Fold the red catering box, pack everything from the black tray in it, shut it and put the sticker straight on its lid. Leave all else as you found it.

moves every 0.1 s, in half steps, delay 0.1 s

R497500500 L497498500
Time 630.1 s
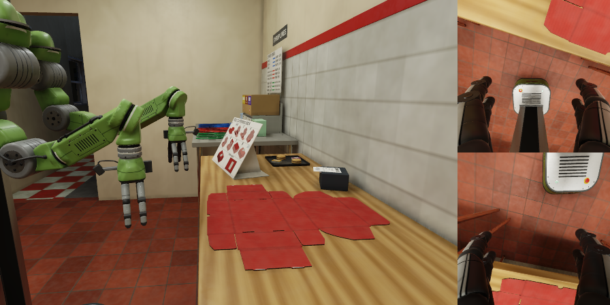C512 R435576427500600500465500594126t518426647i518574647m482574647r482426647e363541433 L449566516500600500535500406126t518574647i518426647m482426647r482574647e377531522

R497494500 L497494500
R498478499e500480500 L498480499e500482500
R500462500e500464500 L498462499e500464500
R499452502e500454500 L498450499e500452500
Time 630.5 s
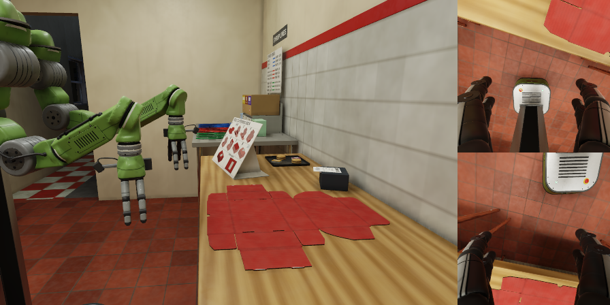C512 R435573427500600500465500594126t518426647i518574647m482574647r482426647e363539433 L449564516500600500535500406126t518574647i518426647m482426647r482574647e377529522

R497450500e500452500 L497450500e500452500
R497456500e500456500 L497456500e500458500
R497470500e498470499 L497470500e497468500
Re498486499
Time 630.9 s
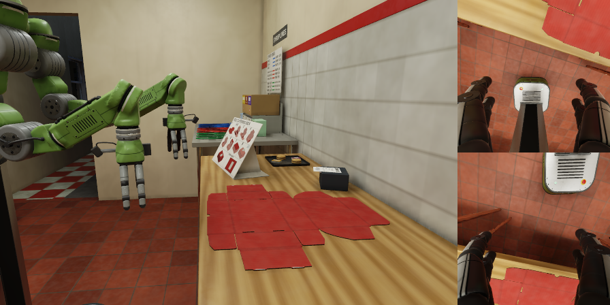C512 R435564427500600500465500594126t518426647i518574647m482574647r482426647e363529433 L449554516500600500535500406126t518574647i518426647m482426647r482574647e378519522

hold
hold
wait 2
L499498502
L497502505503502500500
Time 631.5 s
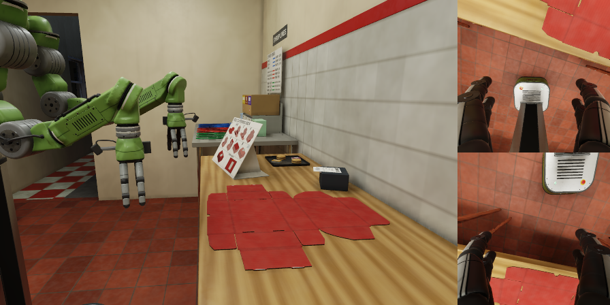C512 R435563427500600500465500594126t518426647i518574647m482574647r482426647e363527433 L449553516500600500535500406126t518574647i518426647m482426647r482574647e377517522

L496506509506504499500
L495512514510506497500
L493516520514510498500
L490520525517512497500
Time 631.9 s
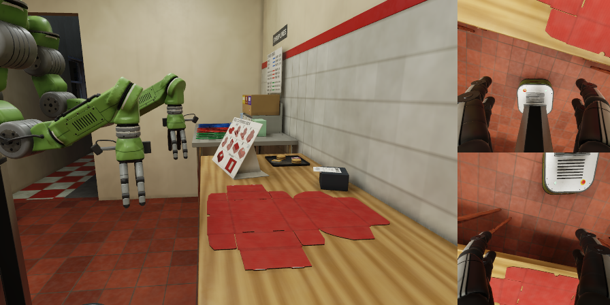C512 R435563427500600500465500594126t518426647i518574647m482574647r482426647e363527433 L449555519501600505532504405126t518574647i518426647m482426647r482574647e376518522

L491522530520516497500
L490524537524518497500
L491524540530520497500
L491524543532524496500e469522495
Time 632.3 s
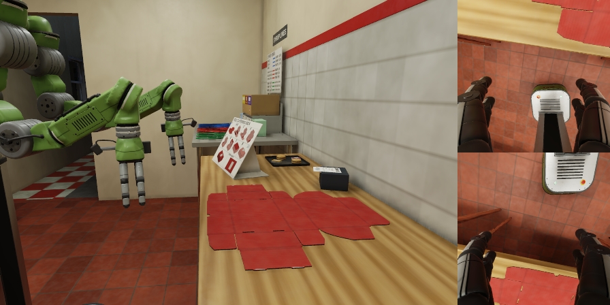C512 R435563427500600500465500594126t518426647i518574647m482574647r482426647e363527433 L448560526505598520520519404126t518574647i518426647m482426647r482574647e373522521

L492520546535528496500e465522497
L492516549538530495500e459524495
L492514549540534496500e455528497
L497508545542536496500e452528498
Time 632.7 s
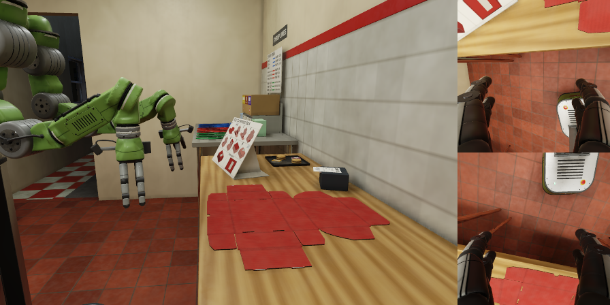C512 R435563427500600500465500594126t518426647i518574647m482574647r482426647e363527433 L447564537514589543502543410126t518574647i518426647m482426647r482574647e365527520

L500502542547540497500e448528497
L503494537550542496500e444526499
L505486528552546496500e437526502
L508478516552550496500e433524504
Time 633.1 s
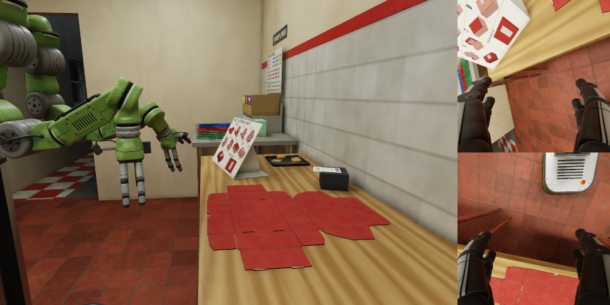C512 R435563427500600500465500594126t518426647i518574647m482574647r482426647e363527433 L448563546532571563479570432126t518574647i518426647m482426647r482574647e355533520

Re500502500 L513472499552554496500e434520507
L521464481551558497500e435516508
L526458460548564498500
L533452440547568497500
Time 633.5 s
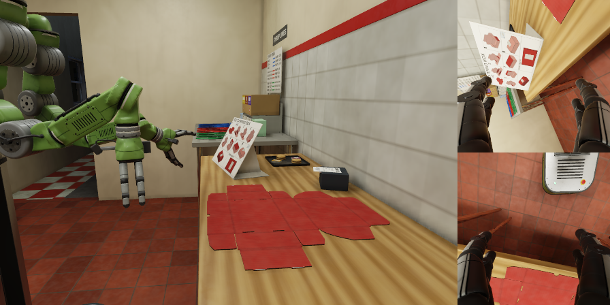C512 R435563427500600500465500594126t518426647i518574647m482574647r482426647e363527433 L453556544561545565461589475126t518574647i518426647m482426647r482574647e342537522

L535444427545568493500
L534438426541564488500
L529434435540558482500
L525434449538552478500
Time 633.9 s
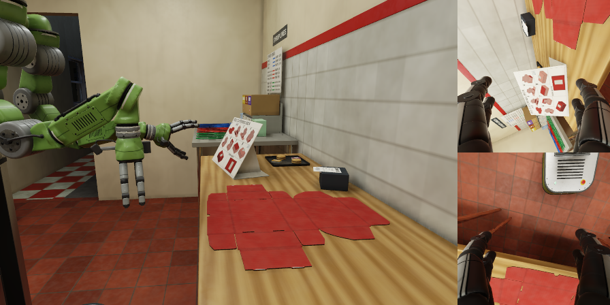C512 R435563427500600500465500594126t518426647i518574647m482574647r482426647e363527433 L461544529588523541466592522126t518574647i518426647m482426647r482574647e332538524

L516436460536546474500
L508438464534544470500
L500438463532542469500
L492434463529540467500
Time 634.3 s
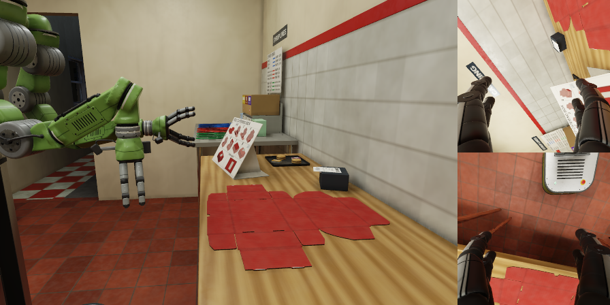C512 R435563427500600500465500594126t518426647i518574647m482574647r482426647e363527433 L464530519599498512496585552126t518574647i518426647m482426647r482574647e327539525

L491430464524538466500
L490434466519540467500e504496501
L487440466516542474500
L486460465516544484500e516492502
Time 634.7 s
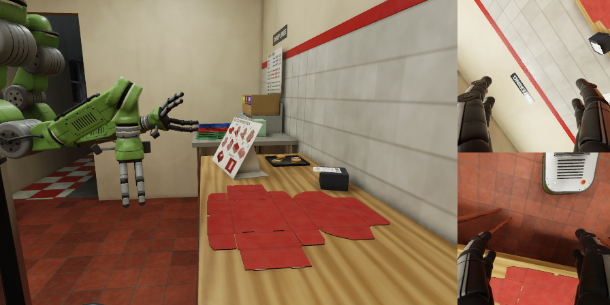C512 R435563427500600500465500594126t518426647i518574647m482574647r482426647e363527433 L462515510595475482531573561126t518574647i518426647m482426647r482574647e325538526

L483478466517544493500e520498502
L482502470519544504500e521498505
L479522478519542514500
L477544488522540524500
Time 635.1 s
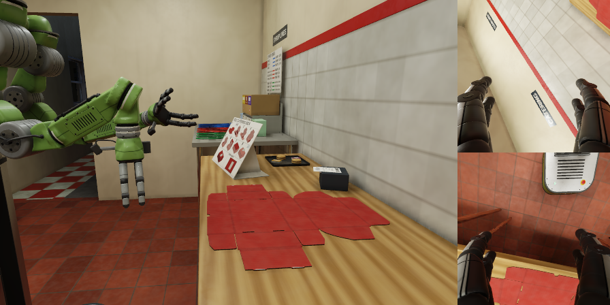C512 R435563427500600500465500594126t518426647i518574647m482574647r482426647e363527433 L458512502584477450551564557126t518574647i518426647m482426647r482574647e328536526

L474560499524534532500
L472572512526528539500
L467582526527522544500e517492510
L464584540528518547500e517494510
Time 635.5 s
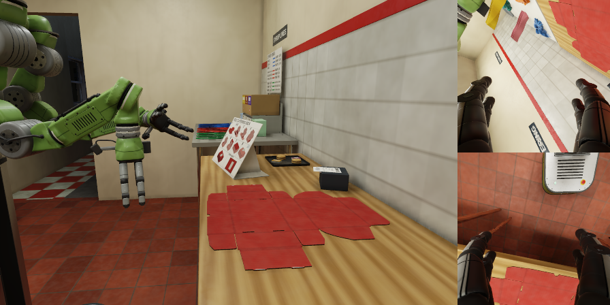C512 R435563427500600500465500594126t518426647i518574647m482574647r482426647e363527433 L451527501572506430550566557126t518574647i518426647m482426647r482574647e331533528

L459586554527512551500e516492512
L455584563527506551500
L450582573527500551500
L447574578527496551500
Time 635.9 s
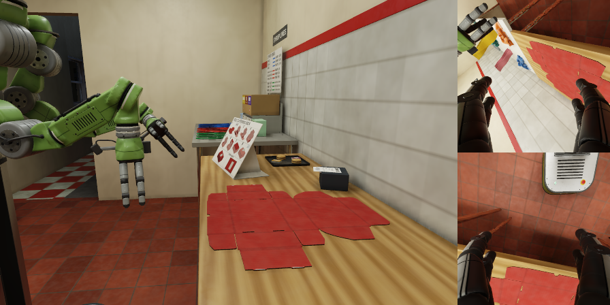C512 R435563427500600500465500594126t518426647i518574647m482574647r482426647e363527433 L442546513557543431530567567126t518574647i518426647m482426647r482574647e334531530

L444566581528492550500e512490511
L442558584527490549500e512494511
L441550586525488545500e511494513
L442540584524486542500e509492511
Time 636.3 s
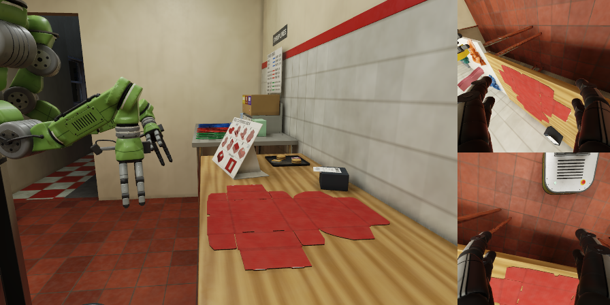C512 R435563427500600500465500594126t518426647i518574647m482574647r482426647e363528433 L429561530541573445504559581126t518574647i518426647m482426647r482574647e335529532

L443534580524486539500
L446526575522486535500
L451518565519486531500
L454512558519486526500e505494506
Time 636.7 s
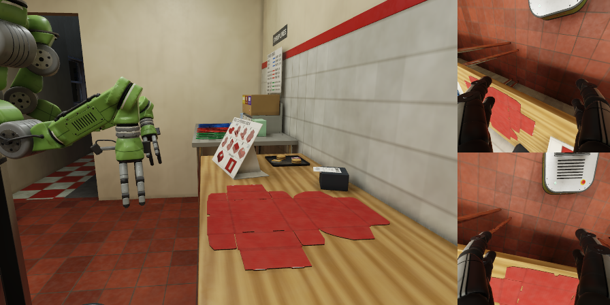C512 R435563427500600500465500594126t518426647i518574647m482574647r482426647e363527433 L417568547524589461482544588126t518574647i518426647m482426647r482574647e337527534

L458510551516488522500e504500505
L466506544513490519500e505500506
L473502535511492515500
L480502525507494510500
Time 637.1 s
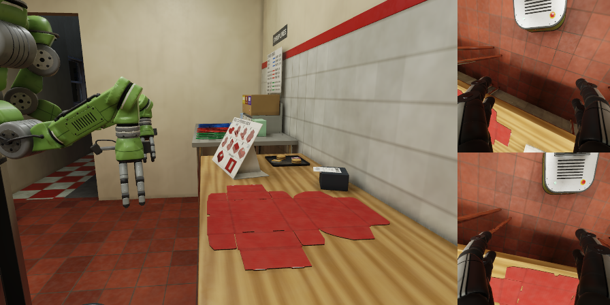C512 R435563427500600500465500594126t518426647i518574647m482574647r482426647e363528433 L409570558513595472470530590126t518574647i518426647m482426647r482574647e337527535

L487500515505496506500
L493500507
hold
hold
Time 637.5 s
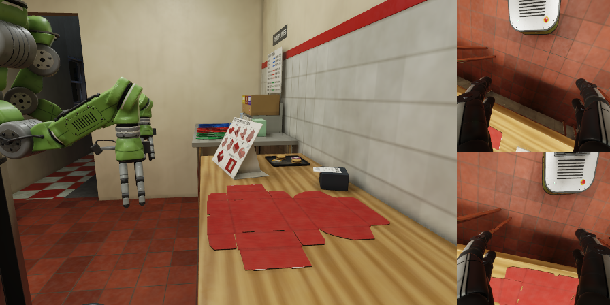C512 R435563427500600500465500594126t518426647i518574647m482574647r482426647e363528433 L406571561510597476466526591126t518574647i518426647m482426647r482574647e337526535

hold
R498500499
R498504496497502500500
R494510491493504503500
R490518486489504505500
R487526481484506506500
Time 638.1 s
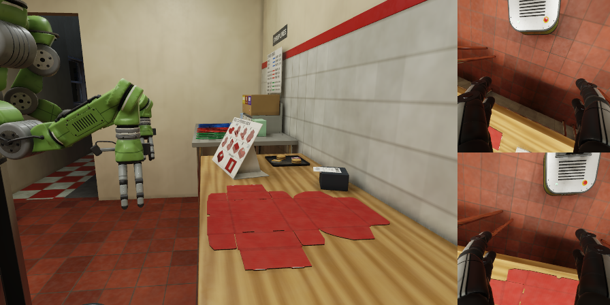C512 R434565426499600497467502594126t518426647i518574647m482574647r482426647e363528433 L406571561509597476466526591126t518574647i518426647m482426647r482574647e337526535

R483532476479510505500
R479536470474512506500
R475538463468512507500
R473538456463512508500
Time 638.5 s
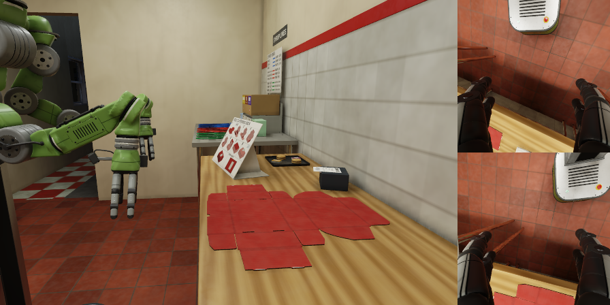C512 R431572420493598481473517595126t518426647i518574647m482574647r482426647e361531433 L406571561510597476466526591126t518574647i518426647m482426647r482574647e337526535

R471538452457512506500
R468534448450510504500
R468526442444508502500
R469518441440506498500
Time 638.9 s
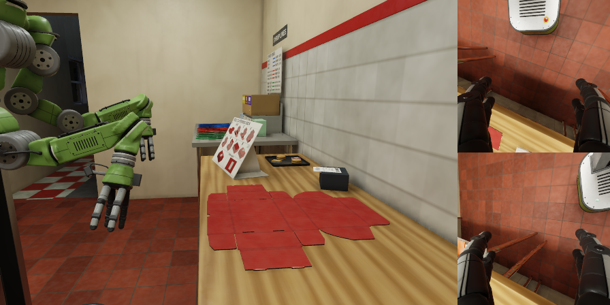C512 R424579408486586451479546586126t518426647i518574647m482574647r482426647e357535434 L406571561509597476466526591126t518574647i518426647m482426647r482574647e337526535

R473508441436500493500
R481494444429494489500
R492476450424486485500
R511452461420472482500
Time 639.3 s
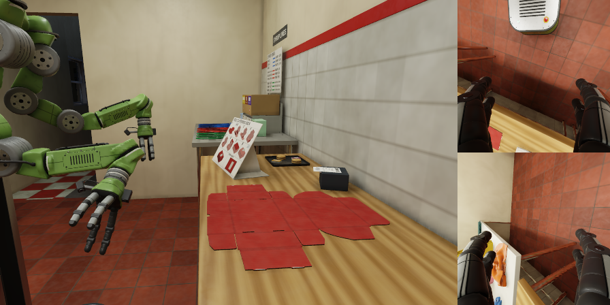C512 R419578395491554416482582555126t518426647i518574647m482574647r482426647e351539432 L406571561510597476466526591126t518574647i518426647m482426647r482574647e337526535

R537426480420456484500
R561410504426446496500
R575404526432446505500
R581404546436446513500
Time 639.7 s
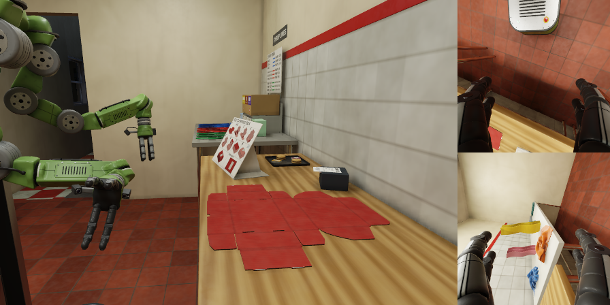C512 R429561392523502403480598497126t518426647i518574647m482574647r482426647e345542429 L406571561510597476466526591126t518574647i518426647m482426647r482574647e337526535

R584408565434448519500
R580418584432448523500
R576432604431448524500
R570450622430450526500
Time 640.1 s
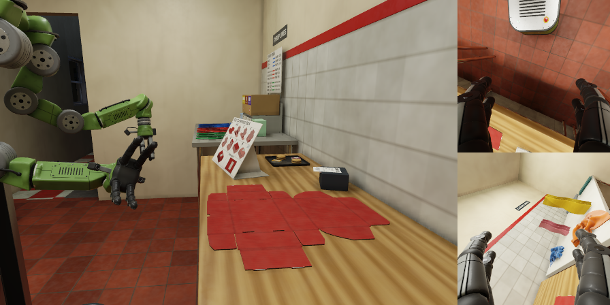C512 R448541408559467426477581446126t518426647i518574647m482574647r482426647e343541428 L406571561509597476466526591126t518574647i518426647m482426647r482574647e337526535

R561470635430450529500
R550494637437448529500
R539518627461444531500
R528536609502440536500e474496484 Le500498500
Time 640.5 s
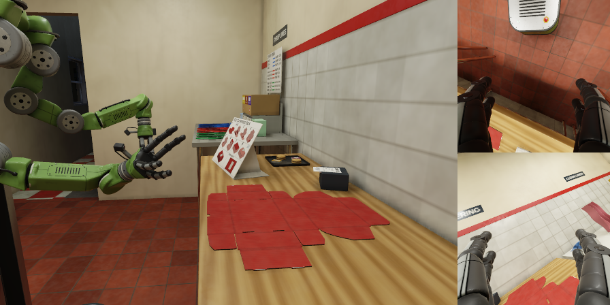C512 R462537437586458470491544411126t518426647i518574647m482574647r482426647e341541426 L406571561509597476466526591126t518574647i518426647m482426647r482574647e337526535

R517548593538440542500e473490483
R512560590548444549500
R507576596529448553500
R501592602498448548500
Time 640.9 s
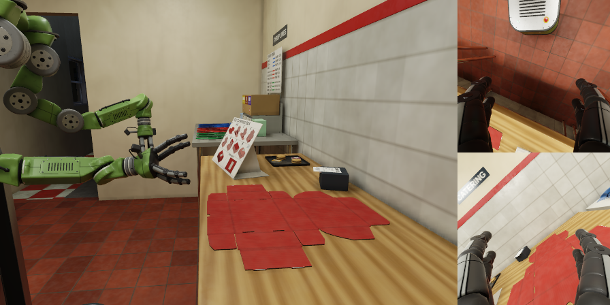C512 R466549458599490503509564423126t518426647i518574647m482574647r482426647e337538423 L406571561509597476466526590126t518574647i518426647m482426647r482574647e337525535

R491596602475444539500
R480588599466440527500
R468572595470436515500e519498518
R457548590476434503500e520496517
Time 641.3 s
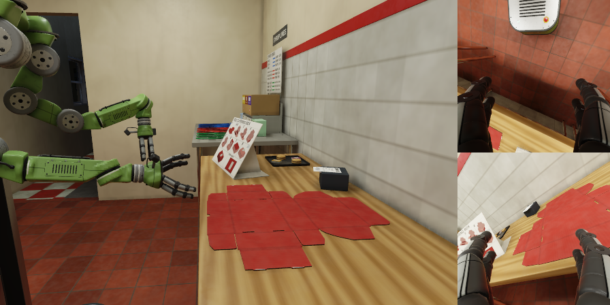C512 R464570481590518540525554420126t518426647i518574647m482574647r482426647e340536425 L406571561510597476466526591126t518574647i518426647m482426647r482574647e337525535

R451516588479432488500e523490516 Le503508502
R450496580472430467500e529488518 Le502512501
R455482569460430442500e532492518 Le502508501
R464476553449434419500e533496516 Le500504500
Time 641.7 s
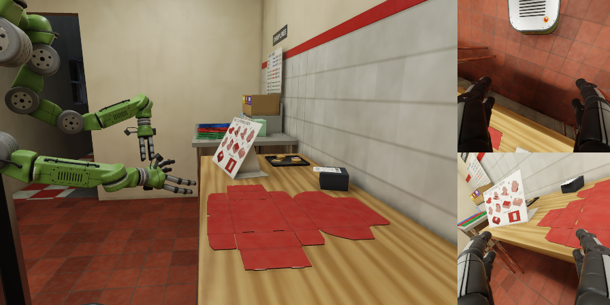C512 R453574500564519574568531433126t518426647i518574647m482574647r482426647e344535428 L406571561510597476466526591126t518574647i518426647m482426647r482574647e337527535

R474482540442440406500e529500514
R482490529440444402500e531502512
R483498520441444401500e532502513
R485504511444444403500e531500512
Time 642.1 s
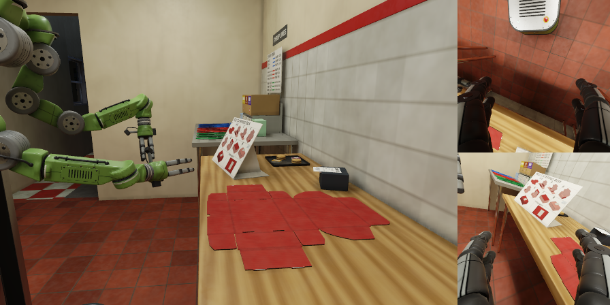C512 R447572509541521589584454472126t518426647i518574647m482574647r482426647e350535431 L406571561510597476466526591126t518574647i518426647m482426647r482574647e337527535

R487510505449446407500e530500509
R487514498452444409500e530496509 Le502490501
R487518491454440413500e530496509
R486518482453434417500e533496509
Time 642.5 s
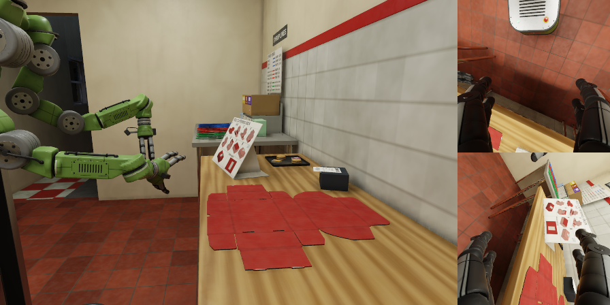C512 R443575510522535591535410526126t518426647i518574647m482574647r482426647e356535433 L406571561509597476466526590126t518574647i518426647m482426647r482574647e337527535

R485514472455434433500e536494508
R486506461460442456500
R489498453464456479500
R493494448463470493500
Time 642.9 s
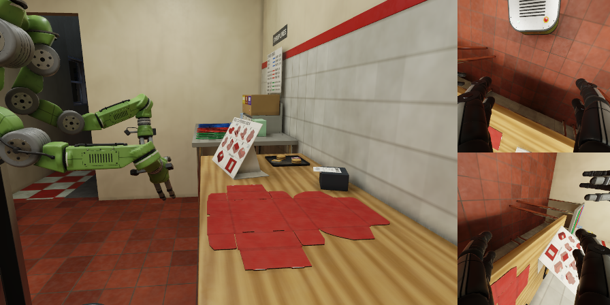C512 R440578503502557582478420556126t518426647i518574647m482574647r482426647e363533435 L406571561509597476466526591126t518574647i518426647m482426647r482574647e337527535

R498490444464480502500e526486504
R500488441465486504500e524490505
R504488439466490503500e522492504
R507488439467492501500e520490502
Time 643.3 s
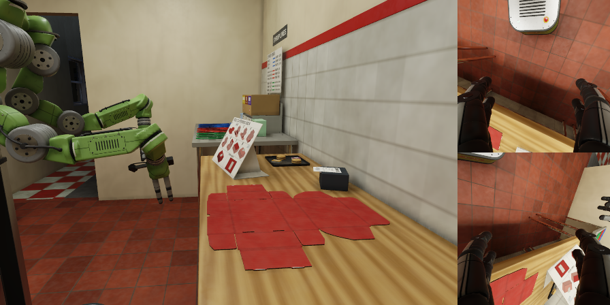C512 R439577490492576565469436571126t518426647i518574647m482574647r482426647e368531435 L406571561510597476466526591126t518574647i518426647m482426647r482574647e337527535

R508488437467494501500e519490501
R509486440470498501500e518488503
R511484444473500500500e516490502
R510486448473500500500e515492503
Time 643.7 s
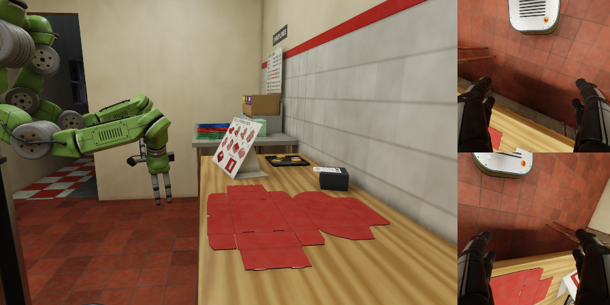C512 R440575477490588546466453582126t518426647i518574647m482574647r482426647e371529436 L406571561509597476466526590126t518574647i518426647m482426647r482574647e337527535

R509486453476500500500e513494502
R508484459480500498500
R507486466484502498500
R507490470486502500500
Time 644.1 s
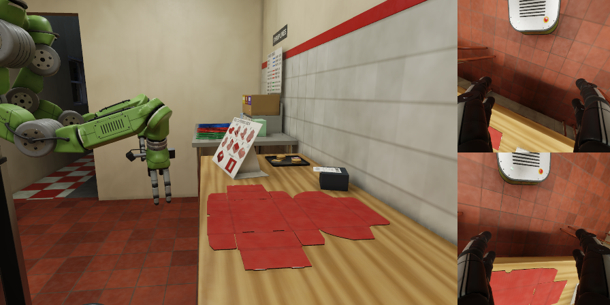C512 R442572466491595531465468588126t518426647i518574647m482574647r482426647e373527436 L406571561509597476466526591126t518574647i518426647m482426647r482574647e337527535

R505492476488500499500
R502494484493500500500
R500496493
R500498497
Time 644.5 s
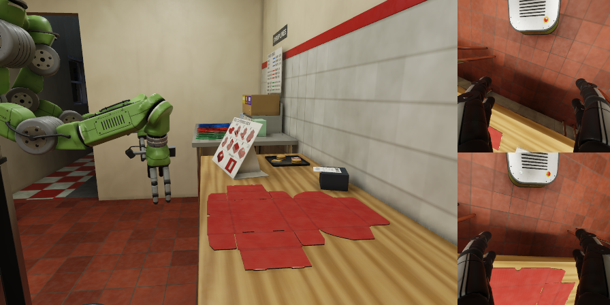C512 R443571462491596525466474590126t518426647i518574647m482574647r482426647e374526436 L406571561509597476466526591126t518574647i518426647m482426647r482574647e337527535

hold
hold
hold
B503499498
B510497494
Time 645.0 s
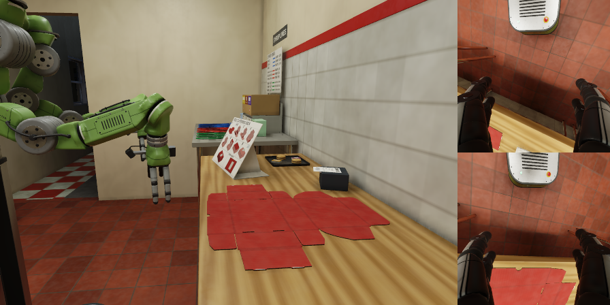C512 R443571462491596525466474590126t518426647i518574647m482574647r482426647e375525436 L406571561510597476466526591126t518574647i518426647m482426647r482574647e337527535

B519493489
B529489483
L507502500500500503500 B537485478
B545483473
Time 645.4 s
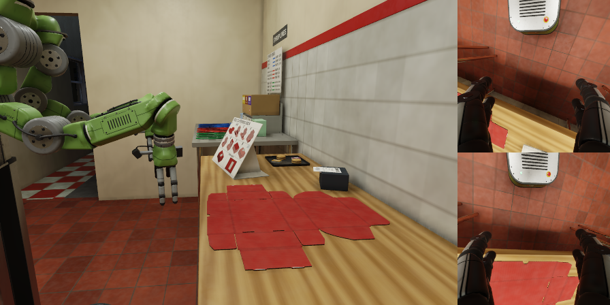C512 R452570457492597525470474592126t518426647i518574647m482574647r482426647e381525434 L419570558509596475470526592126t518574647i518426647m482426647r482574647e347527535

B550481470
B554479468
B556478467
B556478466
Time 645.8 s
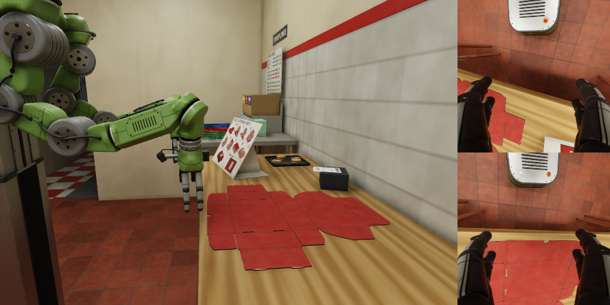C512 R474571445494596526478474594126t518426647i518574647m482574647r482426647e400525429 L450571548506597475478526594126t518574647i518426647m482426647r482574647e374527532

B555478466
B552479468
B548481471
R496498499498500499500 B542484475
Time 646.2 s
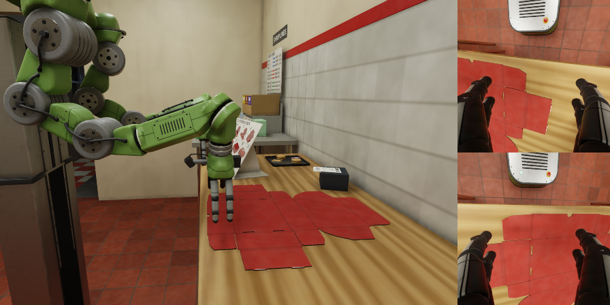C512 R495571429496596526487474596126t518426647i518574647m482574647r482426647e420525420 L481571534503597475487526596126t518574647i518426647m482426647r482574647e405527525

B534488480
B525491485
B515494491
R493496503
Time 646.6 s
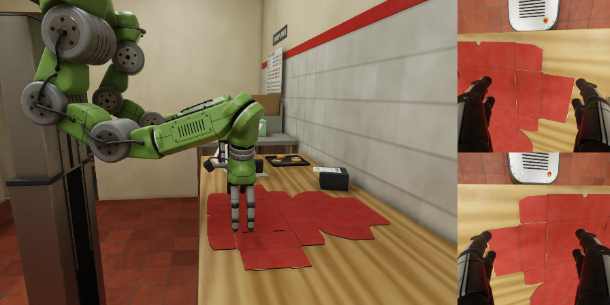C512 R507571419498597526493474596126t518426647i518574647m482574647r482426647e432525414 L499571525501597475493526596126t518574647i518426647m482426647r482574647e424527520

hold
hold
hold
hold
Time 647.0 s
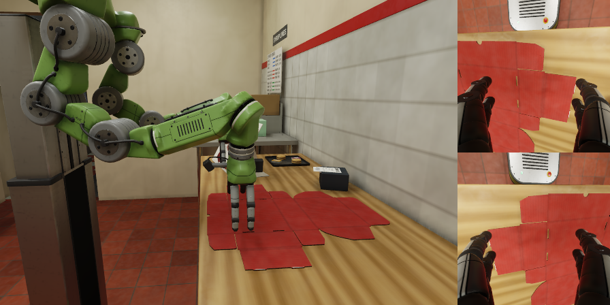C512 R506570419498597526493474596126t518426647i518574647m482574647r482426647e433525414 L498570525502597474493526596126t518574647i518426647m482426647r482574647e426527519

hold
hold
hold
R496500499 L496502499i500501500m500501500r500499500
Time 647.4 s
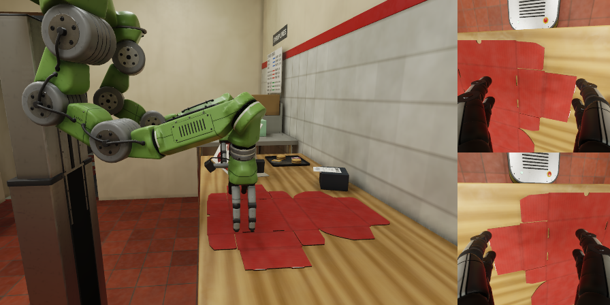C512 R507571419498597526493474596126t518426647i518574647m482574647r482426647e433525414 L499571525502597474493526596126t518574647i518426647m482426647r482574647e426527519

R490516500t500506500i500494500m500494500r500506500 L490516500t500494500i500506500m500506500r500494500
R486532500t500512500i500488500m500488500r500512500 L484530498t500488500i500512500m500512500r500488500
R481538499t500511500i500489500m500489500r500511500 L478538499t500488500i500511500m500511500r500489500
R480538498t500509500i500489500m500489500r500511500 L478538499t500491500i500511500m500511500r500489500
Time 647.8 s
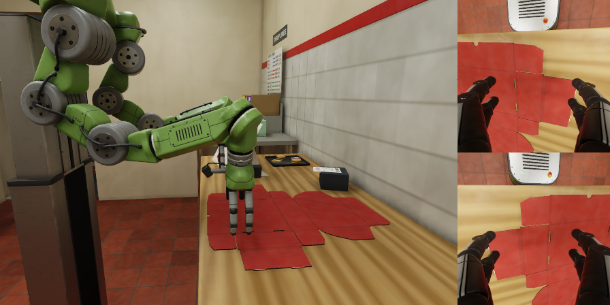C512 R505575419498597526493474596114t518435647i518565647m482565647r482435647e432527414 L497575525502597474493526596114t518565647i518435647m482435647r482565647e424528519

R478538499t500506500i500489500m500489500r500511500 L478538499t500494500i500511500m500511500r500489500
R478538499t500505500i500489500m500489500r500511500 L478538499t500495500i500511500m500511500r500489500
R478538499t500505500i500489500m500489500r500511500 L478540499t500495500i500511500m500511500r500489500
R478540499t500507500i500489500m500489500r500511500 L480538498t500493500i500511500m500511500r500489500
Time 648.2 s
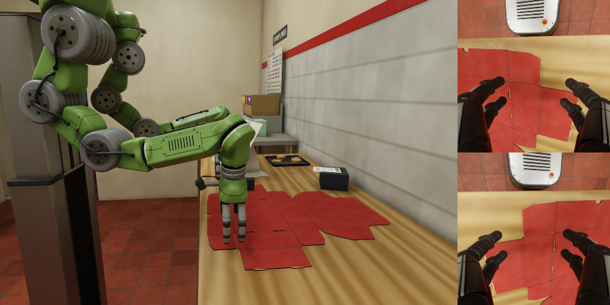C512 R501583419498597526493474596093t518443647i518552647m482552647r482448647e427531414 L493583525502597474493526596092t518556647i518448647m482448647r482552647e420533518

R480538498t500508500i500489500m500489500r500511500 L480538498t500492500i500511500m500511500r500489500
R482534497t500508500i500489500m500489500r500511500 L481534499t500492500i500511500m500511500r500489500
R488522499t500508500i500489500m500489500r500511500 L487522501t500492500i500512500m500512500r500488500
Rt500509500i500488500m500488500r500512500 Lt500491500i500512500m500512500r500488500
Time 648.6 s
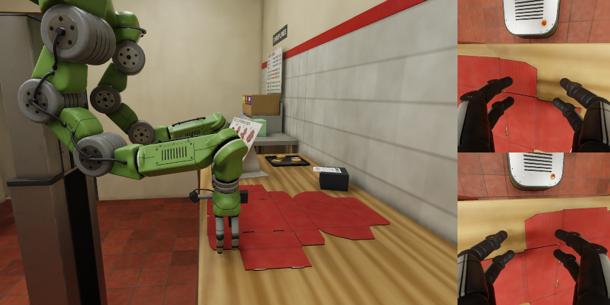C512 R497591418498597526493474596071t518452647i518539647m482539647r482461647e423534415 L489591524502597474493526596070t518547647i518461647m482461647r482539647e415536516

Rt500509500i500488500m500488500r500512500 L500500500t500491500i500512500m500512500r500488500
Rt500510500i500487500m500487500r500513500 Lt500490500i500513500m500513500r500487500
Rt500512500i500487500m500487500r500513500 Lt500488500i500512500m500512500r500488500
Rt500512500i500494500m500494500r500506500 Lt500488500i500506500m500506500r500494500
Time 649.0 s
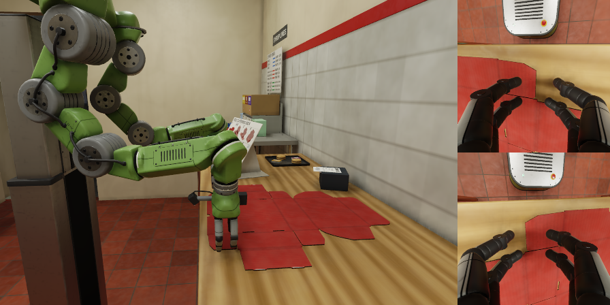C512 R497591418498597526493474596045t518464647i518525647m482525647r482475647e422535415 L489591524502597474493526596044t518536647i518475647m482475647r482525647e415536516

Rt500513499i500495499m500495499r500505499 Lt500487500i500505500m500505500r500495500
Rt500507499 Lt500496499i500503499m500503499r500497499
Rt500506498i500488496m500488496r500512496 Lt500494498i500513496m500513496r500487496
Rt500502500i500499500m500499500r500501500 Lt500497500i500501500m500501500r500499500
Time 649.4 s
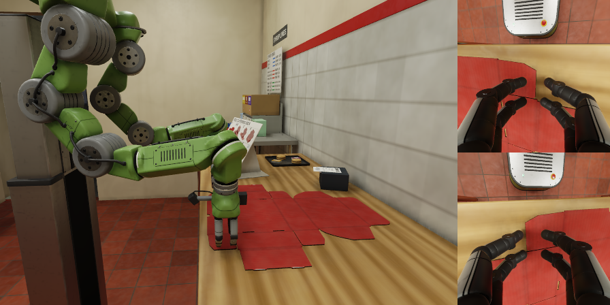C512 R497591418498597526493474596025t518477646i518519646m482519646r482481646e422535415 L489591524502597474493526596026t518524647i518482647m482482647r482518647e415536516

Rt500503501 Lt500496501
Rt500503501 Lt500497501
R500500497t500504499i500495499m500495499r500505499 L498500496
R499500492t500501500i500501500m500501500r500499500 L497500490i500499500m500499500r500501500
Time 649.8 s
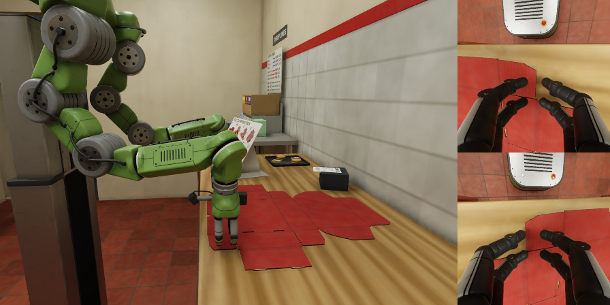C512 R497591418498597526493474596020t518481647i518517646m482517646r482483646e422535415 L489591524502597474493526596020t518519647i518483647m482483647r482517647e415536516

R498498489 L498498489
R497498493
R498500499
hold
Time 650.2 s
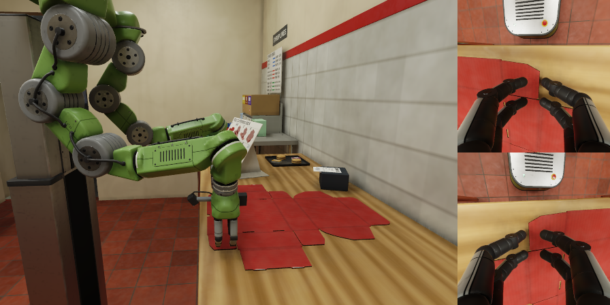C512 R497591417498597526493474596020t518481647i518518646m482518646r482482646e422535415 L488591523502597474493526596020t518518647i518482647m482482647r482518647e414536516

hold
R498518506488500499500 L500520497512500501500
R499536509480500498500 L500536493522500501500
R499532509484500498500 L500532493517500500500
R497516508 L500516493
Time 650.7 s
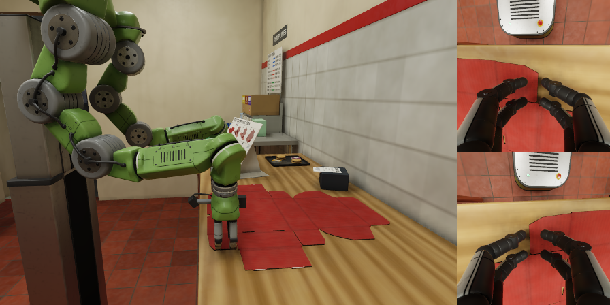C512 R497595418498598518493482598021t518481647i518518646m482518646r482482646e421536415 L489595522501598482493518598020t518518647i518482647m482482647r482518647e413538515

R497506510 L500506490
R496504516 L499504484
R496504516 L500504483
R497502515 L500504486497500500500
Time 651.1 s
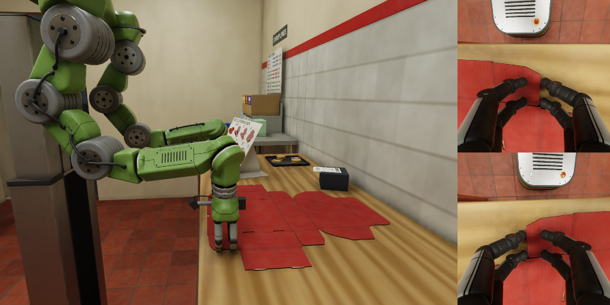C512 R497597420499599515493485599020t518482646i518518646m482518646r482482646e421537416 L489597520501599485493515599020t518518647i518482647m482482647r482518647e413538515

R497502508510500500500t500501500 L499502492488500499500
R499500502520500502500i500499500m500499500 L498500496480500498500
R500498497525500503500t500505498i500494498m500494498r500508498 L499500502474500499500
R500498497526500501500t500507497i500491497m500491497r500512496 L499498502474500499500t500498499r500495499
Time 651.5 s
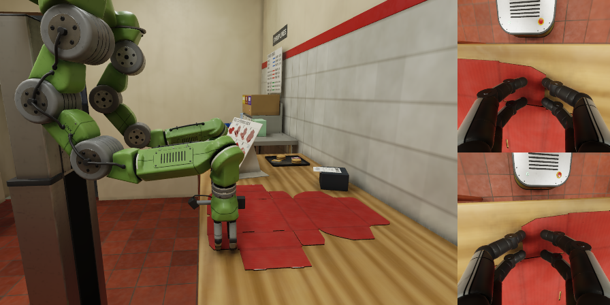C512 R496596421499598521493479597021t518481647i518518646m482518646r482478647e421536415 L489596519502598479493521597021t518519647i518482647m482482647r482521647e413538515

R498496496526500501500t500506498r500511497 L498496503474500499500
R498492499525500503500i500497499m500497499r500509497 L498494503475500497500r500494499
R499486502516500502500t500503499r500507498 L497488500484500498500r500493499
R499480504t500501500i500503501m500503501r500505499 L498482496t500497499r500491498
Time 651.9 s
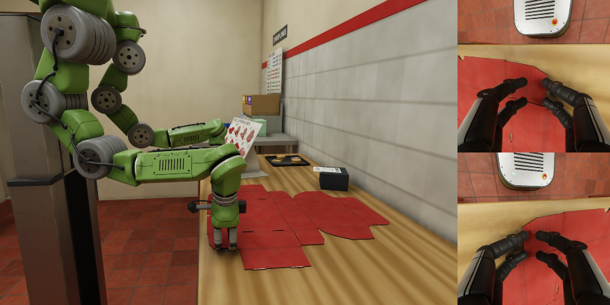C512 R496595420498593538493462592010t518484645i518510644m482510644r482482646e423536414 L489595520503593463493538592021t518520647i518482647m482482647r482523648e415537516

R499472509i500504502m500504502r500503500 L500474490t500496499r500490497
R496466512t500500501i500505502m500505502r500502500 L500466486r500489497
R496464519t500499500 L500462480r500489497
R497464525i500503501m500503501r500503499 L501464474r500488497
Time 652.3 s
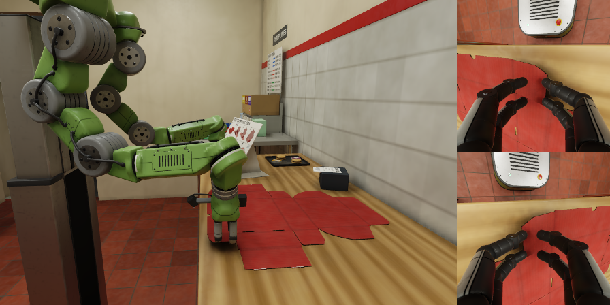C512 R496590421498592540493460592015t518482647i518513645m482514645r482480647e423534414 L489590519503592461493539592021t518519647i518482647m482482647r482522648e415535516

R496466529 L502466470t500500501r500487496
R495468531t500502499i500501500m500501500r500504499 L501468468497502500500t500501501r500494498
R495470531t500500501i500502501m500502501r500501501 L502470470r500503501
R496474529502498501500t500500501r500500501 L501476471t500501500r500506502
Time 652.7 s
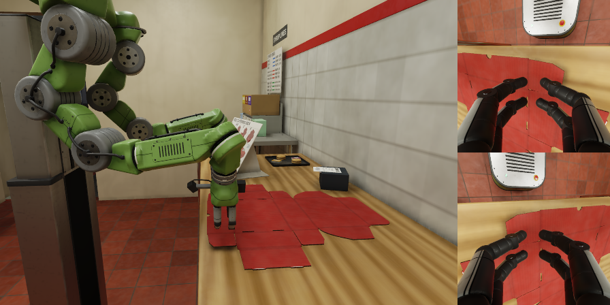C512 R496582427498592540493460591018t518482646i518516646m482516646r482482646e422531415 L489582513503592460493540591019t518517647i518482647m482482647r482511644e414533516

R498484506 L499484494r500505502
R502494480500500500500i500501500m500501500 L498494520500500500500r500503501
R503510458493500500500 L497508542507500500500
R506524447486500500500 L495524551514500500500r500501500
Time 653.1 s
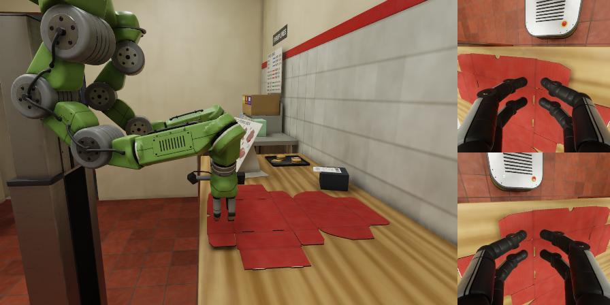C512 R496579428497592540493460591019t518482647i518518647m482518647r482482647e422530415 L489579512503592460493540591020t518518647i518482647m482482647r482517647e414531516

R504550446482500497500 L494550553518500503500
R502566452482500497500 L493566547518500503500
R501548471488500499500e497516500 L496548529512500501500e498528499
R500518490 L497518510
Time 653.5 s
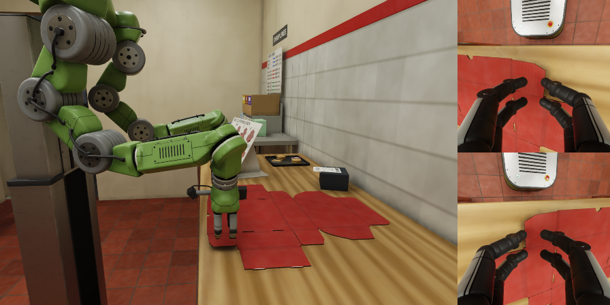C512 R497588417498595530493470595020t518482647i518518647m482518647r482482647e423533415 L489588523502595470493530595020t518518647i518482647m482482647r482518647e415535516

R498502499
R499500502498500499500
R500500500
R499502502 L500504500
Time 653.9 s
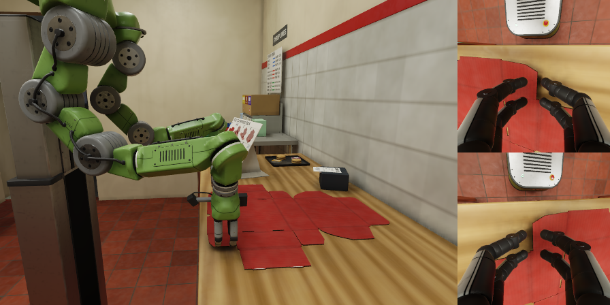C512 R497591416498596528492472596020t518482647i518518647m482518647r482482647e423534415 L488591524502596472493528596020t518518647i518482647m482482647r482518647e415537516

R498518506498500499500 L501518498503500500500
R497532510496502499500 L502532497504500501500
R496530512 L500530493
R498518513 L500518490
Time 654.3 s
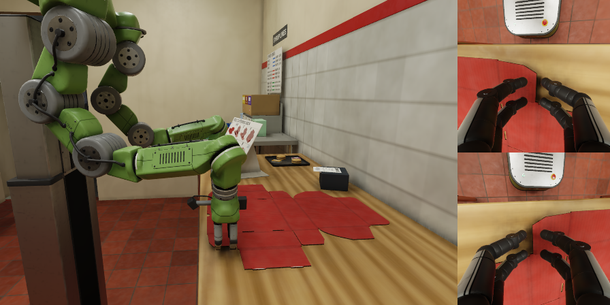C512 R497594417498596526493474596020t518482647i518518647m482518647r482482647e422535415 L489594524502596474493526596020t518518647i518482647m482482647r482518647e415538516

R498508516 L500508486
R497502518t500499500 L500502483
R496498516 L498498482
R496490516r500500499 L500490483
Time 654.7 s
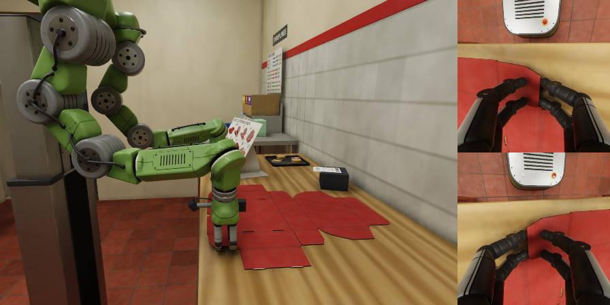C512 R496596420498597525493475596020t518482647i518518647m482518647r482482647e421536415 L489596521502597474493526596019t518518647i518482647m482482647r482518647e414539516

R496478519 L500478480
R497466525t500504499r500505498e497500500 L500466476r500495499
R496460534t500507498r500508498e499498502 L502460467t500493498
R496458544t500510497r500511497 L503460455t500491497i500504499m500504499r500491497
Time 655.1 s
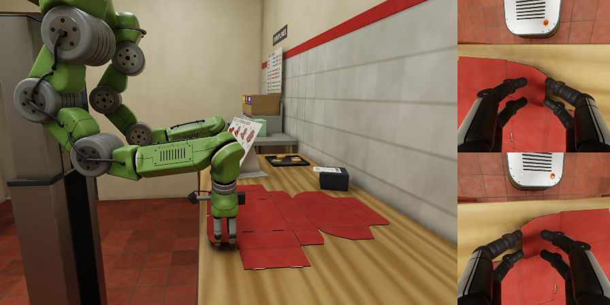C512 R496592423499597524493476597028t518474648i518518647m482518647r482474648e421535416 L489592519502597475493525597027t518525648i518482647m482482647r482525648e414537515

R495464555t500513497r500514497 L504464444t500486496i500509497m500509497r500484495
R492474566t500516496r500516496 L505474435
R495474563r500507499 L508474437
R495478563t500499501 L505478437t500503501i500493502m500493502r500504502
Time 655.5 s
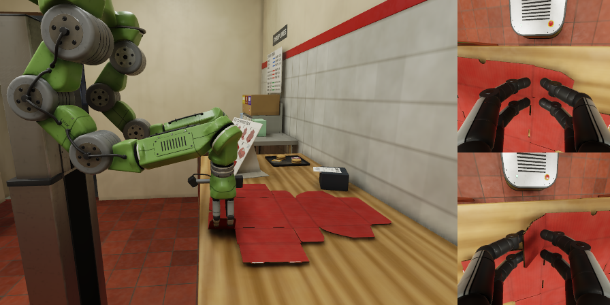C512 R495584433499597525493475597017t518485646i518518647m482518647r482484646e420533416 L490584508502597475493525597010t518515645i518489645m482489645r482514644e413534515

R493490564t500495502r500497501 L502490435r500506503
R493504564r500496501 L503504434
R493518561r500496501 L505518437t500502501
R494530557 L505530445
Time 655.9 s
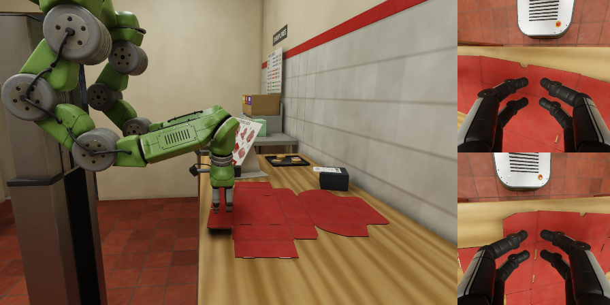C512 R494582446499597525493475597019t518483647i518518647m482518647r482485646e421532417 L491582495502597475493525596018t518517646i518483646m482483646r482517646e414533514

R495542545 L504542456
R497550532 L502552467
R497548518 L500548480
R499538509 L500536490
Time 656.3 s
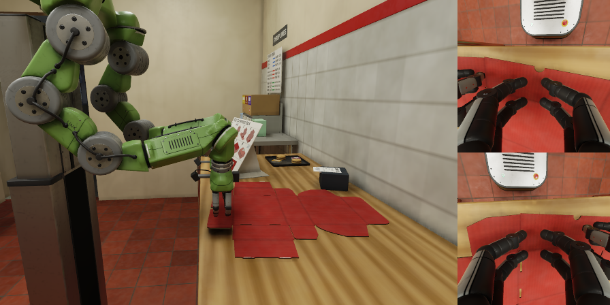C512 R494590456498597525493475597020t518482647i518518647m482518647r482483646e422534417 L492590485501597474493526596020t518518647i518482646m482482646r482518647e415536513

R498524503 L500522497
R497512500 L498512499
L499506502
R498500499 L499500502
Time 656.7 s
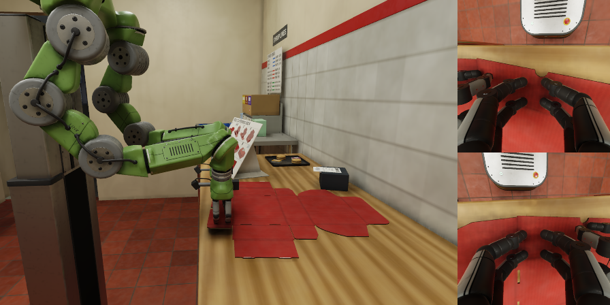C512 R494596458498597526493474596019t518483646i518518647m482518647r482483646e422536417 L492596483502597474493526596020t518518646i518482646m482482646r482518647e415537513

R498484499t500499500 L499484502
R501464496 L499464504e497498500
R502446487 L498446513
R500436476 L497438525
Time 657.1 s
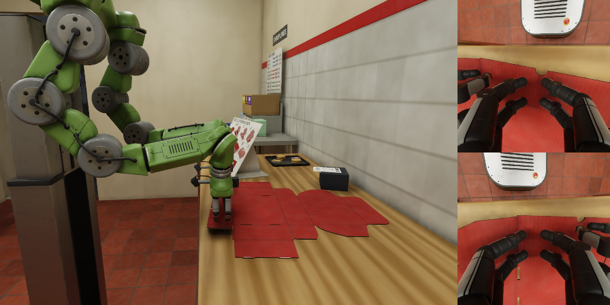C512 R494592457498597526493474596020t518482647i518518647m482518647r482483646e421535417 L492592484502597474493526596020t518518647i518482646m482482646r482518647e415537513

R501438461 L495438538
R503444451 L495444548
R505450445 L495452555
R506458443 L494458557
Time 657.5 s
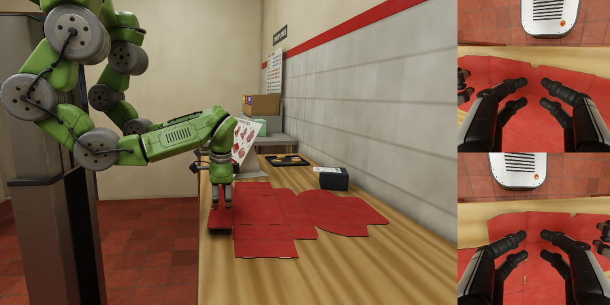C512 R494579450499597526493474596020t518482646i518518647m482518647r482483646e421531417 L491580491502596474493526596020t518518647i518482646m482482646r482518647e414533514

R503462451 L494460550
R506464460 L500464542
R525476461 L519476543
R550490455 L540490554
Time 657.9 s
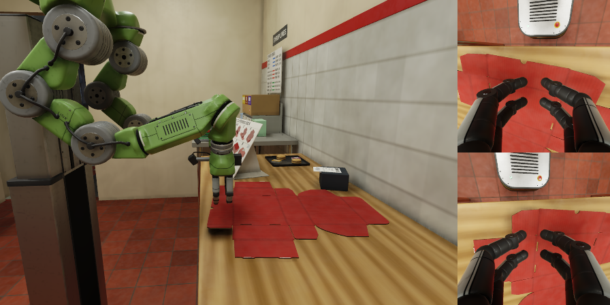C512 R495571439499597526493474596020t518482646i518518647m482518647r482483646e421527416 L491571502502596474493526596020t518518647i518482646m482482646r482518647e415529515

R575500448 L562500564
R588506445e586502493 L577506570e543494511
R598512457 L587512560
R601520469 L597520547
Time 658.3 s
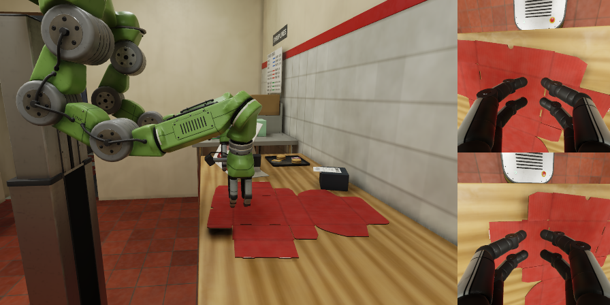C512 R509570429498596526493474596020t518482646i518518647m482518647r482483646e435526415 L502570515502596473493527596020t518518647i518482646m482482646r482518647e427526518

R605526484 L600526535
R605532491 L602532526502500497500
R604534496 L601534523
R604534496 L601534523
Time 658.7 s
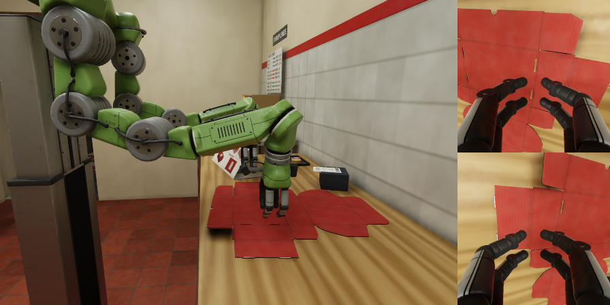C512 R531576424497596526493474596020t518482646i518518647m482518647r482482646e456524413 L524576523500596473493527596020t518518647i518482646m482482646r482518647e448524523

R601534496 L600534522
R594536496 L594536520
R566546498 L564544514
R533548499 L530548507
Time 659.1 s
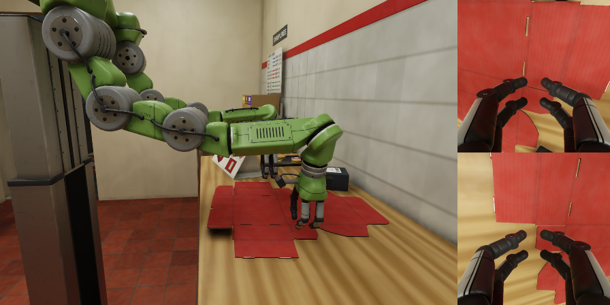C512 R552583422496596526493473596020t518482646i518518647m482518647r482482646e477518411 L545584527500596473493527596020t518518647i518482646m482482646r482518647e469517527

R507532500 L507534500
R497510500
hold
hold
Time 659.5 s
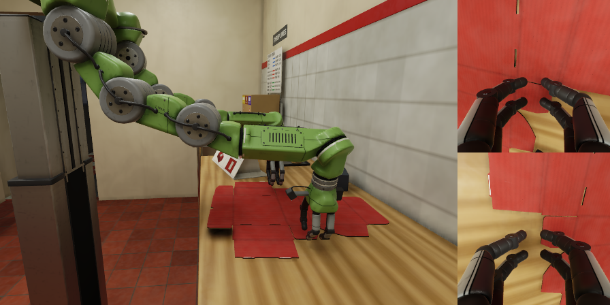C512 R557590422498597526493474596020t518482646i518518647m482518647r482482646e482516411 L549590528501597474493526596020t518518647i518482646m482482646r482518647e474516528

hold
hold
B499496500
B498485500
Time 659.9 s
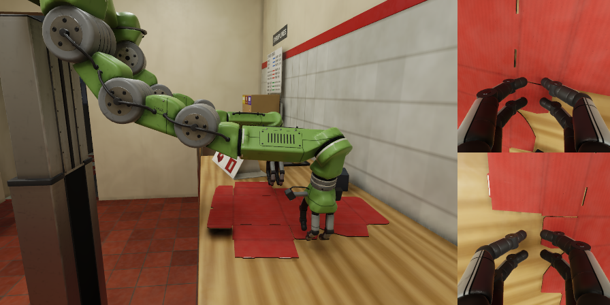C512 R557590422498597526493474596020t518482646i518518647m482518647r482482646e482517411 L549590528502597474493526596020t518518647i518482646m482482646r482518647e473516528

B496472500
B495466500
B496472500
B498486500
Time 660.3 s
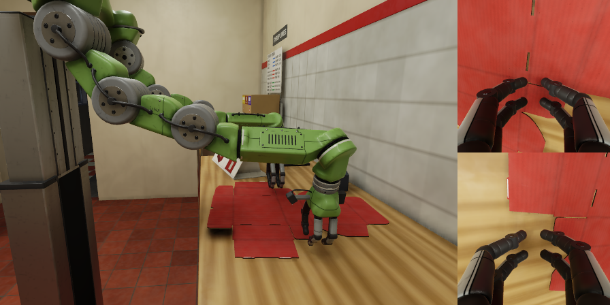C512 R556590413498597525493475596020t518482646i518518647m482518647r482482646e481517402 L548591519502597474493526596020t518518647i518482646m482482646r482518647e472516518

hold
hold
hold
hold
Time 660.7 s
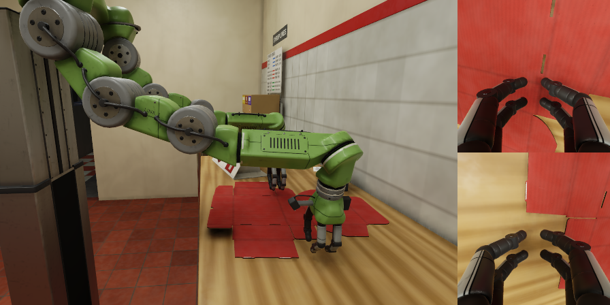C512 R556590409498597526493474596020t518482646i518518647m482518647r482482646e481517398 L548591515502597474493526596020t518518647i518482646m482482646r482518647e472516515

hold
hold
hold
hold
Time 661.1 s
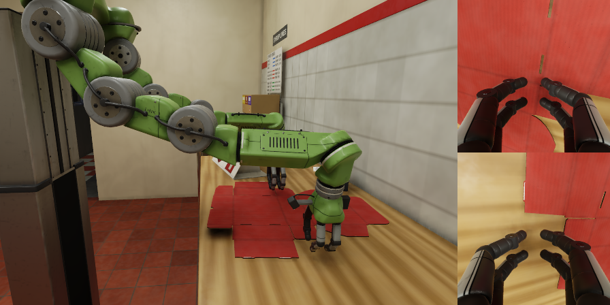C512 R556590409498597526493474596020t518482646i518518647m482518647r482482646e481517398 L548590514502597474493526596020t518518647i518482646m482482646r482518647e472516515

hold
hold
R490476510t500494500i500506500m500506500r500494500 L497480498
R484456526497502500500t500489500i500511500m500511500r500488500 L492462497
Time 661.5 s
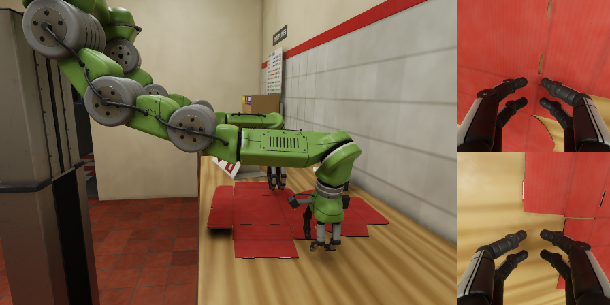C512 R556590409498597526493474596020t518482646i518518647m482518647r482482646e481517398 L548590515502597474493526596020t518518647i518482646m482482646r482518647e472516515

R470466555493502500500t500484500i500516500m500516500r500483500 L474460499
R458488578490502500500t500483500i500518500m500518500r500482500 L454472499
R453500589490504500500t500482500i500519500m500519500r500481500 L440486498
R455500591490504500500t500482500i500519500m500519500r500481500 L434494499
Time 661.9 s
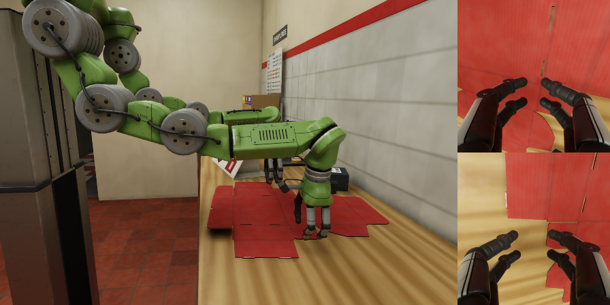C512 R551585419499598521495479598051t518466647i518533647m482533647r482467647e474520404 L544583515503597475493526596020t518518647i518482646m482482646r482518647e466518514

R454502588490504500500t500482500i500519500m500519500r500481500 L432502498
R454504588490504500500t500484500i500519500m500519500r500481500 L434502497
R454504588492504501500t500482500i500519500m500519500r500481500 L432502495
R456502589492502501500t500483499i500518499m500518499r500482499 L432502495
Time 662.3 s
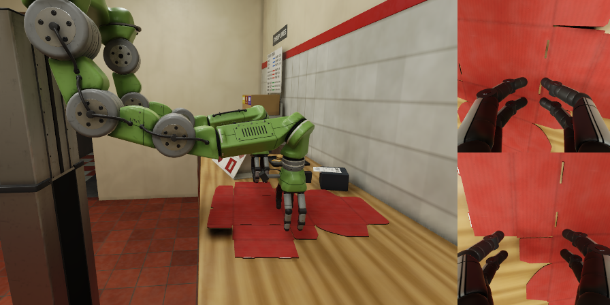C512 R542585438500599513498487599096t518443647i518556647m482556647r482444647e466523414 L530583514503597475493526596020t518518647i518482646m482482646r482518647e453525512

R455502586490502500500t500489500 L434502497
R454502588491504499500t500495500r500494500 L432502498
R454504588491504499500t500498500 L432502498
R457506585490504500500 L432502495
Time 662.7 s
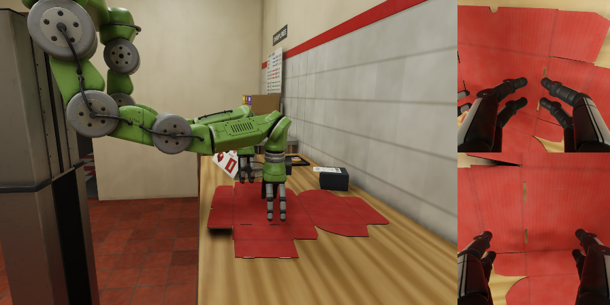C512 R533586457500600506500494600126t518427647i518574646m482574646r482426646e462523423 L516583514503597475493526596020t518518647i518482646m482482646r482518647e440528510

R464520570493502500500 L432502495
R472536553496502499500 L434502497
R485548528 L435500495
R494548508 L436500496499500502500
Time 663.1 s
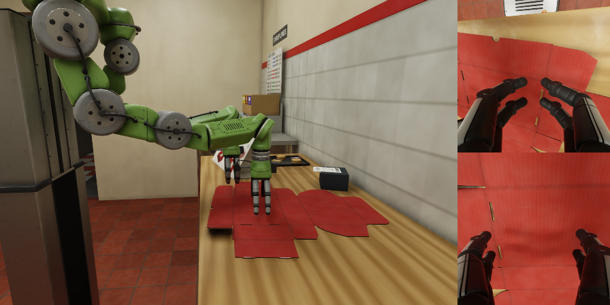C512 R526590472500600500503500600126t518426646i518574646m482574646r482426647e461522431 L502583514503597474493526596020t518518647i518482646m482482646r482518647e427530507

R498542499 L444500496
R500532497500500500500 L455502497
R500520497r500501500 L475500497
Ri500500501
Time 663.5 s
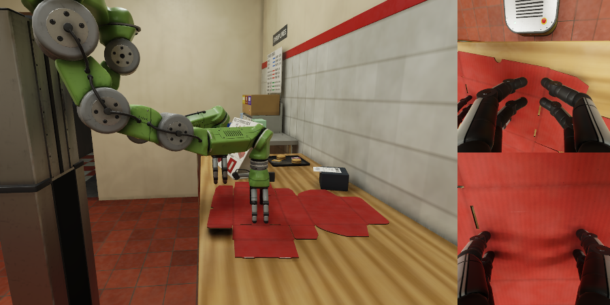C512 R525598474500600500503500600126t519425646i518574646m482574646r482424646e462523433 L490583513503597474493526596020t518518647i518482646m482482646r482518647e417531504

Rt500502501m500500501
Rr500503501
hold
Rt499503501
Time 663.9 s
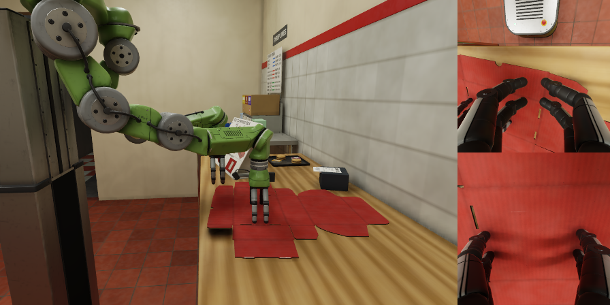C512 R525598474500600500503500600126t519425646i518574647m482574647r482424646e462523432 L489583513502597474493526596020t518518647i518482646m482482646r482518647e416531504

Ri500499500r500503501
Rr500504501 L503502500
Rm500499500
Rt499504502r500504502
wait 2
R497518490r500505502
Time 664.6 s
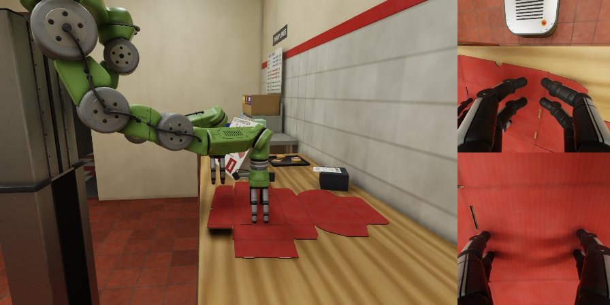C512 R525598474500600500503500600126t519425646i518575646m482575646r482425646e462523432 L489583513502597474493526596020t518518647i518482646m482482646r482518647e416531504

R497518483500498500500t499505502i500498501
R497520470500496500500m500498501
R497520456502494501500
R495520445502494501500i500496502
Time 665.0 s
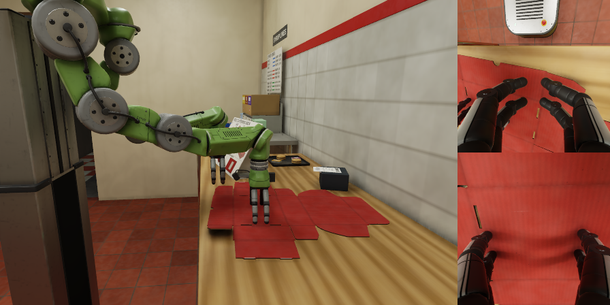C512 R525597471501600499502501600126t518428647i518576646m482576646r482428647e461524431 L489583514502596474493526596020t518518647i518482646m482482646r482518647e416531504

R495520438502492501500t499502501m500496502r500501501
R495520435502492501500t499501500i500495502m500495502e478530462 L501500498
R495520435503492502500t499500500i500494502r500499500e480528463
R493520441503494502500i500493503m500494502e482522467
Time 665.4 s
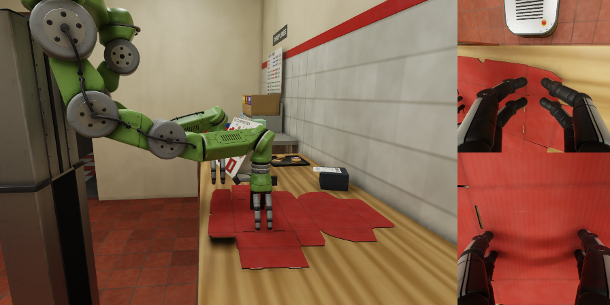C512 R526597461501600499497501600126t518428647i518577646m482576646r482429648e458527426 L489584514502596474493526596020t518518647i518482646m482482646r482518647e416531504

R493520448502494501500t500499500r500499499e483518473
R495520459m500494502r500499499e488514479
R494520471i500493502e492512484
R494520481500498503500r500498499e494508491
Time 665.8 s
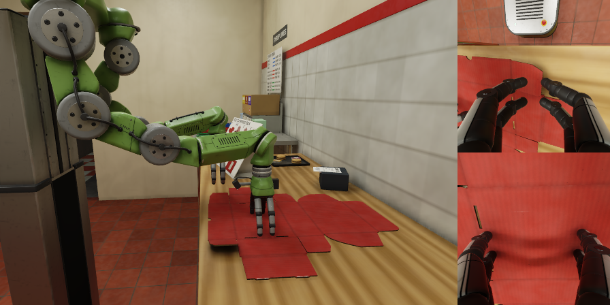C512 R525597453501600499494501600126t518427647i518575646m482575646r482427647e455530421 L489583513502596474493526596020t518518647i518482646m482482646r482518647e416531504

R493520485i500493502r500498500e495508494
Ri500493503m500495502e495508494
Ri500493503
hold
R492520484i500492503m500494503
R491520479
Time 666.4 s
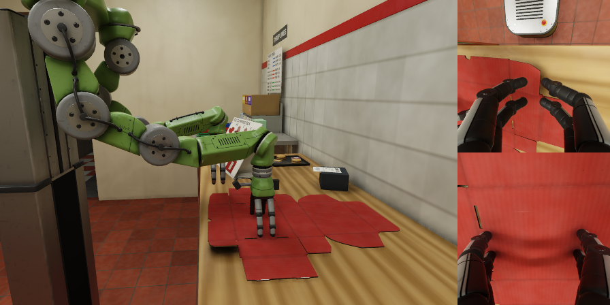C512 R525597452501600500493500600126t518426647i518575646m482575646r482426647e455530420 L489583514502596474493526596020t518518647i518482646m482482646r482518647e416531504

R490520476500498503500t500499500
R491520479
R490520483
Rt501501500m500493502
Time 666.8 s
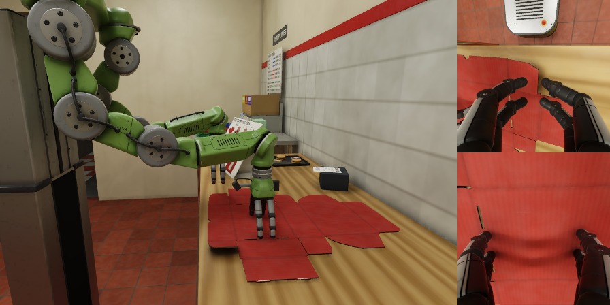C512 R525598450501600500493500600126t518425647i518574646m482575647r482425647e454530419 L489583513502597474493526596020t518518647i518482646m482482646r482518647e416531504

Ri500492503r500501500
hold
Rm500493502 L501504498
L503524500490500500500
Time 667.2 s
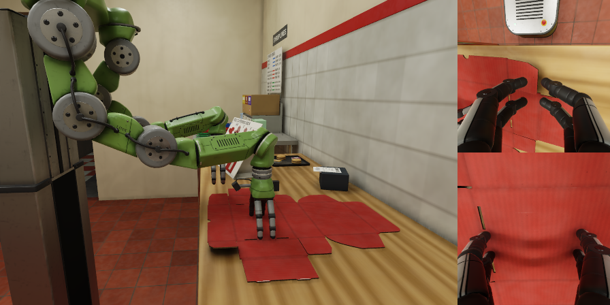C512 R525598449501600500492500600126t518425646i518575646m482574646r482425646e454530419 L490584513502597474493526596020t518518647i518482646m482482646r482518647e416531504

Rt501502500r500502500 L502546501481500499500
L503558500482500497500
L502556494490500497500
R493518490t501502501i500491503m500493503r500502501 L502536487496500499500
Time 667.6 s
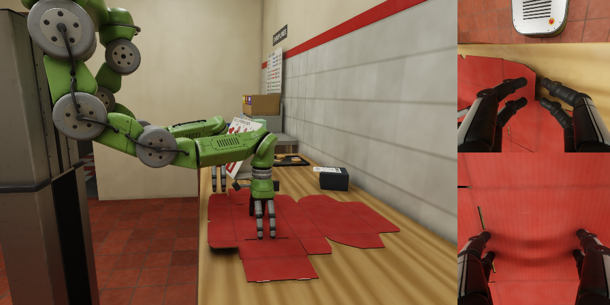C512 R525598449501600500492500600126t518425645i518575646m482574646r482425646e454530419 L490593513503593463493537593020t518518647i518482646m482482646r482518647e418534505

Rt501503502 L501514478
L500502476
L500502476
Rr500502501 L502500480
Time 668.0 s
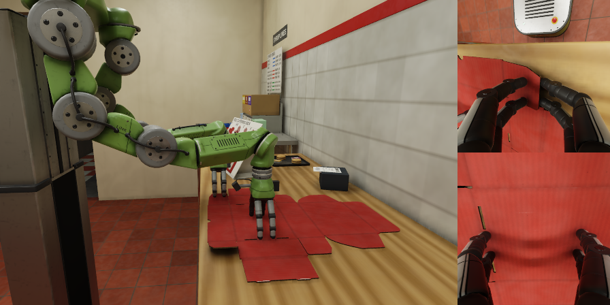C512 R525598449501600500492500600126t518425646i518574646m482574647r482426646e454530419 L490596509503593462493538592019t518517646i518482646m482482646r482518647e418535505

Ri500491503 L501498481
L499498487
hold
Rt501503502r500502502
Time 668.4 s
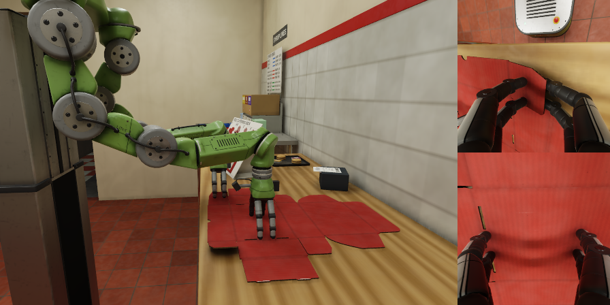C512 R525598449500600500492500600126t518425646i518574646m482574647r482426646e454530419 L491596507503593463493538592020t518519647i518482646m482482646r482518647e417535504

hold
hold
Rr500503501
Rt500503501 L501500496t500499500
Rt500503500
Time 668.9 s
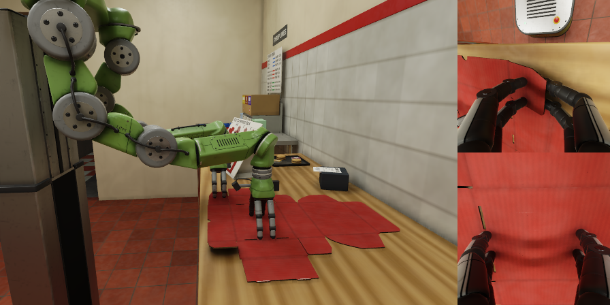C512 R525597449501600500492500600126t519426647i518574647m482574647r482426647e454530419 L490596507503593462493538592020t518519647i518482646m482482646r482518647e417535504

hold
hold
R495498497t500507500i500492501m500492500r500506500
R496474499t500512500i500488500m500488500r500511500 Lt500499500
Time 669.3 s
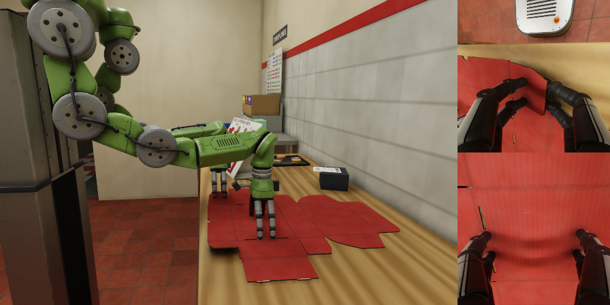C512 R525597449501600500492500600126t518426646i518574646m482574647r482426647e454530419 L491596506503593462493538592020t518519647i518482646m482482646r482518647e416535504

R495444494503500500500t500512500i500489500m500489500r500511500
R490426480506500499500t500509500i500491499m500490499r500510499 L498498499t500499500
R470444449512500501500t500506500i500490499m500489499r500510499
R453472422518500503500t500504500i500489500m500489500r500511500
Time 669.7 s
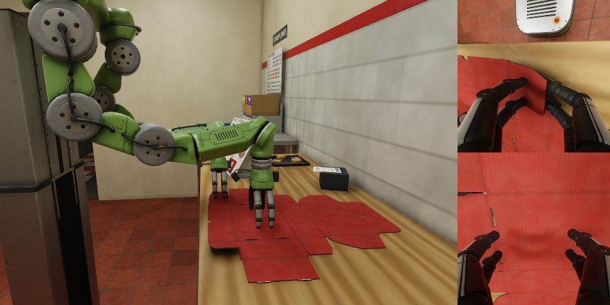C512 R524588448501600502492498600105t518440647i518560647m482560647r482439647e452528417 L491596506503593462493538592020t518518647i518482647m482482647r482518647e417535504

R443490408522500504500t500505500i500488500m500488500r500512500
R443494405524500505500t500506500i500488500m500487500r500512500
R443496405524500505500t500508500i500488500m500488500r500512500
R444496406522500504500t500509500i500488500m500488500r500512500
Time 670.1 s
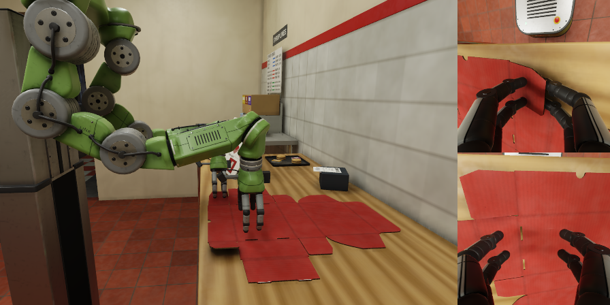C512 R513584431500599517493483598084t518446647i518546647m482546647r482453647e438531407 L491595506503593462493538592020t518518647i518482647m482482647r482518647e416535504

R443498408522500504500t500509500i500488500m500488500r500512500
R446502410522500504500t500509500i500488500m500488500r500512500e458506482
R459524426516500502500t500509500i500488500m500488500r500512500
R474550447509500501500t500511500i500488500m500488500r500512500
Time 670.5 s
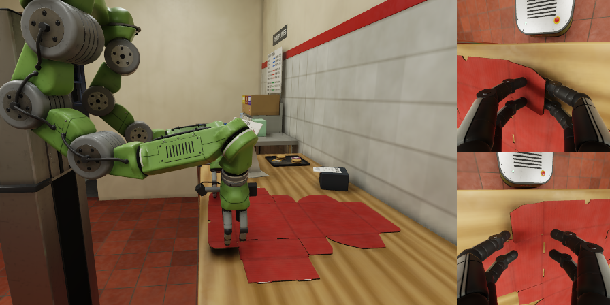C512 R501583412498594533493467594059t518457647i518533647m482532647r482467647e426532401 L491595506503593462493538592020t518518647i518482647m482482647r482518647e416535504

R486560475503500502500t500512500i500489500m500490500r500512500 Lt500501500
R494554498t500512500i500495500m500495500r500505500
R498534516t500512500i500496500m500496500r500505500
R497512525t500504499i500493498m500493498r500507498
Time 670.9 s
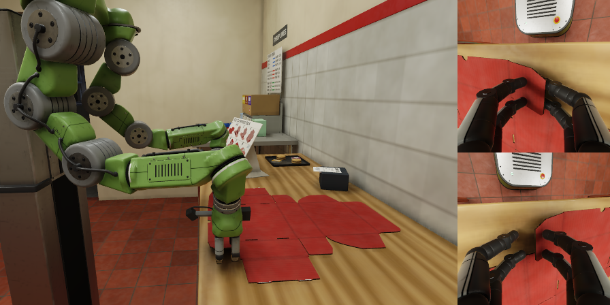C512 R498594406497593538494462592033t518471647i518520647m482520647r482479647e424536401 L491595506503593462493538592020t518518647i518482647m482482647r482518647e416535504

R495500528t500510497i500481493m500481493r500520493 Lt500499500
R496498529t500504498i500487496m500487496r500513496
R497498518t500504499
Rt500503499i500493498m500493498r500511496
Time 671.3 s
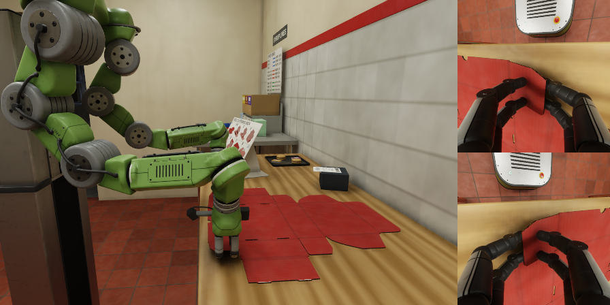C512 R497595412497593537494463593015t518480645i518511644m482511644r482485646e423537402 L491595506503593462493538592020t518518647i518482647m482482647r482518647e416535504

R499502502t500504499i500492498m500492498r500513496
Rt500505498i500491497m500491497r500514495
R498500503t500506498i500490496m500489496r500515494 L498496499t500499499
R498482513496500499500t500507498i500489496r500516494 L502478494504500501500
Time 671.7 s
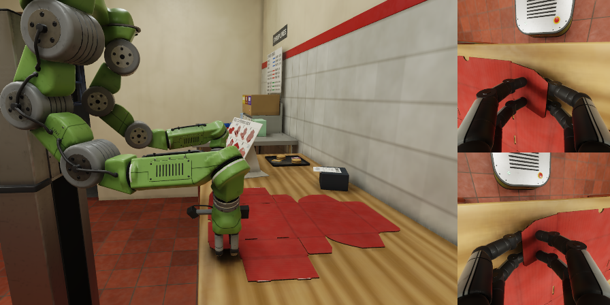C512 R497595412497593538494462592014t518480645i518510644m482510644r482485646e423537402 L491595506503593462493538592020t518518647i518482647m482482647r482518647e416535504

R499462526491500499500t500505499i500491497m500491497r500514495 L505458486507500500500
R498452538487500498500t500503499i500494498m500493498r500511496 L504448471512500501500
R497450549486500500500t500498501i500499500m500498500r500506498 L503448455512500501500
R493456561488498499500t500497503i500515504m500515504r500491502 L504456439512502501500
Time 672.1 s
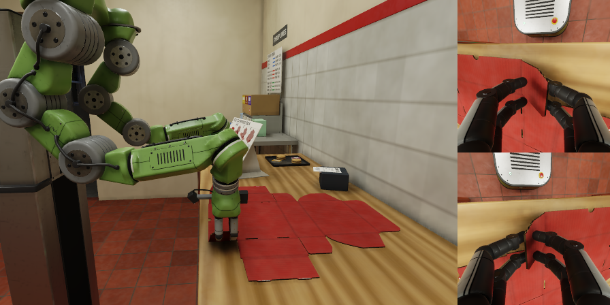C512 R497587418498595531494469595005t518485644i518506643m482506643r482489645e422534402 L491587502503595469493531595020t518518646i518482647m482482647r482518647e415533503

R493464571491498499500i500517504m500517504r500490502 L507466429509502501500
R493482579i500514503m500514503r500489502 L507482421504500501500
R492500580i500504501m500504501r500494501 L506500420
R493518571502500501500i500498500m500499500r500499500 L505516427
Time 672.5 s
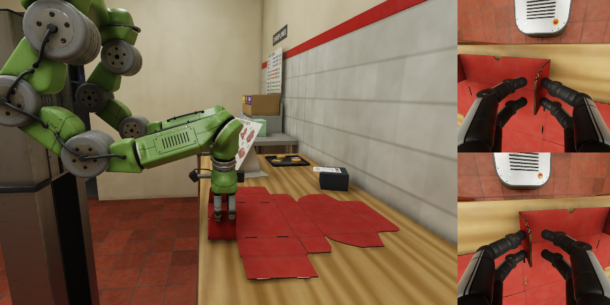C512 R496581434499597525493475597024t518481647i518521647m482521647r482479647e422532404 L492581487502597475493525596020t518518646i518482647m482482647r482519647e415530502

R494528560r500502500 L504528439
R497542545m500498499r500504499 L504542454
R498552533t500502499 L502554467
R496550519t500501500 L500550480r500499499
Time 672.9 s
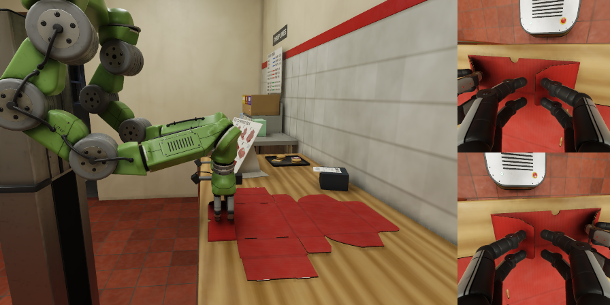C512 R495589445498597525493475597020t518482647i518518647m482519647r482480647e424533405 L493588475502597474493526596020t518518646i518482647m482482647r482519647e416532500

R497536510r500502500 L500538490
R498522503t500499500 L498524496t500501500
R497518500 L497518498t500502501
Rr500500501 Le500514500
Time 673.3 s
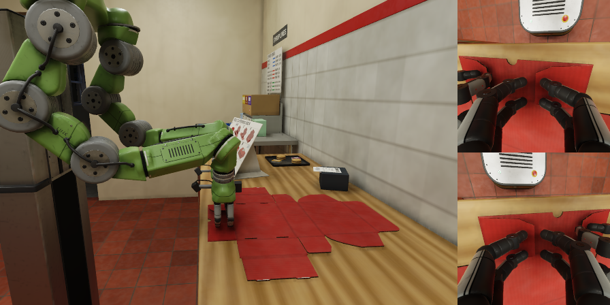C512 R495594447499597525493475596018t518484646i518518647m482518646r482483646e424535406 L494594473503597474494526596018t519516645i518482647m482482647r482517645e416534500

R499512502r500499501 L497514498t500503502r500501501
R497496500t500496502 L498498499t500504503r500501502
R498476496r500498502 L498478503r500502502
R500452486t500496502 L495454514t500504503
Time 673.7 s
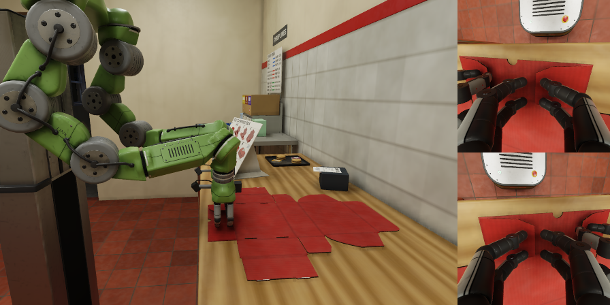C512 R495593447498597525493474596020t518482646i518518647m482518646r482483646e424536406 L494593473502597474493526596020t518518646i518482647m482482647r482518646e416535500

R500436476t500499501r500499500 L495436524
R500436463t500501500e498484496 L495436538t500499500
R502442452t500502499 L495442548t500498498e502484504
R505452445 L496450556
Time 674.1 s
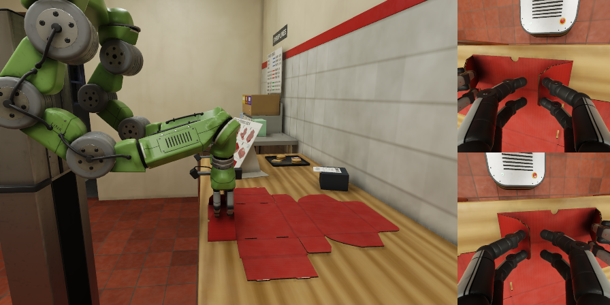C512 R495581441499597526493474596021t518481647i518518647m482518646r482481647e423532405 L493581479503596474493526596022t518520648i518482647m482482647r482518647e415531501

R506458443 L495458558t500499499
R505460449 L494462550
R502464462 L495464538
R500478480r500501500 L498478520
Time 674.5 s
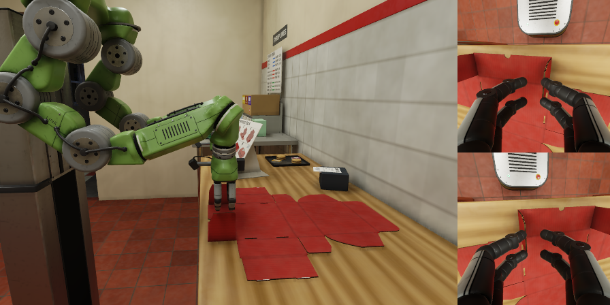C512 R496572430498596526493474596020t518482647i518518647m482518646r482481647e423528404 L492572490503596473493527596020t518518647i518482647m482482647r482518647e415528502

R500492493 L500492507
hold
R500500500
hold
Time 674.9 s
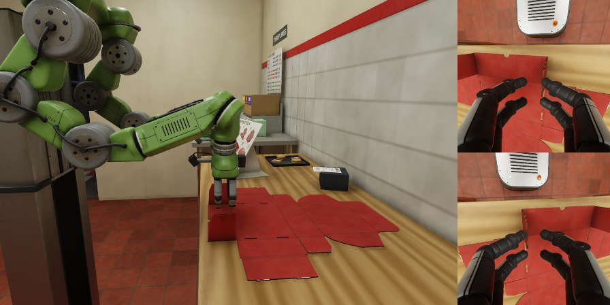C512 R497570428498597526493474596020t518482647i518518647m482518646r482482647e423527404 L492570492502596474493526596020t518518647i518482647m482482647r482518647e416526502

hold
R497500500 L497500500
L496500502
L497500500
R498500499
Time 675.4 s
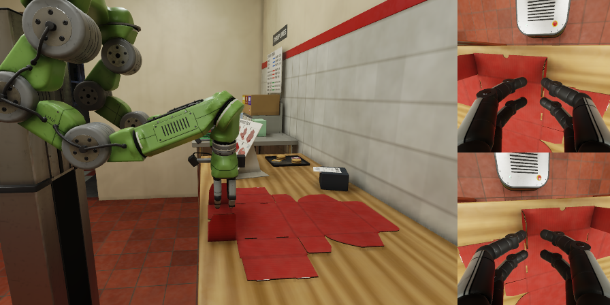C512 R496570428498597526493474596020t518482647i518518647m482518646r482482647e423527404 L492570492502596474493526596020t518518647i518482647m482482647r482518647e416526502

hold
hold
R523498482 L520498524
R550498462 L541498549
R575500448 L561500566
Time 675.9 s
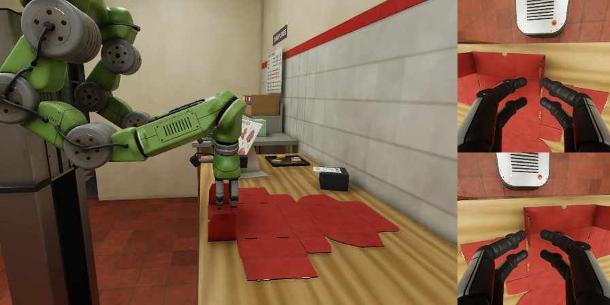C512 R499570426498597526493474596020t518482647i518518647m482518646r482482647e424527404 L495569495502596474493526596020t518518647i518482647m482482647r482518647e417526502

R587504447 L575506571
R596512456 L587512565
R600522471 L593520549
R602528485 L598526536
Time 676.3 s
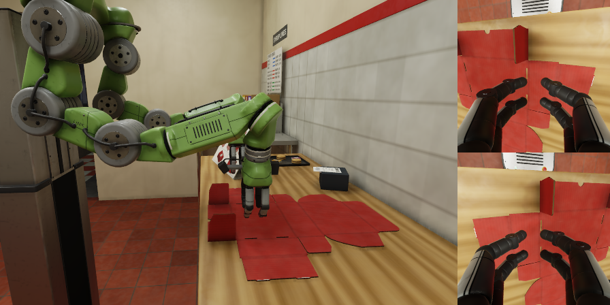C512 R518572415497596526493473596020t518482647i518518647m482518646r482482647e441525402 L511572509501596473493527596020t518518647i518482647m482482647r482518647e434524507

R603530490 L601530528
R603532493 L601532523
R602534495 L601534521
R600536495 L598536521
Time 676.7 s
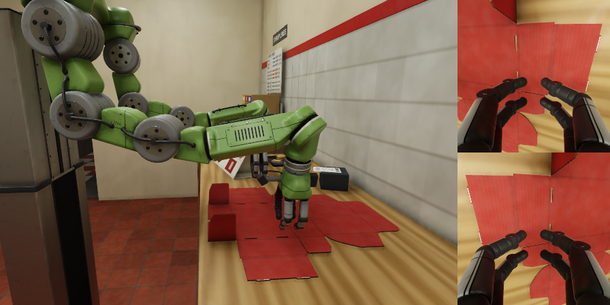C512 R540579413496596526493473596020t518482647i518518647m482518646r482482647e462522400 L533578514500596473493527596020t518518647i518482647m482482647r482518647e455521512

R591538496 L591538521
R561544497 L561544514
R530546499 L530546507
R507532500e509510501 L507532500
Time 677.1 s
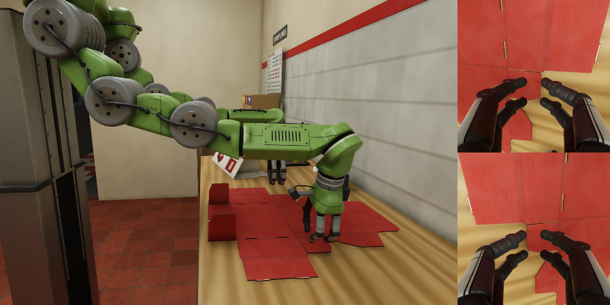C512 R556588412496596526493473596020t518482647i518518647m482518646r482482647e481515399 L549588518500596473493527596020t518518647i518482647m482482647r482518647e474513517

hold
hold
L500498500501500498500
hold
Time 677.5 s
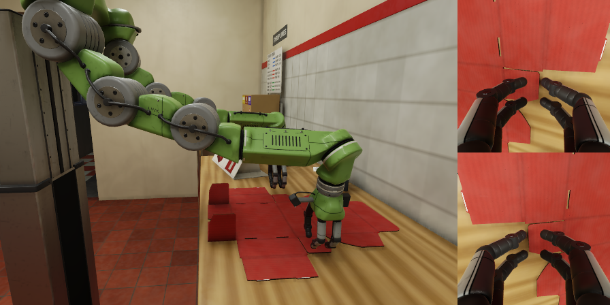C512 R557590412498597526493474596020t518482647i518518647m482518646r482482647e482516399 L550590518502596474493526596020t518518647i518482647m482482647r482518647e475514517

hold
R497522505488500499500 L498522496512500501500
R496540509478500496500 L497540493522500501500
R497534510482500497500 L499534492517500500500
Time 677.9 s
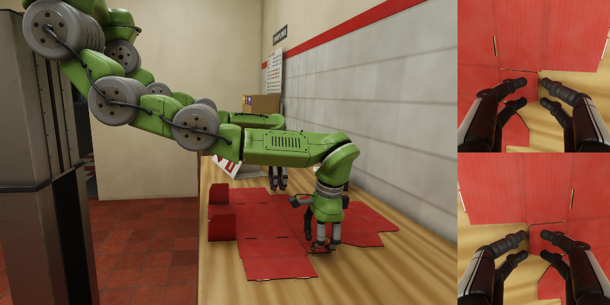C512 R557594412498598521493479598020t518482647i518518647m482518646r482482647e482516400 L550594517501598479493521598020t518518647i518482647m482482647r482518647e475514516

R499518509 L501516491
R497506510 L498506489
R495502514 L497504483
R494502518 L497504480r500500499
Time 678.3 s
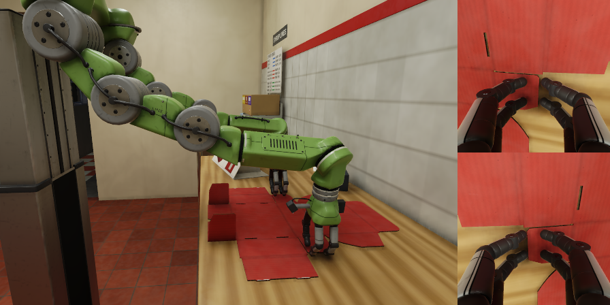C512 R557597414499599515493485599020t518482646i518518647m482518646r482482647e482517403 L550597516502599484493516599020t518518646i518482647m482482647r482518647e475516513

R496502516503500500500 L498502482497500500500
R497500510513500502500 L497500490487500501500
R498500503523500502500 L497500498477500498500r500497499
R497498498529500504500r500505499 L495500504471500499500r500495499
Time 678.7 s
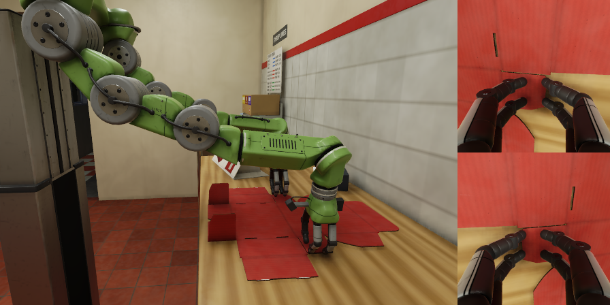C512 R557596416499598520493480598021t518481647i518518647m482518646r482478647e482517404 L551596513502598479493521598021t518519647i518482647m482482647r482522647e476515513

R498498496530500502500r500506498 L496498502470500498500r500494499
R498496496530500502500t500501500r500507498 L496498502470502498500t500498500
R497494498529500504500r500507498 L496494502470500498500r500493499
R497488500520500502500t500502500r500508498 L496488499481500499500r500492499
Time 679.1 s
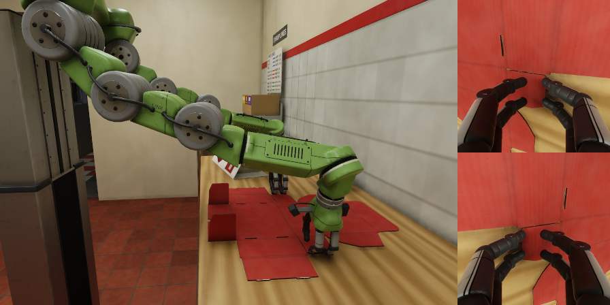C512 R557595415498592539494461592021t518481647i518518647m482518646r482478647e484515398 L550595514503592460494540591021t518519647i518482647m482482647r482522647e478511520

R497480505r500509498 L496480495r500491499
R494470508r500510498 L495470489t500497499r500490498e485516494
R492464514t500503499r500511498 L494462484r500489498e484520491
R493462520t500504499r500512497e491504509 L494462478t500496498r500488497e487514488
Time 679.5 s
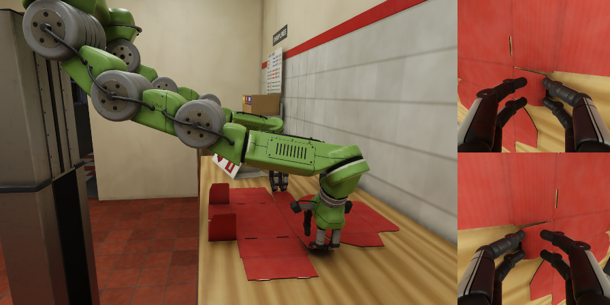C512 R557591416497590544494456589022t518480647i518518647m482518646r482478647e485514395 L551590514503590456494544589021t518519647i518482647m482482647r482522648e478510522

R495464528r500513497 L497464473r500487496
R494468535r500513497 L498468464r500487496
R494470540r500514497 L500472458t500501501r500486496
R492476546t500503499r500514496 L501478454494502501500t500502501r500486496
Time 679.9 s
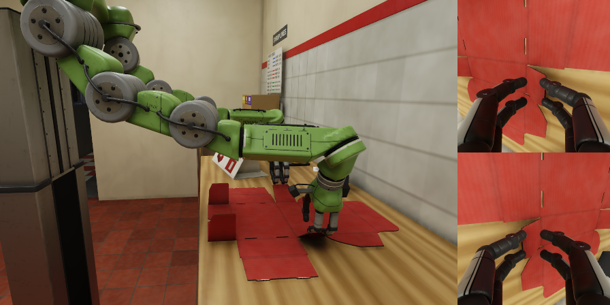C512 R557582420498590544494456590019t518483647i518518647m482518646r482480647e482514397 L551582510504590457494544590018t518516645i518482647m482482647r482520646e475513519

R494484543503498502500 L500484458496502502500
R496492516496498502500t500499500 L498494482502502501500t500505502r500489498
R503492482491500499500t500498500r500495502 L498492516509502501500r500503501
R500504456487500498500r500491503 L491504543513500502500r500508503
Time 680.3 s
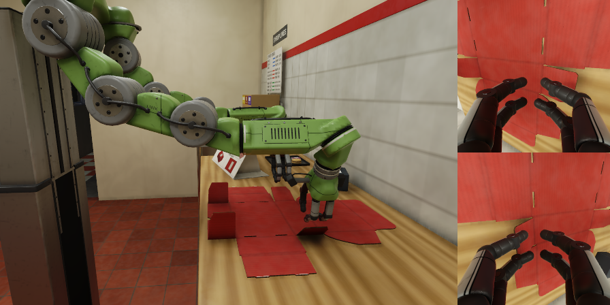C512 R557579425497591542494458591018t518484646i518518647m482518646r482492643e481514401 L551579505503591458494542590020t518518647i518482647m482482647r482508644e474514515

R498522442484500498500r500491503 L489522556516500502500r500509503
R500550441r500494502 L490550559
R502566450 L494564553506500499500
R503548468 L497548532
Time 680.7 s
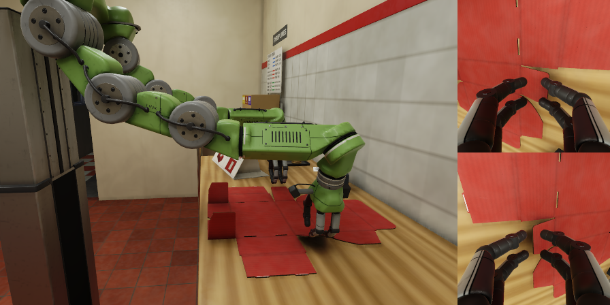C512 R557586413498594535494465594020t518482646i518518647m482518646r482483647e482515398 L550586517502594465494535593020t518518647i518482647m482482647r482517647e475513518

R501518488498500499500r500499500 L499518512501500498500r500501500
hold
hold
hold
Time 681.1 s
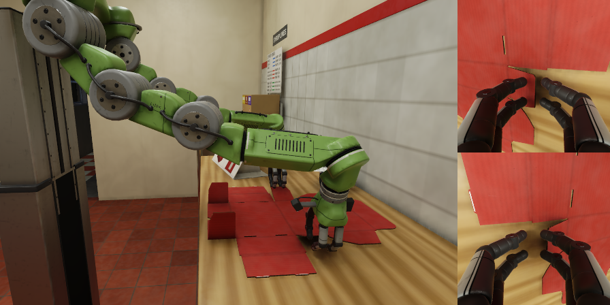C512 R557591411498594534494466594020t518483646i518518647m482518646r482482647e483515396 L550590519502594466494535594020t518518647i518482647m482482647r482518647e476512521

hold
hold
R500498500
hold
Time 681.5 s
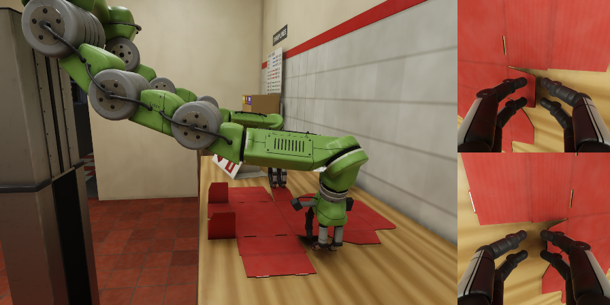C512 R557590411498594534494466594020t518483646i518518647m482518646r482482647e483515396 L550590519503594466494534594020t518518647i518482647m482482647r482518647e476512520

hold
hold
R498480516500498500500 L495502504
R497466532 L493506507500498500500
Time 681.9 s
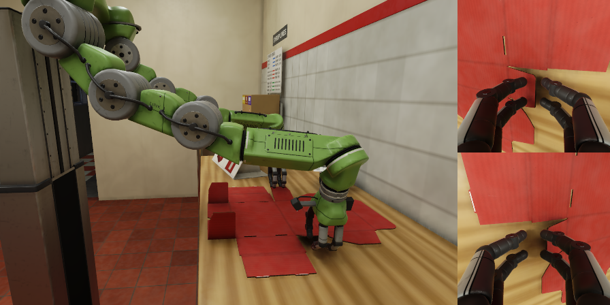C512 R557590411498594534494466594020t518483646i518518647m482518646r482482647e483515396 L550590519503594466494534594020t518518647i518482647m482482647r482518647e476512520

R496478534 L494512505
R493506524 L497516500
R496526509 L499514492
R499536502 L499510484
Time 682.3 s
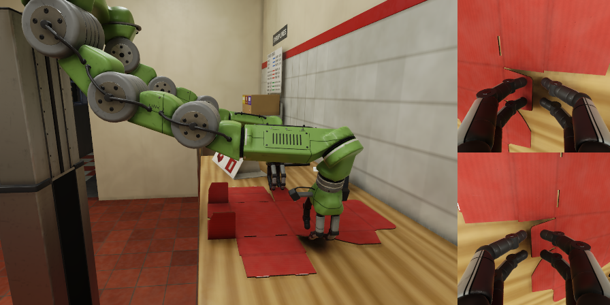C512 R557588417498594534493466594020t518483646i518518647m482518646r482482647e482515399 L549593520503594466493535594020t518518647i518482647m482482647r482518647e476512521

R497526510 L499502477
R496512526498500499500 L499494470
R493490534494500498500 L499476467506500499500
R493468537490500497500 L499460467512500501500
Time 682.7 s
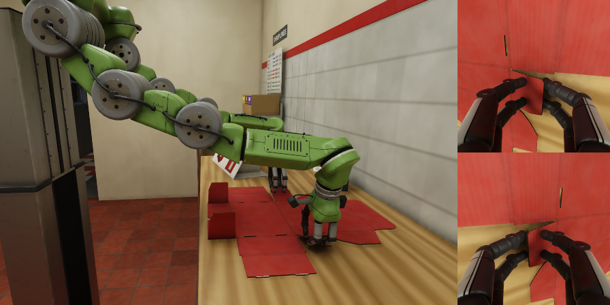C512 R557592420497594533493467594020t518483646i518518647m482518646r482482647e483515401 L550593515503594466493534594021t518518647i518482647m482482647r482518647e476514519

R492456541488500499500 L499452460512500501500
R492456546490500500500 L502452452509500501500t500499499
R492460556t500500501 L503460441
R494468567 L505468432502500501500
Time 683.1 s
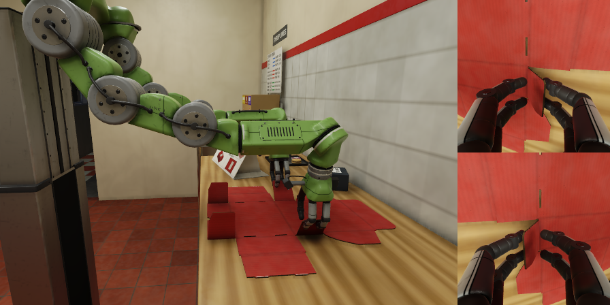C512 R556584429498597526493474596020t518482646i518518647m482518646r482482647e481515407 L550584506503596474493526596021t518519647i518482647m482482647r482519647e473516512

R492484576 L505484425t500499500
R490500579500500500500 L506500420
R489516571 L505516427
R491526560t500501499 L503526441r500499499
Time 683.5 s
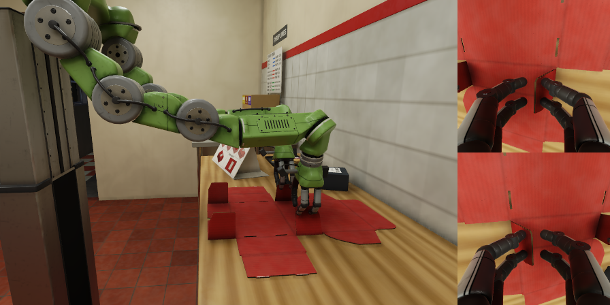C512 R555582445498597526493474596021t518481647i518518647m482518646r482481647e480514414 L552582490502597474493526596021t518518647i518482647m482482647r482519647e473515505

R495542545 L501542454
R496552534 L502552467
R496548519 L500548480r500499500
R497536508 L497536490
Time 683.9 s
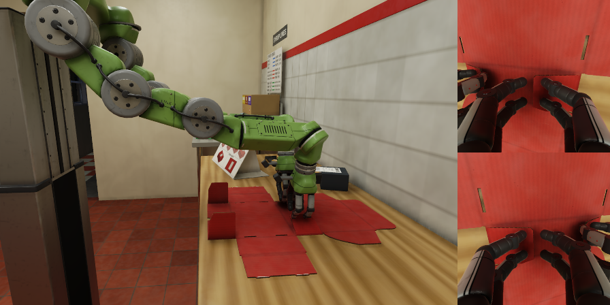C512 R554591454497597526493474596020t518482646i518518647m482518646r482482647e482513419 L552591482502597474492526596020t518518647i518482647m482482647r482518646e475516500

R498522503 L498524496
R496516502 L497516498r500501500
Rt500499501 Lt500502501r500501501
R496512502 L497514498
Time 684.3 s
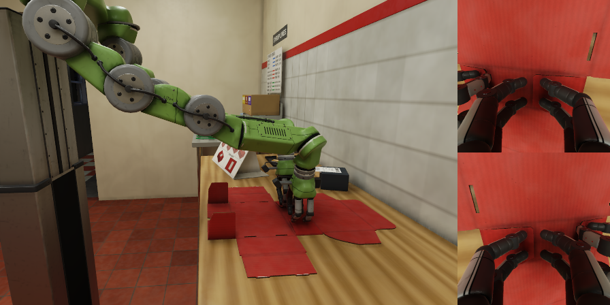C512 R554594455499597525493475596019t519483646i518518647m482518646r482483646e484512420 L552594481503597475493526596018t518516646i518482647m482482647r482517646e477515499

R496496499t500498502 L496498499
R495476497 L496476502t500503502r500502501
R498452486t500498501 L496452512r500502501
R499434474 L494434525r500501500
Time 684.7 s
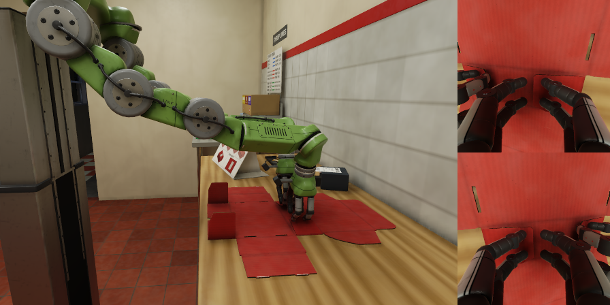C512 R555591454498597525493474596020t519482647i518518647m482518646r482482647e483513420 L553591481502597474492526596021t519519647i518482647m482482647r482518647e475516499

R499434460 L490434537t500499499
R501440451t500500499 L491440547t500499499
R504450444t500501499 L494450557r500499500
R505456442 L495458558
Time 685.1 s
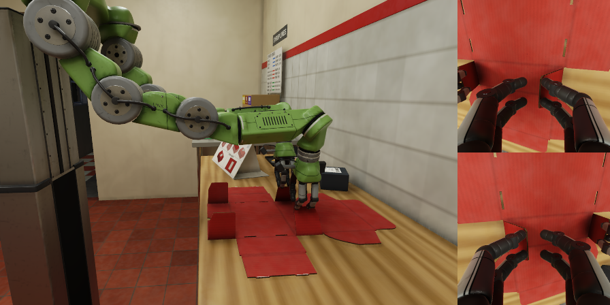C512 R555578446499597526493474596021t519481647i518518647m482518646r482482647e480513416 L551578490503597474493526596020t519518647i518482647m482482647r482519647e473515503

R505458449 L494460550
R501462461 L493462537
R498476479 L495474521
hold
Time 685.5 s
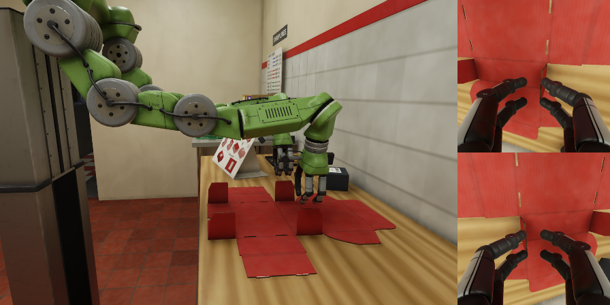C512 R556570436498597526493474596020t519482646i518518647m482518646r482482647e480511411 L551570499503596474493526596020t519518646i518482647m482482647r482518647e472512508

R498498499
hold
R493500503498500499500t500497500i500503500m500503500r500497500 L498500499t500503500i500497500m500497500r500503500
R467504518493500500500t500491500i500509500m500509500r500491500 L492500497506500499500t500504500i500496500m500496500r500504500
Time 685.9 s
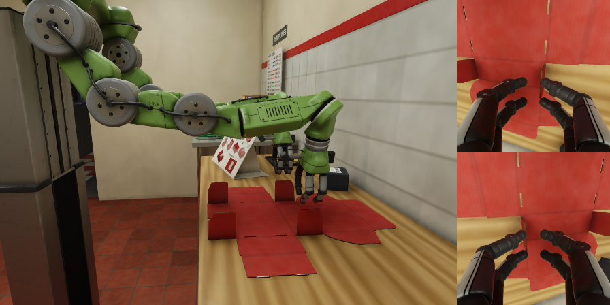C512 R556570436498597526493474596020t519482646i518518647m482518646r482482647e480510410 L551570500502597474493526596020t519518646i518482647m482482647r482518647e473511508

R441508534487500498500t500486500i500514500m500514500r500486500 L488500499512500501500
R433508538484500498500t500483500i500517500m500517500r500483500 L486502500512500501500
R440508536486500500500t500483500i500519500m500519500r500481500 L487502498512500501500
R447508533487498501500t500483500i500519500m500519500r500481500 L490504497512500501500
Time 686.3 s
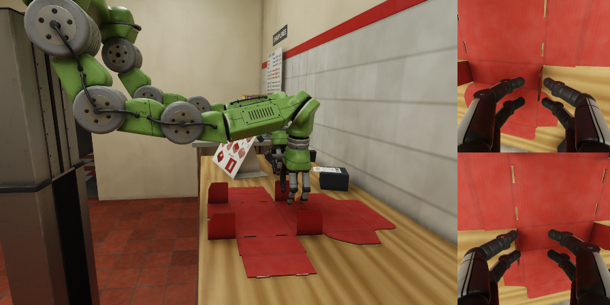C512 R545571442500599517493483598051t519466647i518533647m482533646r482467647e471515414 L549570500502598480492520598028t519522647i518478647m482478647r482522647e471512506

R449510533487498501500t500482500i500519500m500519500r500481500 L492504497512500501500
R451512531488500499500t500482500i500519500m500519500r500481500 L491504499512500501500
R449516530490500500500t500485500i500519499m500519500r500481499 L490502497512500501500
R450518528490500500500t500482500i500519500m500518500r500482500 L487504498512500501500
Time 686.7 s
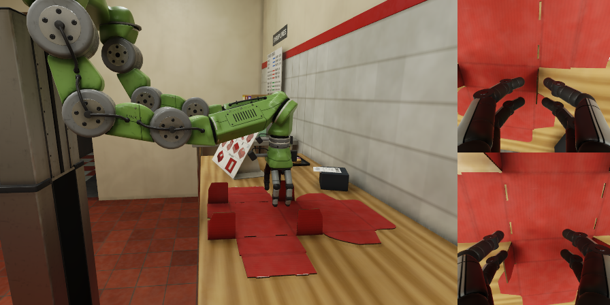C512 R535574449500600508492492599097t519443647i518556647m482556647r482444647e463519419 L548571500501599489492511599028t519522646i518478647m482478647r482522647e470514504

R451524527488500499500t500486500i500515499m500515499r500485499 L487506498512500501500
R461554524490500500500m500509500 L490518497512500501500
R473584517494500501500t500496500i500503500 L490530497512500501500
R485594507497500500500r500499500e490540503 L493536500e496510495
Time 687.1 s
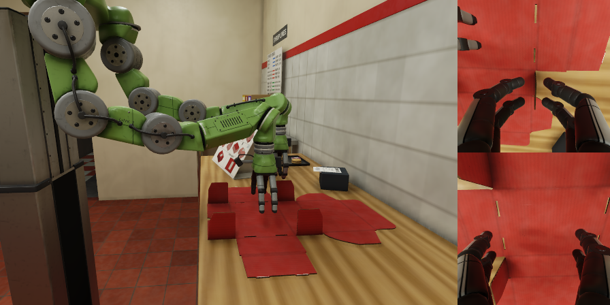C512 R526583455500600500492500600126t519427647i518574646m482574646r482426646e457523421 L545574500501600497492503600028t519522646i518478647m482478647r482522647e468516502

R494582501e496524499 L498532499503500500500e500516497
R498560499 L498528499
R498538499 L497524498
R498518499 L496514499500500500500
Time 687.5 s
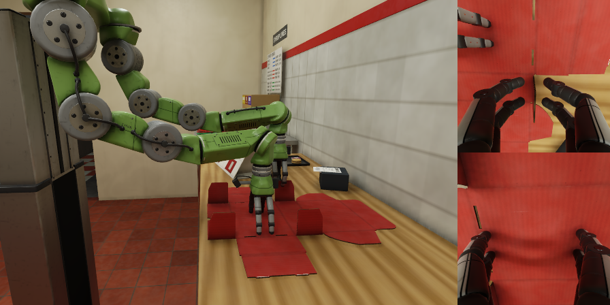C512 R525597455500600500492500600126t519425647i518575647m482575647r482425646e456528422 L545581500500600500492500600028t519522646i518478647m482478647r482522647e467519501

Rt500501500m500499500
Rt500502500i500499500r500501501
Rm500499500
Rt499503501r500502501
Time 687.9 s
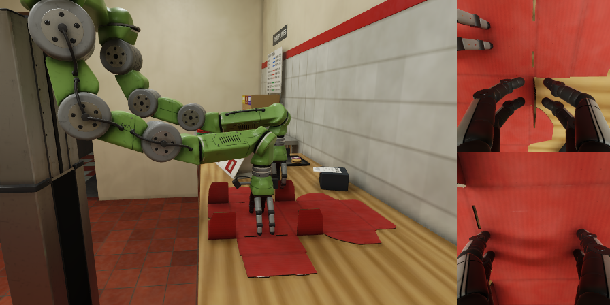C512 R525598455501600500492500600126t519424646i518575646m482575646r482425646e456528422 L544582500500600500492500600028t519522646i518478647m482478647r482522647e468519501

Ri500498501m500498500
L501500498
Rt499503501m500498501 L503500500
Rr500503501
Rt499504501i500497501
Rt499504502
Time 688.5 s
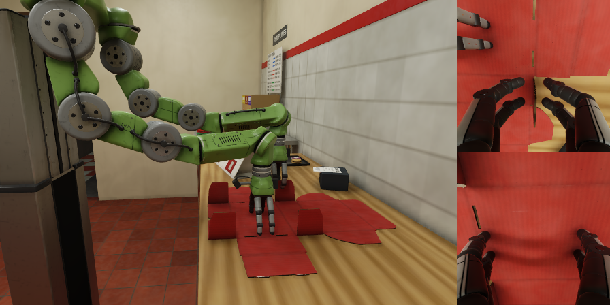C512 R525598455501600500493500600126t518425646i518575646m482575646r482425646e456528422 L545582500500600500492500600028t519522646i518478647m482478647r482522647e468519501

Rm500497501
R495516497
R496516492i500496502m500497502
R498516486t500505502 L502500497
R497518480m500496502r500503502e494518491 L501500491e501496498
R496518475r500502501e494516491 L502500484e502498494
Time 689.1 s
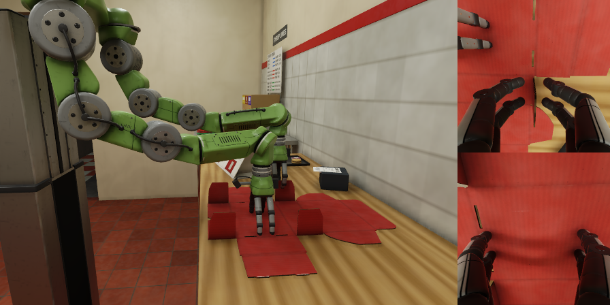C512 R525597455501600499493501600126t518427647i518576646m482576646r482427647e456528422 L545582500500600500492501600028t519522646i518478647m482478647r482522647e468519501

R497518470m500494502e492516487 L502500480e501498496
R498518469t500501500i500494502e494510488 L502500480e503500492
R494518474t500501500m500494502r500499500e492512487 L500500483e501500496
Rt499500500 L501498488
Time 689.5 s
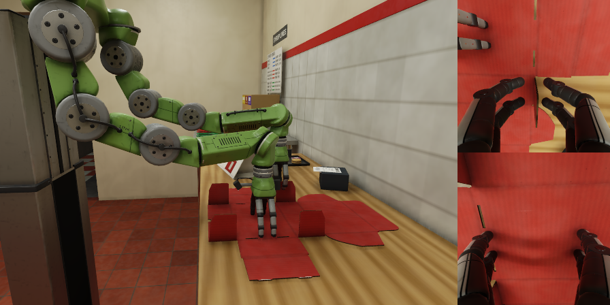C512 R526597451501600499492501600126t518428647i518575646m482575646r482428648e455529420 L545582496500600500492500600028t519522646i518478647m482478647r482522647e468519499

R493518493r500498499
R494518498t500499500i500494503
Rm500495502
R494518495
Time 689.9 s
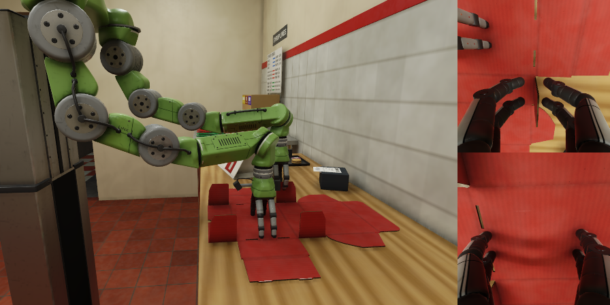C512 R526597450501600500493500600126t518426647i518574647m482573647r482426647e455530420 L545582495500600500492500600028t519522646i518478647m482478647r482522647e468518499

hold
hold
Ri500496501 L500500503
Rm500497501 L501500506
L499500504
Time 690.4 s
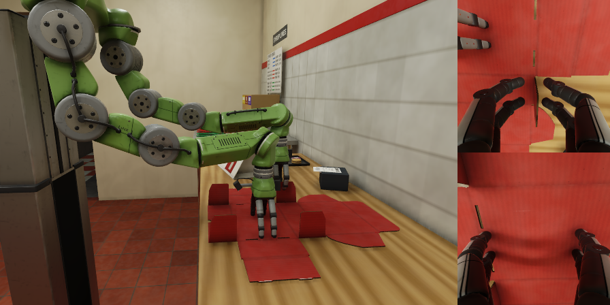C512 R526597450501600500492500600126t518426647i518573647m482573647r482426646e455530420 L545582495500600500492500600028t519522646i518478647m482478647r482522647e468518499

hold
hold
Rm500498501
Ri500497502 Lt500512500i500491500m500507500r500492500
Ri500497501 Lt500522502i500486502m500513496r500487496
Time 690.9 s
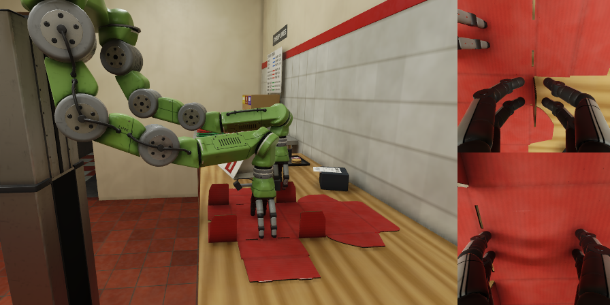C512 R526597450501600500492500600126t518426647i518573647m482573647r482426646e455530420 L545582496500600500492500600029t519522647i518478647m482478647r482522647e468519499

Lt500523502i500486502m500513496r500487496
Rm500498501 Lt500521499i500486501m500513495r500487495
Ri500497501 Li500487500m500511496r500489495
Rm500499500r500501501 Li500488499m500510496r500489495
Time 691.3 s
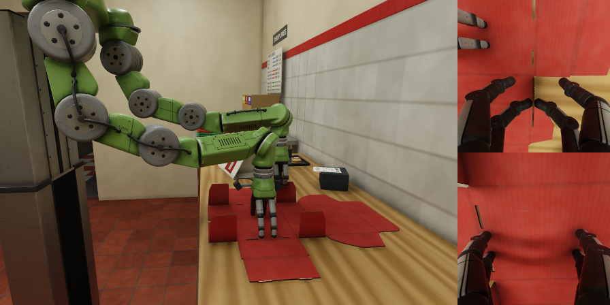C512 R526597450501600500492500600126t518426647i518573647m482573647r482426646e455530420 L545582496500600500492500600072t519550648i518461648m482492643r482508643e468519499

Li500488499m500511496r500488494
Li500490498
Ri500498501
Li500497499m500510495
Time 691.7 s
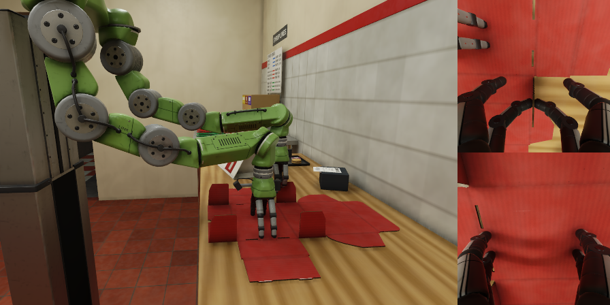C512 R526597450501600500492500600126t518426647i518574647m482573647r482426647e455530420 L545582496500600500492500600090t519554646i518448647m482493643r482507643e468519499

hold
Rm500499501r500501500
hold
Rm500499501 L498500499
L482498497
L465496497
Rm500499500 L459498495
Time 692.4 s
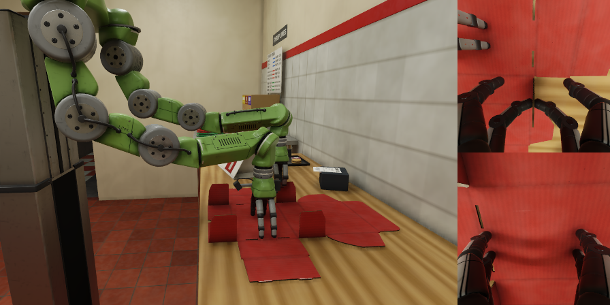C512 R526597450501600500492500600126t518426647i518574647m482574647r482426647e455530420 L544582496500600500492500600092t519554646i518446646m482493643r482507643e467519499

L459502495
L462506495
L462510495
L459516495
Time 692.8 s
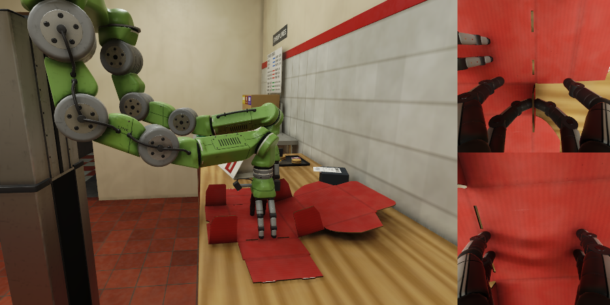C512 R526598450500600500492500600126t518425646i518575646m482575646r482425646e455530420 L536582495501600500492500600092t519554646i518446646m482493643r482507643e459523499

Rt500503501 L459522495
L461528496
L465534497
Ri500496502 L470538498
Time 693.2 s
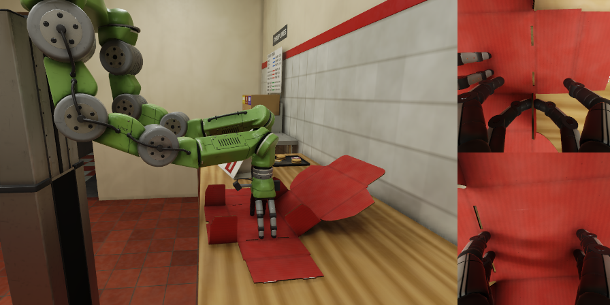C512 R526598450501600500492500600126t518425646i518575646m482575646r482426646e455530420 L529584494502600500492501600092t519554646i518446646m482492642r482506642e452527499

Rt501504502m500497502r500502501 L472540497
L478538499
L484536501
L490532500
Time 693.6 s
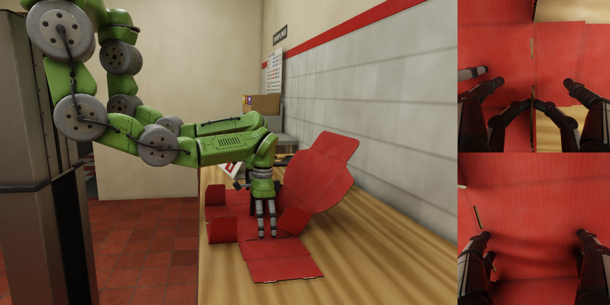C512 R526598450501600500492500600126t518425646i518575647m482575647r482426646e455530420 L524589494502600500492501600092t519554646i518446646m482492642r482506641e446531499

Rm500496501 L496522499
L500504500
Rt500504501i500496501 L502494501
Rt500505501 L502508501
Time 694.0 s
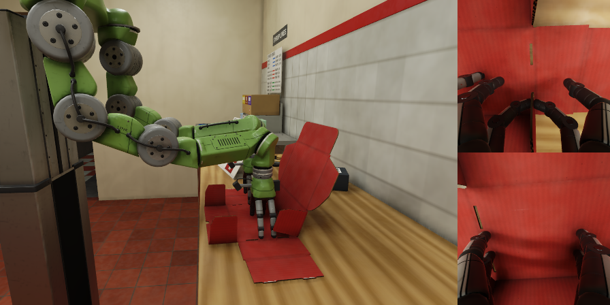C512 R526597450501600500491500600126t519425647i518574647m482574647r482426646e455530420 L522592494501600500492500600092t519554646i518446646m482492643r482506641e445532499

R495516497i500495501 L500528500
R495508497t500505502 L500540500
R498496496i500495502r500502501 L502540501
R500484497 L502532501
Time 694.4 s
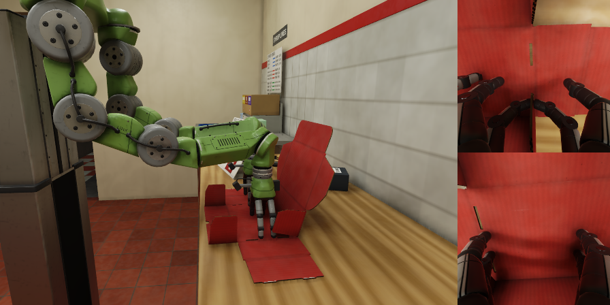C512 R525597450501600500492500600126t518426646i518574646m482574646r482426647e455530420 L522594494501600500492500600092t519554646i518446646m482492642r482506641e445533499

R498472499m500497501 L500524500
R498476499t500498500i500502500m500501500r500499500 Li500500501
Rt500497499i500504499m500502499r500499499 L497518500t500502501
Rt500497499m500503499 Lt500504501i500500502
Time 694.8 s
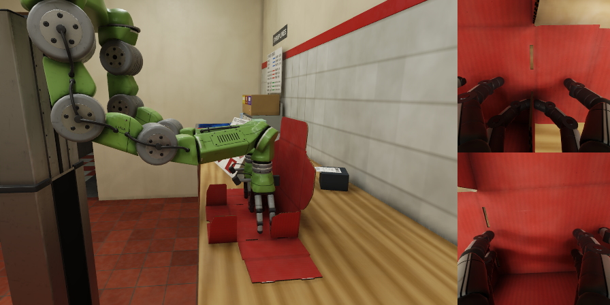C512 R525593450501600500492500600125t519429648i518570648m482571648r482427647e454529419 L523597494501600499492501600092t519554646i518446646m482492643r482506641e446533499

R502502501t500498499i500502499 Lt499503501i500501502
Rr500499500 Lt499505501
Lt499506500
R502502501
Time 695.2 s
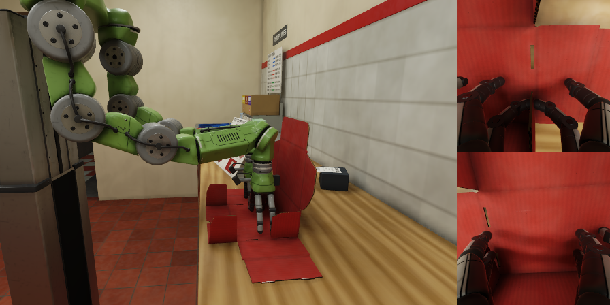C512 R525593450500600500493500600126t519426647i518574647m482574647r482426646e454529419 L523597494501600499492501600092t518556647i518447647m482492643r482506641e446533499

R503504502
Lt501492498i500498499
Lt502491497i500496498
Lt502490497i500496498
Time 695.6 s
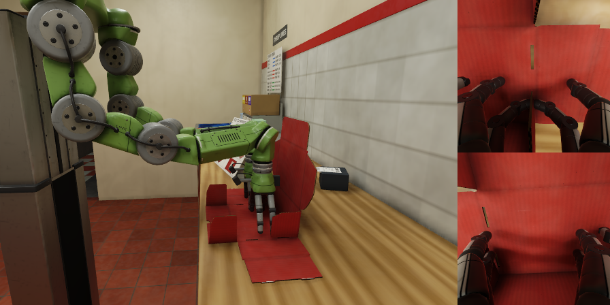C512 R525593450500600500493500600126t519426647i518574647m482574647r482426647e455529419 L523597494501600499493501600096t518559647i518447647m482492643r482506641e446533499

L497518500i500496499
Lt500499502i500497501
R498484496t500506500i500494500m500494500r500506500 Lt499497503i500501502
R493456490t500511500i500489500m500489500r500511500 Lt498501502
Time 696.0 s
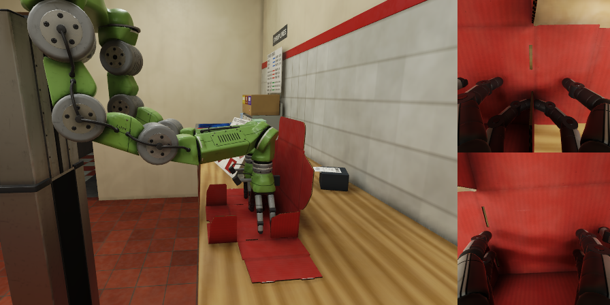C512 R525593450500600500493500600126t519426647i518574647m482574647r482426647e455529420 L523597494501600499492501600090t520550644i518445645m482492643r482506641e445533499

R480434476t500511500i500489500m500489500r500511500 Lt497502502i500503503
R464430457t500509499i500489499m500489499r500510499 Lt496504501i500505503
R447440440t500506500i500489500m500489500r500510500 Lt497505501i500505503
R437456430t500505500i500489500m500489500r500511500 Lt498507500
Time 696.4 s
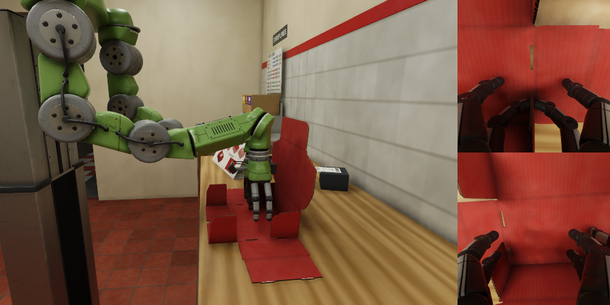C512 R521581445501600500493500600107t519439647i518561647m482561647r482439647e449527416 L523597494500600499492501600090t518552647i518446647m482492643r482506642e446533499

R435478429t500505500i500488500m500488500r500512500 Lt500510499i500503501
R439502434t500507500i500488500m500489500r500511500
R453524452t500508500i500488500m500488500r500511500 Lt503496499i500497498
R476542475t500508500i500488500m500488500r500512500 Lt505489499i500496498
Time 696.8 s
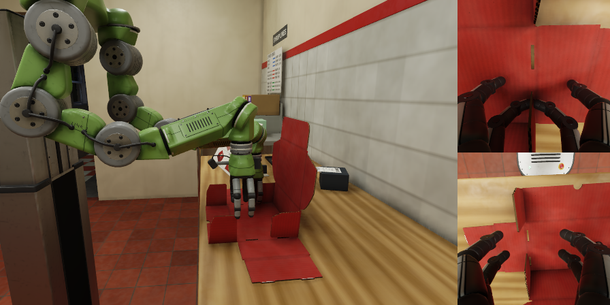C512 R507576431501600501493500600085t518446647i518547647m482547647r482452647e434527408 L523597493500600498493502600098t516561647i518447647m482492643r482506642e446533499

R495540494t500508500i500488500m500488500r500512500 Lt505485499i500495498
R501522498t500509500i500488500m500488500r500512500 Lt504486500
Rt500509500i500488500m500488500r500512500 Lt501491502i500498501
Rt500510500i500493500m500489500r500511500 Lt498496503i500500502
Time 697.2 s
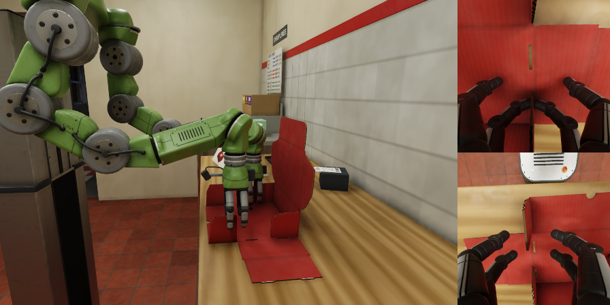C512 R504582428500600500492500600061t518456647i518533647m482534647r482466647e431530407 L523597494501600499493501600091t521551645i518444645m482492643r482506641e446533499

Rt500512500i500495500m500494500r500506500
Rt500512500i500496500m500496500r500505500
Rt500506500i500498500
R503502500t500506498i500488497m500489497r500512497 Lt496508498i500502500
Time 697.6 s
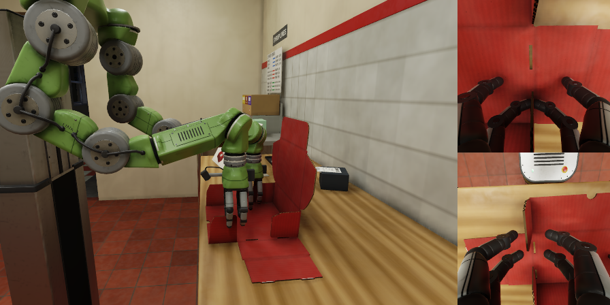C512 R504582428500600500493500600039t518470647i518525647m482524647r482475647e431530407 L523597494501600500492500600090t521551647i518445646m482492643r482506642e446533499

Rt500503500i500499500m500499500r500501500 Lt494513497i500502501
Rt500504499i500495499m500496499r500504499 Lt493518496i500503501
Rt500502501i500504501m500505501r500495501 Lt495515496i500502502
Lt502497501
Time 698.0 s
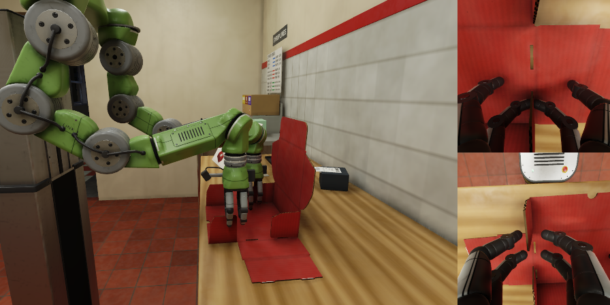C512 R504583427500600500493500600028t518476646i518520646m482519646r482481646e431530407 L523597494501600499492501600101t515563645i518446646m482492643r482506642e446533499

R501500498500498500500 Lt504488503i500503503
R501500496500496500500
R502502494500494500500
Lt503491501i500499499
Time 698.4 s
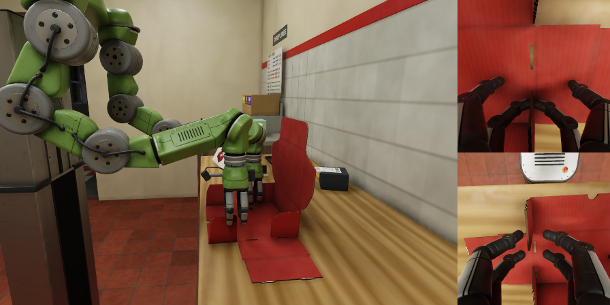C512 R504582427500600500491500600029t518477647i518522646m482522646r482478646e431530407 L523597494501600498493502600097t517559646i518446647m482492643r482506642e446533499

R501500498 Lt504491501i500499498
Lt504491501i500497497
Lt503492502i500499498
Rt500509500i500493501m500502500r500498500 Lt502495503i500501500
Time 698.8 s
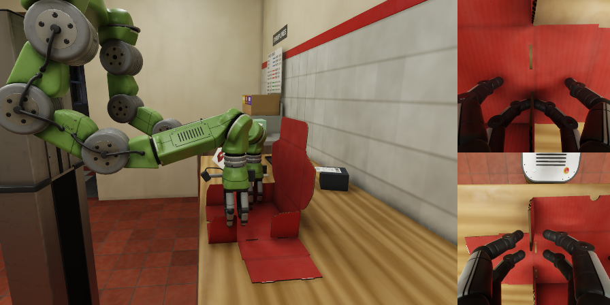C512 R504582426500600500489500599030t518477647i518522646m482523646r482477646e430530407 L523597494501600499493501600094t520555646i518445645m482492643r482506642e446533499

Rt500517496i500487496 Lt499497503i500502502
Rt500518496i500487496
Rt500518494i500487495 Lt497499498
Ri500489496 Lt496501496i500502503
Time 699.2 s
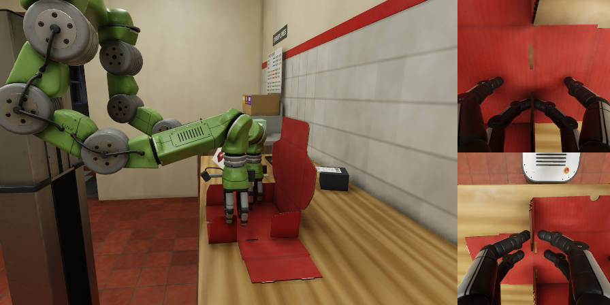C512 R504582426500600500489500599005t518491644i518512644m482524646r482476647e430530407 L523597494501600501493499600094t520555649i518445646m482492643r482506642e446533499

Rt500514494i500489496 Lt496502494i500504503
Rt500516493 Lt498504496i500505503
Ri500488495 Lt501499500
Rt500517492 Lt502498503i500504502
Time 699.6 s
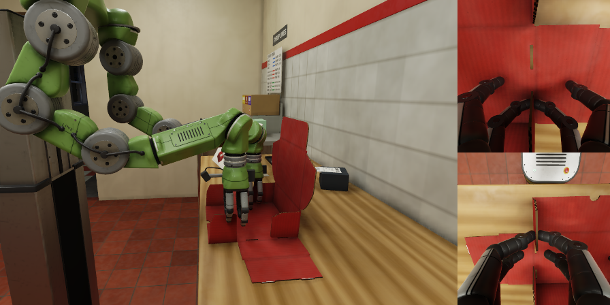C512 R504582426500600500489500599000t518498643i518512644m482524646r482476647e430530407 L523597494501600498493502600094t516557643i518446647m482492643r482506642e446533499

Rt500517491
Rt500517489
hold
Lt502499501i500498498
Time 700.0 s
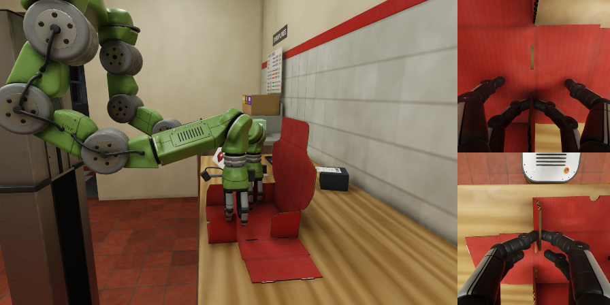C512 R504582426500600500489500599000t518502643i518515645m482524646r482476647e431530407 L523597494501600497493503600092t518555646i518447648m482492643r482506642e446533499

R504502501 Lt502501502i500496497
R509500501 L497522500t503499502i500495496
R513500502 L497524500t503500502
R522500504 L496524502t503502501i500500501
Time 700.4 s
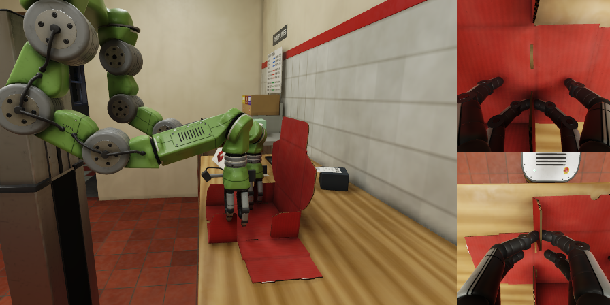C512 R505582426500600500489500599000t519502643i518516645m482524646r482476647e431530407 L523597494501600500493500600095t519556647i518444645m482492643r482506642e446533499

R528500505 Lt502502501i500502502
R533502506
R535504506 Lt497497497i500505503
R538506505 Lt496496496i500505503
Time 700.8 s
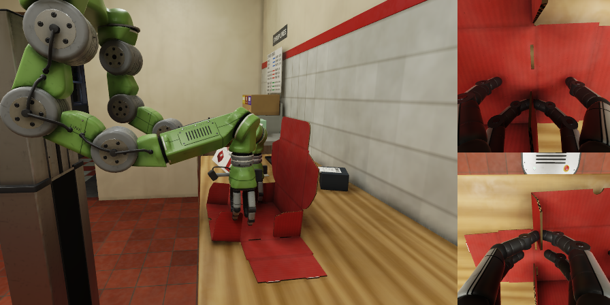C512 R509582427500600500489500599000t519503642i518516645m482524646r482476647e436530408 L523597494501600501493499600098t520557648i518443645m482492643r482506642e446533499

R541512505 Lt495497495
R541516505 Lt497499497i500506503
R538520502 Lt500500501i500508503
R523516502 Lt502500503i500510502
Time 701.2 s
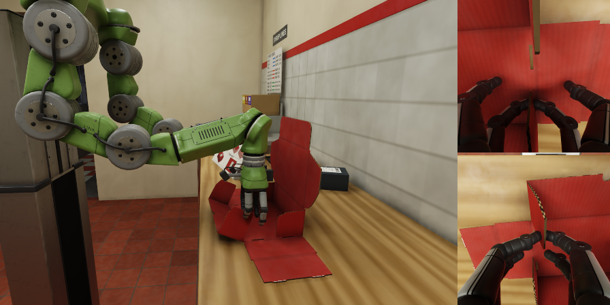C512 R517583428500600500489500599000t519506640i518519646m482524646r482476647e444529410 L523597494501600498491502600095t515554643i518442646m482492643r482506642e446533499

R510512500
Lt504500502i500504499
Lt505498503i500504499
R501508498498500499500 Lt506496503i500505499
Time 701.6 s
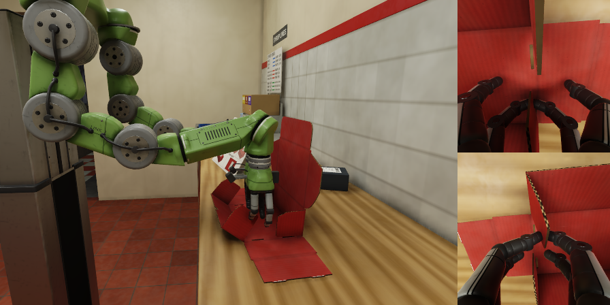C512 R520584428500600501489499599000t518507639i518519646m482524646r482476647e446529410 L523597493501600498492502600095t517555646i518443647m482492643r482506642e446533499

R503500500498494499500 Lt506496503i500508500
R507494500498490499500 Lt505499502i500509501
R519502501 Lt502502501i500509502
R531514505
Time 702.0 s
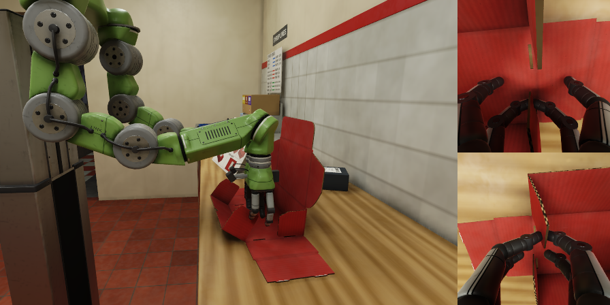C512 R520583428500600500485500599000t519507639i518519646m482524646r482476647e447528410 L523597494501600501493499600092t522555648i518446645m482492643r482506642e446533499

R534522507
R533526506 Lt494498496i500496501
R528530505 L490524503t493502494
R524534505 L490522503t493502494
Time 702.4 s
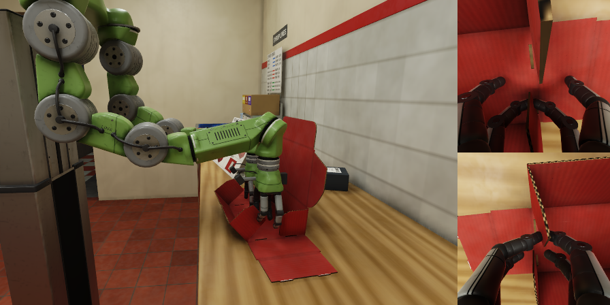C512 R527586429499600500484500599000t518507639i518520646m482524646r482476647e453528411 L523597493501600500492500600092t521556648i518447646m482492643r482506642e446533499

R519534504 L492520501t498501498
R514532500 Lt502498502
R507526500 Lt503497503
R503520500
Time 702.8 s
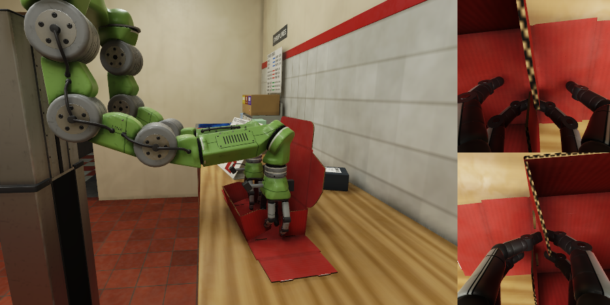C512 R531591430499600500484500599000t518507639i518520647m482524646r482476647e457528412 L523597494501600498492502600094t516556644i518446646m482492643r482506642e446533499

hold
Lt502499502i500500501
Lt503497503
Lt504495503
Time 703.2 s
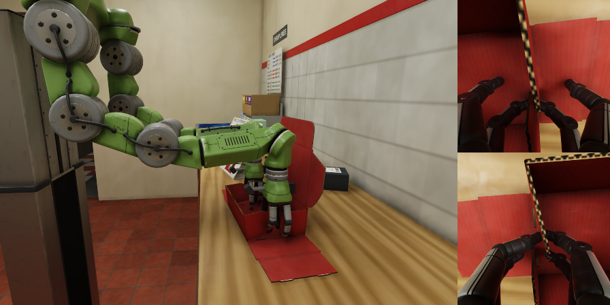C512 R532593430500600500485500599000t518507639i518520647m482524646r482476647e457528412 L523597494501600498492502600093t518555646i518446646m482492643r482506642e446533499

Lt504496503
R497510500 Lt503499502
R496510499 L491520499t501501500
R491508499 L491516499
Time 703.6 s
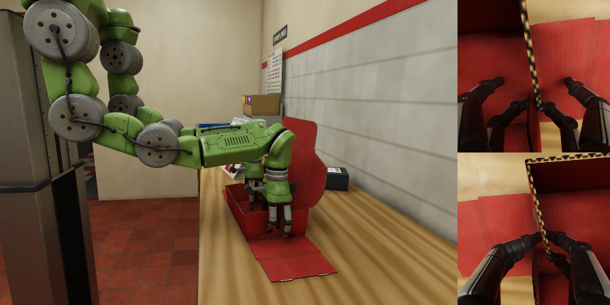C512 R532593430500600500485500599000t518507639i518520647m482524646r482476647e457528412 L523597494501600500493500600093t520555649i518446647m482492643r482506642e446533499

R486508500498502499500 L492512501
R477508501498506499500 Lt497499496i500499499
R471508499500508500500 Lt495500495i500499499
R471508499500506500500 Lt495501495
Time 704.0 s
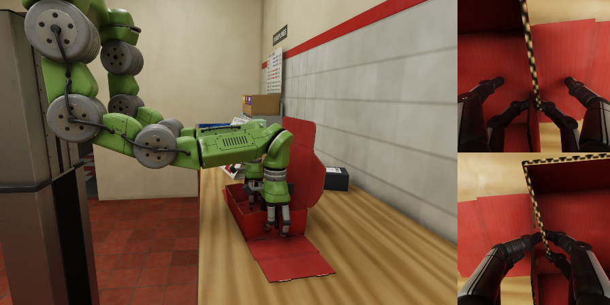C512 R531593430500600500487500599000t518507639i518520647m482524646r482476647e455529412 L523597494500600500492501600094t520555647i518445647m482492643r482506642e446533499

R474510499498506499500 Lt499499500i500501500
R478510499497506500500 Lt502499502i500503501
L497510500t503499503i500505502
R496508499 L497514500
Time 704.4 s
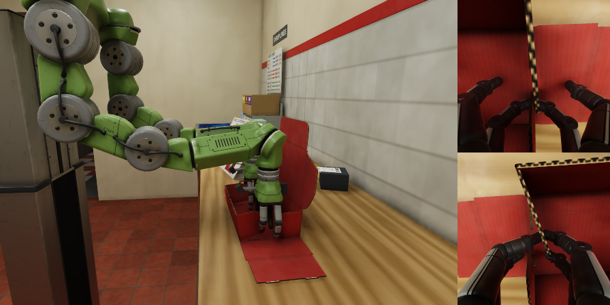C512 R526593430500600501491499600000t517507639i518520647m482524646r482476647e451530411 L523597494501600499492501600094t517555645i518444646m482492643r482506642e446533499

L497518500i500502501
R498508499 Lt501501501i500503501
Lt501501502i500504501
Lt501500502i500505502
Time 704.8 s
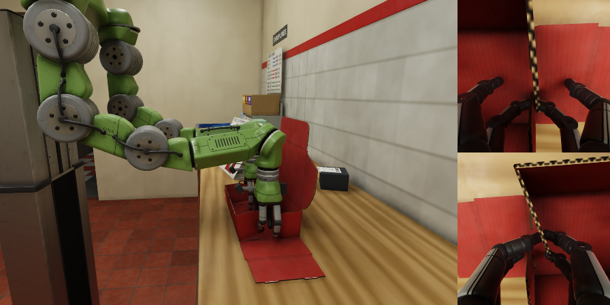C512 R526593430500600500492500600000t517507639i518520647m482524646r482476647e452530412 L523597494501600499493501600094t518555646i518445646m482492643r482506642e446533499

Lt501501502i500505502
Lt501503501i500506502
hold
hold
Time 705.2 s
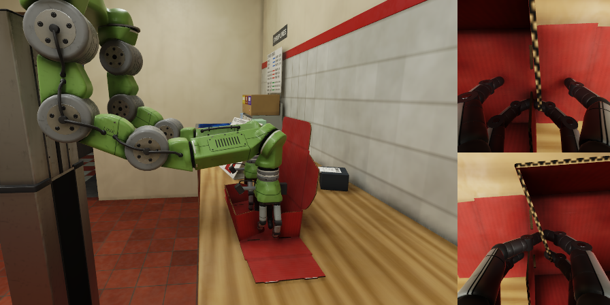C512 R526593430500600500492500600000t517507639i518520647m482524646r482476647e452530412 L523597494501600500493501600094t519555648i518446647m482492643r482506642e446533499

hold
R500512497
R503516492498498499500
R504518491
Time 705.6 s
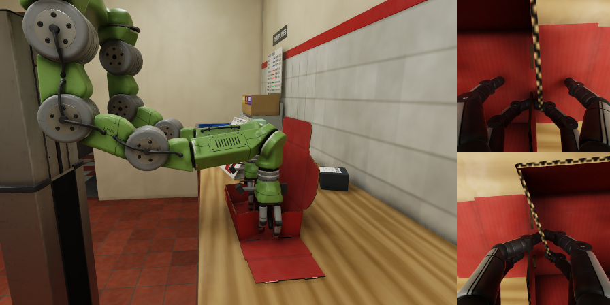C512 R526593430500600500491499600000t517507639i518520647m482524646r482476647e452530412 L523597493500600499493501600094t519556648i518446647m482492643r482506642e446533499

R503518492498498499500
R501516496
hold
hold
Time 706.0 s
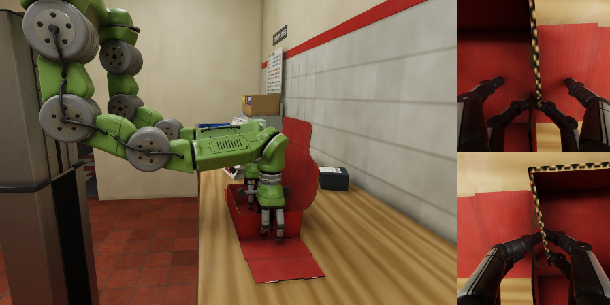C512 R528595428500600501490499600000t517507639i518520647m482524646r482476647e453530411 L523597493500600499493501600094t519556648i518446647m482492643r482506642e446533499

hold
Rm500492500r500508500
hold
Rm500492500r500508500
Rm500491499r500509499
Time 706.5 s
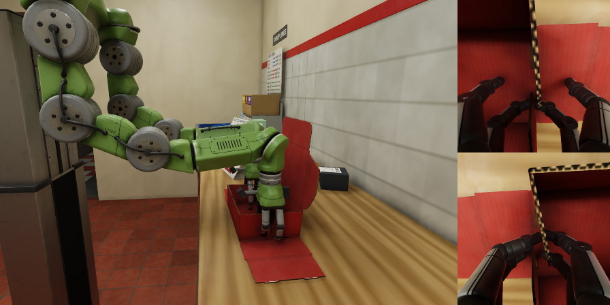C512 R528595428500600500490500600000t517507639i518520647m482518647r482482647e453530411 L523597493500600499493501600094t519556648i518446647m482492643r482506642e446533499

Rm500491499r500509499
Rm500491498r500509498
Rm500492498r500508498
hold
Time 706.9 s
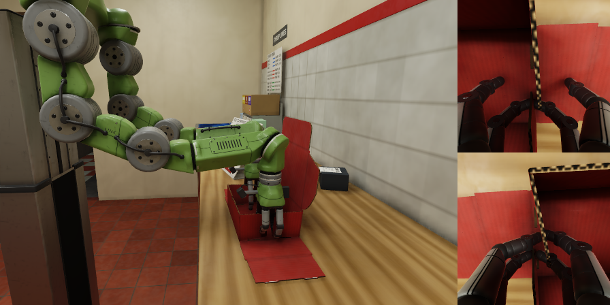C512 R528595428500600500490500600000t517507639i518520647m482509645r482491645e453530411 L523597493500600499493501600094t519556648i518446647m482492643r482506642e446533499

hold
R497512500m500493498r500507498 Lt500491498i500504499m500492504r500509505
R497514500m500491497r500510496 Lt500486498i500509499
R496516499m500490497r500511496 Lt500484498i500511499
R496518499r500511495 L496514499t500483500i500514501
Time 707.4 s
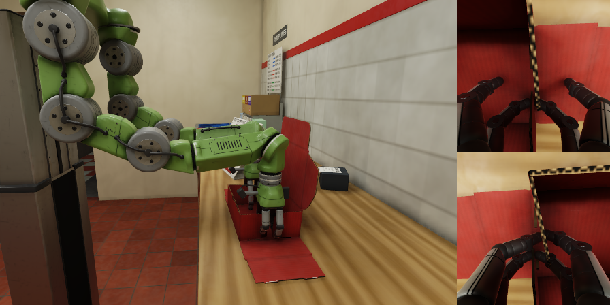C512 R528595429500600500490500600000t517507639i518520647m482507645r482492645e453531411 L523597494500600499493501600093t519554647i518444646m482488645r482511645e446533499

R496520499m500489496r500512495 L496486499t500486500i500514501
R496522499m500488494r500512494 L497452500t500487500i500514501
R496524499e496504499 L503418502t500488500i500512500e502482501
L500408507497498500500t500488500i500512500r500501500
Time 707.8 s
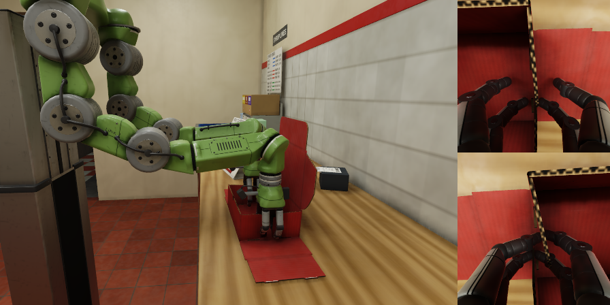C512 R528596429500600501490499600000t517508639i518520647m482507645r482493645e453531411 L522593494500600500492500600060t519535646i518459647m482484646r482514646e445532499

R495524497 L493420537486496500500t500488500i500512500
L486440571472496497500t500493500i500512500
L482466598470496498500t500496500i500512500
L480486606474496499500t500497499i500505499m500504498r500497498
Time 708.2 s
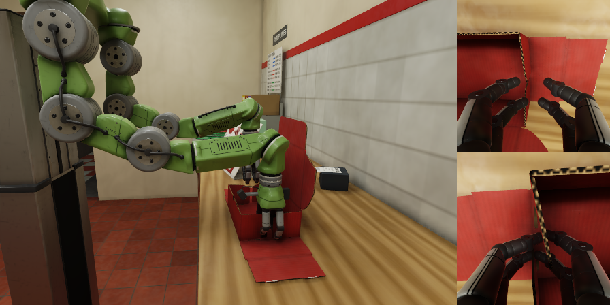C512 R528596428500600501490499600000t518508638i518521646m482506645r482493645e453530411 L520576501502599490490511599032t519521646i518473647m482484647r482515646e444528503

L486506588486498500500t500488496i500514495m500515493r500485493
L491520565t500498500i500503500m500497500r500503500
L493528551503500502500t500498500i500506499m500501500r500499500
R494522498 L494530553506500502500t500505503i500497503m500490504r500511504
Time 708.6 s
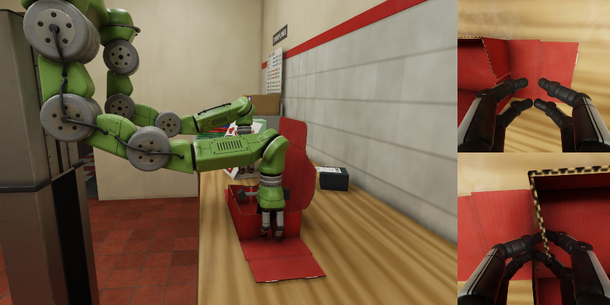C512 R528596429500600501490499600000t518508638i518521646m482507645r482493645e453530411 L517576519503597477489523597012t519513644i518485644m482492643r482507643e443527512

L494542567509500501500t500503501
L490552579510500500500
L491560560509498501500i500499500
L497560532
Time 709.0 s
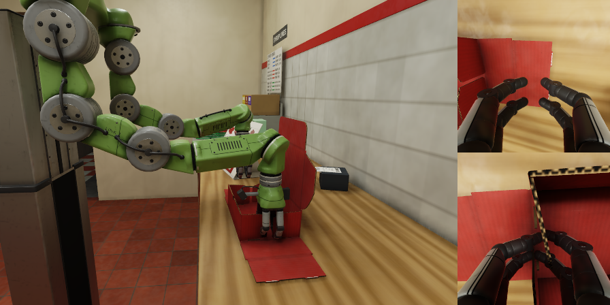C512 R528596429500600501490499600000t518508638i518521646m482507645r482493645e453530411 L516584533502598482489518598019t519518646i518482647m482483647r482517647e444530516

L500538510
L500514503
hold
hold
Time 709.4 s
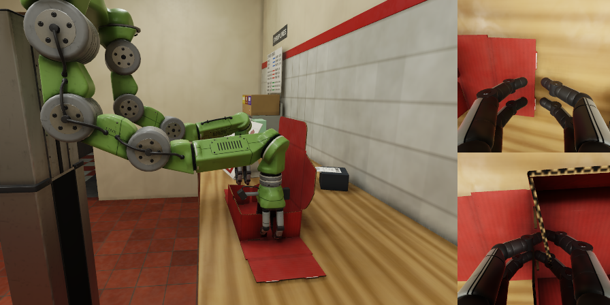C512 R528596429500600501490499600000t518508638i518521646m482507645r482493645e453530411 L515592538502599484488516598020t519518646i518482646m482482647r482518647e444532517

L501500498
hold
hold
L502502497
hold
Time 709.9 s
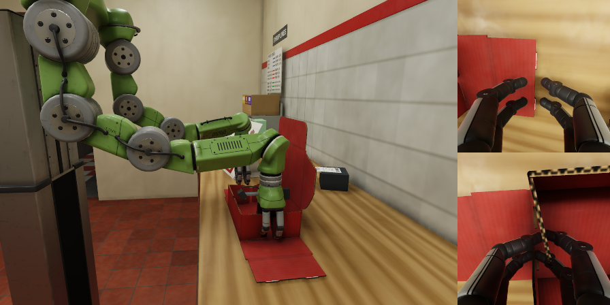C512 R528596429500600501490499600000t518508638i518521646m482507645r482493645e453530411 L515592538502599484488516598020t519518646i518482646m482482647r482518647e444532517

hold
hold
L499514494
L498526489
L498524489
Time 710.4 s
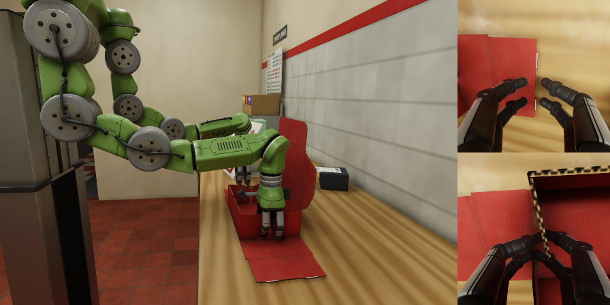C512 R528596429500600501490499600000t518508638i518521646m482507645r482493645e453530411 L515594537502599484488516598020t519518646i518482646m482482647r482518647e444533516

L500514490
L502506487
L503504482
L504504481
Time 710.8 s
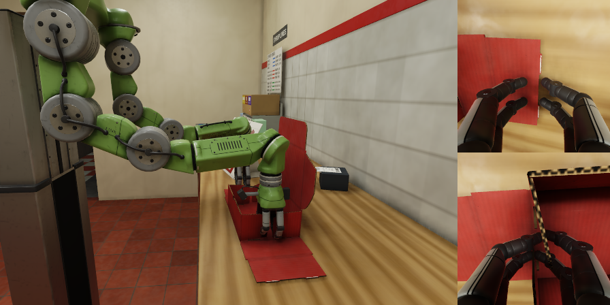C512 R528596429500600501490499600000t518508638i518521646m482507645r482493645e453530411 L515597535502599484488516598020t519518646i518482646m482482647r482518647e443534515

L503502482497498500500
L500502490484500498500t499500501r500499500
L500500497469500495500r500496499
L499500504462500495500t499499501r500494499
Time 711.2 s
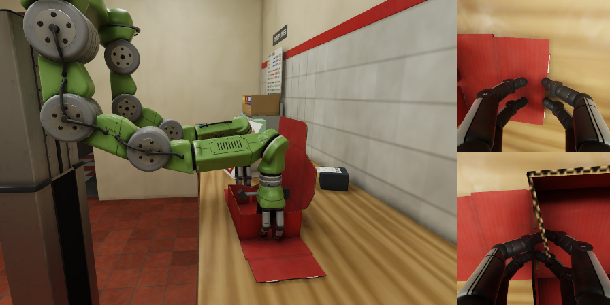C512 R528596429500600501490499600000t518508638i518521646m482507645r482493645e453530411 L515596532503598481488519597020t519519646i518482646m482482647r482523647e443534515

L499500504459500495500r500493499
L499498504459500495500t500498500
L500496503462500495500r500493498
L500492500472500495500t500498499r500492498
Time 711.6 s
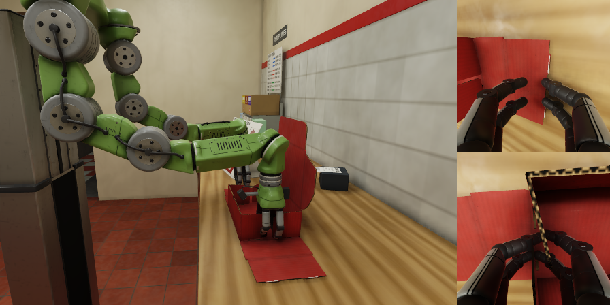C512 R528596429500600501490499599000t518508638i518521646m482507645r482493645e453530411 L515595534506589455488545588021t518519648i518482646m482482647r482522648e446531523

L500486497482500497500r500491498
L501478491r500490497
L502472487t500497499r500489497
L503470482
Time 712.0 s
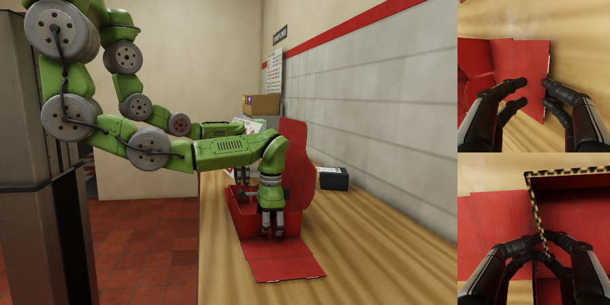C512 R528596429500600501490499599000t518508638i518521646m482507645r482493645e453530411 L515592534508582443489557581020t518519647i518482646m482482647r482522648e447528527

Re494506501 L502472480r500488497e496500492
L503474475t501498499r500488497
L504474474r500488497
L505476469r500488497
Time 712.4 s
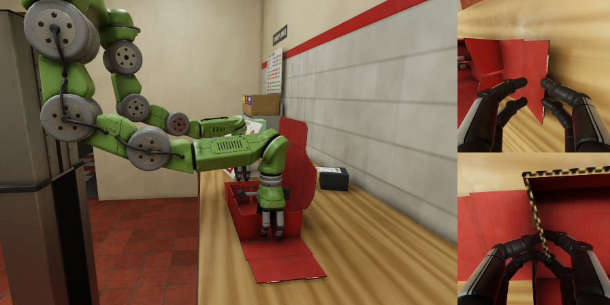C512 R528596429500600501490499599000t518508638i518521646m482507645r482493645e453530411 L515585532508582444489557582019t518517647i518482646m482482647r482520647e446528525

L506476465t500501500r500488497
L505480462
L504482461
R494522498497500500500 L505484459502502501500r500499500
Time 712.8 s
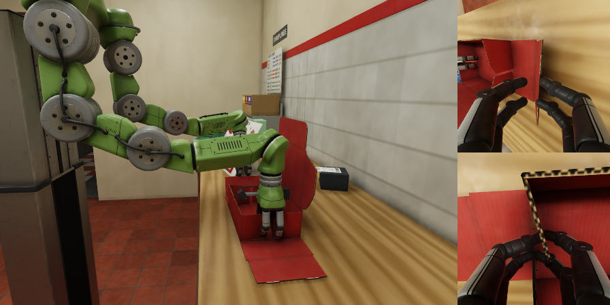C512 R528596429500600501490499599000t518508638i518521646m482507645r482493645e453530411 L516579527508582444489557582019t519517646i518482646m482482647r482510644e445526523

L506484465507502500500r500505502
L503482490515500503500t500500501r500508503
L499482519522500504500r500508502
L493500551526500504500r500507502
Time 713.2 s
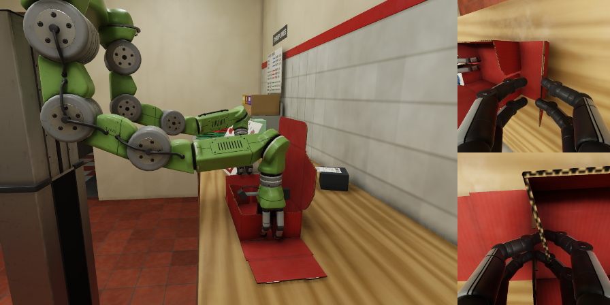C512 R528596429500600501490499599000t518508638i518521646m482507645r482493645e453530411 L517576521507586449489552585020t519519647i518482646m482482647r482512645e444526519

L491526570526500504500r500504501
L494546557522500504500r500502500
L497556535518500503500t500500499
L498562520516500502500
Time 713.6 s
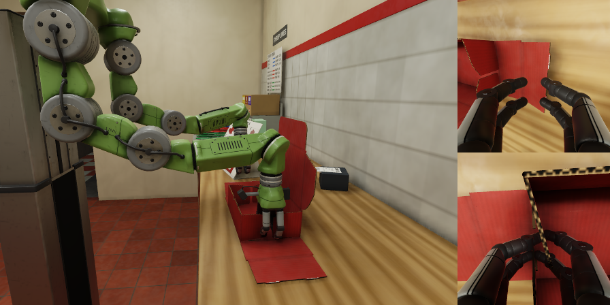C512 R528596429500600501490499599000t518508638i518521646m482507645r482493645e453530411 L515580533505593465488536593020t519518647i518482646m482482647r482518647e444527520

L500558514516500502500
L499536509
L500514503
hold
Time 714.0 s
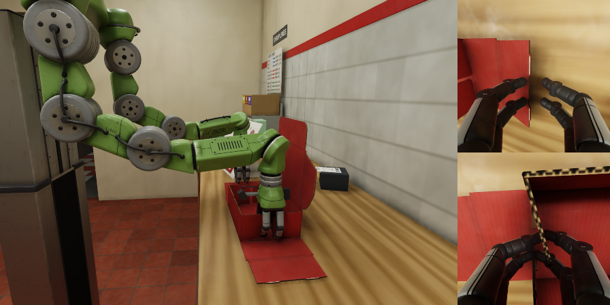C512 R528596429500600501490499599000t518508638i518521646m482507645r482493645e453530411 L514591537503596473488527596020t519518646i518482646m482482647r482518646e444531519

hold
L501510496490500497500
L500518493478498496500
L500516490478498496500
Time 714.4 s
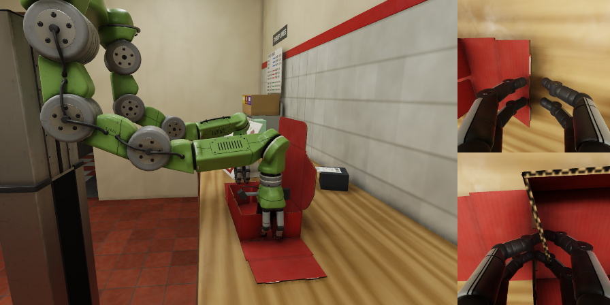C512 R528596429500600501490499599000t518508638i518521646m482507645r482493645e453530411 L515592537504596471488529595020t519518646i518482646m482482647r482518646e444532520

L502510487484500498500
L503504482
L504498481
L502488480503500500500
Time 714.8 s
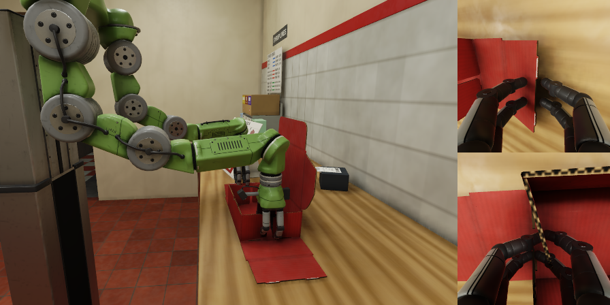C512 R528596429500600501490499599000t518508638i518521646m482507645r482493645e453530411 L515594534505591460488541591020t519518646i518482646m482482647r482518646e445532522

L503476482507500500500
L504462478513500502500
L505452472518500503500
L507442463516500504500
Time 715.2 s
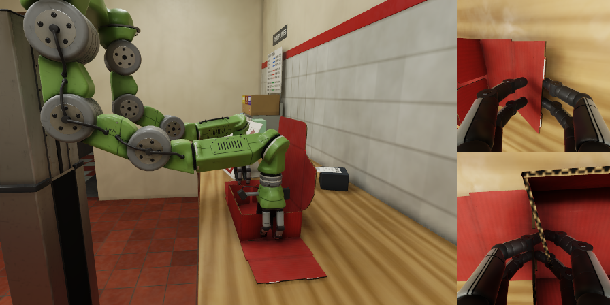C512 R528596429500600501490499599000t518508638i518521646m482507645r482493645e453530411 L515589530505593465488536593020t519519646i518482646m482482647r482518646e443531518

Re494506501 L508436454512500504500e500486476
L509436443506500502500r500499500
L512440432t499499500
L512450425
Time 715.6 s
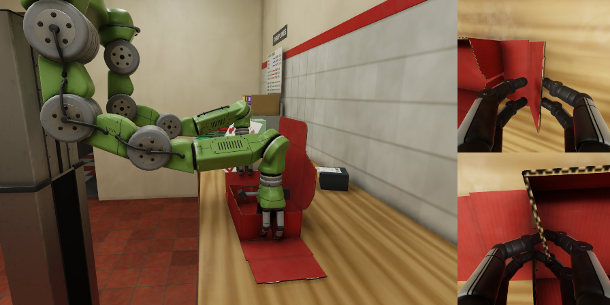C512 R528596429500600501490499599000t518508638i518521646m482507645r482493645e453530411 L516576521504596474487526596021t519519646i518482646m482482647r482519647e442528513

L513460421
L514472419t500498500r500498500
L514482419
L513494421r500498500
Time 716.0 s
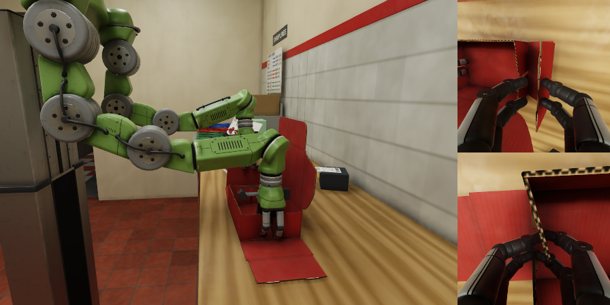C512 R528596429500600501490499599000t518508638i518521646m482507645r482493645e453530411 L518567505504597474487526596021t518519647i518482646m482482647r482519647e442524507

L512500428t500498500
L507502456500500500500
L503502482t501500500
hold
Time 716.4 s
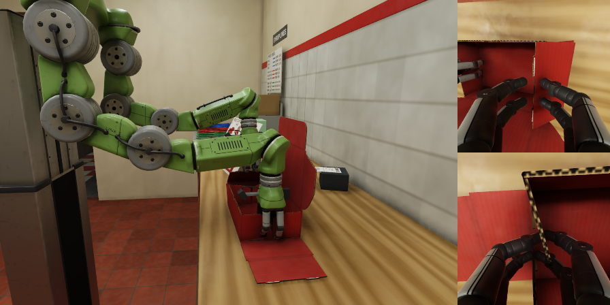C512 R528596429500600501490499599000t518508638i518521646m482507645r482493645e453530411 L520566491504597475487526596018t518517647i518482646m482482647r482518647e443523503

Lt500501500
L501502506t500503500i500498500m500498500r500501500
R492514497 L499494532499502502500t500508500i500492500m500492500r500507500
R492506497 L496486564t500510500i500490500m500490500r500512500
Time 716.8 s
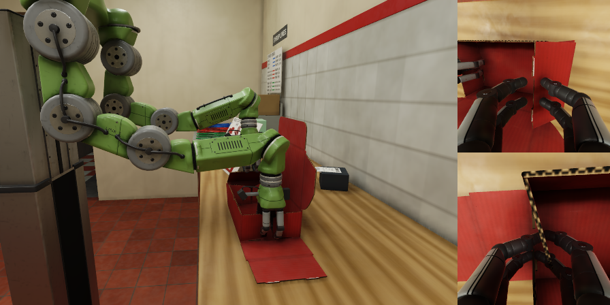C512 R528596429500600501490499599000t518508638i518521646m482507645r482493645e453530411 L520566491504597474487526596020t519518647i518482646m482482647r482518647e443523503

R494500498 L493484589r500512499
R494494498 L488486599r500509499
L483494603497500500500r500504500
L481504605496500499500r500499500
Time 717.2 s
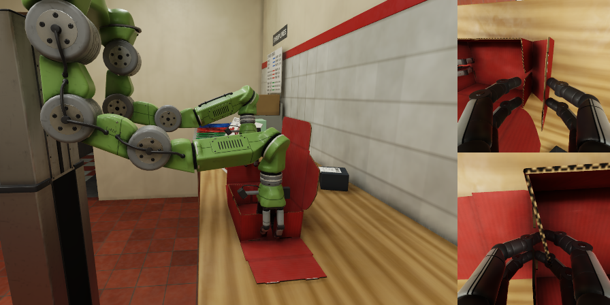C512 R528595429500600500490500599000t518507639i518521647m482507645r482493645e453530411 L519563508503596473488527596039t519528647i518472646m482473647r482530646e444521509

R496502499 L478522602491500499500r500497501
L477538597485500497500
L476552591482500497500
L478562578482500497500r500499500
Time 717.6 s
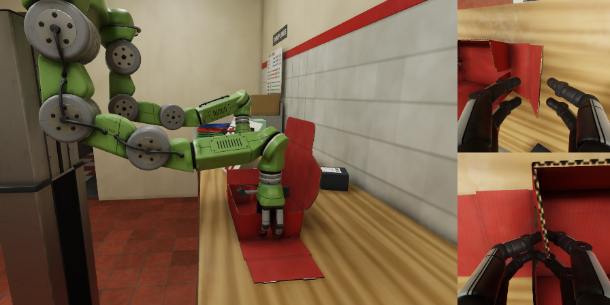C512 R528595428500600500490500599000t518507639i518520647m482507645r482493645e452530411 L516567529504594466488534593040t519528647i518472646m482472647r482529647e444521518

L487576542485500497500
L496584502488500496500
L502556467494500498500
L506518447497498498500
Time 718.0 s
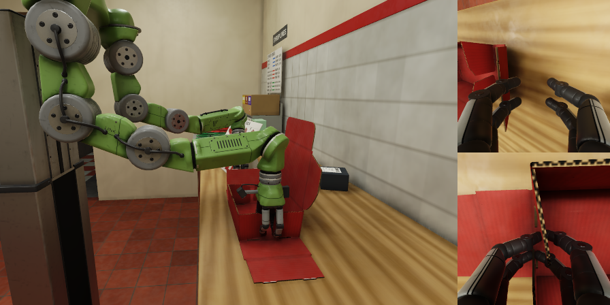C512 R528595428500600500490500599000t518507639i518520647m482507645r482493645e452530411 L513583539505589454489546588040t519528647i518472646m482472647r482528647e446526525

L506484440498498499500
L506464440496500499500
L508456441
L508460441496500499500
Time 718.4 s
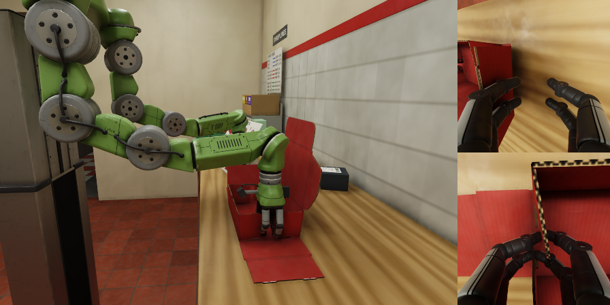C512 R528595428500600500490500599000t518507639i518520647m482507645r482493645e452529411 L514581528506587452489548587040t519528647i518472646m482472647r482528647e443527520

L508466437494500498500
L507472436493500500500
L507480439494500501500
L507490439496500499500
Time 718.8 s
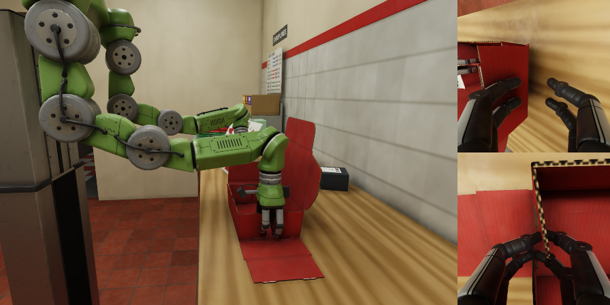C512 R528595428500600500490500599000t518507639i518520647m482507645r482493645e453529411 L516574515506586449489551585039t519528647i518473646m482472647r482528647e442525516

L508502441496500499500
L506512447i500499501
L504520454
L503522458i500499501
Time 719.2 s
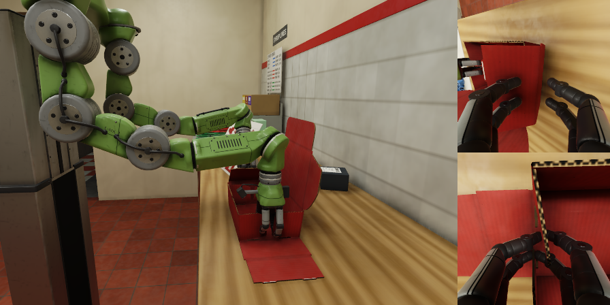C512 R528595428500600500490500599000t518507639i518520647m482507645r482493645e453529411 L518574503506585447489553584039t519528647i518472646m482472647r482528647e441526512

L502520462
L502518467
R497502500 L501516468507500500500
L498514472514500500500
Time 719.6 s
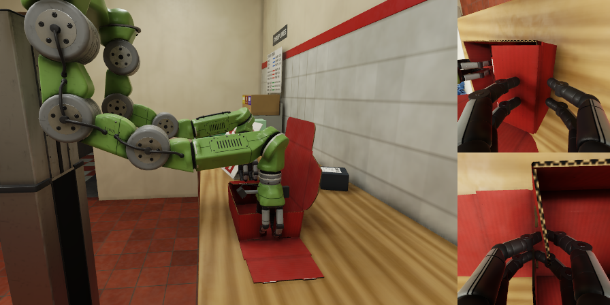C512 R528595428500600500490500599000t518507639i518520647m482507645r482493645e453529411 L519577494506584447489554584042t519528647i518470647m482471647r482528647e440528509

L496514478523500499500
L496514482530500497500i500501499m500501500
L494512488527500493500i500502499
L494510491521500491500
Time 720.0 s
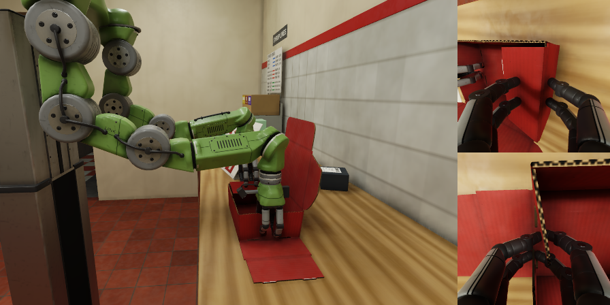C512 R528595428500600500490500599000t518507639i518520647m482507645r482493645e453529411 L518580490507591460489541591042t519529647i518471647m482472647r482529647e438530505

L495512494519498491500
L495514494519498491500
L495514494520498490500t500498500r500498500
L492516494518498488500
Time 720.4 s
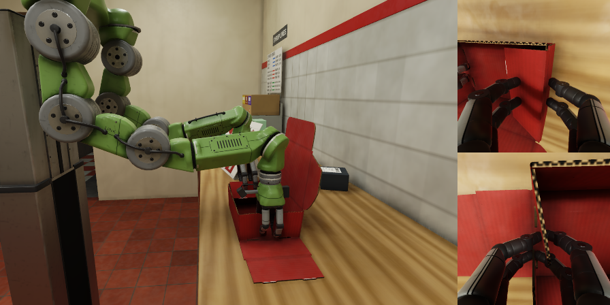C512 R528595429500600500490500599000t518507639i518520647m482507645r482493645e453529411 L518582489514595473491528596041t518529647i518472646m482472647r482529647e433532502

L492516494518498488500t500497499
L492518494519496487500
L492522494523494482500r500497499
L490530493524494478500t500496499
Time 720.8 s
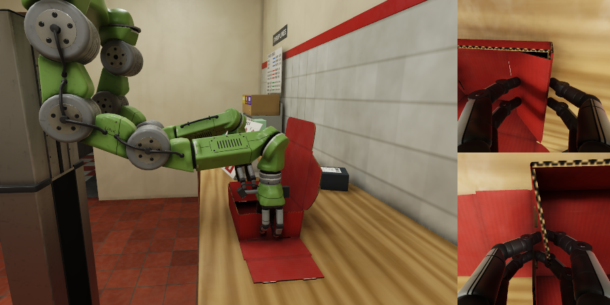C512 R528595428500600500490500599000t518507639i518520647m482507645r482493645e453529411 L517584489523597487491515598041t518529647i518472646m482472647r482529647e427535500

L492530494523494475500
L494526495519494474500t500498499m500502499
L495516497510498483500t500495499i500507499m500507498r500493499
L497508498t500494499i500509498m500509498r500491498
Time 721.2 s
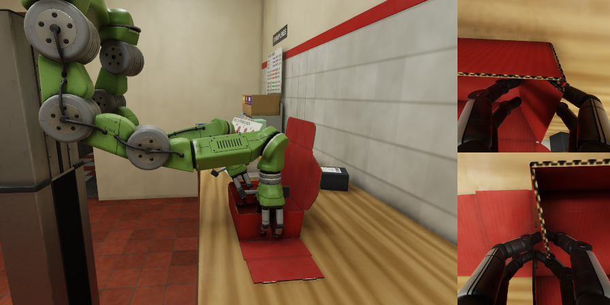C512 R528595428500600500490500599000t518507639i518520647m482507645r482493645e453529411 L516589488539592503488502599041t518529646i518472646m482472647r482529646e417540500

L498504499501500498500t500493499i500510498m500509498r500489498
Lt500494499i500507498m500505499r500491498
Lt500496499i500505499m500500501r500494499
Lt500498499i500503499m500497501r500496499
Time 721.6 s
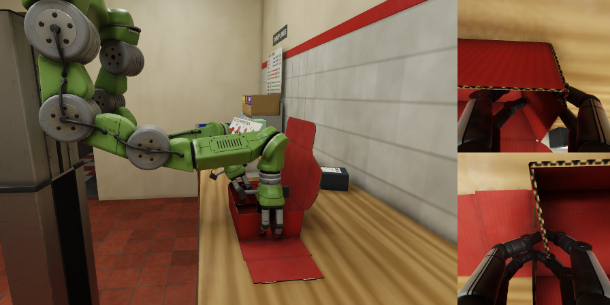C512 R527595428500600500490500599000t518507639i518520647m482507645r482493645e453529411 L516590488542591505488500599038t518528646i518474646m482481645r482527646e415540500

Re500492500 L499504502t500493499i500510498m500503499r500489498e499490502
L499506509t500484496i500522493m500516494r500477493e497490500
L500508514t500476492i500534486m500528487r500466486e496496502
L497508515t500479492i500533486r500469486e496502502
L497508510i500525488r500474488e496502502
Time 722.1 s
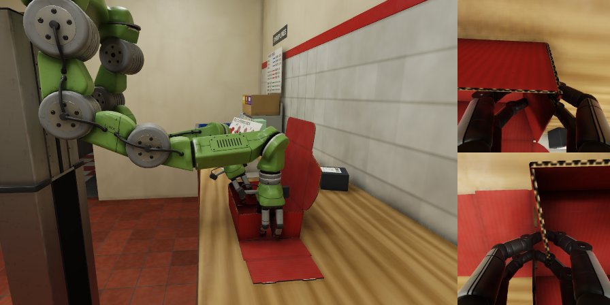C512 R527595428500600500490500599000t518507639i518520647m482507645r482493645e453528411 L516591490542591505488500599023t518520645i518481644m482486643r482519645e415539500

L498506506t500489495i500519491r500479491e497502500
L498506503t500491497m500520489r500482492e497502500
L498510503e499502502
L498510503r500483493e500502500
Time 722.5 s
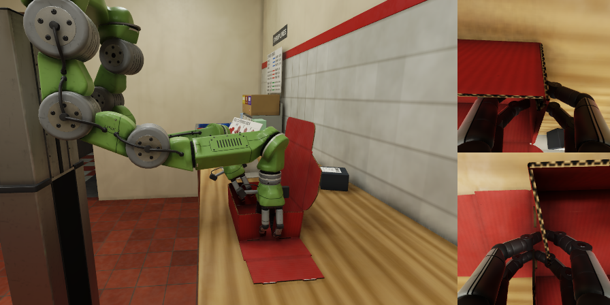C512 R527595428500600500490500599000t518507639i518520647m482507645r482493645e453528411 L516592492542591505488500599010t518514642i518488643m482489642r482513642e414539500

L498512503m500520489e500502500
Le500502500
hold
Lr500484494
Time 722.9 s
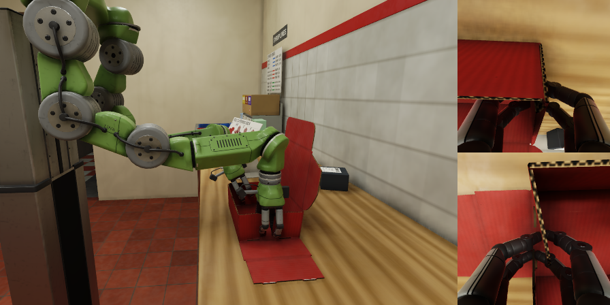C512 R527595428500600500490500599000t518507639i518520647m482507645r482493645e453528411 L516592492542591505488500599008t518513642i518489642m482490642r482512641e414539500

Lm500520489
Lt501493497
Rt500506496i500488496m500499499r500502499
R499500502t500501500i500499500m500499500r500501500
Rt500499500i500501500m500501500r500499500
Rt500498500i500501500m500501500r500499500
R500486500t500498500i500501500m500502500r500498500 Lm500520488
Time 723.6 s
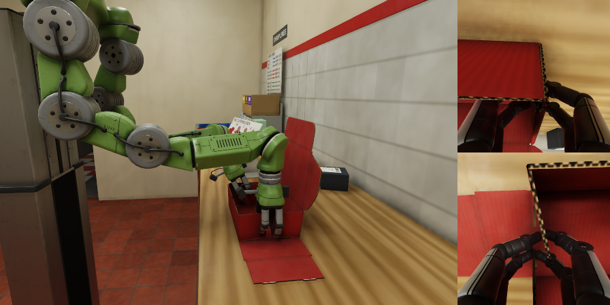C512 R527595428500600500490500599001t518506640i518522647m482508646r482491646e453528411 L516592492542590505488500599008t519513642i518489642m482490642r482512641e414539500

R500456500t500497500i500502500m500502500r500497500
R502428501t500484503i500507499m500508500r500492500
R500414503t500481505m500509501r500491501 Lt500493498r500485495
R500418520503500502500t500482505i500504500m500508501
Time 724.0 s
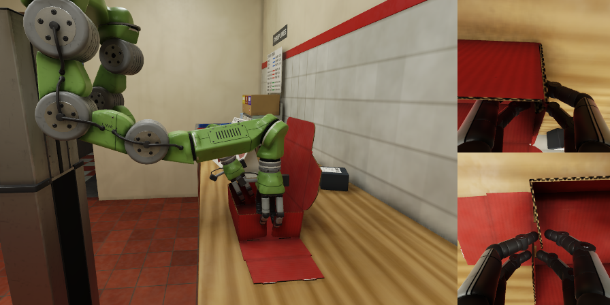C512 R527584429501600500490500599015t518496642i518526647m482513645r482486646e452526411 L516592492542590505488500599008t519513642i518489642m482490641r482512641e414539500

R504436552508498503500t500490503i500499500m500505501
R508456582513498502500t500494501i500497500r500498500
R510472599515500503500t500497501i500495500
R510480606518500503500i500495500m500501500r500499500
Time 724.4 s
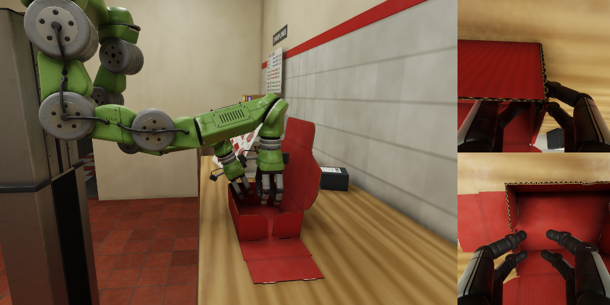C512 R528572441500600506489494599030t518481646i518527647m482519647r482481646e455519414 L516592492542590505488500599008t519513642i518489642m482490641r482512642e414539500

R509484607518498503500i500495500
R507490606518498503500i500496500
R509494607519498501500i500497500
R509500607519498501500
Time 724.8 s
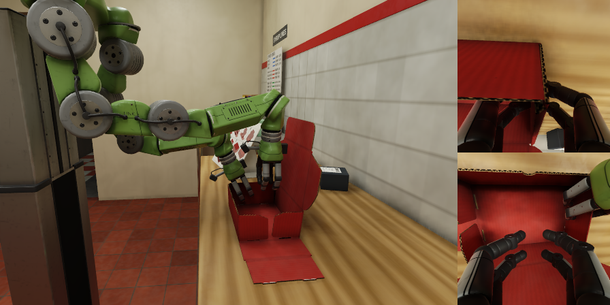C512 R531570464497598518489482598025t518480646i518521647m482520647r482480646e461515421 L516592492542590505488500599007t519513642i518490642m482490641r482512642e414539500

R509502607519500501500 Lm500520489
R509508597517500500500
R506520573514500500500
R505524545510500500500 Lm500520488
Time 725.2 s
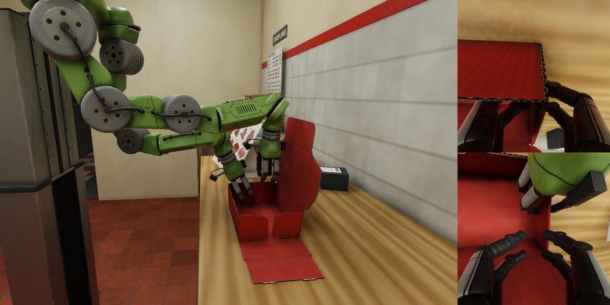C512 R533571485496596529488471595024t518480646i518520647m482520647r482480646e467511430 L516592492542590505488500599007t519513642i518490642m482490641r482512642e414539500

R502514518
hold
hold
hold
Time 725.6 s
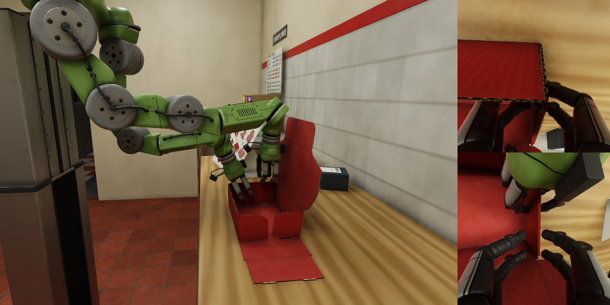C512 R533573490496595532488468594024t518480646i518520647m482520647r482480646e469512432 L516592492542591505488500599007t519513642i518490642m482491641r482512642e414539500

Lr500486495
hold
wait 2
R502502501t500505500i500495500m500495500r500504500
R503508500500498500500 L496506502
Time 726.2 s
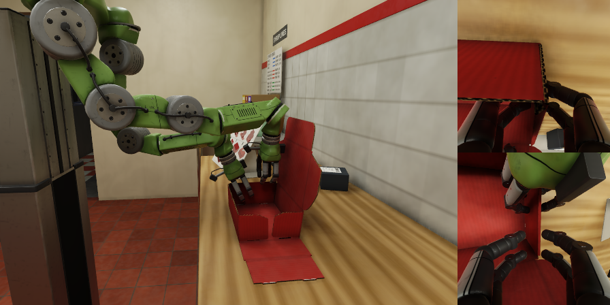C512 R533573489496595532488467594024t518480646i518520647m482520647r482480646e469512432 L516592492542591505488500599006t519513642i518490642m482491641r482512642e414539500

R503512500t501500500i500499500m500499500r500501500
R500514500t500505499i500492498m500492498r500508498 L499508502m500520488
R498512499t500501500i500499500m500499500r500502500
R498512499t500503499i500495499m500495499r500504499 Li500514492
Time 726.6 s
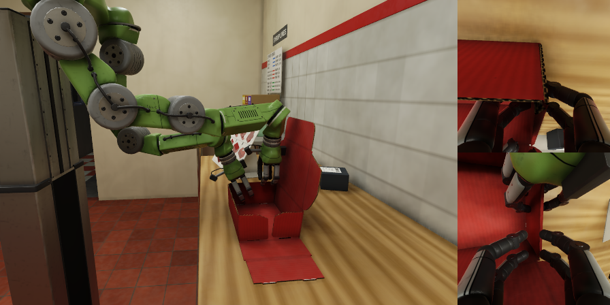C512 R534575490496595532487467594016t519484646i518516646m482516646r482484646e470512432 L516592492542591505488500599006t519513642i518490642m482491641r482512642e414539500

R500516500t500499501i500502501m500502501r500498501 Lt500493497
R500516500
Li500514493
Ri500503501m500504501
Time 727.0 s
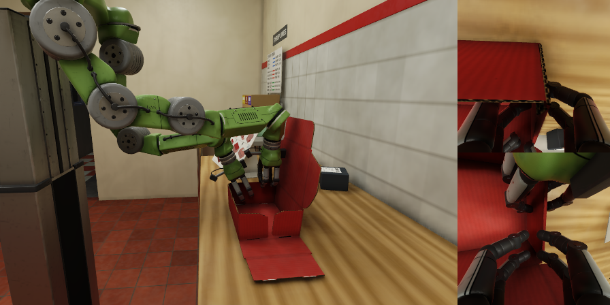C512 R534577489496594533487467594011t518486647i518513646m482512645r482486646e470513432 L516592492542591505488500599006t518513642i518491641m482492641r482512642e414539500

R497510500m500504502 Li500513493
Rm500505502
Ri500503502 L497506500t500495498i500510495m500515492r500489497
R496510502m500505502 L497504500t500498499i500503498m500505497r500496499
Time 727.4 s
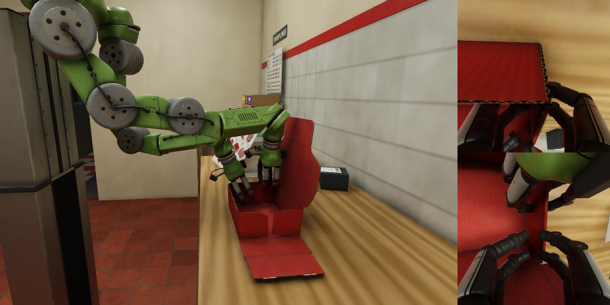C512 R534578489496594533487467594013t518485647i518514646m482513646r482485646e470513432 L516592492542591505488500599005t518513642i518491641m482492641r482512642e414539500

R497512505 L497502500t500501500i500499500m500499500r500499500
R497514505 Lr500500499
R496514502m500504502
R497512500i500502501 Lr500497499
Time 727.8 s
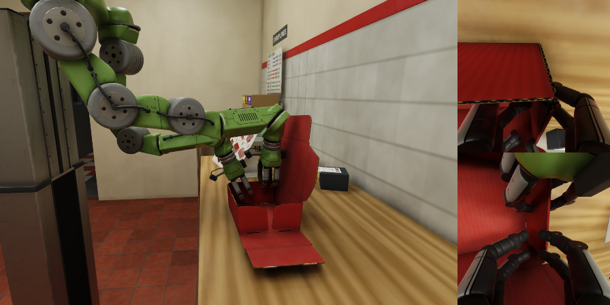C512 R534578490496594533487467594014t518485647i518515647m482515646r482485646e470513432 L516592492542591505488500599010t518515642i518489642m482490641r482516643e414539500

R497510500 L498502499
R496510499 Lt500497499i500502499r500495499
R496510499 Li500503499r500494498
Ri500501500 Lr500493498
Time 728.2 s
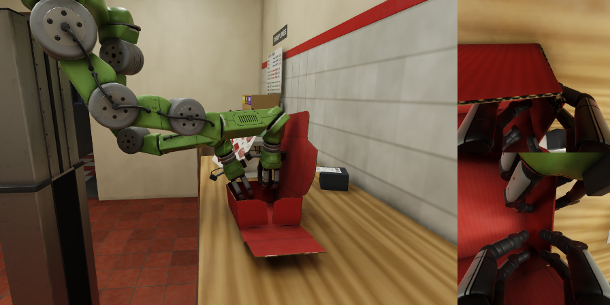C512 R534580490496594533487467594015t518485647i518516647m482515647r482485646e470514432 L516592492542591505488500599011t518516643i518488642m482490641r482517643e414539500

Lt500496499r500492498
Li500504499r500491498
Rm500503501
Ri500501500 Lt500497499i500505499r500491497
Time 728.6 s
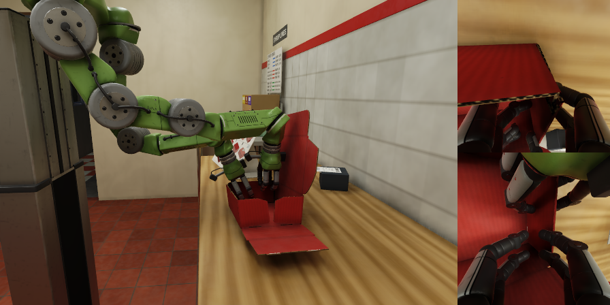C512 R534580490496594533487467594014t518485647i518515647m482516647r482485646e470514432 L516592492542591505488500599010t518514642i518488642m482490641r482516643e414539500

Lr500491497
R497502500 Lt500508504i500492505m500494506r500504503
R498498496i500501500m500503501 Li500491504r500506503
R497492493 Lr500506503
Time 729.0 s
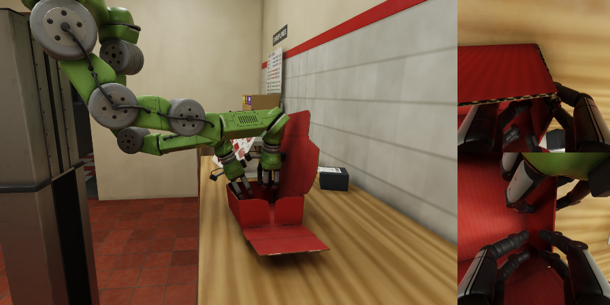C512 R534580490496594533487467594014t518485647i518515647m482515647r482485646e470514432 L516592492542591505488501599011t518515643i518487643m482489642r482516644e414539500

R500486490 Lt500503501i500497501m500502501
R500480493i500499500m500499500 Lm500505500
R498476499m500498499 Lt500499500i500502500m500503499r500498500
R497476505m500497499 L497502500t500488496i500516494m500516493r500483494
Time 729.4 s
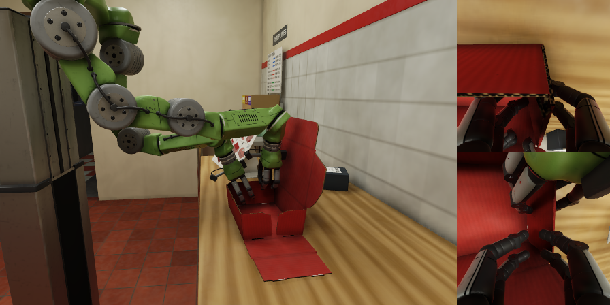C512 R534578488496595532487467594015t518485647i518516647m482518648r482485646e469513431 L516592492542591505488501599027t518522646i518479647m482486647r482522647e414539500

R497480508m500498499 Lt500479492i500528487m500527485r500471487
R498484506 L498502499t500477490i500532484m500532481r500466483
R498490503 Lt500485493i500522489r500474487
R497496500 L498500499
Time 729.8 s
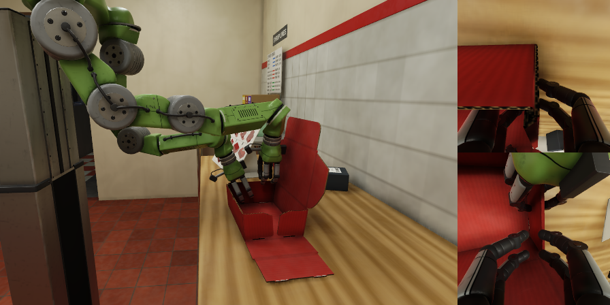C512 R534574489496595532487468594014t518485647i518515647m482515647r482485646e469512432 L516593492541591505488500599004t518511643i518491642m482493644r482512643e414539500

L498500499
hold
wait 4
R496498499 L496496499
hold
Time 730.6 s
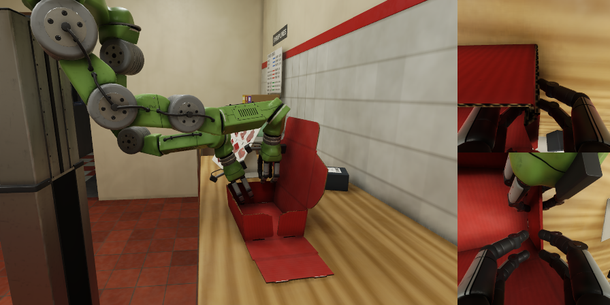C512 R534573490496595532487468594014t518485647i518515647m482515647r482485646e469511432 L516593492542591505488500599003t518511643i518491643m482493644r482512643e414540500

hold
hold
R495502506500494500500
R495504514500488500500
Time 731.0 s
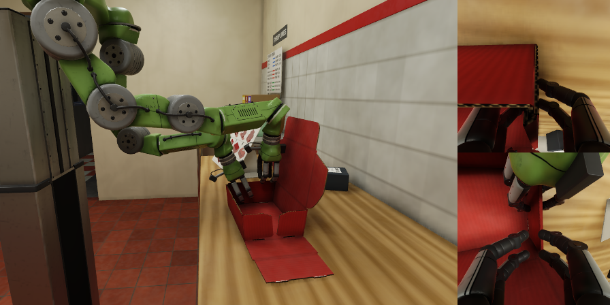C512 R534573490496595532487467594014t518485647i518515647m482515647r482485646e469511432 L516593492542591505488500599003t518511643i518491643m482493644r482512643e414539500

R496508512500490500500
R497510505
R497514498
R497514498
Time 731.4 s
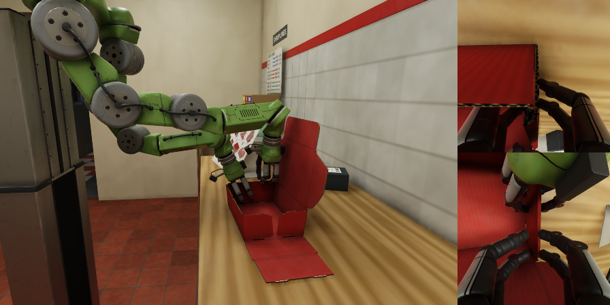C512 R533575492493595532482468593014t518485647i518515647m482515647r482485646e471511434 L516593492542591505488500599003t518511643i518491643m482493644r482512643e414539500

R498514499
R498512499
R497512498
hold
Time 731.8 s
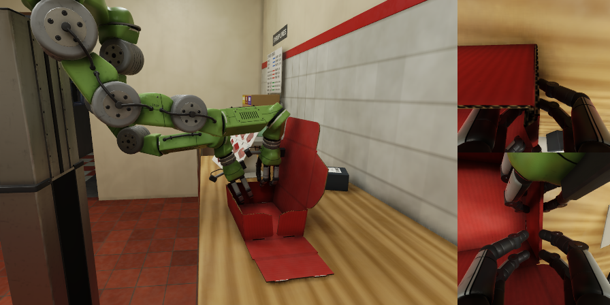C512 R533577492494594532482467593015t518485647i518516647m482515647r482485646e471511434 L516593492541591505488500599003t518511643i518491643m482493644r482512643e414539500

hold
R498508496
Lt500490496i500515493m500521488r500482492
R498504496i500498500m500499500 Lt500497499i500505498m500508497r500493498
R497500493 Lt500501500i500499500m500499500r500501500
R497498493 L497496500t500501500i500499500
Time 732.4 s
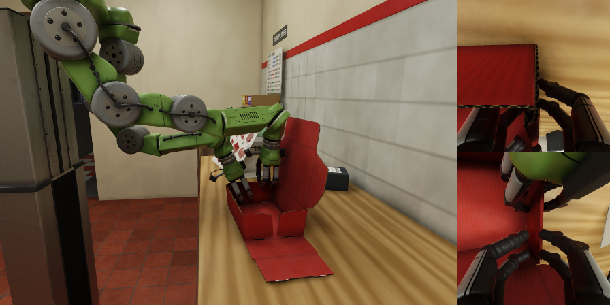C512 R534577492494594532482467593015t518485647i518516647m482516647r482485646e471512434 L516593492542591505488500599004t518511643i518491643m482493644r482513644e414539500

Ri500497499m500498500 L497494500t500502500i500499500m500499500r500502500
R497502498i500496499 L497494500t500502500i500499499m500499499r500502500
R497506498 Lt500504500i500498499m500498499r500503500
R498506499i500495499 Lt500502500
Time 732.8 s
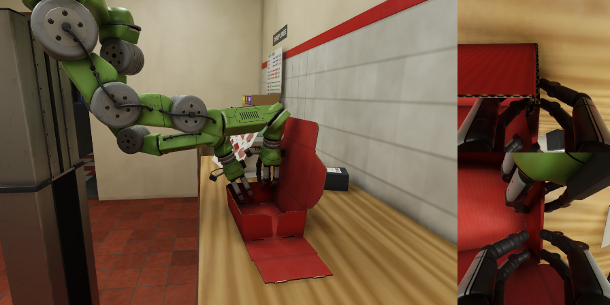C512 R534577491494594532482467593015t518485647i518517647m482516647r482485646e471512433 L516592492542591505488501599011t518514644i518487644m482489645r482515644e413539501

R497508498m500497499 Lm500499499r500501500
R497510498 Lt500499500m500500499r500499500
R498512496 Lr500499500
Ri500495498 Lm500501499
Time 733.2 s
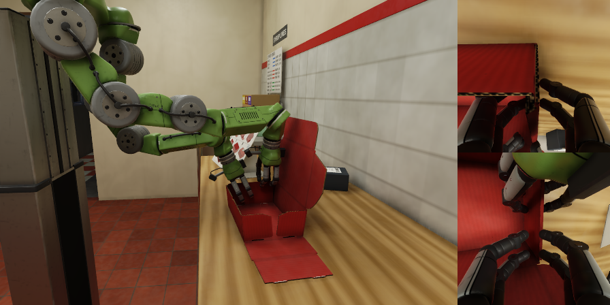C512 R534577492494594533482467593015t518485647i518516647m482516647r482485646e471512434 L516592492542591505488500599015t518516644i518484644m482487644r482517644e413539501

Li500502499
Ri500494498
Rm500497500 Li500503499m500502500
hold
R497512493i500493499 Li500503499
R499516492m500496500
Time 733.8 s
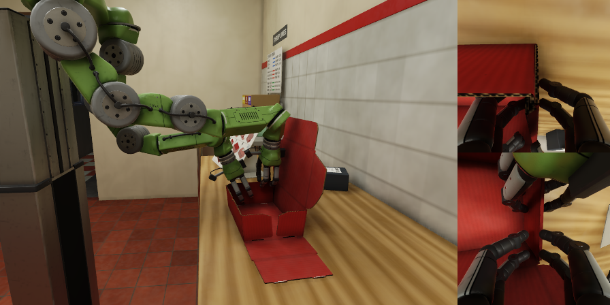C512 R534578492494594533482467593015t518485647i518516647m482516647r482485646e471512433 L516592492542591505488500599014t518515644i518485643m482487644r482516644e413539501

R499520492 Li500503499
R497522493i500492498m500496499 Lm500502500
R497524493i500491498m500495499
R497528493 Lm500502499
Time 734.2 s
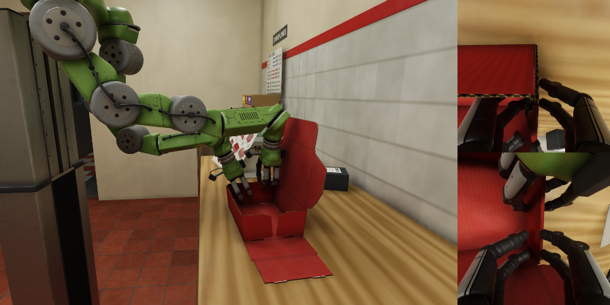C512 R534578492494594533482466592016t518485647i518517647m482516647r482485646e471512433 L515592492542591505488500599013t518515644i518486643m482488644r482516644e413539501

R499530492
R497532490i500491498 L503500500
hold
hold
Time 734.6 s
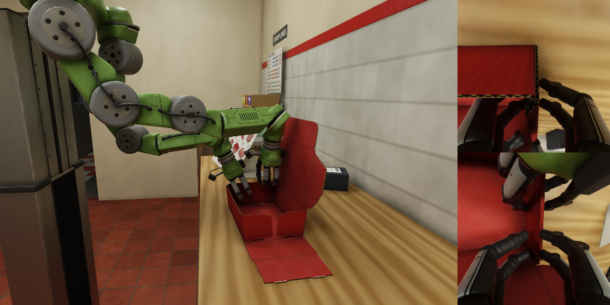C512 R534578492494594534482465592015t518485647i518516646m482515646r482485646e471512433 L515592492542591505488500599012t518515644i518486643m482488644r482516644e413539501

R497532490 Lt500502503i500493504m500494503r500501503
Ri500490499
L503502500t500500502r500500502
Rm500495500 Lt500497501r500496501
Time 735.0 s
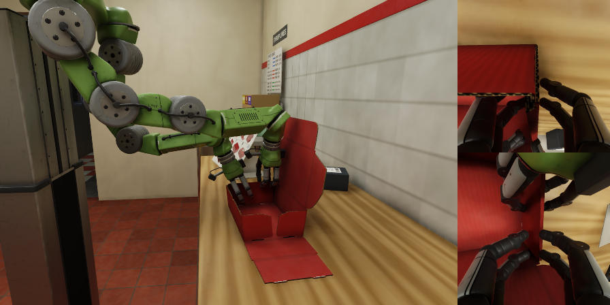C512 R534578492494594534482465592015t518485647i518516646m482515646r482485646e471512433 L515592492542591505488500599021t518517646i518480646m482484646r482517646e414539501

Lt500496500r500495500
Ri500489499 Lt500495500r500495500
Lt500495500r500494500
Lt500499500i500502500m500501500r500498500
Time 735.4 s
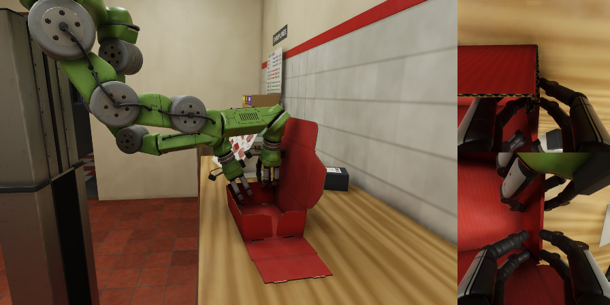C512 R534578492494594534482465592015t518485647i518516647m482515647r482485646e471512433 L515592492542591505488500599017t518513647i518479647m482483647r482514647e414539500

R497534490i500489498 Lt500492496i500515495m500514495r500486494
Lt500483491i500528487m500527487r500474485
Lt500477486i500534481m500533481r500466478
Lt500481489i500525487m500527485
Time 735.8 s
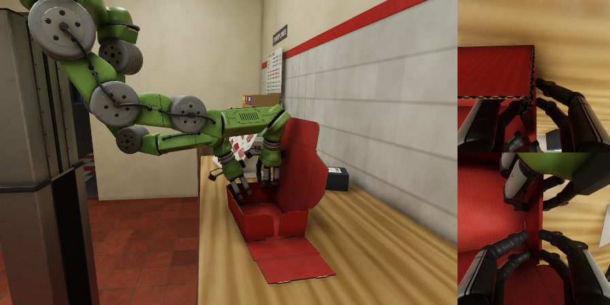C512 R534578492494594534482465592014t518485647i518515646m482515646r482485646e471512433 L515592492542591505488500599004t518508645i518488644m482490644r482509645e414539501

L503500500
Lm500526486r500469481
R497536490m500496500 L502502497
hold
hold
L503504500
hold
Ri500490499m500497500 L502506497
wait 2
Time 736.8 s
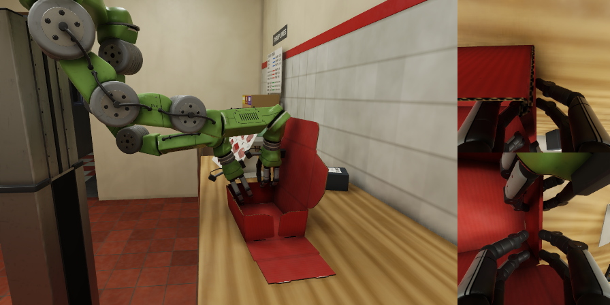C512 R534578492494594535482465592014t518485647i518515646m482515646r482485646e471512433 L515592492542591505488500599003t518507644i518488644m482490644r482509645e414539501

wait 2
R496524492 L501506498
R497512493 L500504500
R496500495m500497500 L500502500
R496492495i500491498 L500500500
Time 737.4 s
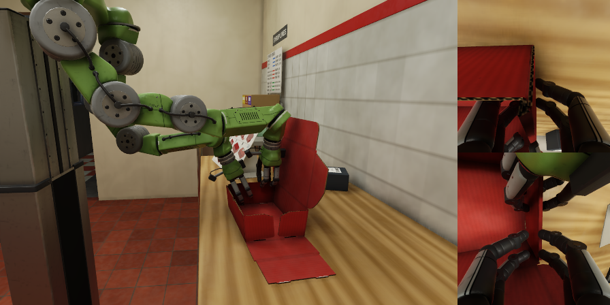C512 R534577492493594533482466592013t518485647i518515648m482515647r482485646e471512433 L515592492542591505488501599003t518507644i518488644m482490644r482509645e413539501

R497486493
R497486493498498499500i500493497m500500499
R498490496i500498498m500502500 L498498499
Ri500506500
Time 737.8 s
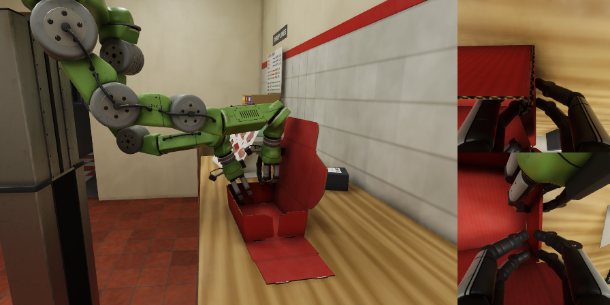C512 R533575490493595532482467593006t518485647i518507645m482512646r482485646e470511433 L515592492542591505488500599003t518507644i518488644m482490644r482508645e413539501

Ri500508501m500502500
hold
Ri500504501
R498502499
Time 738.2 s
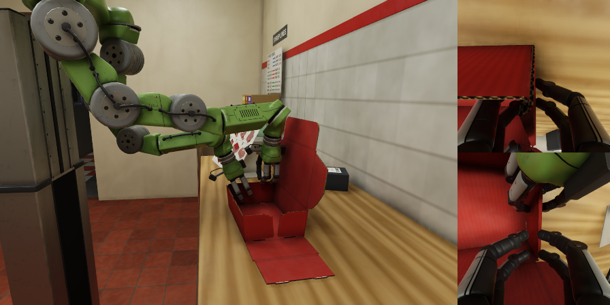C512 R534575491493595532481468593013t518485647i518514646m482515646r482485646e470511433 L515592492542591505488500599003t518507644i518488644m482490644r482508645e413539501

hold
R500504497
R498504499
hold
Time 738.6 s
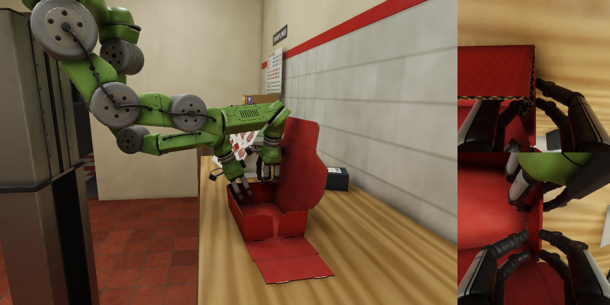C512 R534576490493595532481468593014t518485647i518515646m482515646r482485646e471511433 L515592492542591505488500599003t518507644i518488644m482490644r482508645e413539501

hold
Li500524488r500469480
hold
R498500499
R498504499
R498506499
R497508498
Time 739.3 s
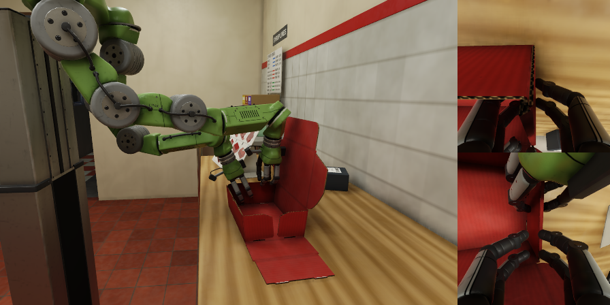C512 R534576491493595532481468593014t518485647i518515646m482515646r482485646e471511433 L515592492542591505488500599003t518507644i518488644m482490644r482508645e413539501

R497510498
R497512498
R497516498i500499500
hold
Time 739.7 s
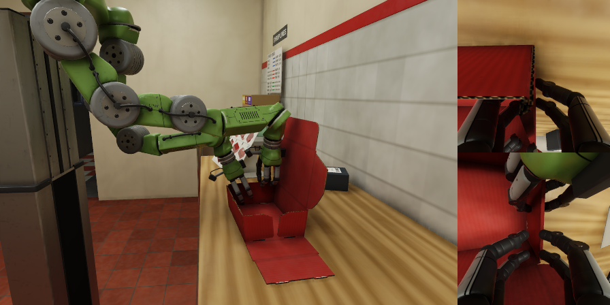C512 R534577491494594532481467593015t518485647i518516646m482515646r482485646e471512433 L515592492542591505488500599003t518507644i518488644m482490644r482508645e413539501

Ri500498500
hold
Ri500497500
Rm500499501
R496504495i500496500m500498501
R496496495
R498492496
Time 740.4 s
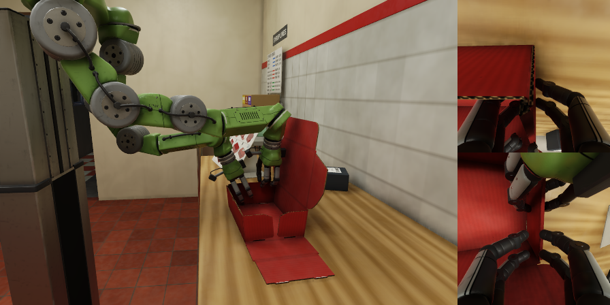C512 R534577491494594533481467592016t518485647i518517647m482516647r482485646e471512433 L515592492542591505488500599003t518507644i518488644m482490644r482508645e413539501

R498490496i500496499 Li500523489m500527485
R498492496
R498496496i500500499m500500499
Ri500502500m500501499
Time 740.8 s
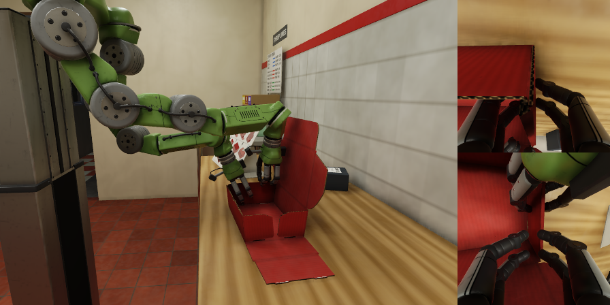C512 R534576490493595532481467593012t518485647i518513646m482514647r482485646e470511433 L515592492542591505488500599003t518507644i518488644m482490644r482508645e413539501

R498500499
Rm500501500
R498500499
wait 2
R497500500
hold
R499502502
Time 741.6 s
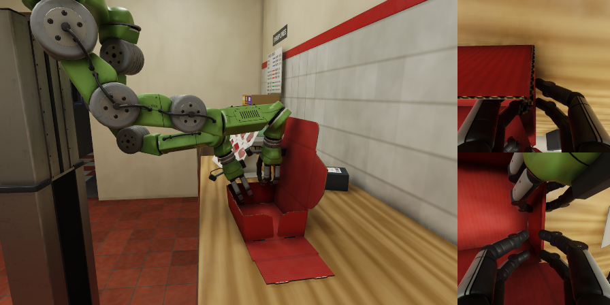C512 R534576490493595532481468593014t518485647i518515646m482515646r482485646e470511433 L515592492542591505488500599003t518507644i518488644m482490644r482508645e413539501

R497504500
R497506500
R497510498
R497512498
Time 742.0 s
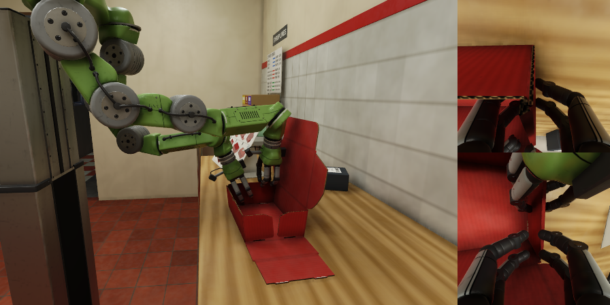C512 R534577490494595532481467593013t518485647i518515646m482516647r482485646e470512433 L515592492542591505488500599003t518507644i518488644m482490644r482508645e413539501

R498514496
Ri500501501m500498500 Lr500469479
hold
R497514498m500497500
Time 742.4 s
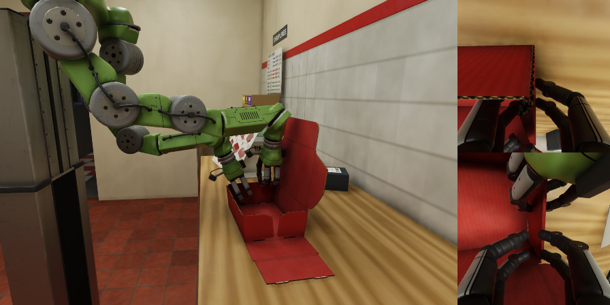C512 R534577490494594533481467592013t518485647i518515646m482517647r482485646e471512433 L515592492542591505488500599003t518507644i518488644m482490644r482508645e413539501

hold
Rm500496500
R497518498i500501502 L499500502
R498522496m500496500
R498526496i500502502m500496500 L498502499
R498530496m500495500 L498504499
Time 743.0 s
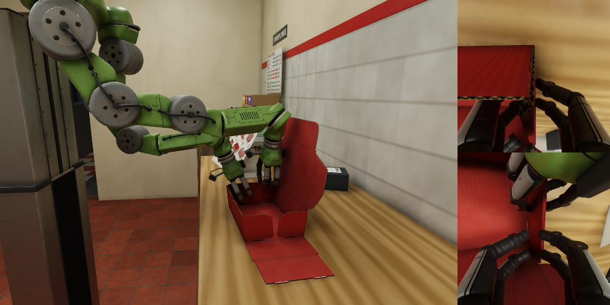C512 R534577490494594533481466592013t518485647i518514646m482517647r482485646e471512433 L515592492542591505488500599003t518507644i518488644m482489644r482508645e413539501

R498532496i500502502 L500506500
R496534495m500494499 L500508500
R496536495i500503503
R495536497 L498510499
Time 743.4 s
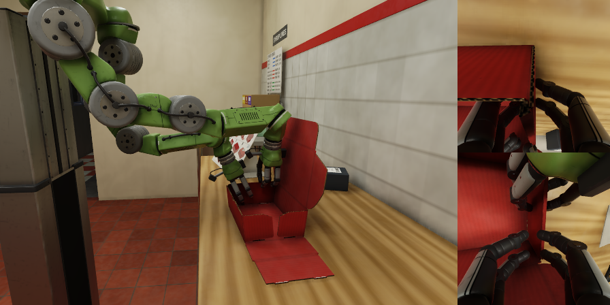C512 R534577490494594534480465592011t518485647i518512646m482518647r482485646e471512432 L515592492542591505488500599003t518507644i518488644m482489644r482508645e414539501

R495536497i500506503m500491499
Ri500508503
Ri500510504m500489498
Ri500512504m500488498
R494528495t500504500i500504503m500494499r500502500 Li500522490r500468479
R494518495t500506500i500499502m500497499r500505500 L500506500
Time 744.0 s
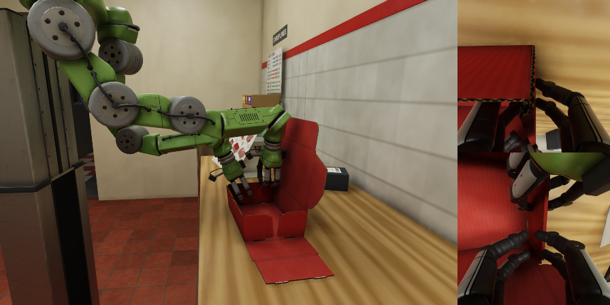C512 R534578490495594534480465592008t518485647i518509645m482519647r482485646e471513432 L515592492542590505488500599003t518507644i518488644m482489644r482508645e413539501

R494506495m500497499 L500504500
R495492497t500506499i500497500m500498499r500505500 L498502499
R496478499t500506500i500496500m500499500r500505500e499496502 L498500499
R497474505i500496500r500505500
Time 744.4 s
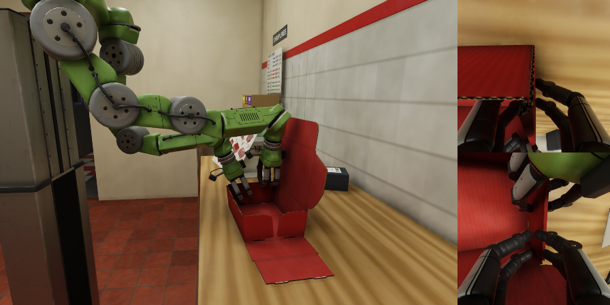C512 R534578490494594533481467592000t518492647i518508647m482521647r482490646e470512432 L515592492542591505488501599003t518507644i518488644m482489644r482508645e413539501

R496476512r500505500 L498498499
R494484518504500501500t500507496i500490495m500490497r500508496
R493490520506500502500t500516492i500477488m500477491r500519490
R493498517504500501500t500523485i500467478m500467483r500528481
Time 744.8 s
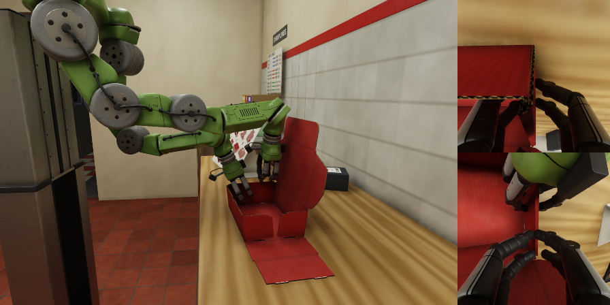C512 R534573492494594533481466592000t518495647i518507648m482518647r482496646e470511433 L515592492542591505488501599003t518507644i518488644m482489644r482508645e413540501

R495502514t500525485i500465476m500470484r500527482
R495506506t500524485i500465476m500472484r500526482
R496504502
R498504499
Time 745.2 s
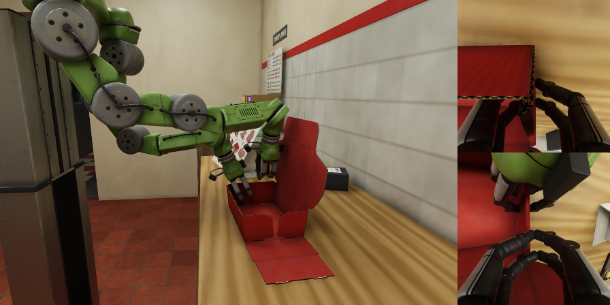C512 R533573495493594535481465592000t518496646i518506647m482511644r482501643e470511435 L516592492542591505488500599003t518507644i518488644m482489644r482508645e413540501

hold
R498500499
hold
R497498500502500501500i500465477r500525483
R497494500512500504500t500517490i500473484m500478489r500518489
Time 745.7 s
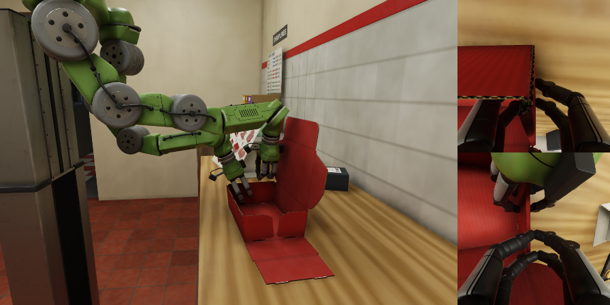C512 R533574495493594535481465592000t518496646i518506647m482511644r482501643e470511435 L516592492542591505488500599003t518507644i518488644m482489644r482508645e413540501

R498492499524500505500t500504497i500490495m500489498r500502499
R499496494528500505500t500495500i500502499m500498502r500491503
R500500493526500504500t500494500i500504500m500499502r500490503
R498502496518500503500t500496500
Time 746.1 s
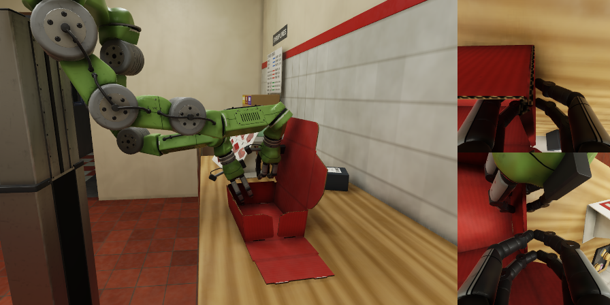C512 R533573495491588547483452586000t518494646i518506646m482510646r482497645e470513431 L516592492542591505488501599003t518507644i518488644m482489644r482508645e413540501

R498504499
R497504500
hold
hold
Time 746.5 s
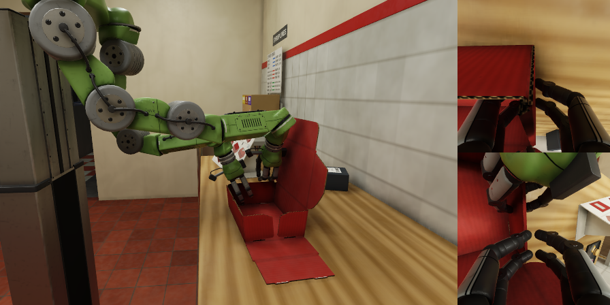C512 R533574495490584554483445582004t518490646i518509647m482510647r482490646e470515429 L516592492542591505488501599003t518507644i518487644m482489644r482508645e413540501

hold
R497502500
R497506500
R497508500
R498508499
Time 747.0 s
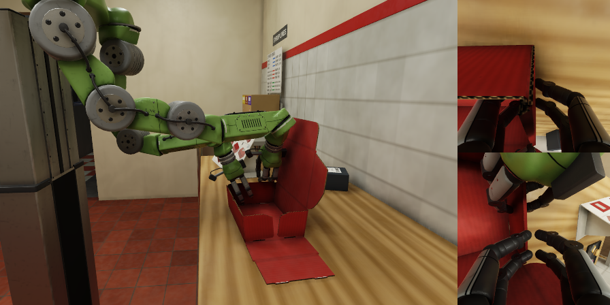C512 R533574495490584553483446582004t518490646i518510647m482510647r482490646e470515429 L515592492542591505488500599003t518507644i518487644m482489644r482508645e413540501

R497510498
R496512499
R497516500t500497502r500497501
R497516500r500496502
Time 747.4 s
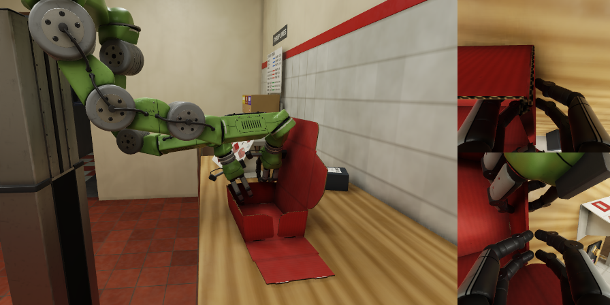C512 R533575495490584554483445582001t518493645i518510647m482510647r482493645e470516428 L515592492542591505488500599003t518507644i518488644m482489644r482508645e413540501

R497516500t500494503r500494503
Rt500493504
Rt500491504r500491504
R494514501t499490505r500490504
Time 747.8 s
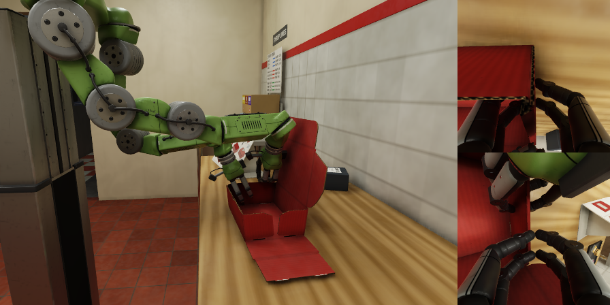C512 R533576495490584554483445582000t519495644i518510647m482510647r482495644e470516429 L515592492542591505488500599003t518507644i518487644m482489644r482508645e413540501

Rt499489505
R494514501499500502500t499488505r500489505
Rt499488505r500488505
Rt499487505
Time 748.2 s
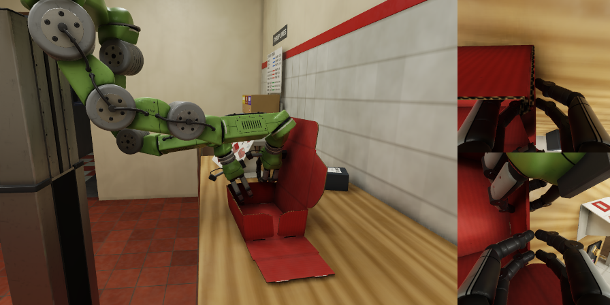C512 R533575495490584554483445582000t519494645i518510647m482510647r482494645e470515429 L515592492542591505488500599003t518507644i518487644m482489644r482508645e413540501

R494518501r500488504
R496522499t499487504r500487504 L500500500
R496524499t499486504 L500502500i500522490m500527484r500468478
R496528499r500486504 L498504499
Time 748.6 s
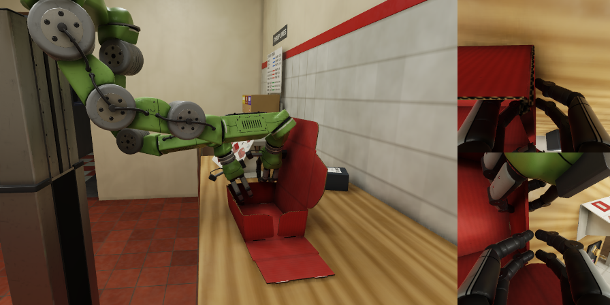C512 R533575495490584554483445582001t519493646i518510647m482510647r482493646e471515429 L515592492542591505488500599003t518507644i518487644m482489644r482508645e413540501

R496530499t499485505 L499506502
R496530499r500485505 L500508500
R496532499t499483506r500484506
Rt499482506r500483506
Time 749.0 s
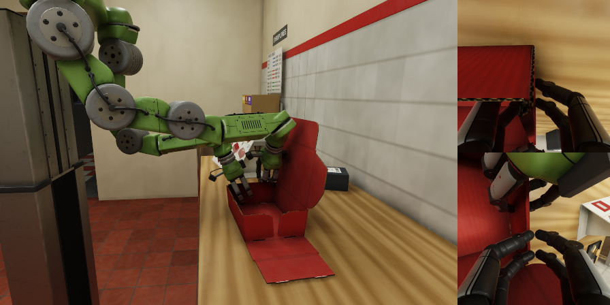C512 R533575495490584554483445582000t519494645i518510647m482510647r482494645e471515429 L515592492542591505488500599003t518507644i518487644m482489644r482508645e414540501

Rt498481507r500482506
Rt498480507r500481506
Rr500480506
Rt498479507r500480506 Lt500485492i500519493m500525487r500471481
Rt498478507r500479507 L500506500t500489494i500513496m500520490r500476485
Rr500478507 L500504500t500491496i500509498m500516493r500479488
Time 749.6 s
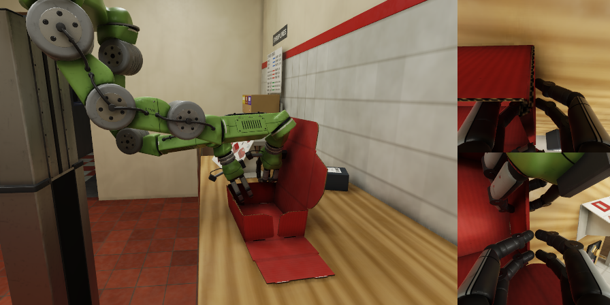C512 R533575495490584554483445582001t519493645i518510647m482510647r482493645e471515429 L515592492542591505488500599003t518507644i518487645m482489644r482508645e414540501

L500502500t500493497i500508498m500513494r500482490
Rt498478506r500478506 L500500500t500495498i500507498m500512495r500484491
Rr500478506 L500500500i500506498m500511495r500485492
Rr500477506 L500498500t500496498i500505498m500510496r500487493
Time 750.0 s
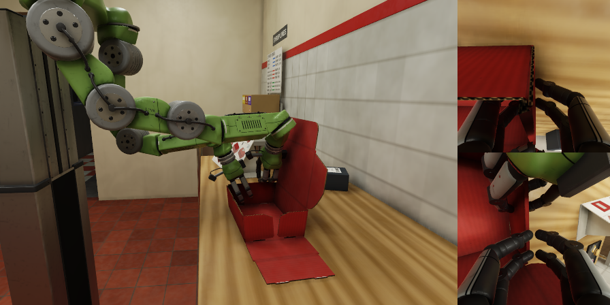C512 R533575495490584554483445582002t519492646i518510647m482510647r482492646e471515429 L515592492542591505488500599005t518507645i518486646m482488645r482508645e414540501

R496534499 Li500504498m500509496r500488494
Rr500477506 L500498500t501497498
Rr500477506 Lm500509496
Rr500476506 Lt500497499i500504499r500489495
Lt500498499i500503499m500507497r500491495
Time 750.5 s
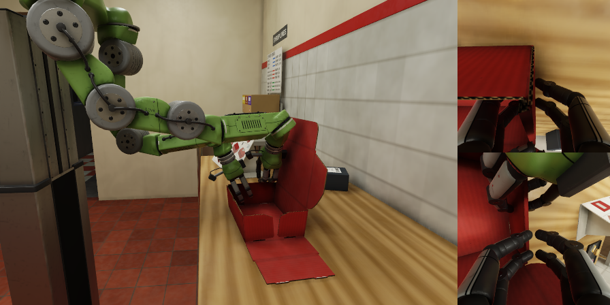C512 R533575495490584554483445582003t519491646i518510647m482510647r482491646e471515429 L515592492542591505488500599006t519508644i518486645m482488645r482509645e414540501

Lt500499500i500502500m500506498r500493497
Rr500476506 L500500500t501500500i500501499m500504498r500494497
Rt497480506 Lt500501500r500495498
Rr500476506 Li500500499m500503498r500496498
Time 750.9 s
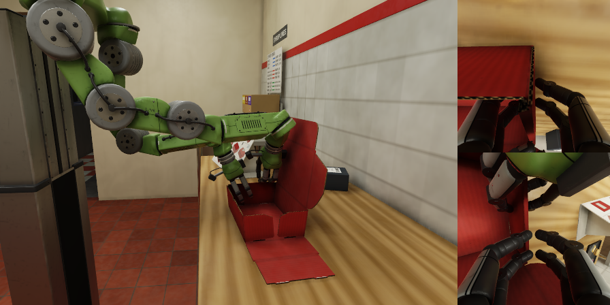C512 R533575495490584554483445582003t519491646i518510647m482510647r482491646e471515429 L515592492542591505488500599007t519508645i518485646m482487646r482509645e413540501

hold
Rt498481506r500475506 Li500501499m500502499r500498499
hold
Li500501500
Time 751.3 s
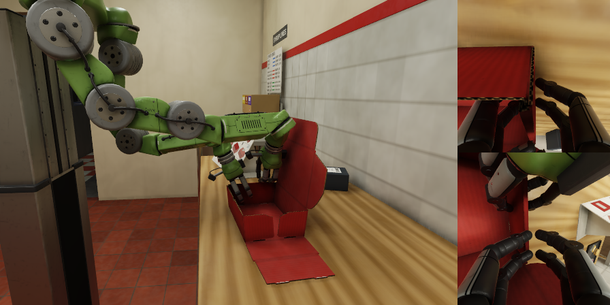C512 R533575495490584554483445582003t518491646i518510647m482510647r482491646e471515429 L515592492542591505488500599008t519509645i518485645m482487645r482510645e413540501

hold
Lt500503501i500499500m500499500r500501500
R495536497t498482506 Lt500508502i500497501m500495501r500507501
R495538497 Lt500511501i500495501m500493501r500510501
Rr500475506 Lt500509501i500495501m500493501r500509501
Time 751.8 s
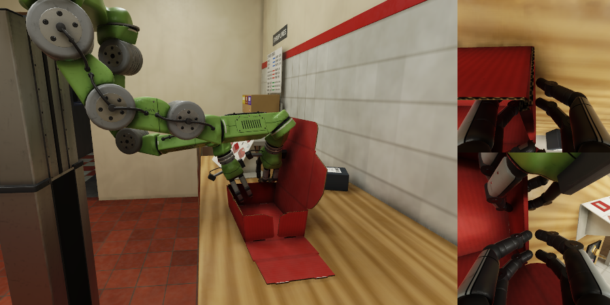C512 R533575495490584554483445582003t518491646i518510647m482510647r482490646e471515429 L515592492542591505488500599012t519512646i518484645m482485645r482512646e413540501

R495538497t499482505 L504502501m500496501
Lr500503500
hold
Rr500474506
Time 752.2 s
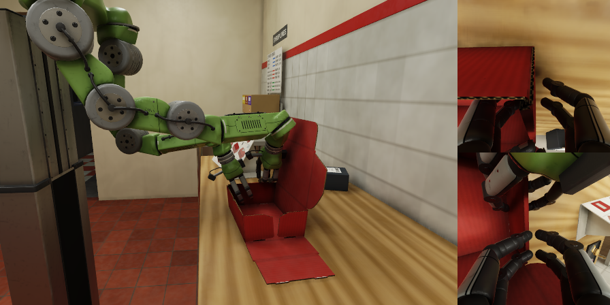C512 R533575495490584554483445582003t518491646i518510647m482510647r482491646e471516429 L515592492542591505488500599026t519521647i518479646m482479647r482520646e413540501

hold
Rt499483506
hold
Rt500483505
Rr500473506
L508506503
hold
L506504502
hold
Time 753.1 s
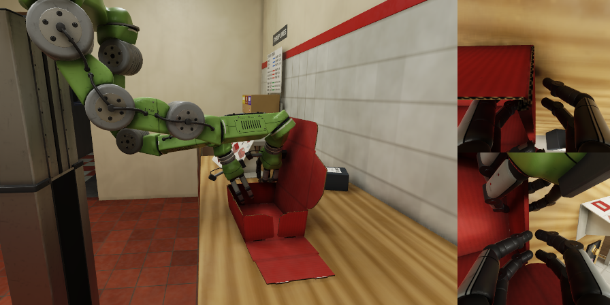C512 R533575495491584554483445582003t518491646i518510647m482510647r482491646e471516429 L515592493542591505488500599026t519521647i518479646m482479647r482521646e414540501

hold
R495524497r500472507
R495512497
R495498497
R497488493496500502500t501487504
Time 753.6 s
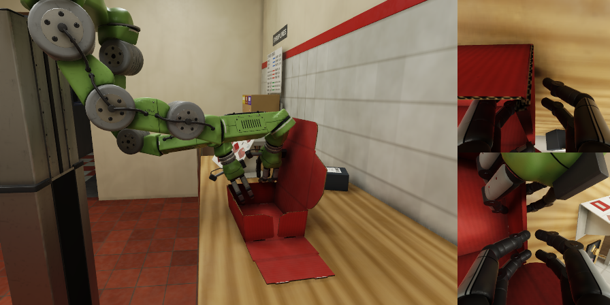C512 R533574496490584554483445582008t518486648i518510647m482510647r482486649e470516429 L516592493542591505488501599026t519521647i518479646m482479647r482521646e414540501

R496476492486500500500t501492503r500480503
R496466492476500495500t501498501r500487501 Li500501500
R497472498481500496500t500510498r500502499
Rt500513496r500519495
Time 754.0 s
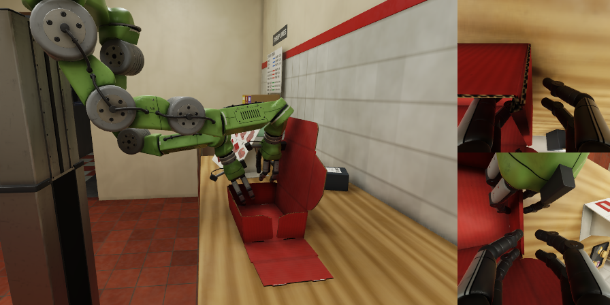C512 R533568494492589545483455587017t519477651i518510647m482510647r482467652e470512430 L516592492542591505488500599027t519521647i518478647m482479647r482521646e414540500

Rr500521495
Rt500506498r500516496
Li500502500
hold
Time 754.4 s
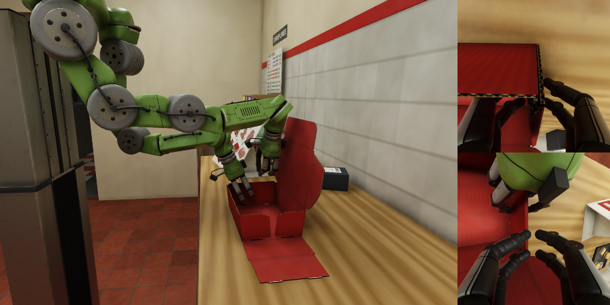C512 R533568494491590543483456588005t519489647i518510647m482510647r482488648e470511431 L516592493542591505488500599027t519521647i518478647m482479647r482521646e414540500

Lt500498500i500501500m500503500r500498500
R500506500507502500500 L503502502500498500500t500495500i500499500m500506500r500495500
R502512501515506503500 L508502506500496500500t500495500
R500518500519506504500 Lt500495500m500506500r500495500
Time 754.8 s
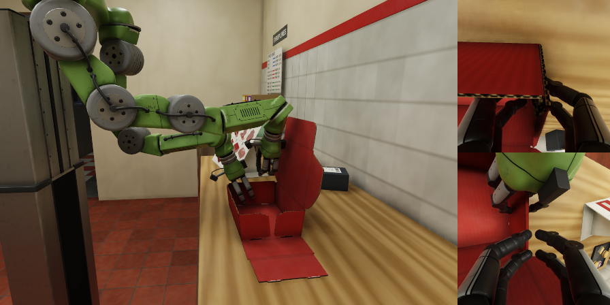C512 R533569494491588546484453587004t519490647i518510647m482510647r482490647e470512431 L517593493541591505487501599024t519518647i518478647m482482647r482518646e414540500

R500520500522502504500 Lt500499500m500500499r500495500
R498520499518500503500 Lr500495500
R497514500509500501500 Lt500496498i500506498m500507497r500496498
R497508500504500501500 Lt500492497i500512497m500514496r500490496
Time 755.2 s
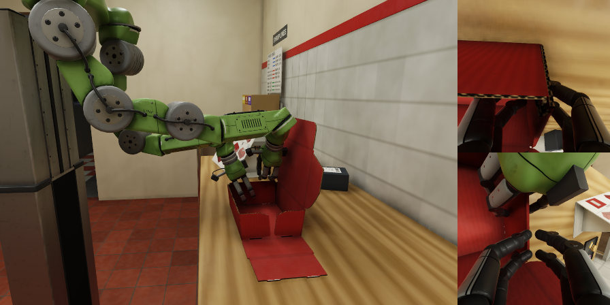C512 R533572495490582557487442580004t519490647i518510647m482510647r482490647e469516427 L517593494541591505486500599023t519516647i518478647m482482647r482515647e415540500

R497506500 Lt500489496i500516495m500519494r500486494
R498504499 Lm500515495
Lt500493498i500508497m500513495r500490496
Lt500494498
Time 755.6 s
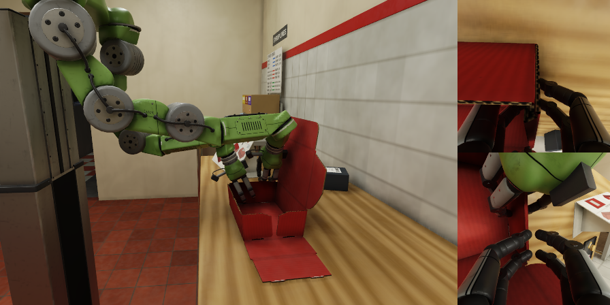C512 R533574495490581558487441580004t519490647i518510647m482510647r482490647e470516427 L517593493541591505486500599005t519510645i518488644m482489646r482510645e415540500

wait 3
L498498499
L495496497
L494494498
L496496499
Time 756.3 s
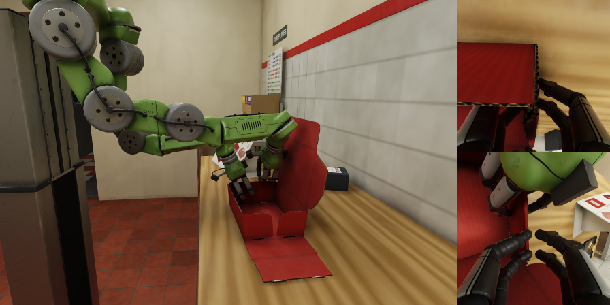C512 R533574495490581558487441580003t519491647i518510647m482510647r482490647e470516427 L517593493541591505486500599005t519509645i518488644m482489646r482510645e415540500

hold
Rt499498500
hold
R498502499r500500499
R497506500t500498500 L498502499
R497508500 L498504499
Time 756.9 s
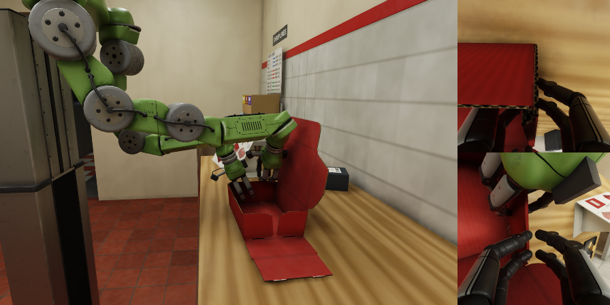C512 R533574495490581558487441580003t518491646i518510647m482510647r482490647e470516427 L517592493541591505486500599005t519509645i518488644m482489646r482510645e415540500

R497510500t500497501 L498502499t500495498i500508497m500513494r500491497
R498512499 L498502499
R498516499t500496502r500499501
R499516502
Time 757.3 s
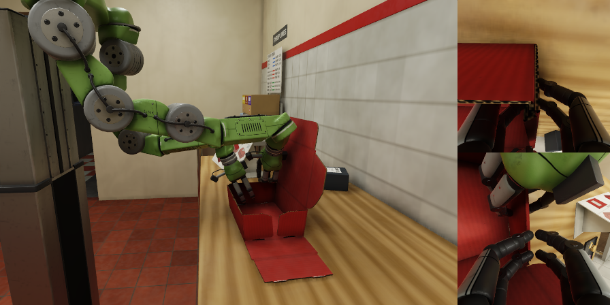C512 R533575495490581558487441580001t518493645i518510647m482510647r482492645e470517427 L517593493541591505486500599005t519510645i518488644m482489646r482510645e415540500

R499518502t500493504r500496503 L498502499
R497520500t500491504r500494503
R497522500t499489505r500493504
Rt499487506r500491505
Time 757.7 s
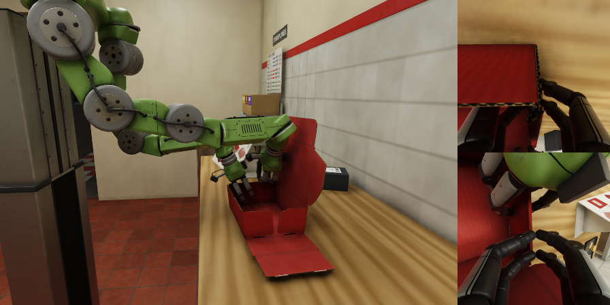C512 R533576495490581558486441579000t519497643i518511647m482510647r482496644e470517427 L517593493542591506486500599005t519510645i518488644m482490645r482511645e415540500

R497520500t499485506r500489505
Rt499483507r500488506
Rt499482507r500486506
Rt499481507r500485505
Rt499480507r500484505
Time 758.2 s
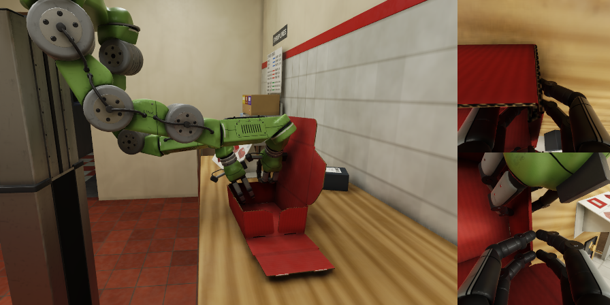C512 R533576495491580559486441579000t519496644i518511647m482510647r482496645e470517427 L517593493542591506486500599005t519510645i518488644m482490645r482511646e415540500

R498522499t499479507r500483505 Lt500495498i500509496m500511495
Rt499478508r500483506
R498524499t499477508r500483506 L499502502
Rt499477507r500482506 L499502502
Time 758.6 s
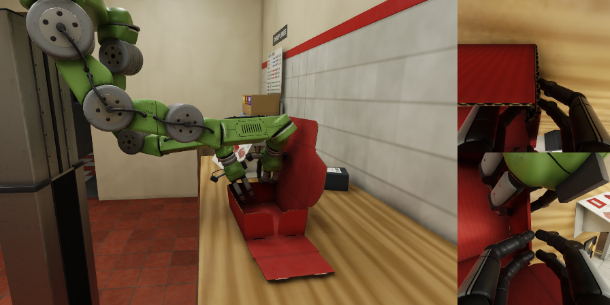C512 R533576495490580559486440579000t519494645i518510647m482510647r482494645e470517427 L517593493542591505486500599005t518510645i518489644m482490646r482511645e415540500

Rt499477507
Rt498476507r500482506
hold
Rt498476506r500481505
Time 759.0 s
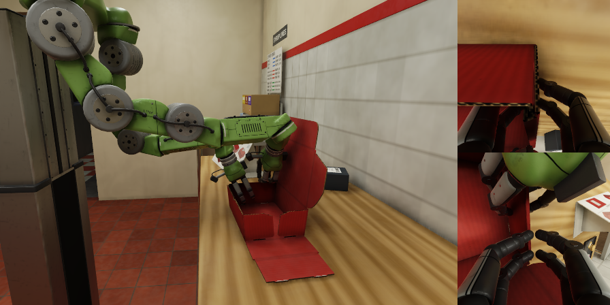C512 R533575495490580559486440579001t519493645i518510647m482510647r482492646e470517427 L517593493542591505486501599005t518510645i518489644m482490646r482510645e415540500

hold
Lt500497499i500508496m500511495r500494498
R497530498 Lt500498499i500505497m500509496r500496498
Rr500482505 Lt500499500i500503498m500507497r500497499
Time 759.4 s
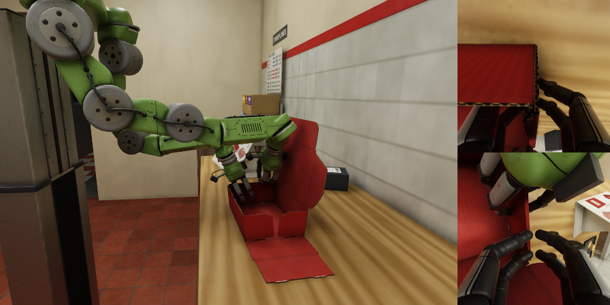C512 R533575495490580559487440579003t519492645i518510647m482510647r482491646e470517427 L517593493542591505486501599005t518510645i518488644m482489646r482510645e415540500

Lt500500501i500502499m500506497r500498499
Rr500481506 Li500501499m500505497
Li500501500m500505498
Lt500500499i500499500m500504498r500498499
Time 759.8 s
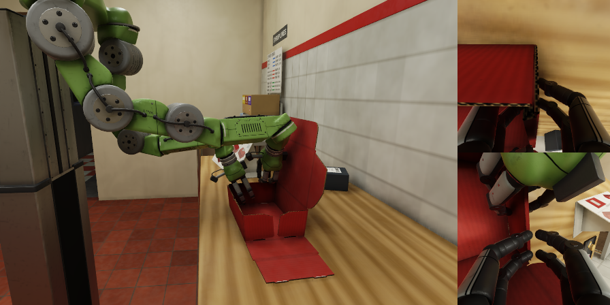C512 R533575495490580559487440579003t519491645i518510647m482510647r482491646e470517427 L517593493542591505486501599007t518511646i518488644m482489646r482511646e415540500

hold
Rr500481506
R497534498 Lt500499499i500499501m500504499
R497536498
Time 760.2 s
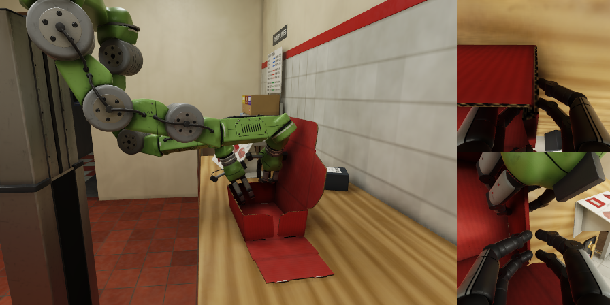C512 R533575495491580559487440579003t518491646i518510647m482510647r482490646e470517427 L517593493542591505486501599008t518511646i518486644m482489646r482511645e415540500

R497538498t498479506r500480506 Lt500499500i500499501
hold
hold
hold
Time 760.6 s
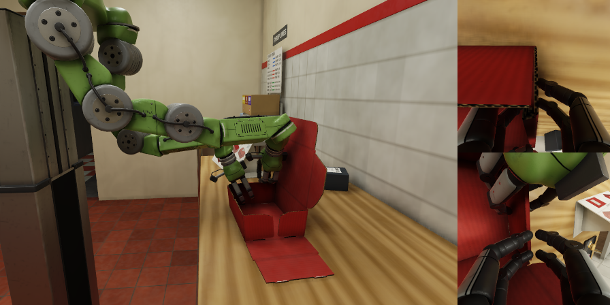C512 R533575495491580559487440579002t518492645i518510647m482510647r482491646e470517427 L516593493542591505486500599009t518511645i518485645m482488646r482511645e415540500

R497538500 Lm500502499r500499500
Rr500478507 Lm500501500r500500501
R497538500 L503500502t500501500i500499500m500499500r500501500
R497540500r500477507 L504498501t500502500i500498500m500498500r500502500
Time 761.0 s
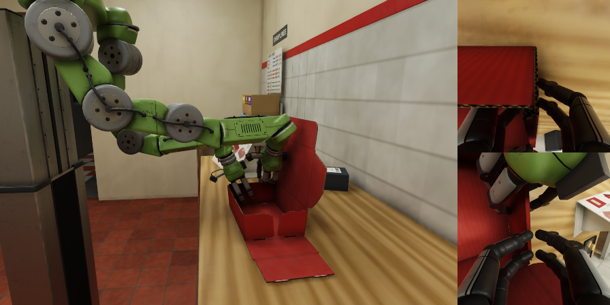C512 R533576495491580559487440579002t518492645i518510647m482510647r482492646e470517427 L516593493542591505486500599009t518511646i518485645m482488646r482512646e415540500

L504498501t500503500m500498500
Rr500476507 L504498501i500499500
Rt498477507 Lt500503500i500501500m500497500r500502500
Rr500475507 Li500501501r500503501
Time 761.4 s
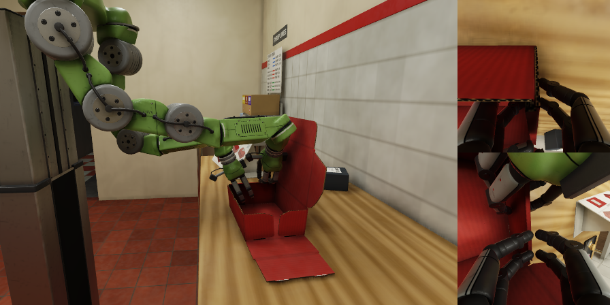C512 R533576495491580559487440579002t518493645i518510647m482510647r482492646e470517427 L516592493542591505486500599014t518514646i518484645m482486647r482513646e415540500

Lt500502501i500500501
Rr500474507 Lt500502501i500499501
Lm500499500r500501500
Rr500473507 Lr500501500
L508506503
L509508504
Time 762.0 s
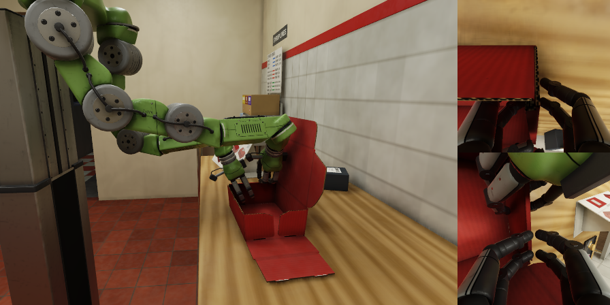C512 R533576495491580559487440579002t518492645i518510647m482510647r482492646e470517427 L516592493542591505486500599017t518517647i518484646m482483647r482516647e415540500

Rr500472507 L509506504
L508504503
Rr500471507
Rt498476507
hold
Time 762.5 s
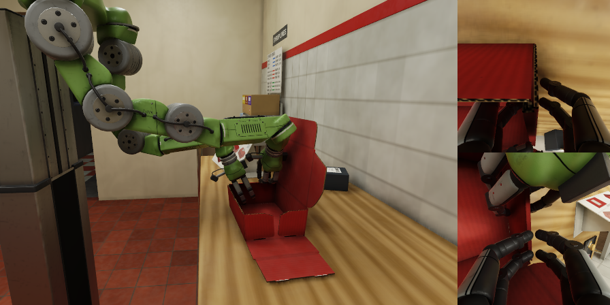C512 R534576495491580559486440579002t518492645i518510647m482510647r482492646e470517427 L517593493542591505486500599017t518517647i518484646m482483647r482517647e415540500

R496532499r500470507 Lt500504500i500495500m500496500r500504500
R496520499
R496508499 Li500496500
R497496498497500500500t498480506 Lr500502500
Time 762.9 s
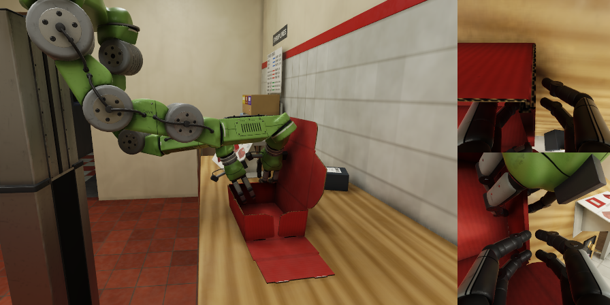C512 R533575495491580559487440579006t518488647i518510647m482510647r482487648e470517427 L517593493542591505486500599024t518520647i518480646m482480647r482520647e415540500

R497484493491500499500t499484504
R497466493478500496500t501502500r500480503
R497460498474500496500t502516496r500506498
R497474500t501517495r500522495
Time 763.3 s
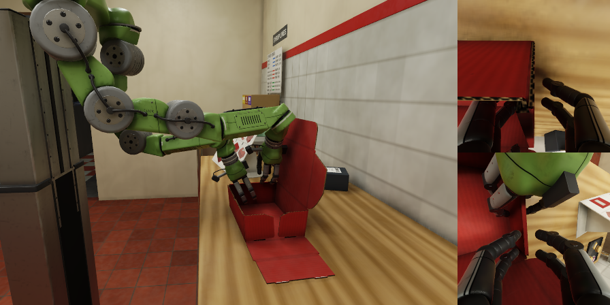C512 R534569494492586550486449585020t517475651i518510647m482510647r482465653e469515428 L518593493541591505486500599026t518521647i518479646m482479647r482521647e415540500

R497492500t501512496r500523495
Rr500514496
Rr500507498
hold
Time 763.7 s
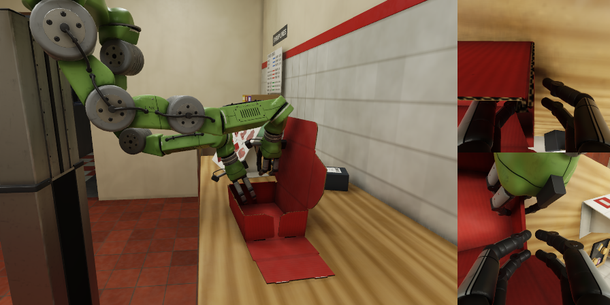C512 R533568494492588546486453587005t519490647i518510647m482510647r482488647e470512430 L518593494541591505486501599026t518521647i518479646m482479647r482521647e415540500

hold
L494498498
L492496497
hold
hold
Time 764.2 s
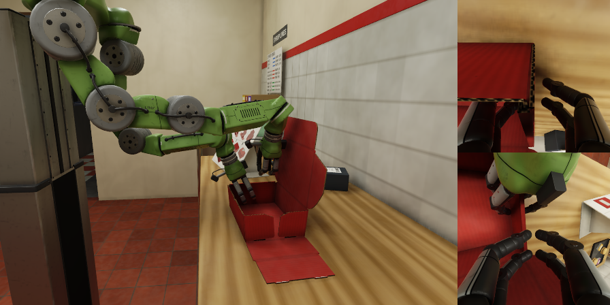C512 R533568494492588546486453587004t519490647i518510647m482510647r482490647e470512430 L517593493541591505486501599026t518521647i518479646m482479647r482521647e415540500

hold
R497480480496500499500t500495500i500504500m500505500r500495500 L497496498500498500500t500495500i500504500m500505500r500495500
R495462462491500499500t500492500i500508500m500508500r500492500 L498492496500496500500
R495470449488502496500 Lt500495500i500504500m500505500r500495500
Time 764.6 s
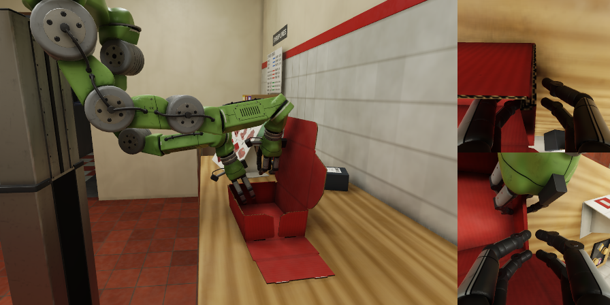C512 R533565492493589545486455588008t519488647i518512647m482512647r482488647e469512430 L517592493541591506485501599022t518518647i518480646m482481647r482519647e415540500

R492492443487502498500 Lt500495500i500505500m500505500r500494500
R494504439486502500500 Lt500495500m500505500r500495500
R496504440486502500500 Lt500495500i500505500m500505500r500495500
R496504440487502498500 Lt500495500i500505500m500505500r500494500
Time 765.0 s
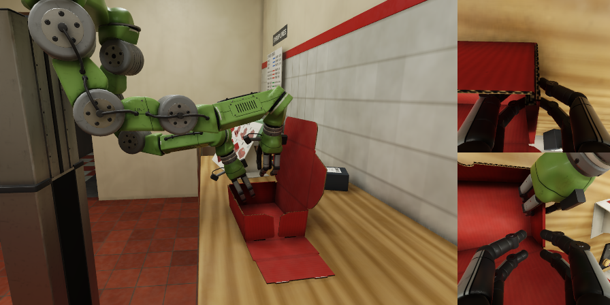C512 R532563480495593536487463592020t519482647i518518647m482518647r482482647e466512426 L517592493541591506484501599010t518512647i518485646m482487647r482513647e415539500

R493504441487502498500 Lt500497500i500505500m500500499r500494500
R493504441486502500500 Lt500499499i500501499m500503499r500498499
R495504442486502500500e490510486 Lt500490495i500514494m500516493r500486493e500498500
R495504442487502498500 Lt500481490i500526485m500528485r500474484
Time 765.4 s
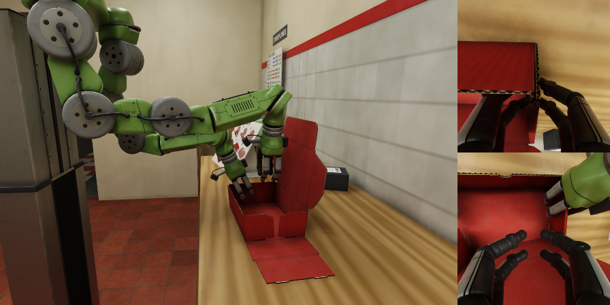C512 R531564467496596527488473595020t519482647i518518647m482518647r482482647e463513422 L517592493541591506484501599007t518510647i518487647m482487647r482510647e415539500

R495504442487502498500 Lt500476486i500534479m500535478r500467478
R493504441486502500500 Li500532480m500534479
R495504442486502500500 Lt500478487i500532481m500533480r500468480
R495504442487502498500
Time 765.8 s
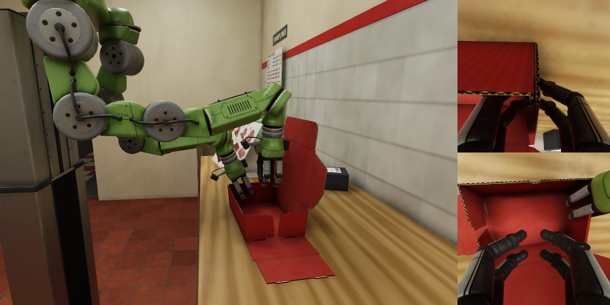C512 R530565454498598518489482598020t519482647i518518647m482518647r482482647e460515418 L517592493541591506484501599003t518508646i518489646m482490646r482509646e415539500

R495504442487502498500
R495504442486502500500
R495504442486502500500 L498498499500502500500
R495504442490502497500
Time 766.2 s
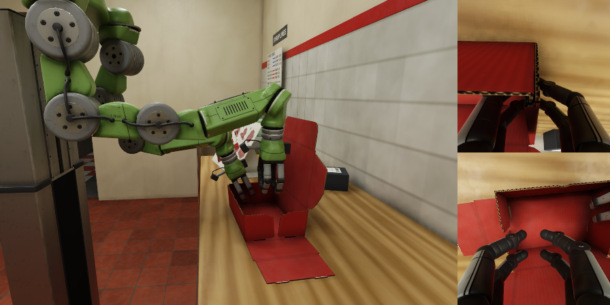C512 R529566441499600509491491599020t519482647i518518647m482518647r482482647e457516415 L517592493541591506485501599003t518508646i518489646m482490646r482509646e415539500

R496508440493502500500 L497498500501504498500
R498508442493502500500 L497500500501504498500
R498506442 L496500499500504500500
R498508442498500499500 L498498499500504500500
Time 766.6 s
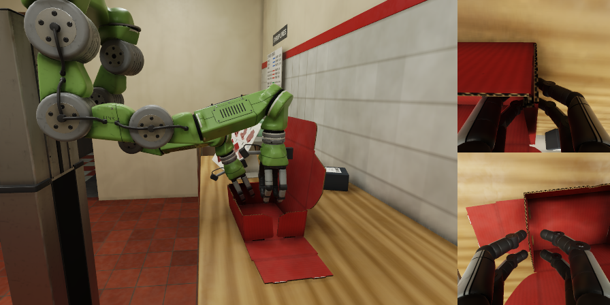C512 R529568429500600503492497600020t519482647i518518647m482518647r482482647e455517412 L517592493542591505487500599003t518508645i518489646m482490646r482509646e415539500

R499510440503500500500 L497498500500504500500
R502512440504500501500 L497498500500506500500
R500512441504500501500
R500510441504500501500
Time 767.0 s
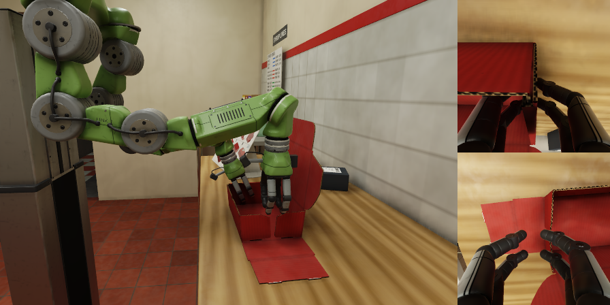C512 R529570416499600506492494600020t519482647i518518647m482518647r482482647e453519407 L517592493542591504490501600003t518508645i518489646m482490646r482509646e414539500

R500510441504500501500 L498500499500502500500
R502510440506500499500 L498500499500504500500
R501514437506500499500
R503520421507500500500 L498502499
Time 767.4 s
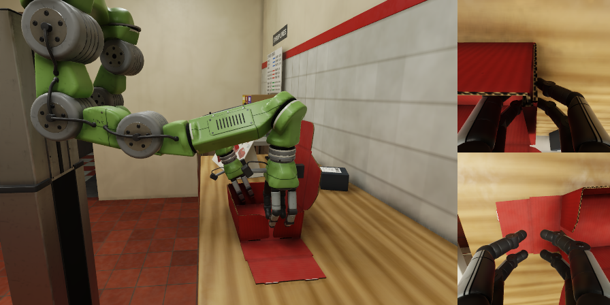C512 R529573404499599510492490599020t519482647i518518647m482518647r482482647e453520402 L517592493541591503492501600003t518508645i518489646m482490646r482509646e414539501

R503532406509500501500 L498506499
R503552421507500500500 L498508499
R501570447 L497512500
R499574470
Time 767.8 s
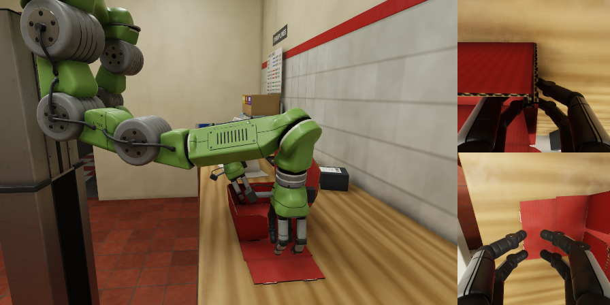C512 R530582387498599516492484598020t519482647i518518647m482518647r482482647e456522394 L517592493542591503492501600003t518508645i518489646m482490646r482509646e414539501

R500566483
R502540494
R500514500
hold
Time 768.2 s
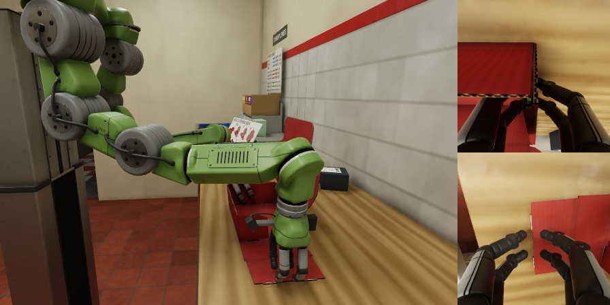C512 R530593384499599516492484598020t519482647i518518647m482518647r482482647e456527393 L517592493542591503492501600003t518508645i518489646m482490646r482509646e414539501

hold
hold
hold
R500502503
hold
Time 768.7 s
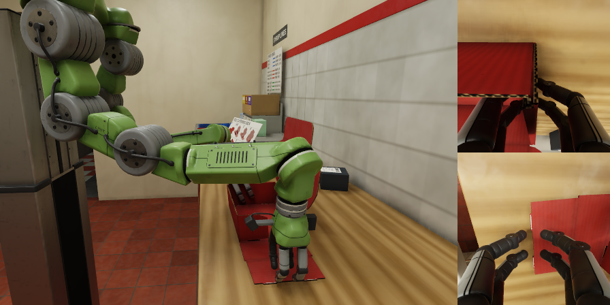C512 R530592384499599515492485598020t519482647i518518647m482518647r482482647e456527393 L517592493542591503492501600003t518508645i518489646m482490646r482509646e414539501

hold
R502500501
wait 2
R511512505500498500500
R521524512500496500500
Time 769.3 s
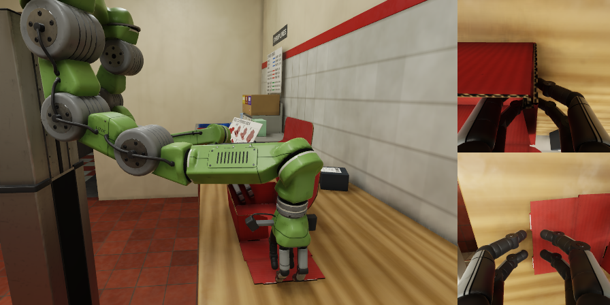C512 R530593384499599515491485598020t519482647i518518647m482518647r482482647e456527393 L517592493542591503492501600003t518508645i518489646m482490646r482509646e414539501

R516522512500496500500
R506514509
R499506512
R496504516
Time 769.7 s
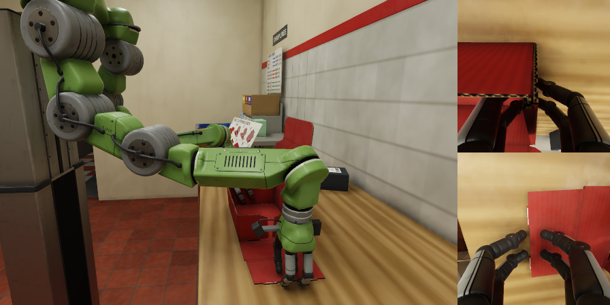C512 R533597386498599515489485598020t519482647i518518647m482518647r482482647e459527393 L517592493542591503492501600003t518508645i518489646m482490646r482509646e414539501

R496504519
R497502518504500501500
R499502509518500503500
R497500500531500505500r500503499
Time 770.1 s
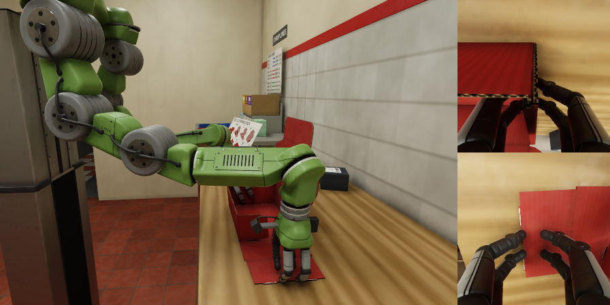C512 R533596389498599517489483598021t519481647i518518647m482518647r482478648e459528394 L517592493542591503492501600003t518508645i518489646m482490646r482509646e414539501

R498500496538500505500
R499498494540498506500t499501500r500505499
R499498494540498506500r500506499
R499494494538500505500r500507499
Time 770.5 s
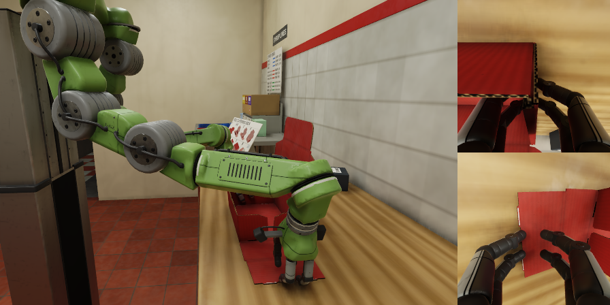C512 R533595388495591541490458590021t518481647i518518647m482518647r482478647e463524388 L517592493542591503492501600003t518508645i518489646m482490646r482509646e414539501

R498490499528500503500r500508498
R499484502516500502500
R497478508r500509497
R496474512504500501500t501502499r500510497
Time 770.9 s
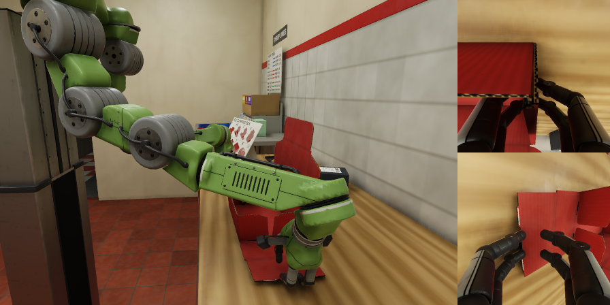C512 R533592387494583556491444582021t518481647i518518647m482518647r482478648e468520381 L517592493542591503492500600003t518508645i518489646m482490646r482509646e414539501

R496472516r500511497e491502506 Le500500500
R496472519
R495474524r500512497
R496474526r500513497
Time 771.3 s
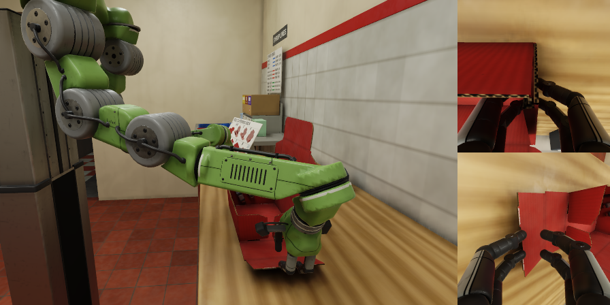C512 R533586389494583556491444582020t519482646i518518647m482518647r482478647e466520382 L517592493542591503492500600003t518508645i518489645m482490646r482509646e414539501

R495476531r500513497
R493478534r500513496
R492480539t500499500r500511497
R492484539502498501500r500506499 Lt500479489i500533480
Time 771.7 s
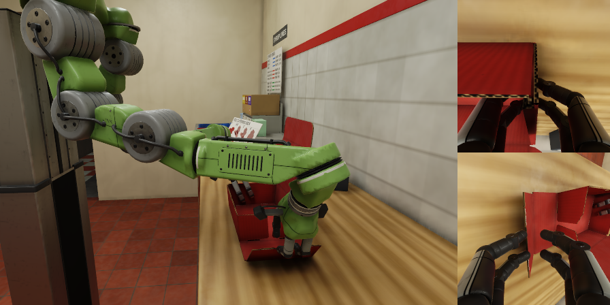C512 R532580394495583556491444582019t519483646i518518647m482518647r482488644e464518385 L517592493542591503492500600003t518508645i518489645m482490646r482509646e414539501

R495484538497498500500r500497502
R494484535493500500500r500492503
R497482510486500500500r500491503
R501482481478500496500t500501501
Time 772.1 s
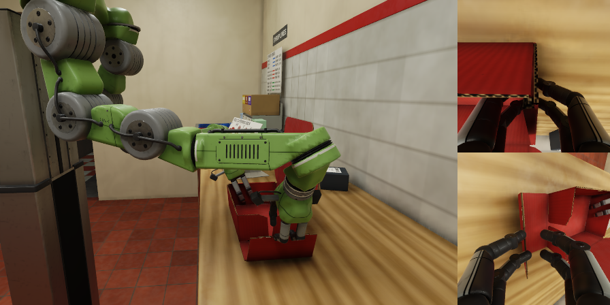C512 R531576401495585553491447584021t519481646i518518647m482518647r482487645e462518389 L517592493542591503492501600003t518508645i518489645m482490646r482509646e414539501

R507500449474500496500r500496501
R509524430472500497500
R508544441477500498500
R504556466482500497500
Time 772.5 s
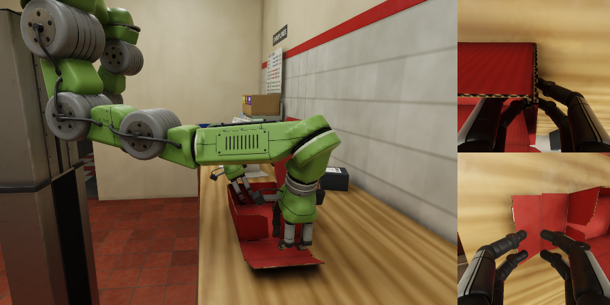C512 R532578389496593536490464593020t519482647i518518647m482518647r482482647e461518389 L517592493542591503492501600003t518508645i518489645m482490646r482509646e414539501

R503562482485500497500
R503556485485500497500
R501536488
hold
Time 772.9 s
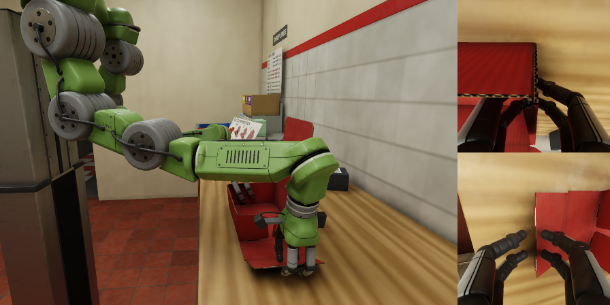C512 R533591385497596526489473596020t519482647i518518647m482518647r482482647e461524389 L517592493542591503492501600003t518508645i518489645m482490646r482509646e414539501

hold
hold
R499510504510500503500
R500518510522500504500
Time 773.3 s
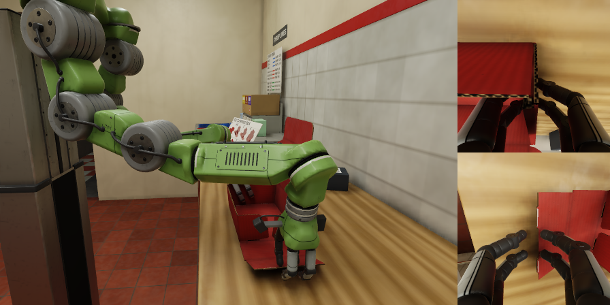C512 R533591384497596527489473596020t519482647i518518647m482518647r482482647e461524390 L517592493542591503492501600003t518508645i518489645m482490646r482509646e414539501

R500516510522500504500
R498510513516500502500
R497504518
R496498519
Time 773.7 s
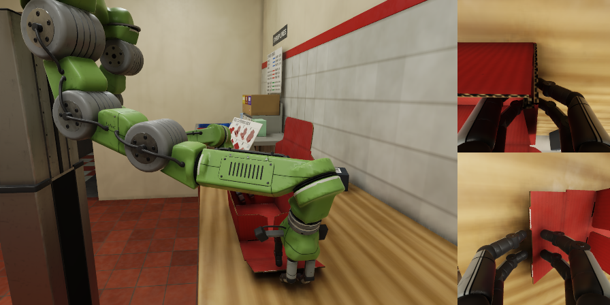C512 R533594387495592540490460591020t519482647i518518647m482518647r482482647e464524387 L517592493542591503492501600003t518508646i518489645m482490646r482509646e414539501

R497486518498500499500
R497476518494500498500
R498462523487500498500
R496452529483500500500
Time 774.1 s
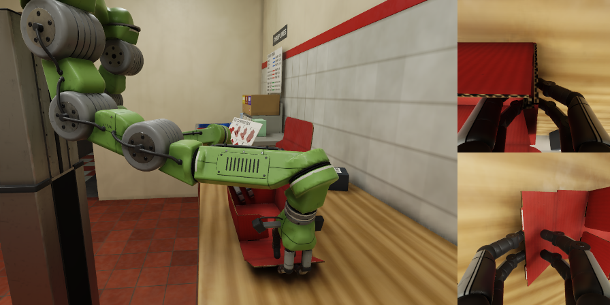C512 R532591391496593537490463592020t519482647i518518647m482518647r482482647e462524389 L517592493542591503492501600003t518508646i518489645m482490646r482509646e414539501

R496440536484500498500t500500499
R495434545487500498500
R492436556493500500500
R491440567
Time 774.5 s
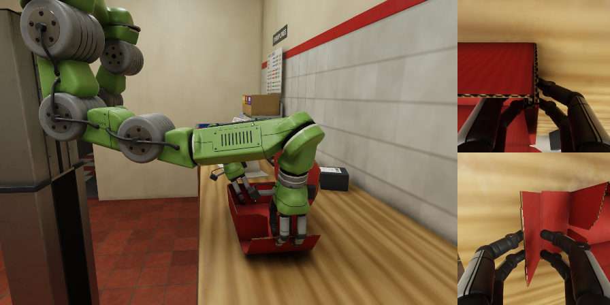C512 R531578399498597526489474596021t519481647i518518647m482518647r482481647e457521395 L517592493542591503492501600003t518508646i518489645m482490646r482509646e414539501

R490450576
R490460579
R491472582t499502500r500502500e496494526 Le500500500
R491482582r500502500
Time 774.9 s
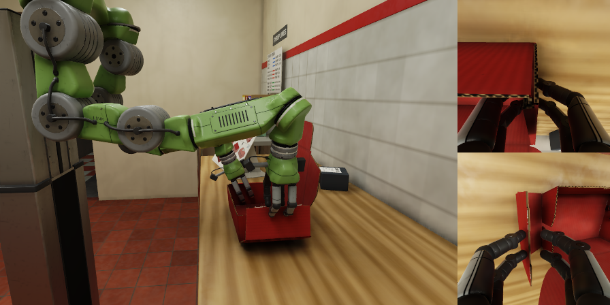C512 R530568415498597526490474596021t519481647i518518647m482518647r482481647e455517401 L517592493542591503492501600003t518508646i518489645m482490646r482509646e414539501

R489494581r500502499
R490500572t500501499
R493502544
Rt500499500
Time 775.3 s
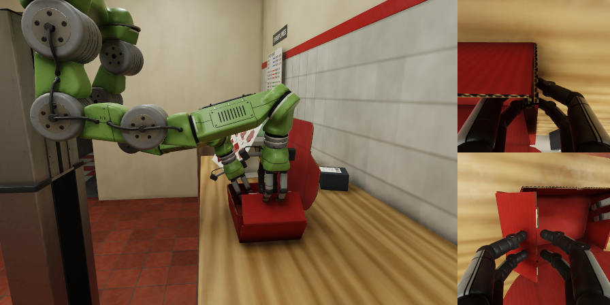C512 R528566431498597526489474596019t518483646i518518647m482518647r482482646e454517406 L517592493542591503492501600003t518508646i518489645m482490646r482509646e414539501

hold
R500502500t500499501
hold
R501498491t500496500i500504500m500504500r500495501
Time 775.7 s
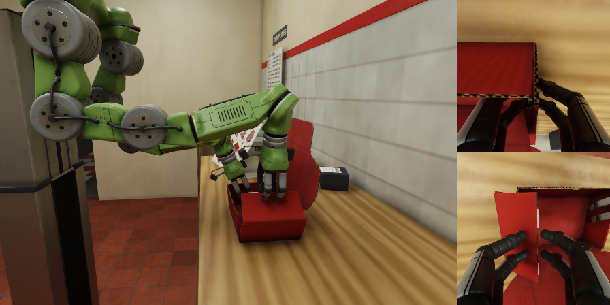C512 R528566431498597526489474596020t518482647i518518647m482518647r482483646e454517407 L517592493542591503492501600003t518508646i518489645m482490646r482509646e414539501

R505490462t500491500i500510500m500510500r500488501 L498508499
R510484431t500491500r500486501 L498506499
R512482408r500488500 L498504499
R512486398 L498502499
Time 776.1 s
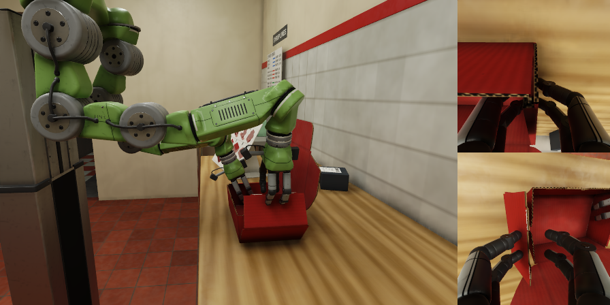C512 R529564421498596526489474596038t518473647i518526647m482526647r482472647e454516404 L517592493542591503492501600003t518508646i518489645m482490646r482509646e414539501

R513494393502500501500t501499500r500501500
R511506392504500501500
R507524394509500501500r500504500
R503540399514500500500
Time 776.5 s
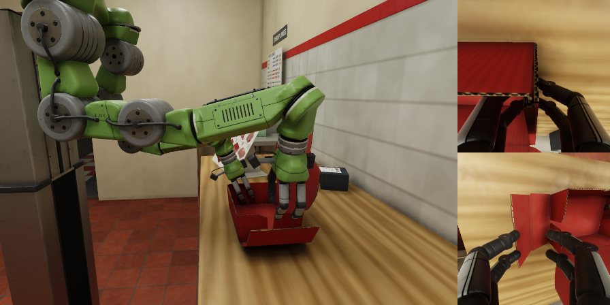C512 R531564399497596529490471595041t519471647i518528647m482528647r482470647e458513396 L517592493542591503492501600003t518508646i518489645m482490646r482509646e414539501

R503552406519500501500t500501500
R500564424518500503500
R500580463516500502500
R496580502512500501500 L497502500
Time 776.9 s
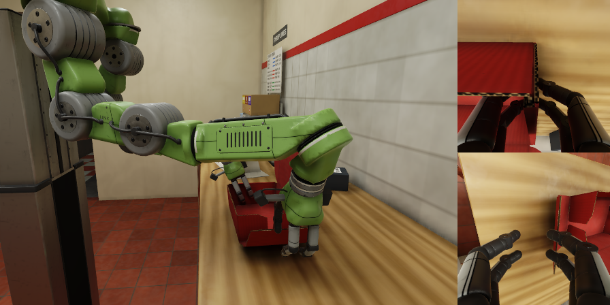C512 R532576381495591542490458590040t519472647i518528647m482528647r482472647e463515385 L517592492542591503492501600003t518508646i518489645m482490646r482509646e414539501

R494550535506502499500
R492512556502502497500
R490480562503500500500
R490462559504500501500
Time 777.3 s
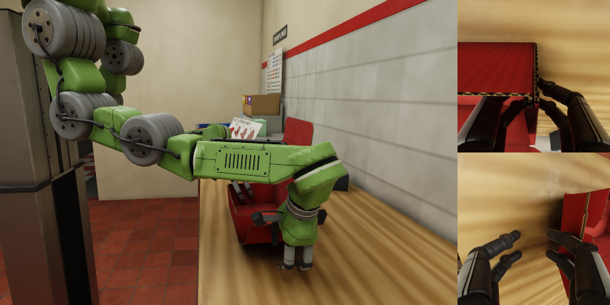C512 R531584389495588547490453588040t519472647i518528647m482528647r482472647e462520385 L517592492542591503492501600003t518508646i518489645m482490646r482509646e414539501

R491458557504500501500e484498523 Le500498500
R491462560504500501500
R492466563507498500500
R492472563
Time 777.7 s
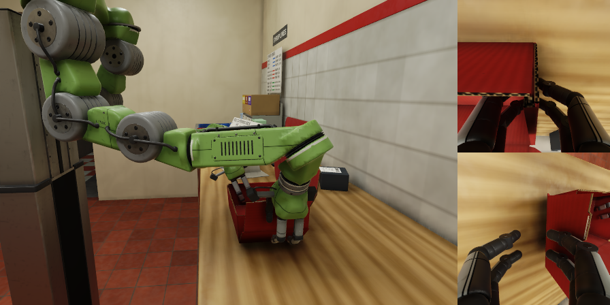C512 R529575402495587549491451587040t519472647i518528647m482528647r482472647e459520391 L517592492542591503492501600003t518508646i518489645m482490646r482509646e414539501

R490482562506500502500
R490492562506500502500
R491506557
R491516550m500501500
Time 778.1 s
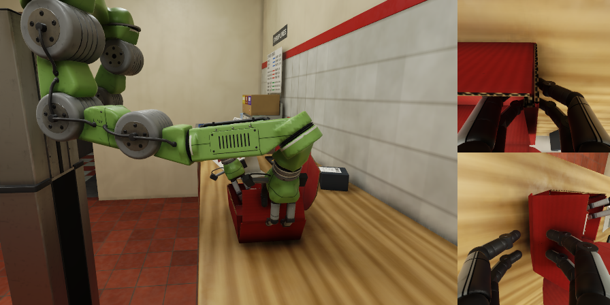C512 R528572415494585552491447585039t519472647i518528647m482527647r482472647e456519395 L517592492542591503492501600003t518508646i518489645m482490646r482509646e414539501

R493520544
R494520540
R493520537m500501500
R493516534498500499500
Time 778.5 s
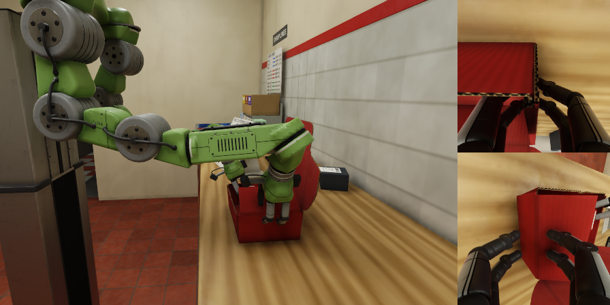C512 R527576424494585553491447584039t519472647i518527647m482528646r482472647e454522398 L517592492542591503492501600003t518508646i518489645m482490646r482509646e414539501

R491514533494500498500i500502500
R491514530485500497500i500504501
R491514523476502493500
R492512514472502487500
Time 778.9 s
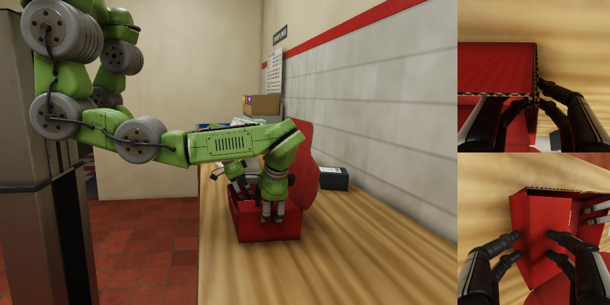C512 R526579430495588547490453588040t519472647i518528646m482528646r482472647e452523402 L517592493542591503492501600003t518508646i518489645m482490646r482509646e414539501

R491512509476502485500i500501501
R494510505481500486500
R495510504483500486500
R495512504484502484500t499500500i500499500
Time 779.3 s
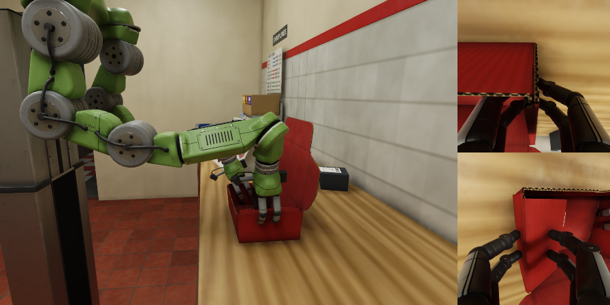C512 R525581431504595532487469594042t519472647i518530647m482528647r482472647e446526405 L517592493542591503492501600003t518508646i518489645m482490646r482509646e414539501

R493514503484502484500i500498500
R493514503484502484500
R493514503484504484500i500497500
R492516501484504481500t500500499 Lt500479488i500533479m500532481
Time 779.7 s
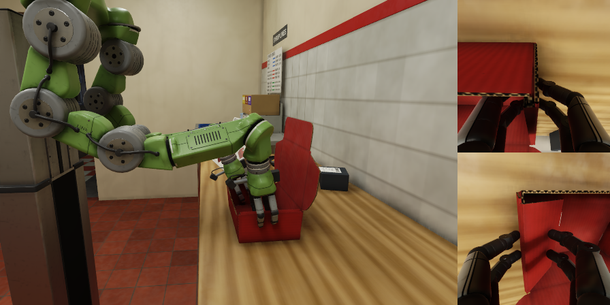C512 R524583432515597521486481597042t518472647i518530647m482528647r482471647e440529406 L517592493542591503492501600003t518508646i518489645m482490646r482509646e414539501

R490522503483506476500i500497500r500501500
R490528503484506471500
R492528501485506470500i500497500
R494524498488504472500i500496499m500497500r500503500
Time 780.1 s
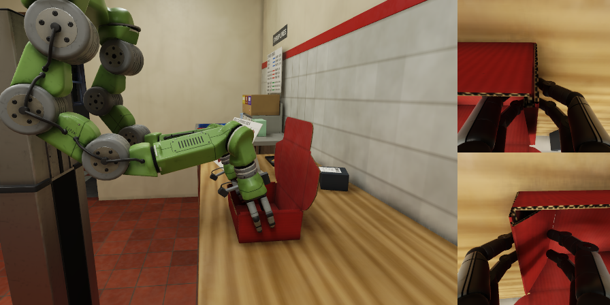C512 R523588432532594509488495599041t518471646i518528647m482528647r482471647e430534406 L517592493542591503492501600003t518508646i518489645m482490646r482509646e414539501

Rt500505499i500492498m500492498r500508498
R498504499499502492500i500491498m500491498r500509498
Ri500493498
Rt500502500i500496499m500499500r500505499
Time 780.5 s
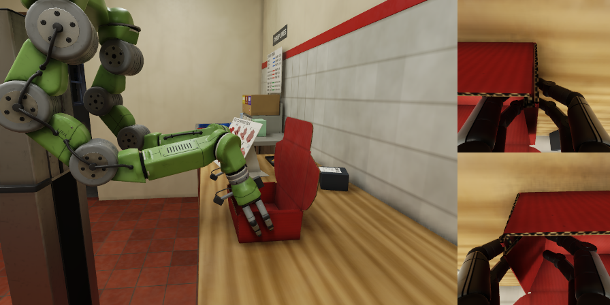C512 R523590431542591504489500599035t518473646i518524646m482521645r482474646e423537405 L516592493542591503492501600003t518508646i518489645m482490646r482509646e414539501

Rt501500500i500499500m500503501r500503499
R501500498t500507499i500491498m500494499r500512497
R503502490t500516495i500478492m500481493r500524491
R503504485t500523491i500468485m500471486r500534485
R502504487t500519492i500468484m500477488
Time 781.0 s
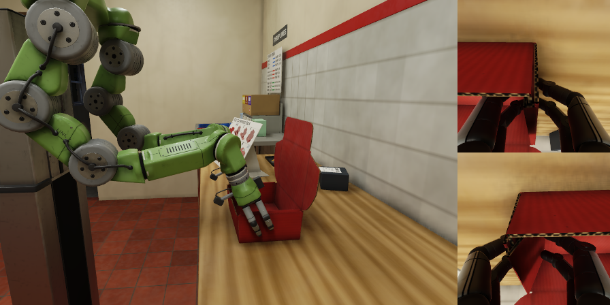C512 R523590431542590504489500599028t518478645i518522646m482515644r482478645e423537405 L516592493542591503492501600003t518508646i518489645m482490646r482509646e414539501

R500504490t500514494i500474487r500524489
R500506493t500509497i500478489m500480490r500520492
R501506496m500480489r500518493
R500506497r500517493
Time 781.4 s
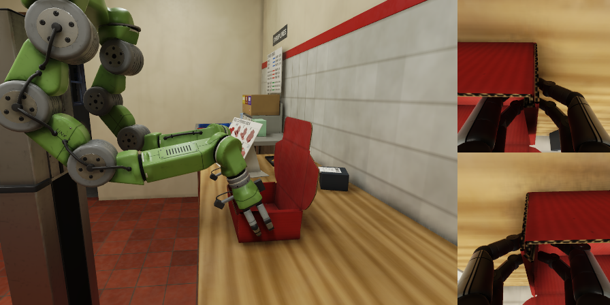C512 R524592428543590504489500599010t518487641i518513643m482511642r482488642e423537405 L516592493542591503492501600003t518508646i518489645m482490646r482509646e414539501

R500506497m500480489
R500508497
hold
Rm500480489r500516494
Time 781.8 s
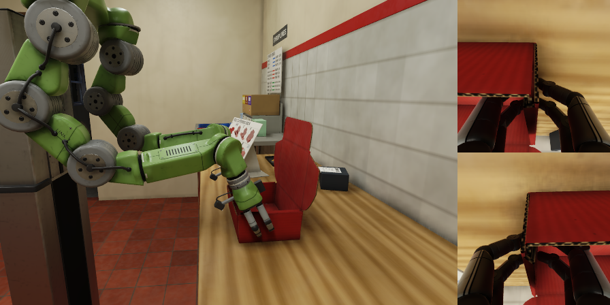C512 R524592428543590504489500599008t518488641i518512643m482510642r482488641e423537405 L516592492542591503492501600003t518508646i518489645m482490646r482509646e414539501

Rr500515494
hold
Lt500480489i500532481m500530483r500469481
Rr500515495 Lt500490495i500516492m500516493r500484492
L500500497t500501500i500501500m500501500r500499500
Li500499500m500499500r500501500
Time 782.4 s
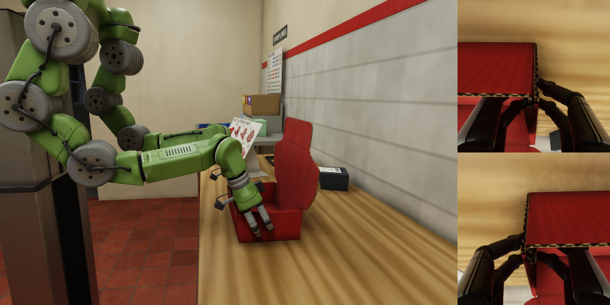C512 R524592428543590504489500599007t518488641i518511643m482510642r482489641e423537405 L516592492542591503492501600004t518509646i518489646m482490646r482509646e414539501

Rm500480488 Lt500501500i500499500m500498500r500501500
L497488498t500501500i500498500m500498500r500501500
Rt500506498 L490466497t500503500i500497500m500497500r500502500
Ri500482490 L485446497t500510500i500491500m500492500r500509500
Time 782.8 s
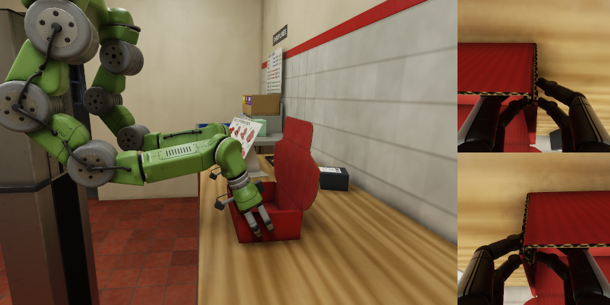C512 R524592428543590504489500599007t518488641i518510642m482509641r482488642e423537405 L516590492542591503492500600009t518511646i518486646m482487646r482512647e414538501

L481436499t500509500i500491500
L483438500i500495500
L484444498
L490462497500500500500
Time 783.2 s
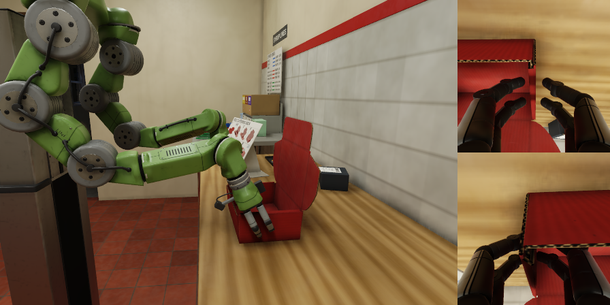C512 R524592428543590504489500599006t518488642i518510642m482509641r482488642e423537405 L512578492542591503492501600026t518520646i518478646m482480646r482520647e411536501

L496482499
hold
Rm500480488r500514495
hold
hold
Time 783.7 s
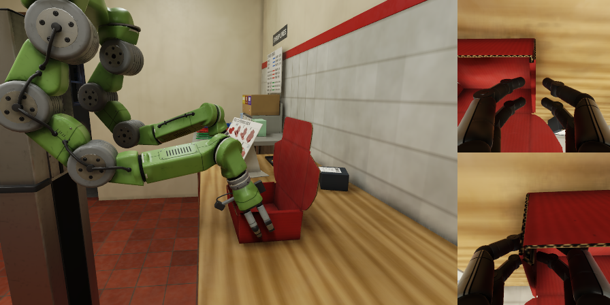C512 R524592428543590504489500599006t518488642i518510642m482509641r482488642e423537405 L511574492542591503492501600026t518521646i518479646m482479646r482521647e410534501

hold
L503500500
hold
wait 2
R498502499m500480487 L514494471494502505500t500498500i500502500m500503500r500497500
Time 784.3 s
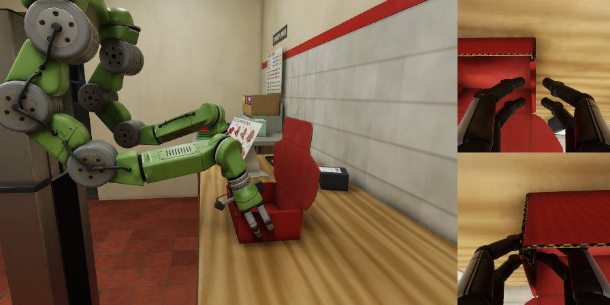C512 R524592428543590504489500599006t518488642i518510642m482509641r482488642e423537405 L512574492542591503492501600026t518521646i518479646m482479646r482521647e411534501

L530488441485504511500t500496500i500504500m500505500r500495500
R498502499 L542482422478504514500
Ri500483491 L544480411476504517500t500496500i500504500m500505500r500495500
L546478408473506517500t500496500i500504500m500505500r500495500
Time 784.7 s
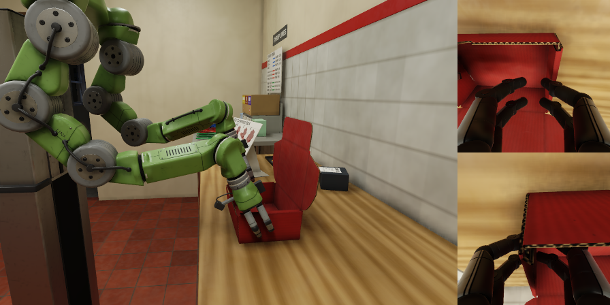C512 R524592428543590504489500599006t518488642i518510642m482509641r482488642e423537405 L516572481536593493494509599020t518517646i518482646m482483646r482517647e420532499

Rm500480487 L546480408473506517500t500496500i500504500m500505500r500495500
L546486408471506516500t500496500i500504500m500504500r500495500
L548492406470506515500t500496500i500504500m500503500r500497500
L546498405467506516500i500504500
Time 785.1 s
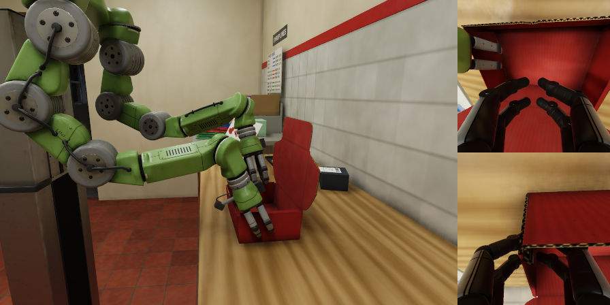C512 R524592428543590504489501599006t518488642i518510642m482509641r482488642e423537405 L526569461523594475495527596011t518513646i518486646m482488647r482512647e438525494

L546500405465506514500i500503499m500504498r500496498
L546500408465506514500t500495498i500508497m500510496r500491496
R498500499i500484491 L543504413468506514500t500501500i500501500m500501500r500499500
Rm500479487 L532520435474504509500t500498499i500504499m500503499r500496499
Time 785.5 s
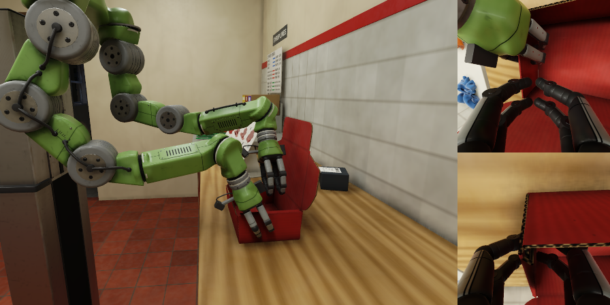C512 R524592428543590504489501599006t518488642i518509642m482509641r482488642e423537405 L535569440509588453495548588002t518509646i518491645m482493645r482507645e455519489

Rr500513496 L518534461482500504500t500502502i500498502m500497502r500503502
L506526485490500500500t500501501r500503501
Lr500503501
hold
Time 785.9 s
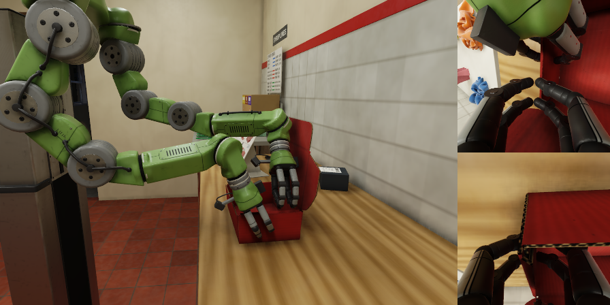C512 R524592428543590504489501599006t518488642i518509642m482509641r482488642e423537405 L540573430504581441493559581002t518509647i518491646m482491646r482508646e463517486

Rr500514495 Li500499500m500499500
hold
hold
L496500499
hold
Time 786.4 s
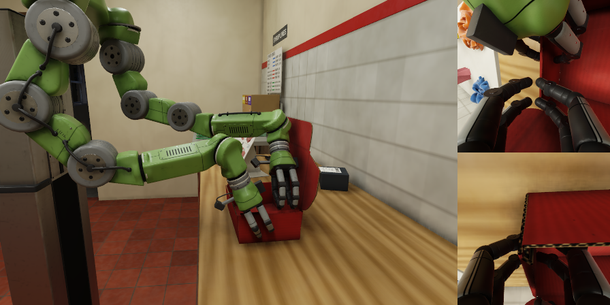C512 R524592428543590504489501599006t518488642i518509642m482509641r482488642e423537405 L540573430504581441494559580003t518510646i518490646m482490647r482510647e463518487

hold
Rt501506498
Rm500479486
hold
L498500499500498500500
L497502498500494500500
L497504498500494500500
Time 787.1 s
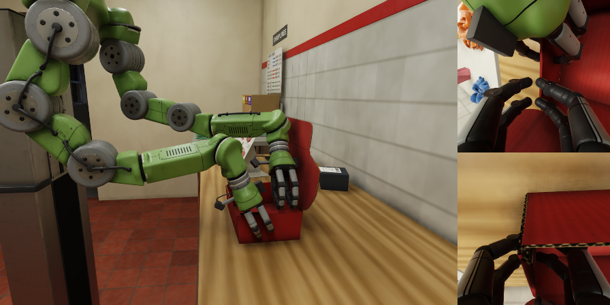C512 R524592428543590504489500599006t519487642i518509642m482509641r482488642e423537405 L540573430505581441493559580004t518510646i518490646m482490647r482510647e462518487

L498504499
L498506499
Ri500485492 L497508500
L497510500
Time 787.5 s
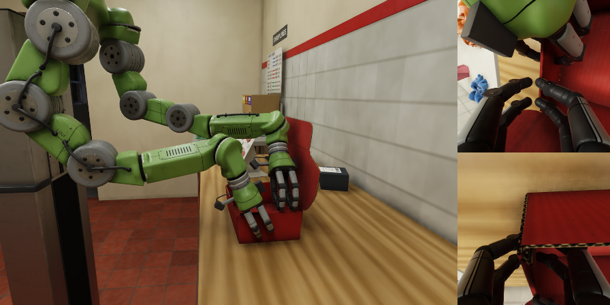C512 R524592428543590504489501599006t519487642i518509642m482508641r482488642e423537405 L540574429506581441491559580003t518509646i518490646m482490647r482509646e462519487

Lt500502501
Lt500504502r500503501
Rr500514495 Lt500505502
Lr500504502
Rt500503499i500493496m500489494r500507498 L497508500t500506503r500505502
R499502502t500501500i500499500m500499500r500501500 L497512500t500507503
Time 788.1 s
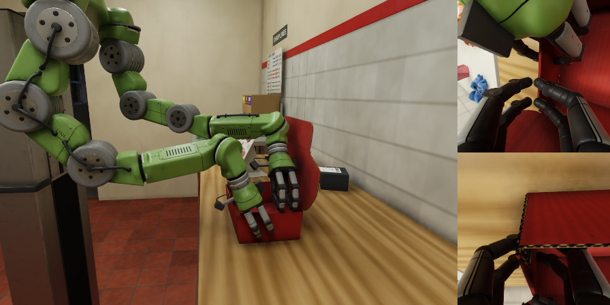C512 R524592428543590504489500599005t519487642i518509642m482508640r482488643e423537405 L540575429506580441491559580001t518507645i518490646m482490647r482508646e462519487

Rt500499500i500501500m500501500r500499500 L497516500r500505502
R500504500t500499500i500501500m500501500r500499500 L496520502t500508503r500506502
Rt500499500 L496524502t500509504r500507503
L497526500t500510504
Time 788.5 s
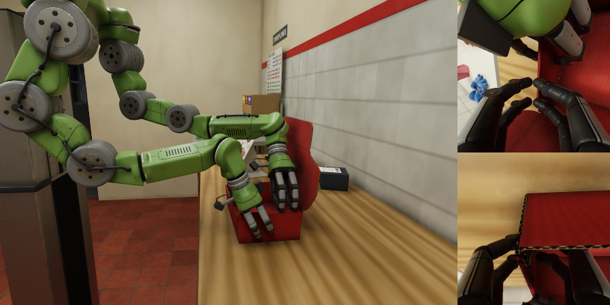C512 R524592428543590504489500599010t518485643i518511643m482510641r482485643e423537405 L540575430507580441491560580000t519505644i518490646m482490647r482506645e462519487

L497526500t500512505r500510504
Rt500500499i500500499m500500499 Lt500514506r500511505
Lt500516506r500513505
Lt500517507r500514506
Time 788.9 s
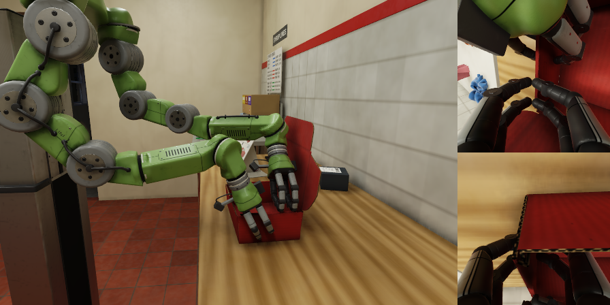C512 R523593428543590504489500599011t518484642i518511642m482511641r482485643e423537405 L540576430507580440491560580000t519504644i518490647m482490647r482505644e462519487

Rt500501500 Lt500518507r500515506
Ri500499500r500502499 Lt499519507r500516506
Lt499520507r500516506
Rm500499500 Lt499521507r500517506
R504502498r500502499 Lt499522507r500517506
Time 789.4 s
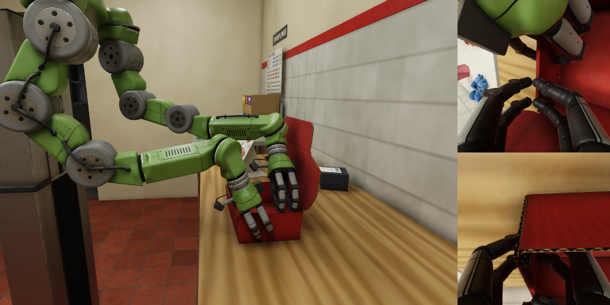C512 R523593428543590504489500599011t518485642i518511642m482511641r482485643e423537405 L540576430507580440491560580000t519505645i518490647m482490647r482506645e462519487

Lt499522507r500518506
Rr500502499 Lt499523506r500518505
Lr500518505
Rt500494504i500508504m500510505r500493503 Lr500518505
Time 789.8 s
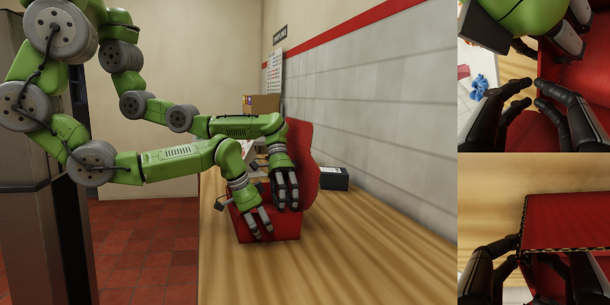C512 R523593428543590504489500599011t518485642i518512642m482511641r482486643e423537405 L540575430507580440491560579002t519508646i518490647m482490647r482508646e462519487

R503502500t500496504m500511506r500492504 Lt499522506r500518505
hold
Rt500502501 Lr500518505
Rt500504500
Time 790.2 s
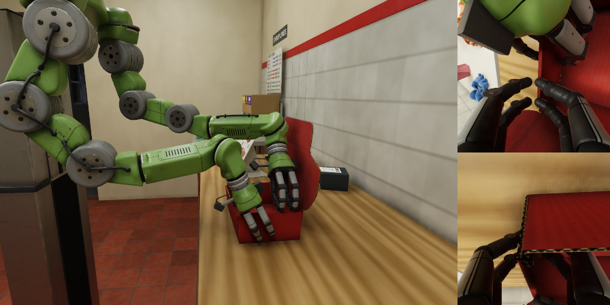C512 R523593428543590504489500599022t518481646i518519646m482521647r482479646e423537405 L540575429507580440491560579003t519509646i518490647m482490647r482509646e462519487

Rt500504500
Rt500504500 Lr500518505
Rt500504500 Lt499521506
Rt500504500 Lr500519505
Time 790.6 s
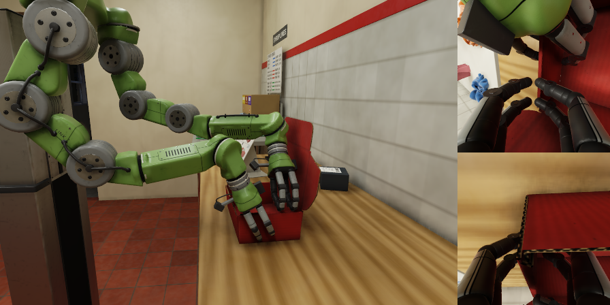C512 R523593428543590504489500599018t518486646i518519646m482522647r482478647e423537405 L540575429507580440491560579003t519509646i518490647m482490647r482509646e462519487

Rt500501500i500499500m500498499r500501500
Rt500504498i500493498m500491497r500508498
R503504502t500508496i500487495m500485495r500514495
Rt500511495i500485494m500484494r500516494
Rt500510496m500489496r500511496 Lt499520506
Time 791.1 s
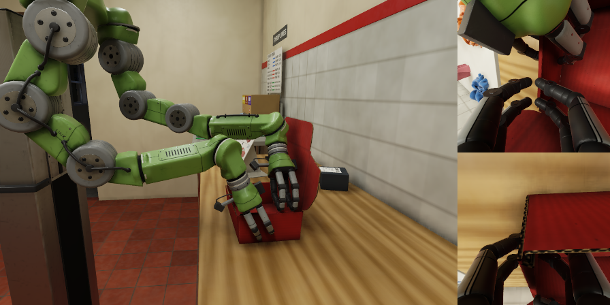C512 R524593428543590504489500599009t518488646i518512644m482512644r482487644e423537405 L540575429507580440491560579003t519509646i518490647m482490647r482510646e462519487

Rt500511496i500490497 Lr500519506
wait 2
Rt500516492i500481491m500483493r500516493 L494528501
Rt500522488i500473485m500475487r500525487 L494524501
Rt500523488 L494524501r500519505
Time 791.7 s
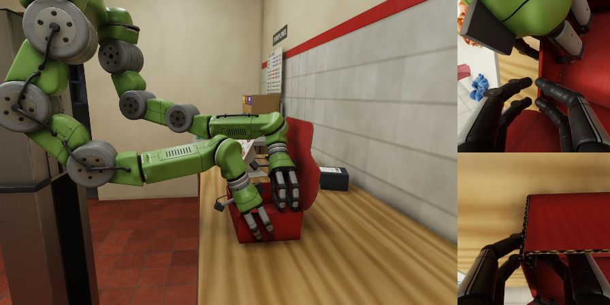C512 R524593428543590504489500599006t518489646i518511644m482511643r482489643e423537405 L540575429507580440491560579004t519509646i518490647m482490647r482510647e462519487

Rt500523488i500474486m500476487r500525487 L494524501t499517505
L494528501
Rt500522488i500474485 L494530501r500517504
L496532502t498515504r500516504
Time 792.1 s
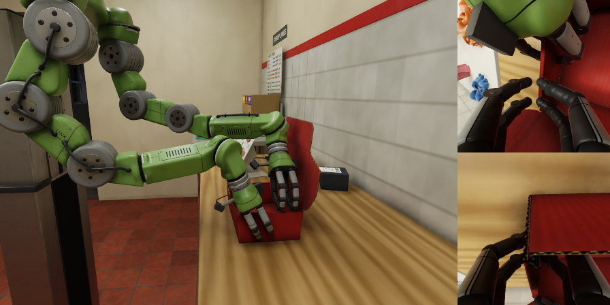C512 R524593428543590504489500599003t518491645i518510644m482510643r482490643e423538405 L540574429507580440491560580005t518511647i518490647m482490647r482512647e462519487

hold
L494530501t498514504
hold
Rt500517491i500479489m500481490r500519490 Lr500516505
Rt500506497i500492497m500493497r500507497 L494532501t499514505
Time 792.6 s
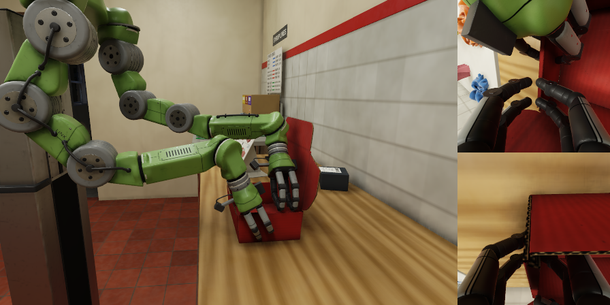C512 R524593428543590504489500599003t518491645i518510644m482510643r482490643e423538405 L540575429507580440491560580004t518510646i518490647m482490647r482511647e462519487

Rt500499500i500501500m500501500r500499500 L494536501
Rt500499500i500501500r500499500 L494538501t499514505
Rt500499500i500502500m500502500r500499500 L496538499
L496540499
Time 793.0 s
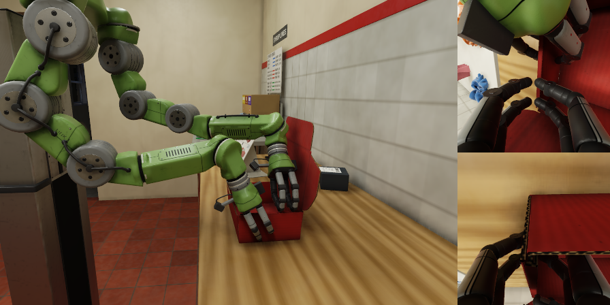C512 R523593428543590504489500599007t518488646i518511644m482511644r482488644e423537405 L540575430507580440491560579002t518508645i518490647m482490647r482509646e462519487

Lr500520506
R503500500t500501499i500499500m500499500 L496538499
Ri500499500r500502499 Lt499518506r500522506
Lt499519506r500523506
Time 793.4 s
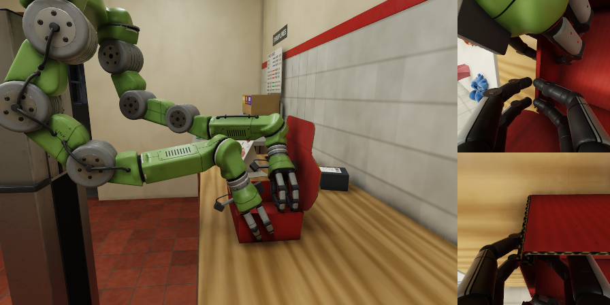C512 R523593428543590504489500599009t518487646i518512644m482512644r482486644e423537405 L540576430507580440492560579000t518506645i518490647m482490647r482507645e462519487

Rt500502499m500499500r500503499
Lt499520507r500525507
Lt499521507
Rt500500499i500502500m500502500r500501499 Lt499522507r500526507
Rt500494500i500506501m500506501r500496500 Lr500527507
Rt500492500i500508501m500508502r500493501 L494536501t499522507r500527507
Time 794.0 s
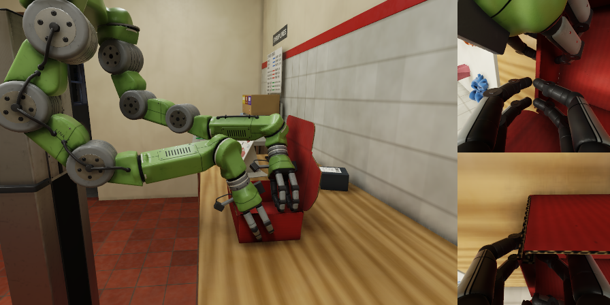C512 R523593428543590504489500599010t518487645i518512644m482511644r482486644e423537405 L540576430507580440492560579001t518506644i518490647m482490647r482507645e462519487

Rt500493501i500507502m500507502r500491502 L493536503t499522507r500528507
Rm500505502r500495502 Lt499523507
Rt500499501m500503501r500499501 Lr500528507
Lr500529507
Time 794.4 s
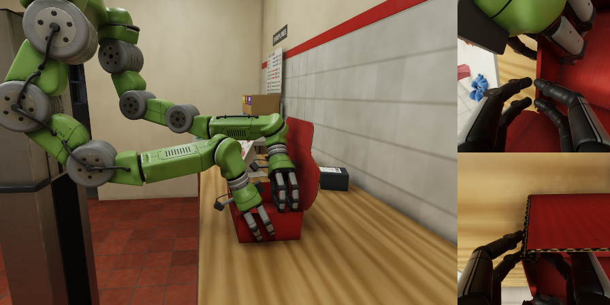C512 R523592428543590504489500599025t518479646i518520646m482520646r482478646e423537405 L540576430507580440492560579002t518507644i518490647m482490647r482508645e462519487

Ri500501500
Lt500523508
Rm500501500 Lr500529508
Lr500530508
hold
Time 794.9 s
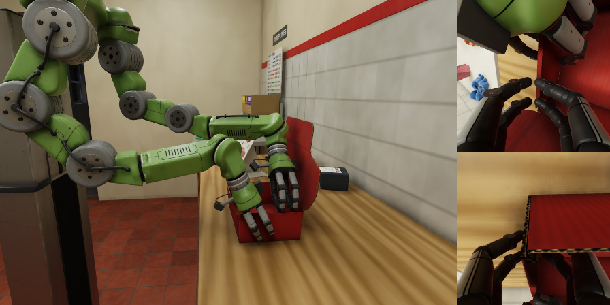C512 R523592428543590504489500599026t518479646i518521647m482521646r482480646e423537405 L540575430507580440492560579003t518508646i518490647m482490647r482509646e462519487

hold
Lr500529506
R506502499
Lt499521506
hold
L494534501
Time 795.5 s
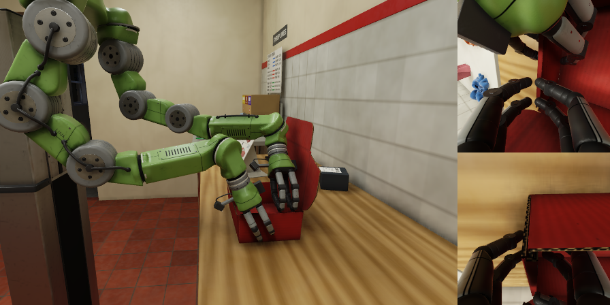C512 R523592428543590504489500599026t518479646i518521647m482521646r482480646e423537405 L540575430507580440492560579003t518509646i518490647m482490647r482510647e462519487

L494522501
L494508501
L494496501t500518505
L494482505510500503500t500514503r500524503
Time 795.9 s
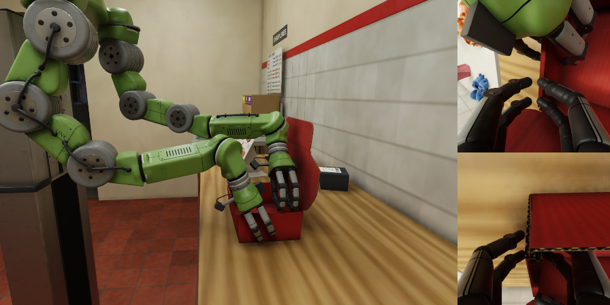C512 R524593427543590504489500599026t518479646i518521647m482521646r482480646e423537405 L540574429507580440491560579008t518514648i518490647m482490647r482515649e462519487

R499500502 L496462502522500504500t500496499r500504500
L497458500525500503500t500485496r500481496
L496478499516500502500t500485496r500476495
L498494499t500491497r500481495
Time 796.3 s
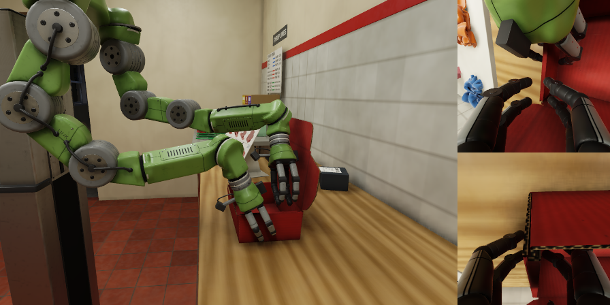C512 R524593428542590504489500599026t518479646i518521647m482521646r482480646e423537405 L539569430505587451490550586014t518520650i518490647m482490647r482529652e463514484

Lt500496498
hold
R497496500 L497496500
R497482500e500488500 L497482500e500498500
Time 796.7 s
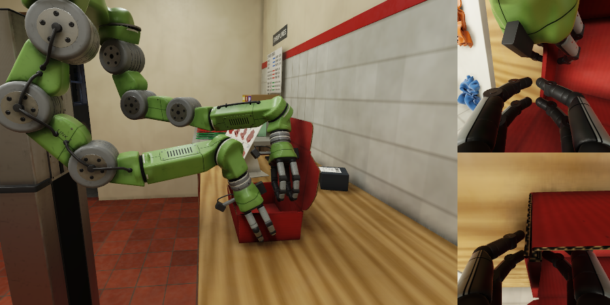C512 R524593428542590504489500599026t518479646i518521647m482521646r482480646e423537405 L539568430505588453490547587004t518510647i518490647m482490647r482511647e463514484

R497472500e502482501 L497472500e500490500
R497476500e502482501 L499476502e500484500
R497484500e500484500 L497482500e500484500
R498486499e500484500 L497484500e500486500
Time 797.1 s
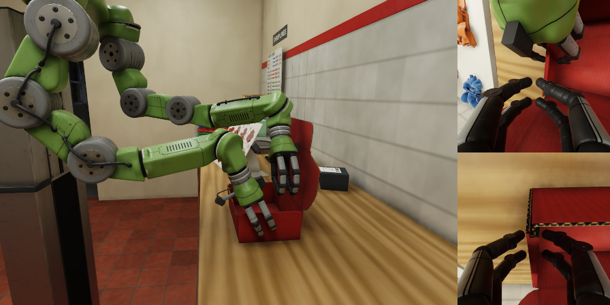C512 R524588428543590504489500599026t518479646i518521647m482521646r482480646e423535405 L539564430505588453490547587004t518510646i518490647m482490647r482511647e463512484

R498484499e500484500 L497482500e500484500
R497482500e500484500 L497484500e500484500
R497484500e500484500 L498484499e500484500
R497484500e500484500 L497484500e500484500
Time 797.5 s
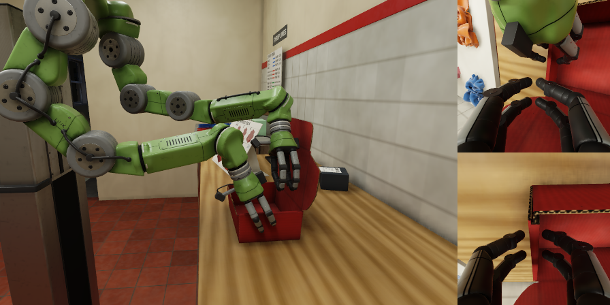C512 R524585427542590504489500599026t518479646i518521647m482521646r482480646e423531405 L539560430505588453490547587004t518510646i518490647m482490647r482511647e463508484

R497484500e502484501 L499482502e500484500
R499484502e502484501 L499484502e500484500
R499486502e502484501 L497484500e500484500
R497484500e500484500 L497484500e498484499
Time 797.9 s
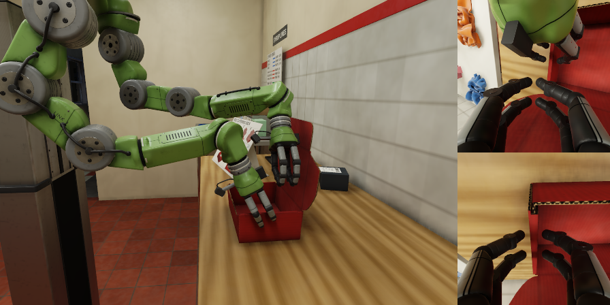C512 R524582428542590504489500599026t518479646i518521647m482521646r482480646e423528405 L539557430505588453490547587004t518510646i518490647m482490647r482511647e463505484

R497482500e500484500 L497484500e500484500
R497482500e500484500 L497484500e500484500
R498482499e502484501 L497482500e500484500
R498482499e500484500 L497482500e500484500
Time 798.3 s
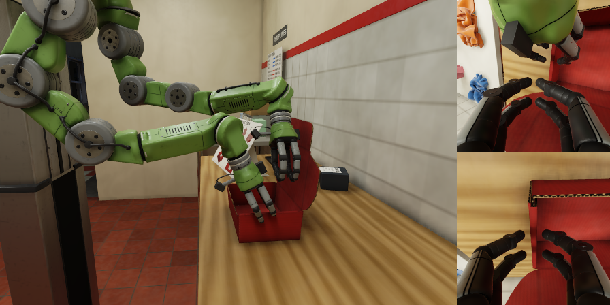C512 R524578428542590504489500599026t518479646i518521647m482521646r482480646e423524405 L539554430505588453490547587004t518510646i518490647m482490647r482511647e463501484

R497484500e500484500 L498484499e500484500
R499484502e500484500 L498484499e500484500
R497488500e500484500 L497486500e500486500
Re500486500 Le499488502
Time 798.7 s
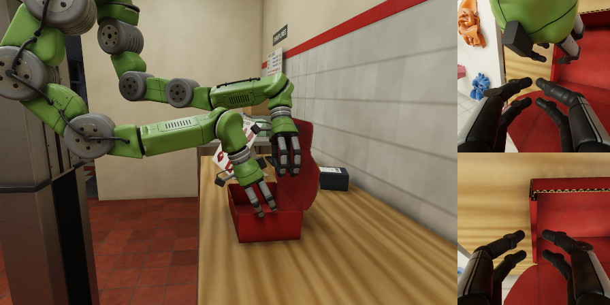C512 R524575428542590504489500599026t518479646i518521647m482521646r482480646e423521405 L539550430505588453490547587004t518510646i518490647m482490647r482511647e463498484

R497498500e500490500 Le499492502
Re502498501
Re500500500 Le500500500
hold
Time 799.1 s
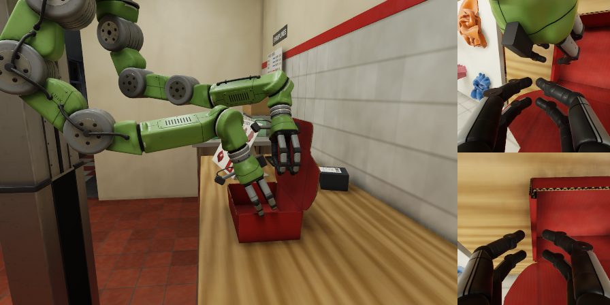C512 R524574428542590504489500599026t518479646i518521647m482521646r482480646e423519405 L539549430505588453490547587004t518510646i518490647m482490647r482511647e463496484

hold
Re504518501
hold
Re506538502
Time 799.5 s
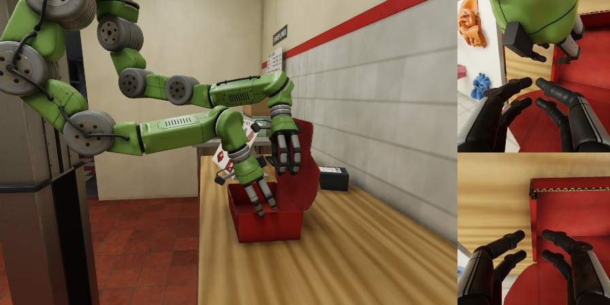C512 R524574428542590504489500599026t518479646i518521647m482521646r482480646e423519405 L539549430505588453490547587004t518510646i518490647m482490647r482511647e463496484

Re506540502
Re506542502
Re506544502
R491492489500502500500t500495500i500505500m500505500r500494500 L489498512503498500500t500505500i500495500m500495500r500505500
R477476464500508500500 L468496534509496501500t500511500i500489500m500489500r500511500
R461460438500514500500 L444494558514494505500t500516500i500484500m500484500r500516500
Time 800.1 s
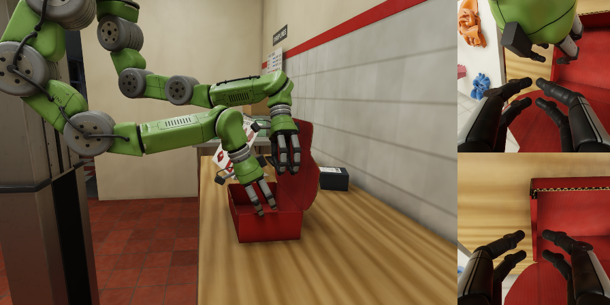C512 R524574427542591504490500599027t518478646i518522647m482522646r482479646e423520404 L539549431505588453490547588006t518511646i518489646m482489647r482511647e462497484

R446452417500522503500 L424492576516490504500t500517500i500482500m500482500r500518500
R437454406500526503500 L419492589519490504500t500518500i500481500m500481500r500519500
R431462401499528502500 L423492597520490507500t500518500i500481500m500481500r500519500
R428472401499530502500 L435492604520490507500t500515500i500484500m500484500r500516500
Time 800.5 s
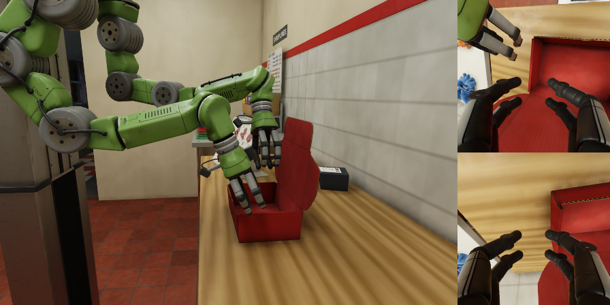C512 R513565411542591499504499600036t518474646i518526647m482526646r482474646e411517402 L525548446506593464483537592045t518531647i518470647m482470647r482530647e448501490

R500500500500500500500 L500500500500500500500
hold
hold
hold
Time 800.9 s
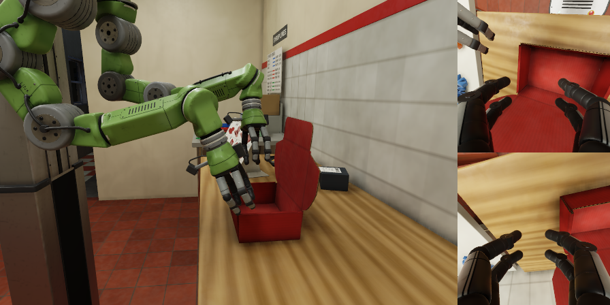C512 R509563406542591497509499600036t518474646i518526647m482526646r482474646e407516402 L521547452507594467481534592075t518546647i518455647m482455647r482545647e444501492

hold
hold
Re502506501
hold
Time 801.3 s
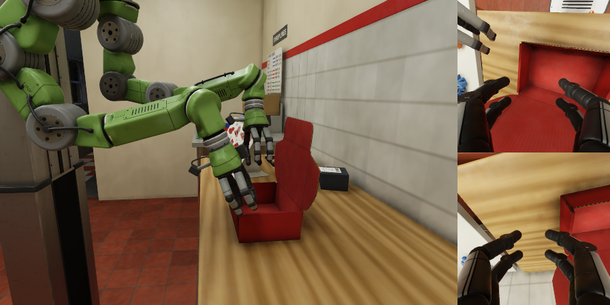C512 R509563405542591497509499600036t518474646i518526647m482526646r482474646e407516402 L522547452506594467481533592075t518546647i518454647m482454647r482546647e444501492

hold
hold
R501492468500508503500 L490498525503498500500
R504484436502516504500 L480496552506496502500
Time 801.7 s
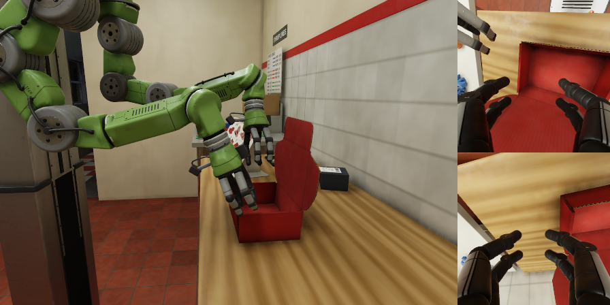C512 R510563405541591497509499600036t518474646i518526647m482526646r482474646e408517402 L522548452506594467481533592075t518546647i518454647m482454647r482546647e445501492

R508478410501522506500 L474494577509496504500
R510476394501526506500 L472494591512494504500
R500500500500500500500 L500500500500500500500
hold
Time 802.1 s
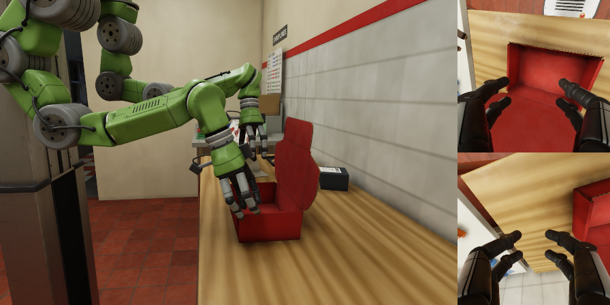C512 R511560395539592495517498599036t518474646i518526647m482526646r482473646e411516403 L519547461506595471479530593076t518546646i518454647m482454647r482546647e441501495

hold
hold
hold
R499500502500500500500
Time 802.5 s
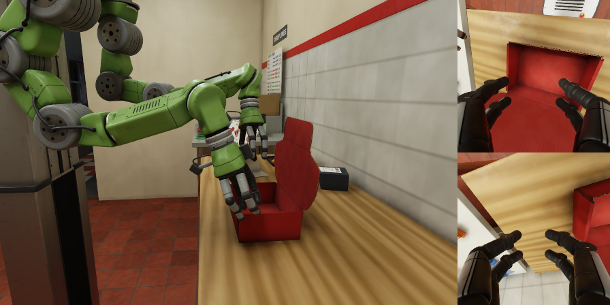C512 R511561395539592495517498599036t518474646i518526647m482526646r482473646e411516403 L519547461506596471479530593076t518546646i518454647m482454647r482546647e441501495

hold
R498498499
hold
R497500500
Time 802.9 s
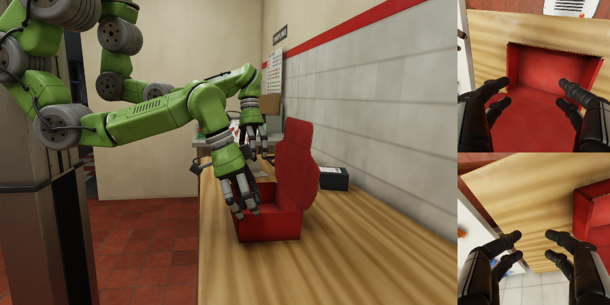C512 R511561395538592495517498599036t518474646i518526647m482526646r482473646e411516403 L519547461506596471479530593076t518546646i518454647m482454647r482546647e441501495

hold
hold
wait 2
R500500503e500486500 L498500503e497490500
R510498517e508488499 L498500513502500501500e498488503
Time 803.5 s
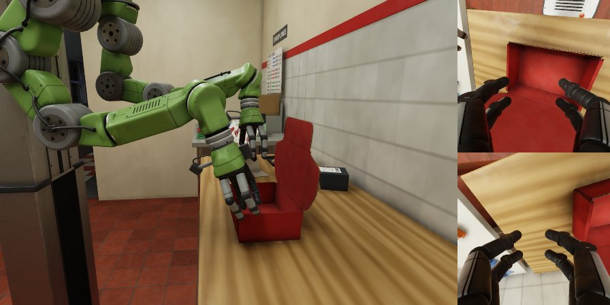C512 R511561395538592495517498599036t518474646i518526647m482526646r482473646e411516403 L519547461506596471479530593076t518546646i518454647m482454647r482546647e441501495

R519498531499498502500 L497500525503500500500e498494506
R529500538500490510500 L496500536504498501500e497504508
R538492532500482517500 L497496545506498502500
R537488517499480522500 L498496550506498502500
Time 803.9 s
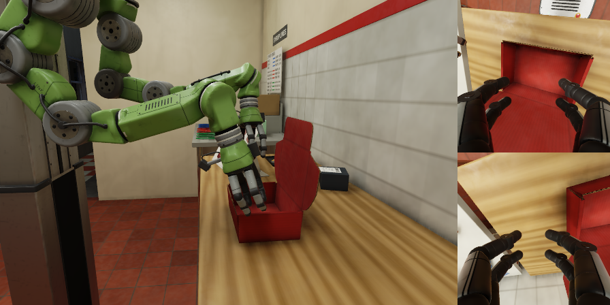C512 R516561401534594497512499599036t518474646i518526647m482526646r482473646e416514403 L519547467506596473478527594076t518546646i518454647m482454647r482546647e441500496

R533484502498480523500 L497498552506498502500
R532482493498480523500 L497496552509500501500
R530482485501482523500 L495496551509500501500
R524484453502494518500 L495496551508498503500
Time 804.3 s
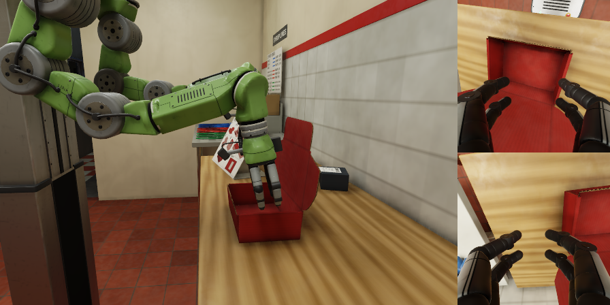C512 R523558401518598500498501600036t518474646i518526647m482526646r482473646e433510403 L519546478505598478477522595076t518546646i518454647m482454647r482546647e440499498

R514484419501510513500 L495496551506498502500
R502486398500524507500 L497496552507498500500
R494488392500530503500 L494496553509498501500
R490490390499532502500 L493496551508500503500
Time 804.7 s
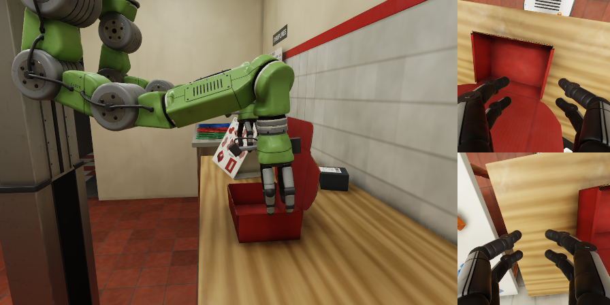C512 R525555384509600500507499600036t518474646i518526647m482526646r482473646e444505398 L519546490504598483475518595076t518546646i518454647m482454647r482546647e440499501

R489490389499532502500 L495496551506500502500
R484492392499532502500 L497498552506498502500
R475492394499532502500 L496496554509498501500
R464492396497530500500 L494496553509498501500
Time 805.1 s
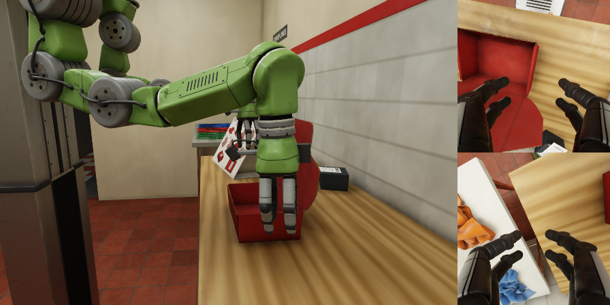C512 R522554361508600499530499595036t518474646i518526647m482526646r482473646e446503391 L518545501502599487474513596076t518546646i518454647m482454647r482546647e441498503

R453492400497528500500 L495496551509498501500
R442494406499526502500 L495496551506498502500
R434496411499526502500 L496496554506500502500
R429498414497524500500 L496496554509500501500
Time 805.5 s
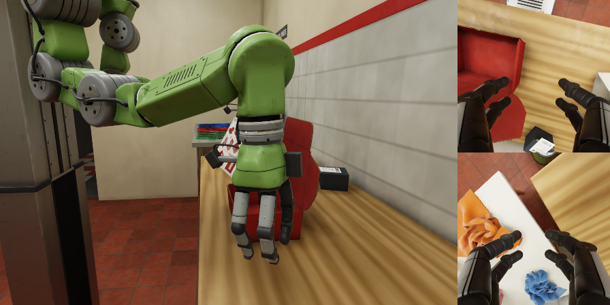C512 R511552340507600497548499588036t518474646i518526647m482526646r482473646e445502385 L518544512501600492473508596076t518546646i518454647m482454647r482546647e442497506

R426496418497524500500 L495496551509498501500
R425496419500524500500e480504476 L495496548507498500500
R425496419500522500500e483506473 L497496545506498502500e503502507
R428496421499522502500 L498496538
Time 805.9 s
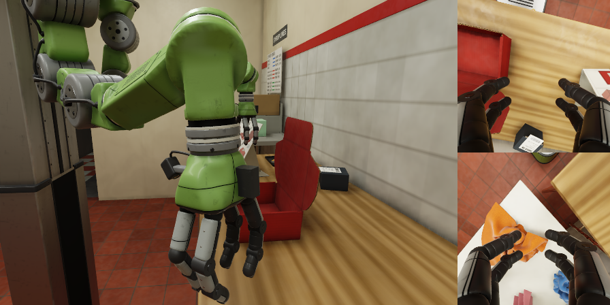C512 R496552323506600496563499578036t518474646i518526647m482526646r482473646e439502380 L518544523501600497472503596076t518546646i518454647m482454647r482546647e443497508

R435496429499520502500 L497496528504500501500
R460500456499512502500 L496500516
L498500506
hold
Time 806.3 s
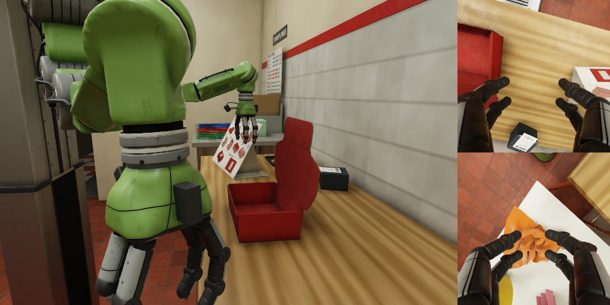C512 R485551310505600496571499570036t518474646i518526647m482526646r482473646e437502375 L517543528500600500472500596076t518546646i518454647m482454647r482546647e444497510

hold
hold
hold
R496498502
R493496503
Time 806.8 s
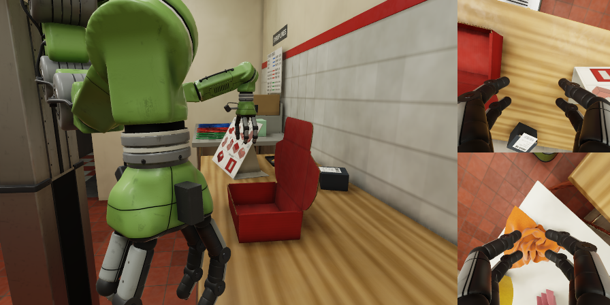C512 R485551311505600495571500570036t518474646i518526647m482526646r482473646e437502375 L518544528500600500472500596076t518546646i518454647m482454647r482546647e444497510

hold
hold
hold
B501502499
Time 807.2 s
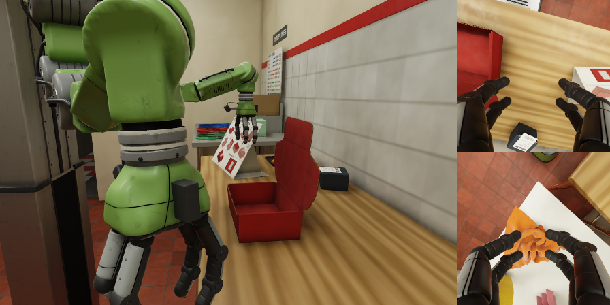C512 R484551311505600495571500570036t518474646i518526647m482526646r482473646e436502375 L518544528500600500472500596076t518546646i518454647m482454647r482546647e444497510

B504507497
B508514494
B512522490
B516530486
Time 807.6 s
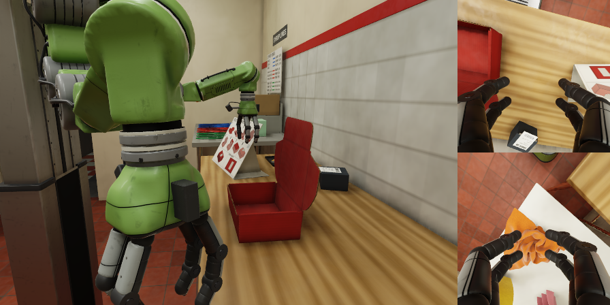C512 R484551313505600495572500569036t518474646i518526647m482526646r482473646e437502378 L520543529500600500473500596076t518546646i518454647m482454647r482546647e446497512

B520537483
B524543480
B527548478
B530552476
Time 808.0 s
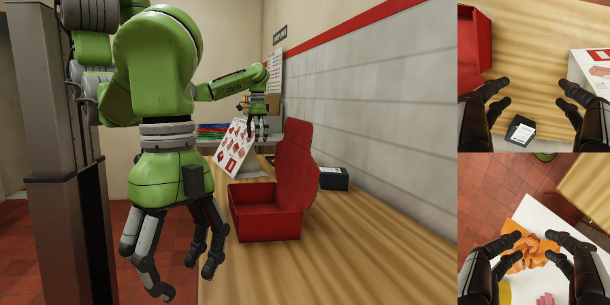C512 R485551326505600495576500565036t518474646i518526647m482526646r482473646e441502391 L532543540500600500478500598076t518546646i518454647m482454647r482546647e456497525

R500498503 B532556474
B534559472
B535561471
B536562471
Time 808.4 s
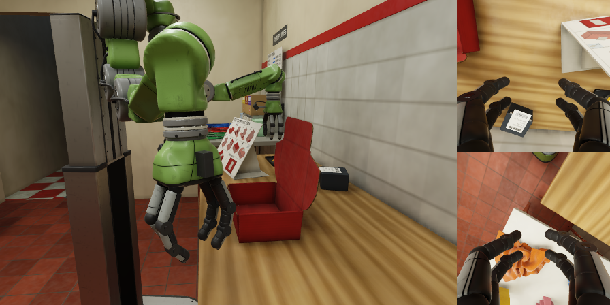C512 R487551344504600494581500559036t518474646i518526647m482526646r482473646e448502412 L551543554500600500486500599076t518546646i518454647m482454647r482546647e474497544

B536563471
B536562471
B534560472
B533558474
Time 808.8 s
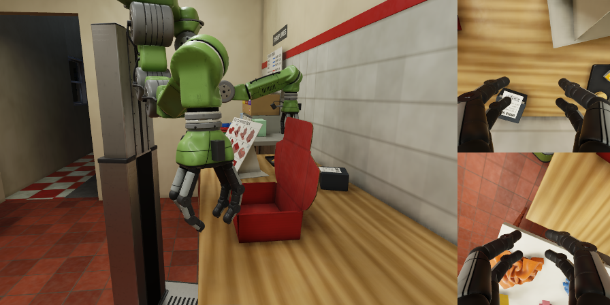C512 R491551364504600494585500552036t518474646i518526647m482526646r482473646e458502434 L573544567500600500495500600076t518546646i518454647m482454647r482546647e495497564

B530554475
B528549477
B525544480
B521538483
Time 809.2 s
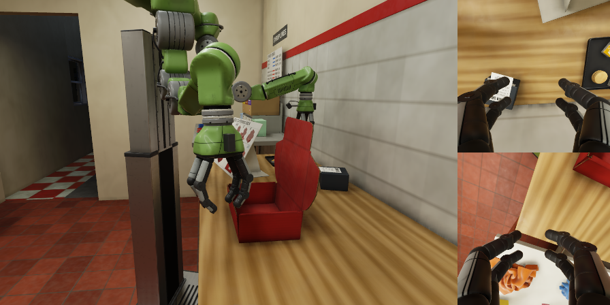C512 R496551380503600494589500546036t518474646i518526647m482526646r482473646e468502453 L592544577500600500502500600076t518546646i518454647m482454647r482546647e515497580

B517531485
B513524488
B509517492
B505509496
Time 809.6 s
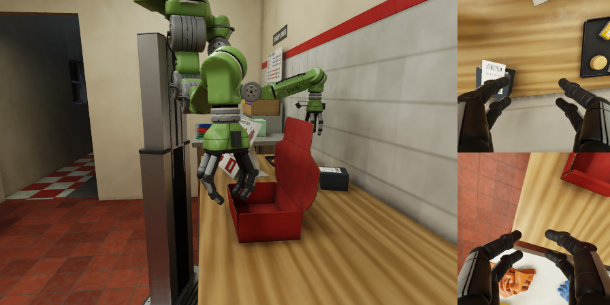C512 R499551389503600493591500542036t518474646i518526647m482526646r482473646e475502464 L603544582500600500506500600076t518546646i518454647m482454647r482546647e527497589

hold
hold
hold
hold
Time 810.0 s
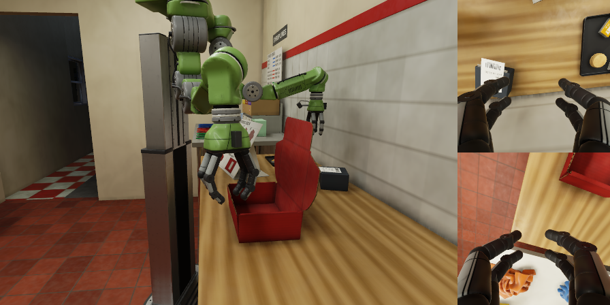C512 R499551389503600494591500542036t518474646i518526647m482526646r482473646e476502466 L604543582500600500506500600076t518546646i518454647m482454647r482546647e529497590

hold
hold
L498498538
L498498575
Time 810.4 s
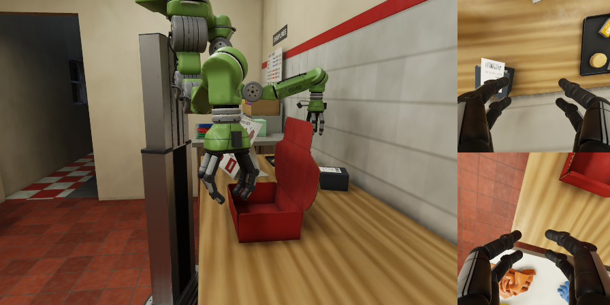C512 R500551390503600494591500542036t518474646i518526647m482526646r482473646e476502466 L604544583500600500506500600076t518546646i518454647m482454647r482546647e529497590

L497496606
L497496624
L499496632
L499498632
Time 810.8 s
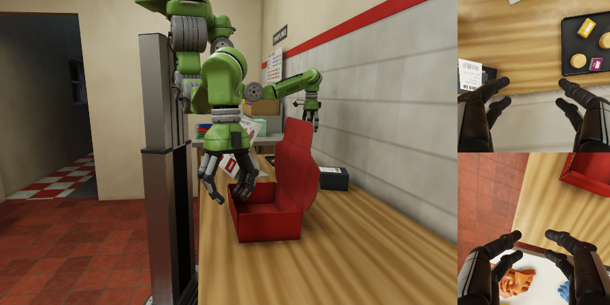C512 R500551389503600494591500542036t518474646i518526647m482526646r482473646e476502466 L605543606500600499506501600076t518546646i518454647m482454647r482546647e530497597

L497498631
L496498630
L496500633
Re500498500 L497508631e524504559
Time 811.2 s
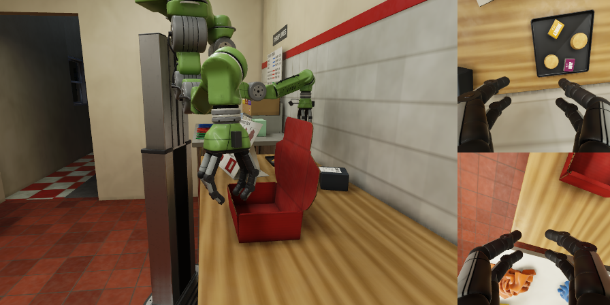C512 R500551389503600494591500542036t518474646i518526647m482526646r482473646e476502466 L605543633500600499506501600076t518546646i518454647m482454647r482546647e533496607

L493526626
L492544615
L493548596
L493544571
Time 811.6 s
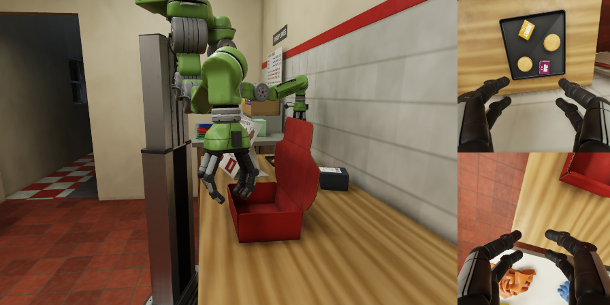C512 R500551390503600494591500542036t518474646i518526647m482526646r482473646e476502466 L604549659499600499506501600076t518546646i518454647m482454647r482546647e538497620

L495528538
hold
hold
hold
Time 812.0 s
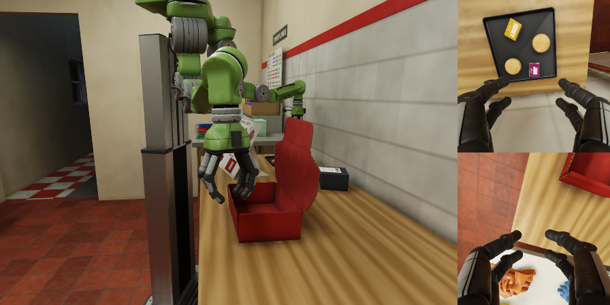C512 R500551390503600494591500542036t518474646i518526647m482526646r482473646e476502466 L604554666500600499506501600076t518546646i518454647m482454647r482546647e540499625

hold
hold
Re499490502 L499530502t500494500i500506500m500505500r500495500e500500500
L499560502t500489500i500511500m500511500r500489500
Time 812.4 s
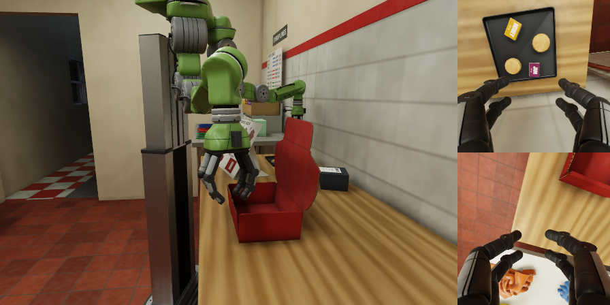C512 R500551390503600494591500542036t518474646i518526647m482526646r482473646e476502466 L604555666500600500506500600076t518546646i518454647m482454647r482546647e539499624

L500584500t500488500i500512500m500512500r500488500
L502594501500498500500t500499500i500502500m500501500r500498500
L502598501t500492499i500512498m500511498r500489498
L502596501t500498500i500502500m500503500r500497500
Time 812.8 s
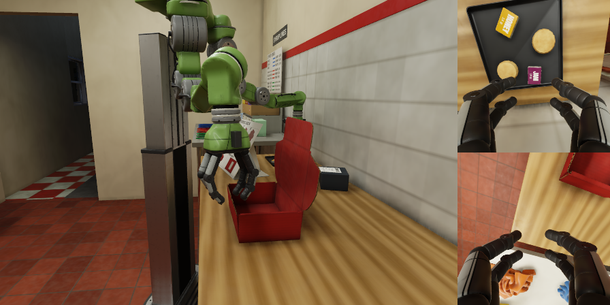C512 R500551390503600494591500542036t518474646i518526647m482526646r482473646e476501466 L604573666499600499506501600057t518536647i518464647m482463647r482537647e540503625

L500588500t500495499i500508499m500508499r500492499
L499578502t500487497i500518496m500519496r500481496
L499564502t500500501i500499500m500499500r500501500
L500550500t500503501m500495501r500505501
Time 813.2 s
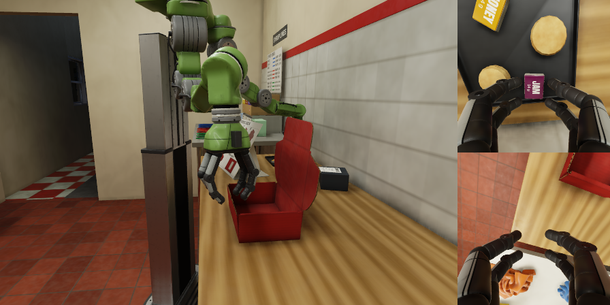C512 R500551390503600494591500542036t518474646i518526647m482526646r482473646e476501466 L604591666499600499505501600032t518526645i518478644m482477645r482523645e543505626

L500528500
Li500495501
hold
L498500499501498498500
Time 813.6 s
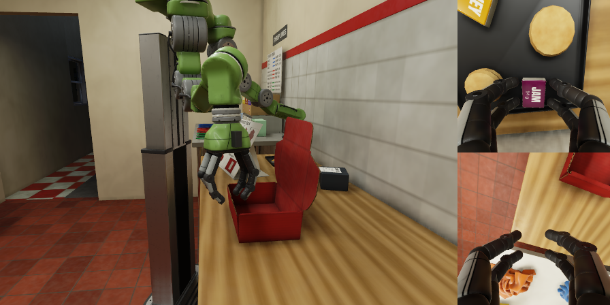C512 R500551390503600494591500542036t518474646i518526647m482526646r482473646e476501466 L604596666499600499505501600047t518532646i518469646m482469647r482531646e545505628

hold
hold
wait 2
Lt500495500i500505500m500506500r500495500
Lt500489500i500511500m500511500r500489500
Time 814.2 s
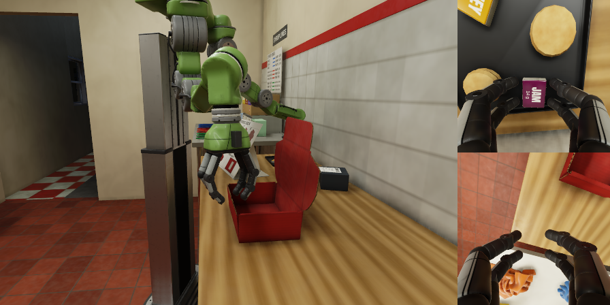C512 R500551390503600494591500542036t518474646i518526647m482526646r482473646e476501466 L605596666500600500505500600048t518532646i518468646m482469647r482531646e544505627

Lt500488500i500512500m500512500r500488500
Lt500488500i500512500m500512500r500488500
Lt500498499i500504499m500504499r500497499
Lt500495497i500509496m500510496r500492496
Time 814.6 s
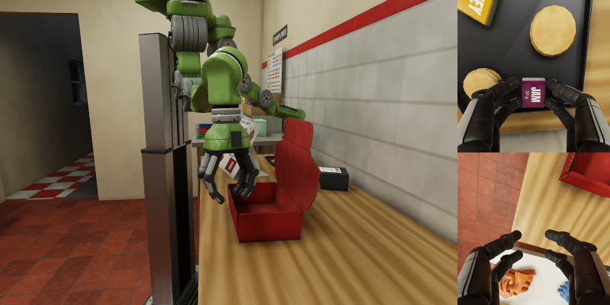C512 R500551390503600494591500542036t518474646i518526647m482526646r482473646e476501466 L605596666500600500505500600034t518524648i518474648m482475648r482525648e544505627

Lt500492496i500515494m500515494r500487495
Li500514495r500486495
Lt500491497i500512496m500513496
hold
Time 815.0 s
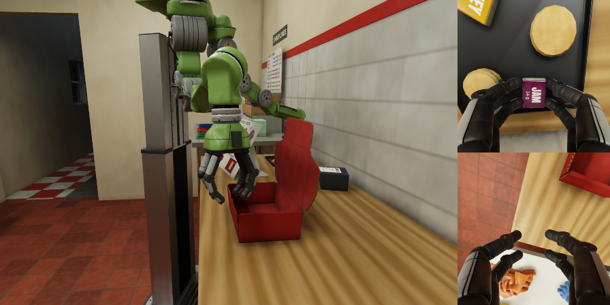C512 R500551390503600494591500542036t518474646i518526647m482526646r482473646e476501466 L605596666500600500505500600033t518525646i518476646m482476646r482525646e544505627

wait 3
L499498502
hold
hold
L500500500
hold
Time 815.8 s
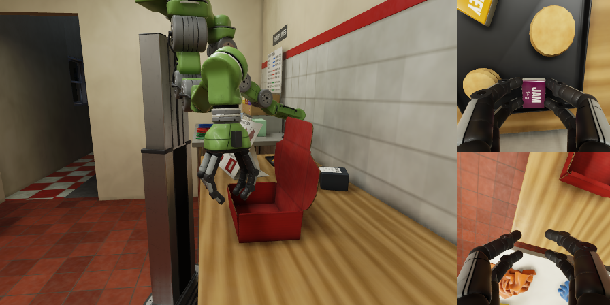C512 R500551390503600494591500542036t518474646i518526647m482526646r482473646e476501466 L605596666500600500505500600033t518524646i518475646m482476647r482525646e544505627

L500494500
L497462500
L497428500
L497400500
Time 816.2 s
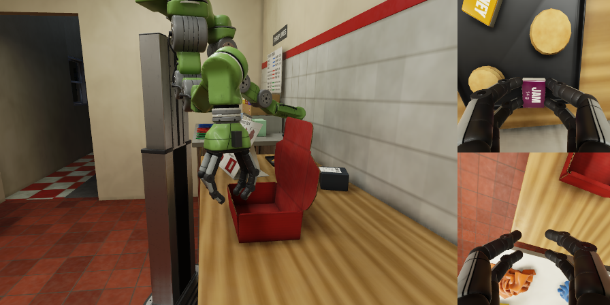C512 R500551390503600494591500542036t518474646i518526647m482526646r482473646e476501466 L605591666500600500505500600033t518524646i518475646m482476647r482525646e543506627

L498384499
L500376500
L498376499
L499378487
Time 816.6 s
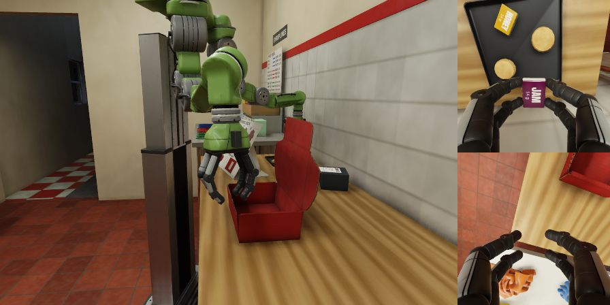C512 R500551390503600494591500542036t518474646i518526647m482526646r482473646e476501466 L605567666501600501505499600033t518524646i518475646m482476647r482525646e540503624

L502388467
L503416431e496476468
L506448396e492496453
L508478375499498502500
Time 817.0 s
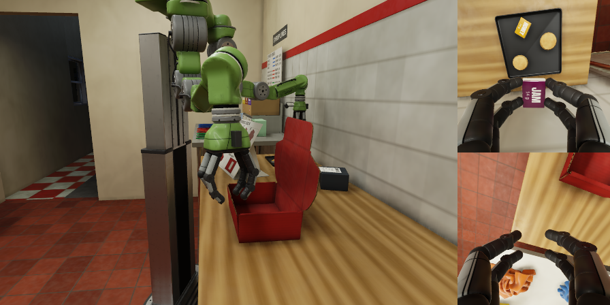C512 R500551390503600494591500542036t518474646i518526647m482526646r482473646e476500466 L605546656501600501505499600033t518524646i518475646m482476647r482525646e539496620

L508494368
L507502367496496502500
L506504369
L504506367497498500500
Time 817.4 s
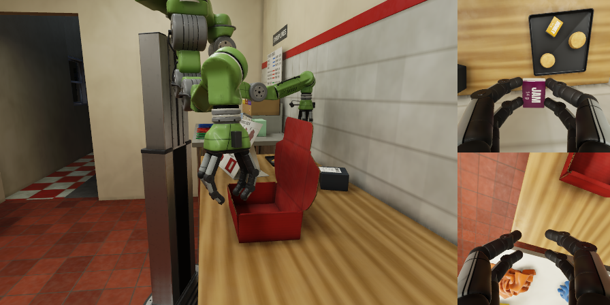C512 R500551389503600494591500542036t518474646i518526647m482526646r482473646e476500466 L607545628500600500502500600033t518524646i518475646m482476647r482525646e535497608

L502506366499498502500
L500506367499498502500
L497508367497498500500
L495510366497498500500
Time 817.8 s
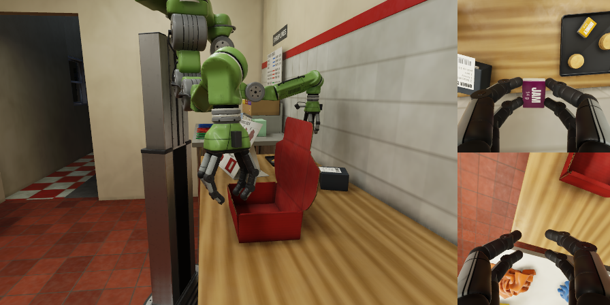C512 R500551389503600494591500542036t518474646i518526647m482526646r482473646e476500466 L607546601500600501501499600033t518524646i518475646m482476647r482525646e532497597

L494510368497498500500
L490510370
L484510371498498499500
L467514378498496499500
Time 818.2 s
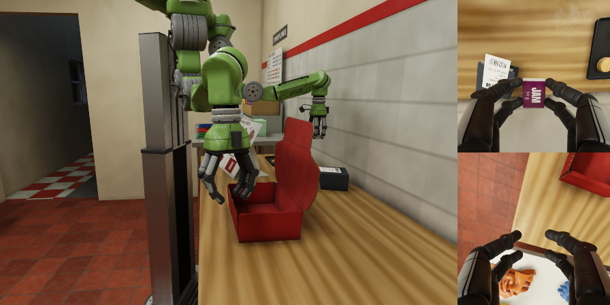C512 R500551389503600494591500542036t518474646i518526647m482526646r482473646e476500466 L605548573500600501500499600033t518524646i518475646m482476647r482525646e530497588

L446516390e471512469
L421518411497498500500e448520483
L400520433497498500500
L387520458499498502500
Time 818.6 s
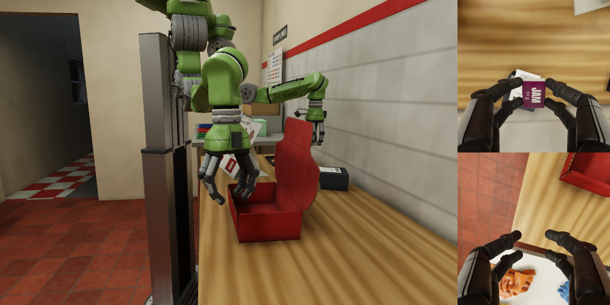C512 R500551389503600494591500542036t518474646i518526647m482526646r482473646e476500466 L592552551500600500497500600033t518524646i518475646m482476647r482525646e523499582

L381522474499498502500e412520523
Re500500500 L381522481499498502500e413526531
L380522483499496502500
L379520480
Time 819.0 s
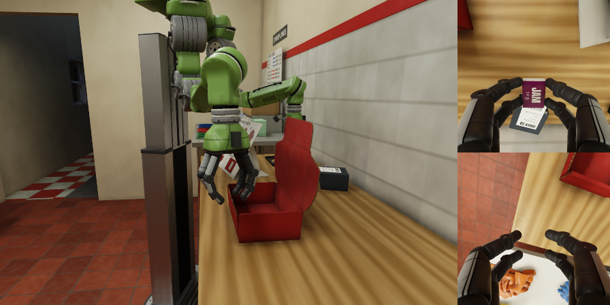C512 R499551389503600494591500542036t518474646i518526647m482526646r482473646e476500466 L567556545501600500496500600033t518524646i518475646m482476647r482525646e505504586

L380520475
L384522463500498503500
L391522446499496504500
L402520427498496503500
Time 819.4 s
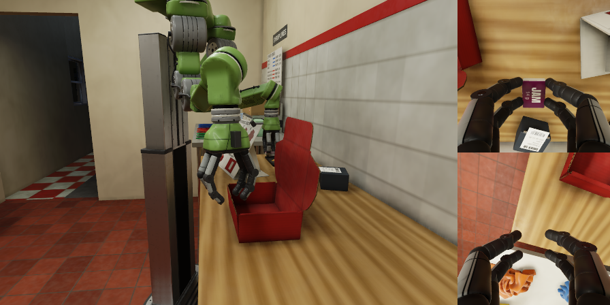C512 R499551390503600494591500542036t518474646i518526647m482526646r482473646e476500466 L542561538501600501494500600033t518524646i518475646m482476647r482525646e492504595

L412518410499496502500
L423516398
L433516391498498503500
L460514385498498503500
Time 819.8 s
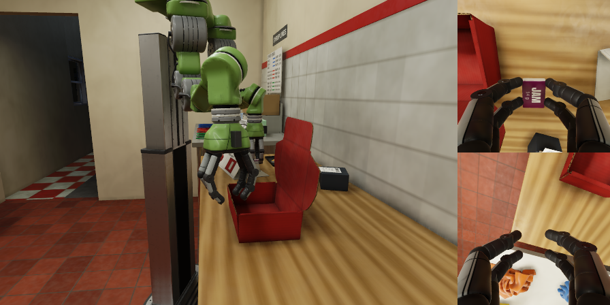C512 R500551390503600494591500542036t518474646i518526647m482526646r482473646e476500466 L524564519501600501491499600033t518524646i518475646m482476647r482525646e494504592

L489510381499498502500
L519506381
L538504385
L550502389
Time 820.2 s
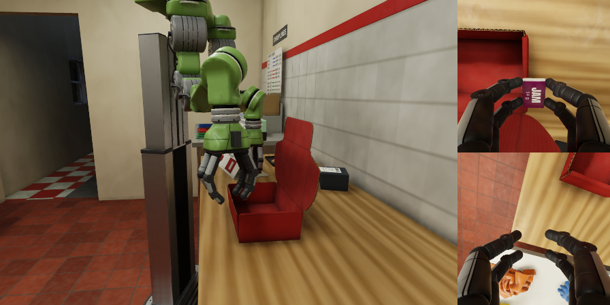C512 R499551389503600493591500542036t518474646i518526647m482526646r482473646e476500467 L523567495500600502490498599033t518524646i518475646m482476647r482525646e500503570

L550504396
L537522421496500499500
L522538452
L513530482
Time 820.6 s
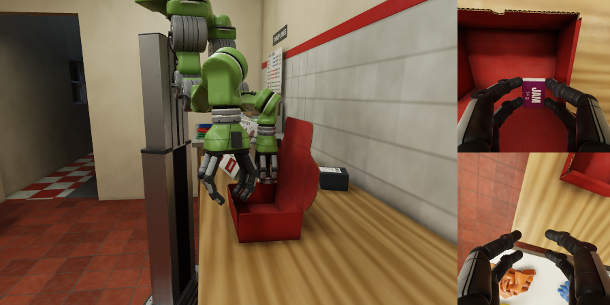C512 R500551389503600494591500542036t518474646i518526647m482526646r482473646e476500467 L531571475499600502490498599033t518524646i518475646m482476647r482525646e507499548

hold
L500500503
hold
L499504502
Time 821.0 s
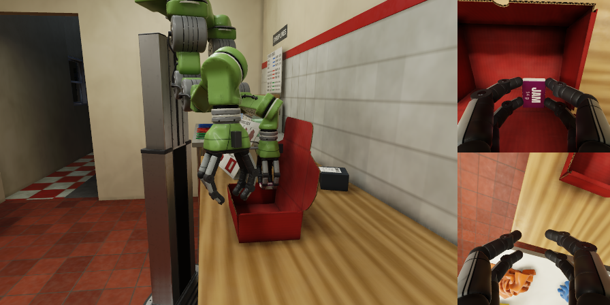C512 R500551389503600494591500542036t518474646i518526647m482526646r482473646e476500466 L532573473500600500490500599033t518524646i518475646m482476647r482525646e509499546

L502524501
L502546501
L500560503
L498562503
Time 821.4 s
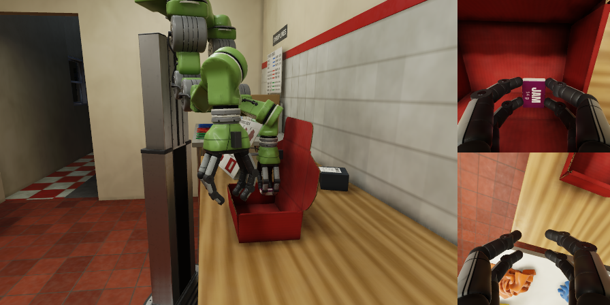C512 R500551389503600494591500542036t518474646i518526647m482526646r482473646e476500466 L532580473500600500490500599033t518524646i518475646m482476647r482525646e509501545

L498554503
L499546502
L499540502
L499536504
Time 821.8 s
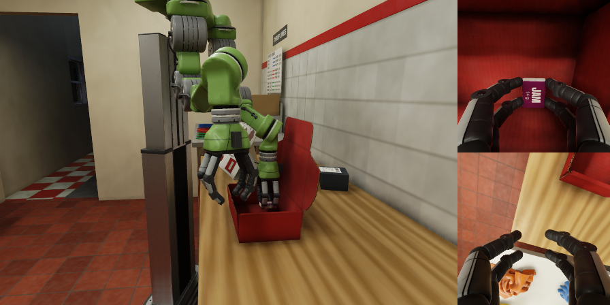C512 R500551389503600494591500542036t518474646i518526647m482526646r482473646e476500466 L532591473500600500490500599033t518524646i518475646m482476647r482525646e510504543

L500520503
hold
L499498502
L498500503
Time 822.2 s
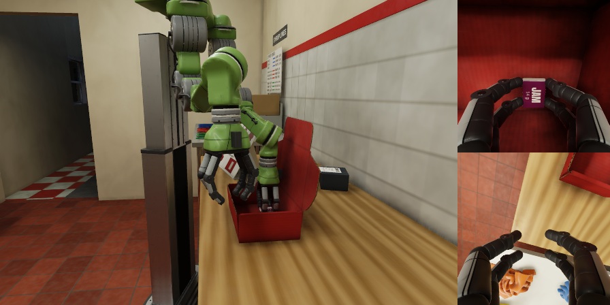C512 R500551389503600494591500542036t518474646i518526647m482526646r482473646e476500466 L532595473500600500490500599033t518524646i518475646m482476647r482525646e510505542

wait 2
Lt500495499i500506499m500507498r500493498
Lt500499500i500501500m500501500r500499500
Lt500501500i500499500m500499500r500501500
Lt500502500i500499500m500499500r500502500
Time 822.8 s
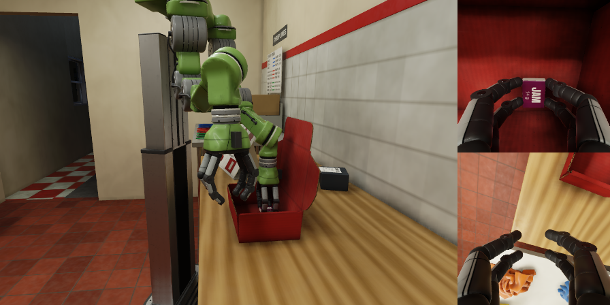C512 R500551389503600494591500542036t518474646i518526647m482526646r482473646e476500466 L532595473500600500490500599034t518525646i518475646m482475647r482525646e510505542

Lt500502500i500498500m500498500r500502500
Lt500503500i500497500m500498500r500503500
Lt500505500i500495500m500494500r500504500
Lr500504500
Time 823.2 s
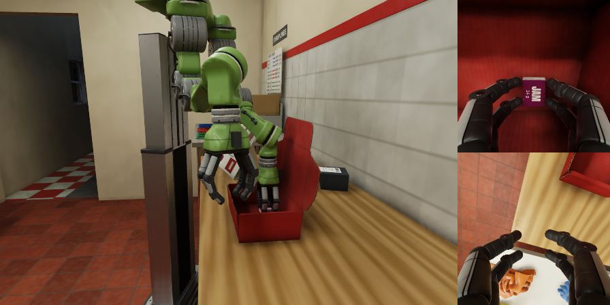C512 R500551389503600494591500542036t518474646i518526647m482526646r482473646e476500466 L532595473500600500490500599040t518528647i518472647m482473647r482528647e510505542

hold
hold
hold
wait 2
L499468502e496506512
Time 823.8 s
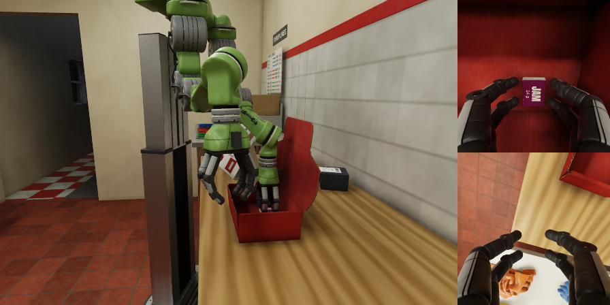C512 R500551389503600494591500542036t518474646i518526647m482526646r482473646e476500466 L532595473500600500490500599047t518532647i518468647m482468647r482532647e510505542

L499432502e493500520
Re500506500 L499406502
L497398508
L486404529
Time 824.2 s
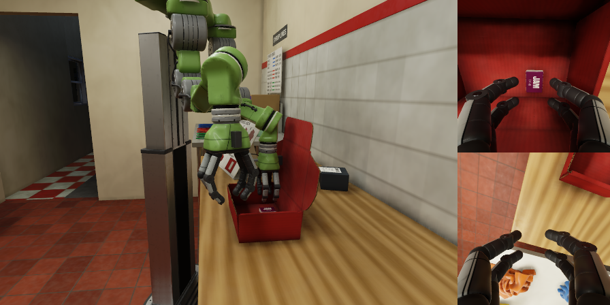C512 R499551389503600494591500542036t518474646i518526647m482526646r482473646e476500466 L532581473500600499490501599047t518532647i518468647m482468647r482532647e509504545

L475418556
L461450588
L451480613
L450496624e459526616
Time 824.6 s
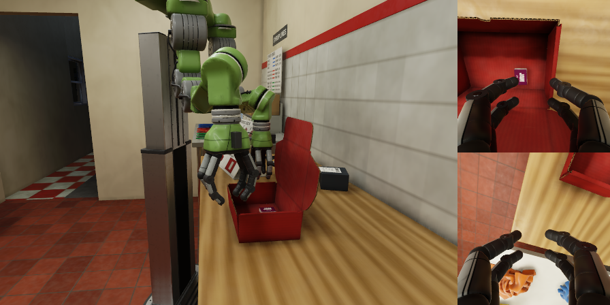C512 R500551389503600494591500542036t518474646i518526647m482526646r482473646e476501466 L527567487500600499490501599047t518532647i518468647m482468647r482532647e504503558

L457498625e462518615
L485498624503498502500
L515494619503494502500
L542494614504494501500
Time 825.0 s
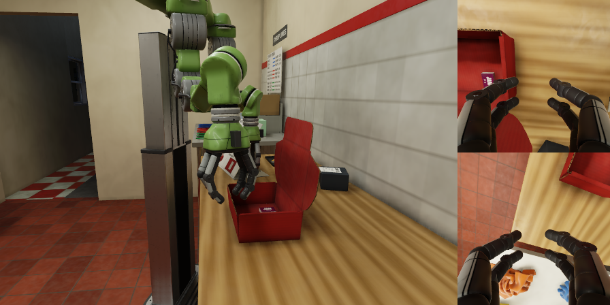C512 R499551390503600494591500542036t518474646i518526647m482526646r482473646e476500466 L521566512500600498489502599047t518532647i518468647m482468647r482532647e496507583

L560490605503492500500
L573490597503492500500
L582488591503490500500e487506515
L596486576503486500500e503508492
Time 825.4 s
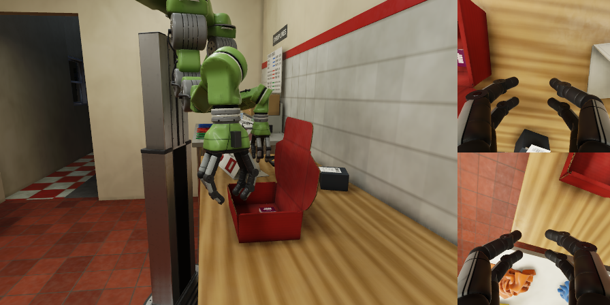C512 R499551390503600494591500542036t518474646i518526647m482526646r482473646e476501466 L535564533500600499483501599047t518532647i518468647m482468647r482532647e491506596

L610484559503484500500e525504471
L620480539501482498500e552496458
L625480528501480498500e570494454
L629480523501478498500e583492456
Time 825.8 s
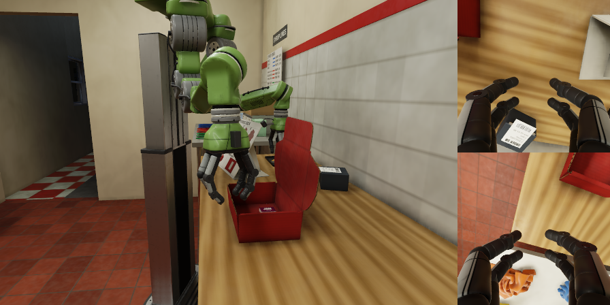C512 R499551389503600494591500542036t518474646i518526647m482526646r482473646e476501466 L558560544499600499471501596047t518532647i518468647m482468647r482532647e496506591

Re500500500 L629480523502478497500e591488459
L627478525502478497500
L624476533501478498500
L612476553500476497500
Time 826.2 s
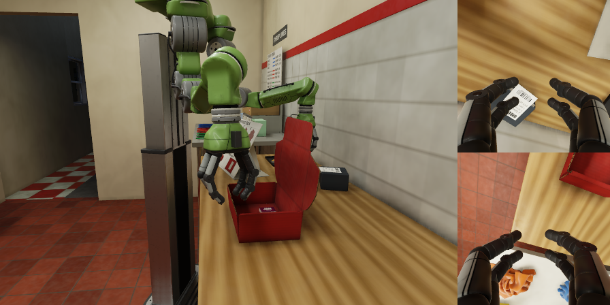C512 R500551389503600494591500542036t518474646i518526647m482526646r482473646e476501466 L585556548499600500456499590047t518532647i518468647m482468647r482532647e515504583

L598476576500474497500
L571478600500476497500
L545478619501478496500
L520482630502478497500
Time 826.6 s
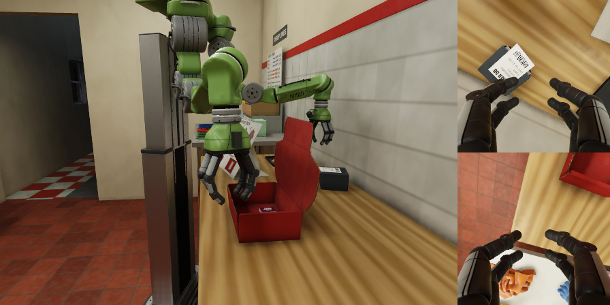C512 R500551389503600494591500542036t518474646i518526647m482526646r482473646e476501466 L604552565499600499441500581047t518532647i518468647m482468647r482532647e530499583

L507482631501480498500
L502484632500480500500
L502486632501480498500
L500488630503480500500
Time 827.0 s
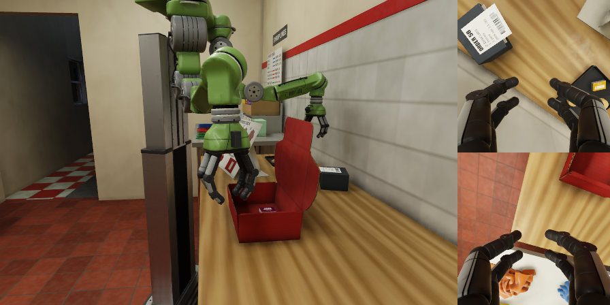C512 R499551390503600494591500542036t518474646i518526647m482526646r482473646e476501466 L607548592500600499430501571047t518532647i518468647m482468647r482532647e531497593

L498488629502480501500
L496488630502480501500
L493490630503480500500
L488494629501480498500
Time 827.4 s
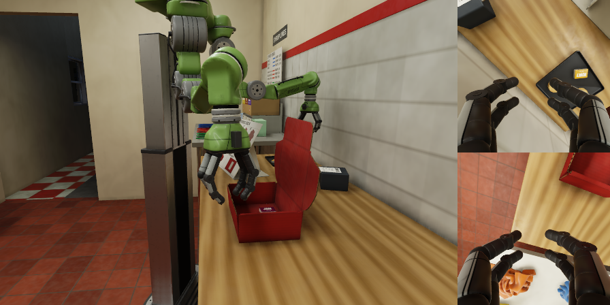C512 R500551389503600494591500542036t518474646i518526647m482526646r482473646e476501466 L607546619499600499420500560047t518532647i518468647m482468647r482532647e533495602

L488494629501478498500
L487498631503478500500
L488500629503478500500
L486514626503482500500
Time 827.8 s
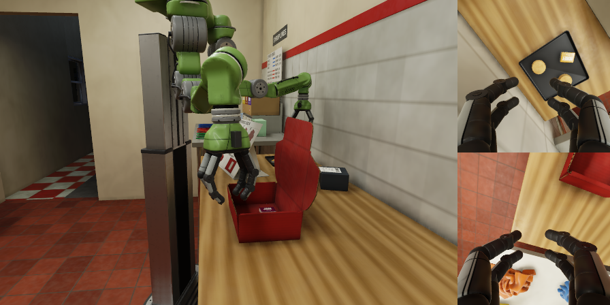C512 R500551390503600494591500542036t518474646i518526647m482526646r482473646e476501466 L605546647500600499412500547047t518532647i518468647m482468647r482532647e536493613

L488528619503488500500
L490538599501494498500
L492538573501498498500
L495526538
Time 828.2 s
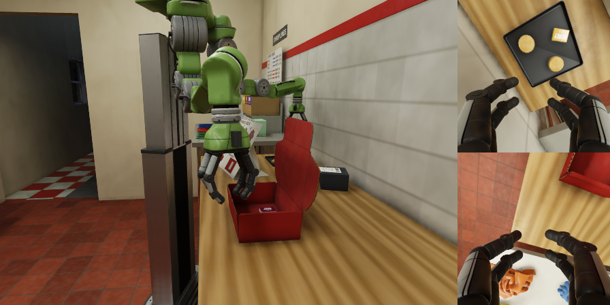C512 R500551390503600494591500542036t518474646i518526647m482526646r482473646e476501466 L603552670499600499408500540047t518532647i518468647m482468647r482532647e540492626

hold
L500498500
hold
B500499501
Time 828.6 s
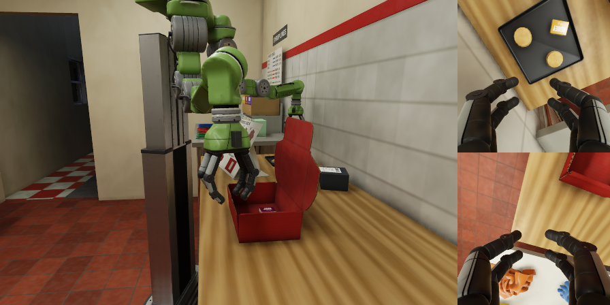C512 R500551390503600494591500542036t518474646i518526647m482526646r482473646e476501466 L603554673500600499408500540047t518532647i518468647m482468647r482532647e541492629

B501491509
L498500499 B502477523
B504464536
B505458542
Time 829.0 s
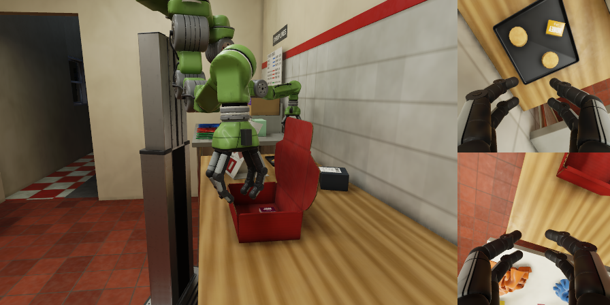C512 R506550387503600493589501546036t518474646i518526647m482526646r482473646e478502463 L597555675500600499407500536047t518532647i518468647m482468647r482532647e538492627

B505462538
B503473526
hold
hold
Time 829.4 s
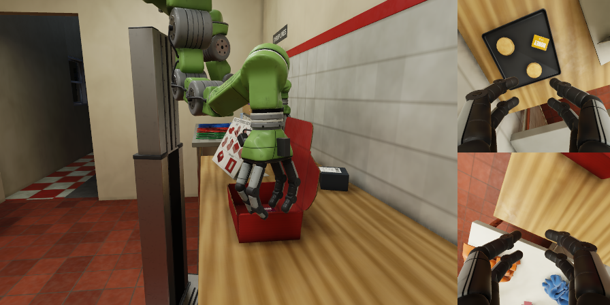C512 R519552374504600495584500554036t518474646i518526647m482526646r482473646e485501450 L582552669500600501404500527047t518532647i518468647m482468647r482532647e527492619

hold
hold
hold
hold
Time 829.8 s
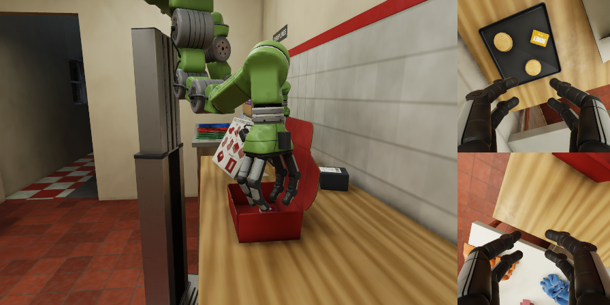C512 R519550378504600494584500554036t518474646i518526647m482526646r482473646e485501450 L583555673500600499404500527047t518532647i518468647m482468647r482532647e527492619

hold
hold
hold
hold
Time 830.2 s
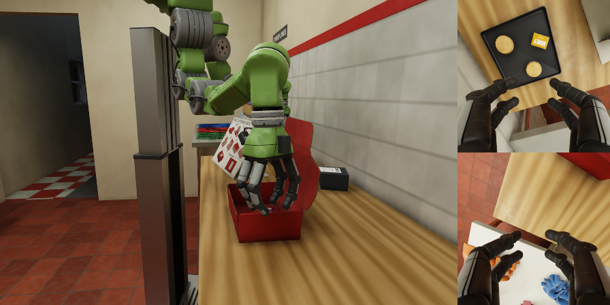C512 R519551377504600494584500554036t518474646i518526647m482526646r482473646e485501449 L583554671500600500404500527047t518532647i518468647m482468647r482532647e527492619

L499528502500496500500t500501500i500499500m500499500r500501500
L498558499500492500500t500505500i500494500m500495500r500506500
L497584500500490500500
L498594503501490498500t500504500
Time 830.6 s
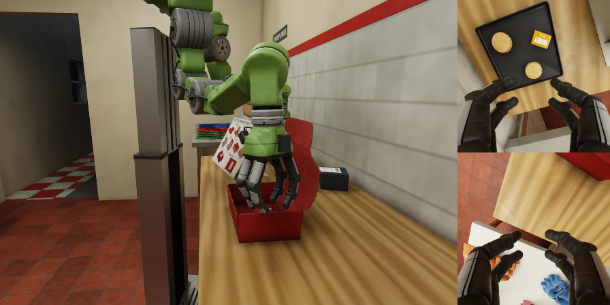C512 R519551377504600494584500554036t518474646i518526647m482526646r482473646e485501450 L583562672500600499403500523053t518535647i518466647m482466647r482534647e527494620

L499600504501490498500r500502500
L499598504501488498500
L499588502503490500500
L497576500503494500500
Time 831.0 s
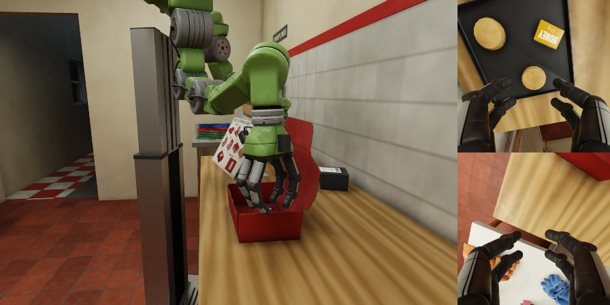C512 R519551377504600494584500554036t518474646i518526647m482526646r482473646e485501450 L583582673500600499401500516058t518537647i518463647m482463647r482537647e529499622

L497564500
L499552502
L499530502
hold
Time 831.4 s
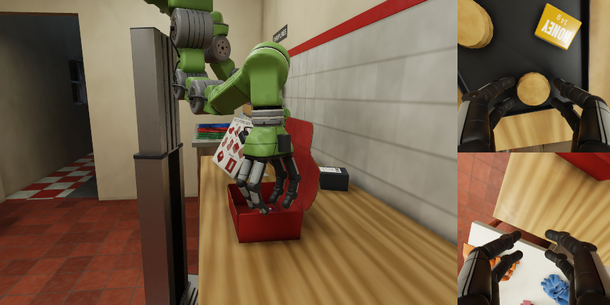C512 R519551377504600494584500554036t518474646i518526647m482526646r482473646e485501450 L583595673499600499401500514058t518537647i518463647m482463647r482537647e533499625

hold
hold
L498500499
hold
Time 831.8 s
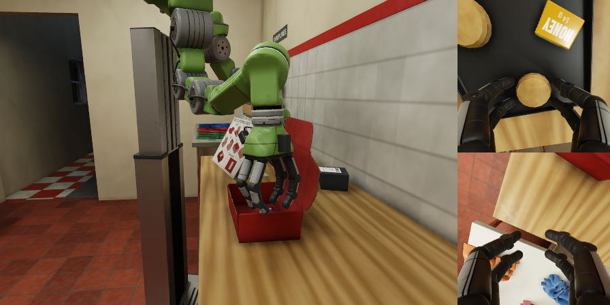C512 R519551377504600494584500554036t518474646i518526647m482526646r482473646e485501450 L583595673500600500401500514058t518537647i518463647m482463647r482537647e533499625

Lt500494500i500506500m500506500r500494500
Lt500489500i500511500m500511500r500489500
Lt500488500i500512500m500512500r500488500
Lt500490500i500512500m500511500r500488500
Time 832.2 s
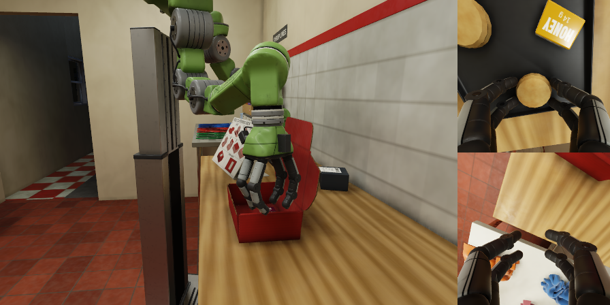C512 R519551377504600494584500554036t518474646i518526647m482526646r482473646e485501450 L583596673500600500401500514044t518530647i518469647m482470647r482531647e533499625

Lt500499499i500503499m500503499r500498499
Lt500497498i500506498m500506498r500496498
hold
Li500505499m500505498
Li500504499
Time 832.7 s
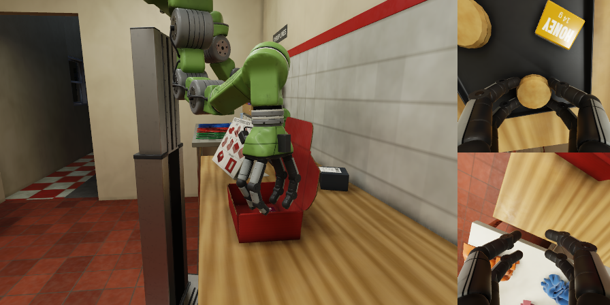C512 R519551377504600494584500554036t518474646i518526647m482526646r482473646e485501450 L583596673500600500401500514040t518528646i518472646m482473647r482528646e533499625

Lm500504499
hold
L500480500
L500446500
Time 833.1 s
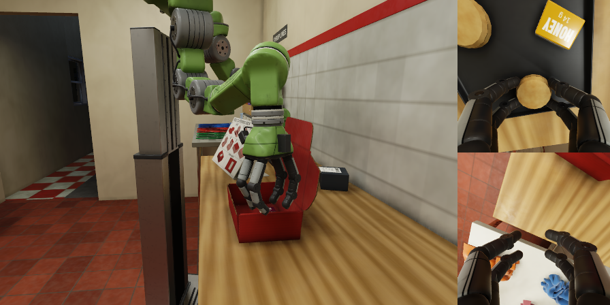C512 R519551377504600494584500554036t518474646i518526647m482526646r482473646e485501450 L583596673500600500401500514040t518528646i518472646m482472646r482528646e533499625

L497414500
L496392499
L496382499
L498378499
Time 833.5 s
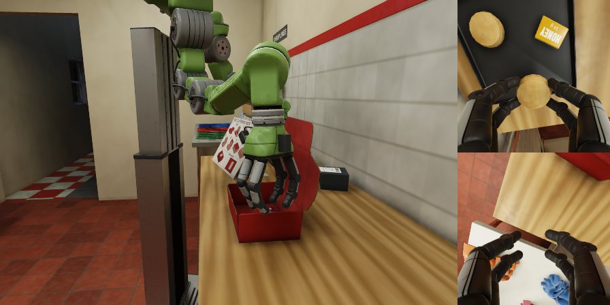C512 R519551377504600494584500554036t518474646i518526647m482526646r482473646e485501450 L583580673500600501401500514040t518528646i518472646m482472646r482528646e529499621

L502380494e496466495
L506382485497502500500
L516400460497508500500
L532430425499514502500
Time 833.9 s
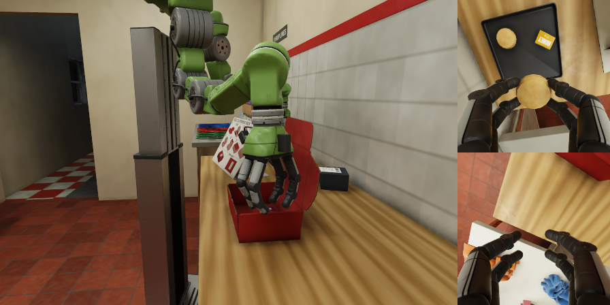C512 R519551377504600494584500554036t518474646i518526647m482526646r482473646e485501450 L584555671501600501401501515040t518528646i518472646m482472646r482528646e527493618

L543462398499516502500
L548484385499518502500
L550498379499520502500
L552504380497520500500
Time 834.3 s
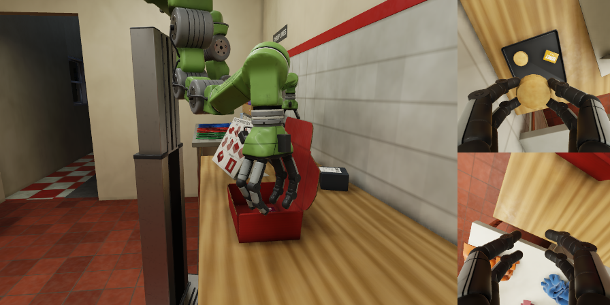C512 R519551377504600494584500554036t518474646i518526647m482526646r482473646e485501450 L592545652501600501403500525040t518528646i518472646m482472646r482528646e528490609

L549504380497520500500
L543504378497522500500
L537506376497522500500
L530506376498522499500
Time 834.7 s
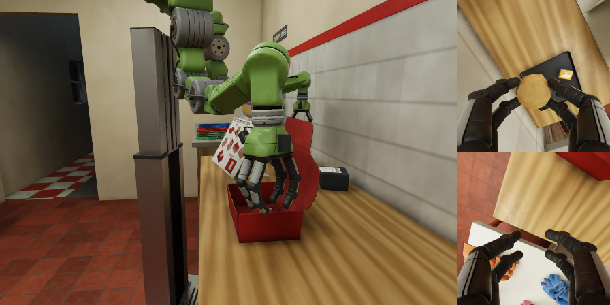C512 R519551377504600494584500554036t518474646i518526647m482526646r482473646e485501450 L601546627500600501408500540040t518528646i518472646m482472646r482528646e530491597

L519510374498522499500
L512510373498522499500
L505512373497522500500e495512452
L499512374499522502500e495514452
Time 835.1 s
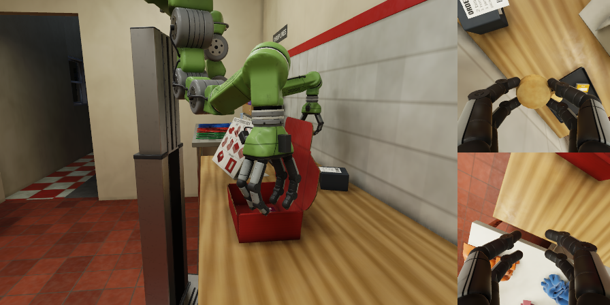C512 R519551377504600494584500554036t518474646i518526647m482526646r482473646e485501450 L606547600500600501416500554040t518528646i518472646m482472646r482528646e530492586

L497514374500524500500
L494514375498524499500
L483516377497524500500
L464518383497526500500
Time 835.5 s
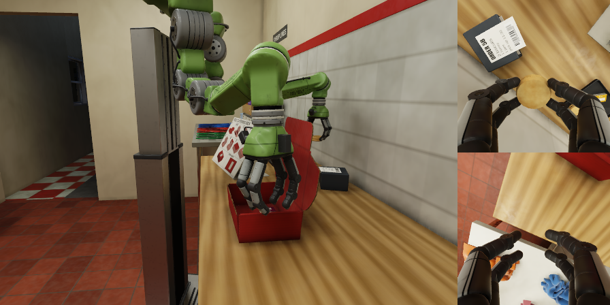C512 R519551377504600494584500554036t518474646i518526647m482526646r482473646e485502450 L606550573500600501426500568040t518528646i518472646m482472646r482528646e529494576

L439518400498530499500
L417518421498530499500
L398520444499528502500
Re500498500 L387520466499526502500e405528508
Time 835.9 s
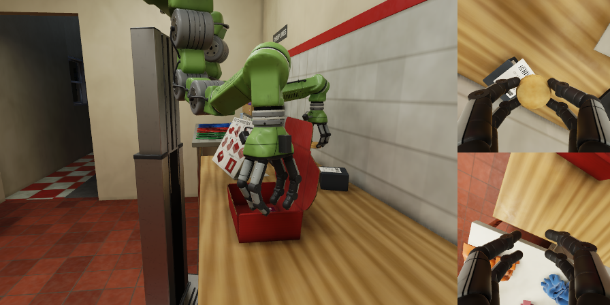C512 R519551377504600494584500554036t518474646i518526647m482526646r482473646e485502450 L594554551501600500442500581040t518528646i518472646m482472646r482528646e519498570

L382518479499526502500
L380518485499526502500
L382518486499524502500
L383518485500524503500
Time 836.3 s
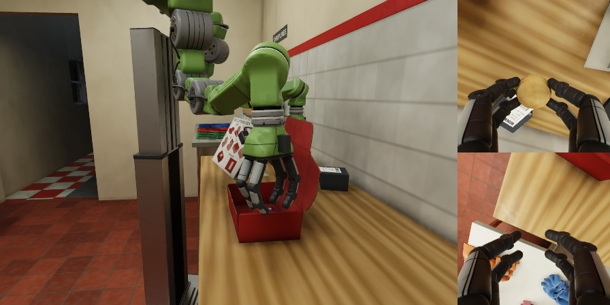C512 R519551377504600494584500554036t518474646i518526647m482526646r482473646e485501449 L569558545501600500459501591040t518528646i518472646m482472646r482528646e497503573

L383518478500524503500
L386518467500522503500
L394518449499520502500
L404516428498516503500
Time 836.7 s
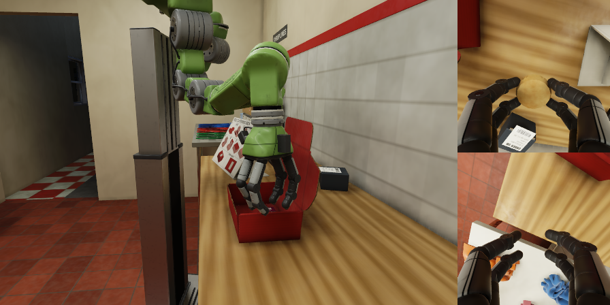C512 R519551377504600494584500554036t518474646i518526647m482526646r482473646e485501449 L545562540501600501475500597040t518528646i518472646m482472646r482528646e480503582

L413514413499514504500
L421512401500512503500
L437510393499510502500
L454508386496508502500
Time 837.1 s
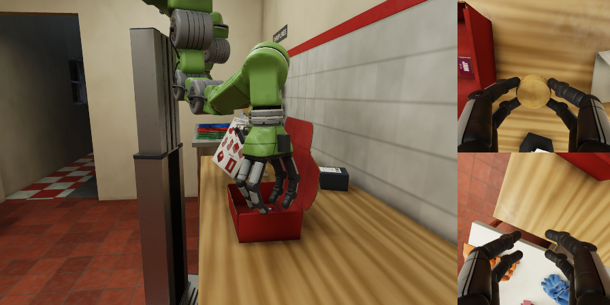C512 R519551377504600494584500554036t518474646i518526647m482526646r482473646e485501450 L526565523501600501485499599040t518528646i518472646m482472646r482528646e480502584

L481506383
L509504381499502502500
L528500382
L538498385
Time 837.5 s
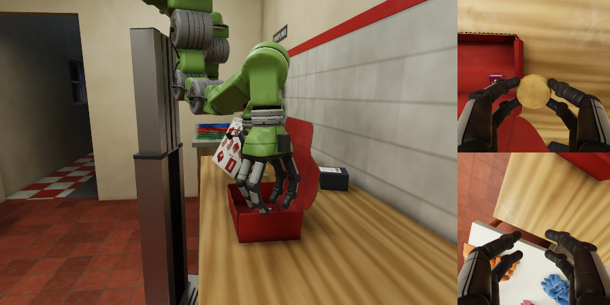C512 R519551377504600494584500554036t518474646i518526647m482526646r482473646e485502450 L520567498501600501489499599040t518528646i518472646m482472646r482528646e489503568

L542498387
L542498387496500499500
L542498387
L542498387
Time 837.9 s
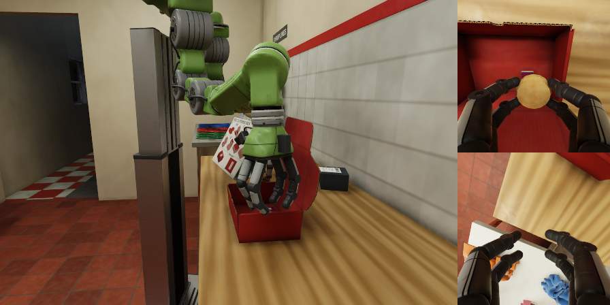C512 R519551377504600494584500554036t518474646i518526647m482526646r482473646e485502450 L528567474500600502490498599040t518528646i518472646m482472646r482528646e499500544

L536510405
L525530437
L514536471
L506518492
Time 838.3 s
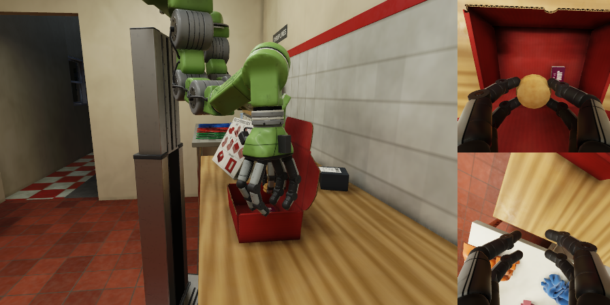C512 R519551376504600494584500554036t518474646i518526647m482526646r482473646e485502450 L534571454500600502490498599040t518528646i518472646m482472646r482528646e506494524

hold
Li500505499
L502498501
Re500490500 L503512500e503490495
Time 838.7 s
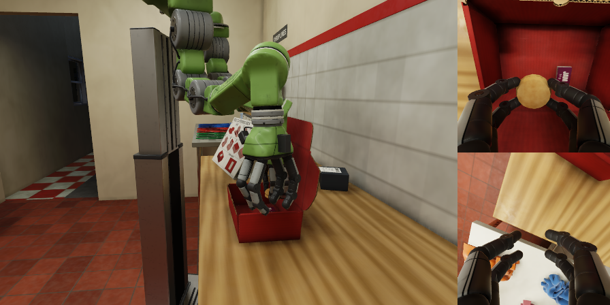C512 R519551377504600494584500554036t518474646i518526647m482526646r482473646e485502450 L535573453500600500490500599040t518528646i518472646m482472646r482528646e507495523

L500536500
L499554502
L499562504
L500558503
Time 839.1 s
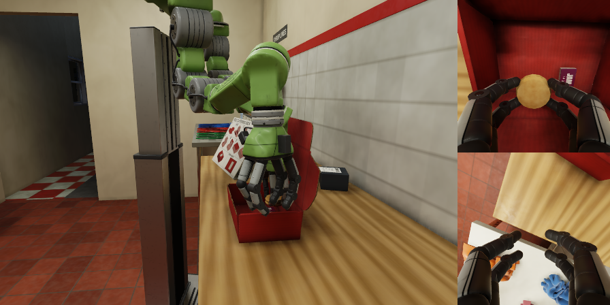C512 R519551377504600494584500554036t518474646i518526647m482526646r482473646e485500450 L535580453500600500490500599040t518528646i518472646m482472646r482528646e508495521

L499550502
L499542502
L499538502
L498530503
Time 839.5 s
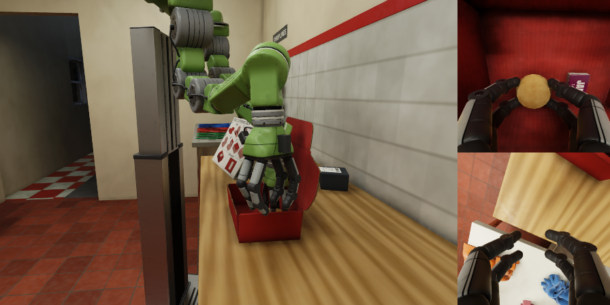C512 R519551377504600494584500554036t518474646i518526647m482526646r482473646e485500450 L535591453500600500490500599040t518528646i518472646m482472646r482528646e509497518

Le500512497
hold
L499498502
hold
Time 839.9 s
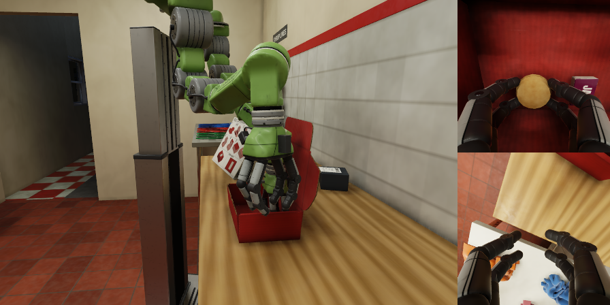C512 R519551377504600494584500554036t518474646i518526647m482526646r482473646e485500450 L535595453500600500490500599040t518528646i518472646m482472646r482528646e509498517

Lt500499500i500503499m500502500r500498500
Lt500499500i500501500m500501500r500499500
Lt500501500i500499500m500499500r500501500
Lt500502500i500498500m500498500r500502500
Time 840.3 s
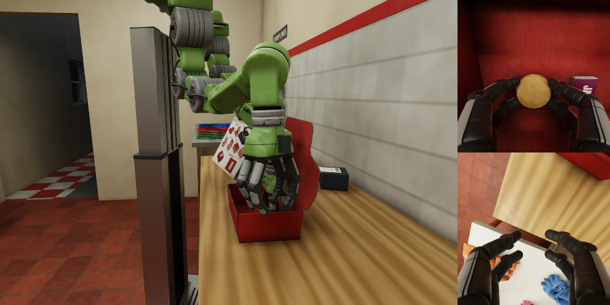C512 R519551377504600494584500554036t518474646i518526647m482526646r482473646e485500450 L535595453500600500490500599041t518529646i518471646m482472647r482529646e509498517

Lt500503500i500497500m500497500r500503500
Lt500503500i500497500m500497500r500503500
Lt500506500i500493500m500493500r500506500
Lr500506500
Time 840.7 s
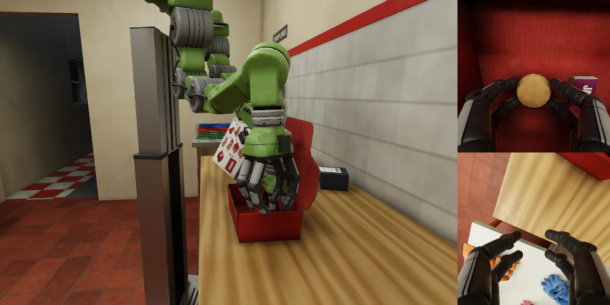C512 R519551377504600494584500554036t518474646i518526647m482526646r482473646e485500450 L535595453500600500490500599047t518532646i518468646m482469647r482531646e509498517

Lt500504500m500495500
hold
Lt500501500
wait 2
L499468502e495508514
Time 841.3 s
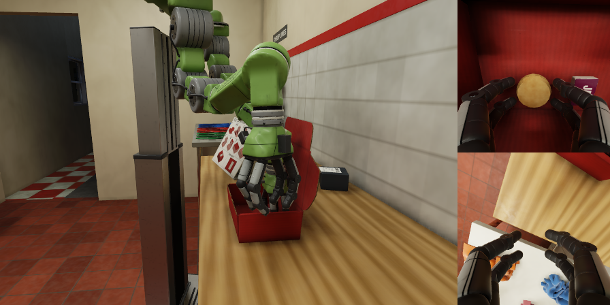C512 R519551377504600494584500554036t518474646i518526647m482526646r482473646e485500450 L535595453500600500490500599058t518537646i518463646m482463647r482537646e509498517

L499434502
L499408502
L496402509
L490402527
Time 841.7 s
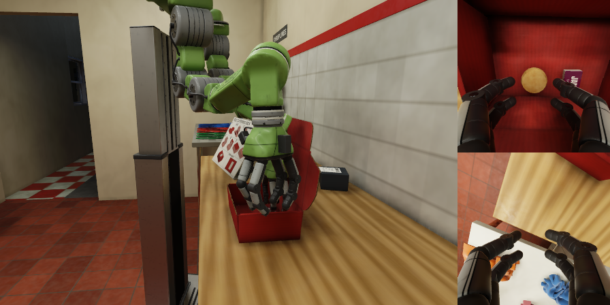C512 R519551377504600494584500554036t518474646i518526647m482526646r482473646e485500450 L535581453501600499490501599058t518537646i518463646m482463647r482537646e507499522

L480416555
L470448587
L460480611
L456498623
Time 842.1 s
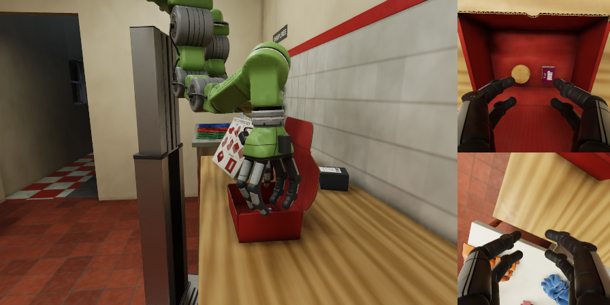C512 R519551376504600494584500554036t518474646i518526647m482526646r482473646e485500450 L531567466501600499490501599058t518537646i518463646m482463647r482537646e502500535

L456500626
L457502625
L459502623
L470500624e454508605
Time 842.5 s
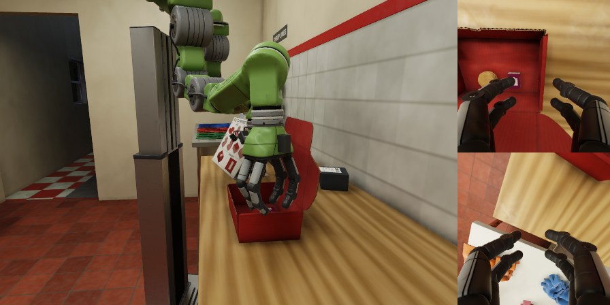C512 R519551377504600494584500554036t518474646i518526647m482526646r482473646e485500450 L522566492501600498490502599058t518537646i518463646m482463647r482537646e492505560

L487498624e456508596
L515496619e460504577
L540494612503502502500
L557492605
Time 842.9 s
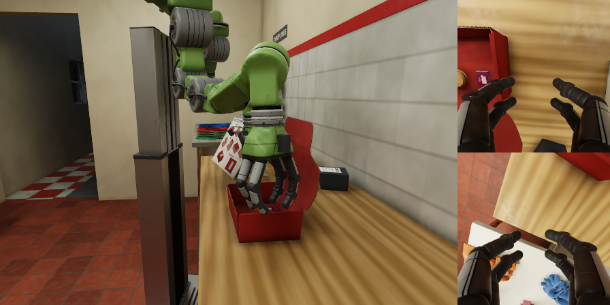C512 R519551377504600494584500554036t518474646i518526647m482526646r482473646e485500450 L523565516500600498490502599058t518537646i518463646m482463647r482537646e483506581

L569492599503502500500
L579490589
L589488581503502500500
L605484563
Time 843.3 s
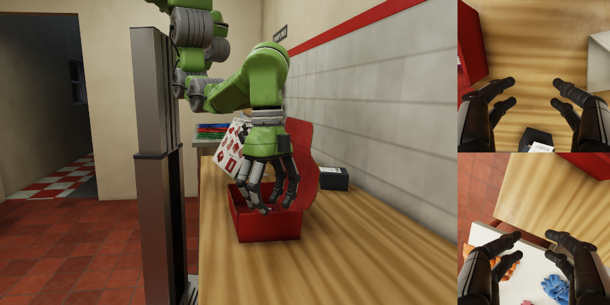C512 R519551377504600494584500554036t518474646i518526647m482526646r482473646e485500450 L538563536499600499492501600058t518537646i518463646m482463647r482537646e478506584

L615484546
L623482531
L626480524
L628478521
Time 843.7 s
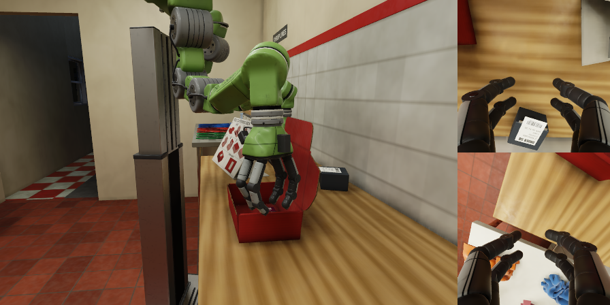C512 R519551377504600494584500554036t518474646i518526647m482526646r482473646e485500450 L563560544499600499492501600058t518537646i518463646m482463647r482537646e490506576

L627478522
L624478530
L617478542
L603476566
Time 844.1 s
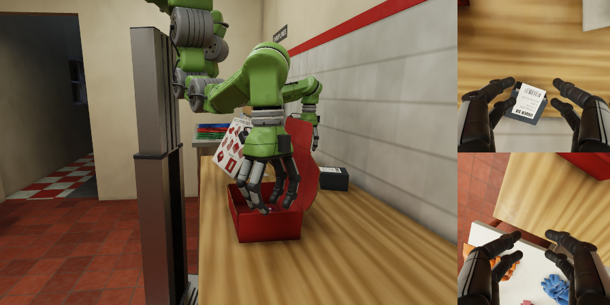C512 R519551377504600494584500554036t518474646i518526647m482526646r482473646e485500450 L589555549498600500492500600058t518537646i518463646m482463647r482537646e513502570

L583476589
L557476610
L533478622
L514480628
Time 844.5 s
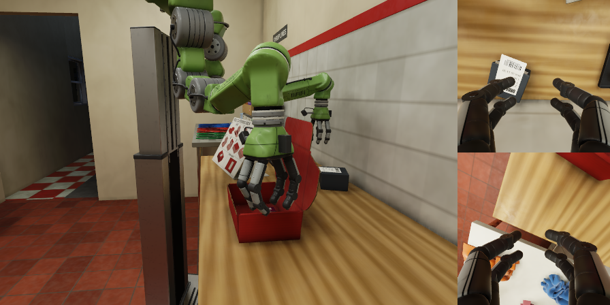C512 R519551377504600494584500554036t518474646i518526647m482526646r482473646e485500450 L605551567499600499492501600058t518537646i518463646m482463647r482537646e529497574

L506482630
L502484627
L498484626
L492486627
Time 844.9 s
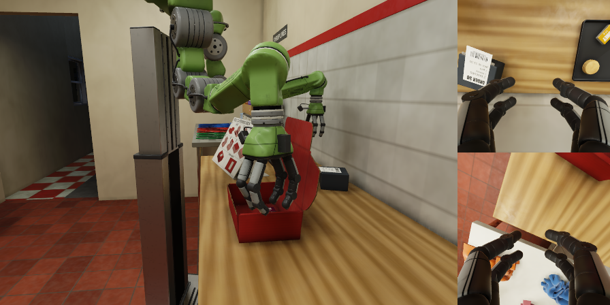C512 R519551377504600494584500554036t518474646i518526647m482526646r482473646e485500450 L607547594500600499492501600058t518537646i518463646m482463647r482537646e531495584

L487488628
L478494627
L475500625
L474514622
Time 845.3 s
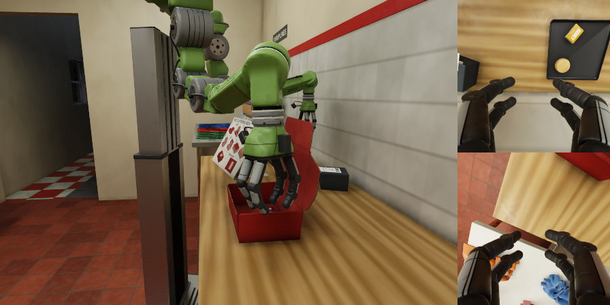C512 R519551377504600494584500554036t518474646i518526647m482526646r482473646e485500450 L604546621500600499492501600058t518537646i518463646m482463647r482537646e533494595

L479528615
L486538596
L490538572
L495524538
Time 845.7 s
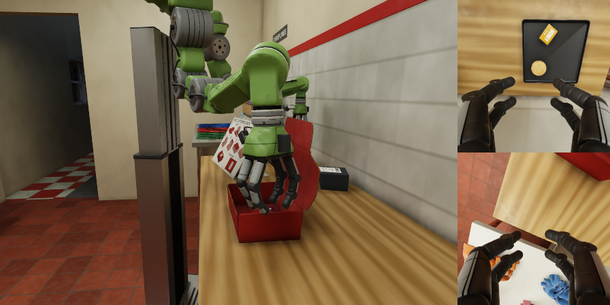C512 R519551377504600494584500554036t518474646i518526647m482526646r482473646e485500450 L601552644499600499492501600058t518537646i518463646m482463647r482537646e534494606

hold
hold
hold
L498500499
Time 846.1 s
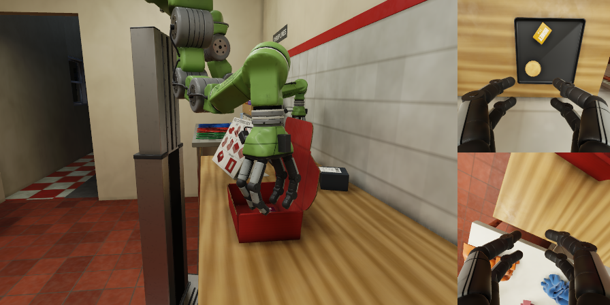C512 R519551377504600494584500554036t518474646i518526647m482526646r482473646e485500450 L601554647500600500492500600058t518537646i518463646m482463647r482537646e535495608

hold
hold
hold
hold
L498530499
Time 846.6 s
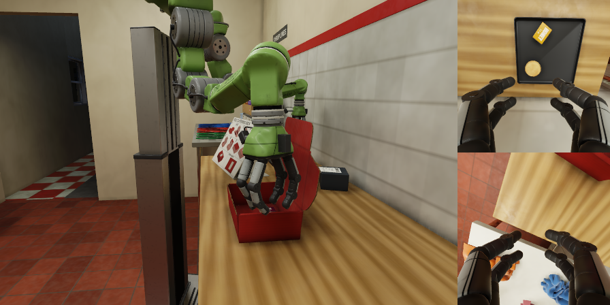C512 R519551377504600494584500554036t518474646i518526647m482526646r482473646e485500450 L601554647500600500492500600058t518537646i518463646m482463647r482537646e535495608

L498562499
L500584497
L500592497
L500598497
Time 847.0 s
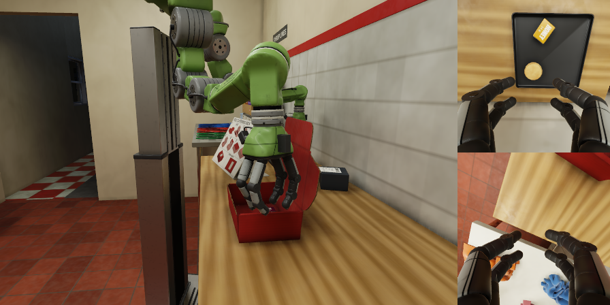C512 R519551377504600494584500554036t518474646i518526647m482526646r482473646e485500450 L601565646499600500492500600058t518537646i518463646m482463647r482537646e535498608

L498596499
L498586499
L498576499
L500562500
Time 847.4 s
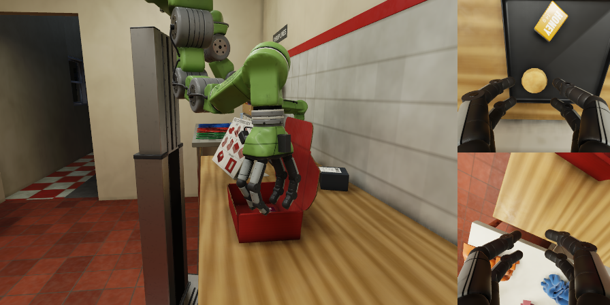C512 R519551377504600494584500554036t518474646i518526647m482526646r482473646e485500450 L601585646499600499492501600058t518537646i518463646m482463647r482537646e537502609

L500550500
L500530500
hold
hold
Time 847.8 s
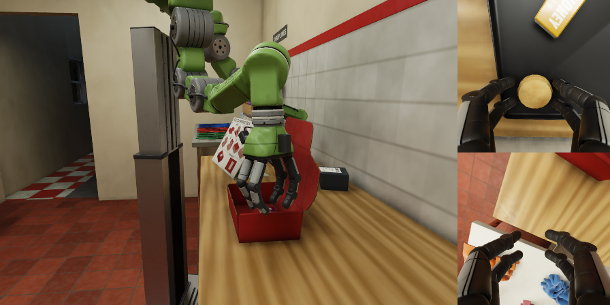C512 R519551377504600494584500554036t518474646i518526647m482526646r482473646e485500450 L601596646499600500492500600058t518537646i518463646m482463647r482537646e541501611

L497498500
Lt500498500i500503500m500503500r500498500
Lt500492500i500508500m500508500r500492500
Lt500488500i500512500m500512500r500488500
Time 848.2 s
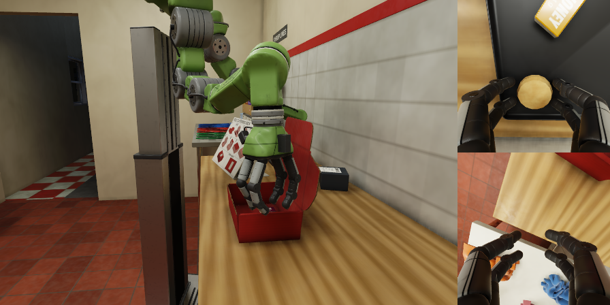C512 R519551377504600494584500554036t518474646i518526647m482526646r482473646e485500450 L601596646500600500492500600057t518537646i518463646m482463647r482537646e540502611

Lt500488500i500512500m500512500r500488500
Lt500499500i500502500m500502500r500498500
Lt500498499i500505499m500507498r500495499
Lt500497498i500506498m500508497r500494498
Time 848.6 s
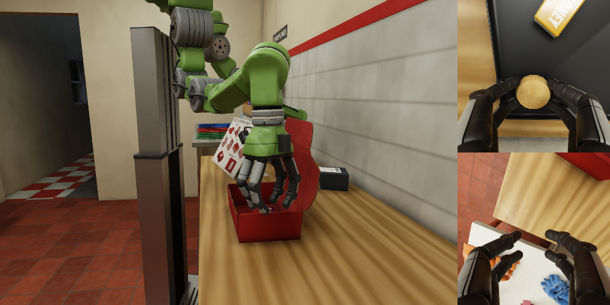C512 R519551377504600494584500554036t518474646i518526647m482526646r482473646e485500450 L601596646500600500492500600039t518527647i518472647m482471647r482528647e540502611

Lm500507498
Lt500496499
Li500504499
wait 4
L497496500
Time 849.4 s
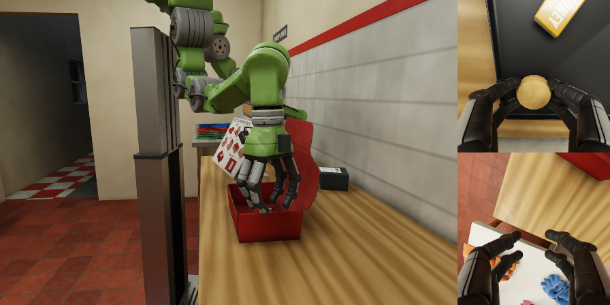C512 R519551377504600494584500554036t518474646i518526647m482526646r482473646e485500450 L601596646500600500492500600039t518528646i518473646m482472646r482528646e540502611

hold
L498498499
L498500499
hold
L499480502e487512493
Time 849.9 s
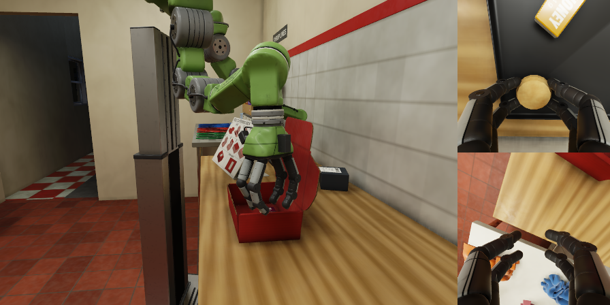C512 R519551377504600494584500554036t518474646i518526647m482526646r482473646e485500450 L601595646500600500492500600039t518528646i518473646m482472646r482528646e540502611

L497446500e476520485
L497414500
L497392500
L497382500
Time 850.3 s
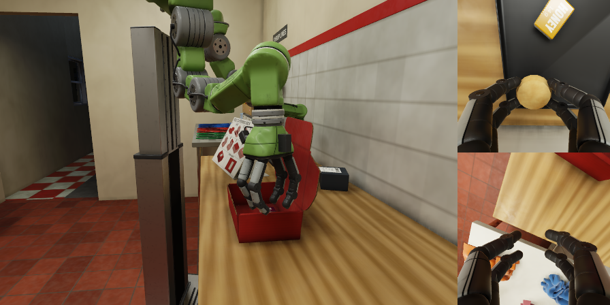C512 R519551377504600494584500554036t518474646i518526647m482526646r482473646e485500450 L602585646500600500492500600039t518528646i518473646m482472646r482528646e536505608

L498378499
L500380493
L502384477
L507404449
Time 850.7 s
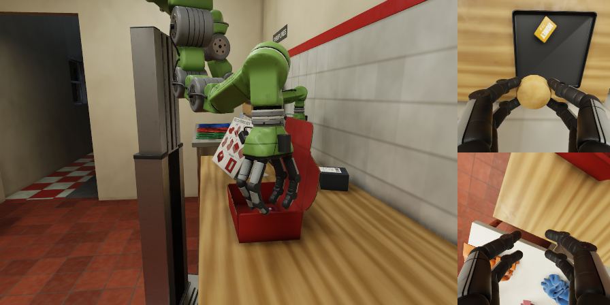C512 R519551377504600494584500554036t518474646i518526647m482526646r482473646e485500450 L601560645501600501492499600039t518528646i518473646m482472646r482528646e534500607

L514436412
L518466385
L519488374
L519500371
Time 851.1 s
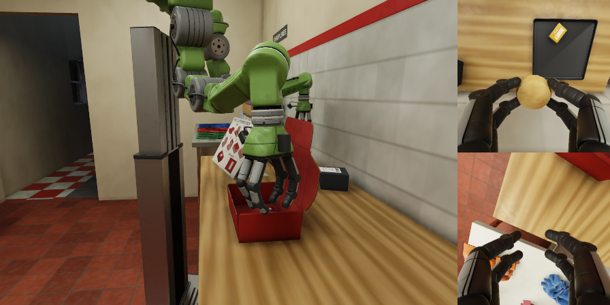C512 R519551377504600494584500554036t518474646i518526647m482526646r482473646e485500450 L604546629501600501492499600039t518528646i518473646m482472646r482528646e534496599

L514506370
L509508371
L504512370
L499514371
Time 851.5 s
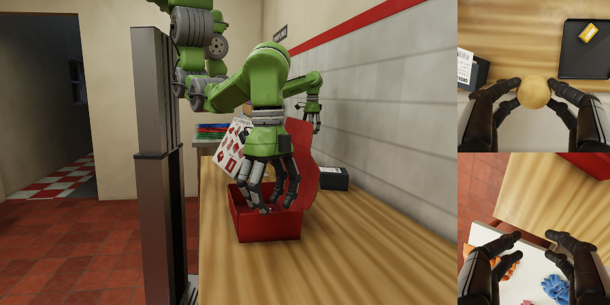C512 R519551377504600494584500554036t518474646i518526647m482526646r482473646e485500450 L607547602500600501492499600039t518528646i518473646m482472646r482528646e532497587

L496514372e489512450
L491516373e489512453
L484518375e487510453
L468518383e473510459
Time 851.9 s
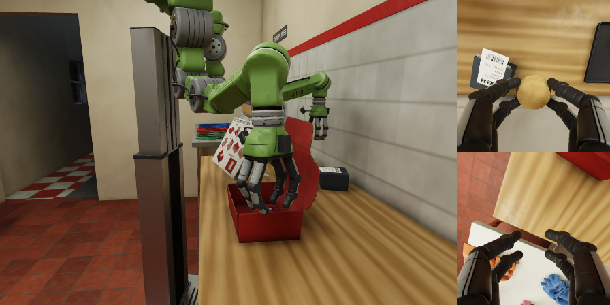C512 R519551377504600494584500554036t518474646i518526647m482526646r482473646e485500450 L606550574500600501492499600039t518528646i518473646m482472646r482528646e530499577

L445520394e456518466
L421520414
L399522438
L389520460
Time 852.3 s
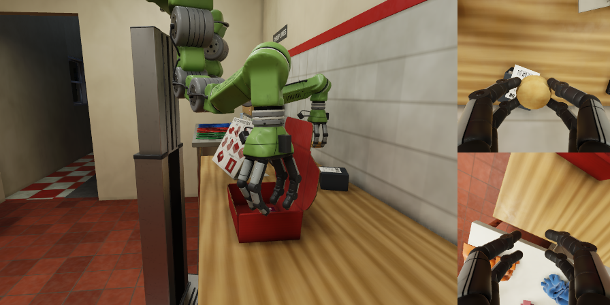C512 R519551377504600494584500554036t518474646i518526647m482526646r482473646e485500450 L595554552500600501492499600039t518528646i518473646m482472646r482528646e521502570

L383518475
L381518484
L382520486
L381520484
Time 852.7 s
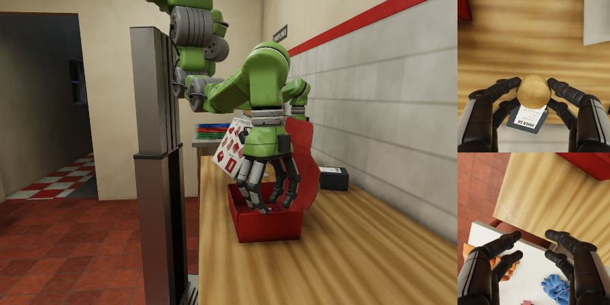C512 R519551377504600494584500554036t518474646i518526647m482526646r482473646e485500450 L571558545501600500492500600039t518528646i518473646m482472646r482528646e500506573

L381518481
L383518470e425502540
L391518453e448502539
L400516433
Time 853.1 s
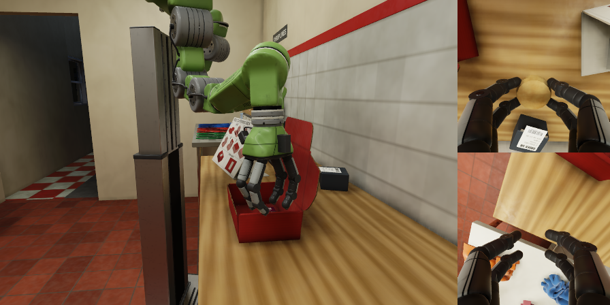C512 R519551377504600494584500554036t518474646i518526647m482526646r482473646e485500450 L546562540501600500492500600039t518528646i518473646m482472646r482528646e481507581

L411514414499498502500
L421512401
L428510394499498502500
L442510389
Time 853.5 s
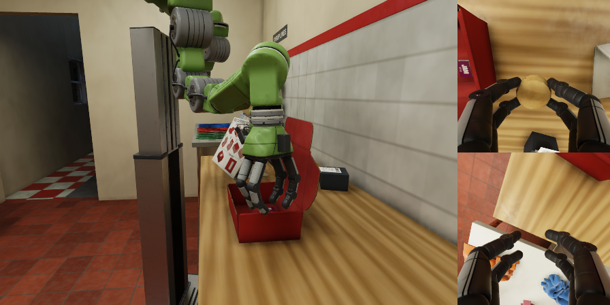C512 R519551377504600494584500554036t518474646i518526647m482526646r482473646e485500450 L527565524501600501491499600039t518528646i518473646m482472646r482528646e480507584

L458508384498498503500
L475504381
L491502378
L501502378497500500500
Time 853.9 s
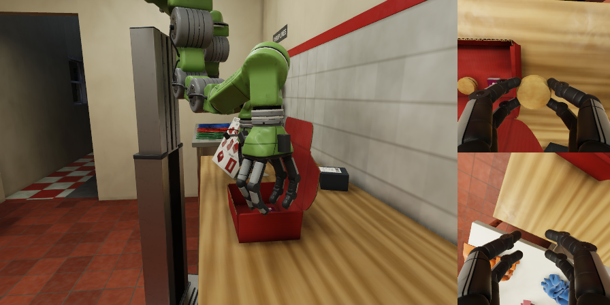C512 R519551377504600494584500554036t518474646i518526647m482526646r482473646e485500450 L517567500500600501490499599039t518528646i518473646m482472646r482528646e488506570

L506500379
L503512399
L502532432
L502536467
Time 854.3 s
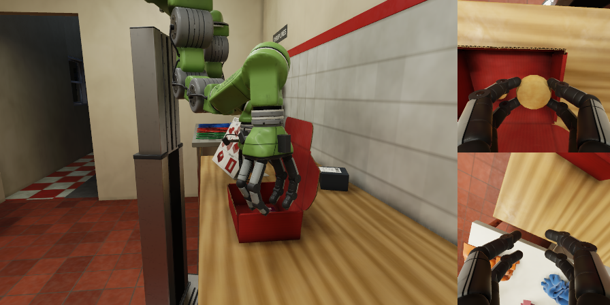C512 R519551377504600494584500554036t518474646i518526647m482526646r482473646e485500450 L517568475500600502490498599039t518528646i518473646m482472646r482528646e494504548

L503518490
hold
hold
hold
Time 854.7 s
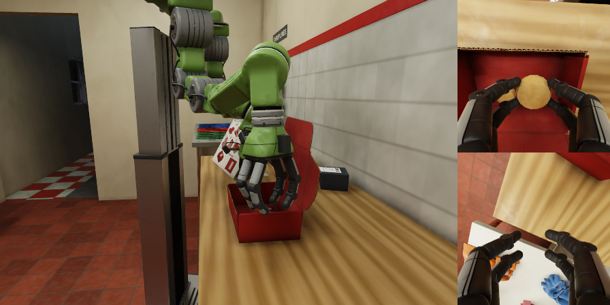C512 R519551377504600494584500554036t518474646i518526647m482526646r482473646e485500450 L517573471500600501490499599039t518528646i518473646m482472646r482528646e495505544

L500500500
L500504500
L499524502
L500546503
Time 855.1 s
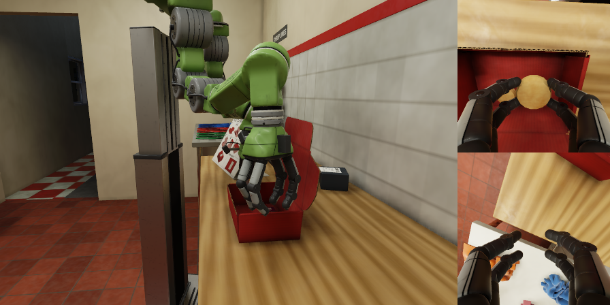C512 R519551377504600494584500554036t518474646i518526647m482526646r482473646e485500450 L517574471500600500490500599039t518528646i518473646m482472646r482528646e495505544

L499560504
L499562502
L499554502
L500546503
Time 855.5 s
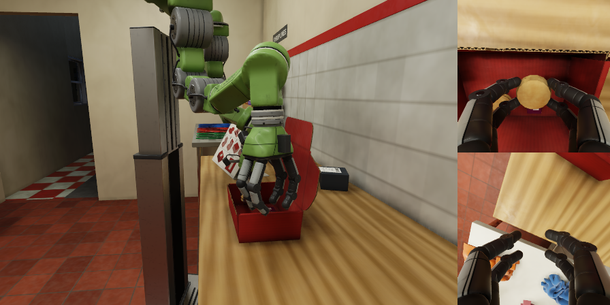C512 R519551377504600494584500554036t518474646i518526647m482526646r482473646e485500450 L517585471500600501490499599039t519528646i518473646m482472646r482528646e495509543

L499540502
L499536502
L499520502
hold
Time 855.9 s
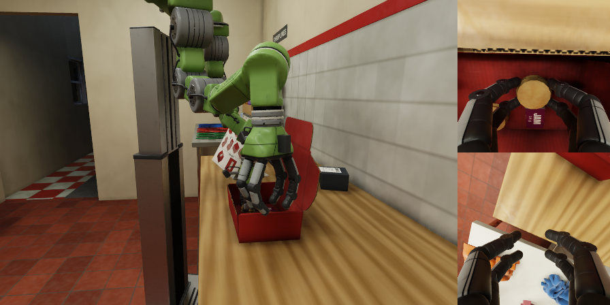C512 R519551377504600494584500554036t518474646i518526647m482526646r482473646e485500450 L517594471500600500490500599039t519528646i518473646m482472646r482528646e496511541

L499500502
hold
Lt500498500i501503499m501504499r501495499
Lt500499500i500501500m500501500r500498500
Lt500501500i500499500m500499500r500501500
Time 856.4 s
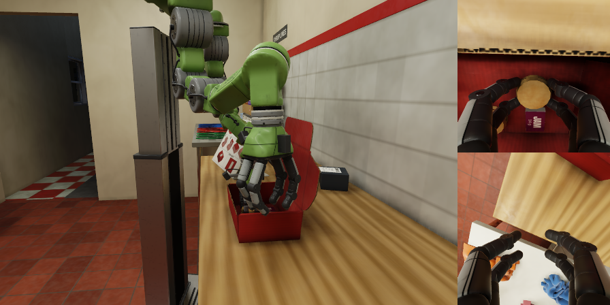C512 R519551377504600494584500554036t518474646i518526647m482526646r482473646e485500450 L517595471500600500490500599039t519528646i518473646m482472646r482528646e496511542

Lt500501500i500499500m500499500
Lt500502500i500498500m500498500r500502500
Lt500503500i500497500m500498500r500503500
Lt500506500i500494500m500494500r500506500
Lt500507500i500493500m500493500r500507500
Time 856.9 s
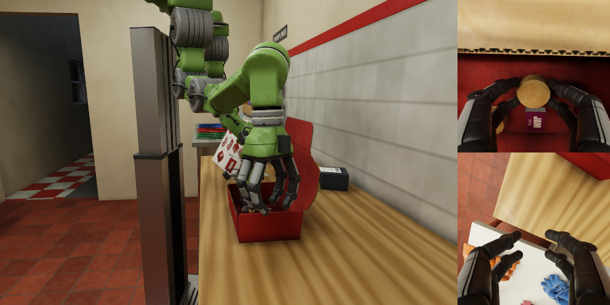C512 R519551377504600494584500554036t518474646i518526647m482526646r482473646e485500450 L517595471500600500490500599043t519530646i518470646m482470647r482530646e496511542

Li500494500
hold
hold
hold
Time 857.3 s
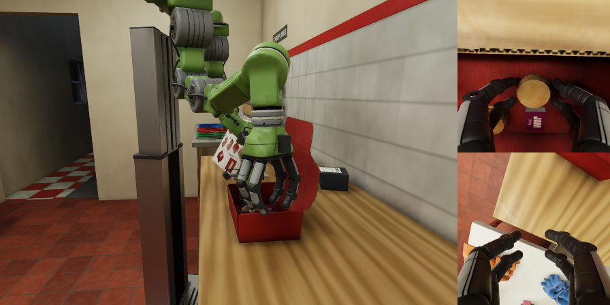C512 R519551377504600494584500554036t518474646i518526647m482526646r482473646e485500450 L517595471500600500490500599057t519537646i518463646m482463646r482537646e496511542

hold
hold
hold
L499500504
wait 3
L499468502
L499434502
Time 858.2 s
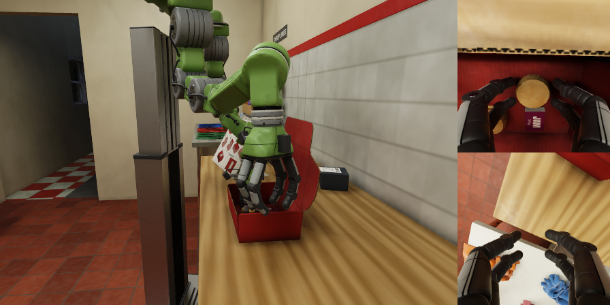C512 R519551377504600494584500554036t518474646i518526647m482526646r482473646e485500450 L517595471500600500490500599057t519537646i518463646m482463646r482537646e495511542

L499408502
L498400506
L499402529
L498416558
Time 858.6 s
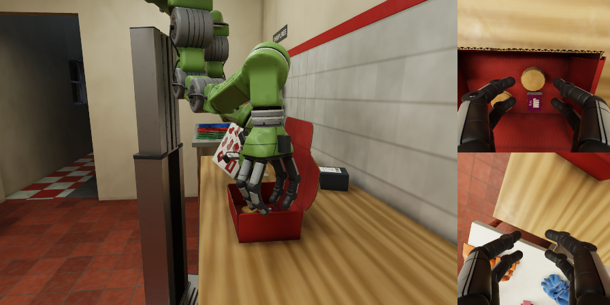C512 R519551377504600494584500554036t518474646i518526647m482526646r482473646e485500450 L517578471500600499490501599058t519537646i518463646m482463646r482537646e494507545

L497448594
L496480618
L498496629
L503498630
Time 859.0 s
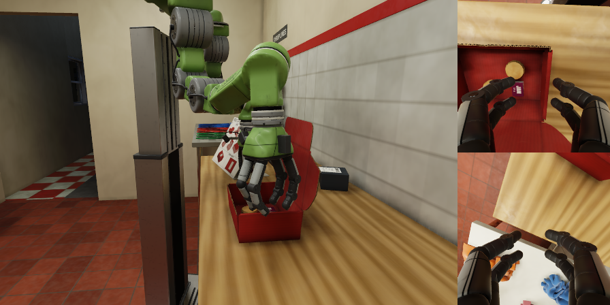C512 R519551377504600494584500554036t518474646i518526647m482526646r482473646e485500450 L517567488500600499490501599058t519537646i518463646m482463646r482537646e490505562

L518496626503502500500
L534496618503504500500
L551492611503506500500
L563492604503508500500
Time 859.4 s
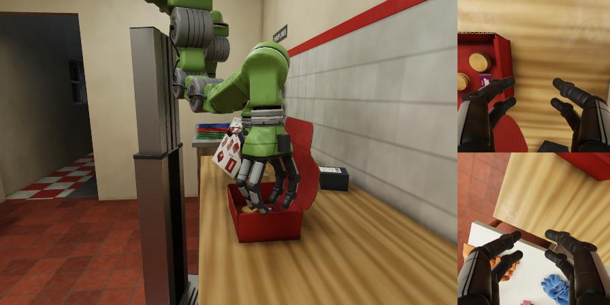C512 R519551377504600494584500554036t518474646i518526647m482526646r482473646e485500450 L521566514500600499491501600058t519537646i518463646m482463646r482537646e483504582

L572490599503508500500
L578488590503508500500
L592486578503508500500
L605484563503510500500
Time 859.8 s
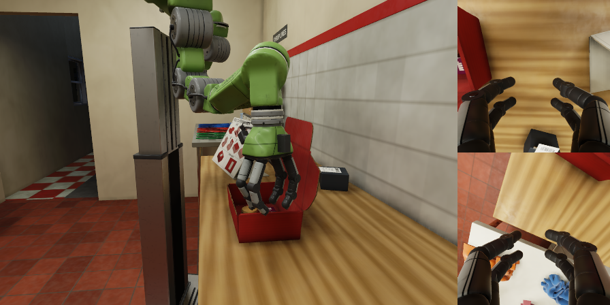C512 R519551377504600494584500554036t518474646i518526647m482526646r482473646e485500450 L536564534500600499497501600058t519537646i518463646m482463646r482537646e477504584

L616482544501512498500
L624480530502512497500
L626480524502512497500
L627478522501510498500
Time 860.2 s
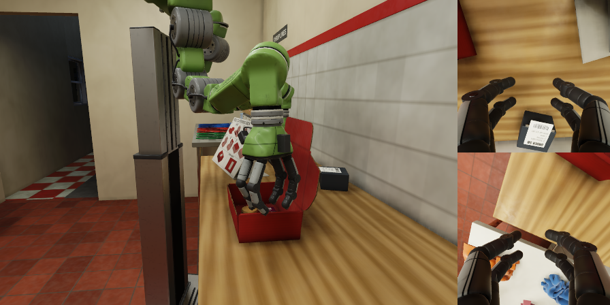C512 R519551377504600494584500554036t518474646i518526647m482526646r482473646e485500450 L560560544499600499505501600058t519537646i518463646m482463646r482537646e490505576

L626478524501512498500
L624476530501512496500
L614476547501514496500
L601474568501514496500
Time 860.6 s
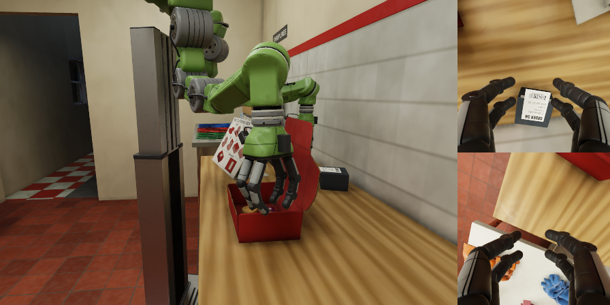C512 R519551377504600494584500554036t518474646i518526647m482526646r482473646e485500450 L586556548499600500513501599058t519537646i518463646m482463646r482537646e513502570

L571474593500514497500
L542474614500514497500
L512476627501514498500
L494478629501514498500
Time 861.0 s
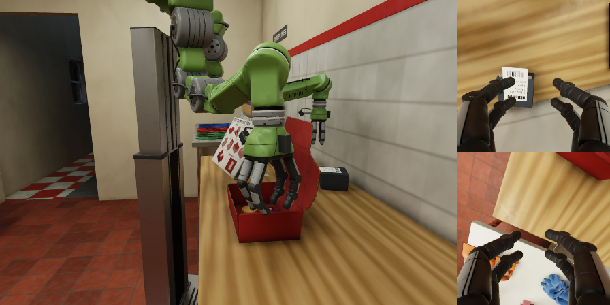C512 R519551377504600494584500554036t518474646i518526647m482526646r482473646e485500450 L603551566499600499524501597058t519537646i518463646m482463646r482537646e527498574

L482482628501514498500
L476486626501512498500
L469488625501510498500
L461492622503510500500
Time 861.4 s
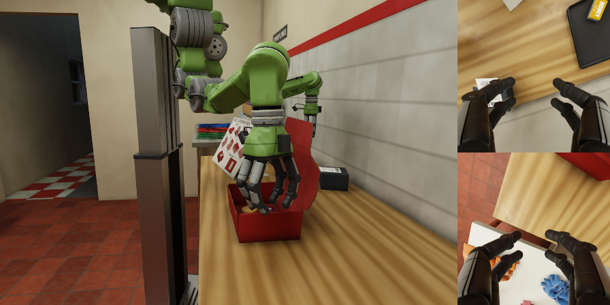C512 R519551377504600494584500554036t518474646i518526647m482526646r482473646e485500450 L600547593500600499533501594058t519537646i518463646m482463646r482537646e525498584

L452496618503512500500
L446500616502512501500
L438502613502510501500
L435504611502508501500
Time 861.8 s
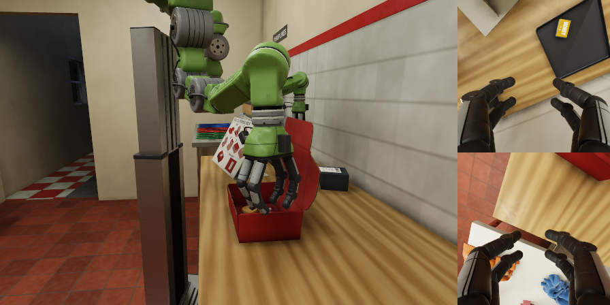C512 R519551377504600494584500554036t518474646i518526647m482526646r482473646e485500450 L592547618500600499541501591058t519537646i518463646m482463646r482537646e521499592

L432506609502508501500
L431508606502508501500
L440506590503508500500
L455504569503506500500
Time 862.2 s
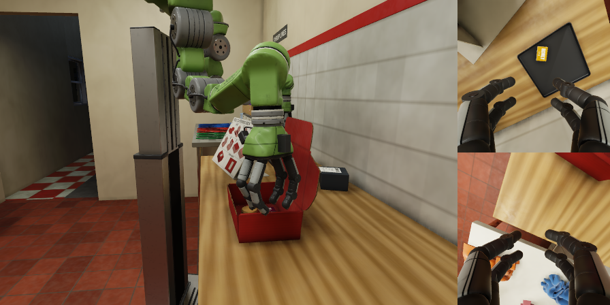C512 R519551377504600494584500554036t518474646i518526647m482526646r482473646e485500450 L578548641500600499547501588058t519537646i518463646m482463646r482537646e516501600

L476500537
L491500513
L497500500500500500500
hold
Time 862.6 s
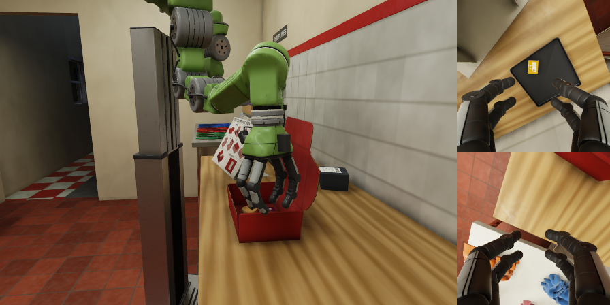C512 R519551377504600494584500554036t518474646i518526647m482526646r482473646e485500450 L572548651500600500549500587058t519537646i518463646m482463646r482537646e514502603

hold
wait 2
L501500498
hold
hold
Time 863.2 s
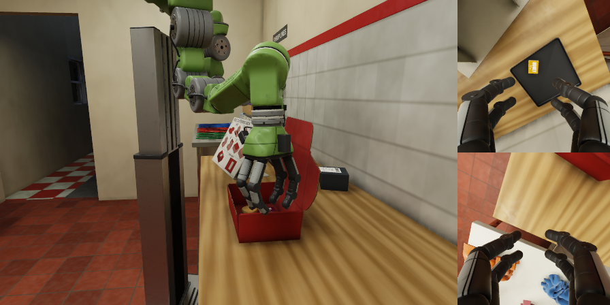C512 R519551377504600494584500554036t518474646i518526647m482526646r482473646e485500450 L572548651500600500549500587058t519537646i518463646m482463646r482537646e514502603

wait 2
L498498503 B500499500
L495498506 B501497500
L496500509 B502495500
L496500509 B502494500
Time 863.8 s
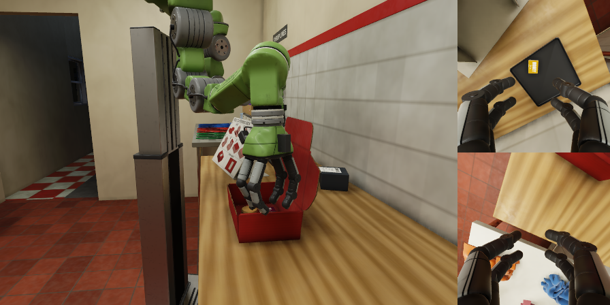C512 R519551377504600494584500554036t518474646i518526647m482526646r482473646e485500449 L572548651500600500549500587058t519537646i518463646m482463646r482537646e514502603

L496500512 B503493500
L494500515 B503492500
L493500520 B504491500
L492500521 B504490500
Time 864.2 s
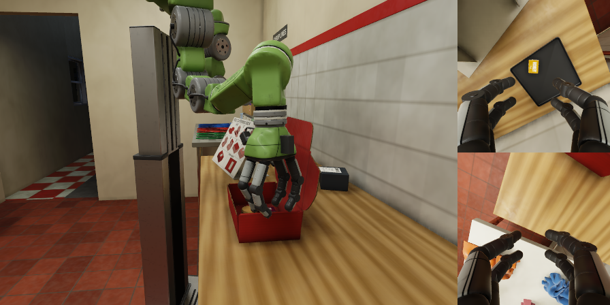C512 R520551373504600494584500554036t518474646i518526647m482526646r482473646e486500446 L572548651500600500549500587058t519537646i518463646m482463646r482537646e515502602

L493498524 B504489500
L493498524 B504488501
L491498526 B505487501
L490498527 B506486500
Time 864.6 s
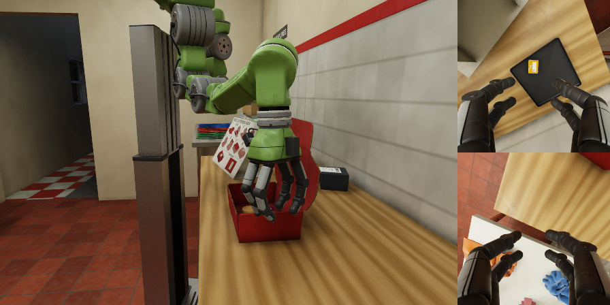C512 R521551369504600494584500554036t518474646i518526647m482526646r482473646e487500441 L572548651500600499549500587058t519537646i518463646m482463646r482537646e517501600

L491500530 B506486500
L491500530 B506485500
L491500533 B506485500
L488500533 B506484500
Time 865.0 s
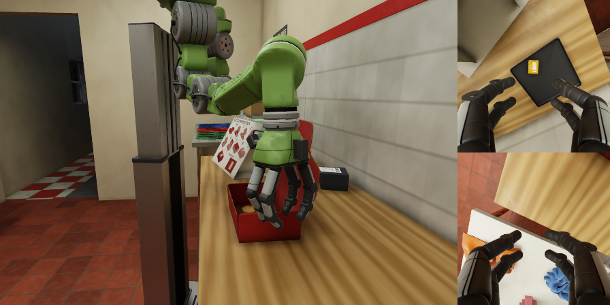C512 R523551362504600494584500554036t518474646i518526647m482526646r482473646e489500435 L572548651500600499549500587058t519537646i518463646m482463646r482537646e520500597

L489498532 B506484501
L489500532 B506484501
L491498533 B507484500
L491498533 B506484500
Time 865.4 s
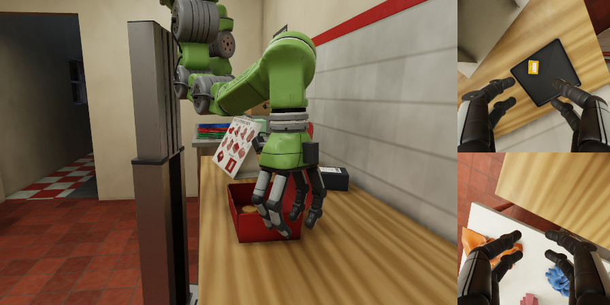C512 R525551356504600494584500554036t518474646i518526647m482526646r482473646e491500428 L572548651500600499549500587058t519537646i518463646m482463646r482537646e522499595

L489500532 B506484500
L488500531 B506485501
L489498529 B506485500
L492498529 B505486500
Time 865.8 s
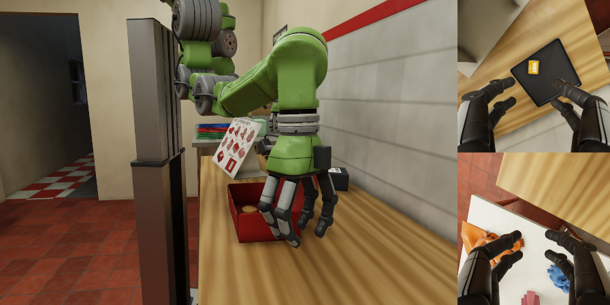C512 R527551349504600494584500554036t518474646i518526647m482526646r482473646e493500421 L572548651500600499549500587058t519537646i518463646m482463646r482537646e524498592

L493500527 B505487500
L491500526 B505488501
L493500524 B505489500
L492500521 B504490500
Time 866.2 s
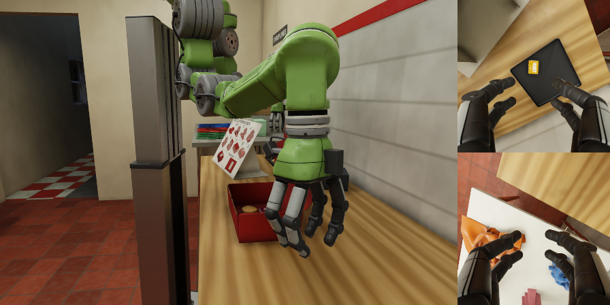C512 R528551343504600494584500554036t518474646i518526647m482526646r482473646e494500415 L572548651500600499549500587058t519537646i518463646m482463646r482537646e526496590

L493498520 B503491500
L493500517 B503491501
L493498513 B503493500
L495500511 B502494500
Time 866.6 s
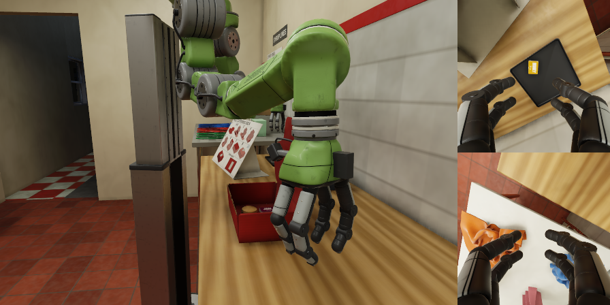C512 R529551339504600494584500554036t518474646i518526647m482526646r482473646e495500411 L572548651500600499549500587058t519537646i518463646m482463646r482537646e528495589

L497498510 B502496500
B501497500
L498500503
hold
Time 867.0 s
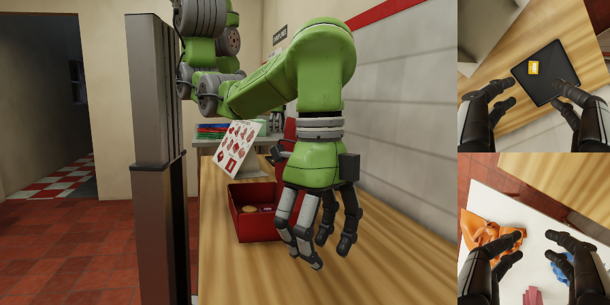C512 R530551337504600494584500554036t518474646i518526647m482526646r482473646e496500409 L572548651500600500549500587058t519537646i518463646m482463646r482537646e528494588

hold
hold
hold
L502534497t500497500i500503500m500503500r500497500
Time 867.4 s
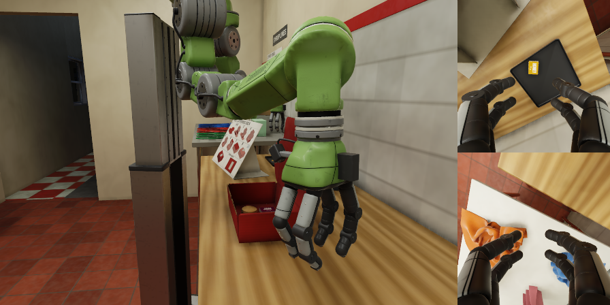C512 R530551337504600494584500554036t518474646i518526647m482526646r482473646e496500409 L572548651500600500549500587058t519537646i518463646m482463646r482537646e528494588

L507568493i500505500m500505500r500495500
L509594491500502500500t500489498i500516497m500516497r500484497
L510602493t500498500i500502500m500503500r500497500
L511610491t500493499i500509498m500510498r500490498
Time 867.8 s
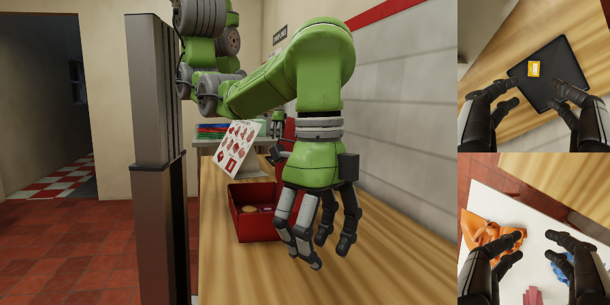C512 R530551337504600494584500554036t518474646i518526647m482526646r482473646e496500409 L573563650500600499549501587042t519530645i518472645m482472645r482528645e529498588

L513608489503502500500t500503501i500494501m500494501r500506501
L509600491m500495501r500505501
L506588495t500504501
L504574498i500497501
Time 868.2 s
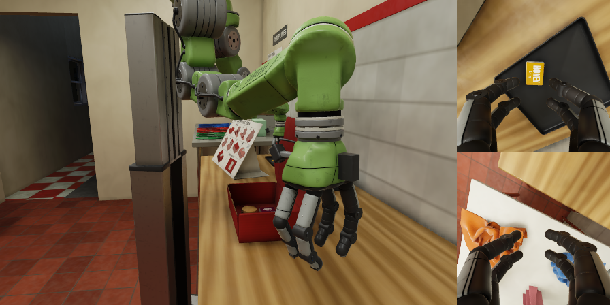C512 R530551337504600494584500554036t518474646i518526647m482526646r482473646e496500409 L576585648499600499550501586046t519531646i518469646m482469646r482531646e531502589

L500558500
L499532502
hold
hold
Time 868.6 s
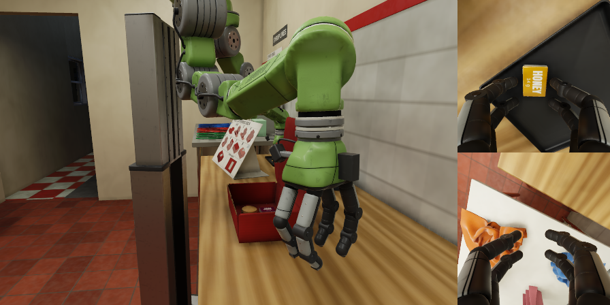C512 R530551337504600494584500554036t518474646i518526647m482526646r482473646e496500409 L576595648500600500550501586049t519532646i518467647m482467647r482533646e535499593

hold
L498500499t500497500i500503500m500503500r500497500
Lt500492500i500508500m500508500r500492500
Lt500488500i500512500m500512500r500488500
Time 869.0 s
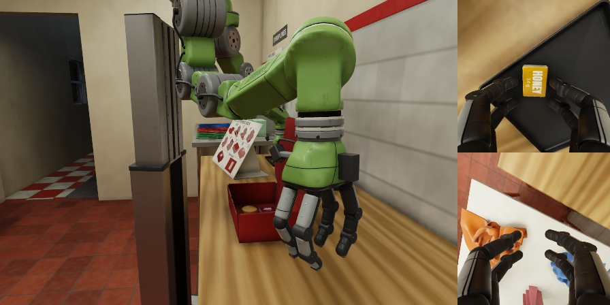C512 R530551337504600494584500554036t518474646i518526647m482526646r482473646e496500409 L576595648500600500550500586047t519531647i518468647m482469647r482531646e534500592

Lt500488500i500512500m500512500r500488500
Lt500494500i500505500m500512500r500488500
L498500499t500498499i500503499m500502500r500498500
Lt500495498i500509497m500503498r500497498
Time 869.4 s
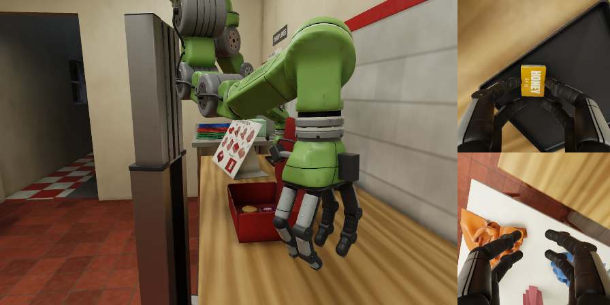C512 R530551337504600494584500554036t518474646i518526647m482526646r482473646e496500409 L576595648500600500550500586034t519524648i518473648m482482647r482518647e534500592

Lt500491496i500515495m500506496r500494496
Lt500489496i500516495m500509496r500491496
hold
Lr500497499
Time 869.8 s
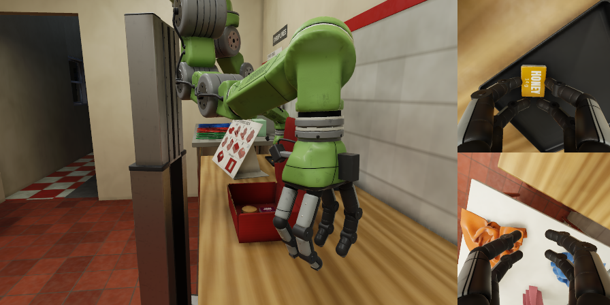C512 R530551337504600494584500554036t518474646i518526647m482526646r482473646e496500409 L576596648500600500550500586033t519523646i518474647m482489643r482512643e534500592

Lm500501500
hold
L499494502
L499466502
L498432499
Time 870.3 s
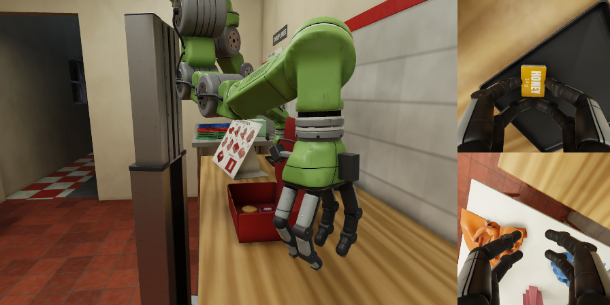C512 R530551337504600494584500554036t518474646i518526647m482526646r482473646e496500409 L576594648500600500550500586033t519523646i518474647m482490643r482510642e534500592

L498404496
L497390498
L498384499
L502384497
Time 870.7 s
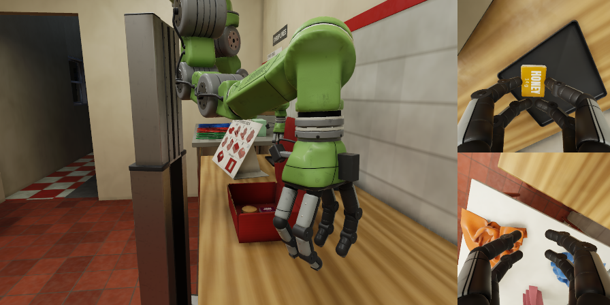C512 R530551336504600494584500554036t518474646i518526647m482526646r482473646e496500409 L576574648501600501550499586033t519523646i518474647m482490643r482510642e530503587

L513388482497498500500
L525398461497496500500
L543430433499492502500
L560462410499490502500
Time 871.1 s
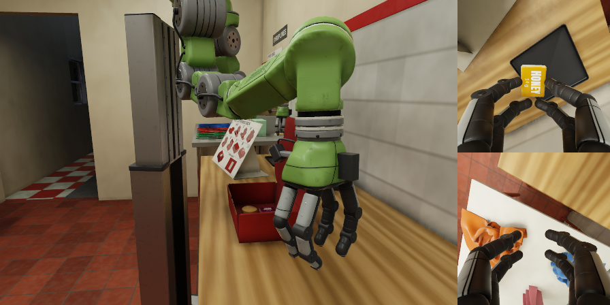C512 R530551337504600494584500554036t518474646i518526647m482526646r482473646e496500409 L580552643501600501548499588033t519523646i518474647m482490643r482510642e530497583

L568486399497488500500
L569496397497488500500
L565502392497488500500
L559500390497488500500
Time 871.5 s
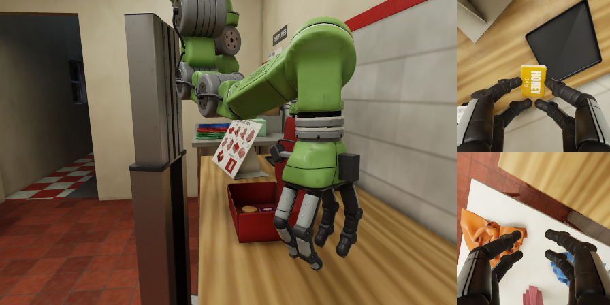C512 R530551336504600494584500554036t518474646i518526647m482526646r482473646e496500409 L593549621500600501541499591033t519523646i518474647m482490643r482510642e534497573

L552500387497488500500
L542500383498486499500e506508447
L531502377498486499500e500514446
L521502378498486499500
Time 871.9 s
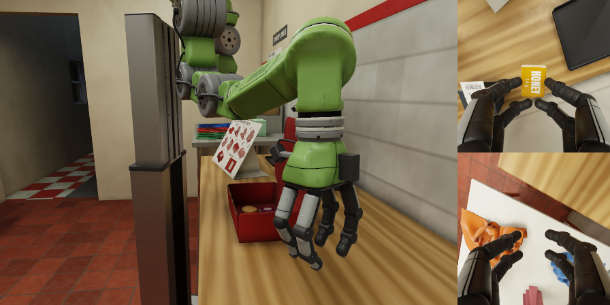C512 R530551336504600494584500554036t518474646i518526647m482526646r482473646e496500409 L603549597500600501531499595033t519523646i518474647m482490643r482510642e536497562

L511502378497486500500
L504502377497484500500
L498502376497484500500
L496502379497486500500
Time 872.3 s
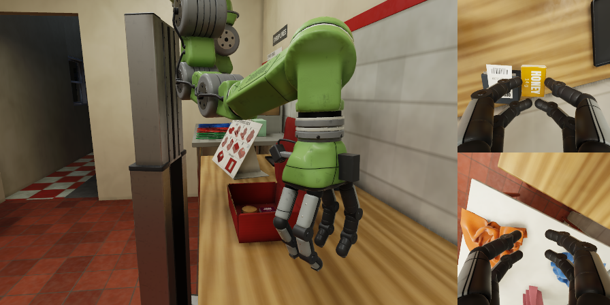C512 R530551336504600494584500554036t518474646i518526647m482526646r482473646e496500409 L606550570500600501521499598033t519523646i518474647m482490643r482510642e533499550

L496502396497488500500
L497502422498490499500
L497502456
hold
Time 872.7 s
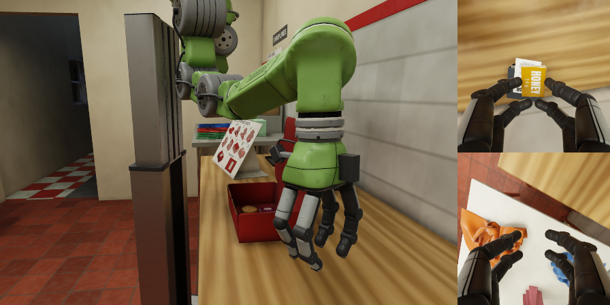C512 R530551336504600494584500554036t518474646i518526647m482526646r482473646e496500409 L605550550501600501513499599033t519523646i518474647m482490643r482510642e529499542

L499500502499500502500
L499500502
hold
hold
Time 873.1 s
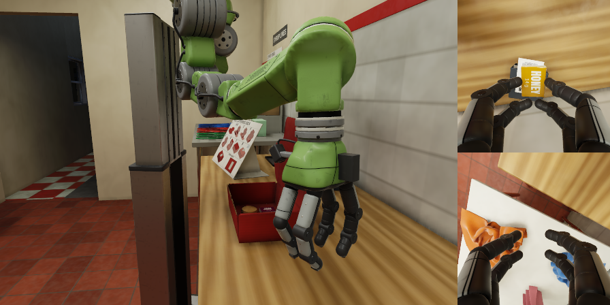C512 R530551337504600494584500554036t518474646i518526647m482526646r482473646e496500409 L605550550500600500512499599033t519523646i518474647m482490643r482510642e529499542

B495497502
B487492506
B477486511
B468480515
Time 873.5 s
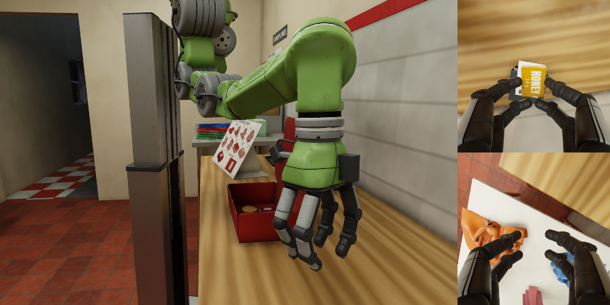C512 R529551336503600494583501555036t518474646i518526647m482526646r482474646e494500408 L601551550500600500511500599033t519523646i518474647m482490643r482510642e526499541

L490494497 B460475518
B454471521
B449468523
B445465525
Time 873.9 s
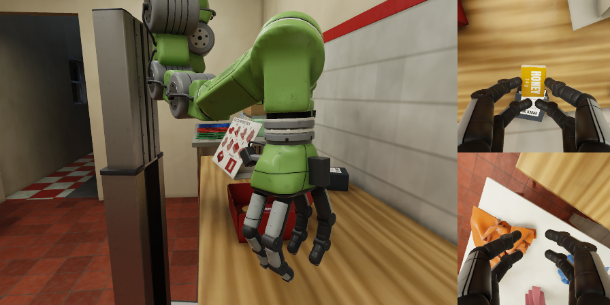C512 R518551330504600494580500560036t518474646i518526647m482526646r482473646e481500402 L578550548500600500506500600033t519523646i518474647m482490643r482510642e506499536

B443463527
B442463527
B443464526
B446466525
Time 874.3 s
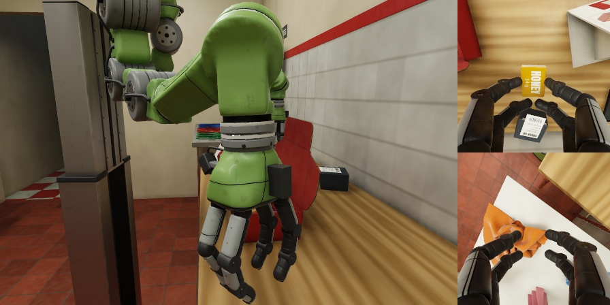C512 R504551322504600495575500566036t518474646i518526647m482526646r482473646e463500391 L548550544500600500498500600033t519523646i518474647m482490643r482510642e477499526

B451468523
B456472520
B463477517
B471482513
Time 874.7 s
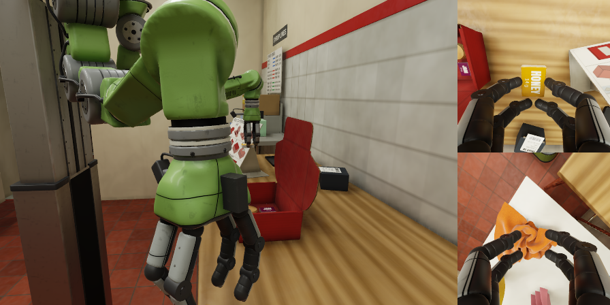C512 R494551314505600495571500571036t518474646i518526647m482526646r482473646e447500379 L522550538500600501492500600033t519523646i518474647m482490643r482510642e452499516

B480488509
B490494505
hold
hold
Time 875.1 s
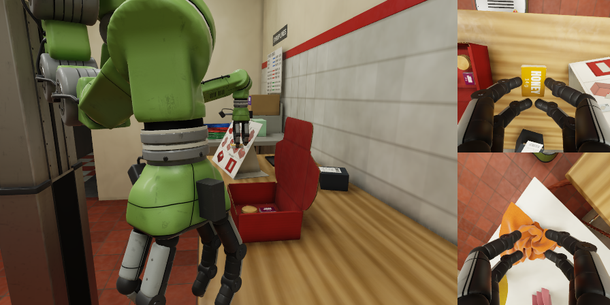C512 R490551311505600495569500572036t518474646i518526647m482526646r482473646e440500374 L513550536500600501489499599033t519523646i518474647m482490643r482510642e442499511

hold
hold
hold
hold
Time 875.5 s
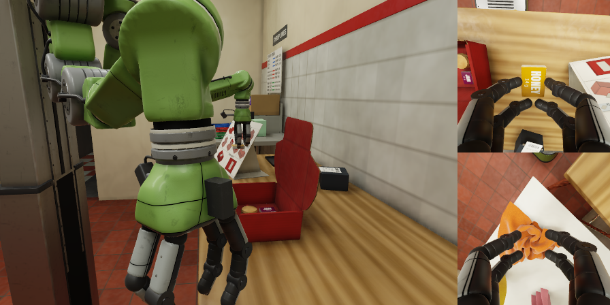C512 R491551312505600495569500572036t518474646i518526647m482526646r482473646e440500374 L514551537500600500489500599033t519523646i518474647m482490643r482510642e442499511

hold
hold
hold
R497504500 L497504500
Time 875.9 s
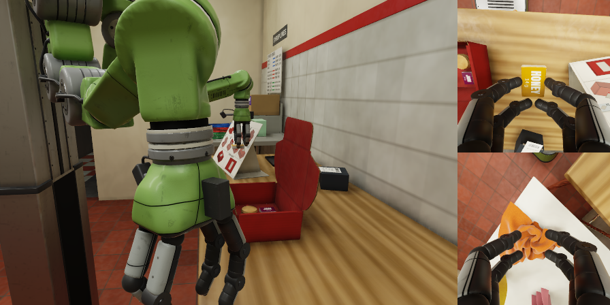C512 R491551312505600495569500572036t518474646i518526647m482526646r482473646e440500374 L514551536500600500489500599033t519523646i518474647m482490643r482510642e442499511

R497518500e500518500 L497516500e500518500
R497534500e500536500 L497534500e500536500
R499548502e500546500 L499548502e500546500
R500552500e500548500 L500552500e500548500
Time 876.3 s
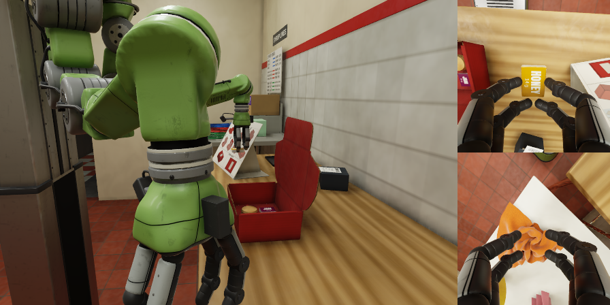C512 R490556312505600495569500572036t518474646i518526647m482526646r482473646e440504374 L514556536500600500489500599033t519523646i518474647m482490643r482510642e442503511

R500550500e500548500 L500550500e500546500
R498544499e500544500 L497544500e500544500
R497534500e500540500 L497534500e500540500
R497520500e500528500 L497520500e500528500
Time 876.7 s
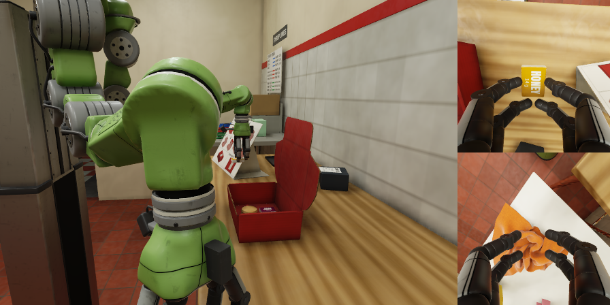C512 R490567311505600495569500572036t518474646i518526647m482526646r482473646e440514374 L514566536500600500489500599033t519523646i518474647m482490643r482510642e442513511

hold
hold
hold
hold
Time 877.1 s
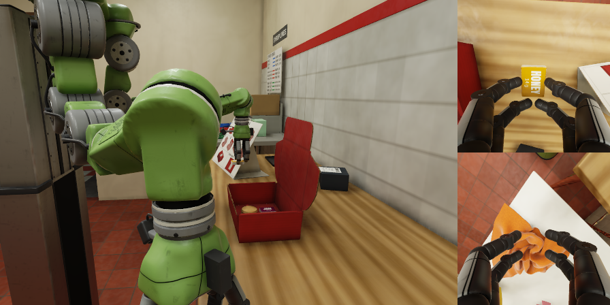C512 R491568311505600495569500572036t518474646i518526647m482526646r482473646e440517374 L514568536500600500489500599033t519523646i518474647m482490643r482510642e442516511

R501498506500498500500 L499498494
R515492528500490500500 L503498465
R529488555500482497500 L506500430
R541482576500476497500 L508502403
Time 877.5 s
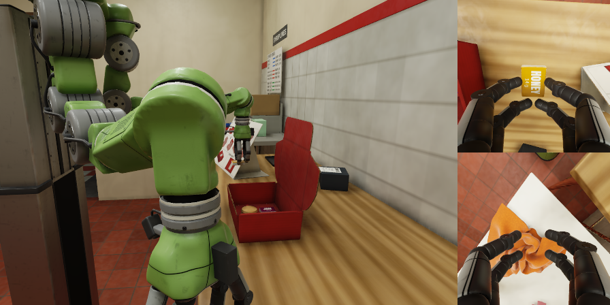C512 R493567315505600495566500575036t518474646i518526647m482526646r482473646e440517375 L514568531500600501489499599033t519523646i518474647m482490643r482510642e442516510

R549480589500470497500 L509500388
R554476593500468497500 L509500381
R553478595501468498500 L509500381
R552478596501468498500 L512498381
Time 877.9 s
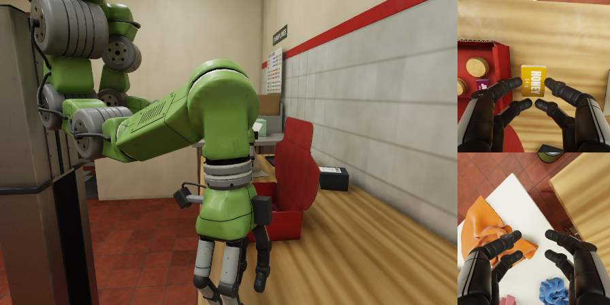C512 R504563334508600495548500588036t518474646i518526647m482526646r482473646e440517383 L516568508500600501489499599033t519523646i518474647m482490643r482510642e440515503

R550480598502466497500 L512500381
R548480598502466497500e509506526 L512498381
R544480600500468497500 L509500381
R540482602500468497500 L509498381
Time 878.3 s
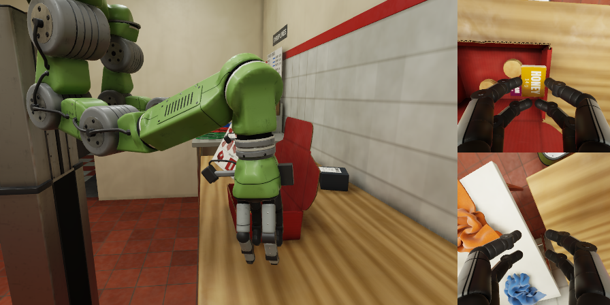C512 R515559354511599497526500597036t518474646i518526647m482526646r482473646e442516389 L518568482500600501489499599033t519523646i518474647m482490643r482510642e442514495

R537482603502466497500 L511498382
R536486604502466497500 L511500382
R533486602502468497500 L510504387
R527488589501474498500 L506522416
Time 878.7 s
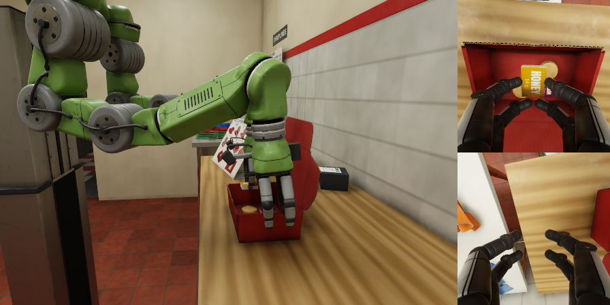C512 R523556376513599499502500600036t518474646i518526647m482526646r482473646e444516394 L520568457500600501489499599033t519523646i518474647m482490643r482510642e448511485

R521488570501478498500e517502514 L503538451e509502484
R511492540 L500530480
R501496516501496498500 L501510496
hold
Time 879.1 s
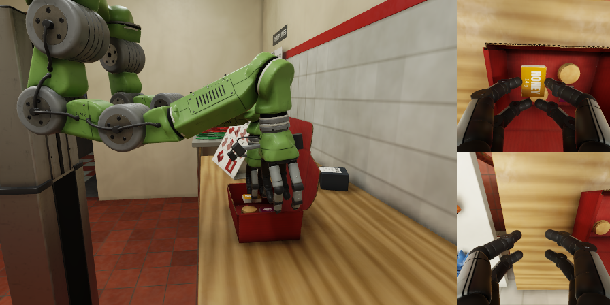C512 R528554388513599501489500599036t518474646i518526647m482526646r482473646e447516397 L521573447500600501489499599033t519523646i518474647m482490643r482510642e452510479

L498500503498500499500
hold
hold
hold
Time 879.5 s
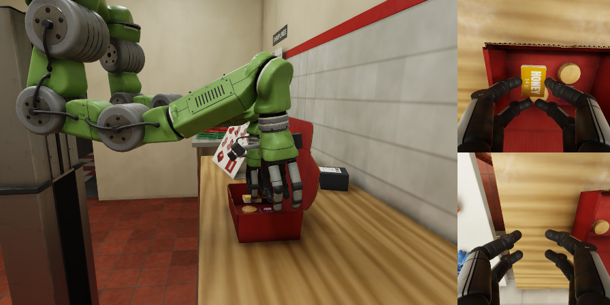C512 R528554388514599502489500599036t518474646i518526647m482526646r482473646e446516397 L521574447500600500489500599033t519523646i518474647m482490643r482510642e451510480

hold
hold
L496498502
hold
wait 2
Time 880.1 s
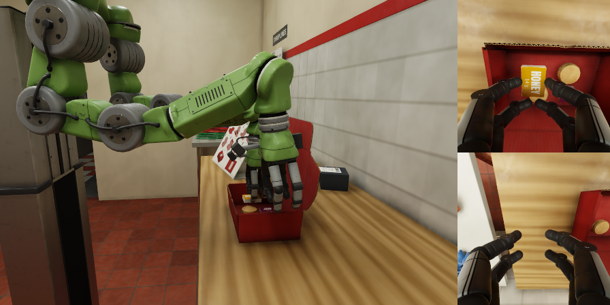C512 R528554388514599502489500599036t518474646i518526647m482526646r482473646e446516397 L521574447500600500489500599033t519523646i518474647m482490643r482510642e451511480

L497524500
L496548502
L496562502500502500500
L498560503
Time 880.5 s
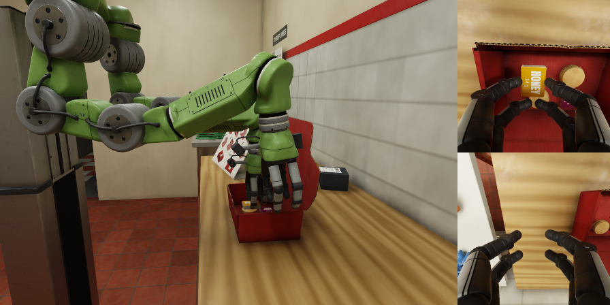C512 R528554388514599502489500599036t518474646i518526647m482526646r482473646e446516397 L521580448500600500489500599033t519523646i518474647m482490643r482510642e451513480

L498554503
L497546500
L497540500
L497536500
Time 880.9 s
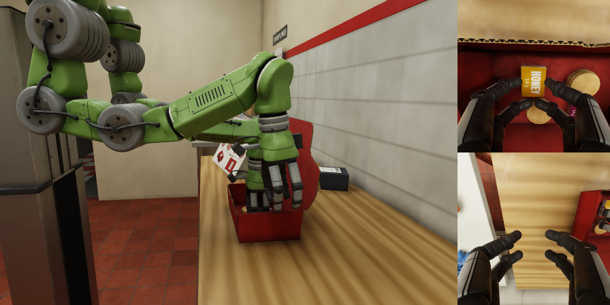C512 R528554388514599502489500599036t518474646i518526647m482526646r482473646e446516397 L521592448500600500490500599033t519523646i518474647m482490643r482510642e452517480

L497522500
hold
hold
hold
Lt500495499i500508498
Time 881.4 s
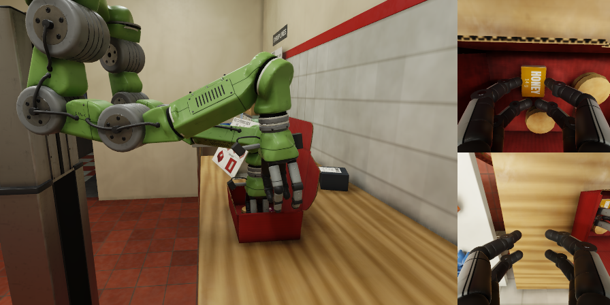C512 R528554388514599502489500599036t518474646i518526647m482526646r482473646e446516397 L521595448500600500490500599033t519523646i518474647m482490643r482510642e452519479

L499500502t500501500i500501500
Li500499500m500499500r500501500
Lt500501500i500498500m500498500r500502500
Lt500501500i500498500m500497500r500503500
L497498500t500502500i500497500m500496501r500504501
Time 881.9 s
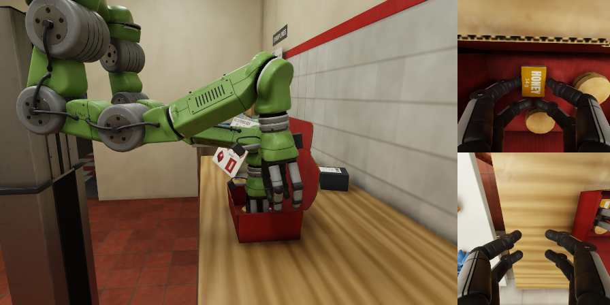C512 R528554388514599502489500599036t518474646i518526647m482526646r482473646e446516397 L521596448500600500490500599036t519525647i518473647m482490643r482510642e452519480

Lt500506499i500494499m500486502r500513502
Lt500504500i500496500m500485503r500515503
Lt500502500i500499500m500487503r500513503
Li500502500m500492502r500508502
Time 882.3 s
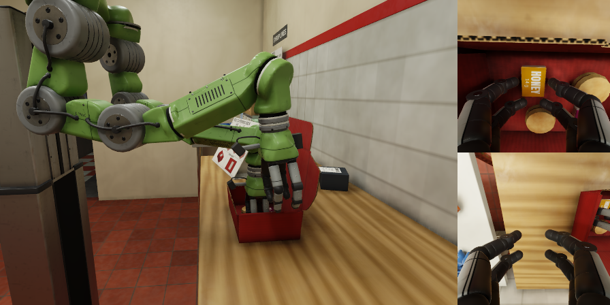C512 R528554388514599502489500599036t518474646i518526647m482526646r482473646e446516397 L521596448500600500490500599046t519530646i518468647m482479645r482521644e452519480

Lr500504501
Lm500497500r500503501
hold
hold
R502492514t500505500i500495500m500495500r500504500 L497470500t500499500i500501500m500501500r500499500
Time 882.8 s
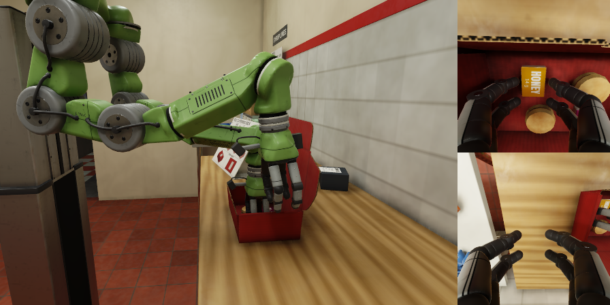C512 R528554388514599502489500599036t518474646i518526647m482526646r482473646e446516397 L521596448500600500490500599044t519530647i518470647m482471646r482529647e452519480

R507484527t500511500i500489500m500489500r500510500 L497438500t500494498i500508498m500508498r500491498
R511476543t500512500i500488500m500489500r500511500 L499412502t500498500i500502500m500502500r500497500
R514472552t500505500i500495500m500495500r500510500e522490514 L498404503t500497499i500505499m500504499r500495499
R519466556t500504500i500496500m500495500r500504500e528486515 L497398518t500491498i500513497m500512497r500488497e497474508
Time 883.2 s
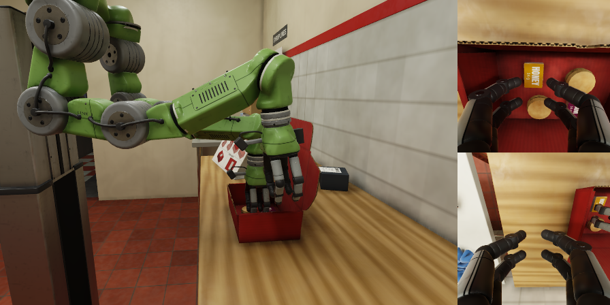C512 R529551393514599502489500599018t518483647i518517647m482518647r482481646e448514399 L521585448500600500490500599036t519526646i518474646m482475645r482525646e451515480

R523466554500502500500t500501500i500499500m500499500r500499500e533482516 L496404539500500500500t500499500i500502500m500501500r500498500
R527468551500502503500t500505499i500493498m500494498r500504499 L495430575501500498500t500495500i500507499m500507499r500493499
R532468545t500501500i500498500m500498500r500501500 L493458606501500498500t500505502i500493502m500493502r500508502
R535472540500500503500t500503499i500496499m500496499r500504499 L491474619501500498500
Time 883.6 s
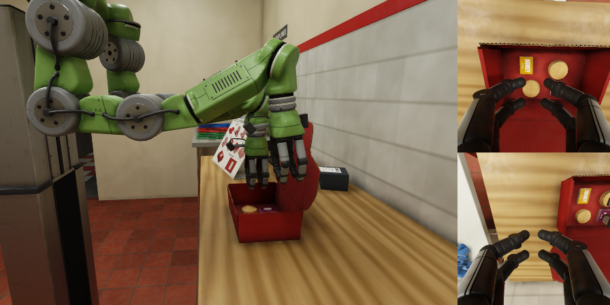C512 R535544404513599501490500600011t518487646i518514646m482514646r482485646e455510402 L521566456502600500490501600027t519523645i518480645m482479645r482519645e448510484

R537472534499500504500t500499501i500502501m500501501r500500501 L493476623502500497500m500494502e476510544
R539474528499500504500 L493478623502500497500
R541476522499500504500r500500501 L491478622502500497500
R542478520500500503500t500499500 L491476622502500497500
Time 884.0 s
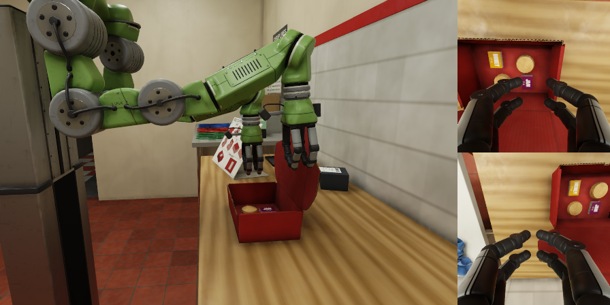C512 R543539411509600501490500600009t518488647i518512646m482512646r482487646e465502405 L520561481504600500490501600035t519526647i518475646m482474647r482526646e442512494

R540478519500500503500 L490476623502500497500
R540478519499500504500 L491478622502500497500
R540478519499500504500 L492480617502500497500
R536480516500500503500 L492482600
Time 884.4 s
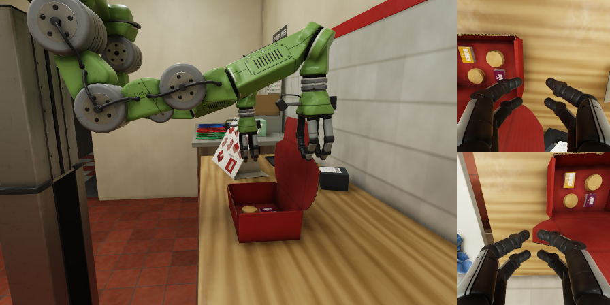C512 R553534415505600500490500600010t518487647i518513647m482513646r482487647e476494407 L519557507507600500490501600035t519526647i518474646m482474647r482526646e440512502

R526484511 L492484576501500498500
R514490505500500500500 L494490543
Le504518505
Re500500500 Le506520499
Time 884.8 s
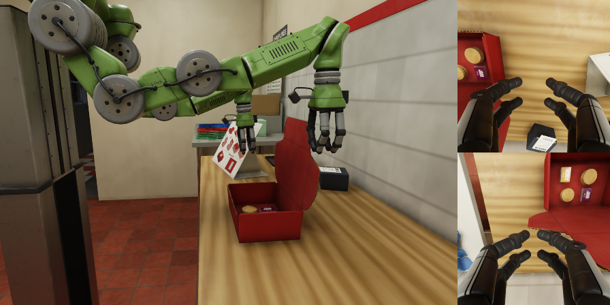C512 R559531418502600500490500600010t518487647i518513647m482513646r482487647e483489409 L519554523508600500490501600035t519526647i518474646m482474647r482526647e440511507

hold
hold
R495498531
R492500563
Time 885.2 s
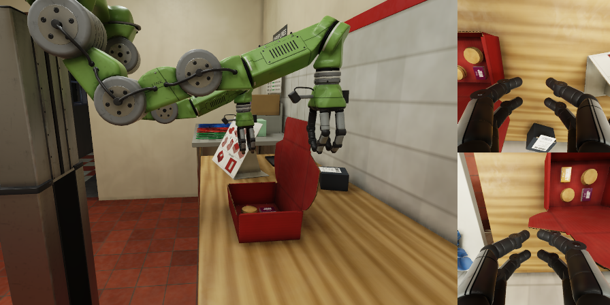C512 R559531418503600500490500600010t518487647i518513647m482513646r482487647e483488409 L518554523508600500490500600035t519526647i518474646m482474647r482526646e441513507

R488500585500498500500
R488498592
R488498595
R487498594501500498500
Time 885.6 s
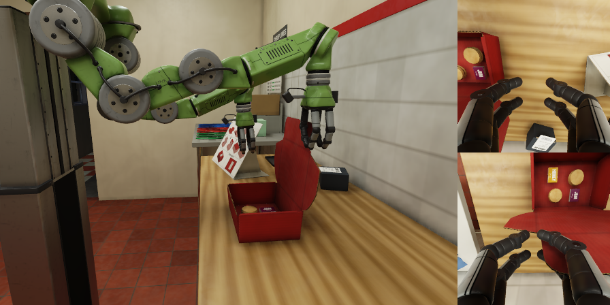C512 R557531434502600500490500599010t518487647i518513647m482513646r482487647e483487416 L518554523508600501490500600035t519526647i518474646m482474647r482526647e441513507

R487500584
R488500572501500496500
R485498541502500484500
R482498512505500469500
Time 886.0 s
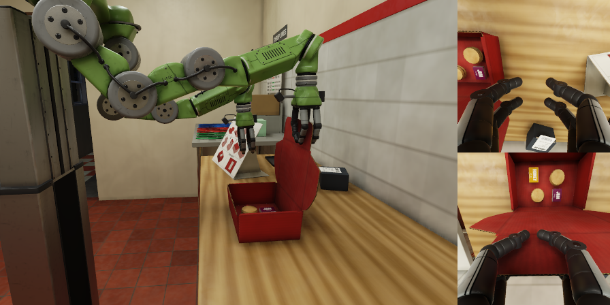C512 R556532452504600500490500599010t518487647i518513647m482513646r482487647e483485425 L518554523508600501490500600035t519526647i518474646m482474647r482526646e441513507

R476500495507500456500 L497498498501500498500
R470500493507500446500
R467502494508500437500
R466508496507500431500
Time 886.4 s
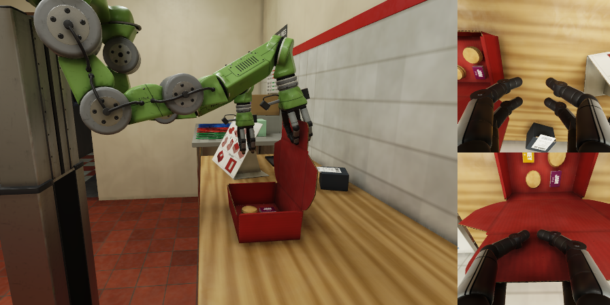C512 R552531454533594504490500599010t518487647i518513647m482513646r482487647e467502422 L518554523509600501490500600035t519526647i518474646m482474647r482526647e441513507

R469512495509500430500
R475516494509500430500
R479522495507502429500
R484524496507502429500
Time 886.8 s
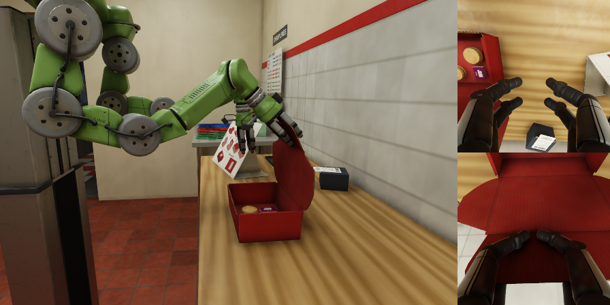C512 R547531453574567508490499599010t519487647i518513646m482513646r482487647e442525414 L518554523509600501490500600035t519526647i518474646m482474647r482526647e441513507

R488526496507500431500
R491526496508500434500
R492526497506500440500r500499500
R494524498506498447500
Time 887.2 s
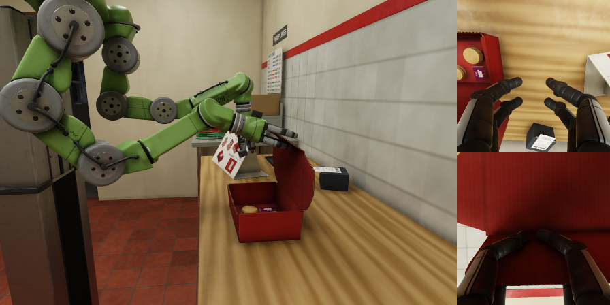C512 R545533452596525509491500600010t518487647i518513647m482513646r482487647e424538404 L518554523509600501490500600035t519526647i518474646m482474647r482526647e441513507

R496522499504498456500
R499518502502498470500
R503508500501500498500e502514501 Le500498500
R504496498499500526500e510492507
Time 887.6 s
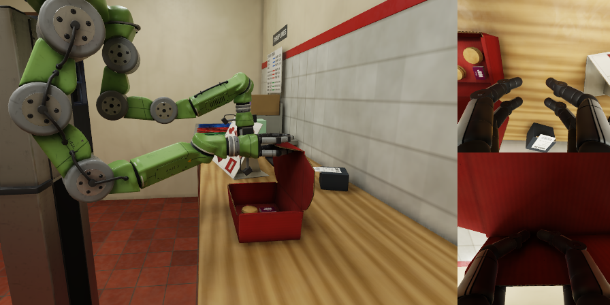C512 R544536453599495510490500600010t518487647i518513647m482513646r482486647e419546401 L518554523509600501490500600035t519526647i518474646m482474647r482526647e441513507

R506488499495500545500
R507484500492500559500
R509484501492500566500
R514480505492498573500
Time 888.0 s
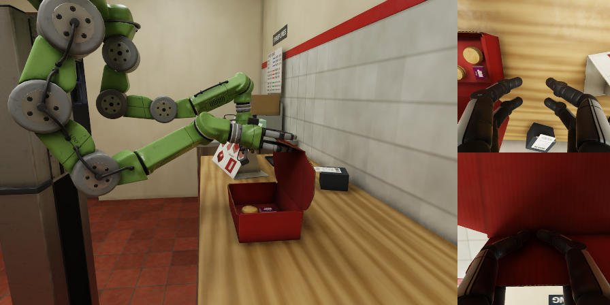C512 R545535452597524509491500600010t518487647i518513647m482513646r482486647e424541404 L518554523509600501490500600035t519526647i518474646m482474647r482526646e441513506

R509476504492498573500r500501500
R486456500495498548500
R461436489498500523500
R447424474499500512500
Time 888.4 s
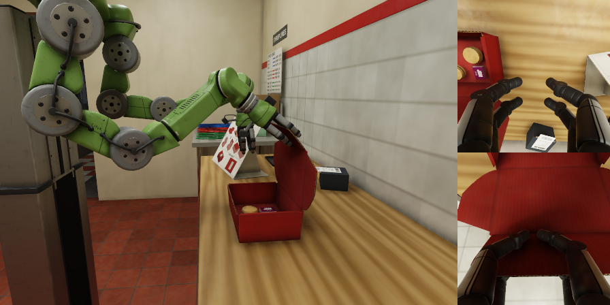C512 R545530453577564508490500599010t518487647i518513647m482513646r482487647e440529414 L519554523509600501490500600035t519526647i518474646m482474647r482526646e441513506

R448424455500500510500
R476448421500502510500
R505476390497502510500
R518492375497502510500
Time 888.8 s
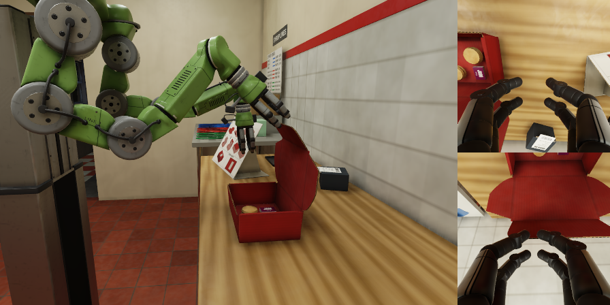C512 R536516443572569508489500599010t518487647i518513647m482513646r482487647e440524412 L518553523509600501490500600035t519526647i518474646m482474647r482526647e441513506

R518504375500502514500
R513532386499502526500
R507560401495500538500
R500588424491500550500
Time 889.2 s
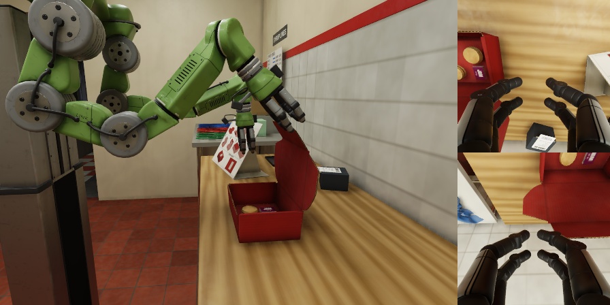C512 R539518418563577507490499599010t518487647i518513647m482513646r482487647e443520405 L518554523509600501490500600035t519526647i518474646m482474647r482526647e441513507

R499604443492500556500
R501608454492492556500
R504598461494482550500 L500500500500502500500
R510564475498466530500 L506500499498512499500
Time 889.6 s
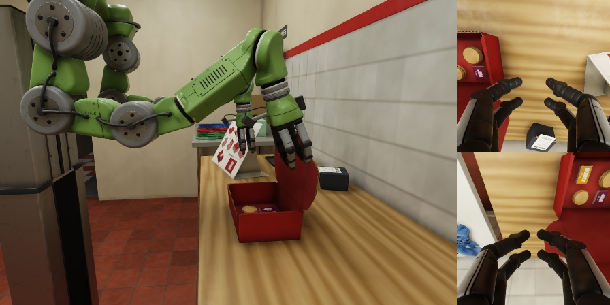C512 R539539404529596504487499599010t518487647i518513647m482513646r482487647e452514401 L518554523509600501490500600035t519526647i518474646m482474647r482526647e441513506

R517534490503454512500 L512498501497522498500
R517514500507450500500 L516498502494530498500
R519508504507448497500 L519498501492536497500
R521506505508448496500 L519500501494538495500
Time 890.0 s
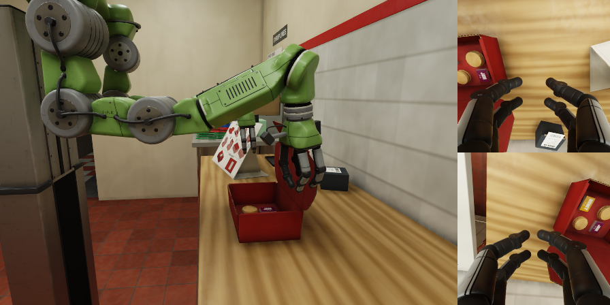C512 R542549401512599512458494591010t518487647i518513647m482513646r482487647e461512398 L521554523510599497504502600035t519526647i518474646m482474647r482526647e443513508

R522506504510448497500 L519500501494536495500
R522506504510450497500 L520498500494536495500
R520506502510450497500 L520498500494536495500
R520506502510448497500e519494494 L519500501494536495500e525504513
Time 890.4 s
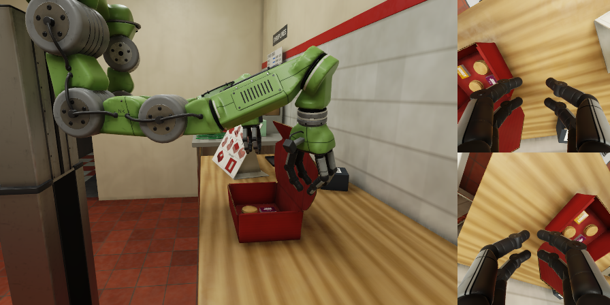C512 R547551402507597522427490568010t518487647i518513647m482513646r482487647e468511396 L526554523510599489532507595035t519526647i518474646m482474647r482526647e448512510

R522506504508448496500 L519500501494536495500
R522506504508448499500 L519498501494536495500
R522504504508448499500 L522496501494536495500
R522508504508450499500 L522500501494536495500
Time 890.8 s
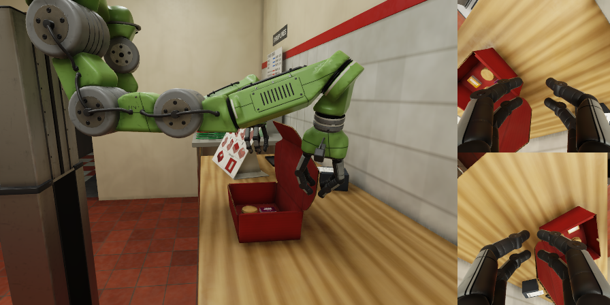C512 R551552403499596529407488535010t518487647i518513647m482513646r482487647e477508394 L530554523509598482556510582035t519526647i518474646m482474647r482526647e453512513

R522506504508452496500 L519500501494536495500
R519504504508456496500 L519500501494536495500
R514504505505464496500 L519498501494536495500
R506502502502480497500 L519498501494536495500
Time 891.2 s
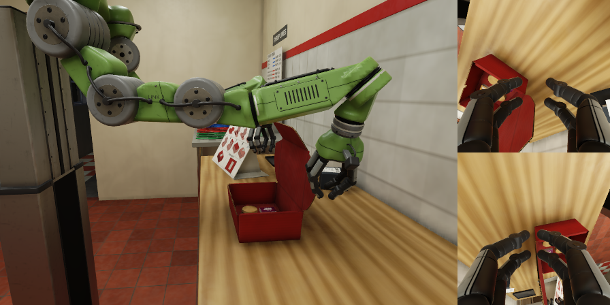C512 R556554404488594533401488499010t518487647i518513647m482513646r482487647e487503393 L535554523506597475576512564035t519526647i518474646m482474647r482526647e459510516

R500500500501492498500 L520498500494536495500
L520498500494536495500
L520498500494534495500
L519500501494534495500
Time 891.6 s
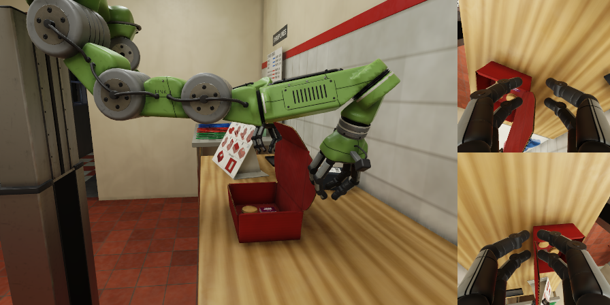C512 R557554404486593533401489489010t518487647i518513647m482513646r482487647e489501393 L540554523500595469591513540035t519526647i518474646m482474647r482526646e467506518

L519500501496534495500
L517498500496530495500
L513498499495524497500
L506498499497514498500
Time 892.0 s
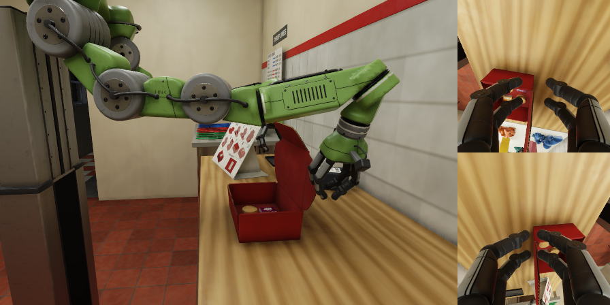C512 R557554404486593533401489489010t518487647i518513647m482513646r482487647e489502393 L544554523495594466598511516035t519526647i518474646m482474647r482526647e474502520

L500498500
hold
hold
R497498500
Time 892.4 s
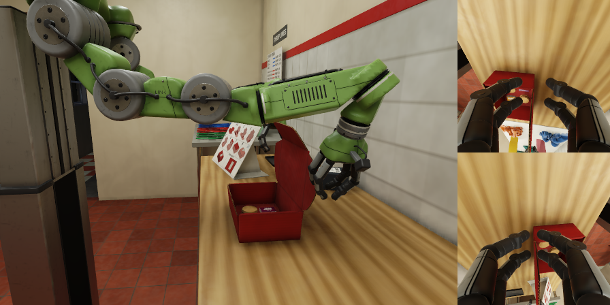C512 R557554404486593533401489489010t518487647i518513647m482513646r482487647e489502393 L545554523493593465599511510035t519526647i518474646m482474647r482526647e476501521

Rr500499500
R496498499500502497500t500494500i500506500m500506500r500494500 L496500499501500498500
R490498500501502496500t500488500i500512500m500512500r500488500 L493498500501500496500
R488498499501500496500t500488500i500512500m500512500r500488500 L493498500501502496500
R493498500
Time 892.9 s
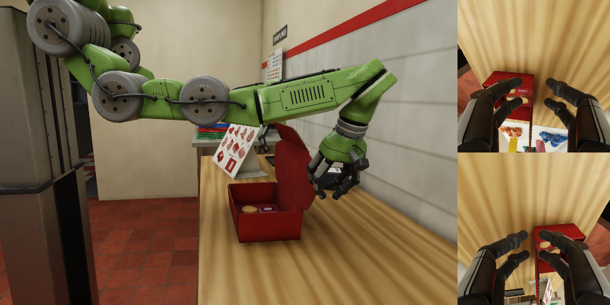C512 R557554404488594533401491490020t518481647i518518647m482518646r482483647e488503393 L545554523495594465599510510035t519526647i518474646m482474647r482526647e475502521

R495500514 L498500486501500498500
R495500538 L502500462
R492500556 L505500445
R490498562 L505498437
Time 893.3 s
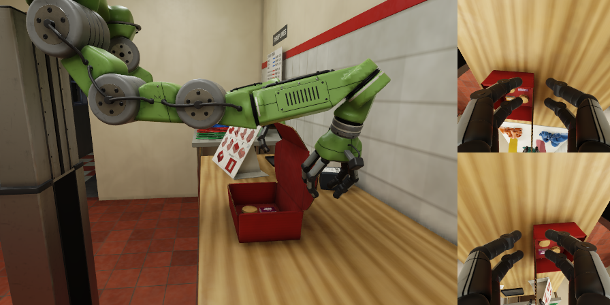C512 R556554408489594533401492490036t518474647i518526647m482526647r482474647e486504394 L545554519496594466599508510035t519526647i518474646m482474647r482526646e474504519

R488498561 L504498439
R489500556 L502500442
R492498539 L502498460
R496498516
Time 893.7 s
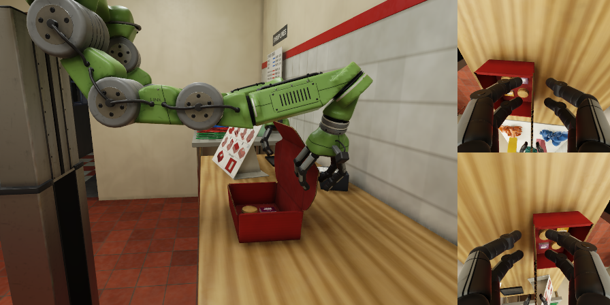C512 R554554420489594533401492490036t518474647i518526647m482526647r482474647e485505400 L546554507496594466599508510035t519526647i518474646m482474647r482526647e473505513

R498500503
L497500500
hold
hold
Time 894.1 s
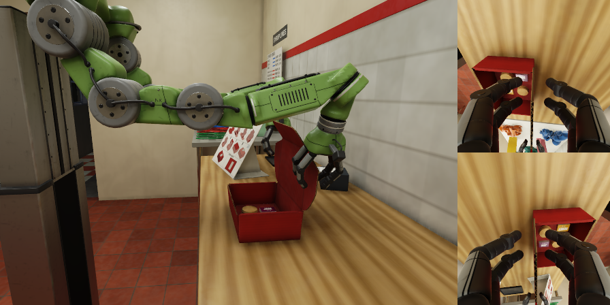C512 R554554423489594533401492490036t518474647i518526647m482526647r482474647e485506401 L546554504496594466599508510035t519526647i518474646m482474647r482526647e473505512

hold
R497498498
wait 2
Rt500501500i500499500r500501500 Lt500499500m500501500
Rt500505500i500495500m500495500r500505500 Lt500495500i500504500m500505500r500495500
hold
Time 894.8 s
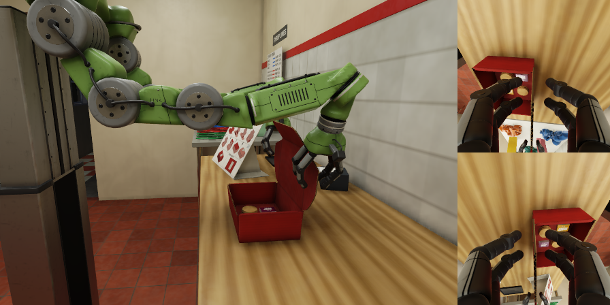C512 R554554422489594533401492490035t518474647i518526647m482526647r482475647e484506401 L546554504496594466599508510035t519525647i518474646m482474647r482526647e473505512

Rt500505500i500495500m500495500r500505500 Lt500495500i500504500m500505500r500495500
Rt500505500i500495500m500495500r500505500 Lt500495500i500504500m500505500r500495500
Rt500505500i500495500m500495500r500505500 Lt500495500i500504500m500505500r500495500
Rt500505500i500495500m500495500r500505500 Lt500495500i500504500m500505500r500495500
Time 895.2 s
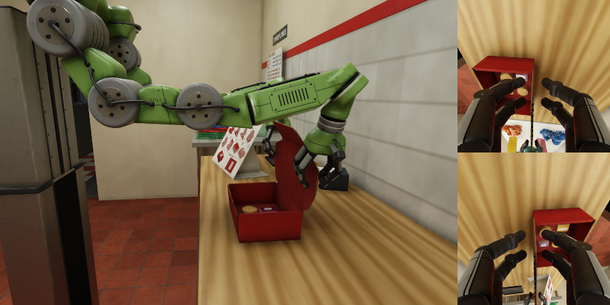C512 R554554422489594533401492490022t518481647i518519647m482520647r482481647e484506401 L546554504496594466599508510023t519519647i518479646m482480647r482520647e473505512

Rt500505500i500494500m500495500r500505500 Lt500495500i500504500m500505500r500495500
Rt500505500i500494500m500495500r500505500 Lt500495500i500504500m500505500r500495500
Rt500505500i500494500m500495500r500505500 Lt500495500i500504500m500505500r500495500
Rt500505500i500494500m500495500r500505500 Lt500495500i500504500m500506500r500495500
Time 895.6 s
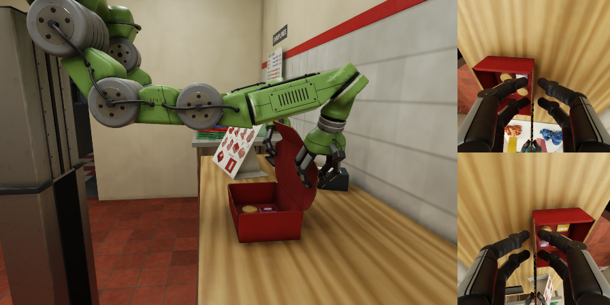C512 R554554422489594533401492490010t518487647i518513647m482514647r482486647e484506401 L546554504496594466599508510012t519512647i518484646m482486647r482514647e473505512

Rt500505500i500494500m500495500r500505500 Lt500495500i500504500m500506500r500495500
Rt500505500i500494500m500495500r500505500 Lt500495500i500504500m500506500r500495500
Rt500505500i500498500m500495500r500506500 Lt500495500i500504500m500506500r500495500
Rt500502499i500497498m500499499r500502499 Lt500500499i500504500m500501499r500495500
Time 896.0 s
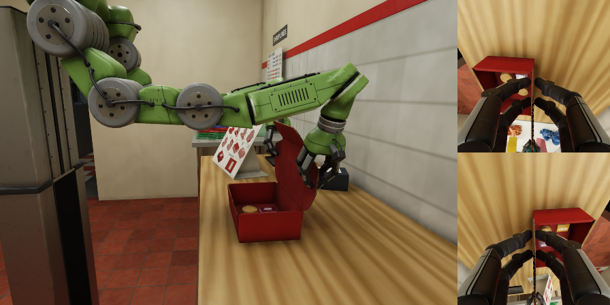C512 R554554422489594533401492490000t518492647i518508648m482509647r482491647e484506401 L546554504496594466599508510003t519507647i518488646m482491647r482509647e473505512

Rt500510495i500484492m500487493r500514493 Lt500501499i500505500r500499500
Rt500517490i500472484m500476486r500525485 Lt500497499i500502500m500505498r500497499
Rt500522487i500466479m500470481r500531480 Lt500487495i500512494m500518492r500485492
Ri500468479r500530481 Lt500479490i500523487m500529485r500474485
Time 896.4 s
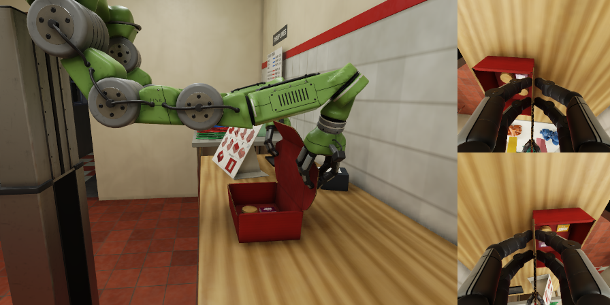C512 R554554422489594533401492490000t518494646i518507647m482507646r482493646e484506401 L546554504496594466599508510000t519507647i518491647m482491647r482507647e473505512

Rm500471482 Lt500476486i500529481m500534478r500468479
Ri500468480 Lt500478487m500533479r500469480
Li500529482
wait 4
R491496499498516499500e484516498 L491498499500484500500
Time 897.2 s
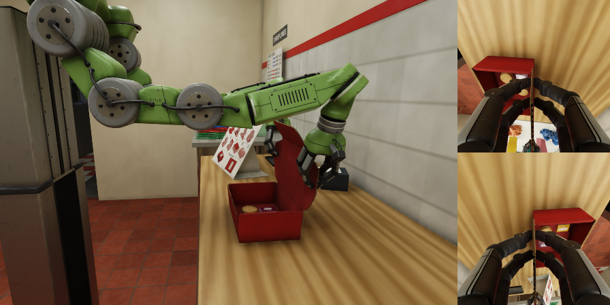C512 R554554422489594533401492490000t518494646i518507646m482506646r482494646e484506401 L546554504496594466599508510000t519504646i518492646m482493647r482506646e473505512

R483496500498534499500e467532498 L482496497501466498500
R473496500497550498500 L475496494504450498500
R469496502497560498500 L470496491504440498500e441542482
R465498507496568495500 L469498485504432498500e439548478
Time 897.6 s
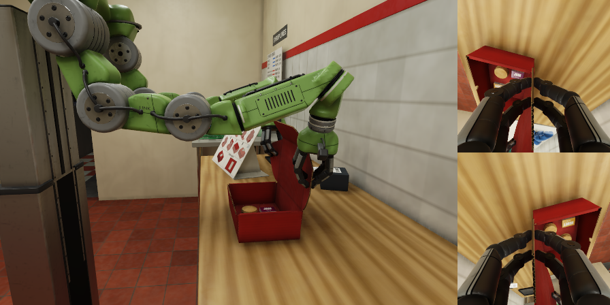C512 R551554422499595533402493517000t518494646i518506646m482507646r482494646e478511401 L543554504506594468593506536000t519504646i518492646m482493647r482505646e466509510

R467498511496574495500 L471498482504426498500
R470500515497576498500 L474500479504424498500
R473498520498576499500 L478500476504424498500
R475500521500576497500 L483500473502424497500
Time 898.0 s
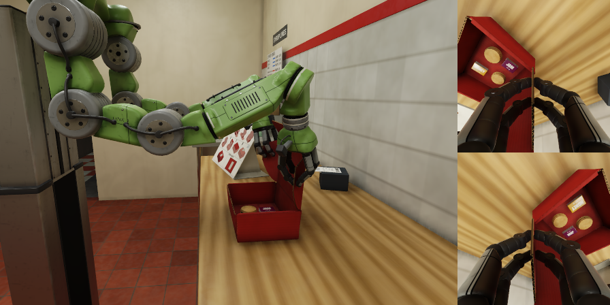C512 R545554425518595525425497566000t518494646i518506646m482507646r482494646e463519404 L538553500523595479561503579000t519504646i518492646m482493647r482505646e453518505

R478500524498574496500 L484500471501424498500
R481500526500572497500 L487500471501428498500
R486500527500568497500 L493500473502434497500
R489500522500558497500 L496502478501442496500
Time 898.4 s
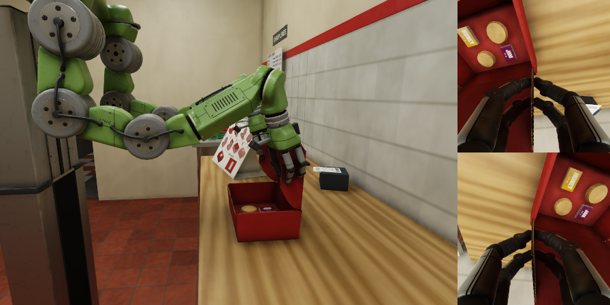C512 R542554429530595510469500595000t518494646i518506646m482507646r482494646e453522408 L535553495531595496512500599000t519504646i518492646m482493647r482505646e444521499

R490502517501546496500 L495502479499454494500
R483506510503530485500 L485506487500470486500
R470510503504516474500 L473512490501484474500
R464514499505506469500t500522487i500470481r500528482 L463516493503494468500
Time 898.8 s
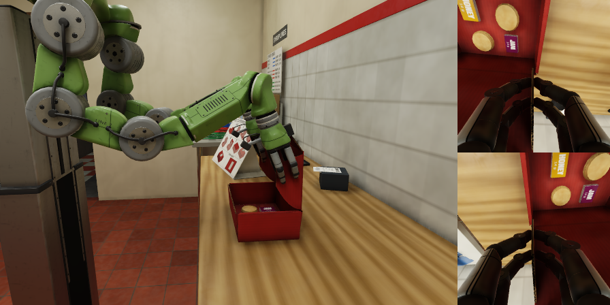C512 R540555432539592501498500600000t518494646i518506646m482507646r482494646e448524410 L534555492538592506483500599000t519504646i518492646m482493647r482505646e440523496

R464518496504500466500 L464518496503498465500
R466522496504498464500 L465524497504502464500
R467526494502496462500 L467528498505504462500
R469530495502496462500 L468530499507504463500
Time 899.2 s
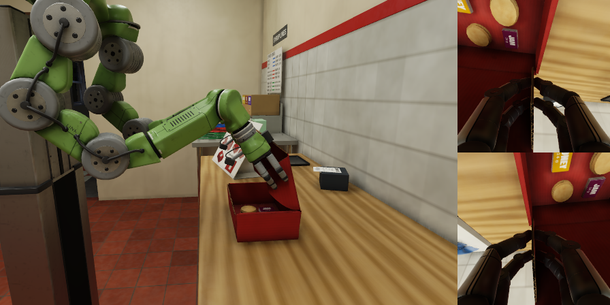C512 R533558432560580503498498600000t518494646i518506646m482507646r482494646e430533405 L527558491560579509483503598000t519504646i518492646m482493647r482505646e421532497

R470532493504496461500 L471530499507504463500
R473532493502496462500 L473532500507504463500
R477534494501496464500 L476532500507506463500
R479538495501496461500 L477536501508504461500
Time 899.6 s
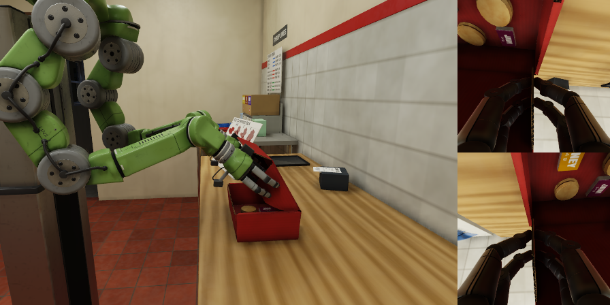C512 R528563431579561506494498600000t518494646i518506646m482507646r482494646e411539397 L522564491579561510486503599000t519504646i518492646m482493647r482505646e401538501

R479540495502496460500 L477540501509504460500
R482536494502496467500 L483534500507504466500
R488528496500496476500 L488524499506504475500
R494516498500498486500 L494514501
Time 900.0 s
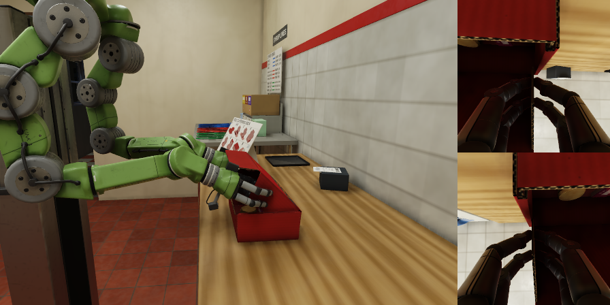C512 R524569430591539509491500600000t518494646i518506646m482507646r482494646e399541391 L519570491592539509489501599000t519504646i518492646m482493647r482505646e388540505

R498508499
L500500500
hold
Rt500517491i500476487m500478488r500522488 L500500500
Rt500506498i500491497m500492497r500508497
Rt500499500i500501500m500501500r500499500
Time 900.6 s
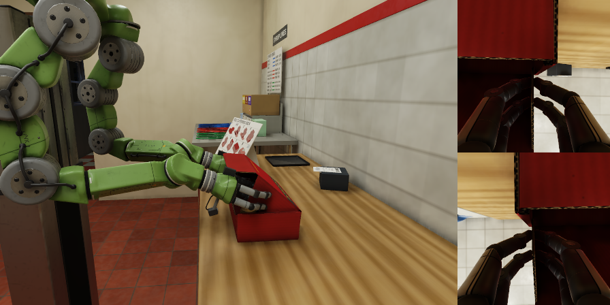C512 R524571430593535509490500599000t518493647i518507647m482508646r482493646e397541390 L518571491593536509490500600000t519504646i518492646m482493647r482505646e386541506

Rt500499500m500501500
Rt500499499i500501499m500501499r500499499
Rt500498499i500502499m500502499r500498499
Rt500495500i500506500m500505500r500495500
Rt500488500i500513500m500512500r500488500
Rt500488500i500513500m500513501r500487501
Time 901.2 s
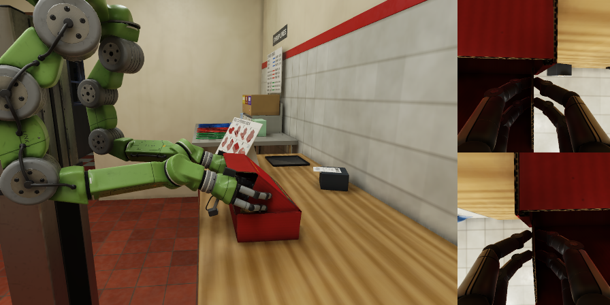C512 R524571430593536509490500599005t518489646i518510646m482511646r482490646e397541390 L518571491593536509490500600000t519504646i518492646m482493647r482505646e386541506

Rm500509501 Li500529482m500532481
hold
hold
Lm500533480
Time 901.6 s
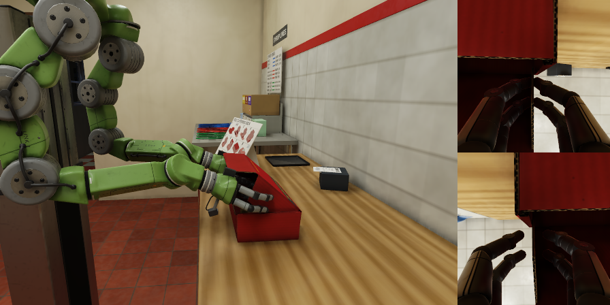C512 R524571430593535509490500600029t518478646i518523646m482522647r482478647e397541390 L518571491593536509490500600000t519504646i518492646m482493647r482505646e386541506

Rr500499500
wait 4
R502502501
hold
hold
hold
R475496494499500509500
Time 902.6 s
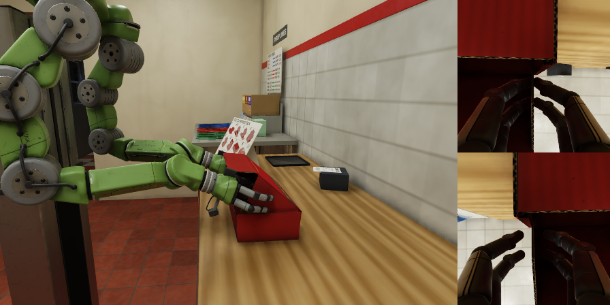C512 R524571430593535509490500600030t518477646i518523646m482522647r482477647e397542390 L518571491593536509490500600000t519504646i518492646m482493647r482505646e386541506

R452494488497500518500
R439494486498500520500
R437494485498502523500
R438494480496502529500
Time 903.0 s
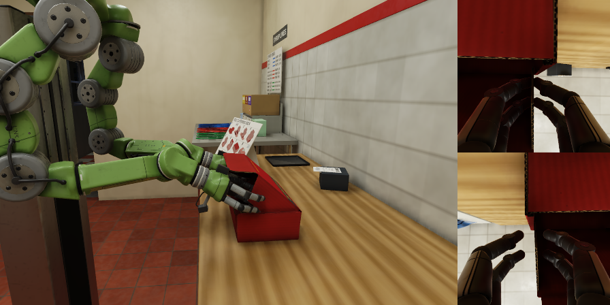C512 R516570428589545509490500600030t518477646i518523646m482522647r482477647e392538387 L518571491593536509490500600000t519504646i518492646m482493647r482505646e386541506

R441496472495502538500e476486495 Le500498500
R448498465495500545500e486500519
R456500461494500553500e504506540
R461500462495500555500
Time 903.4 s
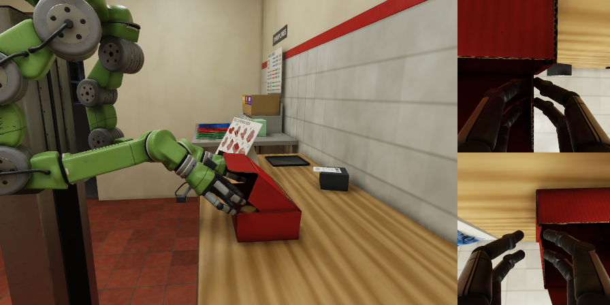C512 R503570423575566507491500600030t518477646i518523646m482522647r482477647e387535386 L518571491593536509490500600000t519504646i518492646m482493647r482505646e386541506

R466494461494500553500
R486462465495498538500
R507424473496498522500
R524404480499500509500
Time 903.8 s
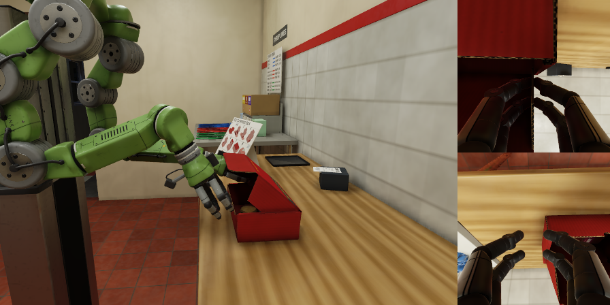C512 R496568415549587505491500600030t518477646i518523646m482522647r482477647e393534395 L518571491593536509490500600000t519504646i518492646m482493647r482505646e386541506

R532402486500502500500
R531412491501502496500
R525432493501500496500
R513462495500500497500
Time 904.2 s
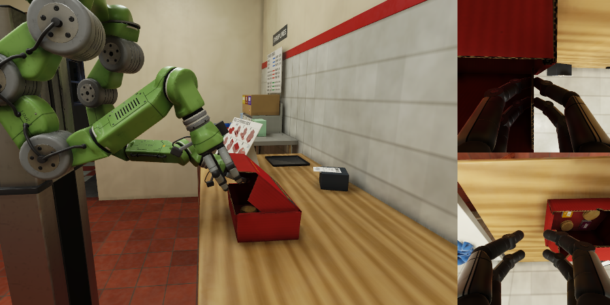C512 R501548412547588505491500600030t518477646i518523646m482522647r482477647e405530399 L518571491593536509490500600000t519504646i518492646m482493647r482505646e386541506

hold
R500498500
hold
R498500506t500502500i500498500m500497500r500503500
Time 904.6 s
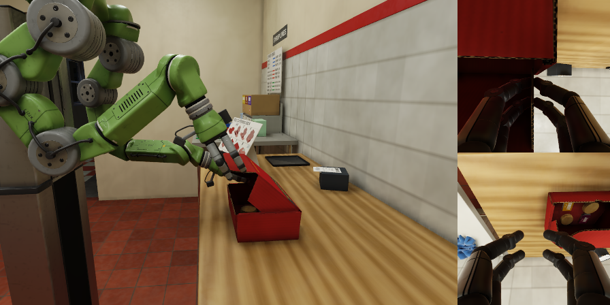C512 R503543411548588505491500600030t518477646i518523646m482522647r482477647e408529400 L518571491593536509490500600000t519504646i518492646m482493647r482505646e386541506

R493500534499500502500t500504500i500496500m500494500r500505500
R487498567499500504500r500505500
R482496590501500506500t500504500i500496500m500494500r500505500
R478496602500500507500t500504500i500496500m500494500r500505500
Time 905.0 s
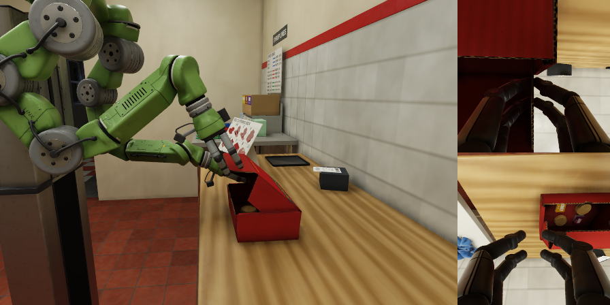C512 R501543421546588504491500600023t518481646i518520646m482517647r482481647e409528398 L518571491593536509490500600000t519504646i518492646m482493647r482505646e386541506

R477496607500500507500t500504500i500496500m500494500r500505500
R477498607500500507500t500504501i500496501m500495500r500505500e545488520
R482500600t500504501i500496501r500505500
R486504591502498504500t500505500i500495500
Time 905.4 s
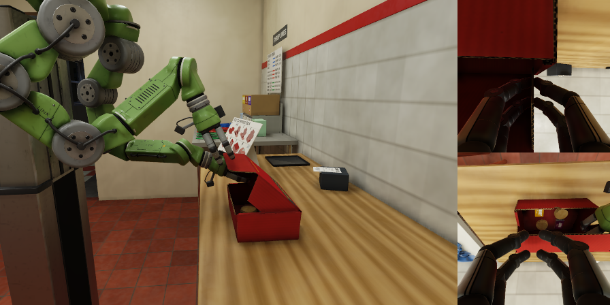C512 R496542443542590503491501600014t518486647i518515647m482511647r482487647e417525399 L518571491593536509490500600000t519504646i518492646m482493647r482505646e386541506

R489510581t500503499i500496499m500497499r500503499
R491512575t500506498i500491497m500492497r500508497
R491512567t500501500i500498500m500500499r500501500
R492510559m500502501r500499501
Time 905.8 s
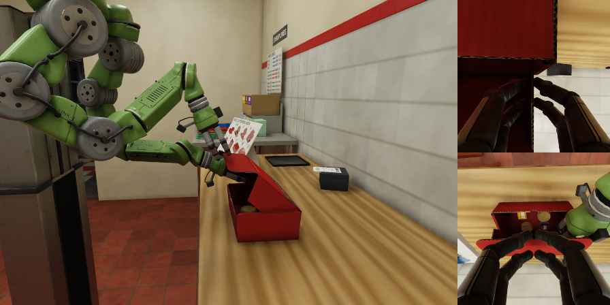C512 R495544460541591503491501600001t518492646i518509646m482507646r482492645e424523406 L518571491593536509490500600000t519504646i518492646m482493647r482505646e386541506

R496506536t500498501m500503501
hold
hold
hold
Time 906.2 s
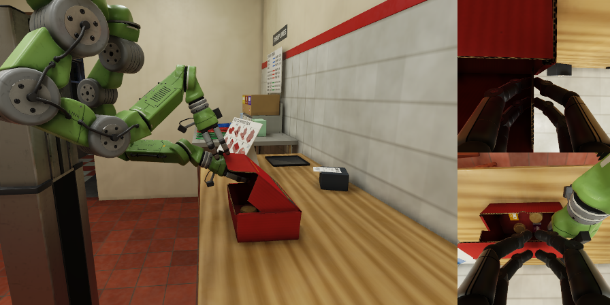C512 R494545467541591504491500600003t518490647i518510647m482510647r482491647e426523410 L518571491593536509490500600000t519504646i518492646m482493647r482505646e386541506

hold
R503512500
R508520499499500502500
R511520498
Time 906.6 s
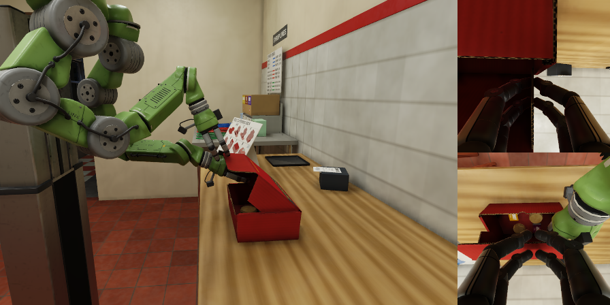C512 R494547467541591504491500600004t518490647i518510647m482510647r482490647e426523410 L518571491593536509490500600000t519504646i518492646m482493647r482505646e386541506

R512516501
R512514501501500498500
R509510501501500496500
R504506501r500499500
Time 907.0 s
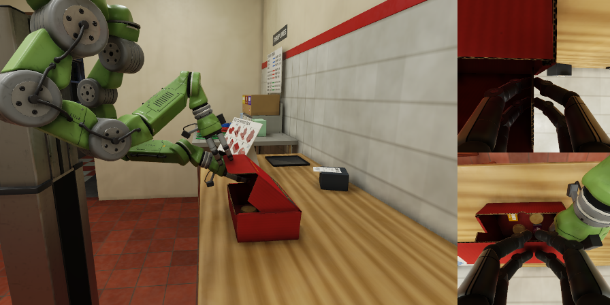C512 R497550467541591504491500600004t518490647i518510647m482509646r482491646e427524410 L518571491593536509490500600000t519504646i518492646m482493647r482505646e386541506

hold
Rm500501500
hold
Lt500484491i500523487m500525486r500477487
Rm500501501 Lt500494497i500508496m500509496r500492496
Lt500501500i500499500m500499500r500501500
Lt500501500i500499500m500499500r500501500
Lt500501500i500498500m500499500r500501500
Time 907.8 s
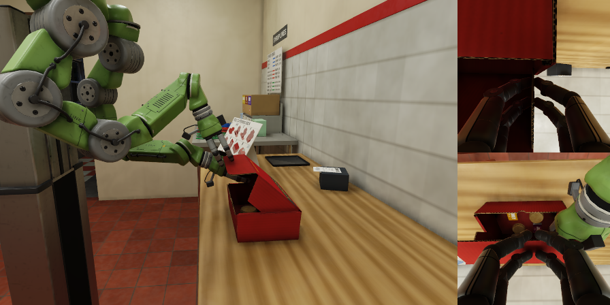C512 R497551467542591504491500600004t518490647i518510647m482510646r482490646e427525410 L518571491593536509490500600000t519506647i518491646m482492647r482507646e386541506

Lt500501500i500498500m500498500r500502500
Lt500506499i500494500m500495499r500505499
Lt500513499i500489500m500489499r500512499
Lt500518498i500486500m500487499r500514500
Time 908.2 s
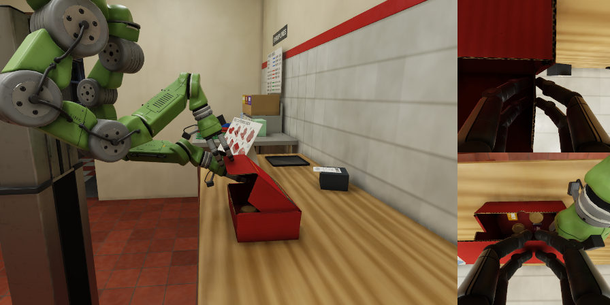C512 R497551467542591504491500600004t518490647i518510647m482510647r482490646e427525410 L518571491593536509490500599005t519510647i518488646m482489647r482509646e386541506

Rm500502500 Lt500511500i500491501m500491500
Lt500504501i500496501m500495500
Lt500499501
hold
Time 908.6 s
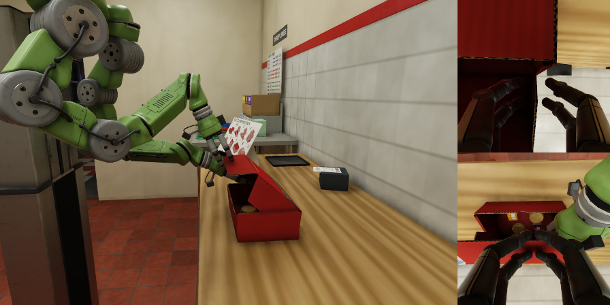C512 R497551467542591504491500600004t518490647i518510647m482510646r482490646e427525410 L518571491593536509490500600032t519525646i518476647m482478647r482522646e386541506

Rm500501501 Lt500499500
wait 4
L501500498
hold
hold
hold
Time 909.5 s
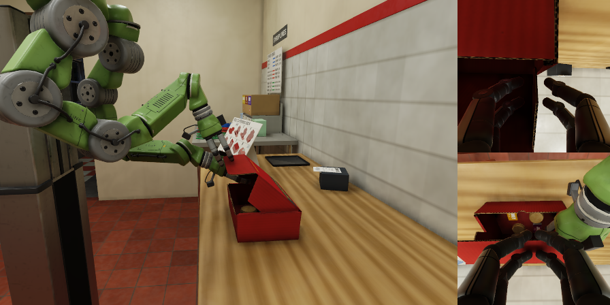C512 R497551467542591504491500600004t518490647i518510647m482510647r482490646e427525410 L518571491593536509490500599030t519523647i518477647m482477647r482523646e387541506

Rm500500501 L474498499501500498500
L451496497
L436494496
L434494499
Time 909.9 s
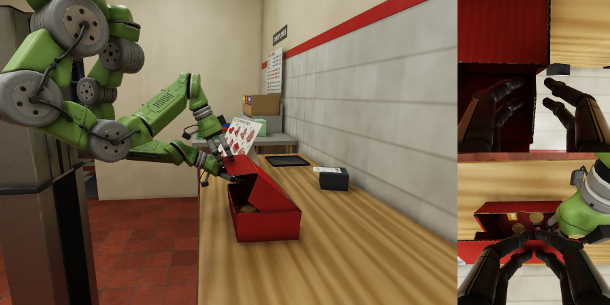C512 R497551467542591504491500600004t518490647i518510647m482510647r482490646e427525410 L512570491593535509490500599030t519523647i518477647m482477647r482523646e382539508

Rm500501499 L434500509497500510500
L436508523496500526500e449472505
L443514535496500539500e458478477
L452518539495500548500e478492452
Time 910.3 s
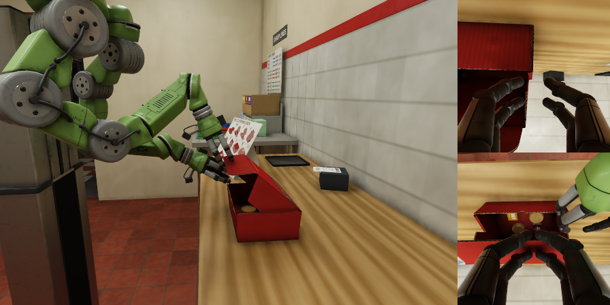C512 R497551467542591504491500600004t518490647i518510647m482510646r482490646e427525410 L498571494588547509490500599030t519523647i518477647m482477647r482523646e371534513

L475512539494500553500e518512437
Rm500499500 L497502535493500554500e565526441
L513496534493502554500e601530455
L518494533493502554500
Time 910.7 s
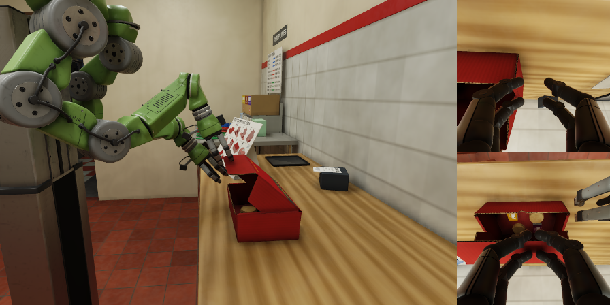C512 R497550467542591504491500600004t518490647i518510647m482510646r482490646e427525410 L493574502565576507489500599030t519523647i518477647m482477647r482523646e373535502

L518494530495502548500
L515492528496500539500
L510494517498500523500
Rr500500501
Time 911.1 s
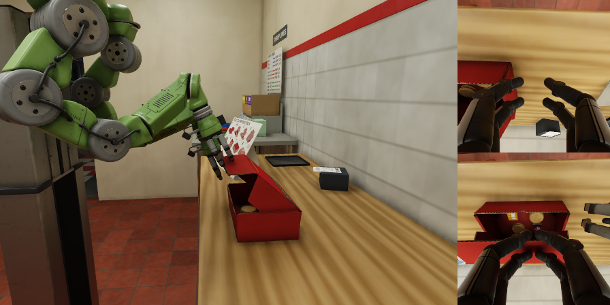C512 R497551467542591504491500600004t518490647i518510647m482510646r482490646e426525410 L495573508540592504491500600030t519523647i518477647m482477647r482523646e395538498

hold
hold
L518500506499500512500t500506500i500495500m500494500r500506500
L539502511498500523500t500511500i500489500m500489500r500511500
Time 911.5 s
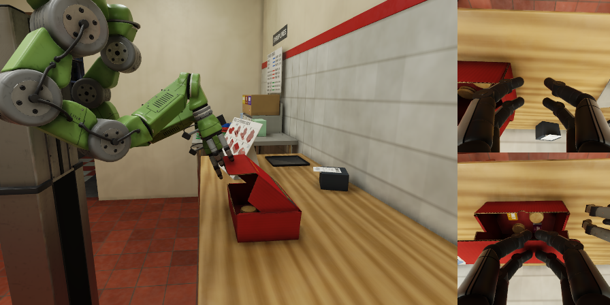C512 R497551467542591504491500600004t518490647i518510647m482510646r482490647e427525410 L496574508537593503491500600030t519523647i518477647m482477647r482523646e399538498

L557500516496500529500t500516500i500484500m500484500r500516500
L564500521497500532500t500517500i500482500m500482500r500518500
Rr500499500 L575502532496500529500t500518500i500481500m500481500r500519500
L587506540498500523500t500518500i500481500m500481500r500519500
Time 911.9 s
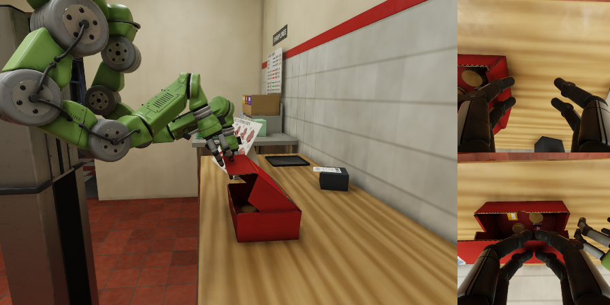C512 R497551467542591504491500600004t518490647i518510647m482510646r482491647e426525410 L507574512516599502491500600066t519542647i518459647m482459647r482541647e421534501

L597508543498498516500t500516500i500481500m500481500r500519500
Rr500499500 L600510535499500512500t500514500i500482499m500482500r500518500
L585510522501500506500t500519499i500482499m500482499r500518499
L569508510502500501500t500511500i500487499m500487499r500513499
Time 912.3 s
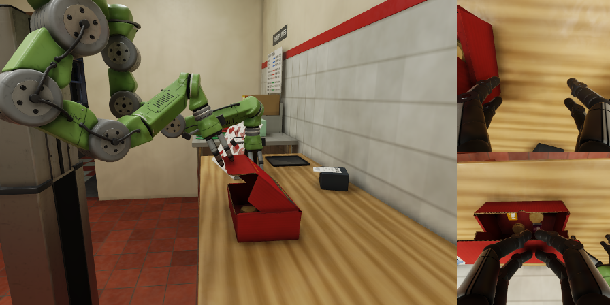C512 R497551467542591504491500600004t518490647i518510647m482510646r482490647e426525410 L528576520503600500491501600110t519562647i518436647m482436647r482564647e448526506

L558508505t500506501
L558508505500500500500t500504500m500498500r500502500
L573514501t500502499
Rr500499500 L591518494500500500500t500501499
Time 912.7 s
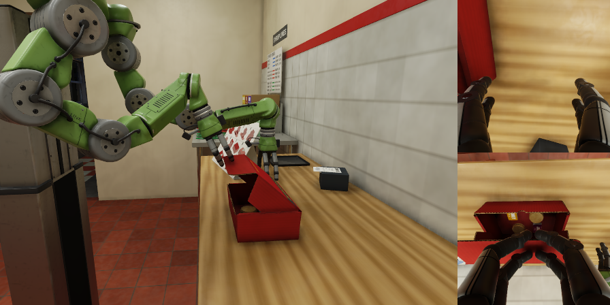C512 R497551467542591504491500600004t518490647i518510647m482510646r482490646e426525410 L541578521501600500490500600126t519574647i518426646m482426646r482574646e463520508

L577520464502500501500
L547518428
L522520405
Rm500501501 L508518403
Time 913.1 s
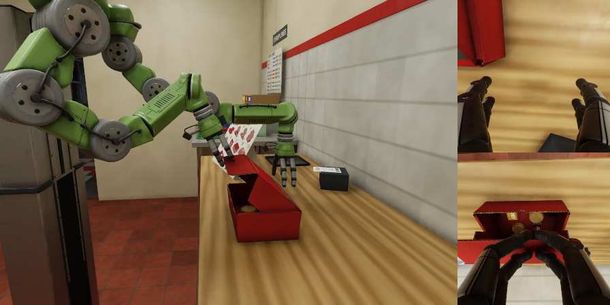C512 R498551467542591504491500600004t518490647i518510647m482509646r482490646e426525410 L555582511499600500490500600126t519574646i518426646m482426646r482574646e479508506

Rr500499501 L492514425
L474510454
Rr500501500 L476506478
hold
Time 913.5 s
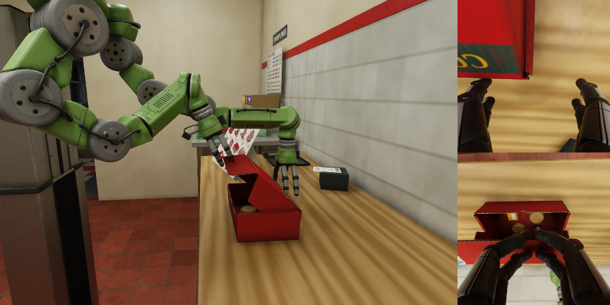C512 R497551467542591504491500600004t518490647i518510647m482510647r482489647e426525410 L552584497500600501490499600126t519574646i518426646m482426646r482574646e476511499

hold
L497500500
Rm500501500
R498502499501500498500
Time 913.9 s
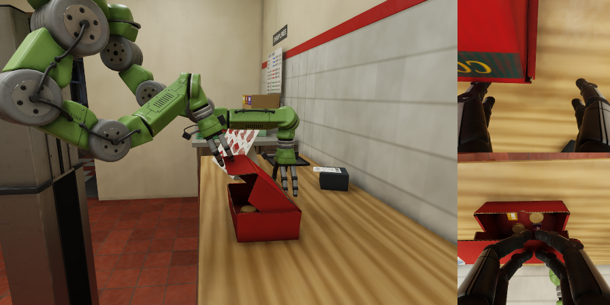C512 R497551467542591504491500600004t518490647i518510647m482510647r482490647e426525410 L552585497500600500490500600126t519574646i518426646m482426646r482574646e475512498

R496514499503500482500
R496528499504502461500
R496534499505502452500 L498498499
R498532499506500450500r500499500
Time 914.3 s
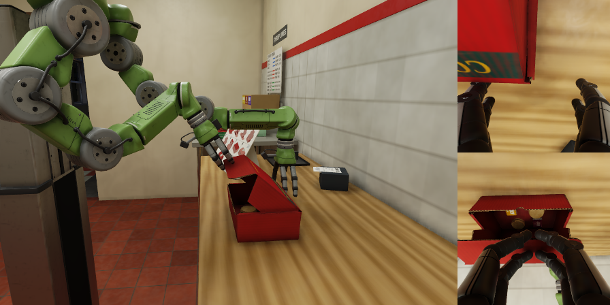C512 R498554467557582505492500600004t518490647i518510647m482510646r482491646e423529406 L552585497500600500490500600126t519574646i518426646m482426646r482574646e475512498

R503530500505500452500
R506530499504500454500
R503520500503498468500m500502501r500499501
R500510500502498484500
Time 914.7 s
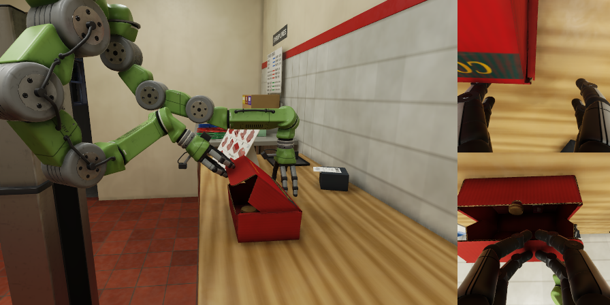C512 R499559467581559506492500600004t518490647i518510647m482509646r482490646e417536395 L552584497500600500490500600126t519574646i518426646m482426646r482574646e475512498

Rr500499501
hold
hold
R507514500501500491500
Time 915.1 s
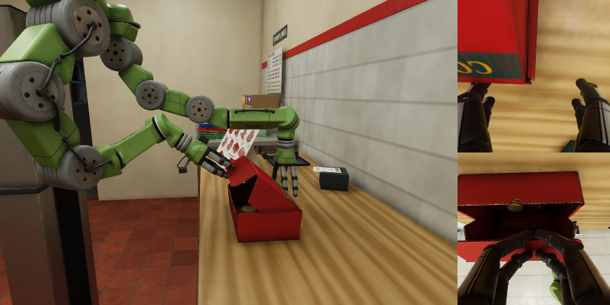C512 R499560467583556507491500600004t518490647i518510647m482510646r482490646e416537393 L552584497500600500490500599126t519574646i518426646m482426646r482574646e475512498

R513528502503502482500
R513536502500502493500r500498501
R509536501498500513500
R507534500498500538500
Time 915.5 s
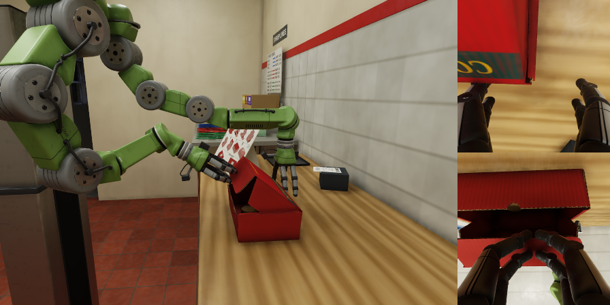C512 R501565467586551506492500600004t518490647i518510647m482510646r482490646e416538393 L552584497500600500490500599126t519574646i518426646m482426646r482574646e475512498

R506526499496500556500
R503518500493500569500
R502510501492500576500
R503502502493500579500
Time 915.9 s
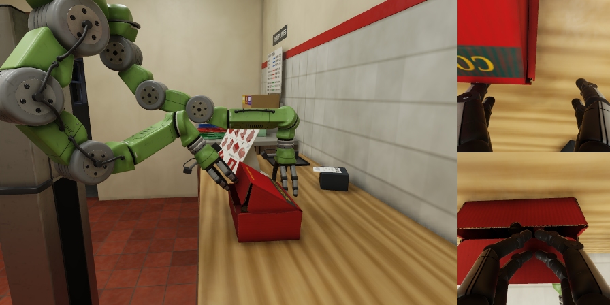C512 R501571467559581504493500600004t518490647i518510647m482510646r482490647e419535401 L552584497500600500490500599126t519574646i518426646m482426646r482574646e475512498

R506498502493500579500
R509500501492498573500
R510504500493498564500m500502501
R506512499497500542500 Li500499500
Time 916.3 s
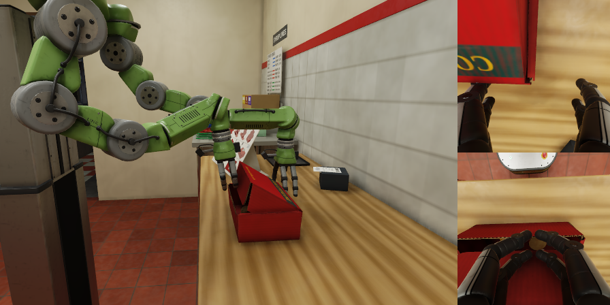C512 R501572467509600500492500600004t518490647i518510647m482510647r482489647e435526416 L552584497500600500490500599126t519574646i518426646m482426646r482574646e475512498

R503520500499502522500m500501501 Li500499501
R500528497
R498530499
R498528499500500497500e497520498 Li500502501
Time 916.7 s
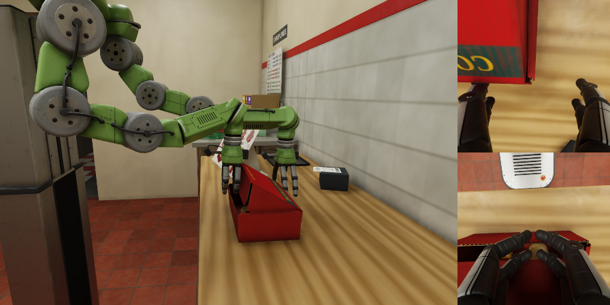C512 R501577467494600500493500600004t518490647i518510647m482511648r482489647e444522420 L552584497500600500490500599126t519574646i518424647m482426646r482574646e475512498

R498524499501498496500m500499500e495522497 Le500504500
R498514499 Li500503500
Rm500499499r500500499
Rm500499499r500501499 Li500503500
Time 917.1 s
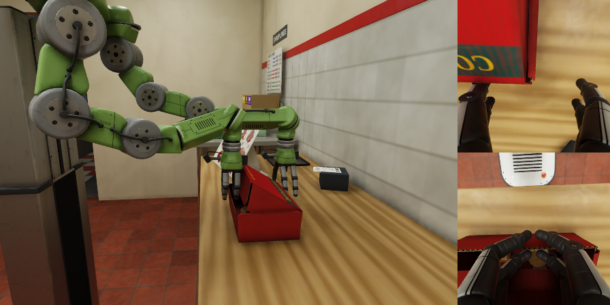C512 R501581467496600500492500600004t518490647i518510647m482511648r482489647e443525420 L552584497500600500490500599126t519574646i518426647m482426646r482574646e475513498

hold
L498496499
L501474498
Rr500501500 L506444499i500499500
R498500499 L503422500500502497500
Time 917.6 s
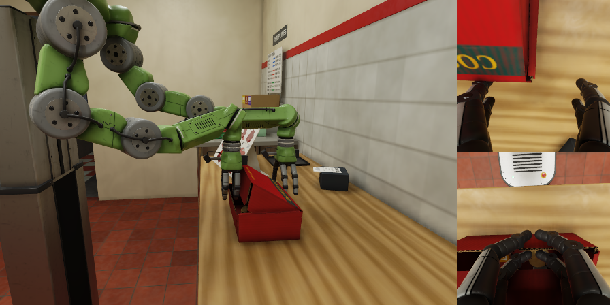C512 R501581467496600500492500600004t518490647i518510647m482510647r482490646e443525420 L552581497500600501490499599126t519574646i518428647m482426646r482574646e475512498

L493420503499502492500
L467438508499502484500
Rm500499500 L441458514498500479500
L424474517499500474500
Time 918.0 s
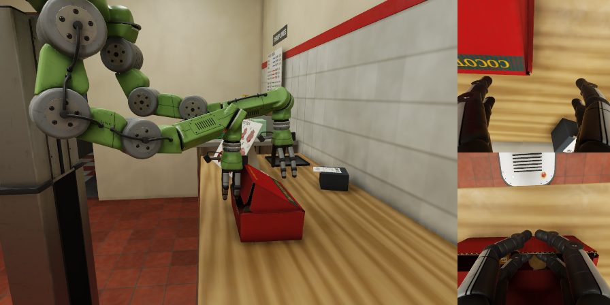C512 R501581467496600500492500600004t518490647i518510647m482510647r482490646e443525420 L549567498509600500491501600126t519574646i518426647m482426646r482574646e469512499

L424478517499500474500
L436496511500500483500
L456518503500500493500
L474526499
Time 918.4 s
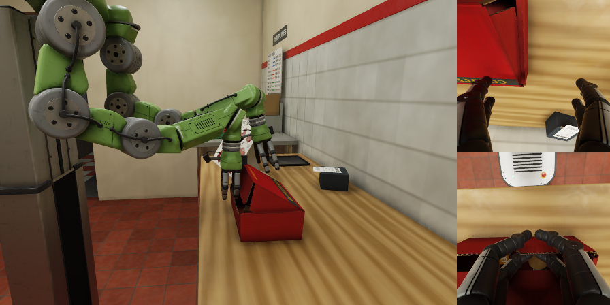C512 R501581467496600500492500600004t518490647i518510647m482510647r482490646e443525420 L535564501525597499492503600126t519574646i518426647m482426646r482574646e447524500

L486520500
Rm500500499 L488520499
L490518497
L490516497502502501500
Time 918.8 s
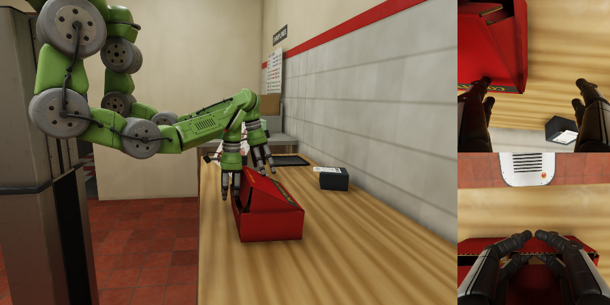C512 R501581467496600500492500600004t518490647i518510647m482509646r482490646e443525420 L533567501525597498491504599126t519574646i518425646m482426646r482574646e443526500

L490514497
L490516497
Rm500500501 L491516499
Li500502501
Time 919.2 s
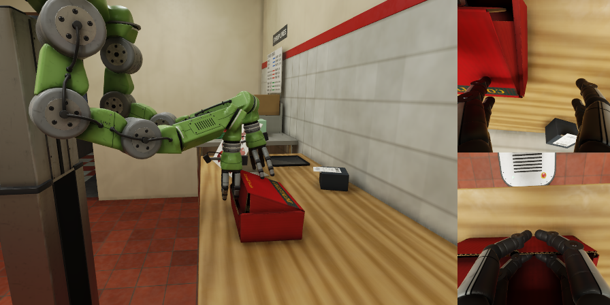C512 R501581467496600500492500600004t518490647i518510647m482510646r482490647e443525420 L532569501525597498491505599126t519574646i518425646m482426646r482574646e441527500

Rm500500501 L494508498
Li500503501
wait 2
R498490499 L500508500i500503501
R497482500m500500499 L504508501
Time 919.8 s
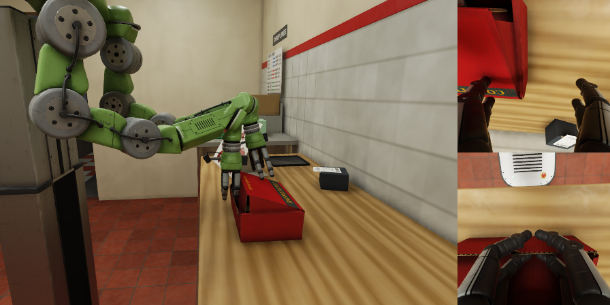C512 R501581467496600500492500600004t518490647i518510647m482510647r482490647e443525420 L531570501525597498491505599126t519574646i518425646m482426646r482574646e441528500

R497474500 L504508501
R497472500 L500508500i500504502
R490470497 L497510500i500505502
R478468496
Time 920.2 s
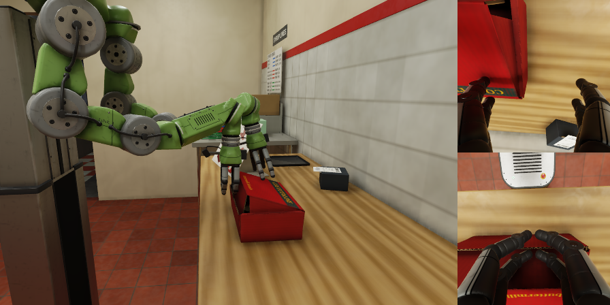C512 R500576467496600500492500600004t518490647i518510647m482510646r482490647e443523420 L532570501525597497492505600126t519574646i518424646m482426646r482574646e442527500

R464464496 L496512499i500506502
R450460494 L494516498i500507503
R440460491 L493520500i500507503
R436462493e465486477 L493518500i500507503
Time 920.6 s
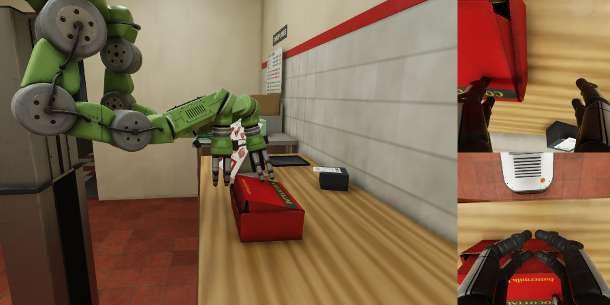C512 R492568466497600500492499600004t518490647i518510647m482510646r482490647e438520417 L532572501525597497492505600126t519574646i518424646m482426646r482574646e441528500

R454476496e478492486 L494518501i500508503
Re494498495 L496520499
R496500499 L497520500
R500500500 L497518500i500508503
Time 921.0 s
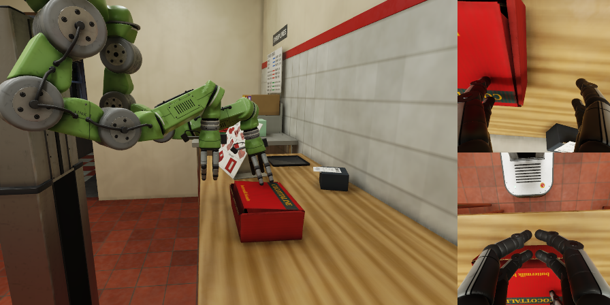C512 R484564466497600500492500600004t518490647i518510647m482510646r482490647e432519414 L531575501525597498491505600126t519574646i518425646m482426646r482574646e440529500

L497514500
L497514500
Li500508503
hold
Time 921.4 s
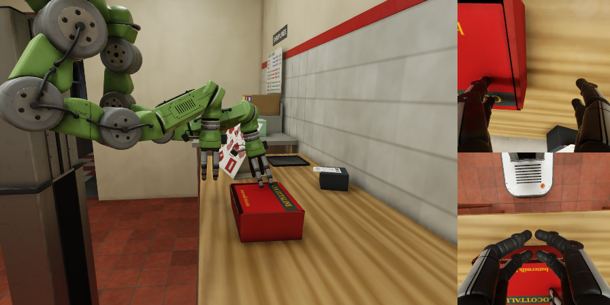C512 R484563466496600500492500600004t518490647i518510647m482510646r482490647e433518414 L531577501525597497492505600126t519574646i518425646m482426646r482574646e440530500

hold
R512496477501500498500t500495500i500505500m500505501r500495500 L496476502t500495500i500508501m500505500r500495500
R524492453502500497500t500490500i500510500m500510501r500490500 L497446505503498500500t500489500i500512500m500511500r500489500
R531488433502500497500t500485500i500515500m500515500r500485500 L504430515493486493500t500488500i500510499m500512500r500488500
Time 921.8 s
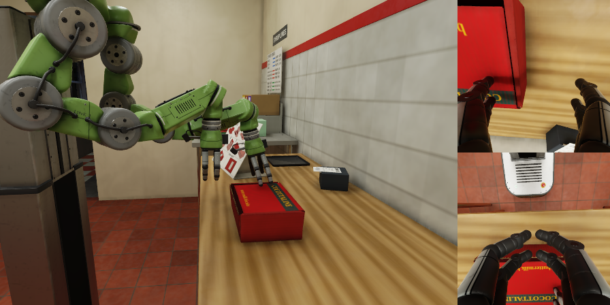C512 R486563463497600500492499600008t518488647i518512647m482512646r482488646e432519413 L531574501525597498492505600123t519571647i518432648m482429647r482571647e440530500

R535486424503500495500t500483500i500518500m500518500r500482500 L505438531483472486500t500490500i500509499m500511500r500488500
R540486420503500495500t500482500i500519500m500519500r500481500 L507464545475464480500t500493500i500511500m500512500r500488500
R542486422503498495500t500482500i500519500m500519500r500481500 L510490551472458477500t500495500i500511500m500512500r500488500
R545486424503498495500t500482500i500519500m500519500r500481500 L510504554470454476500t500495500i500511500m500512500r500488500
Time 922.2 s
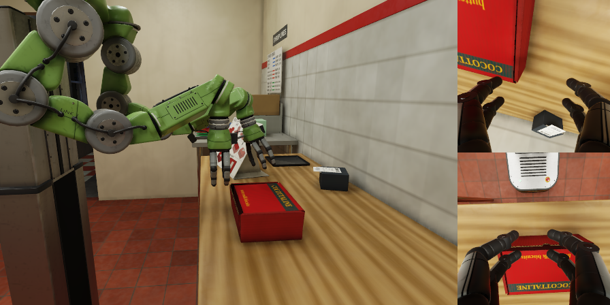C512 R494560447500600504491496600049t518467647i518532647m482532647r482468647e430519408 L533564508536593491473520594097t519558647i518445647m482444647r482555647e438527503

R550486427503500495500t500482500i500519500m500519500r500481500 L510504554469454475500t500494500i500511500m500512500r500488500
R563488437502500494500t500483500i500519500m500519500r500481500 L510504554469456475500t500492500i500511500m500512500r500488500
R573490449502498494500t500483500i500519500m500519500r500481500 L510504551469456475500t500491500i500512500m500512500r500488500
R584492465505498494500t500483499i500518499m500518499r500481499 L510504551469454475500t500491500i500512500m500512500r500488500
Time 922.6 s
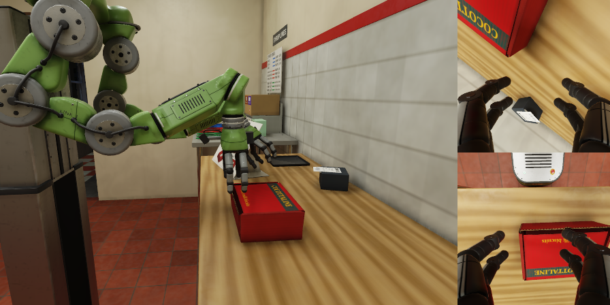C512 R506558432503600507490493599095t518444647i518555647m482555647r482445647e433520406 L536564519555582485450547573076t519550647i518458647m482459647r482541647e431531506

R592492478506500492500t500486500i500516499m500516499r500484499 L510506551470454476500t500491500i500512500m500512500r500488500
R595492484506500492500t500492500 L512504553471454475500t500491500i500512500m500512500r500488500
R595492487506498492500t500495500 L510506551470454473500t500489500i500512500m500512500r500489500
R594492489504498491500t500496499 L510504551470454473500t500488500i500506500m500505500r500495500
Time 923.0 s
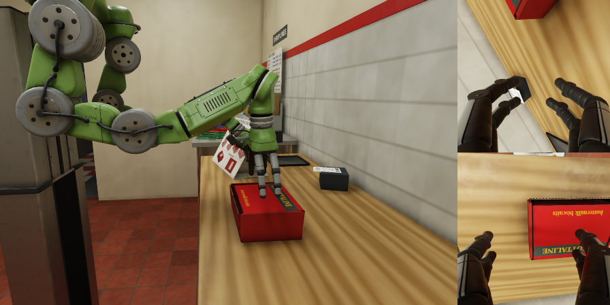C512 R525556427507599512489489599126t518428647i518574646m482574646r482426646e447519407 L540565531573568490441570540051t519538647i518472647m482473647r482527647e425535506

R591492489504500491500t500498499 L509504549470456476500t500488500i500506500m500505500r500496500
R577492492505500494500 L508504540475462480500t500491500i500501500m500501500r500499500
R559494493505500494500t500501500 L506502529482470484500t500495498i500512497m500512497r500488497
R531496498 L501500516490484490500t500498500i500501500m500501500r500499500
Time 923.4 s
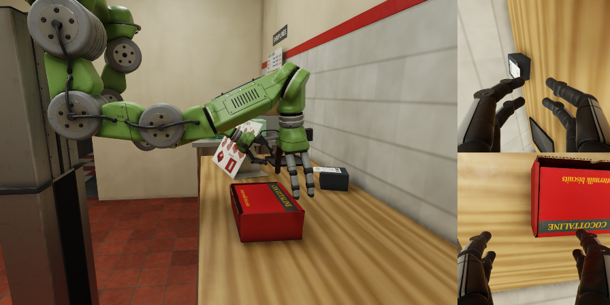C512 R543555424510598515488486598126t518426646i518574646m482574646r482426646e463516407 L542566540583555500445583507031t519525647i518478647m482478647r482522647e422538506

R510498500 Lt500497499i500504499m500503499r500497499
Lt500491498i500509497m500509497r500492497
Lt500498501i500497501m500497501r500503501
L500500500t500500501i500495501
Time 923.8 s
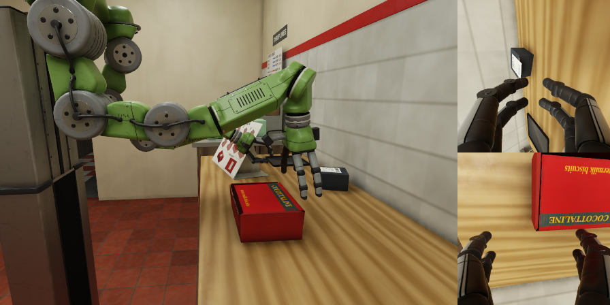C512 R546554424512598516487486598126t518426646i518574646m482574646r482426646e466515406 L542565542585553502447585502016t519519645i518486645m482486645r482514644e421538505

hold
B503500500
Lr500501500 B513500499
B526500497
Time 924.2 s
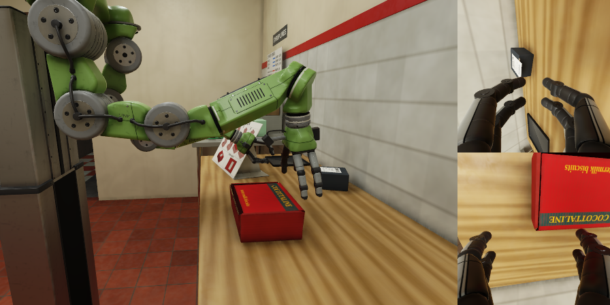C512 R547554424512598516487486598126t518426646i518574646m482574646r482426646e466516406 L543565542585552502447585502025t519521646i518479646m482479647r482521647e421538506

B537501496
B542501496
B540500496
R497498500 B531500496
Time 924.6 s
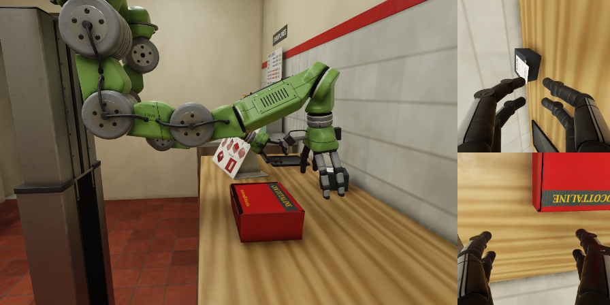C512 R563555425512598515489486598126t518426646i518574646m482574646r482426646e479516407 L560566542585553501447585503025t519521646i518479646m482479647r482521647e435538507

B518500498
hold
hold
hold
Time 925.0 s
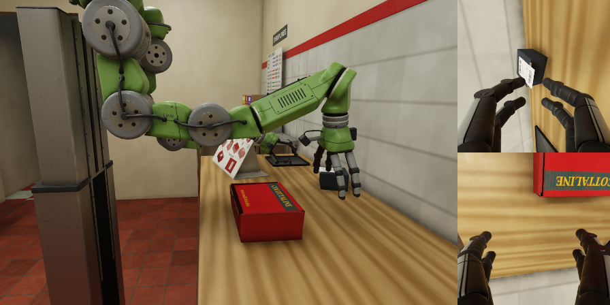C512 R569555424512598515489486598126t518426646i518574646m482574646r482426646e487516408 L567566542585553501447585503025t519521646i518479646m482479647r482521647e444538507

hold
hold
hold
hold
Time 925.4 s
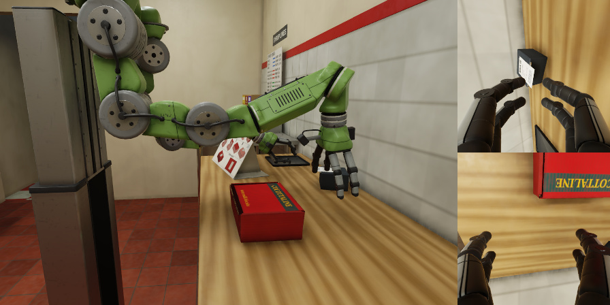C512 R569555424512598515489486598126t518426646i518574646m482574646r482426646e487515408 L567566542585553501447585503025t519521646i518479646m482479647r482521647e444538508

hold
hold
hold
L523522509497506490500
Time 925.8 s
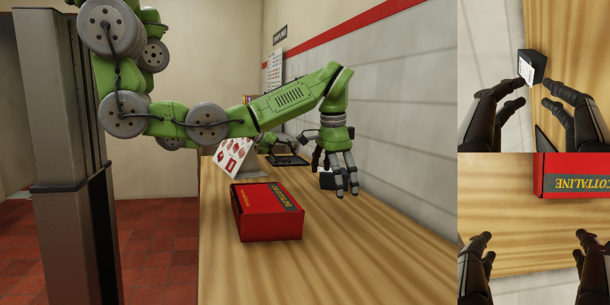C512 R568554424512598515489486598126t518426646i518574646m482574646r482426646e487516408 L567565542585553501447585503025t519521646i518479646m482479647r482521647e444538508

L546544518495510479500
L559556528495512472500
L564558531497512470500
L565548529496510478500
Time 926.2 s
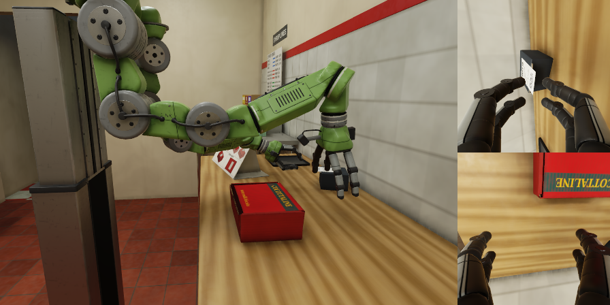C512 R568555424512598515489486598126t518426646i518574646m482574646r482426646e487516408 L577574546592540493461592504026t519521646i518479646m482479647r482521647e451541512

L562536523498506486500
L556522511
L549512503500500497500
L543504499
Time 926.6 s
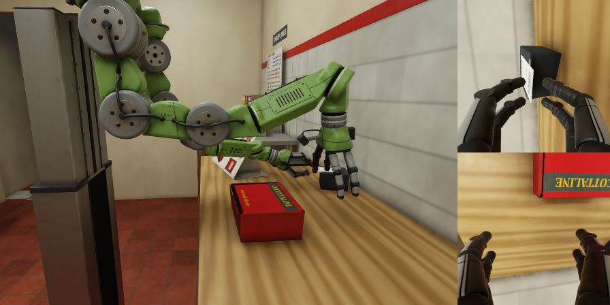C512 R569555425512598515489486598126t518426646i518574646m482574646r482426646e487516408 L590581549594531488469595504026t519521646i518479646m482479647r482521647e465540520

L533500494
L518498496
hold
hold
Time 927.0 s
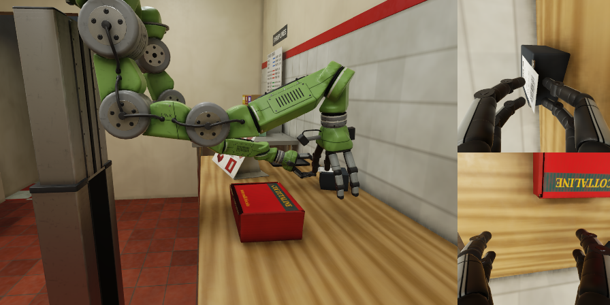C512 R568555424512598515489486598126t518426646i518574646m482574646r482426646e487516408 L596582549594531489469595503026t519521646i518479646m482479647r482521647e472537522

L498498499
Lt500498500i500502500m500503500r500497500
Lt500495500i500505500m500506500r500495500
Lr500495500
Lt500495500i500505500m500506500r500495500
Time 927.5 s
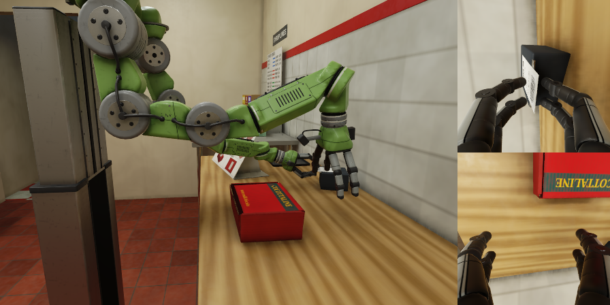C512 R568555424512598515489486598126t518426646i518574646m482574646r482426646e487516408 L596582549594531489469595503020t519518646i518482646m482483647r482518647e472537522

Lt500495500i500505500m500506500r500495500
Lt500495500i500505500m500506500r500495500
Lt500495500i500505500m500506500r500495500
Lt500495500i500505500m500506500r500495500
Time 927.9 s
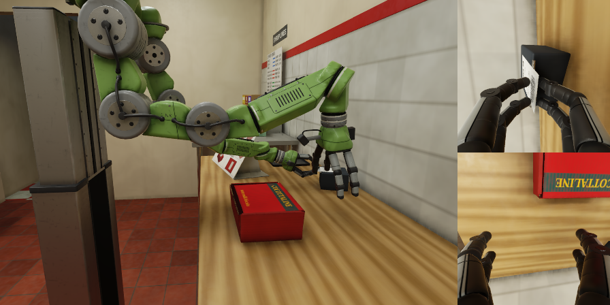C512 R568555424512598515489486598126t518426646i518574646m482574646r482426646e487516408 L596582549594531489469595503008t519512646i518487647m482489647r482512647e472537522

Lt500495500i500505500m500506500r500495500
Lt500495500i500505500r500495500
Li500505500m500502499r500495500
Lt500496498i500507497m500509496r500492497
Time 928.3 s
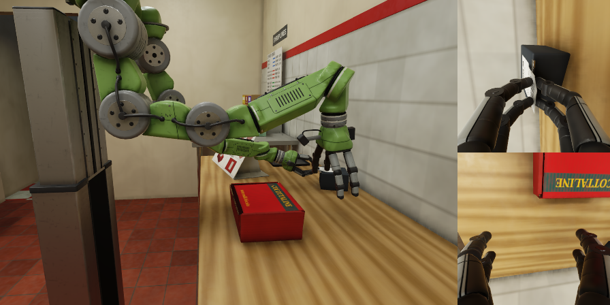C512 R568554424512598515489486598126t518426646i518574646m482574646r482426646e487516408 L596582549594531489469595503000t519507647i518491647m482493648r482508647e472537522

Lt500487493i500520489m500523488r500480489
Lt500479487i500531480m500534478r500470480
Lt500477485i500532478m500536475r500468478
Lt500478486i500531479
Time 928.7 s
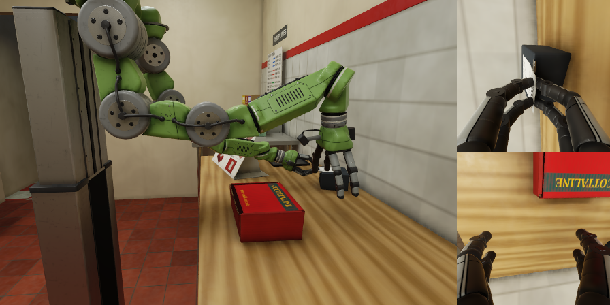C512 R568555424512598515489486598126t518426646i518574646m482574646r482426646e487516408 L597581549595531489470595504000t519505646i518494646m482494647r482506646e472537522

L493494500i500530480m500535477
L486486502m500534477r500470480
L478476504
L472466505
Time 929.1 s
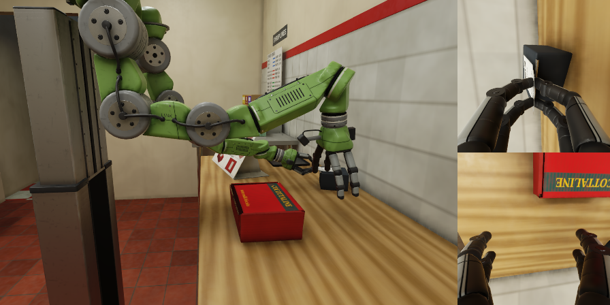C512 R569555424512598515489486598126t518426646i518574646m482574646r482426646e487516408 L595580549594531489469595504000t519504645i518494645m482495646r482505646e471537522

L465454507
L460444508502500501500
L460426498501500506500
L466412483502500511500
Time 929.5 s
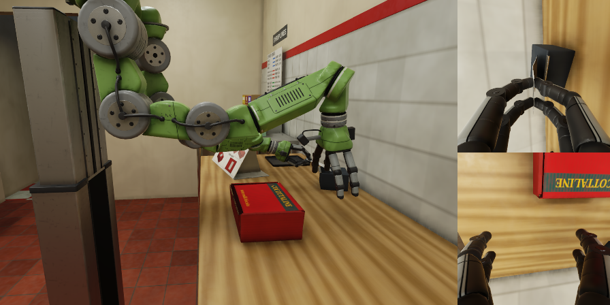C512 R568555425512598515489486598126t518426646i518574646m482574646r482426646e487516408 L588569551594532489468595504000t519504645i518494645m482495646r482505646e464539520

L480418449502496514500
L494436419504490515500
L503454396501488516500
L506464389502486514500
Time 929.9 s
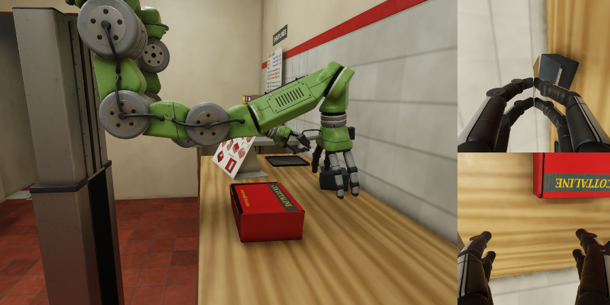C512 R568554424512598515489486598126t518426646i518574646m482574646r482426646e487515408 L584555539591542494458591504000t519504645i518494645m482495646r482505646e457537513

L497476387501486513500
L485482391500486510500
L470488395500486510500
L459490399501488508500
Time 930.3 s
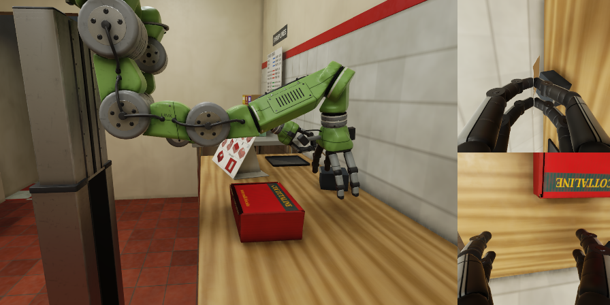C512 R568555424512598515489486598126t518426646i518574646m482574646r482426646e487515408 L582550516587550504450587500000t519504645i518494645m482495646r482505646e453534505

L450496405500488507500
L444502410498488506500
L441504411499490504500
L441504411501490506500
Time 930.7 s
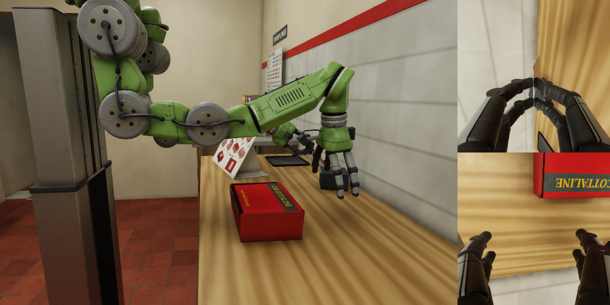C512 R568555424512598515489486598126t518426646i518574646m482574646r482426646e487515408 L571550496583554512446584496000t519504645i518494645m482495646r482505646e446534500

L440504412500490507500
L441504414500490507500
L447506423501490506500
L458504438499492504500
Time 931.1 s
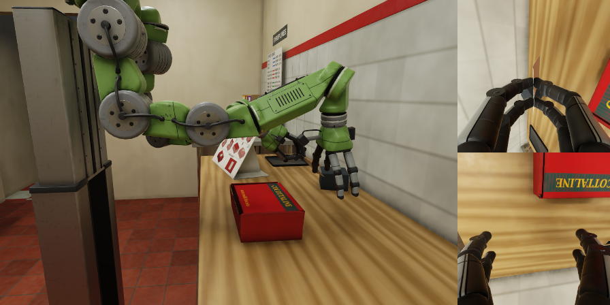C512 R568555424512598515489486598126t518426646i518574646m482574646r482426646e487515408 L558550478580557518443582492000t519504645i518494645m482495646r482505646e441534498

L477502464
L492502487
hold
L497500500
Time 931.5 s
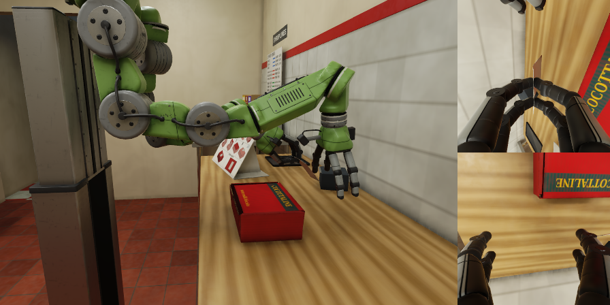C512 R568555424512598515489486598126t518426646i518574646m482574646r482426646e487516408 L554551471579558520442581490000t519504645i518494645m482495646r482505646e441533497

B499500500
B491498500
B477494500
B462490500
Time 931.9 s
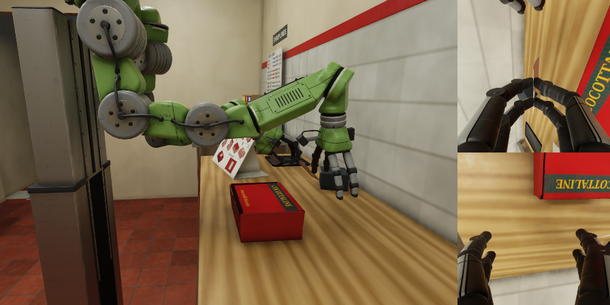C512 R567555424512598515489486598126t518426646i518574646m482574646r482426646e486515407 L553551471578559520442581490000t519504645i518494645m482495646r482505646e439533497

B452487499
B449486499
B452487499
B462490500
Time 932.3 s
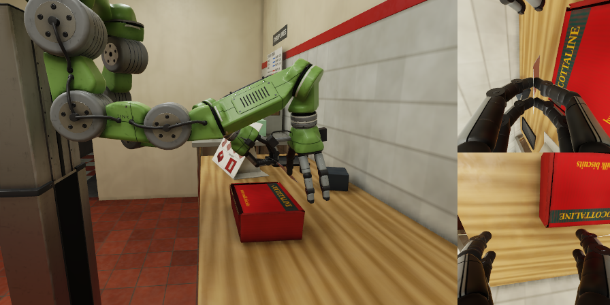C512 R545554416513598515489486598126t518426646i518574646m482574646r482426646e468516401 L531550463579558520443581491000t519504645i518494645m482495646r482505646e421533490

B476494500
hold
hold
hold
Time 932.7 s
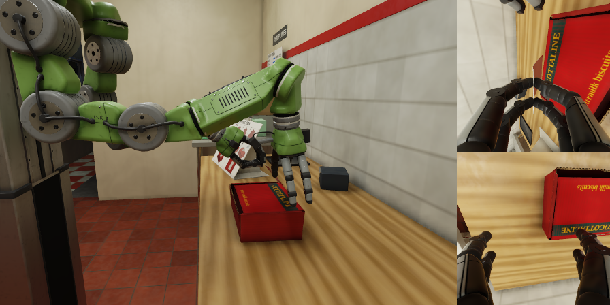C512 R538554413513598515489486598126t518426646i518574646m482574646r482426646e457516397 L524550460579558520442581491000t519504645i518494645m482495646r482505646e411533486

hold
hold
hold
hold
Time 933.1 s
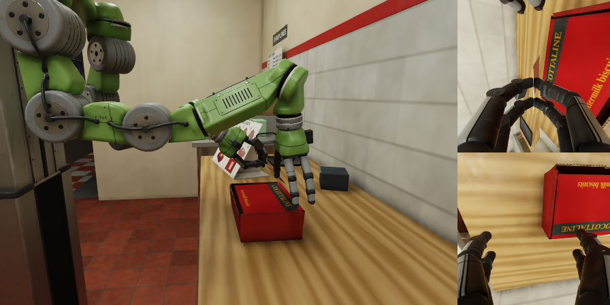C512 R539554413512598515489486598126t518426646i518574646m482574646r482426646e458516397 L524551460579559520442581491000t519504645i518494645m482495646r482505646e411533486

hold
hold
Lt499480488r500469479
L497500500
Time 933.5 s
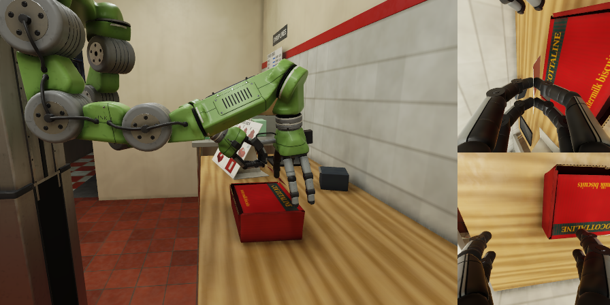C512 R539555413512598515489486598126t518426646i518574646m482574646r482426646e458516397 L525551461579559520442581490000t519504645i518494645m482495646r482505646e411533486

R498502506 L496520499504502501500
R502508514 L494544501509502501500
R505514521 L497546500507502500500
R507516525 L497536500
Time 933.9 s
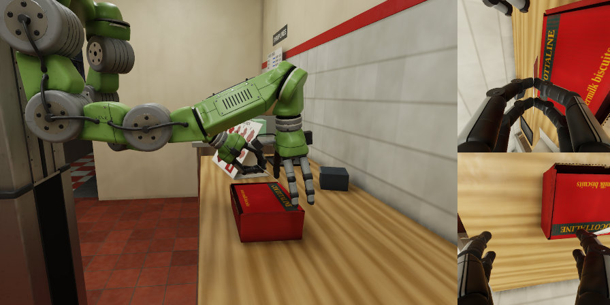C512 R539556415512598515489486598126t518426646i518574646m482574646r482426646e458516397 L524557461578558521441581494000t518504645i518494645m482495646r482505646e410534486

R507518527 L497524500
R506518529 L497516500
R506518526 L496512499
R506518526 L490512500
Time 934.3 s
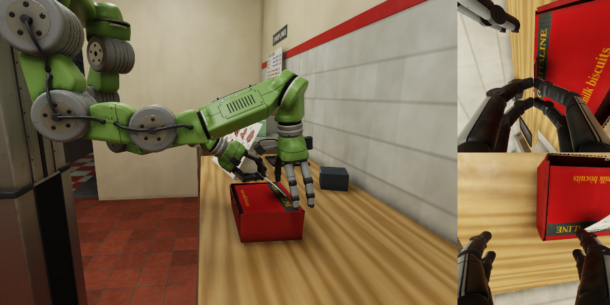C512 R541560421512598515489486598126t518426646i518574646m482574646r482426646e460517400 L524562461579558521442581495000t518504645i518494645m482495646r482505646e410536487

R506520526 L487514501
R507518527 L487516498
R507518527 L488516499
R506516526 L488518499
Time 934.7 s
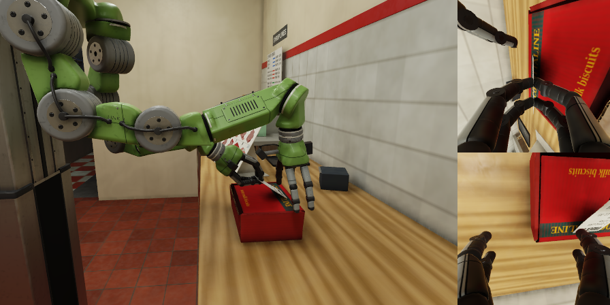C512 R543564426512598515489486598126t518426646i518574646m482574646r482426646e461517402 L522565460579558521442581495000t518504645i518494645m482495646r482505646e408536488

R505514521 L491518499
R502512518 L491520499
R495520531 L493518500
R488530548 L496516499
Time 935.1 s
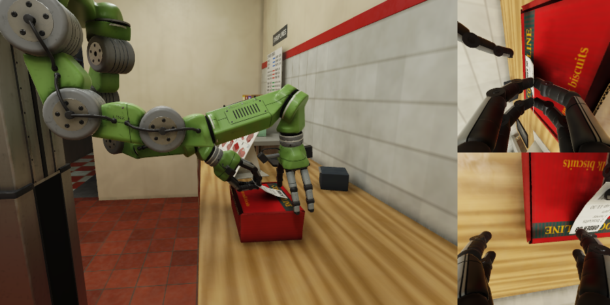C512 R544568431512598515489486598126t518426646i518574646m482574646r482426646e463518404 L520569460579558521442581495000t518504645i518494645m482495646r482505646e407537488

R488538551 L497510500
R491540540 L497504500
R494534525
R497528515
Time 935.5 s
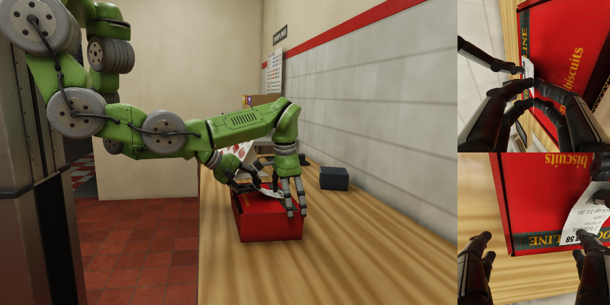C512 R543576441512598515489486598126t518426646i518574646m482574646r482426646e462520408 L520571460579558521442581495000t518504645i518494645m482495646r482505646e406538489

R497522508
R496518502
R497514500
R498514499i500499501
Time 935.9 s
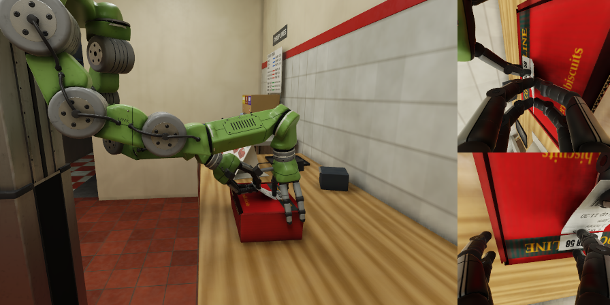C512 R543580442512598516489485598126t518426646i518575646m482574646r482426646e462521409 L520571460579558521442581495000t518505645i518494645m482495646r482505645e406538489

R497514500
Ri500497502
Ri500496502
Ri500495502
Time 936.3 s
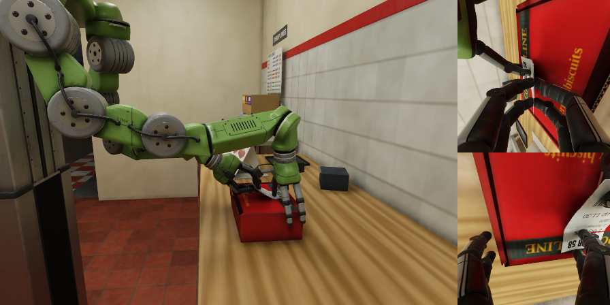C512 R543580442512598518489484598126t518426646i518577645m482574646r482426646e462521408 L520571460579558522442581495000t518505645i518494645m482495646r482505645e406538489

Lt500482490i500526485m500529482r500473483
Ri500495502 Lt500492496i500511495m500513494r500488494
Ri500494503 Lt500501500i500499500m500500501r500500501
Lt500501500m500499500r500501500
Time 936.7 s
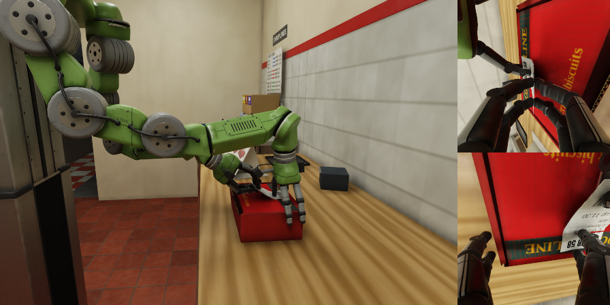C512 R543580442512598518489483598126t518426646i518576645m482574646r482426646e462522408 L520571460579558522442581495000t518505646i518494646m482495647r482506646e406538489

Ri500494503 Lt500502500i500498500m500498500r500502500
Ri500493503 Lt500502499i500498499m500498499r500502499
Lt500504500i500496500m500495500r500504500
Ri500493503 Lt500512500i500489501m500488500r500512500
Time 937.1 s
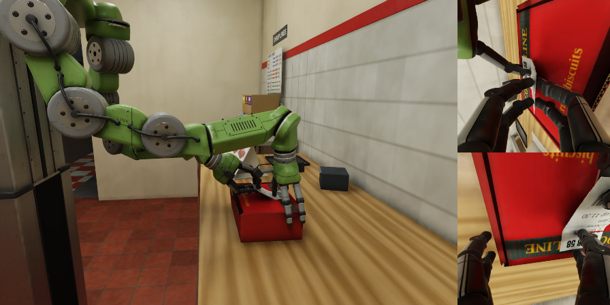C512 R543580442512598518489483598126t518426646i518576646m482574646r482426646e462522408 L520571460579558521442581495000t518508646i518492645m482493647r482508646e406538489

Lt500516500i500488501m500487500r500516500
Ri500492503 Lt500515500r500515500
Lt500510500r500511500
Lt500506500i500499500m500501500
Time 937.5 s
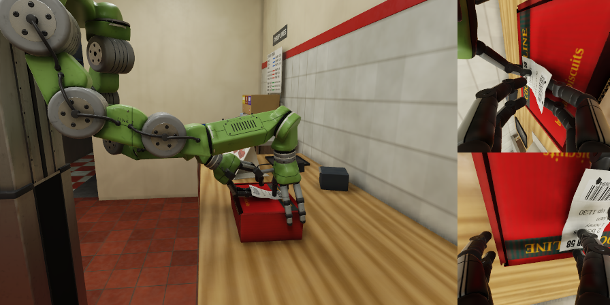C512 R543580442512598518489483598126t518426646i518575646m482574646r482426646e462521408 L521571460579558521442581495028t518525646i518481646m482480647r482524646e406538489

Lt500495499i500507498m500507498r500493498
Ri500491503 Lt500486497i500516495m500517495r500481495
Ri500491504 Lt500478493i500526489m500525489r500470489
Lt500482493i500523489m500523489r500474489
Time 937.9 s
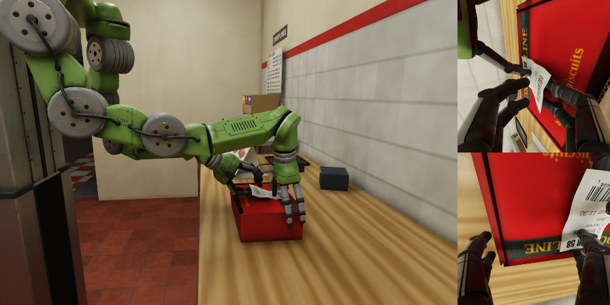C512 R543580442512598518489483598126t518426646i518575646m482574646r482426646e462521408 L520571460579558521442581495013t518518645i518490643m482490644r482516644e406538489

Lt500492498i500511496m500511496r500487496
Ri500490504 Lt500498501i500501501m500503500r500495500
Ri500489504 Lt500502502i500497503m500499502r500500501
Lt500505502i500494503m500495502r500505502
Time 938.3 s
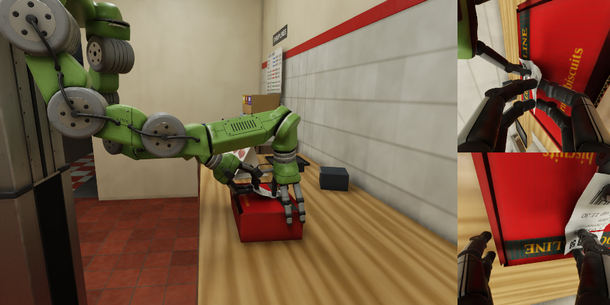C512 R543580442512598518488483598126t518426646i518576646m482574646r482426646e462522408 L520571460579558521442581495000t518511644i518497641m482496642r482509644e406538489

Lt500506502i500494503m500495502r500506502
Ri500489504 L496500499t500504501i500494502m500494502r500504501
L488500499t500502501i500495502m500495502r500503501
L483500500t500501500
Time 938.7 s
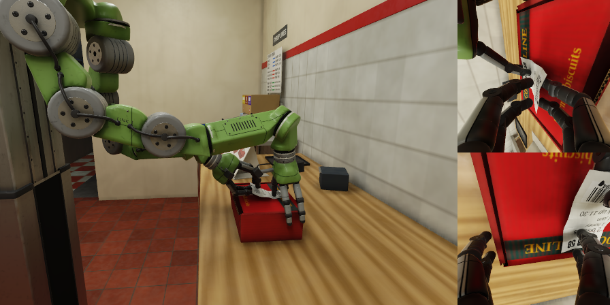C512 R543580442512598518489483598126t518426646i518575646m482574646r482426646e462521408 L520571460579558521442581495010t518517646i518491644m482491644r482515646e406538489

Ri500488504 L474498499t500501500i500497501m500497501r500502500
L466496496
L459494495i500498501m500498501
Ri500486504 L450488494t500499500i500499501m500499501r500499500
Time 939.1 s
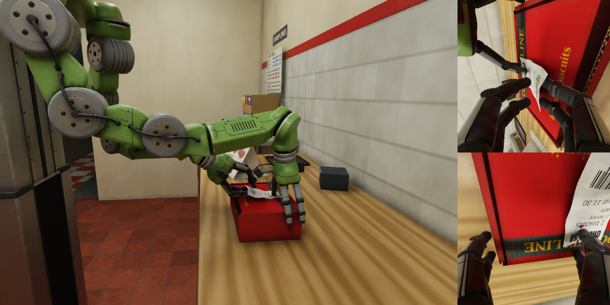C512 R543580442512598518488483598126t518426646i518576646m482574646r482426646e462522408 L515571460579558521442581495014t518518646i518488646m482488645r482517647e403537491

Ri500486505 L440480494t500500501i500494501m500494501r500502500
Ri500485505 L434468492t500503500i500492500m500492500r500504500
L434456492t500503500i500493500m500493500r500504500
L455466495
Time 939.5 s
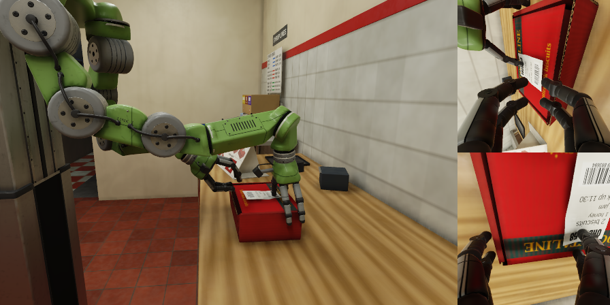C512 R543580443512598518489483598126t518426646i518576646m482574646r482426646e462521408 L502565459579558521442581495021t518520647i518482646m482482646r482519646e397536496

Ri500485505 L481486499
Ri500484505
hold
hold
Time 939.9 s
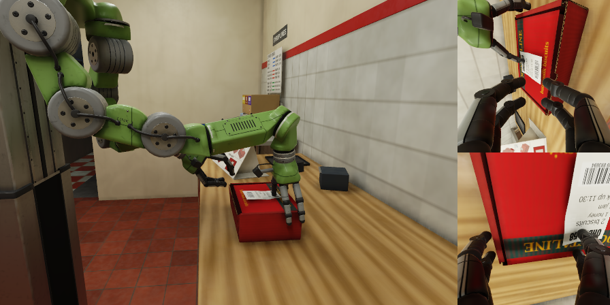C512 R543580443512598518489483598126t518426646i518575646m482574646r482426646e462522408 L497562458579558521442581495025t518521646i518479646m482479646r482521646e394534499

hold
R496498495493502500500i500484505 L502496511
R494484495i500483506 L503490524
R478468496494502498500i500485505 L500486534
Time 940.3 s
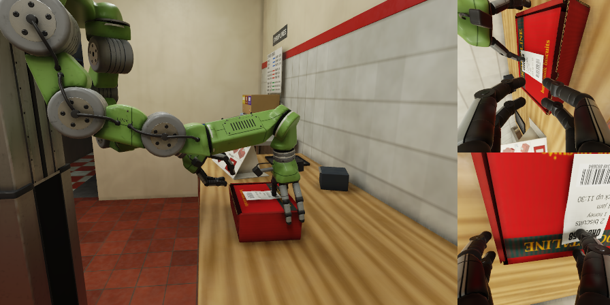C512 R542579442512598517490484598126t518426646i518570648m482574646r482426646e462521408 L498562460579558521442581495025t518521646i518479646m482479646r482521646e394534500

R458462497i500492503 L499484539
R448482497i500506498 L497484542
R452510498i500512496 L498484540
R470524498i500513495e481510496 L500484542e478506504
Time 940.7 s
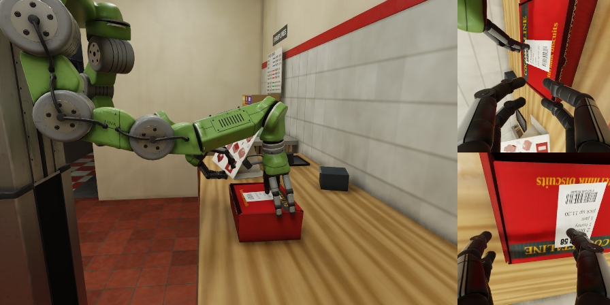C512 R534575442513598515490486599121t518426646i518563650m482574646r482426646e455523408 L498558468579558521441581495025t518521646i518479646m482479646r482521646e390533502

R490526500e491498499 L501484543e478514499
R498524499e498494499 L502484541e481512496
R500516500e498494499 L501484543e482504494
R498512499 L499484543
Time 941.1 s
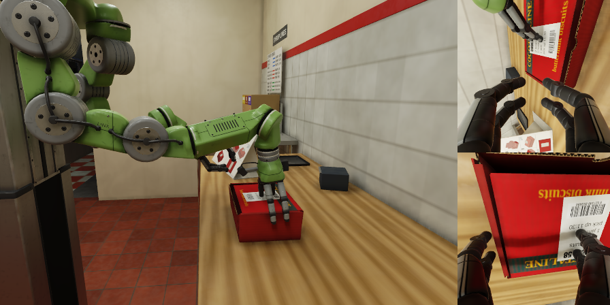C512 R532579442513598515490486599126t518426646i518574646m482574646r482426646e452524407 L499555477579558521442581495025t518521646i518479646m482479646r482521646e385534502

L500484542
R497510500i500499501 L502486541
R497506500i500498502 L502486541
R497496500 L502488536
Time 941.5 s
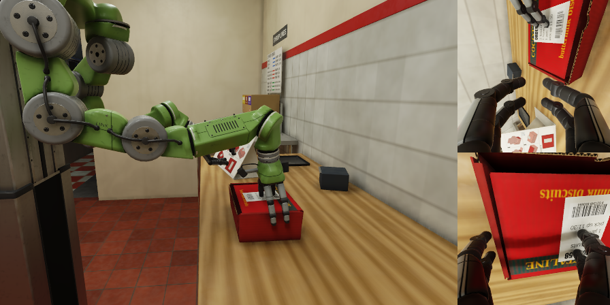C512 R532580442513598516490485598126t518426646i518576645m482574646r482426646e452523406 L499552486579558521441581495025t518521646i518479646m482479646r482521646e381534500

R494484501i500497502 L500488527
R480468500 L500494514
R465460497i500499500
R456482496i500500499
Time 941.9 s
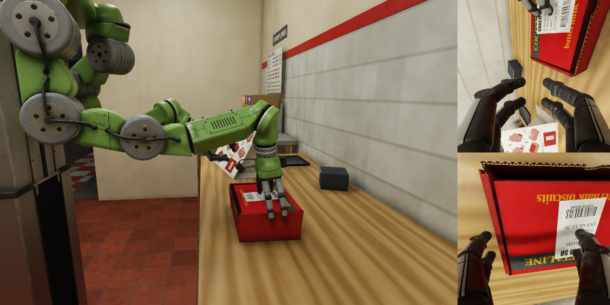C512 R530575442513598515490486599126t518426646i518573647m482574646r482426646e450523406 L500550491579558521442581495025t518521646i518479646m482479646r482521646e378533498

R457512494i500501499
R474526496
R491526499
R499522502
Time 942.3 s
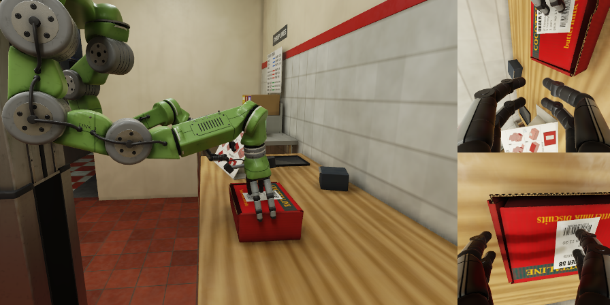C512 R523577441513598515490486599126t518426646i518573647m482574646r482426646e443525405 L499550491579558521442581495025t518521646i518479646m482479646r482521646e379533498

R499518502
R498510499
R498510499
hold
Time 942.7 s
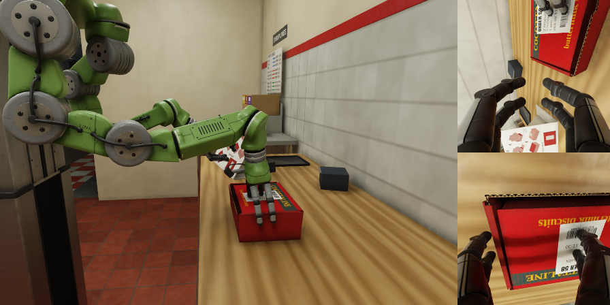C512 R523580441513598516490486598126t518426646i518575646m482574646r482426646e443526404 L499550491579558521442581495025t518521646i518479646m482479646r482521646e379533498

R497506500
R497496500i500498501 L499500502
R498482499
R498464499i500498501
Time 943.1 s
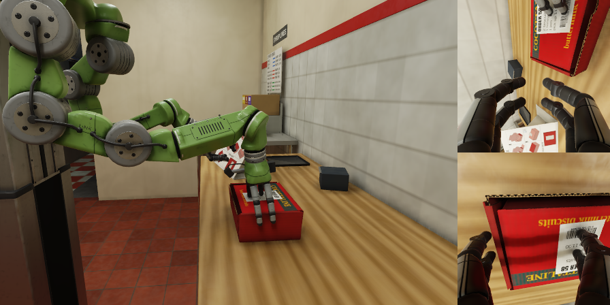C512 R523579441513598516490485598126t518426646i518575646m482574646r482426646e443526404 L499550491579558521442581495025t518521646i518479646m482479646r482521646e378533498

R500454497
R500468497i500501500
Ri500501500
hold
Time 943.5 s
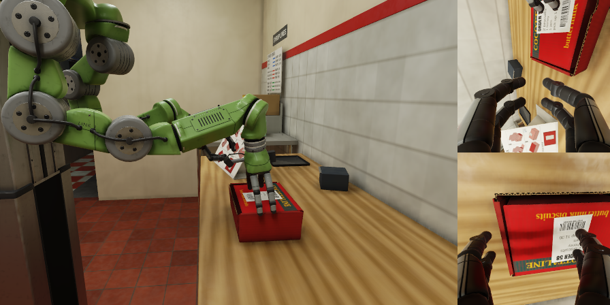C512 R523572441513598515490486599126t518426646i518574647m482574646r482426646e444523405 L499550491579558521442581495025t518521646i518479646m482479646r482521646e378533498

hold
R498472499e502480501 L503496507t500503500i500497500m500497500r500503500e501492496
R499444492 L505490513t500509500i500491500m500491500r500509500e503496492
R499434467497500498500 L507486517t500514500i500486500m500486500r500514500e507502487
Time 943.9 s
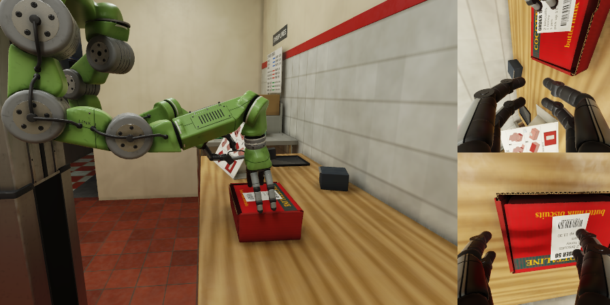C512 R523568441513598515490486599126t518426646i518574647m482574646r482426646e444521405 L500549492579558521442581495028t518522647i518478646m482478646r482522646e378532498

R499442440492502497500 L508486520t500517500i500483500m500483500r500517500e509510487
R503446421491502496500 L510484524t500517500i500482500m500482500r500519500e513512485
R504454409489502495500 L510484524t500517500i500481500m500481500r500519500e515514486
R503458406489502495500 L509484521t500518500i500481500m500481500r500519500e517510487
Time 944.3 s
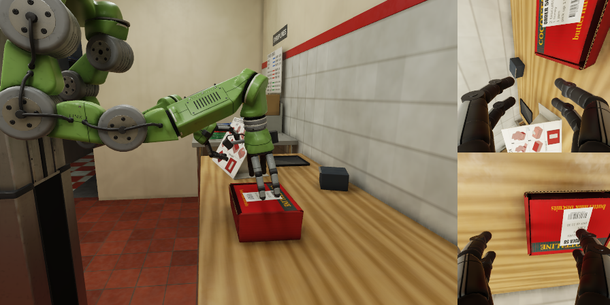C512 R523557427516598510491491599126t518426646i518574647m482574646r482426646e442517402 L502547496579558521442581495068t518543647i518459647m482459647r482542647e380534495

R504458409489502495500 L508486520t500518500i500481500m500481500r500519500e514504490
R503464421489502495500 L507488517t500516500i500481500m500481500r500519500
R500474438491502496500 L505490513t500515501i500482500m500482500r500518500
R500486466 L501494508
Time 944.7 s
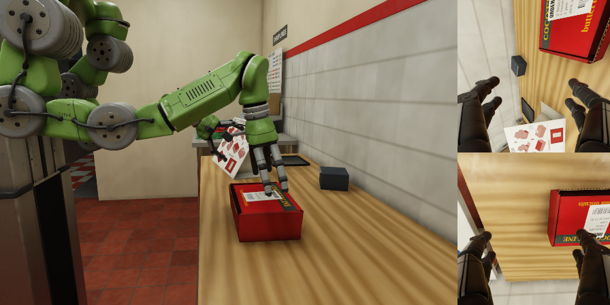C512 R524549409520598503492499600126t518426646i518574647m482574646r482426646e440515397 L504544500579558521442581495114t518565647i518435647m482435647r482565647e383535492

R501494488 Lt500506500
Lt500505499i500499500r500501500
Lt500502499
hold
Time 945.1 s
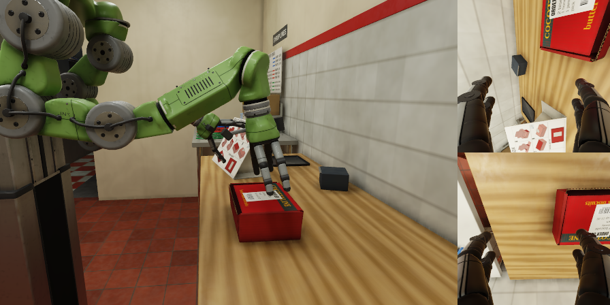C512 R524547407520598501492500600126t518426646i518574647m482574646r482426646e440514396 L504543501579558521442581495126t518575647i518426647m482426647r482574647e383535492

hold
hold
hold
hold
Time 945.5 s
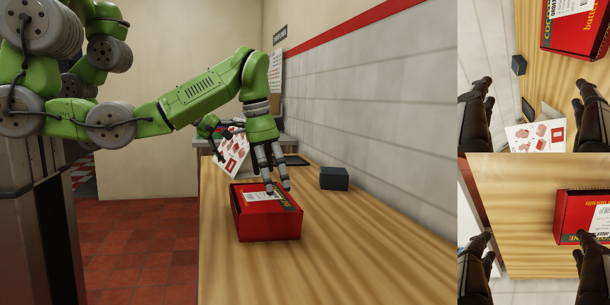C512 R524547407520598501492500600126t518426646i518574647m482574646r482426646e440514396 L504543501579558521442581495126t518574647i518426647m482426647r482574647e383535492

hold
hold
hold
hold
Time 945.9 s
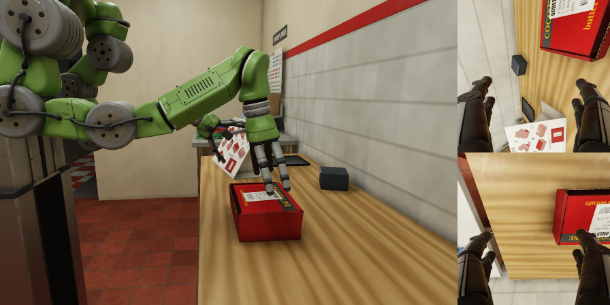C512 R524547407520598501492500600126t518426646i518574647m482574646r482426646e440514396 L504543501579558521442581495126t518574647i518426647m482426647r482574647e383535492

done
